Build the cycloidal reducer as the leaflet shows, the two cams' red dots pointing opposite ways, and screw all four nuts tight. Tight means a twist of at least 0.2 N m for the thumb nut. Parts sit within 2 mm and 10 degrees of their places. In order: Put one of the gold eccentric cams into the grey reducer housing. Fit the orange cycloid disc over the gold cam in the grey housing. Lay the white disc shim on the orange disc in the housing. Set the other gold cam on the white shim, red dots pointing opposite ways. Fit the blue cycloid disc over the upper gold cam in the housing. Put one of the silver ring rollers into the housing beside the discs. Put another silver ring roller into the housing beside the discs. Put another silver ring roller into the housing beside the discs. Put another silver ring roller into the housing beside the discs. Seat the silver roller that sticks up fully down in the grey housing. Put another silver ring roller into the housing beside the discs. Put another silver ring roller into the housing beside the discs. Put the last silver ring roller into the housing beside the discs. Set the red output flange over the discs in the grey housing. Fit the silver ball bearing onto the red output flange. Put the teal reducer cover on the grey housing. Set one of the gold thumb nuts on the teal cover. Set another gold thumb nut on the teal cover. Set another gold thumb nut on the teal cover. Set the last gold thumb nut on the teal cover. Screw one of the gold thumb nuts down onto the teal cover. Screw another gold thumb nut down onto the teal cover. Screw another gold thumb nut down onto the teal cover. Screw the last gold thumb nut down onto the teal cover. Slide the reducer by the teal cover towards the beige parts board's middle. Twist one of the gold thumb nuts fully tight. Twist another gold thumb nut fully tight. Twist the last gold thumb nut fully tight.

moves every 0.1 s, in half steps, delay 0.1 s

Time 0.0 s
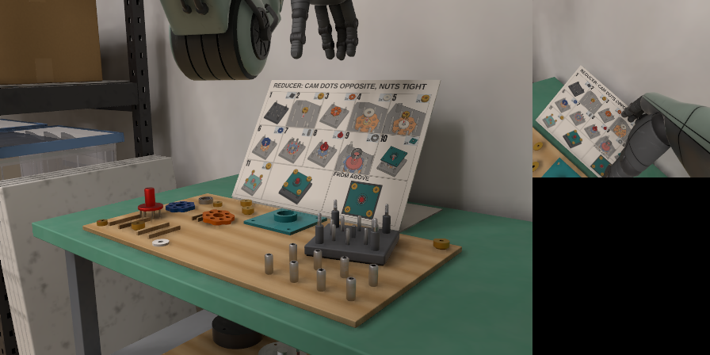C512 R524492492500600500557500582115t519487648i527625649m505626650r484626645e488490403

hold
Rm500498500
Ri497500500m500477498r500488501
Ri495500500m501448482r500451492
Ri493500499m502435455r502430465
Rm502452449r503439437
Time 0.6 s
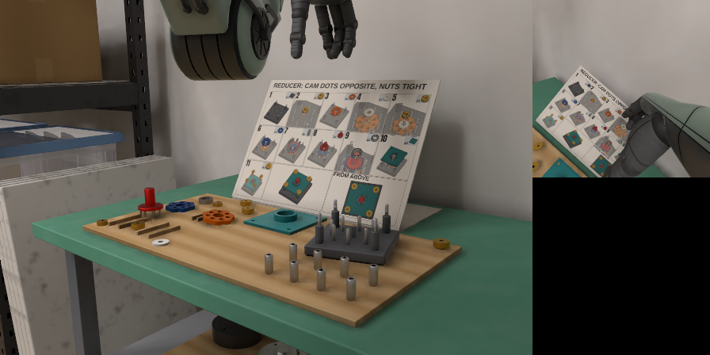C512 R524492492500600500557500582100t519487648i524624649m506587641r483594644e488490403

Rm502479463r504471444
hold
Rm501498492r500500491
Ri499500500m500499494
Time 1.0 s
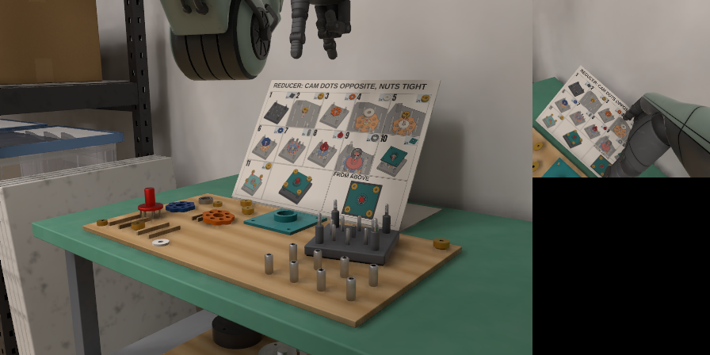C512 R524492492500600500557500582081t520487647i520621650m508553595r487549581e488490403

R496506502t500503501i500497500
R490516505t500507501i500494500
R478530508500498500500t500510501i500491500
R470542509t500511501i500491500
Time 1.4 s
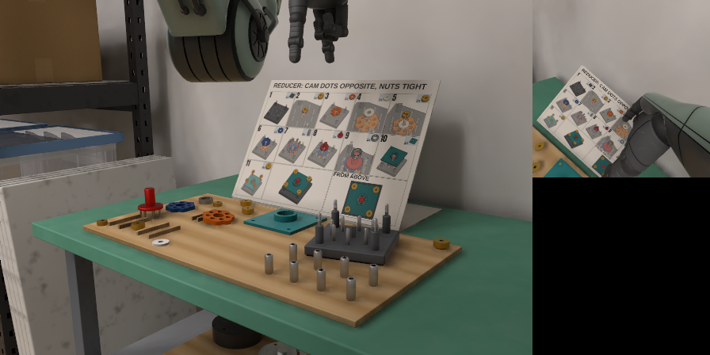C512 R522494493500600500557500582073t520492649i520615650m508552589r487549580e487490403

R467548514501498498500t500510500i500490500
R467550514t500511500i500489498
R465550513503498499500t500510500i500489492
R465550513t500508497i501490486
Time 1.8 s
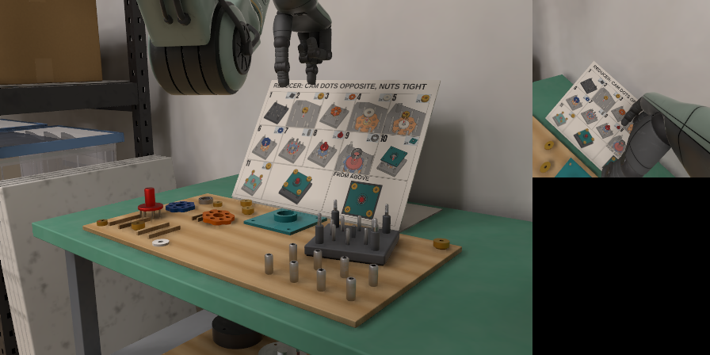C512 R515505496501600500556500583052t520505649i520602649m508552589r487549580e482494399

R465550513503498499500t500509491i502491483
R467548514t501510485i502491488
R467548514501498498500t502510483i502491494
R465550513501496498500t502509488i501496499
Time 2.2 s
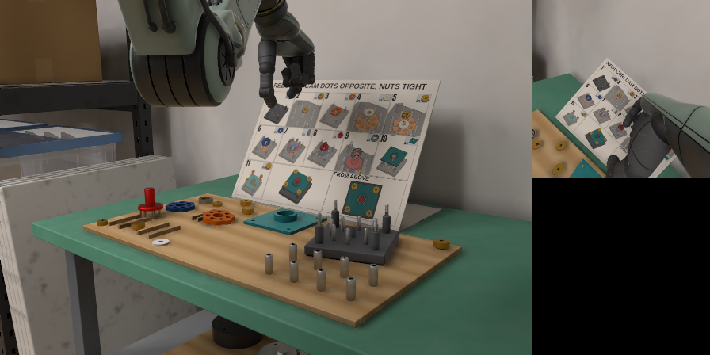C512 R507516499501600501555498583033t521518638i522588631m508552589r487549580e478497396

R465550513t501509494i500496500
R468550513503498499500t500504500i500499500
R467548514i501494498m500500498r500500498
R465548513502498501500t500496499i500498500m500501500r500500499
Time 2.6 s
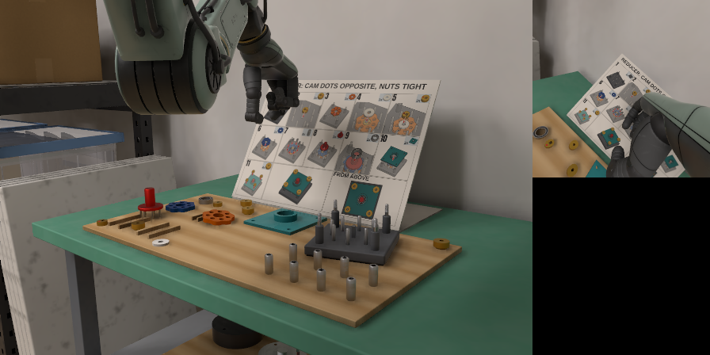C512 R500527502502600502553497585022t522527630i523584631m508552589r487549580e474499393

R465550513t500500498m500500501
R465550513503498499500t500504499r500500501
R467550514t500505500
R467550514503498499500t500504500
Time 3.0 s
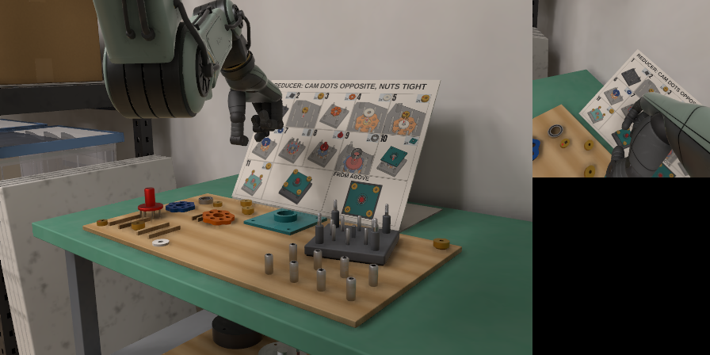C512 R492538506502600503552497585020t522528629i523582631m508552590r487549580e471500392

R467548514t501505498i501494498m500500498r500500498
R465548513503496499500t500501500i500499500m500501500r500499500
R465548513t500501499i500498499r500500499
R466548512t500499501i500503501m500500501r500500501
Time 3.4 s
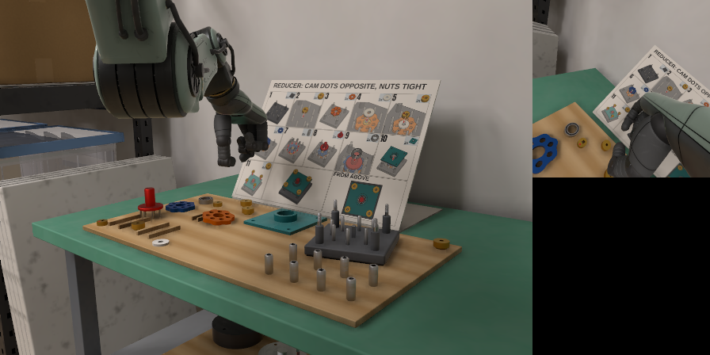C512 R485549509502600504550495586015t522532628i523579630m508552589r487548579e468500392

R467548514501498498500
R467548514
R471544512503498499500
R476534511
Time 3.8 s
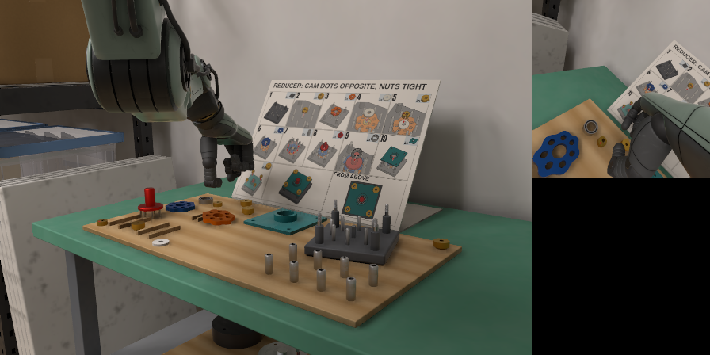C512 R477560512503600504549495587017t522531629i523581631m508552590r487548580e466498395

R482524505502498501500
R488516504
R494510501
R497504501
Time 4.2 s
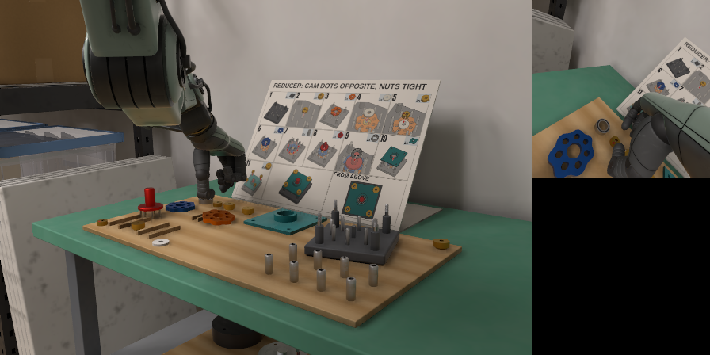C512 R474565513503600505548494587017t522531629i523581631m508552590r487548580e464497397

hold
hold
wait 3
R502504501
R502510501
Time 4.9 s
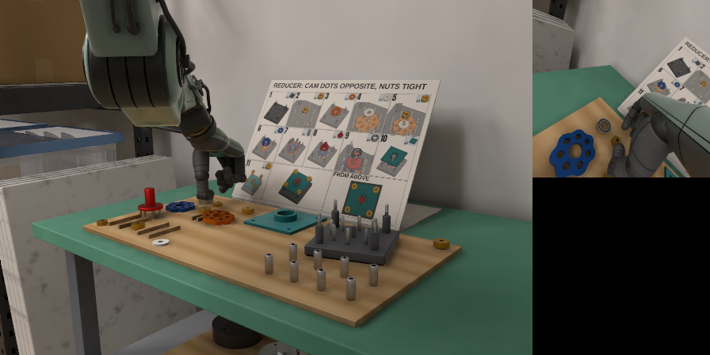C512 R474566513503600505549494587017t522531629i523581631m508552590r487548580e464497397

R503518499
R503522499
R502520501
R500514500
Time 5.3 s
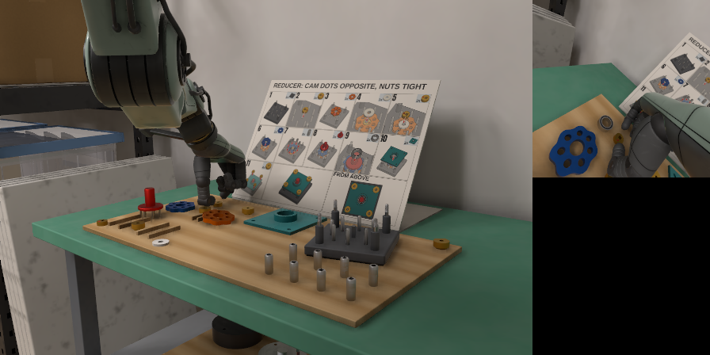C512 R474569513503600505548494587017t522531629i523581631m508552590r487548580e464496398

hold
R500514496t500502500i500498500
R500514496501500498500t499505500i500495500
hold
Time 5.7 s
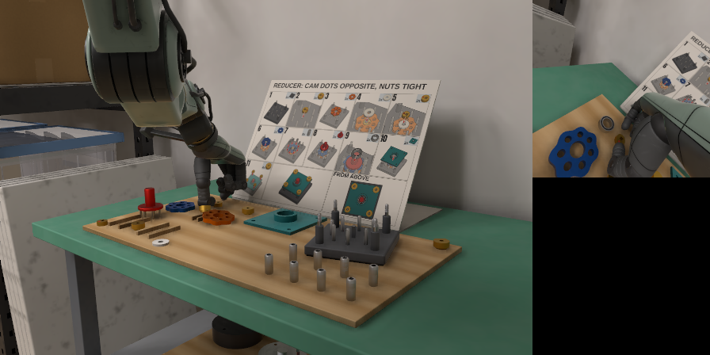C512 R474570514502600505549495587016t523532629i523581631m508552590r487548580e464496399

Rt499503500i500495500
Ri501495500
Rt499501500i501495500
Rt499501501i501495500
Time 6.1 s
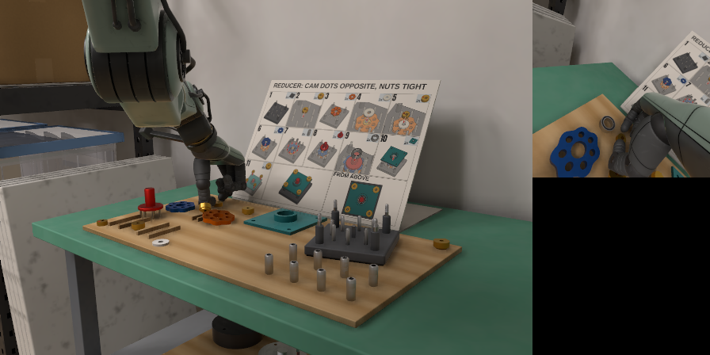C512 R474570514503600505549494587007t524538628i524575631m508552590r487548580e464496399

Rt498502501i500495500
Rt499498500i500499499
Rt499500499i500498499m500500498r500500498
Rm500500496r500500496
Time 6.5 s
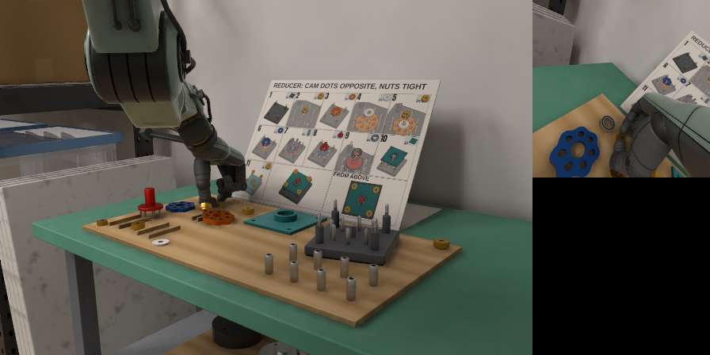C512 R474570514503600505549494587005t523538629i524572631m508552590r487548580e464496399

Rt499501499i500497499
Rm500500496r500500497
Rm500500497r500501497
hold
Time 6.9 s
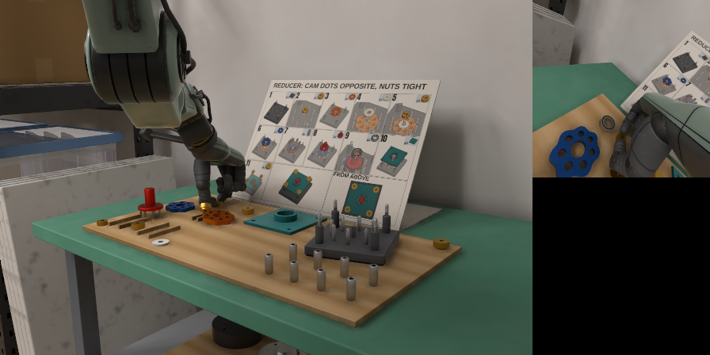C512 R474570514503600505549494587005t523538628i524571631m508552585r487549576e464496399

hold
R502504494
R503500495
R507490490500502500500
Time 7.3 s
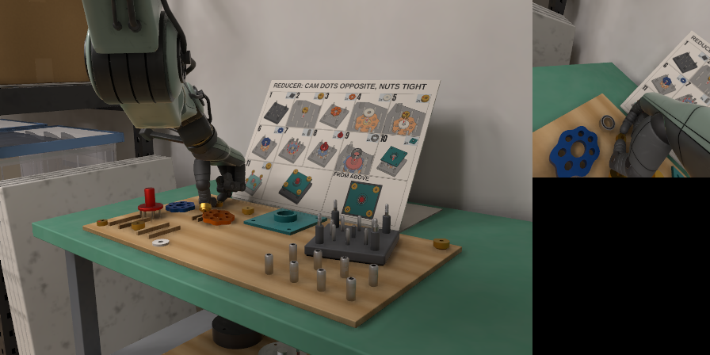C512 R474570514503600505549494587005t523538628i524571631m508552583r487550573e464496398

R514478483500506500500
R532474461500518500500
R552478438500528500500
R563480424501534498500
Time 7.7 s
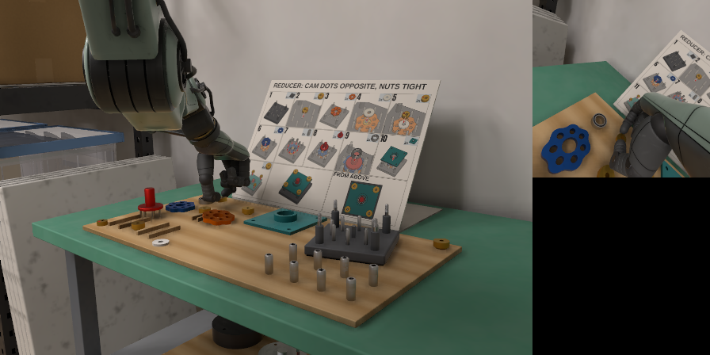C512 R478566509503600505555494584005t523538628i524571631m508552583r487550573e465499393

R568478420500536500500
R568478420498536499500
R568480420498536499500
R568480420498536499500
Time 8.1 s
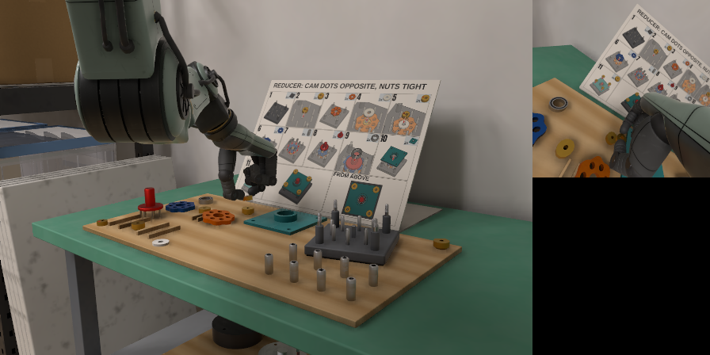C512 R492561492504600505574494567005t522538628i524571631m508552583r487550573e467505380

R568480420498536499500
R570478421498536499500t501502500i500498499m500500499
R570478421498538499500
R568480420497538498500
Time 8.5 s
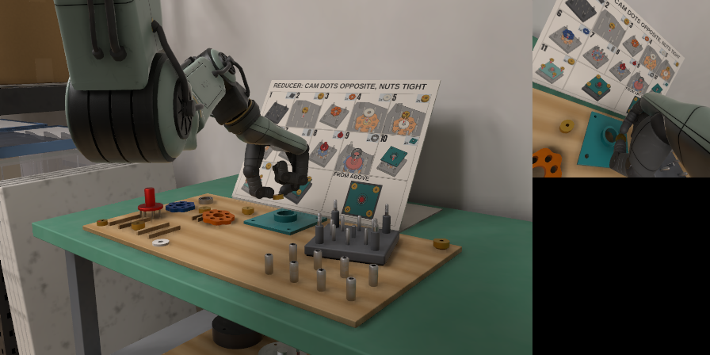C512 R507557475505600504589494544005t523538628i524571631m508552583r487550573e469508370

R568480420496536500500
R570478421497536501500
R567482422498536499500
R559494431498532499500
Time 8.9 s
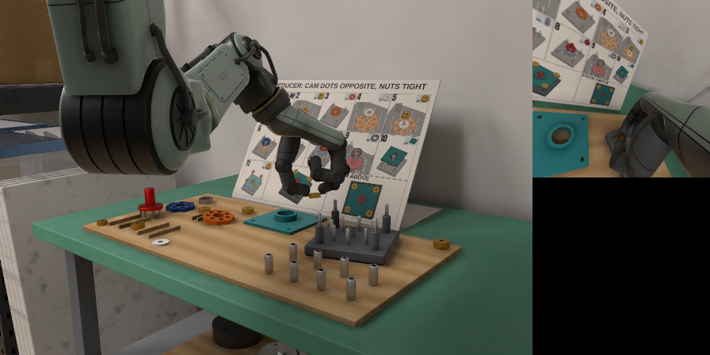C512 R522552457505600502598494518005t523538629i524571631m508552582r487550573e470510363

R550510442498528499500
R534526462498518499500
R516534482498508499500
R506528494498504499500
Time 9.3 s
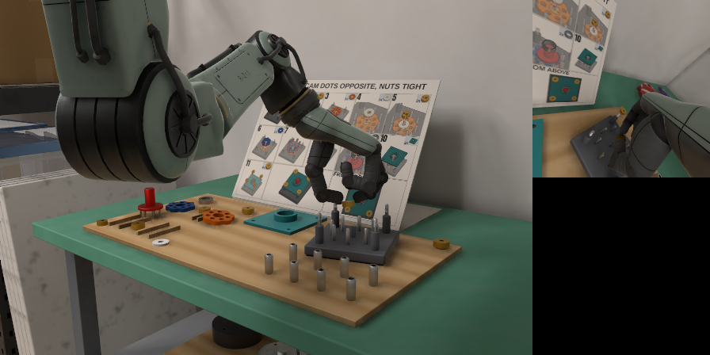C512 R533554445506600501600495498005t523538629i524571631m508552582r487550573e471510360

R501518498
R500508500
R500504500
hold
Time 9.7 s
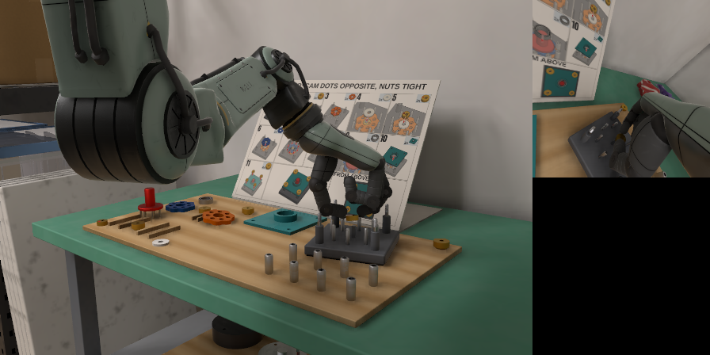C512 R534558444506600500600494497005t523538629i524571631m508552582r487550573e471510360

hold
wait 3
R500500500503500499500
R500502500509500501500
R501504498515498503500t500503499i500498500
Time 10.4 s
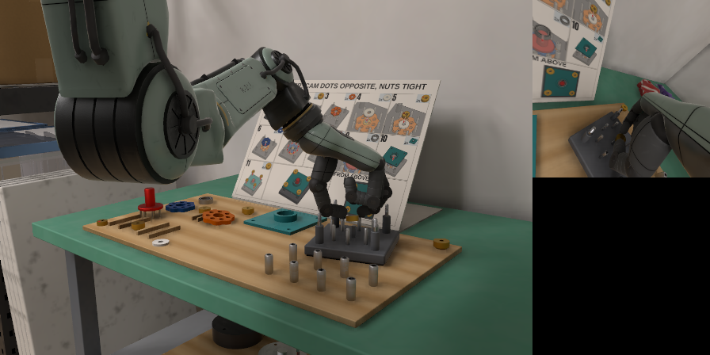C512 R534558444506600501600494497005t523538629i524571631m508552582r487550573e471510359

R501504498517498504500
R501502498519498503500
R500504500519498503500
R500506500515498503500
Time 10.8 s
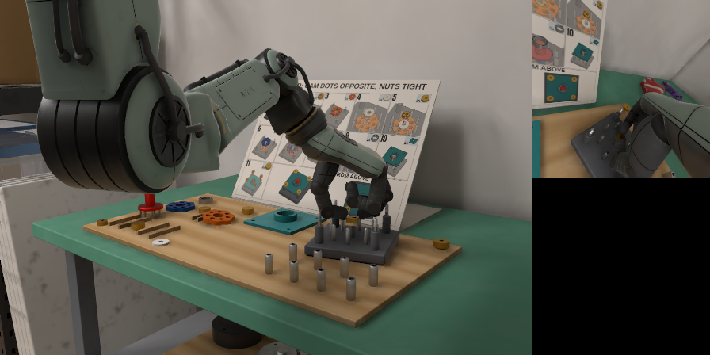C512 R534559444504599513600497497005t523538629i524571631m508552582r487550573e470511353

R501506498508498503500
R502504501
R502504501
hold
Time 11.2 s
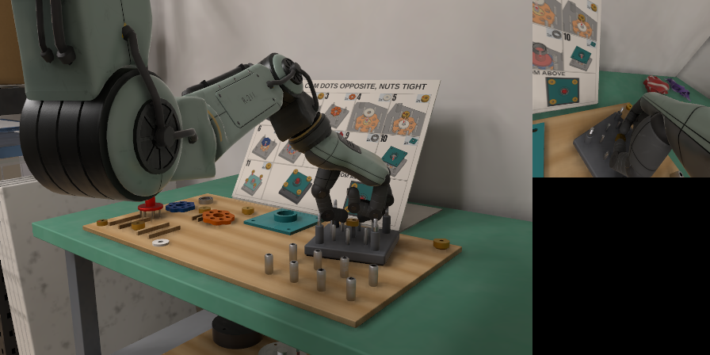C512 R534560445501598520600499498005t523538629i524571632m508552582r487550573e469511350

R501502498
R502502497
R502504497
R501506498
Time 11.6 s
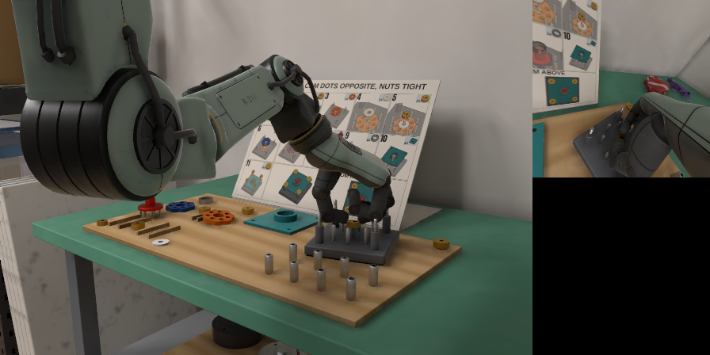C512 R534561445502598520600499498005t523538629i524571631m508552582r487549573e469511350

R500506500
hold
hold
hold
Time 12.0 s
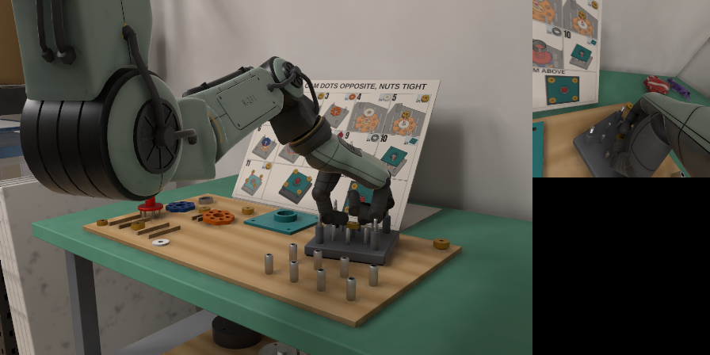C512 R534561445502598520600499499005t523538629i524571631m508552582r487549573e469511350

hold
hold
R501500498504502498500
R501500498508500495500
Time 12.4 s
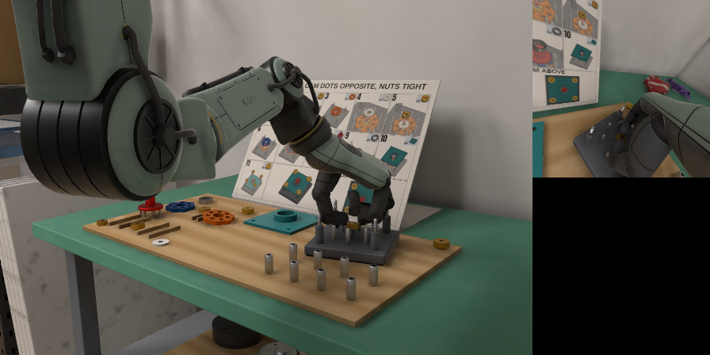C512 R534561445502598520600499499005t523538629i524571631m508552582r487549573e469511350

R502498497508500495500
R502498497505502496500
R502500497504502498500
R502500497504500498500t499503499i500498499
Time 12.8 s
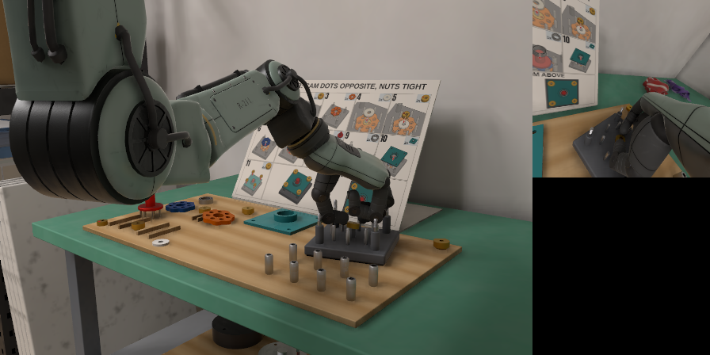C512 R534561445505597523600495498004t523538629i524570631m508552582r487549573e468512348

R502502497503498499500
hold
hold
hold
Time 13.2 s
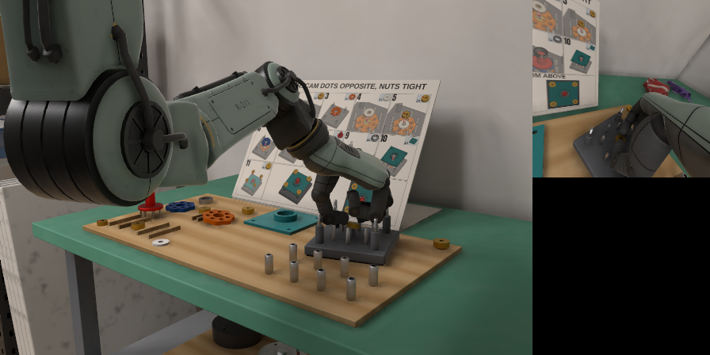C512 R534561445505597525600495499003t522538629i524568630m508552582r487549573e467512347

R500500500500500500500
hold
Rt501503499i500498499
hold
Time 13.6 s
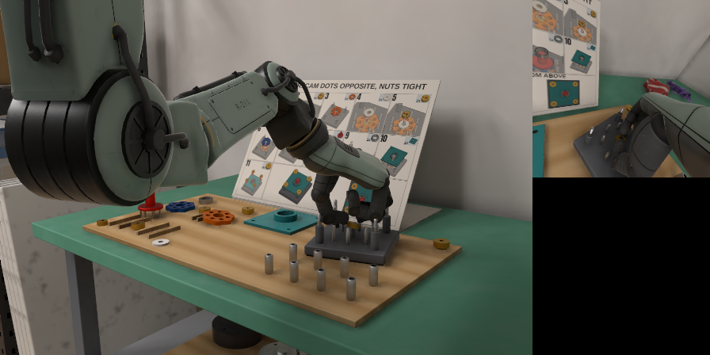C512 R534561445505597524600494500003t522538629i524568630m508552582r487549573e467512347

Ri500499500
hold
hold
hold
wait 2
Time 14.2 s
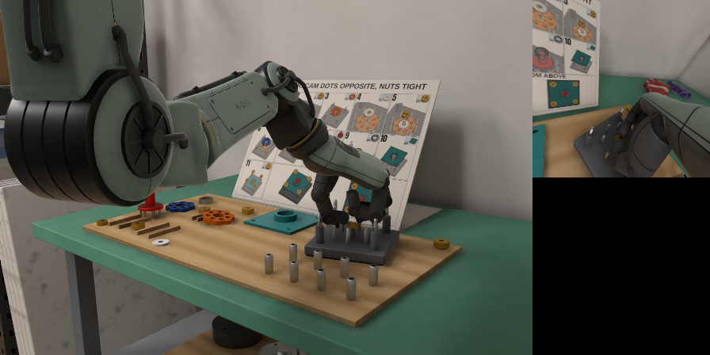C512 R534561445505597524600494500002t522539629i525567630m508552582r487549573e467512347

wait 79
Rt501501500i500502500m500500502r500500501
Rt500498500i499507500m500499504r500499503
Rt500496500i499510500m500498505r500499506
Rt500496500i499509500m500499504r500499506
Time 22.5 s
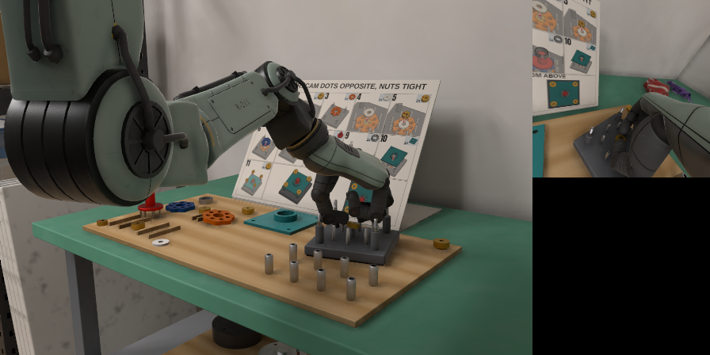C512 R534561445505597525600494500004t522538629i524571630m508552585r487549575e467512347

Rm500500503
Rm500502502r500500503
hold
Rt500498500i499502500
Rt500497500r500501500
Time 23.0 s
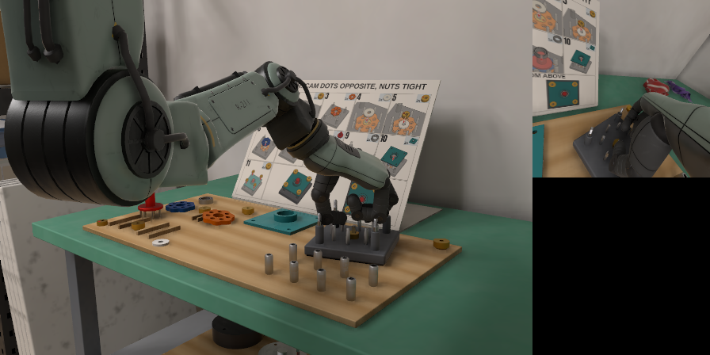C512 R534561445506597525600494499012t522534629i523579630m508552589r487548581e467512347

R501498498
R501494498t500499500
R500492500
R500488500r500500499
R500486500
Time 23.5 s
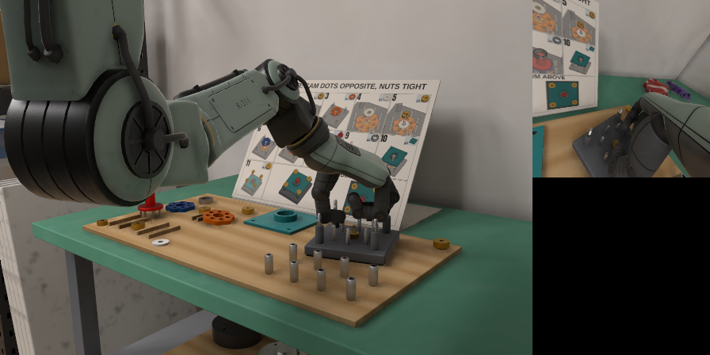C512 R534560444505597525600495499015t522532629i523580630m508552589r487549581e467512347

R500490500
R500494500
hold
R500498500
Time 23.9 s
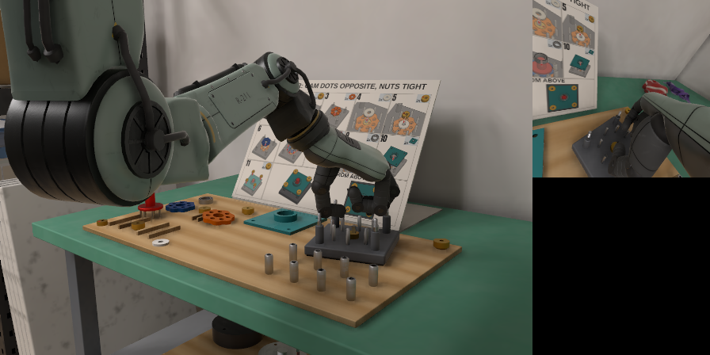C512 R534558444505597525600494499015t522532629i523580630m508552589r487549580e467512347

hold
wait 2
R500492500
R500486500
R500486500
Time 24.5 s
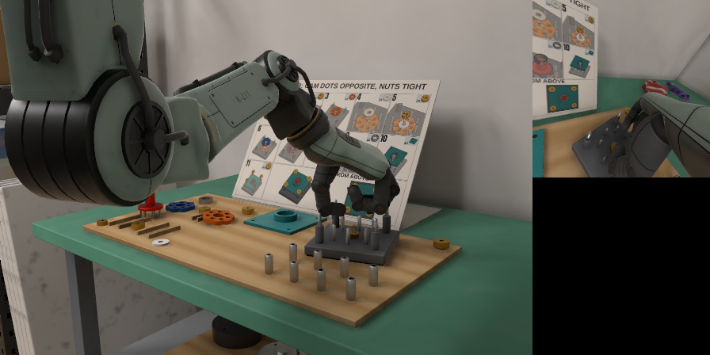C512 R534557444505597525600495499015t522532629i523580630m508552589r487549580e467512347

R500490500
hold
hold
hold
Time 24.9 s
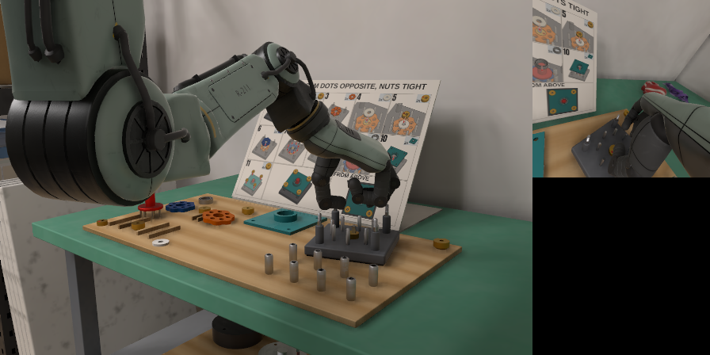C512 R534554444505597525600495499015t522532629i523580630m508552589r487549580e467512348

R500498500t500499502i499502503
Rt501492510i498510512
Rt501479519i496527519
Rt500464517i498535515
Rt499468510i499530506
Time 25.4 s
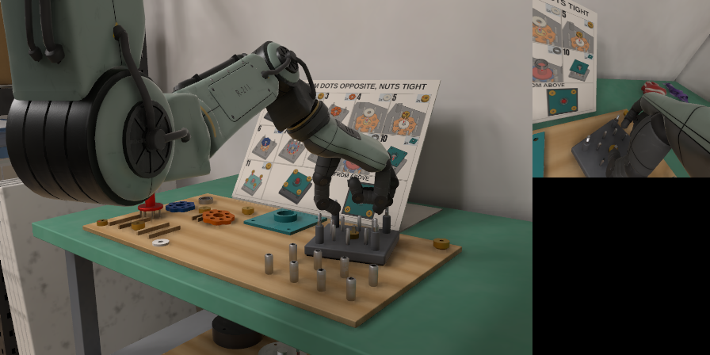C512 R534554444505597525600495499038t523519644i519600647m508552589r487549580e467512348

Rt498477501
Rt497490499i500507498
Rt498494498
Rt499497499
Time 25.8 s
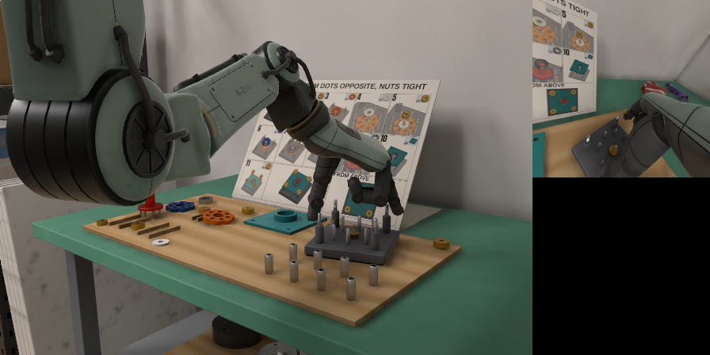C512 R534554444505597525600495499079t520489648i519622649m508552589r487549580e467512348

hold
Rt500499500
hold
R500494500t500509501i500499500
R500480500t500513501i500495500
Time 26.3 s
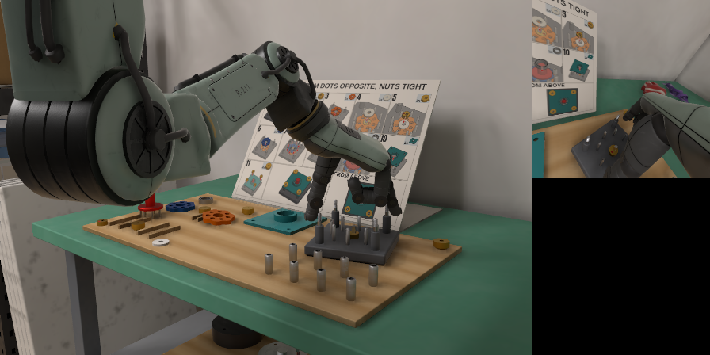C512 R534554444505597525600495499080t520487647i519620650m508552589r487549580e467512348

R493464507500496500500i500493500
R476448518497488501500t500509500i500495499
R460456529497478501500t500508500
R446486539497468501500i500496499
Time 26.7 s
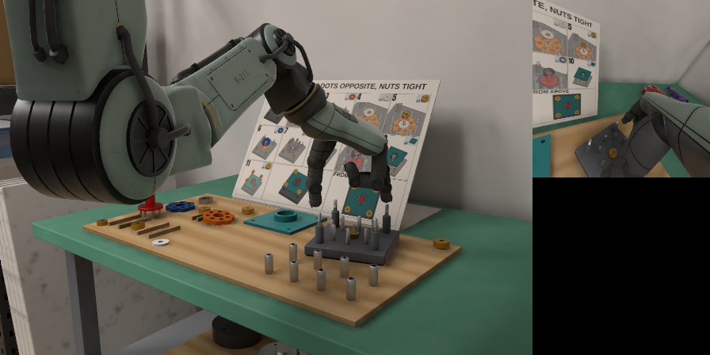C512 R532547446504597524600495504062t520500649i520610651m508552589r487549580e468512349

R437512545497464501500t500506500i500494499
R436520547496464500500t500505500i500497499
R436520547496462500500i500497500
R434522548497462501500i500498500
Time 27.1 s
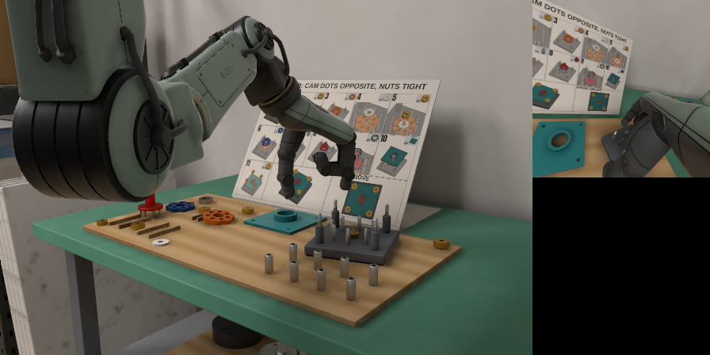C512 R519547456499598522596494529051t520508649i520604650m508552589r487549580e468512350

R434522548497462501500t500503500i500495500m500500498r500500497
R435522546497462501500t500501500i500499500m500500501r500499500
R436522547497464501500i500499500m500500501
R435522549497464501500i500501500
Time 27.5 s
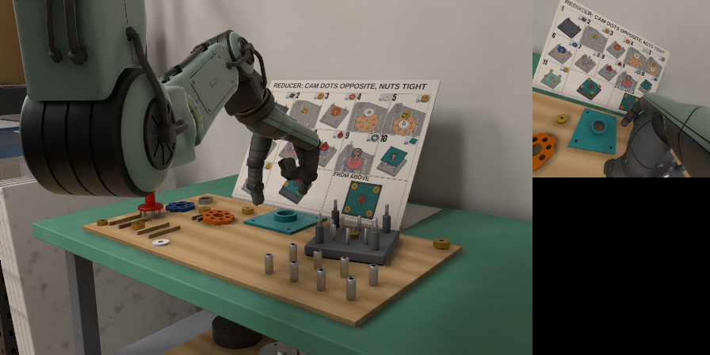C512 R504551466494598517583495555046t520511649i520601650m508552588r487549578e468511352

R435522549498464499500
R434522548498462499500
R437520542498464499500r500501500
R446518539498470499500
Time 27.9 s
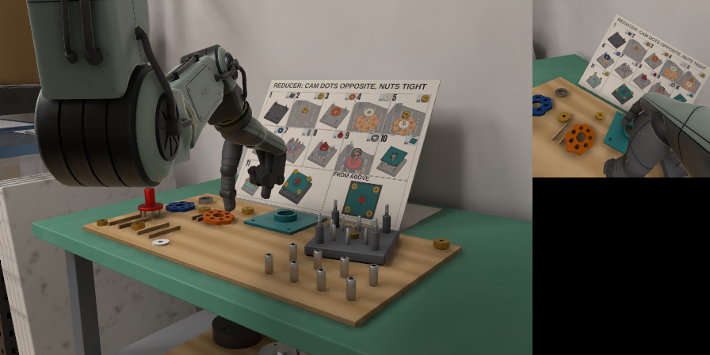C512 R489556476491599513565496576047t520511649i520602650m508552590r487548580e468511358

R455514533500474500500
R467512526500480500500
R477508516500486500500
R485504509500492500500
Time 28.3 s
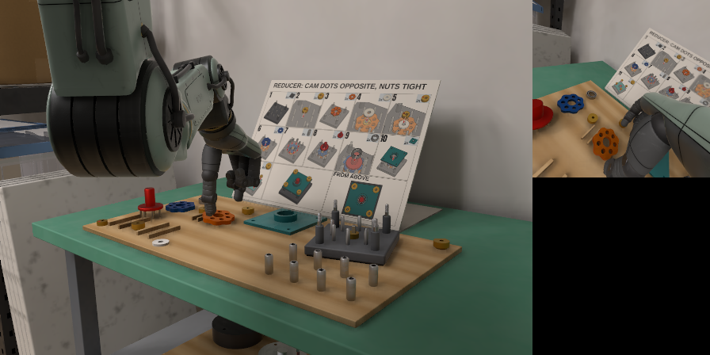C512 R479559484490599509549496587047t520511649i520602650m508552590r487549580e467510364

R491502506502496501500
hold
hold
R500500500
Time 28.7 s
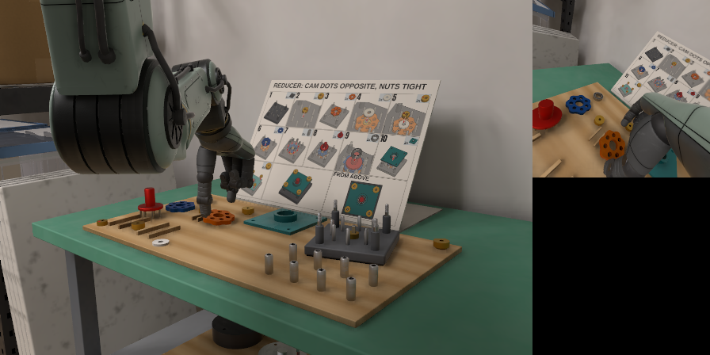C512 R477560485490599509545496589047t520511649i520602650m508552590r487549580e467510365

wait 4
R500504500
R499510502
R497518501
R496522502
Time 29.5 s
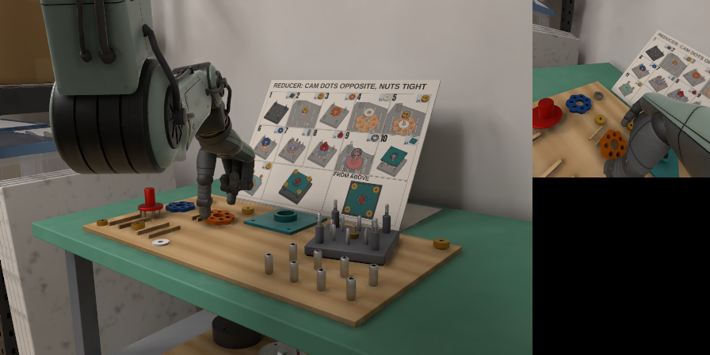C512 R477562485489599509545496589047t520511649i520602650m508552590r487549580e467510365

R499520502498498499500
R499512502
R499506502500500500500
R500504500
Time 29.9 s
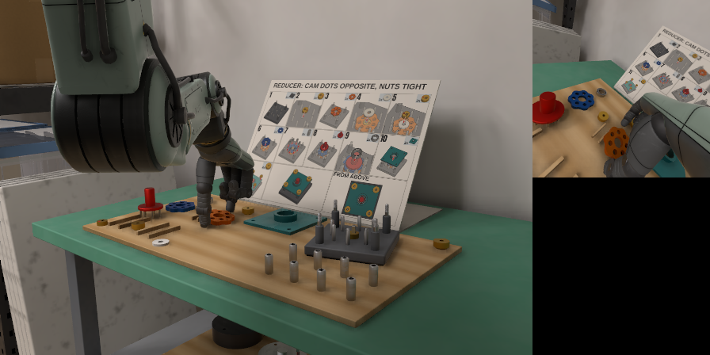C512 R476566486490599508544497590047t520511649i520602650m508552590r487549580e467509366

hold
Rt500502500i500498500
Rt500506500i500495500
Ri500495500
Ri500495500
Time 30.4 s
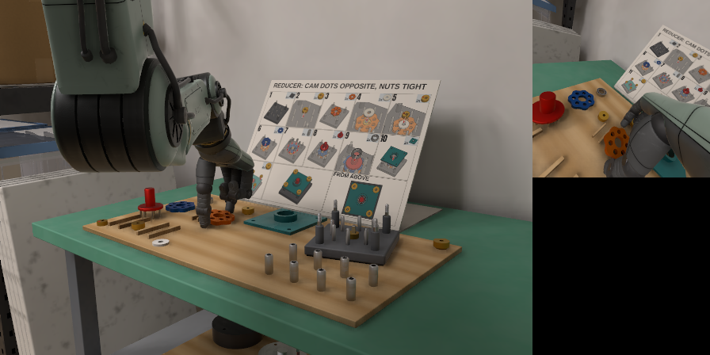C512 R476566486490599508544497590045t520512649i520599650m508552590r487549580e467509366

R500502500t500505500i500495500
Rt500505500i500495500
Ri500495500
Rt500505500i500495500
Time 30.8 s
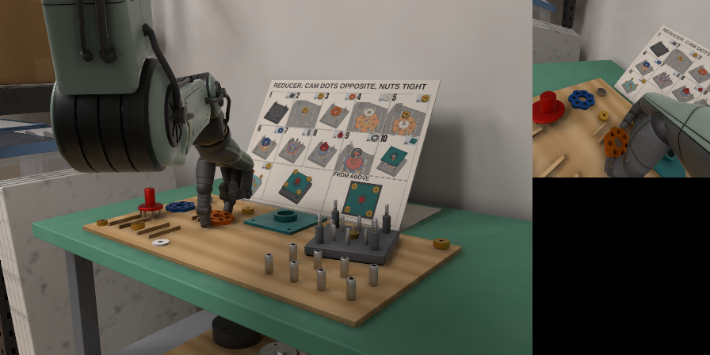C512 R476566485490599508544497590040t520514649i520593650m508552590r487549580e467509366

Rt500505500i500495500
Ri499500500
Rt500504500i500498500m500500499r500500499
Rt500508499i501494499m500500496r500500496
hold
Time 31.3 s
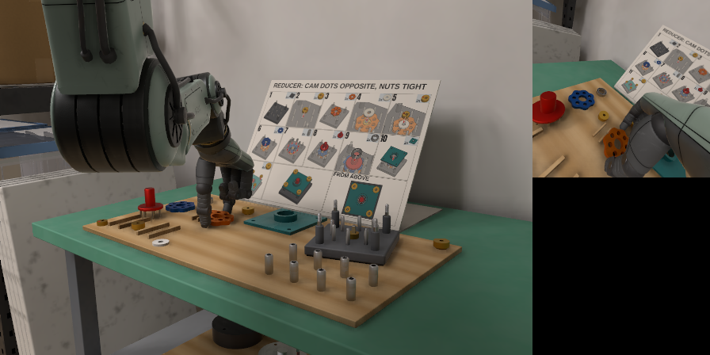C512 R476566485490599508544497590038t520514649i519591650m508552590r487549580e467509366

Rt500508499i501493499m500500496r500500496
Rt500508500m500500496r500500497
Rm500500496r500500497
Rm500500496r500500497
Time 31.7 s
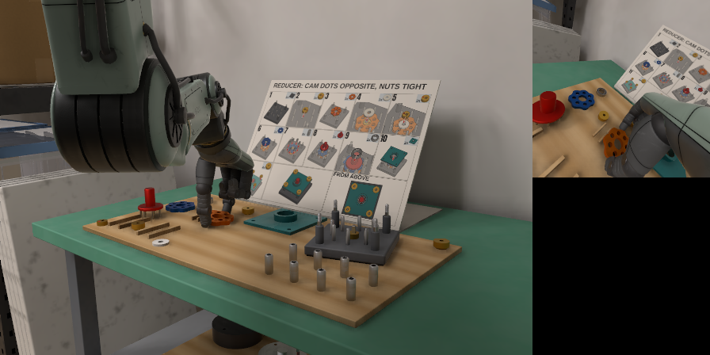C512 R476566485490599508544497590037t520515648i520589650m508553585r487549575e467509366

Rm500500496r500501497
R500500500
R500498500m500501497r500501498
R502494501
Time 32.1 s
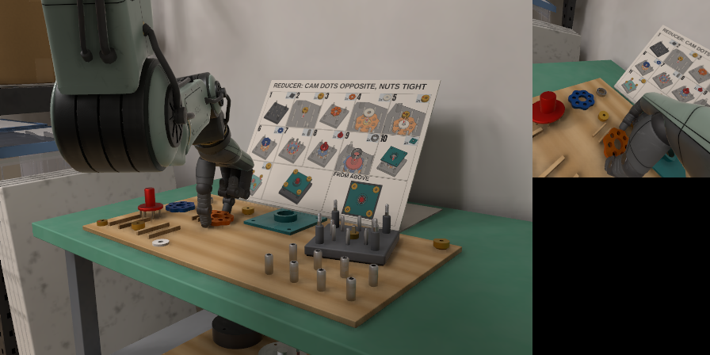C512 R476566485490599508544497590036t520515649i520589650m508553580r487550571e467509366

R502488501r500501498
R500484500
R498482499
R500484500
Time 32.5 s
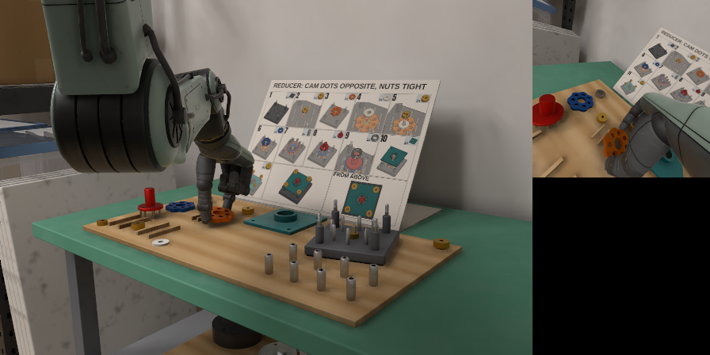C512 R476563486490599509544497590037t520516649i520589650m508554578r487551569e467509366

R500486500
R500490500
hold
hold
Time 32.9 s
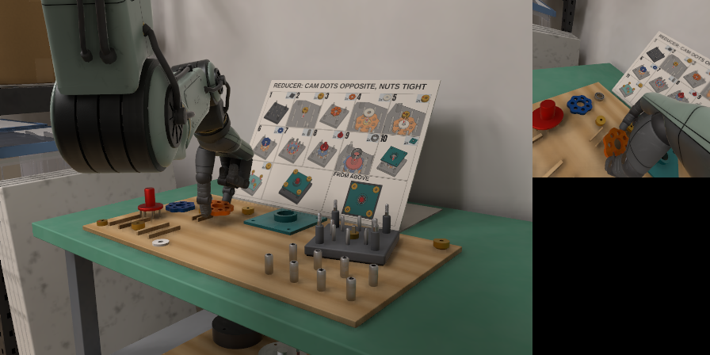C512 R476560485490599509544497590037t520516649i520589650m508554578r487551569e467509366

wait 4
R507496497500496500500
R515494491500490500500
R530492479498482499500
R541488469497474498500
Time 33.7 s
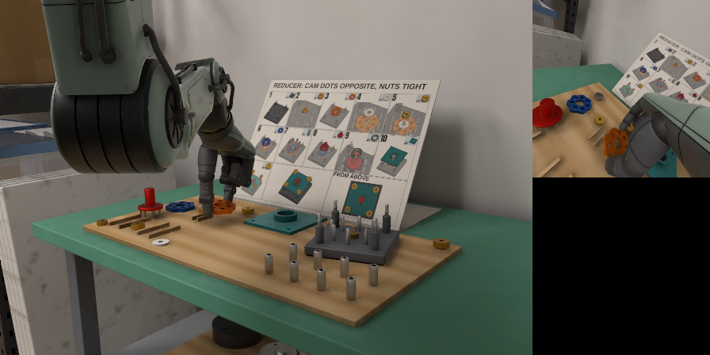C512 R478560485490599508541497591037t520516649i520589650m508554578r487551569e468510365

R551484466498470496500
R555484462498466496500
R557484460498464496500
R555484462498464496500
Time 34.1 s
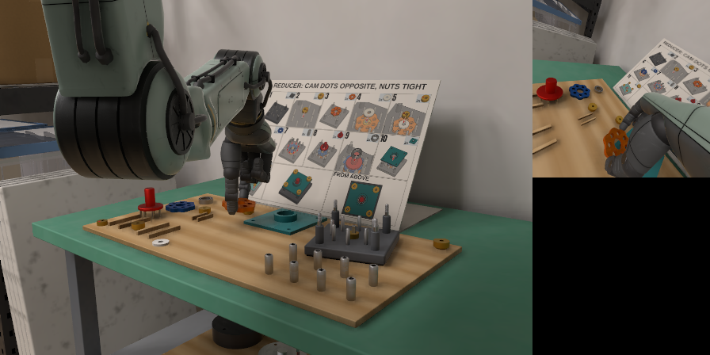C512 R488557477491599504520498598037t520516649i520589650m508554578r487551569e471510361

R555484462498466496500
R555482462498466496500
R555484462498464496500
R557486460498464496500
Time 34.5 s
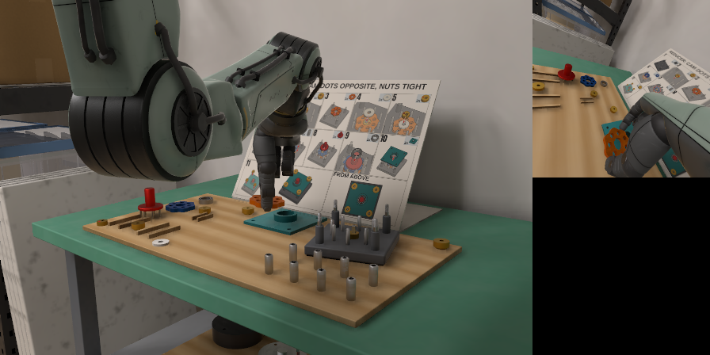C512 R501553468493600502493498600037t520516649i520589650m508554578r487551569e474510361

R557484460498466496500
R557484460496466495500
R555484459496464495500
R554484461498464496500
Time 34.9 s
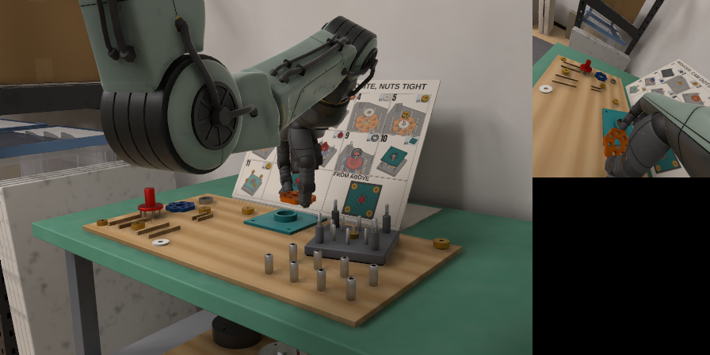C512 R513550459497600500466499594037t520516649i520589650m508554578r487551569e481509364

R555486462498466496500
R555490462498466496500
R549502465498470496500
R540516471499476497500
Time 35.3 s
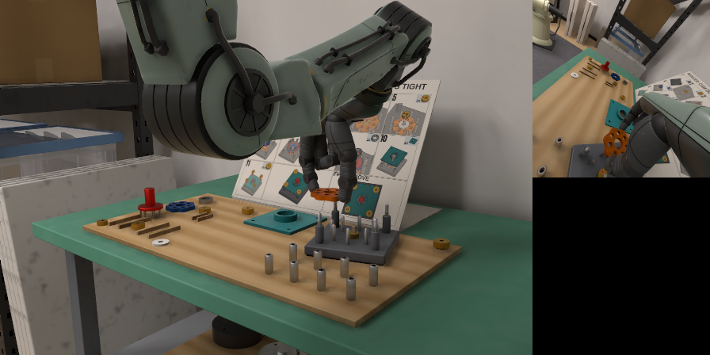C512 R525547450500600500442500582037t520516649i520589650m508554578r487551569e489506368

R526528481498484499500
R513532492498492499500
R505526496498496499500
R501516498
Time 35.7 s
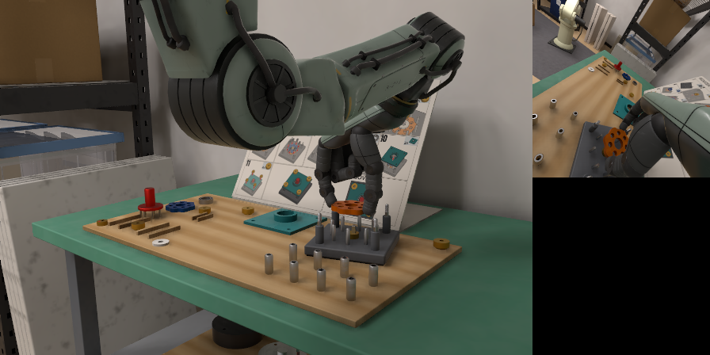C512 R532552446501600500432501573037t520516649i520589650m508554578r487551569e493505369

R500508500
hold
hold
hold
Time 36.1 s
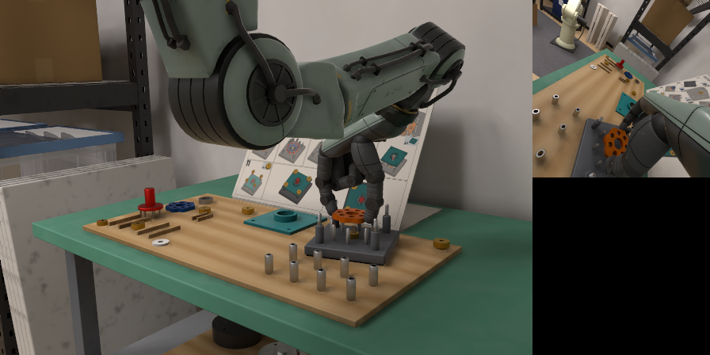C512 R532554446501600499431502573037t520516649i520589650m508554578r487551569e493505369

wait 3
R501502498501496498500t501508499
R500504496501494498500
R500512496501494498500
R499520497
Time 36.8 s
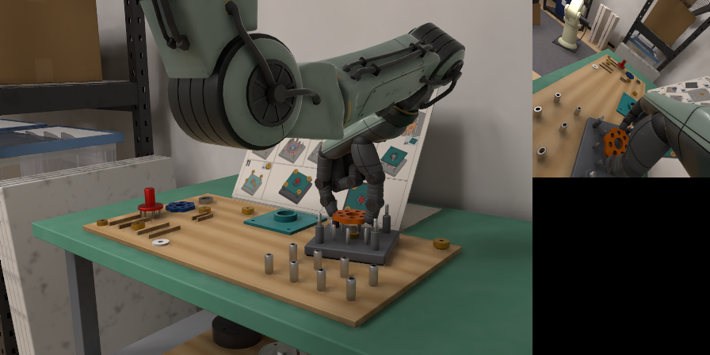C512 R532555445502600500430502571036t520516649i520590650m508554578r487551569e493505369

R500520500
R502516501
R500510500
hold
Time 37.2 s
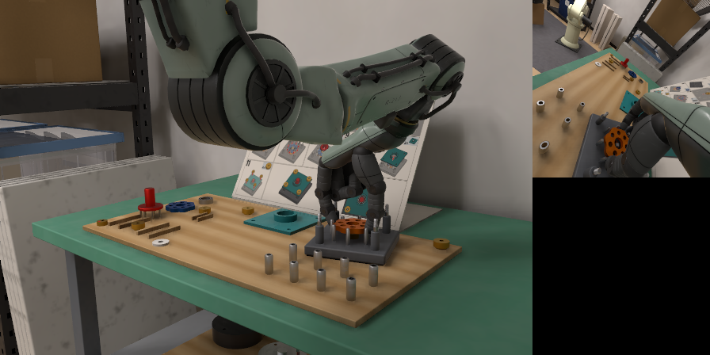C512 R532559445503600500429502570036t520516649i520590650m508554578r487551569e493505369

R498500499
hold
hold
R500500500
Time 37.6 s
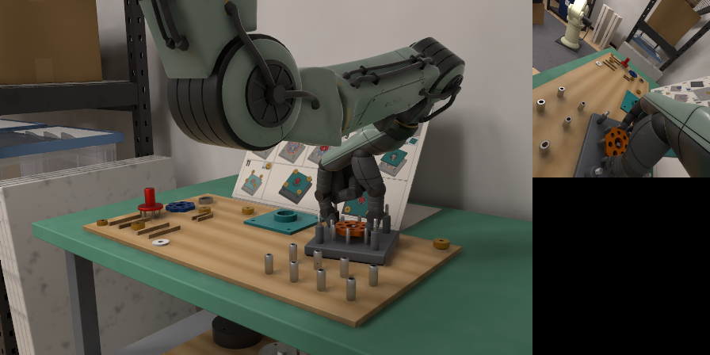C512 R532559445503600500429502570036t520516648i520590650m508554578r487551569e493505369

hold
hold
R500504500503500499500
R501508498
R501508498502500501500
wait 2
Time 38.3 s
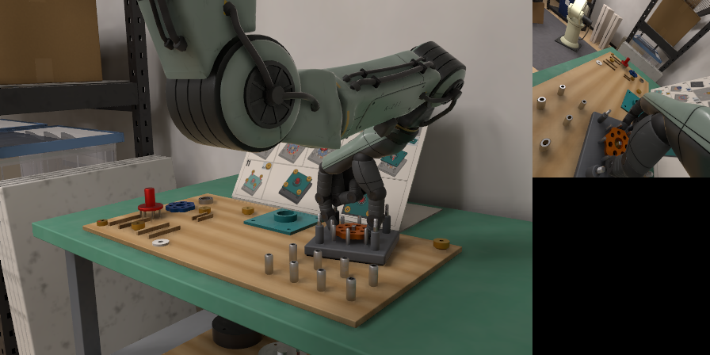C512 R532561445503600501428501570036t520516648i520590650m508554578r487551569e493505369

hold
hold
R500504500
R500506500
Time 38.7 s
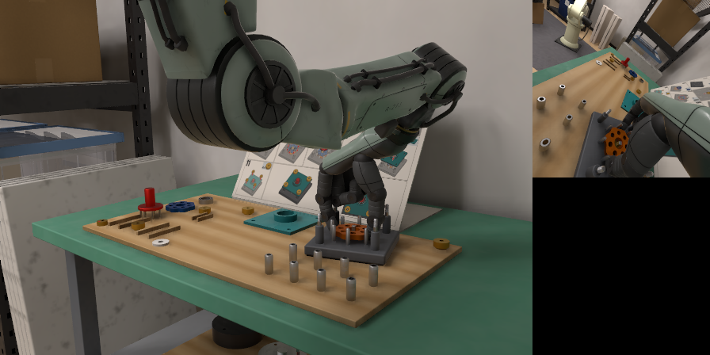C512 R532561445502600502428501570036t520516649i520590650m508554578r487551569e493505369

R500506500
R498508499
hold
R500508500t501505500i500496500
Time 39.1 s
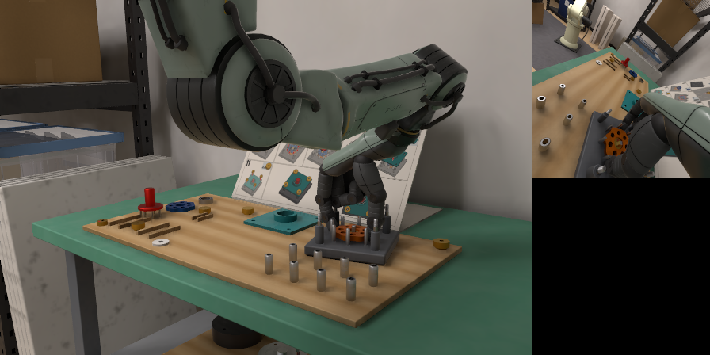C512 R532561445502600502428500570036t520516649i520589650m508554578r487551569e493505369

Rt500502500i500499500
Rt500499500i500501500
hold
Rt500499500i500502500
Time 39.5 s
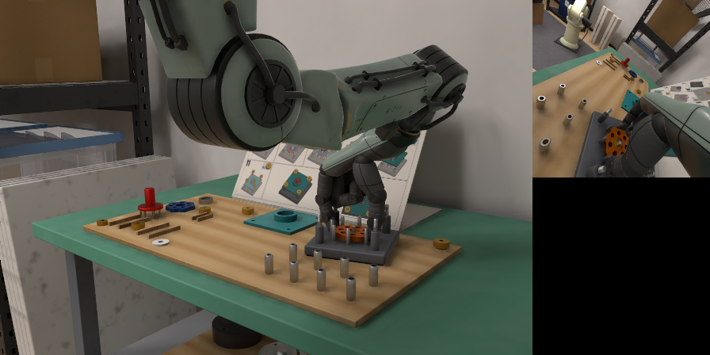C512 R532561445502600502428500570038t520515649i520590649m508554578r487551569e493505369

Rt500499500
Rt500497500i500505501
Rt500496500i500506501
Rt500496500i500507501
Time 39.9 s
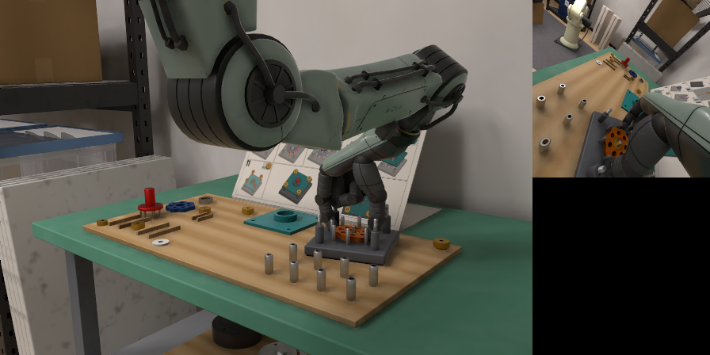C512 R532561445502600502429500570039t520513649i520590649m508554578r487551569e493505369

Rt500499500
Rt500501500i500508500
Rt500503500
Ri499509500
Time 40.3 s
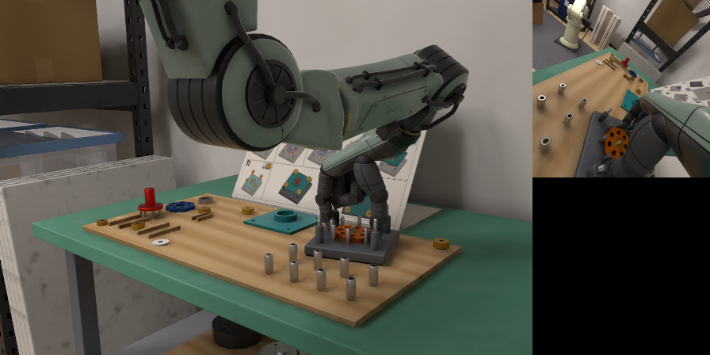C512 R533561445502600502429500570042t520512649i520591649m508554578r487551569e493505369

R497496501
R497486501i499508501
R499474502i500502500m500499503r500499503
R500470500i500498500
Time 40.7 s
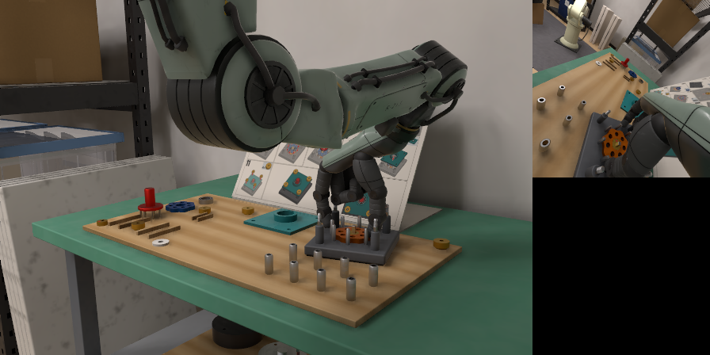C512 R532559445502600502428500570044t520513649i519600650m508554578r487551569e493505369

R500474500i500496500
R500484500i500498500m500500504r500499504
Rt500501500m500500506r500499505
R500498500m500500507r500499506
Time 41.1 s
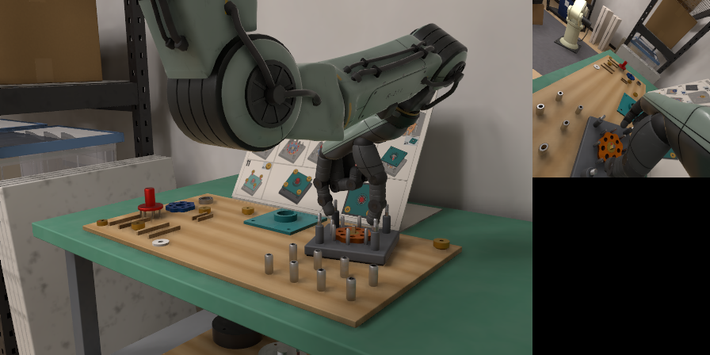C512 R532555445503600502429501570042t520514649i519597650m508553582r487549573e493505369

Rm500500505
Rm500500503r500500503
hold
Rm500500501
hold
Rt500497501i500504501
Rt500489501i500513501
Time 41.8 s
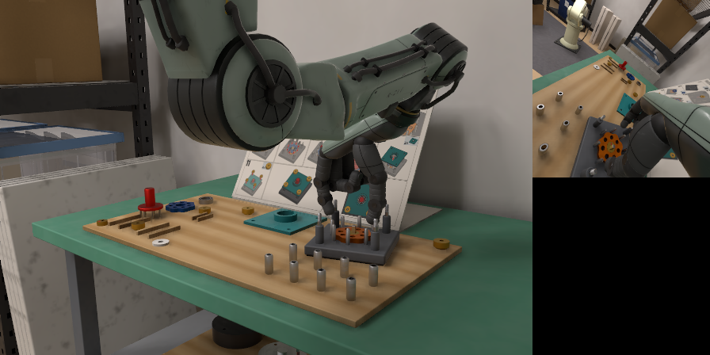C512 R532554445502600502429501570041t520514649i519597650m508552589r487549579e493505369

Rt500480501i500522500
Rt500477499i500522498
Rt500483497i501514497
Rt500492498
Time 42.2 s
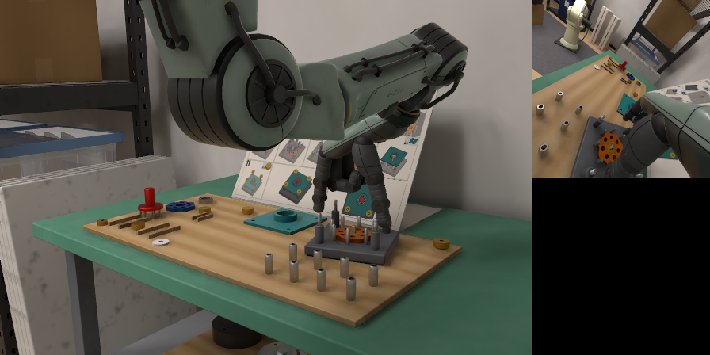C512 R532554445502600502429501570076t520492649i519622649m508552589r487549579e493505369

Ri500502499
hold
hold
R500488500t500502500i499500500
R500472500t500505501i500496500
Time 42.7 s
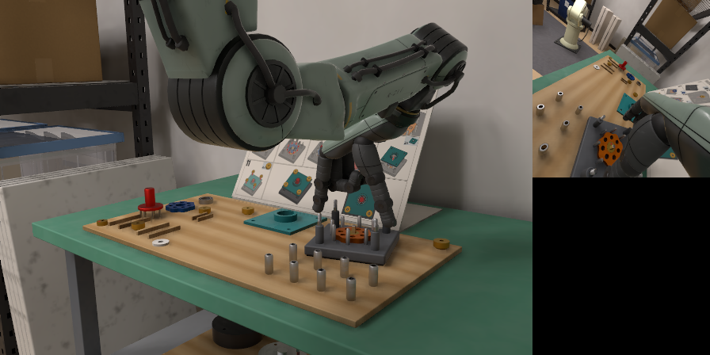C512 R532554445502600502429501570080t520487647i520620650m508552589r487549579e493505369

R497448501t500508501i500493500
R489434502500498500500t500509501i500491500
R463448505500494500500t500510500i500490499
R436474506499490502500t500511500i500490500
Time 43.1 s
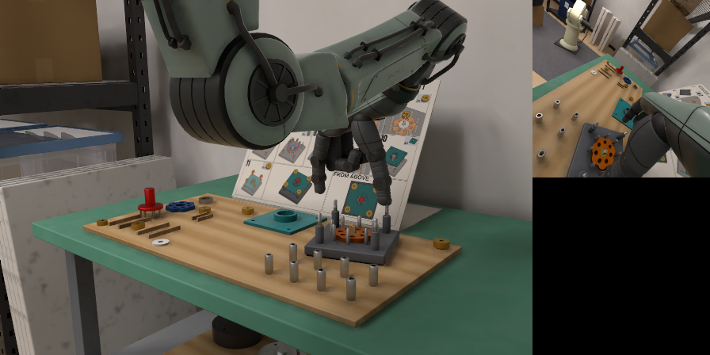C512 R531544445503600502428501570068t520495649i520613650m508552589r487549579e494504370

R420502510500488504500t500511500i500489495
R416522512501488503500t500510499i500490490
R417532511501488503500t500510493i502490485
R418532509501488503500t501511486i503491485
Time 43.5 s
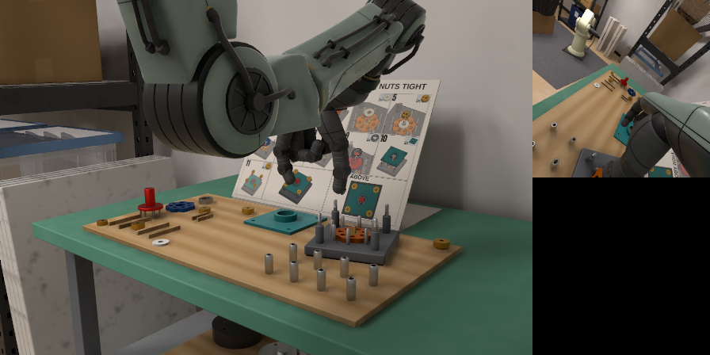C512 R515543447502600502423500563048t520508649i520598645m508552589r487549579e487507368

R418530509501488503500t502510482i502491490
R417530511502488504500t502508486i501496495
R417530511502488504500i500497499
R416532508501488503500t500504497
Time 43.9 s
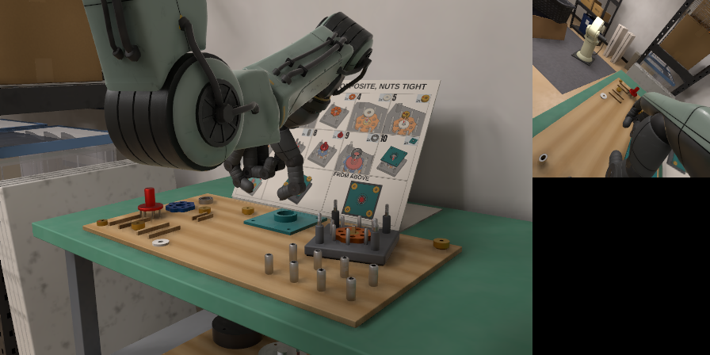C512 R497550450500600502417499556029t522522631i522587630m508552589r487549579e479509365

R417532511501488503500
R417532511501488506500t500502500
R417530511502488504500
R420530510501488503500t500502500i500498500m500500499r500500499
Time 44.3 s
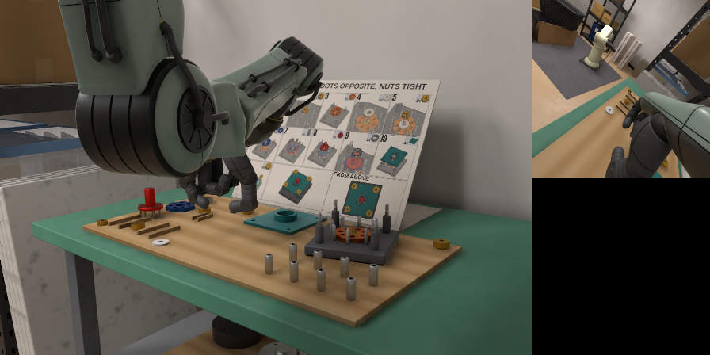C512 R478557452498600502412497548024t522526628i522586630m508552589r487549579e474510363

R425526509501488503500t500501500i500499500m500500501r500500501
R432524509502490504500t500501500
R448520507502492504500i500501500m500500501r500500501
R463514505501494503500
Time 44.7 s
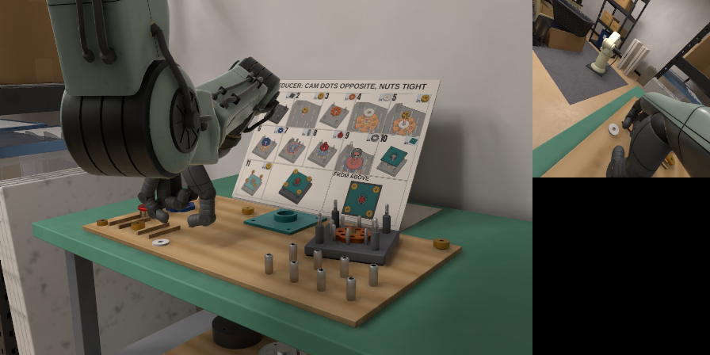C512 R461563454497600502408496540022t522527628i522584630m508552590r487549580e471510363

R476508504
R486504503
R493502500
hold
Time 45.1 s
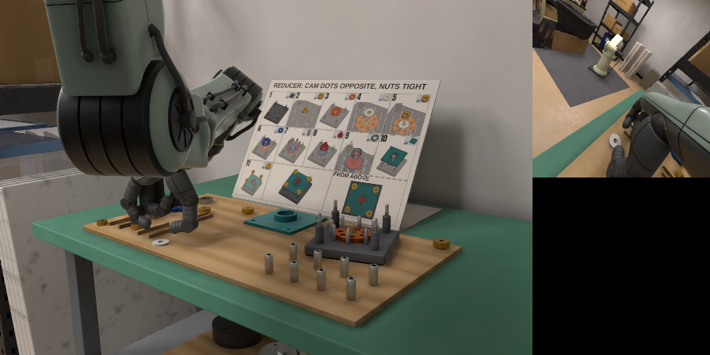C512 R455565455496600502407495537022t522527629i522585630m508552590r487549580e470510363

R500500500500498500500
R500500500
hold
hold
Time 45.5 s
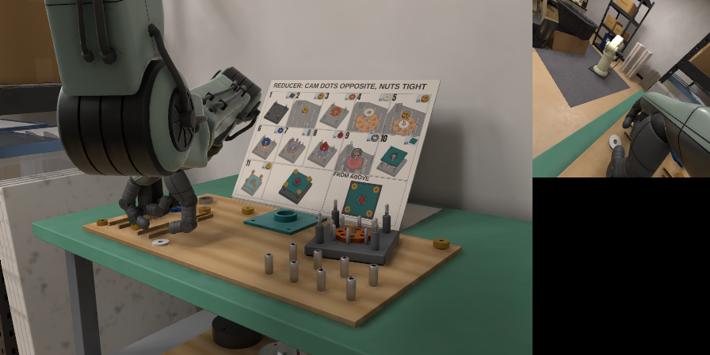C512 R455566455496600502407495536022t522527629i522585630m508552590r487549580e470510364

R500500500
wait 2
R500504500
R502510501500498500500
R502518501502496501500
R502522501
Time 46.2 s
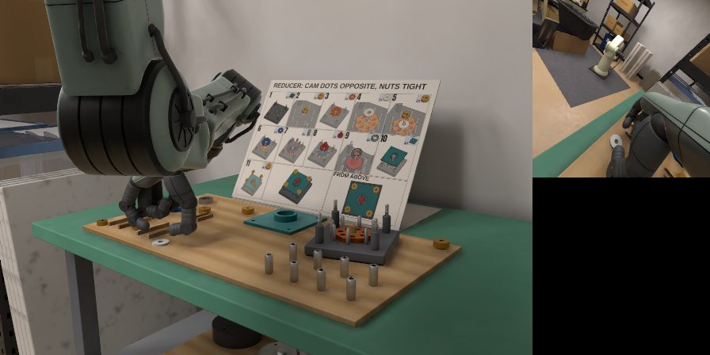C512 R455567455496600502407495536022t522527629i522585630m508552590r487549580e470510364

R500520500500498500500
R500514500
R500508500
hold
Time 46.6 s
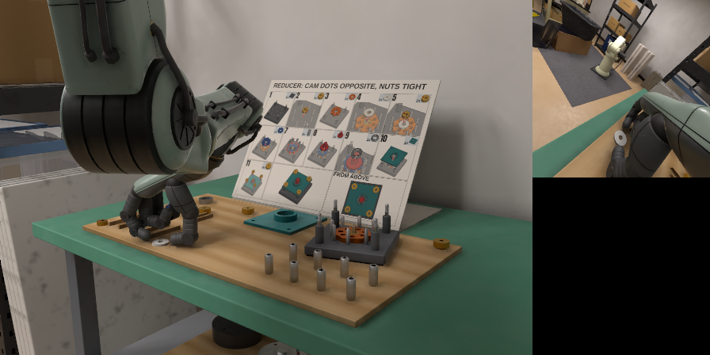C512 R455571455495600502406495534022t522527628i522585630m508552590r487549580e470510365

Rt500501500i500498500
Rt500505500i500495500
hold
Ri500495500
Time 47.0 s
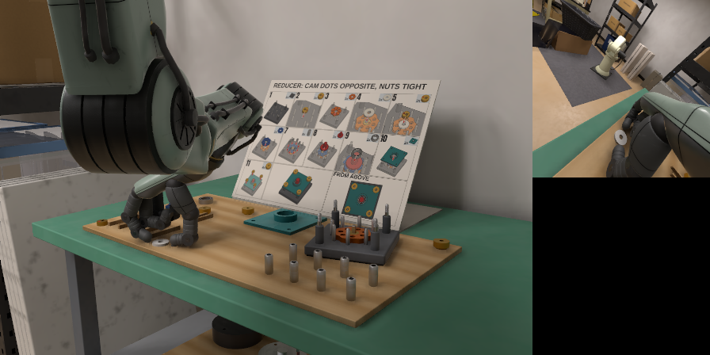C512 R455571455495600502406495534019t522529628i523582630m508552590r487549580e470510365

Ri500495500
Ri500495500
Rt500502500i500495500
Rt500503500i500495500
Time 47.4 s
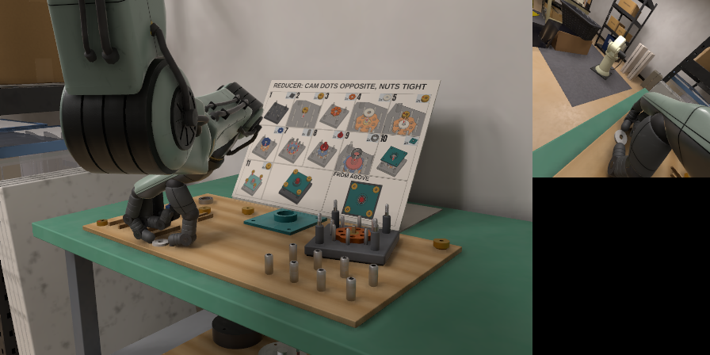C512 R455571455495600502406495534013t522532628i523577630m508552590r487549580e470510365

Rt500504500i500495500
Rt500504500i500495500
Rt500501500i500499499m500500499
Rt501502499i501497498m500500497r500500497
Rm500499496r500500496
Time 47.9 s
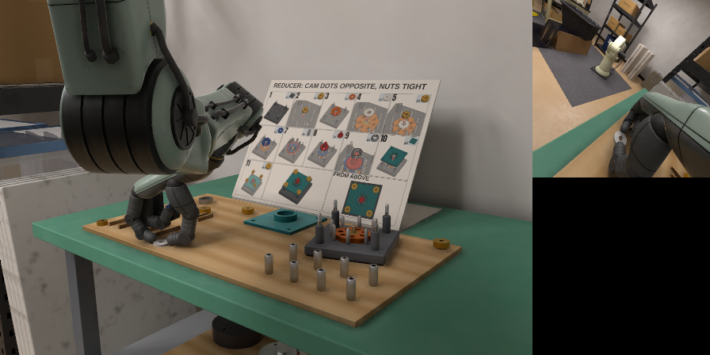C512 R455571455495600502406495534010t522534629i524573631m508552590r487549580e470510364

Rm500500496
Rt500502499m500500496r500500496
hold
Rm500500496r500500497
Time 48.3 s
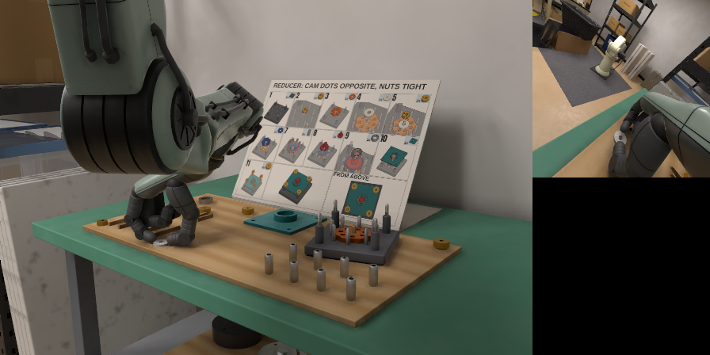C512 R455571455495600502406495534010t522534629i524574631m508552585r487549576e470510365

Rr500501497
R497500501
R500496500
R506484499500502500500
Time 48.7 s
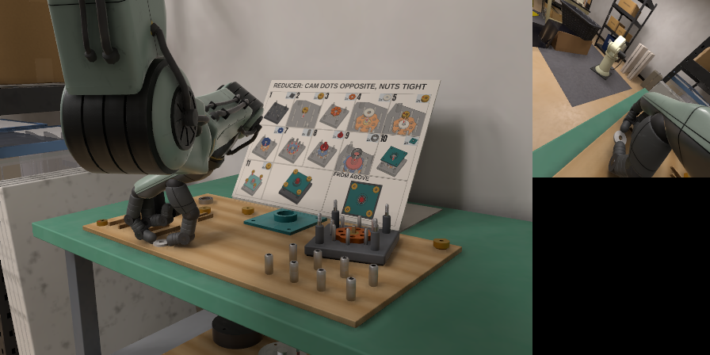C512 R455571455495600502406495534010t522535629i524574631m508552581r487550572e470510365

R517474499500504500500
R547470494500508500500
R575472491500512500500
R591472488499514502500
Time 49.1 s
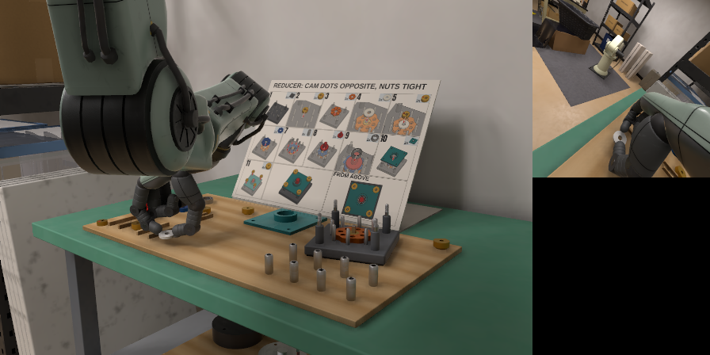C512 R460566455495600502407495537009t522535629i524574631m508552581r487550571e471510363

R596472488499516502500
R599472488498516499500
R599472488499516497500
R597470489499518497500
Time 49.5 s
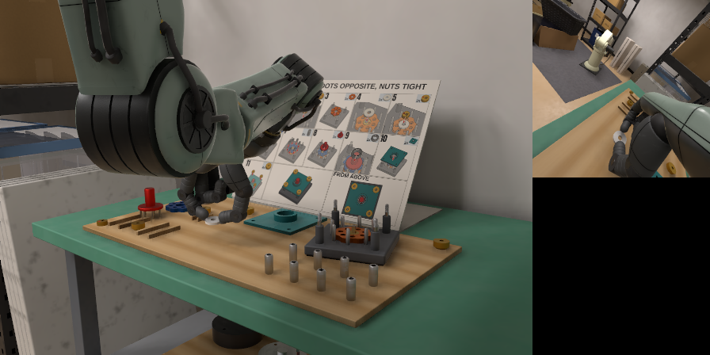C512 R480560452494600503412494548009t523535629i524574631m508552581r487550571e475510363

R599470488498518499500
R599470488498516499500
R599470490498516499500
R597472489497516498500
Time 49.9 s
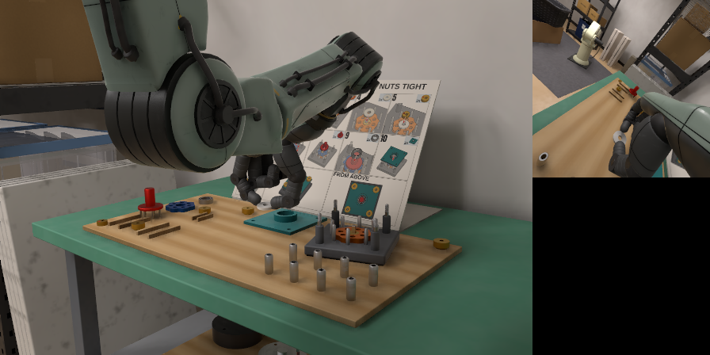C512 R502553449495600504419493559009t523535629i524574631m508552581r487550571e481508365

R599472488498516499500
R599476488498516499500
R593486489498516499500
R569516492499512497500
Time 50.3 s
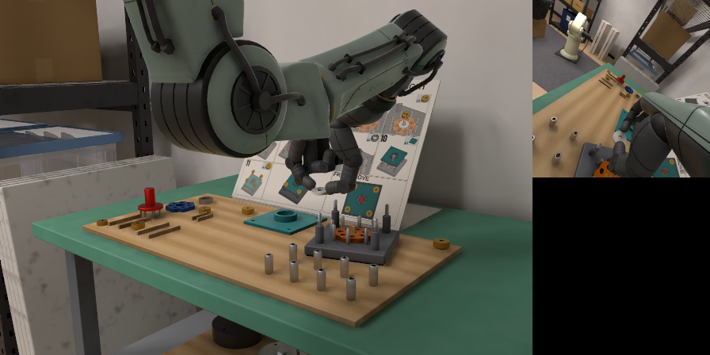C512 R524547446495600504427494568009t523535629i524574631m508552581r487550571e491506368

R541544496499508497500
R518550498
R504540500
R500526500
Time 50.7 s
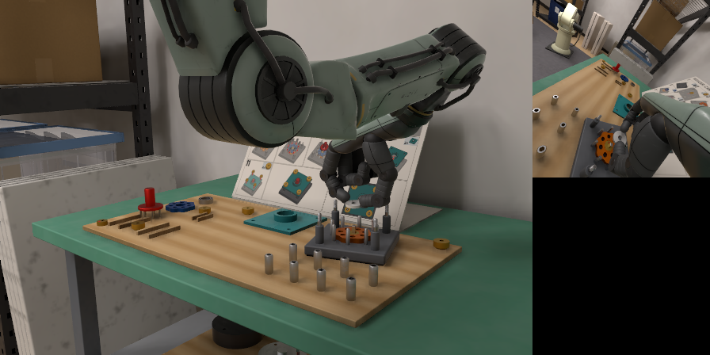C512 R534554445496600504432494573009t523535629i524574631m508552581r487550571e496504369

R500516500
R500508500
R498504499
hold
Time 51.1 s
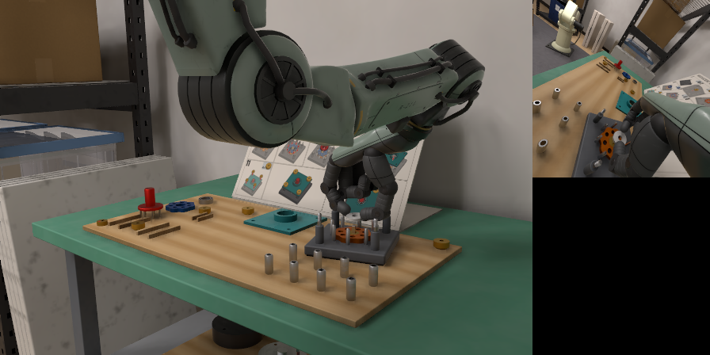C512 R535558445496600504432495573009t523535629i524574631m508552581r487550571e496504369

hold
hold
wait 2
R500502500498500503500
R501504503495502504500
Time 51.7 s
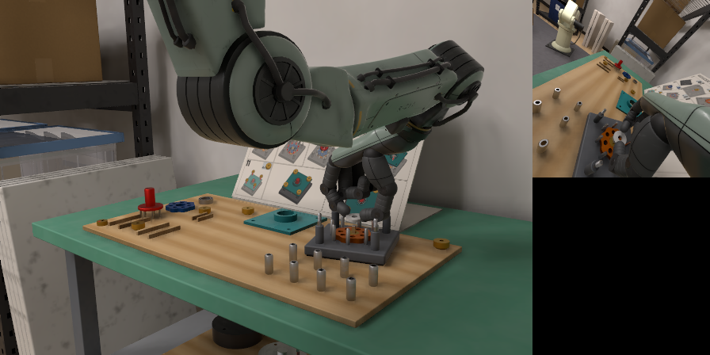C512 R534558445497600504432495573009t523535629i524574631m508552581r487550571e495504369

R502506504491504506500
R501508503487504508500
R500510500491502506500
R500508500495500504500
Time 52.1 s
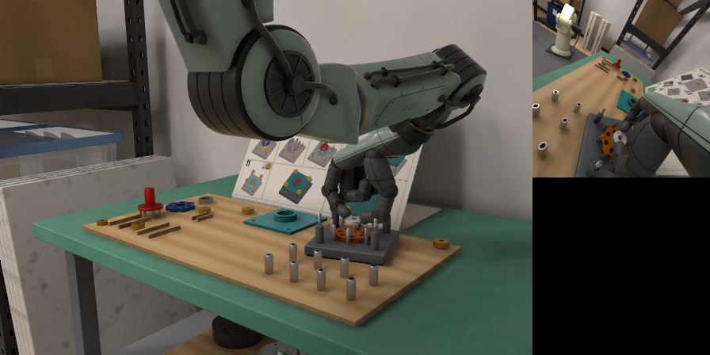C512 R534560445492600497434496575009t523535629i524574631m508552581r487550571e498503371

R500504500
R500502500
R499502502
R499504502
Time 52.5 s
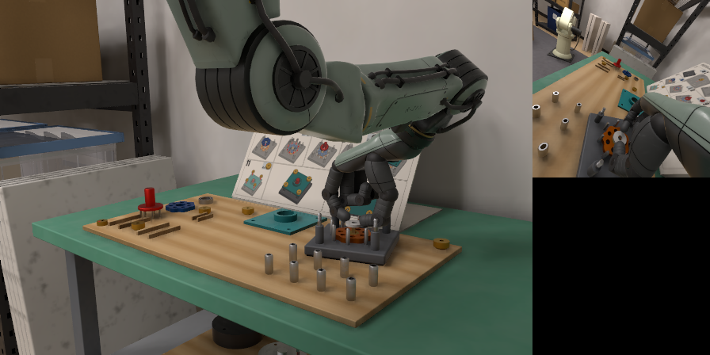C512 R534561445490599495434497575009t523535629i524574631m508552581r487550571e499502373

R499504502
R501502503
R500502500
R500504500
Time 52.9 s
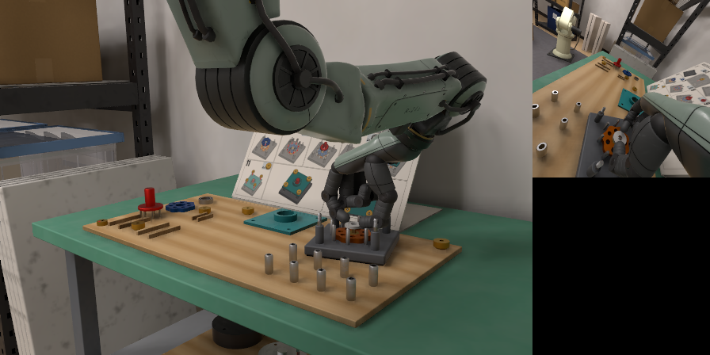C512 R534562446490599495434497575009t523535629i524574631m508552581r487550571e499502373

R500504500
hold
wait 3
Rt500501499i500499499
Rt500499500i500499500
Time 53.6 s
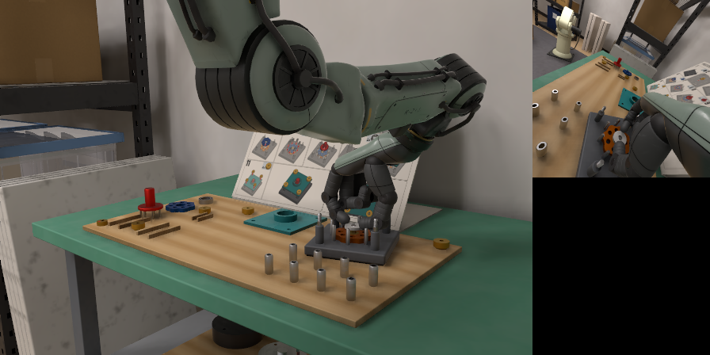C512 R534562446490599495434497575009t523535629i524574631m508552581r487550571e499502373

Ri500501500
hold
Rt500498500i500502500
Ri500502500
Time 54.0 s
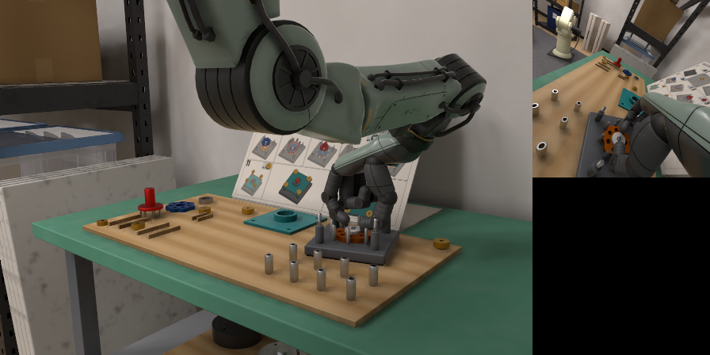C512 R534562446490599495434497575010t523534629i524575631m508552581r487550571e499502373

Rt500493502i499505500
Rt500491501i499509499m500500504r500499504
Rt500491501i499507500m500500506r500499506
Rt499495499m500500507r500499506
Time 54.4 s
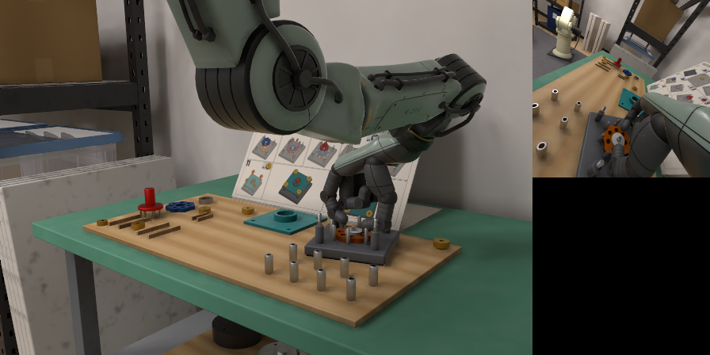C512 R534562446490599495434497575019t523528630i523580631m508552582r487549572e499502373

Rt499501499i499502500r500500504
Rt499500499m500500503r500500503
Rt500503499
Rt500501499i500499500
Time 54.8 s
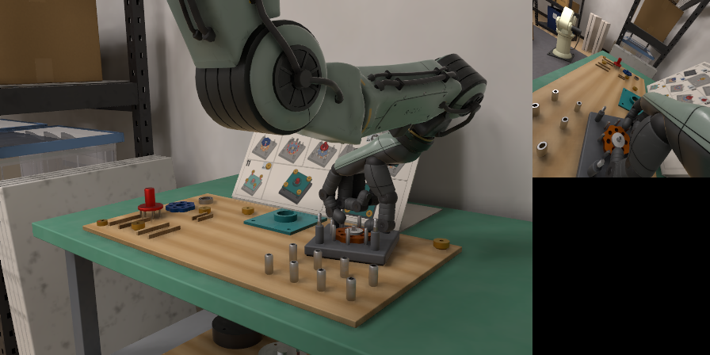C512 R534562445490599495434497575025t522524629i523584630m508552589r487549579e499502373

Rt500504499i500497499m500500498r500500499
Rm500499496r500500496
R500494500i500498500
R500482500i500499500m500500496r500500496
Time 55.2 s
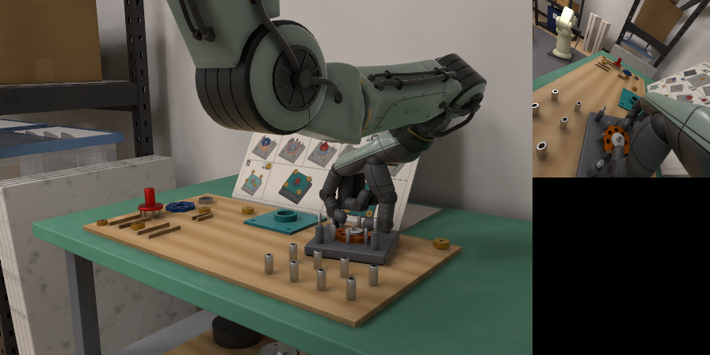C512 R534562446490599495434497575020t522528628i523581629m508552587r487549577e499502373

R497462501500502500500t500501500i500499500r500501497
R492440502t500499501i500501501m500501501r500500501
R493454500500502500500t500503501m500501506r500499505
Rt500502500i500499500m500500504r500499505
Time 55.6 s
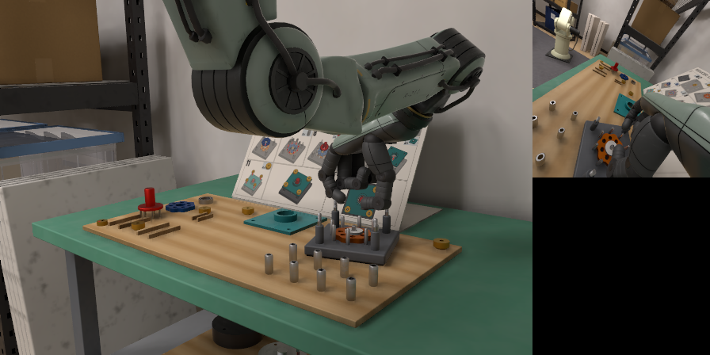C512 R533553446491599496435497576019t522528628i523581630m508552585r487549575e498502372

Rt500501500i500501500m500500503
Rt500501500r500500501
Ri500501500
hold
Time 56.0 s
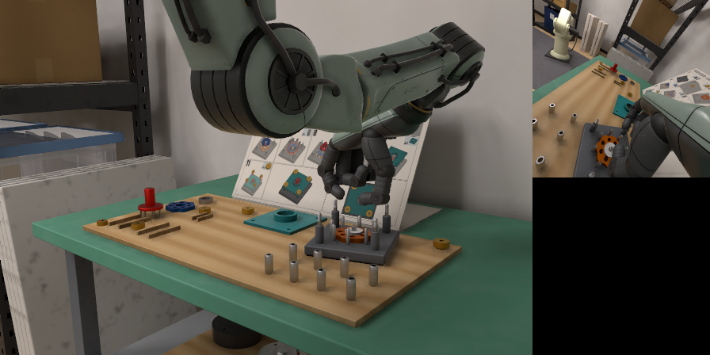C512 R533552446490599496435497576018t522530629i523582630m508552589r487548579e498502372

R497498501
R489492502500504500500
R477490506500510500500
R455496514501520498500
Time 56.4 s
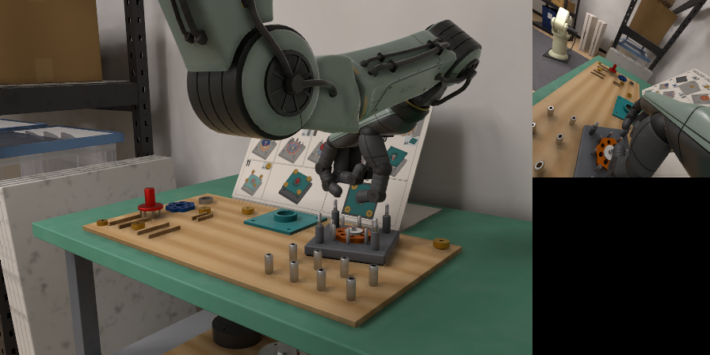C512 R532551446490599496437497578017t522531629i523582630m508552589r487548579e497503372

R435502520501528498500
R423508524503532499500
R419510526503534499500
R419512526503536499500
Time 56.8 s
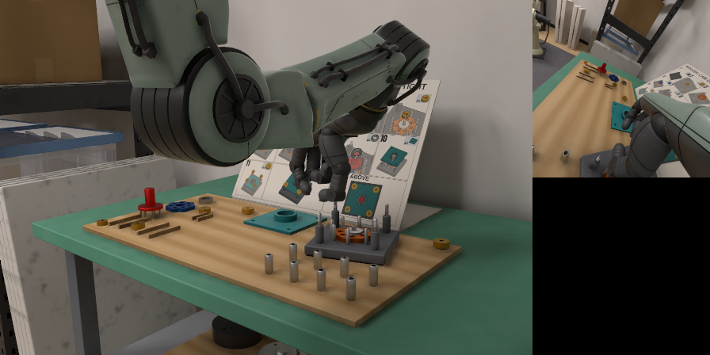C512 R517552451490600499455497589017t522531629i523582630m508552589r487548579e486507365

R419512526504536498500
R417512525502536497500
R417512525502536497500
R416512527504536498500
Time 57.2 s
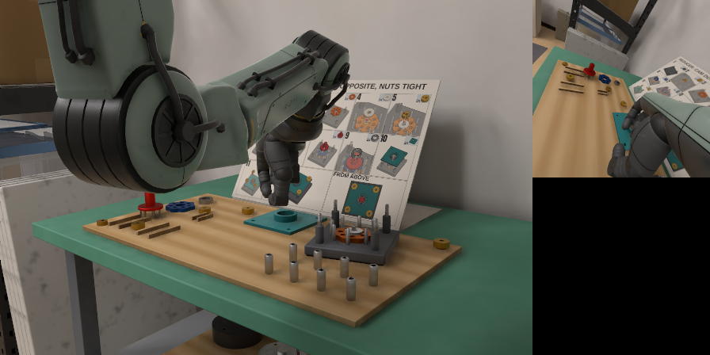C512 R499554457493600502481497598017t522531629i523582630m508552589r487548579e473511355

R417512525503534499500
R422512526503532499500
R424512525504532498500
R424512525502532497500
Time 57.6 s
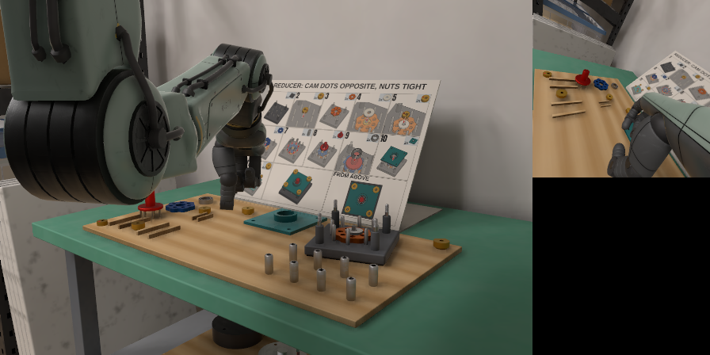C512 R482557463495600504507496600017t522531629i523582630m508552589r487548579e467512348

R423512524501532498500
R424510525501532498500
R424510525501532498500
R423510527501534498500
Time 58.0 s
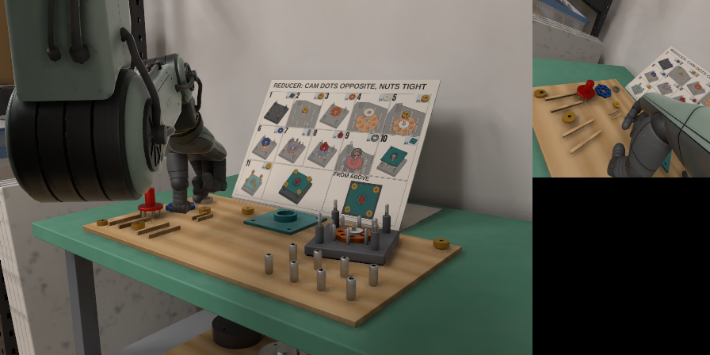C512 R465559468498600506532495595017t522531629i523582630m508552589r487548579e466512349

R420510527500536500500
R418510528500536500500
R416512527498534499500
R416512527498534499500
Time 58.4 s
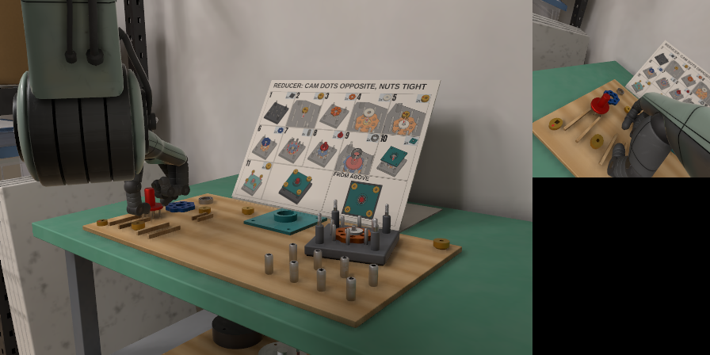C512 R447562474501600506556494583017t522531629i523582630m508552589r487548579e461510360

R418510528498534499500
R426508526498532499500
R435508523498528499500
R449506517498522499500
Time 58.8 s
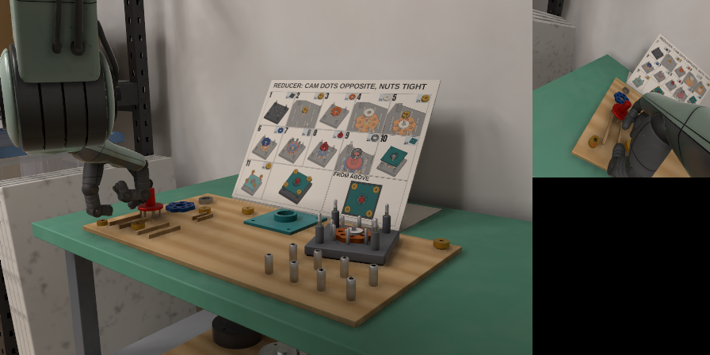C512 R430564480504600505575494566017t522531629i523582630m508552589r487548579e449505376

R461504513500516500500
R474502507500512500500
R485500505499508502500
R491500503
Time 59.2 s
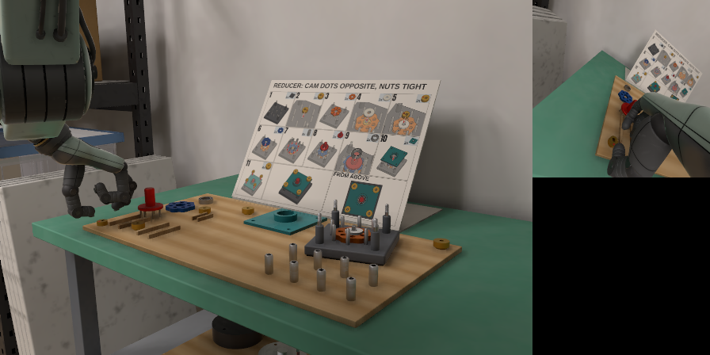C512 R422565482505600504582493556017t522531629i523582630m508552589r487548579e441499386

hold
R499500502500500500500
hold
hold
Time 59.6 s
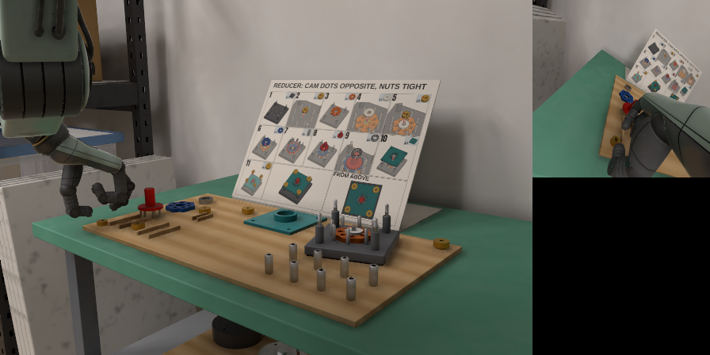C512 R422565483505600504583494556017t522531629i523582630m508552589r487548579e440498387

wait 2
R500504500
R500510500
R500518500
R500522500
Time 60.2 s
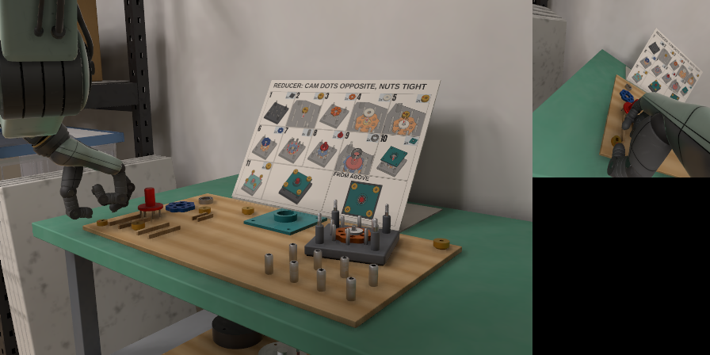C512 R422567483505600504583494556017t522531629i523582630m508552589r487548579e440498387

R500520500
R500514500
hold
R501502498
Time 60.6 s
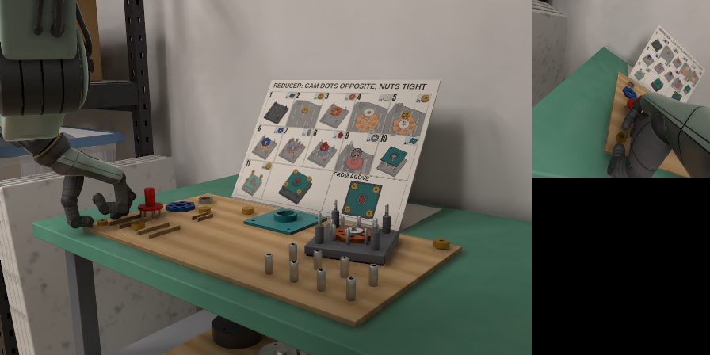C512 R421571483505600504583494556017t522531629i523582630m508552589r487548579e439498388

hold
Rt500503500i500497500
Rt500505500i500495500
hold
Ri501495500
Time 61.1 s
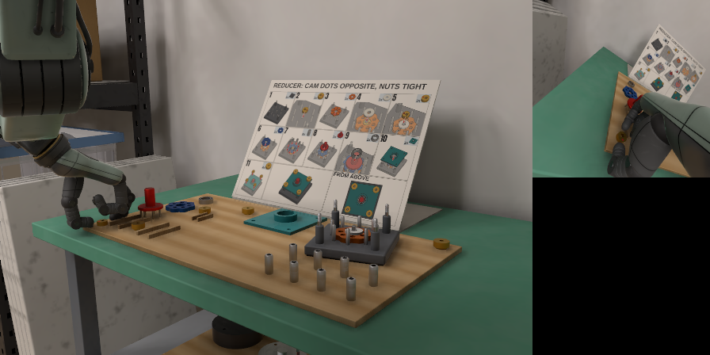C512 R421571483505600504583494556014t522533628i523579630m508552589r487548579e439498388

Ri501495500
hold
Rt500502500i500495500
Rt500503500i500495500
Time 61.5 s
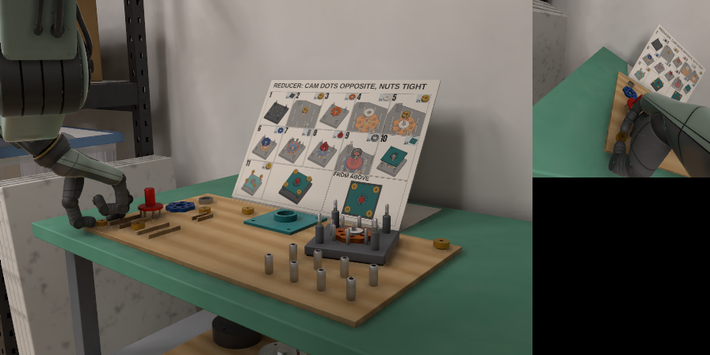C512 R422571483505600504583494556008t522536628i524574630m508552589r487548579e439498388

Rt500501500i500501500
Ri500499499m500500499r500500499
R500502500m500500497r500501497
Rt500501499i500497499m500500496r500500496
Rm500500496
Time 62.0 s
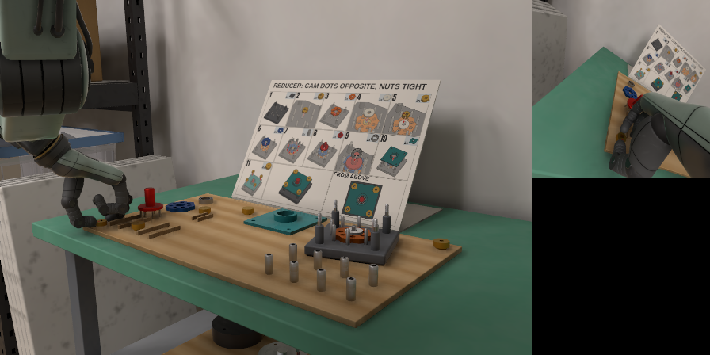C512 R422571483505600504583494556007t522537628i524573630m508552588r487548578e439498388

Rt500502499m500500497r500501497
Rm500500497
R500500500
R500498500t500501500r500500499
R500488500
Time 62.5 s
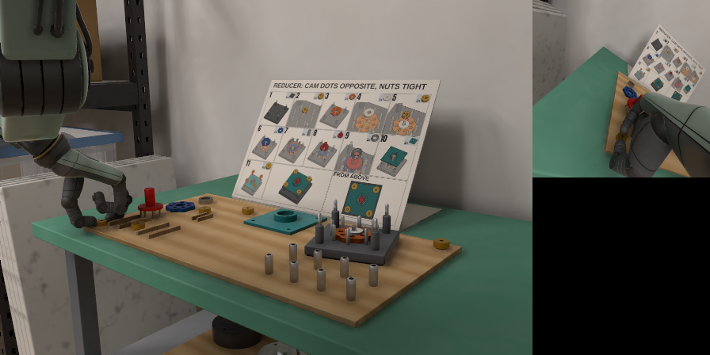C512 R422571483505600504583494556006t522537628i524572630m508552583r487550574e439498388

R500472500
R515466495500494500500t500502500i500498500
R539470487498482499500i500498500
R561476480498474499500i500499501m500500507r500499506
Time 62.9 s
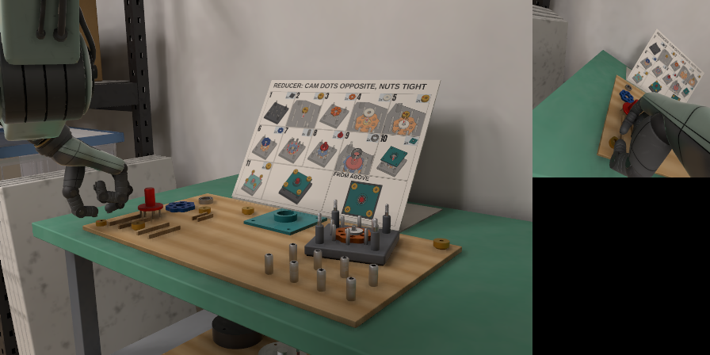C512 R424565482505600504581494559004t523538628i524570630m508552582r487549573e441499386

R558484480500476500500t500505501i501496501
R531494489t500505500
R508500498t500505500i501495500r500500502
Rt500504500i500496500
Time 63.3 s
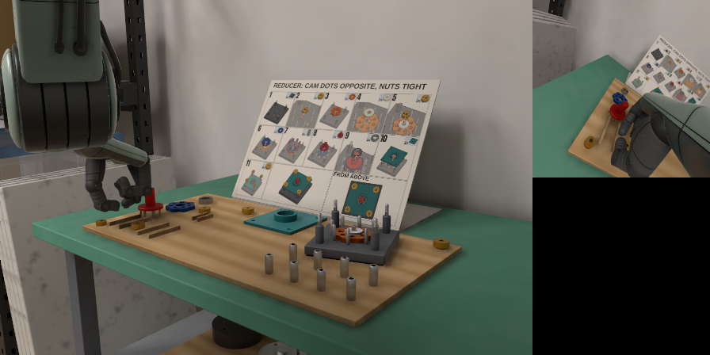C512 R433562479504600504572494569000t523543629i525566631m508552589r487548579e450505376

R499500502500500500500t500501500i499502500
R498500499500496500500t500496500i499508500
R498500499500492500500t500492500i499512500
R492502502500484500500t500489502i499512500
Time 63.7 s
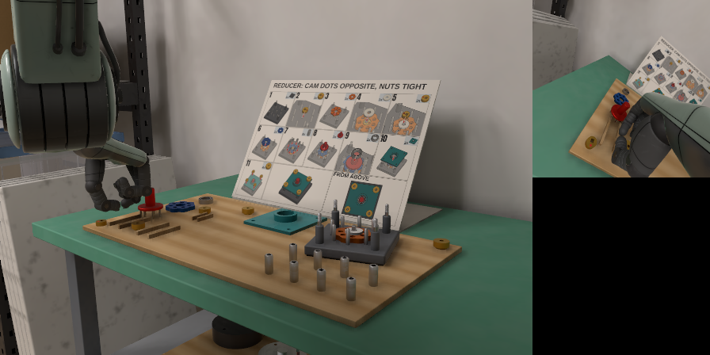C512 R432563479504600504571494570000t523543629i524569631m508552589r487548580e450505376

R485504505500474500500t500489502i499510500
R481506507500468500500
R481506507502464501500t500497499
R481506507502464501500t500499498
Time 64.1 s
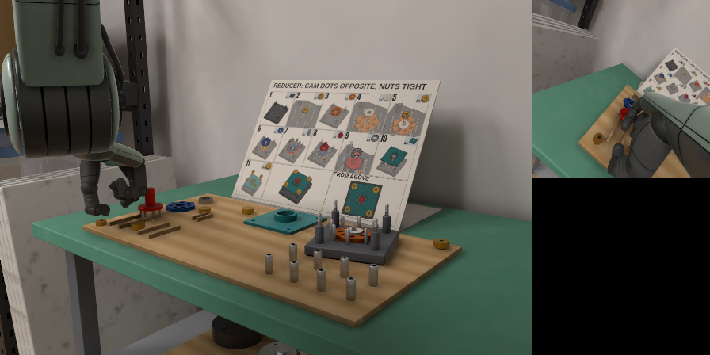C512 R429564481504600504555494583016t522531631i523581631m508552589r487548580e451506373

R482506505500464500500
R482504505502466501500
R484504506502468501500
R488504504500476500500
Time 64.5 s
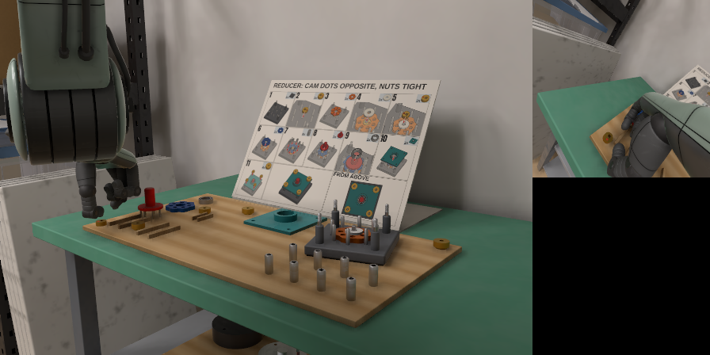C512 R425565482503600506531494595017t522531629i523581631m508552589r487548580e454508370

R491502503499482502500
R494502501501488503500
R497502501502492501500
R497502501
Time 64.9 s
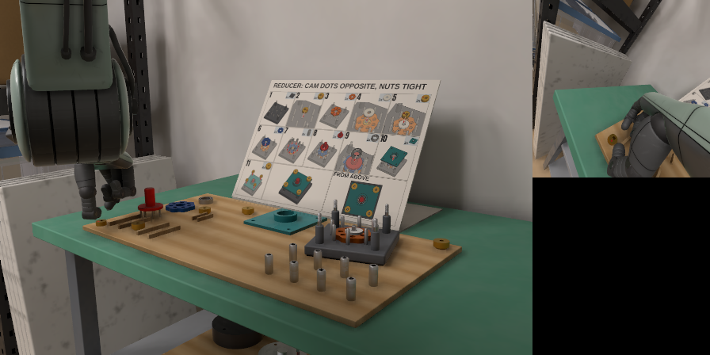C512 R423565483501600506518494598017t522531629i523581631m508552589r487548580e455508370

hold
hold
hold
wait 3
R497504501
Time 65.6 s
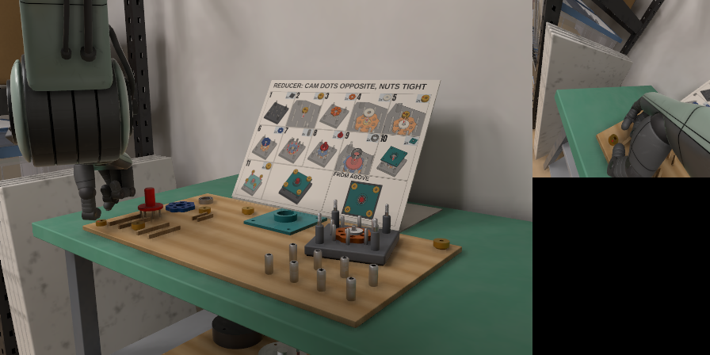C512 R423565483501600506517494598017t522531629i523581631m508552589r487548580e455508370

R496510502
R494516501500502500500
R494522501500504500500
R497520501
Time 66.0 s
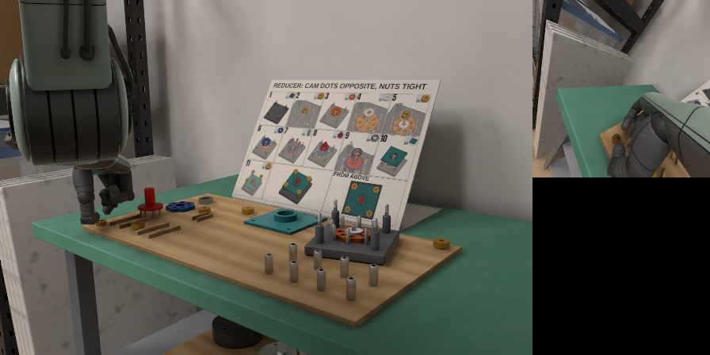C512 R422568483501600506518494598017t522531629i523581631m508552589r487548580e454508370

R498514499
R500508500
hold
hold
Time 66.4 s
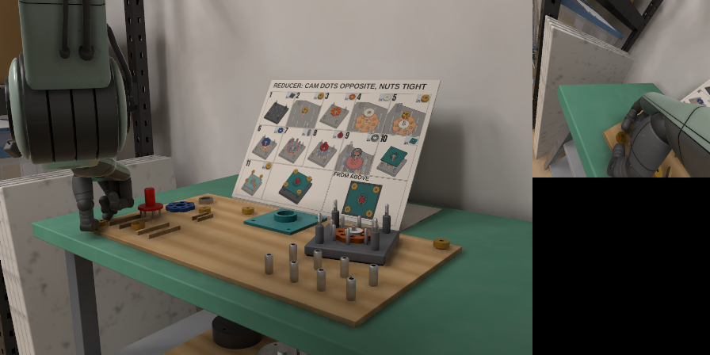C512 R421571483501600506519494598017t522531628i523581631m508552589r487548580e454507371

Rt500502500i500498499
Rt500505500i500495499
Ri500495500
Ri500495500
Rt500502500i501495500
Rt500502500i501495500
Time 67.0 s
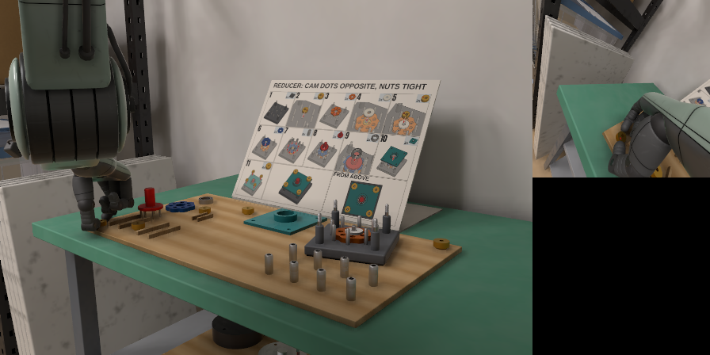C512 R422571483501600506519494598010t523535628i523576631m508552589r487548580e454507371

Rt500502500i501495500
Rt500503500i499500500
Rt500500499i500499499r500500499
Rt500500499m500500497r500500497
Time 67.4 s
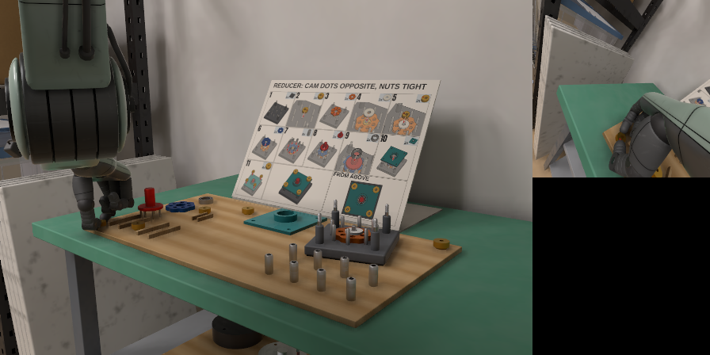C512 R422571483501600506519494598007t523536629i524572631m508552589r487548580e454507371

Rt500501499i501497499m500500496r500500496
hold
Rm500500497r500501497
Rm500500497
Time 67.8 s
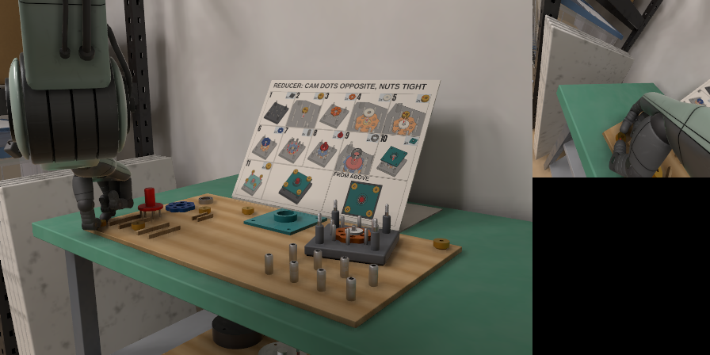C512 R422571483501600506519494598006t523537628i524572630m508552586r487548576e454507371

Rr500501498
Ri500498499
R500490500e500490500
R500474500e500472500
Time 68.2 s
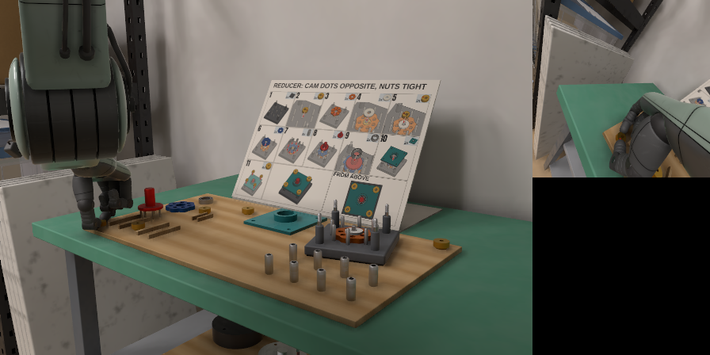C512 R422571483501600506519494598006t523537628i524572630m508552583r487549574e454507371

R500460500t500501500i500498500e500460500
R500456500i500498500e500458500
R500460500t500502500e500460500
R500474500i500498499e500470500
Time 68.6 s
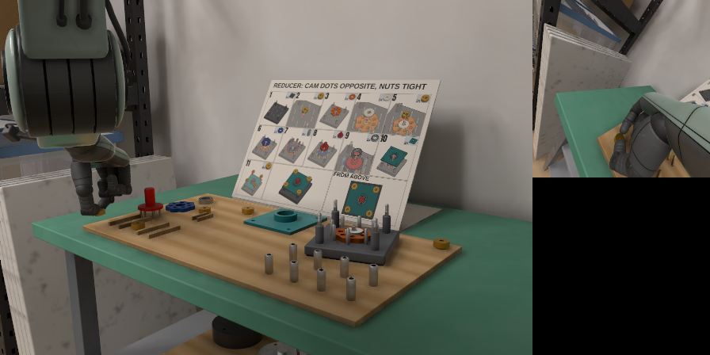C512 R422563483501600506519494598005t523537628i524570630m508552583r487550574e454500371

Rt500503499
Ri501497499
R500498500
hold
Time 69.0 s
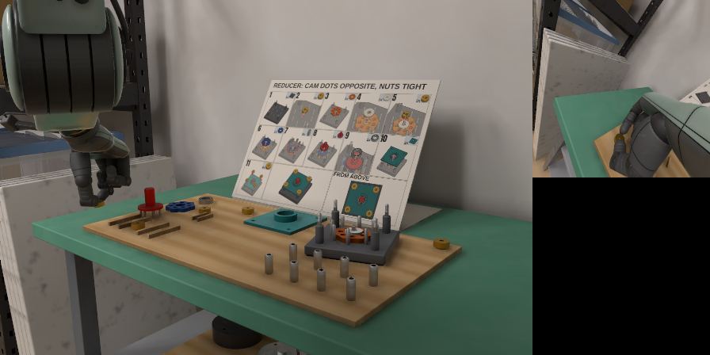C512 R422560483501600506519494598005t522537629i524570630m508552583r487550574e454496371

hold
R509500497500496500500
R523498491499490502500
R543498485499482502500
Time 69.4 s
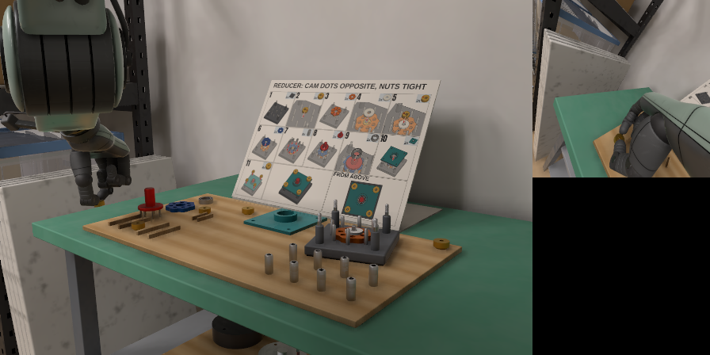C512 R422560483502600506518494598005t522537629i525570631m508552583r487550574e455497370

R561498480502474501500
R571498475501470503500
R573496476499468502500
R572498477500468500500
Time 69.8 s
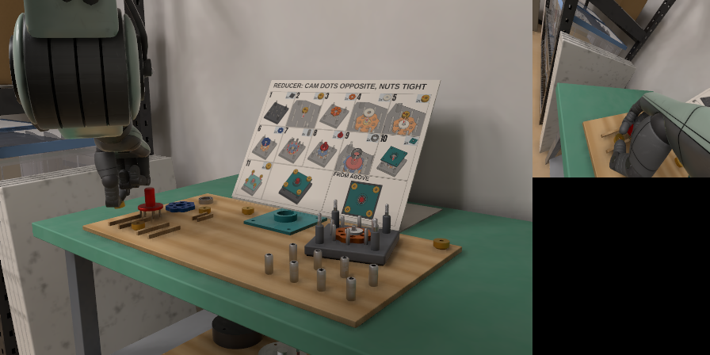C512 R434559479499600506500494600005t522537629i525570631m508552583r487550574e461499362

R572500477500468500500
R572498477499468502500
R573496476499468502500
R576498475498468499500
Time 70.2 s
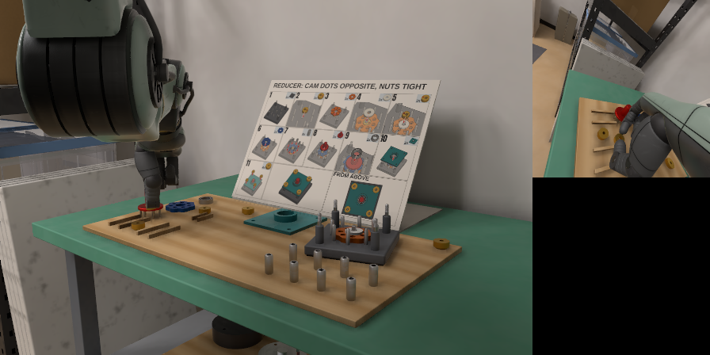C512 R450559474497600505475494597005t522537629i525570631m508552583r487550574e466500356

R578500474498466499500
R581498474497464501500
R582498472497464501500
R581498474497464501500
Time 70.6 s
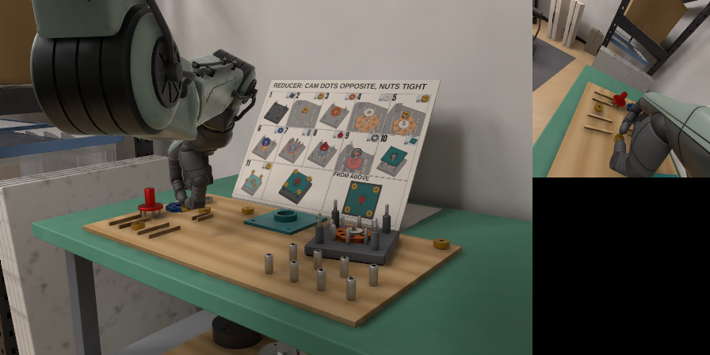C512 R467558467495600504451494587005t522537629i525570631m508552583r487550574e469500358

R581498474497464501500
R584498473496464500500
R582498472496462500500
R581498474497462498500
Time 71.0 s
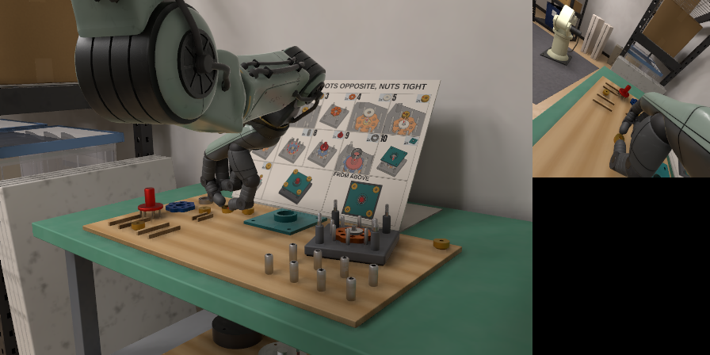C512 R485558461493600502429493570005t522537629i525570631m508552583r487550574e476498365

R581498474497464498500
R584498473496464500500
R584498473496464500500
R581498474494464498500
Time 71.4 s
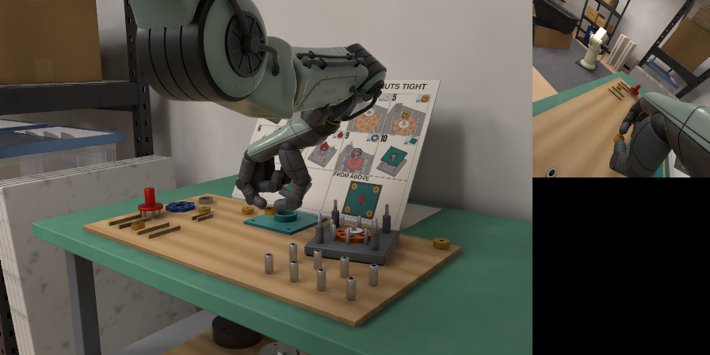C512 R503557455493600500413493548005t522537629i525570631m508552583r487550574e488493375

R581498474495462497500
R578496474497464498500
R570496476497468498500
R560498481495474497500
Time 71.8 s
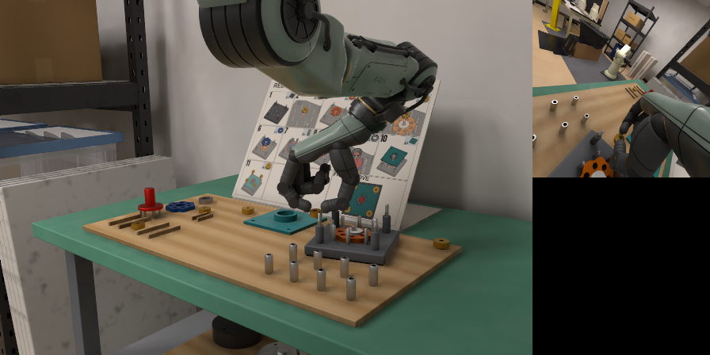C512 R521557449493600498403494522005t522537629i525570631m508552583r487550574e501485385

R545502486495480497500
R531504489497484498500
R519506493498490499500
R511506498498494499500
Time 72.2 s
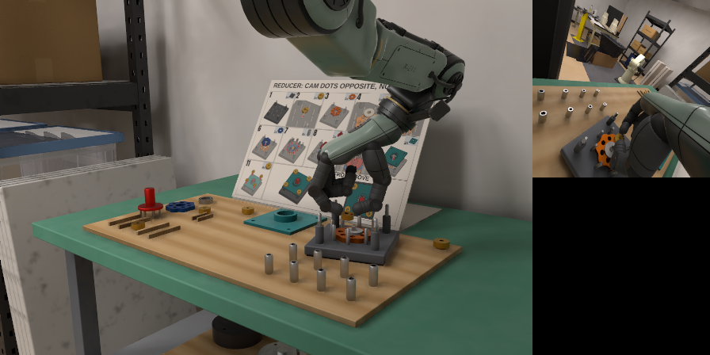C512 R531557446494600495400494506005t522537629i525570631m508552583r487550574e510478391

R506504499
hold
R500500500
hold
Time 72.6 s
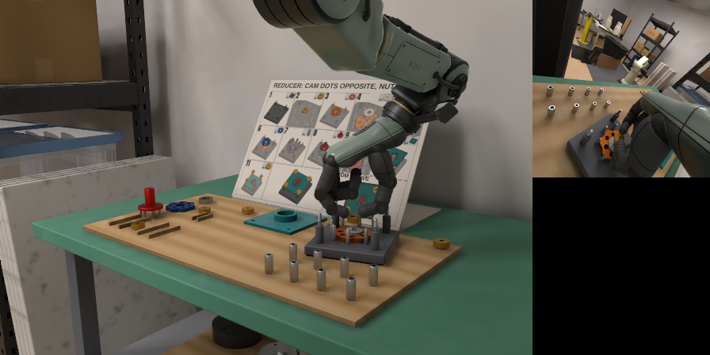C512 R533558445495600495400495504005t522537629i525570631m508552583r487550574e511476393

hold
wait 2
R503502499497500498500
R506504499495498497500
R504506500497498498500
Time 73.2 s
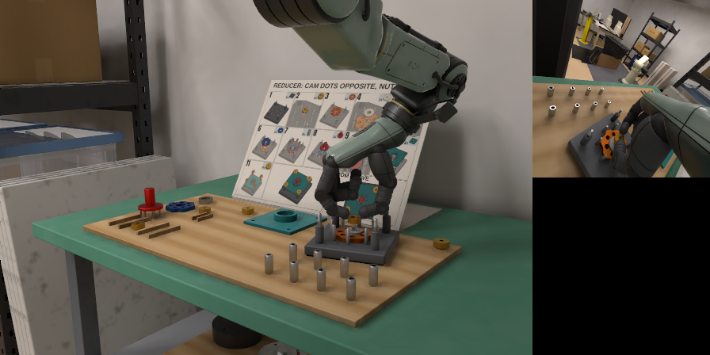C512 R533559445496600493400496504005t522537629i525570631m508552583r487550574e511476393

R503506499
R501504498498500499500
R500502500
R499502502
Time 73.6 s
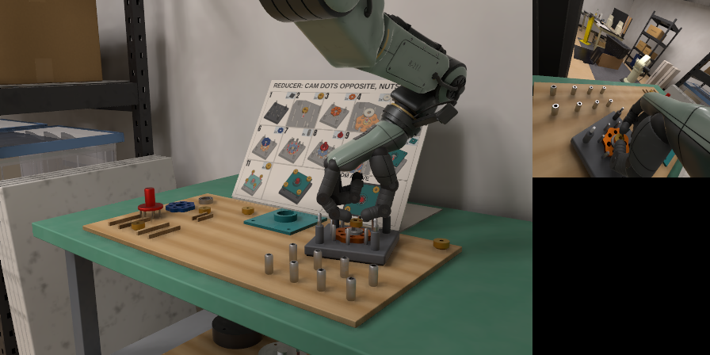C512 R534560445497600491400497503005t522537629i525570631m508552583r487550574e512474394

R499502502
R499502502
R497504501
R500506500
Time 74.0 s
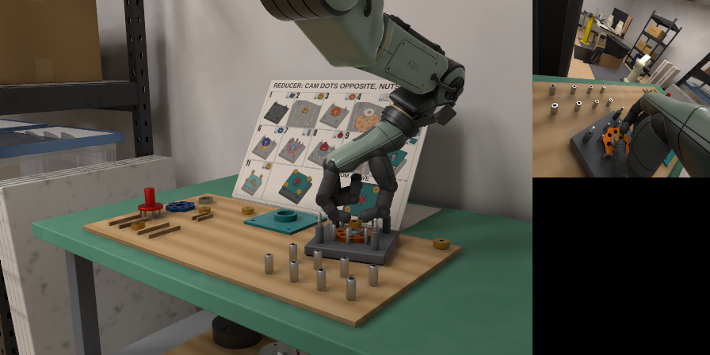C512 R534560445497600491400497503005t522537629i525570631m508552583r487550574e513474395

R500508500
R500508500
hold
hold
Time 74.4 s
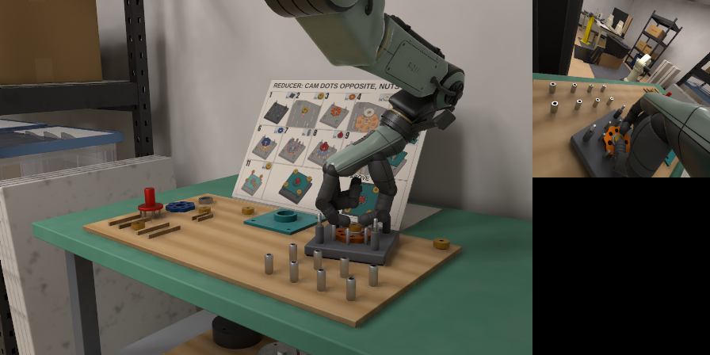C512 R534562445497600491400497503005t522537629i525570631m508552583r487550574e513473396

hold
hold
Rt501501500i500499500
Rt501500500i500499500
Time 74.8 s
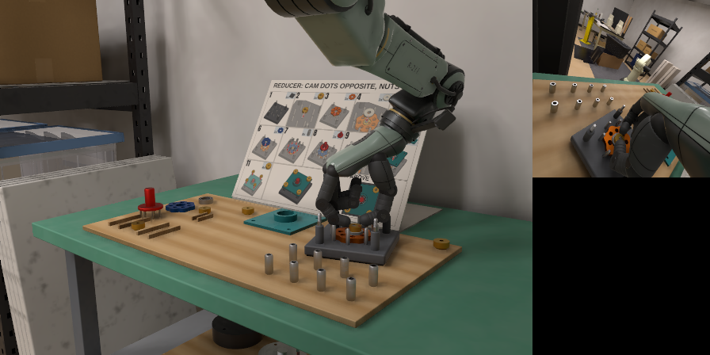C512 R534562445497600491400497503005t522537629i525570631m508552583r487550574e513473396

Rt500499500i500501500
hold
Rt500498500i500502500
Rt500498500i500503500
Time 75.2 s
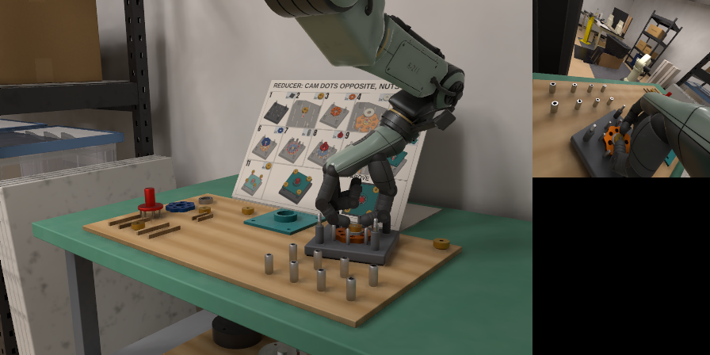C512 R534562445497600491400497503006t523536629i525571631m508552583r487550574e513473396

Rt500495500i499507500m500500503r500499503
Rt500495501i499509500m500500505r500499504
Rt500497500m500500505r500499505
Ri499503500m500500504
R500494500t500499500i499502500r500500502
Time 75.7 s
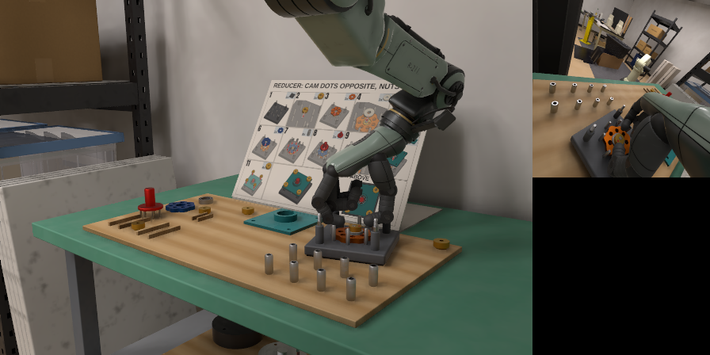C512 R534562445497600491400497503016t523531629i524580631m508552587r487548577e513473396

R500480500t500496500i499505500
R495464504500504500500t499492500i499509499
R484448514502510501500t498490505i498510504
R465454528502518501500t496491507i498509506
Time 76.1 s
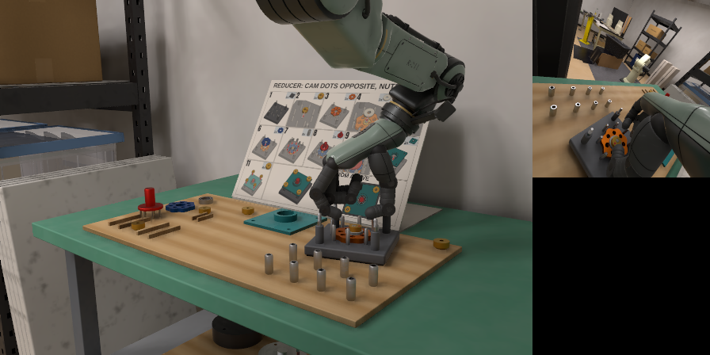C512 R533558445497600491400497504022t522527629i523585631m508552589r487548579e511475394

R446478543500528500500
R433500552502534501500
R431508555502536501500
R432510554503538499500
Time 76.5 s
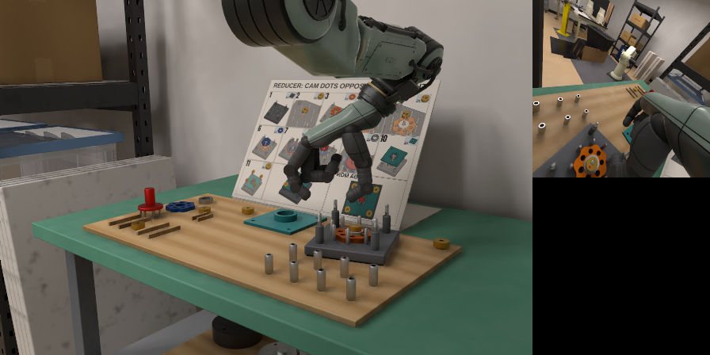C512 R523552454495600493403497523036t519518636i521594637m508552589r487548579e503482390

R432510554504538500500t502500500
R432510554504538500500
R431510555504538500500
R431510555504538500500
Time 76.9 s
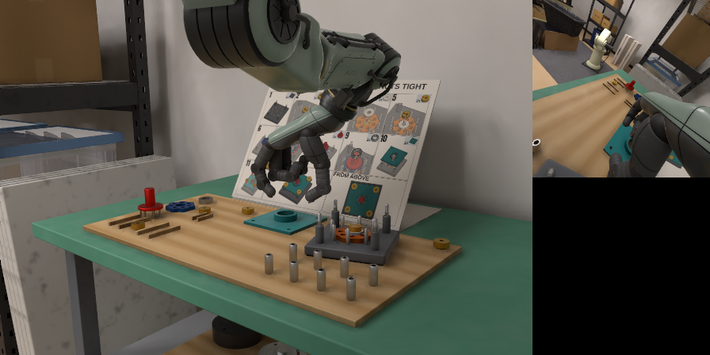C512 R508554466495600496413497550036t520518636i521594637m508552589r487548579e494487387

R431510555504536498500
R431508555504536498500
R432508554506538499500
R432510554506538499500
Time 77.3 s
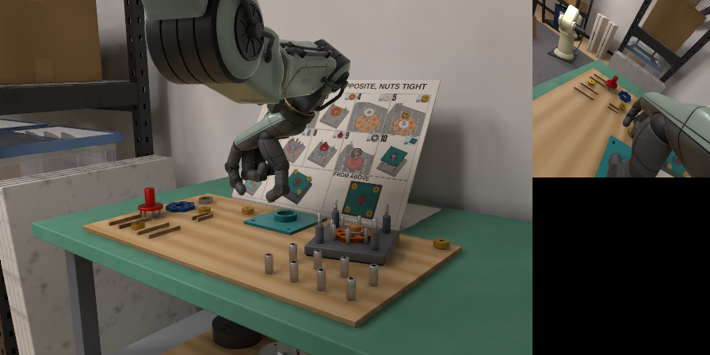C512 R493556478495600498430498572036t520518636i521594637m508552589r487548579e484491384

R431510555503538499500
R431508555504538498500
R431510555504538498500
R431510555504536498500
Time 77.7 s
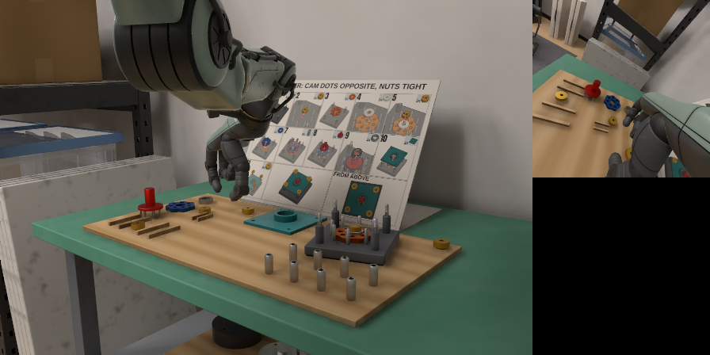C512 R478558490496600501453498588036t520518636i521594637m508552589r487548579e477492383

R431508555504536498500
R435508553504536498500
R441508547504532498500
R452508538504526498500
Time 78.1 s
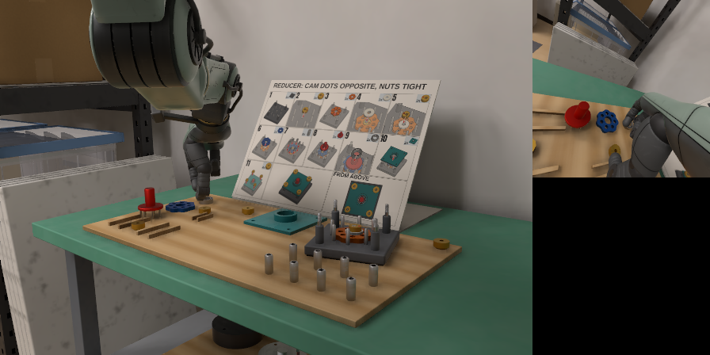C512 R463560502498600502479497598036t520518636i521594637m508552589r487548579e469491388

R463508528503518499500
R475508520503512499500
R485508512501508498500
R491508506
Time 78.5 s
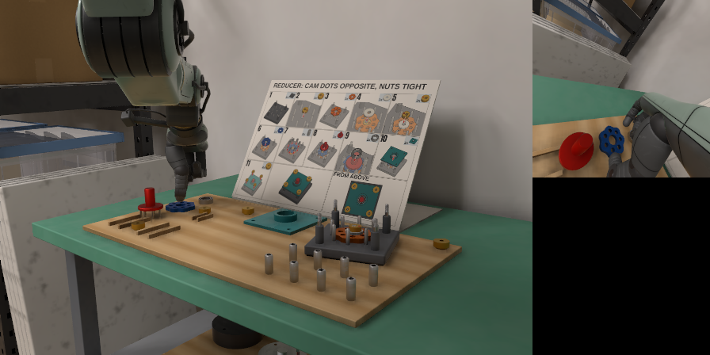C512 R455562509499600504494496600036t520518636i521594637m508552589r487548579e465488393

R496506502500502500500
hold
hold
hold
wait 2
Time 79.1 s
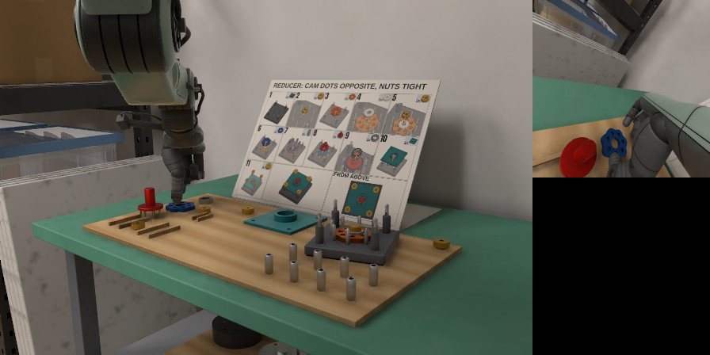C512 R454564510500600504496496600036t520518636i521594637m508552589r487548579e464487394

hold
R500504500
R501510498
R503518499
R502522501
R500518500
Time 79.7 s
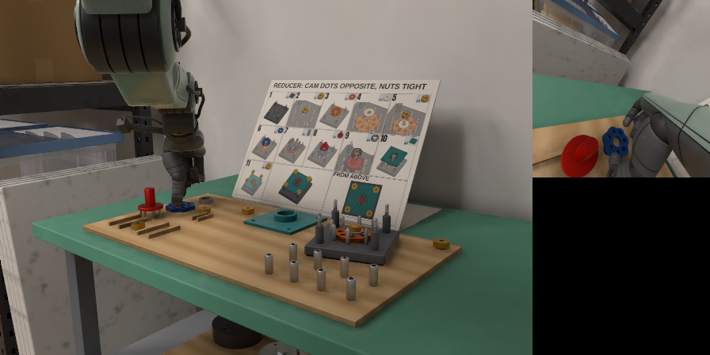C512 R454566510500600503496497600036t520518636i521594637m508552589r487548579e464487395

R500512500
R500508500
hold
hold
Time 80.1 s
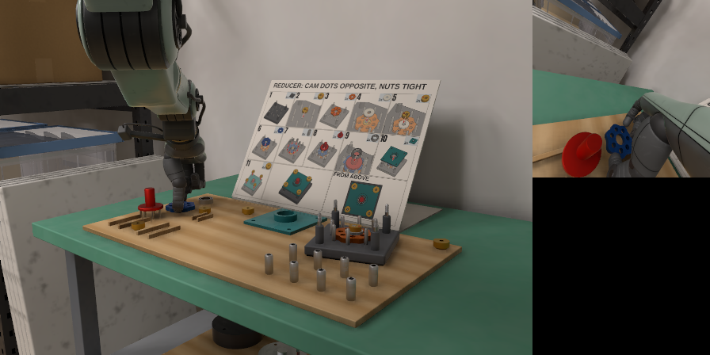C512 R454569510500600503496497600036t520518636i521594637m508552589r487548579e464486396

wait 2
Rt501504494i501496494
Rt501505493i501495494
Rt501505494i500499499
Rt500500501i500499500
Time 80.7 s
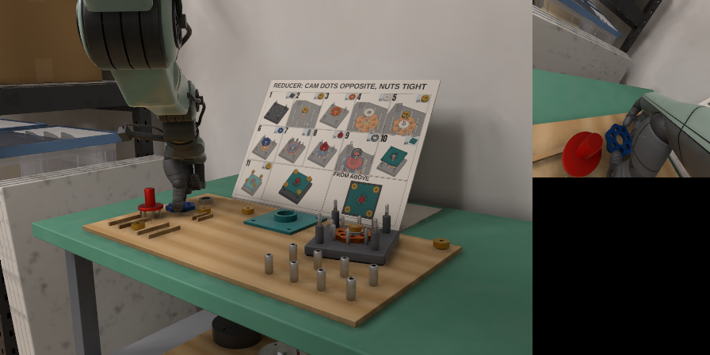C512 R454569510500600503496497600031t521521631i521591632m508552589r487548579e464486396

R499500497t500506502i501491499m500500498r500500499
Rt501514500i503483495m500500496r500500496
Rt502521496i504479493
R501504498500500500500m500500496r500500496
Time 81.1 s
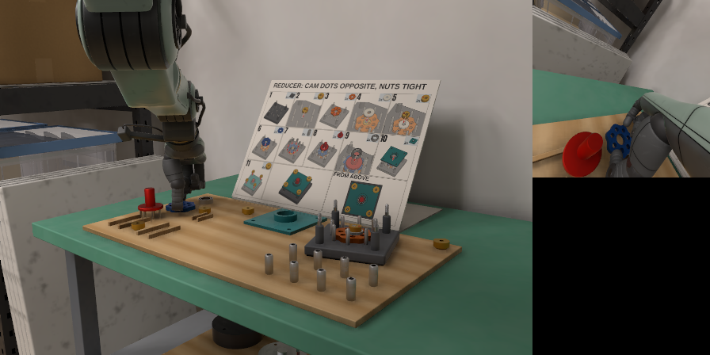C512 R454569510500600504496496600031t521522632i521591633m508552587r487548578e464486396

Rt501521494i503479492m500500496r500500497
Rm500500496r500500497
Rt501521494m500500496r500500497
R500504500m500500496r500501497
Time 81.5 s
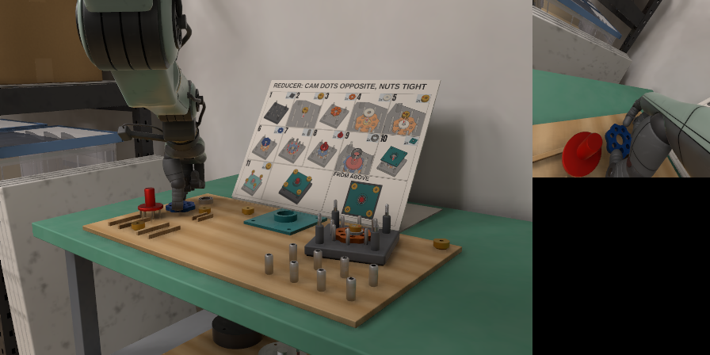C512 R454569510500600504496496600031t521522633i522591633m508552582r487548573e464486396

hold
Rm500500497r500501497
R500502500
R500500500m500501498r500501498
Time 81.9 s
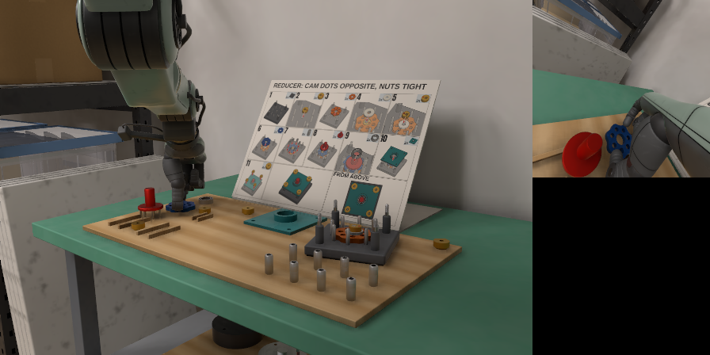C512 R454569510500600504496496600031t521522633i521591633m508552578r487550570e464486396

R501498498
Rm500502499r499502499
R500496500
R500492500
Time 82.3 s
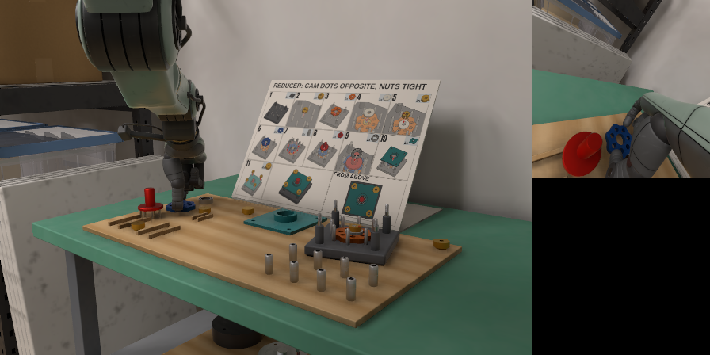C512 R454569510500600504496496600031t521522633i521591633m508553576r487551568e464487396

R500490500
R500488500
R500484500
R499484502
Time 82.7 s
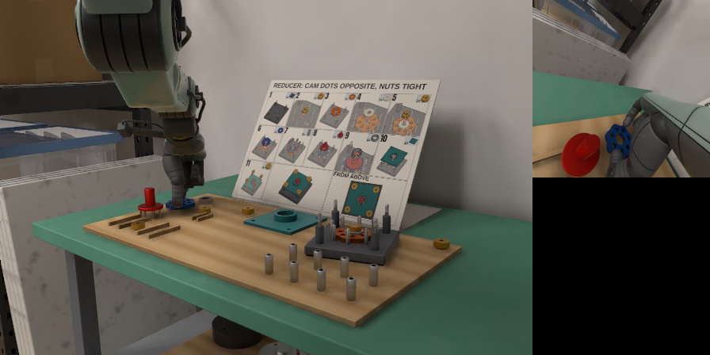C512 R454567510500600504496496600032t521522633i521591633m508554576r486552567e464487395

R500488500
R500492500
R500496500
R500498500
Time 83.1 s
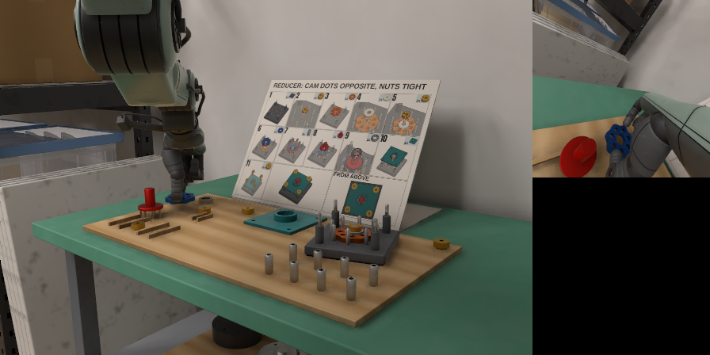C512 R454564510500600504496496600032t521522633i521591633m508554576r486552567e464488394

R500498500
hold
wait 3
R509498494500504500500
R520496484500510500500
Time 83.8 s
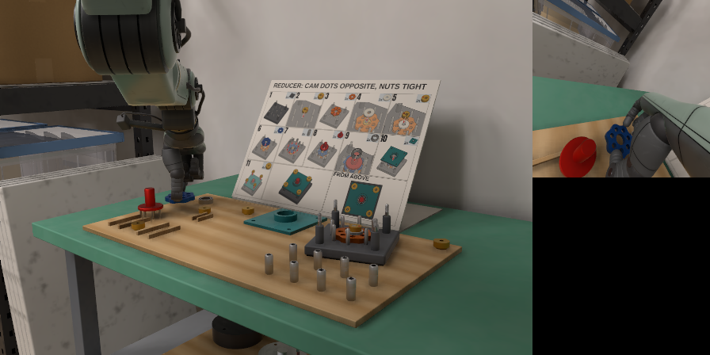C512 R454564510500600504496496600032t521522633i521591633m508554576r486552567e464488394

R536492471500520500500
R550488459500528500500
R560488451500534500500t501522493i503479493
R563488448500536500500
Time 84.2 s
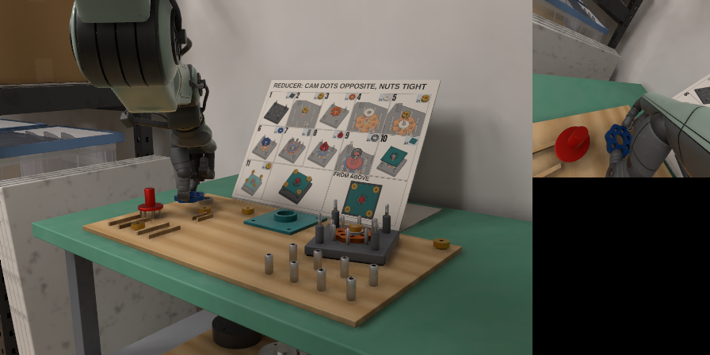C512 R462562504500600504510496599032t521522633i521591633m508554576r486552567e465492386

R565486447498538499500
R567486448497538501500
R565488447497538501500
R566488445498538499500
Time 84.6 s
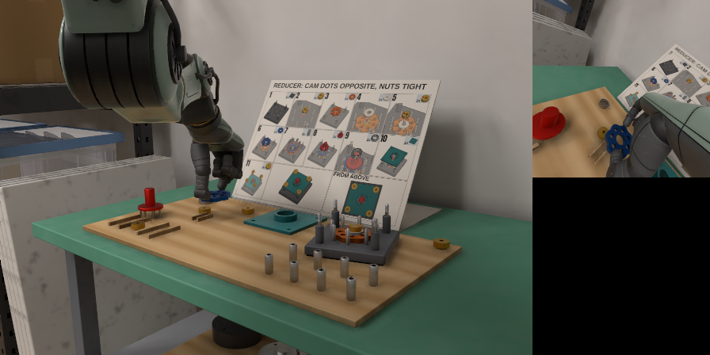C512 R476559492500600504538496592032t521522633i521591633m508554576r486552567e467496375

R568486446498538499500
R565486447498536499500
R565486447498536499500
R565486447498538499500
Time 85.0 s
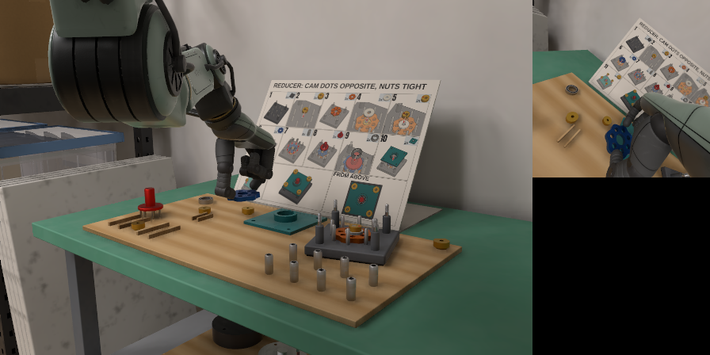C512 R490556480501600503562497578032t521522633i521591633m508554576r486552567e468498366

R568486446500538500500
R568488446499538502500
R567488448497538501500
R565486447498538499500
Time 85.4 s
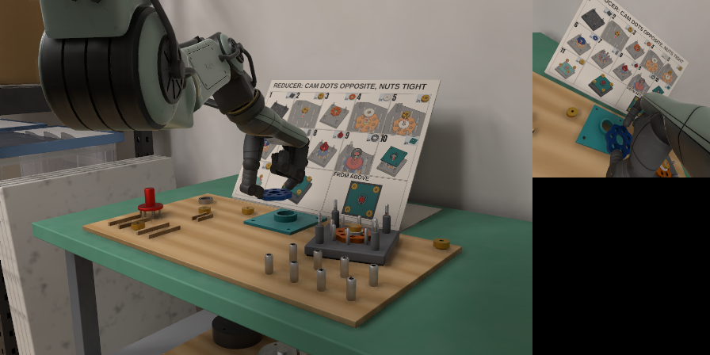C512 R505553468500600504582498557032t521522633i521591633m508554576r486552567e469499360

R566486445498538499500
R565486447498538499500
R567486448498538499500
R567490448497536501500
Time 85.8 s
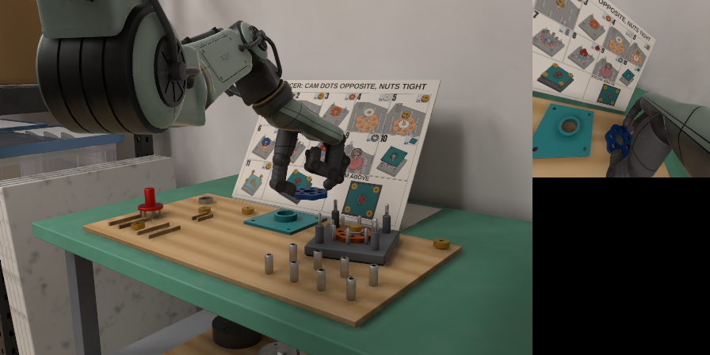C512 R519550456501600503595498531032t521522633i521591633m508554576r486552567e470500358

R559500453498534499500
R549514460500528500500
R533528474500518500500
R519534486498510499500
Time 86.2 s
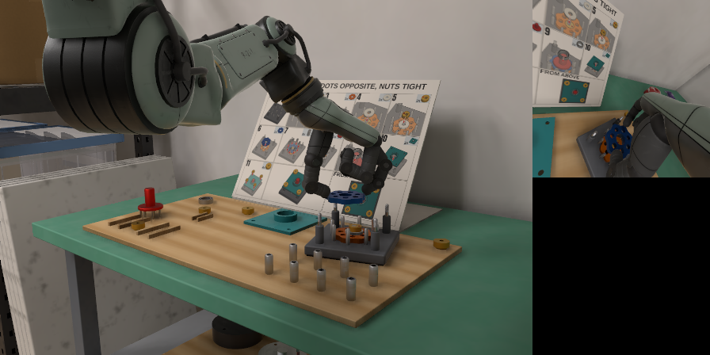C512 R532550446501600503600499507032t521522633i521591633m508554576r486552567e471500358

R509528494498506499500
R503518499t502522492i503480493
R500510500
hold
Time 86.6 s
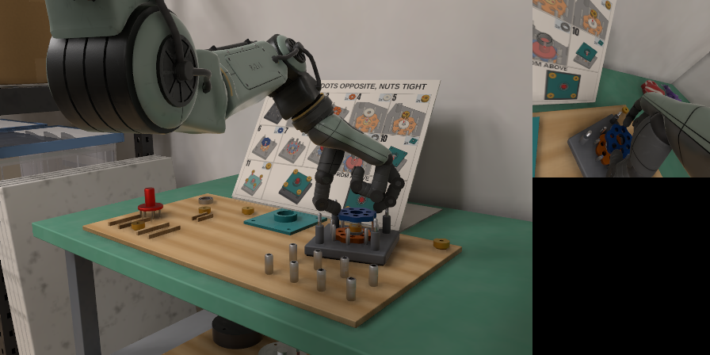C512 R535556444501600502600499502032t521522633i521591633m508554576r486552567e472499358

hold
R500500500
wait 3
R497502501501498498500
R497504501500494496500
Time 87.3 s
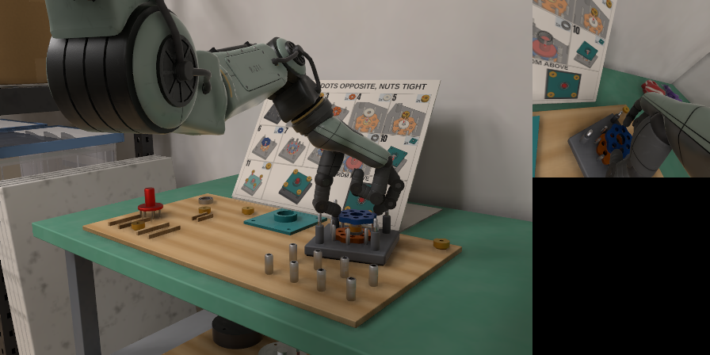C512 R535557444501600502600499502032t522522632i521592633m508554576r486552567e472499358

R497508501
R498510499
R500508500
hold
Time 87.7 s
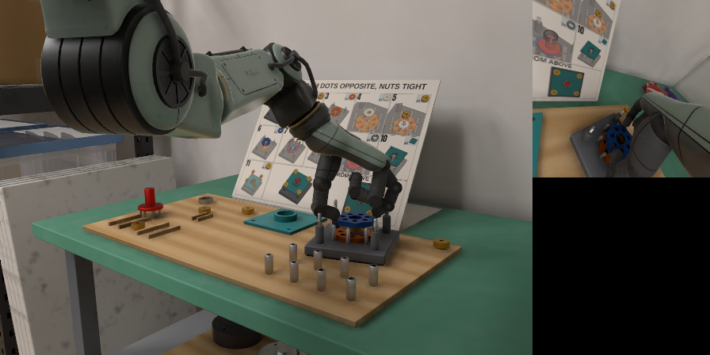C512 R534558444503600503600497504032t522522632i521592633m508554576r486552567e471500357

hold
hold
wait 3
R500504500
R500506500
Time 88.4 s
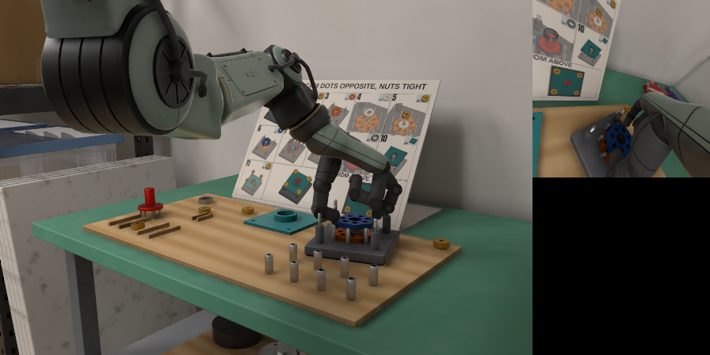C512 R534559444503600503600497504032t522522632i521592633m508554576r486552567e471500357

R500504500
R498504499
hold
hold
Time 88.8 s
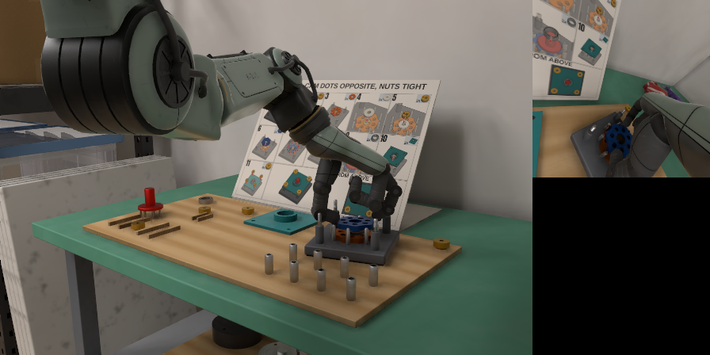C512 R534560444503600503600497504032t522522632i521592633m508554576r486552567e471500357

hold
R501504498
R501506498
R500506500
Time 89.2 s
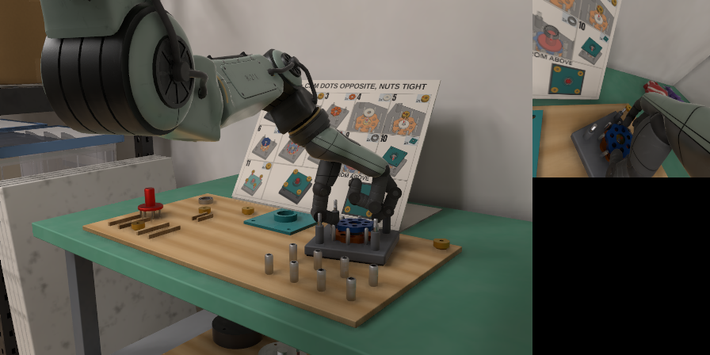C512 R534560444503600503600497504032t522522632i521592633m508554576r486552567e471500357

Rt501516495i502484496
Rt500506499i501494499
Rt500500501i500500501
Rt500499502i500501502
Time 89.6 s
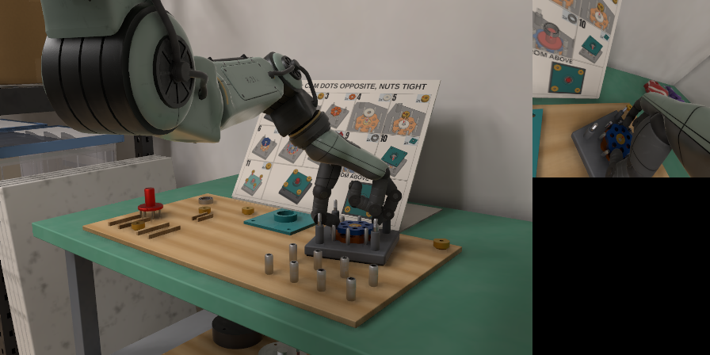C512 R534561444503600503600497504031t522523632i521592634m508554576r486552567e471500357

Rt498498503
Ri499502503
Rt497496507i498503506
Rt499494508i499502507
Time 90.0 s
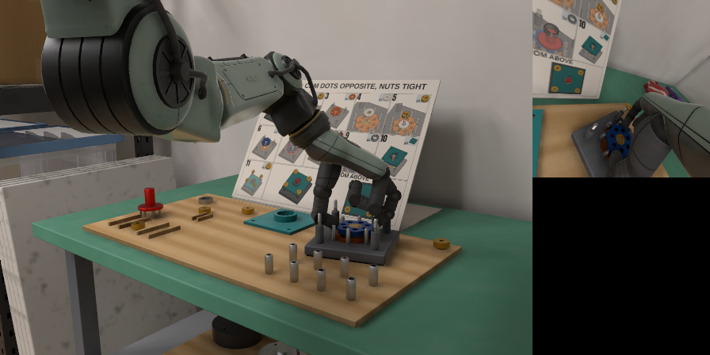C512 R534561444503600503600497504034t521521635i521594637m508554576r486552567e471500357

Rt496495507i499504507
Rt498498503
Rt497501500i500501500
Rt497502498
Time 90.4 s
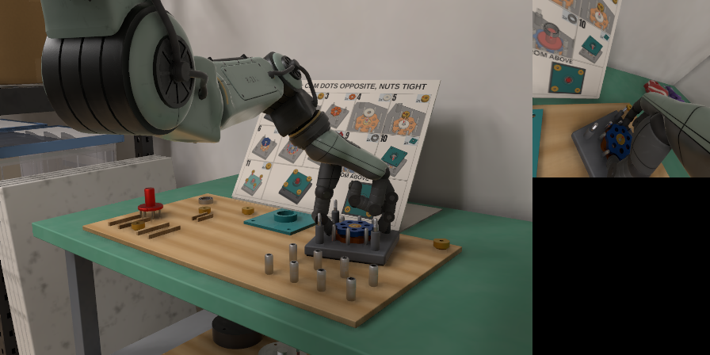C512 R534561444503600503600497504041t520516643i519599645m508554576r486552567e471500357

R501498498t497502498i500499498
R501496498t498502498
R501494498
R501486498
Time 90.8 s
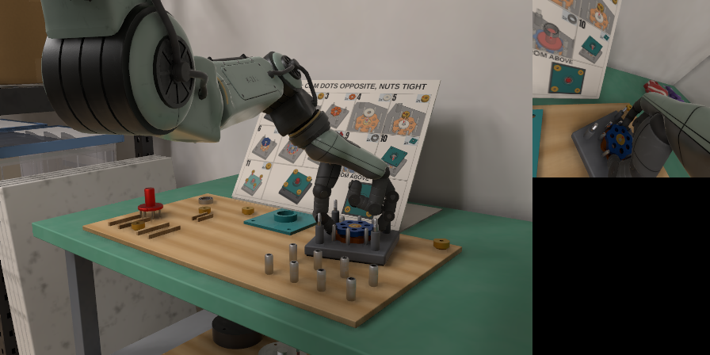C512 R534561444503600503600497504039t520517641i519597643m508554576r486552567e471500357

R501478498t498501500
R500474500
R500472500t499500500
R500478500t501498501m500499505r500498504
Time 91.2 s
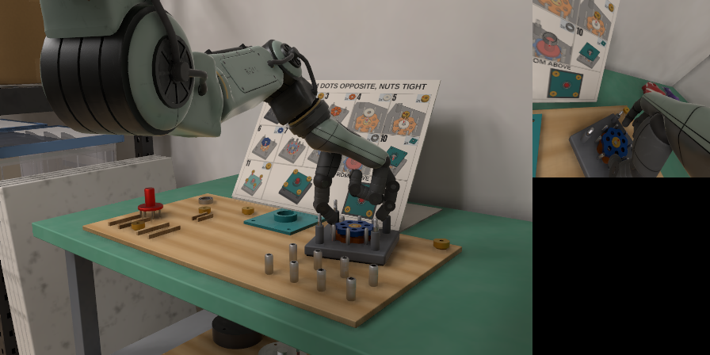C512 R534556444503600503600497504038t518518641i519597643m508554576r486552567e471500357

R500486500m500498509r500499506
R500494500t501498500m500498509r500499506
Rt501498500m499500507r501499507
Rm499500505
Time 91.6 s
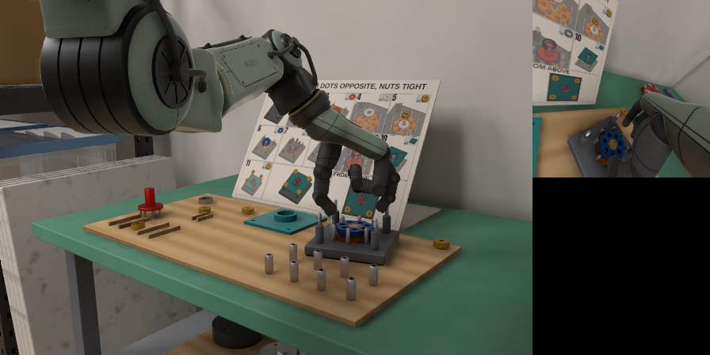C512 R534553444503600503600497504039t519516641i519597643m508552585r486550574e471500357

Rr500498505
Rm500500502r500499503
hold
hold
Rt500497502i500504503
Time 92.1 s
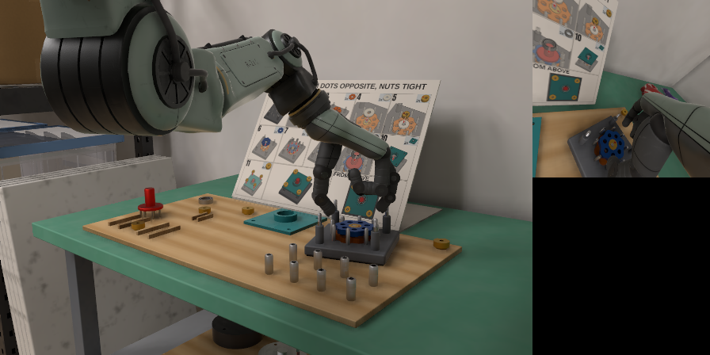C512 R534553444503600503600497504041t520515642i519597643m508553589r487548580e471500357

Rt502490505i500513506
Rt501480507i500522506
Rt498478504i501519503
Rt497484501i501510501
Rt501492499i501506499
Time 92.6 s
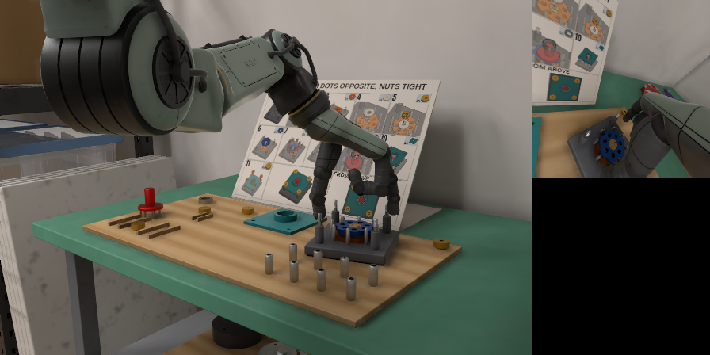C512 R534553444503600503600497504071t520496649i519619649m508553589r487548580e471500357

Rt501496499
hold
Rt499499500
hold
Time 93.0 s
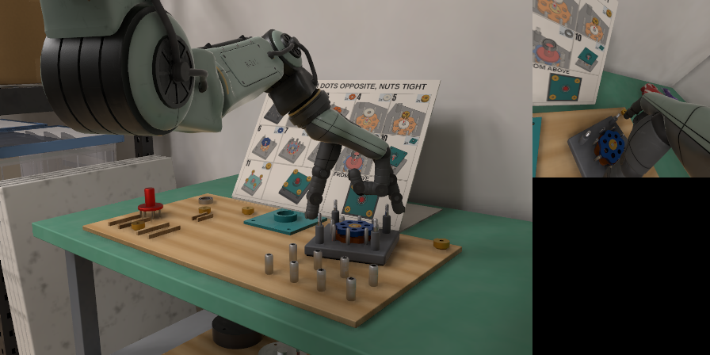C512 R534553444503600503600497504083t520487647i520625648m508553589r487548580e471500357

hold
R500490500t500507502i499492502
R498480499t500510501i499489502
R496476495498500499500t500511501i500487501
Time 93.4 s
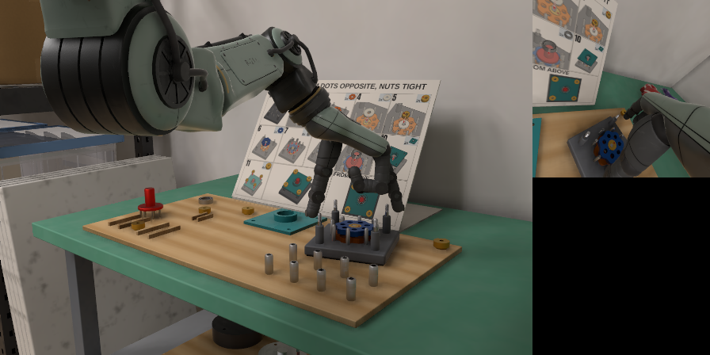C512 R534552444503600503600497504078t519490648i519621649m508553589r487548580e471500357

R492476490496498500500t500510500i500488500
R489480488493496500500t500509500i500489500
R485484483493496500500t500510500i500490500
R483492482491498499500t500511500i500489500
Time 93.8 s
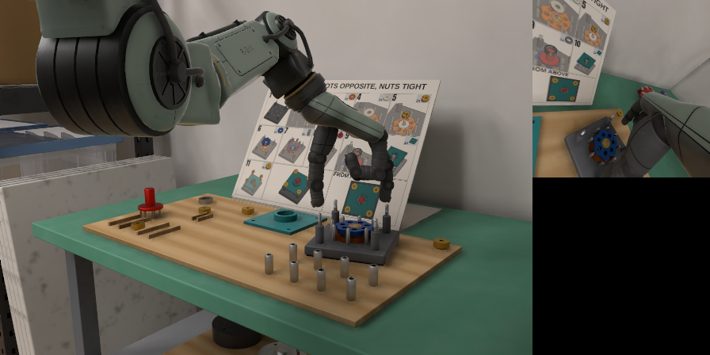C512 R532547442503600499600497506057t520503649i519605650m508553589r487548580e470500356

R481496481491498499500t500510500i500489500
R481500481491496499500t500510500i500489500
R483504479489496498500t500509500i500489500
R483506479489496498500t500509500i501489500
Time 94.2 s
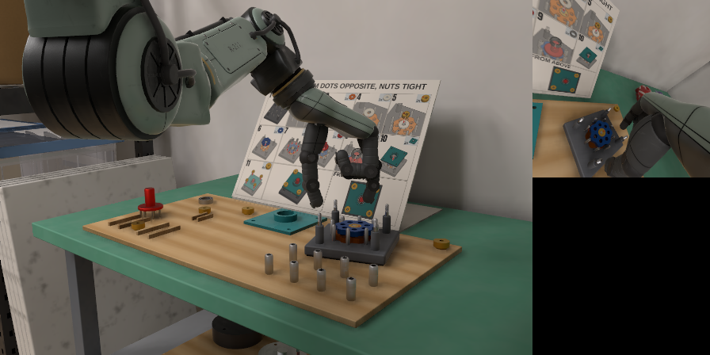C512 R528546437505600493600496509037t519516649i519592650m508553589r487548580e469500353

R481508481491496499500t500510500i501489500
R483506482491496499500t500510500i500495500m500500501
R484506480491496499500t500511500i500495500
R483508479491496499500t500502499i500496499
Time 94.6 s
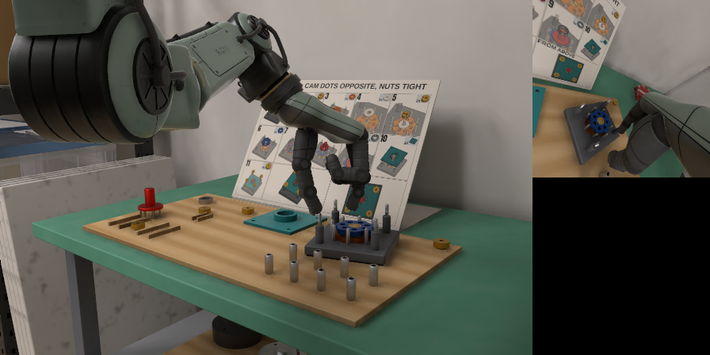C512 R525548432507599486599495512021t519527649i520581650m508552589r487548580e468500350

R480508480491496499500t501511497i502484496m500500498r500500498
R481508481491498499500t500502500i500498500m500501500r499500500
R483512482491498499500t500502501m500500501r500500501
R485516483491496499500t499498501i499504502m500500501r500500501
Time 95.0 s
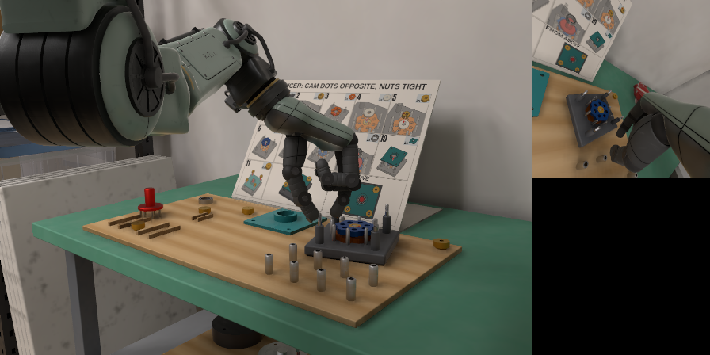C512 R521550427508598480599495515009t520535648i521573649m508553589r486548579e467501347

R486520484492496497500t501512497i502489497m500500497r500500498
R489522488494498498500t500501500i500501500m500500499r500500499
R491524492496498500500m500500501r500500501
R496520495r500500501
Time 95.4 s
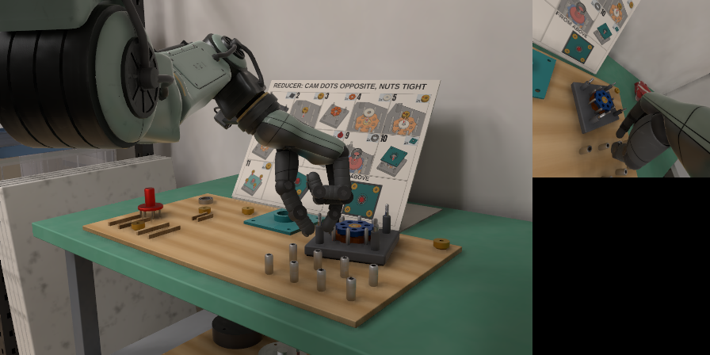C512 R518554424510596475598495518004t520539648i522572649m508553588r486548578e466501345

R499516497m500500501r500500501
R500510500
R500504500
hold
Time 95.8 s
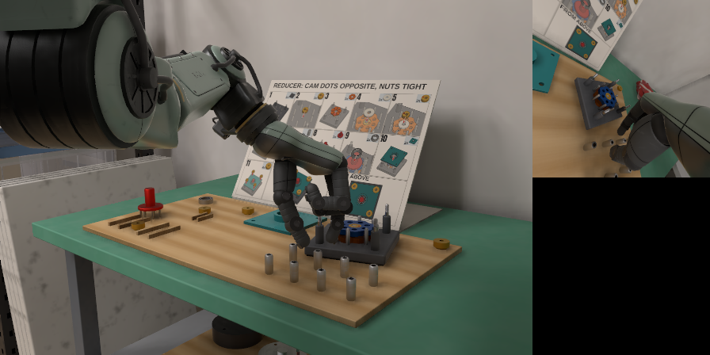C512 R517557424510596474598495518011t519535649i521577650m508553590r486548580e466501345

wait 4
R500504500
R498510499500498500500
R498518499500496500500
R500522500
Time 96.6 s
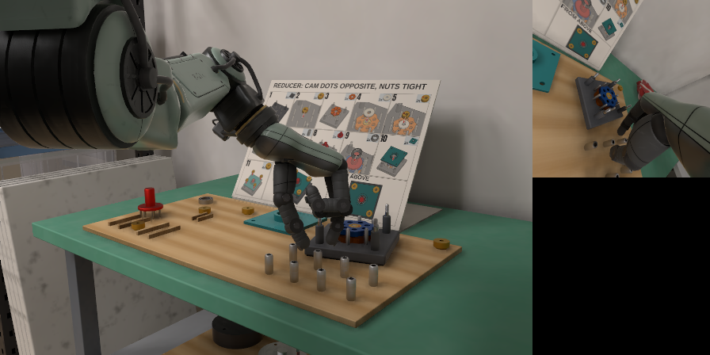C512 R517558424510596474598495519011t519535649i521577650m508553590r486548580e466501344

R500518500500498500500
R500514500
hold
R500502500
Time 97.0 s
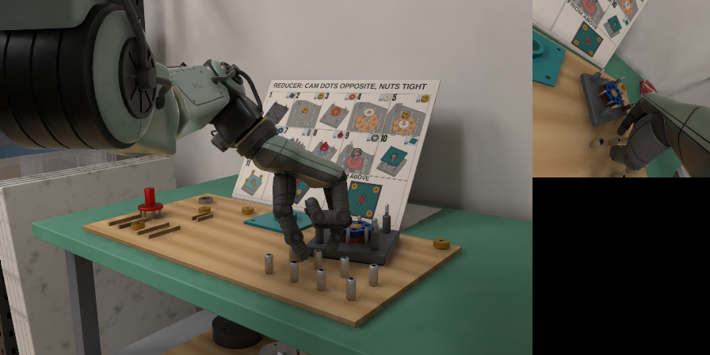C512 R517562424511596474598495520011t519535649i521577650m508553590r486548580e466501344

Rt500503500i500499500
Rt500506500i500496500
Rt500506500
Rt500505500i500496500
Rt500505500i501496500
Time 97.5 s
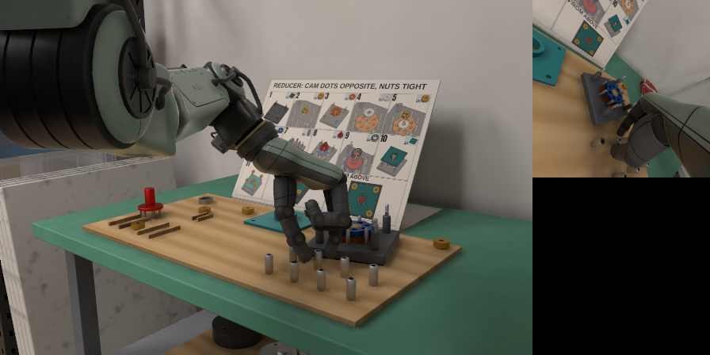C512 R517563424511596474598495520005t520539649i521574650m508553590r486548580e466501344

Rt500505500i501496500
Rt500505500i501496500
Rt500502499i500499499
Rt500505498i500495498m500500497r500500498
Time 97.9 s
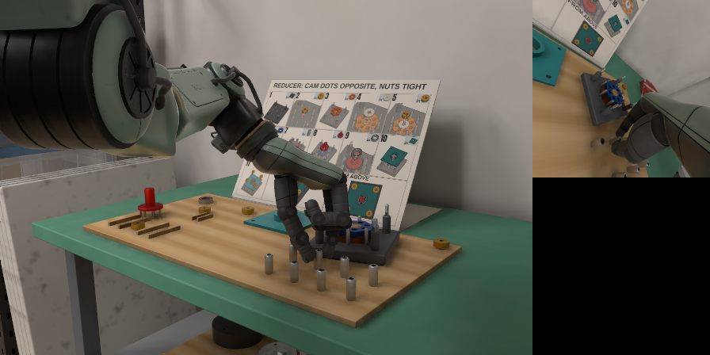C512 R517563424511596474598495520000t520543649i522571650m508553590r486548580e466501344

Rt500506498i500494498m500499496r500500496
hold
Rm500500496r500500496
Rm500500496r500500497
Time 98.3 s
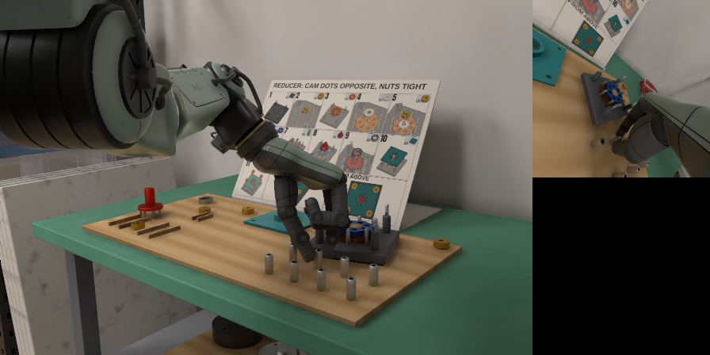C512 R517563424511596474598495520000t519544649i521570650m508552586r486548576e466501344

Rm500500496r500500497
Rm500500496r500501497
hold
R500498500m500500497r500501497
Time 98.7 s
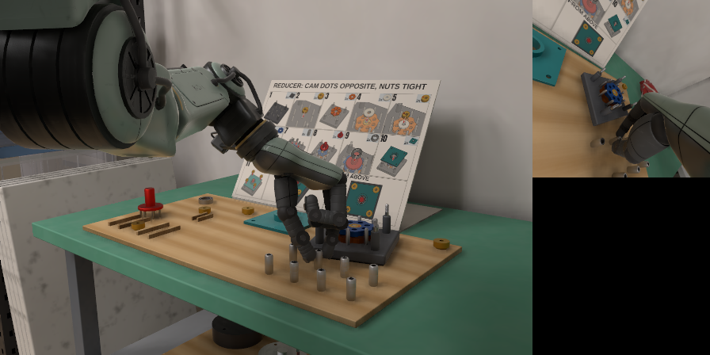C512 R517563424511596474598495520000t519544649i521570650m508552582r486549573e466501344

R500492500m500501497r500501498
R500478500
R505464503500498500500
R530458520500492500500
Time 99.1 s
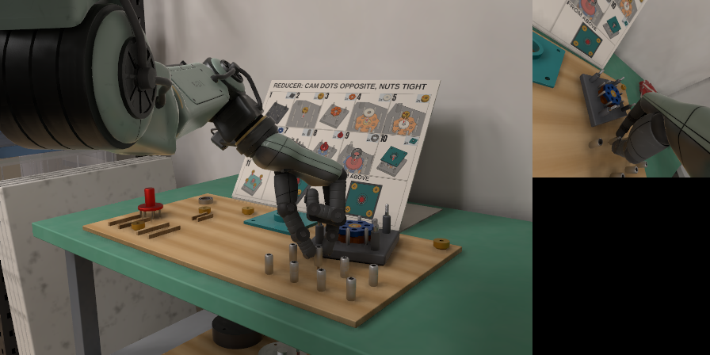C512 R517560424511596474598495520000t519544649i521570650m508553578r486550570e466501344

R557456537500488500500
R569458545498486499500
R564466544498486499500
R549480534500488500500
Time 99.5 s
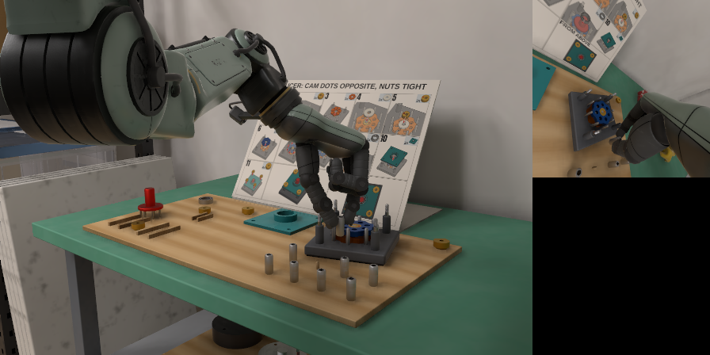C512 R528551430512596475596495528000t519544649i521570650m508554578r486550570e468500350

R537490524501490498500
R520502513501494498500
R510510507
hold
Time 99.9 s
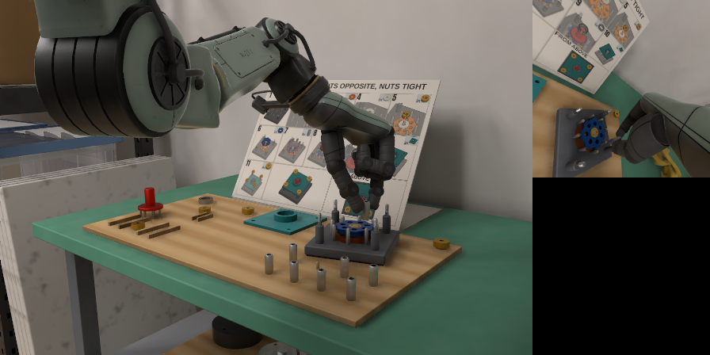C512 R536548436514596476594495535000t519544649i521570650m508554578r486550570e470500356

R502504501
hold
hold
R498500499
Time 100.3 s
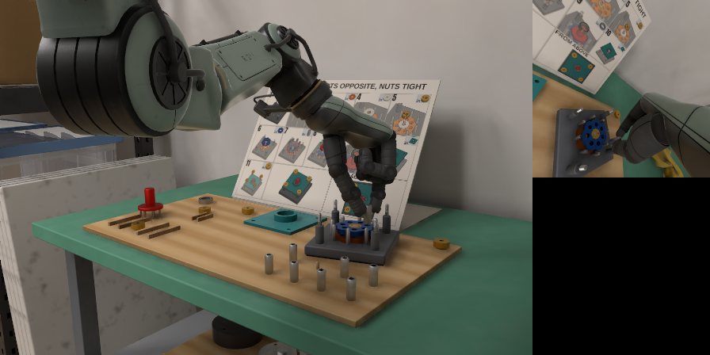C512 R537550437514596476593495535000t519544649i521570650m508554578r486550570e471500356

hold
hold
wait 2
R498502499502498497500
R495508497505498496500
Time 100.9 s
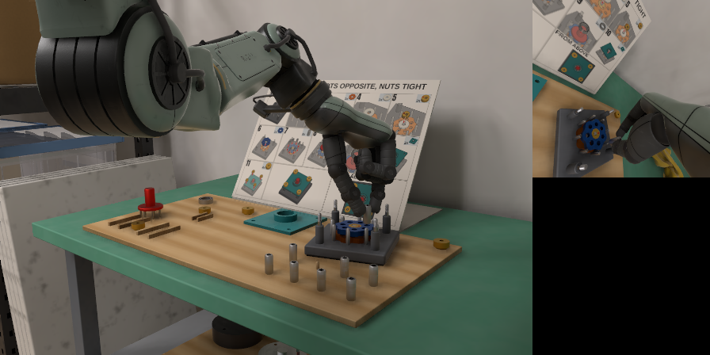C512 R537550437515596476593495535000t519544649i521570650m508554578r486550570e470500356

R497518498
R498524499501500498500
R499524502
R499518502
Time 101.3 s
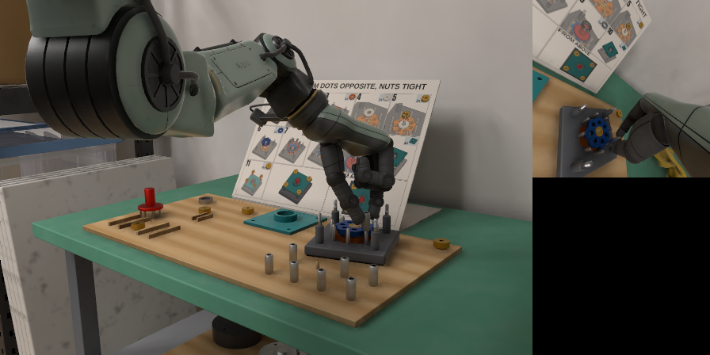C512 R536553436517596478593492536000t519544649i521570650m508554578r486550570e470500354

R500510500
hold
hold
R500500500
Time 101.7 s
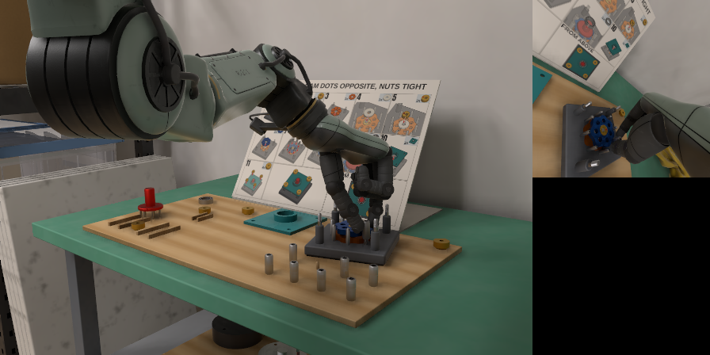C512 R536556436517596478593492536000t519544649i521570650m508554578r486550570e469500354

hold
hold
R500500500t501503499i501497499
Rt500501500i500500501
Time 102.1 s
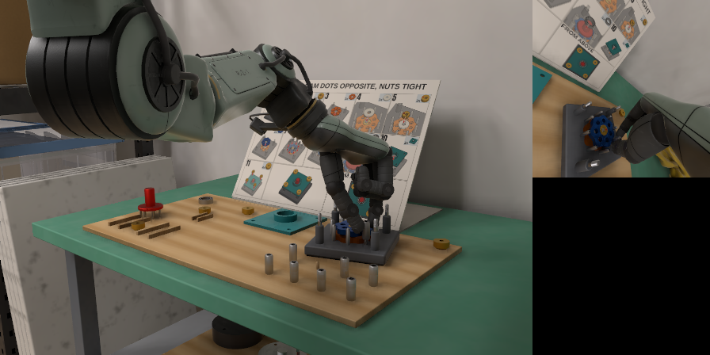C512 R536556436517596478593492536000t519544649i521570650m508554578r486550570e469500354

Rt500499500i500501500
hold
Rt500499500i500501499
Rt500498500
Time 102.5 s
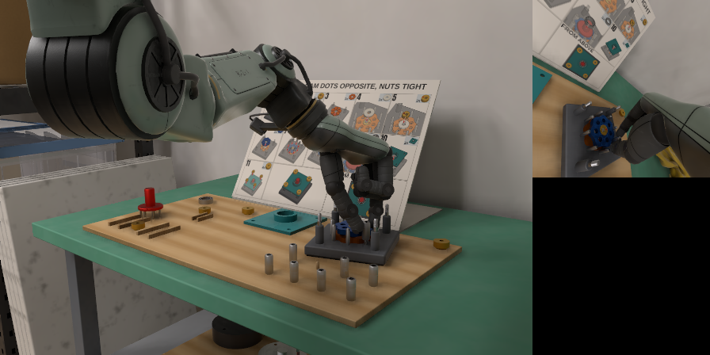C512 R536556436517596478593492536001t519543649i521572650m508553578r486550570e469500354

Rt500495500i499505500
Rt500495500i499504500m500500502r500500502
Rt500496500i499502500m500498504r500499505
Rm500498505r500499507
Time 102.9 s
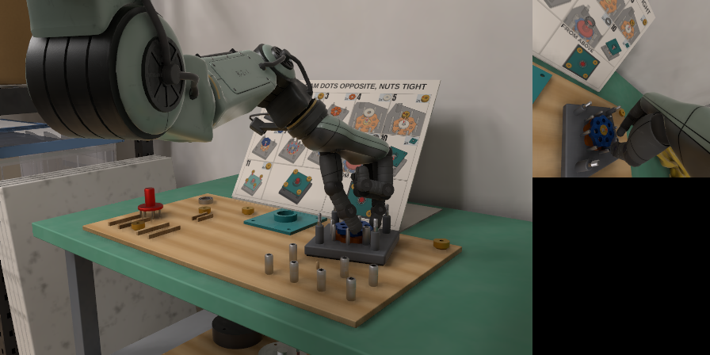C512 R536556436517596478593492536006t519539649i521575650m508553578r486550570e469500354

R500494500t500497500i500502500m500498505r500499506
R500480500m500499505r500499505
R498460496500498500500m500500503
R495438490500494500500m500500503
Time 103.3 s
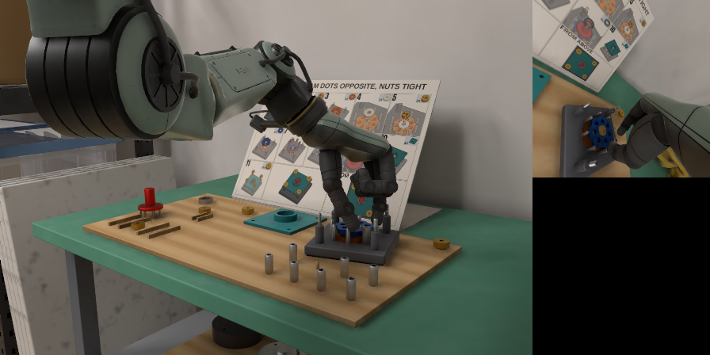C512 R536554436517596478593492536009t519536649i521577650m508551584r486549578e469500353

R483452470499486502500m500500503
R469498444496476502500m500501503
R465530432496470502500
R466540435499470502500
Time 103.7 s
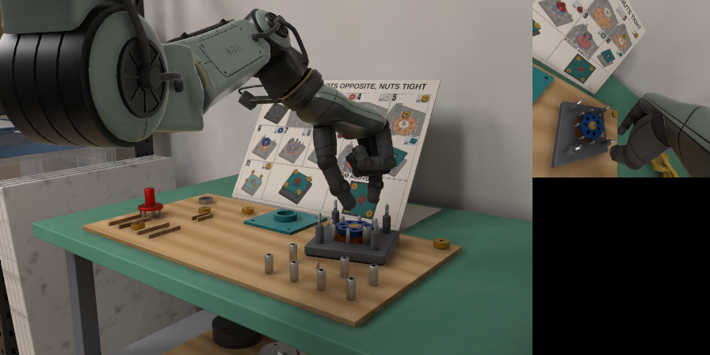C512 R533546430519596479589493546010t519535649i521578650m508551588r486548579e466501344

R473538447499474502500m500501501
R479534463499482502500
R488524478499490502500
R493514488
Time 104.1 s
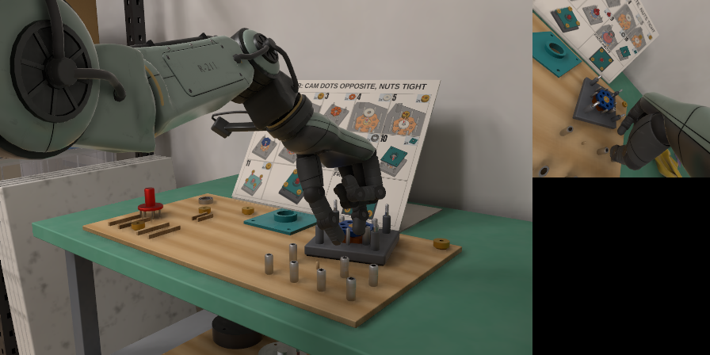C512 R527554418521596482578494562011t519535649i521578650m508552589r486548579e459499328

R498506496500498500500
hold
hold
hold
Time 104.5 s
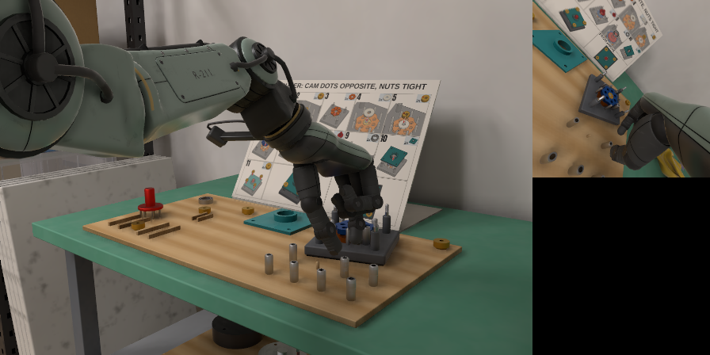C512 R526556417521596482577495564011t519535649i521578650m508552589r486548579e458499326

R500500500500504500500
R501500498500510500500
R501502498500516500500
R501504498500520500500
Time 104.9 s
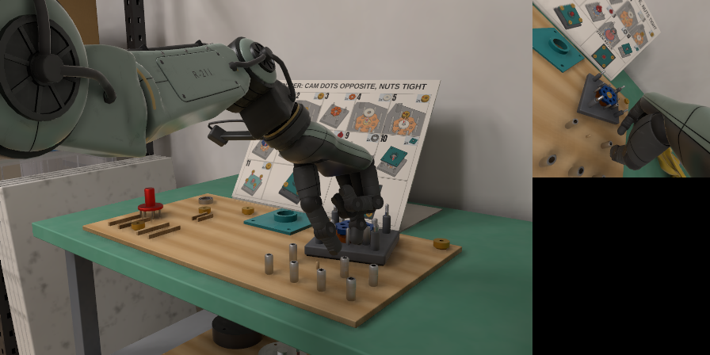C512 R526556417521596481580495560011t519535649i521578650m508552589r486548579e458499326

R500504500498518499500
R500502500498514499500
R500502500500510500500
R498502499500506500500
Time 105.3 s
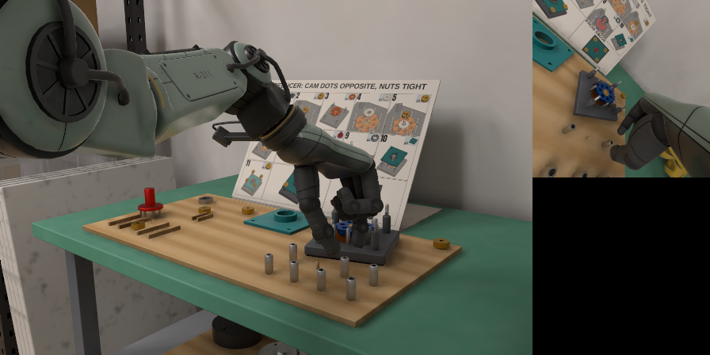C512 R526557416518596479587494549011t519535649i521578650m508552589r486548579e460499329

R498500499499504502500
hold
R502500501500500500500
hold
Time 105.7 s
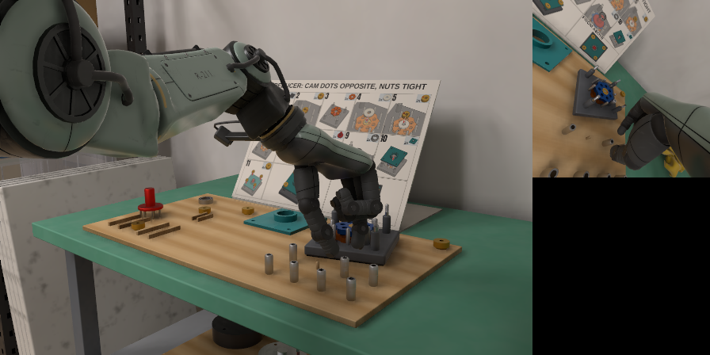C512 R526557416517596478588495547011t519535649i521578650m508552589r486548579e461500330

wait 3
R500504500
R500510500
R500518500
R500522500
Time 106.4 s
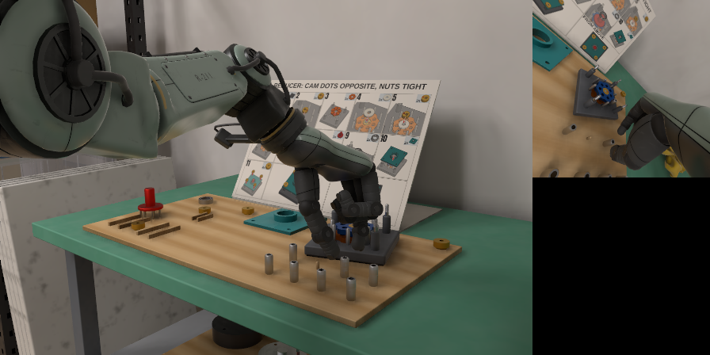C512 R526558416518596478588495547011t519535649i521578650m508552589r486548579e461500330

R500518500
R499512502
R500508500
hold
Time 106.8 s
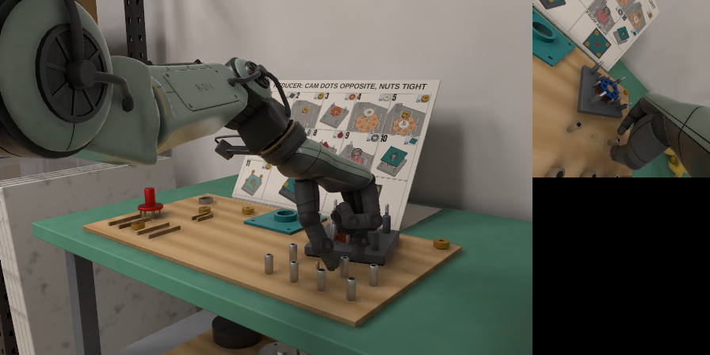C512 R526562416517596478588495547011t519535649i521578650m508552589r486548579e461500331

hold
Rt500503500i500499500
Rt500506500i500495500
hold
Rt500505500i500495500
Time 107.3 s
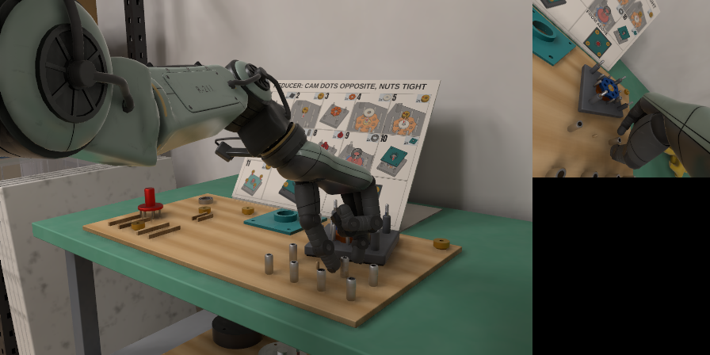C512 R526563416518596478588495547008t519537649i521577650m508552589r486548579e461500331

Rt500505500i500495500
Rt500505500i500495500
Rt500505500i501495500
Rt500502499i500498499
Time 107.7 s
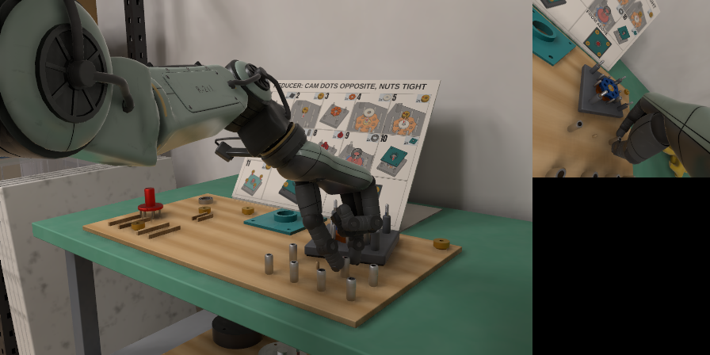C512 R526563416518596478588495547000t519543649i521571651m508552589r486548579e461500331

Rt501506498i501494498m500500498r500500498
Rt501507497m500499496r500500496
Rt501508498i501493498
Rt501507498m500500496r500500496
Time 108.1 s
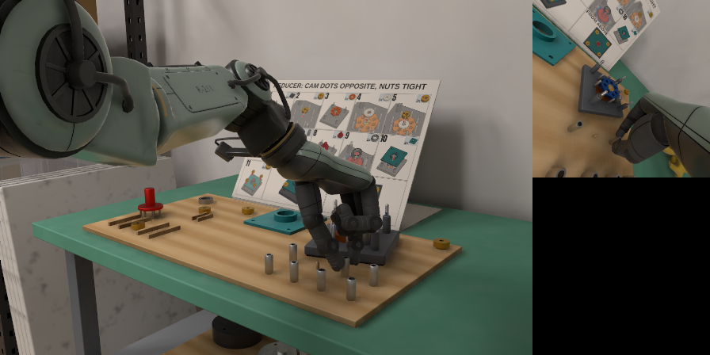C512 R526563416518596478588495547000t519544649i521570650m508552588r486548578e461500331

Rm500500496r500500497
Rm500500496r500500497
Rm500500496r500501497
hold
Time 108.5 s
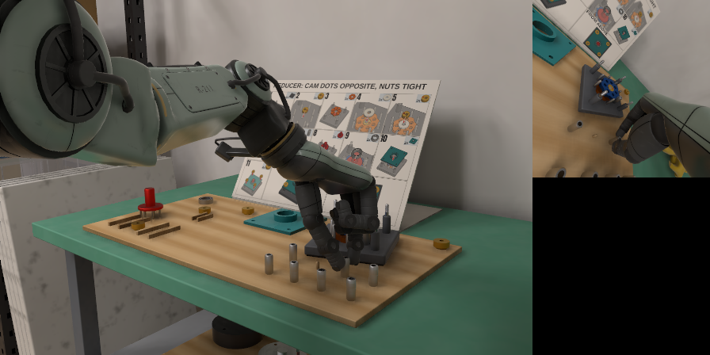C512 R526563416518596478588495547000t519544649i521570650m508552583r486548573e461500331

R500498500m500501497r500501498
R500492500
R500478500m500501498r500501498
R500466504500498500500
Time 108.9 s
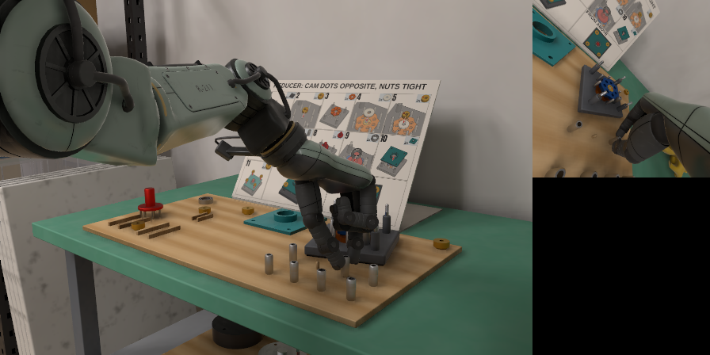C512 R526562416518596478588495547000t519544649i521570650m508553579r486549571e461500330

R501456524500490500500
R505454548500480500500
R508464569500470500500
R509478582500464500500
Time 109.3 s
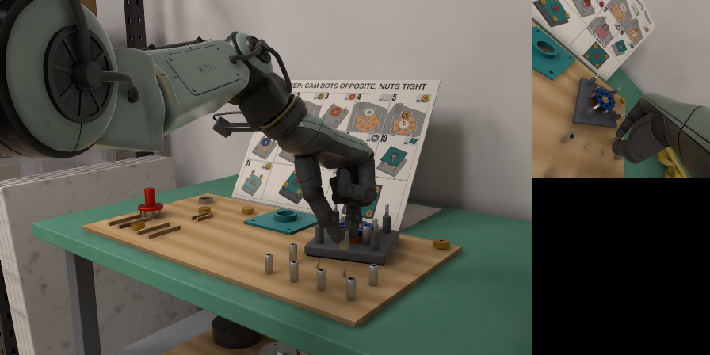C512 R526553422520596480584494554000t519544649i521570650m508553578r486550569e462500333

R510482585500464500500
R509484582500464500500
R509486575502466501500
R508492565502472501500
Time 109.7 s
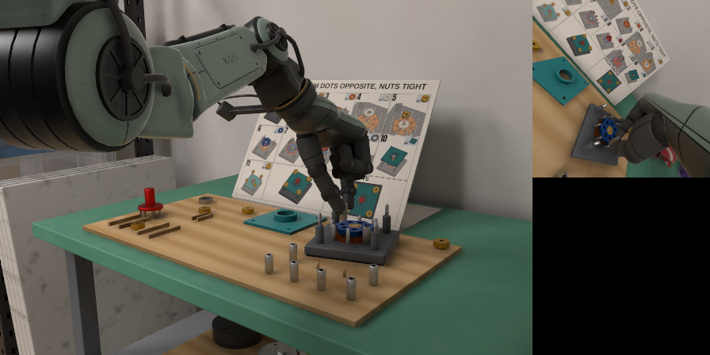C512 R529548440524596485566495575000t519544649i521570650m508553578r486550569e466501344

R506498549502478501500
R504506534502484501500
R501512520
R499512509503496499500
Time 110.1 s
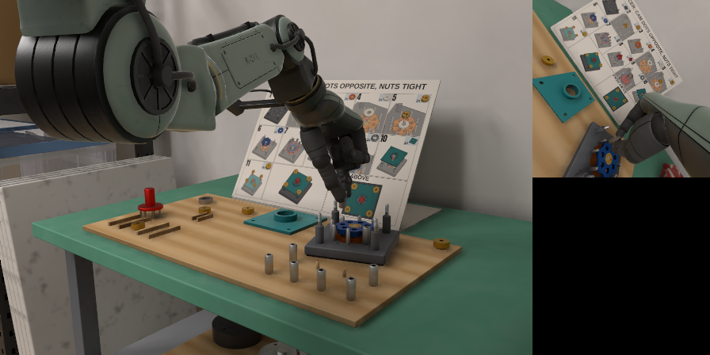C512 R530548452526596489552495585000t519544649i521570650m508553578r486550569e469500351

R501508503
R500504500
R500500500500500500500
hold
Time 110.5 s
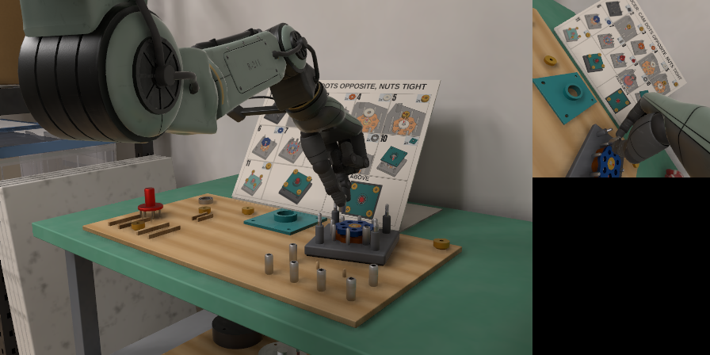C512 R530550453527596491550494586000t519544649i521570650m508553578r486550569e469500351

hold
R500500500
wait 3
R501500498503498499500
R499502497506496499500
R499508494506496499500
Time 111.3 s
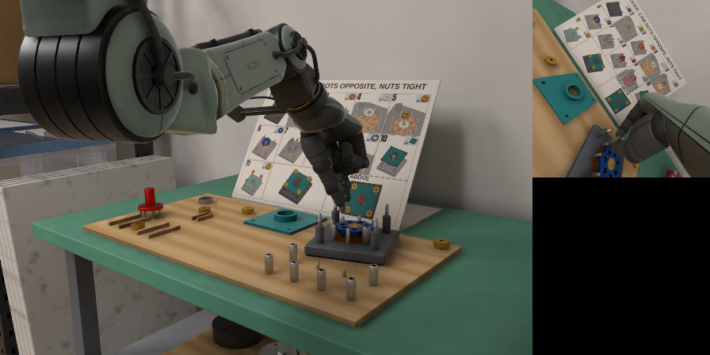C512 R530550453527596491550494587000t519544649i521570650m508553578r486550569e469500351

R500514496504496498500
R499520497503498499500
R500522500
R500518500
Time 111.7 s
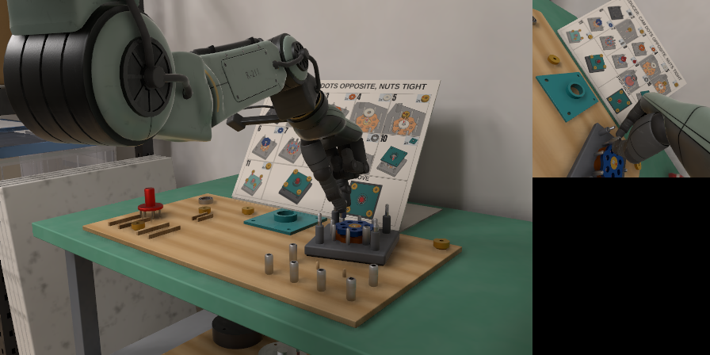C512 R530553452528596495548491587000t519544649i521570650m508553578r486550569e468500348

R500510500
R500506500
hold
hold
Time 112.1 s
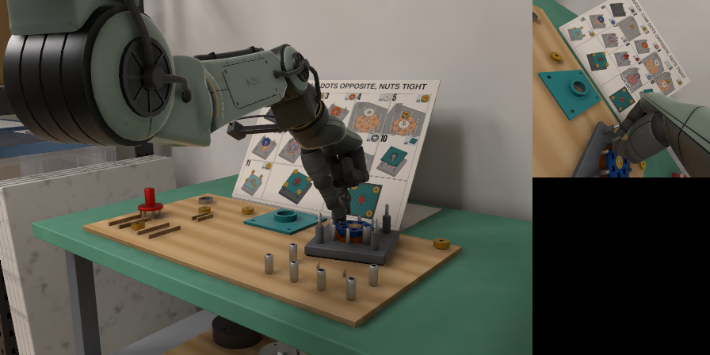C512 R530556453528596495548491587000t519544649i521570650m508553578r486550569e468500348

hold
hold
hold
Rt501503499i500497499
Rt500501500i500499500
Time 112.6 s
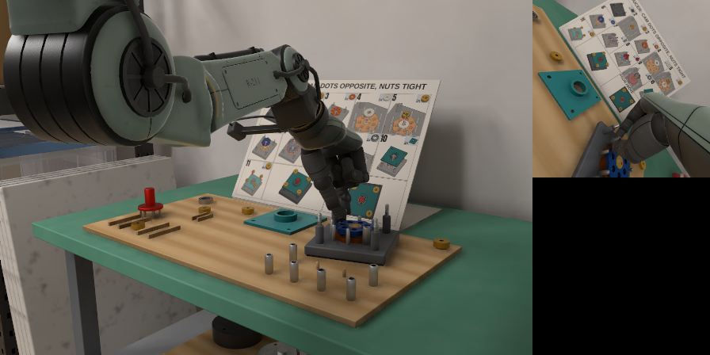C512 R530556453528596495548491587000t519544649i521570650m508553578r486550569e468500348

Rt500499500i500501500
hold
Rt500499500i500501500
Rt500499500i500501500
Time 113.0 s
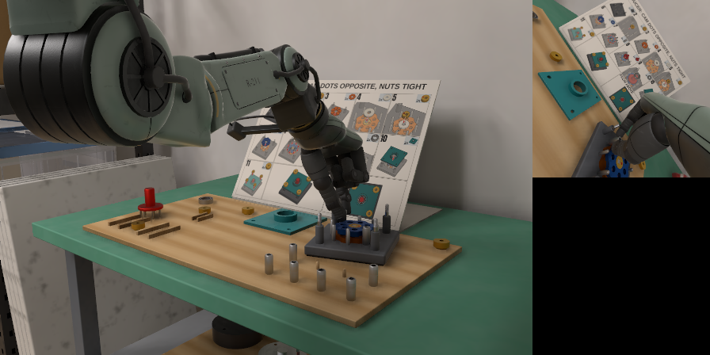C512 R530556453528596495548491587001t519543649i521571650m508553578r486550569e468500348

Rt500494500i499505500m500500501r500500501
Rt500493500m500501504r500499505
Rt500492500m500501505r500499507
Ri500501500m499501505r500499507
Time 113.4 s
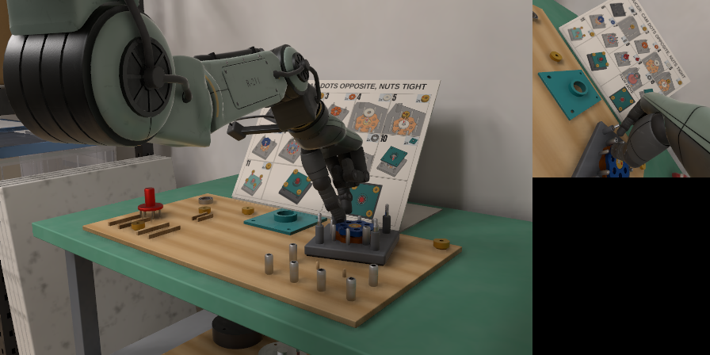C512 R530556453528596495548491587008t519538649i521576650m509554580r486549572e468500348

R498494499t501496500i500499500m499498506r500499506
R499482497t501498500
R502478482500492500500i500501500m500499505
R504486457498478499500t500501500
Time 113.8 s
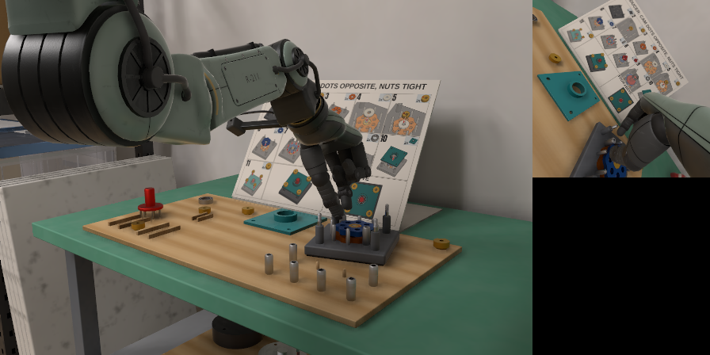C512 R530553452528596496547490588011t520533649i521576650m508552587r486548579e468501348

R505496437497470501500
R507500431497468501500
R507502431497468501500
R506504432497470501500
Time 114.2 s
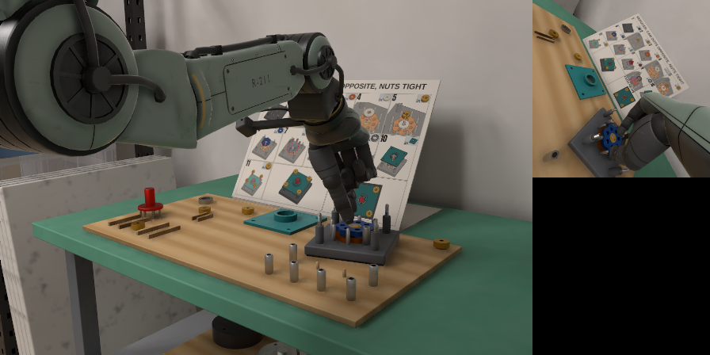C512 R531552439528596500526492596012t520534649i521577650m508553589r486548579e463500339

R506504432497470501500
R508504429497466501500
R509502427498466499500
R507504431498468499500
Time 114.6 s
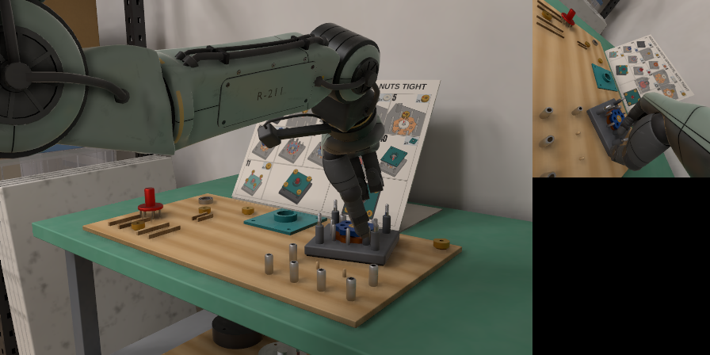C512 R533553423527596507501493600012t520534649i521577650m508553589r486548579e456500335

R505506437496470500500
R505512448494476501500
R505516463496482500500
R502518478497490501500
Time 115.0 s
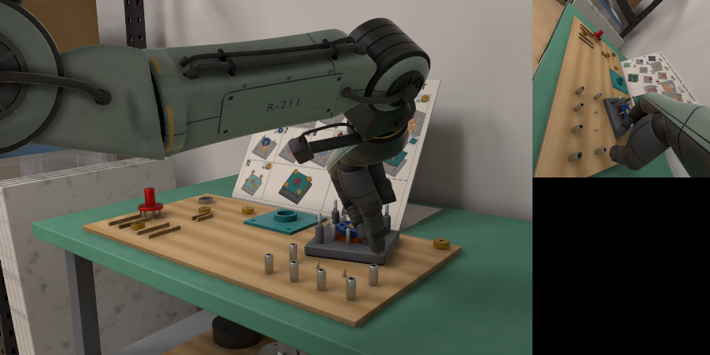C512 R534554411526596512481493598012t520534649i521577650m508553589r486548579e452499337

R500516488497496501500
R500512496497498501500
R501506498
hold
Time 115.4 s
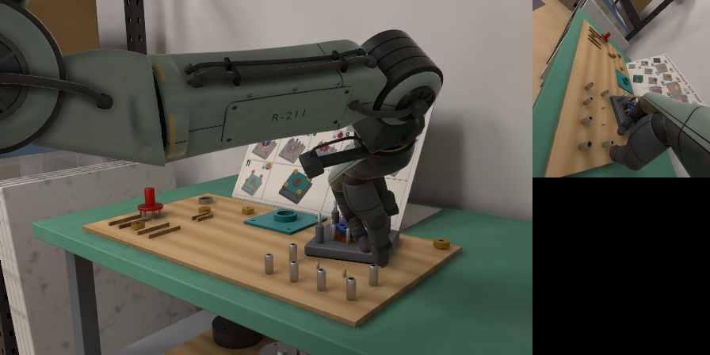C512 R534557409526596512477495597012t520534649i521577650m508553589r486548579e453500338

hold
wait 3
R500504500
R502510501
R502518501
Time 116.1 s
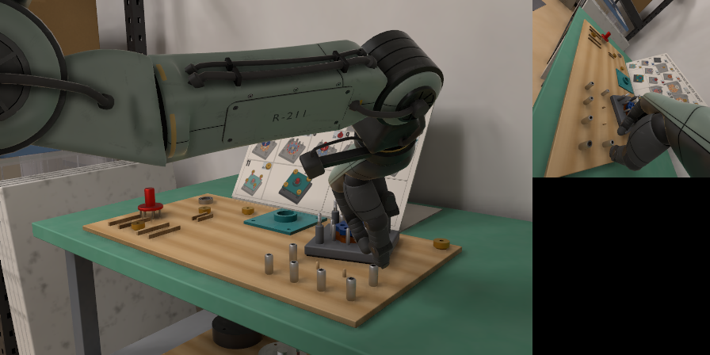C512 R534557408526596511477495597012t520534649i521577650m508553589r486548579e453500338

R500522500
R500518500
R500514500
hold
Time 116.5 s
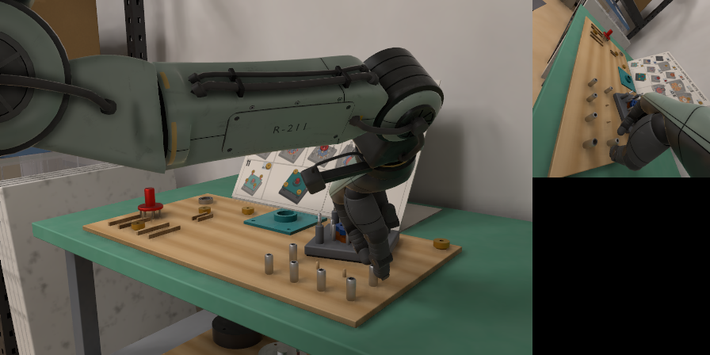C512 R534562409526596511477495597012t520534649i521577650m508553589r486548579e453500338

R500502500
hold
Rt499504500i500495500
Rt500505500i501494500
Rt500505500i501493500
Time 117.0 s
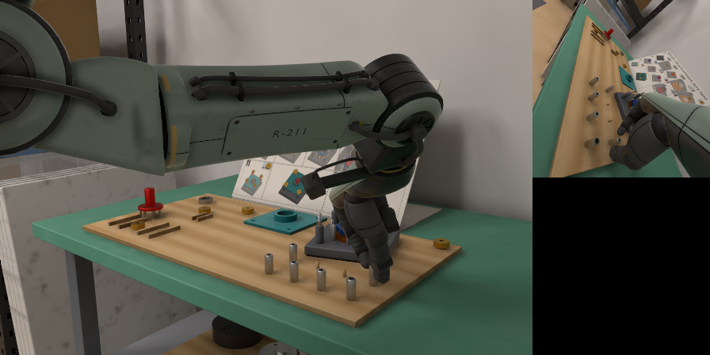C512 R534563409526596511477495597011t520535649i521577651m508553589r486548579e453500338

Rt500505500i501493500
Rt500505500i500494500
Rt500505500i501493500
Rt500502499i500496498
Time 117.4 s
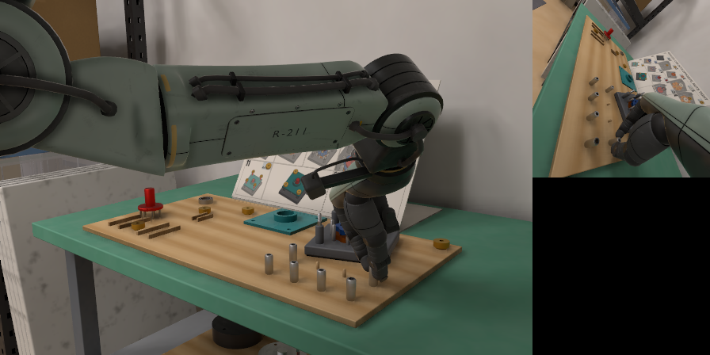C512 R534563409526596511477495597001t519541649i522569651m508553589r486548579e453500338

Rt500505498i501492497m500500497r500500498
Rt501506498m500500496r500500496
Rt501509498i501492498
Rm500500496r500500496
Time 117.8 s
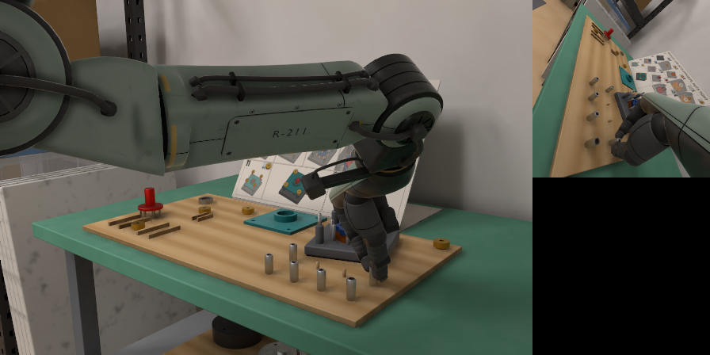C512 R534563409526596511477495597000t519541649i522567650m508553587r486548577e453500338

Rm500500496r500500497
Rt501507498m500500496r500500497
Rm500500496r500501497
R500498500
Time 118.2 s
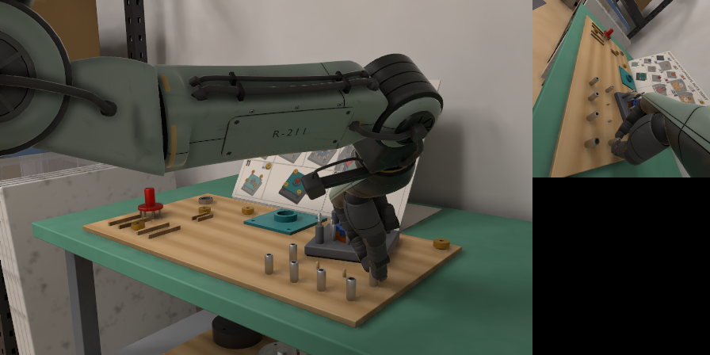C512 R534563409526596511477495597000t520542649i522567651m508553582r486548573e453500338

R500486500m500500497r500501498
R498468499
R500446504r500501498
R505426515500498500500
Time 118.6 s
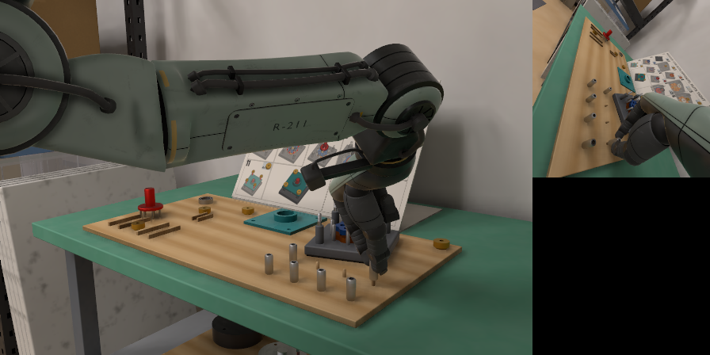C512 R534559409526596511477495597000t520542649i522567651m508553579r486549570e453500338

R510428540500494500500
R516454575499492502500
R520478601499488502500
R523490608500486500500
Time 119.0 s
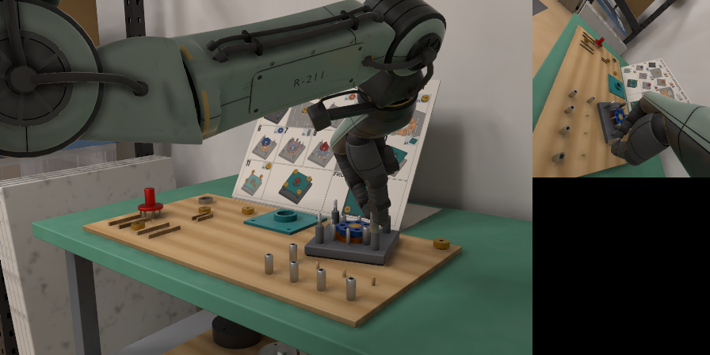C512 R536545418526596512474495596000t520542649i522567651m508553578r486550569e460500341

R521494604502488501500
R519498593502490501500
R513508572503492499500
R509522549503494499500
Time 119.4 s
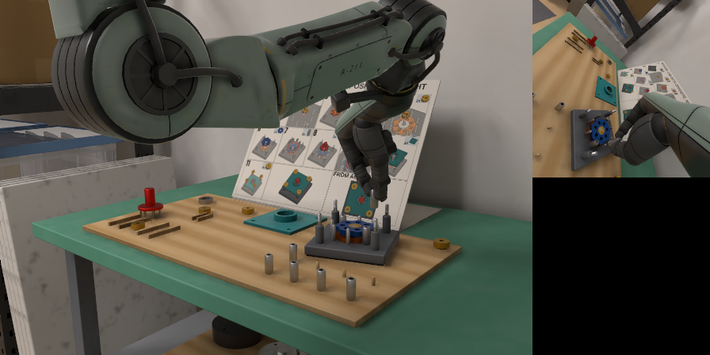C512 R540544440524596513465496594000t520542649i522567651m508553578r486550569e476500352

R505528525
R503522509
R502514501
R500508500
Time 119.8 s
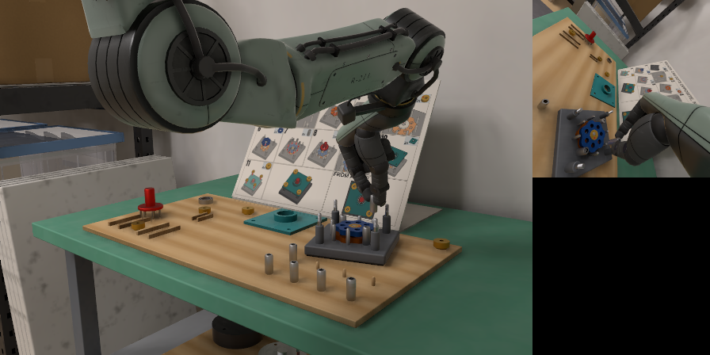C512 R542549448524596514462495593000t520542649i522567651m508553578r486550569e480499356

hold
hold
hold
hold
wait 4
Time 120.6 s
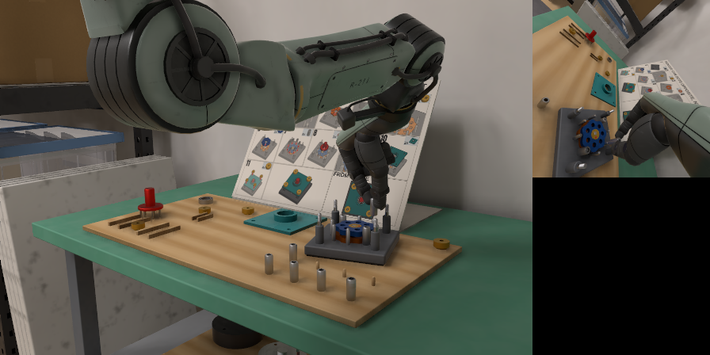C512 R542550448524596515463495593000t520542649i522567651m508553578r486550569e480499356

R500504500502498501500
R500510500503498502500
R502518501
R500524500
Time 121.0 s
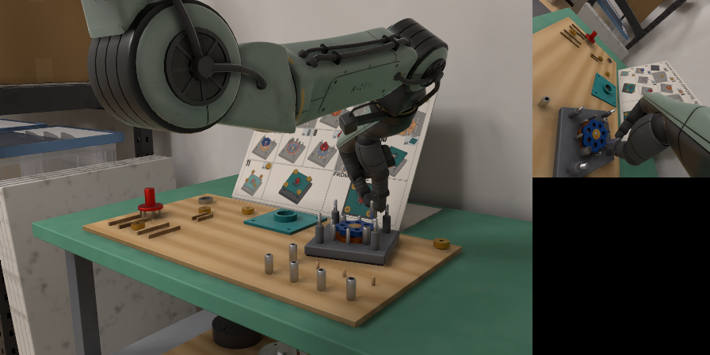C512 R542551448523596516462493592000t520542649i522567651m508553578r486550569e480499356

R500522500
R498516499
R498510499
R500506500
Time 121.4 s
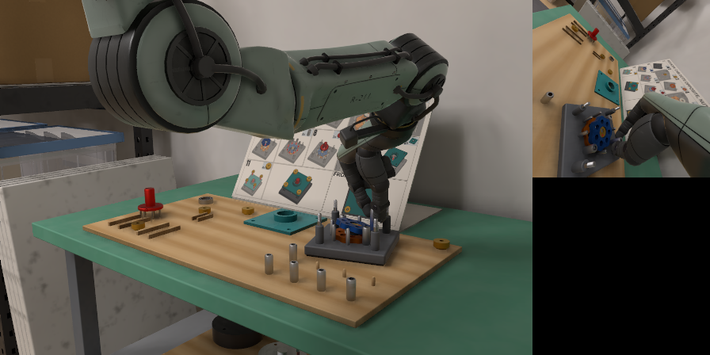C512 R542555448523596516462493592000t519542649i522567651m508553578r486550569e480499356

R500504500
hold
hold
R500500500
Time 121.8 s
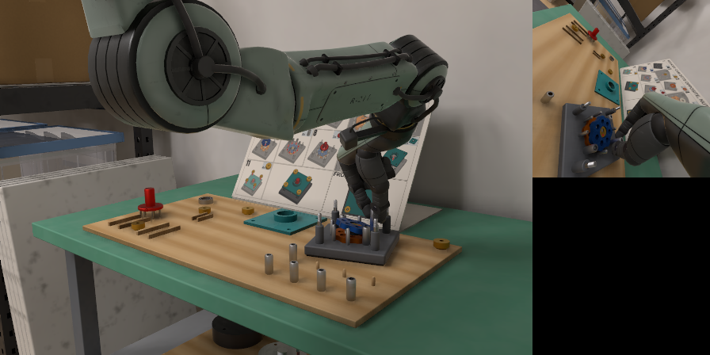C512 R542556448523596517462493592000t519542649i522567651m508553578r486550569e480499356

hold
hold
hold
R500500500
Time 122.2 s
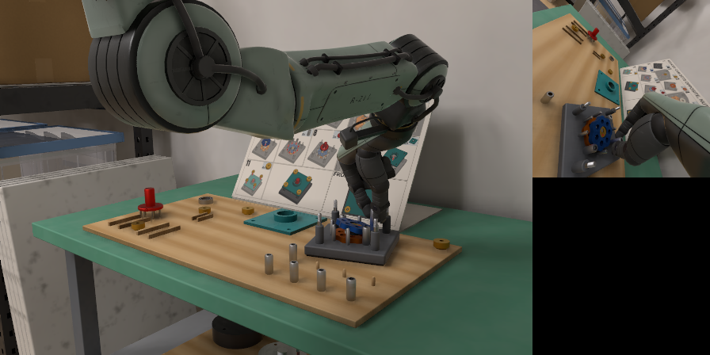C512 R542555448523596516462493592000t519542649i522567651m508553578r486550569e480499356

hold
hold
hold
Rt501505499i501494498
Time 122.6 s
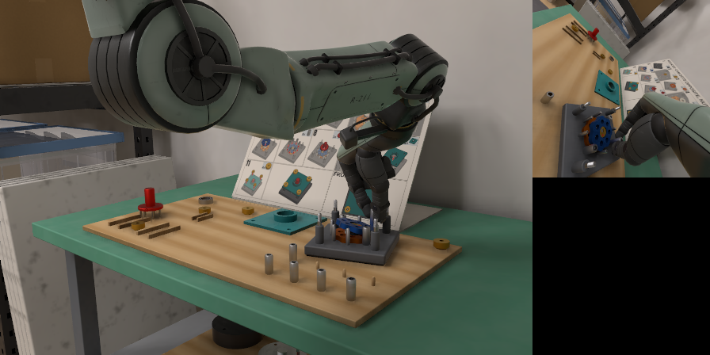C512 R542555448523596516462493592000t519542649i522567651m508553578r486550569e480499356

Rt500501500i500498500
Rt500499500i500501500
hold
Rt500499500i500501500
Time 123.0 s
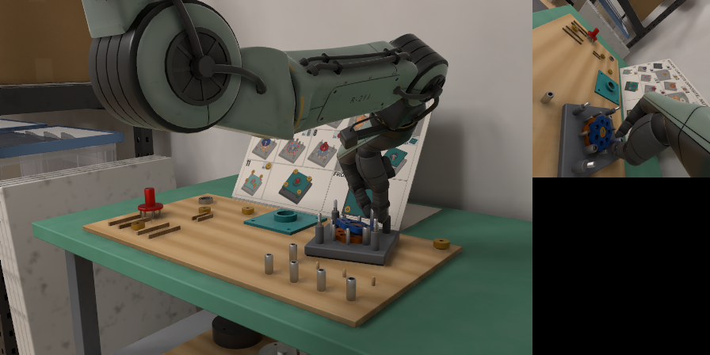C512 R542555448523596516462493592001t519540649i521568651m508553578r486550569e480499356

Rt500499500i500501500
Rt500497500i499504500
Rt500494500i499508499m500500502r500499504
Rt501495500i499507499r500499506
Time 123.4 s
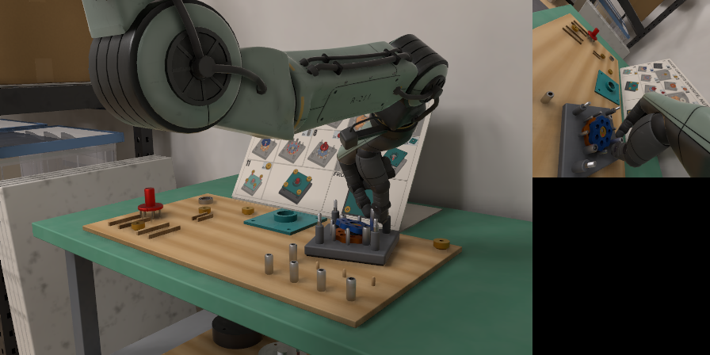C512 R542555448523596516462493592004t519538649i521570651m508553578r486550569e480499356

Rt501498500i500504499m500499509r500498507
Rt501501500r500499506
Rt500502500m500501505r500499505
R500498500t500499500i499502500m500500503r500500503
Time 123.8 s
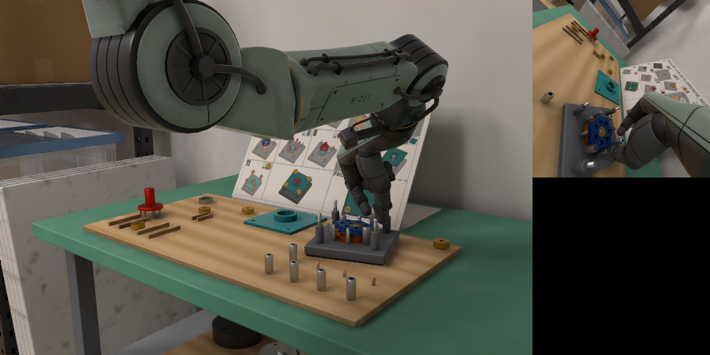C512 R542555448523596516462493592009t519536649i521576650m508552587r486548577e480499356

R500490500m500500503
R496480495500498500500m500500502
R481470481500492500500m500500501
R463468462500486500500
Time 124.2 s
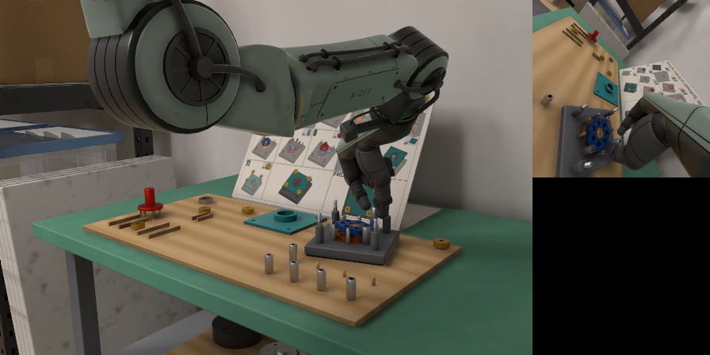C512 R541552447523596517460493592012t519534649i520578650m508552589r486548579e480499356

R446482444500480500500
R436498430498474499500
R431504427498472499500
R431504427497472501500
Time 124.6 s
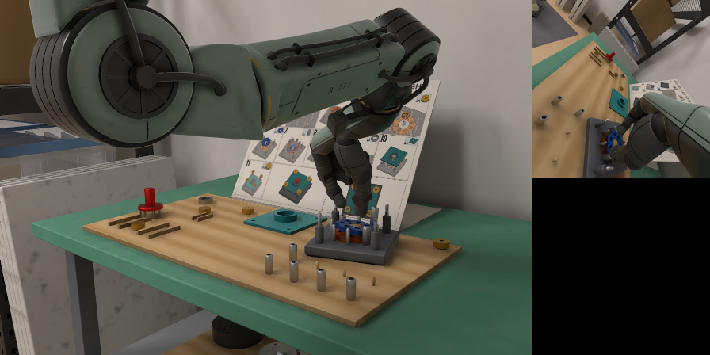C512 R529549434521596520446494584011t519534649i520578650m508552589r486548579e471500348

R431506427497472501500
R434508429497472501500
R442514439499476502500
R455520452499482502500
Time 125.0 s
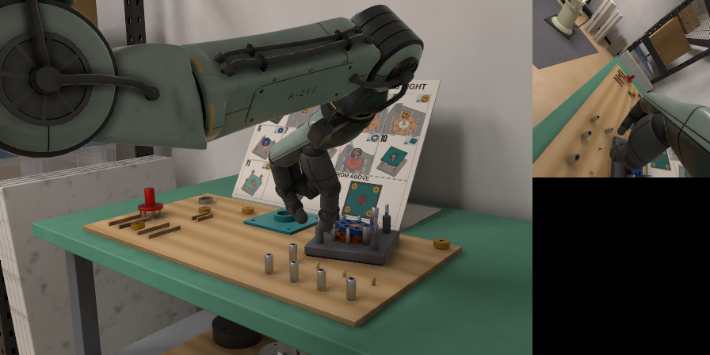C512 R514550419516596524430494571011t519534649i520578650m508552589r486548579e460500340

R472526470497488501500
R485528486497492501500
R493524493
R498516496
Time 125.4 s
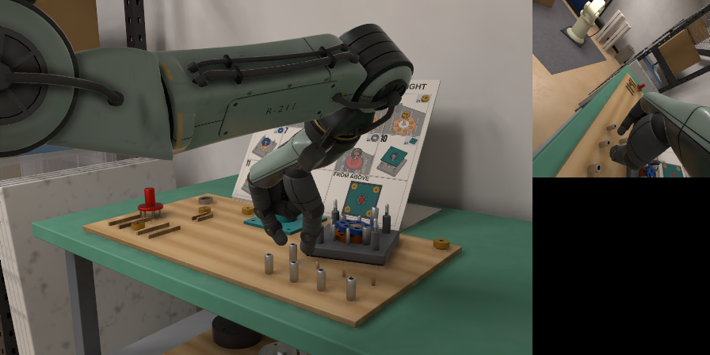C512 R508556413514596525424495565011t519534649i520578650m508552589r486548579e454500337

hold
R500502500
hold
hold
hold
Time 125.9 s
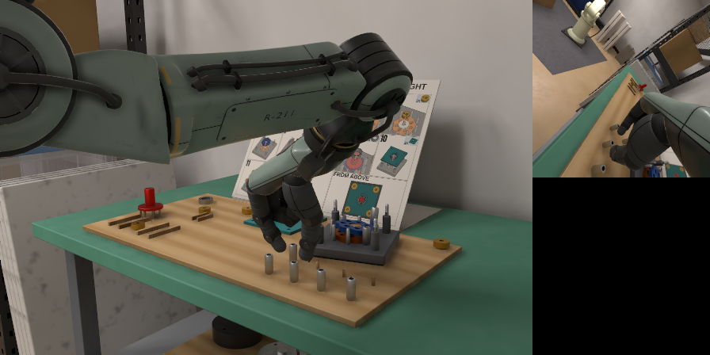C512 R508557413514596524424495565011t519534649i520578650m508552589r486548579e454500336

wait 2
R502504501
R502510501
R503518499
R501522498
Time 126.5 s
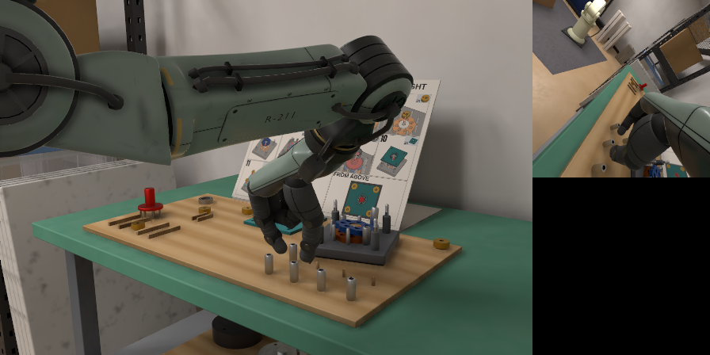C512 R508558413514596524424495565011t519534649i520578650m508552589r486548579e454500337

R500518500
R500514500
R500508500
hold
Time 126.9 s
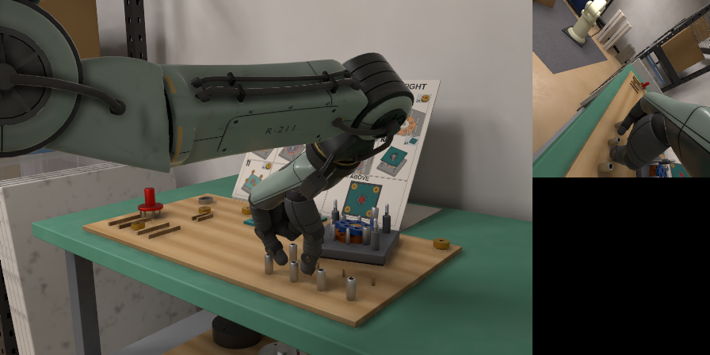C512 R508562413514596524424495565011t519534649i520578650m508552589r486548579e455500337

hold
Rt500503500i500498500
Rt500506500i501495500
hold
Rt500505500i501495500
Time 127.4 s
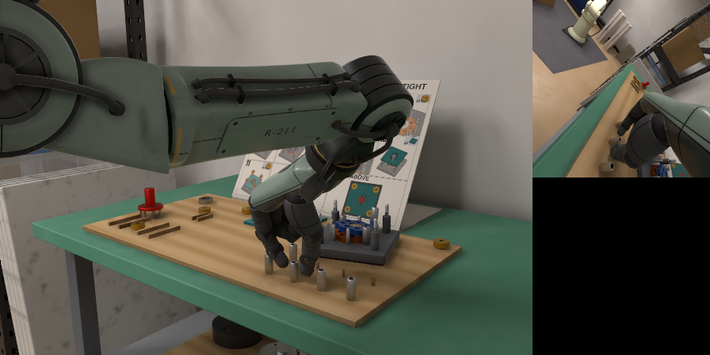C512 R508563413514596524424495565006t519538649i521575650m508552589r486548579e455500337

Rt500505500i500495500
Rt500505500i500495500
Rt500505500i500495500
Rt500503499i500497499
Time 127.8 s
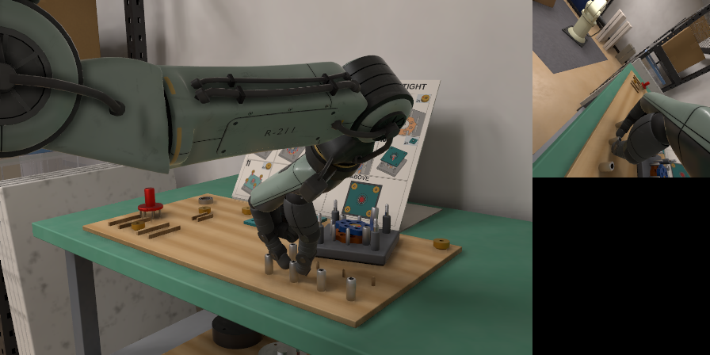C512 R508563413514596524424495565000t519542649i521571651m508552589r486548579e455500337

Rt501506497i501493497m500500497r500501497
Rm500500496r500500496
Rt501508498i501492498
Rm500500496r500500497
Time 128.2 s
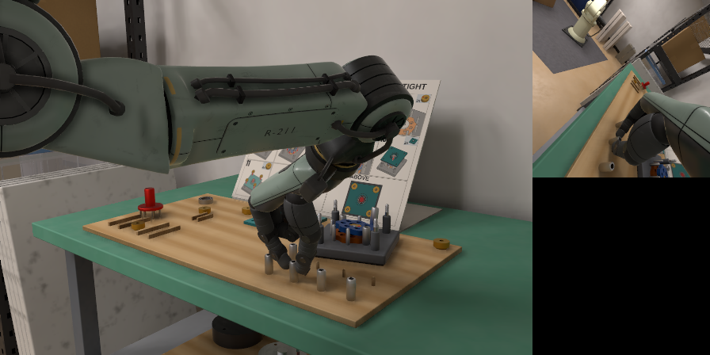C512 R508563413514596524424495565000t520543648i522569650m508552586r486549576e455500337

Rm500500496r500500497
hold
Rm500500496r500501497
hold
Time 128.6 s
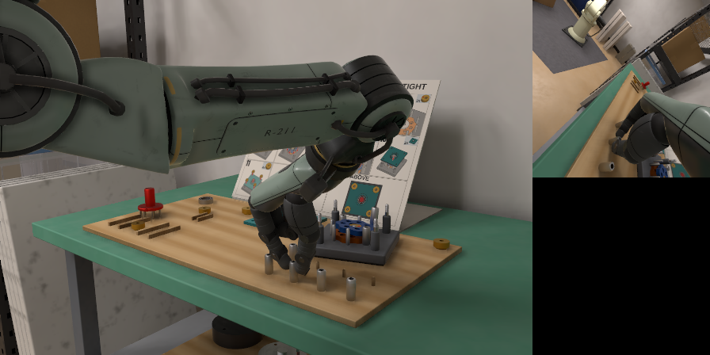C512 R508563413514596524424495565000t520544649i521569651m508552582r486548573e455500337

R500498500
R500494500m500501498r500501498
R500482500
R502468504
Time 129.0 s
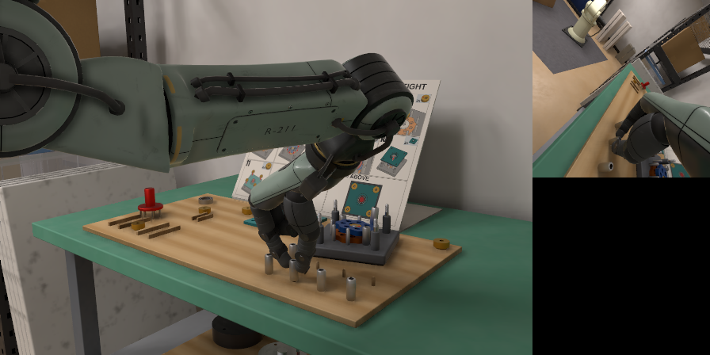C512 R508562413514596524424495565000t520544649i521569651m508553579r486550570e455500337

R515460524500496500500
R529456547500490500500
R540454564500488500500
R544456571500488500500
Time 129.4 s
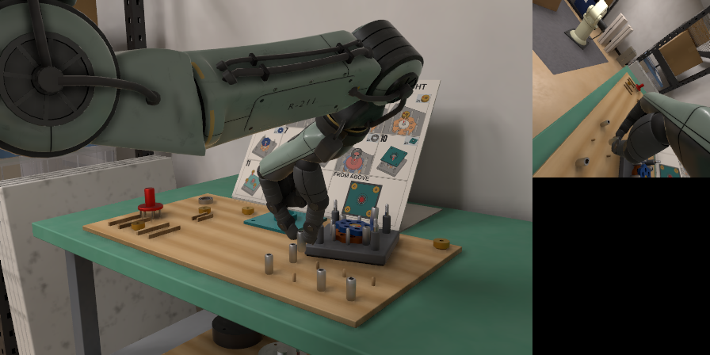C512 R512552420514596525421495561000t520544649i521569651m508553578r486550570e460500340

R545458574500486500500
R543462570502486501500
R536480559502488501500
R527504546500492500500
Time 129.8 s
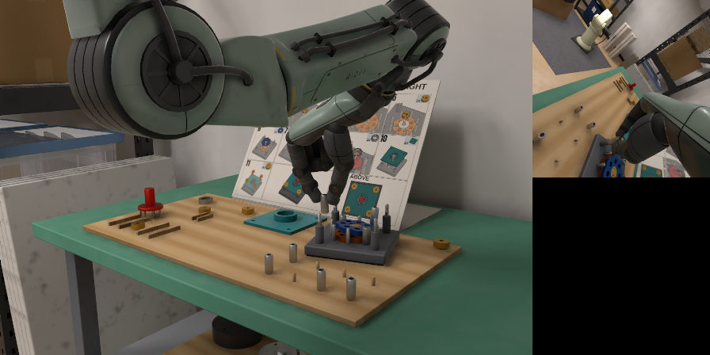C512 R522544435511596526415495553000t520544649i521569651m508553578r486550570e477500353

R518520528500496500500
R508524513
R502520501
R500514500
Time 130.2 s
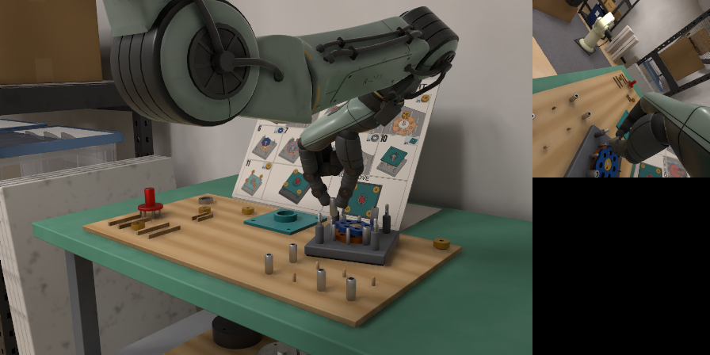C512 R525548441509596526414495550000t520544649i521569651m508553578r486550570e484498359

hold
R500502500
hold
hold
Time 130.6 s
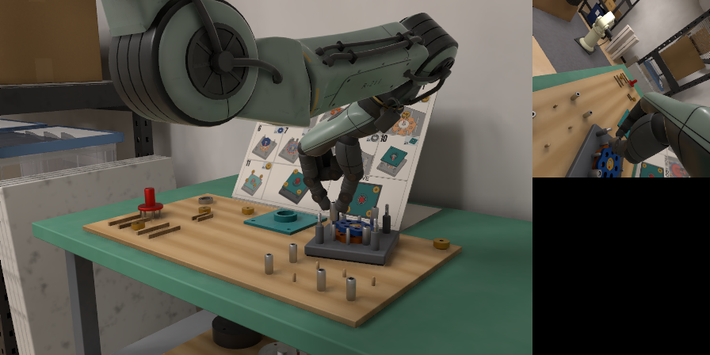C512 R525550441510596526414495551000t520544649i521569651m508553578r486550570e483498359

hold
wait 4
R501504498502498504500
R503508499504498505500
R503516499502500504500
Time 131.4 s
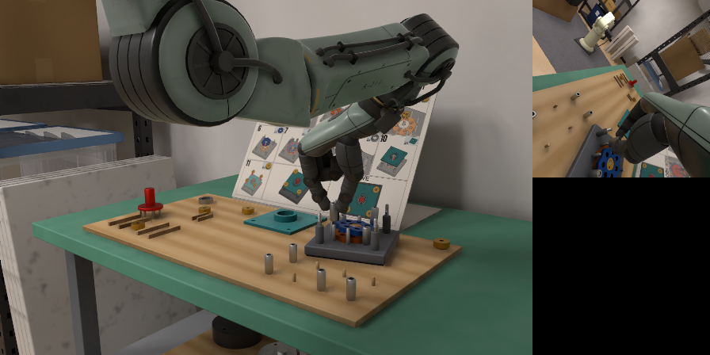C512 R525550441509596527414494550000t520544649i521569651m508553578r486550570e484498359

R503524499
R500522500
R500516500
R500508500t499507498
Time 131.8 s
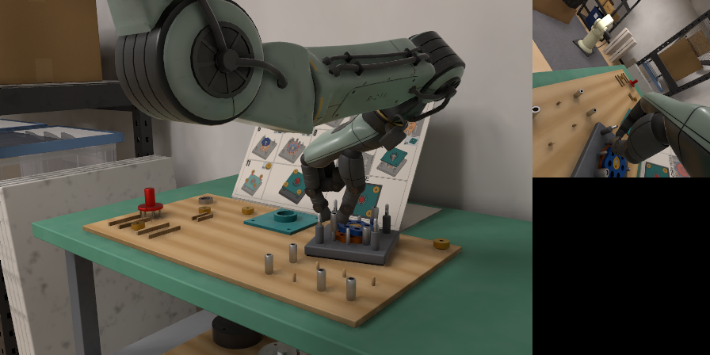C512 R526554441507596528414492550000t520544649i521569651m508553578r486550570e484498359

R500504500
hold
hold
hold
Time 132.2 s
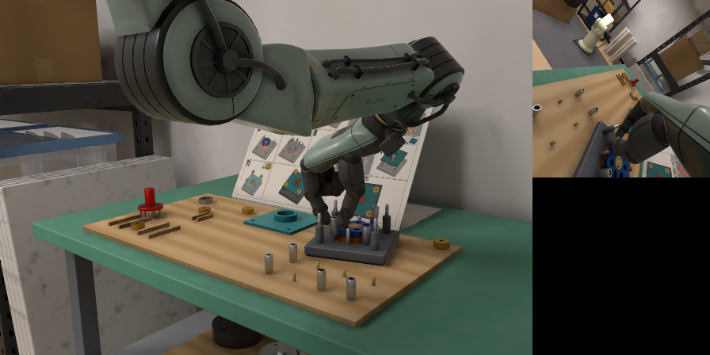C512 R526556441507596528414492550000t519544649i521570651m508553578r486550570e484498359

Rt500503499i501496499
Rt501500500i500499500
Rt500499500i500501500
hold
Rt500499500i500501500
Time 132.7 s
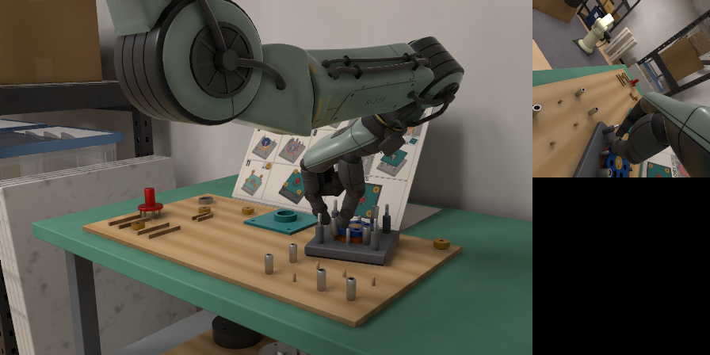C512 R526556441507596528414492550000t519543649i521571651m508553578r486550570e484498359

Rt500498500i500501500
Rt500494500i499505500m500500501r500500501
Rt500493500i499505499m500501504r500499505
Rt500493500m500501505r500499506
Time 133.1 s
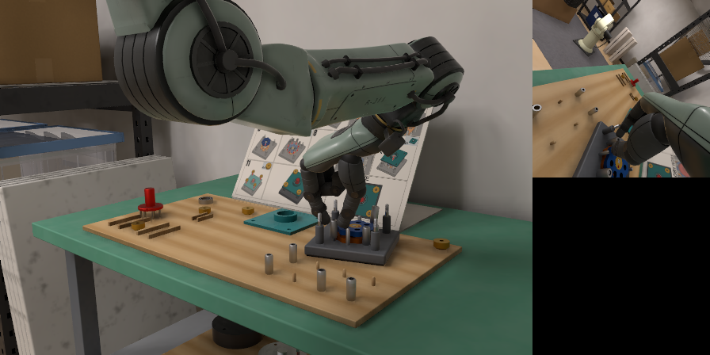C512 R526556441507596528414492550003t519541649i521572651m508553578r486550570e484498359

Ri500501500m500499508r500499506
Rt501497500m500498505r500499505
Ri500499500m500499505r500499504
R500492500t501499500
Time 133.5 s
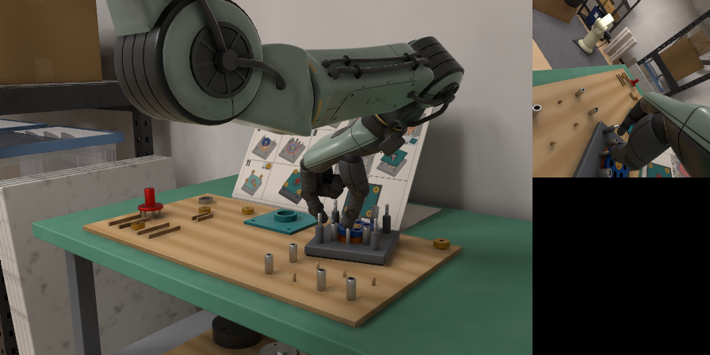C512 R526556441507596528414492550010t519535649i521576651m508553586r486549577e484498359

R502480501t501500500m499500502
R508476503500508500500t500499500i500502500
R519482507500522500500t499500500m500500501
R527490513498532499500t499500500
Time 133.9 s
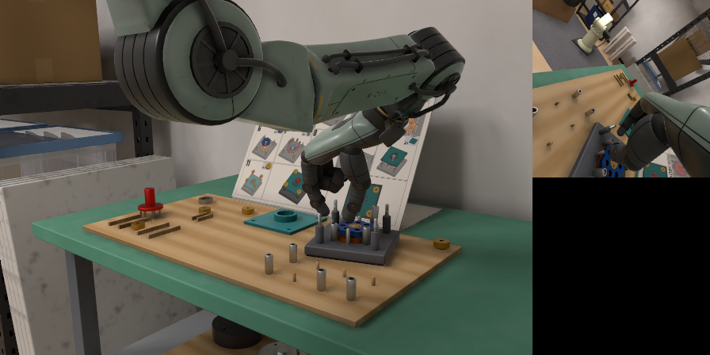C512 R526552441508596528415492552011t520534649i521576650m508552589r486548579e484498359

R532494516499536497500t500501500
R532496516499538497500
R533494515498538499500
R532494513499536497500
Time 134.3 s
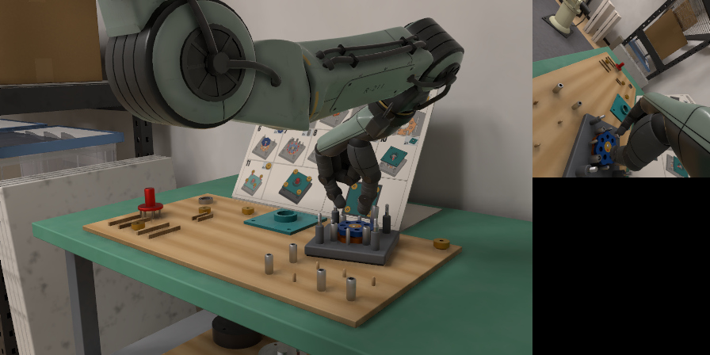C512 R534551444516596523432493573011t519535649i521577650m508553590r486548579e483498358

R529496514501534498500
R523496512501528498500
R518496509499520497500
R513498506499514497500
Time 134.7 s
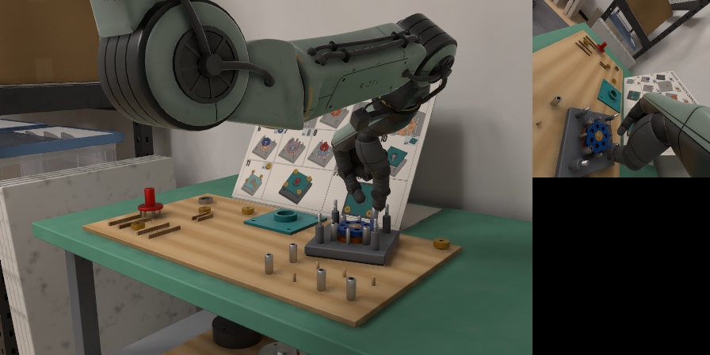C512 R540550447521596518452494588011t519535649i521577650m508553590r486548579e481499357

R508500503500510500500
R503500502
R502500501500502500500
hold
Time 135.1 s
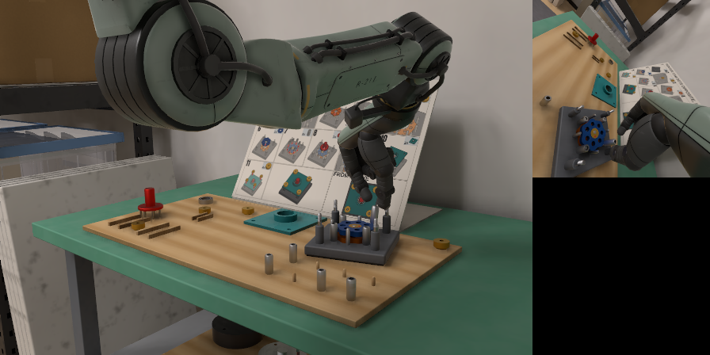C512 R542549448523596516459495591011t519535649i521577650m508553590r486548579e481499357

hold
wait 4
R500502500
R500508500
R500512500
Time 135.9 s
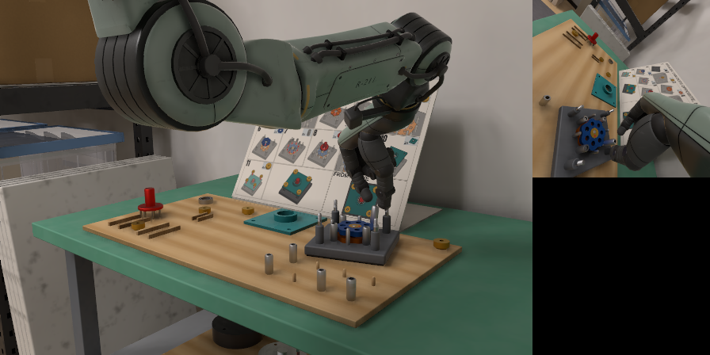C512 R542550448523596516460495591011t519535649i521577650m508553590r486548579e481499357

R500516500
R500514500
R499508502
R499504502
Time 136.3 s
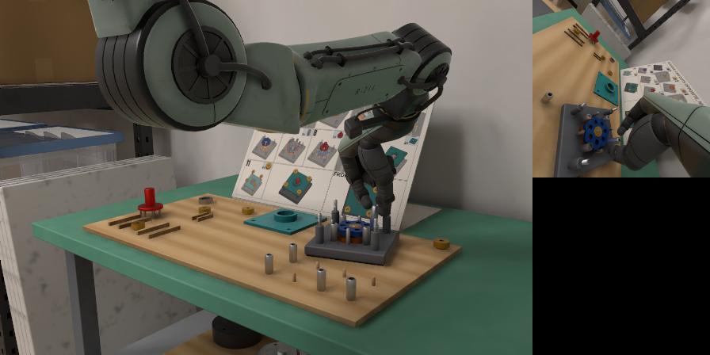C512 R543553448523596516459495591011t519535649i521577650m508553590r486548579e481499357

R500502500
hold
Rt500501500i500498500
Rt500505500i500495500
Ri500495500
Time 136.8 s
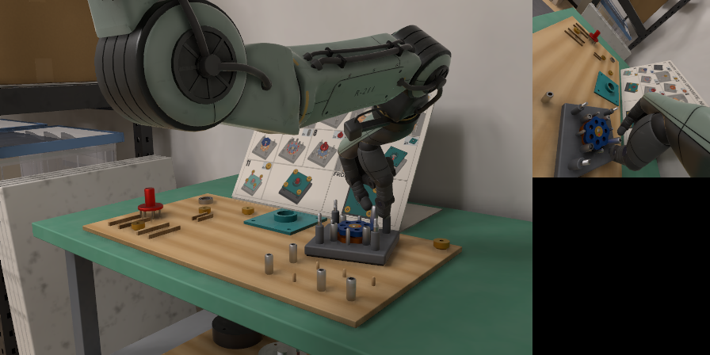C512 R542553448523596516459495591011t519535649i521577650m508553590r486548579e481499357

Rt500504500i501494500
Rt500504500i501494500
Rt500504500i501494500
Rt500504500i501494500
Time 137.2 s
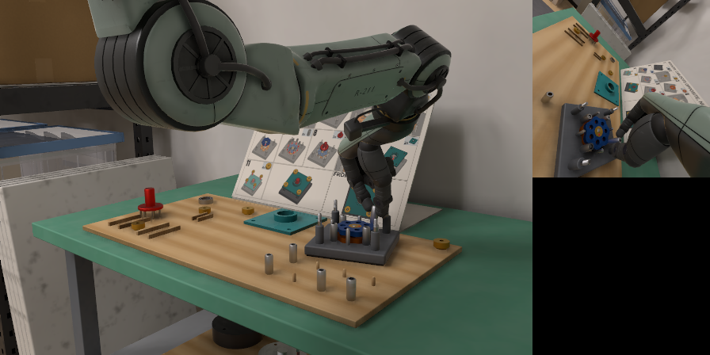C512 R542553448523596516460495591002t520540649i522570650m508553590r486548579e481499357

Rt500501499i500497499
Rt501505498i501494497m500500498r500500498
Rt501506498i501494497m500499496r500500496
Rt501507498i501493498
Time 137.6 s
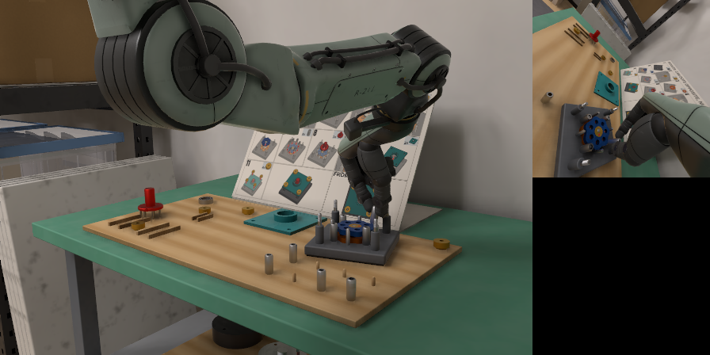C512 R542553448523596516459495591000t520541649i522568650m508553589r486548579e481499357

Rm500500496r500500496
Rm500500496r500500497
Rm500500496r500500497
Rm500500496r500501497
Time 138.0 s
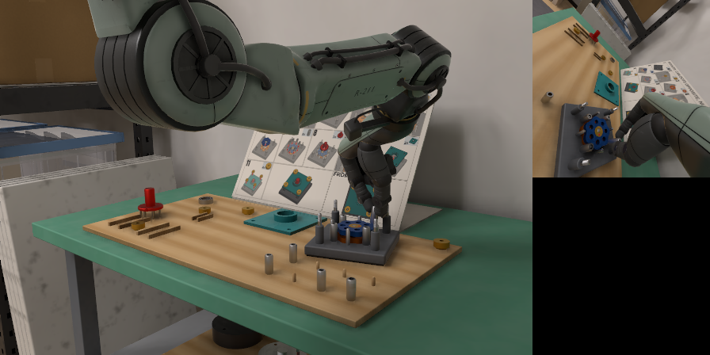C512 R542553448523596516459495591000t520542648i522567650m508552584r487548574e481499357

hold
Rm500501497r500501498
R498498499
Rm500501498r500501498
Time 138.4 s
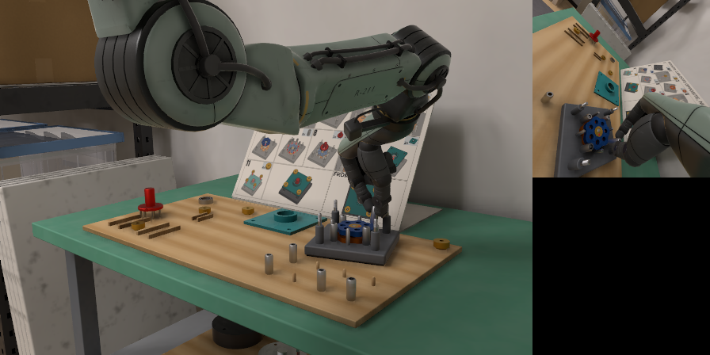C512 R542553448523596516459495591000t520542648i522567650m508553580r486549571e481499357

R498500499
R498500499
hold
R498502499
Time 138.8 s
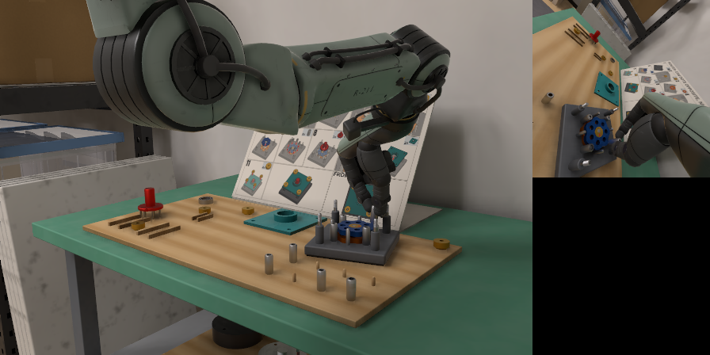C512 R542553448523596516460495591000t520542648i522567650m508554578r486550569e481499357

R500504500
R500504500
R498502499
R498502499
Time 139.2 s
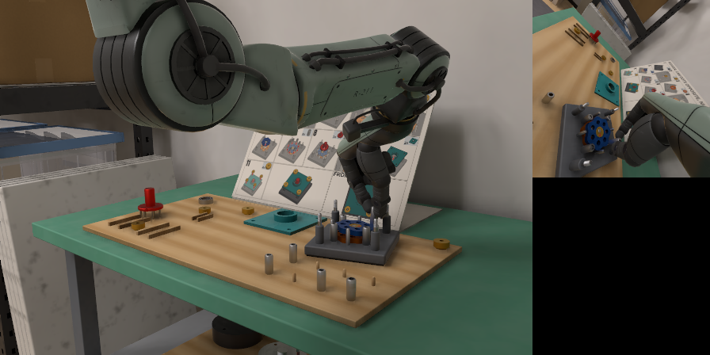C512 R542554448523596516460495591000t520542648i522567650m508554578r486550569e481499357

R498504499
R499504497
R501504498
R503504499
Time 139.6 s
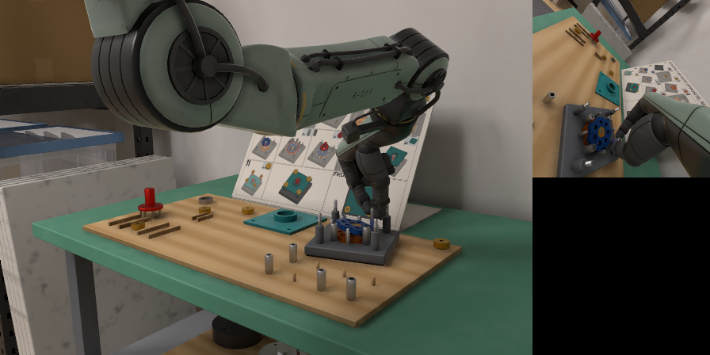C512 R542554447523596516460495591000t520542648i522567650m508554578r486550569e480499356

R502504501
R502504501
R500504500
R499506502
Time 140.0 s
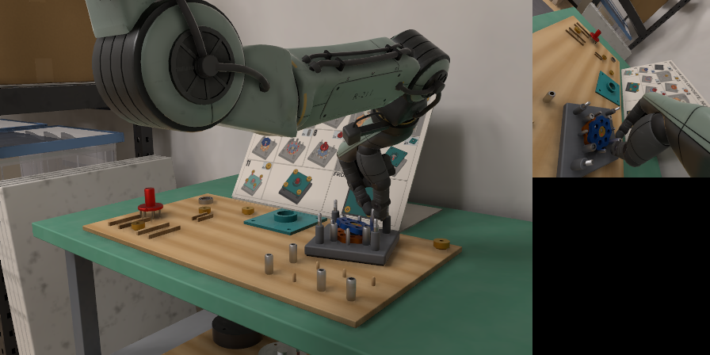C512 R542555448523596516460495591000t520542648i522567650m508554578r486550569e481499357

R497506501
R498506499
hold
R501504498
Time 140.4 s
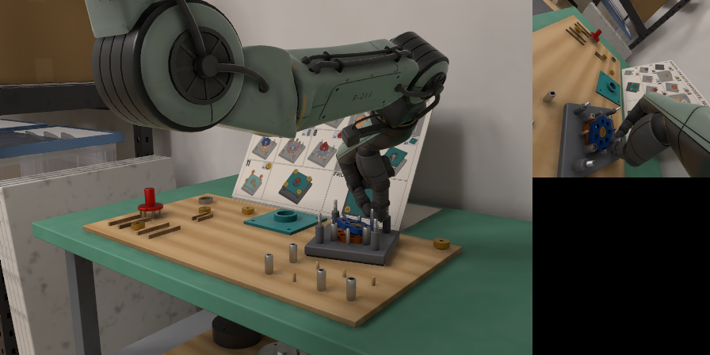C512 R542555448523596516460495591000t519542648i522567650m508554578r486550569e481499357

hold
hold
hold
hold
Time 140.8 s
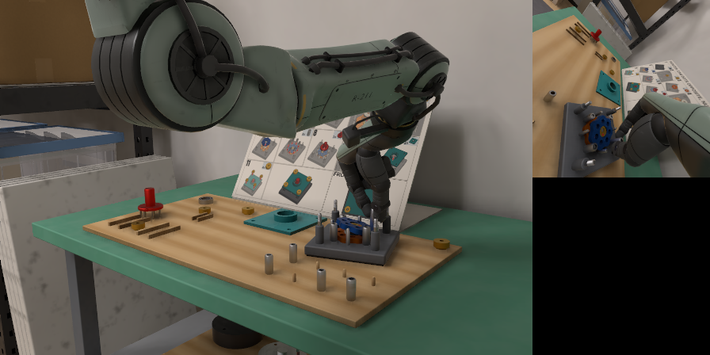C512 R542555448523596516459495591000t519542648i522567650m508554578r486550569e481499357

hold
hold
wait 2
R500500500
hold
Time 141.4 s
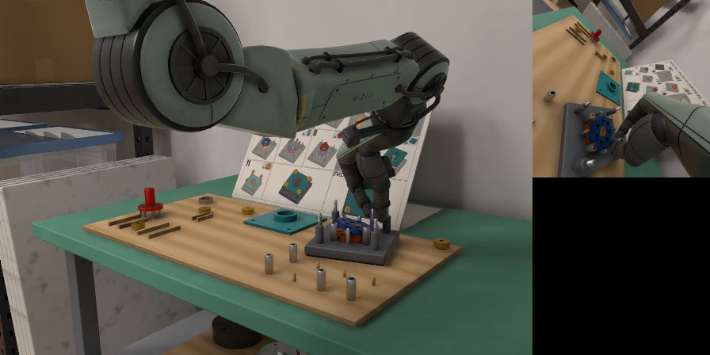C512 R542555448523596516459495591000t519542648i522568650m508554578r486550569e481499357

hold
hold
R500500500
hold
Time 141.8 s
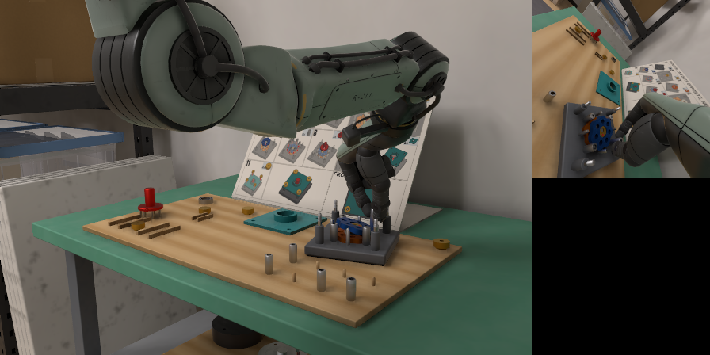C512 R542555448523596516460495591000t519542648i522568650m508554578r486550569e481499357

hold
hold
hold
Rt501503500i501496499
Rt500501500i500499500
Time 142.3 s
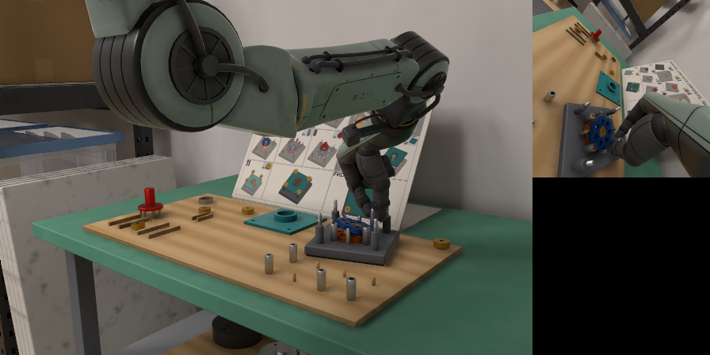C512 R542555448523596516460495591000t519542648i522568650m508554578r486550569e481499357

Rt500499500i500501500
hold
Rt500499500i500501500
Rt500499500i500501500
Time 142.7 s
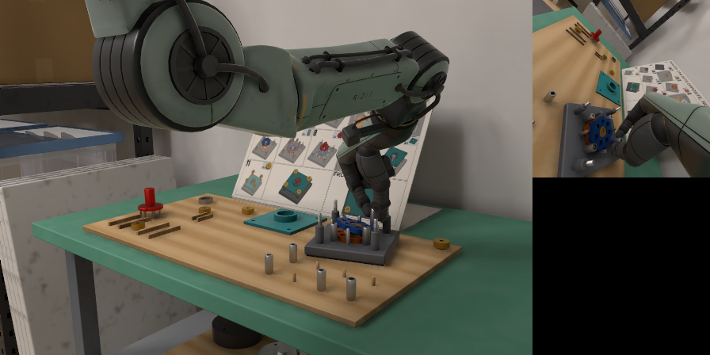C512 R542555448523596516460495591002t519540648i522569651m508554578r486550569e481499357

Rt500495500i499505500
Rt500493500i498510499m500498504r500499505
Ri499508499m500498505r500499507
Rt500497500m500500504
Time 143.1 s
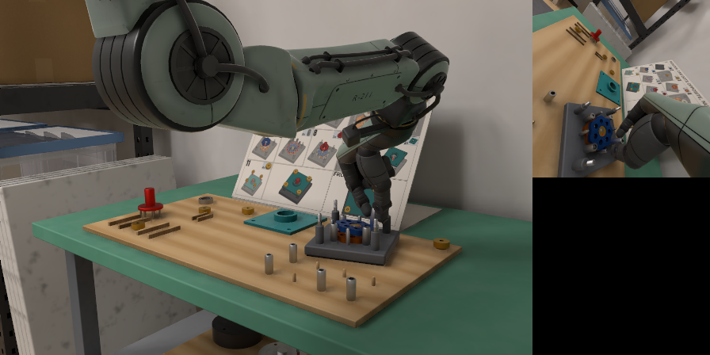C512 R542555448523596516460495591008t519536648i521573650m508553579r486550570e481499357

Rt501500500i500501500m500500503r500499506
Rm500500503
R500496500m500500503
R500488500m500500503r500500501
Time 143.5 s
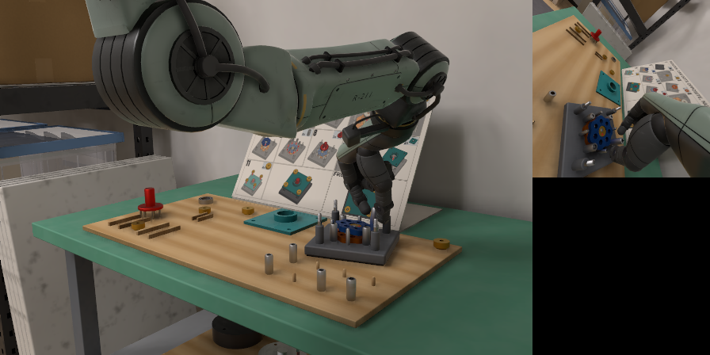C512 R542555448523596516460495591012t519534648i521578650m508552584r487548578e481499357

R500482500m500500503r500500501
R500482500
R500486500m499500503
R500492500m499501502
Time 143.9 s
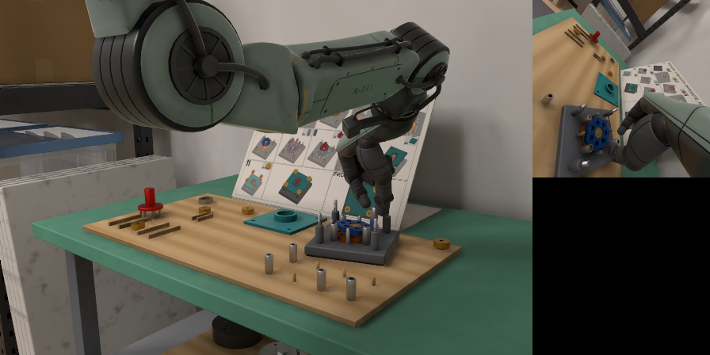C512 R542552448523596516459495591012t520534648i521578650m508552588r487548580e481499357

R500496500
hold
hold
hold
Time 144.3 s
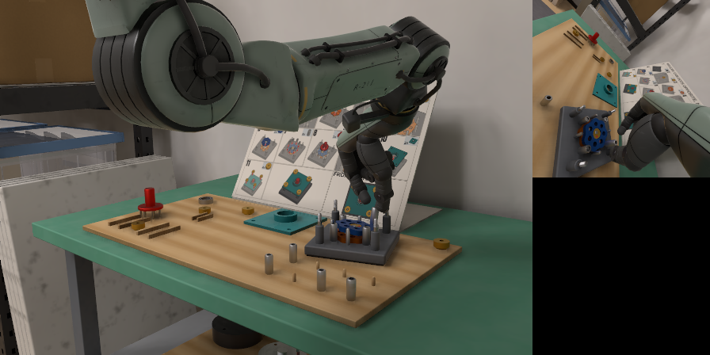C512 R542551448523596516460495591012t520534648i521578650m508552589r487548580e481499357

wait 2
R501496498
R504492498
R503492499
R502496501
hold
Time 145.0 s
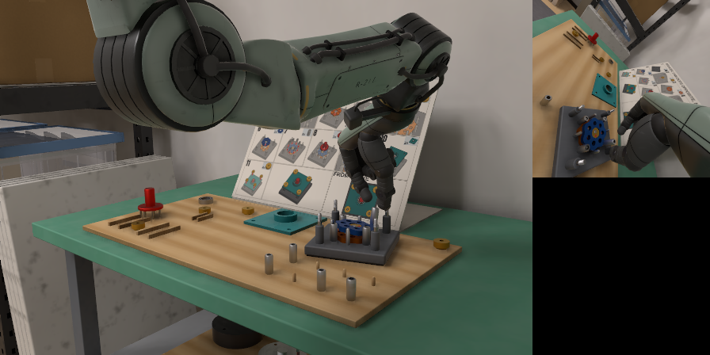C512 R542549447523596516460495591012t520534648i521578650m508552589r487548580e481499357

hold
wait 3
R500504500
R500508500
R500514500
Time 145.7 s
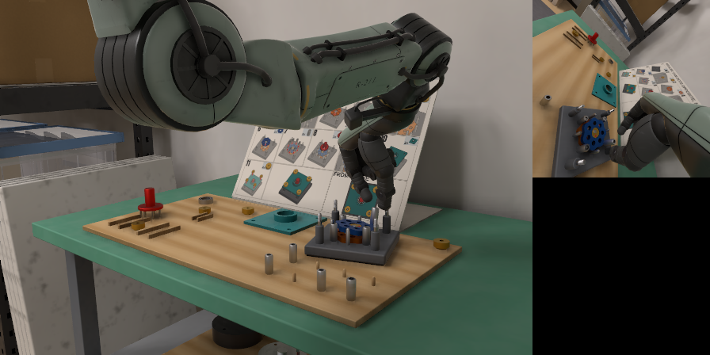C512 R542550447523596516459495591012t520534648i521578650m508552589r487548580e481499357

R500518500501500498500
R500516500
R500510500
R500506500
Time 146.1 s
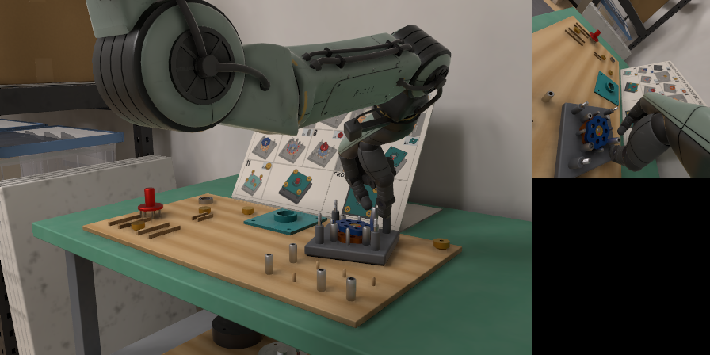C512 R543553448523596516459495591012t520534648i521578650m508552589r487548580e481499357

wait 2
Rt500501500i500499500
Rt500504500i500496500
hold
Rt499504500i500495500
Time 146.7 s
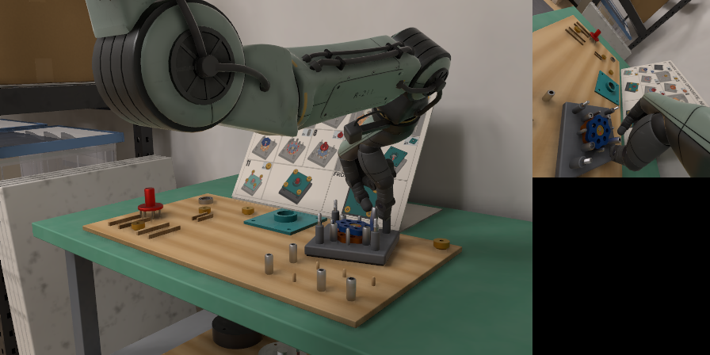C512 R543554448524596516459495591011t520535648i521577650m508552589r487548580e481499357

Rt500504500i501495500
Ri501495500
Rt500504500i500495500
Rt500504500i500495500
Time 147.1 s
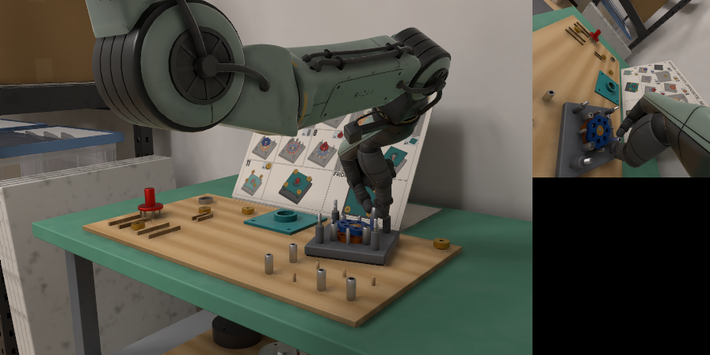C512 R543554448524596516459495591003t520540648i522571650m508553589r487548580e481499357

Rt500504500i500499500
Rt500501499i500497499
Rt500505498i501493497m500500497r500500497
Rm500500496r500500496
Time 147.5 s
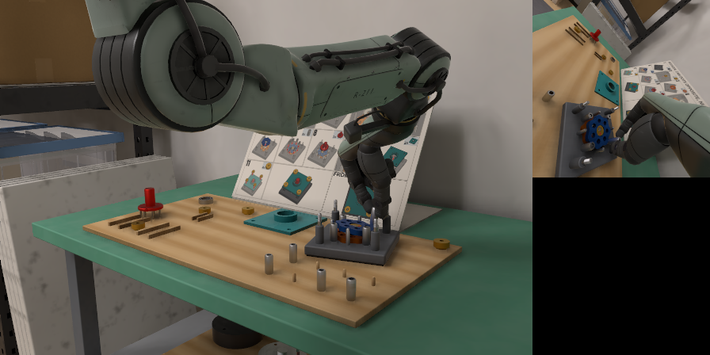C512 R543554448524596516459495591000t520542649i521570651m508553590r487548580e481499357

Rt500506498i501493498
Rm500500496r500500496
Rt501506499m501500496
Rr500500497
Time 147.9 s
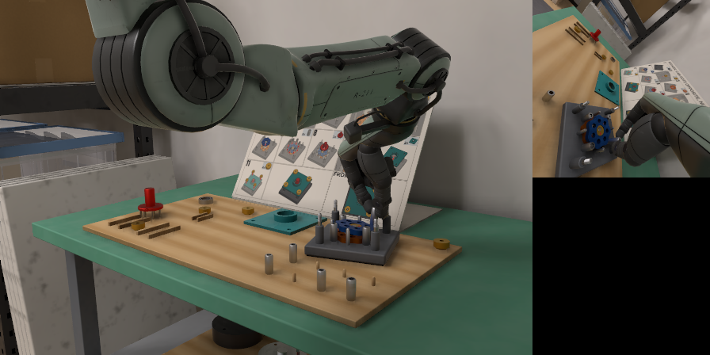C512 R543554448524596516459495591000t519542648i522568650m508553585r487548575e481499357

Rm500500496r500501497
hold
R498500499m500500496r500501497
R498498499
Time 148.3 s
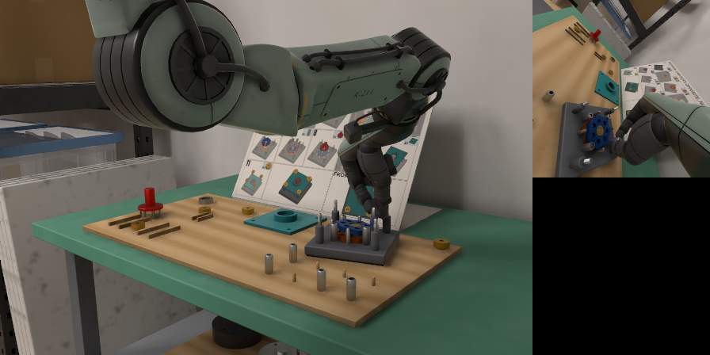C512 R543554448524596516459495591000t520542649i522568650m508553580r487549571e481499357

R497498501r500501498
R497500501
hold
hold
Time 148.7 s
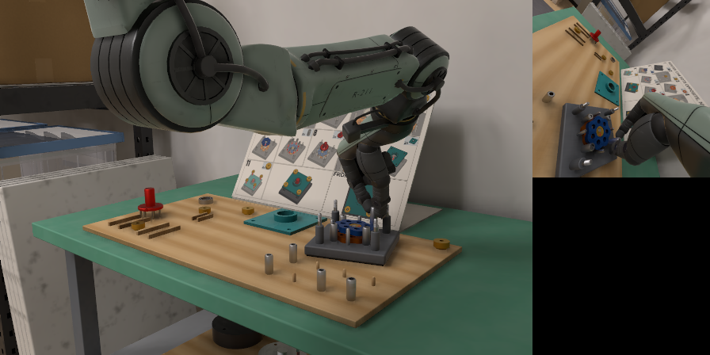C512 R542554448524596516459495591000t520542649i522568650m508553578r487550569e480499356

R500502500
hold
R499502502
R497502501
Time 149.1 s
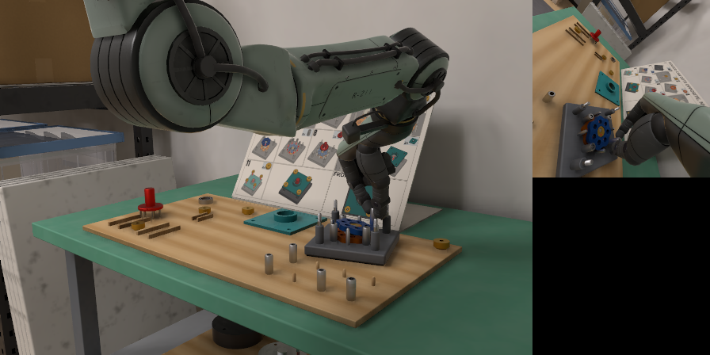C512 R542554448524596516459495591000t520542649i522568650m508553578r487550569e480499356

R498504499
hold
R501502498
R501504498
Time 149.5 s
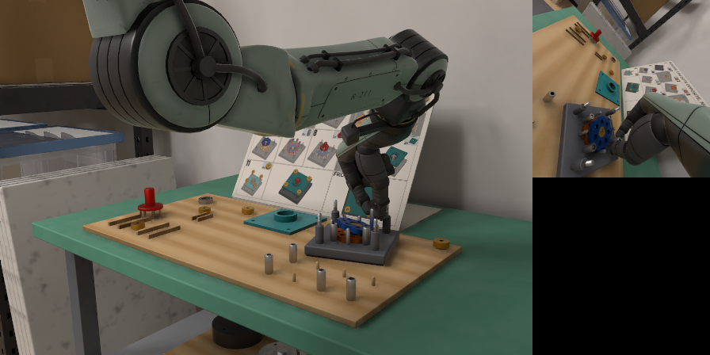C512 R542554448524596516459495591000t519542649i522568650m508553578r487550569e480499356

hold
R500504500
R502504501
R501506503
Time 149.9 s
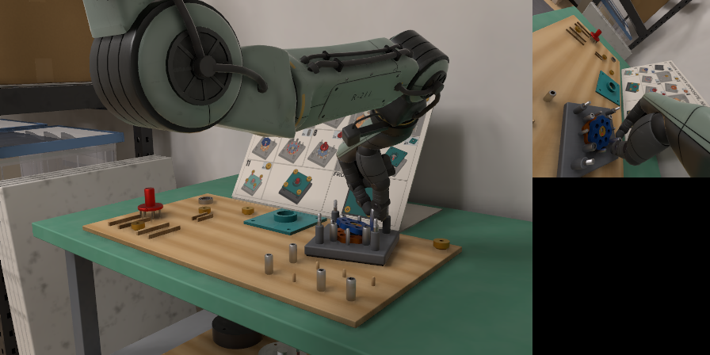C512 R542555447524596516459495591000t519542649i522568650m508553578r487550569e480499356

R499504502
hold
R498504499
hold
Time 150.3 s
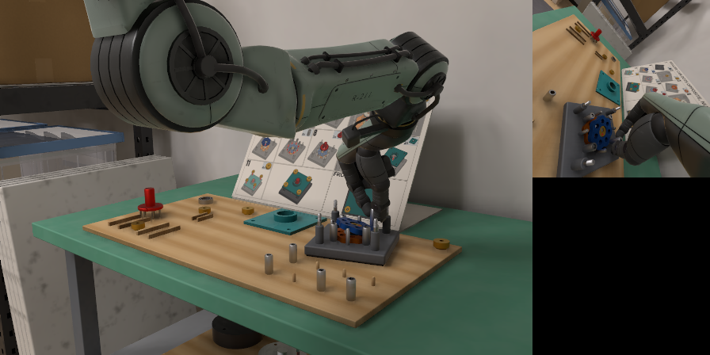C512 R542555448524596516459495591000t519542649i522568650m508553578r487550569e480499356

hold
R501504498
hold
hold
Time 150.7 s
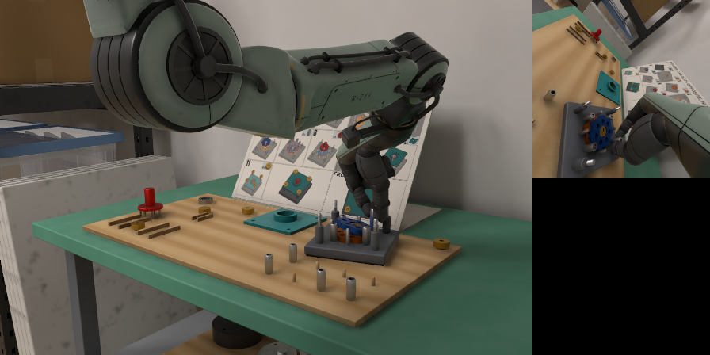C512 R542555448524596516459495591000t519542649i522568650m508553578r487550569e480499356

hold
hold
hold
hold
Rt503506498i501495498m500501500
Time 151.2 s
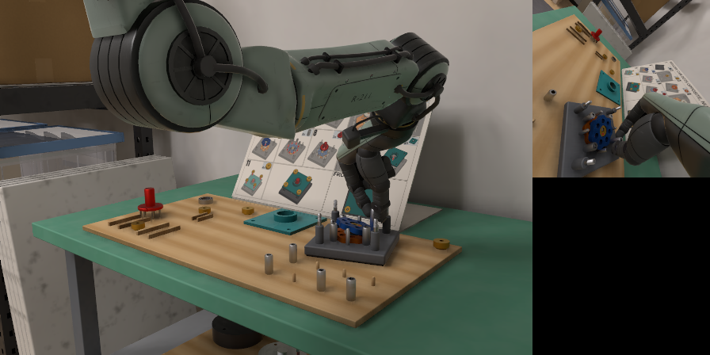C512 R542555447524596516459494591000t519542649i522568650m508553578r487550569e480499356

hold
R500500500
hold
hold
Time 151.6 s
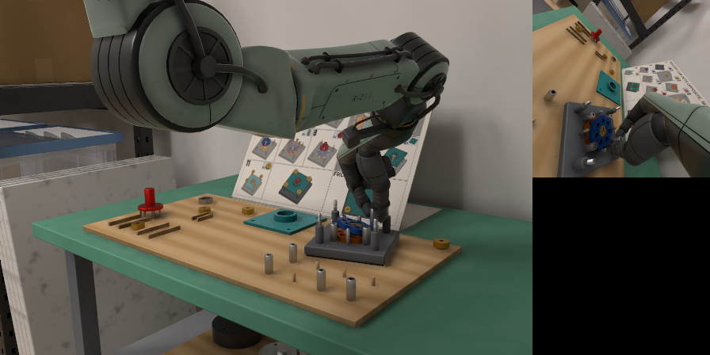C512 R542555447524596516459495591000t520543648i522569650m508554578r487550569e480499356

hold
Rt501505499i501495499
Rt500502500i500498500
Rt500499500i500500499
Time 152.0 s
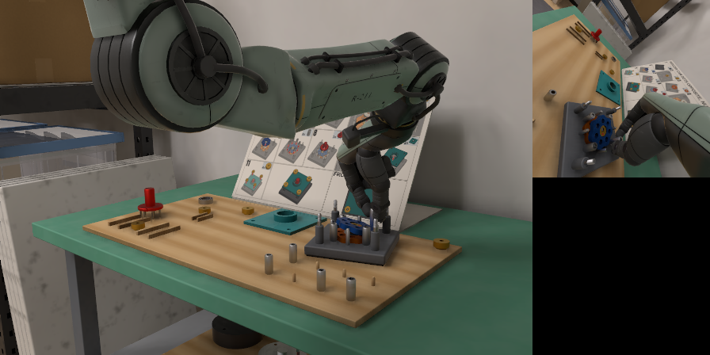C512 R542555447524596516459495591000t520543648i522569650m508554578r487550569e480499356

Ri500500499
Rt500499500i500501500
hold
Rt501498500i500503500
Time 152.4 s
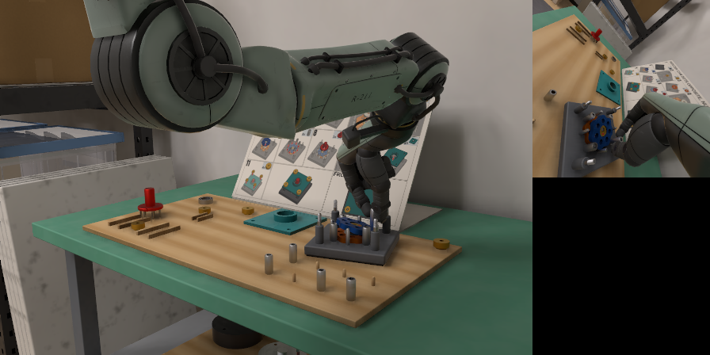C512 R542555447524596516459495591002t520541648i522570650m508554578r487550569e480499356

Rt500494500i499506500m500500502r500499502
Ri499506500m500501504r500499506
Ri499505500m500499508r500498507
Rm500499505r500499507
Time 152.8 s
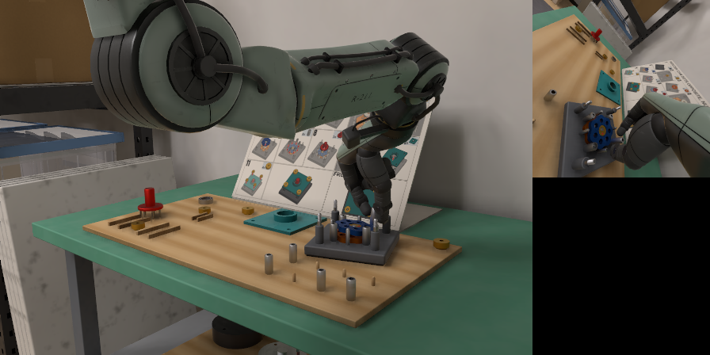C512 R542555447524596516459495591010t520536649i521576650m508554581r487549573e480499356

Rm499500503r500499505
Rm499500503
R500494500r500500502
R500486500
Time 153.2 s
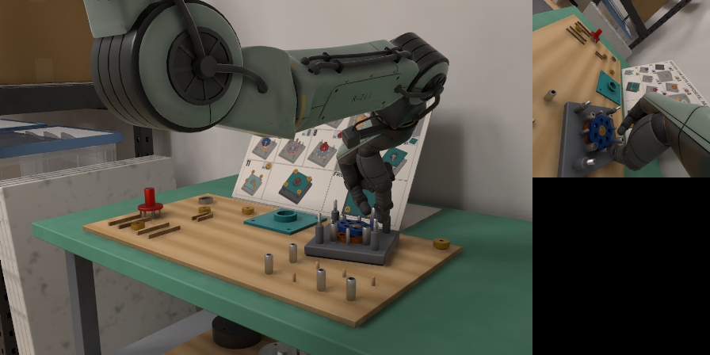C512 R542555447524596516459495591011t520535649i521578650m508553586r487548579e480499356

R498482499m500500502
R498484499
R500490500
Rm500500501
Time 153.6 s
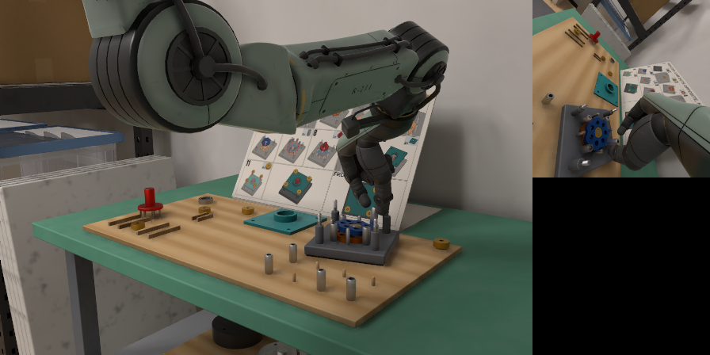C512 R542552447524596516459495591011t520535649i521578650m508553589r487548580e480499356

R500498500
hold
R500500500
hold
hold
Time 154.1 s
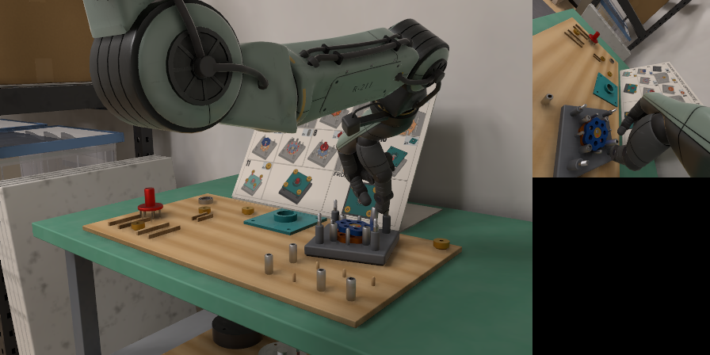C512 R542551447524596516459495591011t520535649i521578650m508553589r487548580e480499356

R500496500
R503490499
R503490499
R502494501
R500496500
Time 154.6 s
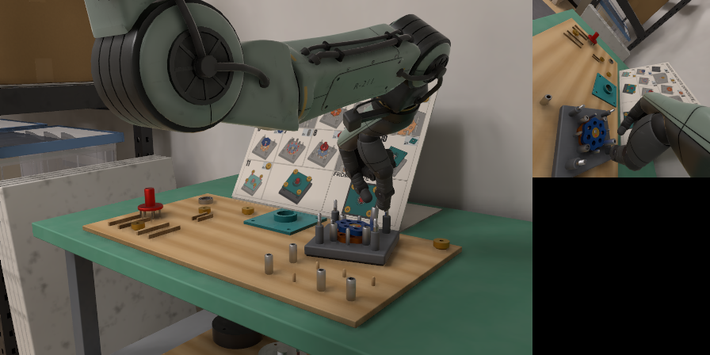C512 R542550447523596516459495591011t520535649i521578650m508553589r487548580e481499356

hold
hold
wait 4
R502504501
R502508501
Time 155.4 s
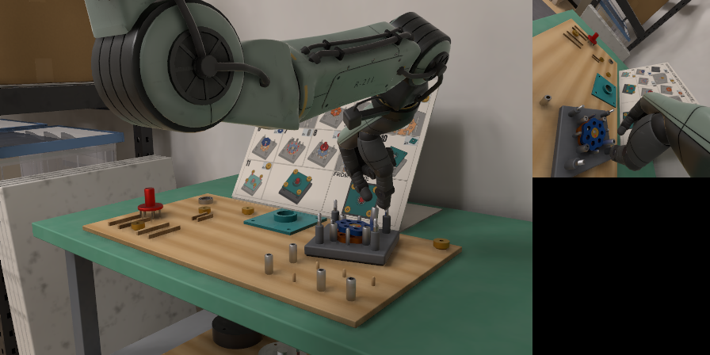C512 R542549447524596516459495591011t520535649i521578650m508553589r487548580e481499357

R502514501
R500518500
R499516502
R499510502
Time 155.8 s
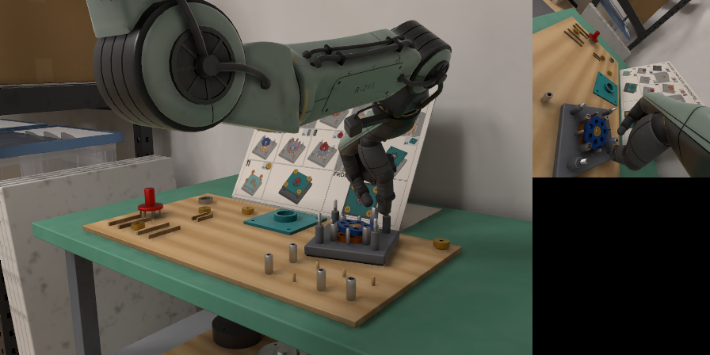C512 R543552448523596516459495591011t520535649i521578650m508553589r487548580e481499357

R500506500
hold
hold
Rt500501500i500499500
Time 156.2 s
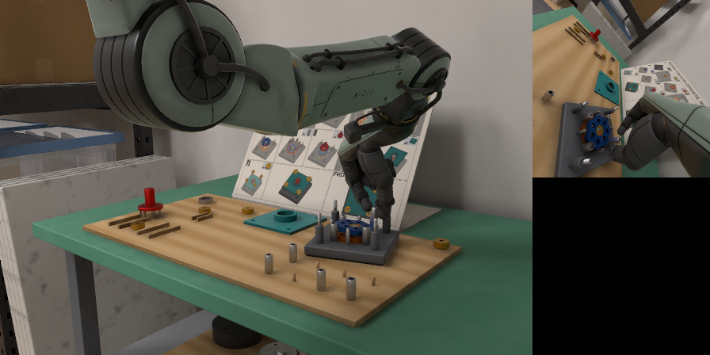C512 R543554448524596516459495591011t520535649i521578650m508553589r487548580e481499357

Rt500504500i500496500
hold
Rt499504500i500496500
Rt500504500i501496500
Rt500504500i501496500
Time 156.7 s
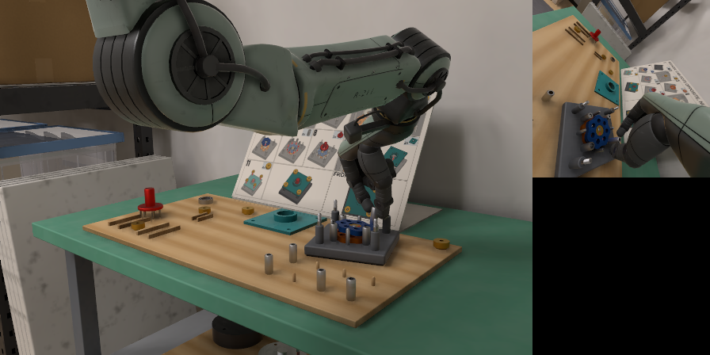C512 R543554448524596516459495591005t519539649i521573650m508553589r487548580e481499357

Rt500504500i500496500
Rt500504500i500496500
Rt499500500i500499500
Rt500503499i500496499m500500499r500500499
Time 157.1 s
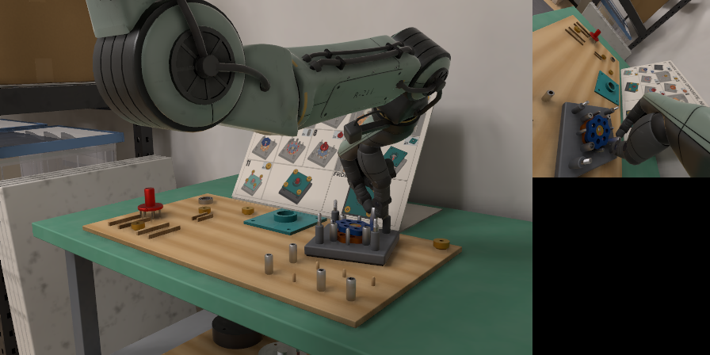C512 R543554448524596516459495591000t520543649i521570651m508553589r487548580e481499357

Rt501505498i501494498m500500496r500500496
Rt501506498i501495498
Rt501507498i501494498m500500496r500500496
Rm500500496r500500497
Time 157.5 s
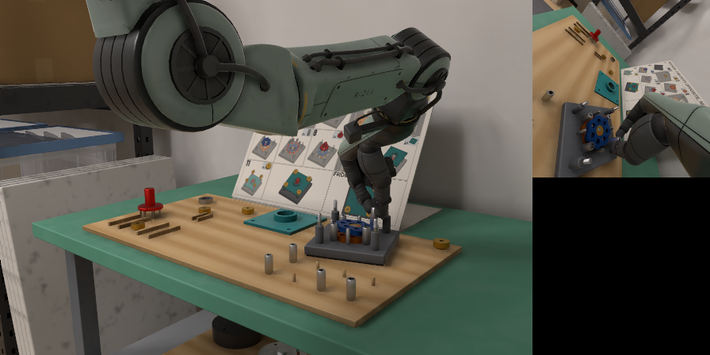C512 R543554448524596516459495591000t520543648i522569650m508553586r487548576e481499357

Rm500500496r500500497
Rm500500496r500501497
R498498499
Rm500500496r500501497
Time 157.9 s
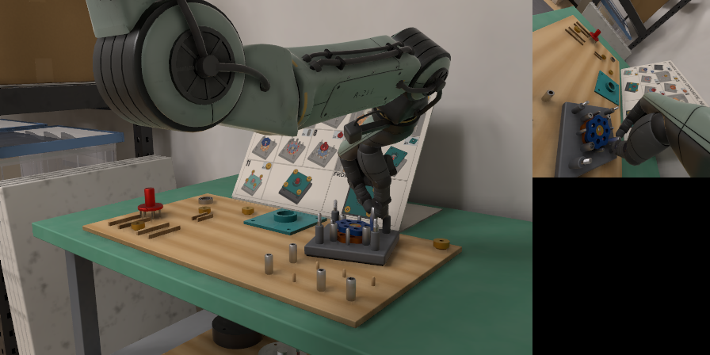C512 R543554448524596516459495591000t520543648i522569650m508553581r487549572e481499357

R498500499
R498500499
Rr500501499
R498500499
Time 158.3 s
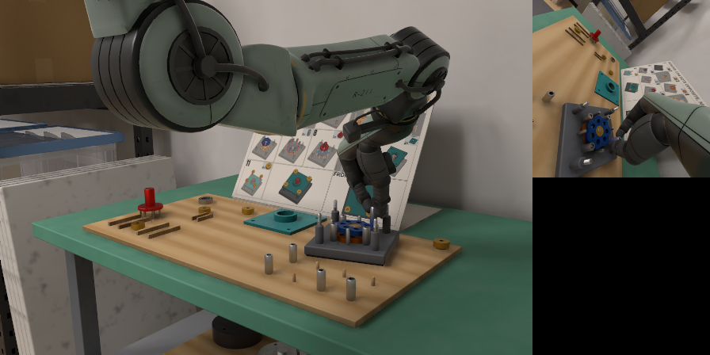C512 R542554447524596516459495591000t520543648i522569650m508553578r487550570e480499356

R499502502
R499504502
hold
R498502499
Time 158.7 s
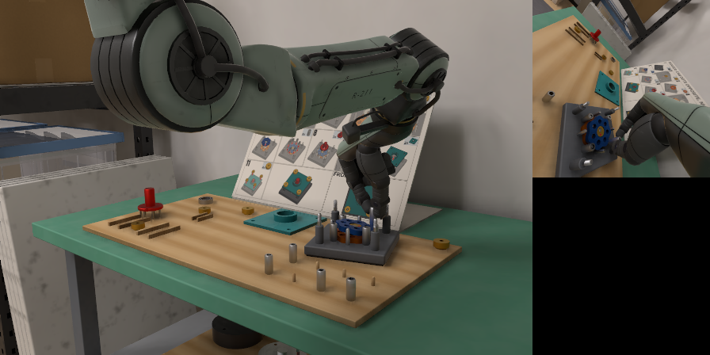C512 R542554448524596516459495591000t520543648i522569650m508553578r487550569e480499357

R498502499
R498502499
R499502497
R501502498
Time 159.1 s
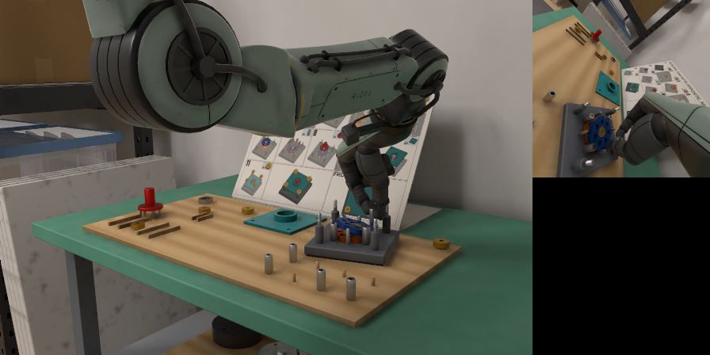C512 R542554447524596516459495591000t519543648i522569650m508553578r487550569e480499356

R503504499
R502504501
hold
R499504502
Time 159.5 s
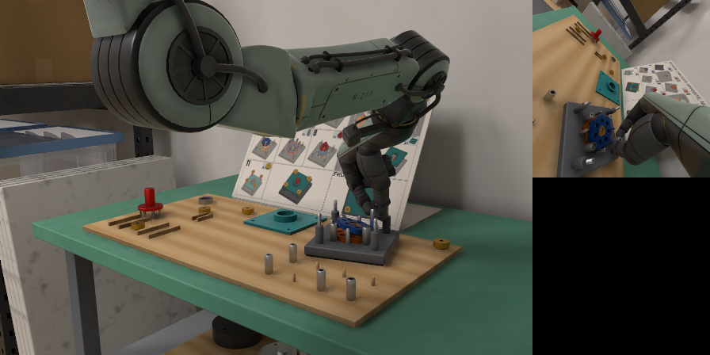C512 R542555447524596516459495591000t519544648i522569650m508553578r487550569e480499356

hold
R497506501
hold
R500506500
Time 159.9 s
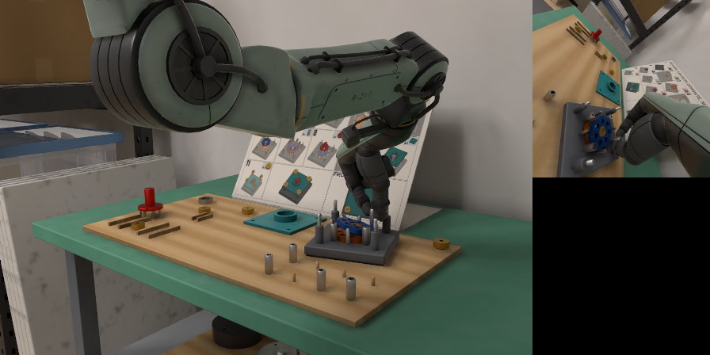C512 R542555447524596516459495591000t519544648i522569650m508553578r487550569e480499356

hold
hold
hold
hold
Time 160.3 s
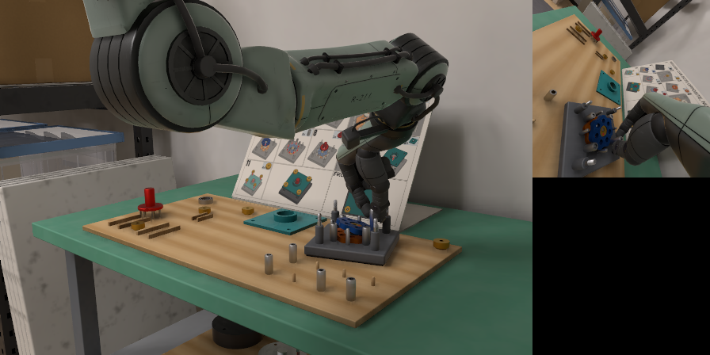C512 R542555448524596516459495591000t519544648i522569650m508553578r487550569e480499356

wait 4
Rt502505499
Rt500502500i500498500
Rt500499500i500501500
hold
hold
Rt500499500i500501500
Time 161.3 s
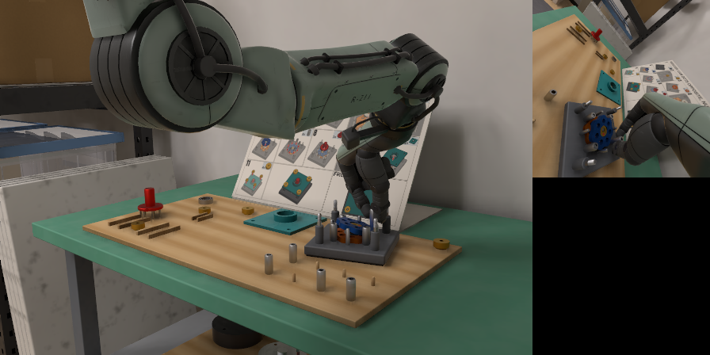C512 R542556447524596516459495591000t519542648i522570650m508553578r487550569e480499356

Rt500498500i499503500
Rt501493500i499507500m500500502r500499502
Rm500499506r500498506
Rm500500505r500499507
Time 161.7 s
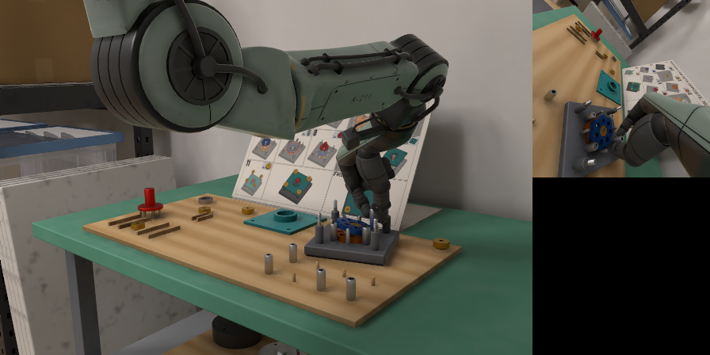C512 R542556448524596516459495591004t519540648i521573650m508553578r487550570e480499356

Rm500500503r500499507
Rm500500503
Rr500500503
R500492500
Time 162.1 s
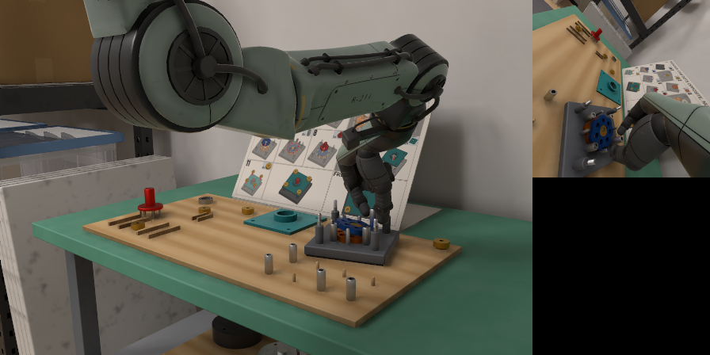C512 R542556448524596516459495591011t519535648i521578650m508553583r487548578e480499356

R500482500m500500503r500500501
R500480500
R498484499m500500503
R500490500m500500503
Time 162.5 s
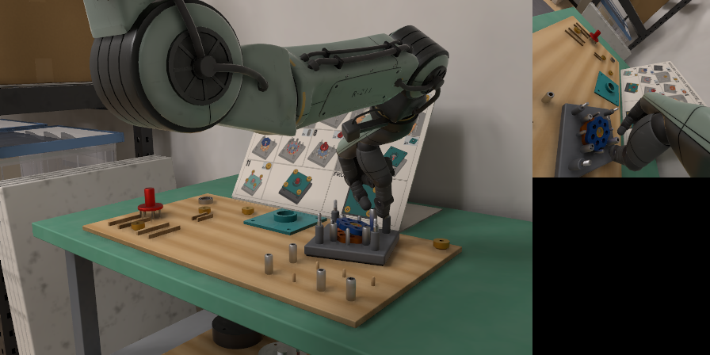C512 R542553448524596516459495591011t519535648i521578650m508552587r487549579e480499356

R500494500
hold
hold
hold
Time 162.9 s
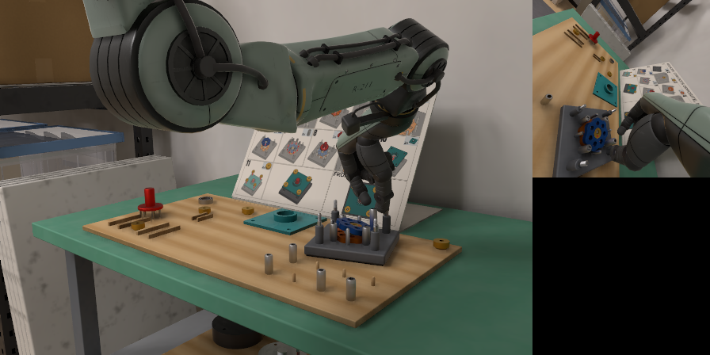C512 R542551448524596516459495591011t519535648i521578650m508552590r487548579e480499356

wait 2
R500490500t500497500i499503500
R501478498499500502500t500493500i499506500
R498476489496500507500t500490500i499509500
R494482480493500510500t500489500i499511500
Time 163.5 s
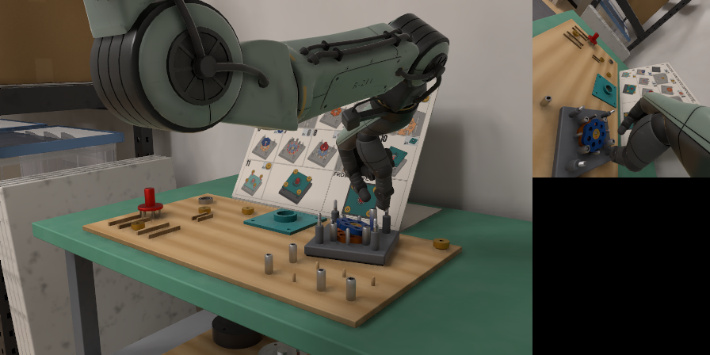C512 R542549447523596516459495591015t519532648i520580650m508552590r487548579e481499356

R490490475490500512500t500488500i499512500
R490496472489500514500t500488500i500512500
R490500472490500515500t500488500i500511500
R490504472490500515500
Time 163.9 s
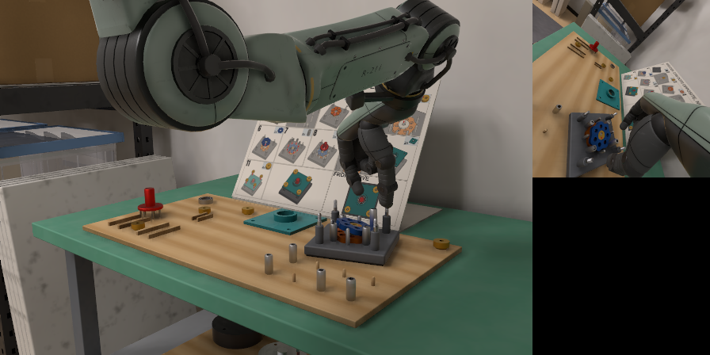C512 R540546442514598510460497592036t519518648i519594650m508552590r487548579e482499357

R490510472490500515500
R490516472490500515500
R491522480491500511500
R495526490494500506500
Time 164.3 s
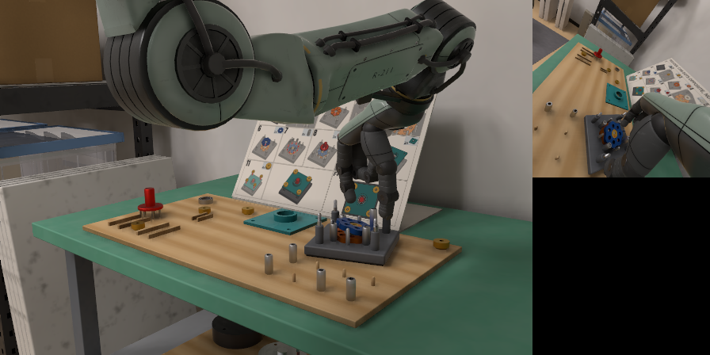C512 R537549435503600503460499592047t519511648i519601650m508552590r487548579e483498357

R499522494498500503500
R499514497
R498506499
hold
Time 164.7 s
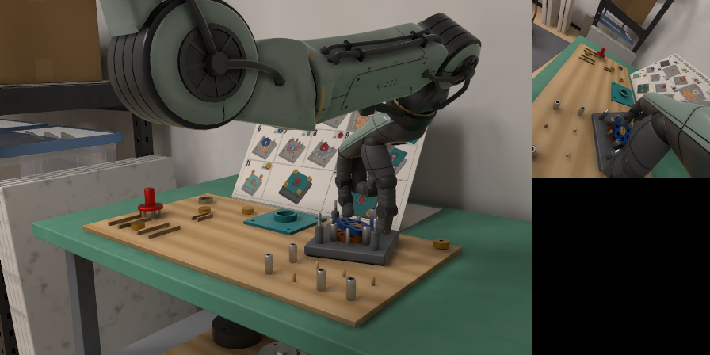C512 R536553433500600500460500592047t519511648i519601650m508552590r487548579e483498357

R500502500
hold
hold
hold
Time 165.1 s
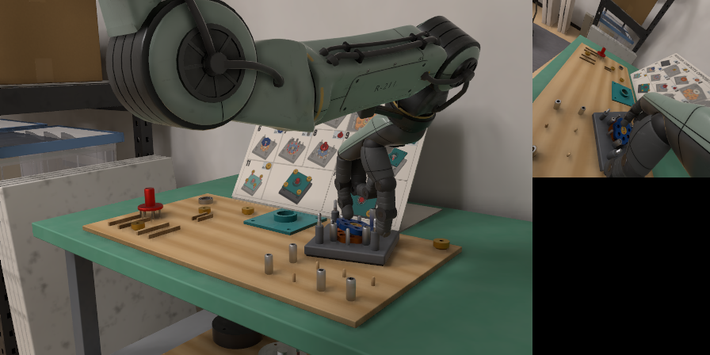C512 R536554433500600500460500592047t519511648i519601650m508552590r487548579e483498357

hold
R500502500
R499506502
R499508502
R500506500
R500504500
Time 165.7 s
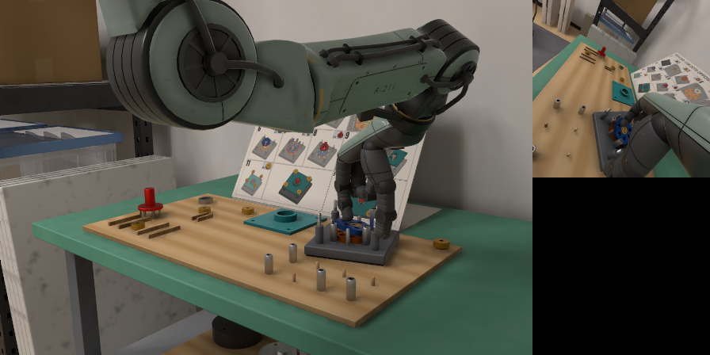C512 R536555433500600500460500592047t519511648i519601650m508552590r487548579e483498357

R498504499
R498504499
R500504500
R500504500
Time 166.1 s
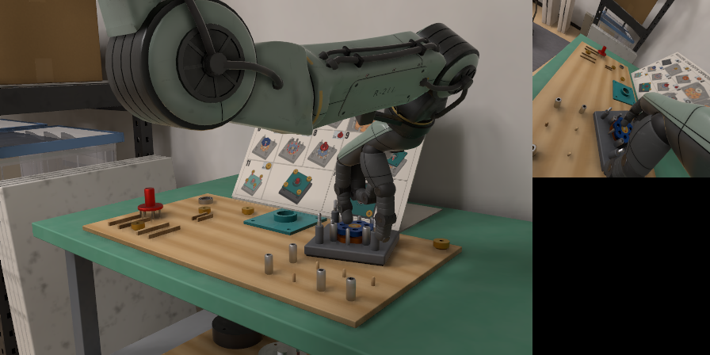C512 R536556433500600500460500592047t519511648i519601650m508552590r487548579e483498357

R500504500
R500504500
hold
R500504500
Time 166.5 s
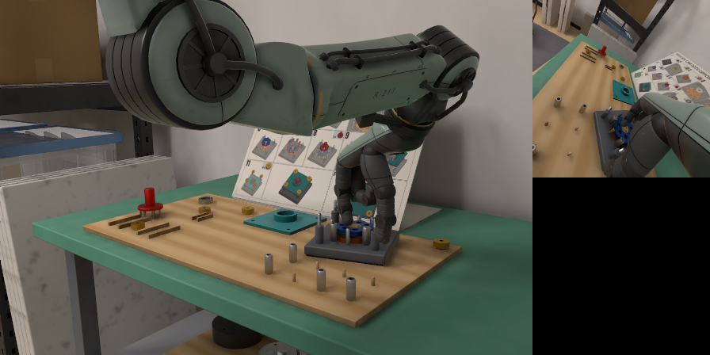C512 R536556433500600500460500592047t519511648i519601650m508552590r487548579e483498357

hold
R499504502
hold
hold
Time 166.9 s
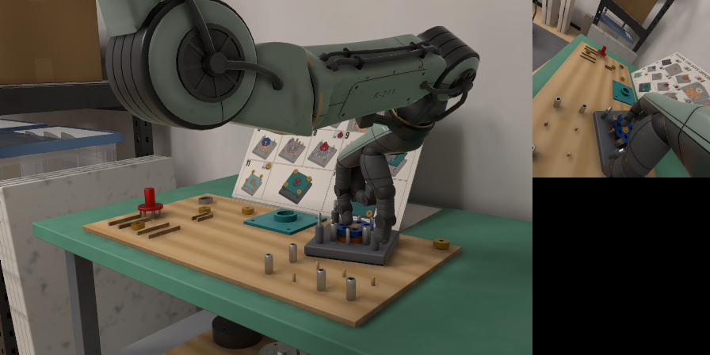C512 R536556434500600501460499592047t519511648i519601650m508552590r487548579e483498357

R501504503i500502499
hold
hold
Ri500502500
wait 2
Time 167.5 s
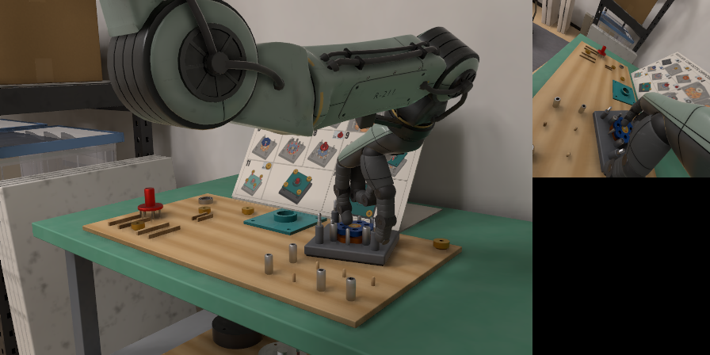C512 R536557434500600501460499592048t519510648i519601649m508552590r487548579e483498357

Ri500501501
hold
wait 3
R499502502
hold
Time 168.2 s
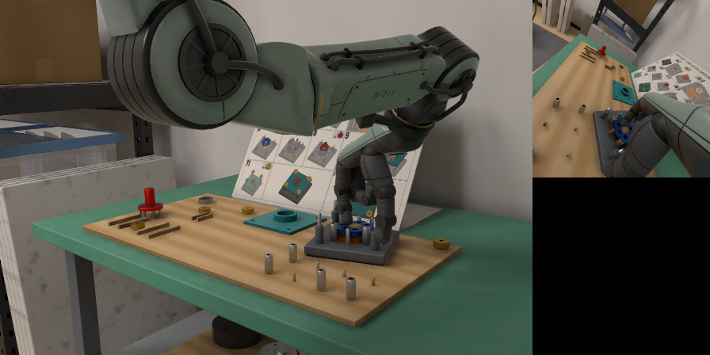C512 R536557434500600501460499592048t519510648i519602650m508552590r487548579e483498357

R501502503
hold
R500500500
R500494500t500503500i500499500
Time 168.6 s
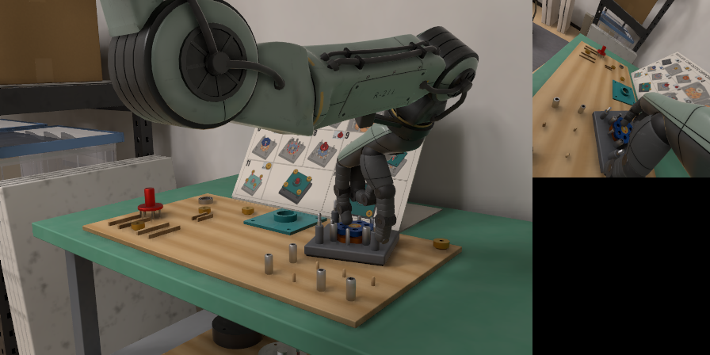C512 R536557434500600501460499592048t519510648i520602650m508552590r487548579e484498357

R500484500t500506500i500495500
R500472500t500510500i500492500
R496450500t500511500i500490500
R486436496501496498500t500511500i500489500
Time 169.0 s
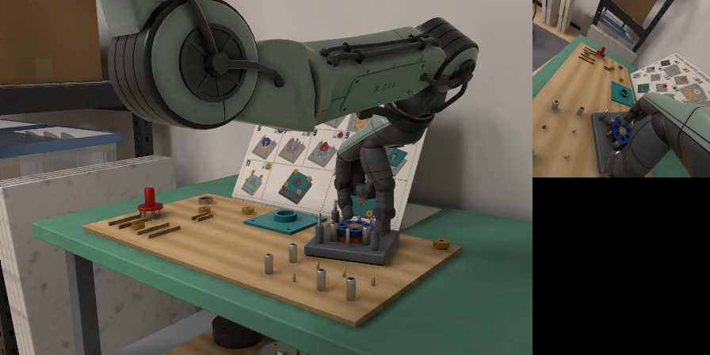C512 R536553434500600500460500592041t519515648i520598650m508552590r487548579e483498357

R460460484504484493500t500510500i500489500
R434496474509474489500t500509500i500489500
R421520468510470488500t500509500i500494500
R422530466510470488500t501502500i501494500
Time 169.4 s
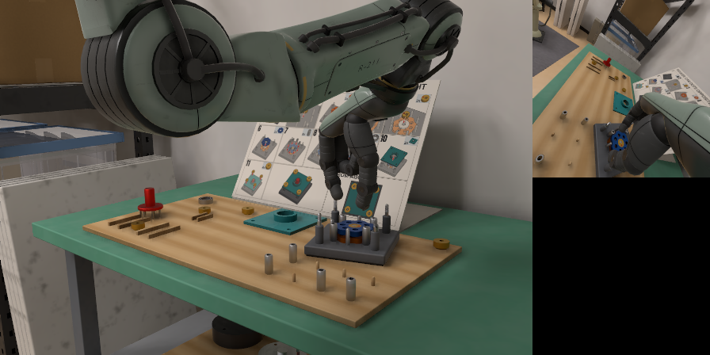C512 R528545431505600504450499587021t519528649i520585650m508552590r487548579e477500353

R424536467511470490500t501502500i501495500
R425536468513470492500t500499500i500497499
R435530472512474493500t500505499i500494498m500500497r500500498
R446524477510478495500t500502500i500499500m500501500r500500501
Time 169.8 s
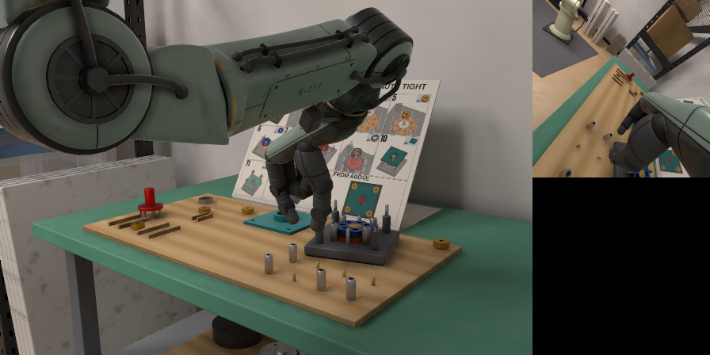C512 R511552424512598515432497573015t520532649i521578650m508552590r487548579e463501342

R459518483508484495500t500501500r500500501
R470514488507488497500t500503500i500497500m500500499r500500499
R481510493504492498500t500500501i500501500m500500501r500500501
R489506495502496501500r500500501
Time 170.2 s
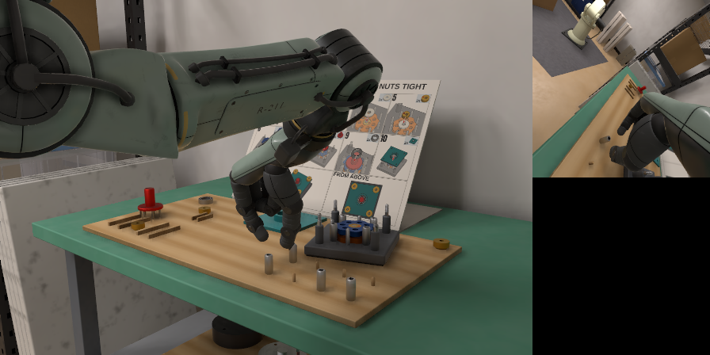C512 R501556421513596523422495563012t520534648i521577650m508553589r487548580e456500335

R495502497502498501500t500499500m500500501r500500501
hold
R500500500
hold
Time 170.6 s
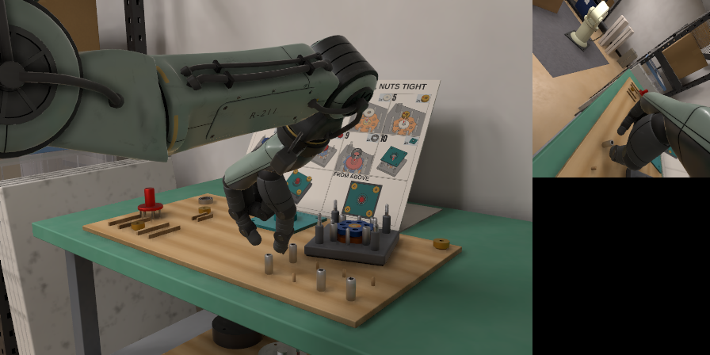C512 R499557420513596525421495561012t520535649i521578650m508553590r487548580e455500334

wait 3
R500506500
R500510500
R502516501
R502522501
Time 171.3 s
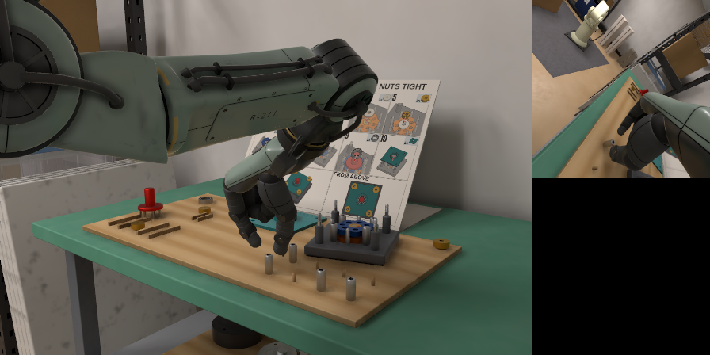C512 R499558420513596525421495561012t520534648i521578650m508553590r487548580e455500334

R501520498
R501514498
R500508500
hold
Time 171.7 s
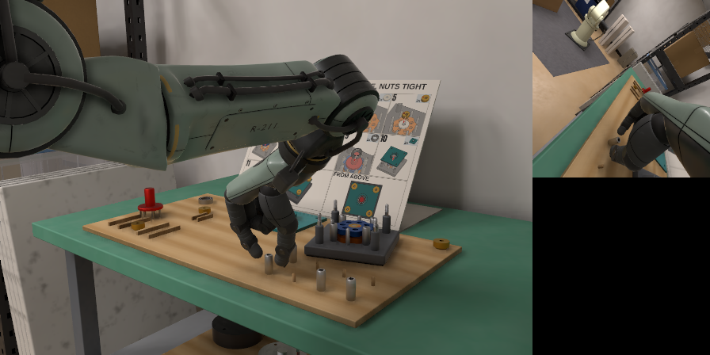C512 R500562420513596525421495561012t520534648i521578650m508553590r487548580e455500335

hold
Rt500502500i500499500
Rt500505500i500496500
hold
Ri500495500
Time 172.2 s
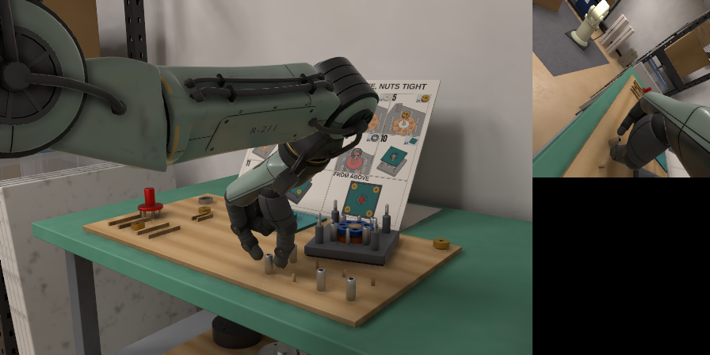C512 R500563420513596525421495561008t520537648i521576650m508553590r487548580e455500335

Rt500504500i501495500
Ri501495500
Rt500504500i501495500
Rt499504500i500495500
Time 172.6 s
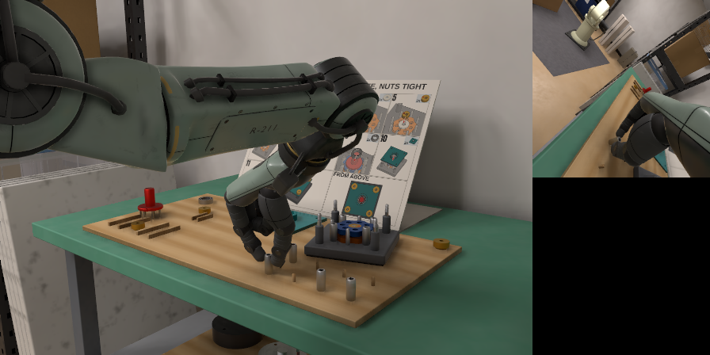C512 R500563420513596525421495561001t520541649i522570650m508553590r487548580e455500335

Rt500502499i500498499r500500499
Rt501505498i501494498m500500496r500500497
Rr500500496
Rt501507498i501493498m500500496
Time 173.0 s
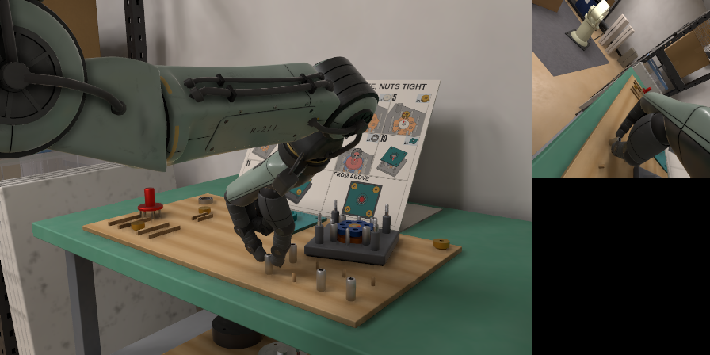C512 R500563420513596525421495561000t520542648i522569650m508553588r487549578e455500335

Rm500500496r500500497
Rt500506499m500500496r500500497
Rm500500496r500500497
Rm500500496r500501497
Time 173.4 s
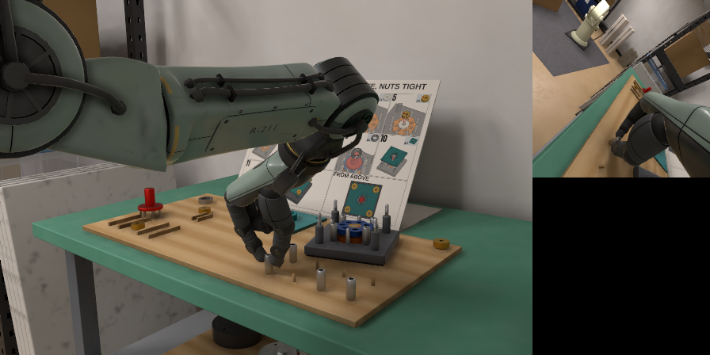C512 R500563420513596525421495561000t520542648i522569650m508553583r487549574e455500335

hold
R500498500m500501497r500501497
R500492500
R500478500
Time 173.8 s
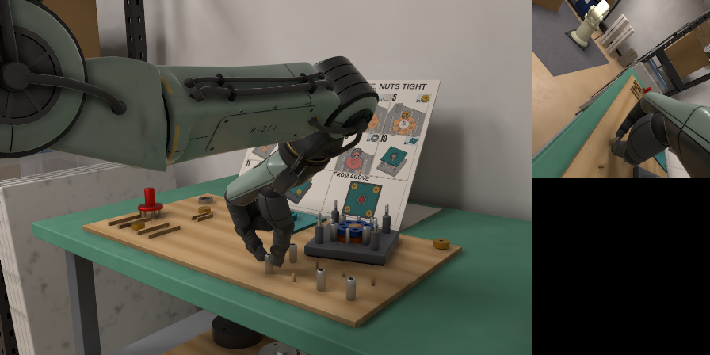C512 R500562420513596525421495561000t520542649i522569650m508553579r487550571e455500335

R504462505r500501499
R525452528500502500500
R547448552500506500500
R560446565500508500500
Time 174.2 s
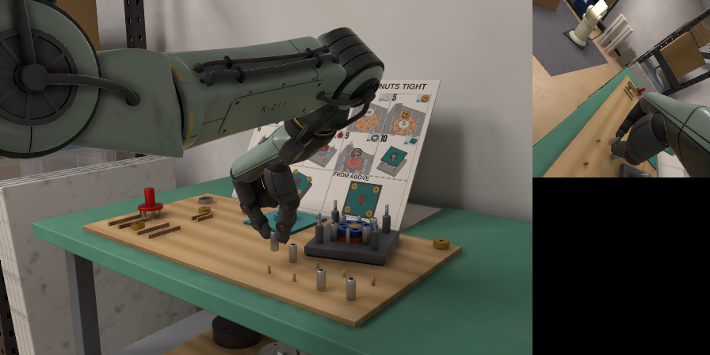C512 R503553424514596525422495562000t520542649i522569650m508554578r487551569e457500336

R564446570499506502500
R564446570500506500500
R561452568500508500500
R555482559500508500500
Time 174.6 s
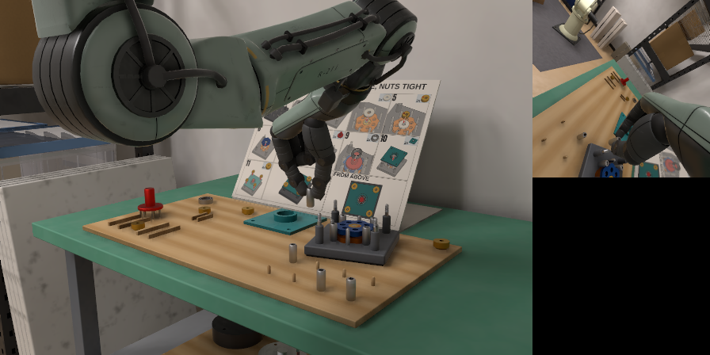C512 R518542439515596524425495567000t520542649i522569650m508554578r487551569e472500349

R543516547
R524538525501502498500
R507542507
R498532499
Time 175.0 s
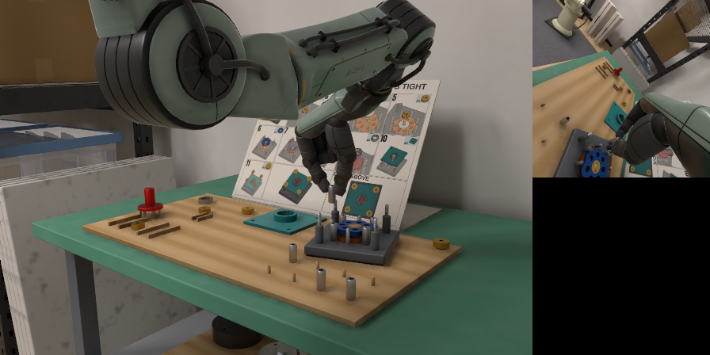C512 R526546448515596522428495569000t520542649i522569650m508554578r487551569e481499358

R497520498
R498512499
hold
hold
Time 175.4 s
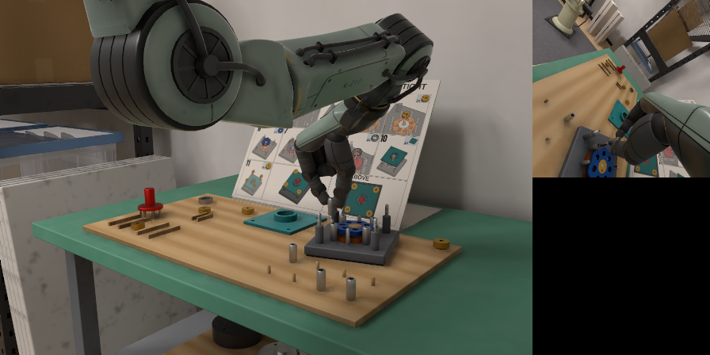C512 R525550448516596523428495569000t520542649i522569650m508554578r487551569e480499358

hold
hold
hold
hold
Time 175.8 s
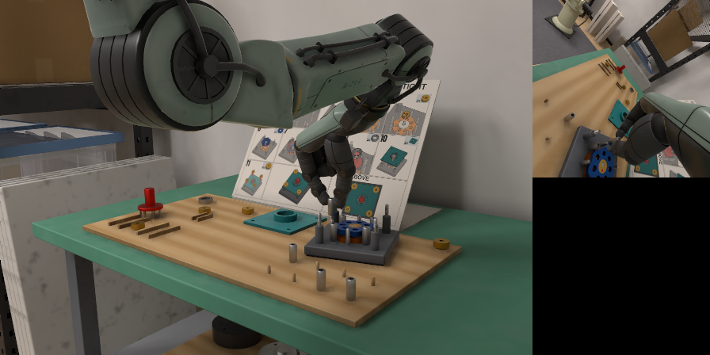C512 R525550448516596523428495569000t520542649i522569650m508554578r487551569e480499358

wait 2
R500504500499500502500
R502510501498500503500
R503518499
R503524499
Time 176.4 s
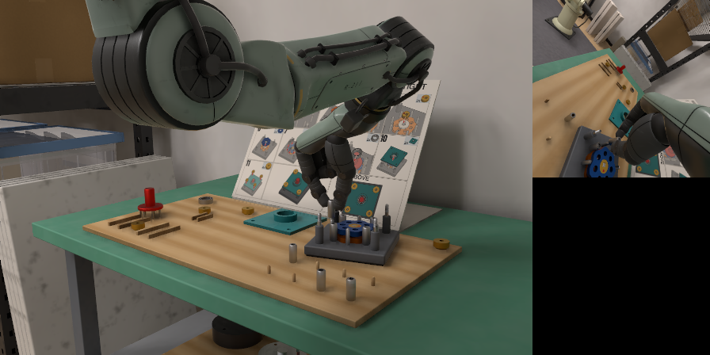C512 R525551448514596522428495569000t520542649i522569650m508554578r487551569e481499358

R500522500
R500514500
R500508500t499506498
R500504500
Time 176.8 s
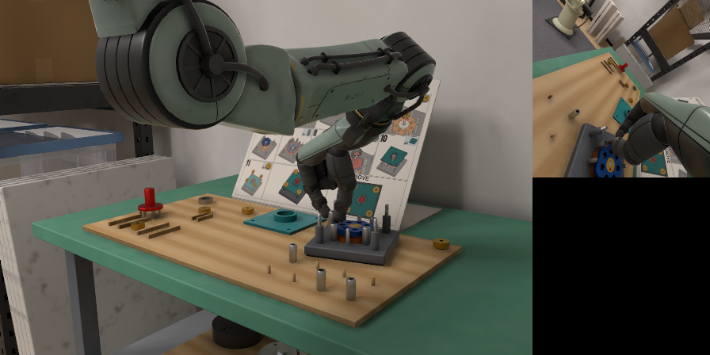C512 R526555448514596522428495569000t520542649i522569650m508554578r487551569e481498358

hold
hold
hold
Rt500503499i501497499
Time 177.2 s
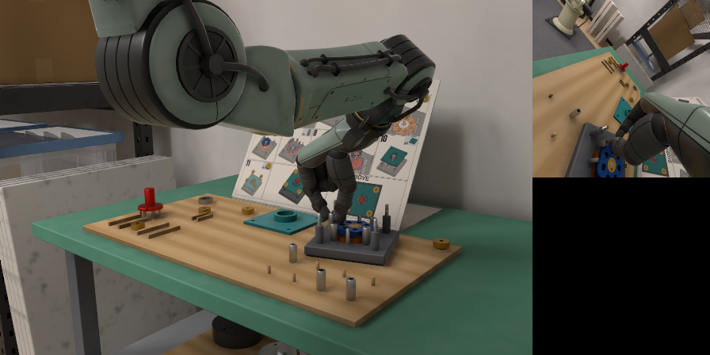C512 R526556448514596522428495569000t519543648i522569650m508554578r487551569e481498358

Rt500501500i500499500
R500500500t500499500i500501500
hold
Rt500499500i500501500
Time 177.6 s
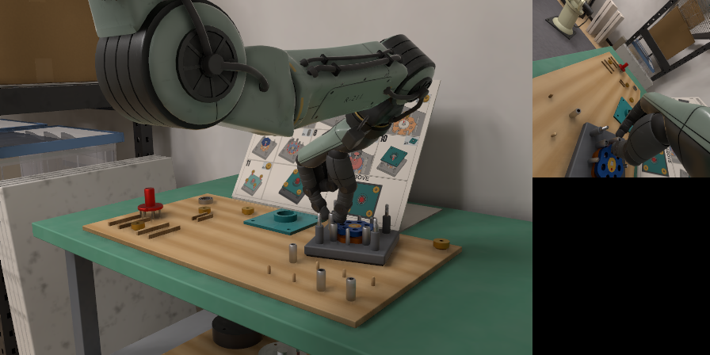C512 R526556448514596522428495569001t519541649i522570650m508554578r487551569e481498358

Rt500499500i500501500
Rt500496500i499504500
hold
hold
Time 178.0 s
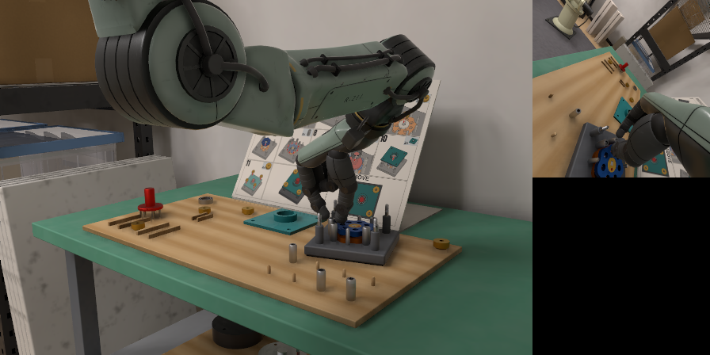C512 R526556448514596522428495569005t519539649i521572650m508554578r487551569e481498358

hold
hold
hold
R500494500t501497500i500503500m500500502r500499503
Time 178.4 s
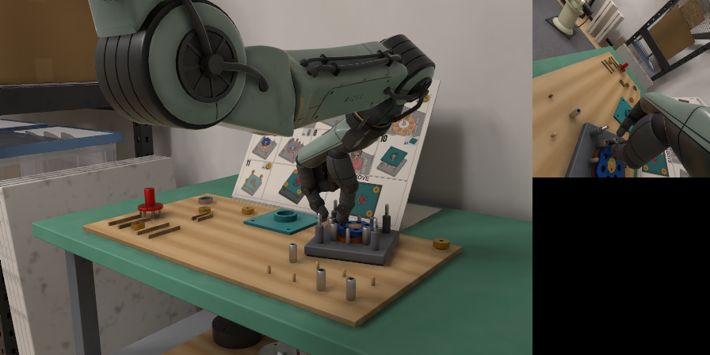C512 R526556448514596522428495569007t519538648i521574650m508554578r487551569e481498358

R500482500t500497500m500501504r500499506
R499464497i500503500m500499508r500498508
R499442494m500500505r500499506
R495446475500502500500r500499504
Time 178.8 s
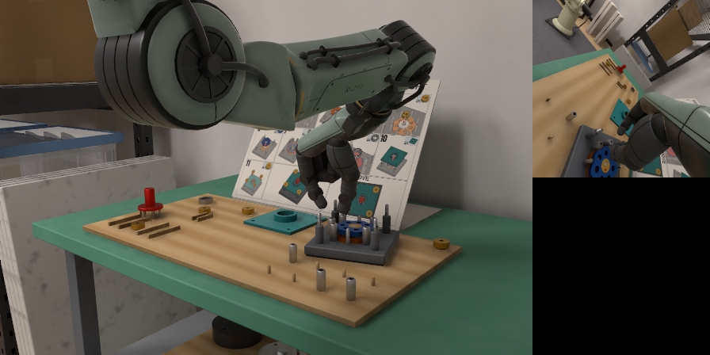C512 R525550447514596522428495569011t519535648i521577650m508553584r487549576e481499358

R487476439m499500503r500500502
R481508412500504500500m499500503r500500502
R480526406
R479536408500502500500m500500502
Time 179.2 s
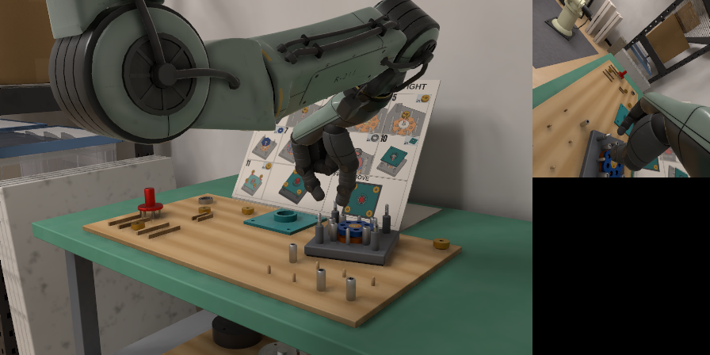C512 R523546433515596523429495571012t519535648i521578650m508553587r487549579e474500351

R479538410500504500500
R482534417m500499501
R483530430498502499500m500499501
R486524444498502499500
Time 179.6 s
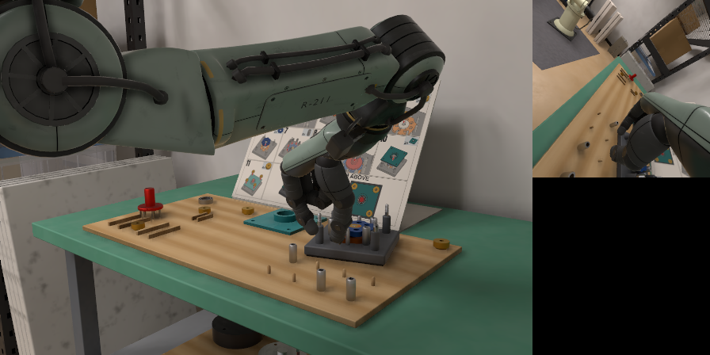C512 R519553415516596523431494572011t519535648i521578650m508553589r487549580e461500341

R489518457
R492512471
R498508482
R499506490
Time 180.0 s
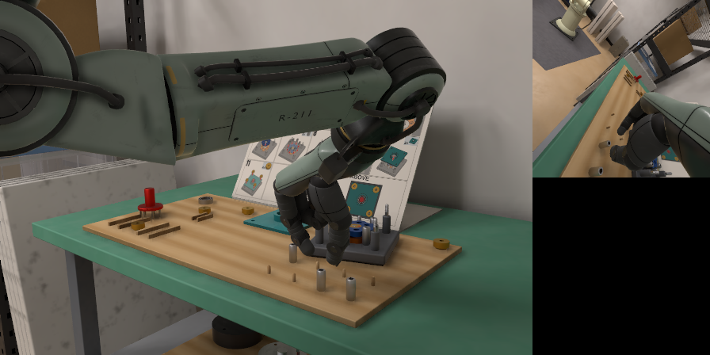C512 R516557406516596523431494572011t519535648i521578650m508552590r487549580e454500339

R499502494
hold
hold
hold
hold
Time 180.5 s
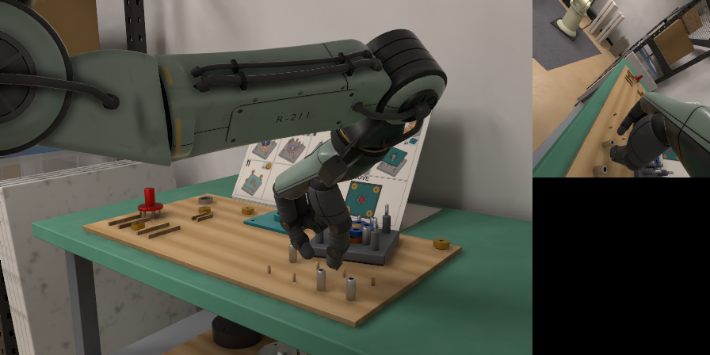C512 R516557405516596522431495572011t519535648i521578650m508552590r487549580e454500338

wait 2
R500506500500502500500
R500512500500504500500
R500518500500504500500
R500520500
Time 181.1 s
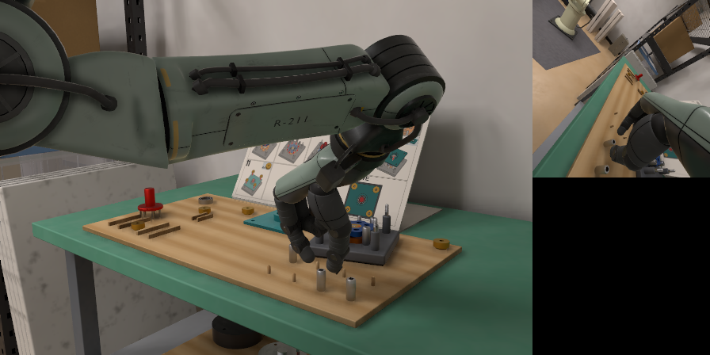C512 R516559405517596522433495574011t519535648i521578650m508552590r487549580e453500338

R500518500501502498500
R500514500
R500508500
hold
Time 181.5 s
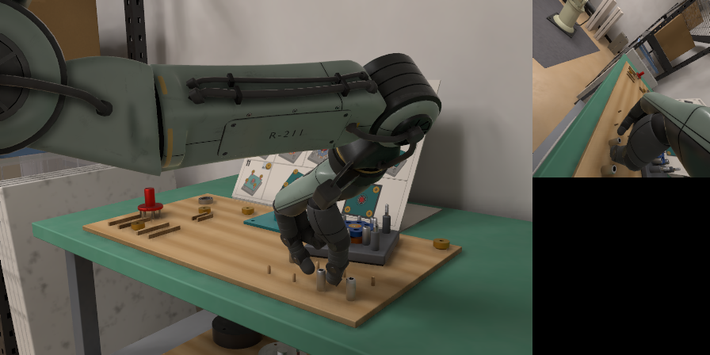C512 R516563405517596522433495574011t519535648i521578650m508552590r487549580e453500338

hold
Rt500501500i500497500
Rt500504500i500494500
hold
Rt500504500i500494500
Rt500504500i501494500
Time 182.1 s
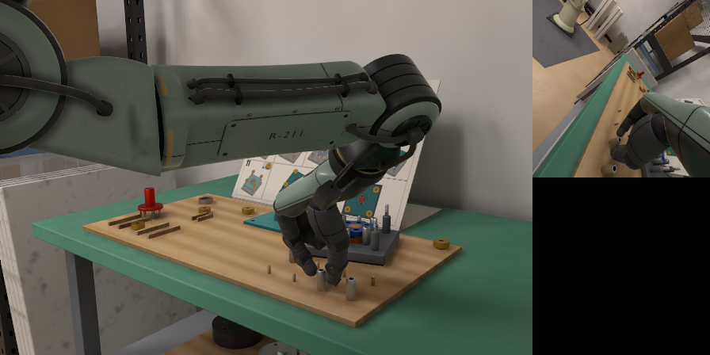C512 R517563405518596522433495574006t519538648i521573650m508552590r487549580e453500338

Ri501494500
Rt500504500i501494500
Rt500502500i500496499
Rt501506498i501493497m500500497r500500497
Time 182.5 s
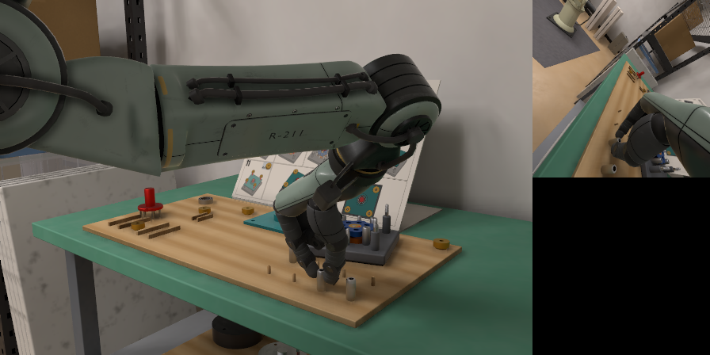C512 R517563405518596522433495574001t519540649i522568651m508552590r487549580e453500338

Rm500500496r500500496
Rt501509498i501492498
Rm500500496r500500497
Rm500500496r500500497
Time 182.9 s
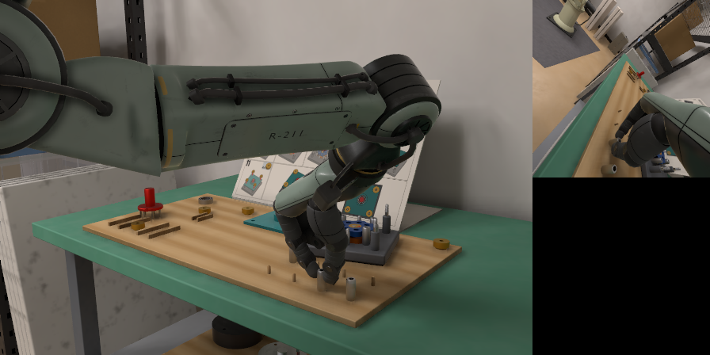C512 R517563405517596522433495574000t519541648i522567650m508552586r487549576e453500338

Rt502507498m500500496r500500497
Rm500500496r500500497
Rm500500496r500501497
R500498500
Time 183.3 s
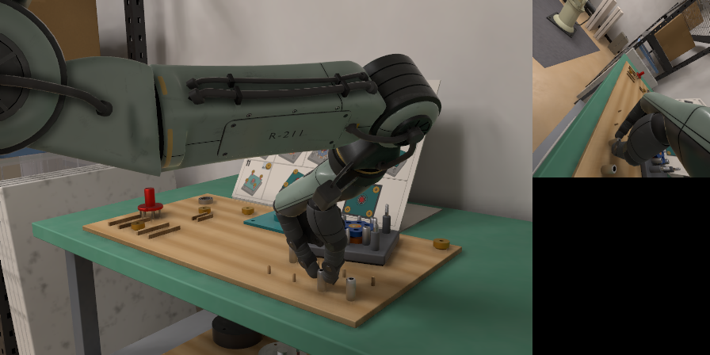C512 R517563405517596522433495574000t519541649i522567651m508552581r487549573e453500338

R501494498
R500478500m500501499r500501498
R506464506
R523458531500504500500
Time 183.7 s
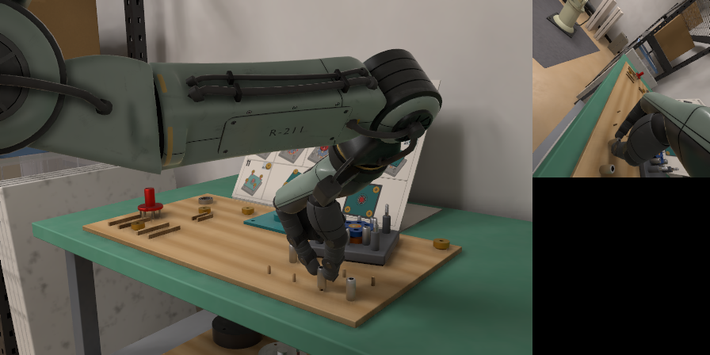C512 R517560405518596522433495574000t519541649i522567651m508553578r487550570e453500338

R543460559499506502500
R555460576499508502500
R558462583500510500500
R558460583502508501500
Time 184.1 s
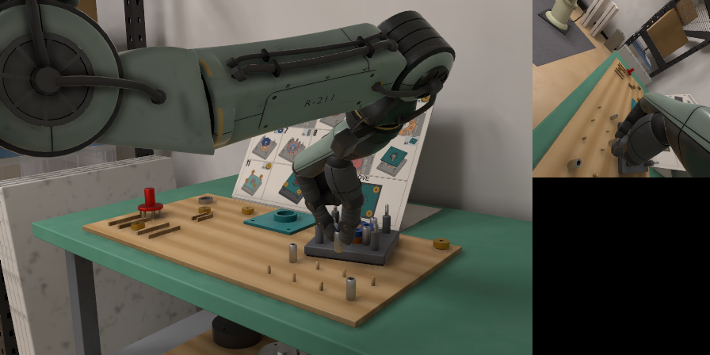C512 R525551416518596521437495577000t519541649i522567651m508553578r487550569e463501342

R556462579503508499500
R552474574501508498500
R546492565500508500500
R532514542
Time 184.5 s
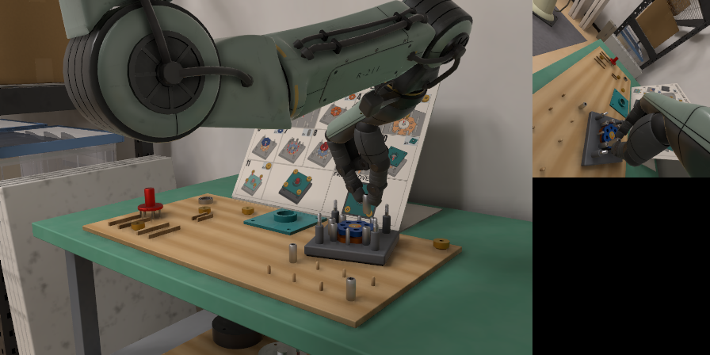C512 R537544434520596519442496581000t519541649i522567651m508553578r487550569e478500352

R516530520503502499500
R506528506
R500518500
R498510499
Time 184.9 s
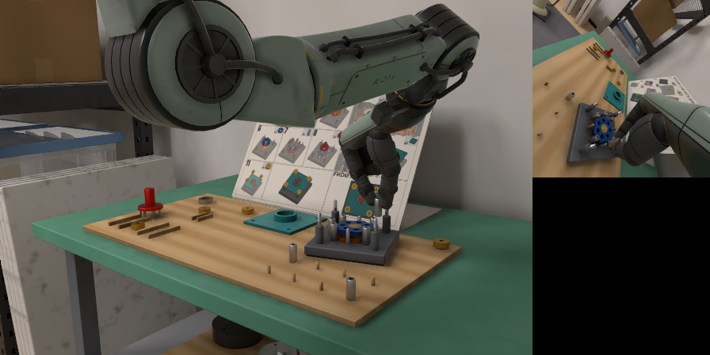C512 R542549441520596519444495582000t519541649i522567651m508553578r487550569e483498356

R500506500
hold
hold
hold
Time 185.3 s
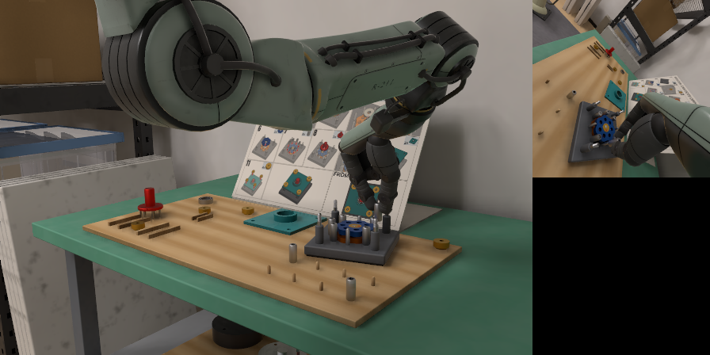C512 R542550441520596520444495582000t519541649i522567651m508553578r487550569e483498356

hold
hold
hold
hold
R498498503500506500500
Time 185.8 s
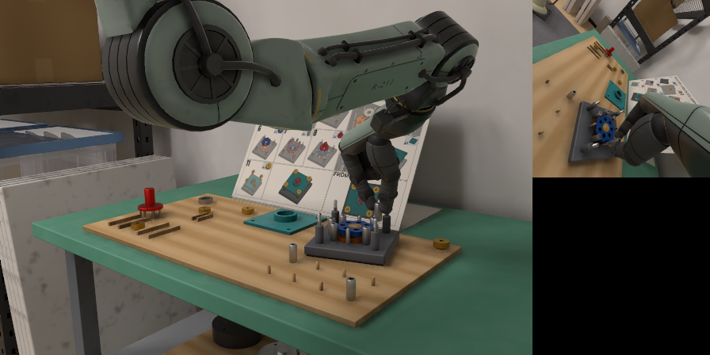C512 R542550440520596520444495582000t519541649i522567651m508553578r487550569e483499356

R496496509500510500500
R491494518500518500500
R488492526500528500500
R486492529500532500500
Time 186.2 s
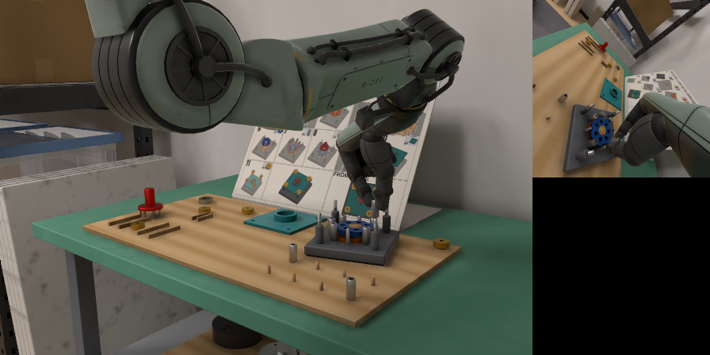C512 R541549443522596517453495588000t519541649i522567651m508553578r487550569e481499356

R487492532501534498500
R489494528501532498500
R491498525501528498500
R491502521503522499500
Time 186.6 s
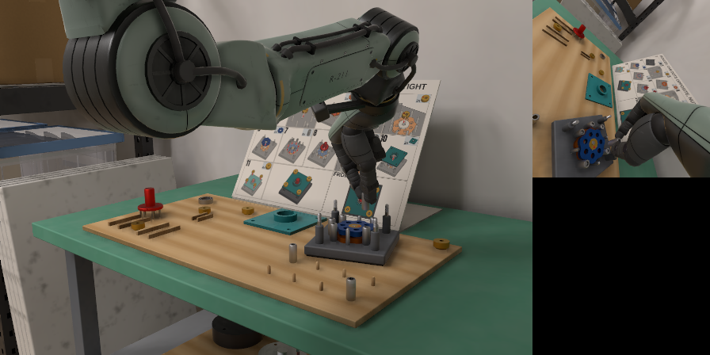C512 R538548450526596511476495597000t519541649i522567651m508553578r487550569e476500354

R493506515503514499500
R496508507500508500500
R498510503500506500500t503508498
R499508502
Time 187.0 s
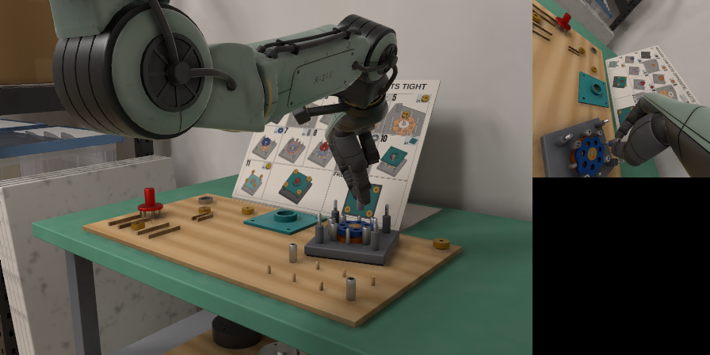C512 R537549452527596509487495599000t519541649i522567651m508553578r487550569e474500354

hold
hold
R500500500
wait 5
R501504503499500502500
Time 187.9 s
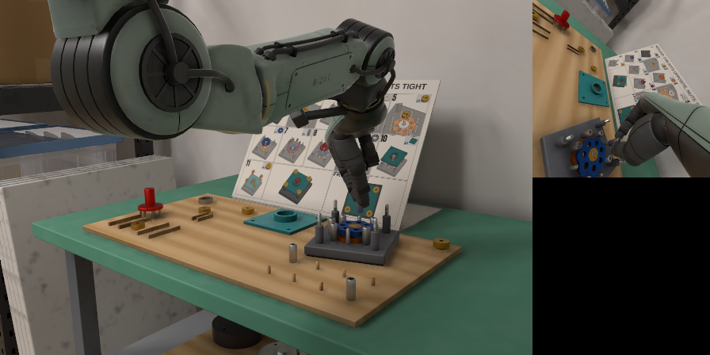C512 R537550452527596509487495599000t520541649i522567651m508553578r487550569e474500353

R502508504500500504500
R502516504
R502524501
R498522499
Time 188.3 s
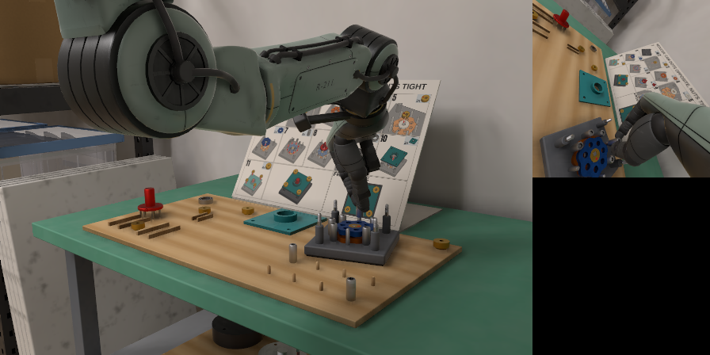C512 R537553453525597508488495599000t520541649i522567651m508553578r487550569e475500354

R498516499500500500500
hold
R502502501
hold
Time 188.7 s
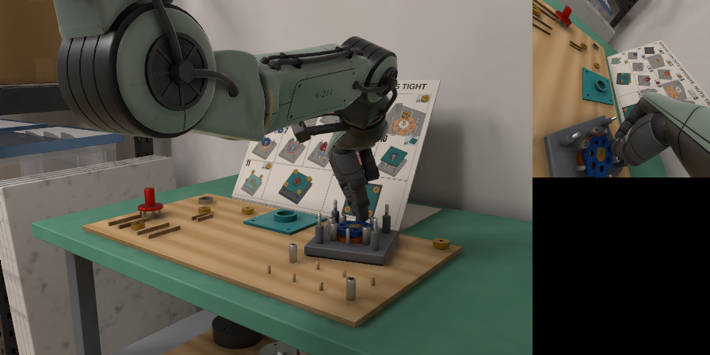C512 R537556453525597508487495599000t520541649i522567651m508553578r487550569e475500354

R500500500
hold
hold
hold
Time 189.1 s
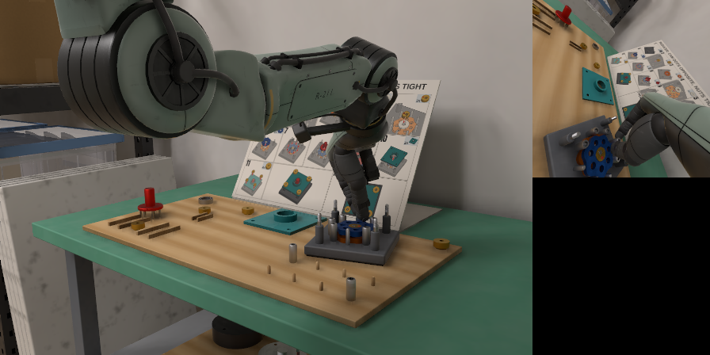C512 R537556453525597508487495599000t520541649i522567651m508553578r487550569e475500354

Rt501504499i501496499
Rt499500500i500499500
Rt500499500i500501500
hold
Rt501499500i500501500
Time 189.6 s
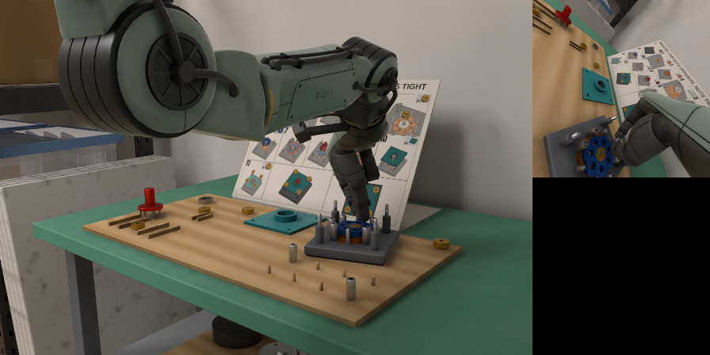C512 R537556453525597508487495599002t520539649i522568651m508553578r487550569e475500354

Rt501499500i500501500
Rt500495500i499505500m500500501r500500501
Rt500494499i499509499m500501504r500499505
Rt499496500i499507499m500501505r500499507
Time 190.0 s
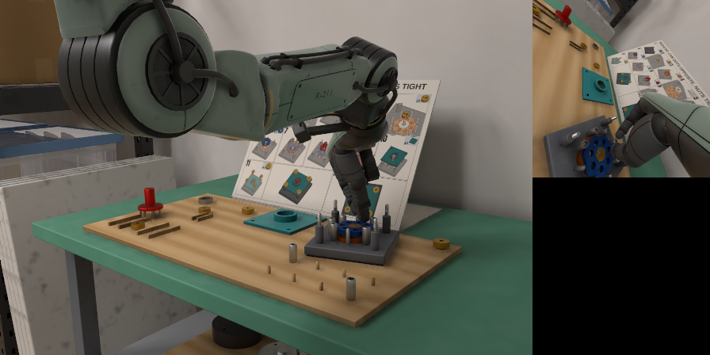C512 R537556453525597508487495599006t520537649i521570651m508554578r487550570e475500354

Rm500499507r500498507
Rt500501500i500501500m500500504r500499506
Rt500501500m500500503
R500494500t500498500i500502500m500500503
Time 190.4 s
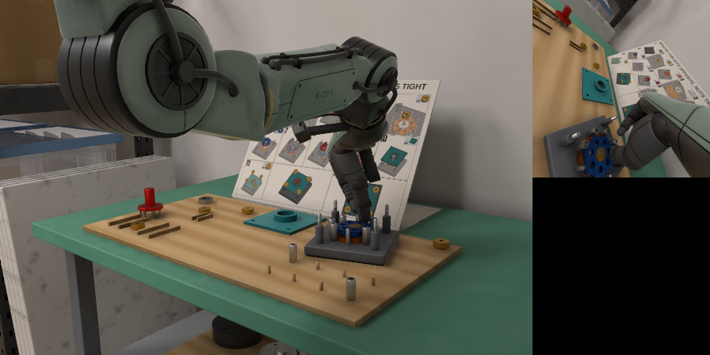C512 R537556453525597508487495599011t520534649i521576650m508553585r487548578e475500354

R500480500m500500502
R498464489500498500500t500499500m500500502
R493452470500492500500t500501500m500499502
R488462442500486500500t500502500
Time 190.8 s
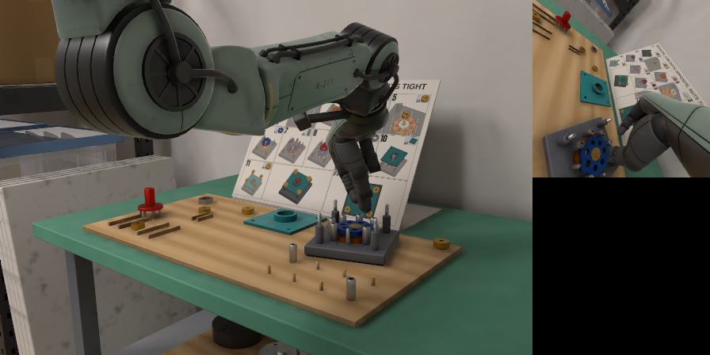C512 R537550451525596509486495599014t520533649i521578650m508554588r487548579e475500354

R480492413500480500500
R476514397498476499500
R477520392498474499500
R476522394498474499500
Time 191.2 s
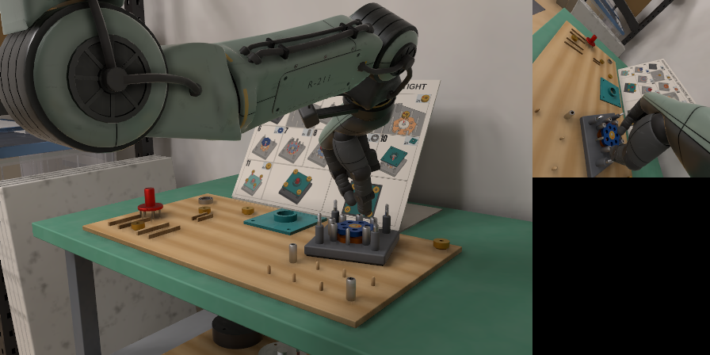C512 R533548432524596513471494595012t520535649i521578650m508553589r487548579e467501345

R476524394498474499500
R479522400497474501500
R480520409497476501500
R483520423497482501500
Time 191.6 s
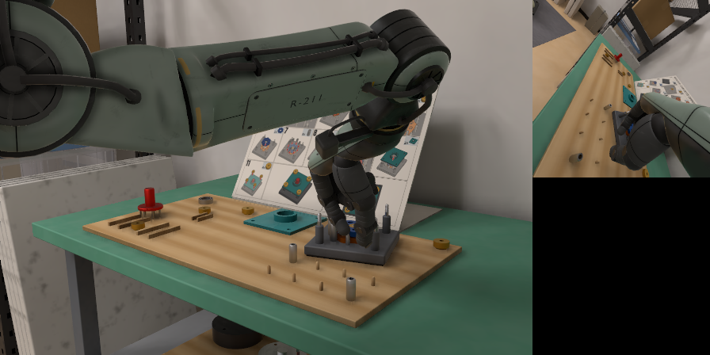C512 R528552410522596518452494588012t520535649i521578650m508553589r487548579e457500340

R488518442497486501500
R491516463497490501500
R495514478
R498512489497498501500
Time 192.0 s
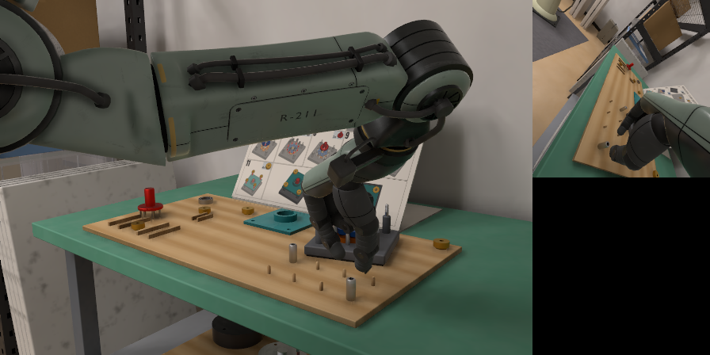C512 R525556399520596520444494583012t520535649i521578650m508553589r487548579e452500340

hold
R501502498
hold
hold
hold
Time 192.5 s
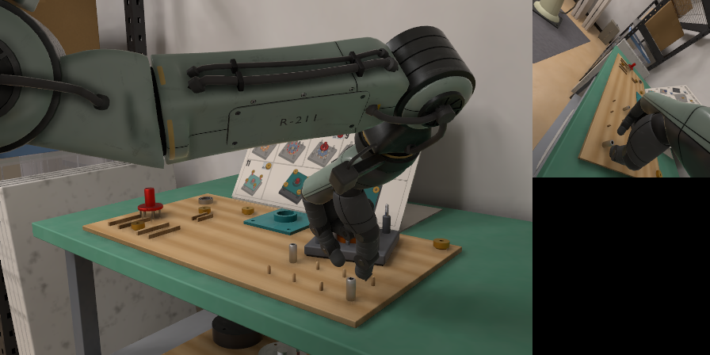C512 R525557398520596520444495583012t520535649i521578650m508553589r487548579e452500340

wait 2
R500504500
R500510500
R500518500
R502522501
R503518499
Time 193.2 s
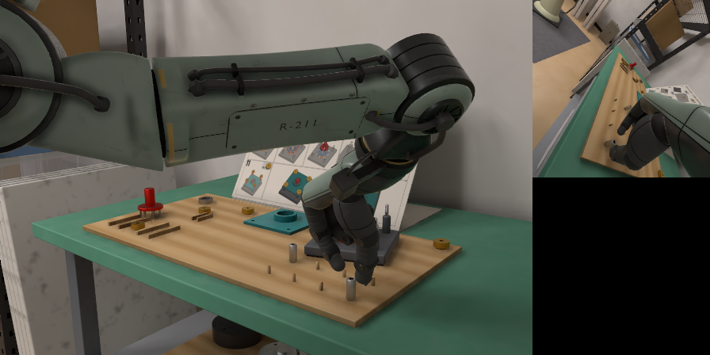C512 R525559398520596519444495583012t520535649i521578650m508553589r487548579e453500340

R500514500
hold
R498502499
Rt500502500i500498500
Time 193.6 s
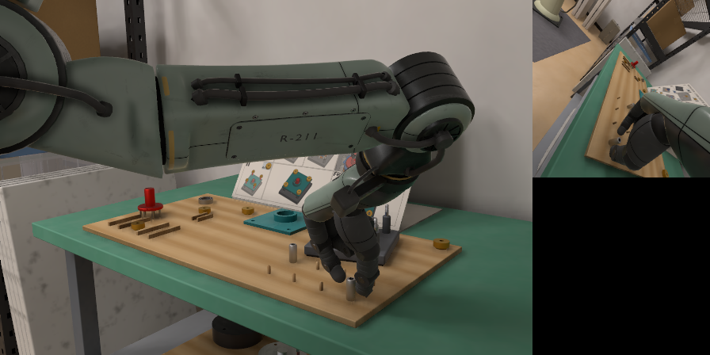C512 R525563398520596520444495583012t520535649i521578650m508553589r487548579e453500340

Rt500505500i500495500
Ri500495500
Rt499505500i500494500
Rt500505500i501494500
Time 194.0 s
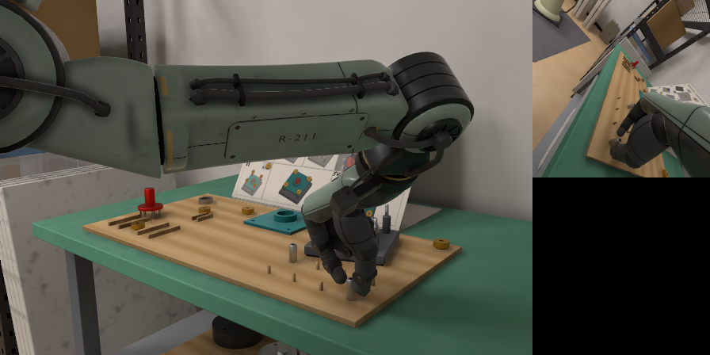C512 R525563398520596519444495583006t520538649i521574650m508552589r487548579e453500340

Rt500505500i501494500
Rt500505500i501494500
Rt500503499i500497499
Rt501506497i501493497m500500497r500500497
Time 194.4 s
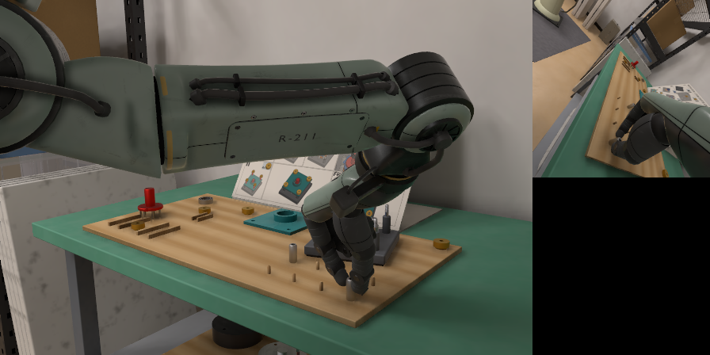C512 R525562398520596519444495583000t519542649i522569651m508552589r487548579e453500340

R502502501m500500496r500500496
Rt501509498i501492498
R500500500m500500496r500500497
Rm500500496r500500497
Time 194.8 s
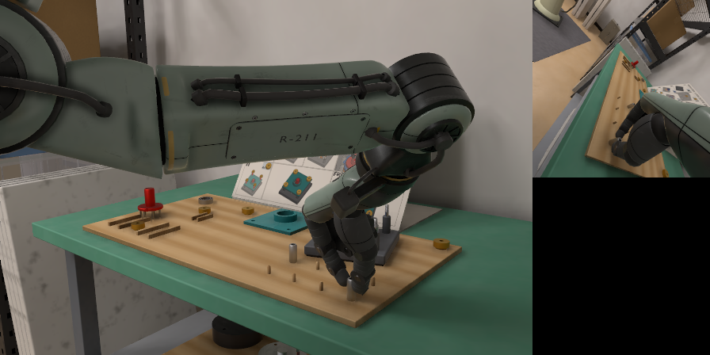C512 R525563398520596519444495583000t519542648i522568650m508553586r487548576e453500340

hold
Rm500500496r500501497
hold
R500498500
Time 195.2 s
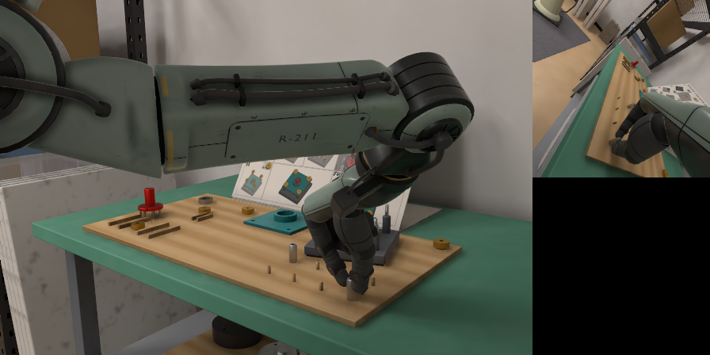C512 R525563398520596520444495583000t519543649i522568651m508553582r487549573e453500340

R500494500m500501498r500501498
R500478500
R502464508500502500500
R504464541500512500500
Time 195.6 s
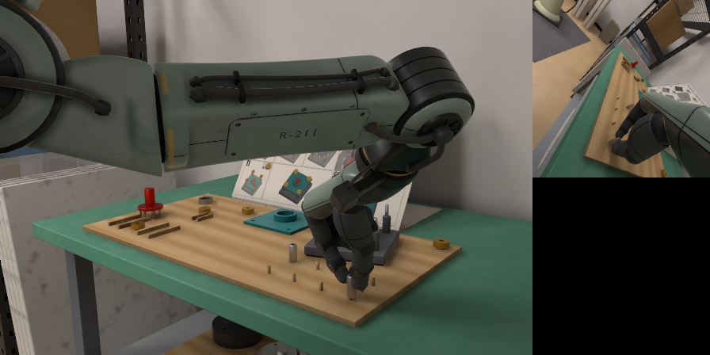C512 R525560398520596519444495583000t519543649i522568651m508554579r487550570e453500340

R508470579500524500500
R511472600500530500500
R513474606503532499500
R511478600503532499500
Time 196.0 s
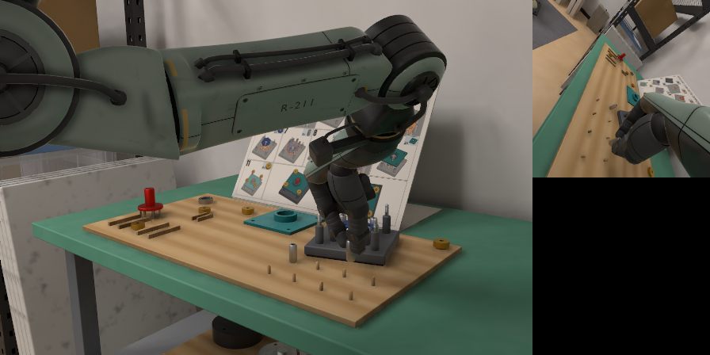C512 R527553412523596515457496590000t519543649i522568651m508554578r487550570e455500339

R510480588503528499500
R506486568503520499500
R505492551503516499500
R504500534503510499500
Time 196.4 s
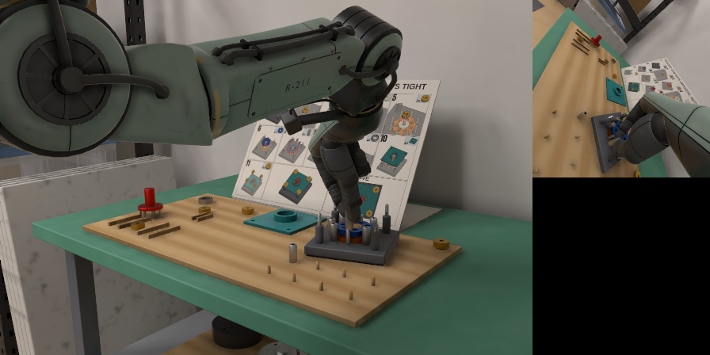C512 R529549431525596510477496597000t519543649i522568651m508554578r487550570e462500341

R502504518503506499500
R500504507
hold
hold
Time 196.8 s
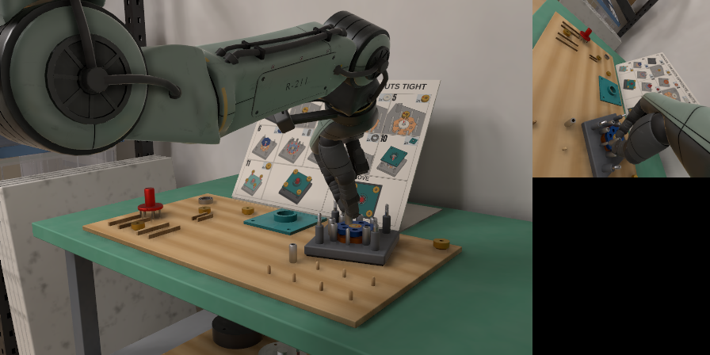C512 R530550436526596509482495598000t519543649i522568651m508554578r487550570e464501342

Rt502508498m500500499
hold
hold
hold
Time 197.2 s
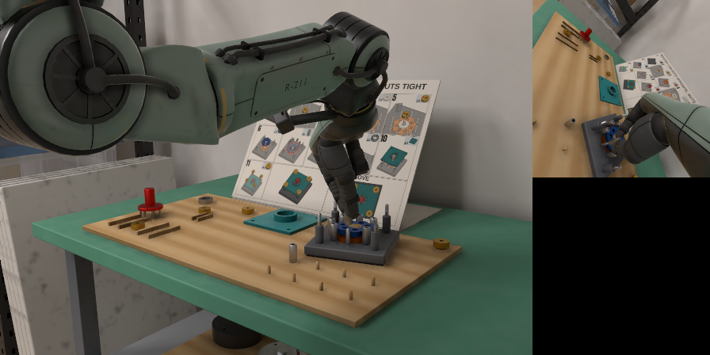C512 R530550436526596510482495598000t519543649i522568651m508554578r487550570e464501342

hold
hold
R500504500503500499500
R500510500504500500500
R500518500503498502500
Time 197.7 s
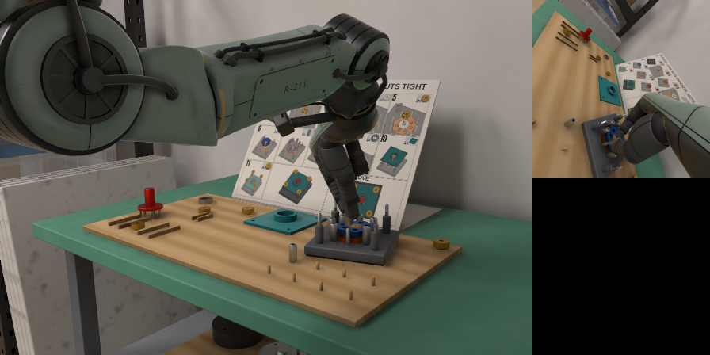C512 R530551436526596511482494598000t519543649i522568651m508554578r487550570e463501341

R500524500
R500522500
R500518500
R500510500
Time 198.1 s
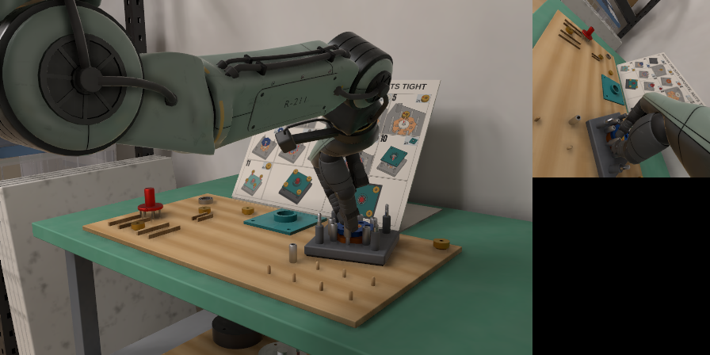C512 R530555436525596512482493598000t519543649i522568651m508554578r487550570e463501341

hold
hold
hold
hold
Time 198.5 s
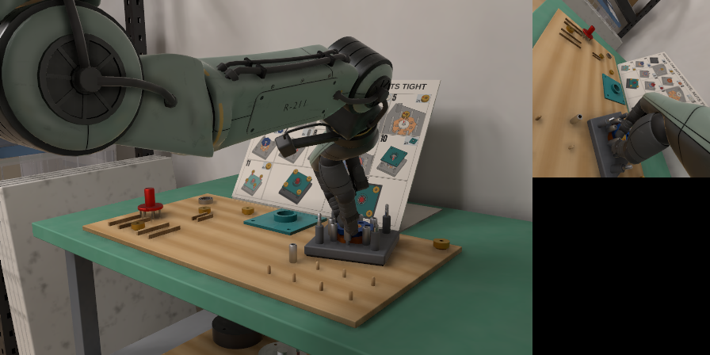C512 R530556436525596512482493598000t519543649i522568651m508554578r487550570e463501341

Rt501504499i500496499
Rt500501500i500500501
Rt500499500i500501500
Rt500499500
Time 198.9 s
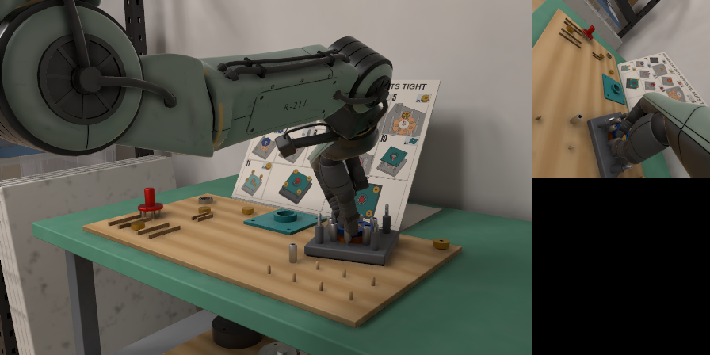C512 R530556436525596512482493598001t519542649i521570652m508554578r487550570e463501341

Rt500499500i500501499
Rt501499500
Rt500495499i499506499m500500501r500500501
Rt500494499i499506499m500498504r500499505
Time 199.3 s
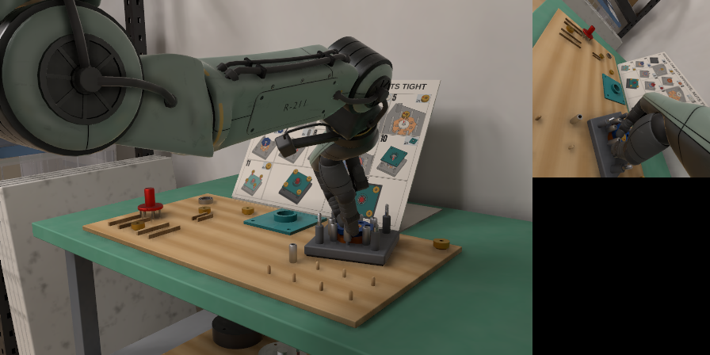C512 R530556436525596512482493598003t519540649i521570651m508554578r487550570e463501341

Rt500496500m500499504r500499507
Rt501499500i500502500m500497506r500499507
R500494500t501499500i500503500m500498505r500499505
R500482500t500499500m500498505
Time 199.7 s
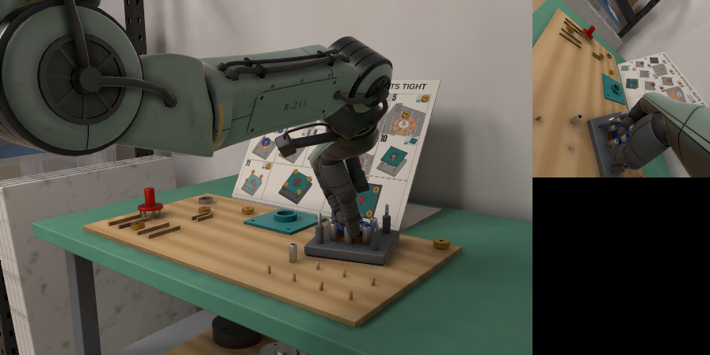C512 R530556436525596512482493598009t519536649i521576650m508551583r487549577e463501341

R492466497500498500500m500500503r500500502
R480452494500492500500m500501502r500500501
R458462487498482499500m500501502
R435490482498472499500m500501502
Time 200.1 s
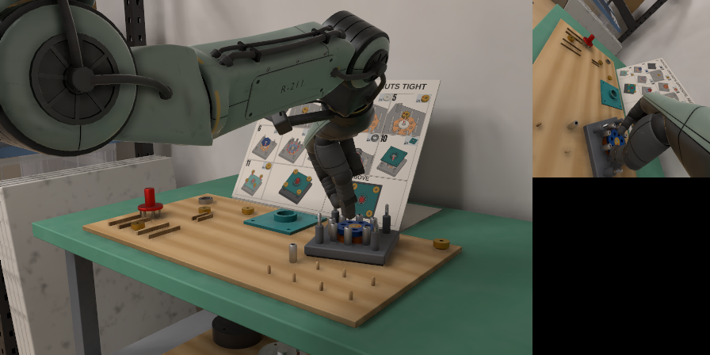C512 R527548435525596513477493597011t519535649i521578650m508551587r487549579e462500340

R427514481497470501500m500501502
R433528483497472501500
R449534486498478499500
R469534492500486500500
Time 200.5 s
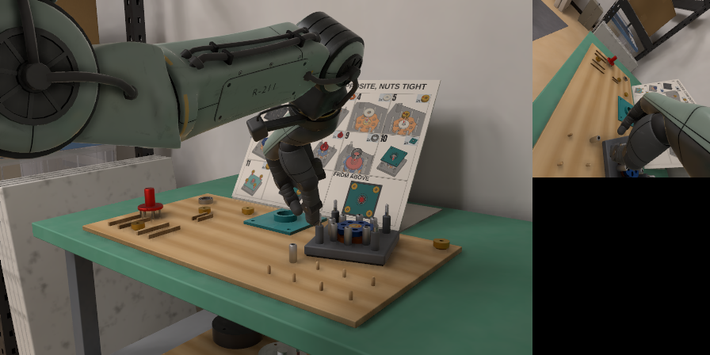C512 R512551431523596517457495590011t519535649i521578650m508552589r487548580e457500335

R485528497499492502500
R494520498
R498512499
R500506500
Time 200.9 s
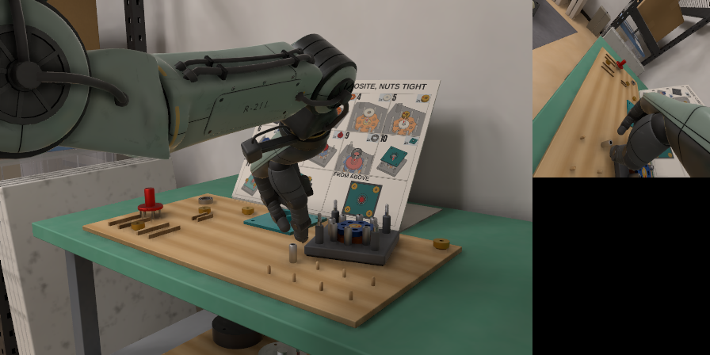C512 R509557431522596517452495588012t519535649i521578650m508552589r487548580e456500334

R500502500
hold
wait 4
R500504500
R500510500
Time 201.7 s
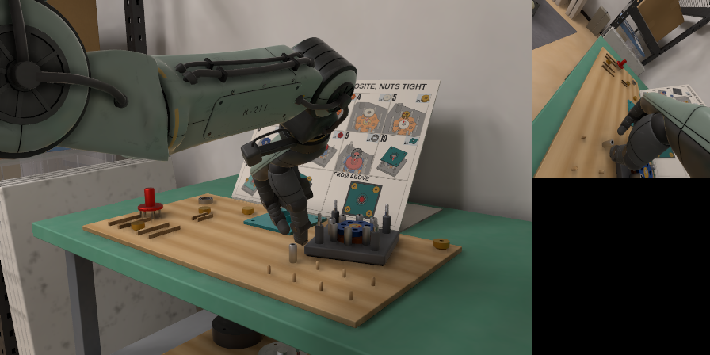C512 R508557431522596517453495588012t519535649i521578650m508552589r487548580e456500334

R502518501
R503522499
R501518498
R500512500
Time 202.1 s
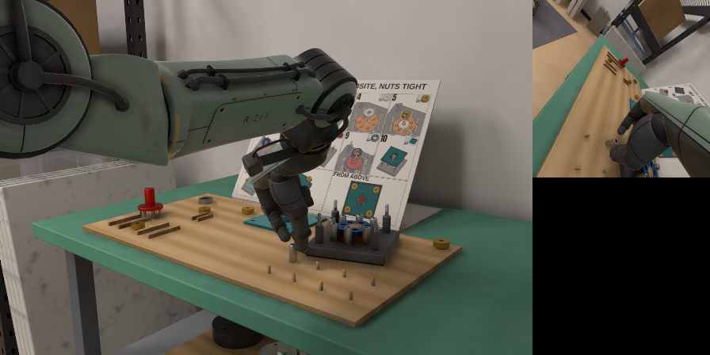C512 R509561431522596517453495588012t519535649i521578650m508552589r487548580e456500334

R500508500
hold
hold
Rt500502500i500499500
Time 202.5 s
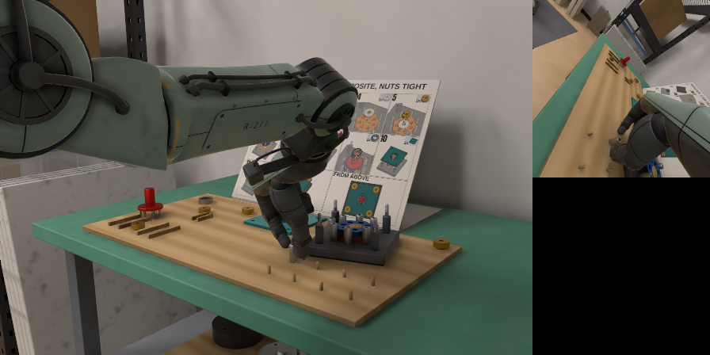C512 R509563431522596517453495588012t519535649i521578650m508552589r487548580e456500334

Rt500506500i500496500
hold
Rt500505500i500496500
Rt500505500i500496500
Rt500505500i500496500
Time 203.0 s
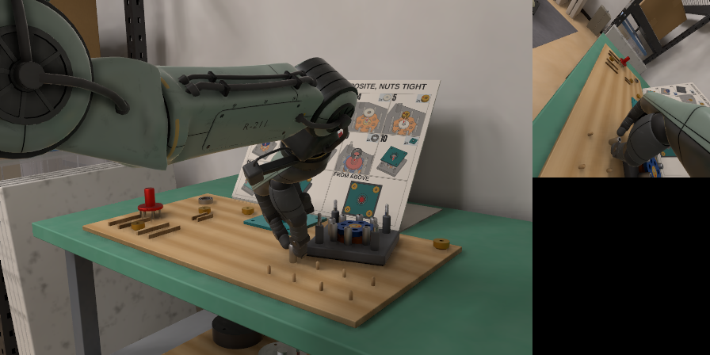C512 R509563431522596517453495588004t519540649i521575650m508552589r487548580e456500334

Rt500505500i501496500
Rt500505500i501495500
Rt500503499i500497499
Rt501506497i501494498m500500497r500500497
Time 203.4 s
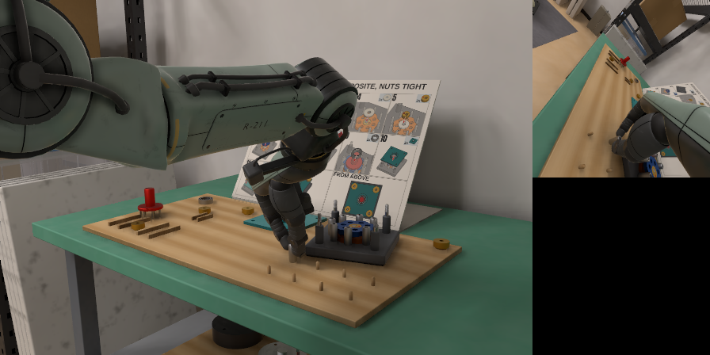C512 R509563431522596517453495588000t519544649i522571651m508552589r487548580e456500334

Rm500499496r500500496
Rt501509497i501493498
Rt501508498m500500496r500500497
Rm500500496r500500497
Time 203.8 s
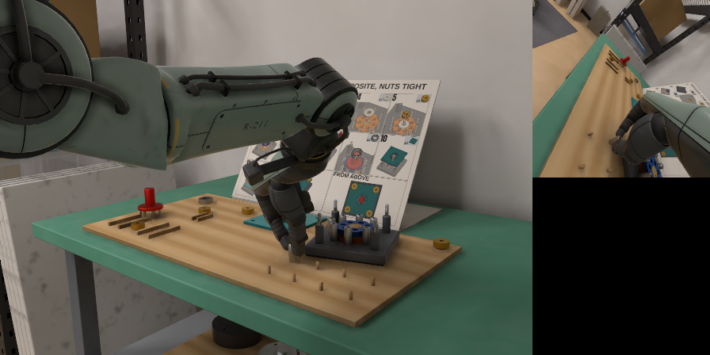C512 R509563431522596517453495588000t519545648i522570650m508551586r487549576e456500334

Rm500500496r500500497
Rm500500496r500501497
R500498500
R500492500m500501497r500501497
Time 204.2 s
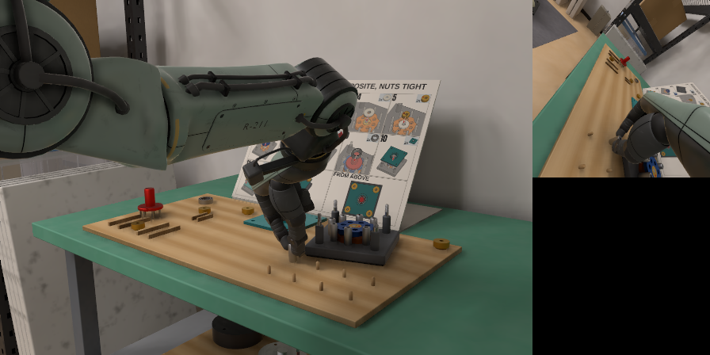C512 R509563431522596517453495588000t519545648i521571650m508551581r487549572e456500334

R500480500
R500466500
R504444500m500501499r500501499
R514428504
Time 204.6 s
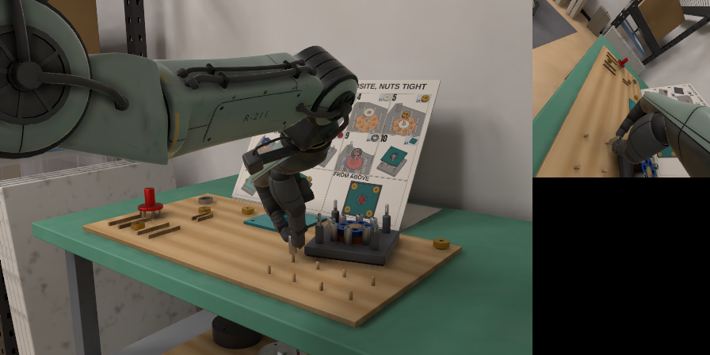C512 R509558431522596517453495588000t519545648i521571650m508553579r487550570e456500334

R545444515500496500500
R576470523500492500500
R593492529499492502500
R595502530499492502500
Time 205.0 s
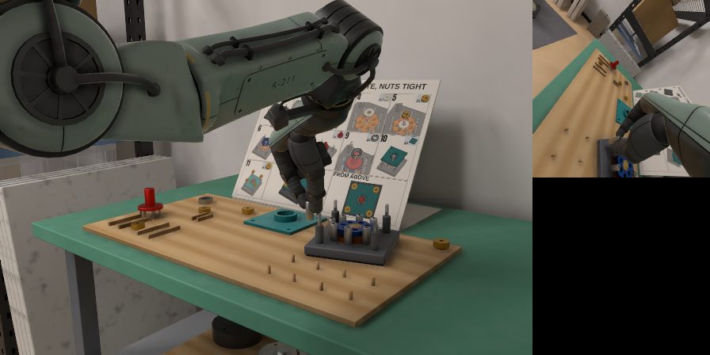C512 R518547433522596519450495586000t519545648i521571650m508553578r487551569e462501341

R582506524500492500500
R565504518500494500500
R549506513498496499500
R536506511
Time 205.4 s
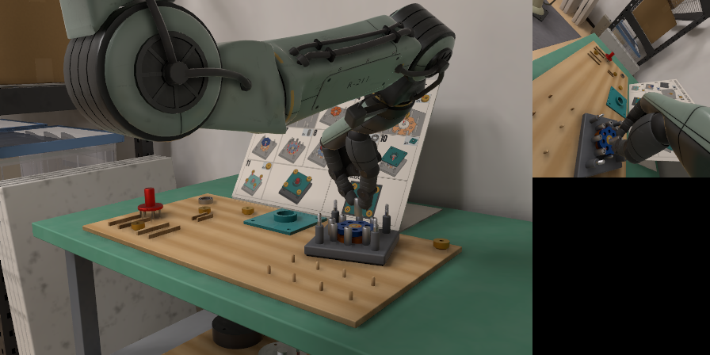C512 R536548439519596520445494583000t519545648i521571650m508553578r487551569e478500353

R520508506
R511508502501498498500
R504506500
R502502501
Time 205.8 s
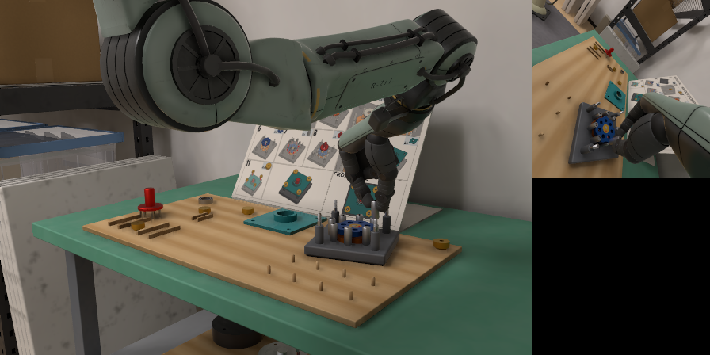C512 R542550440520596520444495582000t519545648i521571650m508553578r487551569e482499356

hold
hold
hold
hold
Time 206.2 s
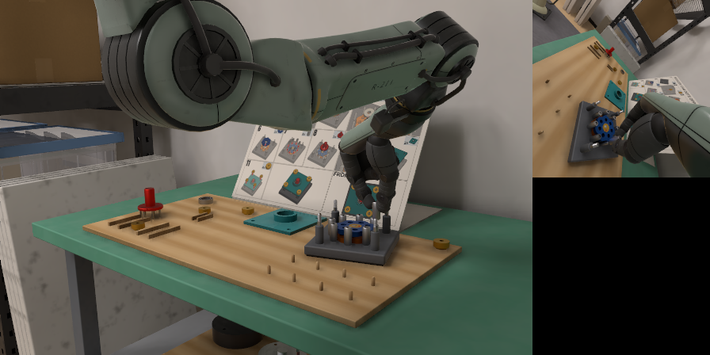C512 R542550441520596520443495582000t519545648i521571650m508553578r487551569e483499356

hold
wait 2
R501500498503500502500
R502502497504500505500
R503508495506500506500
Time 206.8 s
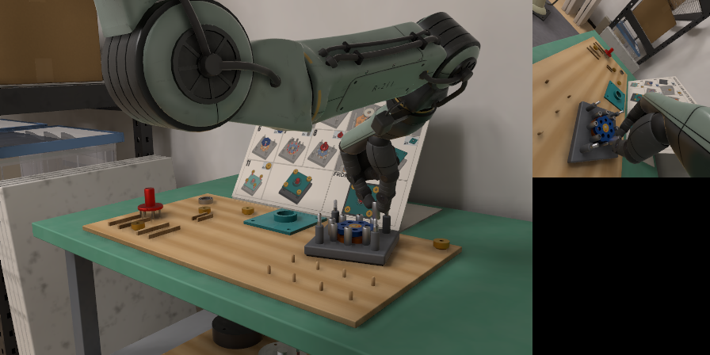C512 R542550440519596521444493582000t519545648i521571650m508553578r487551569e483499356

R503512495508498505500
R502520497507498504500
R501524498
R498520499
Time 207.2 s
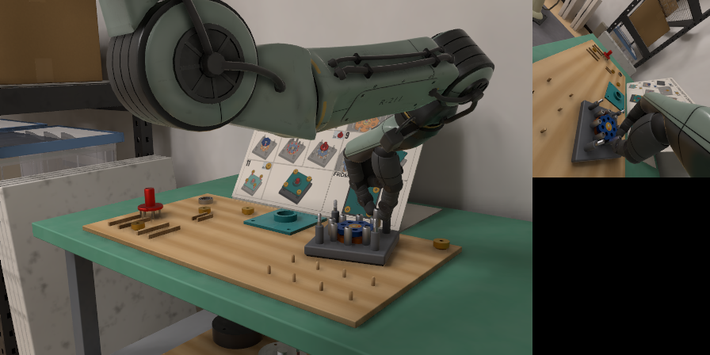C512 R542553440515595526443487581000t519545648i521571650m508553578r487551569e483498356

R500514500
R500508500
R500504500
hold
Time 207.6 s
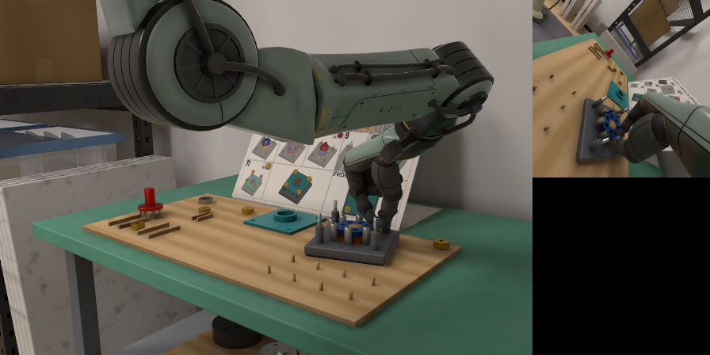C512 R542556440515595526443487581000t519545648i521571650m508553578r487551569e484498356

hold
hold
Rt501503499i501496499
Rt500501500i500499500
Rt500499500i500501500
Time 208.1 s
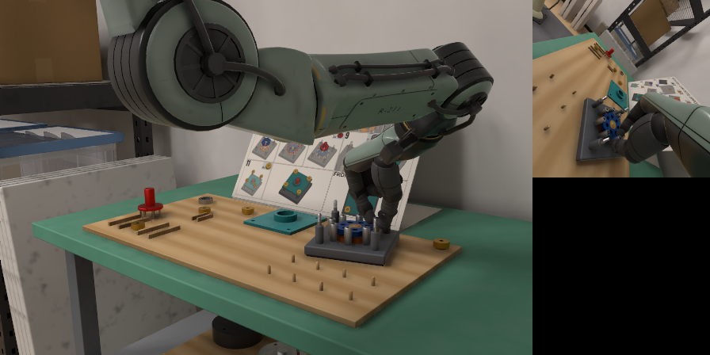C512 R542556440515595526443487581000t519545649i521571650m508553578r487551569e484498356

hold
Rt500499500i500501500
Rt500499500i500501500
Rt500496500i499505500
hold
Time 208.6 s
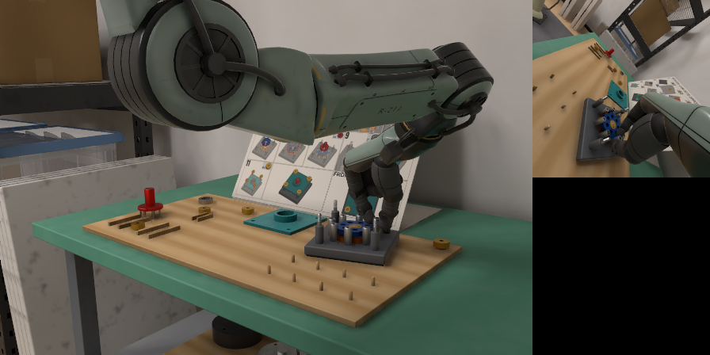C512 R542556440515595526443487581001t519543649i521573650m508553578r487551569e484498356

Rt500496500i499503500m500500502r500499502
Rt500497500i500499500m500501504r500498506
Rt500497500m500501505r500499507
Rm499501505r500499507
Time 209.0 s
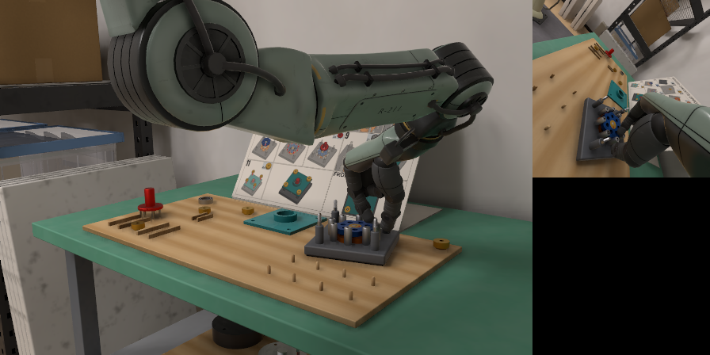C512 R542556440515595526443487581007t519539649i521577650m509553580r487550571e484498356

R500494500t501497500i500502500m499500503r500500505
R500482500t500494500i499506500m500498505
R483474508499500502500t500492500i499508500m500498505r500500502
R455476526496500502500
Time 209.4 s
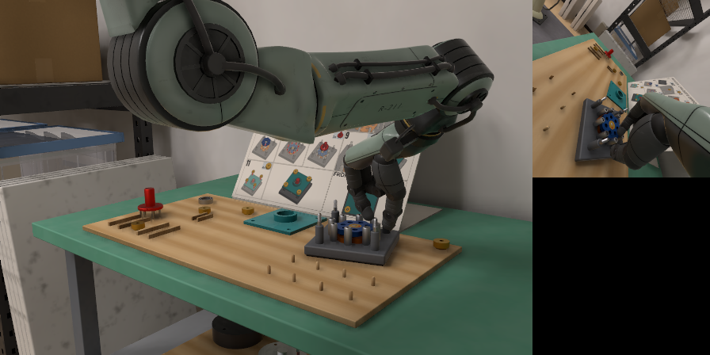C512 R542555440515595526443487581011t519535649i521577650m508554585r487549579e483498356

R432486539495500504500m500500502
R416494548495500504500
R410496551495500504500
R410496551496500507500
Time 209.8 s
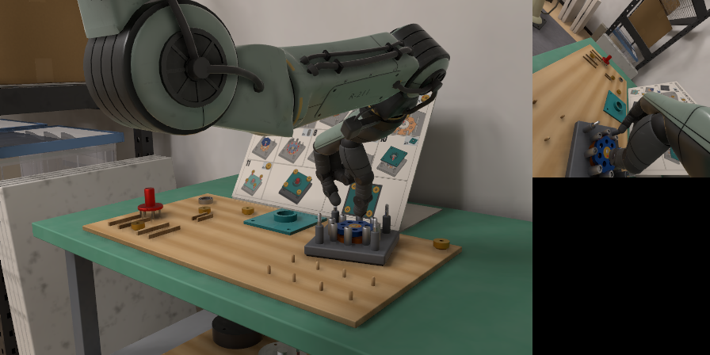C512 R529551447513597522444489582020t519529649i520583650m508552589r487549580e479499355

R411496550496500507500
R410498551497500505500
R410498551497498505500
R410496551496498507500
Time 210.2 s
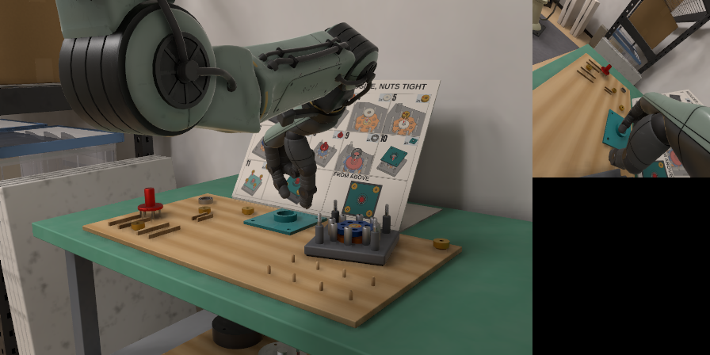C512 R508550459510598518444491582020t519529649i520584650m508552589r487549580e474500356

R409496553496500507500
R410498551497500505500
R410498551497500505500
R410496551496500507500
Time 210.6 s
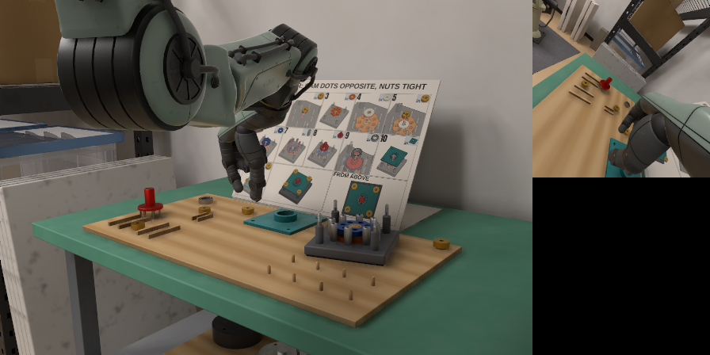C512 R488550470506599514444492583020t519529649i520584650m508552589r487549580e473499360

R410496551496500507500
R410496554496500507500
R410496554496500507500
R410496551497498505500
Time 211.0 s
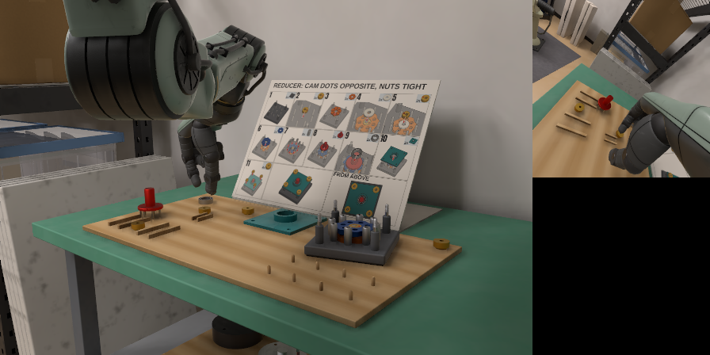C512 R468549481502600509445494583020t519529649i520584650m508552589r487549580e471497369

R416498548497500505500
R427498543497500505500
R439500535497500505500
R455502526
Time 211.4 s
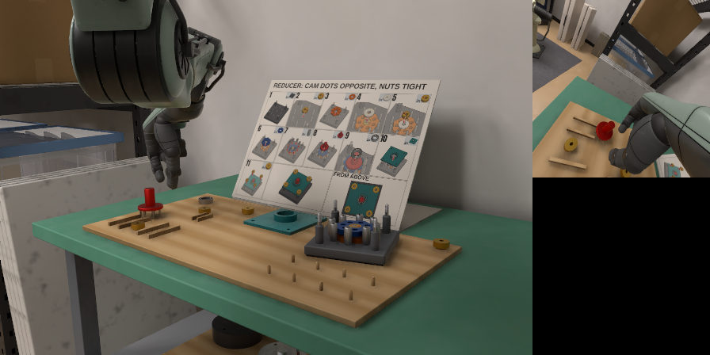C512 R449549491499600505444495583020t519529649i520584650m508552589r487549580e467494380

R473504516
R485504509501500503500
R492506505
hold
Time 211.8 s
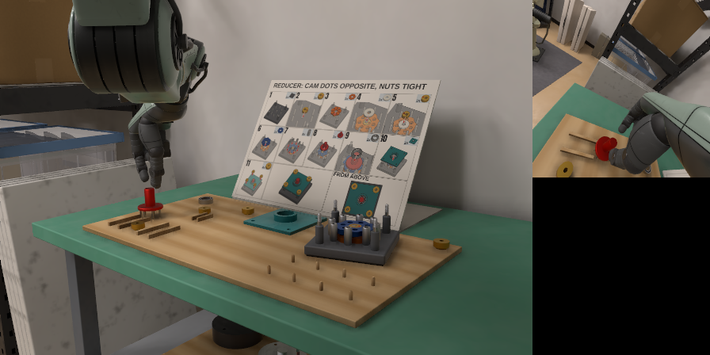C512 R442550495497600504445495583020t519529649i520584650m508552589r487549580e465492385

R500502500
hold
hold
R500500500
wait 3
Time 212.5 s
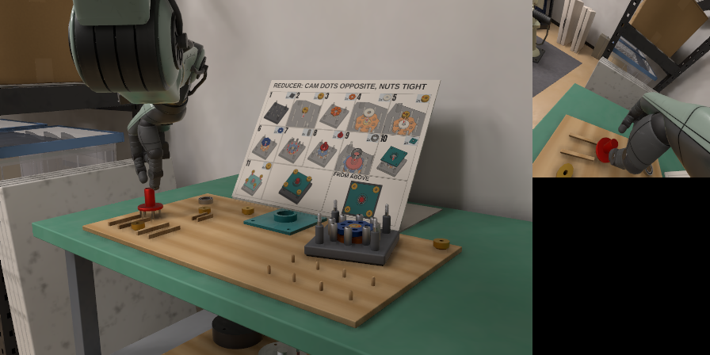C512 R442551496497600504445495583020t519529649i520584650m508552589r487549580e465492385

R500500500
R500504500
R501510498
R501518498
R501524498
R501522498
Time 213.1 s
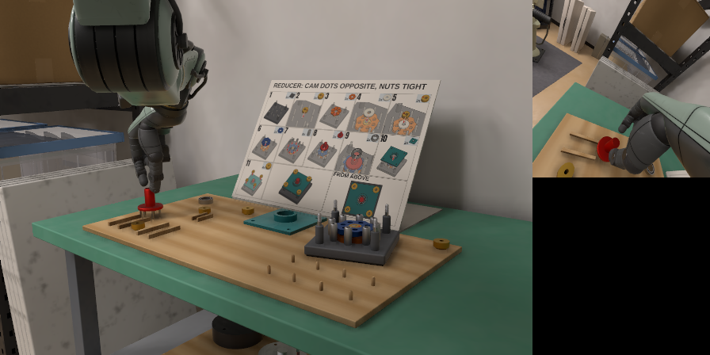C512 R442553496497600504445495583020t519529649i520584650m508552589r487549580e465492385

R500514500
R500508500
hold
R500500500
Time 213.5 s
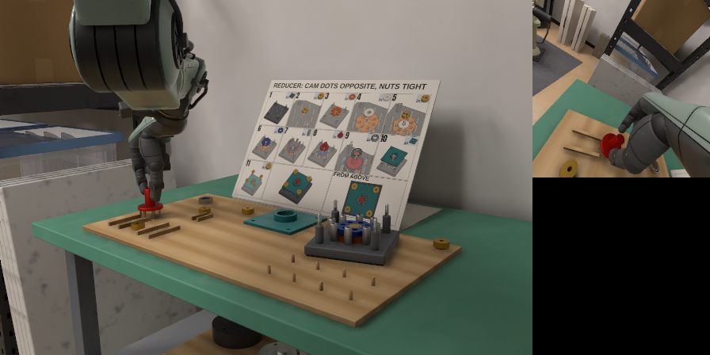C512 R442556496497600504445495583020t519529649i520584650m508552589r487549580e465492385

Rt500503500i500497500
Rt501506500i501493500
hold
Rt500505500i500493500
Rt500504500i501493500
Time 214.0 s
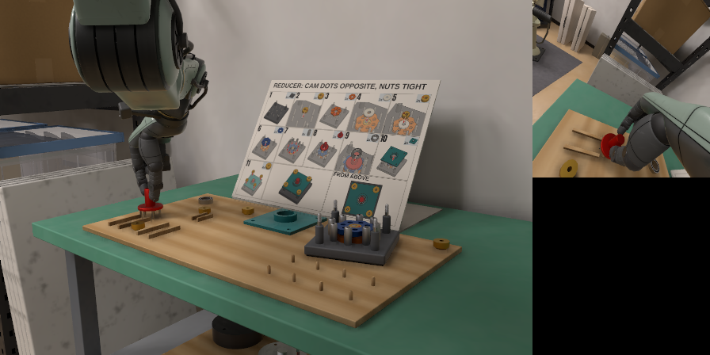C512 R442557496497600504445495583012t520534649i521577651m508552589r487549580e465492385

Rt500504500i501493500
Rt500504500i501493500
Rt500501500i500496499
Rt500505498i501493497m500500499r500500498
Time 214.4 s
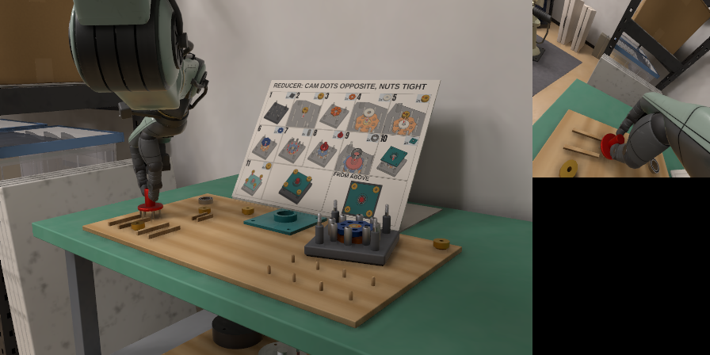C512 R442556496497600504445495583007t520537649i521572651m508552589r487549580e465492385

Rt501509497i502490496m500500496r500500496
Rt501511497i502490497
Rm500500496r500500496
Ri501490497m500500496r500500497
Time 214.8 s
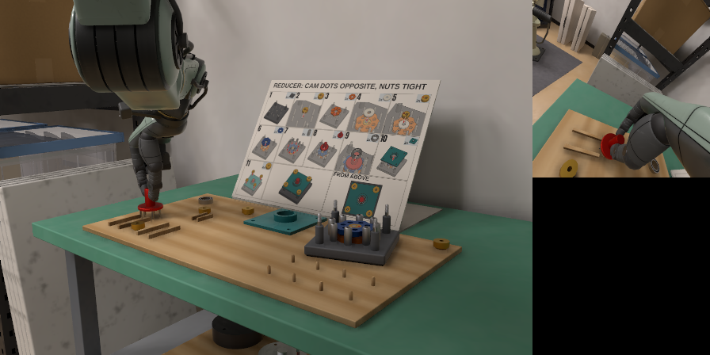C512 R442557496497600504445495583006t520537648i522571650m508553586r487549576e465492385

Rm500500496r500500497
Rm500500496r500500497
hold
R500498500m500500496r500501497
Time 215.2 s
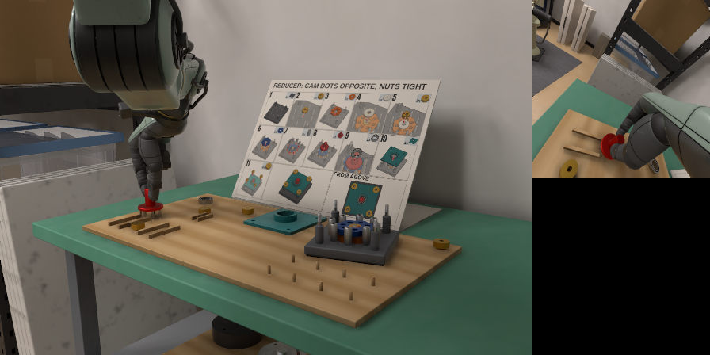C512 R442557496497600504445495583006t520537648i521571650m508553581r487549572e465492385

R500492500
R501478498m500500497r500501497
R508466495500498500500m500501498r500501498
R537470479500496500500
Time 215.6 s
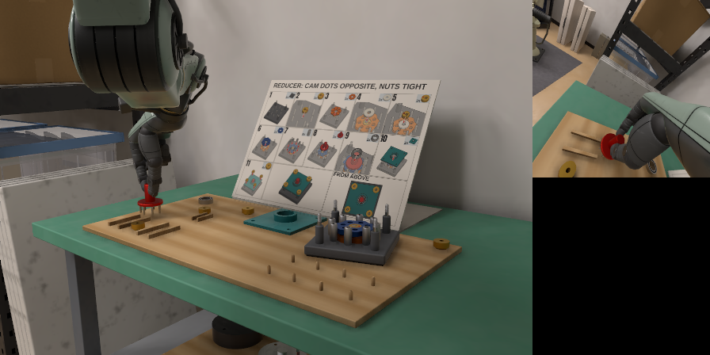C512 R442553495497600504444495583006t520537649i521571650m508553577r487550569e465492385

R567482462500494500500m500501499r500502499
R585488453500492500500
R592488450498492499500
R595490449497492501500
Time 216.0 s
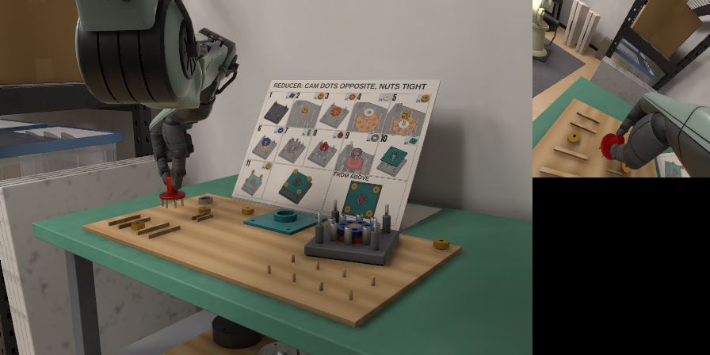C512 R457549487497600505440494580006t520537649i521571650m508554576r487552568e469495379

R593490448497492501500
R592490450498490499500
R592490450498490499500
R595490449498492499500
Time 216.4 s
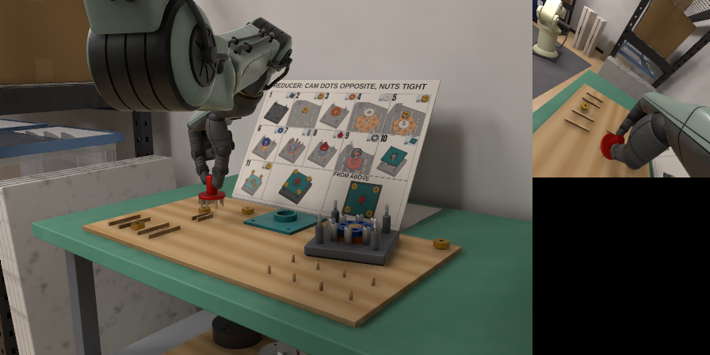C512 R477547476497600505435494576006t520537649i521571650m508554576r487552568e475496372

R595490449498492499500
R593490448497492501500
R595488449497492501500
R595488449498490499500
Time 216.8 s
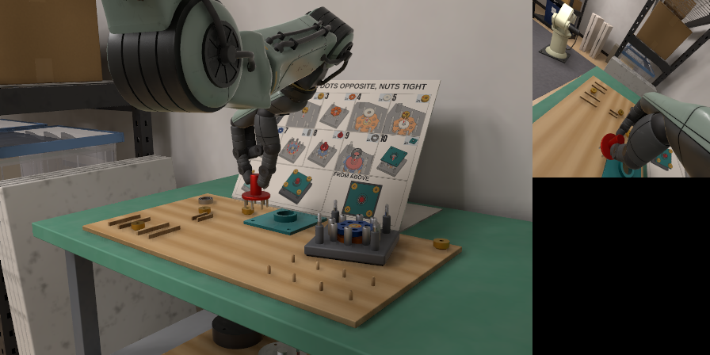C512 R497544464496600505431494572006t520537649i521571650m508554576r487552568e480496370

R595490449498490499500
R594490451498492499500
R592488450498492499500
R584490454498492499500
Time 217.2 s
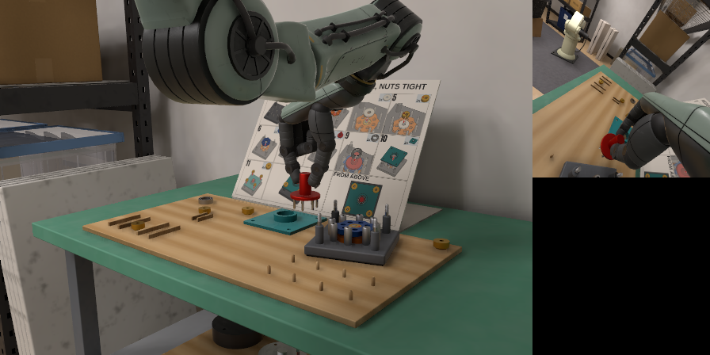C512 R518542453496600505426494567006t520537648i521571650m508554576r487552568e488495370

R570496462497494498500
R555502471496496500500
R539508480497496501500
R521512490
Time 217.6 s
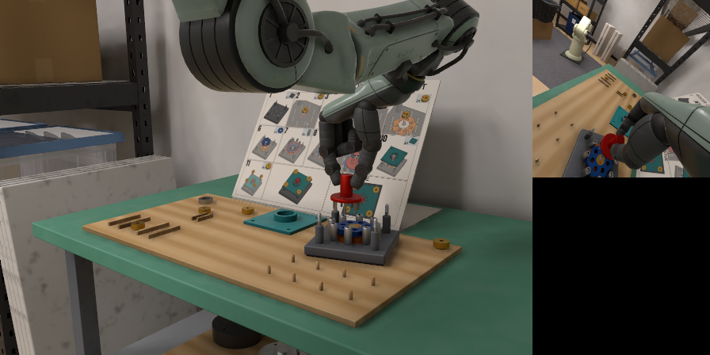C512 R532541446495600504424494564006t520537649i521571650m508554576r487552568e496492371

R509512494
R504508498
hold
hold
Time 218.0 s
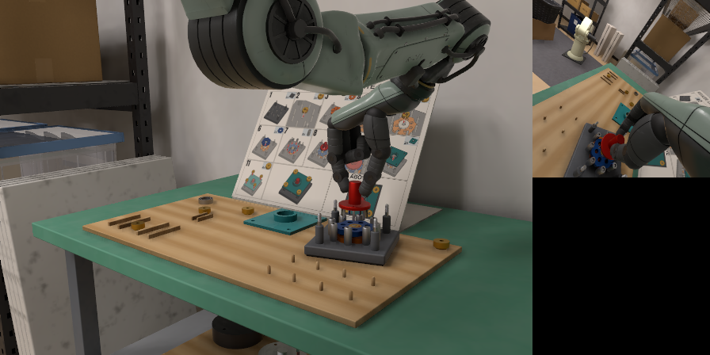C512 R534544444495600503423495564006t520537649i521571650m508554576r487552568e498491371

hold
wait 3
R499506502501498498500
R499512502499496497500
R500516500498496499500
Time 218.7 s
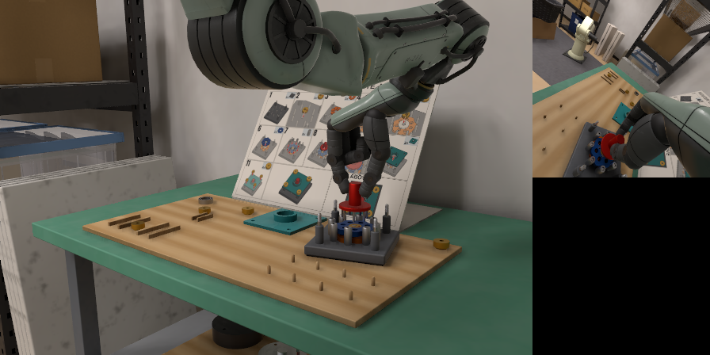C512 R534545445496600503422495563006t520537649i521571650m508554576r487552568e498491372

R500518500498496499500
R497520501
R496518502
R497516501
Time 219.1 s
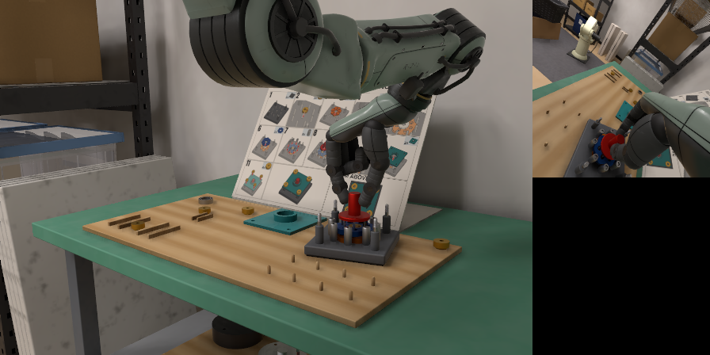C512 R534549445497600502421496561006t520537649i521571650m508554576r487552568e498491372

R500514500
R501510498
hold
hold
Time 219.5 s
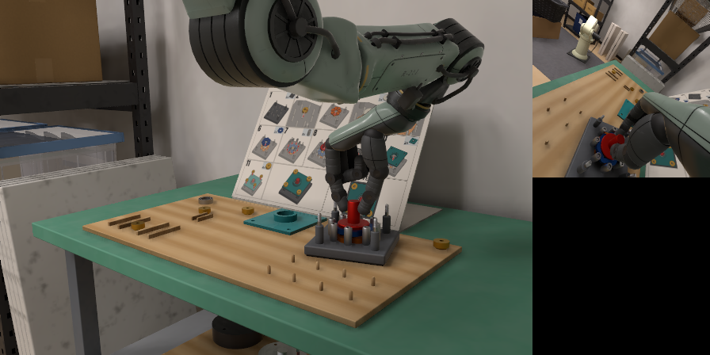C512 R534552445497600502421496561006t520537649i521571650m508554576r487552568e498491372

hold
hold
R500500500
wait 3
Rt501505499i501495499
Rt500501500i500499500
Rt500499500i500501500
hold
Rt500499500i500501500
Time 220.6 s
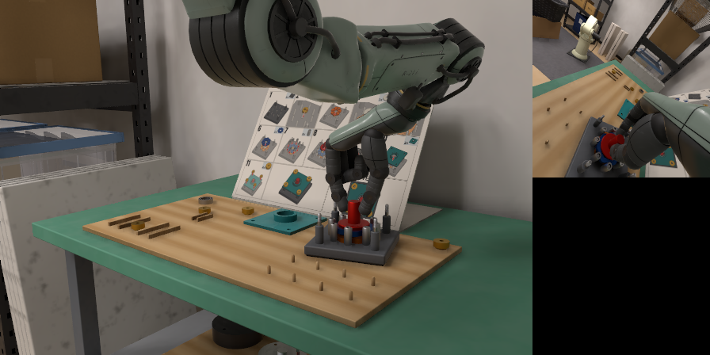C512 R534552445497600502421496561009t520536649i521573651m508554576r487552568e498491372

Rt500499500i500501500
Rt500495500i499505500m500500501r500500501
Rt500493500i499509499m500501504r500498505
Rt500495500m500498508r500497508
Rt500498500i499504500m500499505r500497508
Rt500501500m499499507r500499506
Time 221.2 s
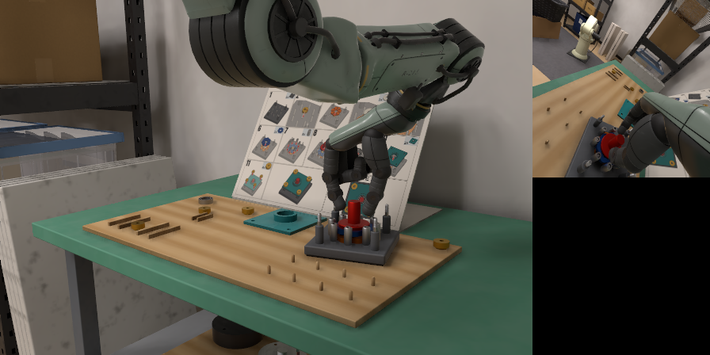C512 R534552445497600502421496561019t519529649i520580650m508554580r487550572e498491372

Rm499500506r500499504
R500496500r500500503
R500488500t500501500
R500482500m500500502
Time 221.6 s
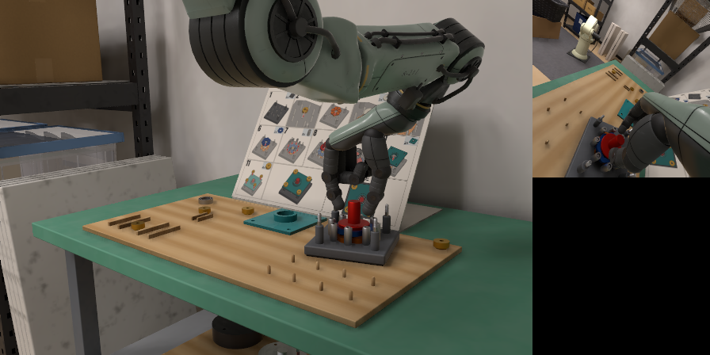C512 R534551445497600502421496561018t520530649i520582650m508552588r487548579e498491372

R498480499
R500482500
R500488500
R500492500
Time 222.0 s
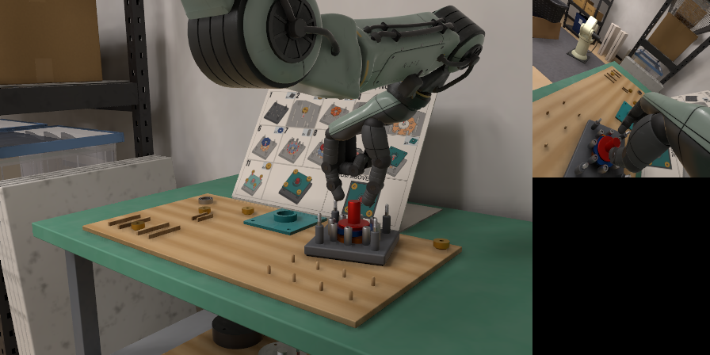C512 R534547445497600502421497561017t520531649i520582650m508552589r487549580e498491372

hold
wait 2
Rt500499500i500502500
Rt499490502i499513502
Rt499474502i499527501
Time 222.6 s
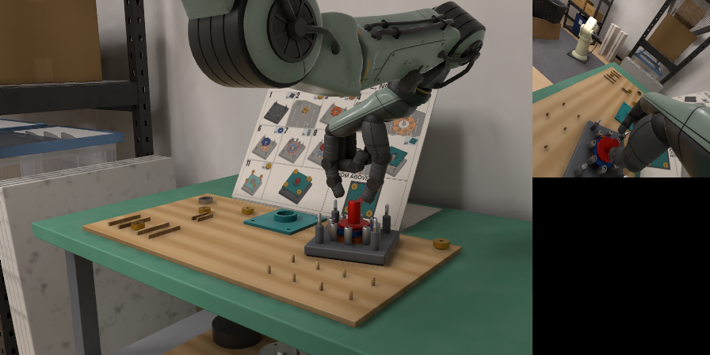C512 R534546445497600502421496561017t520531649i520582650m508552590r487549580e498491372

Rt500465500i500533499
Rt501467497i501530496
Rt501479496
Ri500509498
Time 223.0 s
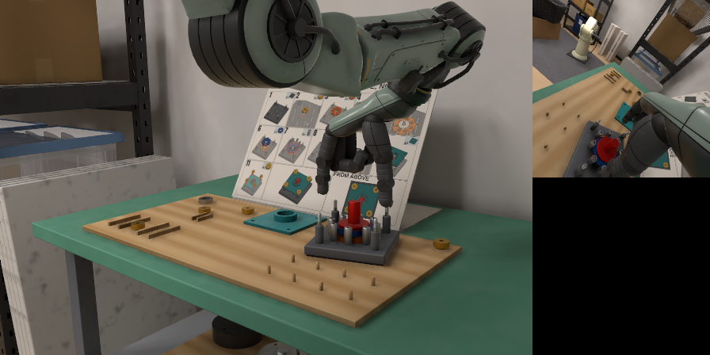C512 R534546445497600502421496561068t519497650i520616650m508552590r487549580e498491372

Rt500496499
hold
hold
hold
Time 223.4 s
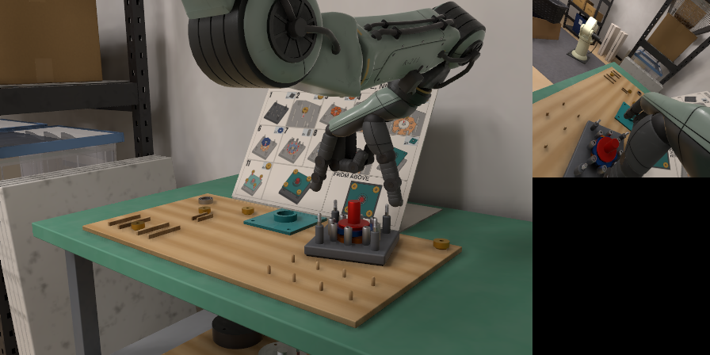C512 R534546445497600502421496561083t519487647i520625648m508552590r487549580e498491372

R499486502t500508501i500497501
R496474507500502500500t500512501i500493501
R477472525499510502500t500514501i500490502
R456476546499518502500t500512500i500490500
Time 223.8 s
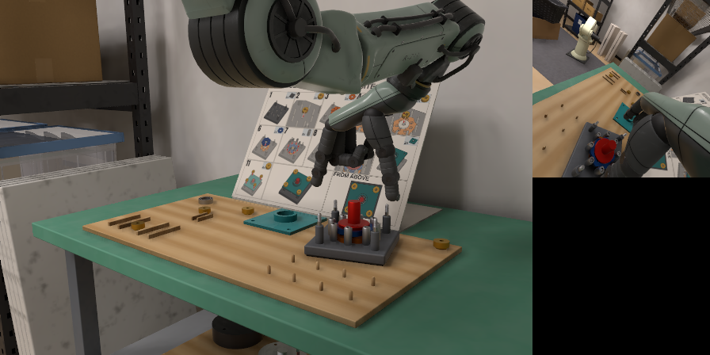C512 R533543445497600502421496562074t520494648i520622649m508552590r487549580e498491372

R443496566497524501500t500511500i500490500
R435518575496528502500t500510499i500490500
R432528575498528503500t500510493i500490499
R432528575500528504500t501512485i499489494
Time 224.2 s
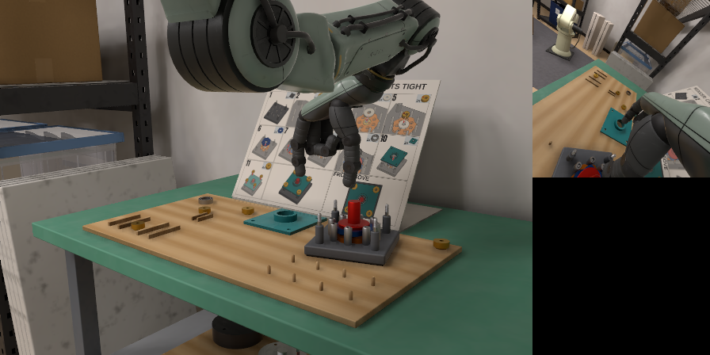C512 R522542458496600500433497574053t520508648i520608650m508552590r487549580e492492374

R432528575501528503500t502510482i500489488
R434528576501530503500t501504490i502490484
R434528576501530503500t501504493i503492486
R434528576501528503500t501505497i500502505m500500499
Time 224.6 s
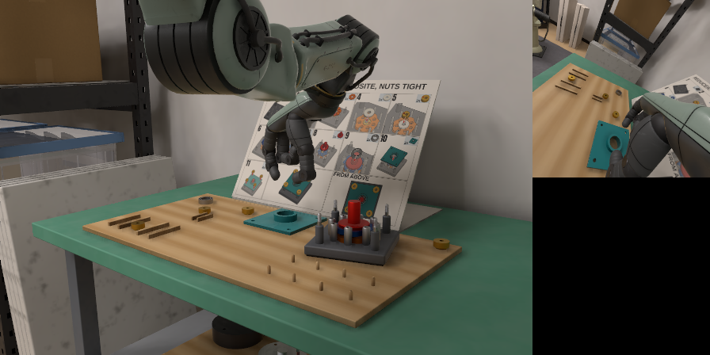C512 R507549475493600499451498587032t521521631i520593638m508552590r487549580e486493378

R432530575501528503500t501503498i500502502m501500500
R432530575501530503500t500500501i500500498m501500500
R434528576501530503500t499498502i501496493m500500499r500500499
R432526575502530504500t499501502i500495497m500500496r500500497
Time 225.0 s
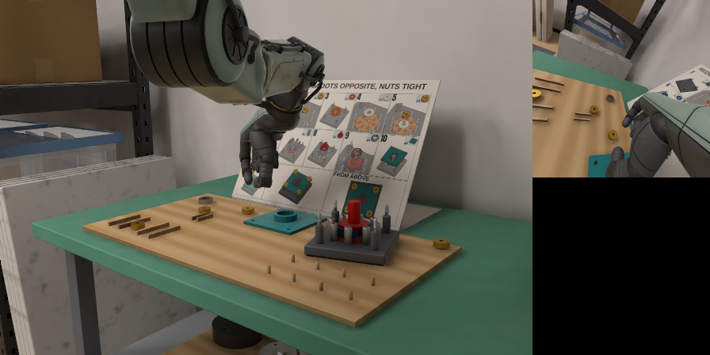C512 R492555492490600499471499596028t522525629i521591636m508552590r487549580e481491385

R432526575503530502500t500504499i501494498r500500496
R435528575502528501500m500500496
R440526566502524501500i500498499m500500496r500500497
R449520557503522502500t501497499i500503499m500500504r500500504
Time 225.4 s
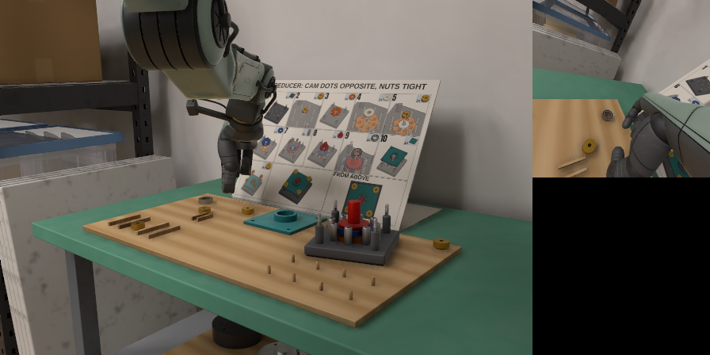C512 R477561509488599500493499600023t522527630i522585631m508553585r487549576e476486396

R462516544503518502500t500497499
R472512532502512501500
R483508520500508500500t500499500
R490504512500506500500
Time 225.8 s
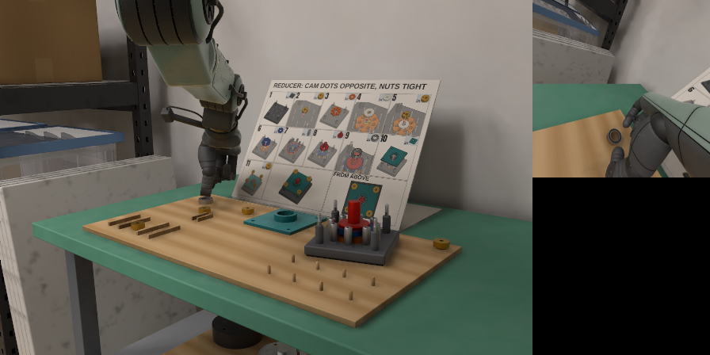C512 R468565519486599503506498600026t522525628i522588630m508552589r487549580e472479407

R494502506
R499502502
hold
hold
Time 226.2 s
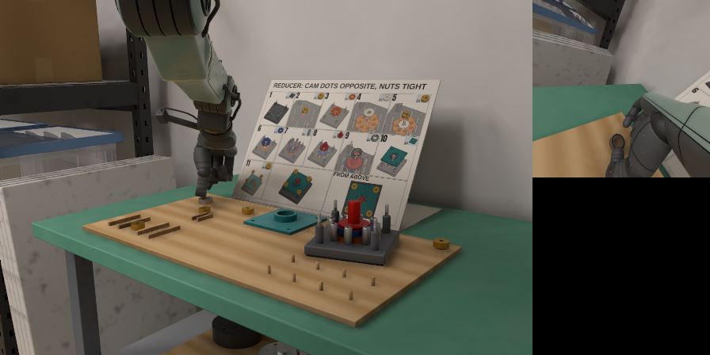C512 R466566521486599503509498600027t522525629i522588630m508553589r487549580e471477410

hold
R500500500
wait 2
R500504500
R500510500
R500518500
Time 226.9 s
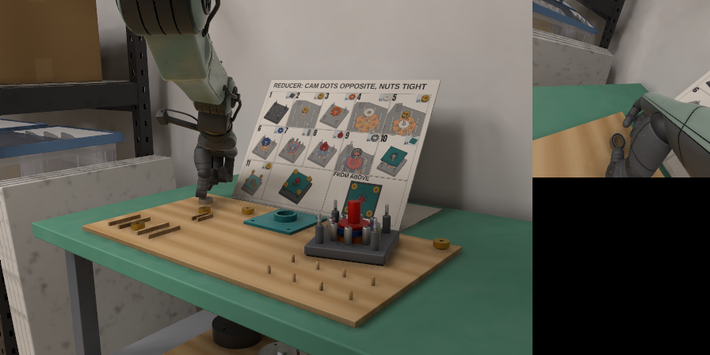C512 R466566521486599503509498600027t522525629i522588630m508553589r487549580e471476410

R500522500
R501520498
R501514498
hold
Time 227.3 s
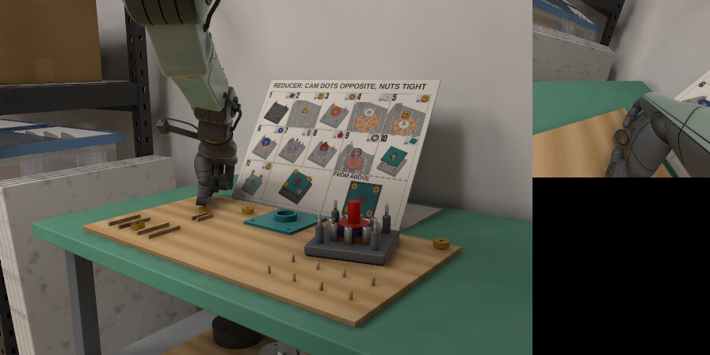C512 R466571521486599503509498600027t522525629i522588630m508553589r487549580e471473414

R500502500
hold
hold
R500502500t500502500i500498500
Rt500505500i500495500
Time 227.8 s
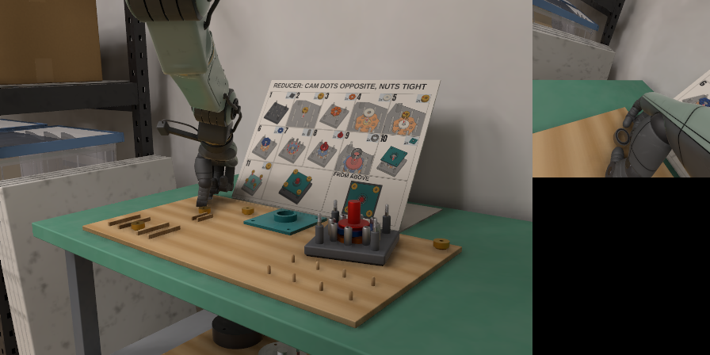C512 R466571521486599503509498600027t522525628i522588630m508553589r487549580e471472415

hold
Ri501495500
Rt500503500i501495500
Rt500503500i501495500
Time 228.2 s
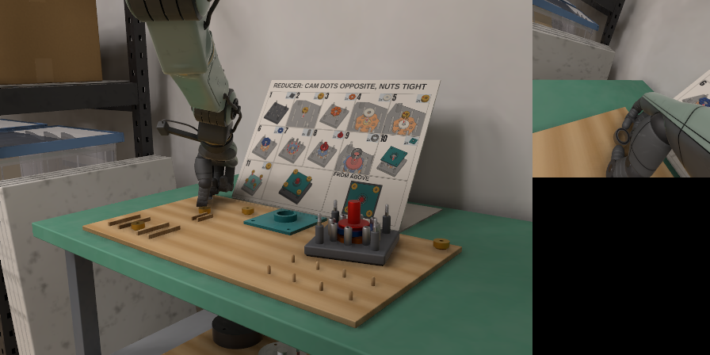C512 R466571521486599503509498600020t522528628i523582630m508553589r487549580e471472415

Rt500503500i500495500
Rt500504500i500495500
Rt500499500i500499500
Rt500502500i500498499m500500499r500500498
Rt500502499m500499496r500500496
Rt500503500i500497499
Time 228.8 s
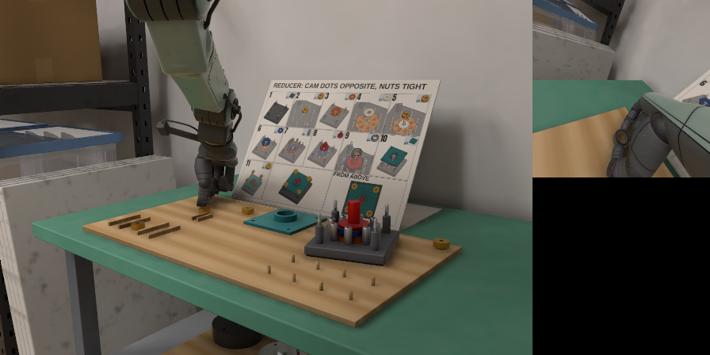C512 R466571521486599503509498600016t522530628i523577631m508553589r487549579e471472415

Rm500500496r500500496
Ri501496499m500500496r500500497
Rt500502499m500500496r500500497
Rm500500497r500501497
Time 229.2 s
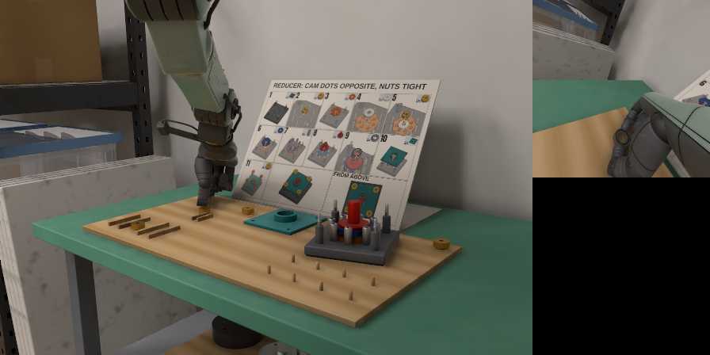C512 R466571521486599503509498600015t523531629i523578631m508552583r487549574e471472415

hold
Rm500501498
hold
R499500502
R500496500
R505484496
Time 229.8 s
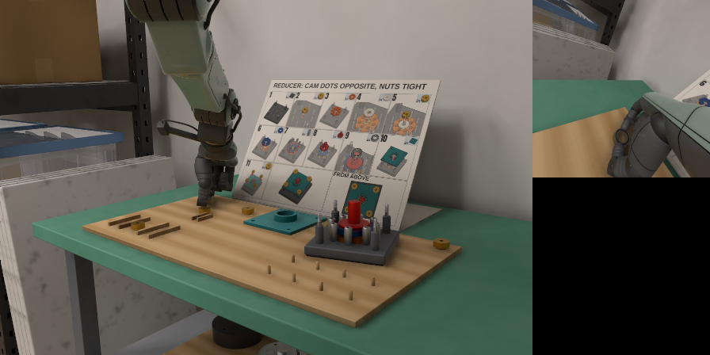C512 R466571521486599503509498600015t523531629i524578631m508553580r487550572e471472415

R510474488
R524476470
R538484456
R549486446
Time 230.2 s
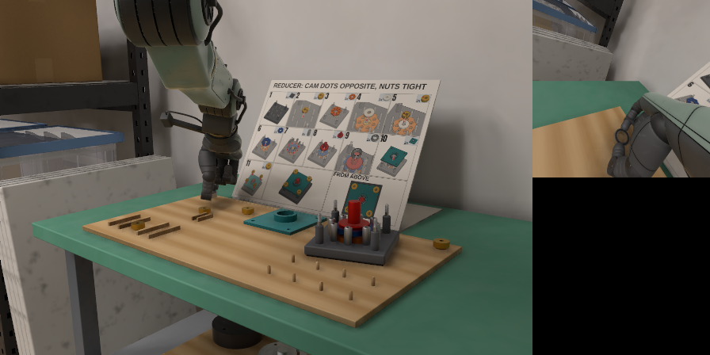C512 R470566516487599503509498600015t523531629i524578631m508553580r487550572e472480406

R557484437
R566484428500500500500
R568482425
R568482425
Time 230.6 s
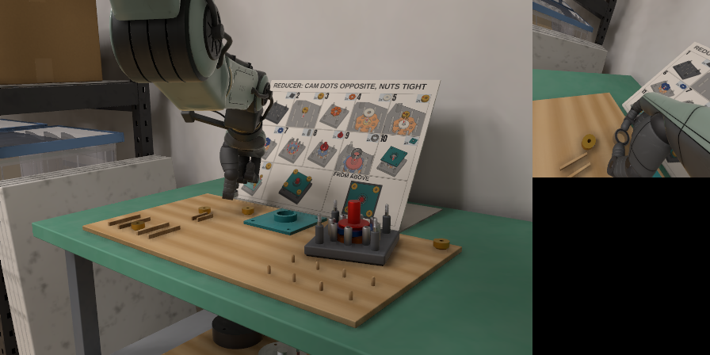C512 R483563502487599504509497600015t523531629i524578631m508553580r487550572e475490389

R568482425
R568482425
R568482425
R568482425
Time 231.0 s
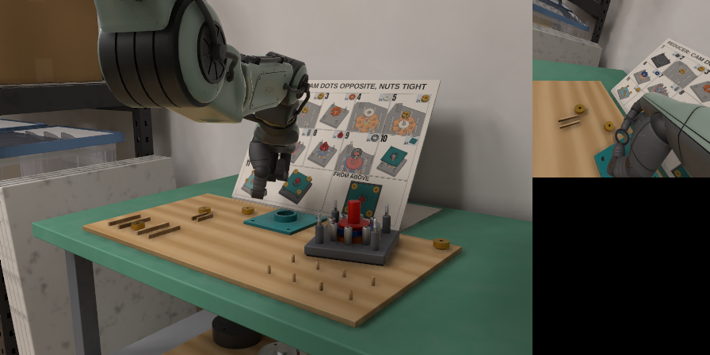C512 R498558485486599504509497600015t523531629i524578631m508553580r487550572e477496374

R569482426
R569482426
R568484425
R567482426
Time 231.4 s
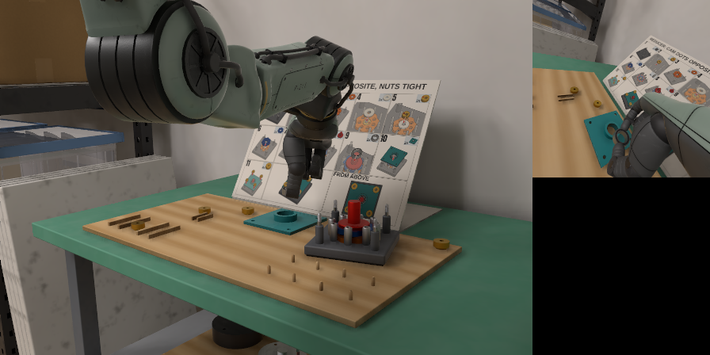C512 R513554469486599504509497600015t523531629i524578631m508553580r487550572e477498364

R568482427
R566484431
R557488437
R547490449
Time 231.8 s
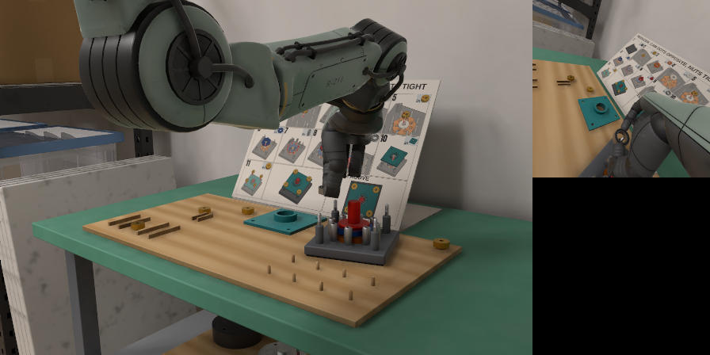C512 R527550453486599504509497600015t523531629i524578631m508553580r487550572e478499358

R537494462
R523500475
R517504485
R510506492
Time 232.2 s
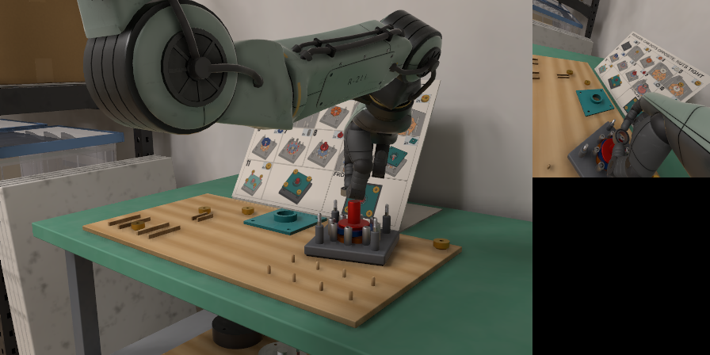C512 R534549445486599504509497600015t523531629i524578631m508553580r487550572e479499356

hold
hold
hold
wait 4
R500506500
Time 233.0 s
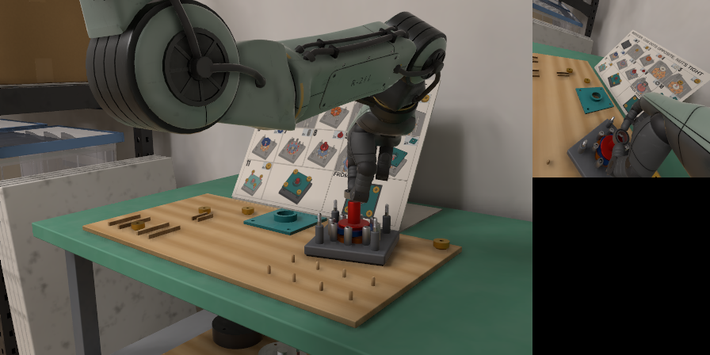C512 R534550445486599503509498600015t523531629i524578631m508553580r487550572e480499356

R500512500
R499518502
R499524502
R500528500
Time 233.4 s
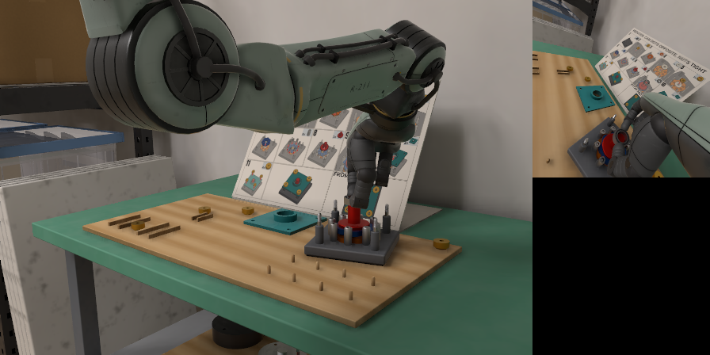C512 R534553445486599503509498600015t523531629i524578631m508553580r487550572e480499356

R501526498501502498500
R500520500
R500514500
R500508500
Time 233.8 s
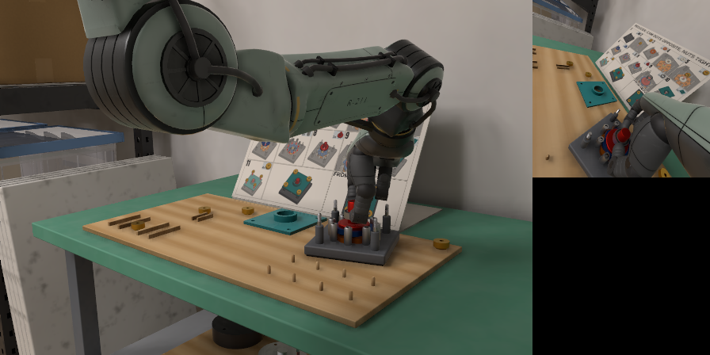C512 R534558445487599504509498600015t523531629i524578631m508553580r487550572e479499356

hold
hold
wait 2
R500500500t499501500i500498499
Rt499500500i500499500
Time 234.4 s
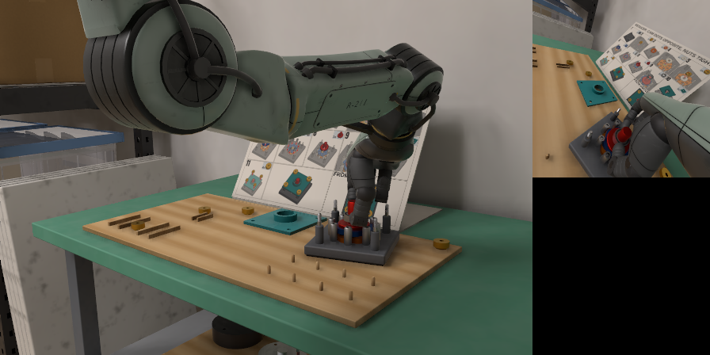C512 R534559445487599504510498600015t523531629i524578631m508553580r487550572e479499356

Rt500499500i500501500
hold
Rt501499500i500501500
Rt500498500i500501500
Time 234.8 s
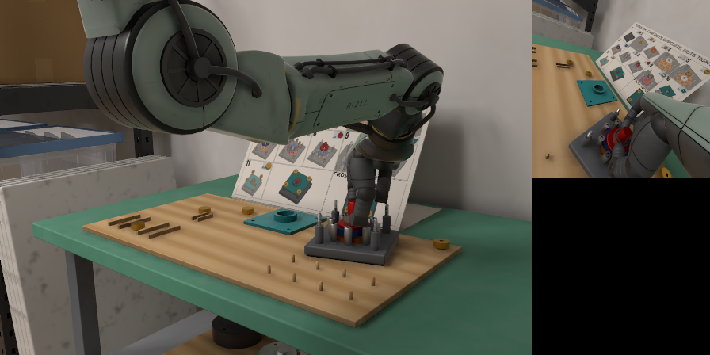C512 R534559445487599504510498600017t522530629i523579631m508553580r487550572e479499356

Rt500494501i499505499m500500501
Rt500495499i499507499m500499505r500499504
Rt500498499i499505499m500500507r500499506
Rt500501499m500500507r500499506
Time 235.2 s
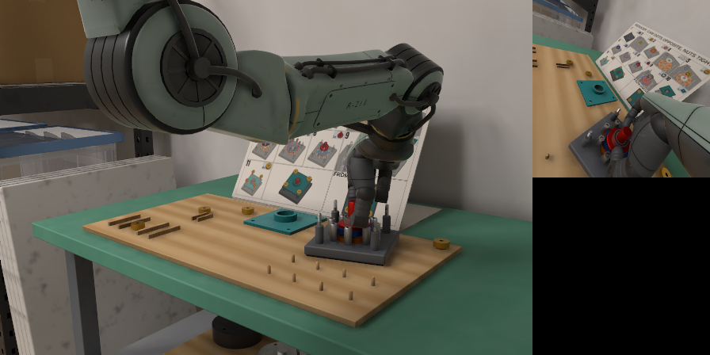C512 R534559445487599504510498600025t523525629i523585631m508552583r487549573e479499356

R500494500r500500504
R500482500m499500503
R500472500r500500502
R498468499
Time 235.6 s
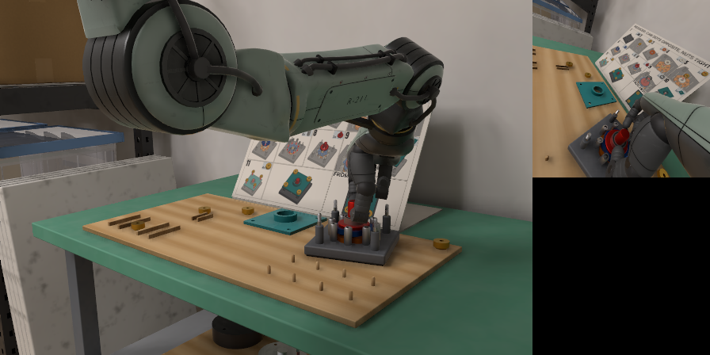C512 R534557445487599504510497600024t523526628i522586630m508552589r487549579e479499356

R500472500
R500480500
R500488500
R500494500
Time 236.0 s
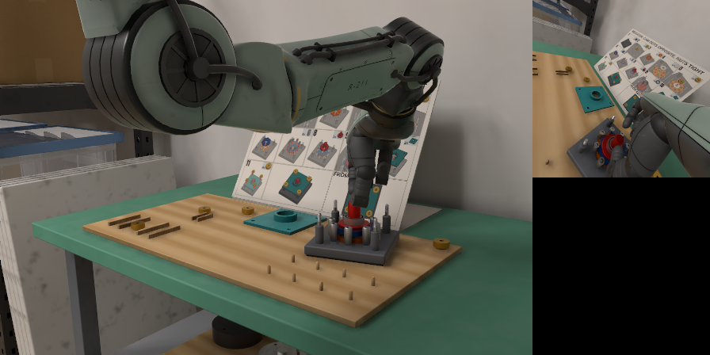C512 R534551445487599504510497600024t523526628i522586630m507553589r487549580e479499355

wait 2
Rt500500502i500501503
Rt500494510i498509512
Rt501480519i497524519
Rt500470518i498531515
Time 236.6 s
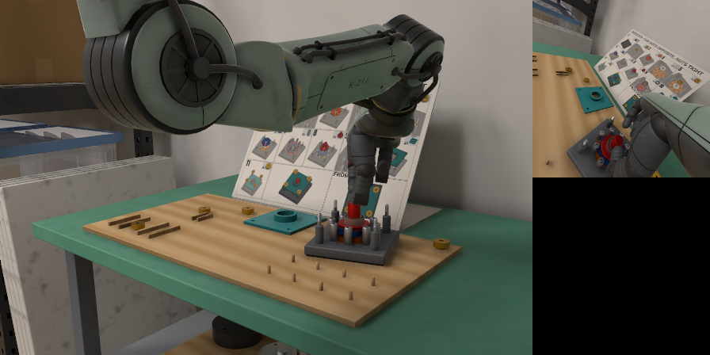C512 R534551445487599504510498600026t523525632i522588635m507553589r487549580e479499356

Rt498468509i500524506
Rt497480501
Ri500507498
Rt499496499i500505499
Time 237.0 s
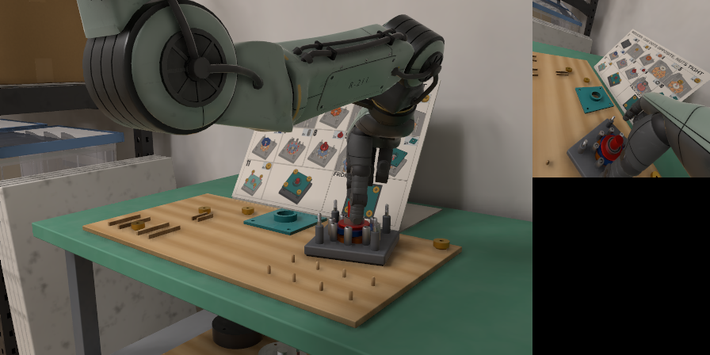C512 R534551445487599504510498600077t521490649i520620650m507553589r487549580e479499356

Rt499498499
hold
hold
hold
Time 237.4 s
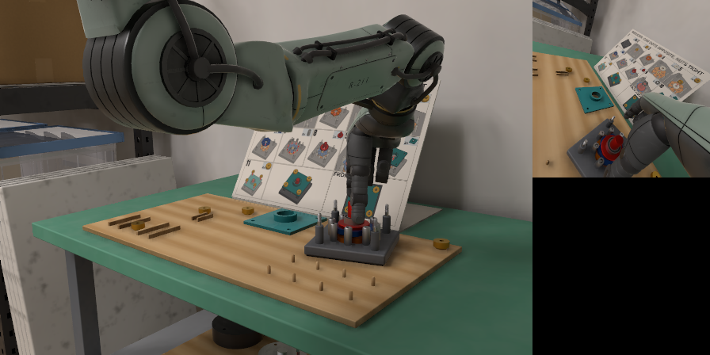C512 R534551445487599504510498600084t520486647i520625648m507553589r487549580e479499356

R495494508t500506502i500497501
R486490517t500509502i500494502
R476496534499500497500t500512501i500491501
R464506548499498494500t500510500i500489501
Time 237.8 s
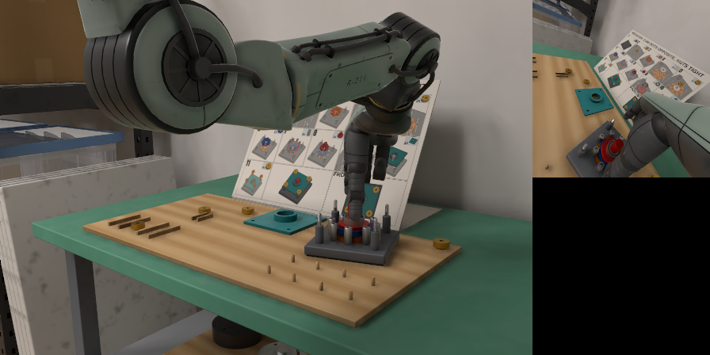C512 R533550446487599504510498600078t519491648i520623649m507553589r487549580e479499356

R460510555500500493500t500508500i499489500
R459512557502500494500t500505499i499490500
R458514554502500494500t500502498i500490500
R458514554502500494500t500505500i500490500
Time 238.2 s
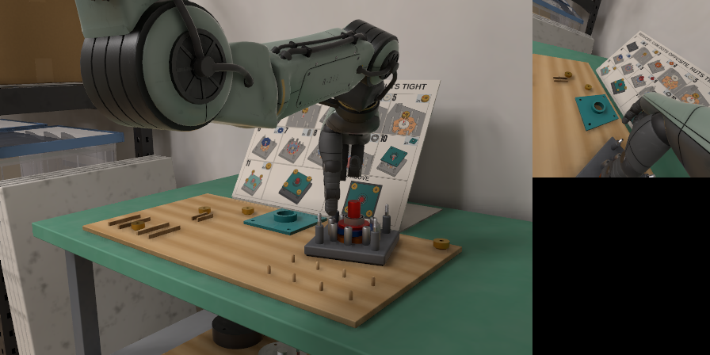C512 R525552458492600503509498600059t519503649i519608650m507553589r487549580e478499359

R460514555500500496500t500508500i500490500
R460514555500500496500t500511500i500491500
R461512553502500494500t500510500i500496500
R463512550502500494500t500509500i500497500
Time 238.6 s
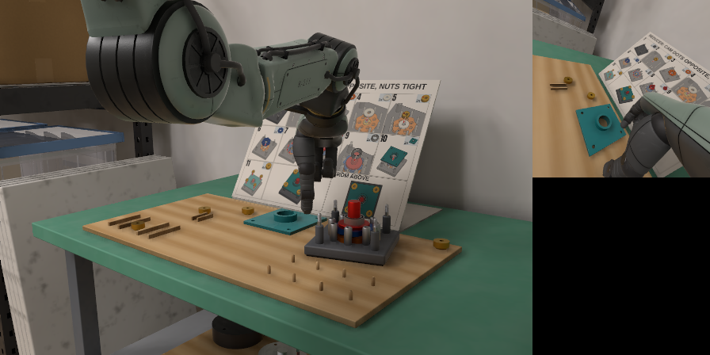C512 R516555470496600502509498600045t519510649i519596650m507553589r487549580e478498364

R468510541500500496500t500501500i500495500m500500499r500500499
R476508530i500498500m501500500r499500500
R486504522501500498500t500501500m500500501r499500500
R491502513501500498500t500502500i500499500m500500501r500500501
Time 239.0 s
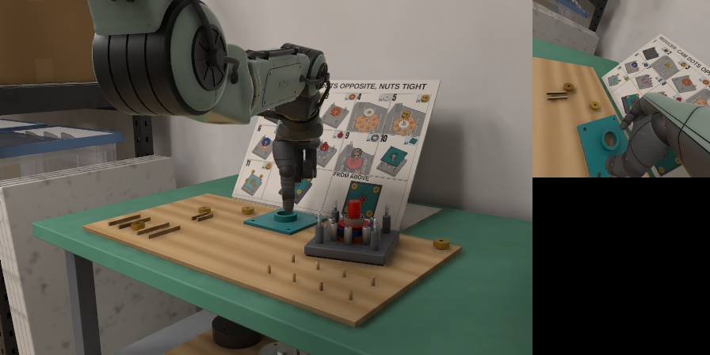C512 R509557480499600502509498600037t519516649i520592650m508552589r487549579e477497369

R497502505t500506499i500495499m500500498r501500498
R497500501t500502500i500500499m500501500r501500500
Ri500502500m500500501
R500500500
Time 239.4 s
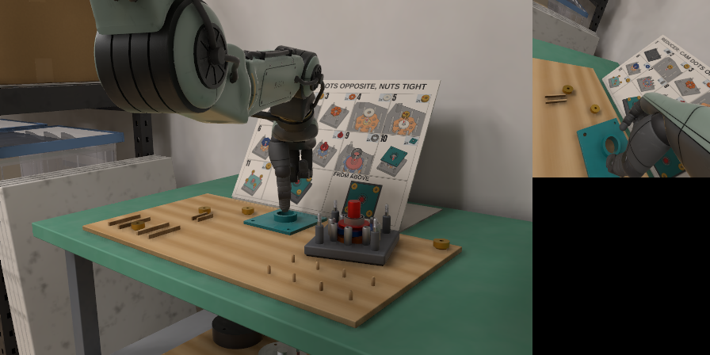C512 R508558482500600502509498600032t520520648i520589650m508552588r487549579e477496370

hold
hold
hold
R500506500
R500514500
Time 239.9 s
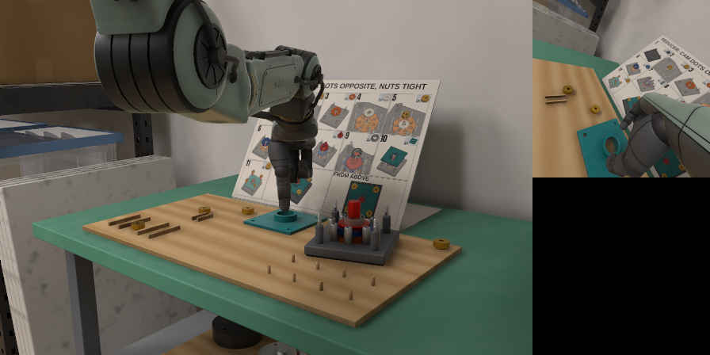C512 R508558482500600503509497600035t519519649i520593650m508552590r487549580e477496370

R500522500
R501526498
R501524498
R500518500
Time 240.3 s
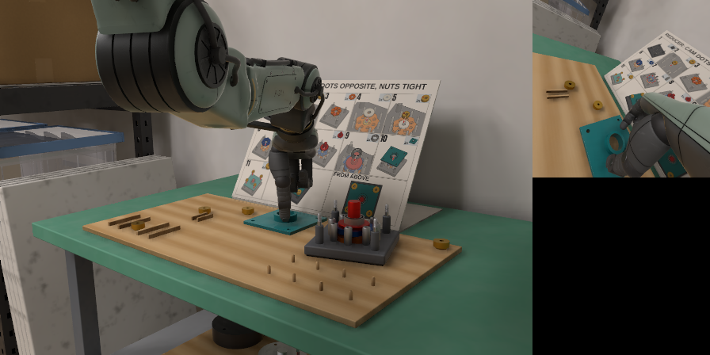C512 R508563481500600502509498600035t519519649i520593650m508552590r487549580e477496371

hold
R498504499t500501500
Rt500502500i500498500
Rt500505500i500495500
R500504500i500495500
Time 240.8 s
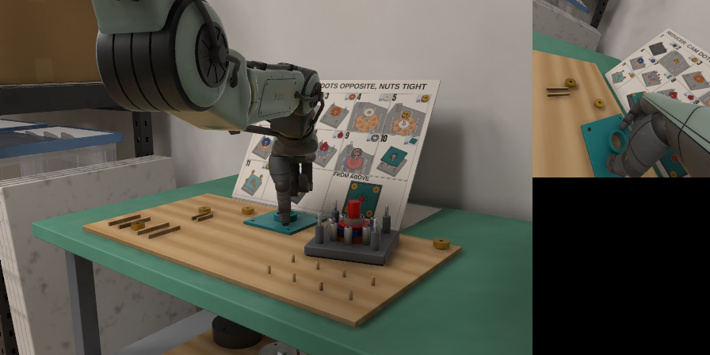C512 R508564481500600502509498600034t519519649i520592650m508552590r487549580e477496371

Rt501505500i500494500
Rt501505500i500494500
Rt500505500i500494500
Rt500506500i499499500
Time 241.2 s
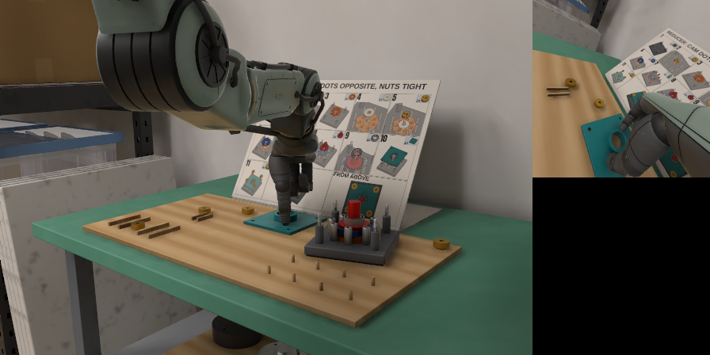C512 R508564481500600502509498600029t519522649i520586650m508552590r487549580e477496371

Rt500506500
Rt500507499i500500499
Rt500507499
Rt500507500
Rt500504499i500496499m500500499
Rt501512498i501488498m500500497r500500497
Rt502520495i503480496m500499496r500500496
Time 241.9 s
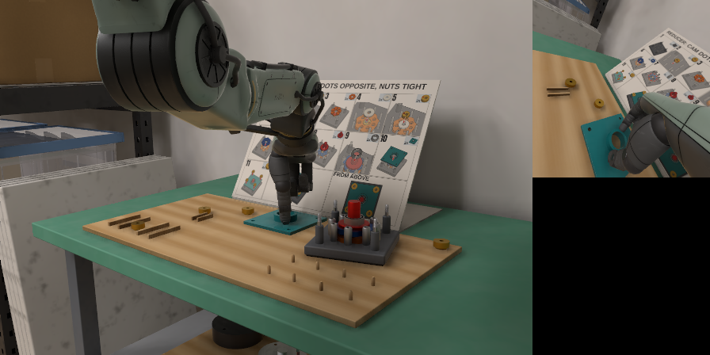C512 R508564481500600502509498600024t519527649i520586650m508552590r487549580e477496371

Rt502522494i503479495m500500496
Rt502522494i503479495m500500496r500500496
Rm500500496
Rt502522495m500500496r500500497
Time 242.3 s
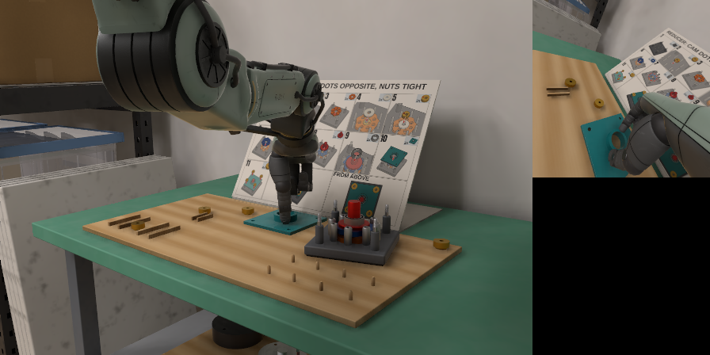C512 R508564481500600502509498600021t519528648i520584650m508552584r487549575e477496371

Rm500500496r500500497
hold
R500502500m500500496r500501497
R500500500
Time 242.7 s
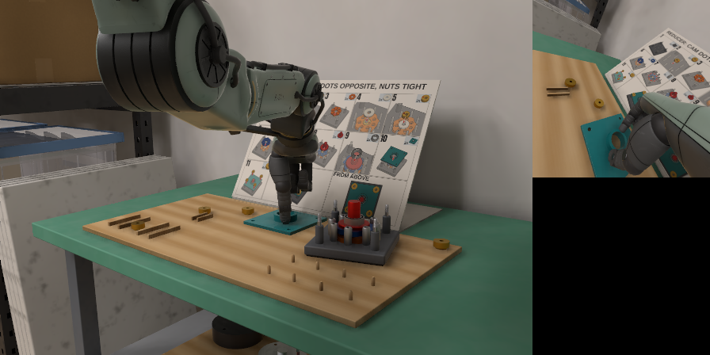C512 R508564481500600502509498600021t519528648i520584650m508552580r487549571e477496371

R500496500
R500490500m500501498r499501498
R500484500
R500482500
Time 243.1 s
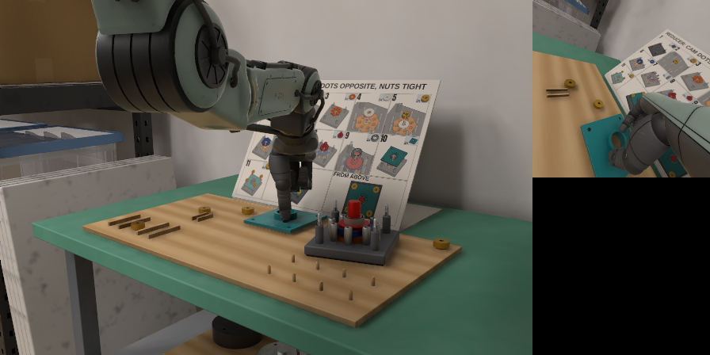C512 R508563481500600502509498600021t519528648i520584650m508553577r486550569e477496371

R500482500m500501499r500502499
R500484500
hold
R500496500
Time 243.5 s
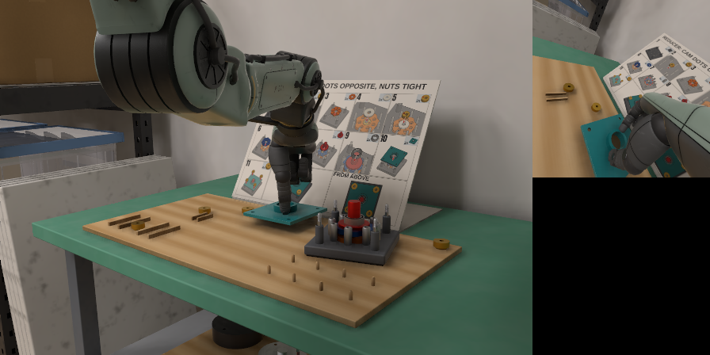C512 R508559481500600503509497600022t519528648i520584650m508554575r486552567e477497370

hold
hold
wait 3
R500488500
R503474495
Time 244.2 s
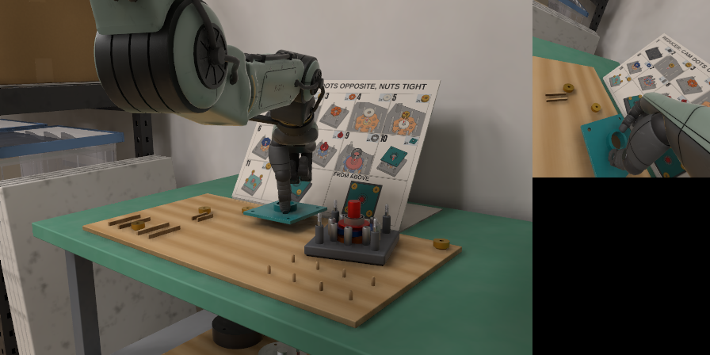C512 R508559481500600502509498600022t519528648i520584650m508554575r486552567e477496370

R513456480500496500500
R526444464500490500500
R540448445502486501500
R551460428501484503500
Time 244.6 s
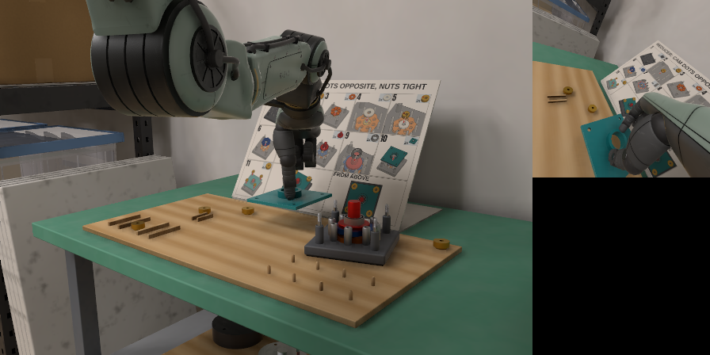C512 R511550477500600503505497600022t519528649i520584650m508554575r486552567e477497368

R555470422499482502500
R557470420499480502500
R557470420498482503500
R554474423499482502500
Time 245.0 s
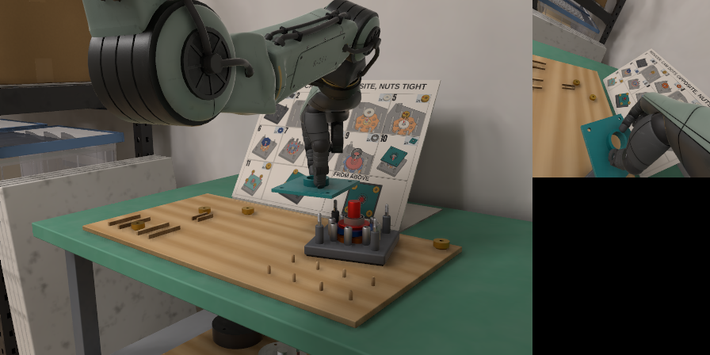C512 R523543461499600504492496600022t519528649i520584650m508554575r486552567e479498361

R547492435499484502500
R538512448499488502500
R523526467497492501500
R510530485497496501500
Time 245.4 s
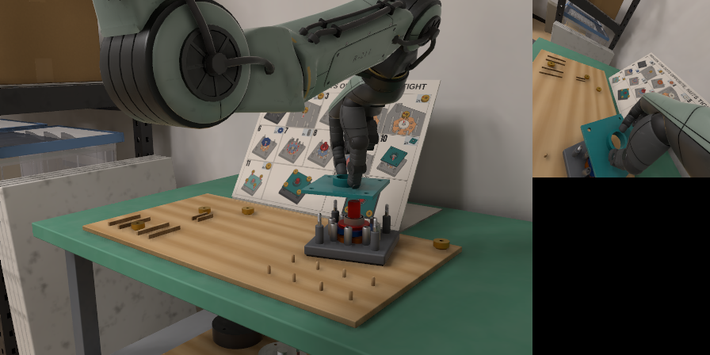C512 R533541447497600505481495598022t519528649i520584650m508554575r486552567e482498358

R503524495
R501514498
R500508500
hold
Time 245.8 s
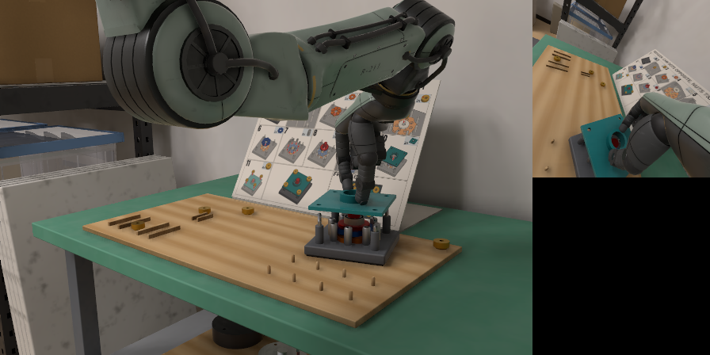C512 R534546444497600503479496598022t519528649i520584650m508554575r486552567e482498358

hold
hold
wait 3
R501504498
R501510498499498502500
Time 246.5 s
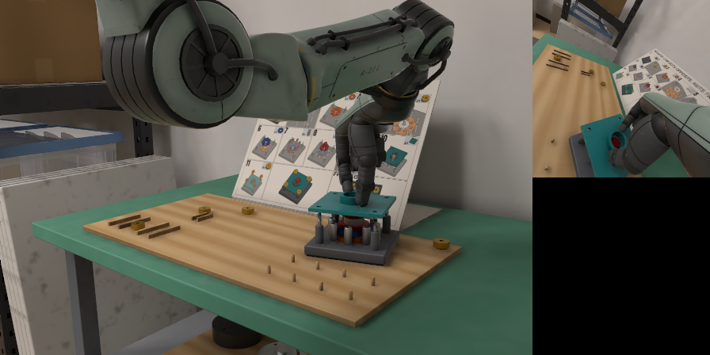C512 R534546444497600503479496598022t519528649i520584650m508554575r486552567e482498358

R501518498
R502522501
R500522500
R500514500
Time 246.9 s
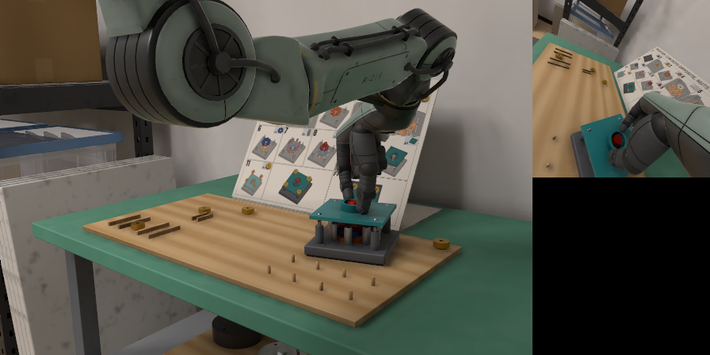C512 R534550444496600503478496598022t519528649i520584650m508554575r486552567e483498358

R498508499
hold
R500500500
hold
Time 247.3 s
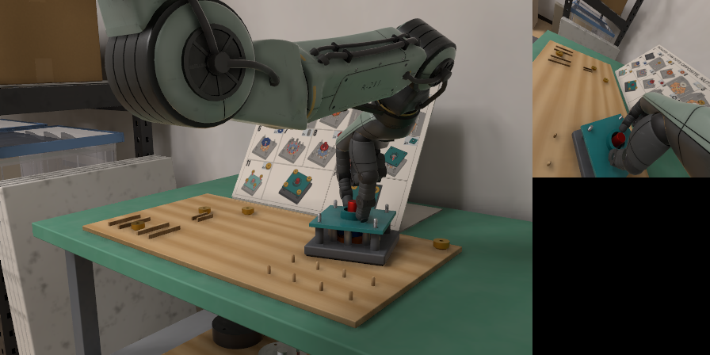C512 R534552444496600503478496598024t520527649i520586650m508554575r486552567e483498358

R500500500
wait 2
Rt501511498i502489498
Rt501500500i500499500
Rt500499500i500501500
hold
Rt500499500i500501500
hold
Rt500495500i500505500m500500501r500500501
Rt500492500i500508500m500499506r500498505
Rt500491500i500506500m500499507r500499506
Rt500493500i500502500m500500507r500499506
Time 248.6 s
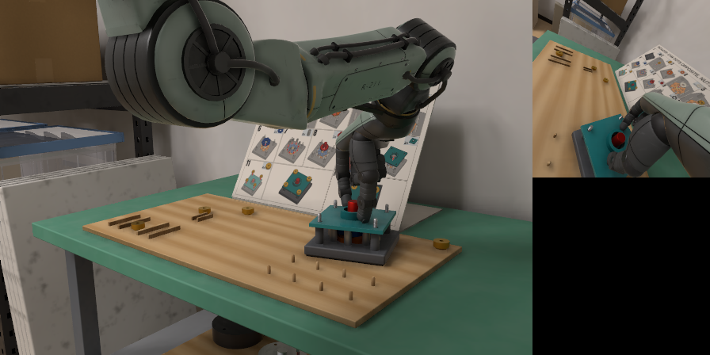C512 R534552444496600503478497598033t519521649i520593650m508553579r486551570e483498358

Rt500495500i500499500m500500507r500499506
Rm500500506r500498505
R500494500t500505500i500497500m500499506r500498505
R500482500t500510500i500495500
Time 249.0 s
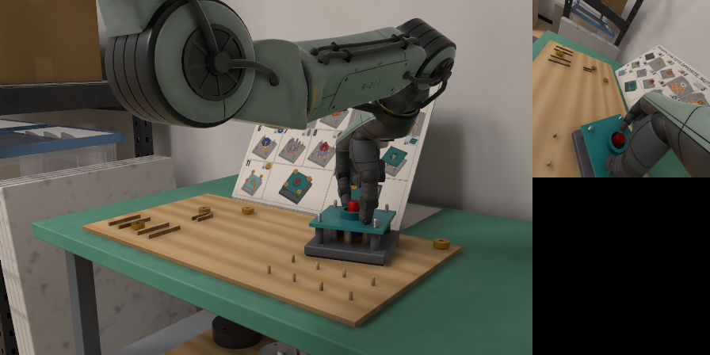C512 R534552444496600503478497598038t519516649i520593650m508553587r486549577e483498358

R504460500t500513500i500495500
R513438499500502500500t500504500i500495500
R534452498500506500500t500503500i500495500
R568498498501508498500t500499500i500499500
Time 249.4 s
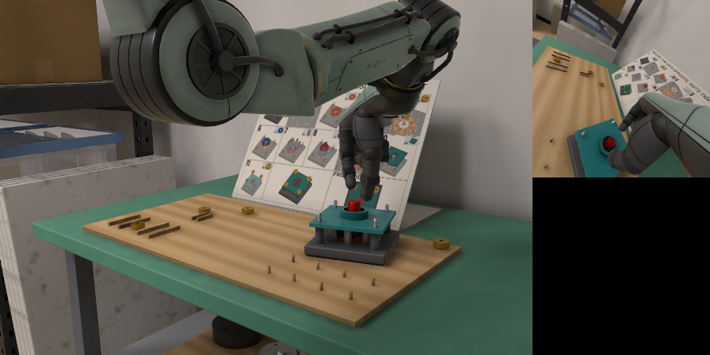C512 R536542444497600503480496598024t519526649i520587650m508552590r486548580e484498359

R589536498499510497500t500506499i500494499m500500499r500500499
R595550497499512497500t500501500i500498500m500501500r501500500
R586550496499512497500i500499500
R574544496499510497500t501507499i501492499m500500498r500500499
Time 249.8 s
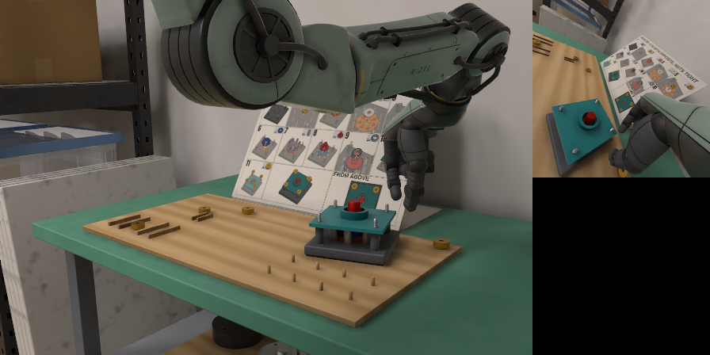C512 R555550444497600503488497599020t519529648i520583650m508552589r487548579e493495363

R559536498500508496500t500501500i500499500m500500501r499500500
R543530499500506496500t500504499i500495499m500499500
R527524499t499497501i499504501m500500501r500500501
R516516498499502497500
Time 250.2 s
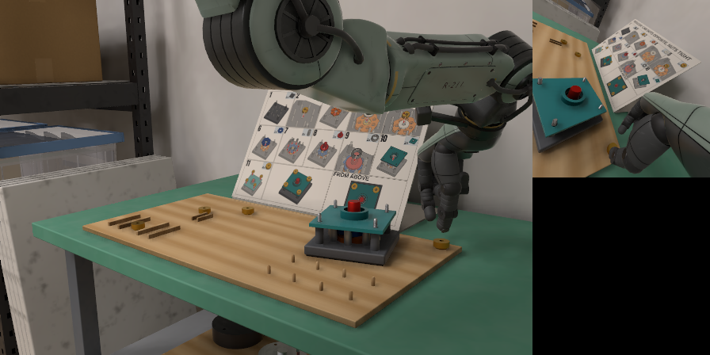C512 R567558443499600503493497600015t520532648i520580649m508552589r486548579e502491366

R507510500
R502506501t500499500i500501500
hold
hold
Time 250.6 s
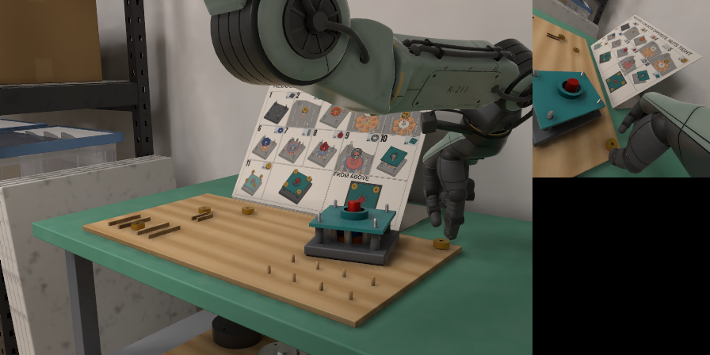C512 R569560443500600503493497600019t519529649i520583650m508552589r487548580e504491367

hold
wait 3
R500504500500502500500
R500512500
R500520500500502500500
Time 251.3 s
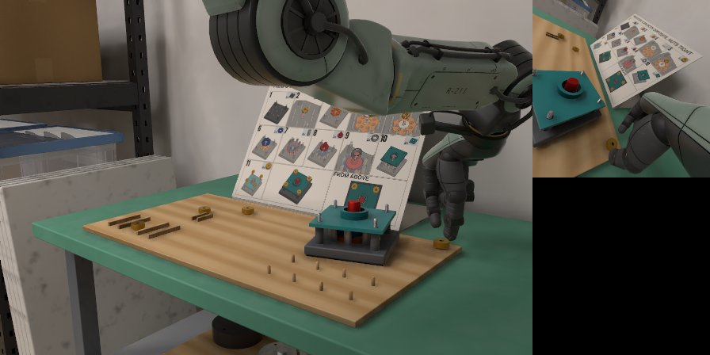C512 R569560443500600503494497600019t519529649i520583650m508552589r487548580e503491367

R500524500500504500500
R500522500
R500516500
R500508500
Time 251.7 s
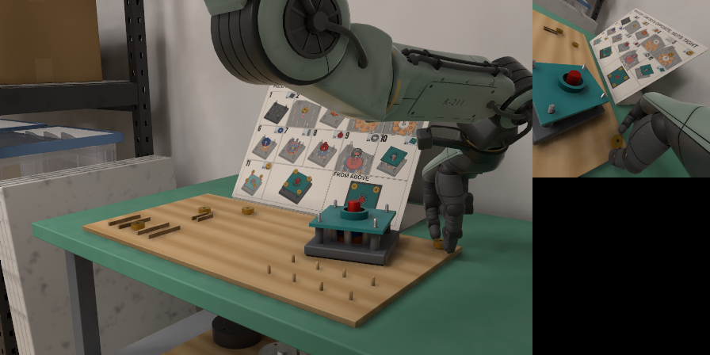C512 R569565443500600503496497600019t519529649i520583650m508552589r487548580e504491367

hold
Rt500502500i500498500
Rt500505500i500495500
Ri500495500
Rt500505500i500494500
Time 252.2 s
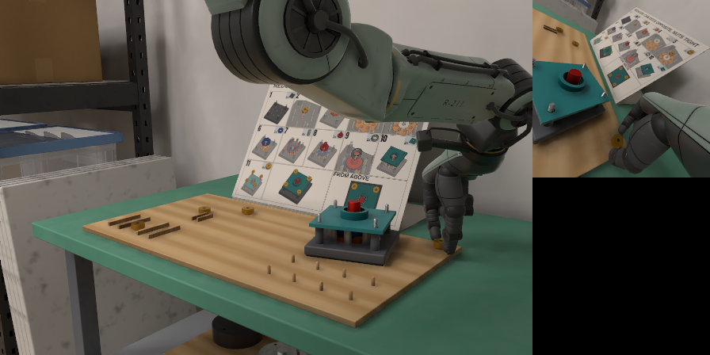C512 R569566443500600502496498600018t519530649i520581650m508552589r487548580e504490367

Rt500506500i501494500
Rt500506500i501494500
Rt500507500i501494500
Rt500509499i500494500
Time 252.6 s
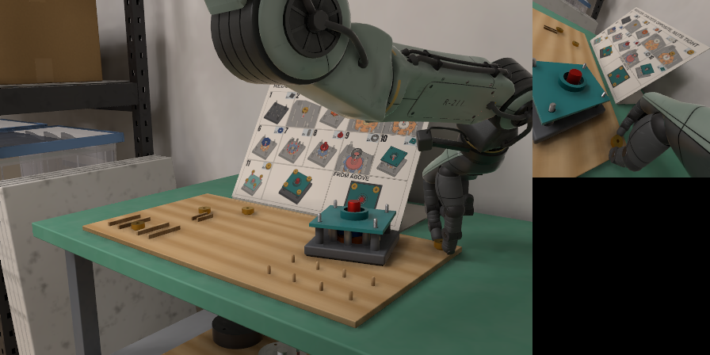C512 R569565443500600502496498600013t519531650i521574650m508552589r487548580e504490367

Rt500510499i500499500
Rt500508498i500496499
Rt501512497i501493497m500500497r500500497
Rt501511497i501492497m500500496r500500496
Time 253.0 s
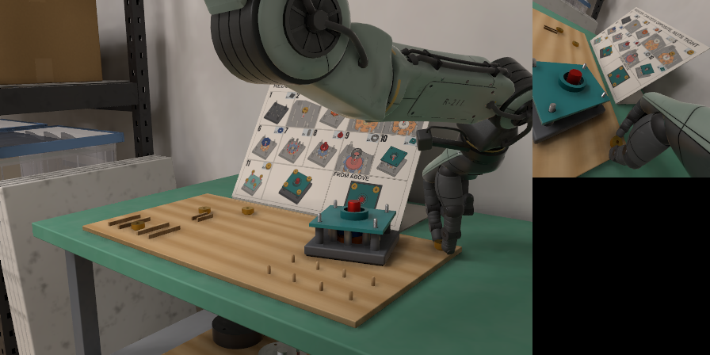C512 R569565443500600502496498600011t519532650i521572651m508552589r487548580e504490367

Rt501513497i501492498
Rm500500496r500500497
Rm500500496r500500497
Rm500500496r500500497
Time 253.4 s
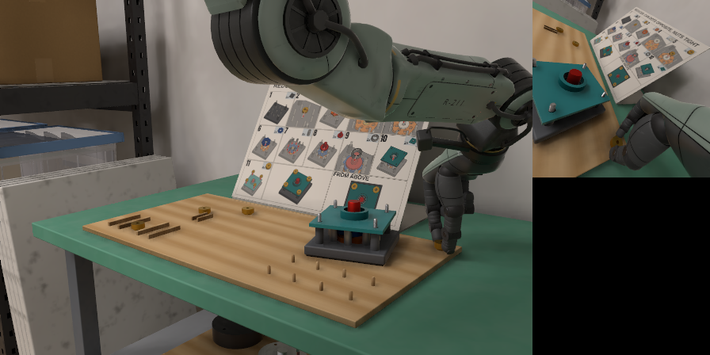C512 R569565443500600502496498600010t519533650i521571650m508552585r487548576e504490367

Rm500500496r500501497
hold
R499502502m500501497r500501497
R499498502
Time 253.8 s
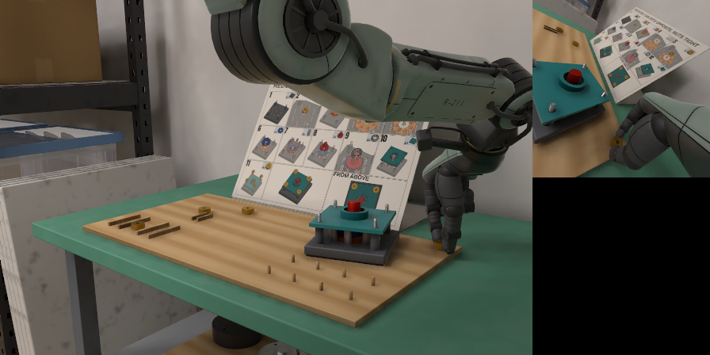C512 R569565443500600502496498600010t519533650i521571651m508553580r487549572e504490367

R498486503
R491470503t502511498m500500499r500501499
R471454508
R454446513
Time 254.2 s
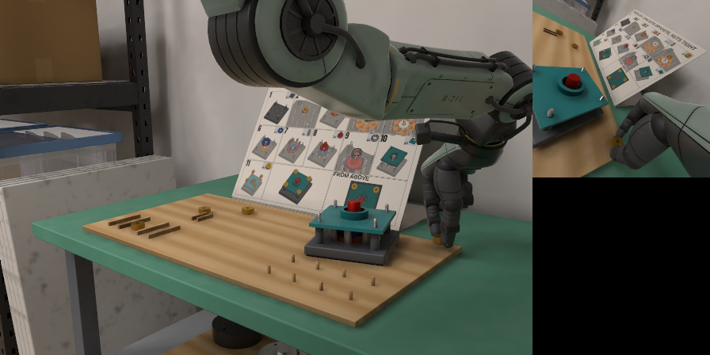C512 R568562443500600503496497600009t519534649i521572651m508554578r487550570e502491367

R445440519
R441440521
R446450520
R456466517
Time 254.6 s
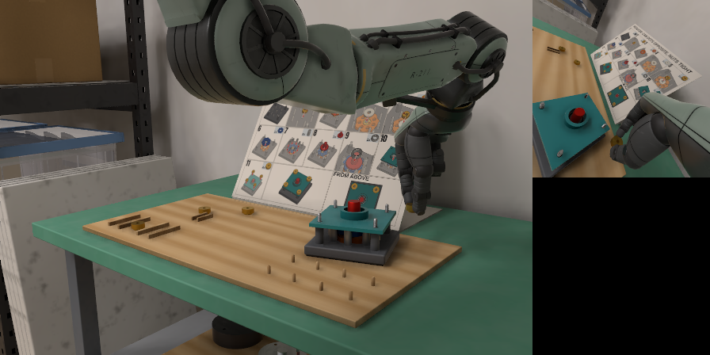C512 R556549447501600503496497600009t519535650i521572651m508554578r487551569e493495364

R469488511
R480508506
R489516502
R496512502
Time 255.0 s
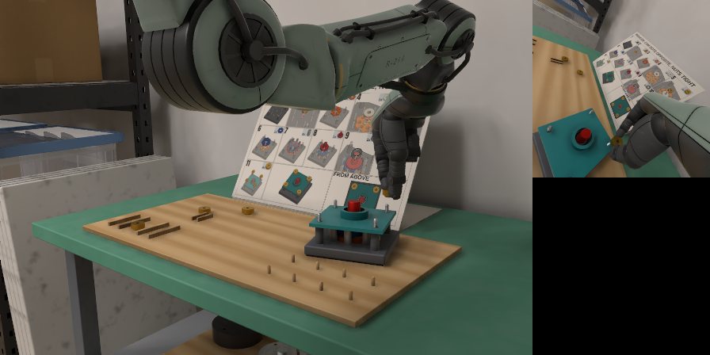C512 R549546450500600502496498600009t519535650i521572651m508554578r487551569e489496363

R499506502
R500502500
hold
hold
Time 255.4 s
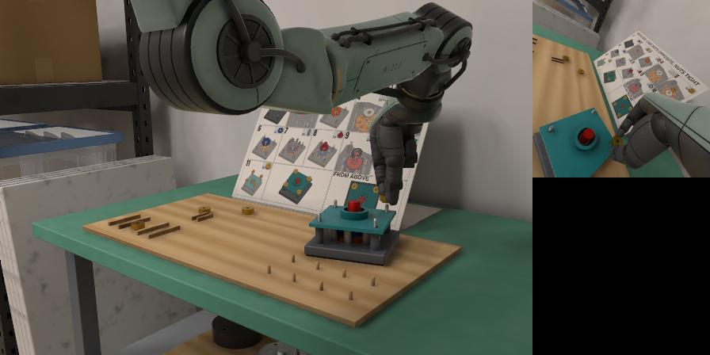C512 R548548450500600503496497600009t519535650i521572651m508554578r487551569e489496363

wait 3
R501502503502500501500
R502504504503500502500
R502510504
R502516501
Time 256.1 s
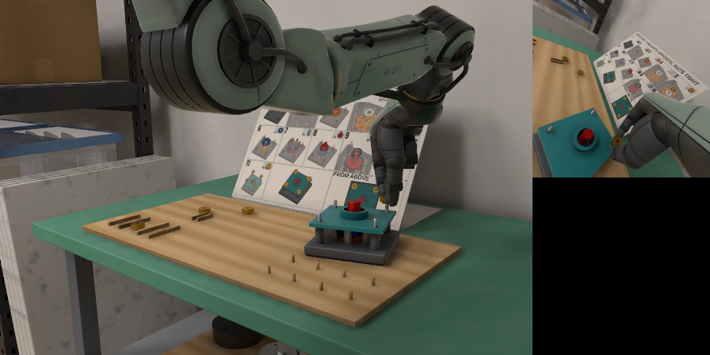C512 R548549450499600504496496600009t519535650i521572651m508554578r487551569e489496363

R500514500
R500510500
hold
hold
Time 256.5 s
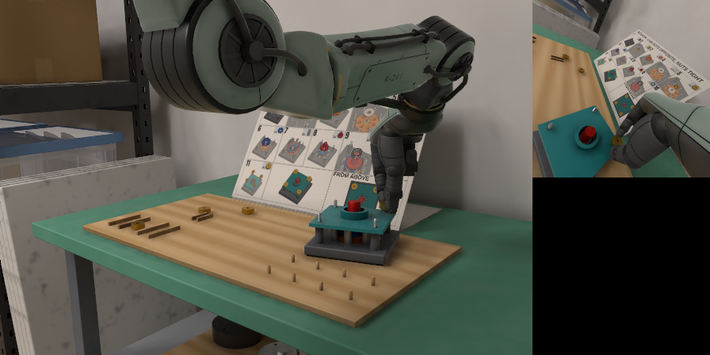C512 R548551451499600504496496600009t519534650i521572651m508554578r487551569e489496363

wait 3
R500502500t501505499i501495499
Rt500499500i500499500
Ri500501500
Rt500499500
Ri500501500
Rt500499500i500501500
Rt500495499i499505499m500500501r500500501
Rt501493499i499509499m500499506r500499505
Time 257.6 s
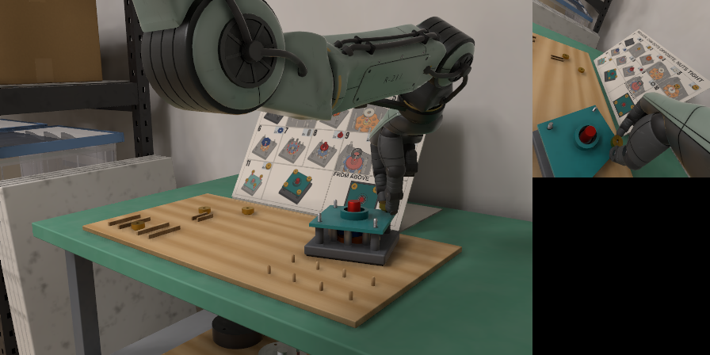C512 R548552451499600504496496600012t519532650i521574651m508554578r487551569e489496363

Rt501497499i499507499m500500505r500499506
Rt500501500m500501505r500499507
R500492500t500504500m499501504r500499506
R500480500i500499500m499500503
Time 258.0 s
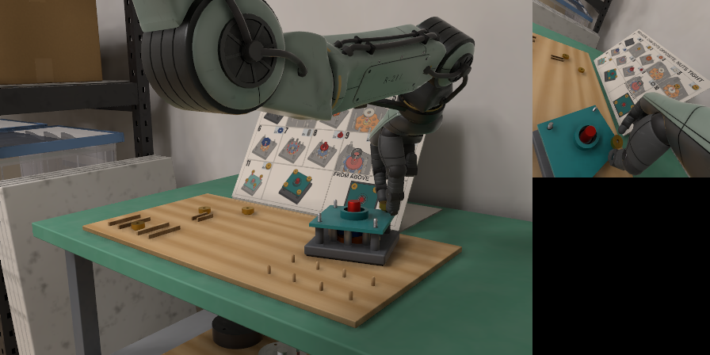C512 R548552451499600504496496600020t520528649i520582650m508553583r487549575e489496363

R494464506t500499500i500501500m500500503
R481448514t500499500m500500502
R462458530m500500502
R437492550m500500502
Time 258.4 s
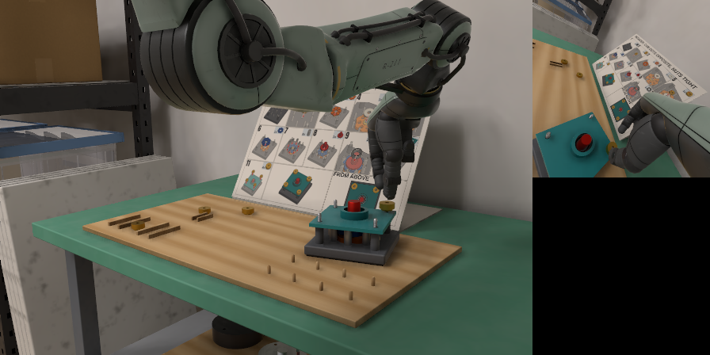C512 R547544452499600504496496600019t519529649i520583650m508553587r487549579e489496364

R424518563
R420526565m500499502
R420528565500500500500
R419530562
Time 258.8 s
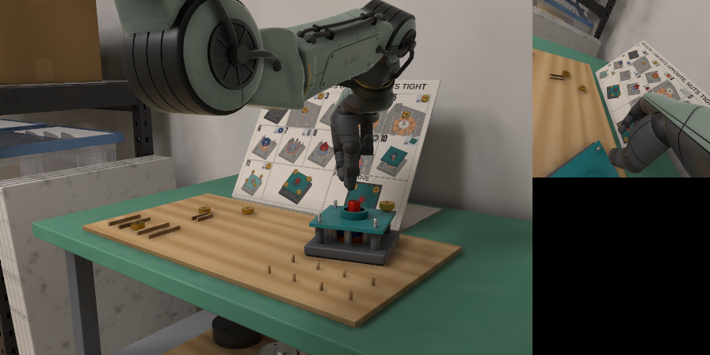C512 R531545464499600503496496600020t519529649i520583650m508553589r487549579e484497366

R419528562
R419528562
R420528565500500500500
R420528565
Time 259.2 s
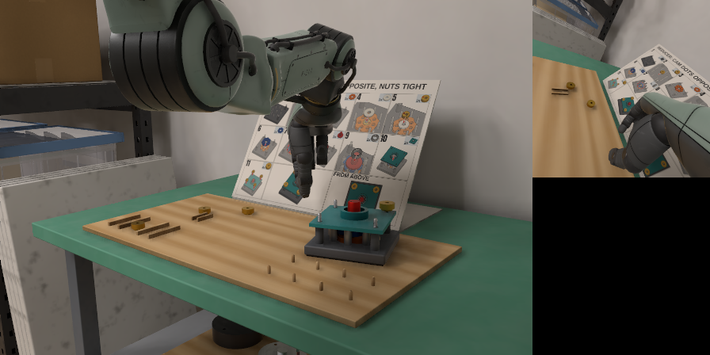C512 R514551478499600503496497600019t519529649i520583650m508552590r487549579e480496371

R425526561
R435522553
R447518542
R459514531501500498500
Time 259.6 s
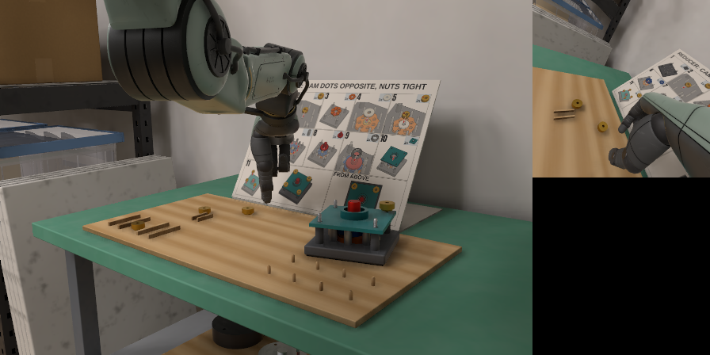C512 R497557492499600502496498600019t519529649i520583650m508552590r487549579e477494379

R471510522
R483504515
R490502508
hold
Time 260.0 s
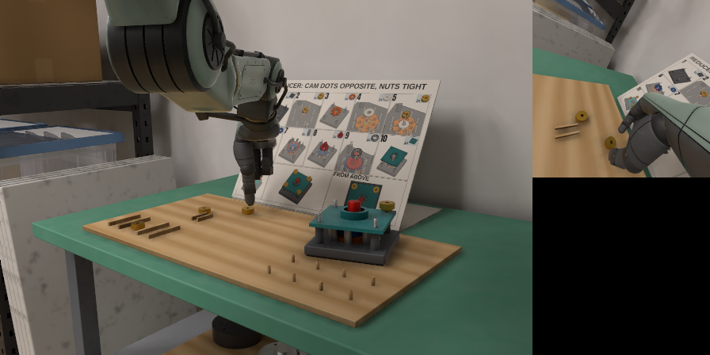C512 R491559497500600502496498600019t519529649i520583650m508552590r487549579e476492383

R499502502
hold
R500500500
hold
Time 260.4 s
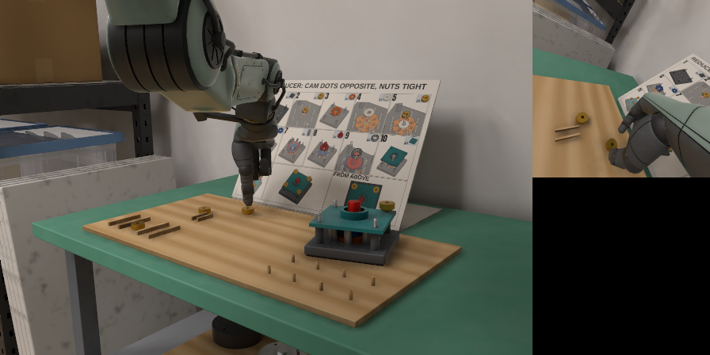C512 R490560498500600502496498600019t519529649i520583650m508552590r487549579e476492384

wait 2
R500504500
R500512500
R498520499
R499524497
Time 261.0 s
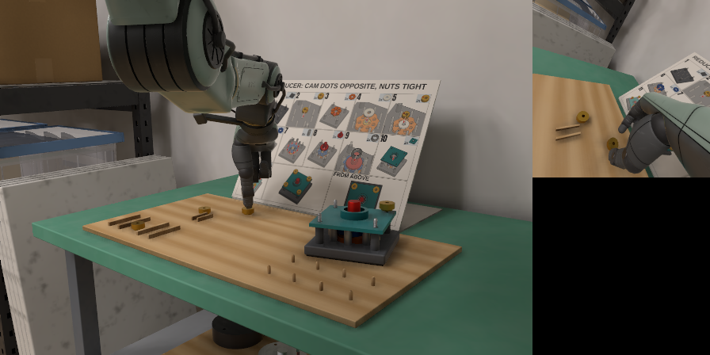C512 R490561498500600502496498600019t519529649i520583650m508552590r487549579e476492384

R501522498
R500514500
R500508500
hold
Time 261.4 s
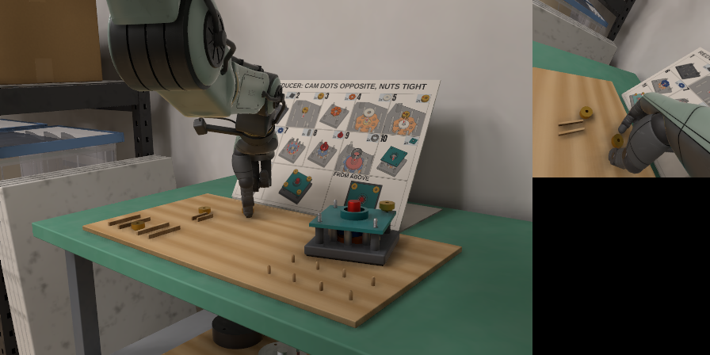C512 R490566497500600502496498600019t519529649i520583650m508552590r487549579e476492384

R500504500
Rt500502500i500498500
Rt500505500i500495500
hold
Rt500506500i500495500
Rt500507499i501495500
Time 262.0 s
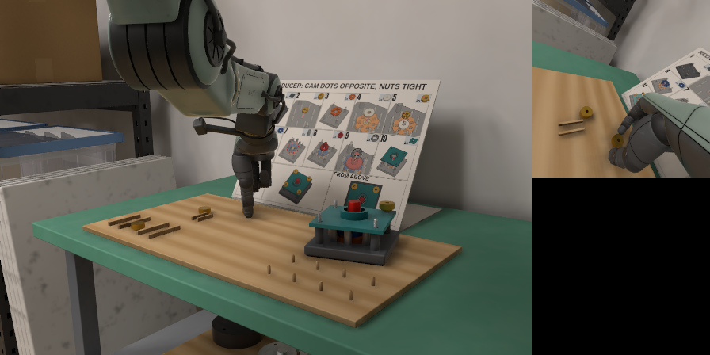C512 R490566497500600502496498600017t520530649i520579650m508552590r487549579e476492384

Rt500507499i501495500
Rt500508499i501494500
Ri500495500
Ri500499500
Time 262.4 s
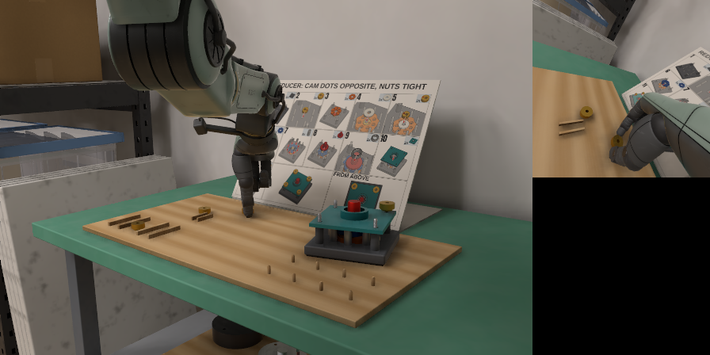C512 R490566497500600502496498600012t519533649i521574650m508552590r487549579e476492384

Rt500504499i500497499
Rt501508498i501493498m500500497r500500498
Rt501509498m500499496r500500496
Ri501493498
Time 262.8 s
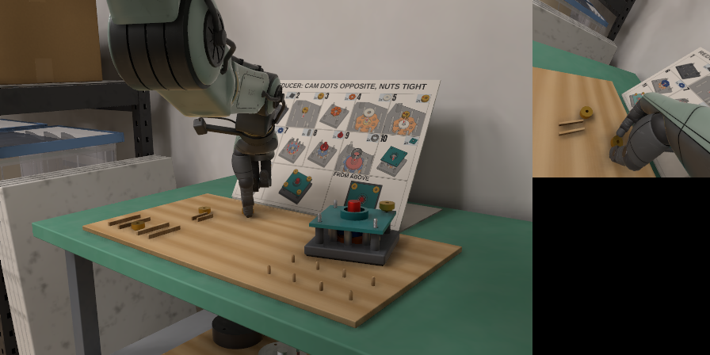C512 R490566497500600502496498600010t519533649i521572650m508552588r487549578e476492384

Rm500500496r500500497
Rm500500496r500500497
Rm500500496r500500497
Rm500500496r500501497
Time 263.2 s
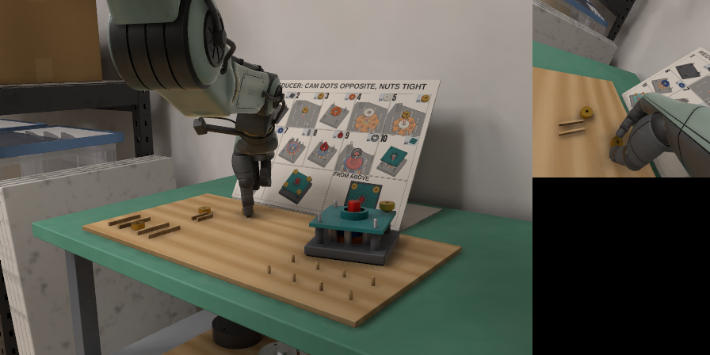C512 R490566497500600502496498600010t519533649i521571650m508552583r487549574e476492384

Rm500500496r500501497
R502500501
R502496501m500501498r500501498
R504486498
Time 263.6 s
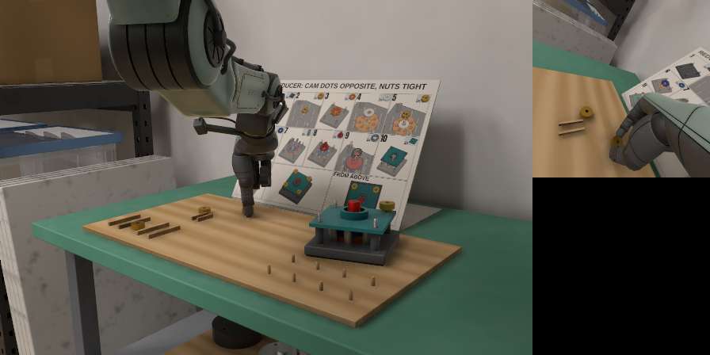C512 R490565497500600502496498600009t519534649i521572650m508552579r487550570e476492384

R512472489
R532468466
R552470445
R563470436
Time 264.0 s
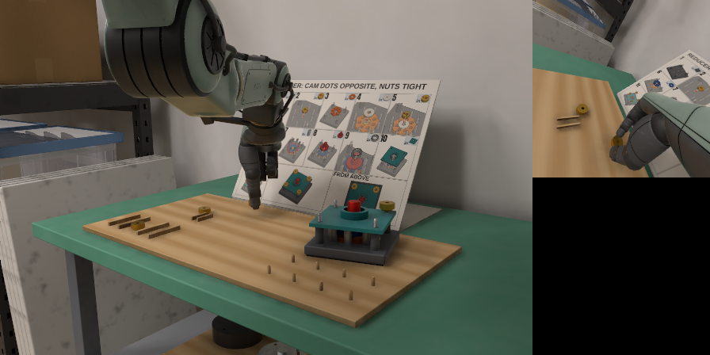C512 R495560492500600503496497600010t519534649i521572650m508553578r487551570e476493380

R567468434
R568468432
R568468432
R568468432
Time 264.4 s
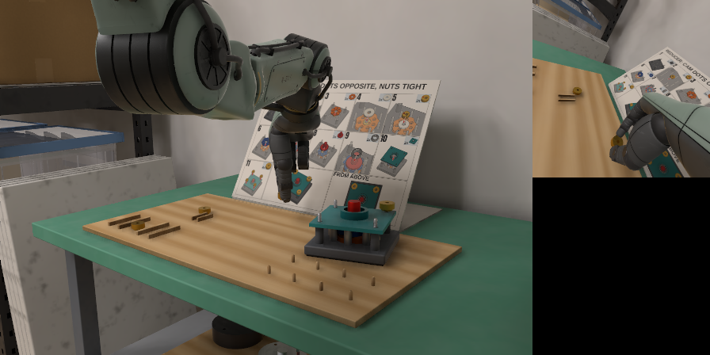C512 R510553478500600503496497600010t519534649i521572650m508553578r487551570e478497369

R567470434
R561476439
R551482450
R538492463
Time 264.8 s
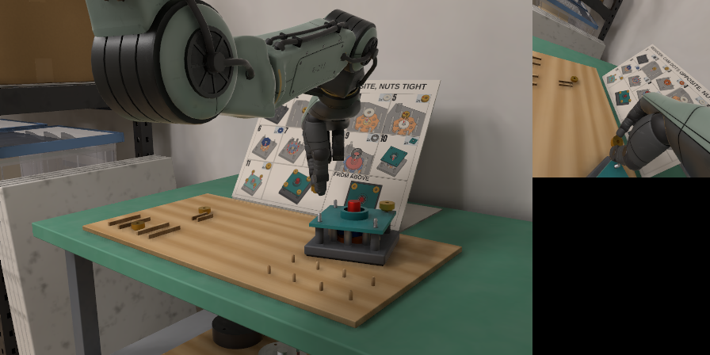C512 R523547464500600503496497600010t519534649i521572650m508553578r487551570e479498363

R526502474
R517508485
R507510493
R502508497
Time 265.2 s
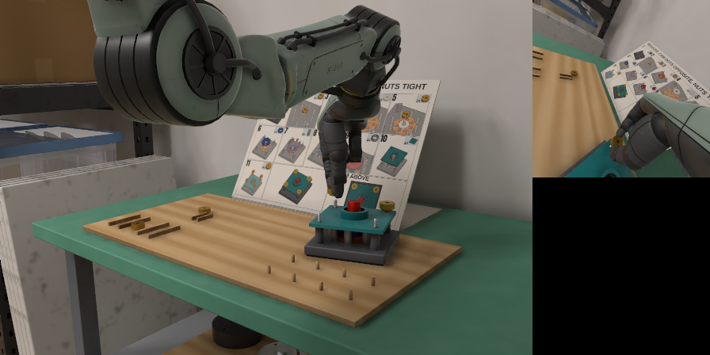C512 R528547459500600503496497600010t519534649i521572650m508553578r487551570e480498361

hold
hold
hold
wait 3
R501502506499500502500
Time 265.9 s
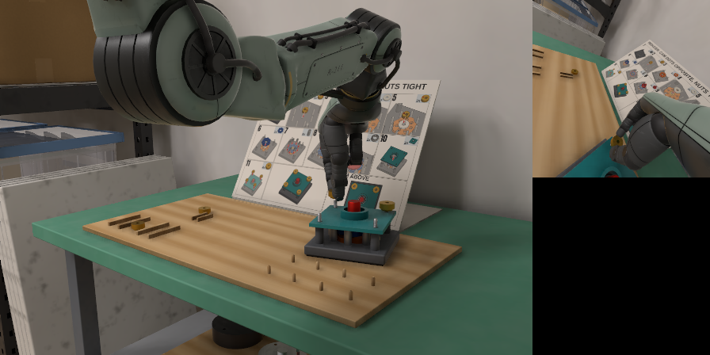C512 R528548458500600502496498600010t519534649i521572650m508553578r487551570e480498361

R502504508
R501510506499500502500
R499514502
R500512500
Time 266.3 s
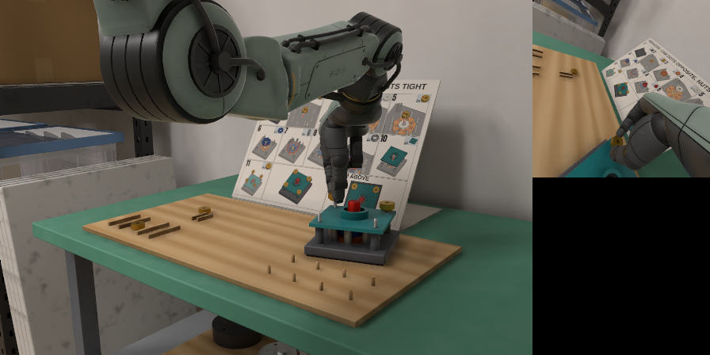C512 R529550459499600502496498600010t519534649i521572650m508553578r487551570e481498362

R500510500
hold
R500502500
hold
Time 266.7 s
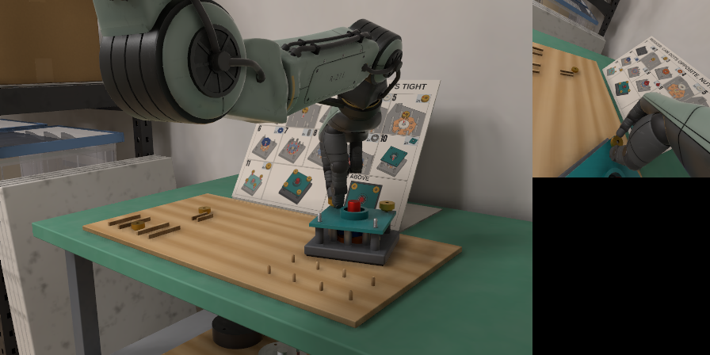C512 R528551459499600502496498600010t519534649i521572650m508553578r487551570e481498362

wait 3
Rt500505499i500497499
Rt499500500i500499500
Rt500499500i500501500
hold
Rt500499500i500501500
Ri500502500
Rt500495500i499505500m500500501r500500501
Ri499507500m500501504r500499505
Rt501498500m500500505r500499506
Rt501502500m500500505r500499506
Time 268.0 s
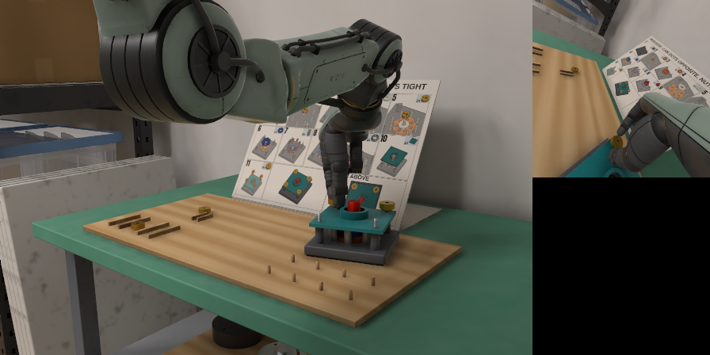C512 R529551459499600502496498600018t519528649i521577650m508553580r487550571e481498362

Rt501504500m500501504r500499505
Rm500500503r500499504
R500492500m500500503
R500480500
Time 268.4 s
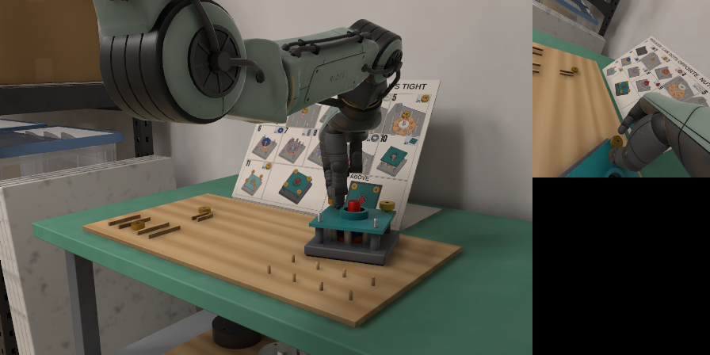C512 R529551459499600502496498600017t520531649i520581650m508554585r487549578e481498362

R491472511t500498500i500502500m500500502
R476470530m499500502
R462482552
R448506569m500499502
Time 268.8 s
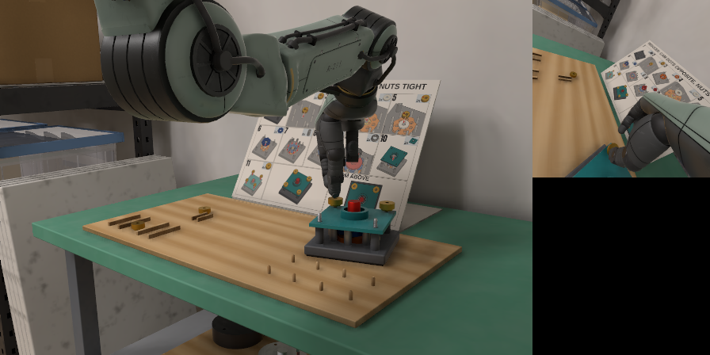C512 R526546462499600502496498600018t520530649i520582650m508553588r487548579e481498364

R439522580
R437524583t500500499
R436526580503500499500
R437526579
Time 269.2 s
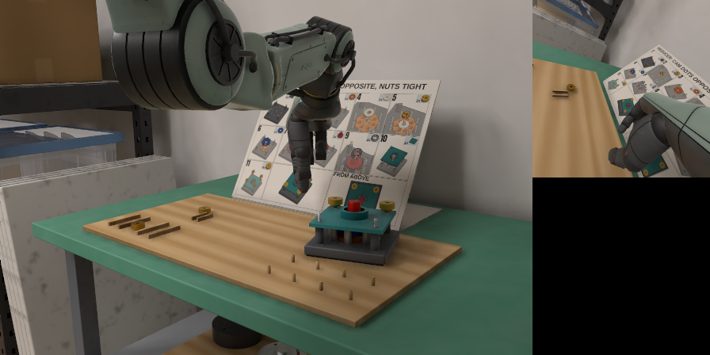C512 R514549479499600501496499600019t520530649i520583650m508552590r487548579e481495372

R438524581
R438524581
R441524576503500499500
R449520567
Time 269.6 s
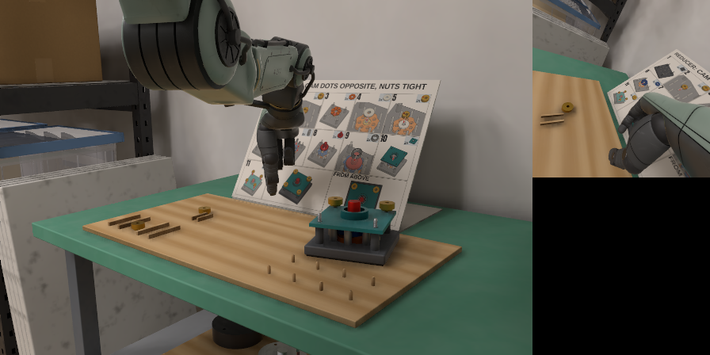C512 R500555497499600501496499600019t520530648i520583650m508552590r487548579e480491385

R458516554
R469512540
R480508527
R486504517503500499500
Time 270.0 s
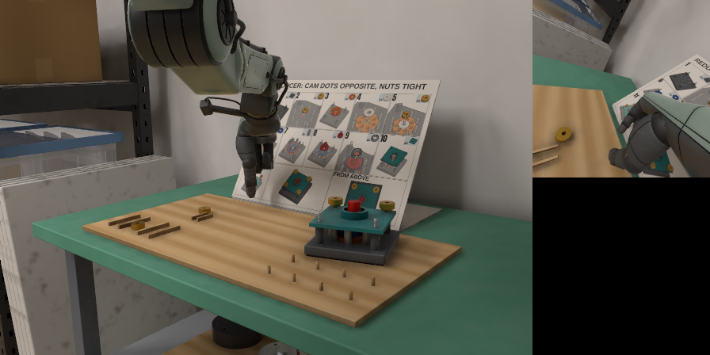C512 R491559509499600502496498600019t520530648i520583650m508552590r487548579e478486396

R492502509
R495502504
hold
hold
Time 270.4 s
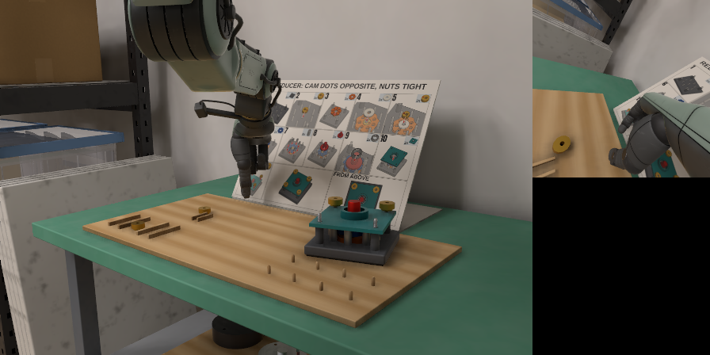C512 R488560512500600503496497600019t520530648i520583650m508552590r487548579e477484398

hold
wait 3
R497500498500504500500
R492500495500510500500
R482500488500520500500
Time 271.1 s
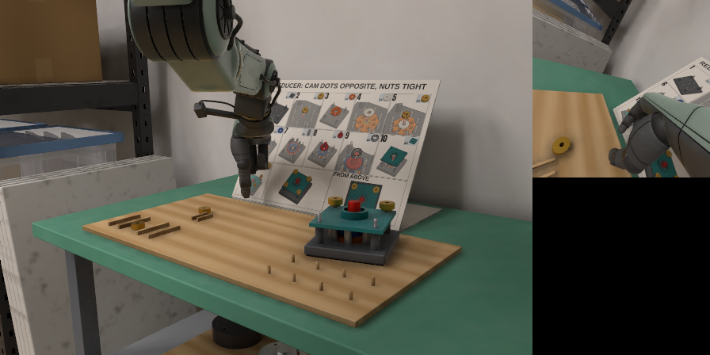C512 R488559512500600503497497600019t520530648i520583650m508552590r487548579e477484398

R474502481500528500500
R468500479500532500500
R466500478498536499500
R466500478498536499500
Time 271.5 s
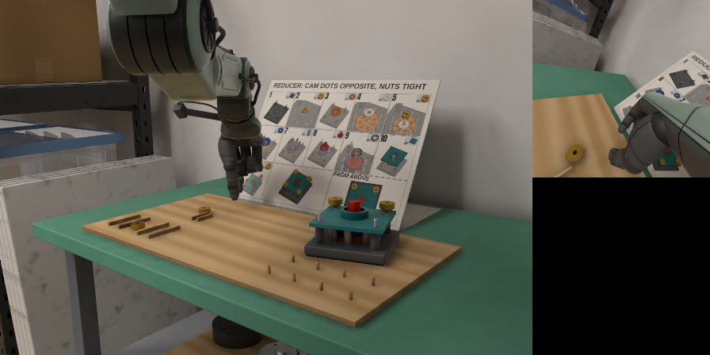C512 R483560509500600503516497599019t520530648i520583650m508552590r487548579e472488392

R465500480501536498500
R465502477500536500500
R466500478500536500500
R470500480498532499500
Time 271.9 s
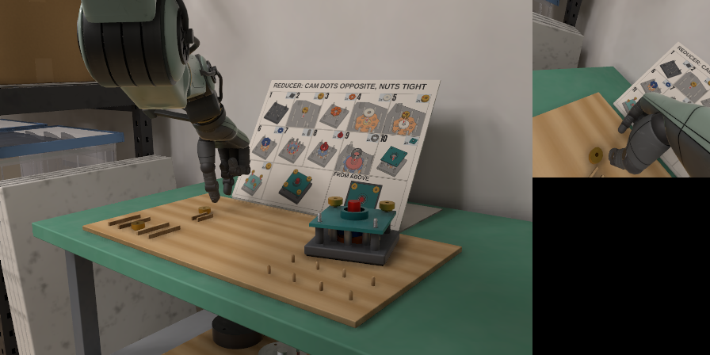C512 R475560504501600503543497590019t520530648i520583650m508552590r487548579e466491387

R472500484498528499500
R479500489500522500500
R487500491500514500500
R492500495497510501500
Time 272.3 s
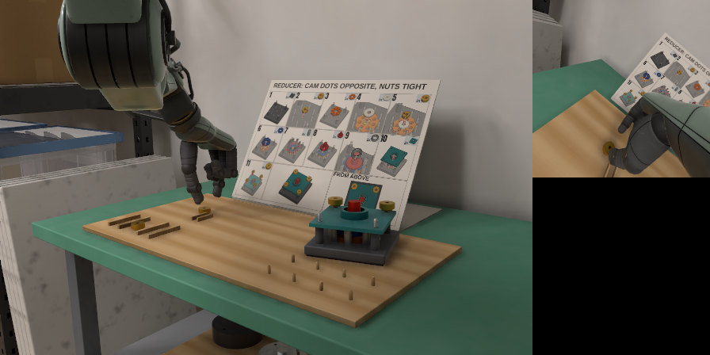C512 R470559500502600503562497579019t520530648i520583650m508552590r487548579e462491387

R493500496497506501500
hold
R498502499500502500500
hold
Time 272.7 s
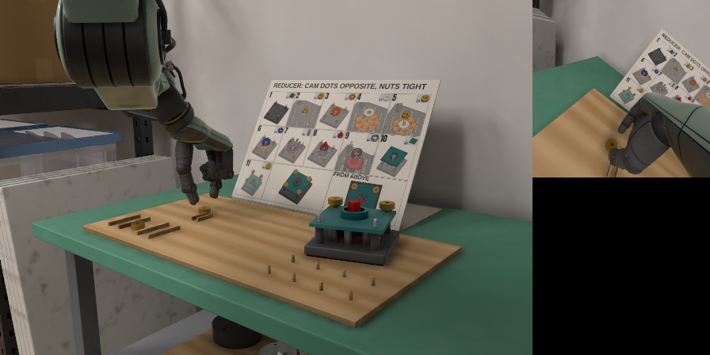C512 R468560499502600502565498576019t520530648i520583650m508552590r487548579e461491387

hold
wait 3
R500504500
R500512500500502500500
R500520500
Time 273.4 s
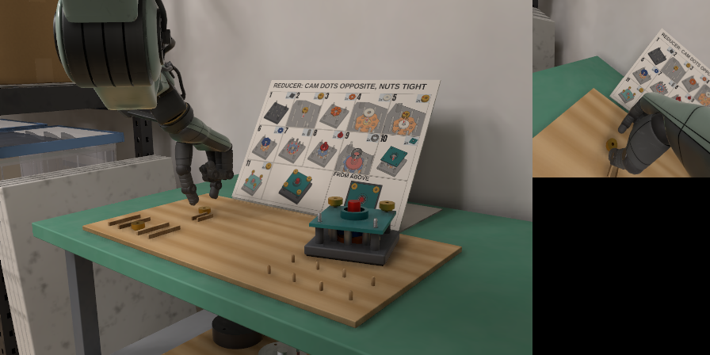C512 R468560499502600502566497575019t520530648i520583650m508552590r487548579e461491388

R500524500500504500500
R500520500
R500514500
R500508500
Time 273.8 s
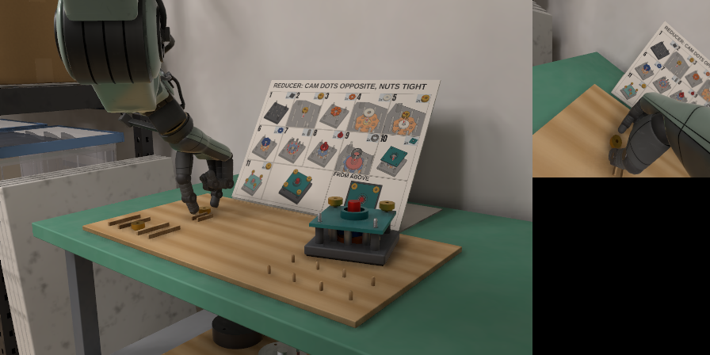C512 R468565499502600502568498573019t520530648i520583650m508552590r487548579e460490389

R500504500
hold
hold
Ri500497500
Rt500504501i500494500
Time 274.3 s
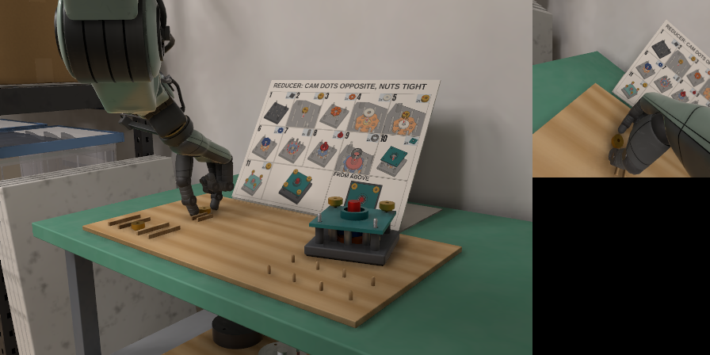C512 R468566499502600502568498574019t519529648i520583650m508552590r487548579e460490390

Ri500494500
Rt500505500i500494500
Rt500507500i501494500
Rt500508499i501493500
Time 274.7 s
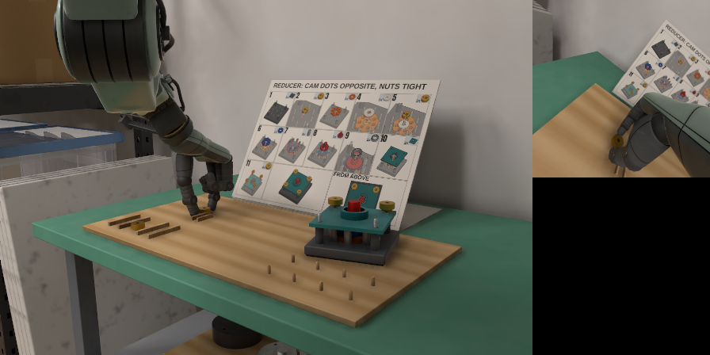C512 R468565499501600502568498574014t519531649i521576651m508552590r487548579e460490390

Ri500499499
hold
Rt501507498i501494498m500500499
Rt501509498i502490498m500500496r500500497
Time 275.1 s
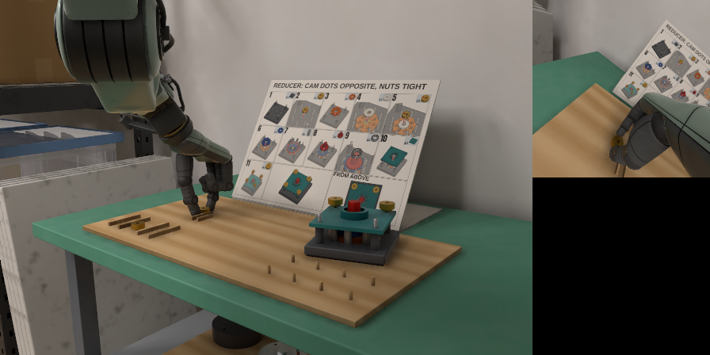C512 R468565499501600502568498574010t519534649i521574650m508552590r487548579e460490390

Rr500500496
Ri501492498m500500496
Rt501509498m500500496r500500497
Rm500500496r500500497
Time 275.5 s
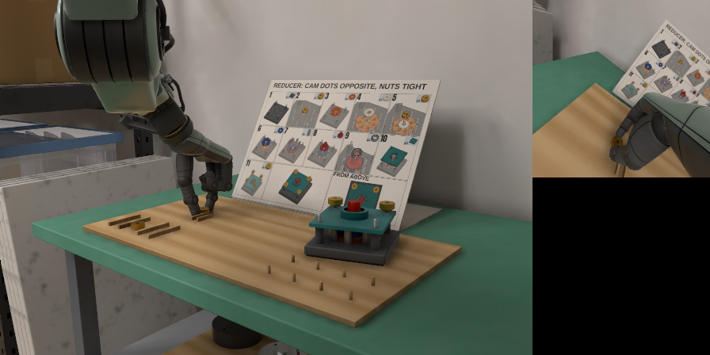C512 R468566499501600502568498574009t519534649i522571650m508552585r487548576e460490390

Ri501493498m500500496r500500497
Rm500500496r500501497
R503500499
R503496499m500501497r500501498
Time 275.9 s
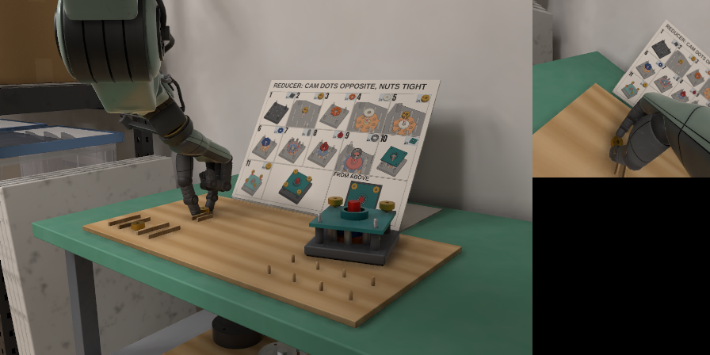C512 R468566499501600502568498574009t519534649i522571650m508552580r487549572e460490390

R500482500
R503468495r500501498
R524466470
R547474445
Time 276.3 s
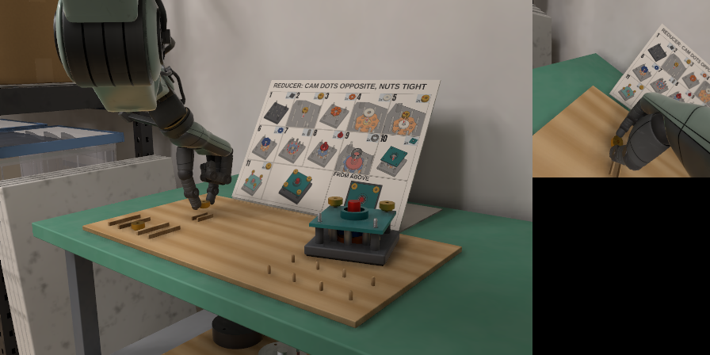C512 R469561498502600502568497574009t519534649i522571650m508553578r487550570e461491388

R563480429
R568480425
R567482422
R566482424
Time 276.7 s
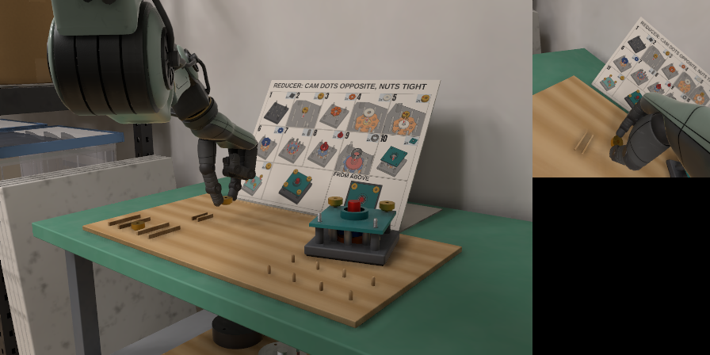C512 R483556482501600502568497574009t519534649i522571650m508553578r487550569e465497372

R567484422
R567482422
R567482422
R566482424
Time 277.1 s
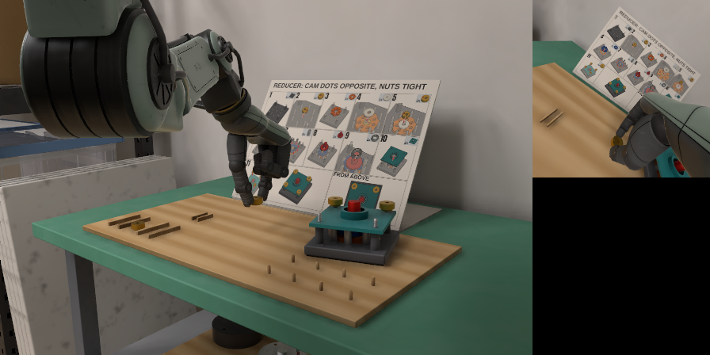C512 R497552465501600502568497574009t519534649i522571650m508553578r487550569e467500355

R566484424
R565484425
R557484434
R547488445
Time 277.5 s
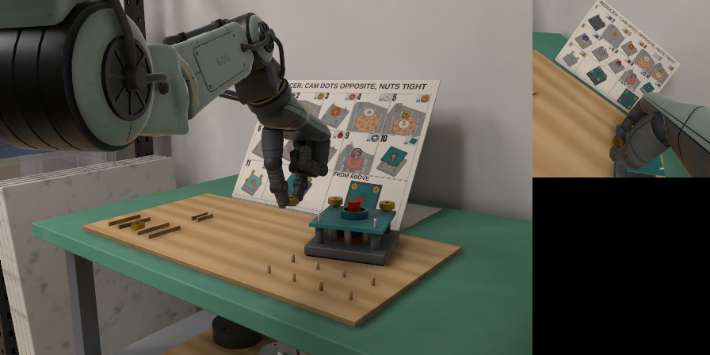C512 R512548448501600502568498574009t519534649i522571650m508553578r487551569e465501342

R537494457
R527498470
R517502480
R509506489
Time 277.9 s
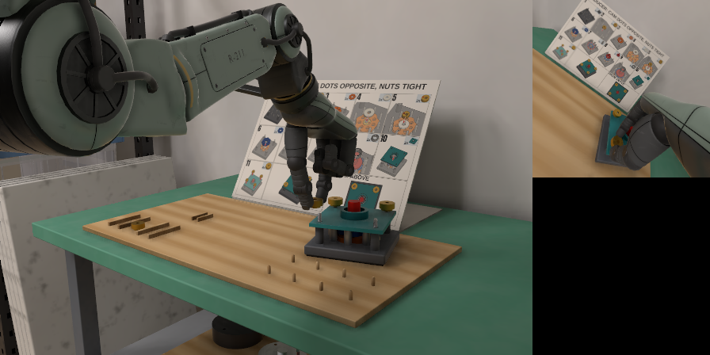C512 R519547440501600502568498574009t519534649i522572650m508553578r487550569e462500337

hold
R501502498
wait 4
R500500500
hold
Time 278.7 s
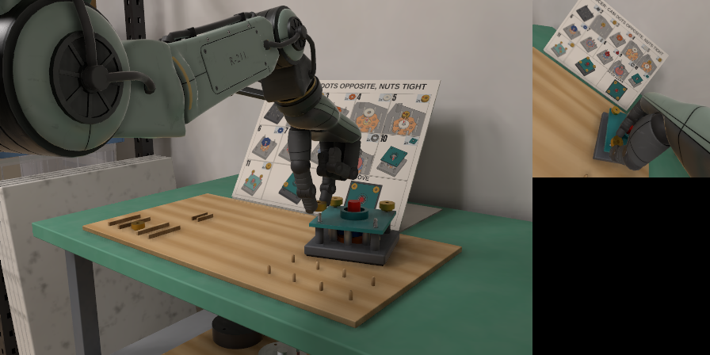C512 R520548439502600502568498574009t519534649i522572650m508553578r487551569e462500337

hold
R501502503498500499500
R503506507496500500500
R504512505
R502514501497500501500
R500514500
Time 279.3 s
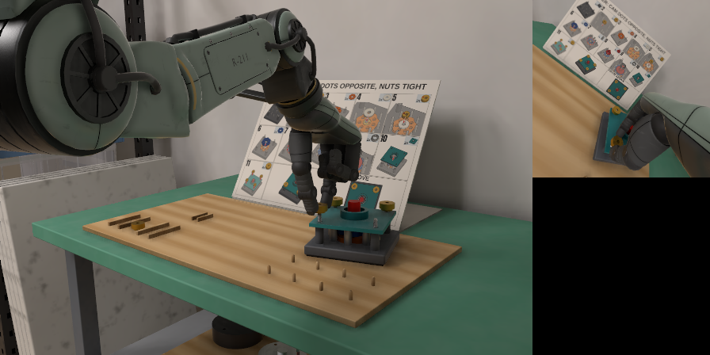C512 R520549440502600500568499574009t519534649i522572650m508553578r487550569e463500338

R500510500
hold
R500502500
hold
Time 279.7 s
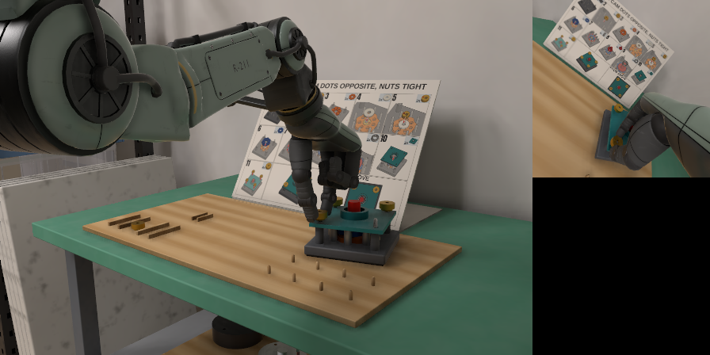C512 R520551439502600499568500574009t519534649i522571650m508553578r487551569e463500338

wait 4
Rt500505499i500497499
Rt500499500i500499500
Ri500501500
Rt500499500
Rt500499500i500501500
Rt500499500i500501500
Rt500495500i499506500m500500501r500500501
Rt500496500i499508500m500501504r500499505
Rt500498500m500501505r500499507
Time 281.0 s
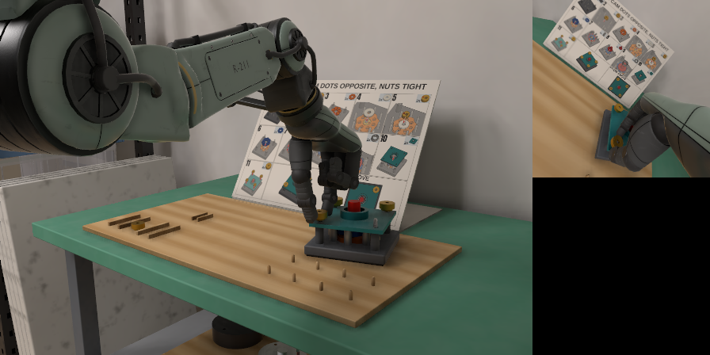C512 R520552439502600499568500574014t519531649i521574650m508553578r487551569e463500338

Rt500502500i499503500m500499508r500498508
Rt500503500
Rm499500503r500499503
R500492500m499500503r500500502
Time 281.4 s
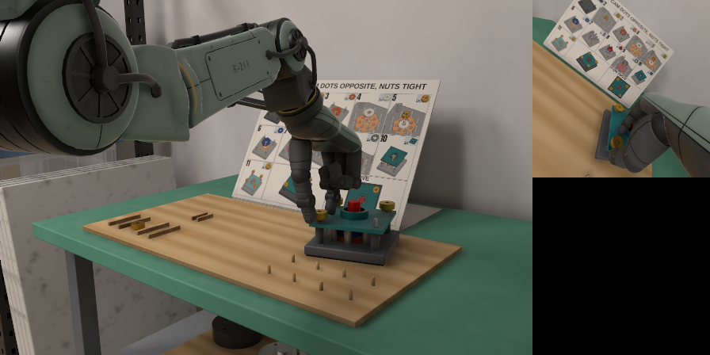C512 R520552439502600499568500574018t519530649i520581650m508553586r487548578e463500338

R500482500
R486480507t500498500i500502500m500500502
R458486518m500500501
R433496530m500500501
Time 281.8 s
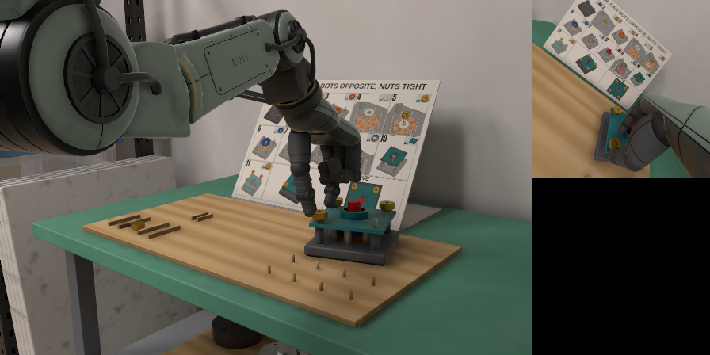C512 R519549440502600499568499574017t519531649i520581650m508553589r487548580e463500338

R417508537
R410514540502500501500
R409516541
R409514541
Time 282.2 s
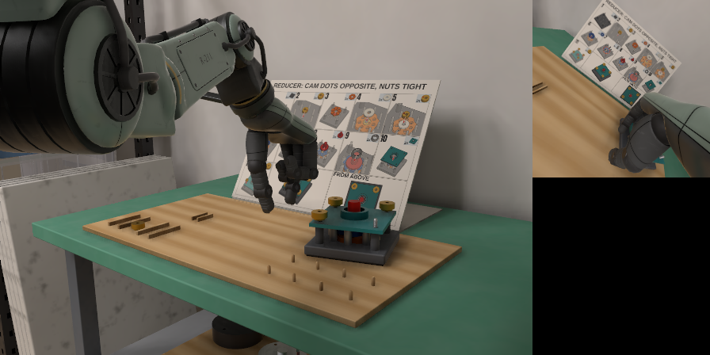C512 R502550448502600499568499573020t519529649i520583650m508553589r487548580e465500339

R409514541502498501500
R407516540
R407514540
R409514541501500503500
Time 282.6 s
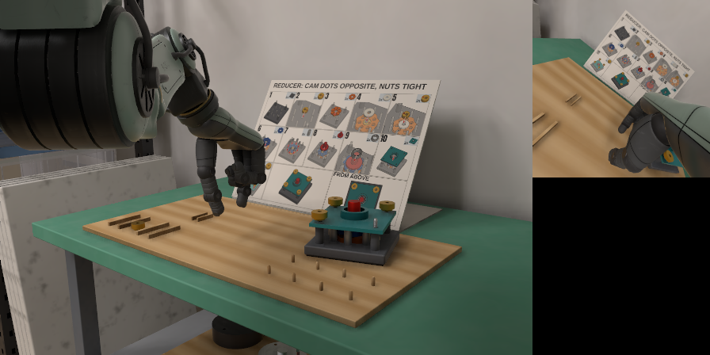C512 R482553457503600500568498574020t519529649i520583650m508553590r487548580e466501345

R409514541
R409514541502500501500
R410514540
R417514537
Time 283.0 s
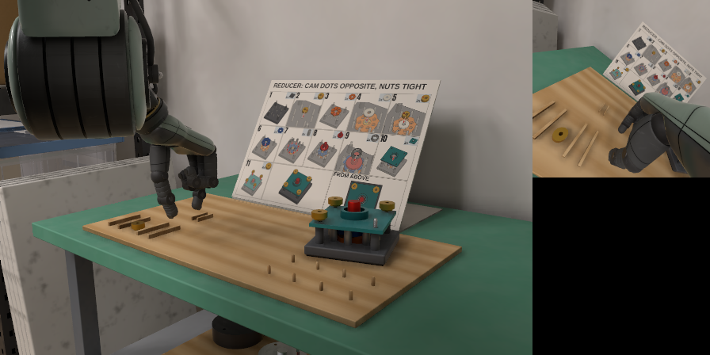C512 R461556466503600501568497573020t519529649i520583650m508553590r487548580e463500356

R429510533
R443508525501498503500
R458506518
R471504512502500501500
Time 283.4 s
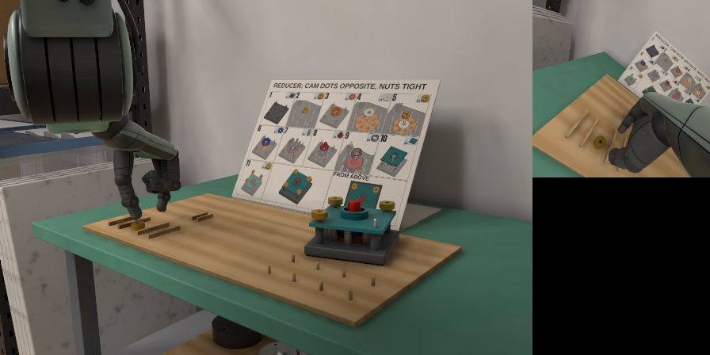C512 R445559473502600501568497574020t519529649i520583650m508553590r487548580e457498366

R483502508
R490500505
hold
R499500502
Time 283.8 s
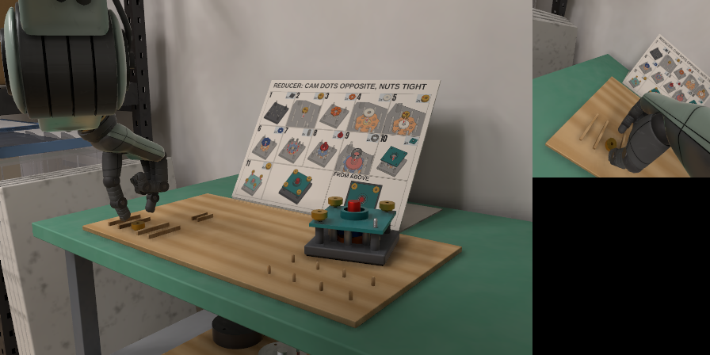C512 R440560475502600502568497573020t519529649i520583650m508553590r487548580e455497369

hold
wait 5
R501502498
R501506498
R500512500
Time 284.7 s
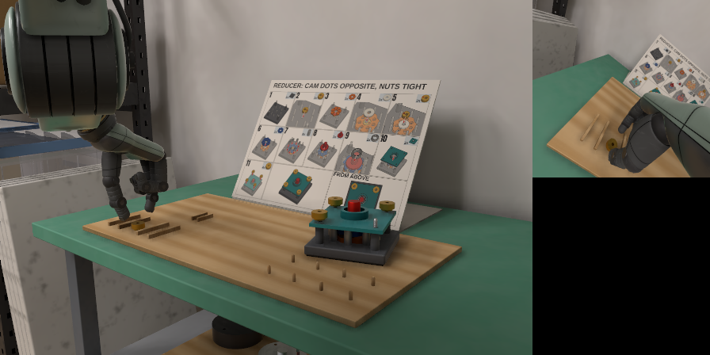C512 R440560475502600502568497574020t519529649i520583650m508553590r487548580e455497370

R500518500
R500524500
R500522500
R500514500
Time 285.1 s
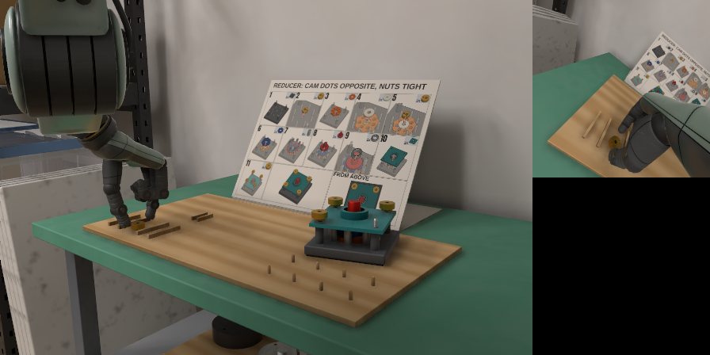C512 R440564475502600502568497574020t519529649i520583650m508553590r487548580e455497370

R500508500
hold
Rt501500499
Rt501504500i500497500
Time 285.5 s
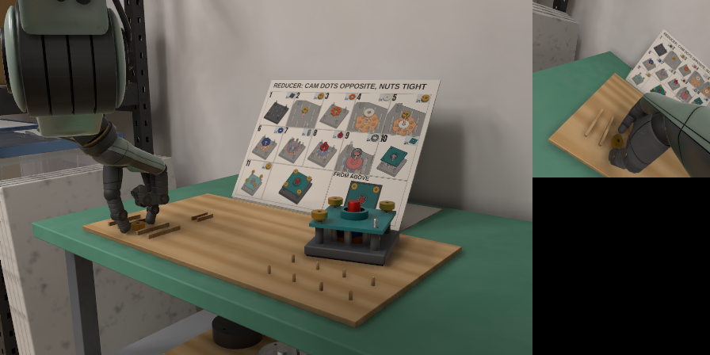C512 R440566475502600502568497574020t519529649i520583650m508553590r487548580e455497370

Rt501507500i501494500
R501504498t501506500
Rt501507500i501494500
Rt501508499i500494500
Ri500494500
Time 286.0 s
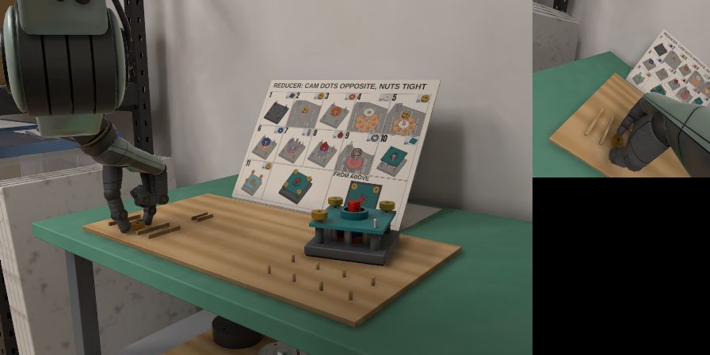C512 R440565475502600502568498574015t519531650i521577651m508553589r487548580e455497370

Rt500509499i500493500
Rt501508499i500500499
Rt501506499i501496499
Rt501509497i501493497m500500497r500500497
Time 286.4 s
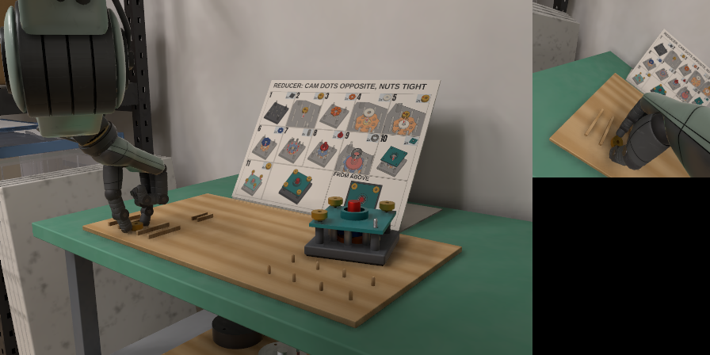C512 R440565475501600502568498574010t519533650i521572651m508553590r487548580e455497370

Rt501510497i501491498m500500496r500500496
hold
Rm500500496r500500496
Ri501494498m500500496
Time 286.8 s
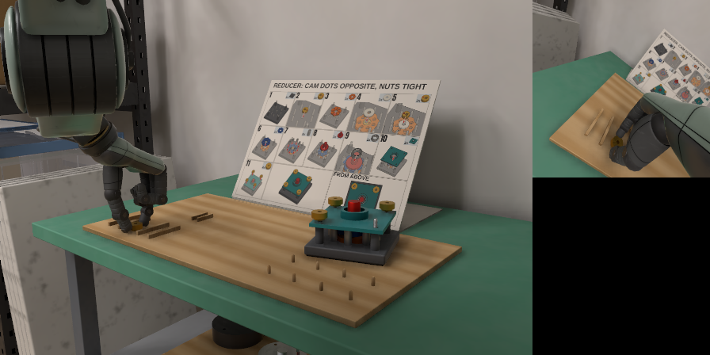C512 R440566475501600502568498574010t519533649i521571650m508553586r487548576e455497370

Rr500500497
Rm500500496r500501497
hold
R502502501m500500496r500501497
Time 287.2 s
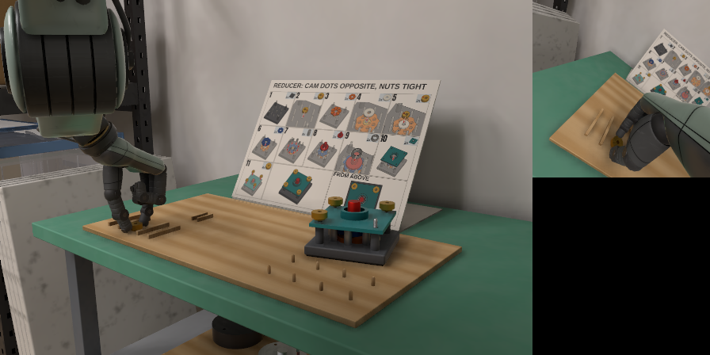C512 R440566475501600502568498574010t519533649i521571650m508553582r487549572e455497370

R502496501
R503482499r500501498
R507468497
R534468484
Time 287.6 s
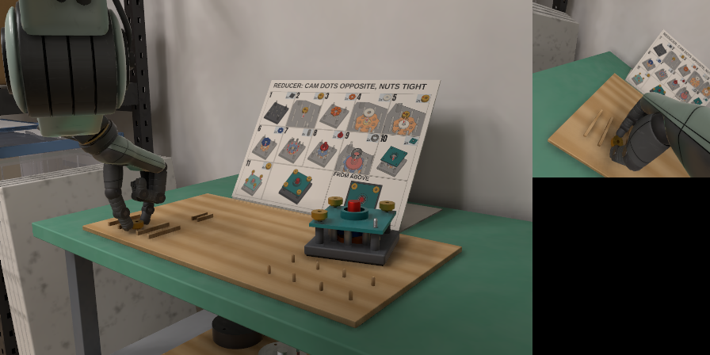C512 R440564475502600502568497573009t519534649i521572650m508553578r487550570e455497370

R566474469
R583480461
R591482459
R591484459
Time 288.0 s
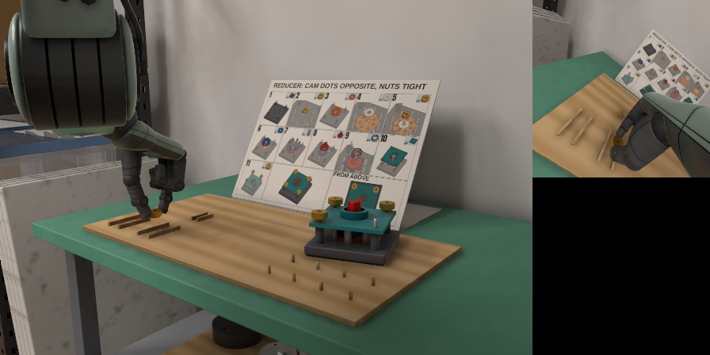C512 R453558469502600502568497574009t519534649i521572650m508553578r487550569e460499361

R591484459
R591482459
R591482459
R591482459
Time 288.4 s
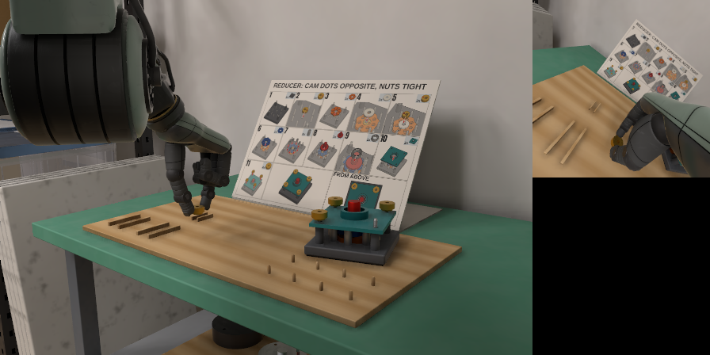C512 R473554460501600502568498574009t519534649i521572650m508553578r487550569e465501348

R592482457
R591482459
R591484459
R591484459
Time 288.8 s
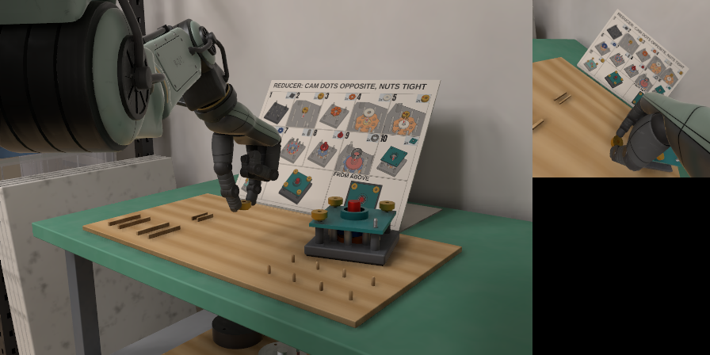C512 R493550451501600502568498574009t519534649i521572650m508553578r487550569e465501339

R591482459
R593482460
R593482460
R590482460
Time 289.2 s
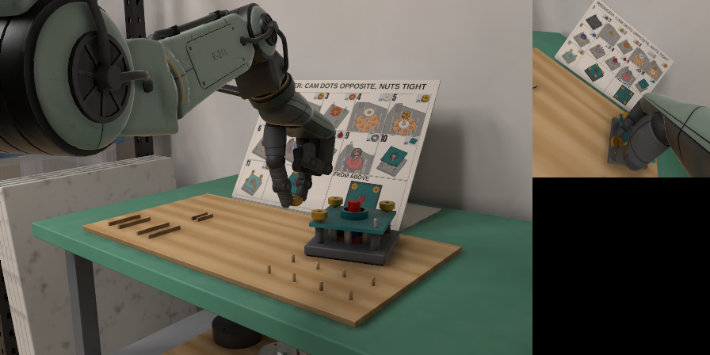C512 R514546442501600502567498574009t519534649i521572650m508553578r487550569e463500336

R587484461
R578490465
R564500470
R545514479
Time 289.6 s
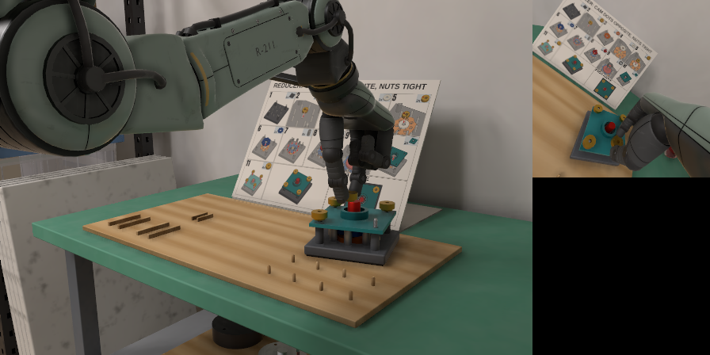C512 R533543433501600503567497574009t519534649i521572650m508553578r487550569e462500340

R526522489
R512522496
R503516499
R500508500
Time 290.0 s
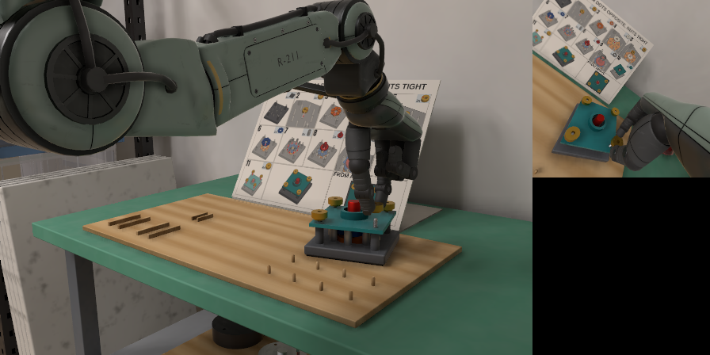C512 R540547430501600502568497574009t519534649i521572650m508553578r487550569e463501341

hold
hold
R500500500
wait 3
R501502503
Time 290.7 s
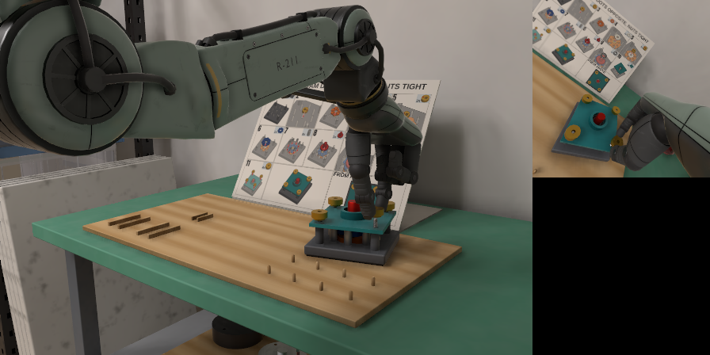C512 R540548430502600502568497574009t519534649i521572650m508553578r487550569e463501341

R502506504
R501510503
R499514502
R500514500
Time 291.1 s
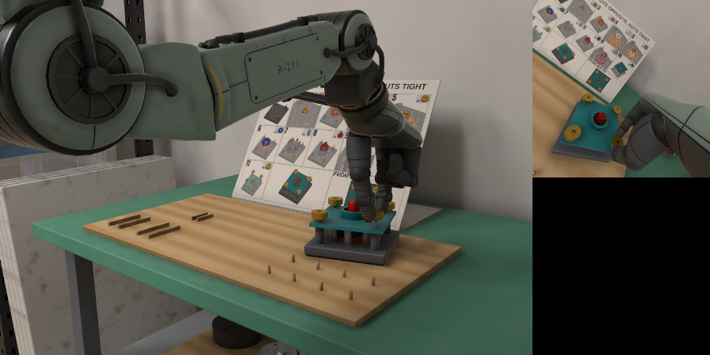C512 R540550431502600502568497574009t519534649i521572650m508553578r487550569e463501341

R500510500
R500504500
R500502500
hold
hold
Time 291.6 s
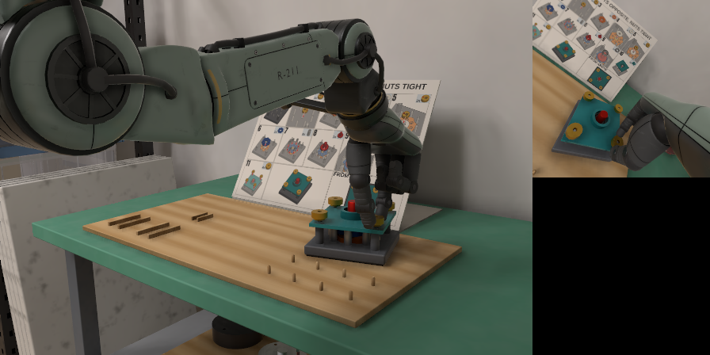C512 R540552431502600502568497574010t519534649i521572650m508553578r487550569e463501341

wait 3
Rt501505499i500496499
Rt500499500i500499500
Ri500501500
R500500500498500499500t500499500
Rt500499500i500501500
Ri500501500
Rt500495500i499506500m500500501r500500501
Rt501496500i499508500m500501504r500499505
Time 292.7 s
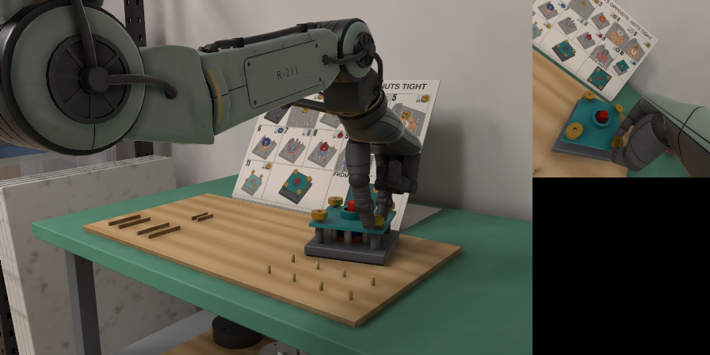C512 R540552431502600501568497574012t519532649i521574650m508553578r487550569e463501341

Rt501498500m500500505r500499507
Rt501501500i500503500r500499507
R500496500t500503500m500500503r500499506
R500486500m500500503
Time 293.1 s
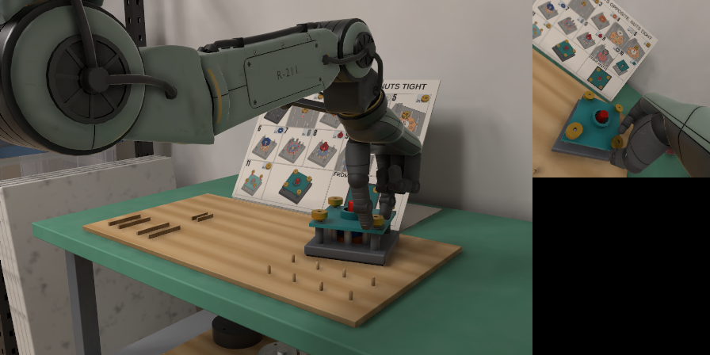C512 R540552431502600501568497574019t519529649i521581650m508553583r487549576e463501341

R500482500
R500484500m500500503r500500501
R500488500m500500503
hold
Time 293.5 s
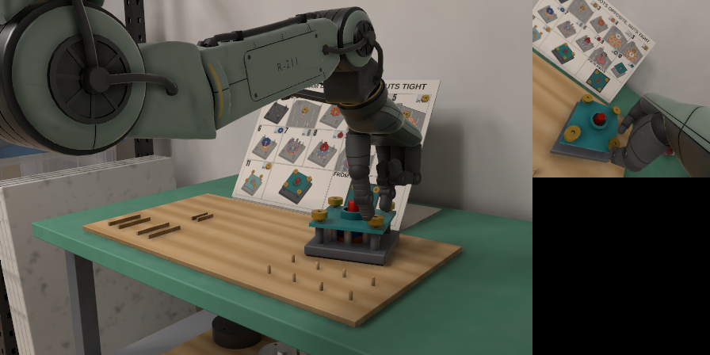C512 R540548431503600501568497574017t519531649i521581650m508553586r487548579e463501341

R500498500m500500502
Rm500500502
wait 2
Rt505502500i499503500m500500502
Rt534517497i499526500m499503520r500499508
Rt557540482i501560489m497532553r498510540
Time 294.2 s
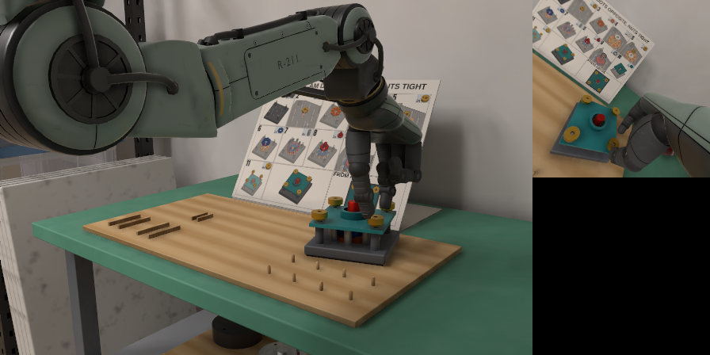C512 R540548431502600501568497574017t520532649i521582650m508553590r487549580e464501342

Rt556561463i510574475m494594552r494559563
Rt526570449i512559471m499626510r491612538
Rt496557455i510530479r493614496
Rt489532473i506511490r497571472
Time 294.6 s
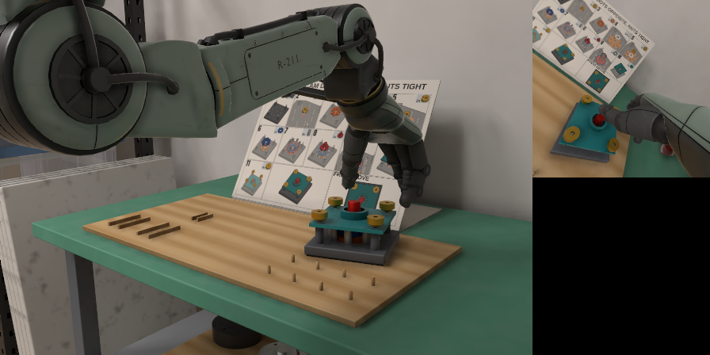C512 R540548431502600501568497574038t587590616i528656630m503638650r481602645e464501342

Rt492510493i502499502m501508493
Rt498491507i494472521m499476517r500495504
Rt492475516i489432532m499418524r502447526
Rt477460514i491406524m501381487r506394507
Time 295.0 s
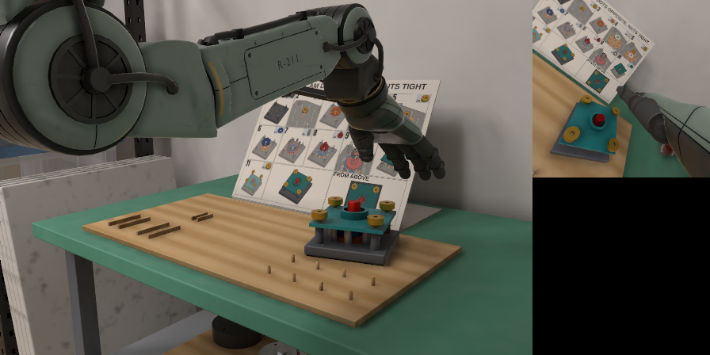C512 R540548431503600501568497574031t576619593i532661628m506677629r478671619e464501342

Rt459452502i497423508m503401452r508392460
Rt453451494i501456497m503452447r507431440
Rt455450494i501484497
Rt462454491i499494498m500497492r501497486
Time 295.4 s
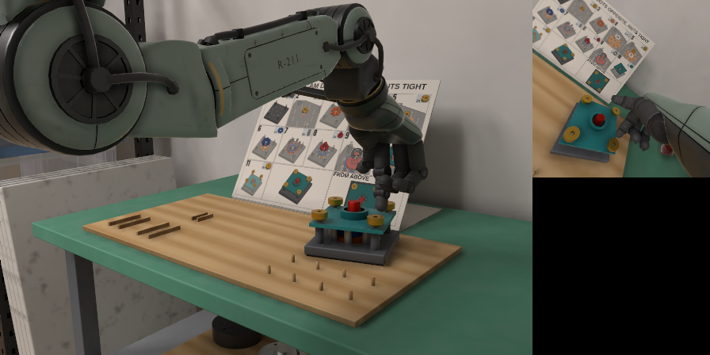C512 R540548431502600501568497573000t570602608i522570652m507554602r486551598e464501342

Rt465454488m500500494r500500493
R500498500503502499500t465455489i499494498m500500495
R499492497503504499500t466454489i498496498
R500490496503512499500t465454489i497497498
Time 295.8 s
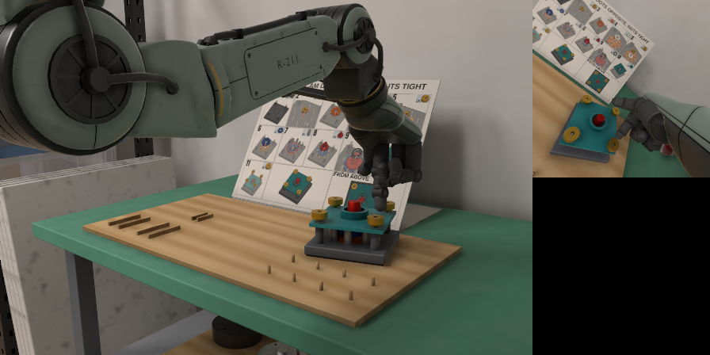C512 R540547431503600502568497573000t569601609i521569652m508553590r487548580e463501341

R502492494504520498500t464452488
R501496491508526495500t466454490i496497498
R500498488508530495500t467453489i495497498
R500500488506532494500t466452488i495497498
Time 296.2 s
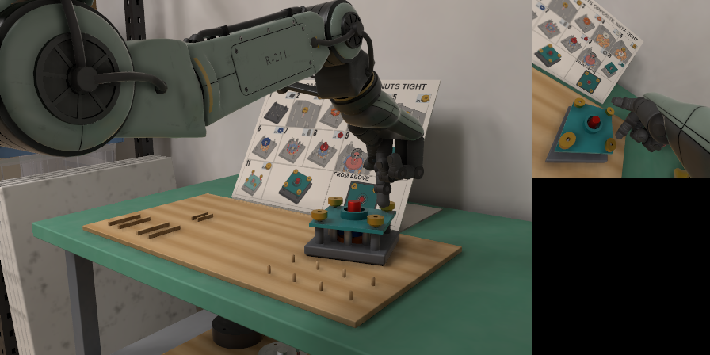C512 R540546429505600505578493563000t569601608i521569652m508552590r487548580e461500339

R502502489507534493500t467451488i494497498
R499504490507534493500t467452488
R499504490507532493500t469453489
R501504491505532492500t469453488
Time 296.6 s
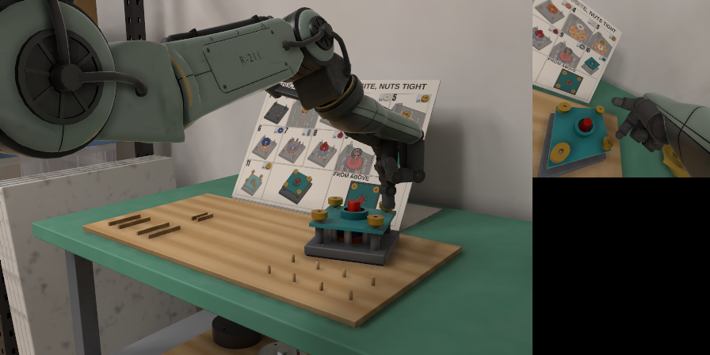C512 R541546427511599509590486540000t569601608i521570652m508552590r487548580e460500335

R500504488504532493500t467451487
R501504491504530493500t469453489
R500506493503526492500t469453489
R500506496502520494500t467452488
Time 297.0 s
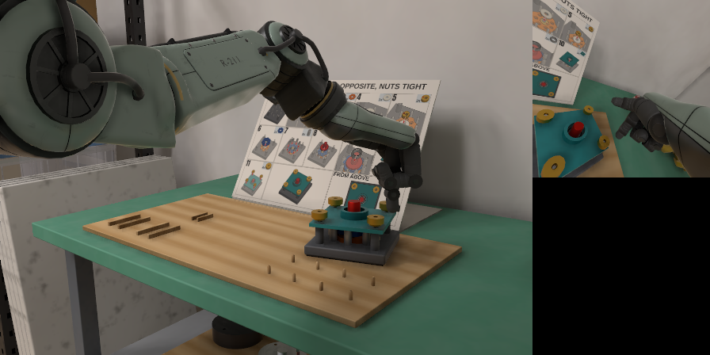C512 R541547425519598510596480517000t569601608i521570652m508552590r487548580e460500334

R500506496502514497500t469453489
R499506497501510498500t469454489
R499506497498506499500t467452487
R501504498t467452487
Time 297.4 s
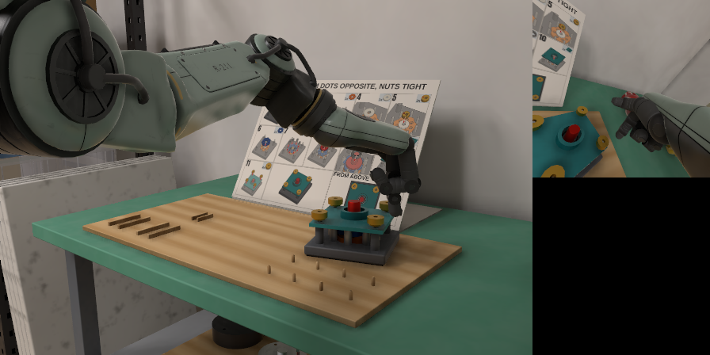C512 R541548424523597509597476505000t569601608i521570652m508552590r487548580e462500335

R500504500500502500500t469453488
Rt469454489
Rt467451487
Rt469453489
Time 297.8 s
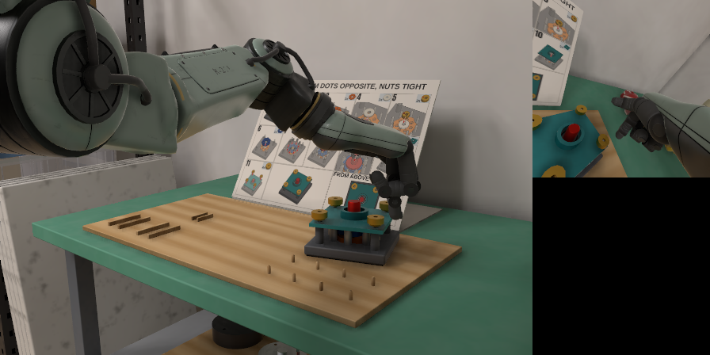C512 R541549423524597508597476503000t569601608i521570652m508552590r487548580e462500336

Rt469453488
Rt467452488
Rt469454489
Rt469453488
Rt467452488
Rt467452488
R500504500t467452488
R500510500t469454489
R501514503t469453488
R500514504t467452488
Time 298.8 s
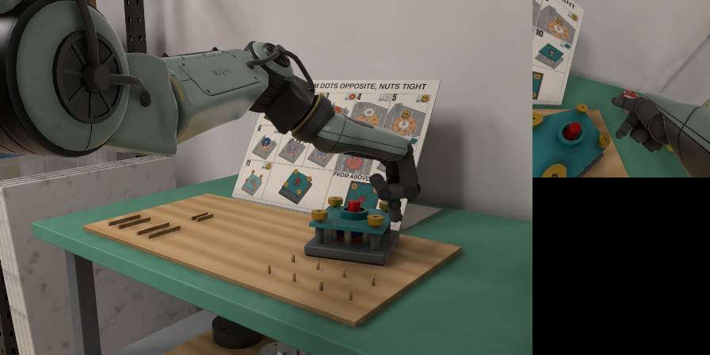C512 R541550424524597508597476503000t569601608i521570652m508552590r487548580e462500336

R491512503t469453489
R475506503t469454489
R469502504t467452488
R473500509t469453489
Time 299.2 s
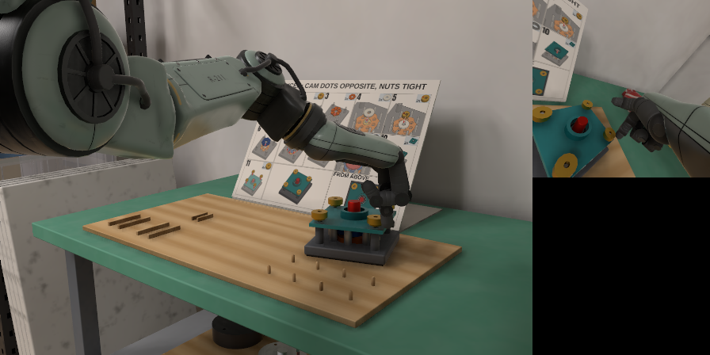C512 R538552424524597508597476503000t569601608i521570652m508552590r487548580e462500335

R479500515t469454489i495496498
R485500524t467452488i495494497
R492498531t467452487i496491497
R498498539t469453488i496490497
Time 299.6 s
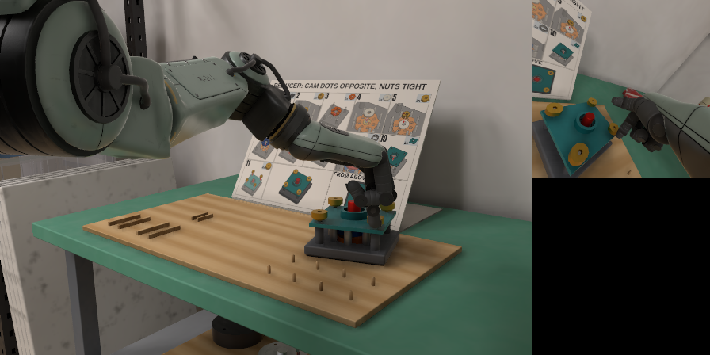C512 R534552426524597507597476502000t569601608i521570652m508552590r487548580e463500336

R507498545t469454489i495490497
R513498542t467452487i496488496
R524500530t469454489i496487495
R530500512t469454489
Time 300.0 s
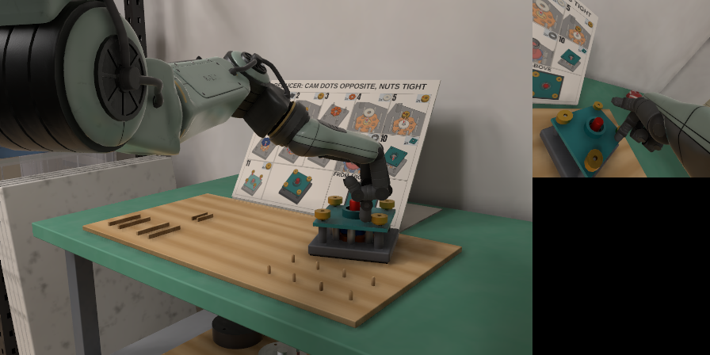C512 R535552433524597508597476503000t569601608i522561650m508552590r487548580e465501341

R530498498t467452488i496492497
R530498491t468454489i497495497
R530498483t469454489i496497499
R526498474t466452488i495502500
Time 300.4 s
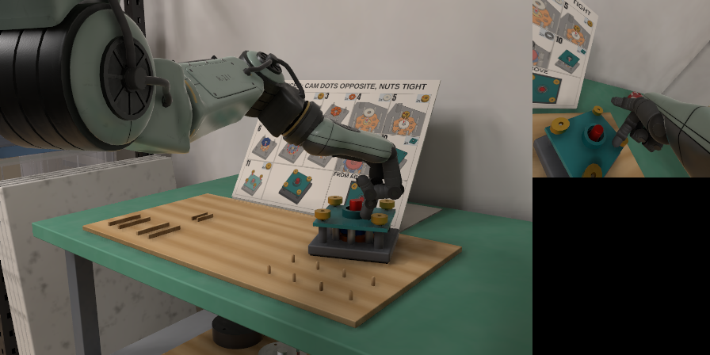C512 R539552434523597508597476504000t570601608i525547644m508552590r487548580e466501343

R522498466t467452488i494505502
R514498464t468454489
R505498467t468455490i496499499
R497500472t466453488i495499499
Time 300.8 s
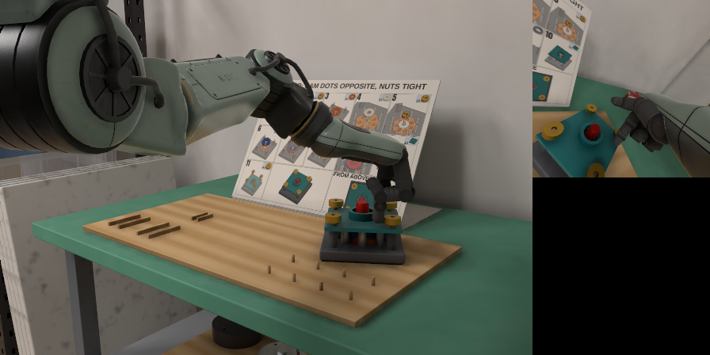C512 R541552428523597508597476504000t571601608i524553647m508552590r487548580e464501340

R489502481t468455489i494499498
R482502491t468455490i494497498
R477500499t467453488i495497498
R474500507t468454489i494498498
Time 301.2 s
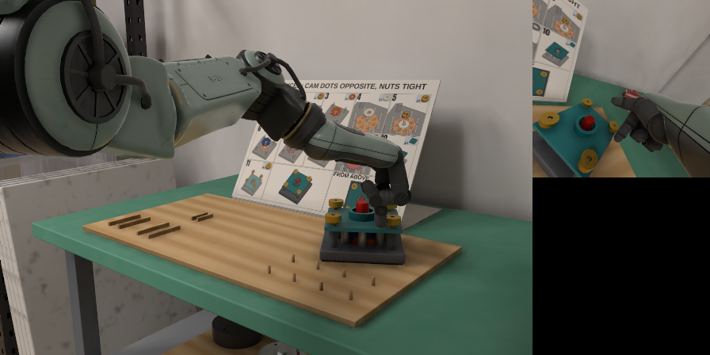C512 R538552425524597508597476503000t570601608i522562650m508552590r487548580e462500336

R478500512t468455490
R485500519t467453488
R492500523t467453488i494496498
R501500524t468455490
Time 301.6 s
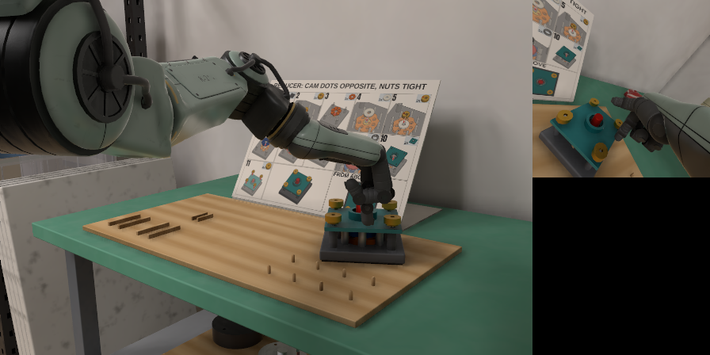C512 R534552428524597508597475503000t570601608i522564651m508552590r487548580e463500336

R506500523t469454489i495496498
R513500520t468454489i494496498
R519500515t469454489
R523500508t467453488i494496498
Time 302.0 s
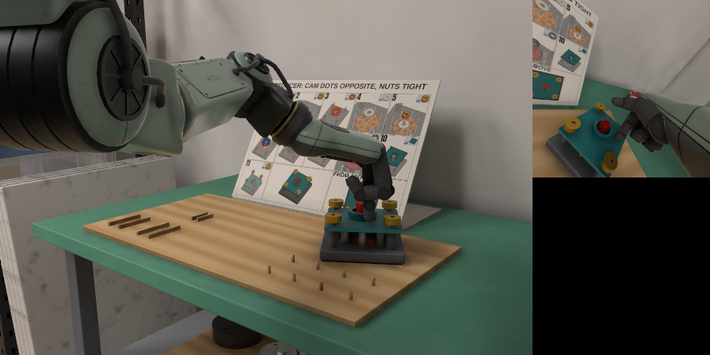C512 R536552433524597508597476503000t570601608i522566651m508552590r487548580e465501341

R523500501t469455490i494496498
R523500494t469454489
R520500487t467453488
R517500478t467452488i494496498
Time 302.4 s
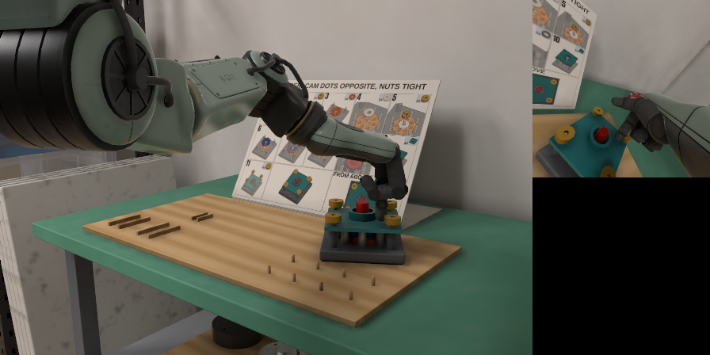C512 R540552433524597508597476503000t570601608i522563651m508552590r487548580e466501343

R513500468t468454489i494495498
R507500459t469455489i494496498
R500502455t467452488i494496498
R492502457t468454489i494495497
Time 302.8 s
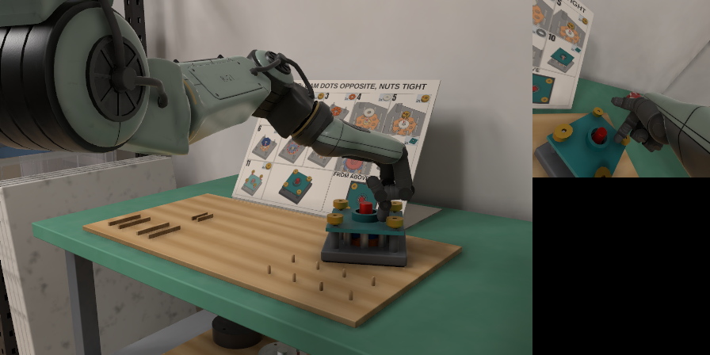C512 R541552430524597509597476504000t570601608i523559649m508552590r487548580e464501341

R484502466t468455489
R482500484t467453488i495495497
R478502500500500500500t469454489i494495497
R475502510t469455490i494498499
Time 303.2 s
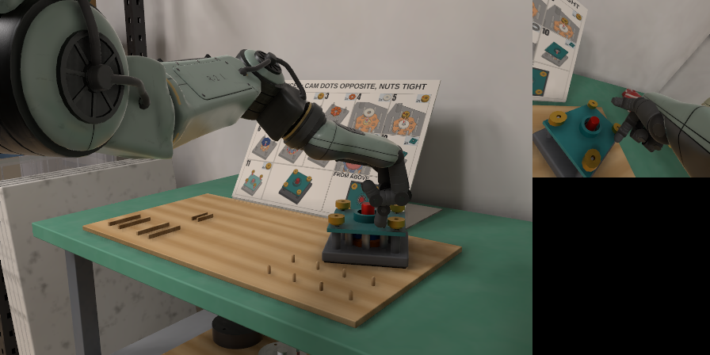C512 R538552424524597508597476503000t569601608i523560649m508552590r487548580e462500335

R477500514t467452488
R482500517t467452488i494499499
R490500522t469454489i494498499
R498500525t469454489
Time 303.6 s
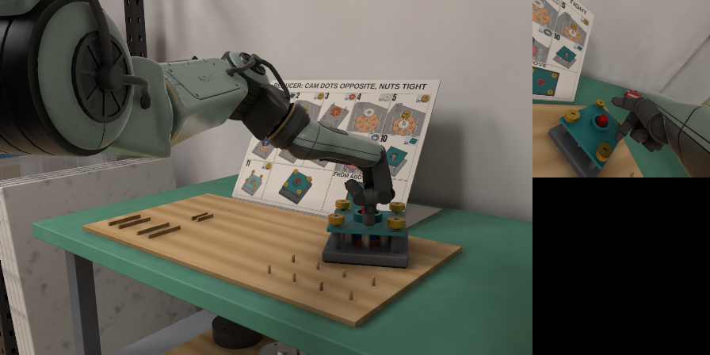C512 R533552428524597508597475503000t569601608i522565651m508552590r487548580e463500336

R508500524t469454489
R516500520t469453488i494496498
R519500515t467452488
R522498510t469454489i495495498
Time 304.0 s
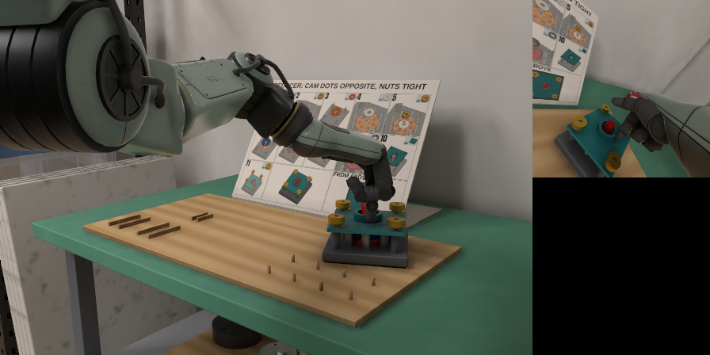C512 R536553433524597508597476503000t569601608i522566651m508552590r487548580e465501341

R524498506t469453489i494495498
R526500500t467452488i495494498
R523502491t467452488
R515500481t469453488i495495497
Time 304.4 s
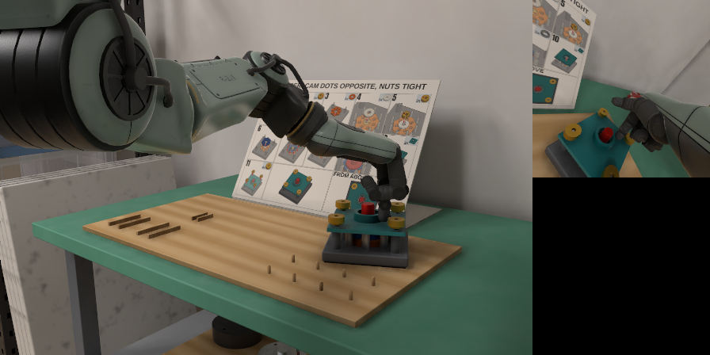C512 R541553433524597508597476503000t569601608i521567652m508552590r487548580e465501343

R506498476t469454489i494496498
R500498474t469453488
R497500467t469453489i494496499
R497500457t469453488
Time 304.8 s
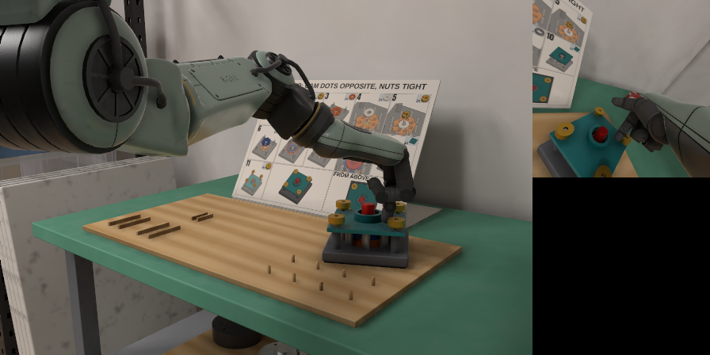C512 R542552430524597509597476504000t569601608i522563650m508552590r487548580e464501340

R498500458t467452488i495496498
R499500468t469454489i495495498
Rt469453488i495495497
Rt467452488i495494497
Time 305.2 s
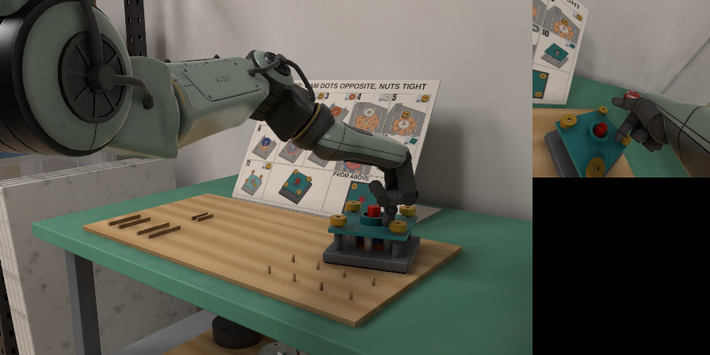C512 R541552426524597509597476504000t569601608i522562650m508552590r487548580e462500336

Rt467452487
Rt469453488i495493497
Rt469454489
Rt467451487i495494498
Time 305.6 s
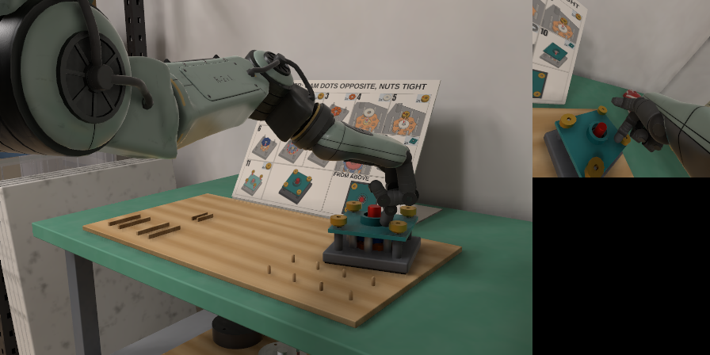C512 R541552425524597509597476504000t569601608i523559649m508552590r487548580e462500336

Rt469453489
Rt469454489i496494497
Rt467452488i497493497
Rt468453489i497493496
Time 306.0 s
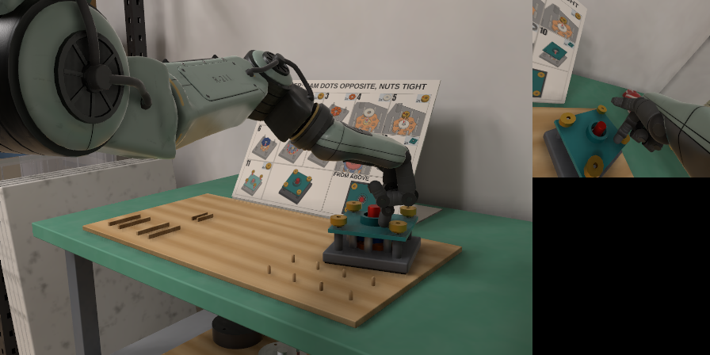C512 R541552425524597509597476504000t569601608i523557648m508552590r487548580e462500336

Rt469454489i499491496
Rt467452488
Rt467452488i498494497
Rt469454489i499493497
R500496500t469453489i497486494
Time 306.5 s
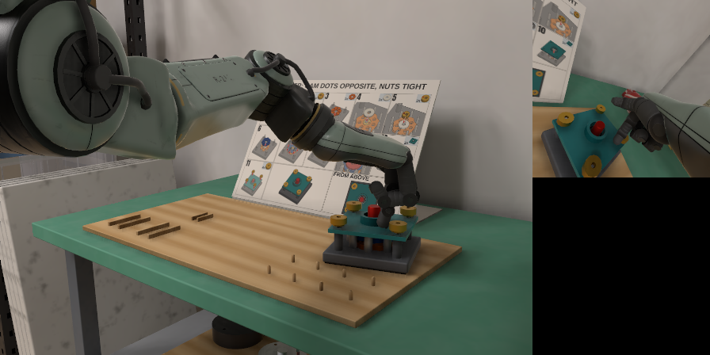C512 R541552424524597508597476503000t569601608i524554647m508552590r487548580e462500336

R500488500t469454489i498487494
R500482500t468453488i497494498
R500480500t465453488i488502499
R500482500t466455490i487503500
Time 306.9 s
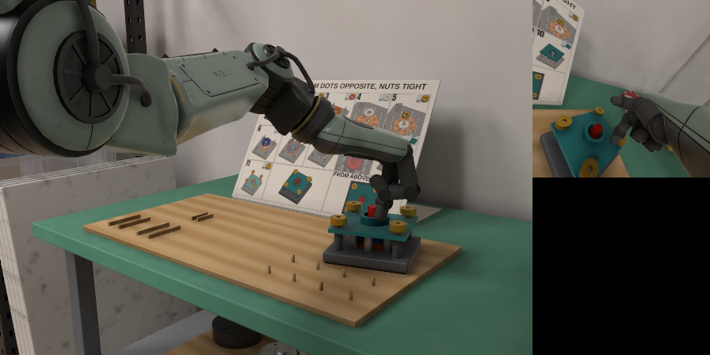C512 R541550424524597508597476503000t572601608i527554648m508552590r487548580e462500336

R500488500t468454489i493501500
Rt466452488i494500499
Rt467452488i494497498
R500500500t468454489i494496498
Rt469454489i494499499
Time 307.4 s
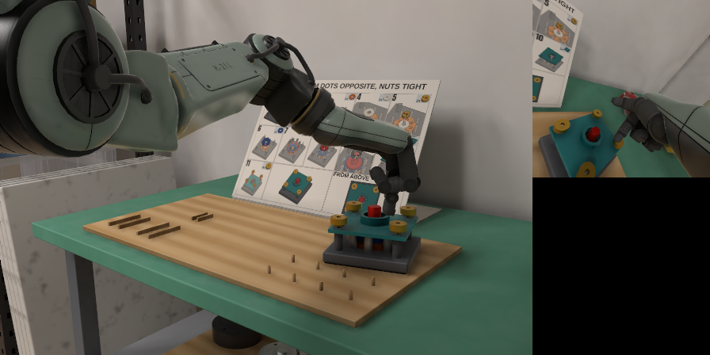C512 R541548424524597508597476503000t570601608i522561650m508552590r487548580e462500336

Rt467452488
Rt468454489i494499499
Rt469454489i494499499
R502498497t467452488
R508496488t468454489i494499499
R516496479t469454489
R525498469t467452488
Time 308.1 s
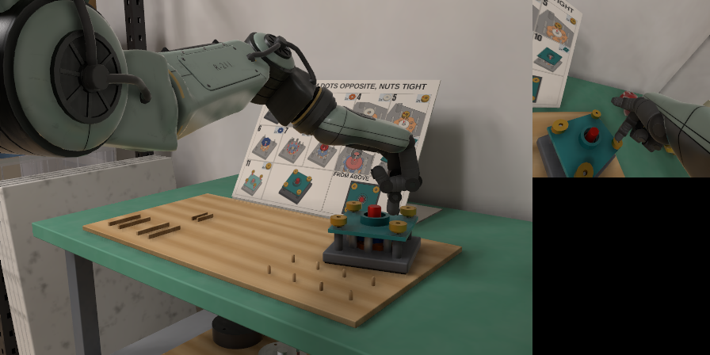C512 R542547423524597508597476503000t570601608i522565651m508552590r487548580e462500335

R523500467t467452488
R518506476t469454489
R513510484t469453489i494497498
R505510492t468454489
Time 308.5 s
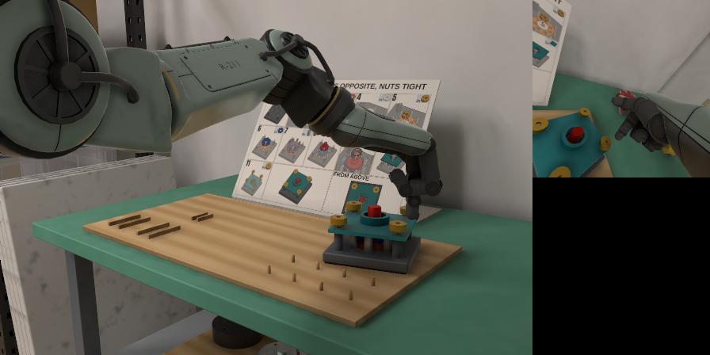C512 R547547417524597508597476503000t569601608i522566651m508552590r487548580e459500333

R501508498t469453488
R500504500t467452488i494497499
Rt469454489
R500500500t469453489
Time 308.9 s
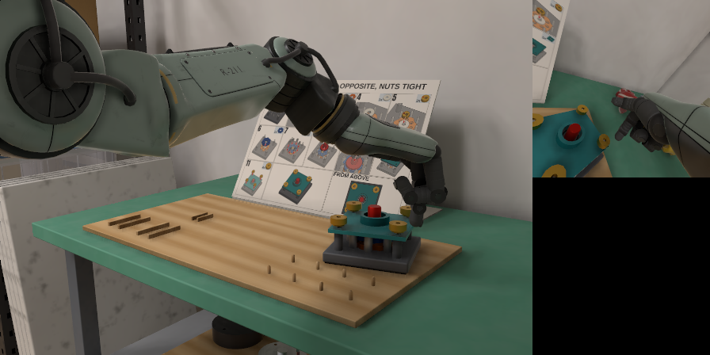C512 R548549416524597508597476503000t569601608i522565651m508552590r487548580e459500333

Rt467452488i494497498
Rt467452488
Rt469453489
Rt469454489i494496498
Rt467451487
Rt469453489
Rt469453489
R500502500t467452488
R500508500t469453489
R500512500t469454489
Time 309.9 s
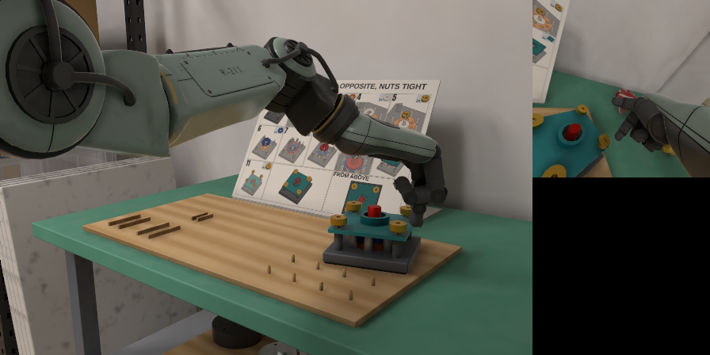C512 R548549416524597508597476503000t569601608i522565651m508552590r487548580e459500333

R499514502t467451488
R491512503t467452488
R477506502t469453489i494497499
R469500504t469453488
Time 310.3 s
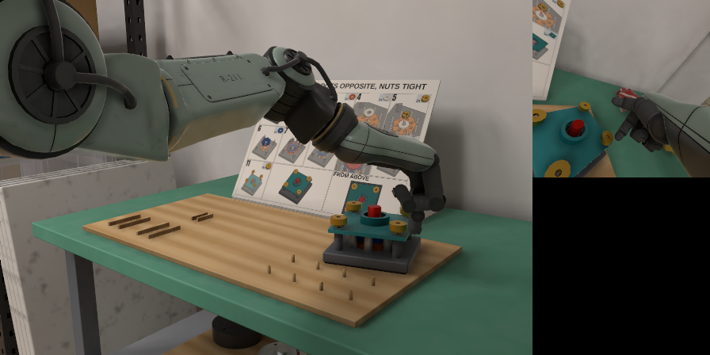C512 R547552416524597508597476503000t569601608i522565651m508552590r487548580e459500333

R473498509t469453489
R479500515t469453488i494497498
R483502522t467452488i495495498
R489500531t469453489i495492497
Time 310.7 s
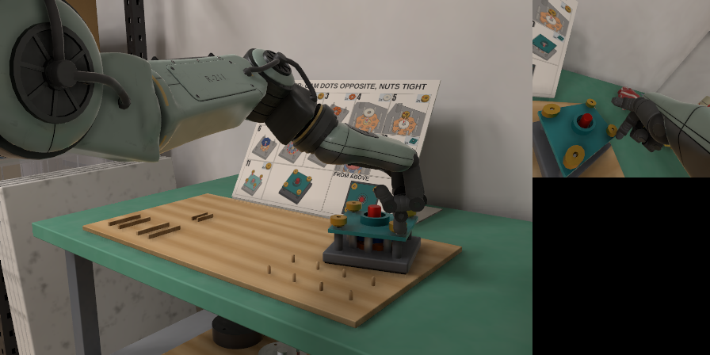C512 R541552417524597508597475503000t569601608i521568652m508552590r487548580e459500331

R498500539t469453489i495491497
R508498546t467451488
R517500540t467451487i495495497
R524500522t468453489i495494497
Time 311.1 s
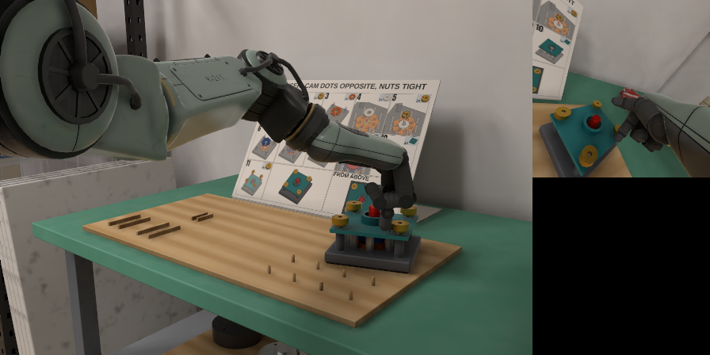C512 R540552422524597508597476503000t570601608i522561650m508552590r487548580e462500334

R529498507t468454489i495493496
R530498498t466452488
R528498490t468454489i495494497
R524500482t468454489i495495497
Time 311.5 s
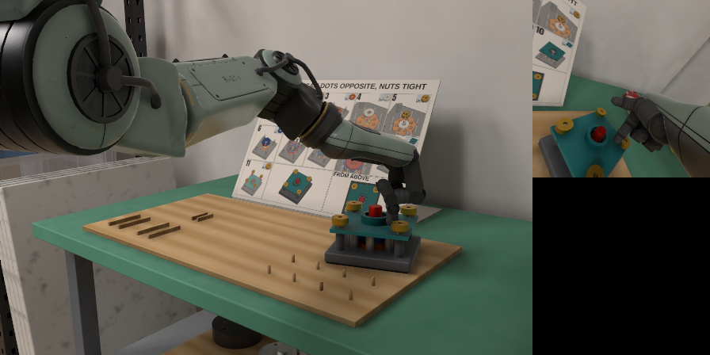C512 R545552426524597509597476504000t570601608i523558649m508552590r487548580e463500339

R519502474t466452488
R510502466t468454489
R502500461t468455490
R491500466t466452488i497489496
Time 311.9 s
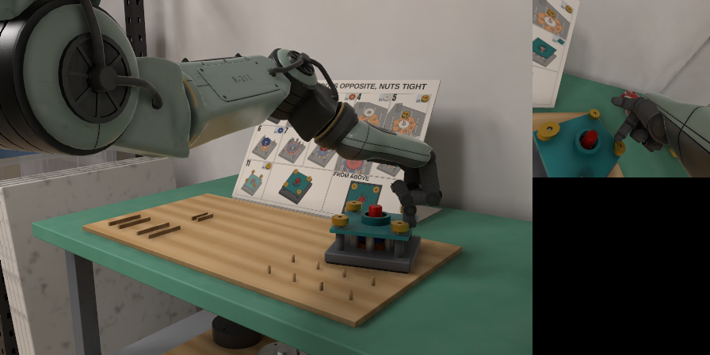C512 R549552423524597508597476503000t570601608i522562650m508552590r487548580e462500338

R484500477t466453488
R478502486t468454490
R477502492t468454489i498489495
R478502498t468454489
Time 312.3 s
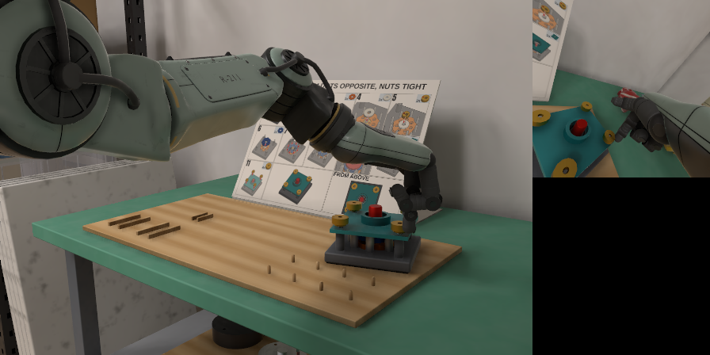C512 R546552417524597508597476503000t570601608i522562650m508552590r487548580e459500333

R477500506t468454489i496492496
R480500513t467453488i493503501
R483500520t468454490i493506502
R491500525t469454489i493504501
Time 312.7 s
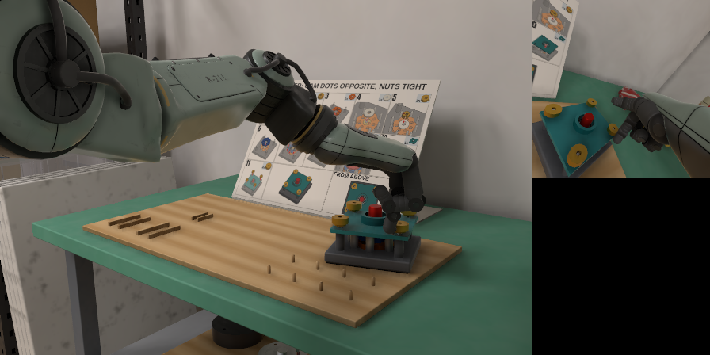C512 R541552418524597508597475503000t570601608i523559649m508552590r487548580e459500331

R500498529t467452488i494498498
R510498528t467452488
R518500524t468454489i495495497
R524500518t468455489i495495497
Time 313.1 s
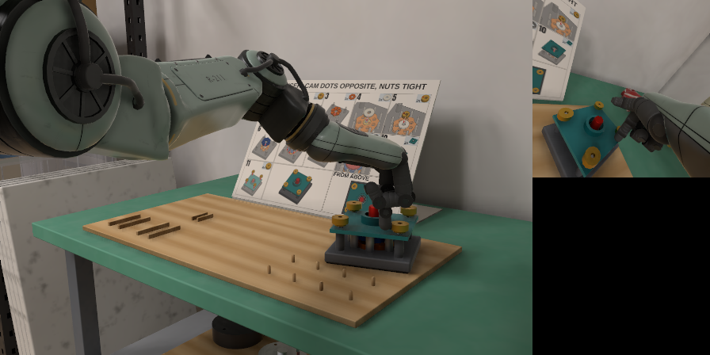C512 R540552423524597508597476503000t570601608i522562650m508552590r487548580e462500335

R530500510t466452488i495495498
R531500501t468454489i494497498
R528500490t468455489
R524500482t467453488i496494497
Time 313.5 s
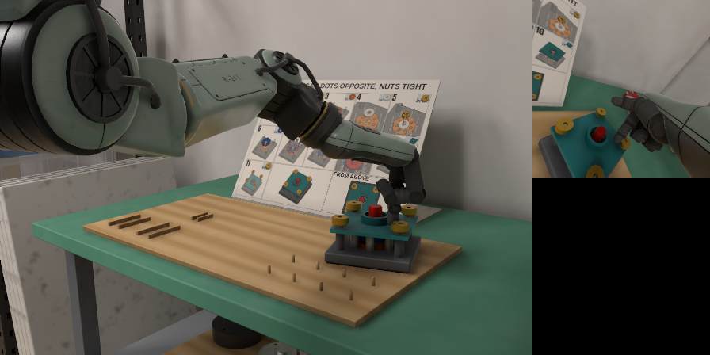C512 R545552426524597508597476504000t570601608i523558649m508552590r487548580e463500339

R519500474t468454489i494499499
R510502466t469455490i494500499
R501502465t467452488
R491500470t467452488i495495497
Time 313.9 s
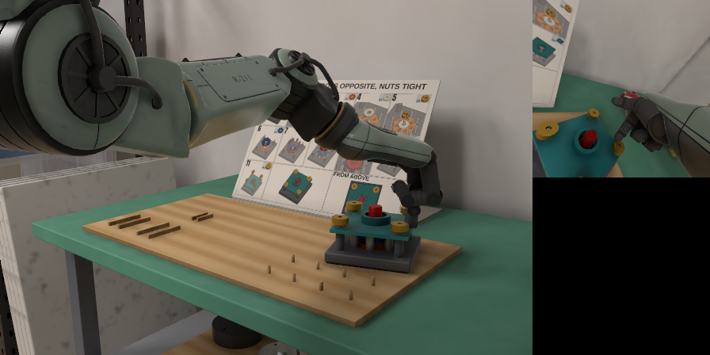C512 R549552422524597508597476503000t569601608i522564651m508552590r487548580e462500338

R486500477t469454489i495491497
R482502484t469454489i495491496
R478502490t469454489i496490496
R475500498t469453488i495494497
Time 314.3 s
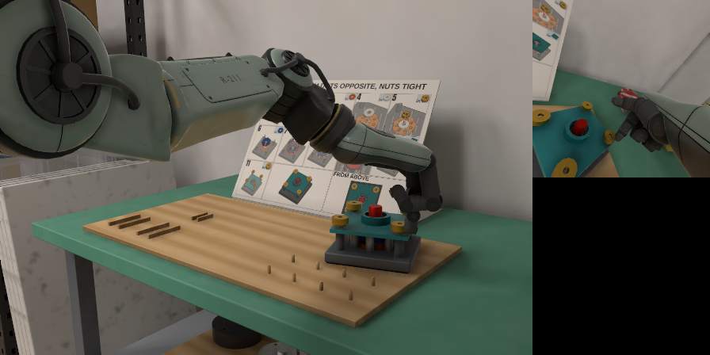C512 R546552417524597508597476503000t569601608i522563650m508552590r487548580e459500333

R477498506t467452488i495493497
R480500513t469454489i494498499
R484502521t469453489i494499499
R491500525t467452488i494499499
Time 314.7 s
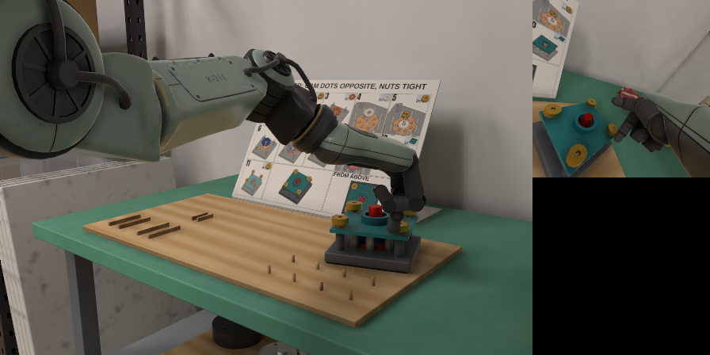C512 R541552418524597508597475503000t569601608i522561650m508552590r487548580e459500331

R500498529t467452488
R509500530t469453489i494498499
R517500525t469454489i494497499
R522500517t467452488
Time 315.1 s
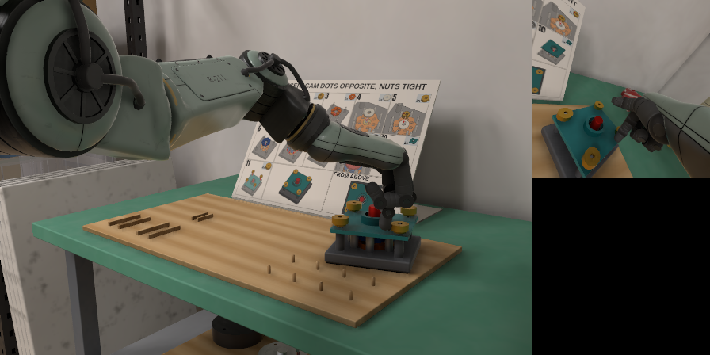C512 R540552423524597508597476503000t569601608i523561650m508552590r487548580e462500335

R528498508t469454489i494497498
R531498501t469454489
R528500490t467452488i495495497
R524502482t468454489i494497498
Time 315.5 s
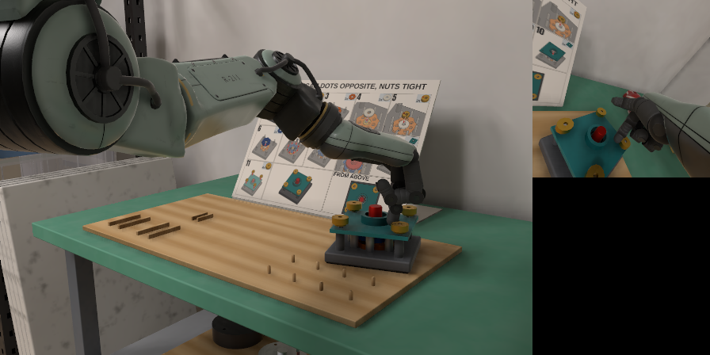C512 R545552426524597508597476504000t569601608i523558649m508552590r487548580e463500339

R519502474t469454490
R510502466t467452488i494499499
R502500463t467452488i495495498
R496500466t469454489i495493497
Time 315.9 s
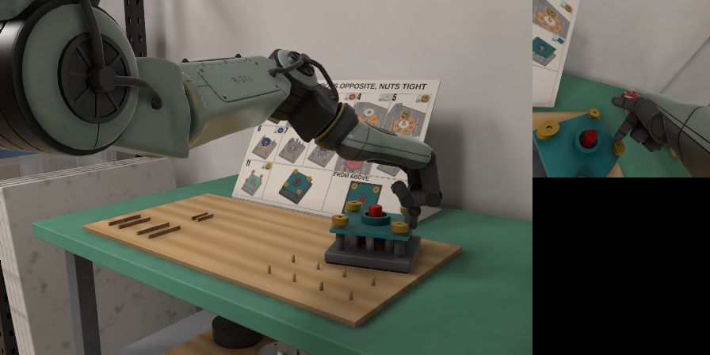C512 R549552423524597508597476503000t569602608i522563650m508552590r487548580e462500338

R492500468t469453489i495491496
R492500478t469453489i495495497
R498500492t469453488i494498499
Rt467452488
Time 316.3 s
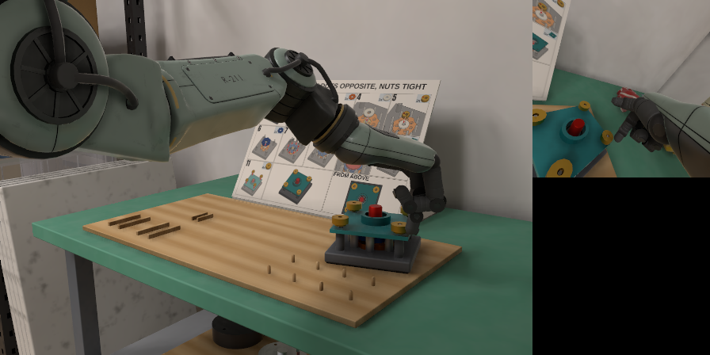C512 R547552416524597508597476503000t569602608i523561649m508552590r487548580e459500333

Rt469454489i494498499
Rt469453489i494498499
R498500499t467452488
Rt467451488
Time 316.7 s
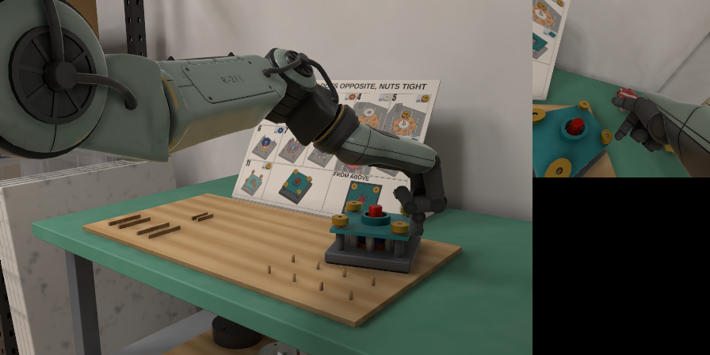C512 R548552416524597508597476503000t569601608i521567652m508552590r487548580e459500333

Rt469453488i495496498
Rt469454489
R493500503t467451487i495496498
R481502504t469453489i495495498
R471502508t469453489
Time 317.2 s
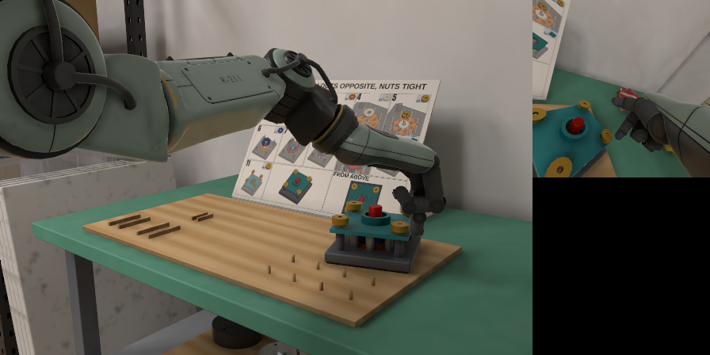C512 R547552416524597508597476503000t569602608i521567651m508552590r487548580e459500333

R474500511t468451488
R480498516t469453489
R486500522t469453489i495493498
R490500530t467451488
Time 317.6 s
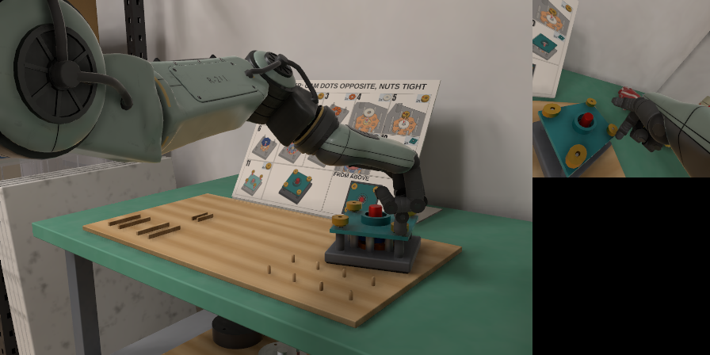C512 R541553418524597508597476503000t569602608i521568652m508552590r487548580e460500331

R498498539t468451488i495491497
R508498546t469453489i496490496
R516500541t469453488i496492496
R523500524t469453489i495496498
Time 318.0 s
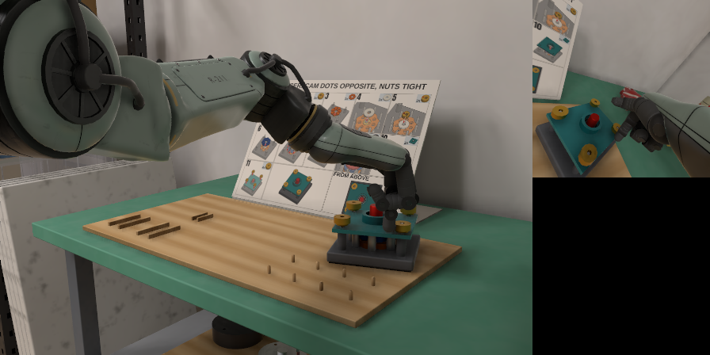C512 R540553422524597508597476502000t569601608i522562650m508552590r487548580e462500335

R526500507t469453488i495493497
R528498497t467452488i495495498
R528498490t469453489i494500500
R528498482t469453489i493502501
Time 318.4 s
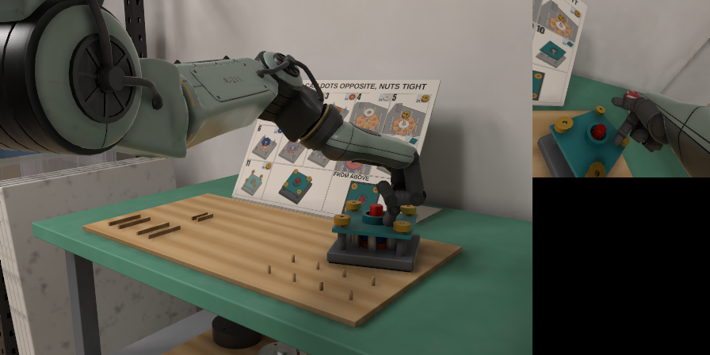C512 R545553427523597509597476504000t569601608i524551646m508552590r487548580e464501339

R526496471t467452488i493503502
R518498461t467452488
R506502454t468453489
R495504456t469454489
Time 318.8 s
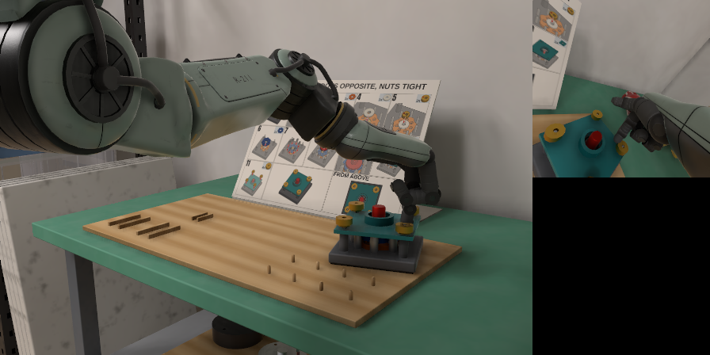C512 R549552424524597509597476504000t569601608i522562650m508552590r487548580e463500339

R488502464t467451488i497487494
R488500478t469453489i500483494
Rt469454489i503483494
Rt467452488i499490496
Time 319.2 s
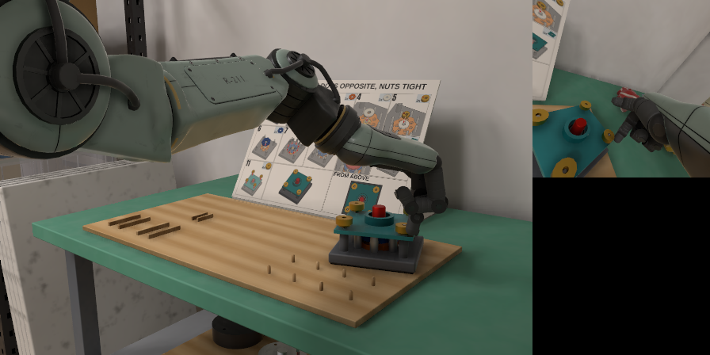C512 R548552416524597508597476503000t569601608i523559649m508552590r487548580e459500333

Rt468454489i499489496
Rt469454490i502487495
Rt467452488i502487495
Rt467452488i498482492
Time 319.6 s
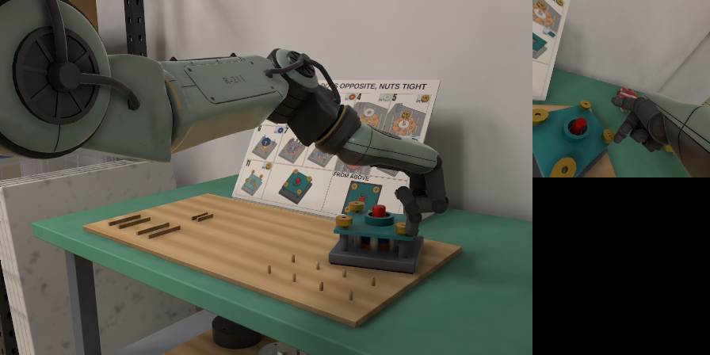C512 R548553416524597508597476503000t570601608i523558649m508552590r487548580e459500333

R500502500t468454490
Rt468454489i496482491
Rt466455490i492485492
Rt466455489i490494497
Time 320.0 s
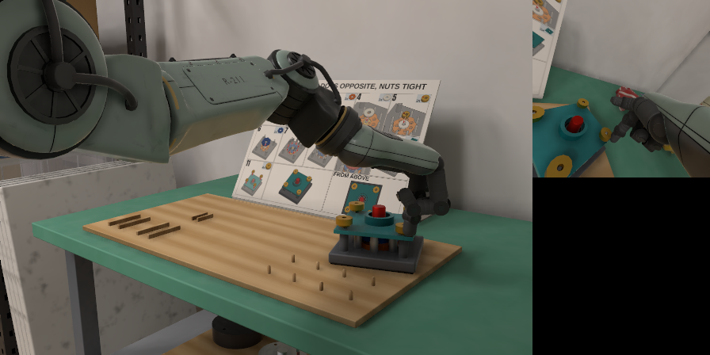C512 R549553414524597507597476503000t572600608i532553648m508552590r487548580e459500333

Rt464454489i491491495
R496498509t466455490
Rt467455489i495489494
R505498508t464454489i493492495
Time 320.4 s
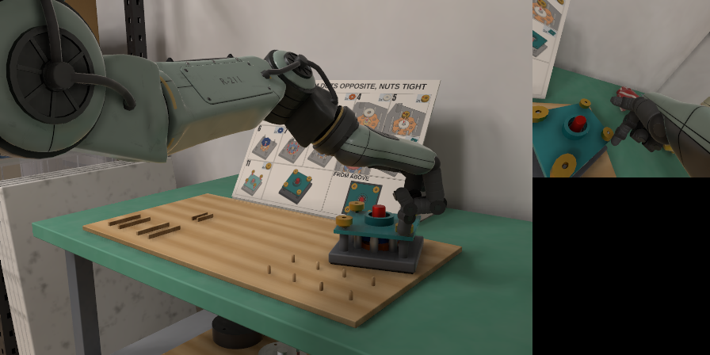C512 R547553415524597507597476503000t572600608i528549646m508552590r487548580e459500333

Rt464454488i498497499
R500494504t466455489i494495497
R498488503t466456490i495503501
R501482503t464454488i494503501
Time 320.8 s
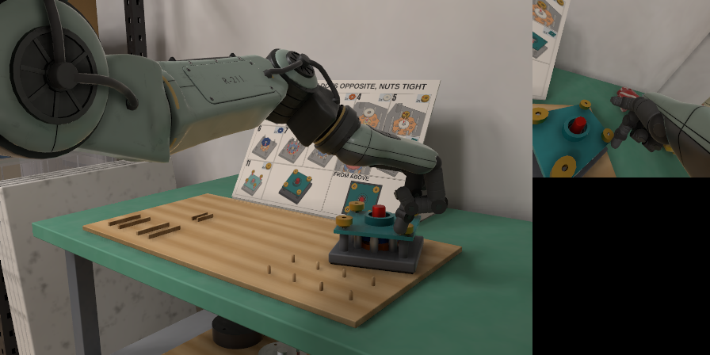C512 R548552416524597508597476503000t572600608i527545644m508552590r487548580e459500333

R503478502t466456490i493504500
R503482499t467456490i493502500
R500488500t466454488i493502500
Rt467455489i492503500
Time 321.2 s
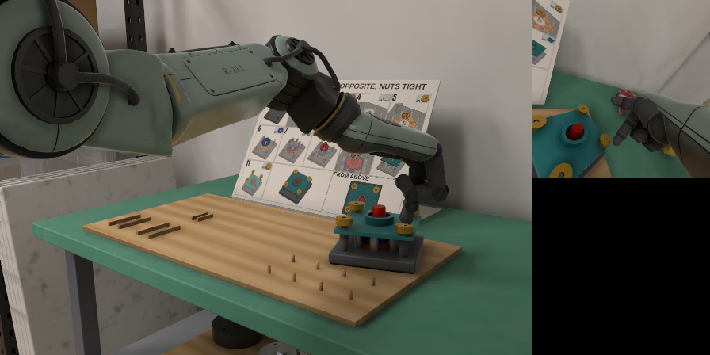C512 R548548416524597508597476503000t571601608i524552646m508552590r487548580e459500333

Rt468456490
Rt466453488i492500499
Rt466453488i493501500
Rt468455490i493501500
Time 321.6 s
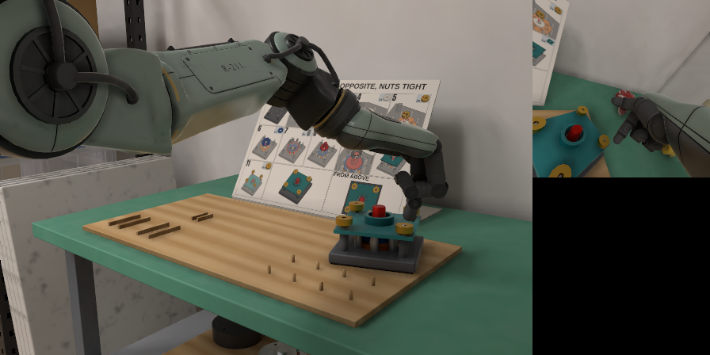C512 R548548416524597508597476503000t570601608i523556648m508552590r487548580e459500333

Rt468455489
Rt468455489i494499499
R503502499t468454489i494499499
R507506497t466453488
R508508498t468455490i494499499
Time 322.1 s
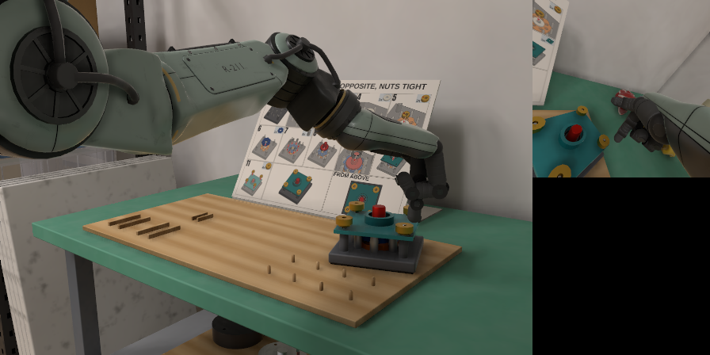C512 R548548416524597508597476503000t570601608i522561650m508552590r487548580e459500333

R508508498t468454489
R506506499t466453488
Rt466453488
Rt468454489i494497498
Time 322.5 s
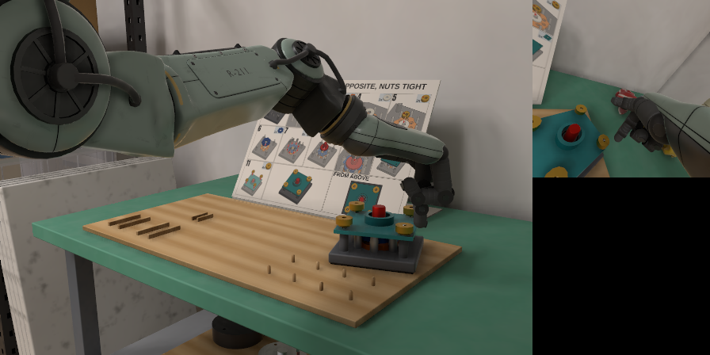C512 R550550416524597508597476503000t570601608i522561650m508552590r487548580e459500334

Rt468455490
Rt466453488
Rt468455489
Rt468455490
Rt466453488
Rt467455489
Rt468455490
Rt466453488
R502502501t466453488
R502508501t468455490
R500512500t468455489i494499499
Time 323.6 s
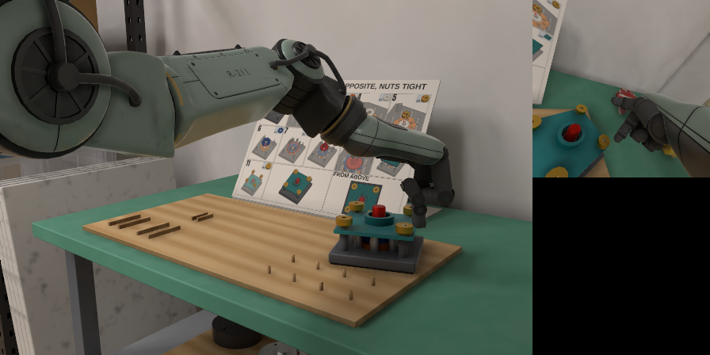C512 R550550416524597508597476503000t571601608i523560650m508552590r487548580e459500334

R499514502t467455490
R491512503t468454489i493499499
R477506502t466453488i494497498
R469500504t468455490i494497498
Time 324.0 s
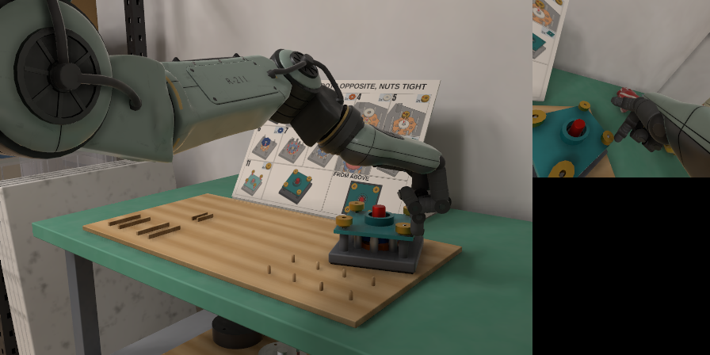C512 R548553416524597508597476503000t570601608i522562650m508552590r487548580e459500334

R471500508t468455489
R477500516t466453488i493497498
R485500524t466453488i494498498
R492500528t468455489i494497498
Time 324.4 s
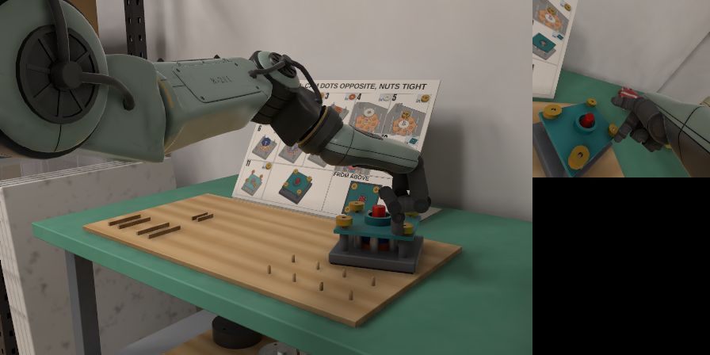C512 R543553418524597508597475503000t570601608i523560650m508552590r487548580e460500332

R500500533t468455490
R509500530t466453488
R516500523t467455490
R522500514t468455490
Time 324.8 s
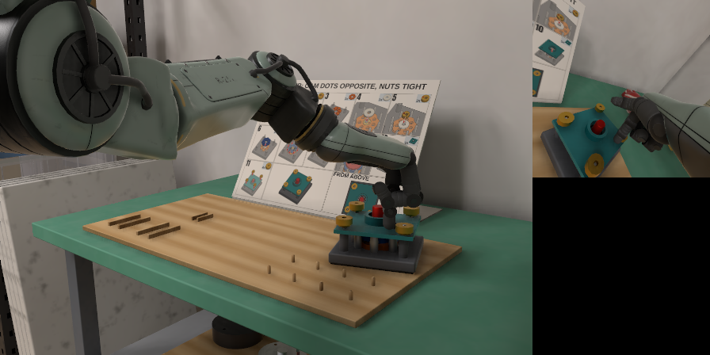C512 R543553424524597508597476503000t571601608i523558649m508552590r487548580e462500336

R526500507t466453488
R528500501t467455490
R527500491t468455490
R523500484t466453488
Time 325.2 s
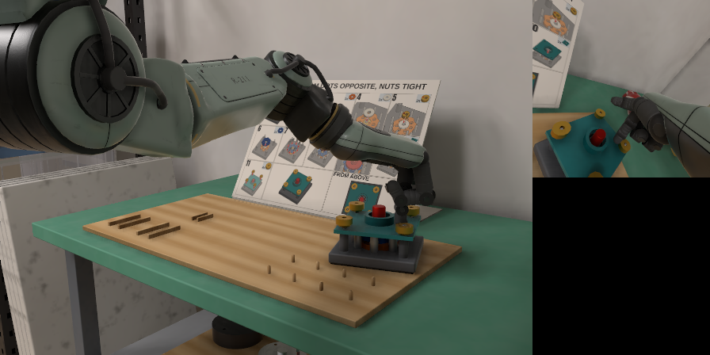C512 R548553426524597508597476503000t571601608i523558649m508552590r487548580e464501340

R517500478t466453489
R513498473t468455490
R510496466t468455489
R506496473t467455490
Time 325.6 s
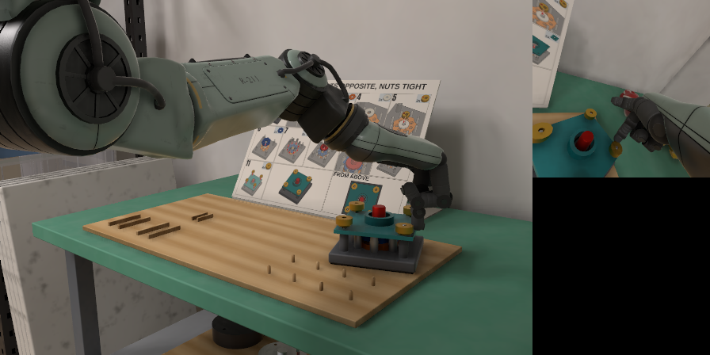C512 R552553421524597508597476503000t571601608i523559649m508552590r487548580e463500339

Rt468455489i494499499
Rt466453489i494500499
R502500501t467455490i493499498
Rt468455489i494498498
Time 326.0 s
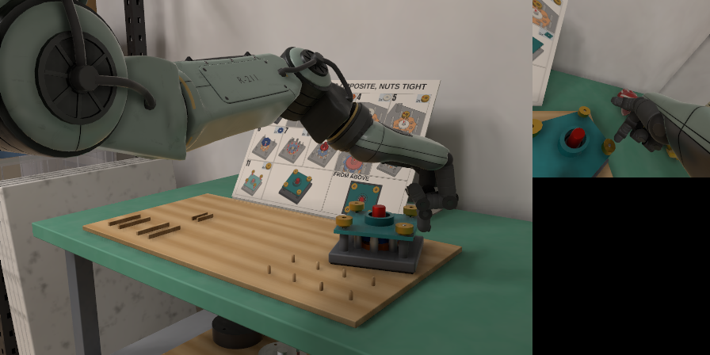C512 R552552419524597508597476503000t570601608i522561650m508552590r487548580e461500337

R500494500t466453488i494499498
R500484500t466453488
R503480514t468455489
R513486539t468455490
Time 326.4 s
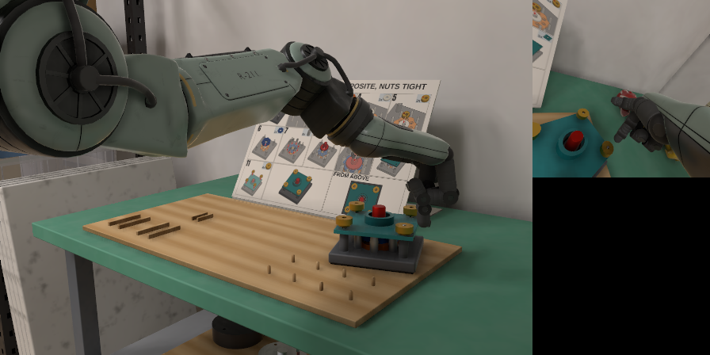C512 R553550419524597508597476503000t571601608i523560650m508552590r487548580e461500337

R519494555t466453488
R520498558t468455490
R516500549t468455490
R510500535t466453488
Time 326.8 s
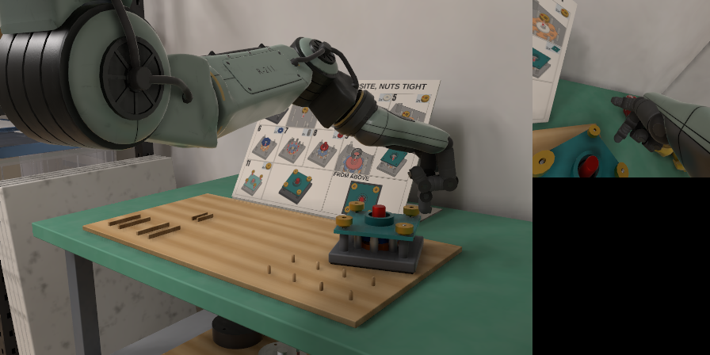C512 R556549430524597508597476503000t571601608i523560650m508552590r487548580e467501346

R506500523500500500500t467455489
R505500515t468455490
R502500511t466453488
R501500506t466453488
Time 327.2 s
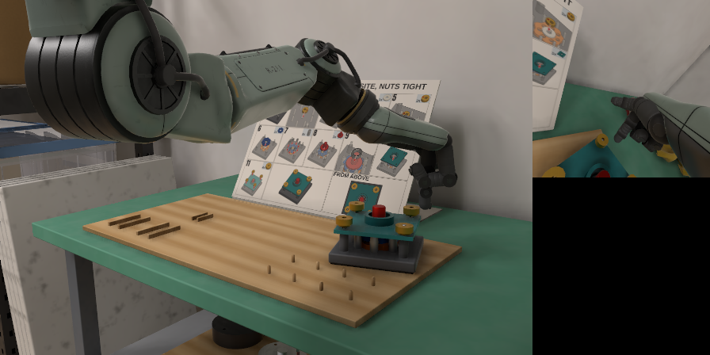C512 R558549435524597508597476503000t571601608i523560650m508552590r487548580e470500351

Rt468455490
Rt468455489
Rt467455490
Rt468455489
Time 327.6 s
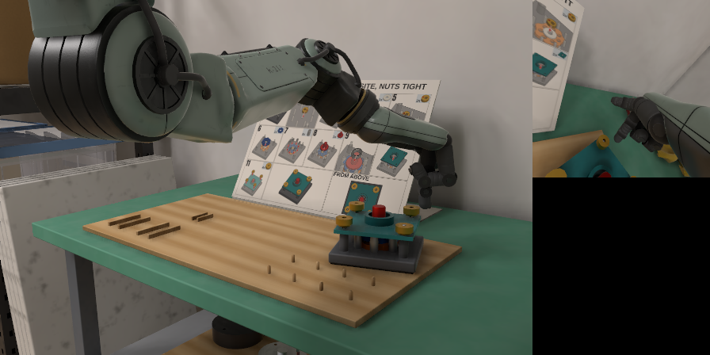C512 R558549436524597508597476503000t571601608i523560650m508552590r487548580e471500352

Rt466453489
Rt468455490
Rt468455489
Rt466453488
Rt466453488
R500504500t468455489
R500510500t468455490
R499514502t466453488
R498516503t468455490
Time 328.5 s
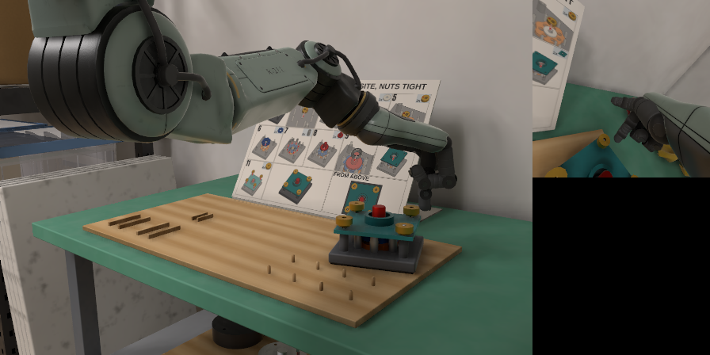C512 R558550436524597508597476503000t571601608i523560650m508552590r487548580e471500352

R491512503t468455490
R477506502t466453488
R472500503t467455489
R473498509t468455490
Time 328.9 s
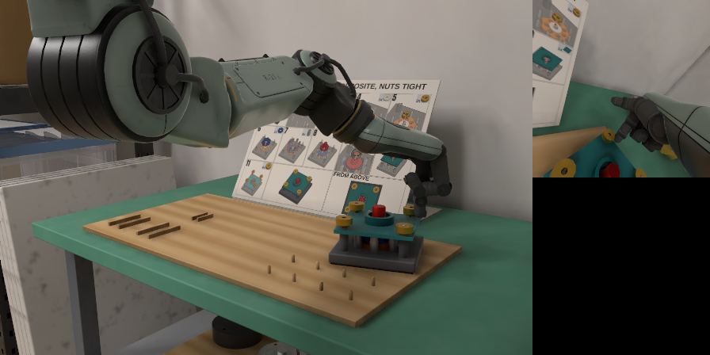C512 R555552436524597508597476503000t571601608i523560650m508552590r487548580e470500351

R477500516t466453488
R482500524t466453488
R490500530t468455490i493498499
R502500534t468455489i494499499
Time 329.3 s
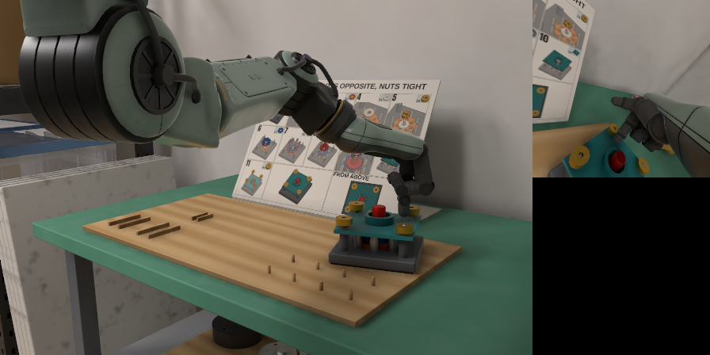C512 R550552438524597507597476503000t571601608i523560649m508552590r487548580e470500352

R511500531t467455490i494499499
R517500525t468454489
R522500517t466453488i493498498
R528500508t468455490i494499499
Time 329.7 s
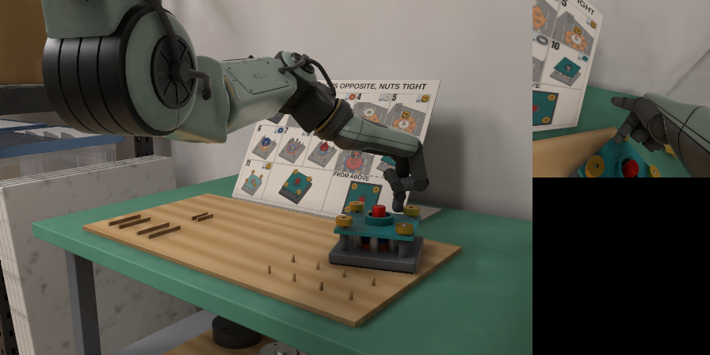C512 R551552445524597508597476503000t570601608i523557649m508552590r487548580e472500357

R529498500t468455489
R527500491t466453488
R524500485t466453488
R518500476t468455489i494497498
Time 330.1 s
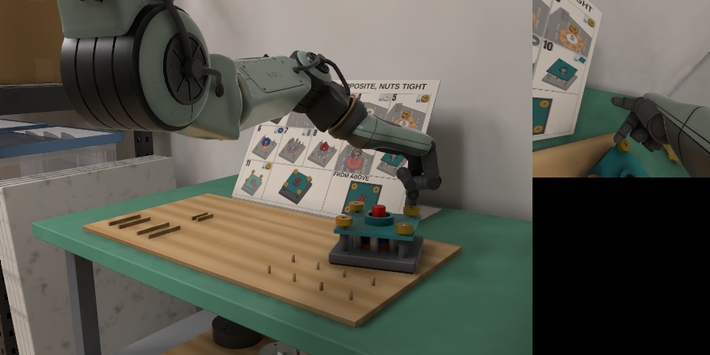C512 R557552446524597508597476503000t570601608i523558649m508552590r487548580e474499359

R511500472t468455490
R502500471t466453488i494497498
R493500474t468455489i496492497
R485500479t468455489
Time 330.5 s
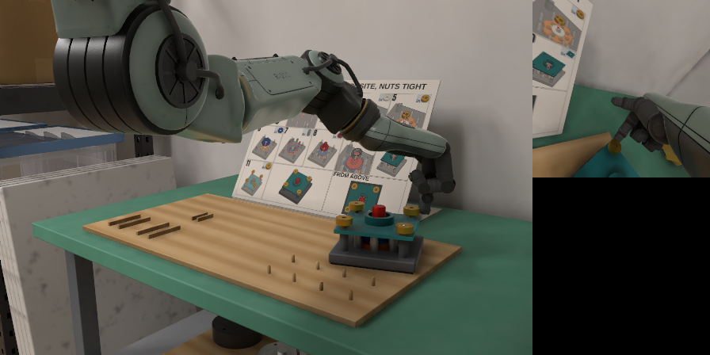C512 R559552440524597508597476503000t570601608i523560650m508552590r487548580e473500356

R479500484t467453488i496491496
R477500492t468454489i495495497
R475500498t468455490
R474500507t466453488i496492497
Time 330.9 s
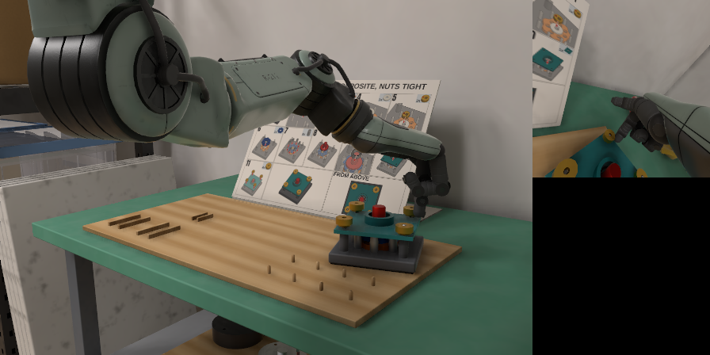C512 R555552436524597508597476503000t570601608i523559649m508552590r487548580e470500352

R477500516t467453488i495495498
R483500522t468455490i495494497
R492500528t468454489
R500500533t468454489i495496498
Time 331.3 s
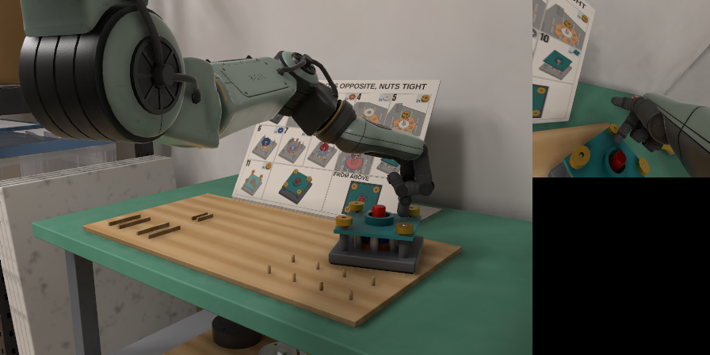C512 R550552438524597508597476503000t570601608i523558649m508552590r487548580e470500352

R508502529t468454489i494502500
R515500521t467453488i493504500
R520498513t468455490i493503500
R526498507t469454489i493505501
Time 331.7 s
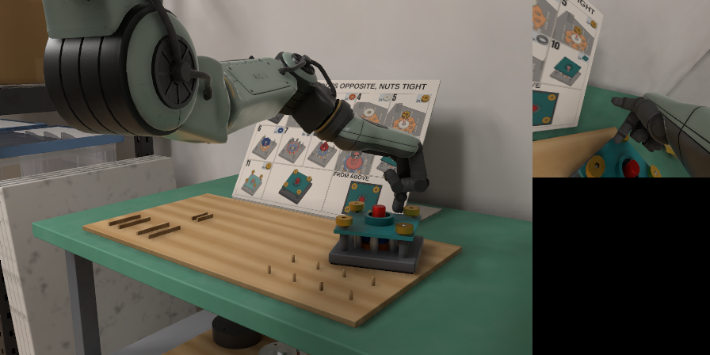C512 R551553445524597508597476503000t570601608i523557648m508552590r487548580e472500357

R531500501t467452488i494501500
R527502491t467452488i493504500
R523500484t469454489
R517498478t469454489i494500499
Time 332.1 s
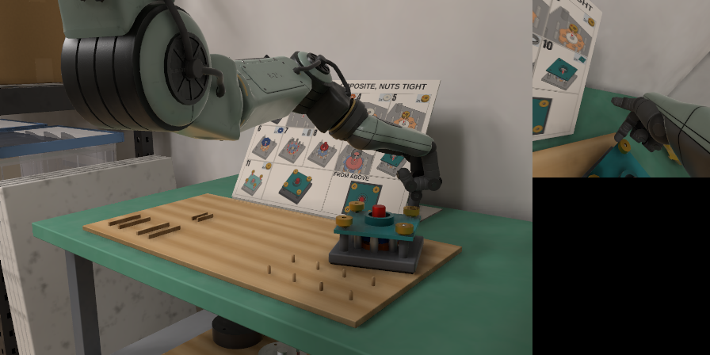C512 R557553446524597508597476503000t569601608i522562650m508552590r487548580e474499359

R509498475t467452488i494497499
R502500475t469454489i494497499
R494502477t469454489i494497499
R487500480t467452488i494499499
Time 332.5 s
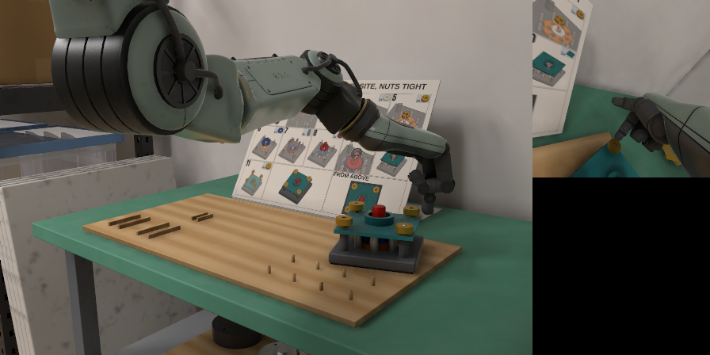C512 R559552440524597508597476503000t569601608i522566651m508552590r487548580e473500356

R480500483t469454489
R476500489t469454490
R475502498t467452488
R477500506t467452488
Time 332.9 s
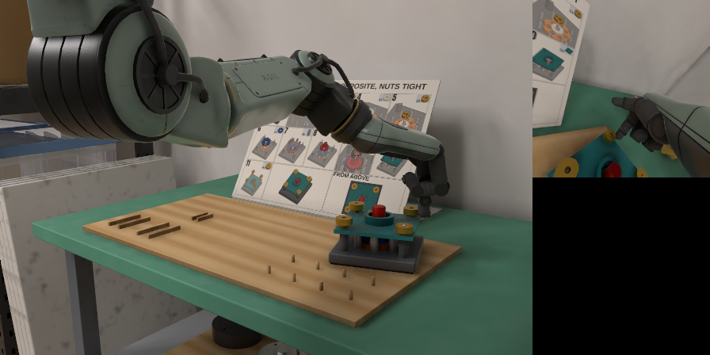C512 R555552437524597508597476503000t569602608i521568652m508552590r487548580e470500352

R479500515t469454489i494496498
R483500522t469453489i495493498
R489498531t469453489i495490497
R497498541t469453488i496489497
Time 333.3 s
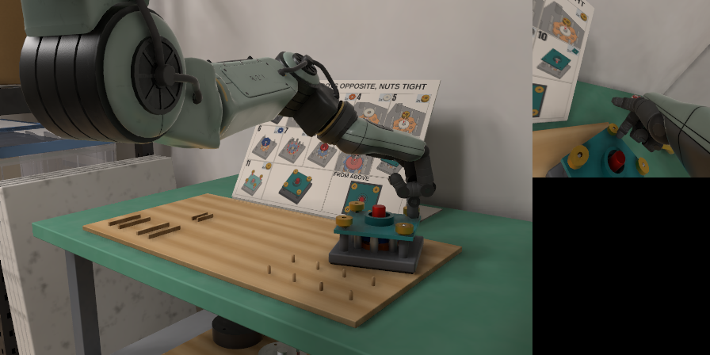C512 R551553437524597507597476502000t569602608i521570652m508552590r487548580e470500352

R507498545t467452488i496491496
R514498538t469454489
R522498529t469453489i496489495
R527496520t467452488i497488495
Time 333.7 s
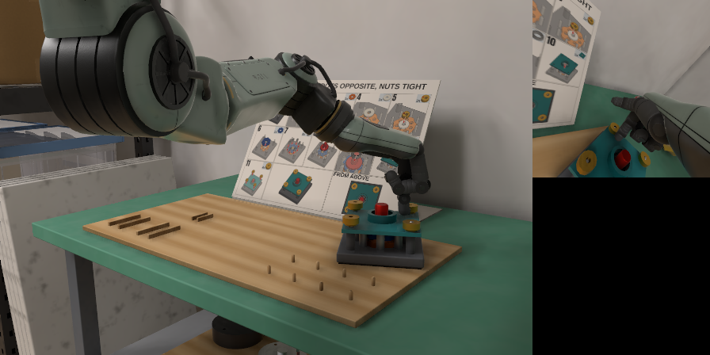C512 R551553443524597507597476502000t570601608i522563651m508552590r487548580e472500356

R529498514t467452488i497490496
R531498511t468454489
R530498505t468454490i497495497
R527498499t466452488
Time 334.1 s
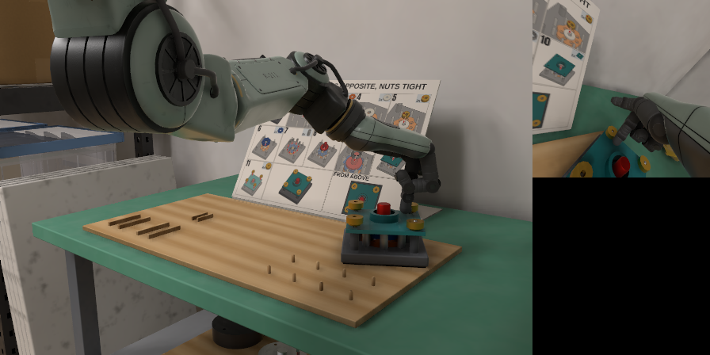C512 R555553443524597507597476503000t571601608i524552647m508552590r487548580e473499358

R518500490t468454489i496495497
R504500479t468455490i495495497
R495498471t466453488i494499499
R492498468t468454489i494501499
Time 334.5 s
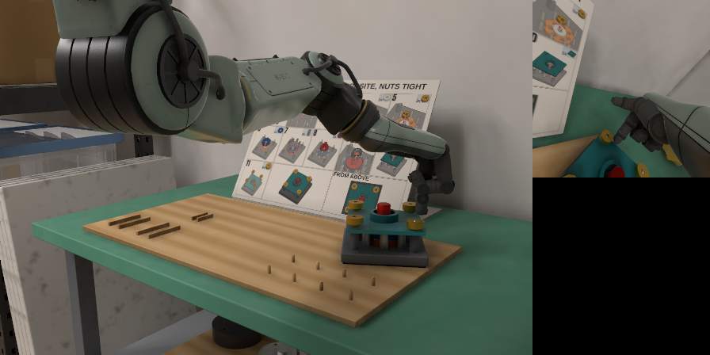C512 R559553441524597508597476503000t570601608i523557649m508552590r487548580e473500356

R494500477t468455490i494500499
R498500492t466453488i494497498
Rt467453488i494497498
R500502500t468455490
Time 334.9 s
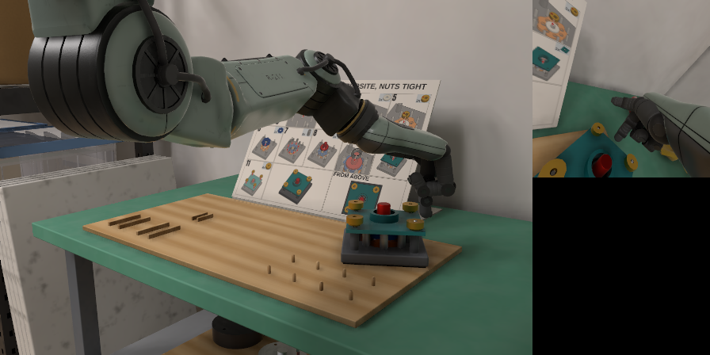C512 R558552436524597508597476503000t570601608i522563650m508552590r487548580e471500352

Rt468454489
Rt468454489
Rt468454489
Rt467453488
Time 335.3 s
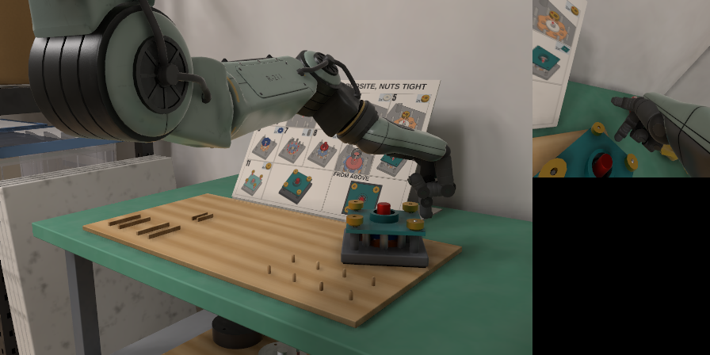C512 R558552436524597508597476503000t570601608i522563650m508552590r487548580e471500352

Rt468455490
R500496500t468454489
R500488500t466453488
R500482500t467453488
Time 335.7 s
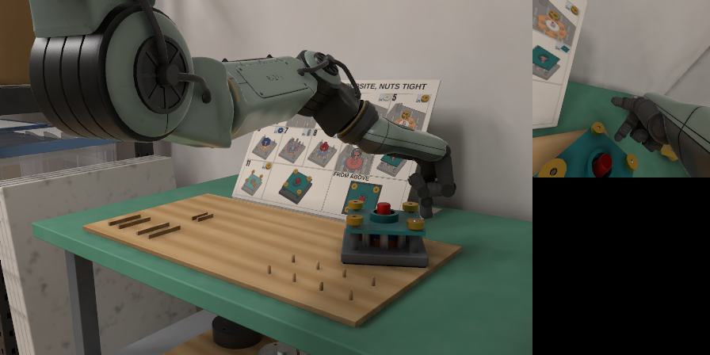C512 R558552436524597508597476503000t570601608i522563650m508552590r487548580e471500352

R500478500t468454489
R500482500t468455489
R500490500t466453488
R500496500t468454489
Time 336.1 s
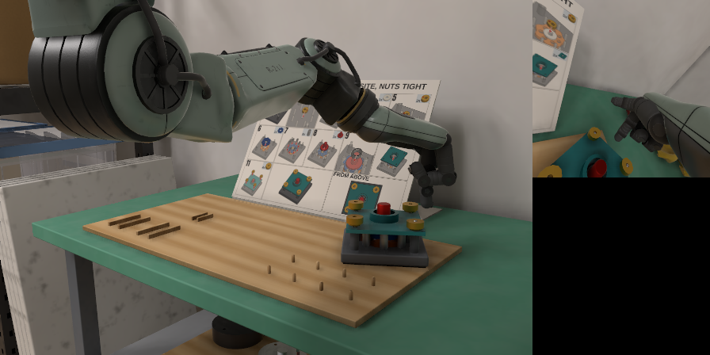C512 R558548436524597508597476503000t570601608i522563650m508552590r487548580e471500352

Rt468455489
Rt467453488
Rt468454489
Rt468455490
Rt466453488
Rt467453488
R501500506t468455490
R503504514t468454489
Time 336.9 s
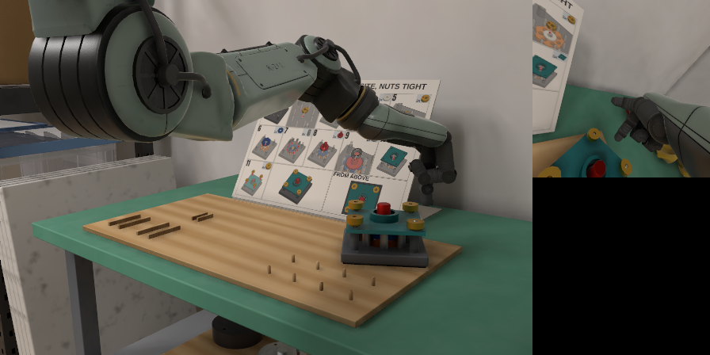C512 R558548436524597508597476503000t570601608i522563650m508552590r487548580e471500352

R504506519t468454489
R505506522t468454489
R504504519t467453488
R503504514t468455490
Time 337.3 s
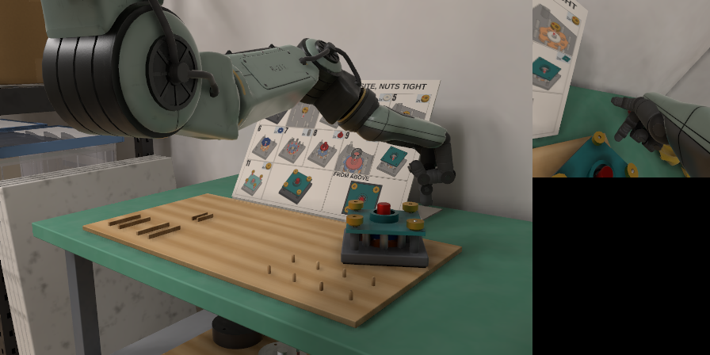C512 R559549440524597508597476503000t570601608i522563650m508552590r487548580e472500355

R502502508t468454489
Rt466453488
Rt467453488
R500500500t468454489
Rt468455489
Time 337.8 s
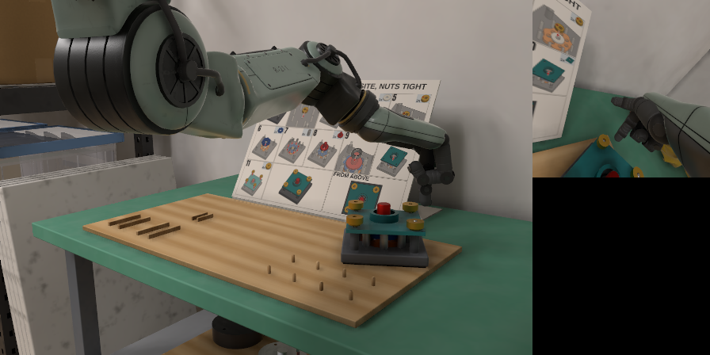C512 R559549442524597508597476503000t570601608i522563650m508552590r487548580e473499357

Rt466453488
Rt468454489
Rt468455489
Rt467453488
Rt468454489
Rt468455490
R500502500t466453488
R500508500t467453488
R499512502t468455490
R498514503t468454489
R489512502t468454489
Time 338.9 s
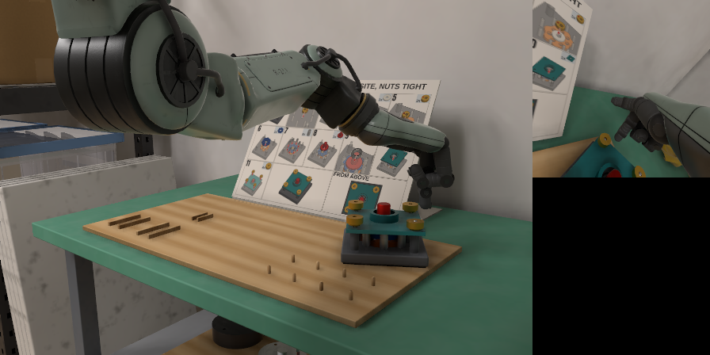C512 R559551442524597508597476503000t570601608i522563650m508552590r487548580e473499357

R478506500t468454489
R472500503t467453488
R473498509t468455490
R477500516t468454489
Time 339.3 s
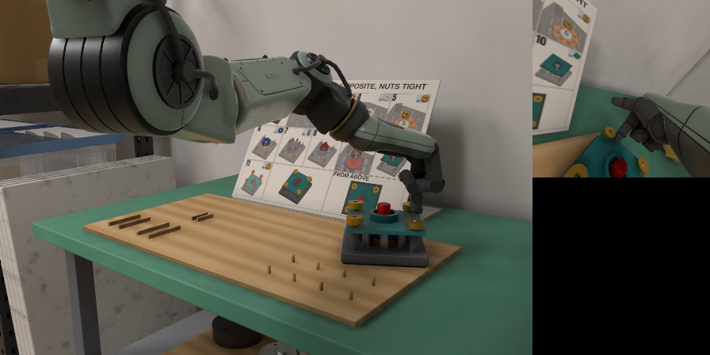C512 R555552442524597508597476503000t570601608i522563650m508552590r487548580e472500356

R482500524t467453488
R489500531t467453488i495494497
R498500539t468454489i495493497
R509500544t468455489i494494497
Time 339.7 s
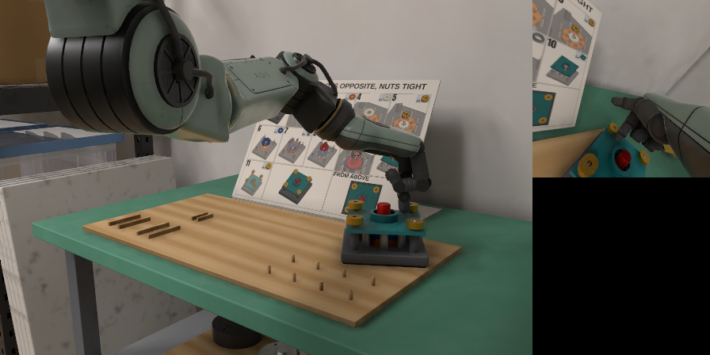C512 R551552444524597507597476502000t570601608i522561650m508552590r487548580e472499358

R518502531t466453488i494495497
R524500518t468455489i494495497
R529500507t468455489
R527498499t466453488i494496498
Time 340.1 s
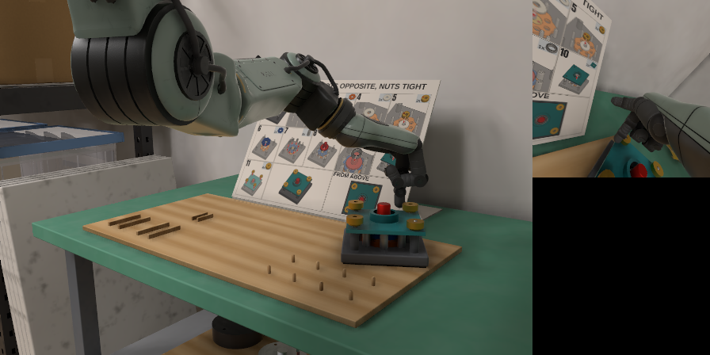C512 R553553452524597508597476503000t570601608i523559649m508552590r487548580e475498364

R524500492t468455489
R523500486t468455490i494495497
R519500479t466453488
R510500473t467453488i496490496
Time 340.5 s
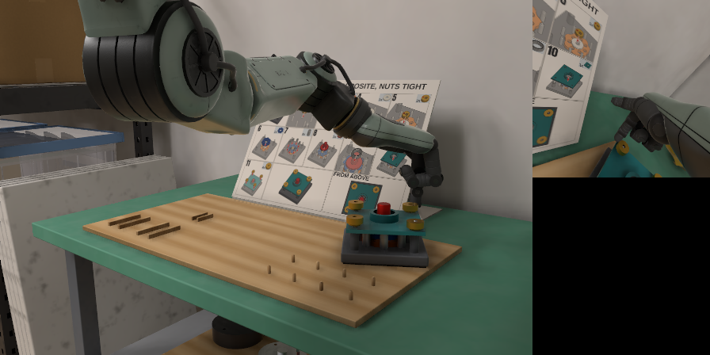C512 R559552451524597508597476503000t570601608i522562650m508552590r487548580e477498365

R501500472t469455490i494494497
R493500474t469454489
R485498479t468454489i495493497
R479500484t469454489
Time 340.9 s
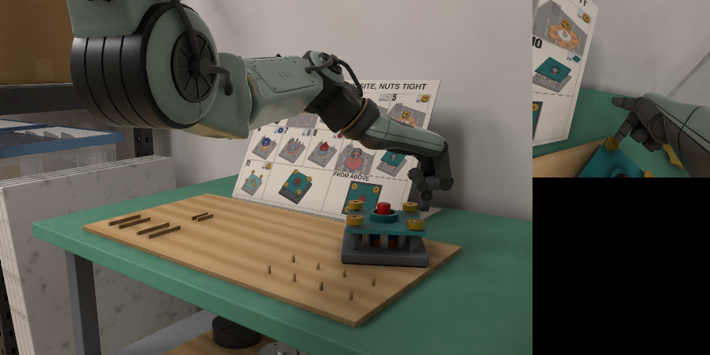C512 R560552445524597508597476503000t569601608i522561650m508552590r487548580e475499360

R477500492t467453488i495492496
R475502498t469454490i496491496
R474500507t469454489i496490496
R479500515t467452488i494499499
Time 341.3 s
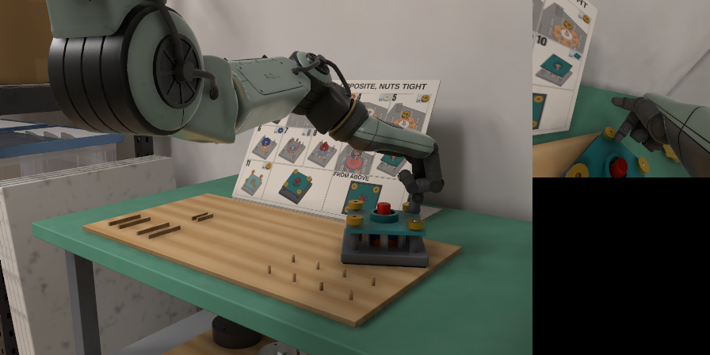C512 R555553442524597508597476503000t569601608i523559649m508552590r487548580e472500356

R484500521t467452488i496492497
R492500528t469454489i495495497
R501500536t469454489
R510500533t467452488i495494497
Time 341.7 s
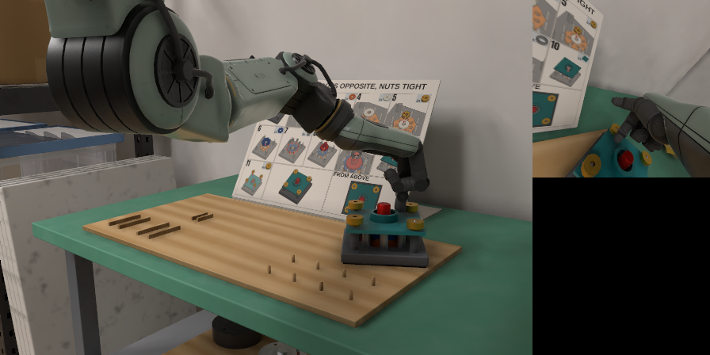C512 R551552446524597508597476503000t570601608i523559649m508552590r487548580e472499358

R515500524t469454489i496493497
R521500516t469454489i494499499
R526498507t467452488i494496498
R526500500t468454489i494499499
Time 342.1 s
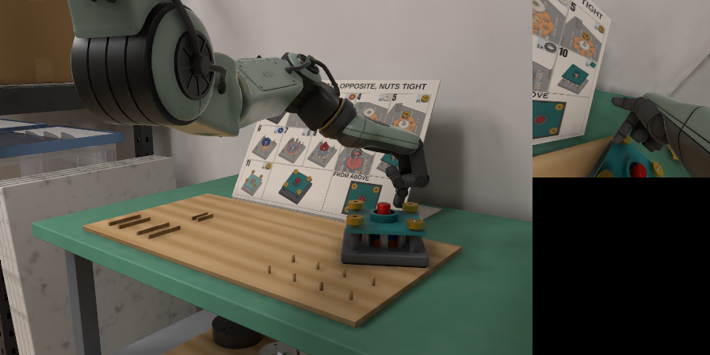C512 R554553452524597508597476503000t569601608i523557648m508552590r487548580e475498364

R524500492t469454490i495493497
R523500484t467452488i494497498
R517500478t467452488i494496498
R510500470t469454489i494494498
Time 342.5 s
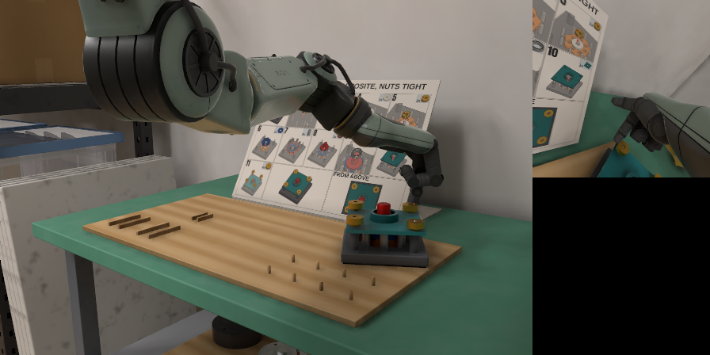C512 R559552451524597508597476503000t569601608i523559649m508552590r487548580e477498365

R501500469t469454489i498489495
R493500474t468454489i495492496
R487500480t468454489i495495497
R481502485t467452488i494497498
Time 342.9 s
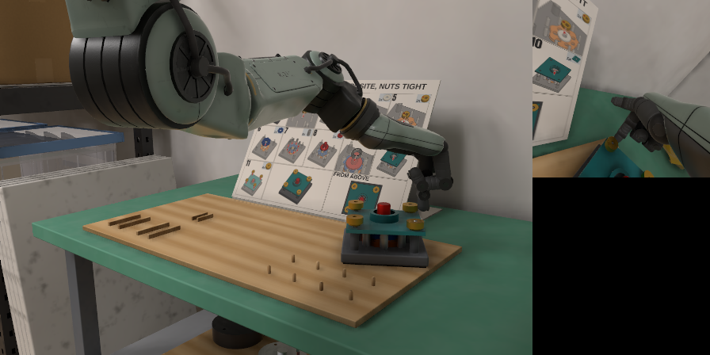C512 R560552445524597508597476503000t570601608i522561650m508552590r487548580e475499360

R477500492t468454490
R473502497t468454489i495494497
R474500507t467452488i495492496
R479500515t467452488
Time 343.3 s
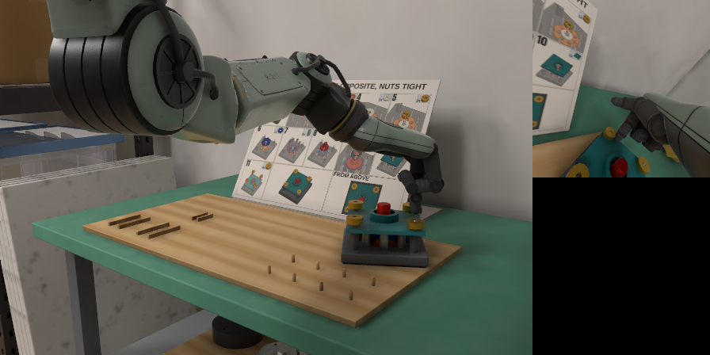C512 R555553442524597508597476503000t570601608i522563650m508552590r487548580e472500356

R485500524t468454489i496491496
R492498531t468454489i496491496
R499498538t466452488i496491496
R510500535t468454489i496492497
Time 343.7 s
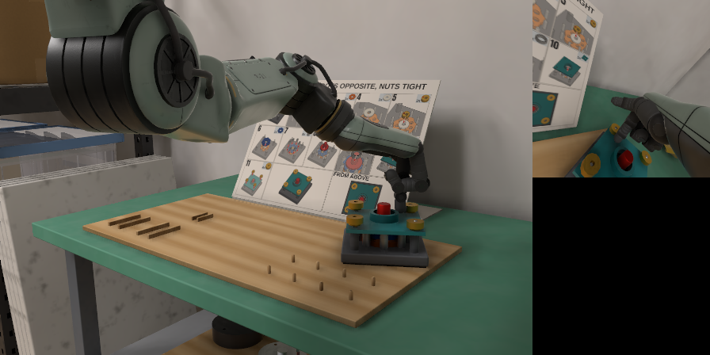C512 R551553445524597508597476503000t570601608i523559649m508552590r487548580e472499358

R517500525t468455490
R522500514t466453488
R526498507t468454489
R529498500t468455490
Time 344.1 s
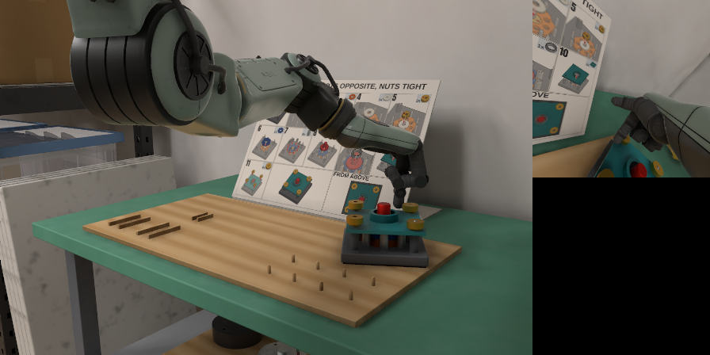C512 R553553452524597508597476503000t570601608i523557649m508552590r487548580e475498364

R529500492t466453488
R524502485t466453488
R518502476t468455490
R510500470t468454489
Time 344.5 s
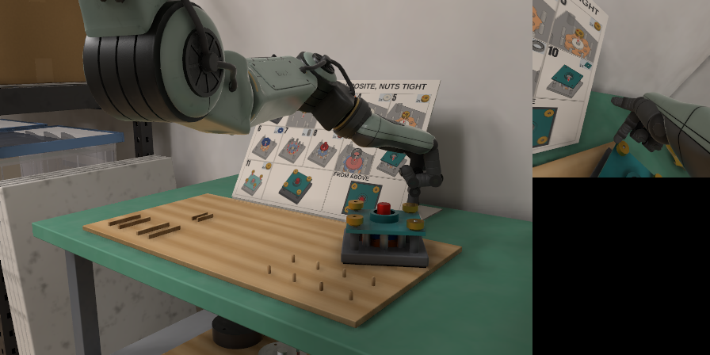C512 R559553451524597508597476504000t570601608i523559649m508552590r487548580e477498365

R501500472t468455490i497490496
R495500471t468454489
R491500470t467453488i498489495
R492500476t468455490i498489495
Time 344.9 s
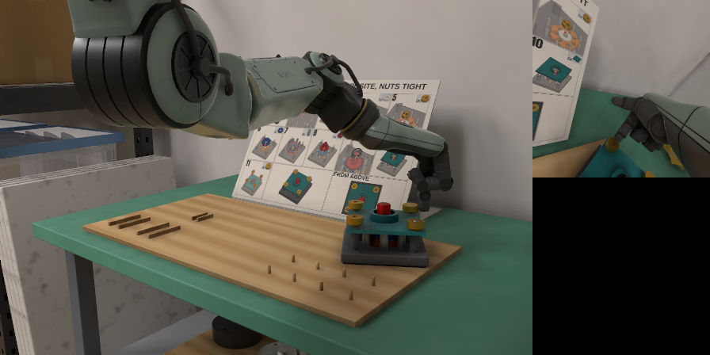C512 R560553445524597508597476503000t570601608i522560650m508552590r487548580e475499360

Rt468454489i494496498
Rt467453488i493504501
Rt467453488i493504501
Rt469454489i494499499
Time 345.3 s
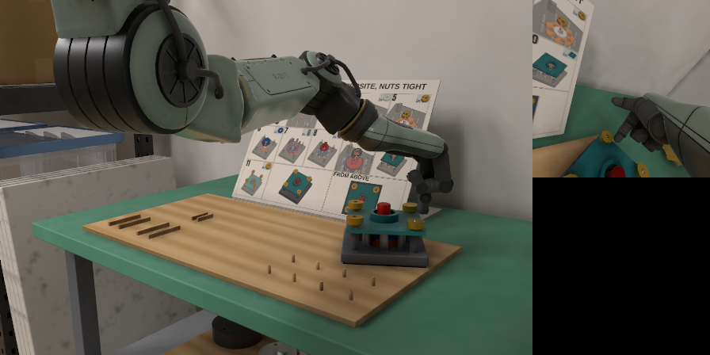C512 R559553442524597508597476503000t570601608i522563650m508552590r487548580e473499357

Rt469455489i494497498
Rt467452488
Rt469454489
Rt469454489i495496498
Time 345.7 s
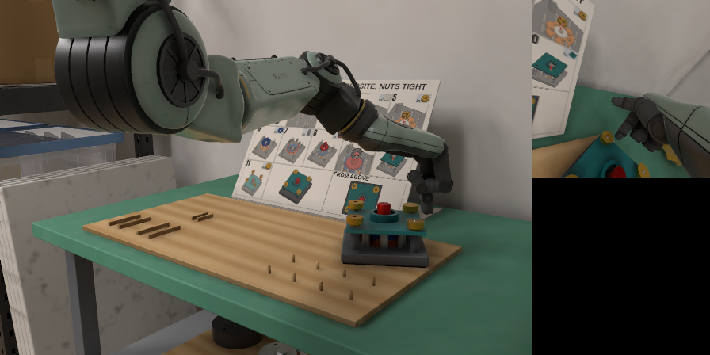C512 R559553442524597508597476503000t570601608i522566651m508552590r487548580e474499357

R493500500t467453488i494497498
R476500501t468454489
R469500504t469455490
R472498510t467452488
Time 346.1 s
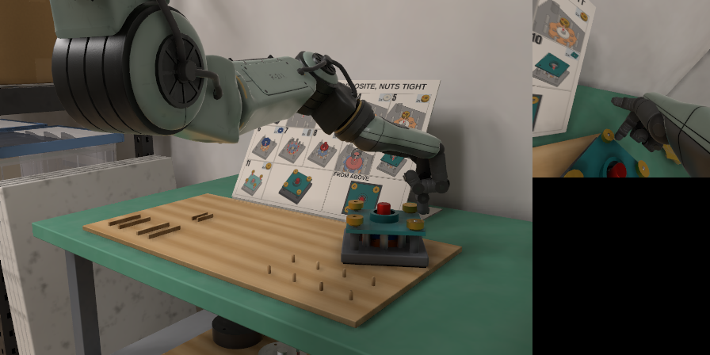C512 R557553442524597508597476503000t570601608i522566651m508552590r487548580e473500357

R477500516t467453488
R483500522t469454489i495496498
R490498530t469454489i495495497
R498498539t468454489i495494497
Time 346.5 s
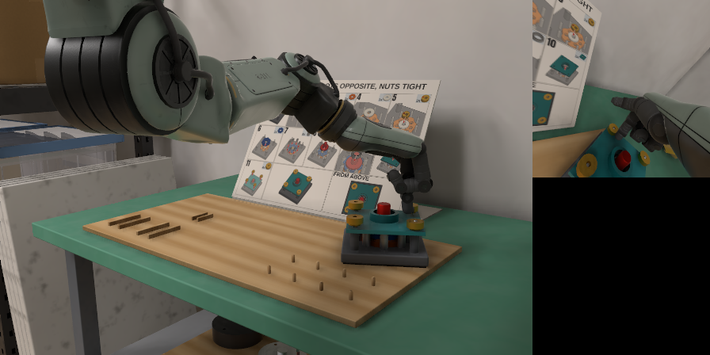C512 R552553443524597507597476503000t570601608i521567651m508552590r487548580e472500357

R507498545t468454489i495493497
R516500539t467453488i494492497
R527500525t468455490i494494497
R531500508t468454489i495493497
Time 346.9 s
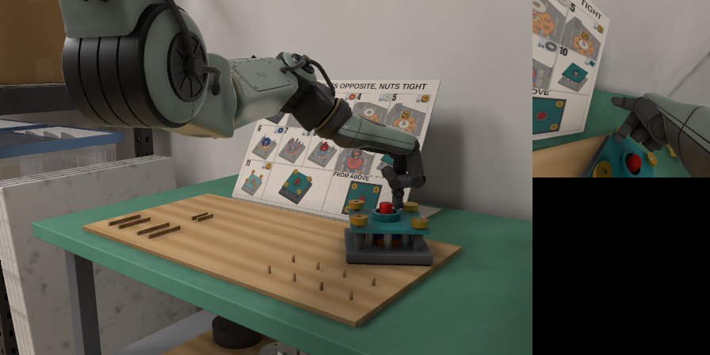C512 R552553451524597507597476503000t570601608i523559650m508552590r487548580e474499362

R533500497t466453488i495495497
R533502486t467452488
R530502476t468454489i494500499
R523502467t468455490i493505502
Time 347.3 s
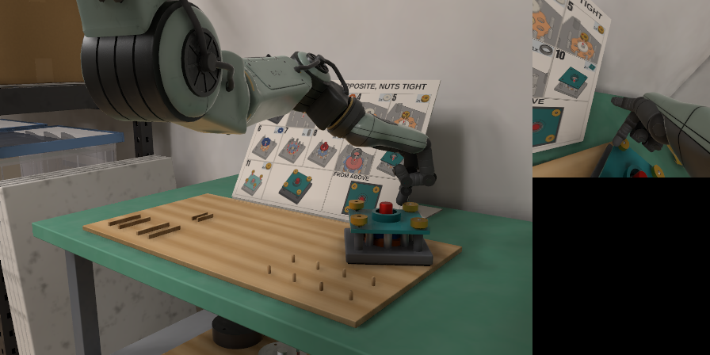C512 R557552453524597509597476504000t570601608i525549645m508552590r487548580e476498365

R517502459t466452488i493506502
R509504456t468454489i493505501
R499506461t468454489i493503500
R487506468t467452488i493505501
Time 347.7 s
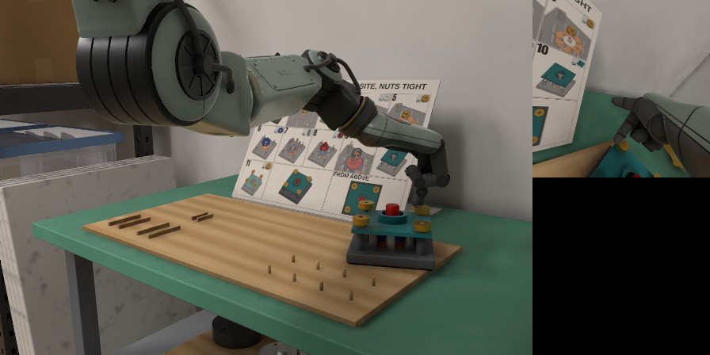C512 R560552448524597509597476503000t569601608i523557648m508552590r487548580e476499362

R478506471t469454489i494497498
R474506474t469454490
R474506481t467452488i495490496
R476502496t468452488
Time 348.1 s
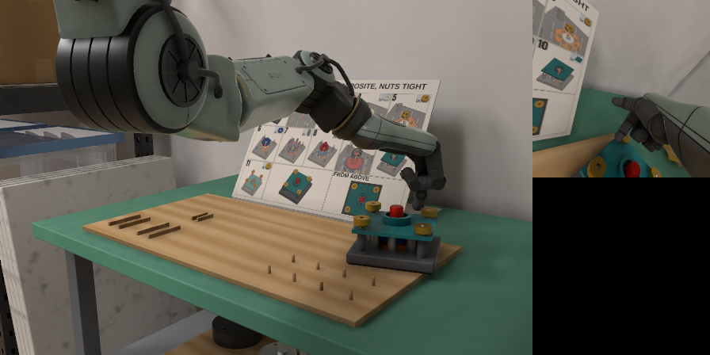C512 R556552444524597508597476504000t569602608i523561649m508552590r487548580e473500357

R479500515t469454489i494498499
R482502524t469453489i494498499
R490502527t469454489i494498499
R500500526t469453488
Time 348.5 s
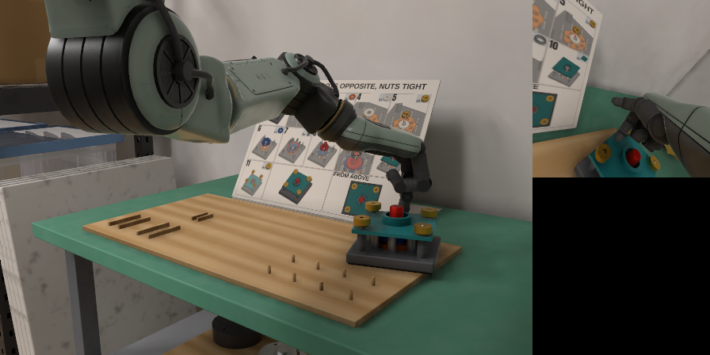C512 R551553445524597508597476503000t569602608i522563650m508552590r487548580e472500357

R508498522t467452488
R516498520t469454489i495493497
R521500516t469453489
R524500511t467452488i495493497
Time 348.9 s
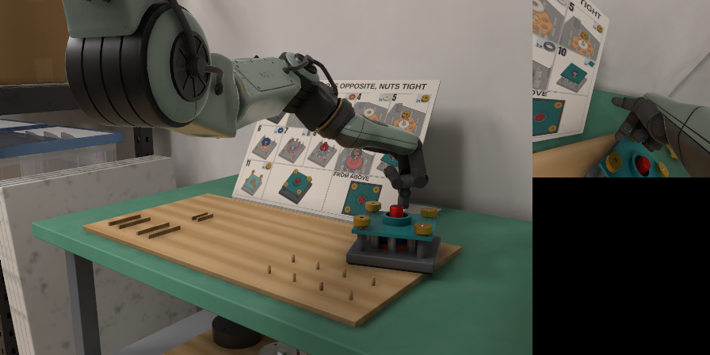C512 R553553450524597508597476503000t569602608i522564651m508552590r487548580e474499363

R523500501t467452488i494496498
R524500492t469453489
R521500485t469454489
R515500481t467451487i494496498
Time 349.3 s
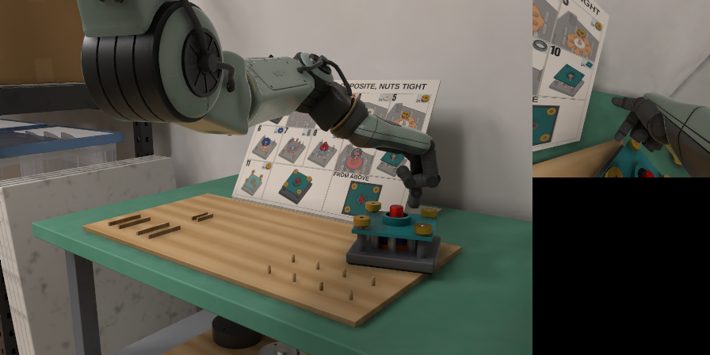C512 R558553451524597508597476503000t569602608i522564651m508552590r487548580e476498365

R508500477t469453489
R502500475t469453489
R496500473t467452488
R492498471t469453489
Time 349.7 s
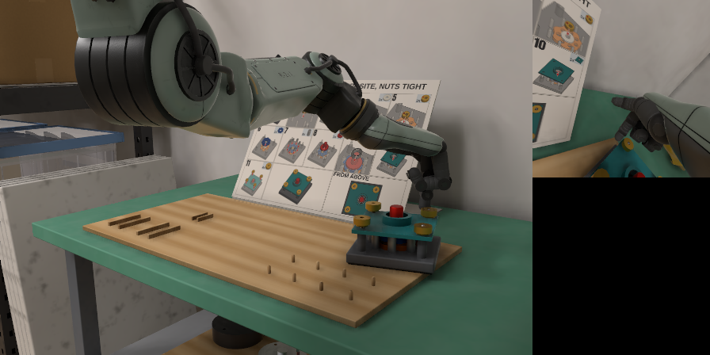C512 R560553446524597508597476503000t569602608i522564651m508552590r487548580e476499361

R493500474t469454489i495495497
Rt467451488i495494497
Rt467452488i495492497
Rt469453489i495492497
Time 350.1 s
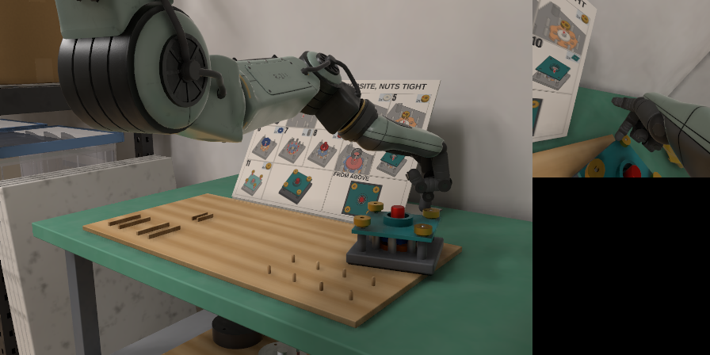C512 R559552444524597509597476504000t569602608i522565650m508552590r487548580e474499358

R497502486t469453488i495491497
Rt469453489i495491496
Rt469453488i495490496
Rt467452488i496489496
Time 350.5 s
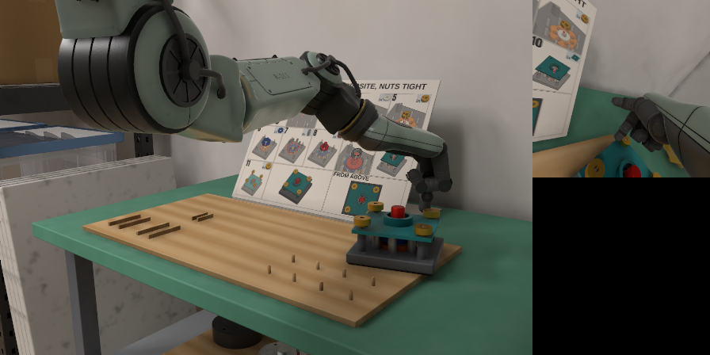C512 R559552444524597509597476504000t569602608i522564651m508552590r487548580e474499358

Rt469453489i496489496
Rt469453489
Rt467452488i497488495
Rt467451488
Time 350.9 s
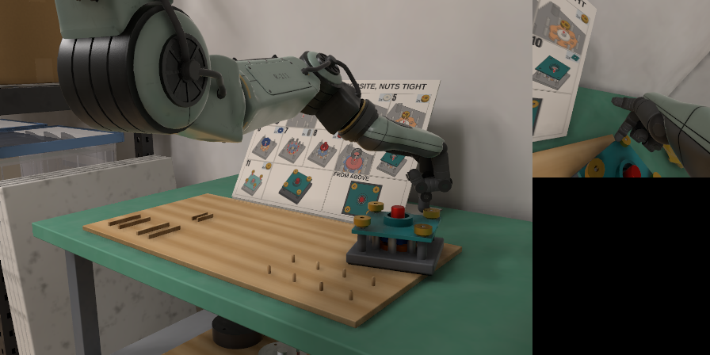C512 R559552444524597509597476504000t569602608i522563651m508552590r487548580e474499358

Rt469453489i497489495
Rt469454489i494495498
Rt467451487i495496498
Rt469453489i496495497
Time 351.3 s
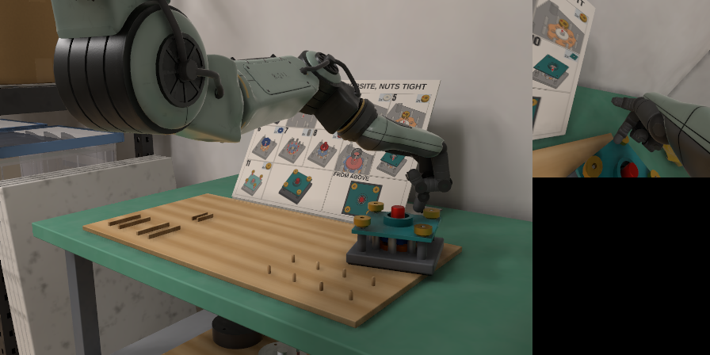C512 R559552442524597509597476504000t569601608i523556648m508552590r487548580e473499357

Rt468454489i500489495
R505494496t466452488i498491496
R503486495t468454489i502487495
R502478497t468455490
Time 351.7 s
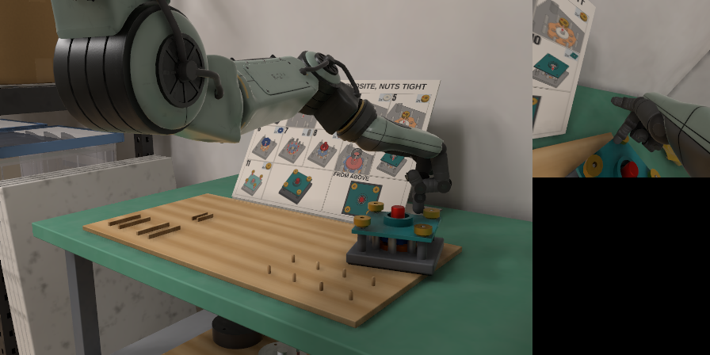C512 R559552442524597508597476503000t570601608i523556648m508552590r487548580e473499357

R501476498t466452488
R500484500t466453488i495496498
R499492502t468454490i494502499
Rt468454489i494502499
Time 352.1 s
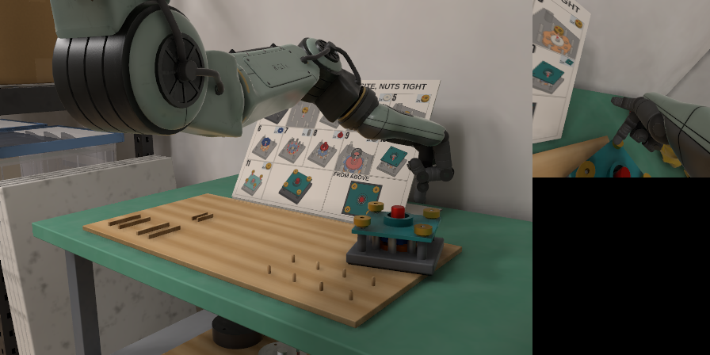C512 R559548442524597508597476503000t570601608i523556649m508552590r487548580e473500357

Rt468454489i494499499
Rt469453489i494498499
Rt468452488
Rt469454489i495493497
Rt469454489
R501500498t467452488i495493497
R509500489t467452488i494496498
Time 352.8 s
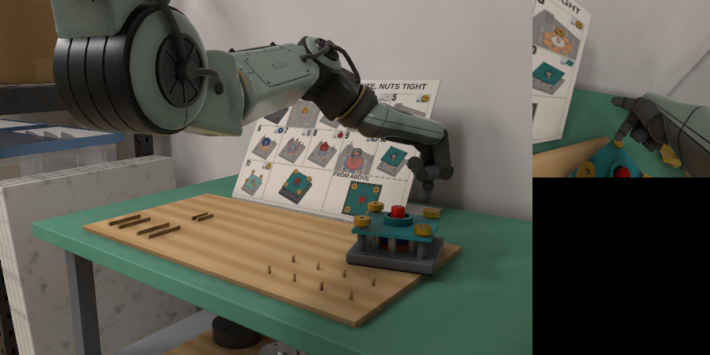C512 R559548442524597508597476503000t569602608i522564650m508552590r487548580e473499357

R517500478t469453489
R522502469t469454489
R524504466t467452488
R520506473t469453489
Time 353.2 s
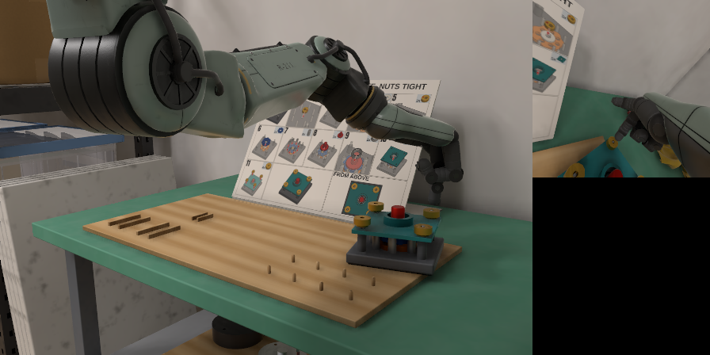C512 R562548438524597508597476503000t569602608i522564651m508552590r487548580e473500355

R511508483t469454489
R505508492t467452488
Rt469453489
Rt469454489
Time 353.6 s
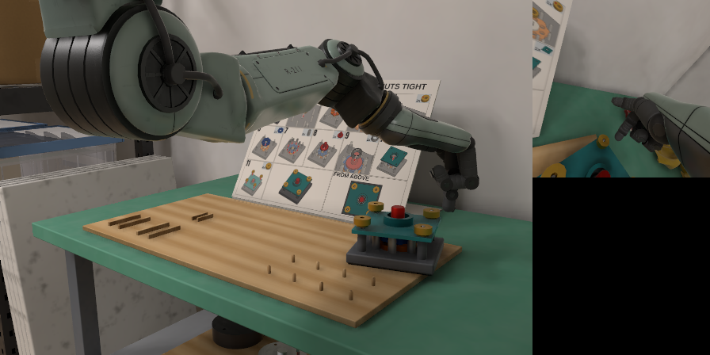C512 R565550433524597508597476503000t569602608i522564651m508552590r487548580e472500353

Rt467451488
Rt467452488
Rt469454489i494496498
Rt469453489
Rt469453489
Rt469453488
Rt467452488
Rt469453489
R500504500t469453489
R500510500t467451488
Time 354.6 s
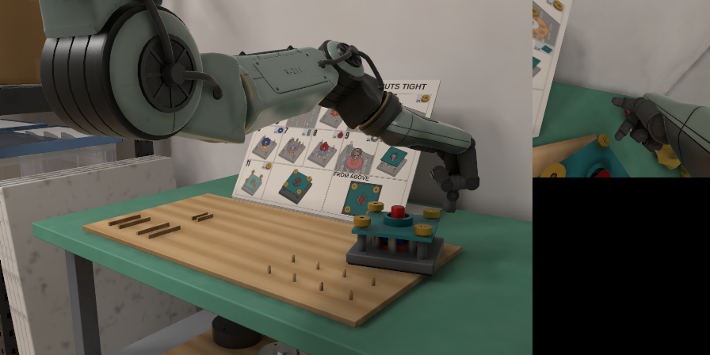C512 R565550433524597508597476503000t569602608i522565651m508552590r487548580e472500353

R499512502t467451487
R498514503t469453488
R486510503t469453489
R473504501t467451487
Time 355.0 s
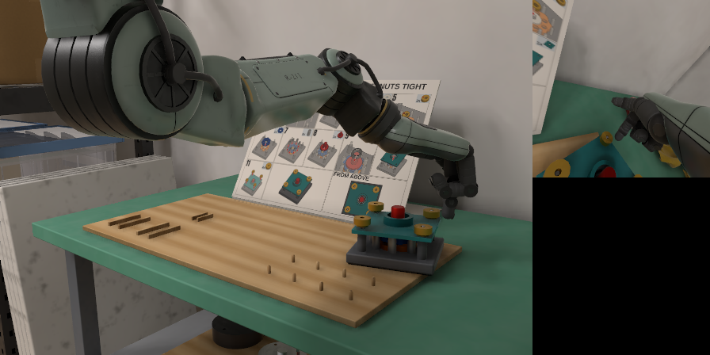C512 R564553434524597508597476503000t569602608i522565651m508552590r487548580e473500353

R471500505t469453489
R474500511t469453489
R481500519t467451488
R485500526t469453489i495492497
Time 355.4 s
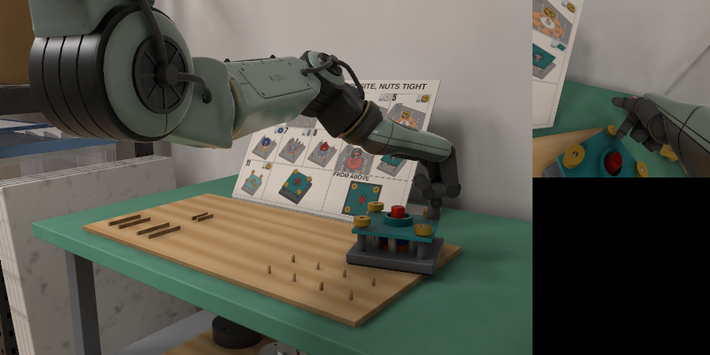C512 R559553435524597508597476503000t569602608i522567651m508552590r487548580e471500352

R493500533t469453489
R502500542t467451488i495491497
R511500543t467451488i495492497
R521500530t469453489i495495497
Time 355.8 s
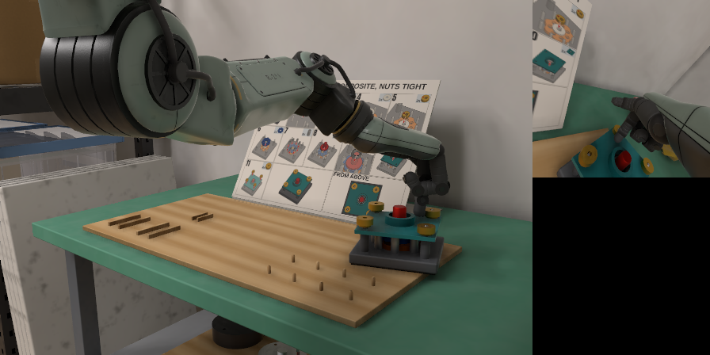C512 R557553440524597508597476503000t569601608i523560650m508552590r487548580e472500355

R528498516t469453489
R533498505t468453489i495495497
R530498493t468453489
R530500483t466452488i495495497
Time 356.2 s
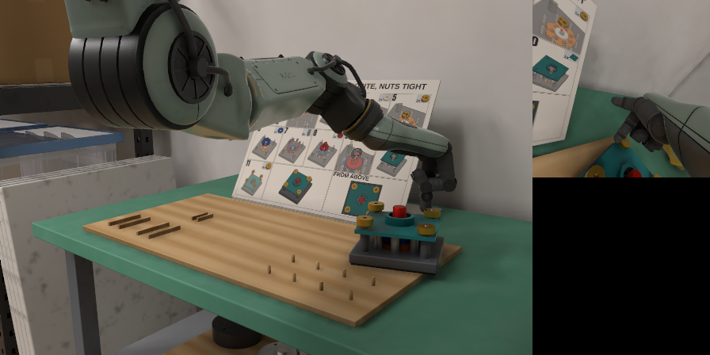C512 R562553445524597508597476504000t570601608i523559649m508552590r487548580e475499360

R525500476t468454490
R515500469t468454489i495493497
R505500467t466452488
R498500470t467452488i496490496
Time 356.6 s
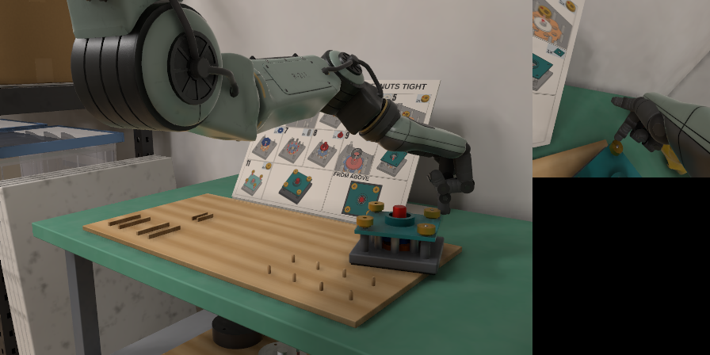C512 R566553440524597508597476503000t570601608i522562650m508552590r487548580e476499359

R493500474t468454489
R491502473t469454489i495495497
R496500483t467452488i494496498
Rt468454489i495497498
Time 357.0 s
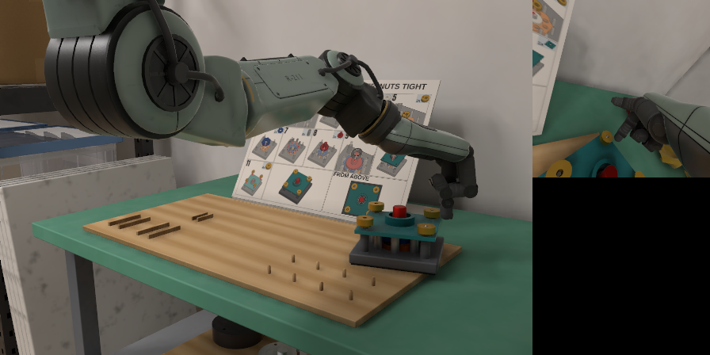C512 R565553434524597508597476503000t570601608i522563650m508552590r487548580e473500354

R500500500t468454489i495497498
Rt467452488i494497498
Rt468454489
Rt469454490
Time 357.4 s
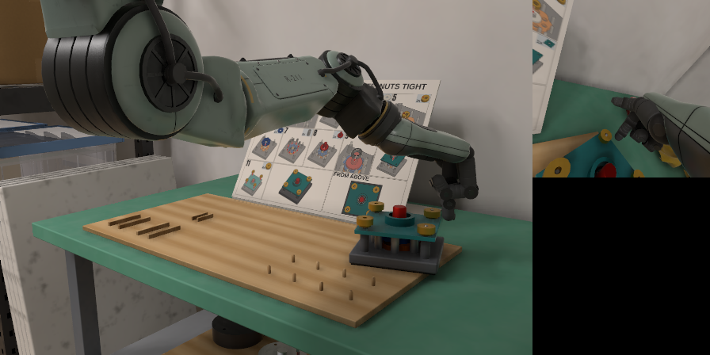C512 R565553434524597508597476503000t570601608i522565651m508552590r487548580e473500353

Rt467452488
Rt467452488
R500498500t469454490
R500492500t469454489
R500486500t468454489
R500482500t469454489
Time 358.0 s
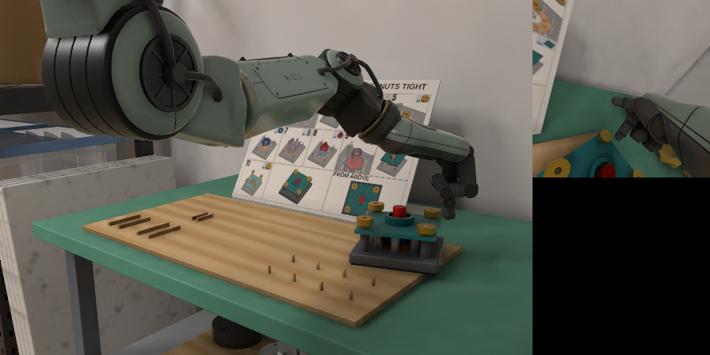C512 R565552434524597508597476503000t570601608i522565651m508552590r487548580e473500353

R500480500t467452488
R500484500t468454490
R500492500t469454489
R500496500t467452488
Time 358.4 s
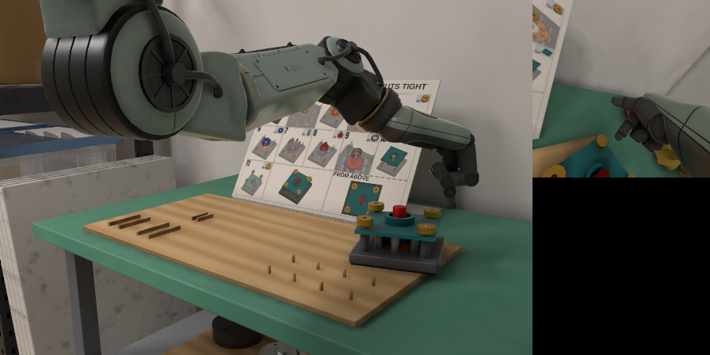C512 R565548434524597508597476503000t570601608i522565651m508552590r487548580e472500353

Rt467452488
Rt469454489
Rt469454489
Rt467452488
Rt469454489
Rt469454489
R502504501t467452488
R503508502t468454489
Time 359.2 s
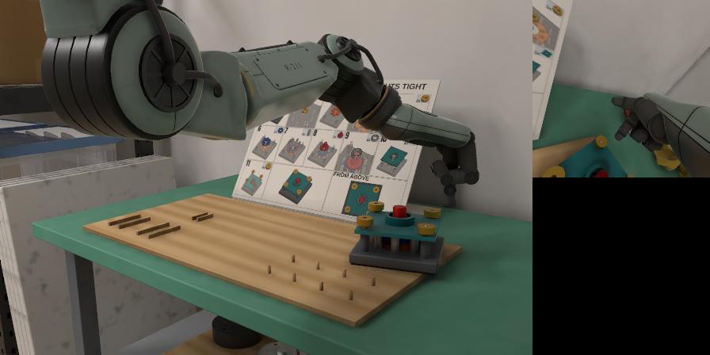C512 R565548434524597508597476503000t570601608i522565651m508552590r487548580e473500353

R503510502t469454490
R502508501t467452488
R502504501t467452488
Rt469454490
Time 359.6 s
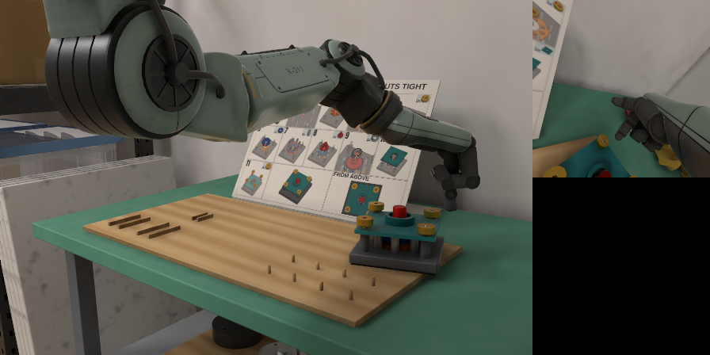C512 R566549434524597508597476503000t570601608i522565651m508552590r487548580e473500354

Rt469454489
Rt468454489
Rt469454489
Rt467452488
Rt468454490
Rt469454489
Rt467452488
Rt467452488
Rt469454489
R499506502t469454489
R499510502t467452488
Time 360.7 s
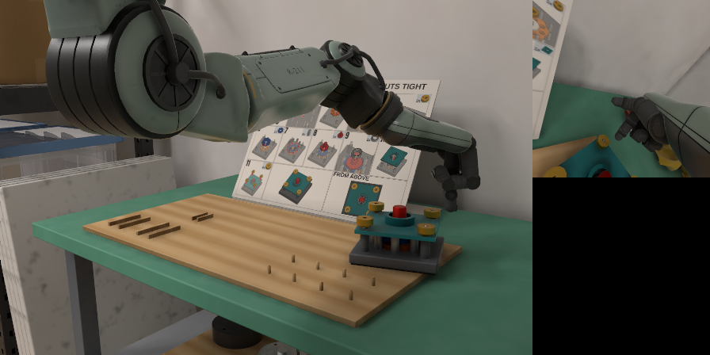C512 R566550434524597508597476503000t570601608i522565651m508552590r487548580e473500354

R499514502t469454489
R496514502t469454489
R484508502t467452488
R473502501t468454489
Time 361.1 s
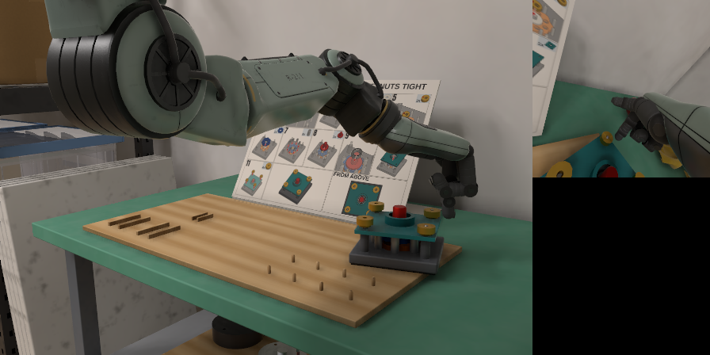C512 R565553435524597508597476503000t570601608i522565651m508552590r487548580e473500354

R471500505t469454490
R475500513t467452488
R481500519t467452488i495496498
R486500525t469454490i495495497
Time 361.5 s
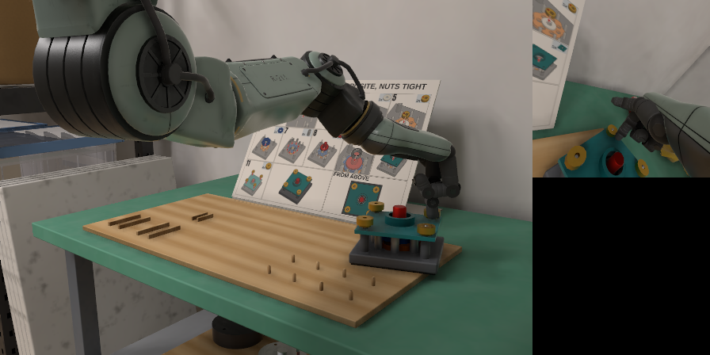C512 R559553436524597508597476503000t570601608i522566651m508552590r487548580e471500353

R495500533t469454489i495494498
R502500542t468454489i495493497
R509500544t469454489i495492497
R519502534t467452488i495494497
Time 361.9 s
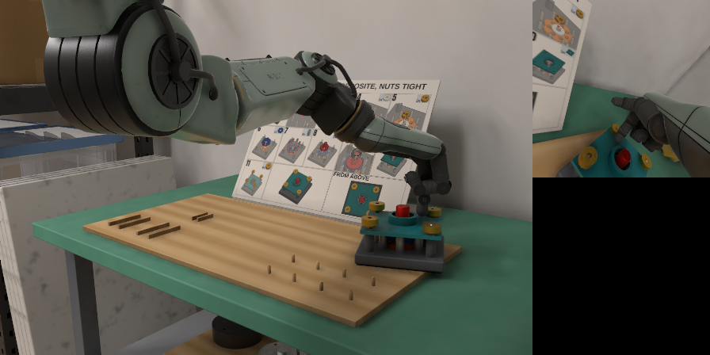C512 R557552441524597508597476503000t569601608i522561650m508552590r487548580e473500356

R527502517t469454490i495492497
R531500503t469454489i496493497
R532500495t467452488
R533500486t467452488i496497498
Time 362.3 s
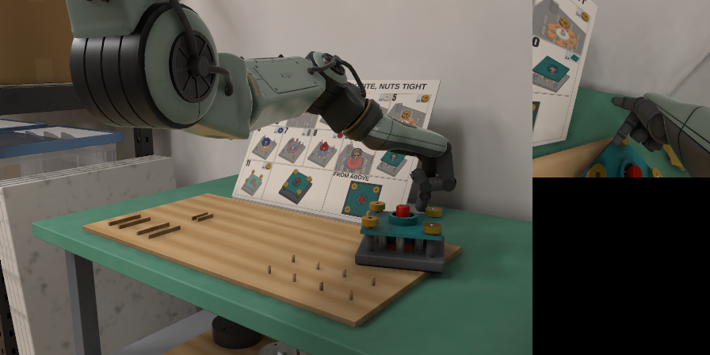C512 R562553445524597508597476504000t570601608i524552647m508552590r487548580e476499361

R536498478t468454489i495500500
R536496471t468455490i494503501
R527496472t466452488i493504501
Rt468454489i493503500
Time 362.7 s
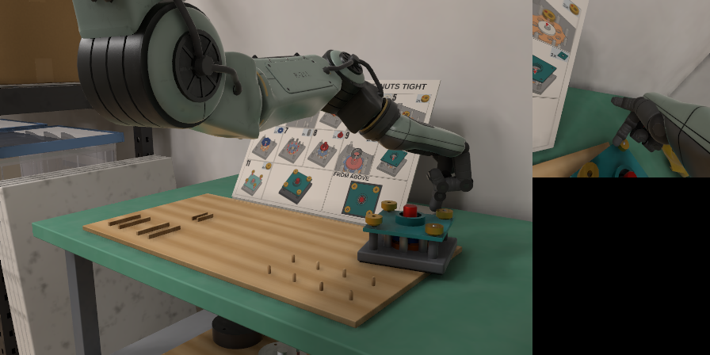C512 R567552443523597508597476504000t570601608i524553647m508552590r487548580e477499361

R505498489t468454489
R503498492t467453488i493503500
Rt468454489i493503501
R504488491t469455490i493504501
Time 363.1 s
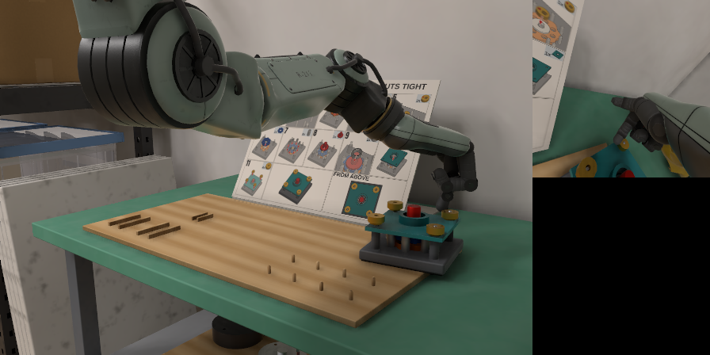C512 R568552442524597508597476503000t569601608i524555647m508552590r487548580e477499360

R501478491t467452488i494501500
R473478494t467452488i494499499
R438482500t469454489i494497498
R421490504t469454489i494498499
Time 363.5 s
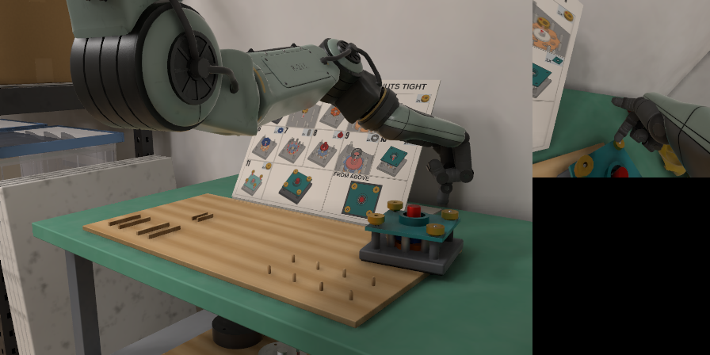C512 R564548441524597508597476503000t569602608i522562650m508552590r487548580e476499359

R422496507t469454489i494498499
R438502508t469453488i494498499
R456506505t467452488i494497498
R475506503t469454489i494497498
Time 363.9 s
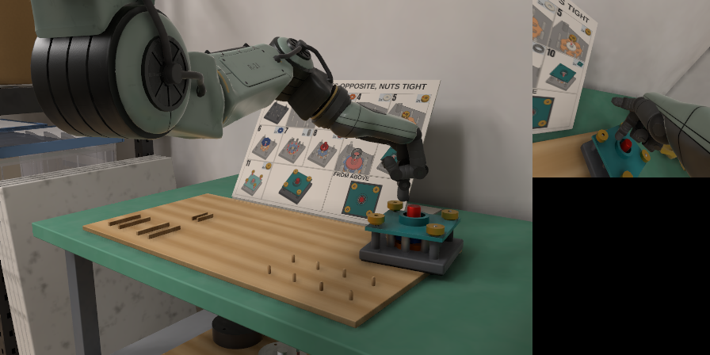C512 R549547442525597508597475503000t569601608i522566651m508552590r487548580e471500354

R486506500t469453489i494496498
R493506500t467452488
Rt468452488
Rt469453489
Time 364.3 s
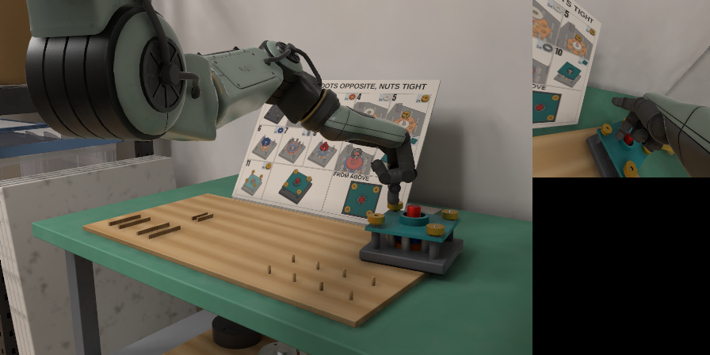C512 R546549443524597508597476503000t569602608i521567651m508552590r487548580e470500353

Rt469454489
Rt467451487
Rt469453489
Rt469453489
Rt468451488i495495498
Rt469453489
Rt469454489i494496498
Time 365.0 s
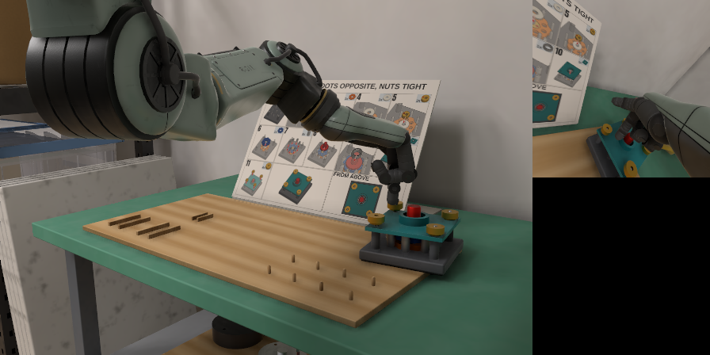C512 R546549443524597508597476503000t569602608i521567651m508552590r487548580e470500353

Rt467451488
R508496503t467451488
R518492502t469453489
R527496503t469453488
R530502505t469453489
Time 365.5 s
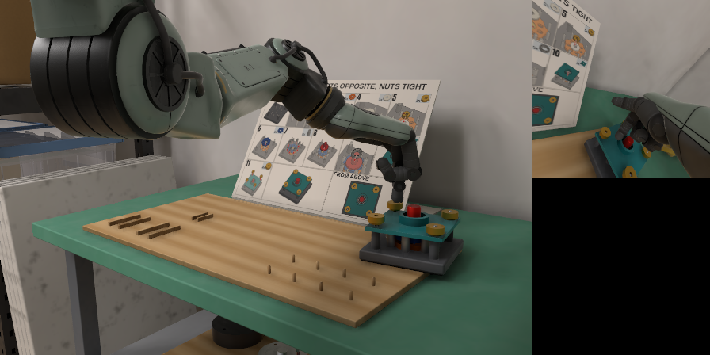C512 R548548443524597508597476503000t569602608i522567651m508552590r487548580e470500354

R526504505t469453488
R518504502t468451488
R509502501t469453489
Rt469453488
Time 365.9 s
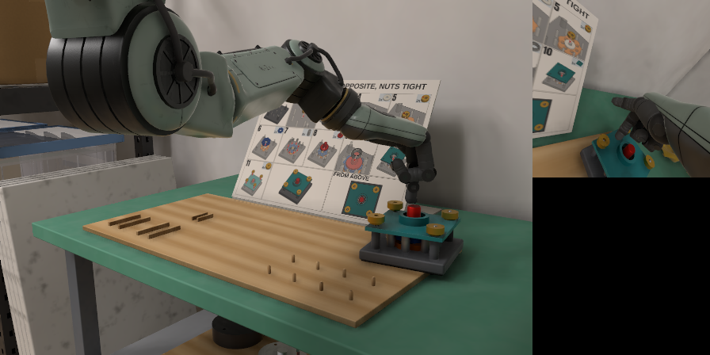C512 R553549444524597508597476503000t569602608i522566651m508552590r487548580e472500357

R500500500t467451488
Rt468451487
Rt469453488
Rt469453489
Rt467451487
Rt469453489
Rt469453489
Rt468451488
Rt469453489
R500506500t469453489
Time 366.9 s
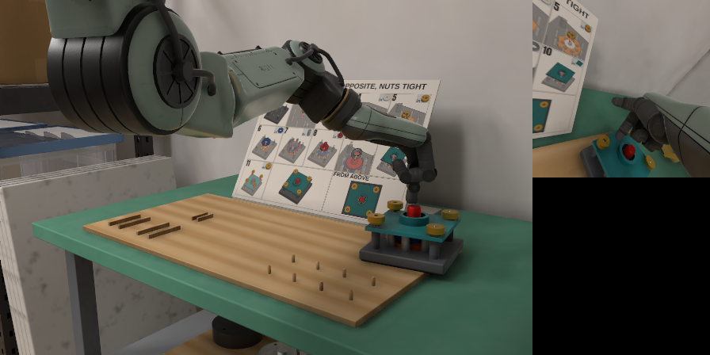C512 R553549444524597508597476503000t569602608i522566651m508552590r487548580e472500357

R500512500t467451488
R500514500t468451488
R498514503t469453489
R486510503t469453488
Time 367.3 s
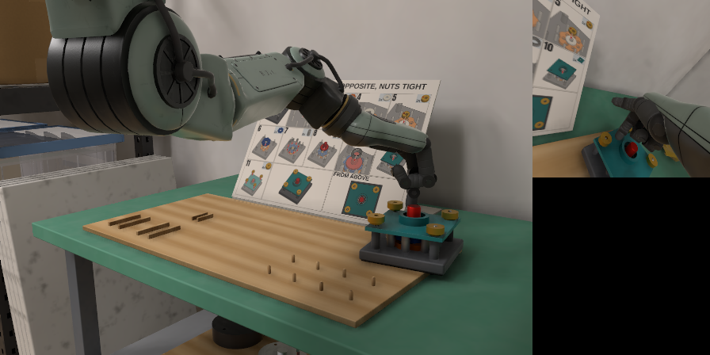C512 R553551444524597508597476503000t569602608i522566651m508552590r487548580e472500357

R473504501t469453489
R471500505t469452488
R474500511t468451488
R481500519t469453489i495495498
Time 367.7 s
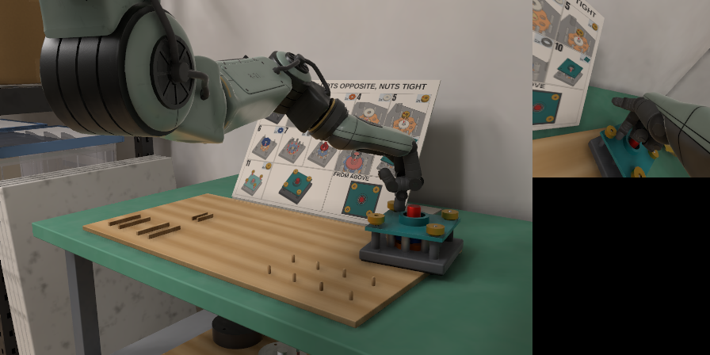C512 R548552445524597508597475503000t569602608i521567651m508552590r487548580e471500356

R485500526t469452488i495493498
R493498533t468451488i496492497
R503498543t468451487i495492497
R511498550t469452488
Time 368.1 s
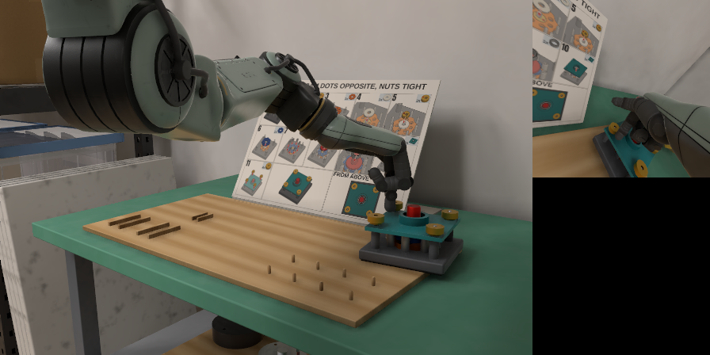C512 R545552447524597507597476502000t569602608i522565651m508552590r487548580e471499358

R519500541t469453489i495493497
R527500520t467451487i495494497
R531498503t469453489i495495498
R532498492t469453489
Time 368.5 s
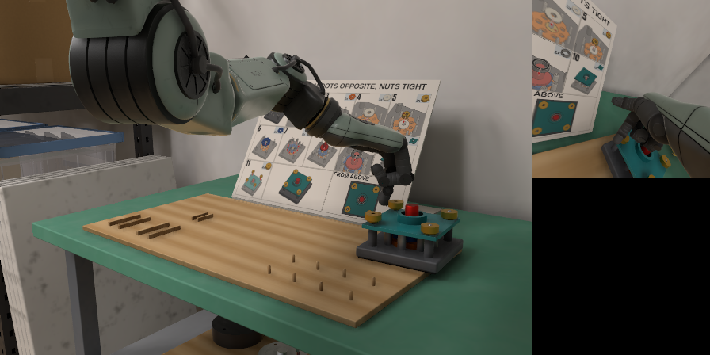C512 R549552455524597508597476504000t569602608i524554647m508552590r487548580e474498364

R532498483t467451488
R529498474t468453489i495497498
R520498465t469454490
R512498463t467452488i496497498
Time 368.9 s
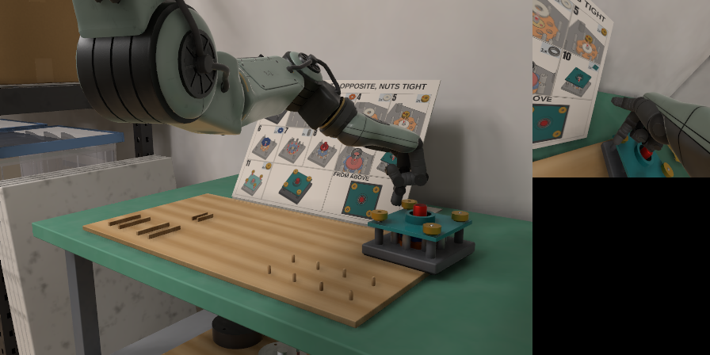C512 R554552453523597508597476504000t570601608i524552647m508552590r487548580e475498364

R506500466t467452488
R497502472t469454489i496499500
R489502481t469453489i495498499
R482502488t469453489i494499499
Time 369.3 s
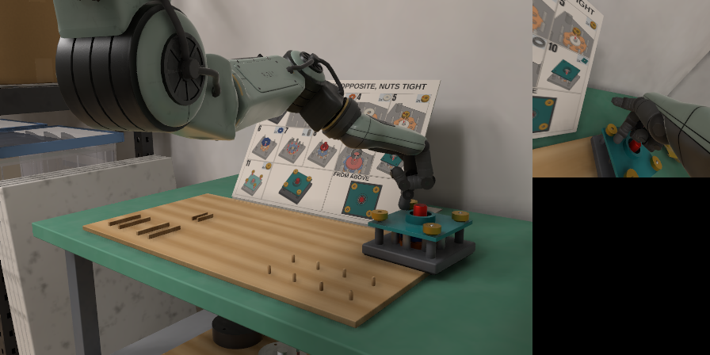C512 R553552446524597508597476503000t569602608i523558649m508552590r487548580e473499359

R475500491t469453489i494498499
R473498501t467452488i494500499
R475500510t469454489i494499499
R482502517t469453489i494499499
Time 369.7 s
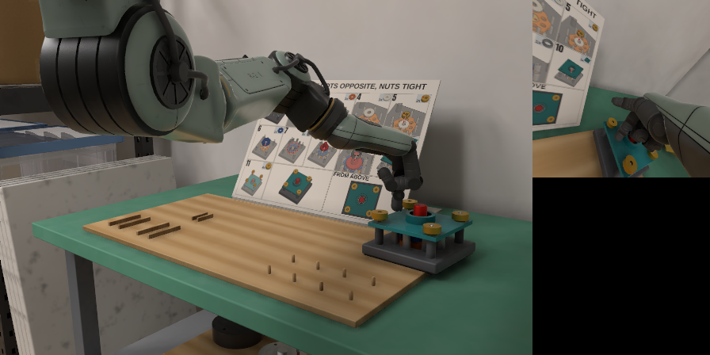C512 R548552445524597508597475503000t569602608i522564651m508552590r487548580e471500356

R488502523t467452488i494497499
R495500526t468451488i494496498
R501498524t469453489i495495498
R509500523t469454489
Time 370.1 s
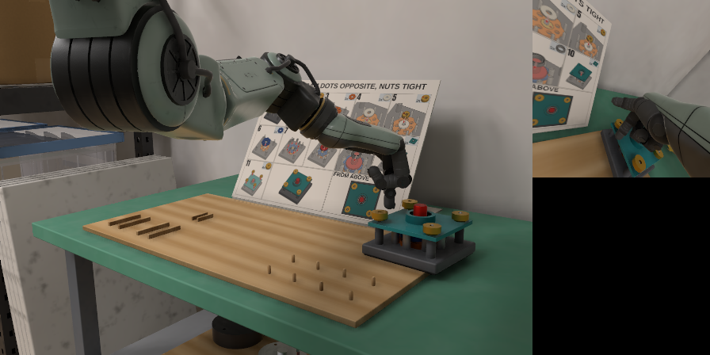C512 R546552450524597508597476503000t569602608i521567652m508552590r487548580e472499359

R516500520t467451487i495495498
R523500512t469453489
R524500506t469453489i495495498
R525500497t468451488
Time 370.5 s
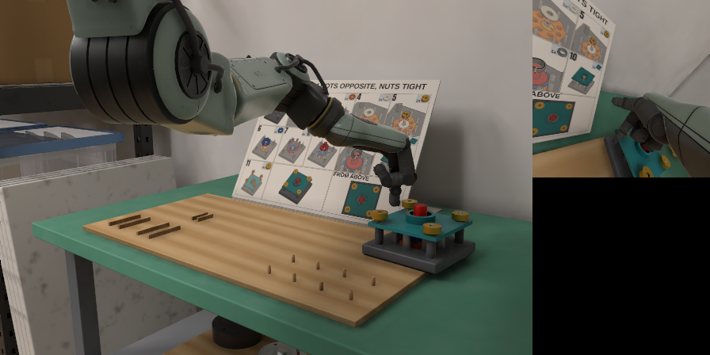C512 R550552454524597508597476503000t569602608i521568652m508552590r487548580e474498364

R524500489t469453489i495496498
R522500481t469454489i494499499
R520500473t467451488
R515500467t467452488i493504500
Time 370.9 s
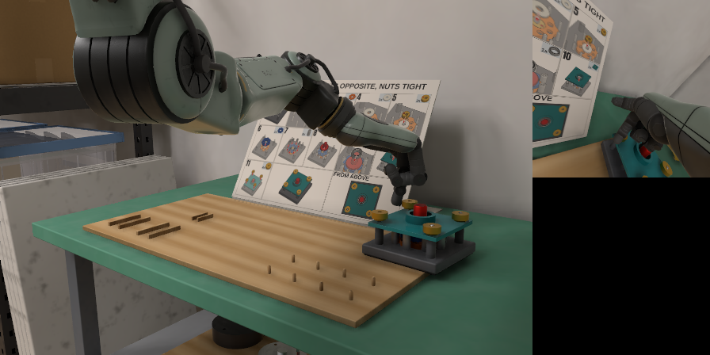C512 R553552453523597508597476504000t569601608i524555647m508552590r487548580e475498364

R509500463t469454489i493505501
R501502469t469453489
R491502477t469453489i493503501
R479500489t469453488i495497498
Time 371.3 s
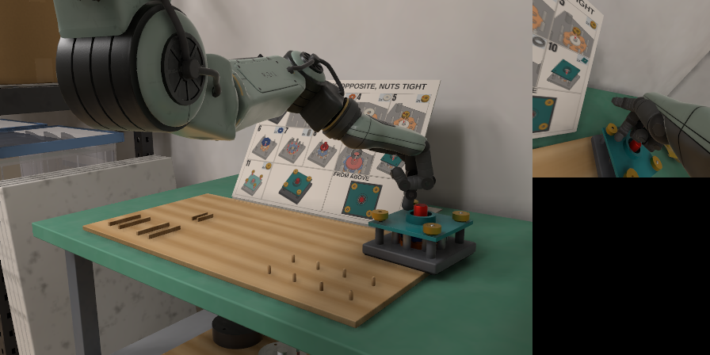C512 R554552446524597508597476503000t569602608i522563650m508552590r487548580e473499359

R473500494t468452488i494496498
R475500503t469453489i494497499
R475500510t469453489i494497499
R480500516t467451488
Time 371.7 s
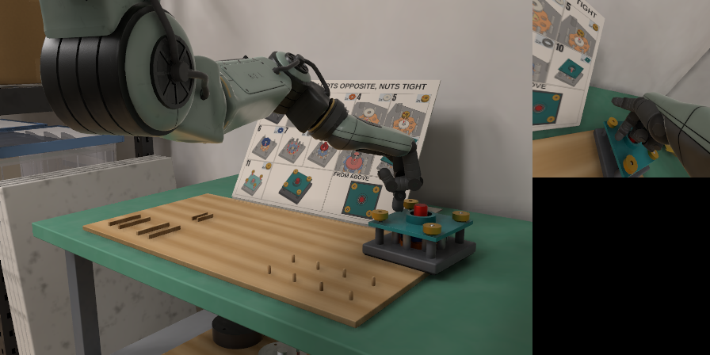C512 R548552445524597508597475503000t569602608i522566651m508552590r487548580e471500356

R487502520t467451487i495494498
R496502524t469453488
R501498527t469453489
R508498524t467451487
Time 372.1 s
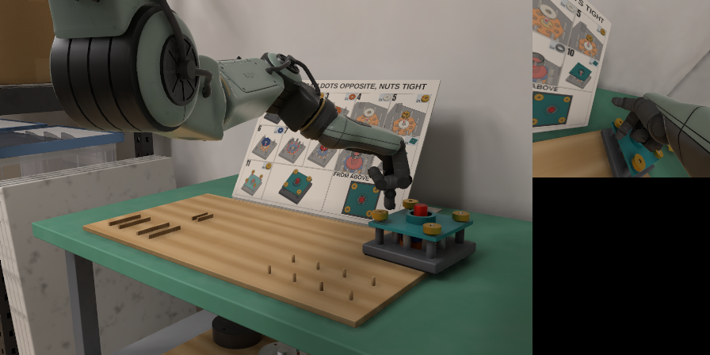C512 R546552450524597508597476503000t569602608i521568652m508552590r487548580e472499359

R516500520t469453489
R521502511t469453489i495493497
R524500506t468451488i495494498
R525498497t469453489i495493497
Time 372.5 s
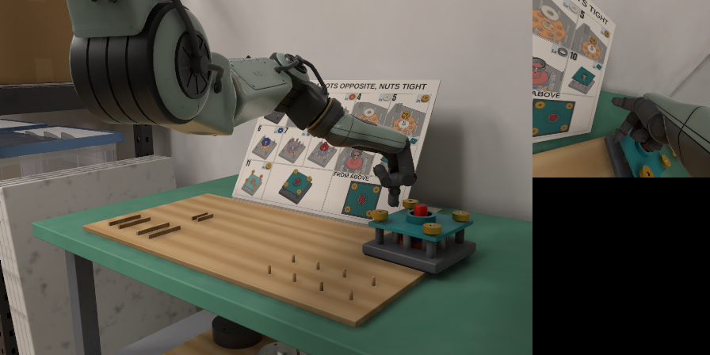C512 R549553454524597508597476503000t569602608i522566651m508552590r487548580e474498364

R524498489t469454489i495495498
R521500483t467451488i494497498
R519500474t467452488i494499499
R513500468t469454489i493504500
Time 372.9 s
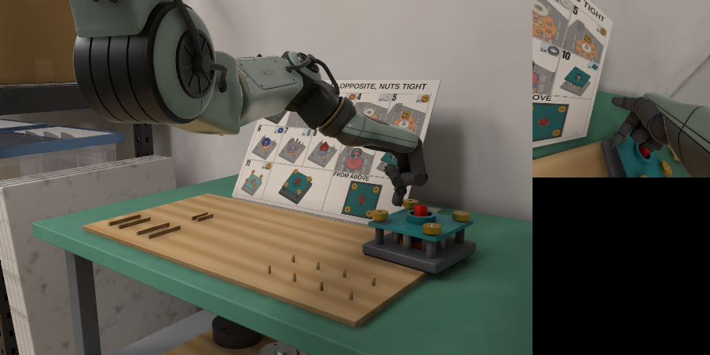C512 R553552452524597508597476504000t569602608i524555648m508552590r487548580e475498364

R507502467t469453489i493504501
R505502467t469453489i493507502
R500502474t469453488i493508502
R495502485t468452488i494497498
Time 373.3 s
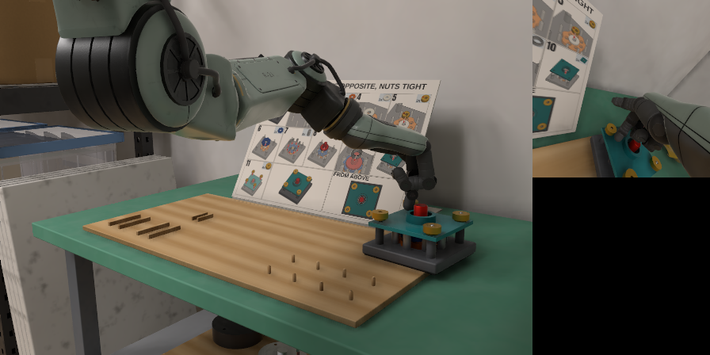C512 R554552445524597508597476503000t569602608i522564650m508552590r487548580e473499359

Rt469453489i494495498
Rt470453488
Rt468451488
R500500500t466451489i495495498
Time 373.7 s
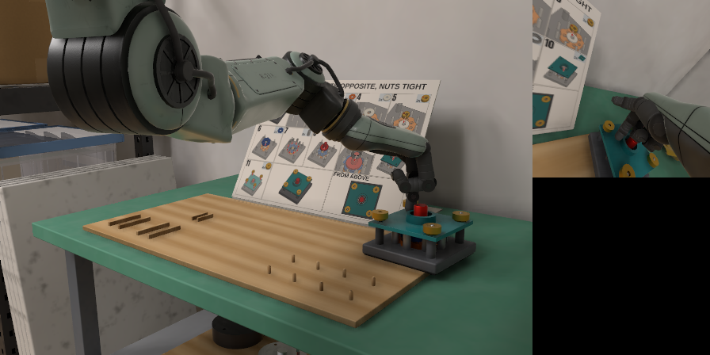C512 R553552444524597508597476503000t572603605i522566651m508552590r487548580e472500357

Rt465451493
Rt468453491
Rt467451488
R500498500t467451488
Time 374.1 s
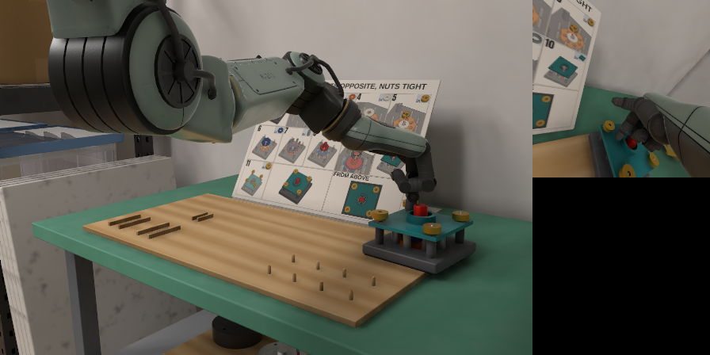C512 R553553444524597508597476503000t569602608i522566651m508552590r487548580e472500357

R500492500t469453489
R500486500t467451487
R500482500t469453489
R500480500t469453489
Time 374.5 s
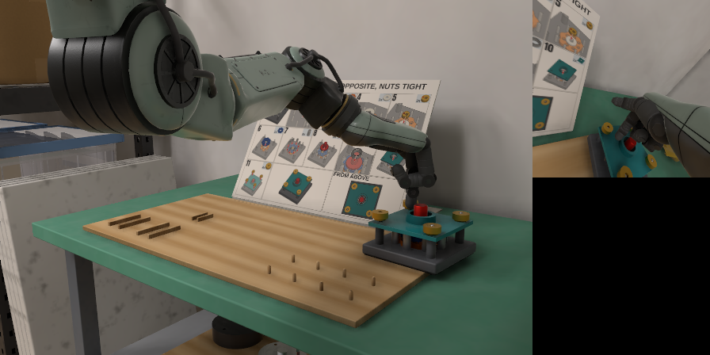C512 R553550444524597508597476503000t569602608i522566651m508552590r487548580e472500357

R500484500t467451488
R500492500t469453489
Rt469453489
R500498500t467451488
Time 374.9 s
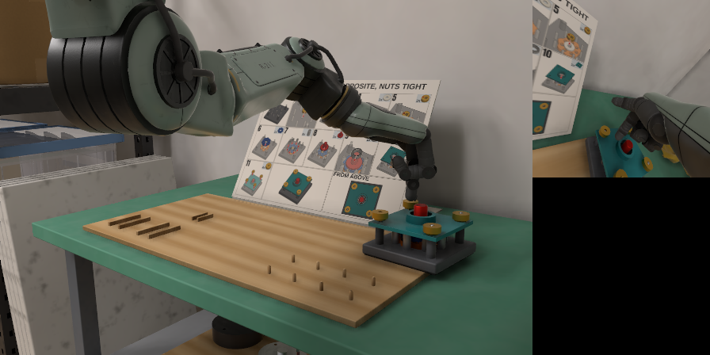C512 R553548444524597508597476503000t569602608i522566651m508552590r487548580e472500357

Rt467451488
Rt469453489
Rt469453489
Rt469453489
R502500501t469452488
R509502501t468451488
R518504502t469453489
R524506504t469453489
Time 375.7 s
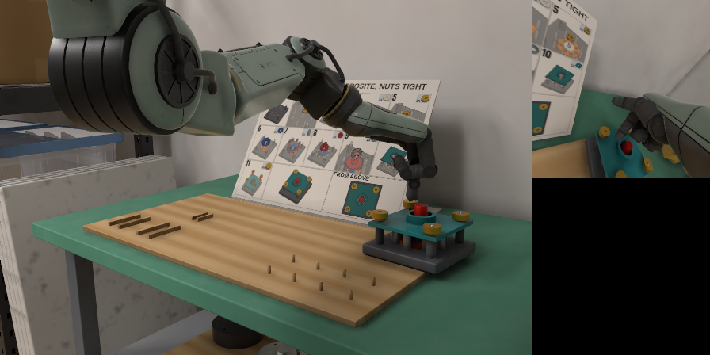C512 R554548444524597508597476503000t569602608i522566651m508552590r487548580e473500357

R526508505t467451488
R521506504t467451488
R512502503t469453489
R506500502t469453489
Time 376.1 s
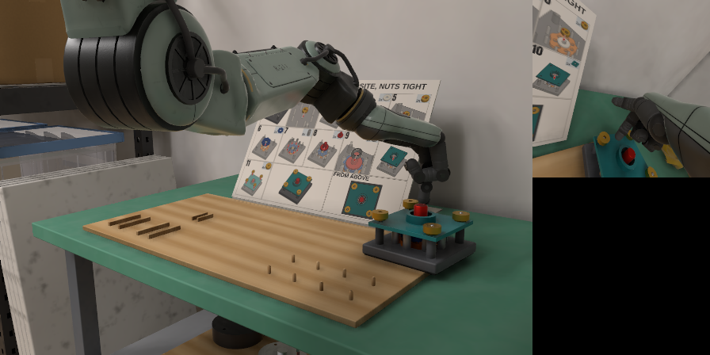C512 R559549445524597508597476503000t569602608i522566651m508552590r487548580e475499360

Rt467451487
Rt469453489
Rt469453489
Rt468451488
Rt469453489
Rt469453489
Rt467451488
Rt467451488
Rt469453489
Rt469453488
R502504501t469453489
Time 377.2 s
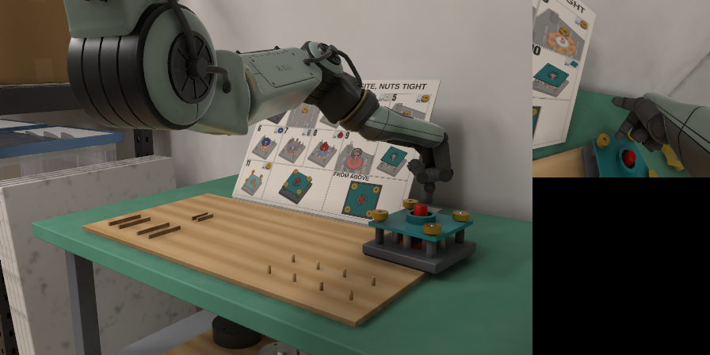C512 R560549445524597508597476503000t569602608i522566651m508552590r487548580e475499360

R502508501t469452488
R499512502t468451488
R496514502t469453489
R486510503t469453489
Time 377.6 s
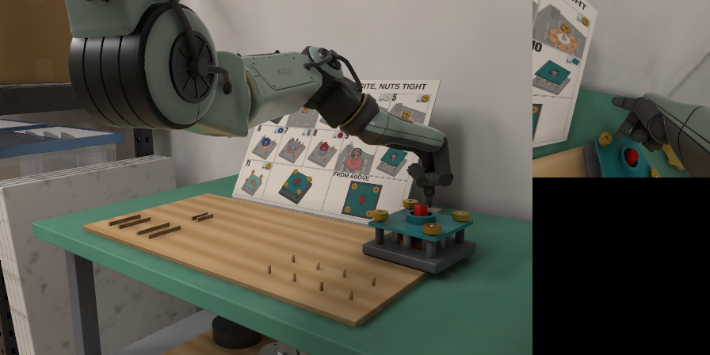C512 R560551446524597508597476503000t569602608i522566651m508552590r487548580e475499360

R473504501t467451488
R471500505t468451487
R474500511t469452488
R481500519t469453489
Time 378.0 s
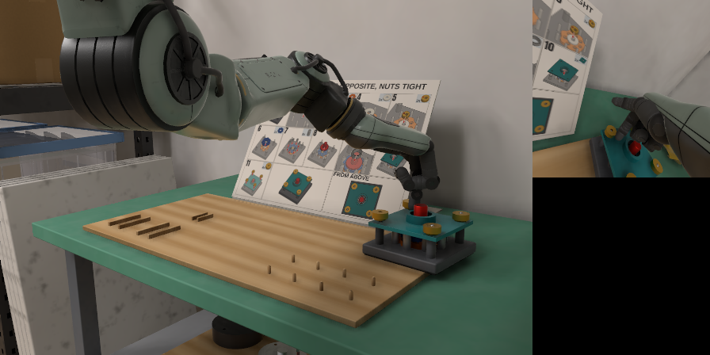C512 R555552446524597508597476503000t569602608i522566651m508552590r487548580e474499360

R486500525t467451487i495494497
R494498534t469453489i495493497
R503498543t469453489i495493497
R513498542t468451488i495496498
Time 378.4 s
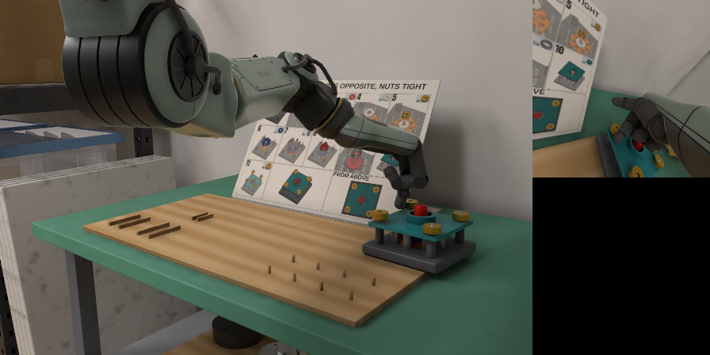C512 R552552450524597508597476503000t569602608i523559649m508552590r487548580e474499362

R520500527t469453489
R527500513t469453489i494497499
R529498502t467451488i494497499
R525498495t467451488i494497499
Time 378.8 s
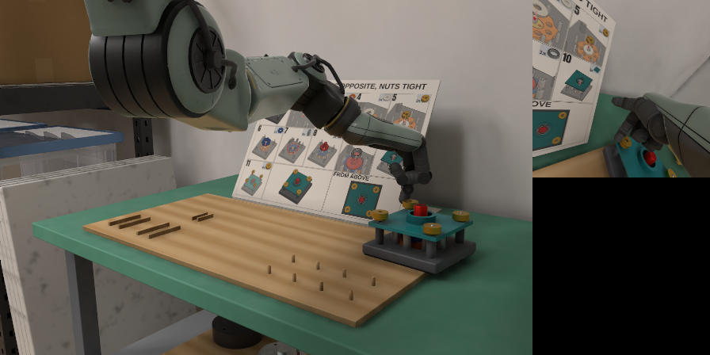C512 R556552456524597508597476503000t569602608i523560649m508552590r487548580e477497368

R524500489t469453489
R521500483t469453489i495494497
R514500478t469453489i495494497
R507500474t469452488i495495498
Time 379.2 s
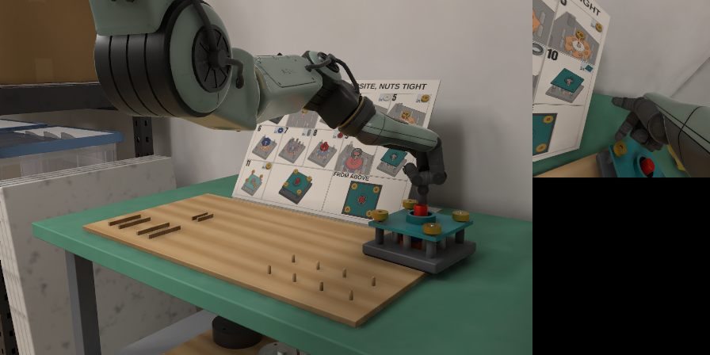C512 R561552453524597508597476503000t569602608i522564651m508552590r487548580e478497367

R499500473t468451488
R489500476t469453489
R483500482t469453489
R480500487t467451488
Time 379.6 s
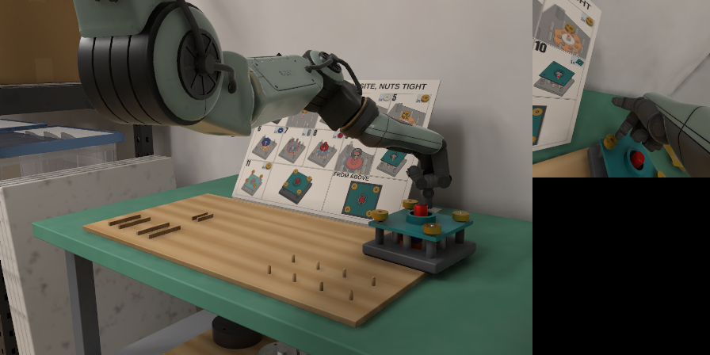C512 R560552447524597508597476503000t569602608i521567652m508552590r487548580e476498363

R476500494t467451488
R476502501t469453489i495494498
R477500509t469453489i495492497
R481500519t467451487
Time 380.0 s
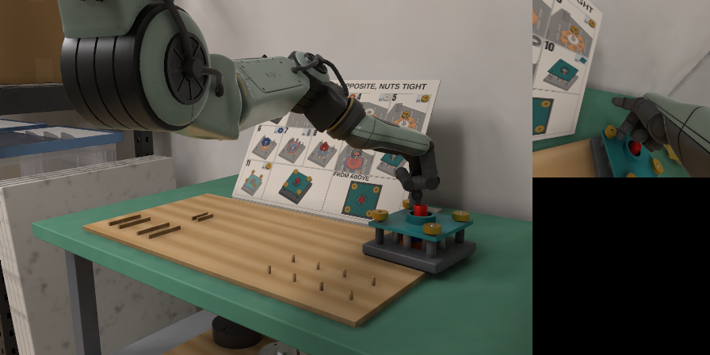C512 R555552446524597508597476503000t569602608i521569652m508552590r487548580e474499360

R484500525t469453489i496489496
R493498533t469453489i496488495
R502498542t467451488i496486495
R509498549t469453489i496490496
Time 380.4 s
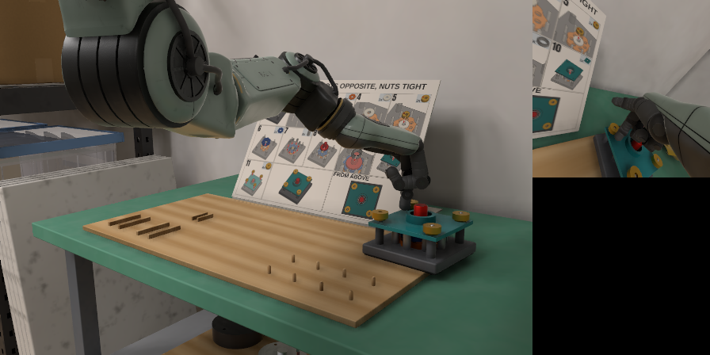C512 R552552448524597507597476502000t569602608i522561649m508552590r487548580e474499361

R520502539t469453489i495495498
R527502517t467451488i494498498
R531498503t467451488i494501500
R526498493t469453489i494498499
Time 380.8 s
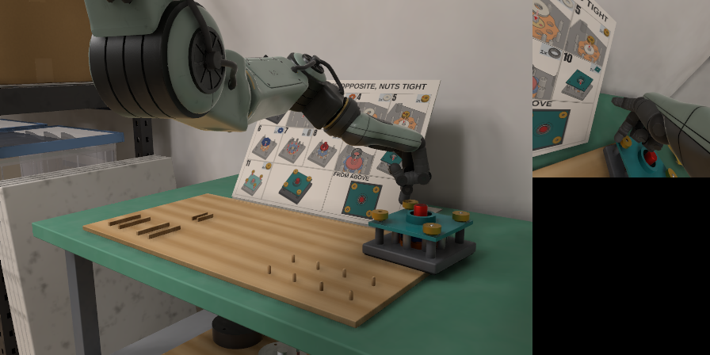C512 R556552456524597508597476503000t569602608i523560649m508552590r487548580e477497368

R522500488t469453489i495496498
R519500486t469453489
R515500481t469453488i495491497
R506500476t468451488i494496498
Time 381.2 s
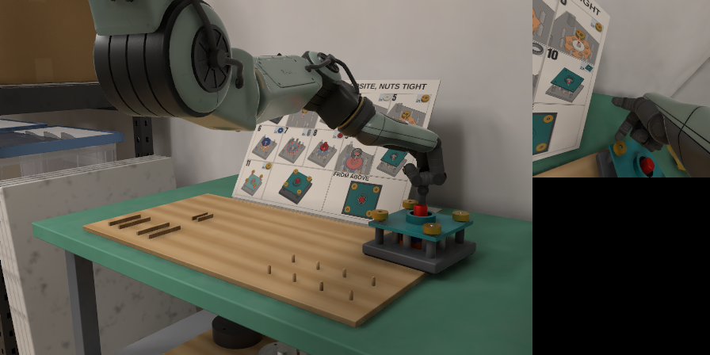C512 R561552453524597508597476503000t569602608i522563650m508552590r487548580e478497367

R499500473t469453489
R490498475t469453489i495494497
R484498480t467451488i495495498
R479502489t468451488
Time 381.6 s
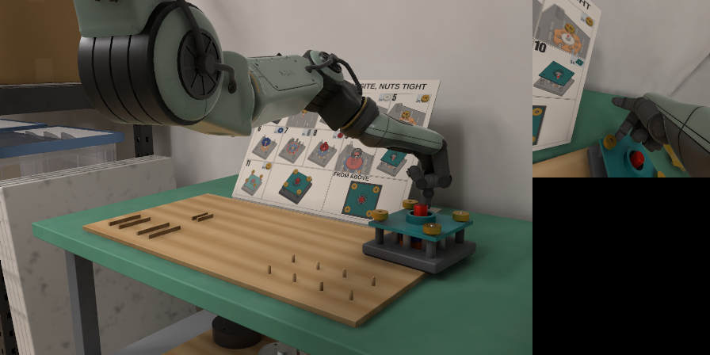C512 R560552447524597508597476503000t569602608i522565650m508552590r487548580e476498363

R477502495t469453488
R476502501t469453489i495494498
R476500508t467451487
R479498517t469453489i495490497
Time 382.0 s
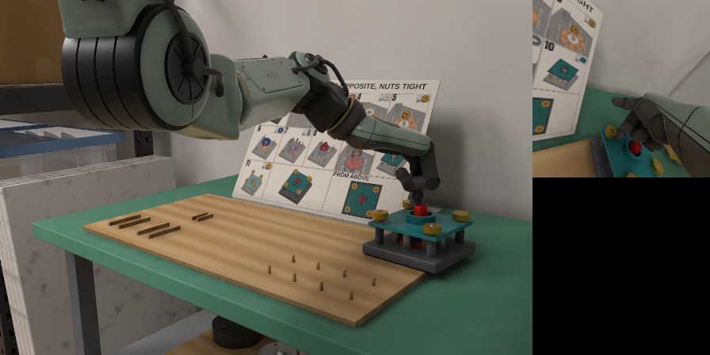C512 R555552446524597508597476503000t569602608i521570652m508552590r487548580e474499360

R484498525t469453489i496488496
R493498533t468451488i496487495
R502498542t469453489i496488495
R510498551t469454489i496487495
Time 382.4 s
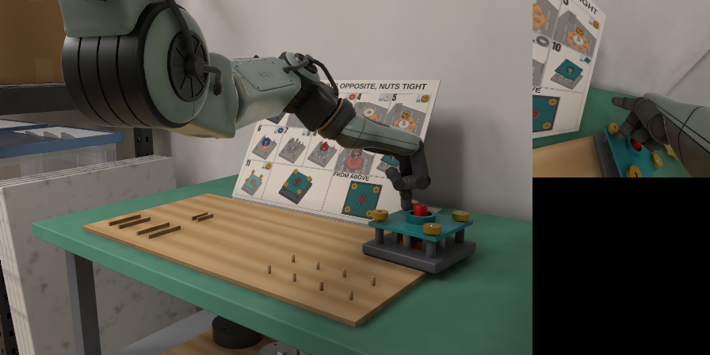C512 R552553448524597506597476502000t569602608i521566651m508552590r487548580e474499361

R517498547t467451488
R524498532t467452488i496491496
R532498509t468454490
R535498494t468454489i496495497
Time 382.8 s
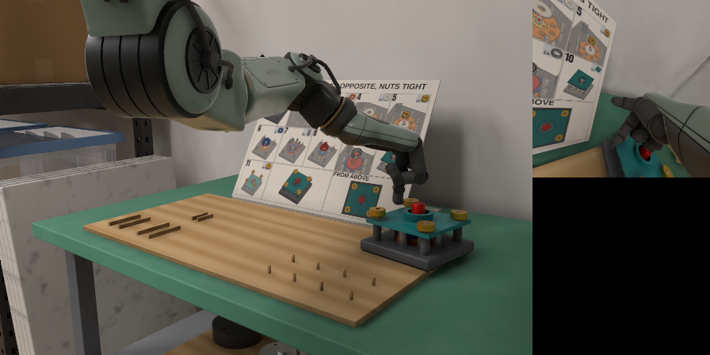C512 R554552456524597508597476503000t570601608i524555648m508552590r487548580e476497367

R537500483t467454489i497497498
R534502477t467454489i496497498
R525500473t466453488
R515500469t467455490i496498498
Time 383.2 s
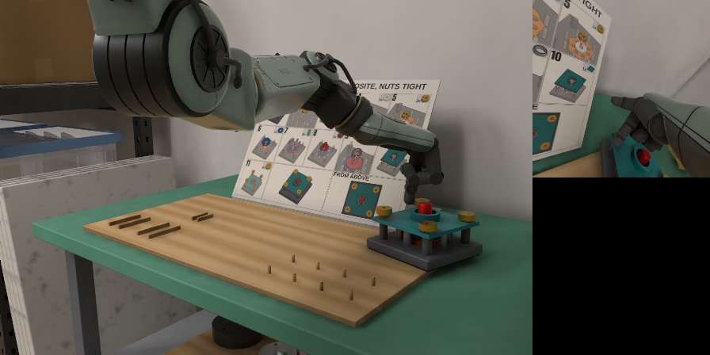C512 R560552454523597508597476504000t571601608i524552647m508552590r487548580e478497367

R507502467t468454489i496498499
R503504466t466453488i495499499
R500504471t466453488i494498498
R496502483t468454489i494497498
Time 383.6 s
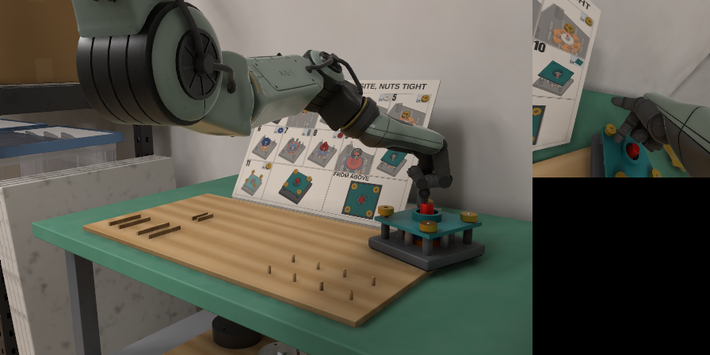C512 R561552447524597508597476503000t570601608i523560650m508552590r487548580e476498363

Rt469455490i494499499
R497500501t467452488i494498499
Rt469454489
Rt469454489
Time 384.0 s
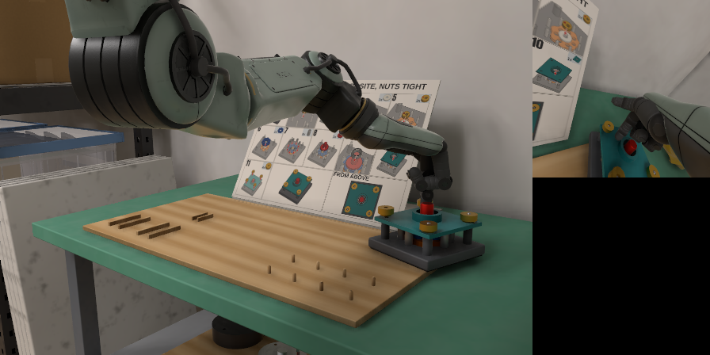C512 R560552446524597508597476503000t569601608i522566651m508552590r487548580e475499361

Rt467452488
R501500498t469454489
Rt469454490i495493497
Rt467452488i495493497
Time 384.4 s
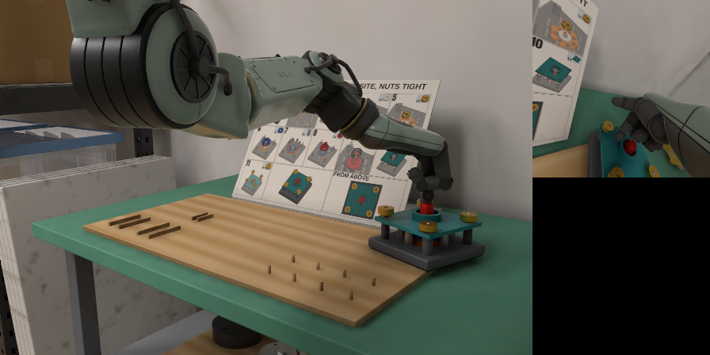C512 R560552446524597508597476503000t569602608i522565651m508552590r487548580e475499361

Rt467452488i495492497
R500492500t469454489i494495498
R500484500t469454489
R498480499t469454489
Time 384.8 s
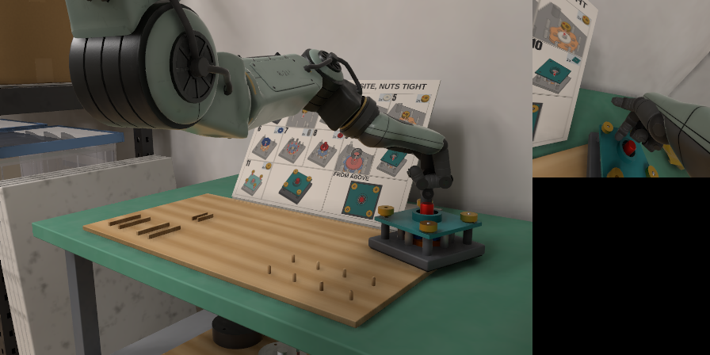C512 R560551446524597508597476503000t569601608i522566651m508552590r487548580e475499361

R498480499t469453489
R500486500t467452488i495493497
R502492501t469454490
R502496501t469454489
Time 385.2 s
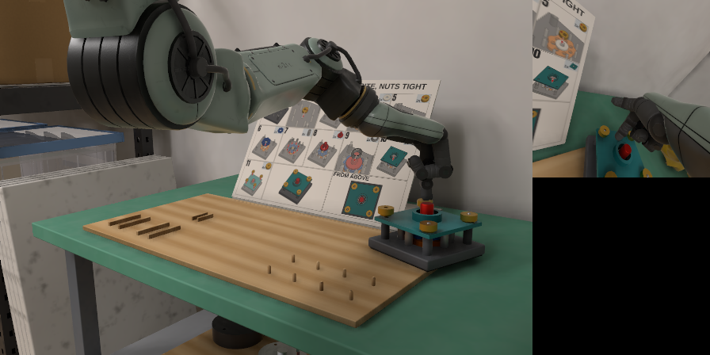C512 R560548445524597508597476503000t569601608i522566651m508552590r487548580e475499360

Rt467452488i495497498
Rt467452488
Rt469454489i494497498
Rt469454489
Rt467452488
Rt469454489
R508502503t469454489
R517504504t467452488
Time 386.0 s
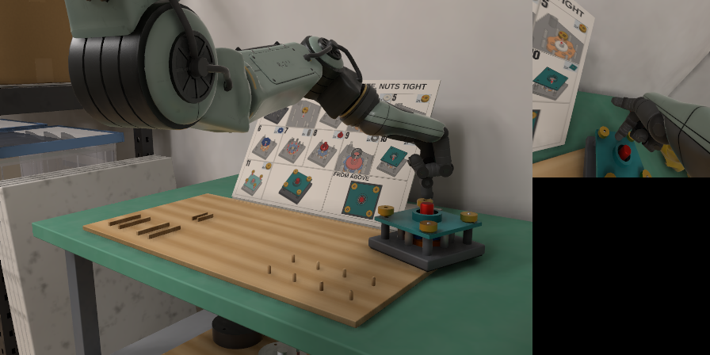C512 R560547446524597508597476503000t569601608i522566651m508552590r487548580e475499360

R523506505t468454489
R524506506t469454490
R520504506t467452488
R512504503t467452488
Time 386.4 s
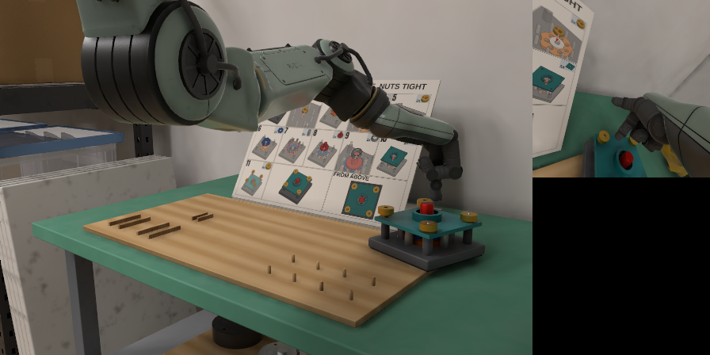C512 R565549447524597508597476503000t569601608i522566651m508552590r487548580e477498363

R506502502t469454489
Rt469454489
Rt468454489
Rt469453489
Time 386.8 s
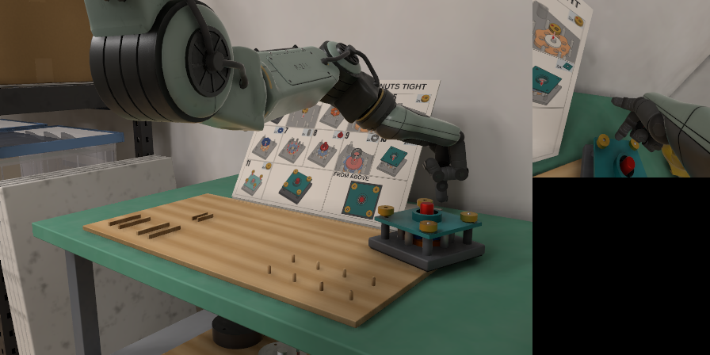C512 R566549447524597508597476503000t569601608i522566651m508552590r487548580e478498364

R502500501t467452488
Rt469454490
Rt469454489
Rt467452488
Rt467452488
Rt469454489
Rt469454489
R498504499t467452488
R498510499t469454489
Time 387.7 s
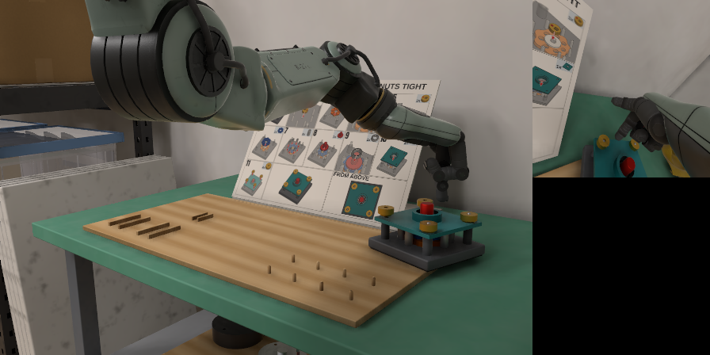C512 R567549447524597508597476503000t569601608i522566651m508552590r487548580e478498364

R499514502t469454489
R498514503t467452488
R486508503t468454489
R473504501t469454490
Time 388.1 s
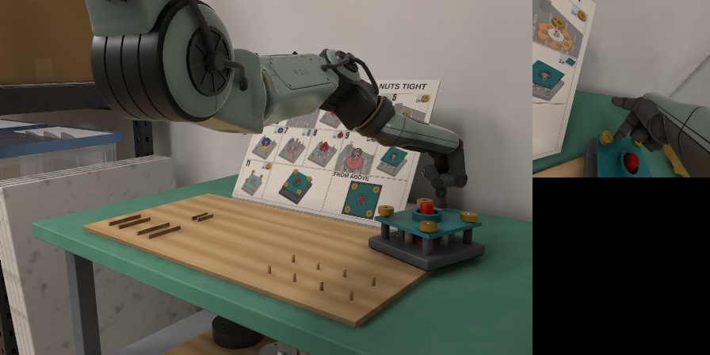C512 R566552448524597508597476503000t569601608i522566651m508552590r487548580e478498364

R471500505t467452488
R474500511t467452488
R481500519t469454489i495496498
R486500525t469454489i495492497
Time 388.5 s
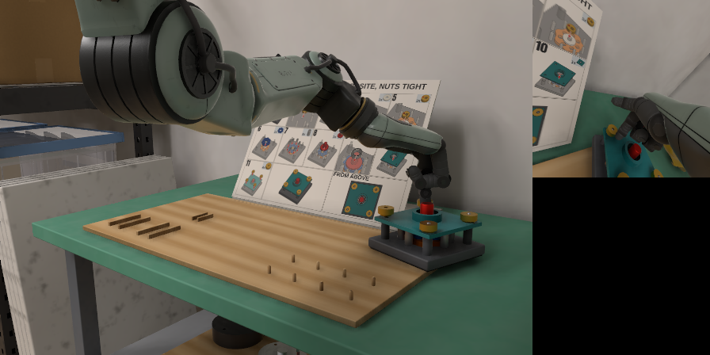C512 R560552449524597508597476503000t569601608i521567651m508552590r487548580e476498363

R494500532t468454489i495490497
R502500542t469453489i495489496
R511500550t467452488i496487495
R521502549t469454490i497491496
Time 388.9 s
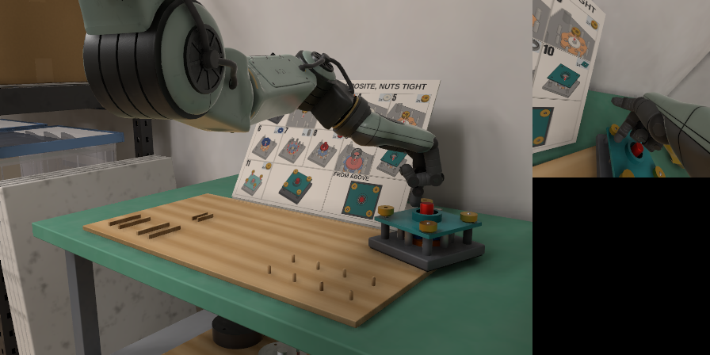C512 R558552452524597508597476502000t569601608i523559649m508552590r487548580e477497366

R527506525t469454489
R529502502t467452488i495494497
R527496491t467452488i494499499
R523496486t469454489i494500500
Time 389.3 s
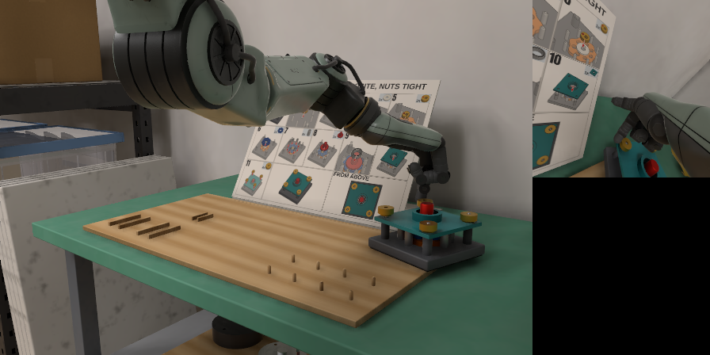C512 R564553457524597508597476503000t569601608i523559649m508552590r487548580e480496372

R518500483t469454489i494499499
R514502478t467452488i494497499
R506500476t469454489i494497498
R499498473t469454489
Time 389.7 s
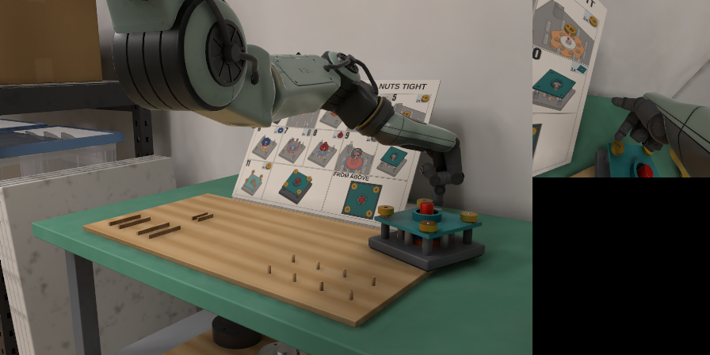C512 R568553454524597508597476503000t569602608i522565651m508552590r487548580e481496370

R490498475t467452488
R483502479t469453489
R479500489t469454489
R477500495t467451488
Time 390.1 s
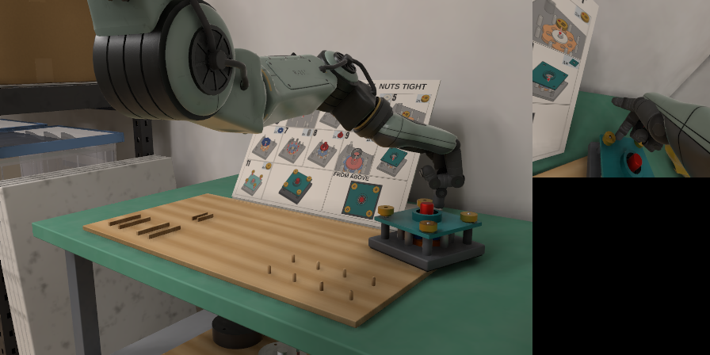C512 R565552448524597508597476503000t569602608i522566651m508552590r487548580e479498365

R477500502t468452488
R476502508t469453489
R479500517t469453488i495494498
R484500525t469453489i495492497
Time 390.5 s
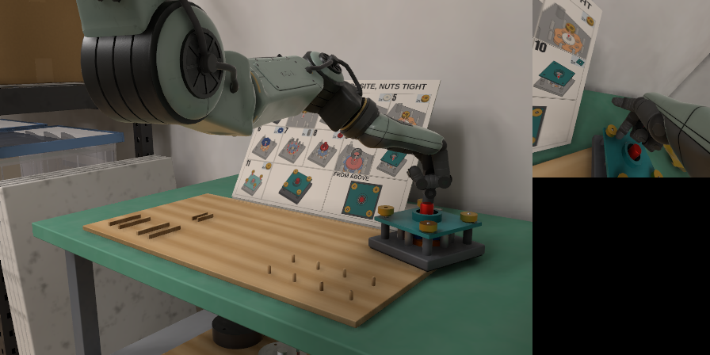C512 R560552449524597508597476503000t569602608i521568652m508552590r487548580e477498363

R493500533t469453488i496491497
R502500542t468451488i496490496
R511500550t469453489i496491496
R522500547t469453489i495494497
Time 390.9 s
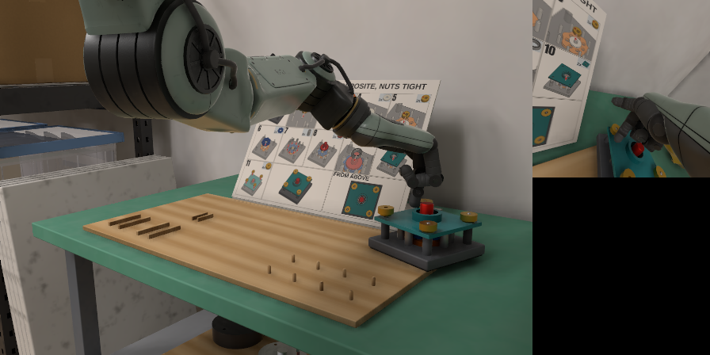C512 R558552452524597508597476502000t569602608i523559649m508552590r487548580e477497366

R526504522t467451488i495494498
R529502502t468451488i495496498
R527496491t469453489i494498499
R523496486t469453489
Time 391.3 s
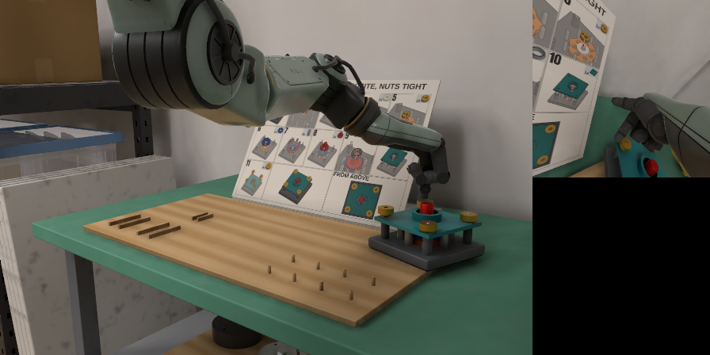C512 R564553457524597508597476503000t569602608i523561649m508552590r487548580e480496372

R518500483t467451487i494497499
R514502478t469453489i495496497
R506500476t469453489i495498498
R499498473t467451488i494498499
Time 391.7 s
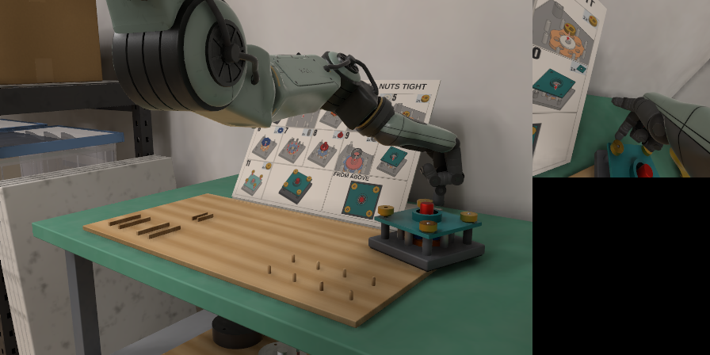C512 R568553453524597508597476503000t569602608i522565651m508552590r487548580e481496370

R491498477t469453489i494497499
R484502480t470453489i494496499
R479500489t468451488i495495498
R476502494t468451488
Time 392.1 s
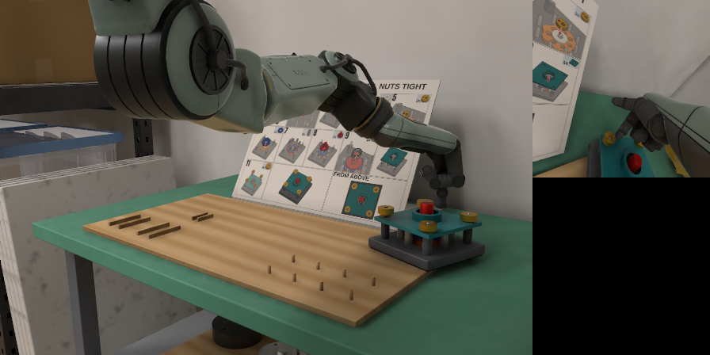C512 R565552448524597508597476503000t569602608i521569652m508552590r487548580e479498365

R476500501t469453489i495496498
R476500508t469453488i495495498
R479500517t469453489
R485500526t469452488i495491497
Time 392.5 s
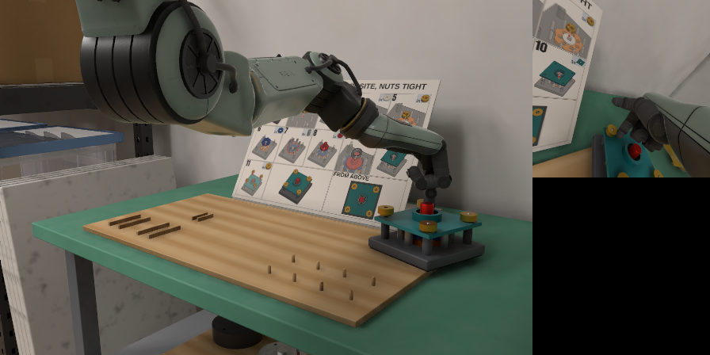C512 R560553449524597508597476503000t568602608i521571652m508552590r487548580e476498363

R493500533t468451488i496490496
R502498542t469453489i496489496
R511498550t470453488i496489496
R518500550t468451488i496490496
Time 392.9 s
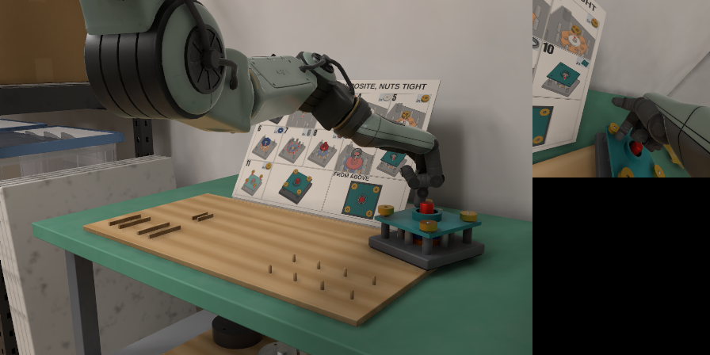C512 R559552451524597507597476502000t569602608i522563650m508552590r487548580e477497366

R524500532t466450489i495493497
R531500508t465451493
R533498493t468453491i495497499
R534498484t467451488
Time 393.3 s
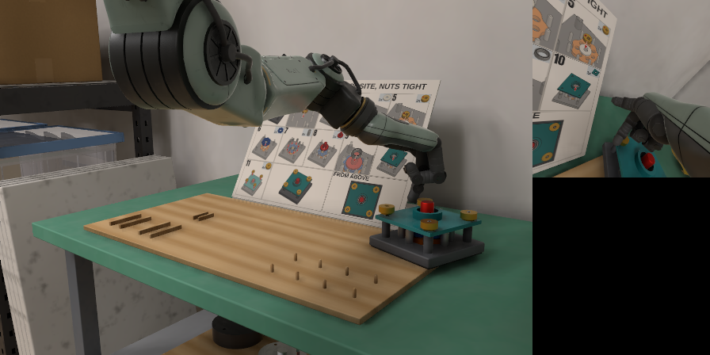C512 R563553458524597508597476504000t570602608i524551645m508552590r487548580e480496372

R530498476t467451488
R521498471t469453489i496496498
R510498466t467451488
R504500464t468453489i496497499
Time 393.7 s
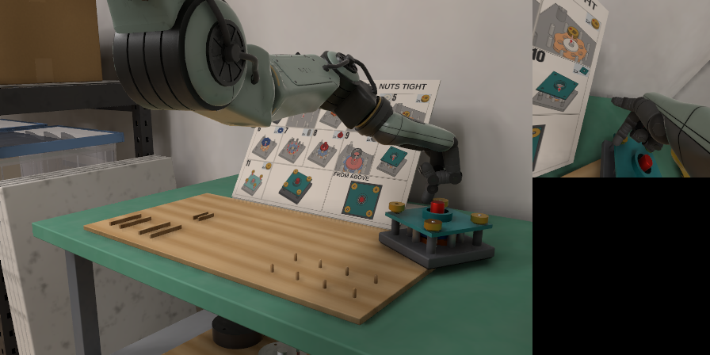C512 R567552454524597508597476504000t570602608i524551646m508552590r487548580e481496370

R501500465t468453489i497498499
R499504468t467452488i501493498
R499506483t468453489i497495498
Rt469454490i493499499
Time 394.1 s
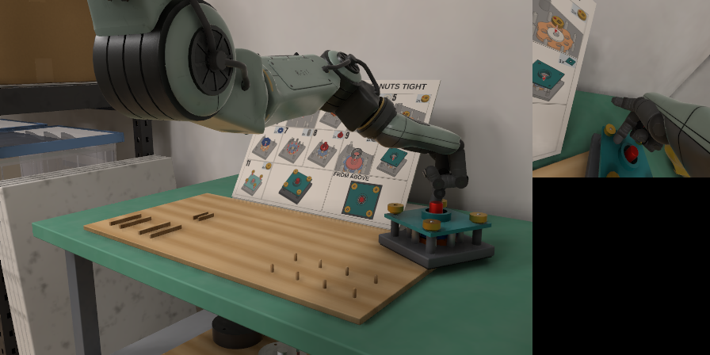C512 R567553447524597508597476503000t570602608i523557649m508552590r487548580e479498365

Rt467452488i494500499
R497498501t467452488i493499499
Rt468454490i494497498
Rt469453489i494497498
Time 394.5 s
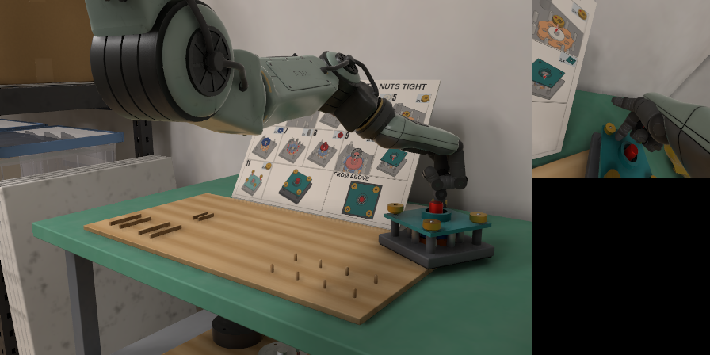C512 R566552447524597508597476503000t569602608i522566651m508552590r487548580e478498364

R501500498t469454489i494497498
Rt469453489i495497498
Rt467452488i494497498
R500494500t469454490
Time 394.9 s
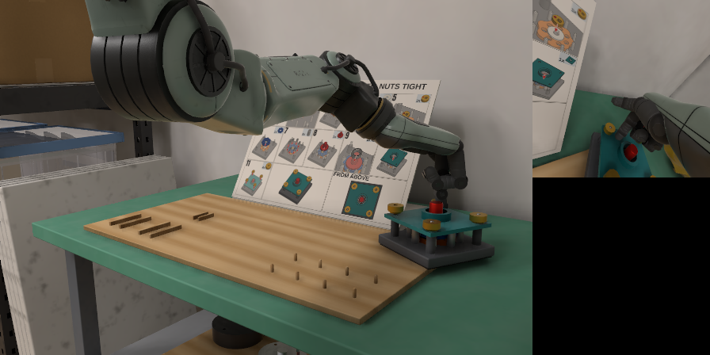C512 R566553447524597508597476503000t569602608i521567651m508552590r487548580e478498364

R500486500t469454489
R500480500t467452488
R500478500t467452488
R500484500t469453489
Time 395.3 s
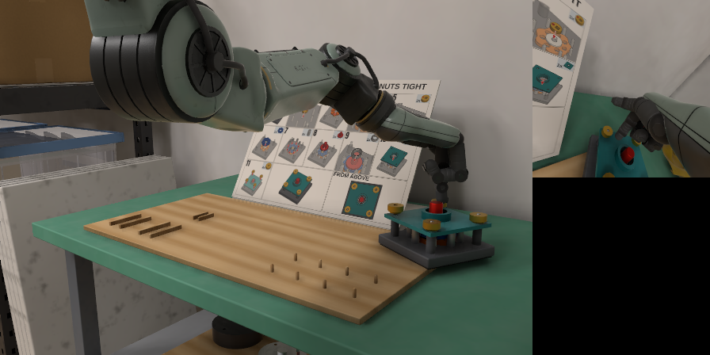C512 R566549447524597508597476503000t569602608i521567651m508552590r487548580e478498364

R500492500t469454489
Rt467452488
Rt469454489
Rt469454489
Rt467452488
Rt469454489
Rt469454490
R502500501t467452488
R509502501t467452488
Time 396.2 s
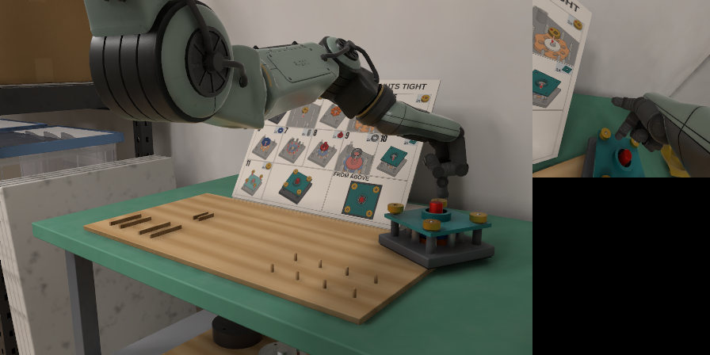C512 R566548447524597508597476503000t569602608i521567651m508552590r487548580e478498364

R516504501t469454489
R522506500t469454489
R524506499t468454489
R519506500t469453489
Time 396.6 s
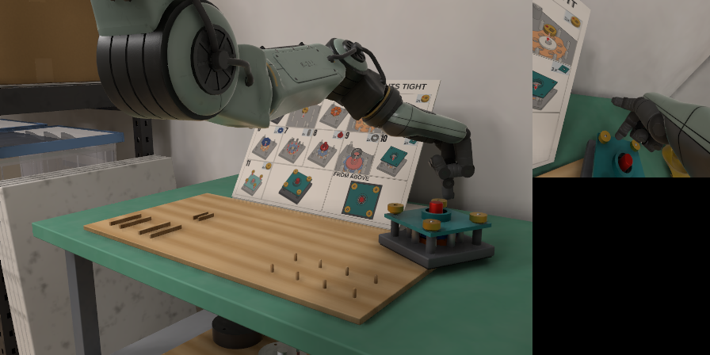C512 R569548447524597508597476503000t569602608i521567651m508552590r487548580e480497365

R511504502t467452488
R504502500t469454490
R503500499t469454489
Rt467452488
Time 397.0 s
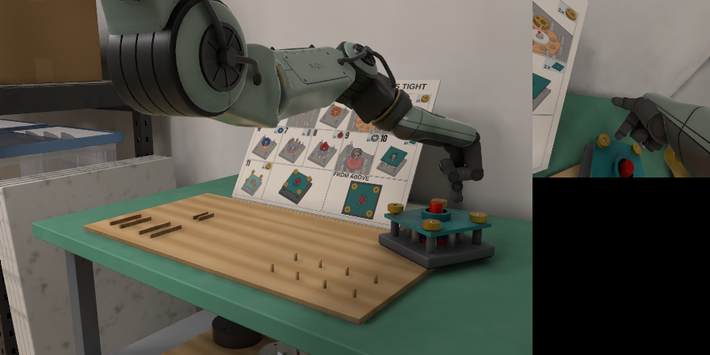C512 R572550448524597508597476503000t569602608i521567651m508552590r487548580e481497367

Rt467452488
Rt469453489
Rt469454489
Rt467452488
Rt469454489
Rt469454489
Rt467452488
Rt469454489
R500504500t469454490
R500508500t467452488
R499512502t467452488
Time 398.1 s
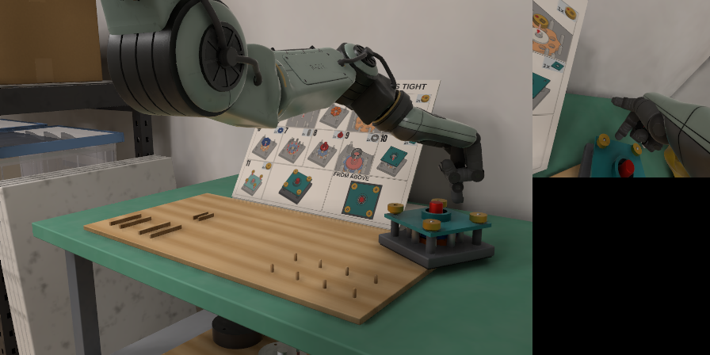C512 R573550447524597508597476503000t569602608i521567651m508552590r487548580e481497367

R498514503t469454489
R486510503t469454489
R473504501t468454489
R470500507t469453489
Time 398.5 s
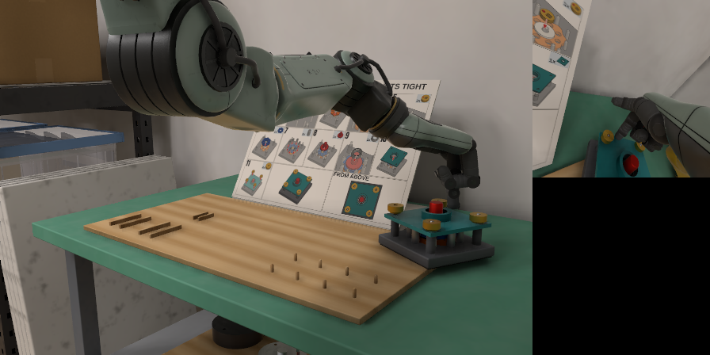C512 R571553448524597508597476503000t569602608i521567651m508552590r487548580e481497367

R474498511t467452488
R479500517t469454490i495496498
R485500526t469454489i495494497
R493500533t467452488i495493497
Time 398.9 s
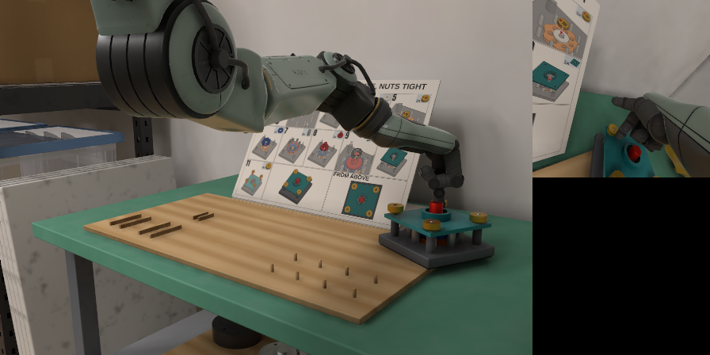C512 R565553449524597507597476503000t569602608i521568652m508552590r487548580e479497366

R501500543t467452488i495492497
R508500550t469453489i495490497
R518500542t469454489i495489496
R524500532t467452488i496487495
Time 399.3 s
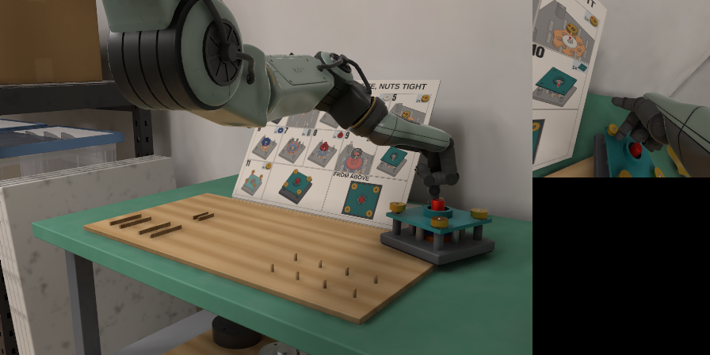C512 R566553454524597507597476502000t569602608i521566651m508552590r487548580e481496370

R528500523t469454489i497486495
R528498511t469454489i497488495
R528498504t467452488i498489495
R525498495t468454489i498491496
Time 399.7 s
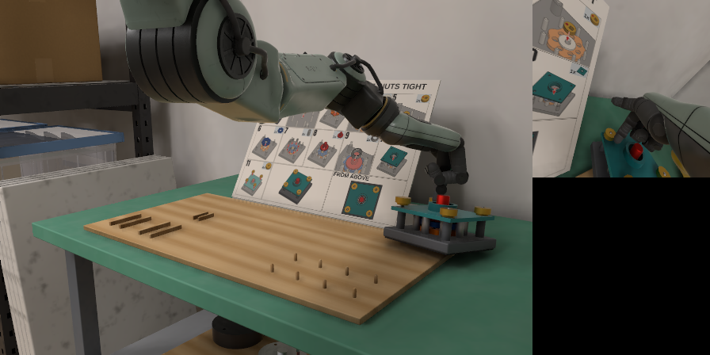C512 R571553456524597507597476503000t569602608i523556648m508552590r487548580e484495374

R518498490t469454490i498493497
R508500484t467452488i500489496
R500500474t467452488i495495498
R490498475t469454489i493499499
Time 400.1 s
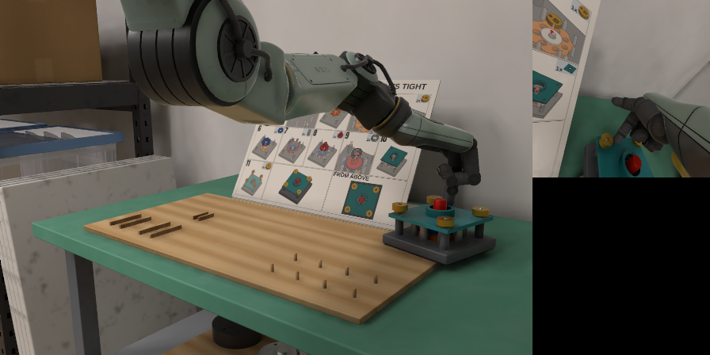C512 R574553453524597508597476503000t569601608i523557649m508552590r487548580e484495372

R484498477t469454489i494499499
R478502486t468454489i494500499
R476502494t469453489i495495498
R475502503t467452488i495493497
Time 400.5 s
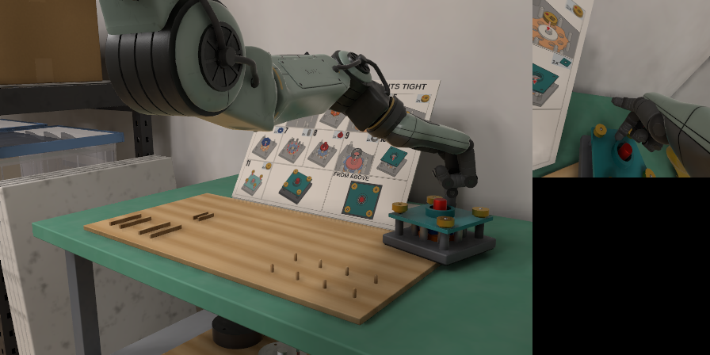C512 R570552449524597508597476503000t569602608i521567651m508552590r487548580e481497367

R476502508t469454489i496488496
R477502514t469453489
R481502519t467452488i497484495
R490502522t467452488i496486495
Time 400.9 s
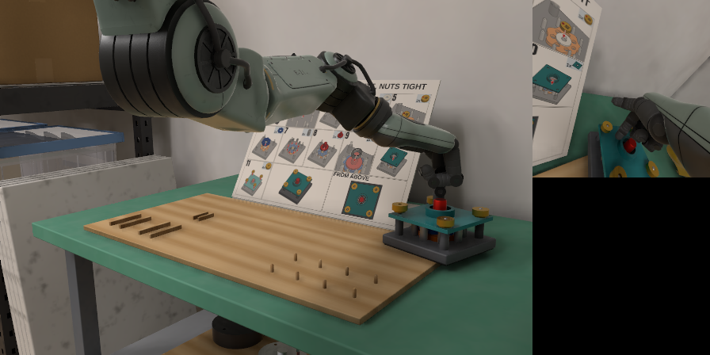C512 R565553451524597508597476503000t569602608i522566651m508552590r487548580e479497367

R501500527t469453489i495491496
R511500524t469454489i495494497
R519500519t467451488i494497498
R523498520t469453489i494499499
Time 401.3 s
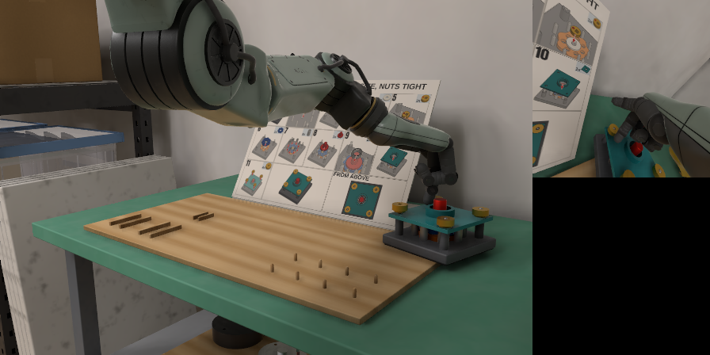C512 R566553455524597507597476503000t569602608i523559649m508552590r487548580e481496371

R530498520t469454489i493507501
R533498512t467452488i494501500
R531498503t469453489i493507501
R525498490t469454489i494499499
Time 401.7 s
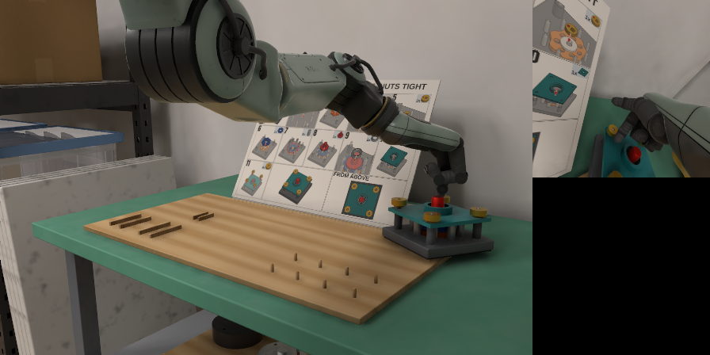C512 R571553457524597507597476503000t569602608i523558649m508552590r487548580e484495374

R519498481t467451488i494499499
R510500478t468452488
R500502474t469453489i495496498
R494500472t469453489i494497499
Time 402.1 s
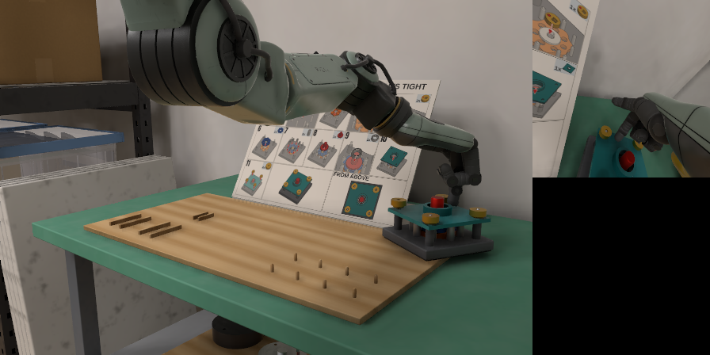C512 R574553452524597508597476503000t569602608i522563650m508552590r487548580e484495372

R490500472t469453489
R493500481t469453488
Rt467452488i495493497
Rt469453489
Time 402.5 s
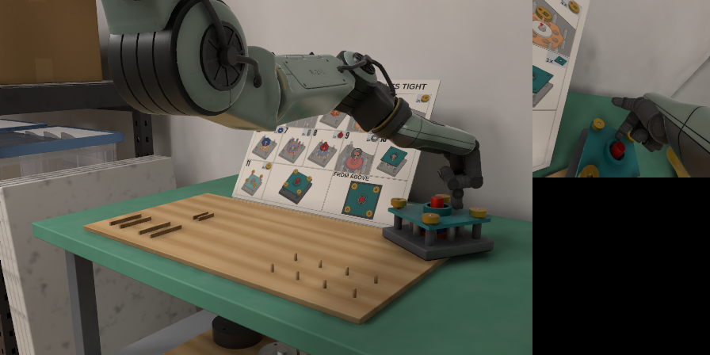C512 R572553448524597508597476503000t569602608i521568652m508552590r487548580e481497367

Rt469453489
Rt467452488
Rt467451488i494497498
Rt469453489
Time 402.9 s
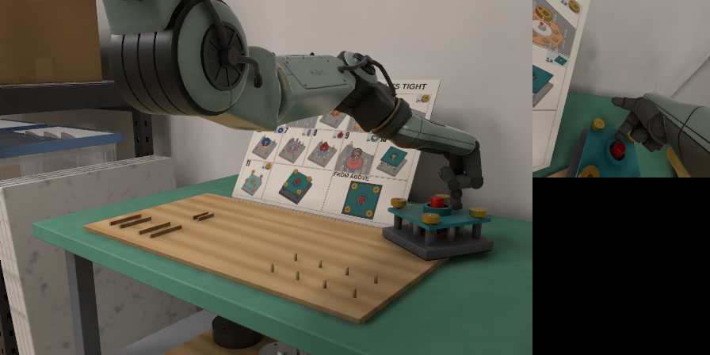C512 R572553448524597508597476503000t569602608i522566651m508552590r487548580e481497367

Rt469454489
R500500500t467451488i494497498
R500492500t469453489
R500486500t469454489
R500480500t467452488
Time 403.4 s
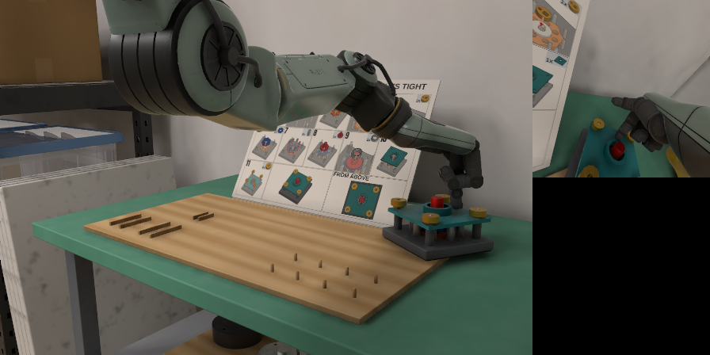C512 R572552448524597508597476503000t569602608i521567651m508552590r487548580e481497367

R500478500t469453489
R500484500t469454490
R500492500t467452488
Rt467452488
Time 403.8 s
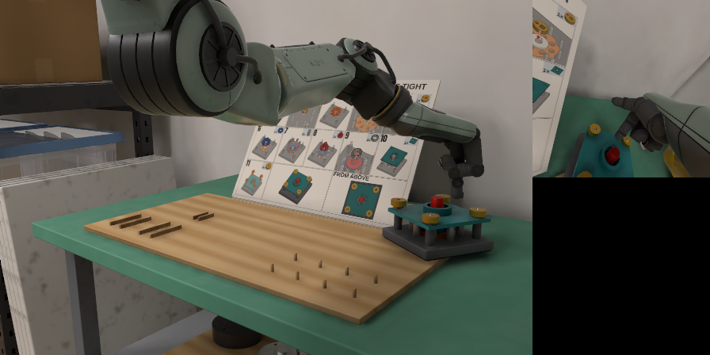C512 R572548448524597508597476503000t569602608i521567651m508552590r487548580e481497367

Rt469454489
Rt469453489
Rt469454489
Rt469453489
Rt467452488
Rt469454490
R505502508t469453489
R511504516t467452488
R515506524t467452488
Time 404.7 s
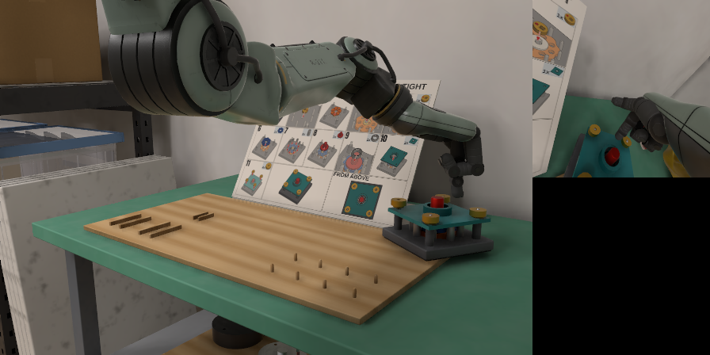C512 R573548448524597508597476503000t569602608i521567651m508552590r487548580e482497367

R516508527t469453489
R512506522t469454489
R506502513t467452488
R503500507t469454489
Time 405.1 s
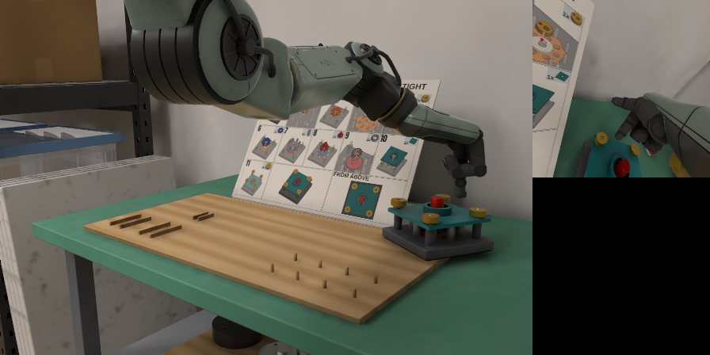C512 R576549454524597508597476503000t569602608i521567651m508552590r487548580e485495373

Rt469454489
Rt467452488
Rt469454489
Rt469454490
Rt467452488
Rt467452488
Rt469454489
Rt469453489
Rt469454489
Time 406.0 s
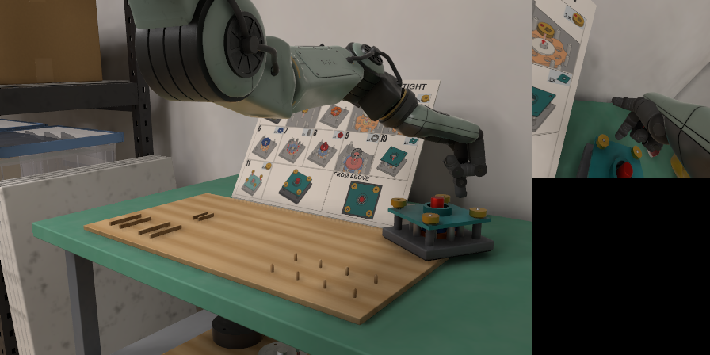C512 R576550455524597508597476503000t569602608i521567651m508552590r487548580e486494373

Rt469453489
R500504500t467452488
R500510500t469454490
R499512502t469454489
R495512504t467452488
R486510503t467452488
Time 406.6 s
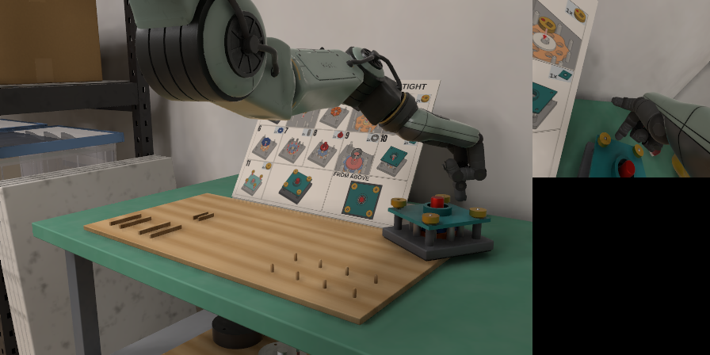C512 R576551455524597508597476503000t569602608i521567651m508552590r487548580e486494374

R473504501t469453489
R470500507t469454489
R474500511t467452488
R481500519t469454489i495496498
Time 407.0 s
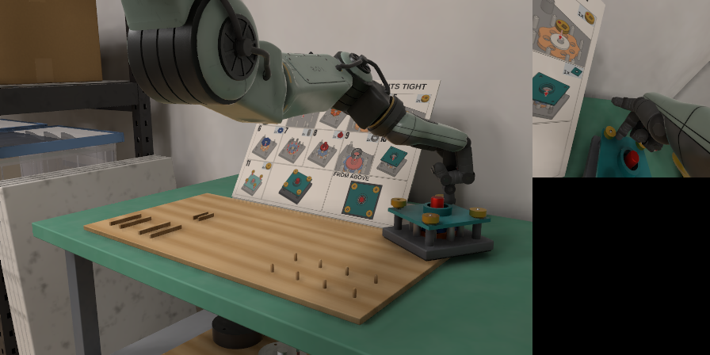C512 R572553456524597508597476503000t569602608i521567651m508552590r487548580e484495373

R486500525t469454489
R493498533t467452488i495493497
R501498539t469454489i495492497
R511496543t469454490i495491497
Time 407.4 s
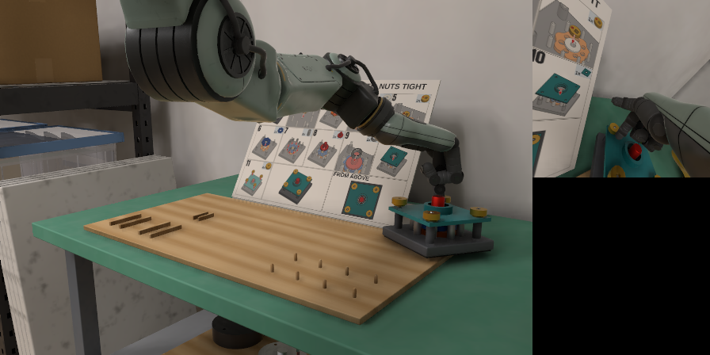C512 R568553458524597507597476502000t569602608i521567652m508552590r487548580e483494375

R520494532t467452488i496489496
R529498514t467452488i497490496
R534500503t469454490i497489496
R530500493t469454489i496491496
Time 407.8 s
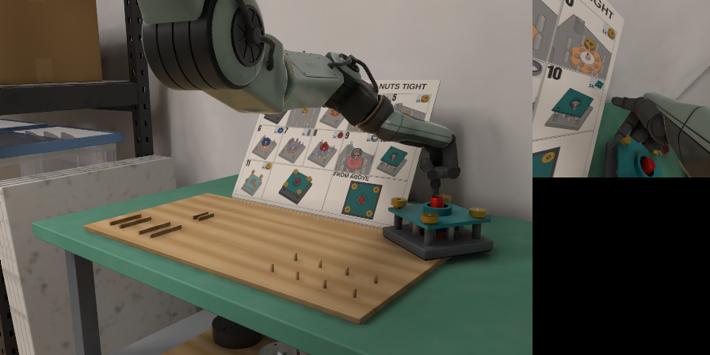C512 R571553465524597508597476503000t570601608i522561650m508552590r487548580e487492381

R528500487t468454489i496492496
R519500481t468453489
R515500474t467452488i497491496
R506500468t469454490i496492497
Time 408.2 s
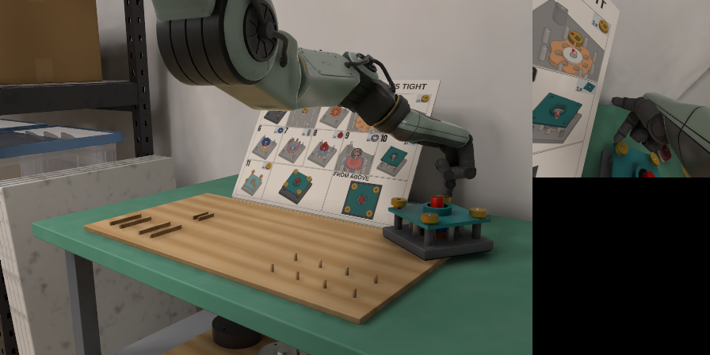C512 R577552464524597508597476503000t569602608i523559649m508552590r487548580e489491381

R498502466t469454489
R490500472t467452488
R483500479t467452488i495492496
R479500489t469454489i494498498
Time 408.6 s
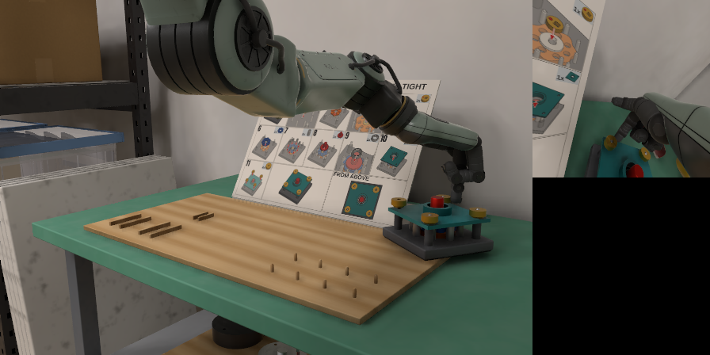C512 R577553457524597508597476503000t569602608i522562650m508552590r487548580e487493376

R476502494t469454489i494497498
R476500504t467452488i494495498
R477500509t469453489
R479500517t469454489i495492497
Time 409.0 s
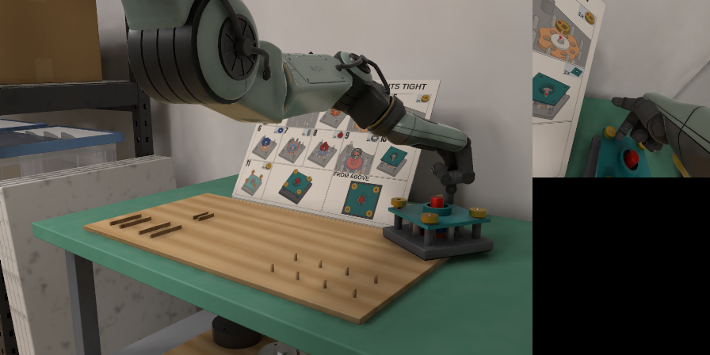C512 R572553456524597508597476503000t569602608i522565651m508552590r487548580e484495373

R484500525t468452488i496490496
R493500533t469453489i496489496
R501498539t469454489i496488495
R513498535t467452488i496491496
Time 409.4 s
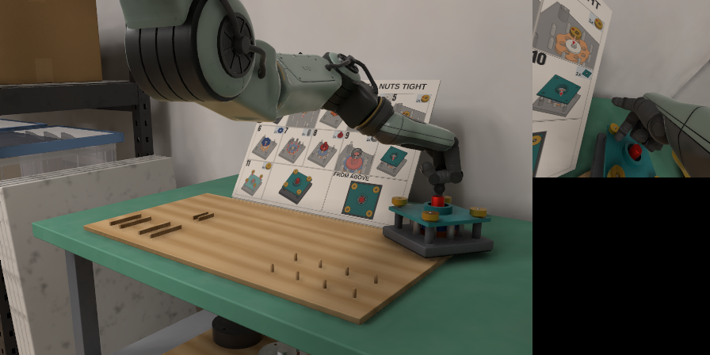C512 R568553459524597507597476503000t569602608i522561650m508552590r487548580e483494375

R521502523t467452488i496491496
R523500512t469454489
R525500502t469453489i497492497
R527500496t469453489i495496498
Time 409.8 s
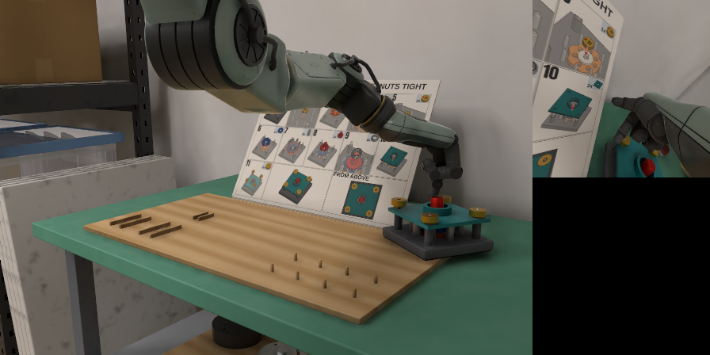C512 R571553465524597508597476503000t569602608i523557648m508552590r487548580e487491381

R525500490t469453488i495496498
R522502481t467452488i495495498
R516502472t469454490i495495498
R505500470t469453489i496491496
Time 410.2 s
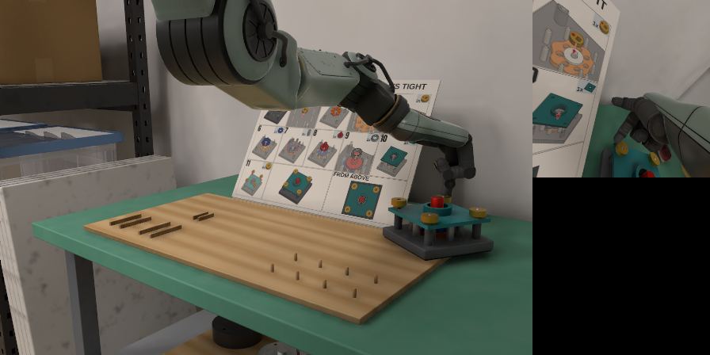C512 R577552464524597508597476503000t569602608i523560649m508552590r487548580e489491381

R497498472t467452488i496489496
R494500472t467452488i495493497
R491502473t469453489i495493497
R494500484t469454489i495495497
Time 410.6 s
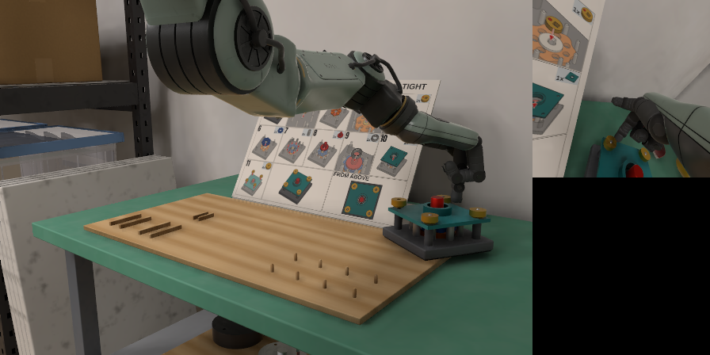C512 R577553457524597508597476503000t569602608i522562650m508552590r487548580e487493376

Rt467452488i495496498
Rt469453489i494497498
Rt469453489
Rt468452488
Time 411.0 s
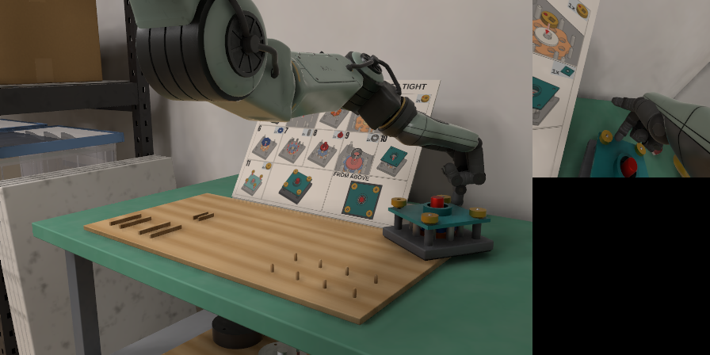C512 R576553455524597508597476503000t569602608i522564651m508552590r487548580e486494374

Rt469453489
Rt469454489
Rt467451488
Rt468452488
R487500501t469453489
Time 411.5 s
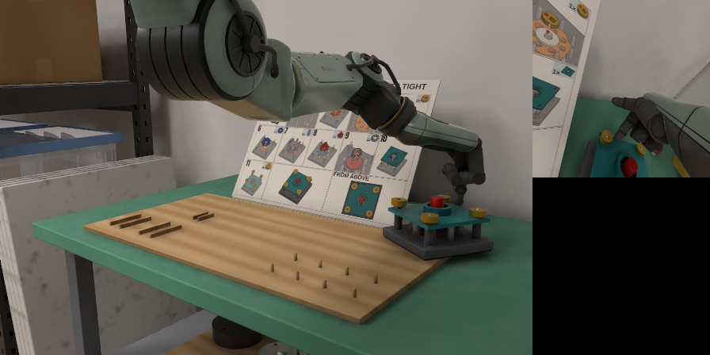C512 R576553455524597508597476503000t569602608i522564650m508552590r487548580e486494374

R473500504t469453488
R471500508t469453489
R475500510t469453488
R481500519t468451488i495494498
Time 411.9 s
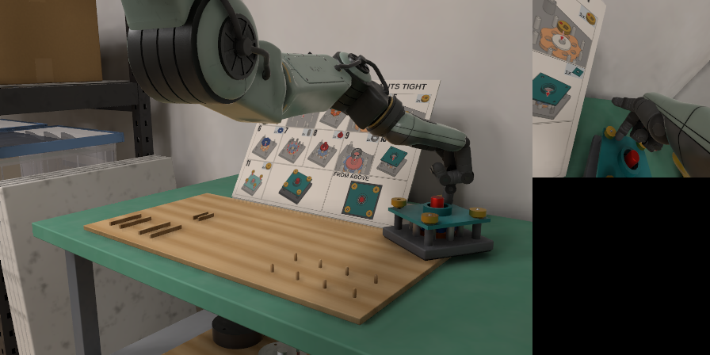C512 R571553456524597508597476503000t569602608i522566651m508552590r487548580e484495373

R485500526t469453489i495492497
R493500533t469453488i496491497
R500498540t467451488i496487495
R509496541t467451487i495491496
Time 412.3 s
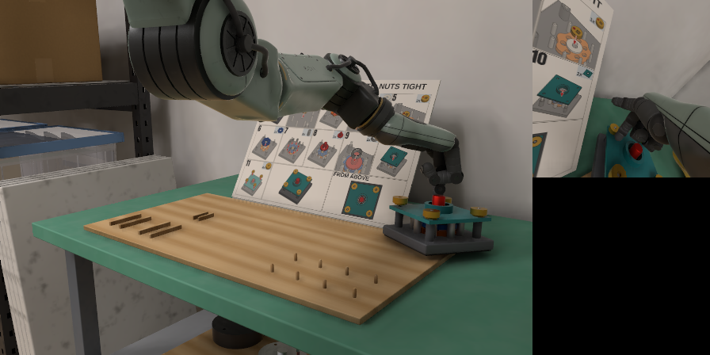C512 R569553459524597507597476502000t569602608i522562650m508552590r487548580e484494375

R519498529t469453489i495494497
R526500512t469453489i494502500
R528500501t467451487i495495498
R527498496t469453489i494496498
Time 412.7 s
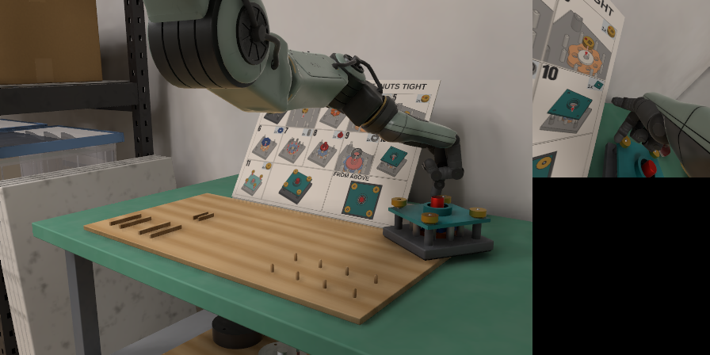C512 R572553465524597508597476503000t569602608i523560649m508552590r487548580e487491381

R526500489t469453489
R529498481t467451488
R527496477t469453489i495493497
R516494486t469454489i495494497
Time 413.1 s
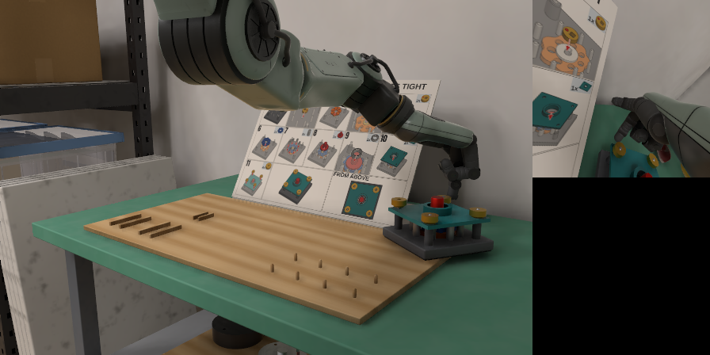C512 R578552463524597508597476503000t569602608i522562650m508552590r487548580e490491381

Rt467451488i495497498
R498500499t467451488i494498499
Rt469453489
R500500500t469453488
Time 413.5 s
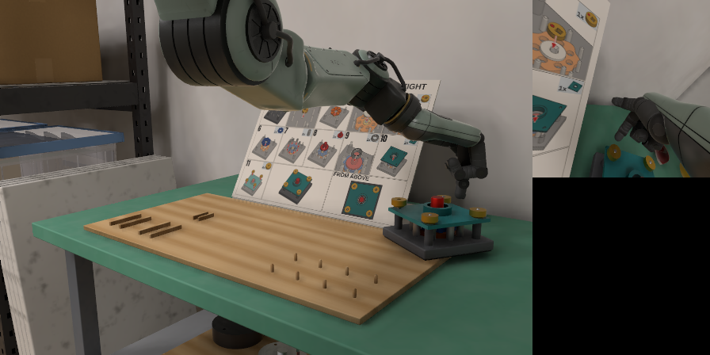C512 R580552461524597508597476503000t569602608i522565651m508552590r487548580e490491380

R500488500t469453489i495492497
R495476497t469453488i495492497
R466480483t468451488i495494497
R436492466t469453489i495493497
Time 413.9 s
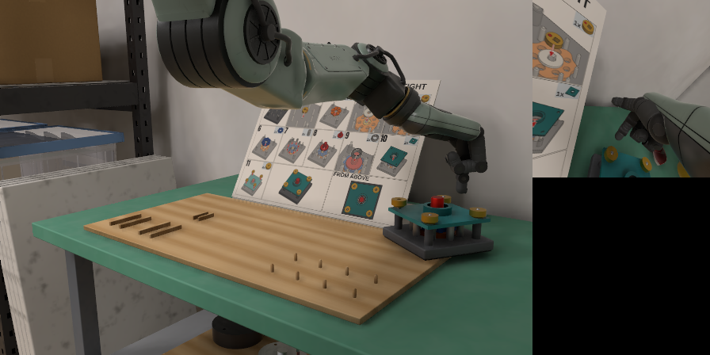C512 R579549461524597508597476503000t569602608i522566651m508552590r487548580e489491380

R423500457t469453489i495492497
R423502457t468451488i495495498
R439502465t468451487
R457504475t469453488
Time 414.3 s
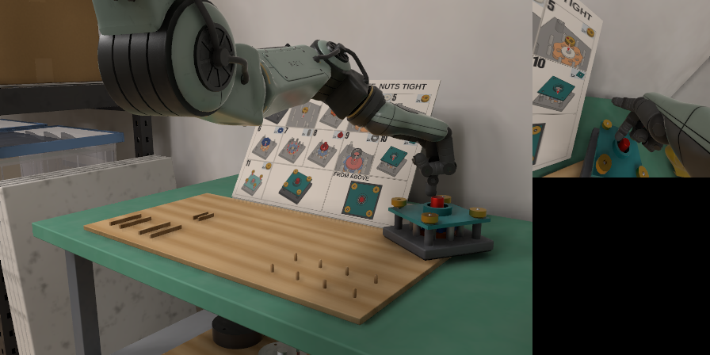C512 R562548452524597508597475503000t569602608i522565651m508552590r487548580e479497368

R472504484t469453489
R480502490t467451487
R489500495t469453489
Rt469453489
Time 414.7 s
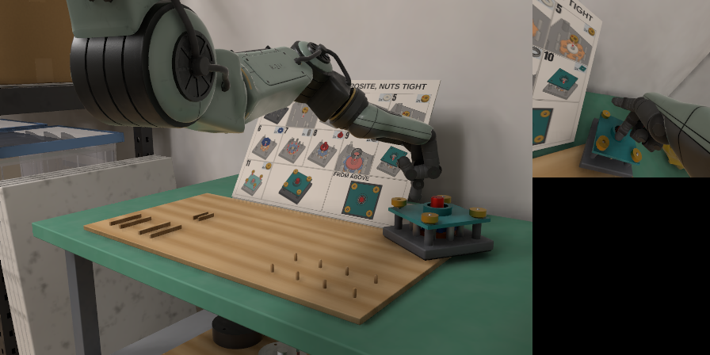C512 R556549449524597508597476503000t569602608i522565651m508552590r487548580e475499362

R498500499t468451488
Rt469453489
Rt469453489
Rt467451488
Rt468451488
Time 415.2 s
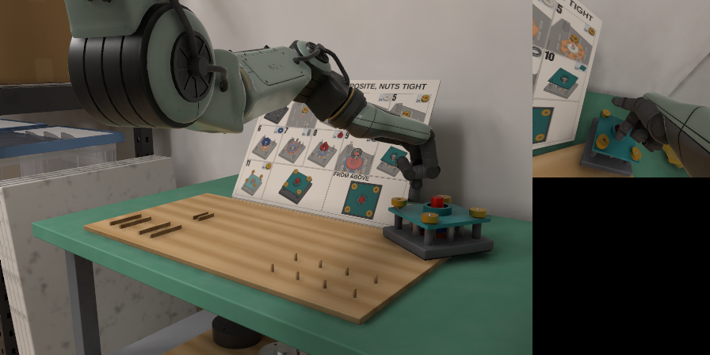C512 R556549448524597508597476503000t569602608i522565651m508552590r487548580e475499361

Rt469453489
Rt469453488
Rt469453489
R500502500t469452488
R502506501t468451488
R502512501t469453489
R501516503t469453488
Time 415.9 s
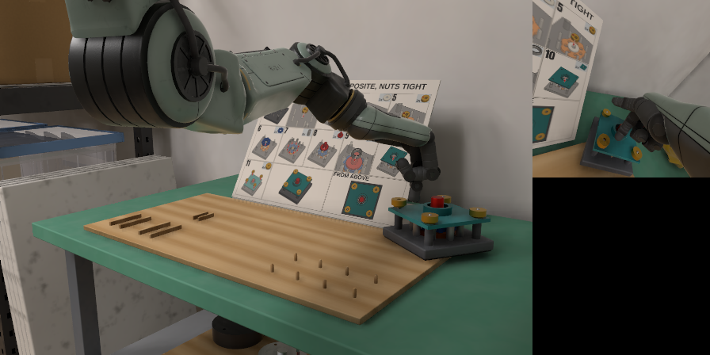C512 R556550448524597508597476503000t569602608i522565651m508552590r487548580e475499362

R498514503t467451488
R486508503t468451487
R473502501t469453488
R471500505t469453489
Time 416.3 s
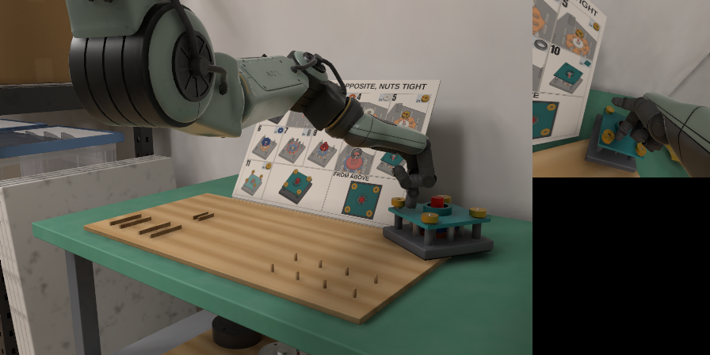C512 R554552449524597508597476503000t569602608i522565651m508552590r487548580e475499362

R475500510t467451487
R481502519t469453489
R485502526t469453489i495492497
R493500533t468451488
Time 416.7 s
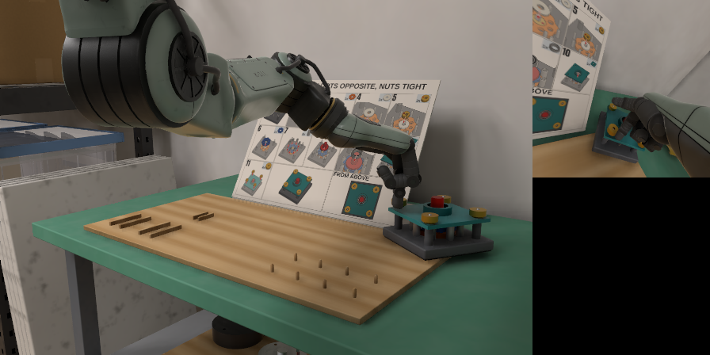C512 R549552450524597507597476503000t569602608i522566651m508552590r487548580e473499362

R502500542t469453489i496491496
R512504541t469453489i495491496
R521504530t467451488
R528500516t467451488i494497499
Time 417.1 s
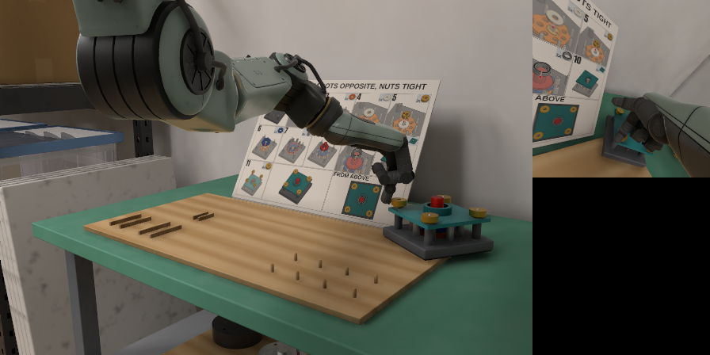C512 R549552457524597508597476503000t569602608i523557648m508552590r487548580e475498367

R529498502t469453489i494497499
R525498495t469453488i495496498
R524500489t469453489
R521500483t469453488i495494497
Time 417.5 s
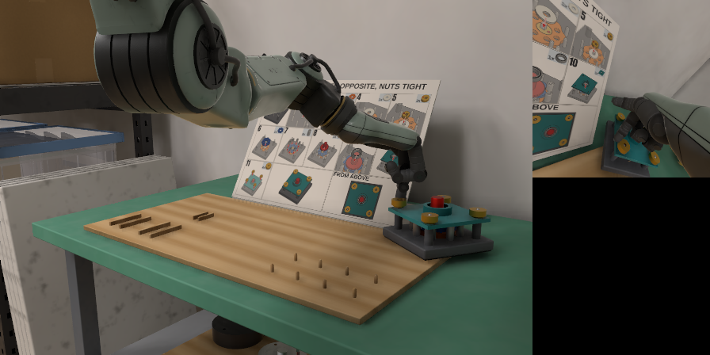C512 R555552458524597508597476503000t569602608i522562650m508552590r487548580e477497370

R515500476t468451488
R507500474t469453489i495496498
R499498473t469453489i495497498
R489500476t467451488i494498499
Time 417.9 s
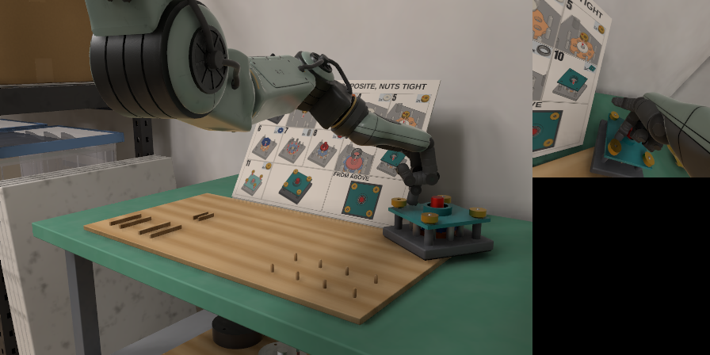C512 R558552453524597508597476503000t569602608i522562650m508552590r487548580e477497367

R483500482t468451487
R479500489t469453488
R477502492t469453489i495495498
R476500501t467451487
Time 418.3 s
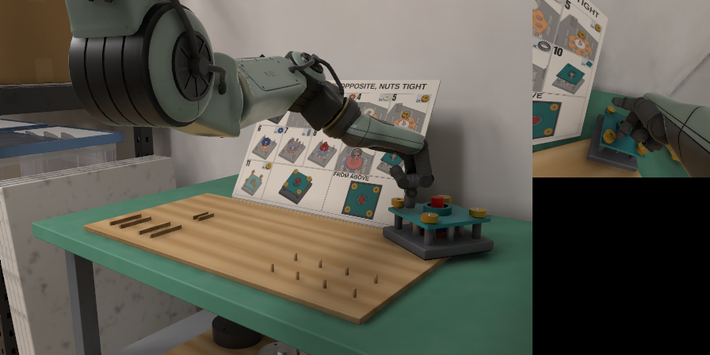C512 R554552450524597508597476503000t569602608i522566651m508552590r487548580e474499362

R476500508t469453489
R481500519t469453489i495493497
R485500526t468451488i496491497
R493500533t469453489i496490496
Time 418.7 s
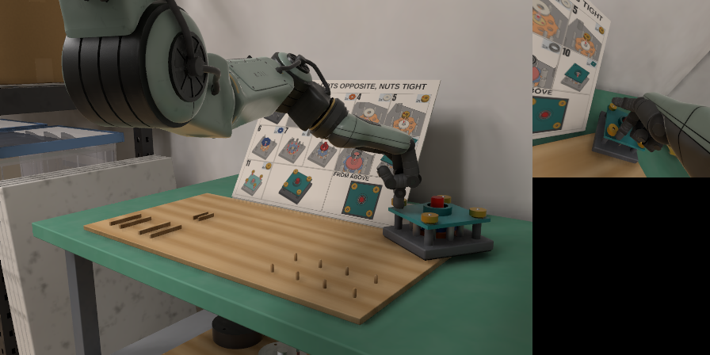C512 R549552450524597507597476503000t569602608i522566651m508552590r487548580e473499362

R503500540t469453489i496491496
R512504541t467451488i496490496
R520504532t468451488i495494498
R525500516t469453489
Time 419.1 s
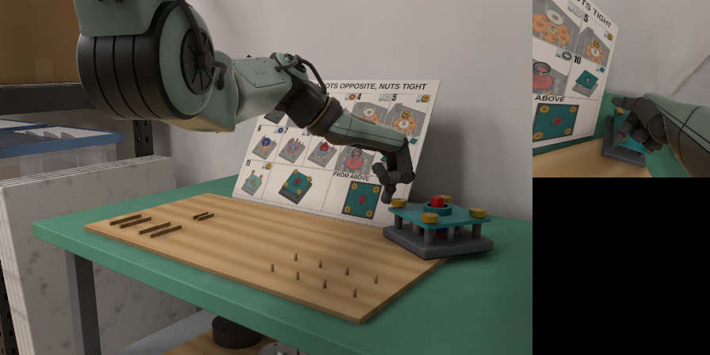C512 R549552457524597508597476503000t569602608i523557648m508552590r487548580e475498367

R529498502t469453488
R528498494t469453489i495493497
R524500489t469453488i495493497
R521502483t467451488i495492497
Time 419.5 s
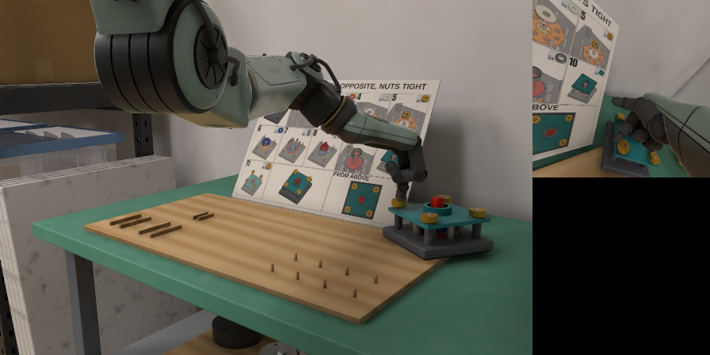C512 R555552458524597508597476503000t569602608i522562650m508552590r487548580e477497370

R515502476t469453489i495490496
R506500476t469453489i495495497
R500498474t467451488i495496497
R489500476t467451488i495494498
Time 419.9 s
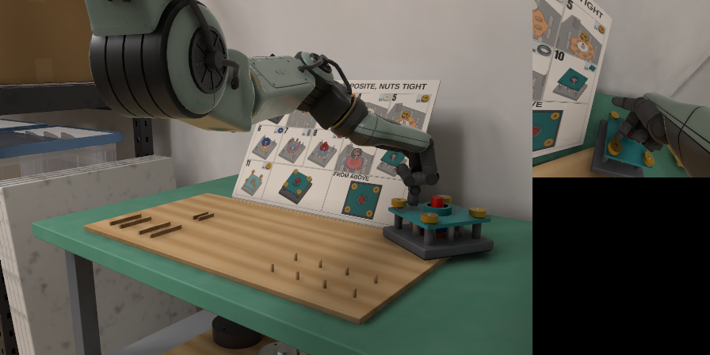C512 R558552453524597508597476503000t569602608i522563650m508552590r487548580e477497367

R483500482t469453489i494497499
R480500487t470453489
R477500492t467451487
R476500501t469453489
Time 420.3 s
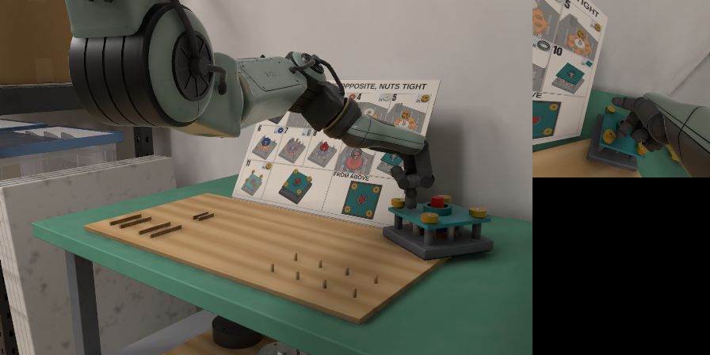C512 R554552449524597508597476503000t569602608i521568652m508552590r487548580e475499362

R475502510t469453489
R479502517t467451488i495491497
R485500526t469453489i496489496
R493498533t469454489i496488496
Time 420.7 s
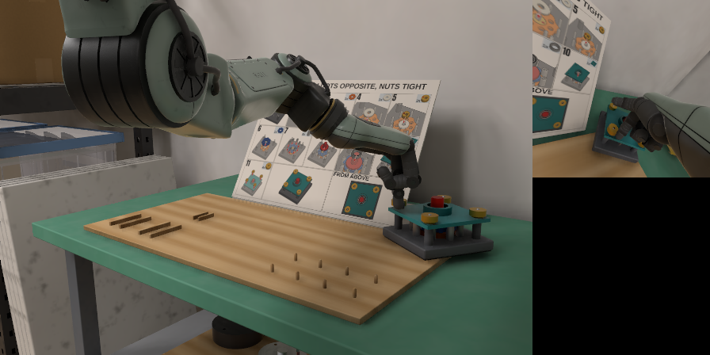C512 R549553450524597507597476503000t569602608i521568652m508552590r487548580e473499362

R503498540t467451488i495488495
R512504541t467452488i496486495
R521506530t469454489
R529498518t468453489i496492497
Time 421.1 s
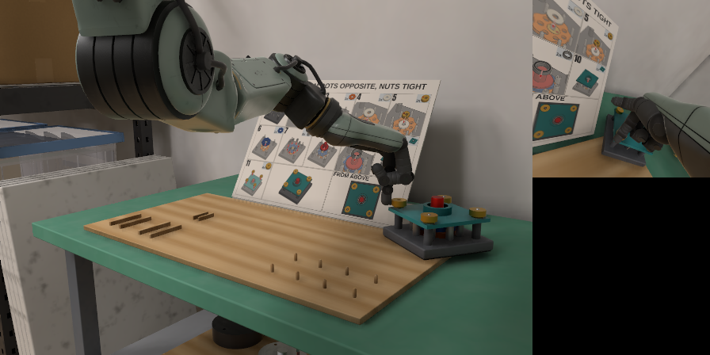C512 R549553457524597508597476503000t570601608i523558649m508552590r487548580e475498367

R531498503t468454489
R530498493t468453489
R528500487t467452488
R522502481t468454490
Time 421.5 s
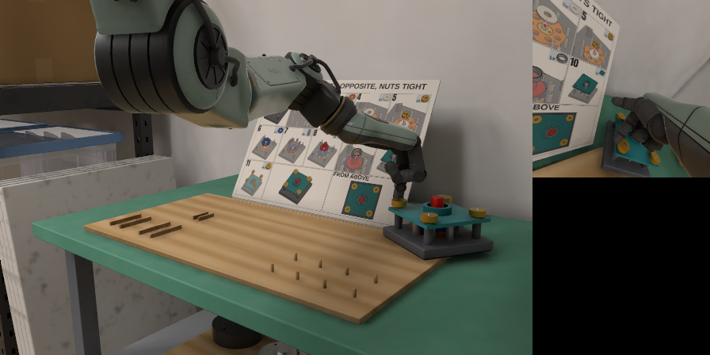C512 R555552459524597508597476504000t569602608i523559649m508552590r487548580e477497370

R515502474t469454489i495493497
R505500470t467452488i497490496
R501500469t467452488
R495500471t469453489i495493496
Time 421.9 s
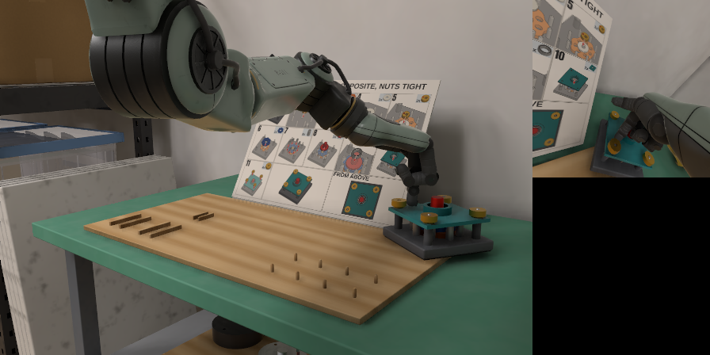C512 R558552453524597508597476503000t569602608i522562650m508552590r487548580e477497367

R492500476t469454489i494495498
R494500484t467452488
Rt469454489i494499499
Rt469454489i494499499
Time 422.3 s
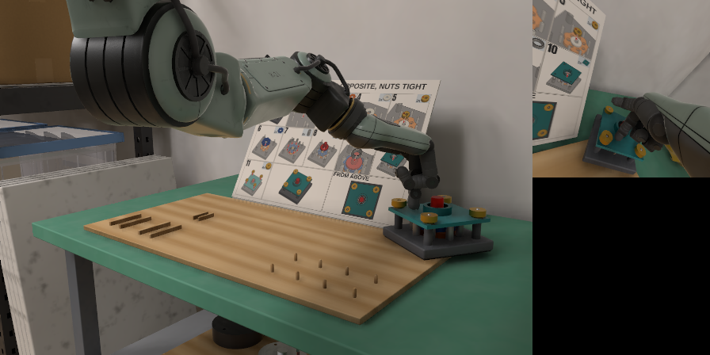C512 R556552449524597508597476503000t569602608i522565651m508552590r487548580e475499362

Rt467452488i494497498
Rt469453489
Rt469454489i495495498
Rt468451488i495495498
Rt468452488
Rt469453489
R486500503t469453488i495495498
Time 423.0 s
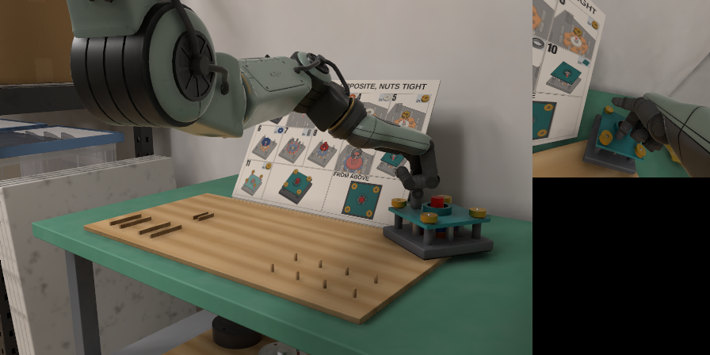C512 R556552449524597508597476503000t569602608i521567651m508552590r487548580e475499362

R472500506t469453489
R470500509t469453488
R474500511t468451488
R481500519t469453489
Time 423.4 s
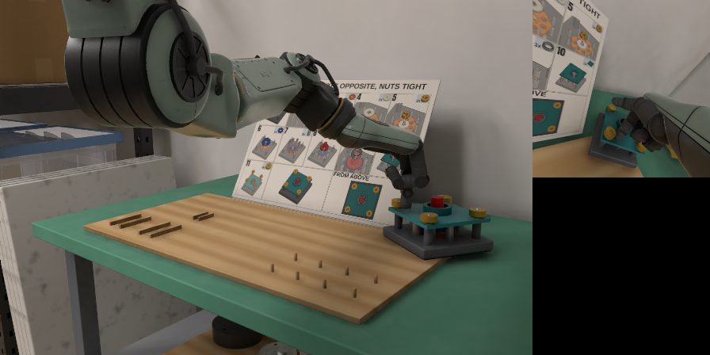C512 R552552450524597508597476503000t569602608i521568652m508552590r487548580e474499362

R485500526t470453488i495491497
R492500535t468451488i496491497
R500500540t466450489i496490496
R512504541t465451493i496490496
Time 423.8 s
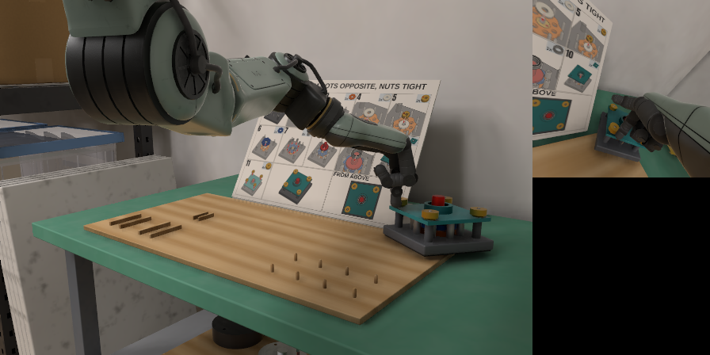C512 R549552452524597507597475502000t573603604i521567651m508552590r487548580e474498364

R521506530t468453491i495492497
R528502516t467451488i495495498
R529500502t467451488i495494497
R528498494t469453489i495494497
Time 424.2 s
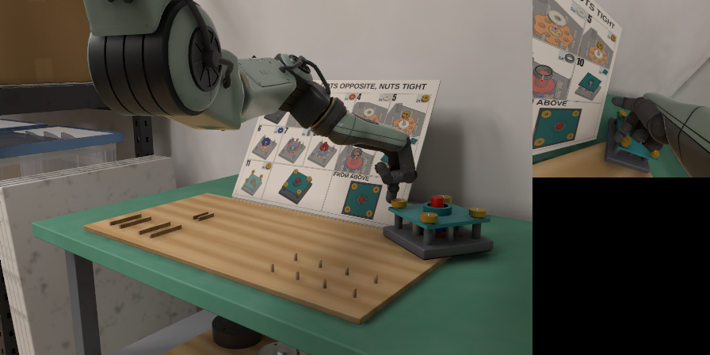C512 R551553459524597508597476503000t569602608i522562650m508552590r487548580e476497370

R524500489t467451488i495494497
R519500481t469453489i495494498
R514500475t469453489i495493497
R506500473t467451488i495494497
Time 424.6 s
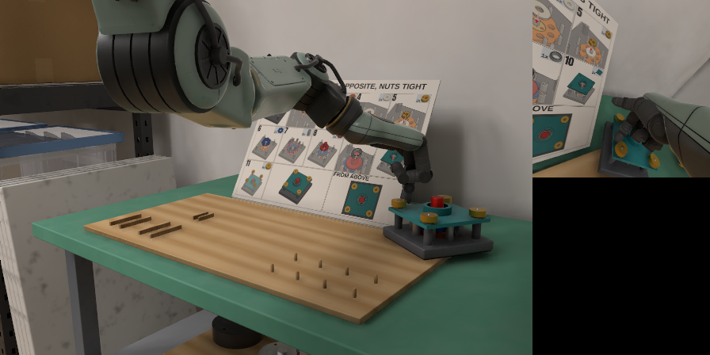C512 R557552457524597508597476503000t569602608i522562650m508552590r487548580e478497370

R500498474t468453489i495497498
R491500477t469454490i495497498
R483502482t467452488i495497498
R479502489t467452488i494497498
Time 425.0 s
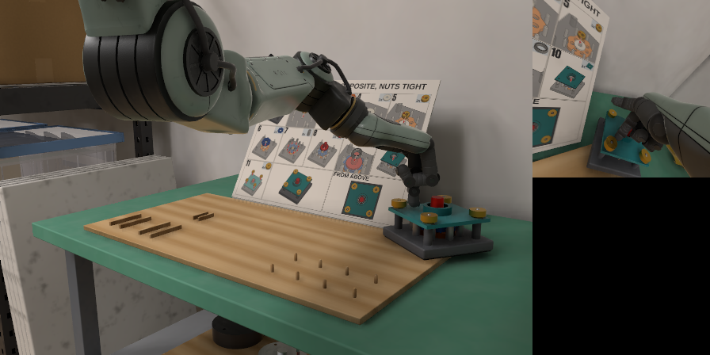C512 R557552452524597508597476503000t569602608i522565651m508552590r487548580e476498365

R477500492t469454489
R476500501t469453489
R476500508t468453489i494497498
R481500519t469453489i495496498
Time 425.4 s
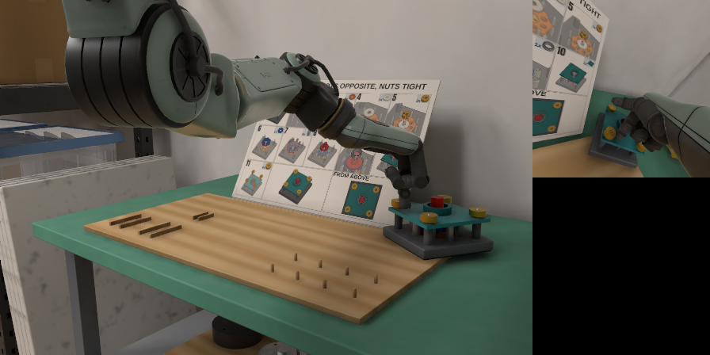C512 R552553450524597508597476503000t569602608i521567651m508552590r487548580e474499362

R484500528t467452488i495494497
R492498535t469454490i496493497
R502500542t469453489i495491497
R512506541t467452488i496489496
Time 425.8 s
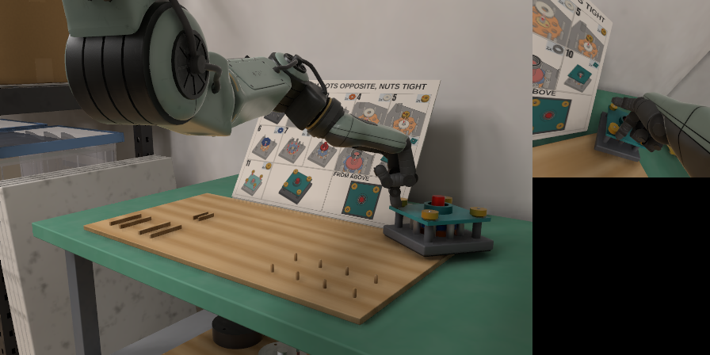C512 R549552452524597507597475502000t569602608i521568652m508552590r487548580e474498364

R520508532t467452488i497488495
R529502518t468453489i497490496
R533500505t468454489
R532498492t466452488
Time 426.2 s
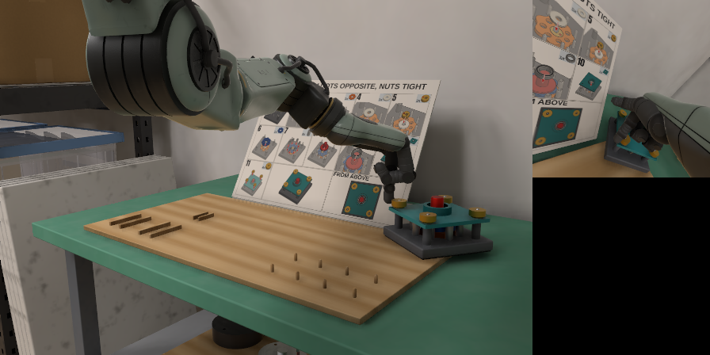C512 R551553460524597508597476503000t570601608i523559649m508552590r487548580e476497370

R529500485t468454489
R521500478t468454489
R513500473t467452488i497490495
R505502470t468454489i498489495
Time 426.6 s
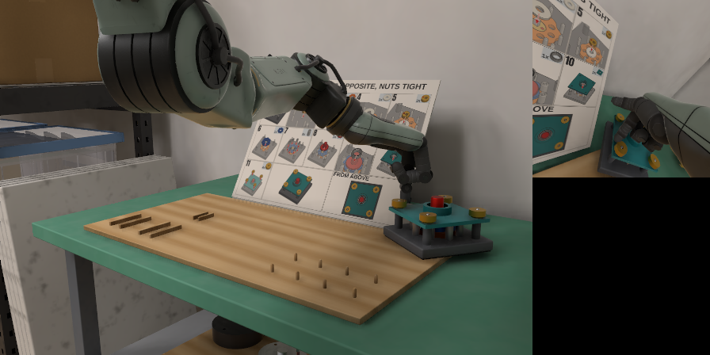C512 R557552458524597508597476503000t570601608i522561650m508552590r487548580e478497370

R501500469t469455490i498488495
R494500472t467452488
R490500475t467453488i497490496
R494502484t468455490i494496498
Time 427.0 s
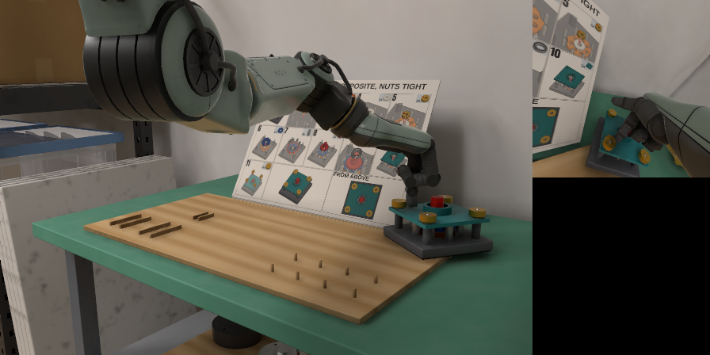C512 R557552451524597508597476503000t570601608i523560650m508552590r487548580e476498365

Rt468454489i494499498
R501500498t468454490
Rt469454489i494497498
Rt467453488
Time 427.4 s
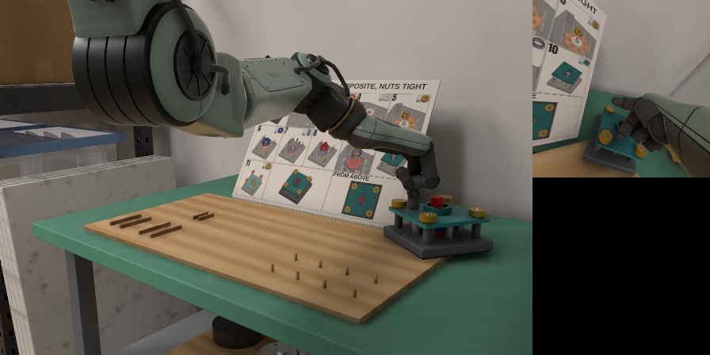C512 R556553449524597508597476503000t570602608i522565651m508552590r487548580e475499362

Rt468454490
Rt469454489i494496498
Rt467452488
R499500502t467452488i495496498
R488500504t469454489i494496498
R474500507t469454489
R470500509t467452488i495496498
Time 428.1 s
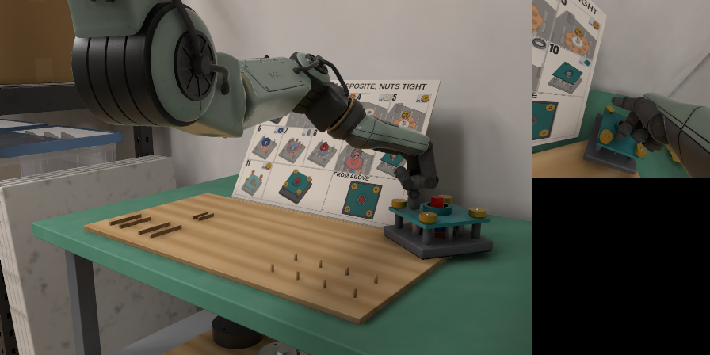C512 R555553449524597508597476503000t569602608i521567651m508552590r487548580e475499362

R475500513t469454489i494496498
R481500519t469454489
R485500526t467452488i495493498
R492498535t469454489i495492497
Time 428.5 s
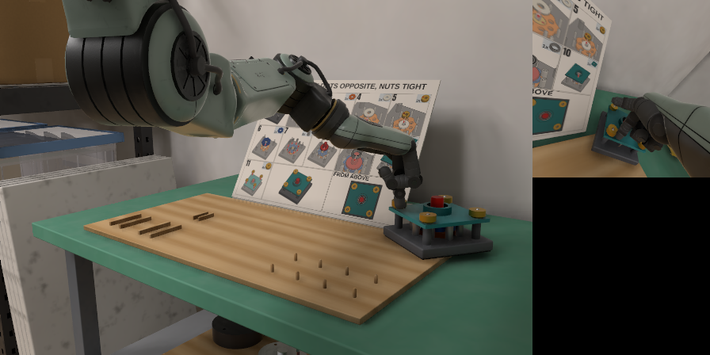C512 R550553451524597507597476503000t569602608i521568652m508552590r487548580e474499363

R502500542t469454490i496489496
R508506543t467452488i496485495
R518506535t468452488i496487495
R526500519t469454489i496491496
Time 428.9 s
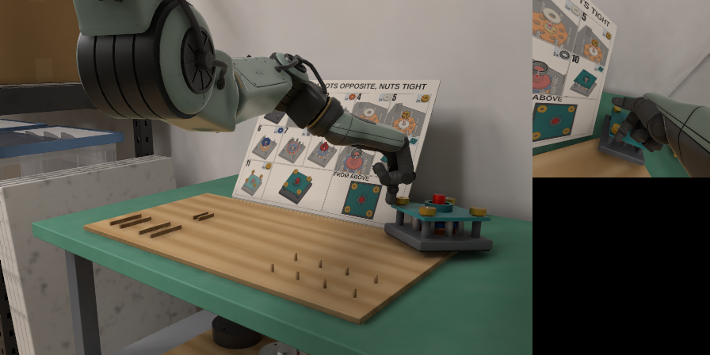C512 R549553457524597508597476503000t569602608i523560649m508552590r487548580e475497368

R531498503t469453489i496493497
R532498495t469454489i496495498
R533498486t469453489
R530498476t467452488i496500500
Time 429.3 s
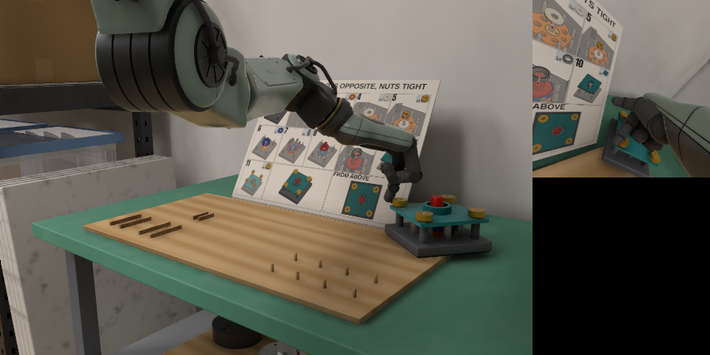C512 R554553460524597508597476504000t570601608i525549645m508552590r487548580e477496371

R524502466t468454490i495500500
R511502462t469454489i495496498
R496502466t467452488i496493497
R487500475t467452488i497490496
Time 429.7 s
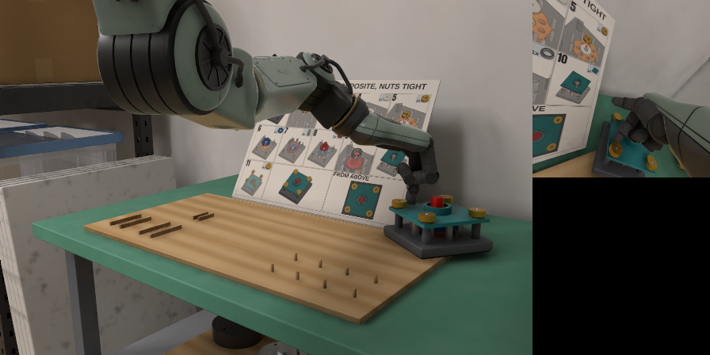C512 R558553455524597508597476503000t569602608i523560650m508552590r487548580e478497368

R483502482t469453489i495493497
R478502490t469454489
R476500494t467452488i494495498
R477500499t469454489i495494498
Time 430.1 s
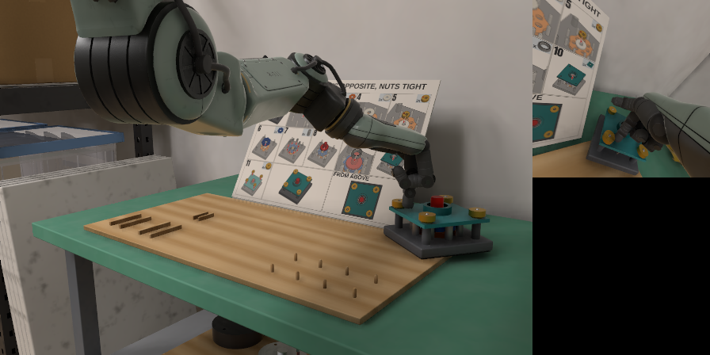C512 R555553451524597508597476503000t569602608i522562650m508552590r487548580e475498363

R476500508t469454489
R477498516t467452488i495492497
R481496521t469454489i495494497
R488496518t469454490i495493497
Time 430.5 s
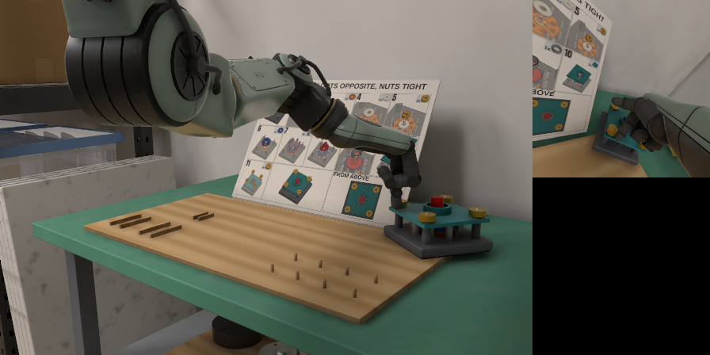C512 R549553452524597508597476503000t569602608i522565651m508552590r487548580e474499363

Rt467452488i495494497
Rt467452488i495494498
Rt469454489i494497498
Rt469453489
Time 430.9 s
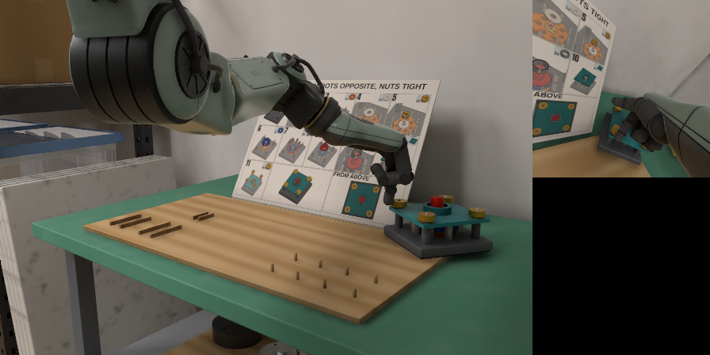C512 R548552454524597508597476503000t569602608i522563650m508552590r487548580e474498364

Rt469453489
Rt469453488i495495498
R503500499t468452488i495494497
Rt469453489i495493497
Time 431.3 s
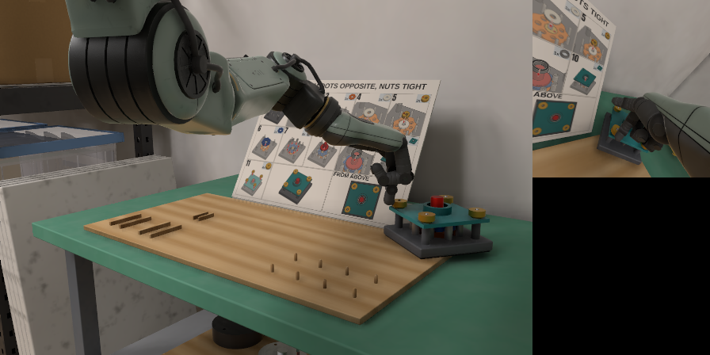C512 R548552454524597508597476503000t569602608i522564650m508552590r487548580e474498364

Rt469453489i495493497
Rt468451488i494496499
Rt468451488i494498499
Rt469453489
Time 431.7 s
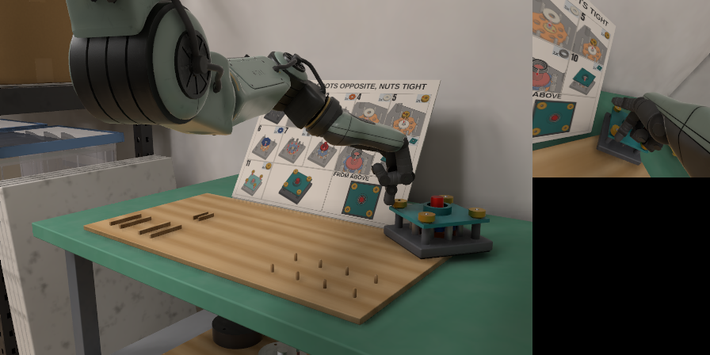C512 R548552454524597508597476503000t569602608i522563650m508552590r487548580e474498364

R500494500t469454489
R500484500t467451488i494496498
R507470497499500502500t469453489i495495498
R518456495498496506500t469453489i495496498
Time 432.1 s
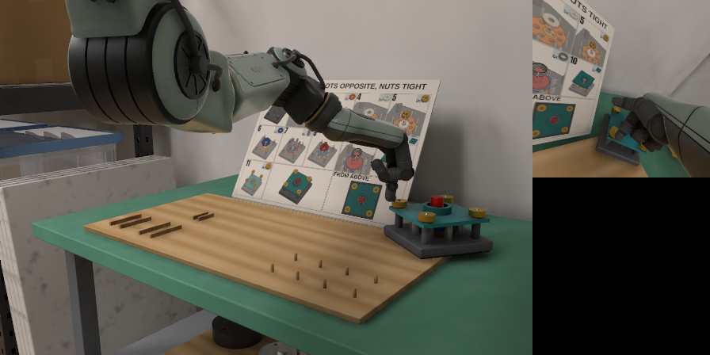C512 R548550454524597508597476503000t569602608i522565651m508552590r487548580e474498364

R536456492495490511500t468451488i494496498
R556478486493486519500t469453489i494497498
R567496484491484521500t469453489i494496498
R564502486493484519500t467451488
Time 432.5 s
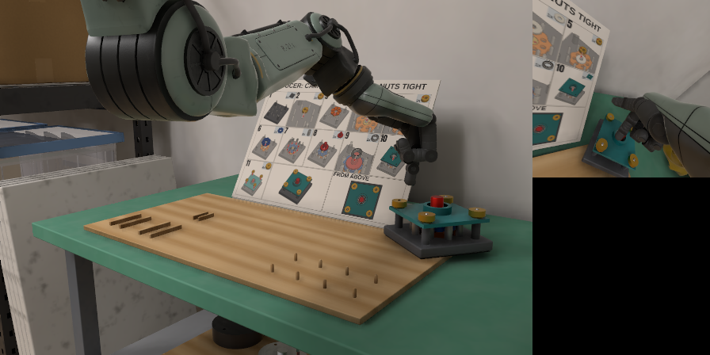C512 R557543451512599505598487512000t569602608i522566651m508552590r487548580e477498365

R548502488493488515500t468451488
R534500491495492508500t469453489
R522500495497494505500t469453488
R515498495498496503500t469453489i495496498
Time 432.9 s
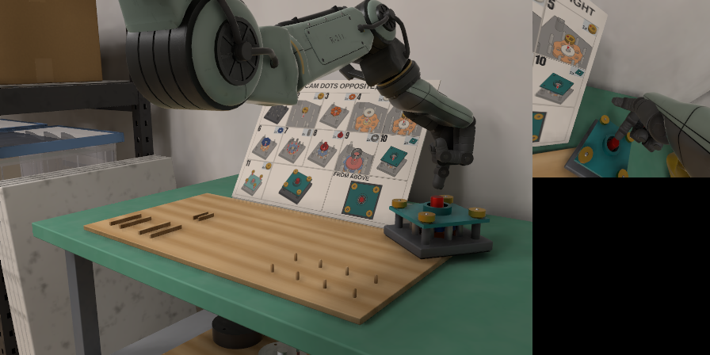C512 R567544449502600501598498521000t569602608i522567651m508552590r487548580e484496369

R509500497498498503500t469452488
Rt468451488
Rt469453489i494496498
Rt470453488
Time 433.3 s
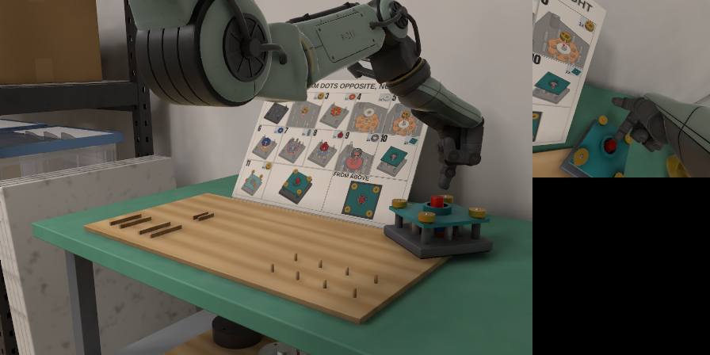C512 R568544449500600500597500523000t569602608i522566651m508552590r487548580e487495370

Rt468451488
R500500500t466450489
Rt465451493
Rt468452491
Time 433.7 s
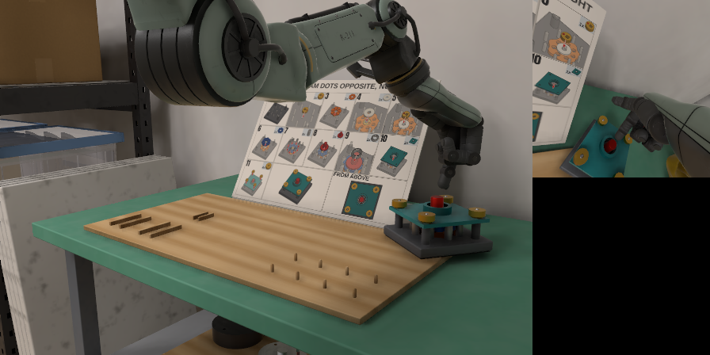C512 R568544449500600500597500523000t569602608i522566651m508552590r487548580e486495370

Rt468451488
Rt468451488
Rt470453489
R499500502t468450487
Rt469452489
Rt469453489
Rt468451488
Rt469452489
Rt469454489
Rt470454497i494503500m500500504
Rt467446520i495522503m499505524
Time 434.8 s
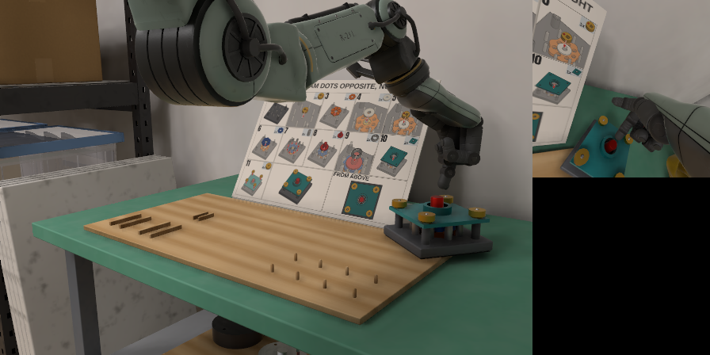C512 R568544449500600500597500522000t568602608i522567651m508552590r487548580e486495370

Rt465431532i497540501m498530549
Rt463411542i502549497m499558553
Rt458386546i504537495m498564535
Rt452377547i503522495m501546512
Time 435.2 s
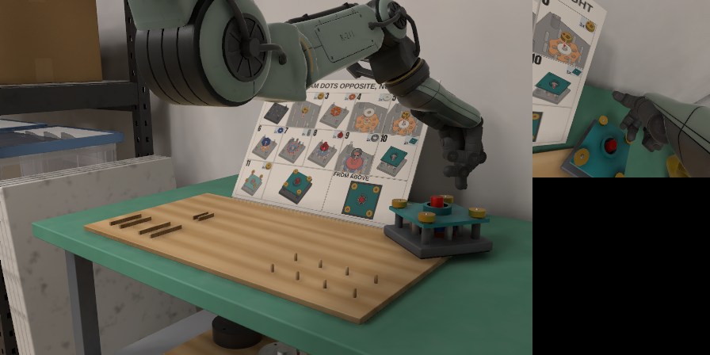C512 R568544449500600500597500522000t577607598i519605653m506578638r487548580e486495370

Rt451377547i501509497m502520500
Rt455378545m503508499
Rt457379545m502504500
Rt452378544i500503499
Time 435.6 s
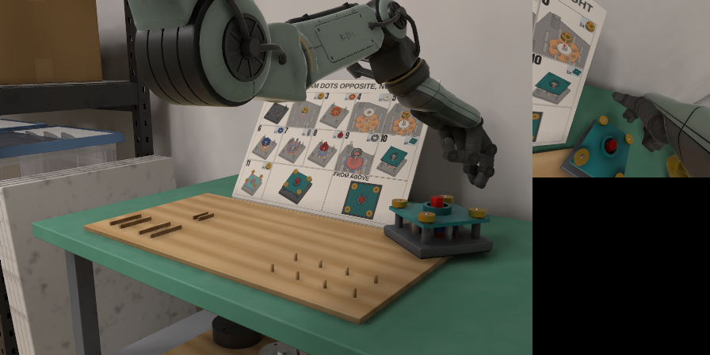C512 R568544449500600500597500522000t575605600i523624649m507623649r487548580e486495370

Rt453378544
Rt455378544i500504499
Rt456380545
Rt451377544i500502499
Rt452377544
Rt452375543i501503499
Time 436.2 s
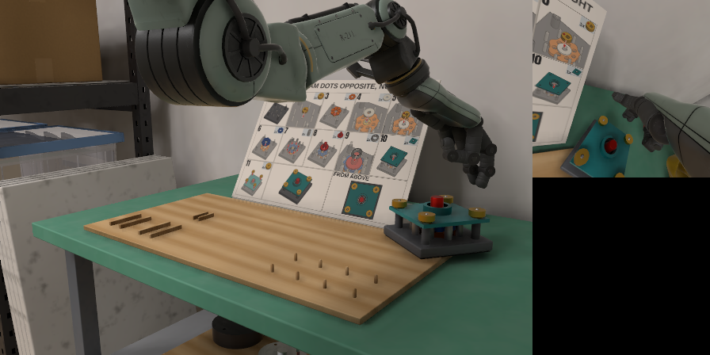C512 R568544449500600500597500522001t575605601i524625649m508626650r487548580e486495370

Rt455376543
Rt456378544
Rt451376543
Rt452376543
Rt453377543i501502499
Rt454379544
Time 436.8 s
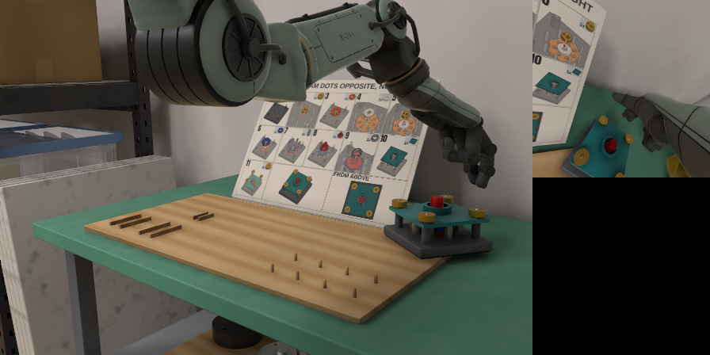C512 R568544449500600500597500522002t575605601i525626649m508626650r487548580e486495370

Rt450376543i501503499
Rt451376543
Rt451374542i499505498
Rt453375543i499502499
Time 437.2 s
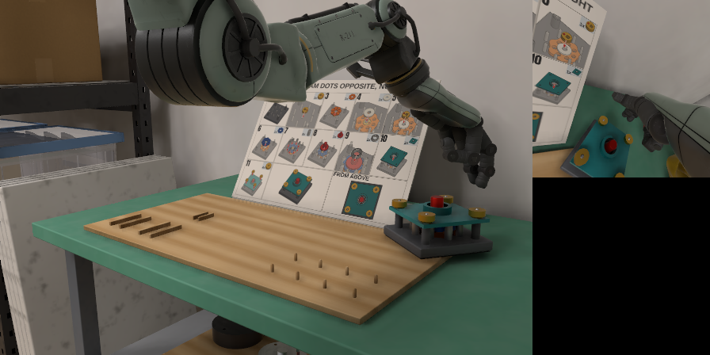C512 R568544449500600500597500522002t575605601i526627648m508626650r487548580e486495370

Rt454377543
Rt449375543i500503499
Rt450376543
Rt452376543
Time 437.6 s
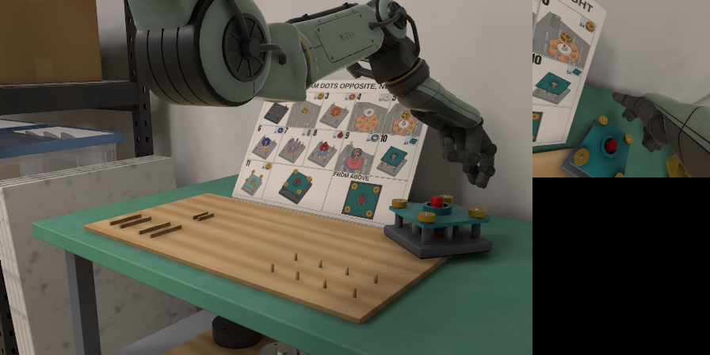C512 R568544449500600500597500522002t575605601i525626649m508626650r487548580e486495370

Rt453378543
Rt449375542i501501500
Rt450375542
Rt450374542
Rt453375542
Rt454377543
Rt448375542i501501500
Rt450375542
Rt452376542
Rt450376541i501501500
Rt453378543
Rt448372541
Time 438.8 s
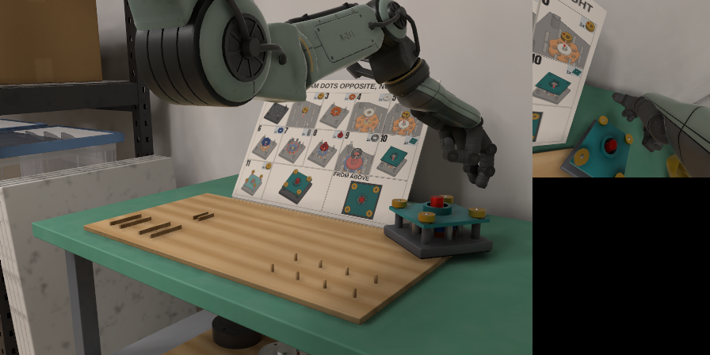C512 R568544449500600500597500522003t574605602i527628648m508626650r487548580e486495370

Rt453380543i501501500
Rt453378542
Rt450376541
Rt450377542
Rt452378543i501502499
Rt448372540
Rt454376542
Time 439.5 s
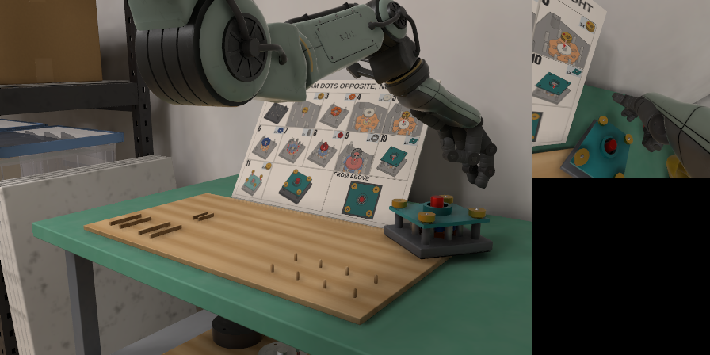C512 R568544449500600500597500522002t574605602i529626649m508626650r487548580e486495370

Rt452375541
Rt450374540
Rt451376542
Rt449375541
Rt448373540
Rt453376542
Rt453375540
Rt450375539
Rt451376541
Rt450376541
Rt450377541
Rt452378542
Rt450376541
Rt452375540i501505498
Rt447372540
Rt449375541
Rt452378542
Rt452378539
Rt453379541
Rt450375541
Rt448377541
Rt448375541
Rt453379541
Rt452378539
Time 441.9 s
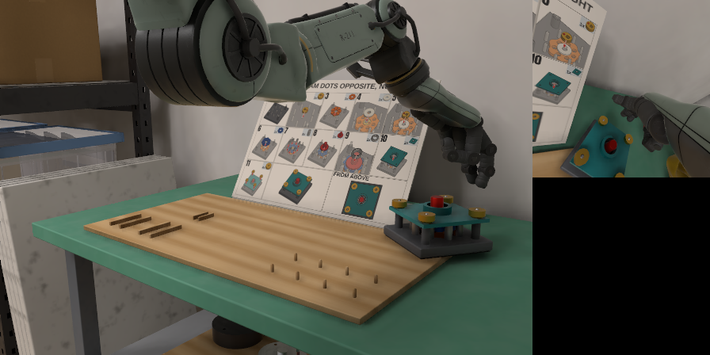C512 R568544449500600500597500522002t572605603i530626649m508626650r487548580e486495370

Rt451377539
Rt448376541
Rt452376540
Rt450375539
Rt455379540
Rt459382542i501506497
Rt490407541i502519490m500509499r500499506
Rt497450534i503532482m499522495r499507536
Rt501486511i504540472m498540486r494553563
Rt505500494i503533473m498546476r493607544
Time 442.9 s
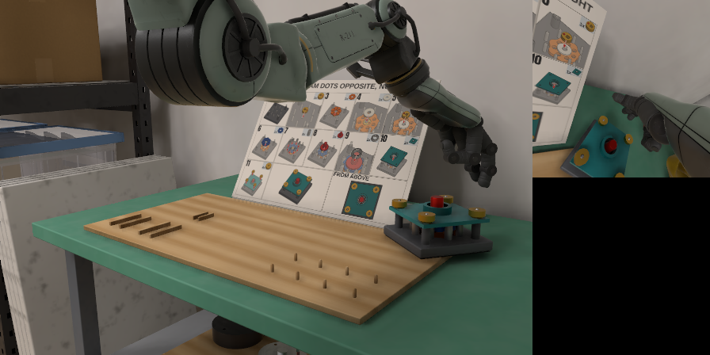C512 R568544449500600500597500522013t573605603i531640643m508635649r485547590e486495370

Rt504511480i502516485r494613504
Rt497517477m499516486r493570479
Rt495513488m500506494
Rt497508495i500501499r498511489
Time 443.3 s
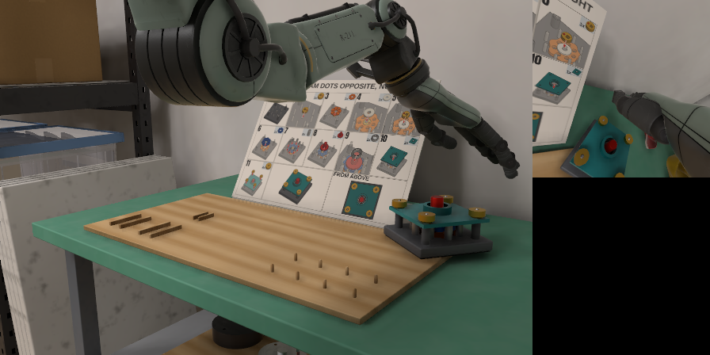C512 R568544449500600500597500523043t572613593i534670619m506681625r479663627e486495370

Rt499502500i500501498r499507493
Rt516485511i499492508m500493506r500498502
Rt523451534i498477520m501476518r502454525
Rt505415552i497467524m502459524r506397511
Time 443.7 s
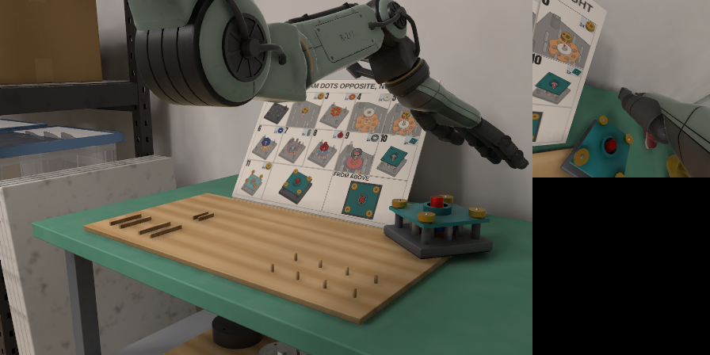C512 R568544449500600500597500522038t571618591i534667622m506682624r477671619e486495370

Rt455394549i498469518m502460519r508387461
Rt429416529i499479510m501465510r507426438
Rt444452509
Rt476476497i500496502
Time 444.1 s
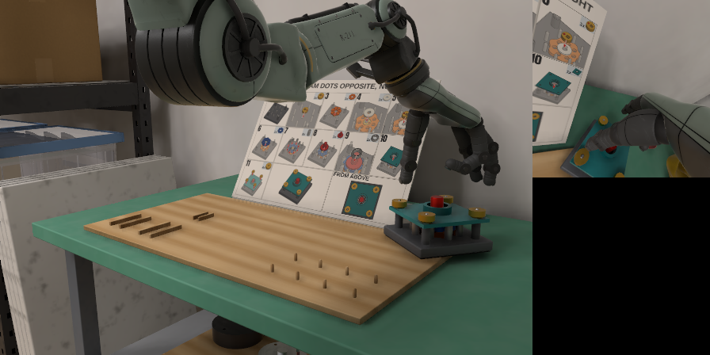C512 R568544449500600500597500523102t549511651i531630647m508635649r486550597e486495370

Rt492488497r500500495
R500504500t495493498r500500498
R498514499
R498524499
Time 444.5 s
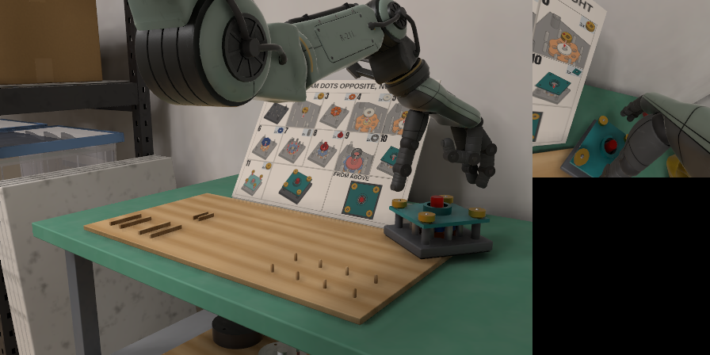C512 R568544449500600500597500523115t521488648i531626649m508626650r486549580e486495370

R500528500500498500500
R500526500
R500520500
R500512500
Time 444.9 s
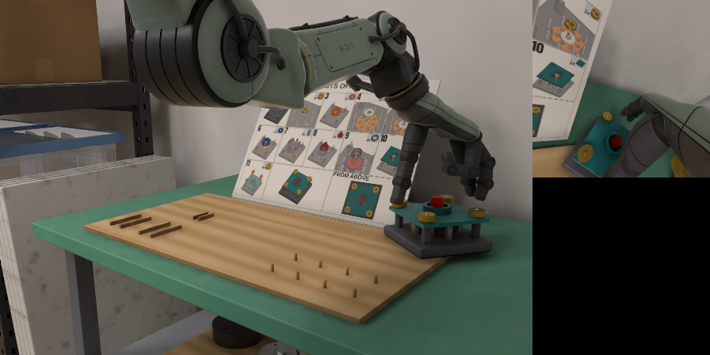C512 R568550449500600500597500523115t520487648i531626649m508626650r486549580e486495370

R500504500
hold
hold
R500500500
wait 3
R500506500
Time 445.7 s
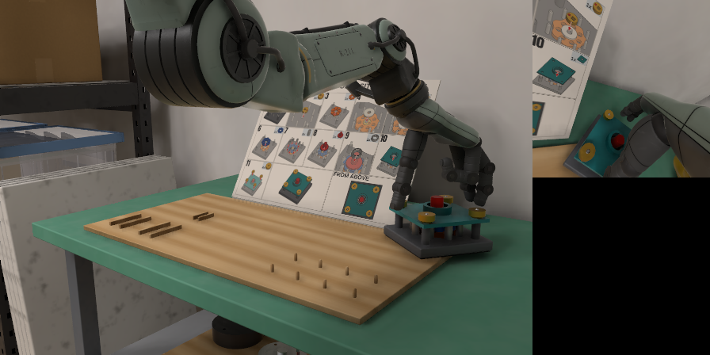C512 R568551449500600500597500523115t519487648i531626649m508626650r486549580e486495370

R500512500
R500518500
R500524500
R500522500
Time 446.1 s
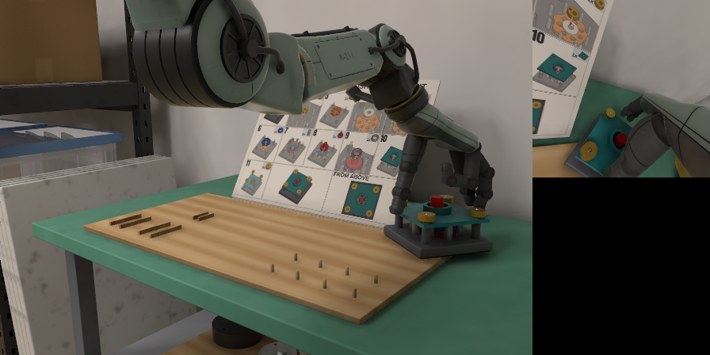C512 R568554449500600500597500523115t519487648i531626649m508626650r486549580e486495370

R500516500
R500508500
hold
hold
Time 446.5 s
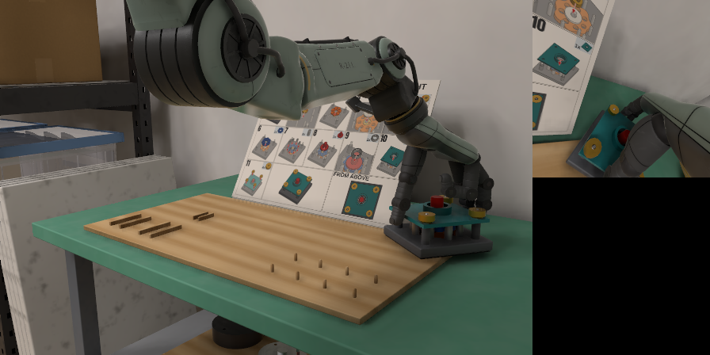C512 R568557449500600500597500523115t519487648i531626649m508626650r486549580e486495370

Rt500505501i500498501m500498500
Rt500509501i500495501m500495500
Rm500494500
Rt500501500i500501499m500494500
Rm500494500
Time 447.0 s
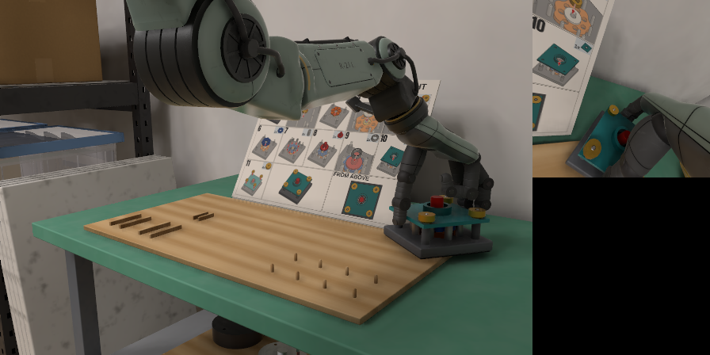C512 R568557449501600500597499523111t520491648i531623650m508620650r486549580e486495370

Rt500504501i500501500m500499500
Rt500518503i500495502m500494501r500500498
Rt500531503i499488503m500488501r500500496
Rt501540501i499482504m500482500
Rt501538501i499482504m500481500r500500496
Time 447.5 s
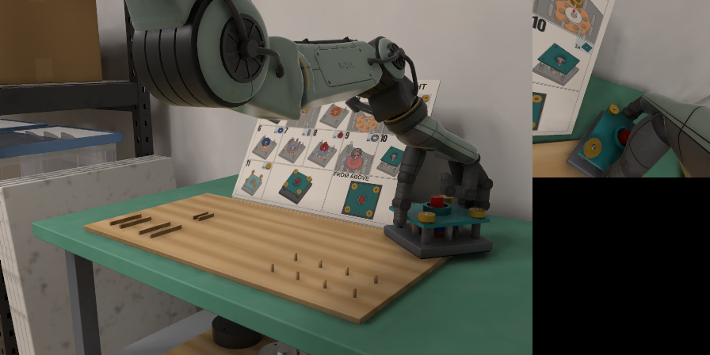C512 R568557449500600500597500523108t520494649i531623650m508620650r486549577e486495370

Rt501536501r500500497
Ri499481504r500500497
Rr500501497
hold
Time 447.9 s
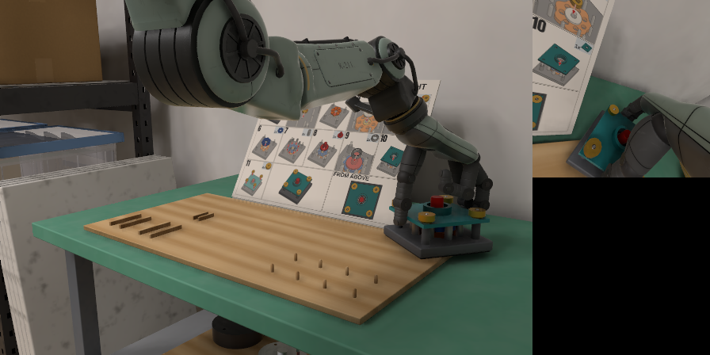C512 R568557449500600500597500523107t520494649i531622650m508619650r486549573e486495370

R500500500t501537501r500501497
R500498500
R500494500r500501497
R500492500
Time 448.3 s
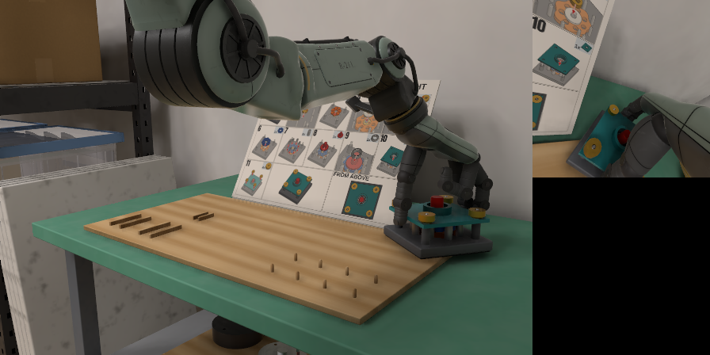C512 R568557449500600500597500523107t520494649i531622650m508620650r486550570e486495370

R500488500
R500486500r500501499
R500482500
R500480500
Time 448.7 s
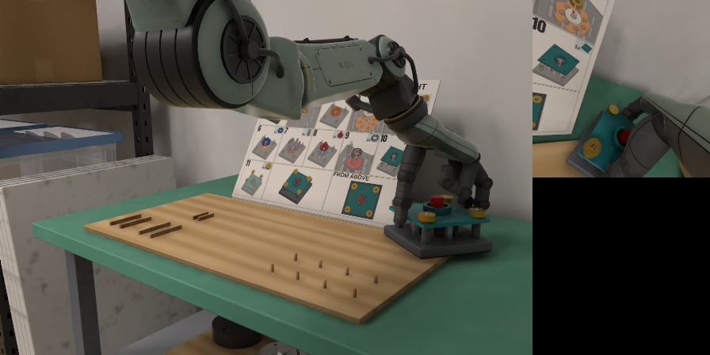C512 R568557449500600500597500523107t520495649i531622650m508620650r486551568e486495370

R500482500
hold
hold
R500488500
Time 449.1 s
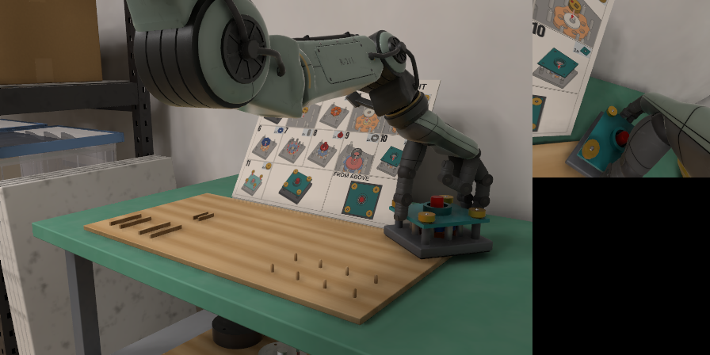C512 R568555449500600500597500523106t520495649i531620651m508620650r486552568e486495370

hold
Rt501534501i500487503
Rt502531491i500480496m500477496
Rt502526491i499477494m500478496
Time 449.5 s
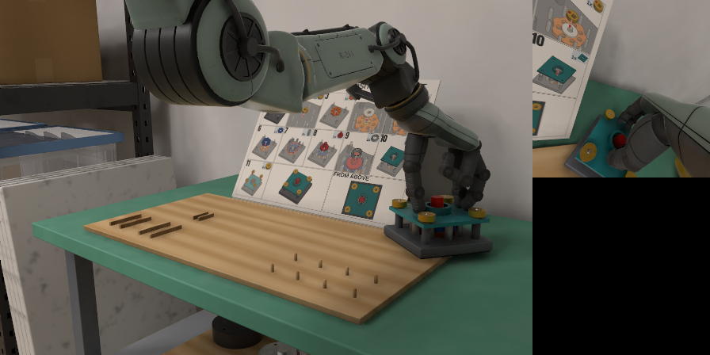C512 R568552449500600501597500523058t520526650i530605654m508601650r486552568e486495370

Rt502525491i499479494
Rt502531490i499483495m500483497
Ri500489498
hold
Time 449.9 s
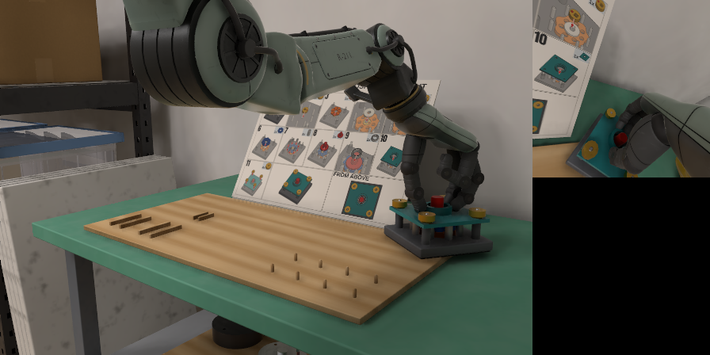C512 R567553449500600500597500523036t521531648i530585649m508586648r486552568e486495370

Ri500492499m499485496
Ri499493499
hold
hold
R500510496
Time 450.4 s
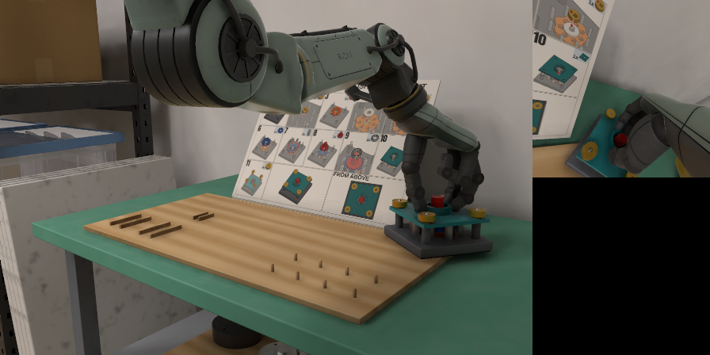C512 R568553449500600500597499523035t520530648i530584649m508585648r486552568e486495370

R499508494499498502500
R494508491499494502500
R490508489500492500500t502533488
R485508486499490502500
R482508484499490502500t501531489m500483494
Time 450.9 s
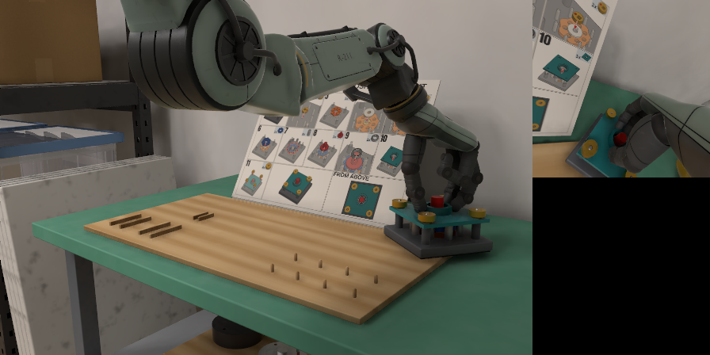C512 R567553449501600501596499527035t522532648i530586650m507586649r486552568e485496368

R479510481499488502500t499528490i499488497m500480493
R474510478498486503500i498485497
R469512478498486503500t497522492i498482496m500476492
R464516474497486505500t499517494i498482496m500480495
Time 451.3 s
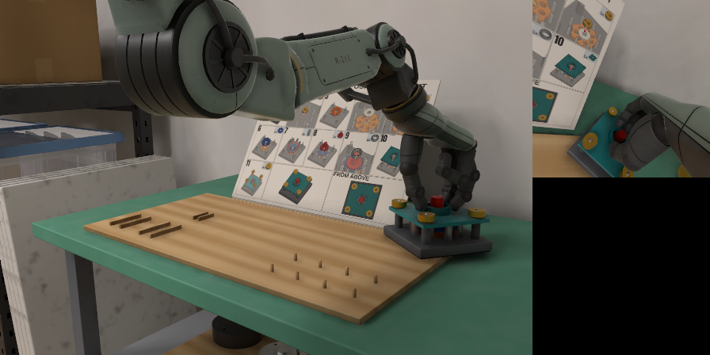C512 R565552447502600502593498536029t523542645i532591650m508590650r486552568e483497364

R460522477494484506500t501511496i498486497
R455522481494484506500
R454524482496486507500i498482496m499477493
R454524482495488508500
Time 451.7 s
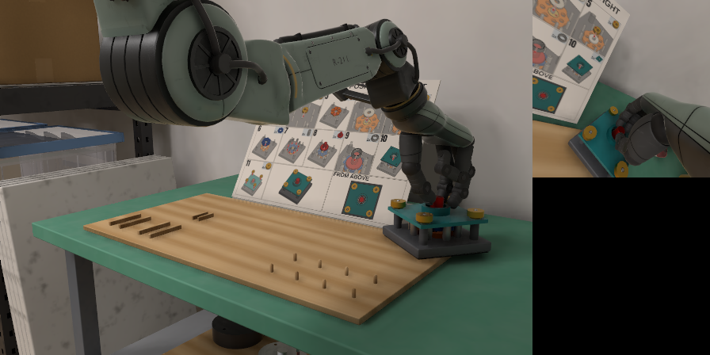C512 R564551445504600502589496546016t522557640i531592650m508593651r486552568e480498360

R460524484495490508500
R464524486
R465524487496496509500
hold
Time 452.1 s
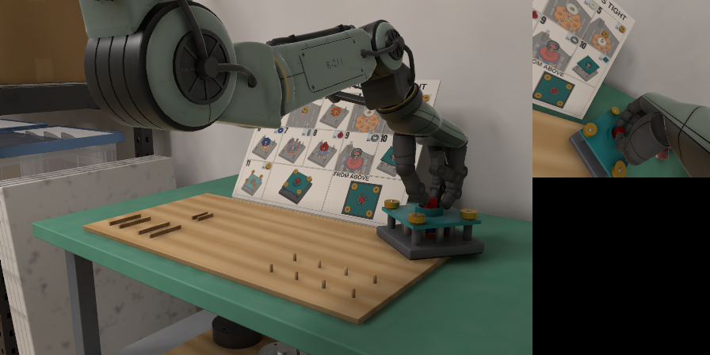C512 R561551444505600502586495550016t522557640i530592650m507592651r486552568e478499358

R468522487
R468522487493496510500
hold
hold
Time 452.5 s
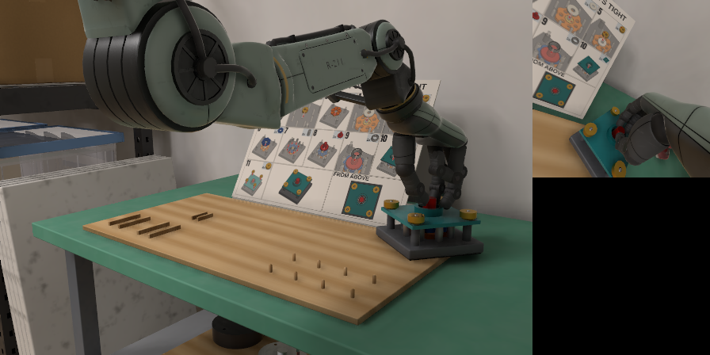C512 R561551444504600502586495551016t522557640i530592650m506592651r486552568e478499358

R477518492495502508500t500497502i499484497m501481494
R485514497495504508500t498477509i500501502m502499499r500498504
R493510500495504508500t497450510i500520502m502521500r500499507
R498506503497506508500t498436505i500534499m502531500r500497511
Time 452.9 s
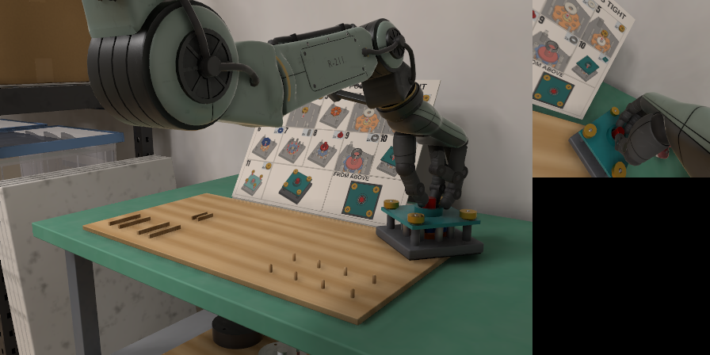C512 R561551444503600502587496549020t521552643i530591650m507591651r486551568e479499359

R506506506t499451499i501536496m501532499
R513502506498504503500i500518496m500517498r500499505
R511498502i500504499
R504498500499502502500
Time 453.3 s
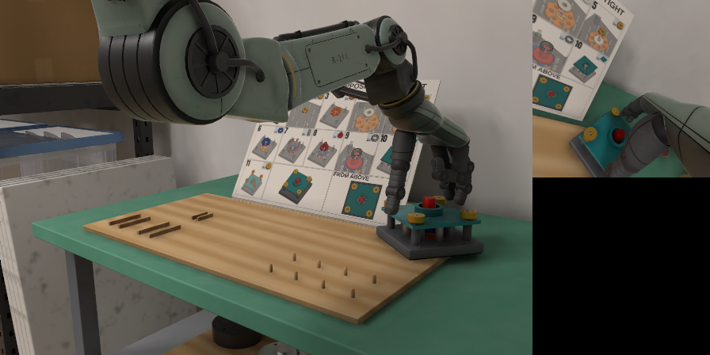C512 R562551446500600500589500546115t519489648i531627649m509625650r486548579e481498362

R500498500500502500500i500498501
R497500501
R498502503499502502500
R501500503499504502500
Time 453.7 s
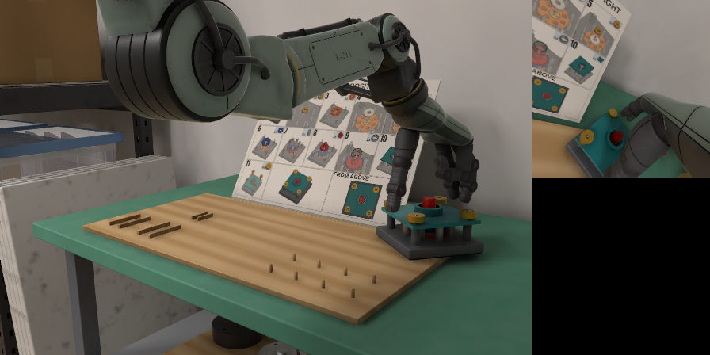C512 R563550446500600500589500545115t519487648i531625649m508626650r486549579e482498363

R502500501499506502500
R500500500498506503500
R501498503498506503500
R502498504498508503500
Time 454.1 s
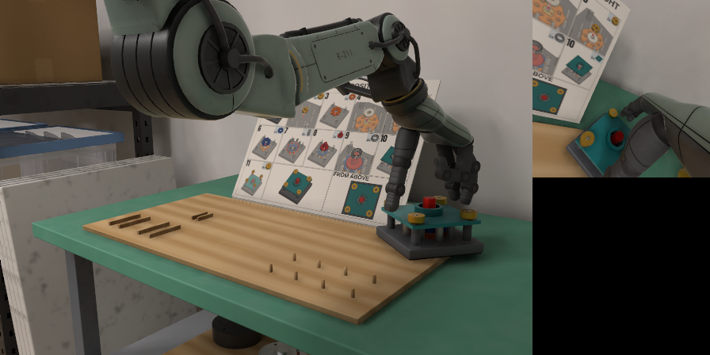C512 R563550446498600499591502541115t519487648i531625649m508626650r486549579e483497364

R503498502498508503500
R503498502498508506500
R502500504498510506500
R502498504498510503500
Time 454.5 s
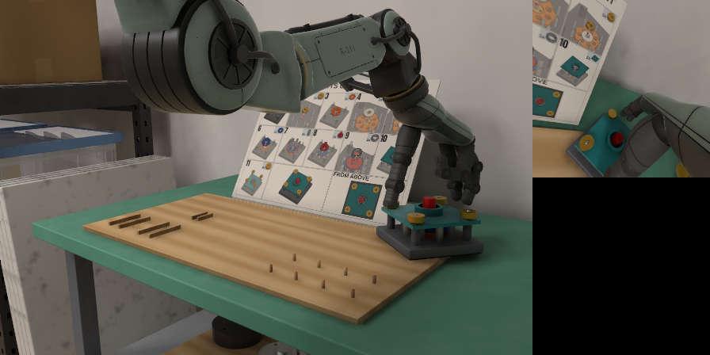C512 R563550447495600498593506536115t519487648i531625649m508626650r486549579e485496367

R502498504498510503500
R502498504498510506500
R502500501498508506500
R503498502498508503500
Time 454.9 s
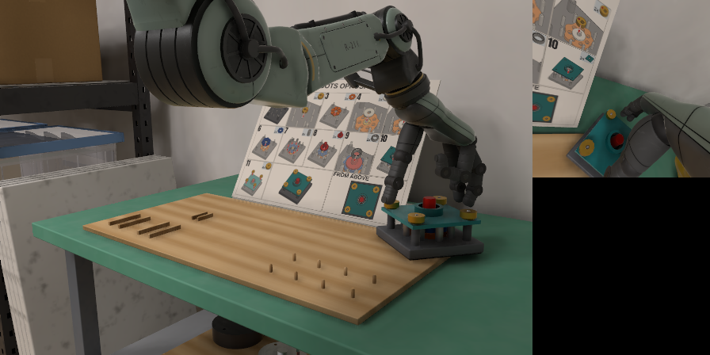C512 R563550447491600497596510528115t519487648i531625649m508626650r486549579e487495370

R502498501498508503500
R501498503501506503500
R501500503501504503500
R502500501499504502500
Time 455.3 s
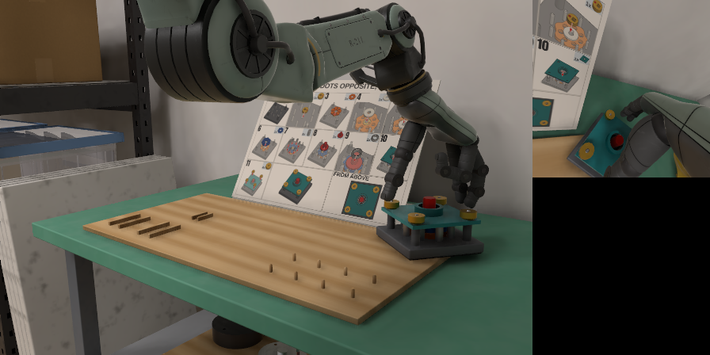C512 R564549448488599497597512522115t519487648i531625649m508626650r486549580e488494372

hold
R499498502499502502500
hold
R500500500
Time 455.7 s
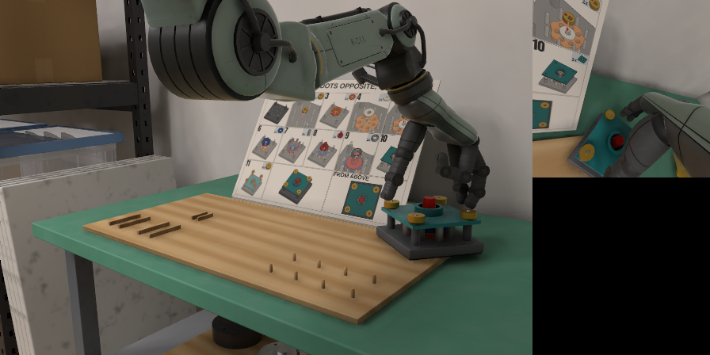C512 R564549448486599497597514520115t519487648i531625649m508626650r486549579e489494373

hold
hold
hold
R500506500
R500512500
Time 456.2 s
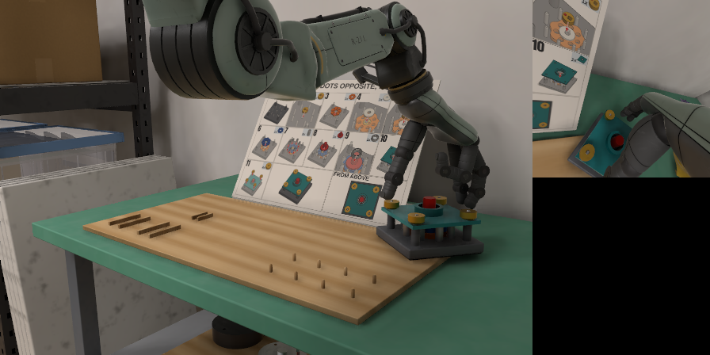C512 R564549448486599497597514520115t519487648i531625649m508626650r486549579e489494373

R500520500
R500524500
R500524500
R500520500
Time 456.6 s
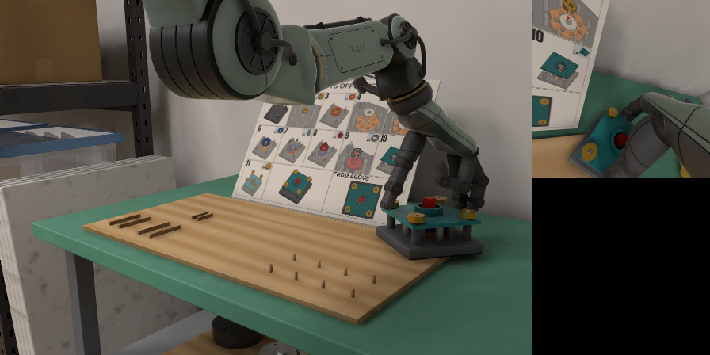C512 R564554448486599497597514520115t519487648i531625649m508626650r486549579e489494373

R498514499
R497508501
R494504498
R488504497
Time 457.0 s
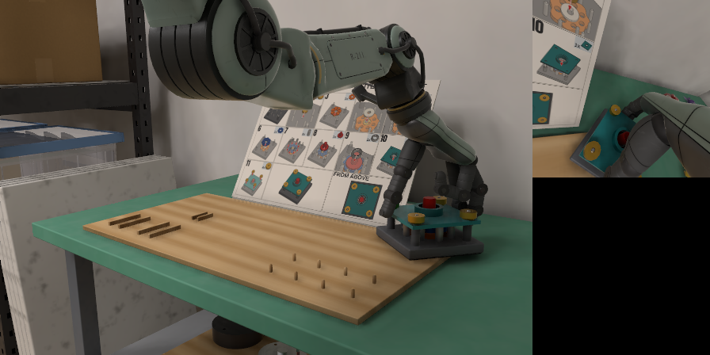C512 R564557448486599497597514520115t519487648i531626649m508626650r486549580e489494373

R483506496
R479506496500500500500
R476508494i500494502
R473510494i500490504
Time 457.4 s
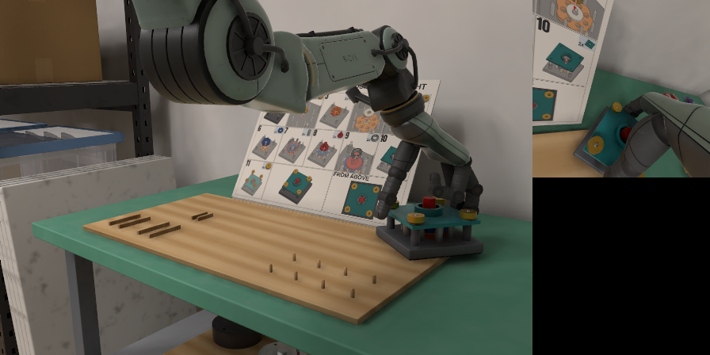C512 R561557448487599498597513520115t519487648i531634646m508628649r486549580e487495371

R468508494i500486506m500496501
R464508493i499482507
R456508495498494503500i499478509m499491502
R452508493498492503500i499475509m499490502
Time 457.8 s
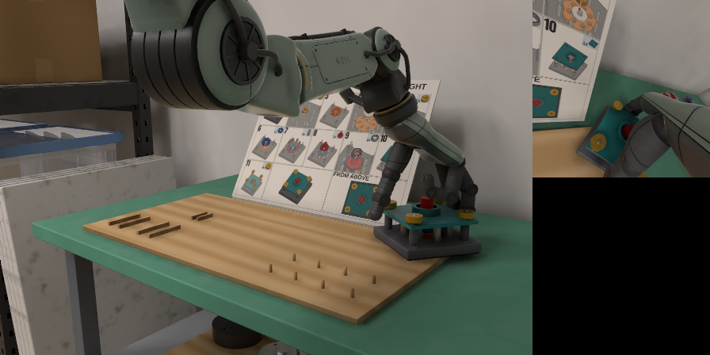C512 R559557448488599498597512520115t519487648i531639644m509632649r486549580e485496369

R452508493498490503500i499472509m499489502
R455508492498488503500i499471509m499488502
R458508492498486503500i499470509m499488502
R460508491498486503500i498470508m499488501
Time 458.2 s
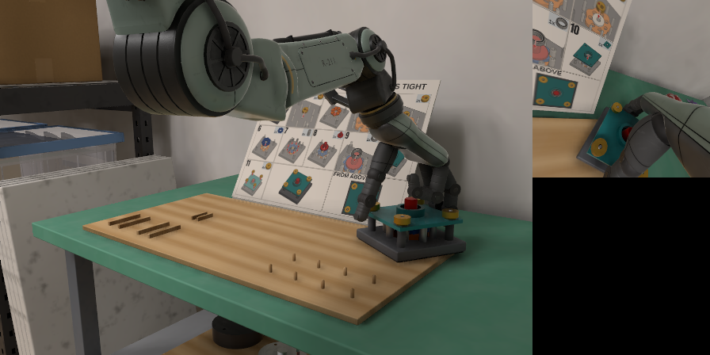C512 R553557448488599497595512527115t519487648i531633646m508629649r486549580e482497367

R463510491498488503500i498470508
R468510491498492503500i499472507
R472510492
Ri499474506m500494500
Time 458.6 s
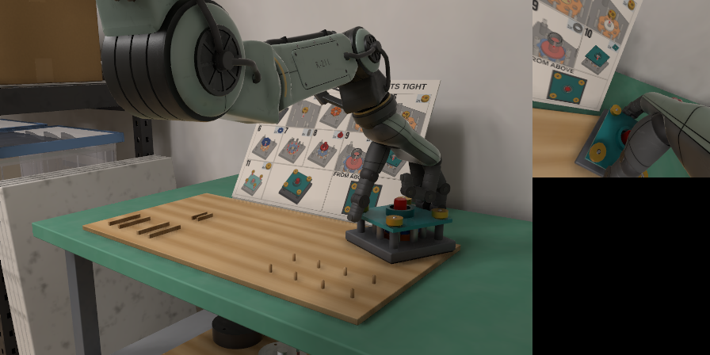C512 R550557448489599497594512533115t519487648i531627649m508623650r486549580e480498364

hold
Rm501496500
Rm501497500
hold
Rm500498500
hold
R477510488m500499500
R474510485
R470508480m500499500
R465508480
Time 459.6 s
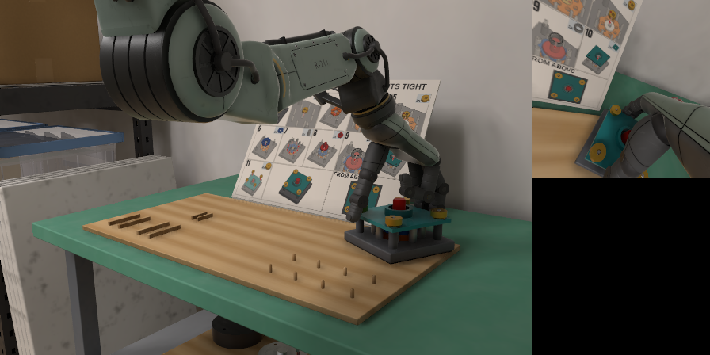C512 R550557448488599497594512533115t519487648i531627648m508624650r486549580e480498364

R463508481496494502500i498475506
R461508482496488502500m499499501
R463508483496486502500
R462508485498482503500i497475506m499499500
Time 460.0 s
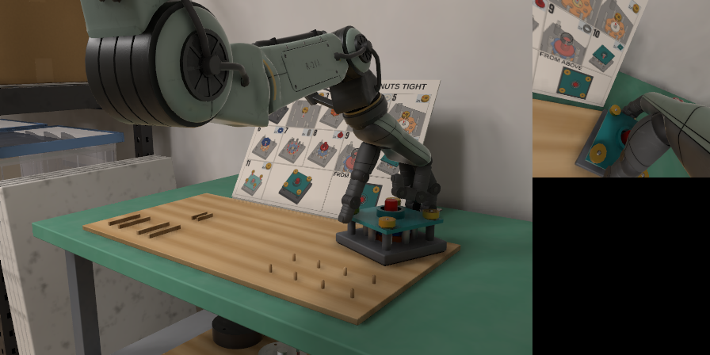C512 R546557446489599496592512537115t519487648i532627649m509625650r486549580e477499361

R462510485498478503500
R462510485496476502500
R462510485495474504500
R462510485497472505500
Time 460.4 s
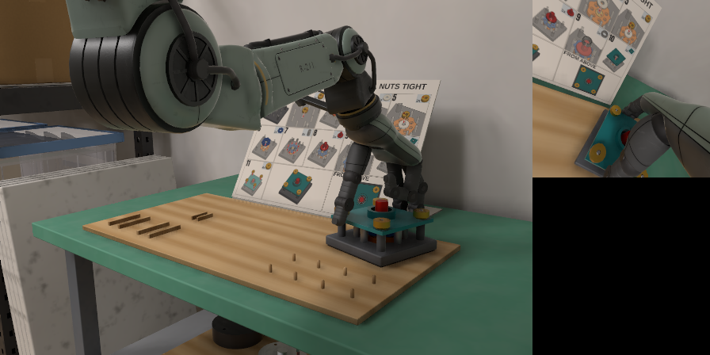C512 R542557445490599495586512550115t519487648i530627649m507625650r486549580e475499358

R465510484498472503500i499475506m501500500
R468510484496472502500
R469510485496472502500
R469510485498472503500i501475506m500501500
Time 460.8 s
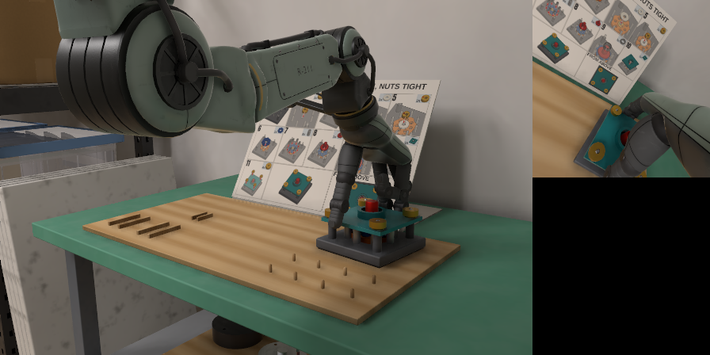C512 R538557445491599492575512565115t519487648i529627649m508625650r486549580e474500355

R469510485498472503500
R470510483496474502500
R473510483495474504500i503476506
R475510484495476504500
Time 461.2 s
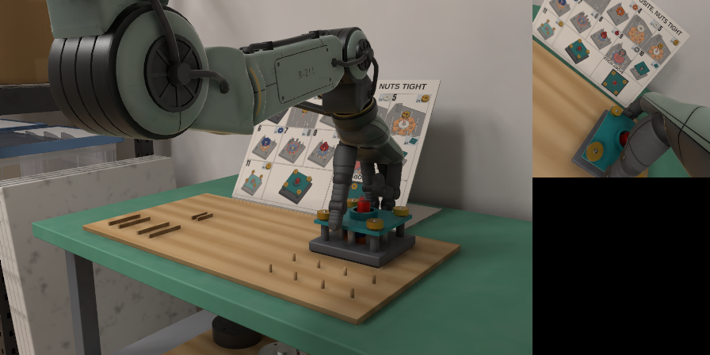C512 R535557444493599491562511578115t519487648i528625649m508625650r486549580e473500354

R476510485496480502500i503477505
R478510486498486503500i503478505
hold
Ri504477505
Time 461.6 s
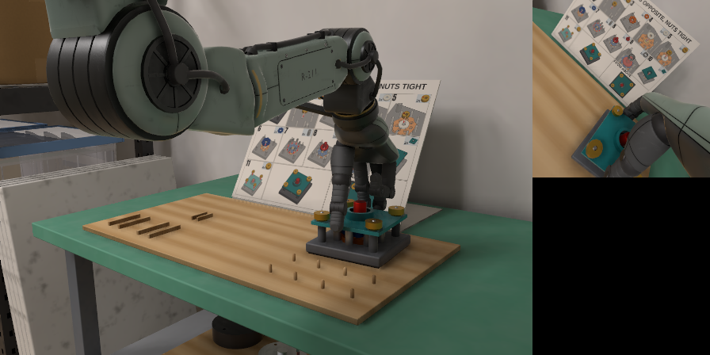C512 R534557444494599490553511584115t519487648i529625649m508625650r486549580e473500353

hold
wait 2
R480512483i503477505
hold
Ri503478505
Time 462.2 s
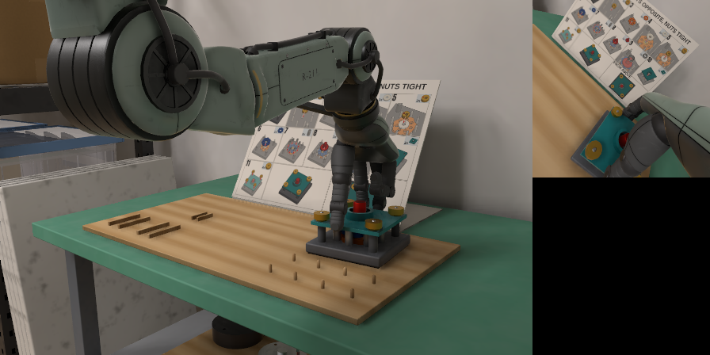C512 R534556444494599491553511584115t519487648i531624649m508625650r486549580e473500353

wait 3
Ri502480505
hold
hold
R485508490i501480505
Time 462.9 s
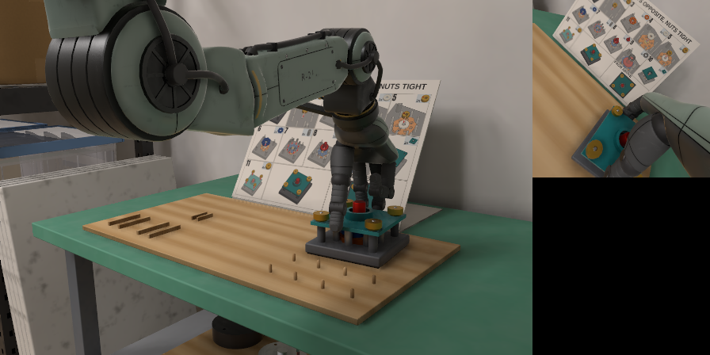C512 R534557444494599490553511584115t519487648i532625649m508625650r486549580e473500353

R491508496
R493506503
R495504504i501482504
R495502504i501486503
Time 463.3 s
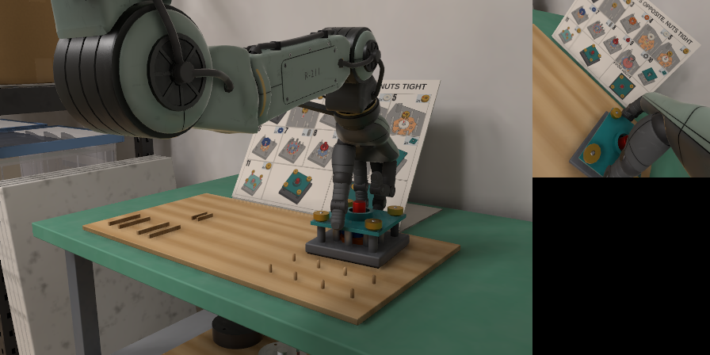C512 R535556446493599490552512584115t519487648i531618651m508625650r486549580e474500354

R497498505i501490502
R494488501i502494501
R494476498497496501500t500501501i501501500m500499500
R492458497498492499500t500504501i500508498m500495500
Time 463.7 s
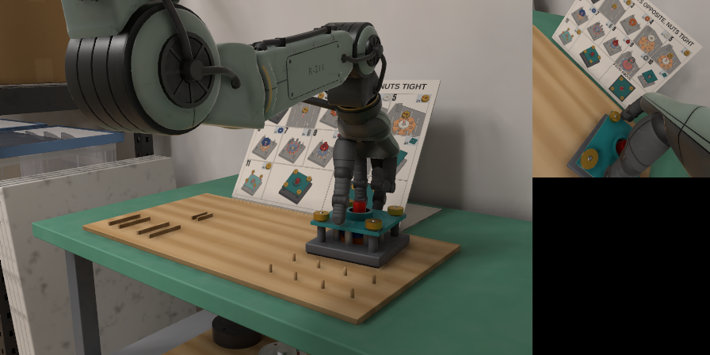C512 R535554447493599489551513585113t519487648i532613653m508625650r486549580e476499357

R493446496500488500500t500508501i499510497m500492500
R492460495502478501500t500510501m500490500
R491484496503468499500t500510501m500489500
R491498496503464499500t500507500m500489500
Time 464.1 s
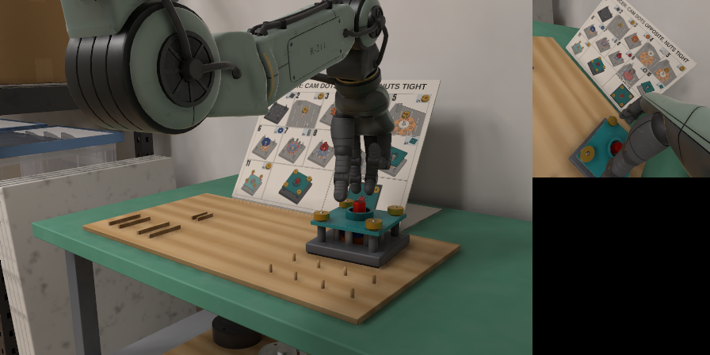C512 R533545446495599489540512591103t519495649i531618651m508616650r486549580e476499357

R491500496503464499500t500505499m500489500
R489500495503464499500t500503498m500489500
R487500494502464501500t500506500m500489500
R487502494502464501500t500509500m500489500
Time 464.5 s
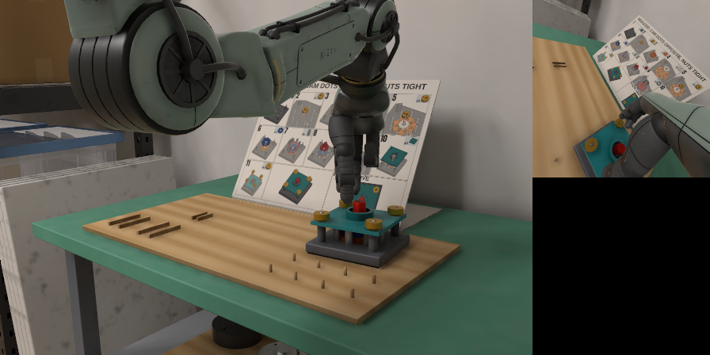C512 R531545445499599490513510599088t519503649i531618651m508602650r486549580e476499356

R489502495504464500500t500511500m500489500
R491502496503464502500t500510500m500489500
R491502496502464501500t500509500m500489500
R490502493502464501500t500509500m500495500
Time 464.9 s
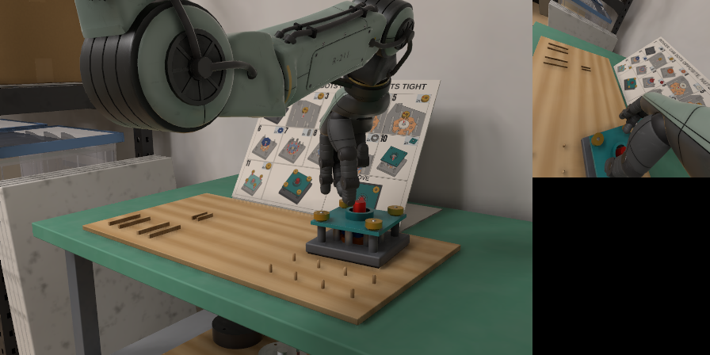C512 R529546444502600492485508599069t519515649i531618651m508588650r486549580e478499357

R488504492503464502500t500509500m500495500
R489504495503466502500t500509500m500496500
R489502495502466501500t500509500
R491502496502464501500t500501499i500502499m500497499
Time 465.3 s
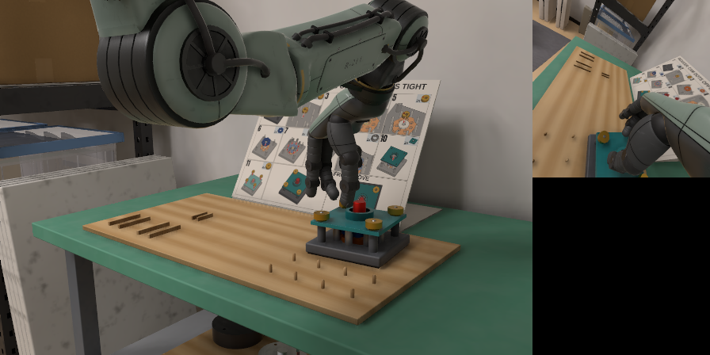C512 R526547443503600495459505591055t519525649i531618651m508582650r486549580e481498359

R489504495502464504500t501513497i500494501m500492497r500500498
R489504495502464504500t500499500i500503499m500501500r500500501
R492504495502464501500t500500501i500503498m500502501r500500501
R492502495501464503500t499498501i501503497r500500501
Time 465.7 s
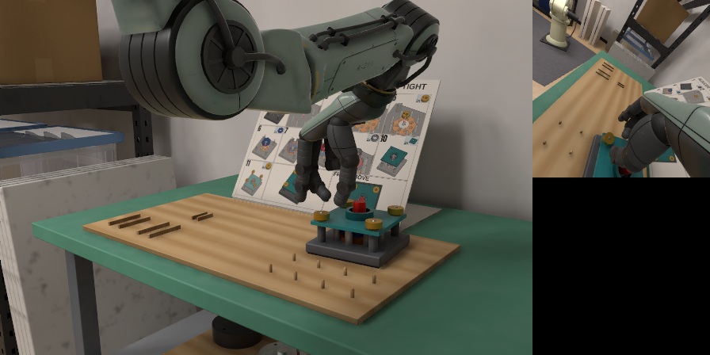C512 R524548442502600498435503576044t520532648i530613653m508578649r486549579e485497363

R489502495501466503500i501498497
R491504496501468503500t500502500
R492502497501472503500i500496499
R495502497501478503500i500494500
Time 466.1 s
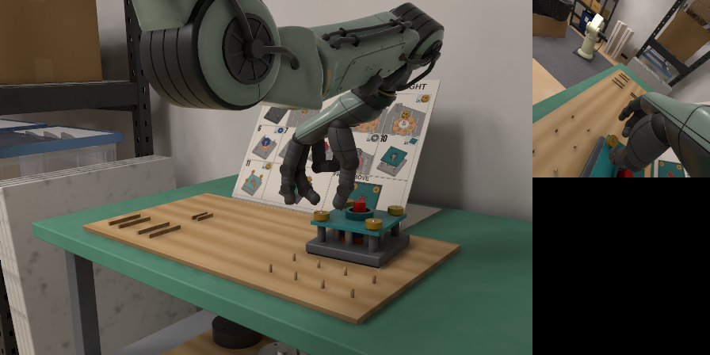C512 R522548441501600500418501557045t519531649i531611650m508580650r486549580e488496367

R495500497502484501500i500490500
R497500498500490500500i500489500
R498500499499494502500i500489500
Ri500489500
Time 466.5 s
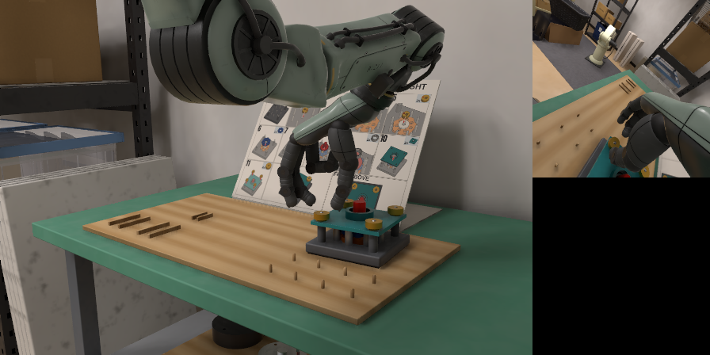C512 R521548440500600500412500547040t519531649i531600650m508580650r486549580e490495369

Ri500489500
R498500499500500500500i500489500
Ri500489500
Rt501512497i499497499m500495498r500500498
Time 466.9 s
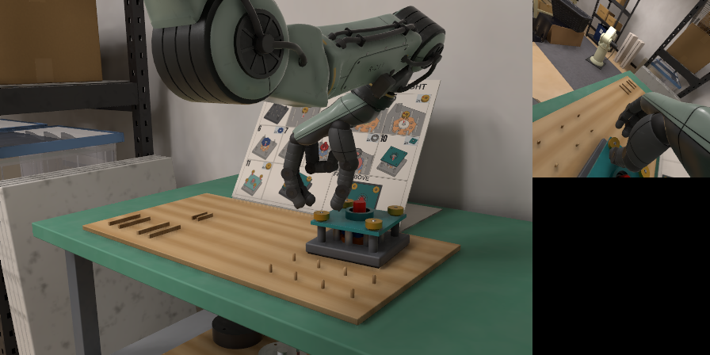C512 R520548440500600500411500547033t519532649i531586650m508580650r486549580e490494369

Rt500499500i500499500m500501500r501500500
Rt500498500i500498500m500501500r500500501
Rr500500501
hold
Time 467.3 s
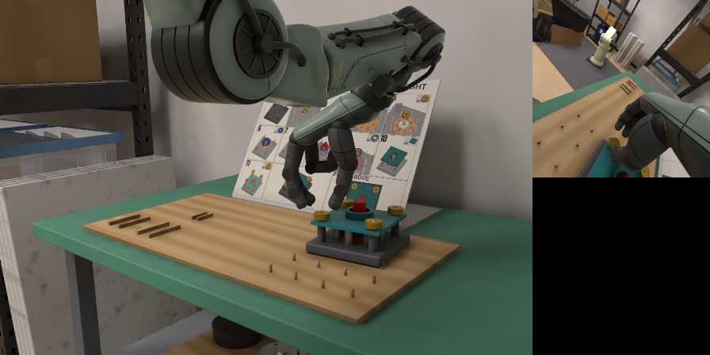C512 R520548440500600500411500547029t519533648i531582650m508580649r487549580e490494369

R500500500
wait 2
R502504501
R502508501
R500514500
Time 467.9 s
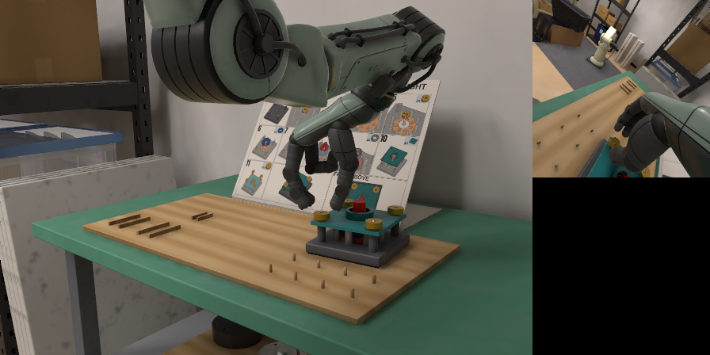C512 R520549440500600500411500547030t519532648i531580650m508580650r487549580e490494369

R500516500
R502512501
R502508501
hold
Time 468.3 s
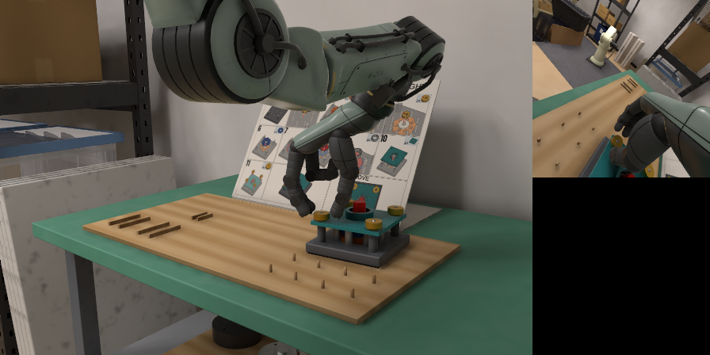C512 R521552441500600500411500547030t519532648i531580650m508580650r487549580e491494369

R500502500
hold
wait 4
R500502500
Rt500501500i500499500m500499500
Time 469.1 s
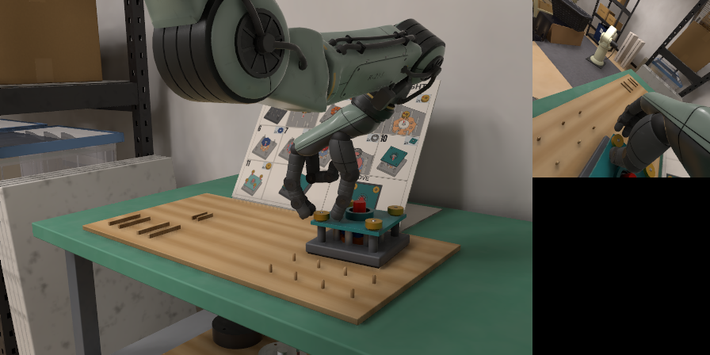C512 R521552441500600500411500547030t519532648i531580650m508580650r487549580e491494369

Rt500504500i500496500m500496500
Ri500496500
Rt500504500i500496500m500496500
Rt500503500i500496500m500496500
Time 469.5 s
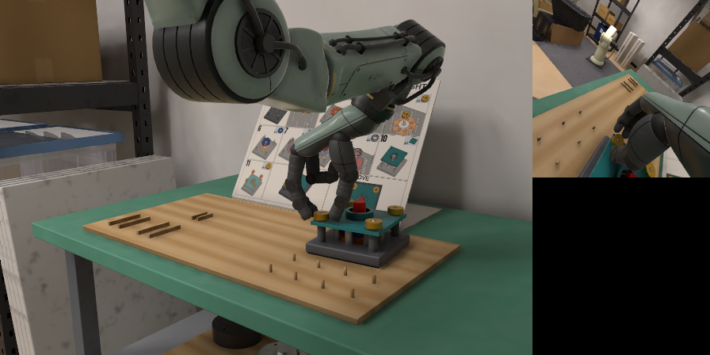C512 R521553441500600500411500547023t520535648i531577650m508577650r487549580e491494369

Rt500503500i500496500m500496500
Rt500498500i500496500m500496500
Rt500498500i500495500m500501500
Rt500505499i500498499m500498499
Rt501519495i499493497m500492496r500500497
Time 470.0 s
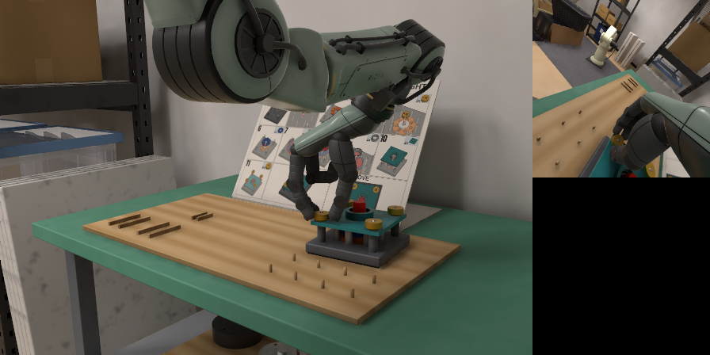C512 R521553441500600500411500547020t520534649i531572650m508574650r487549580e491494369

Rt502525492i498490496m499489495r500500496
Rt502519494i498491497m499491496
R500500500500506500500t502521493i498490497m499490496r500500497
R500500500500540500500r500500497
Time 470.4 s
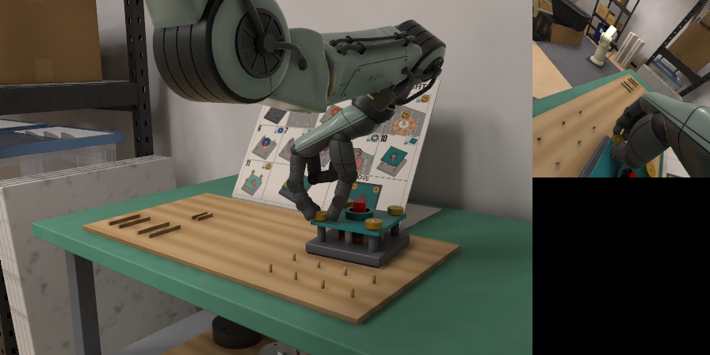C512 R521553441500600500412500547015t520538648i531572649m508573649r487549576e491494369

R500500500500576500500r500500497
R498500499501588498500t502521493i498489496m500491496r500501497
R498500499501588498500t504525491i497488495m500489495r500501497
R500500500501582498500t505528490i497486495m500487495r500501497
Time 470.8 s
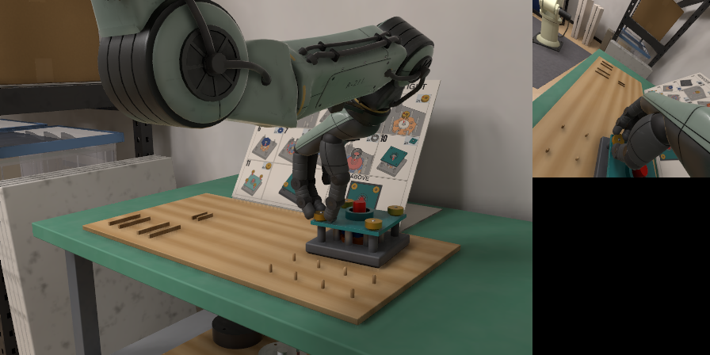C512 R521553440500600500449500586013t518539648i531571649m508572649r487549572e481498359

R500500500501574498500t506529489i497486495m500486494r500501497
R500500500501568498500r500501497
R500500500501562498500r500501498
R502500501501556498500
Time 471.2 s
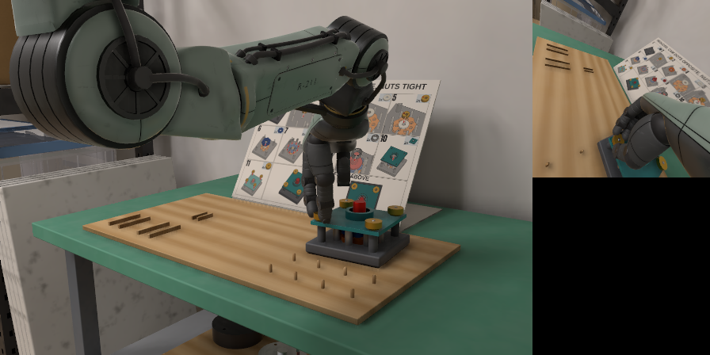C512 R521553440500600499502501600013t516540648i531570649m509572649r487551568e469501347

R502500501501554498500
R503500499501552498500t509529489r500501499
R503500499500552500500
R503500499500552500500
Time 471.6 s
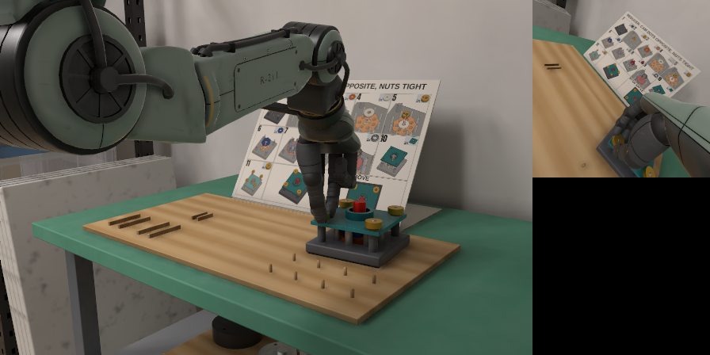C512 R520553441500600500542500591012t515540648i531570649m509573649r486552567e464501341

R503500499501552498500t511529489m498485493
R503500499501550498500
R503500499500532500500
Rt514529489
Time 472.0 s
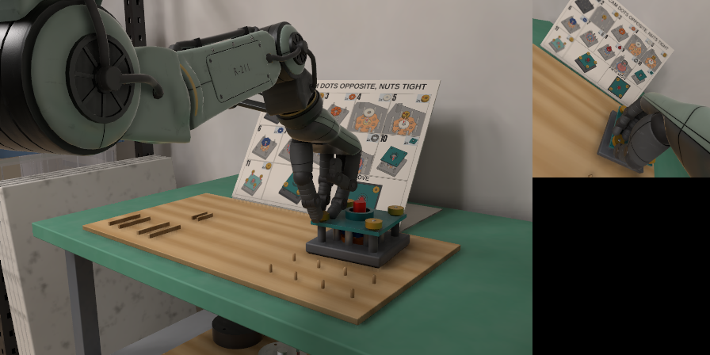C512 R520553441501600501571499570012t514540647i531569649m508573649r486552567e463500339

hold
R504500498500502500500
hold
Rt515529489
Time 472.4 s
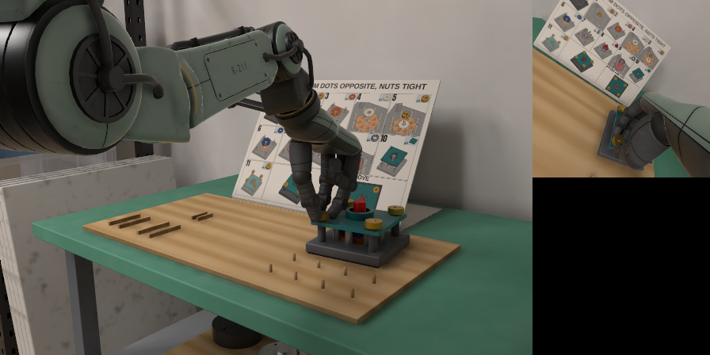C512 R520553441500600501573499569012t514540647i531569649m507573649r486552567e464500339

hold
hold
Rt515529488
hold
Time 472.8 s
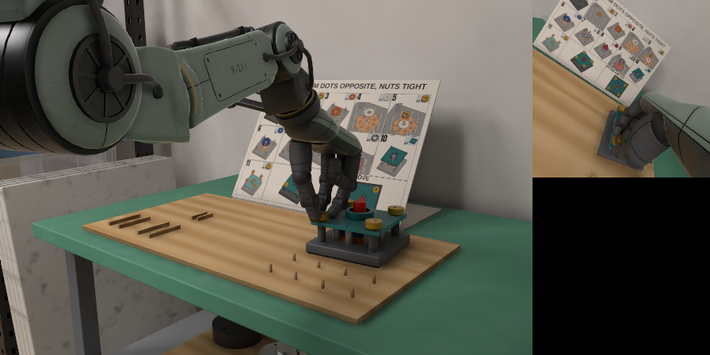C512 R520553441500600501573499569012t515540648i531569649m507572649r486552567e463500339

R504500498499520502500
R504500498500544500500
R506502499498556499500t515529488i496486494m500484492
R506502499498544499500
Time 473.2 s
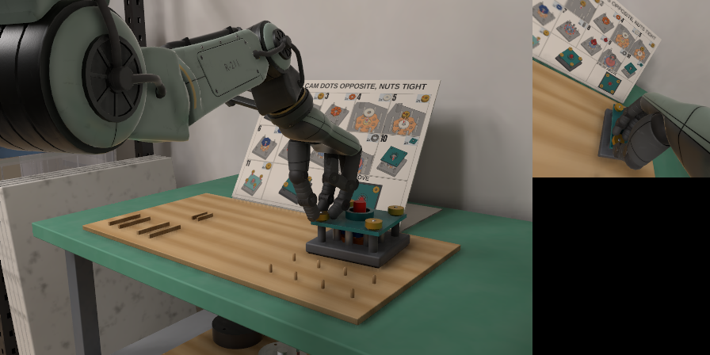C512 R520552441500600501585499553012t517540647i532570649m507573649r486552567e464501340

R504502498500522500500
R504504498499508502500
Rt500520492i499493498m499489495
R500512496497502501500t501521491i498493497m499488494
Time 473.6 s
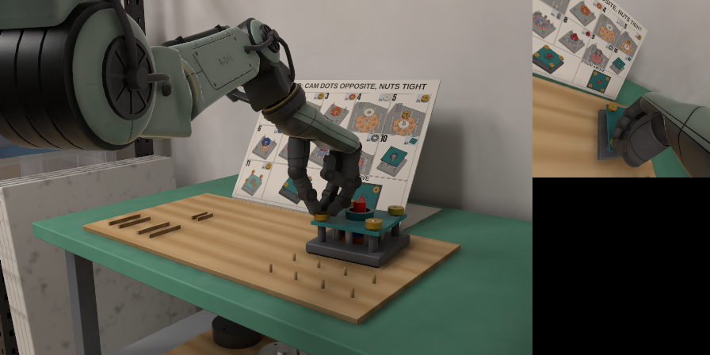C512 R521551441500600501592499540003t522546646i530565647m509571649r486552567e466501343

Rt501522490
R500512496
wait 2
R500510496t501519492i499495498m499490495r500499501
Rt499506498i500503500m499498498r500498505
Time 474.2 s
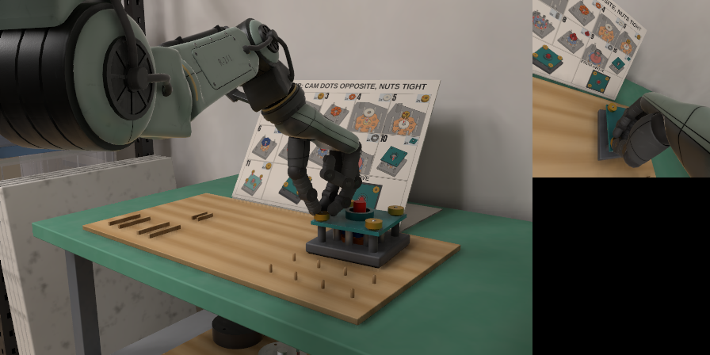C512 R521551441501600502592499539003t522546646i530565647m508571649r486552567e466501343

R500508496497494501500t498491502i501512502m500507500r500498506
R500508496497488501500t498485503i501515503m500510502r500497509
R502506497497486501500t497483503i501515503m501510502r500498508
R500506496497488501500t497482503i500506501r500499506
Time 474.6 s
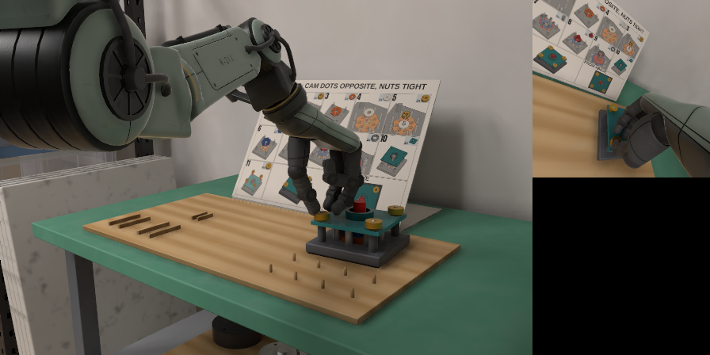C512 R521551441501600501590499544016t522542647i530578650m508578650r487548575e465501343

R498496496499492502500t497485502m500501500
R498478499499496502500t499497500m500501500
R502470497499488502500t500503500
R506470494500478500500t501506500
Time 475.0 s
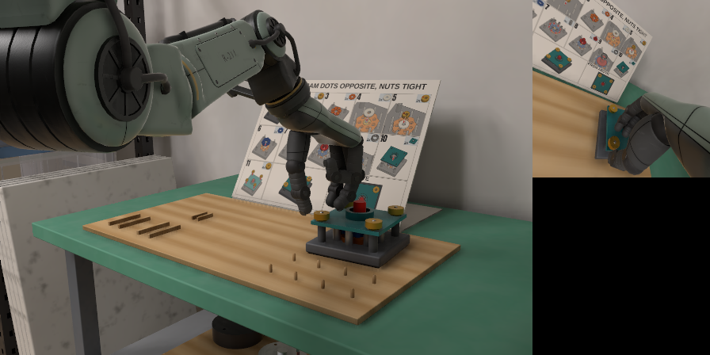C512 R521548441500600500587500550036t519526649i530581650m508581650r487548579e465501342

R510480492500470500500t501504500
R510490492500466500500
R512494493500464500500
R512496493500464500500
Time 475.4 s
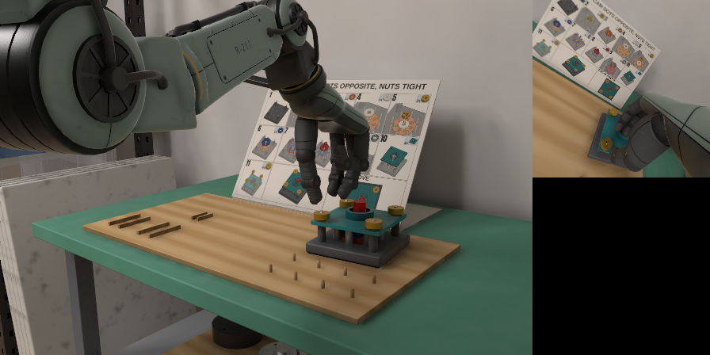C512 R523544439500600500573500569031t519531649i530581650m508581650r487548579e464501340

R513496492500464500500
R513496492500464500500
R513496492500464500500
R512498493500464500500
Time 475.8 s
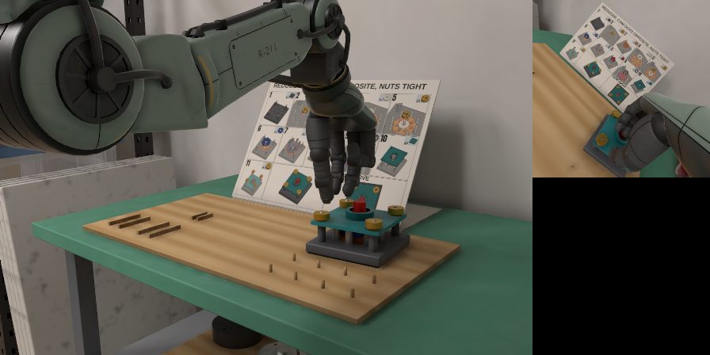C512 R526543437500600500551500586031t519531649i530581650m508581650r487548579e463501340

R512498493500464500500
R511498490500464500500
R511498490499464502500
R512498493499464502500
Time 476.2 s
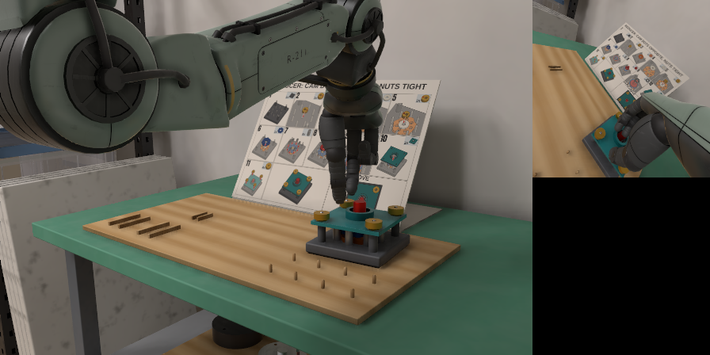C512 R528543435500600500525500597031t519531649i530581650m508581650r487548579e465501343

R512498493500464500500
R513500492500464500500
R513500492500462500500
R512498493499462502500
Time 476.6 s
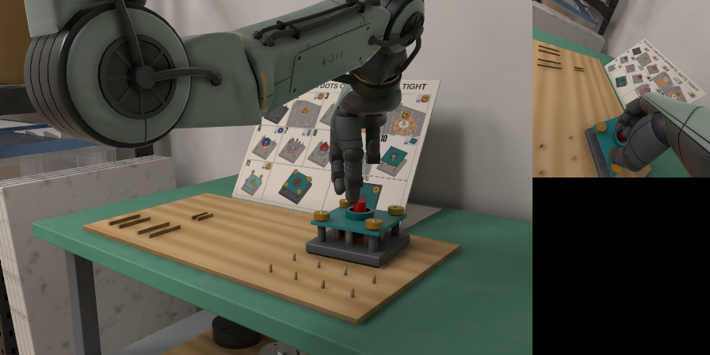C512 R531543434500600501497499600031t519531649i530581650m508581650r487548579e471500348

R512498493497464501500
R513500492498464499500
R513500492500464500500
R512500493499464502500
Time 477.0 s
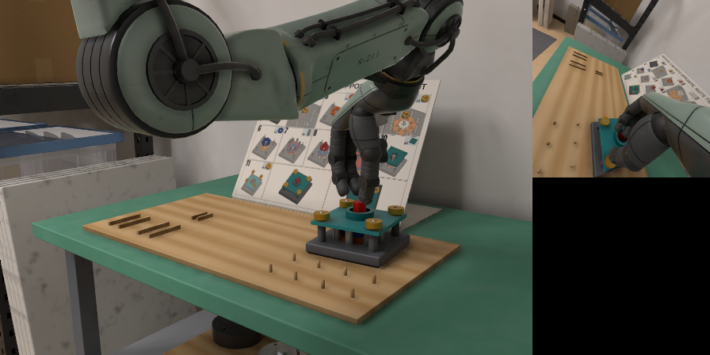C512 R533543432501600501468500595031t519531649i530581650m508581650r487548579e478499353

R510502492499464502500
R513504492499464502500
R513506492500464500500
R512506493500466500500
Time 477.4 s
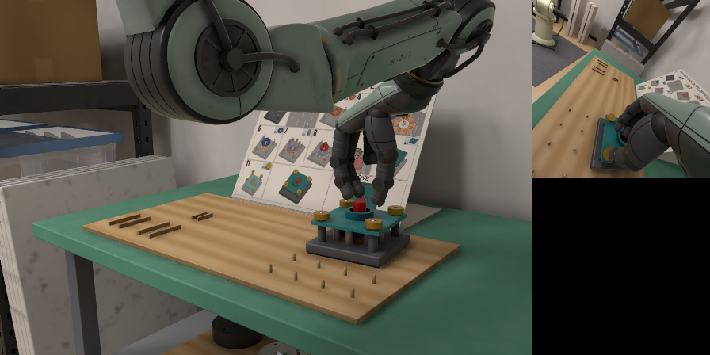C512 R536543430500600501443500582031t519531649i530581650m508581650r487548579e487497358

R509508494498468499500
R509510494498472499500
R508512495499478502500
R504512498499484502500
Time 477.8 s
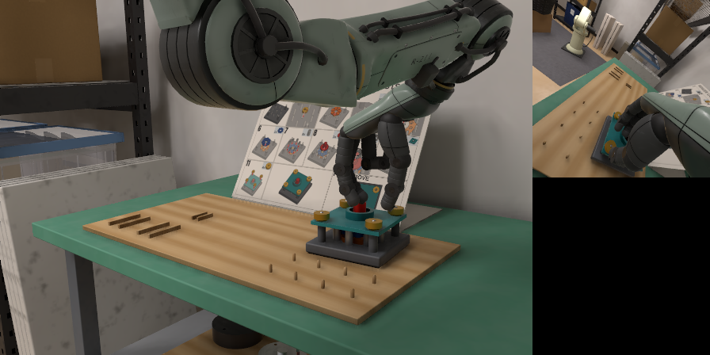C512 R538545429500600500426500567031t519531649i530581650m508581650r487548579e493495363

R503512499500490500500
R501512498
R501508498
R500506500498500499500
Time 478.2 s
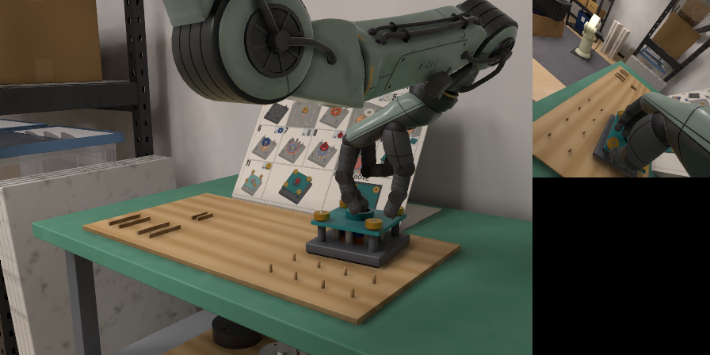C512 R538548428500600500422500562031t519531649i530581650m508581650r487548579e495494364

R500508500
R500512500
R500516500
R500516500
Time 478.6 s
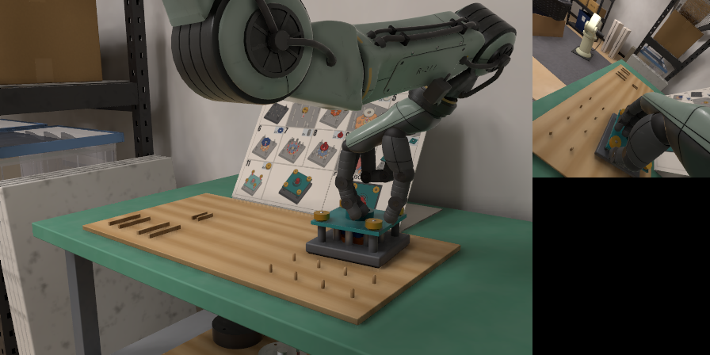C512 R538550428500600500421500562031t519531649i530581650m508581650r487548579e495494364

R500510500
R500504500
hold
hold
hold
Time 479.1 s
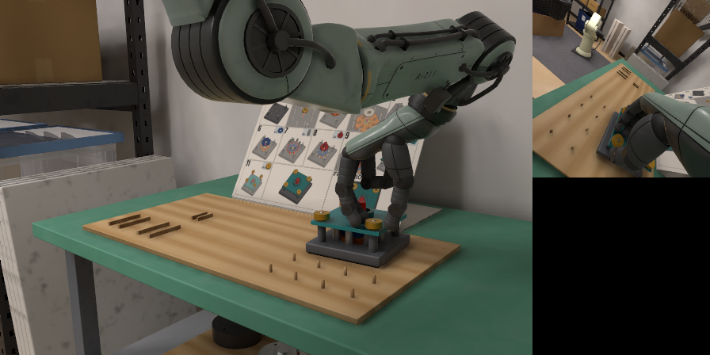C512 R538552428500600500422500562031t519531649i530581650m508581650r487548579e495494364

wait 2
R500502500
R500504500t500503500i500497500m500498500
Rt500506500i500494500m500495500
hold
Rt500506500i500494500m500495500
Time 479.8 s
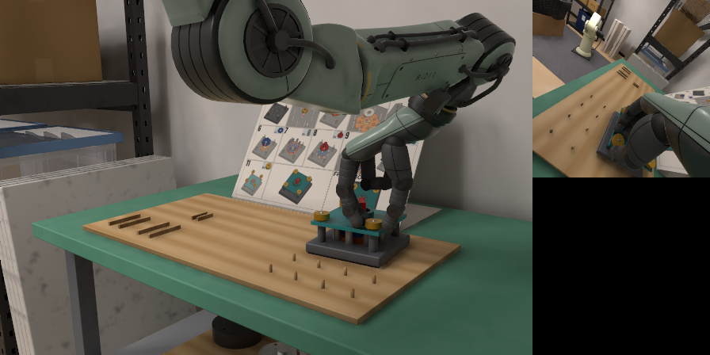C512 R538553428500600500422500562024t520535649i530578650m508578650r487548579e495494364

Rt500501500i500494500m500495500
Ri500494499m500495500
Rt500504499i500498499m500499500
R500502500t501516495i499494497m499495497r500500499
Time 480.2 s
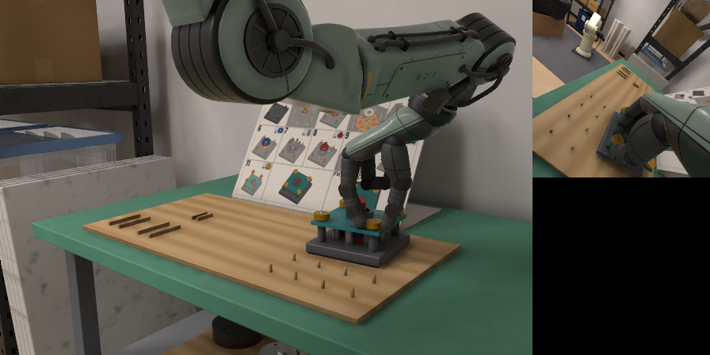C512 R538553428500600500422500562018t520536649i531573650m508574650r487548579e495494364

Rt503528490i498489496m499490495r500500496
Rt504535486i498484494m499486493
R499500502502506501500r500500496
R499500502500540500500r500500497
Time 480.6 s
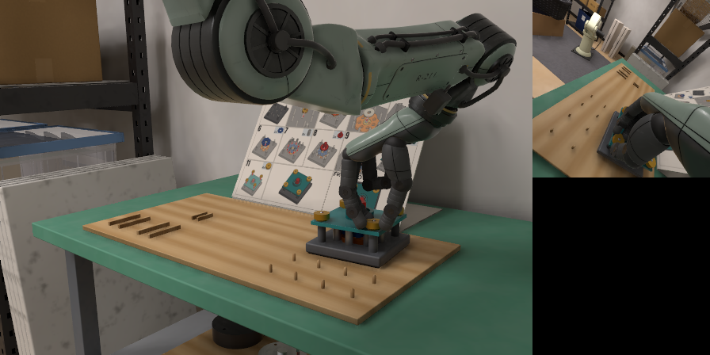C512 R539553428500600500422500563015t520539648i531572650m508573649r487548576e495494364

R499500502500576500500t502529489i497487496m499488495r500500497
R497500501501590498500t504532487i496486495m499486494r500501497
R499500502501590498500r500501497
R501500503501582498500r500501497
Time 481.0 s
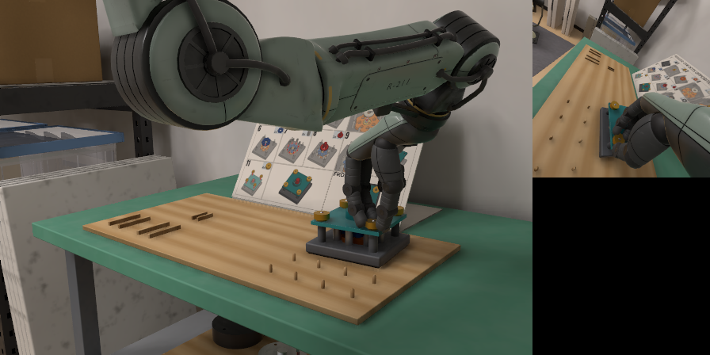C512 R538553428500600500466500594012t517540648i531571649m507573649r487549572e484498356

R501500503501574498500r500501497
R501500503501570498500
R502500501501564498500
R502500501501558498500t508532488i497486495r500502499
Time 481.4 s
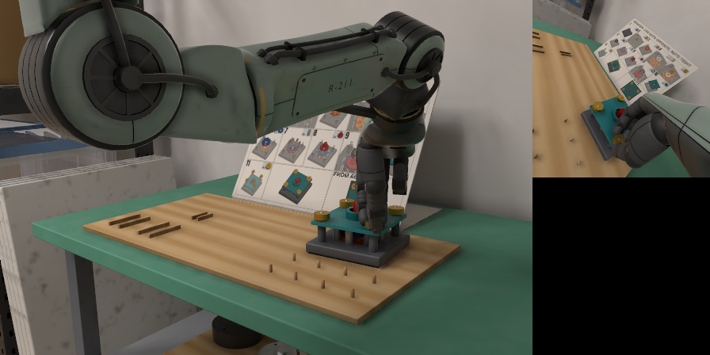C512 R538553428499600500521500598012t517540648i531571649m507572649r487550569e470500347

R502500501499556497500
R503500502499554497500
R503500502501552498500
R502500501500552500500
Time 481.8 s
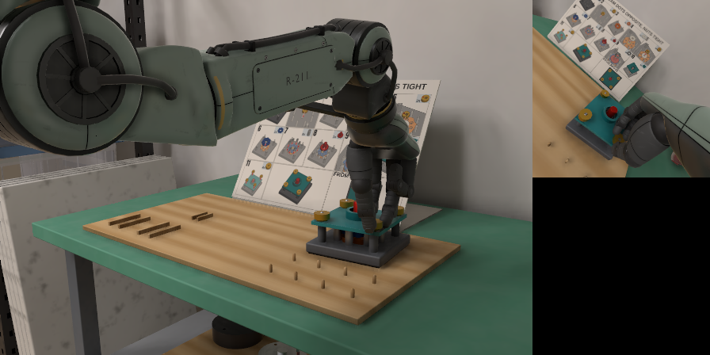C512 R538553428500600500559500581012t518540648i531571650m507572649r487552568e463501342

R502500501498552499500
R503500502498550499500
R503500502500550500500
R503500499500552500500
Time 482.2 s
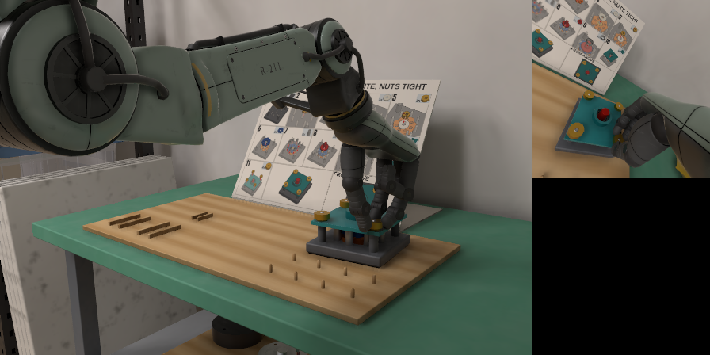C512 R538553428500600500585500552012t519540649i531571650m507572649r487552568e463500340

R503500499498554499500t507532487i496485494
R503500499497558501500
R503500499499564502500
R503500499499560502500
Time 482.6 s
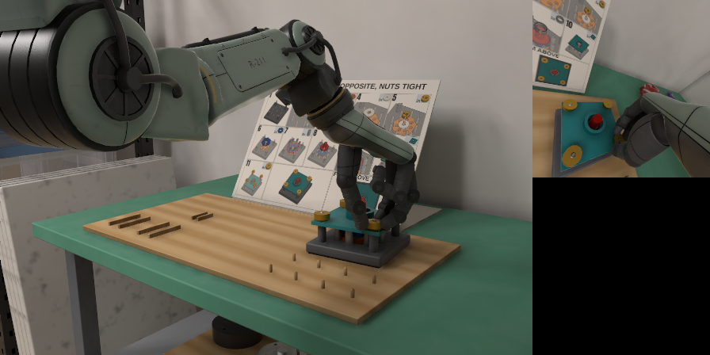C512 R538553429500600501599500512013t518540649i530572650m507572649r487552568e466501344

R504500498497536501500
hold
Rt514532487
R502498497500502500500
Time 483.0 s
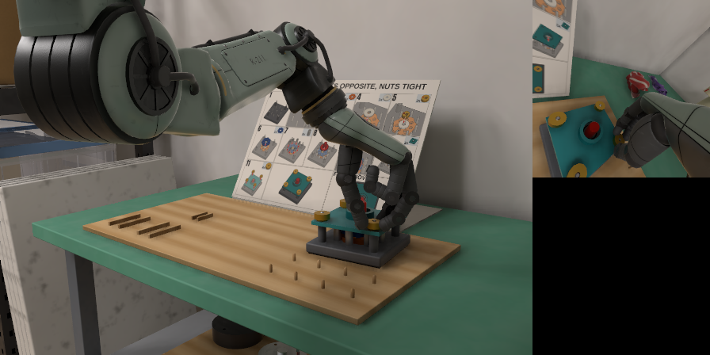C512 R538553429500600500600500490012t513540648i530571649m507573649r487552568e469500350

hold
Rt515533486
hold
Rt516533486
hold
R502498497500510500500
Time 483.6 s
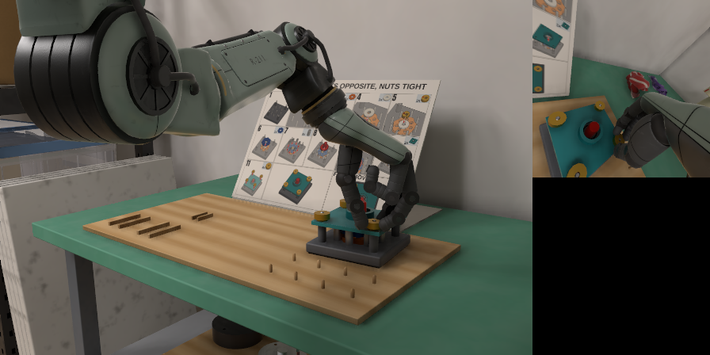C512 R538553429500600500600500490013t514540648i530571649m507572649r487552568e469500350

R502500497500542500500t517533486i497485494
R502500497500568500500
R502498497500552500500t520533486i497484494
R502500501499522502500i497481493m500491496
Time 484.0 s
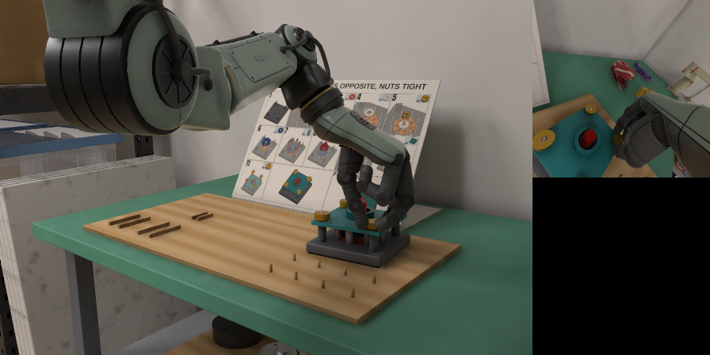C512 R538553428501600501592499460011t515541648i530573650m507568648r487552568e472500357

R503500502
hold
hold
R505498503t513526491i497483494m500495498
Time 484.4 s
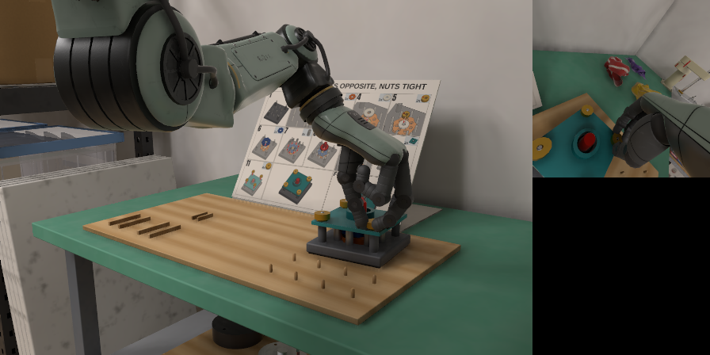C512 R538553428501600500590500456010t517541648i531573650m507567648r487552568e473499359

Rt505510497i499493498m500498499
R505496503500494500500t500499500i500501500m500501500
R502496504500488500500
R502496504502488501500m500502500
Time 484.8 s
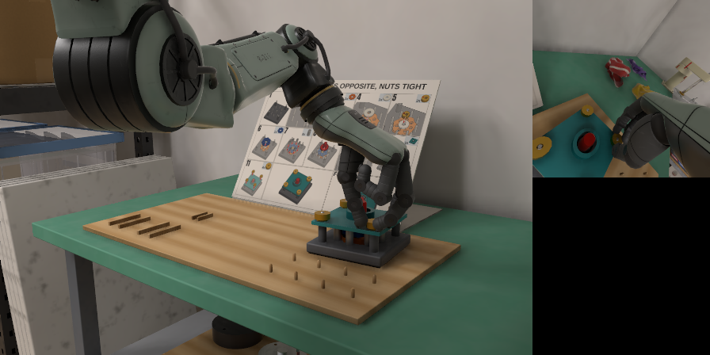C512 R538552428501600500591499458014t516538649i532574650m507567648r487552568e473499359

R501498503501482503500t501501500i500501500
R501500503499456502500t501499499i500503500m500503500
R501500503500432500500t501494500i500506500m500509501r500499503
R501500503500426500500t502492500i499507500m501514502r500497507
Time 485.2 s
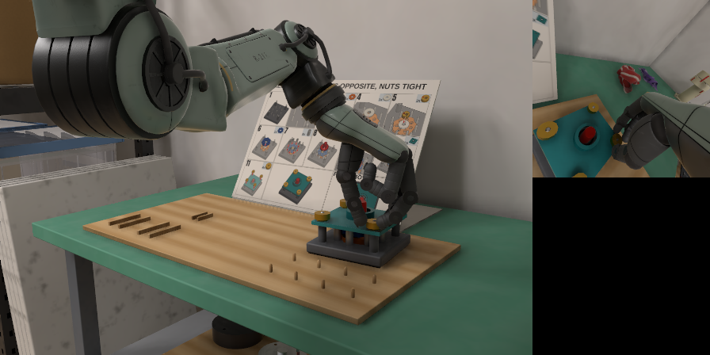C512 R538552428500600500598500482017t517537648i531576650m507569647r487552568e471500354

R500500500500430500500t502494500i499503499m502514502r500497508
R499502497500436500500t502498500m501505501r500498507
R499502497501442498500i500499500m501499501r500499505
R498502499502444501500
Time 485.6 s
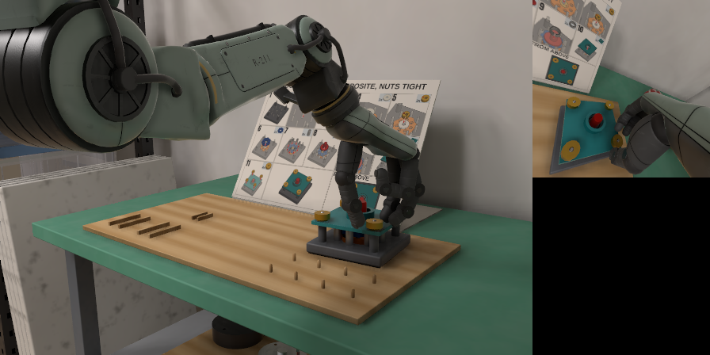C512 R539552428500600499594500533032t519531648i530580649m508583649r487548577e465501343

R498502499502458501500r500500502
R501506498500480500500
hold
hold
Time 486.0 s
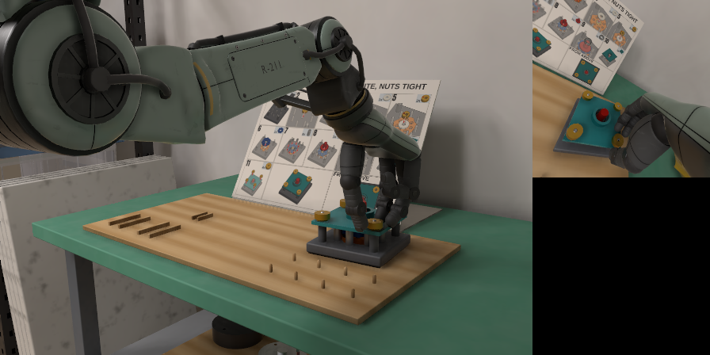C512 R539553428500600500583500555030t519531648i531580650m509581650r487548579e463501340

hold
Rt500502501i500496500m500496500
Rt500504501i500494500m500494500
Rt500504500i500494500
Rt500506500i500494500m500494500
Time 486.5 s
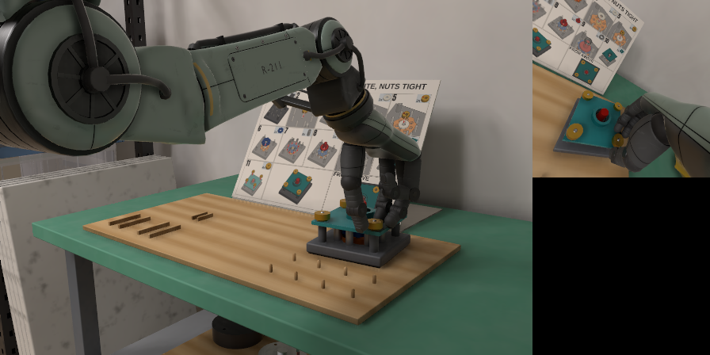C512 R539553428500600500583500555026t519532649i531577650m509577650r487548579e463501340

Rt500506500i500494500m500494500
Rt500505500i500496500m500494500
R498502499t501511496i499494497m499495497r500500499
Rt502523491i498489495m499490494r500500497
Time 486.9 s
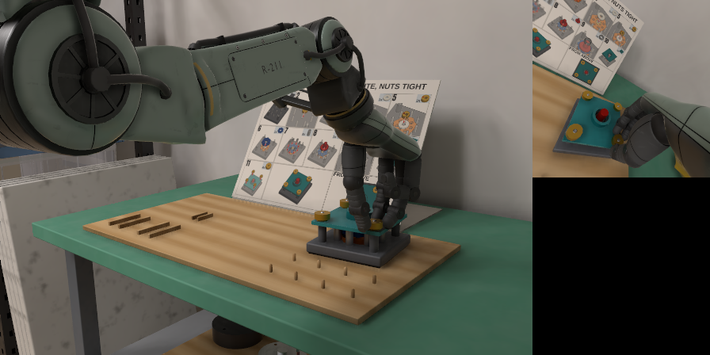C512 R539552428500600500584500555018t519536650i531573651m509573651r487548579e463500340

Rt504533486i497484493m498485491r500500496
Rt504531488m499485493
R500500500500512500500i497483494r500500497
R500500500500534500500r500500497
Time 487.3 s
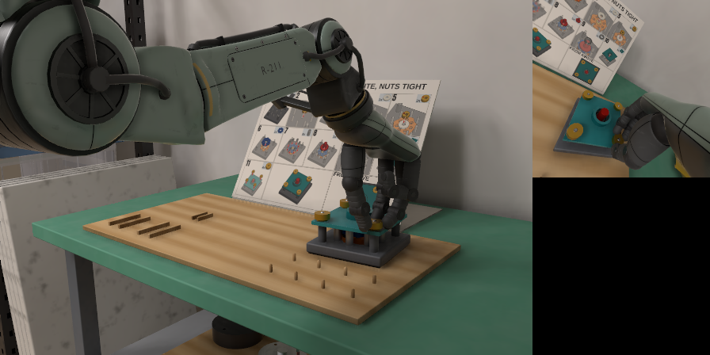C512 R538553428500600500583500555015t519539648i531572650m507572649r487548576e463500340

R500500500500550500500i497484494r500500497
R500500500500554500500r500501497
R500498500500542500500m499485493r500501497
R501498498500520500500
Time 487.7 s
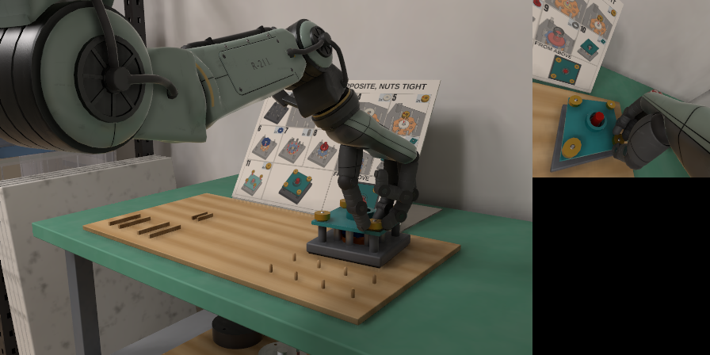C512 R538553428500600501597499525013t517539648i531571649m508572649r487549572e465501343

R501498498t507529489r500501497
hold
hold
Rt508530488r500502499
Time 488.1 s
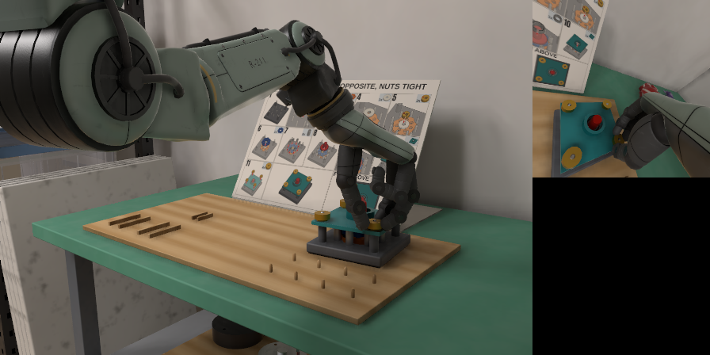C512 R538553429501600501599499516013t517539648i531571649m508572649r487550569e466501344

hold
hold
R501500498499530502500
R501500498499560502500
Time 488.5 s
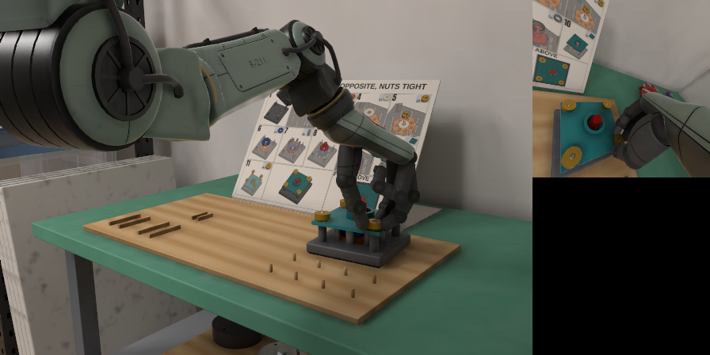C512 R538553428501600501599499516013t518540648i531571649m507572649r487552568e466501344

R500500500500556500500
R501498498498528499500
R501498498
R501498498499502502500
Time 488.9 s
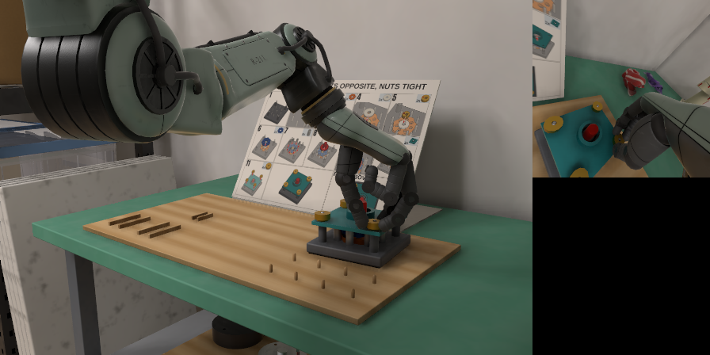C512 R538553429501600500598499482012t516540647i531570649m507572649r487552568e470500352

hold
hold
hold
Rt509529489
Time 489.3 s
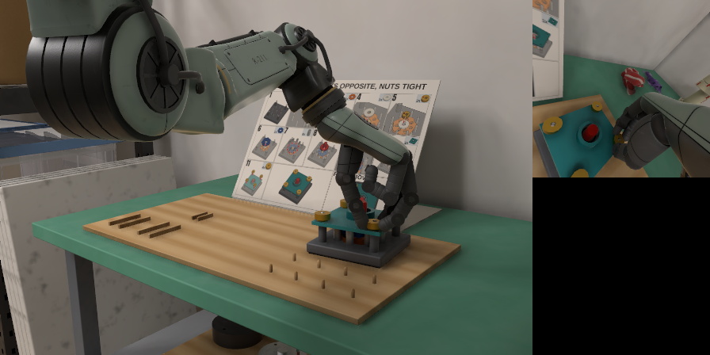C512 R538553429500600500598500481012t517540648i531570649m507572649r487552568e470500353

hold
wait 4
Rt507524492i497488496m500488495
R501498498500500500500t503509497i499495498m500495498
R501496498500494500500t500499500i500501500m500501500
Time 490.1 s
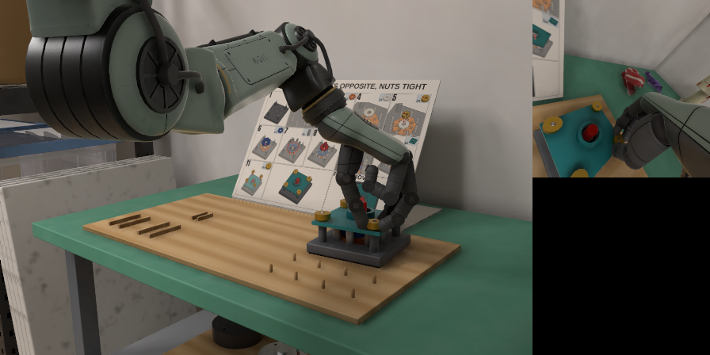C512 R538553429500600500598500482012t518540648i531570649m508571649r487552568e470500352

R500496500500490500500
R500496500500488500500i500501500m500501500
R500494500500488500500t500500499m500501500
R500484500500492500500t500498500i500502500m500502500
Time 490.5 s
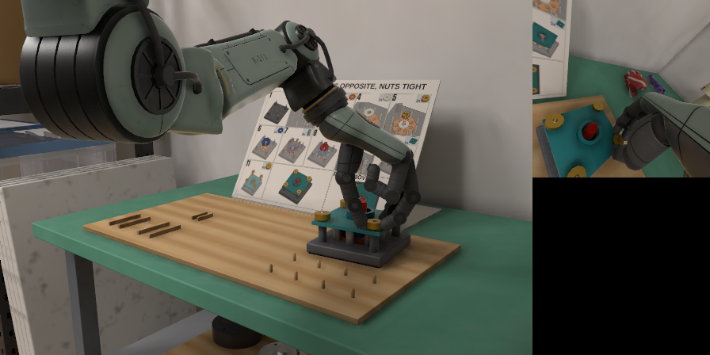C512 R538552428500600500599500488017t518537648i532573650m508573650r487552568e469500351

R500478500500494500500t500494500i499507500m500507500r500499503
R501482503500486500500t501494501r500497507
R504488505500476500500t501496501i499506500r500497508
R504494505500468500500r500498508
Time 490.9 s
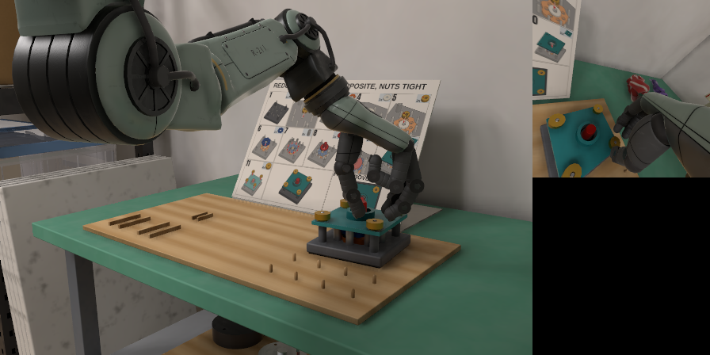C512 R539549429500600500600500497027t518533648i531578650m508579650r487551571e469500350

R505498508502464501500m501501500
R505498508503464499500r500500503
R506498506501464498500r500500502
R506500506500464500500
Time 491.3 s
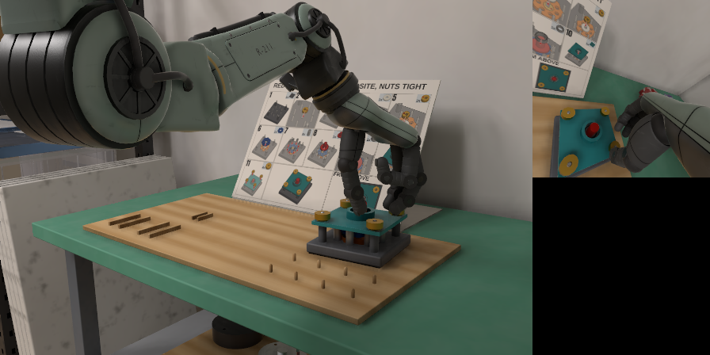C512 R540548430500600500597500523031t519531649i531581650m508581650r487549578e467501346

R505498508500464500500
R505498508500464500500
R506500506503464499500
R507500507503464499500
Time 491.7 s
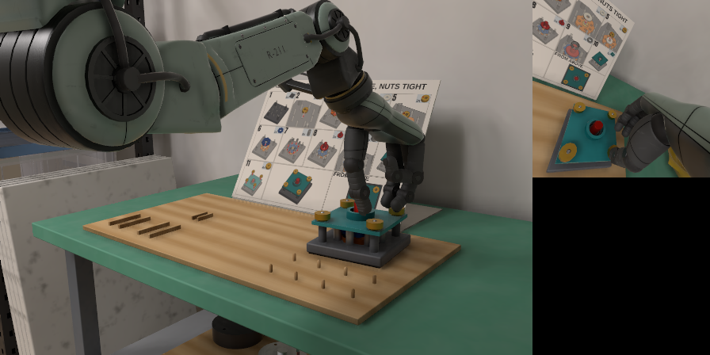C512 R541547432500600499587500549031t519531649i531581650m509581650r487549580e466501344

R505500508500466500500
R505500508500466500500
R507498507500464500500
R507498507500464500500
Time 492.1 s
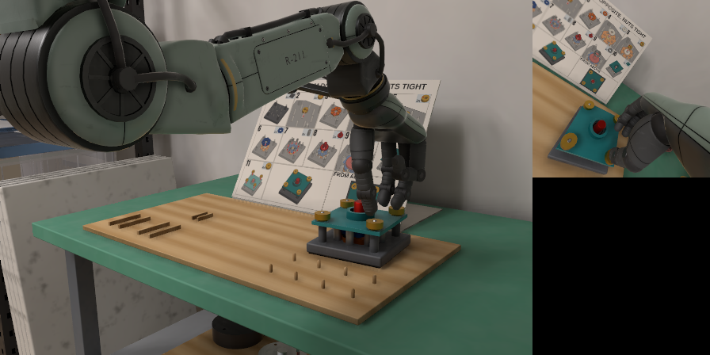C512 R542548434500600500571500571031t519531649i531581650m509581650r487549580e467501345

R505500508502464501500
R503500507502464501500
R506498506500464500500
R506500506500464500500
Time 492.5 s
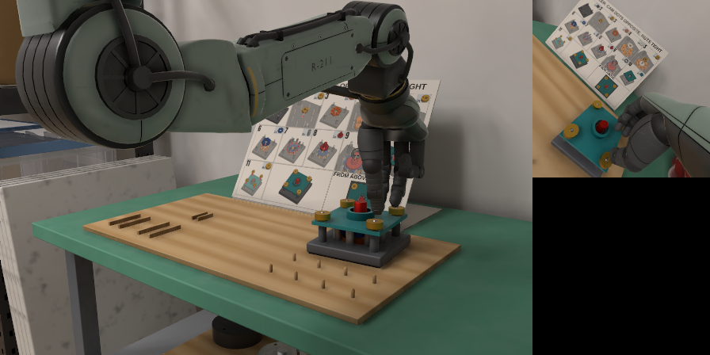C512 R543547435500600500548499588031t519531649i531581650m509581650r487549580e470500348

R506500509500464500500
R506498509500464500500
R505498508499464502500
R506500506499464502500
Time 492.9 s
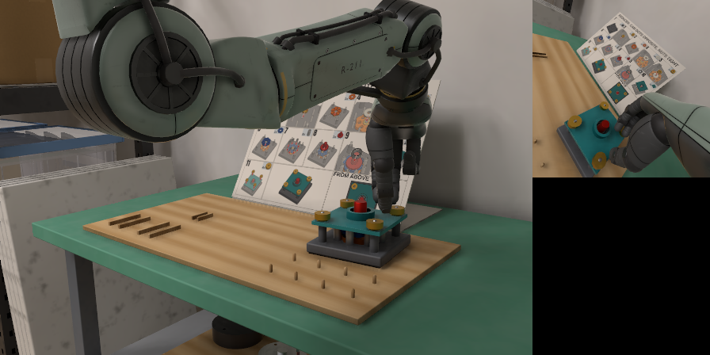C512 R544547437501600500522499598031t519531649i531581650m509581650r487549580e476500352

R506500506500464500500
R506500506500464500500
R505498508499464502500
R506498509499464502500
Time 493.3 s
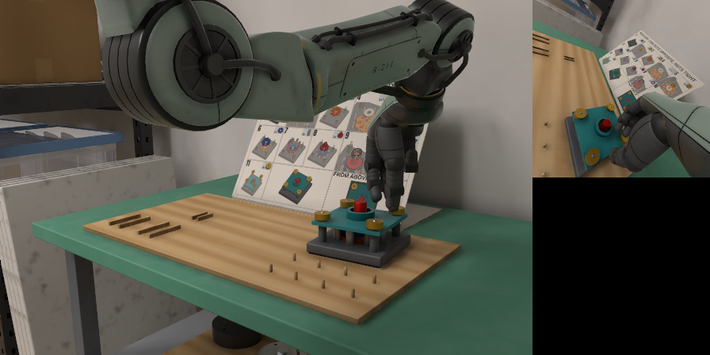C512 R546547438501600500494500600031t519531649i531581650m509581650r487549580e484498357

R506500509500466500500
R506500509500466500500
R506498506500464500500
R506498506500464500500
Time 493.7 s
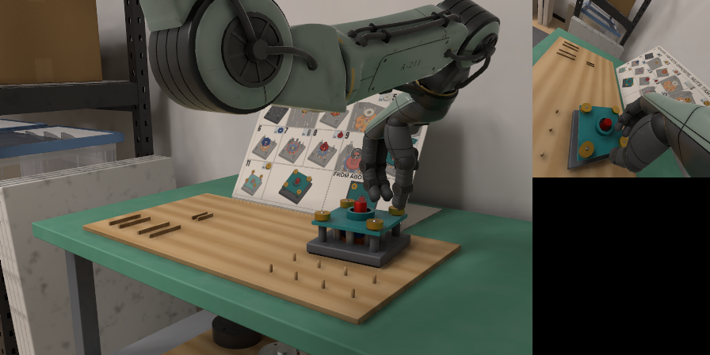C512 R547547440501600500467500594031t519531649i531581650m509581650r487549580e492495363

R505500508499464502500
R505500508499464502500
R506500509500464500500
R506500509500464500500
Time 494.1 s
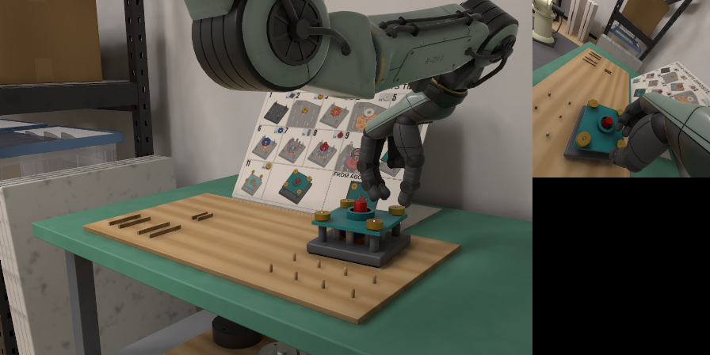C512 R548547442500600500442500581031t519531649i531581650m509581650r487549580e500491369

R505498508500464500500
R505498508500464500500
R505500508499464502500
R506502506499464502500
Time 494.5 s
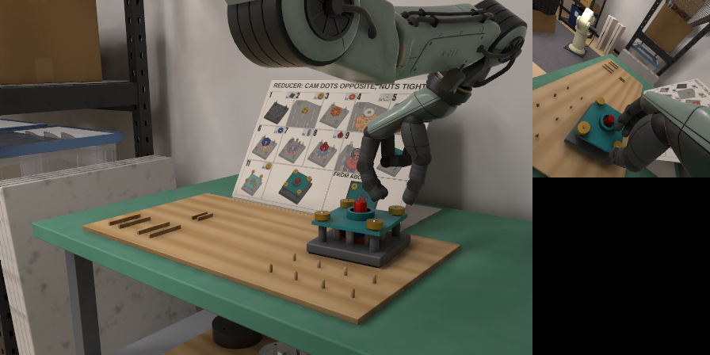C512 R549547444500600501421500562031t519531649i531581650m509581650r487549580e508486376

R506502506500466500500
R505502508498468499500
R503500507498472499500
R502500504500480500500
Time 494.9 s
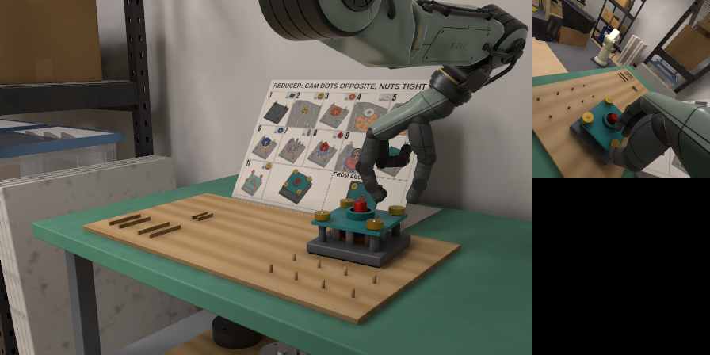C512 R550548445500600500408500539031t519531649i531581650m509581650r487549580e515479384

R502502504500486500500
R501504503500490500500
R502502501500494500500
hold
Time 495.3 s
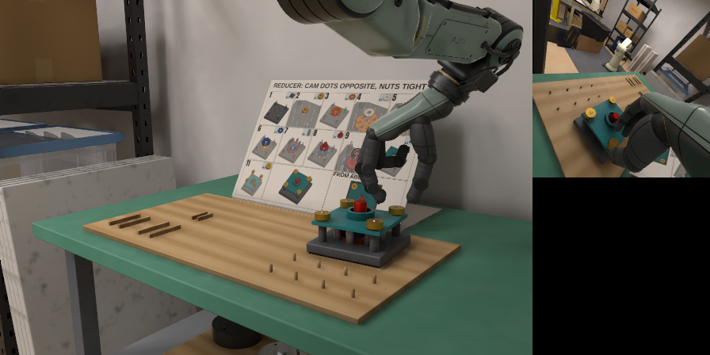C512 R551548446500600500404500527031t519531649i531581650m509581650r487549580e517475388

R500502500
R500508500
R500512500
R500514500
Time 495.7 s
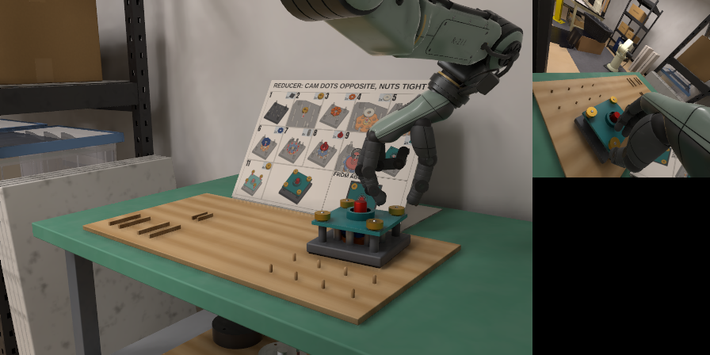C512 R551549446500600500403500526031t519531649i531581650m509581650r487549580e518474388

R500516500
R500510500
R500504500
hold
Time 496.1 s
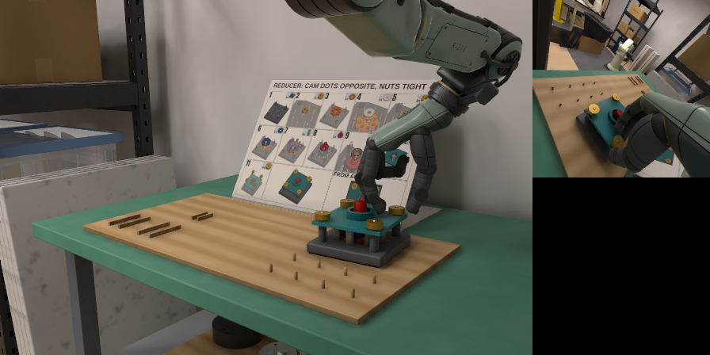C512 R551552446500600500403500526031t519531649i531581650m509581650r487549580e519474389

hold
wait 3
R502502501
R502504501t501503500i500499500m500498500
R502502501500498500500t501506500i500496500m500495500
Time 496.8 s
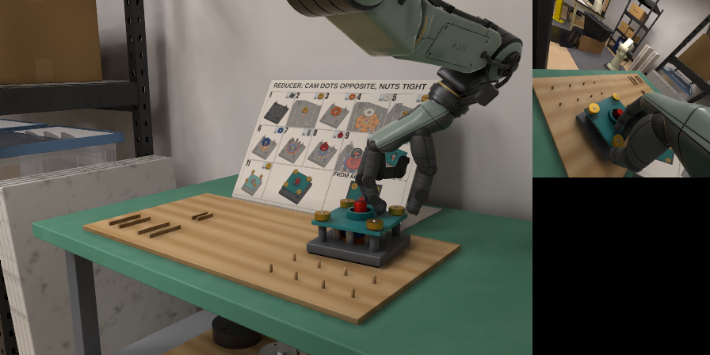C512 R551553446500600500403500526031t519531649i531581650m509581650r487549580e519473389

hold
Rt500505500i500496500m500495500
Rt500500499i500496500m500495500
Rt500499500i500496500m500495500
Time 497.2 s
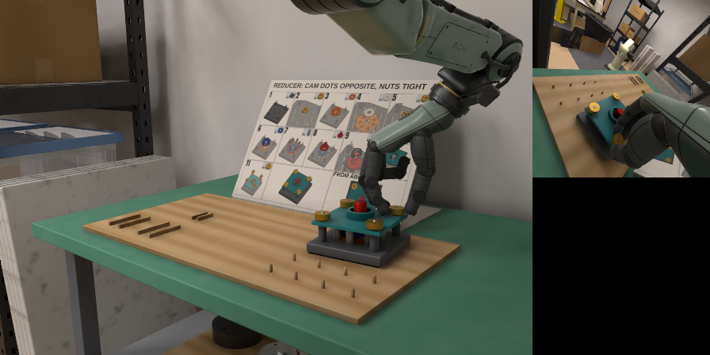C512 R551553446500600500403500525021t520536649i531576650m509575650r487549580e519473389

Ri500496500m500498500
Ri500496500m500500499
Ri500495500
Rt501513497i499496499m499493498r500500499
Rt502523493i498492497m499489496r500500496
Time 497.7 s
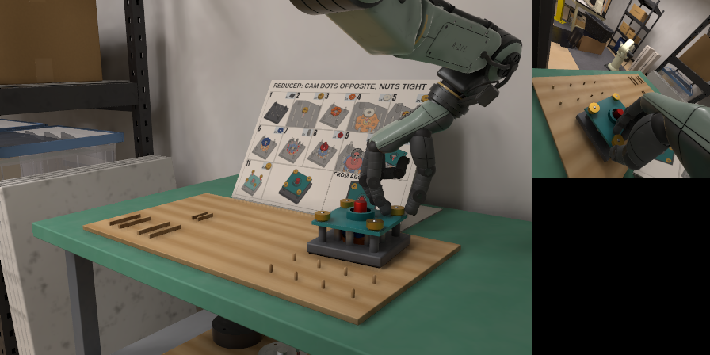C512 R551553446500600500403500525019t519534649i531572650m509574649r487549580e519473389

Rt503528490i498489495m499487495
R500500500500506500500t502523492i498490496m499489495r500500496
R500500500500532500500i498489496m499488495r500500497
R500500500500560500500r500500497
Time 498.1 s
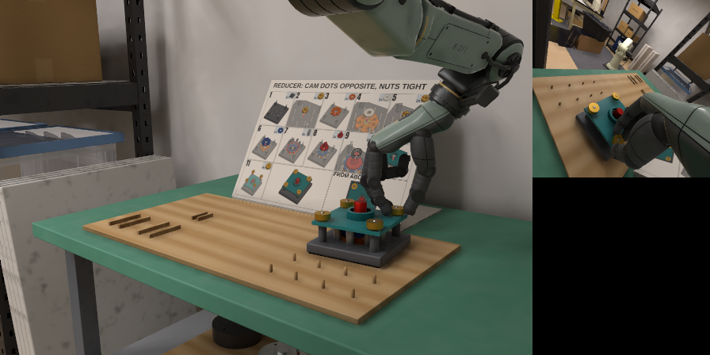C512 R551553446500600500405500530015t520538648i531572650m508572650r487549575e519473389

R498500499501574498500t503524492i498488496m500487495r500500497
R498500499501580498500t505527490i498486495m500486494r500501497
R499500502500584500500t507530489i497485495m500484493r500501497
R500500500500586500500r500501497
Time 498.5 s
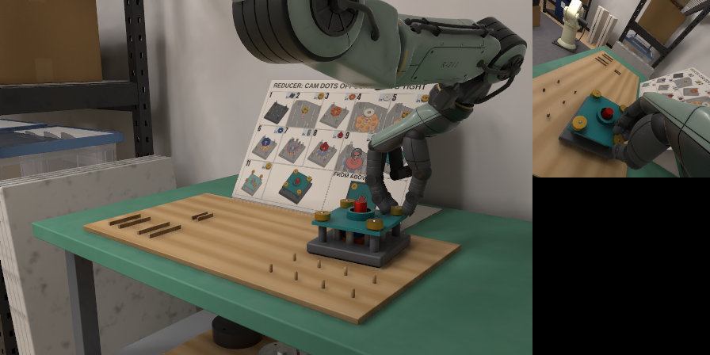C512 R551553446500600500436500577013t516539648i531570649m508571650r487549571e508486376

R500500500501582498500i497487495m499484492r500501497
R500500500501578498500t509530488m498483492
R502500501501572498500
R502500501501568498500t512530489r500501499
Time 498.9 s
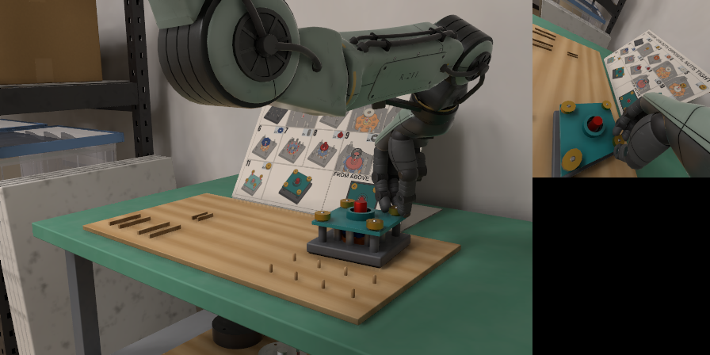C512 R551553446500600499492500600011t513540647i531569649m507572650r487550568e493495365

R502500501501562498500
R502500501501538498500t514529489m500482491
R502500501501514498500
Rt516530489
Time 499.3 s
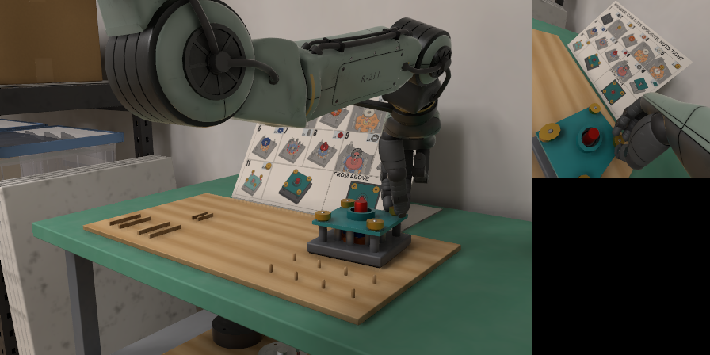C512 R551553446500600500527500596011t512540647i532568649m507572650r487551567e483498359

hold
Rt517530489i496488495
hold
R503500499500504500500t518530488
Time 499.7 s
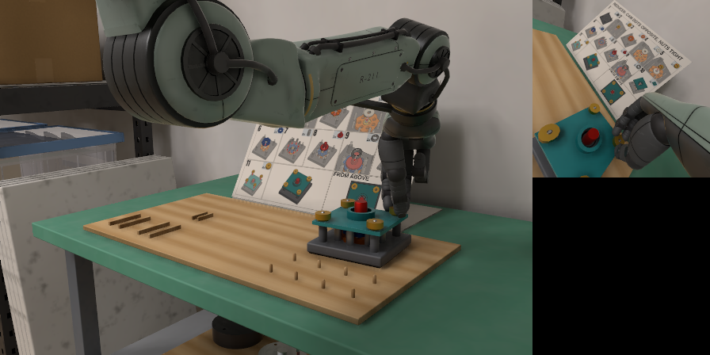C512 R551553446501600500528500596011t512540647i531568649m508572650r487551567e482498359

R503500499500524500500
R503500499500546500500t519531488
R503500499500556500500
R503500499500542500500
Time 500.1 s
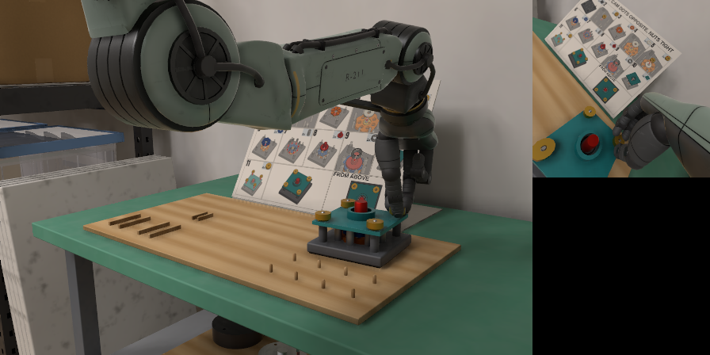C512 R551553446500600500548500588012t513540648i531569649m508572650r487551567e480499357

Rt520531488m499480490
hold
hold
Rt520531487i496485494
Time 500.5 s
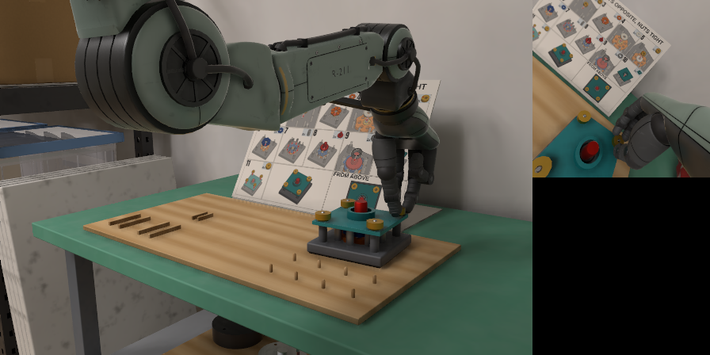C512 R552552446501600500558499581011t517539648i531571650m507567648r487551567e478499356

Rt504527489i498487495m501493497
Rt500522491i498487496m501500502
R494514506t500523490i499487495m500501502
R492514505499516502500
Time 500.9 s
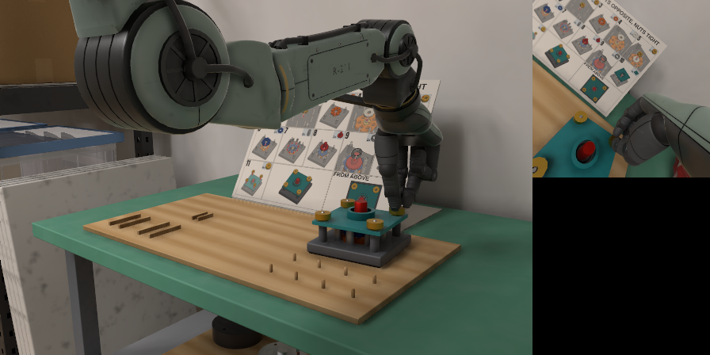C512 R552551446501600501559498580000t522547646i529568649m507555643r487551567e478499356

R493514503498538503500
R496514502498550503500
R496514502497544501500
R496514502497524501500
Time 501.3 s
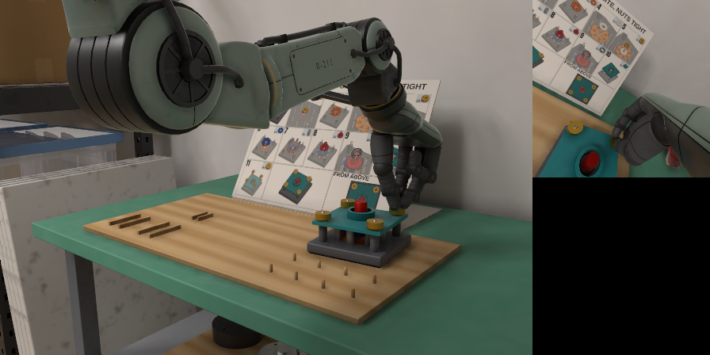C512 R551551446500600501580499561000t518548646i531566648m507556644r487551567e476499357

R499514502t505523490m500498499
hold
hold
hold
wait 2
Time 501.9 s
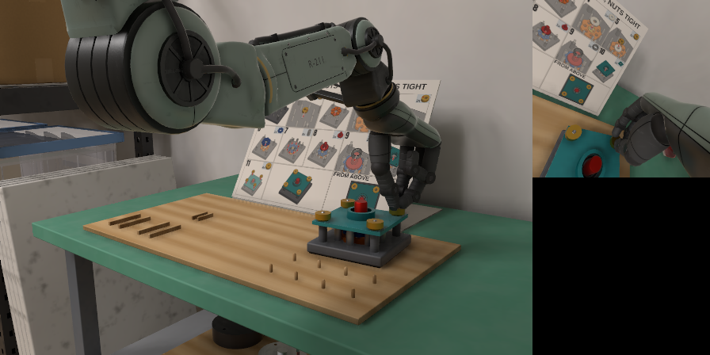C512 R551551446501600501583499555000t518548646i531566648m507556644r487551567e476499357

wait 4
R499512502t505522491
Rt504516494i498493497m500503501r500500502
R499510502499494502500t503500500i500504500m501514504r500499506
R499510502499488502500t502485503i499513502m501518505r500498509
R499508502499486502500t502482503i500515502r500500508
R497506501497488501500t502481503i499512502m501515504r500499506
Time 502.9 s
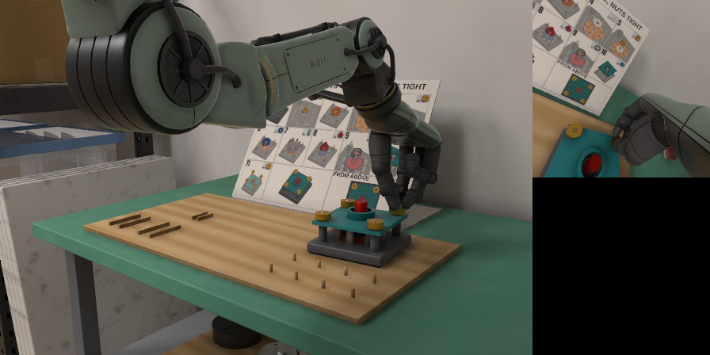C512 R551551446501600501581499559002t518547646i531570648m507566646r487550573e476499357

R497498498497492501500t502484501m501510502r500499504
R498482499500494500500t500495500i500501500
R494480501500486500500t500501500m500501500
R491486503500476500500t499504500i500499500
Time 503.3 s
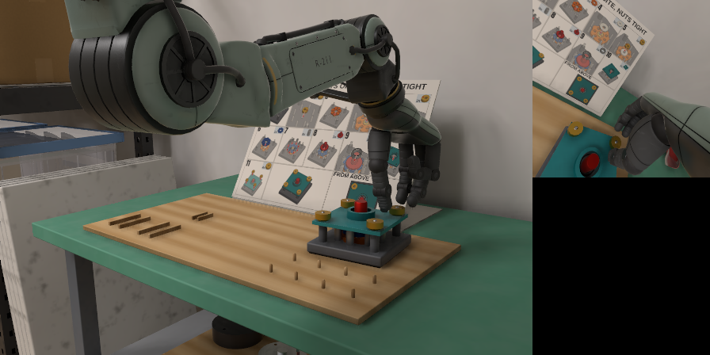C512 R551549446501600500577499564035t520527649i530581650m508581650r487549579e476499357

R491494506500468500500
R490500508499466502500
R489500510499466502500
R488498507502464501500
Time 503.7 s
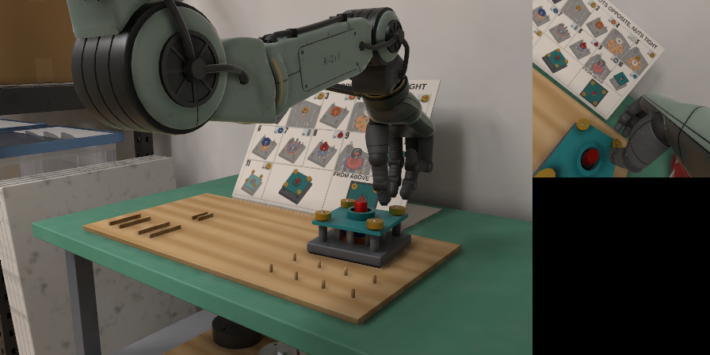C512 R549548447501600500561500580030t519531649i530580650m508581650r487549580e477499357

R488498507502464501500
R490500508500464500500
R490500508500464500500
R487500508499466502500
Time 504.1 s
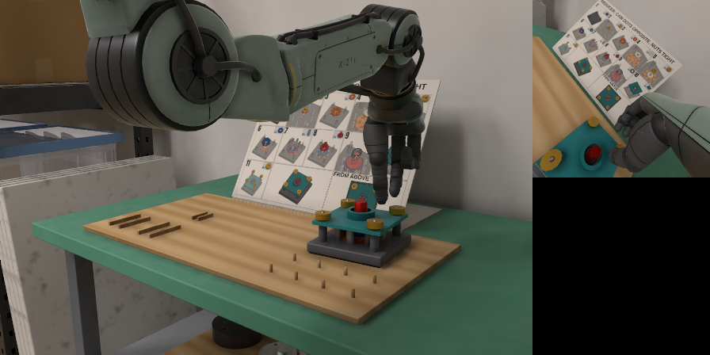C512 R547547449501600500536500593030t519531649i530580650m508581650r487549580e480499358

R490498508500466500500
R488498507502466501500
R488500507501464503500
R490498508499464502500
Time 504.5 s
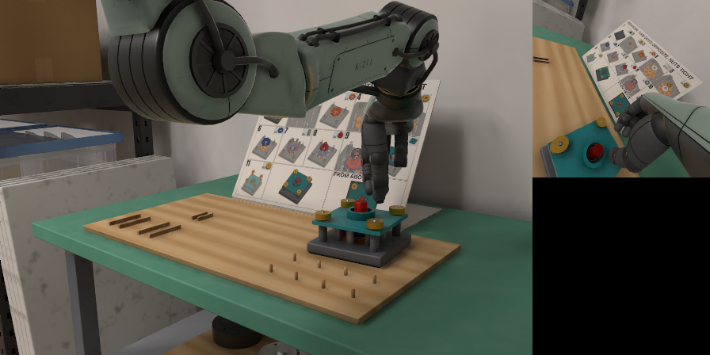C512 R544547451501600500510500599030t519531649i530580650m508581650r487549580e483498361

R490500508500466500500
R490500508500466500500
R488498507499466502500
R487498508499464502500
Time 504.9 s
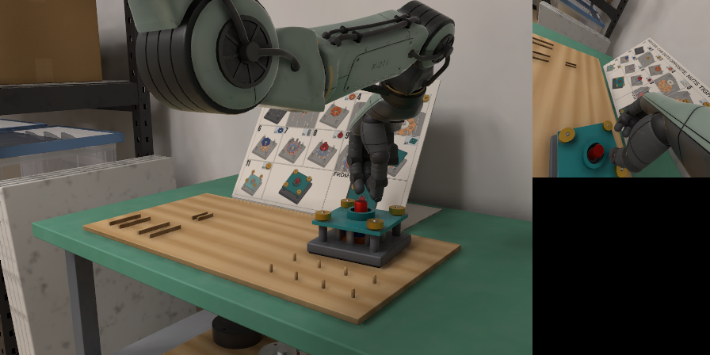C512 R541547453501600500483500598030t519531649i530580650m508581650r487549580e489496365

R487500508500464500500
R490500508500466500500
R490500508499466502500
R488500507499464502500
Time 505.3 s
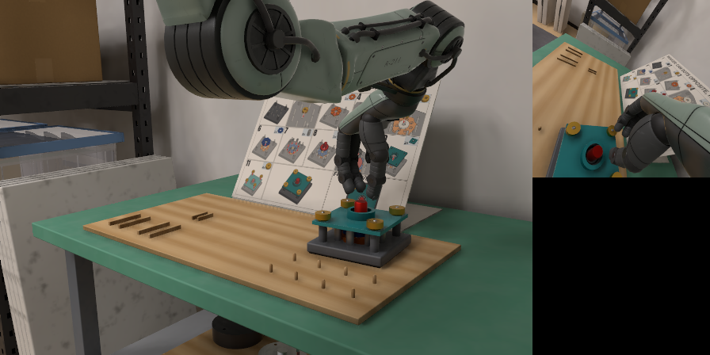C512 R539547454501600500457500590030t519531649i530580650m508581650r487549580e494493370

R489498510500464500500
R489500510500466500500
R488502507499466502500
R488500507499466502500
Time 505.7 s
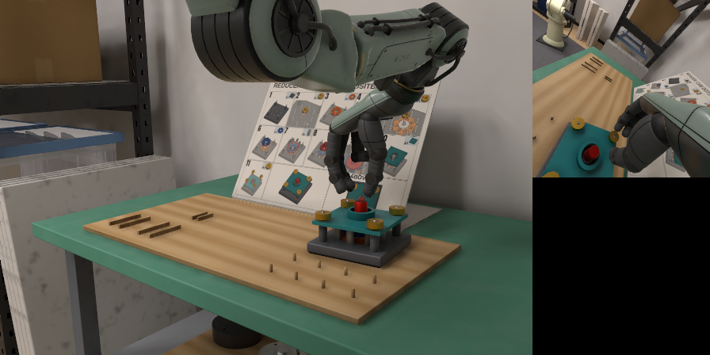C512 R536547456501600500434500575030t519531649i530580650m508581650r487549580e499490376

R491500506500470500500
R491502506500474500500
R494504506500480500500
R496504502500486500500
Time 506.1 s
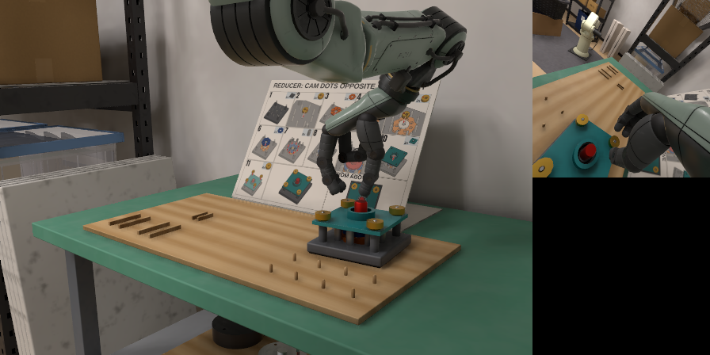C512 R534547458500600500418500557030t519531649i530580650m508581650r487549580e503486382

R497502501500490500500
R497502501
R499502502500498500500
R500504500
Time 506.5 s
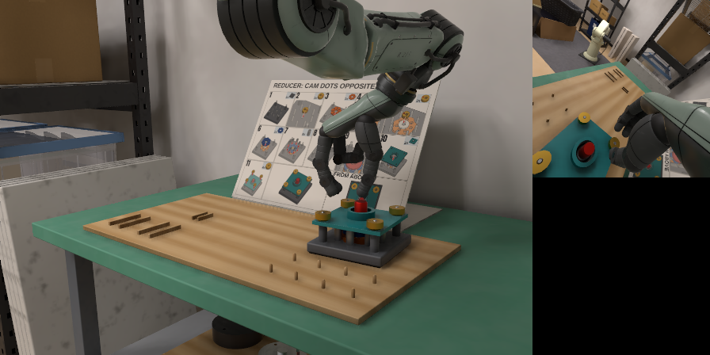C512 R533548458500600500414500551030t519531649i530580650m508581650r487549580e504484384

R500508500
R500512500
R500514500
R500514500
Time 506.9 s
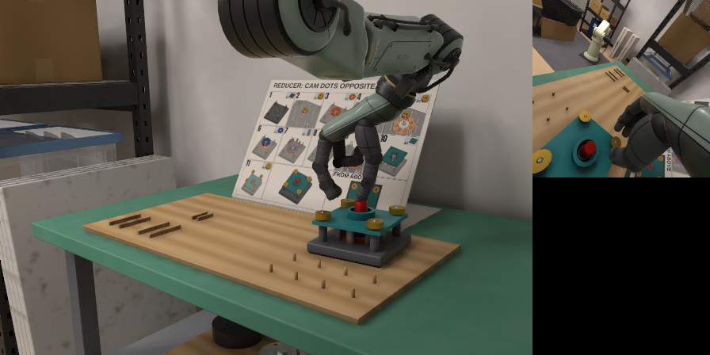C512 R533550458500600500414500550030t519531649i530580650m508581650r487549580e504484385

R500510500
R500506500
hold
R500500500
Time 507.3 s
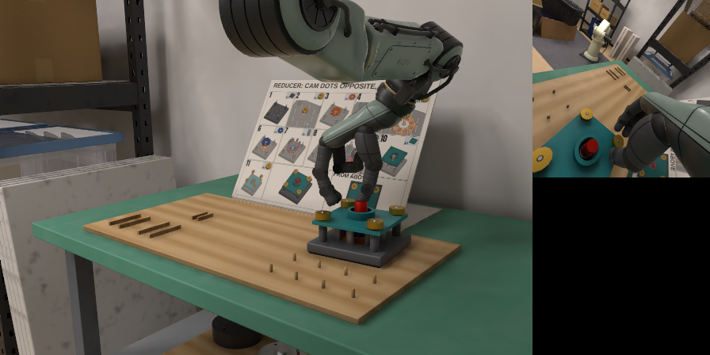C512 R533552458500600500413500550030t519531649i530580650m508581650r487549580e504484385

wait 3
R502500501
R502502501t500501500i500497500m500499500
Rt500505500i500494500m500495500
Ri500494500
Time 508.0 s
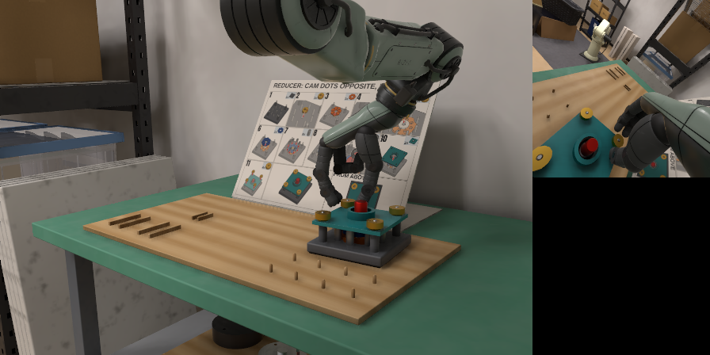C512 R534553458500600500414500550029t519532649i530579650m508580650r487549580e505484385

Rt500505500i500494500m500495500
Rt500504500i500494500m500495500
Rt500499500i500494500m500495500
Rt500501500i500498499m500499500
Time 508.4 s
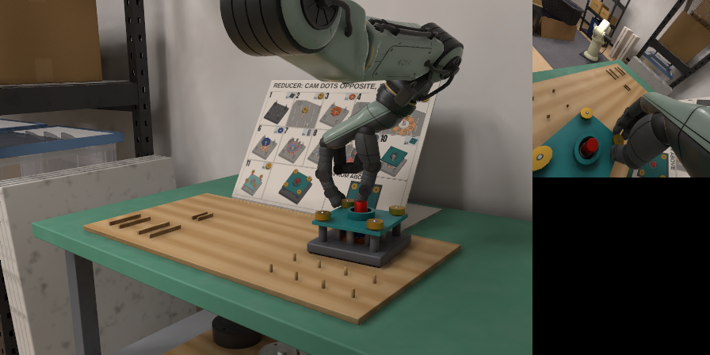C512 R534553458500600500414500550018t519536649i531573651m508574650r487549580e505484385

Rt501513496i499493497m500496497r500500499
Rt503526491i498488495m499491495r500500496
Rt504534487i497484494m499486493
R500500500500506500500t503531488i497484494r500500496
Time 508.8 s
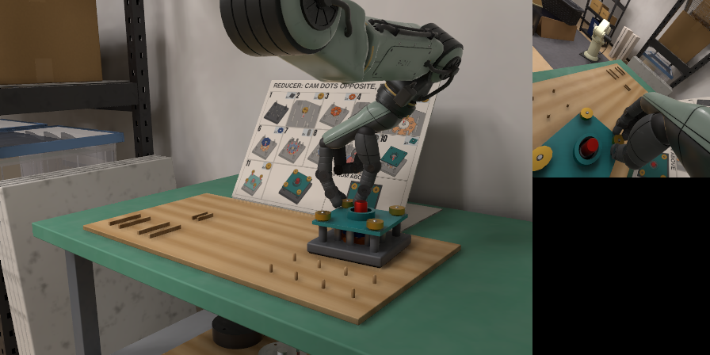C512 R534553458500600500414500550015t520538648i531571650m508573649r487549577e505484385

R500500500500536500500i497483494r500500497
R500500500500568500500r500500497
R500498500500582500500r500500497
R499500502501582498500t507529489r500501497
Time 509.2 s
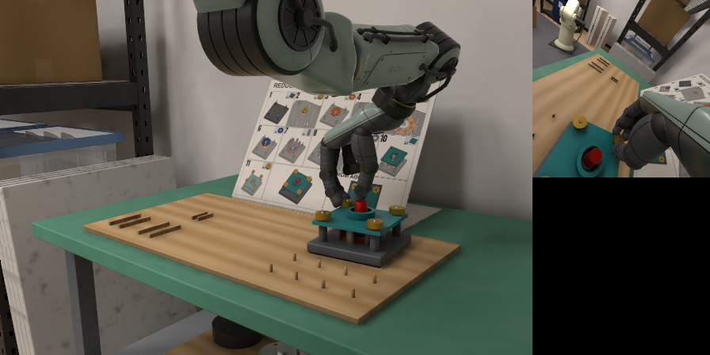C512 R534553458500600499436500577012t517540648i532570650m508572649r487549573e499489379

R499500502501578498500
R502500501501572498500r500501497
R502500501501568498500
R502500501501564498500t508525491i497487495m500489495r500501497
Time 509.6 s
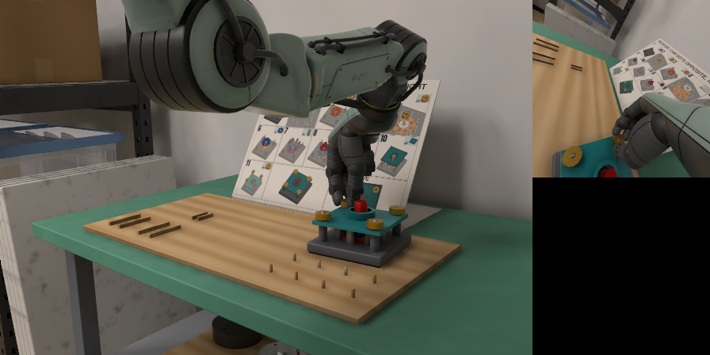C512 R533553458500600499489501599012t516540648i532569650m508572649r487550570e486496366

R502500501501560498500t510528489i496486494m500487494
R502500501501554498500t511529489i496486494m499486494r500502499
R502500501501534498500
Rt513529488
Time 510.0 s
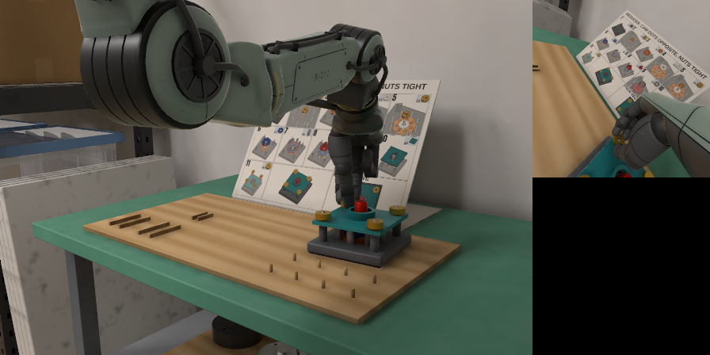C512 R533553458500600500530500595012t514540647i531568649m508573649r487551568e478499360

R504500500
hold
R504500500500502500500
Rt515529489i496485494m500485493
R504500500500504500500
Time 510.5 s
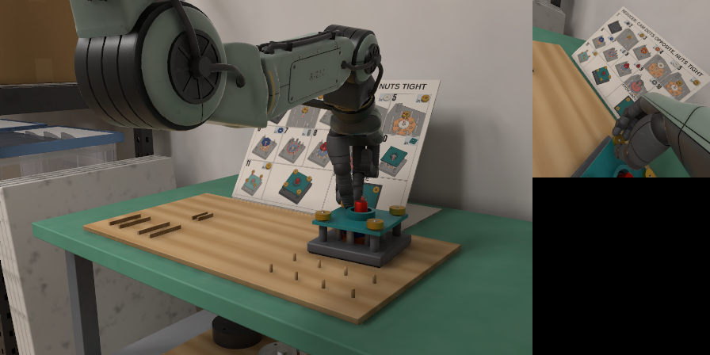C512 R533553458500600500533500595011t514541647i531568649m507573649r487552568e477499359

R504500500500524500500
R504500500500544500500
R504500500500552500500
R504500500500542500500
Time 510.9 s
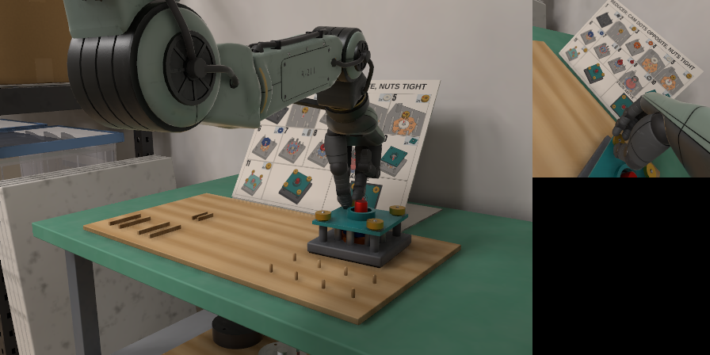C512 R533552459500600500548500588012t515540647i531569650m507573649r487552568e475499358

R506502499501520498500t516529488m499484492
Rt504521492i498491496m500489495
Rt504521491m500489495
hold
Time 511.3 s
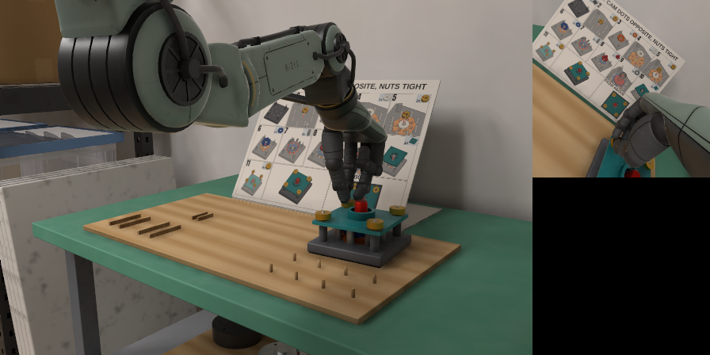C512 R534551459501600501563498578002t519546646i530564648m507570648r487552568e474499358

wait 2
Rt503518494i498494497m500491496r500499501
R500510496t502503499i500503500m500499499r500498505
R500510496497494501500t501489502i501512501m500508501r500497508
R502508497497488501500t500485503i501513502m500510501r500499506
R501508498497486501500t500482503i501517502m501510501r500499507
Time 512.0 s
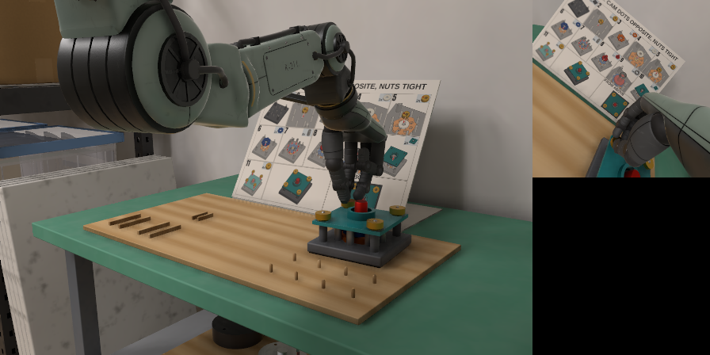C512 R534551459501600501562499578004t520546646i530567648m508572648r487550572e474499358

R498506496499488502500t499482503i500508501r500499505
R496496495499492502500t499486501i500503500m500501500
R498474496t500498500
R493450488t500500499i500503500m500503500
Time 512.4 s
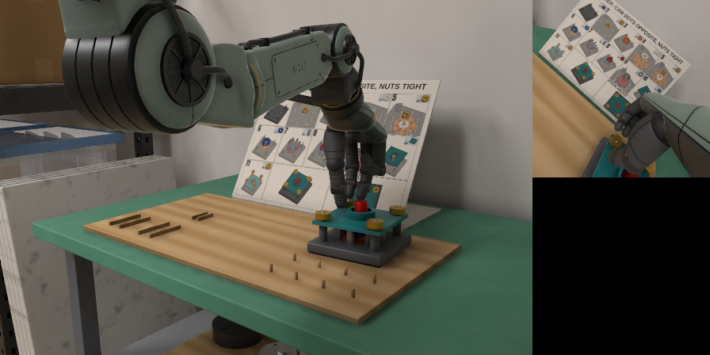C512 R534551459500600501556499583035t520527649i531582650m508581649r487548579e475499358

R485432479t500498500i500506500m500507500
R474426459t500494500i500510500m500510500
R466428442t500491500i500511500m500511500
R464438438t500489500i500511500m500511500
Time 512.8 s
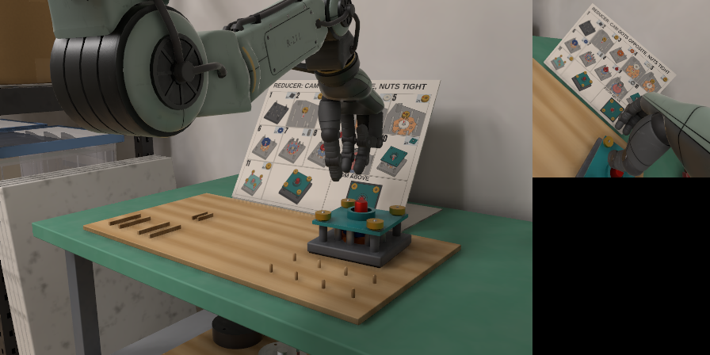C512 R531537454501600501555499583043t519525649i531587650m508587650r487548580e473500354

R467450448t500488500i500511500m500511500
R477462461
R484472473
R489484481
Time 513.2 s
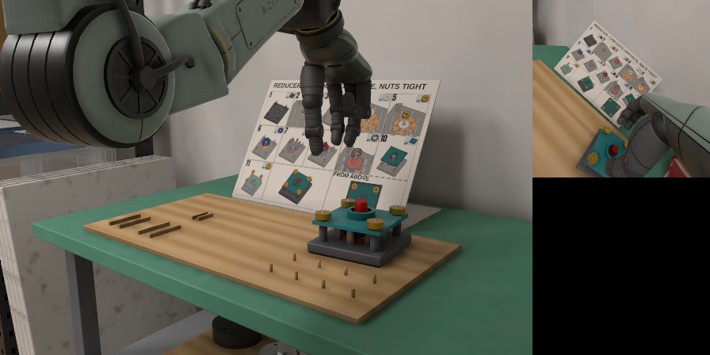C512 R524525442501600502555498583070t519512649i531601650m508600650r487548580e468501347

R493490488
R496494495
R498496499
hold
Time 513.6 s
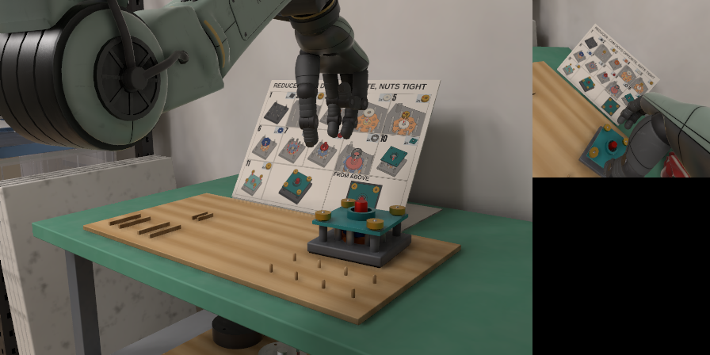C512 R522522439500600501555499583072t519510649i531602650m508602650r487548580e467501345

R500500500
hold
hold
hold
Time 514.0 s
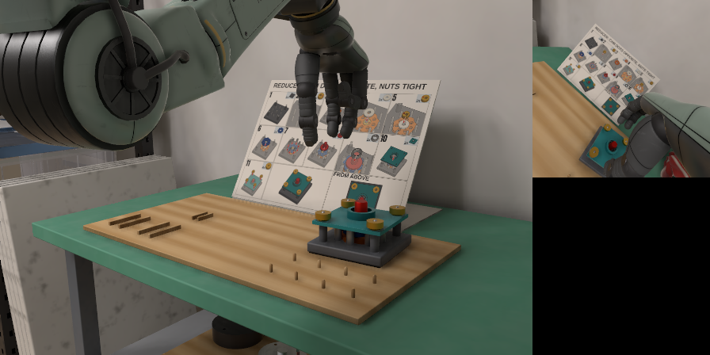C512 R522522439500600500555499583072t519510649i531602650m508602650r487548580e467501345

hold
hold
hold
hold
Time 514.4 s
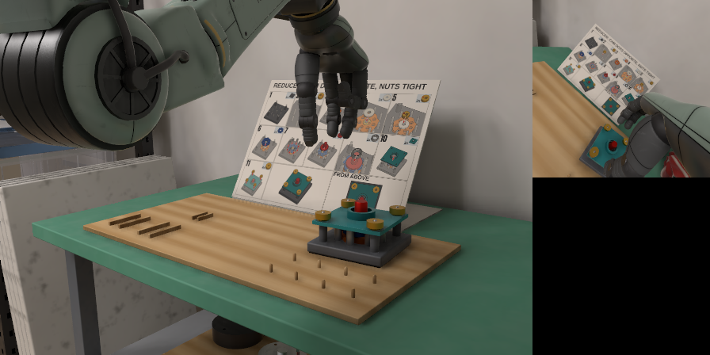C512 R522522439500600500555500583072t519510649i531602650m508602650r487548580e467501345

hold
hold
hold
hold
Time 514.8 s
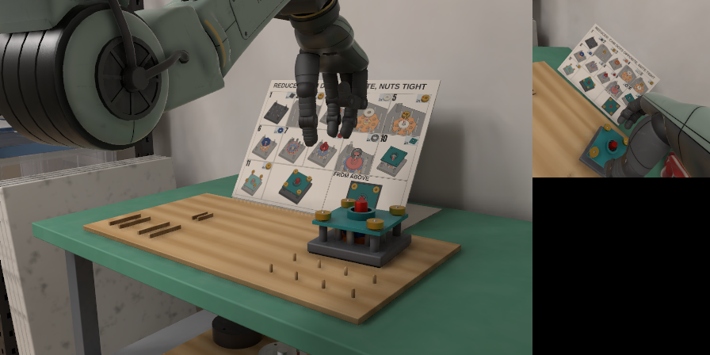C512 R522522439500600500555500583072t519510649i531602650m508602650r487548580e467501345

done
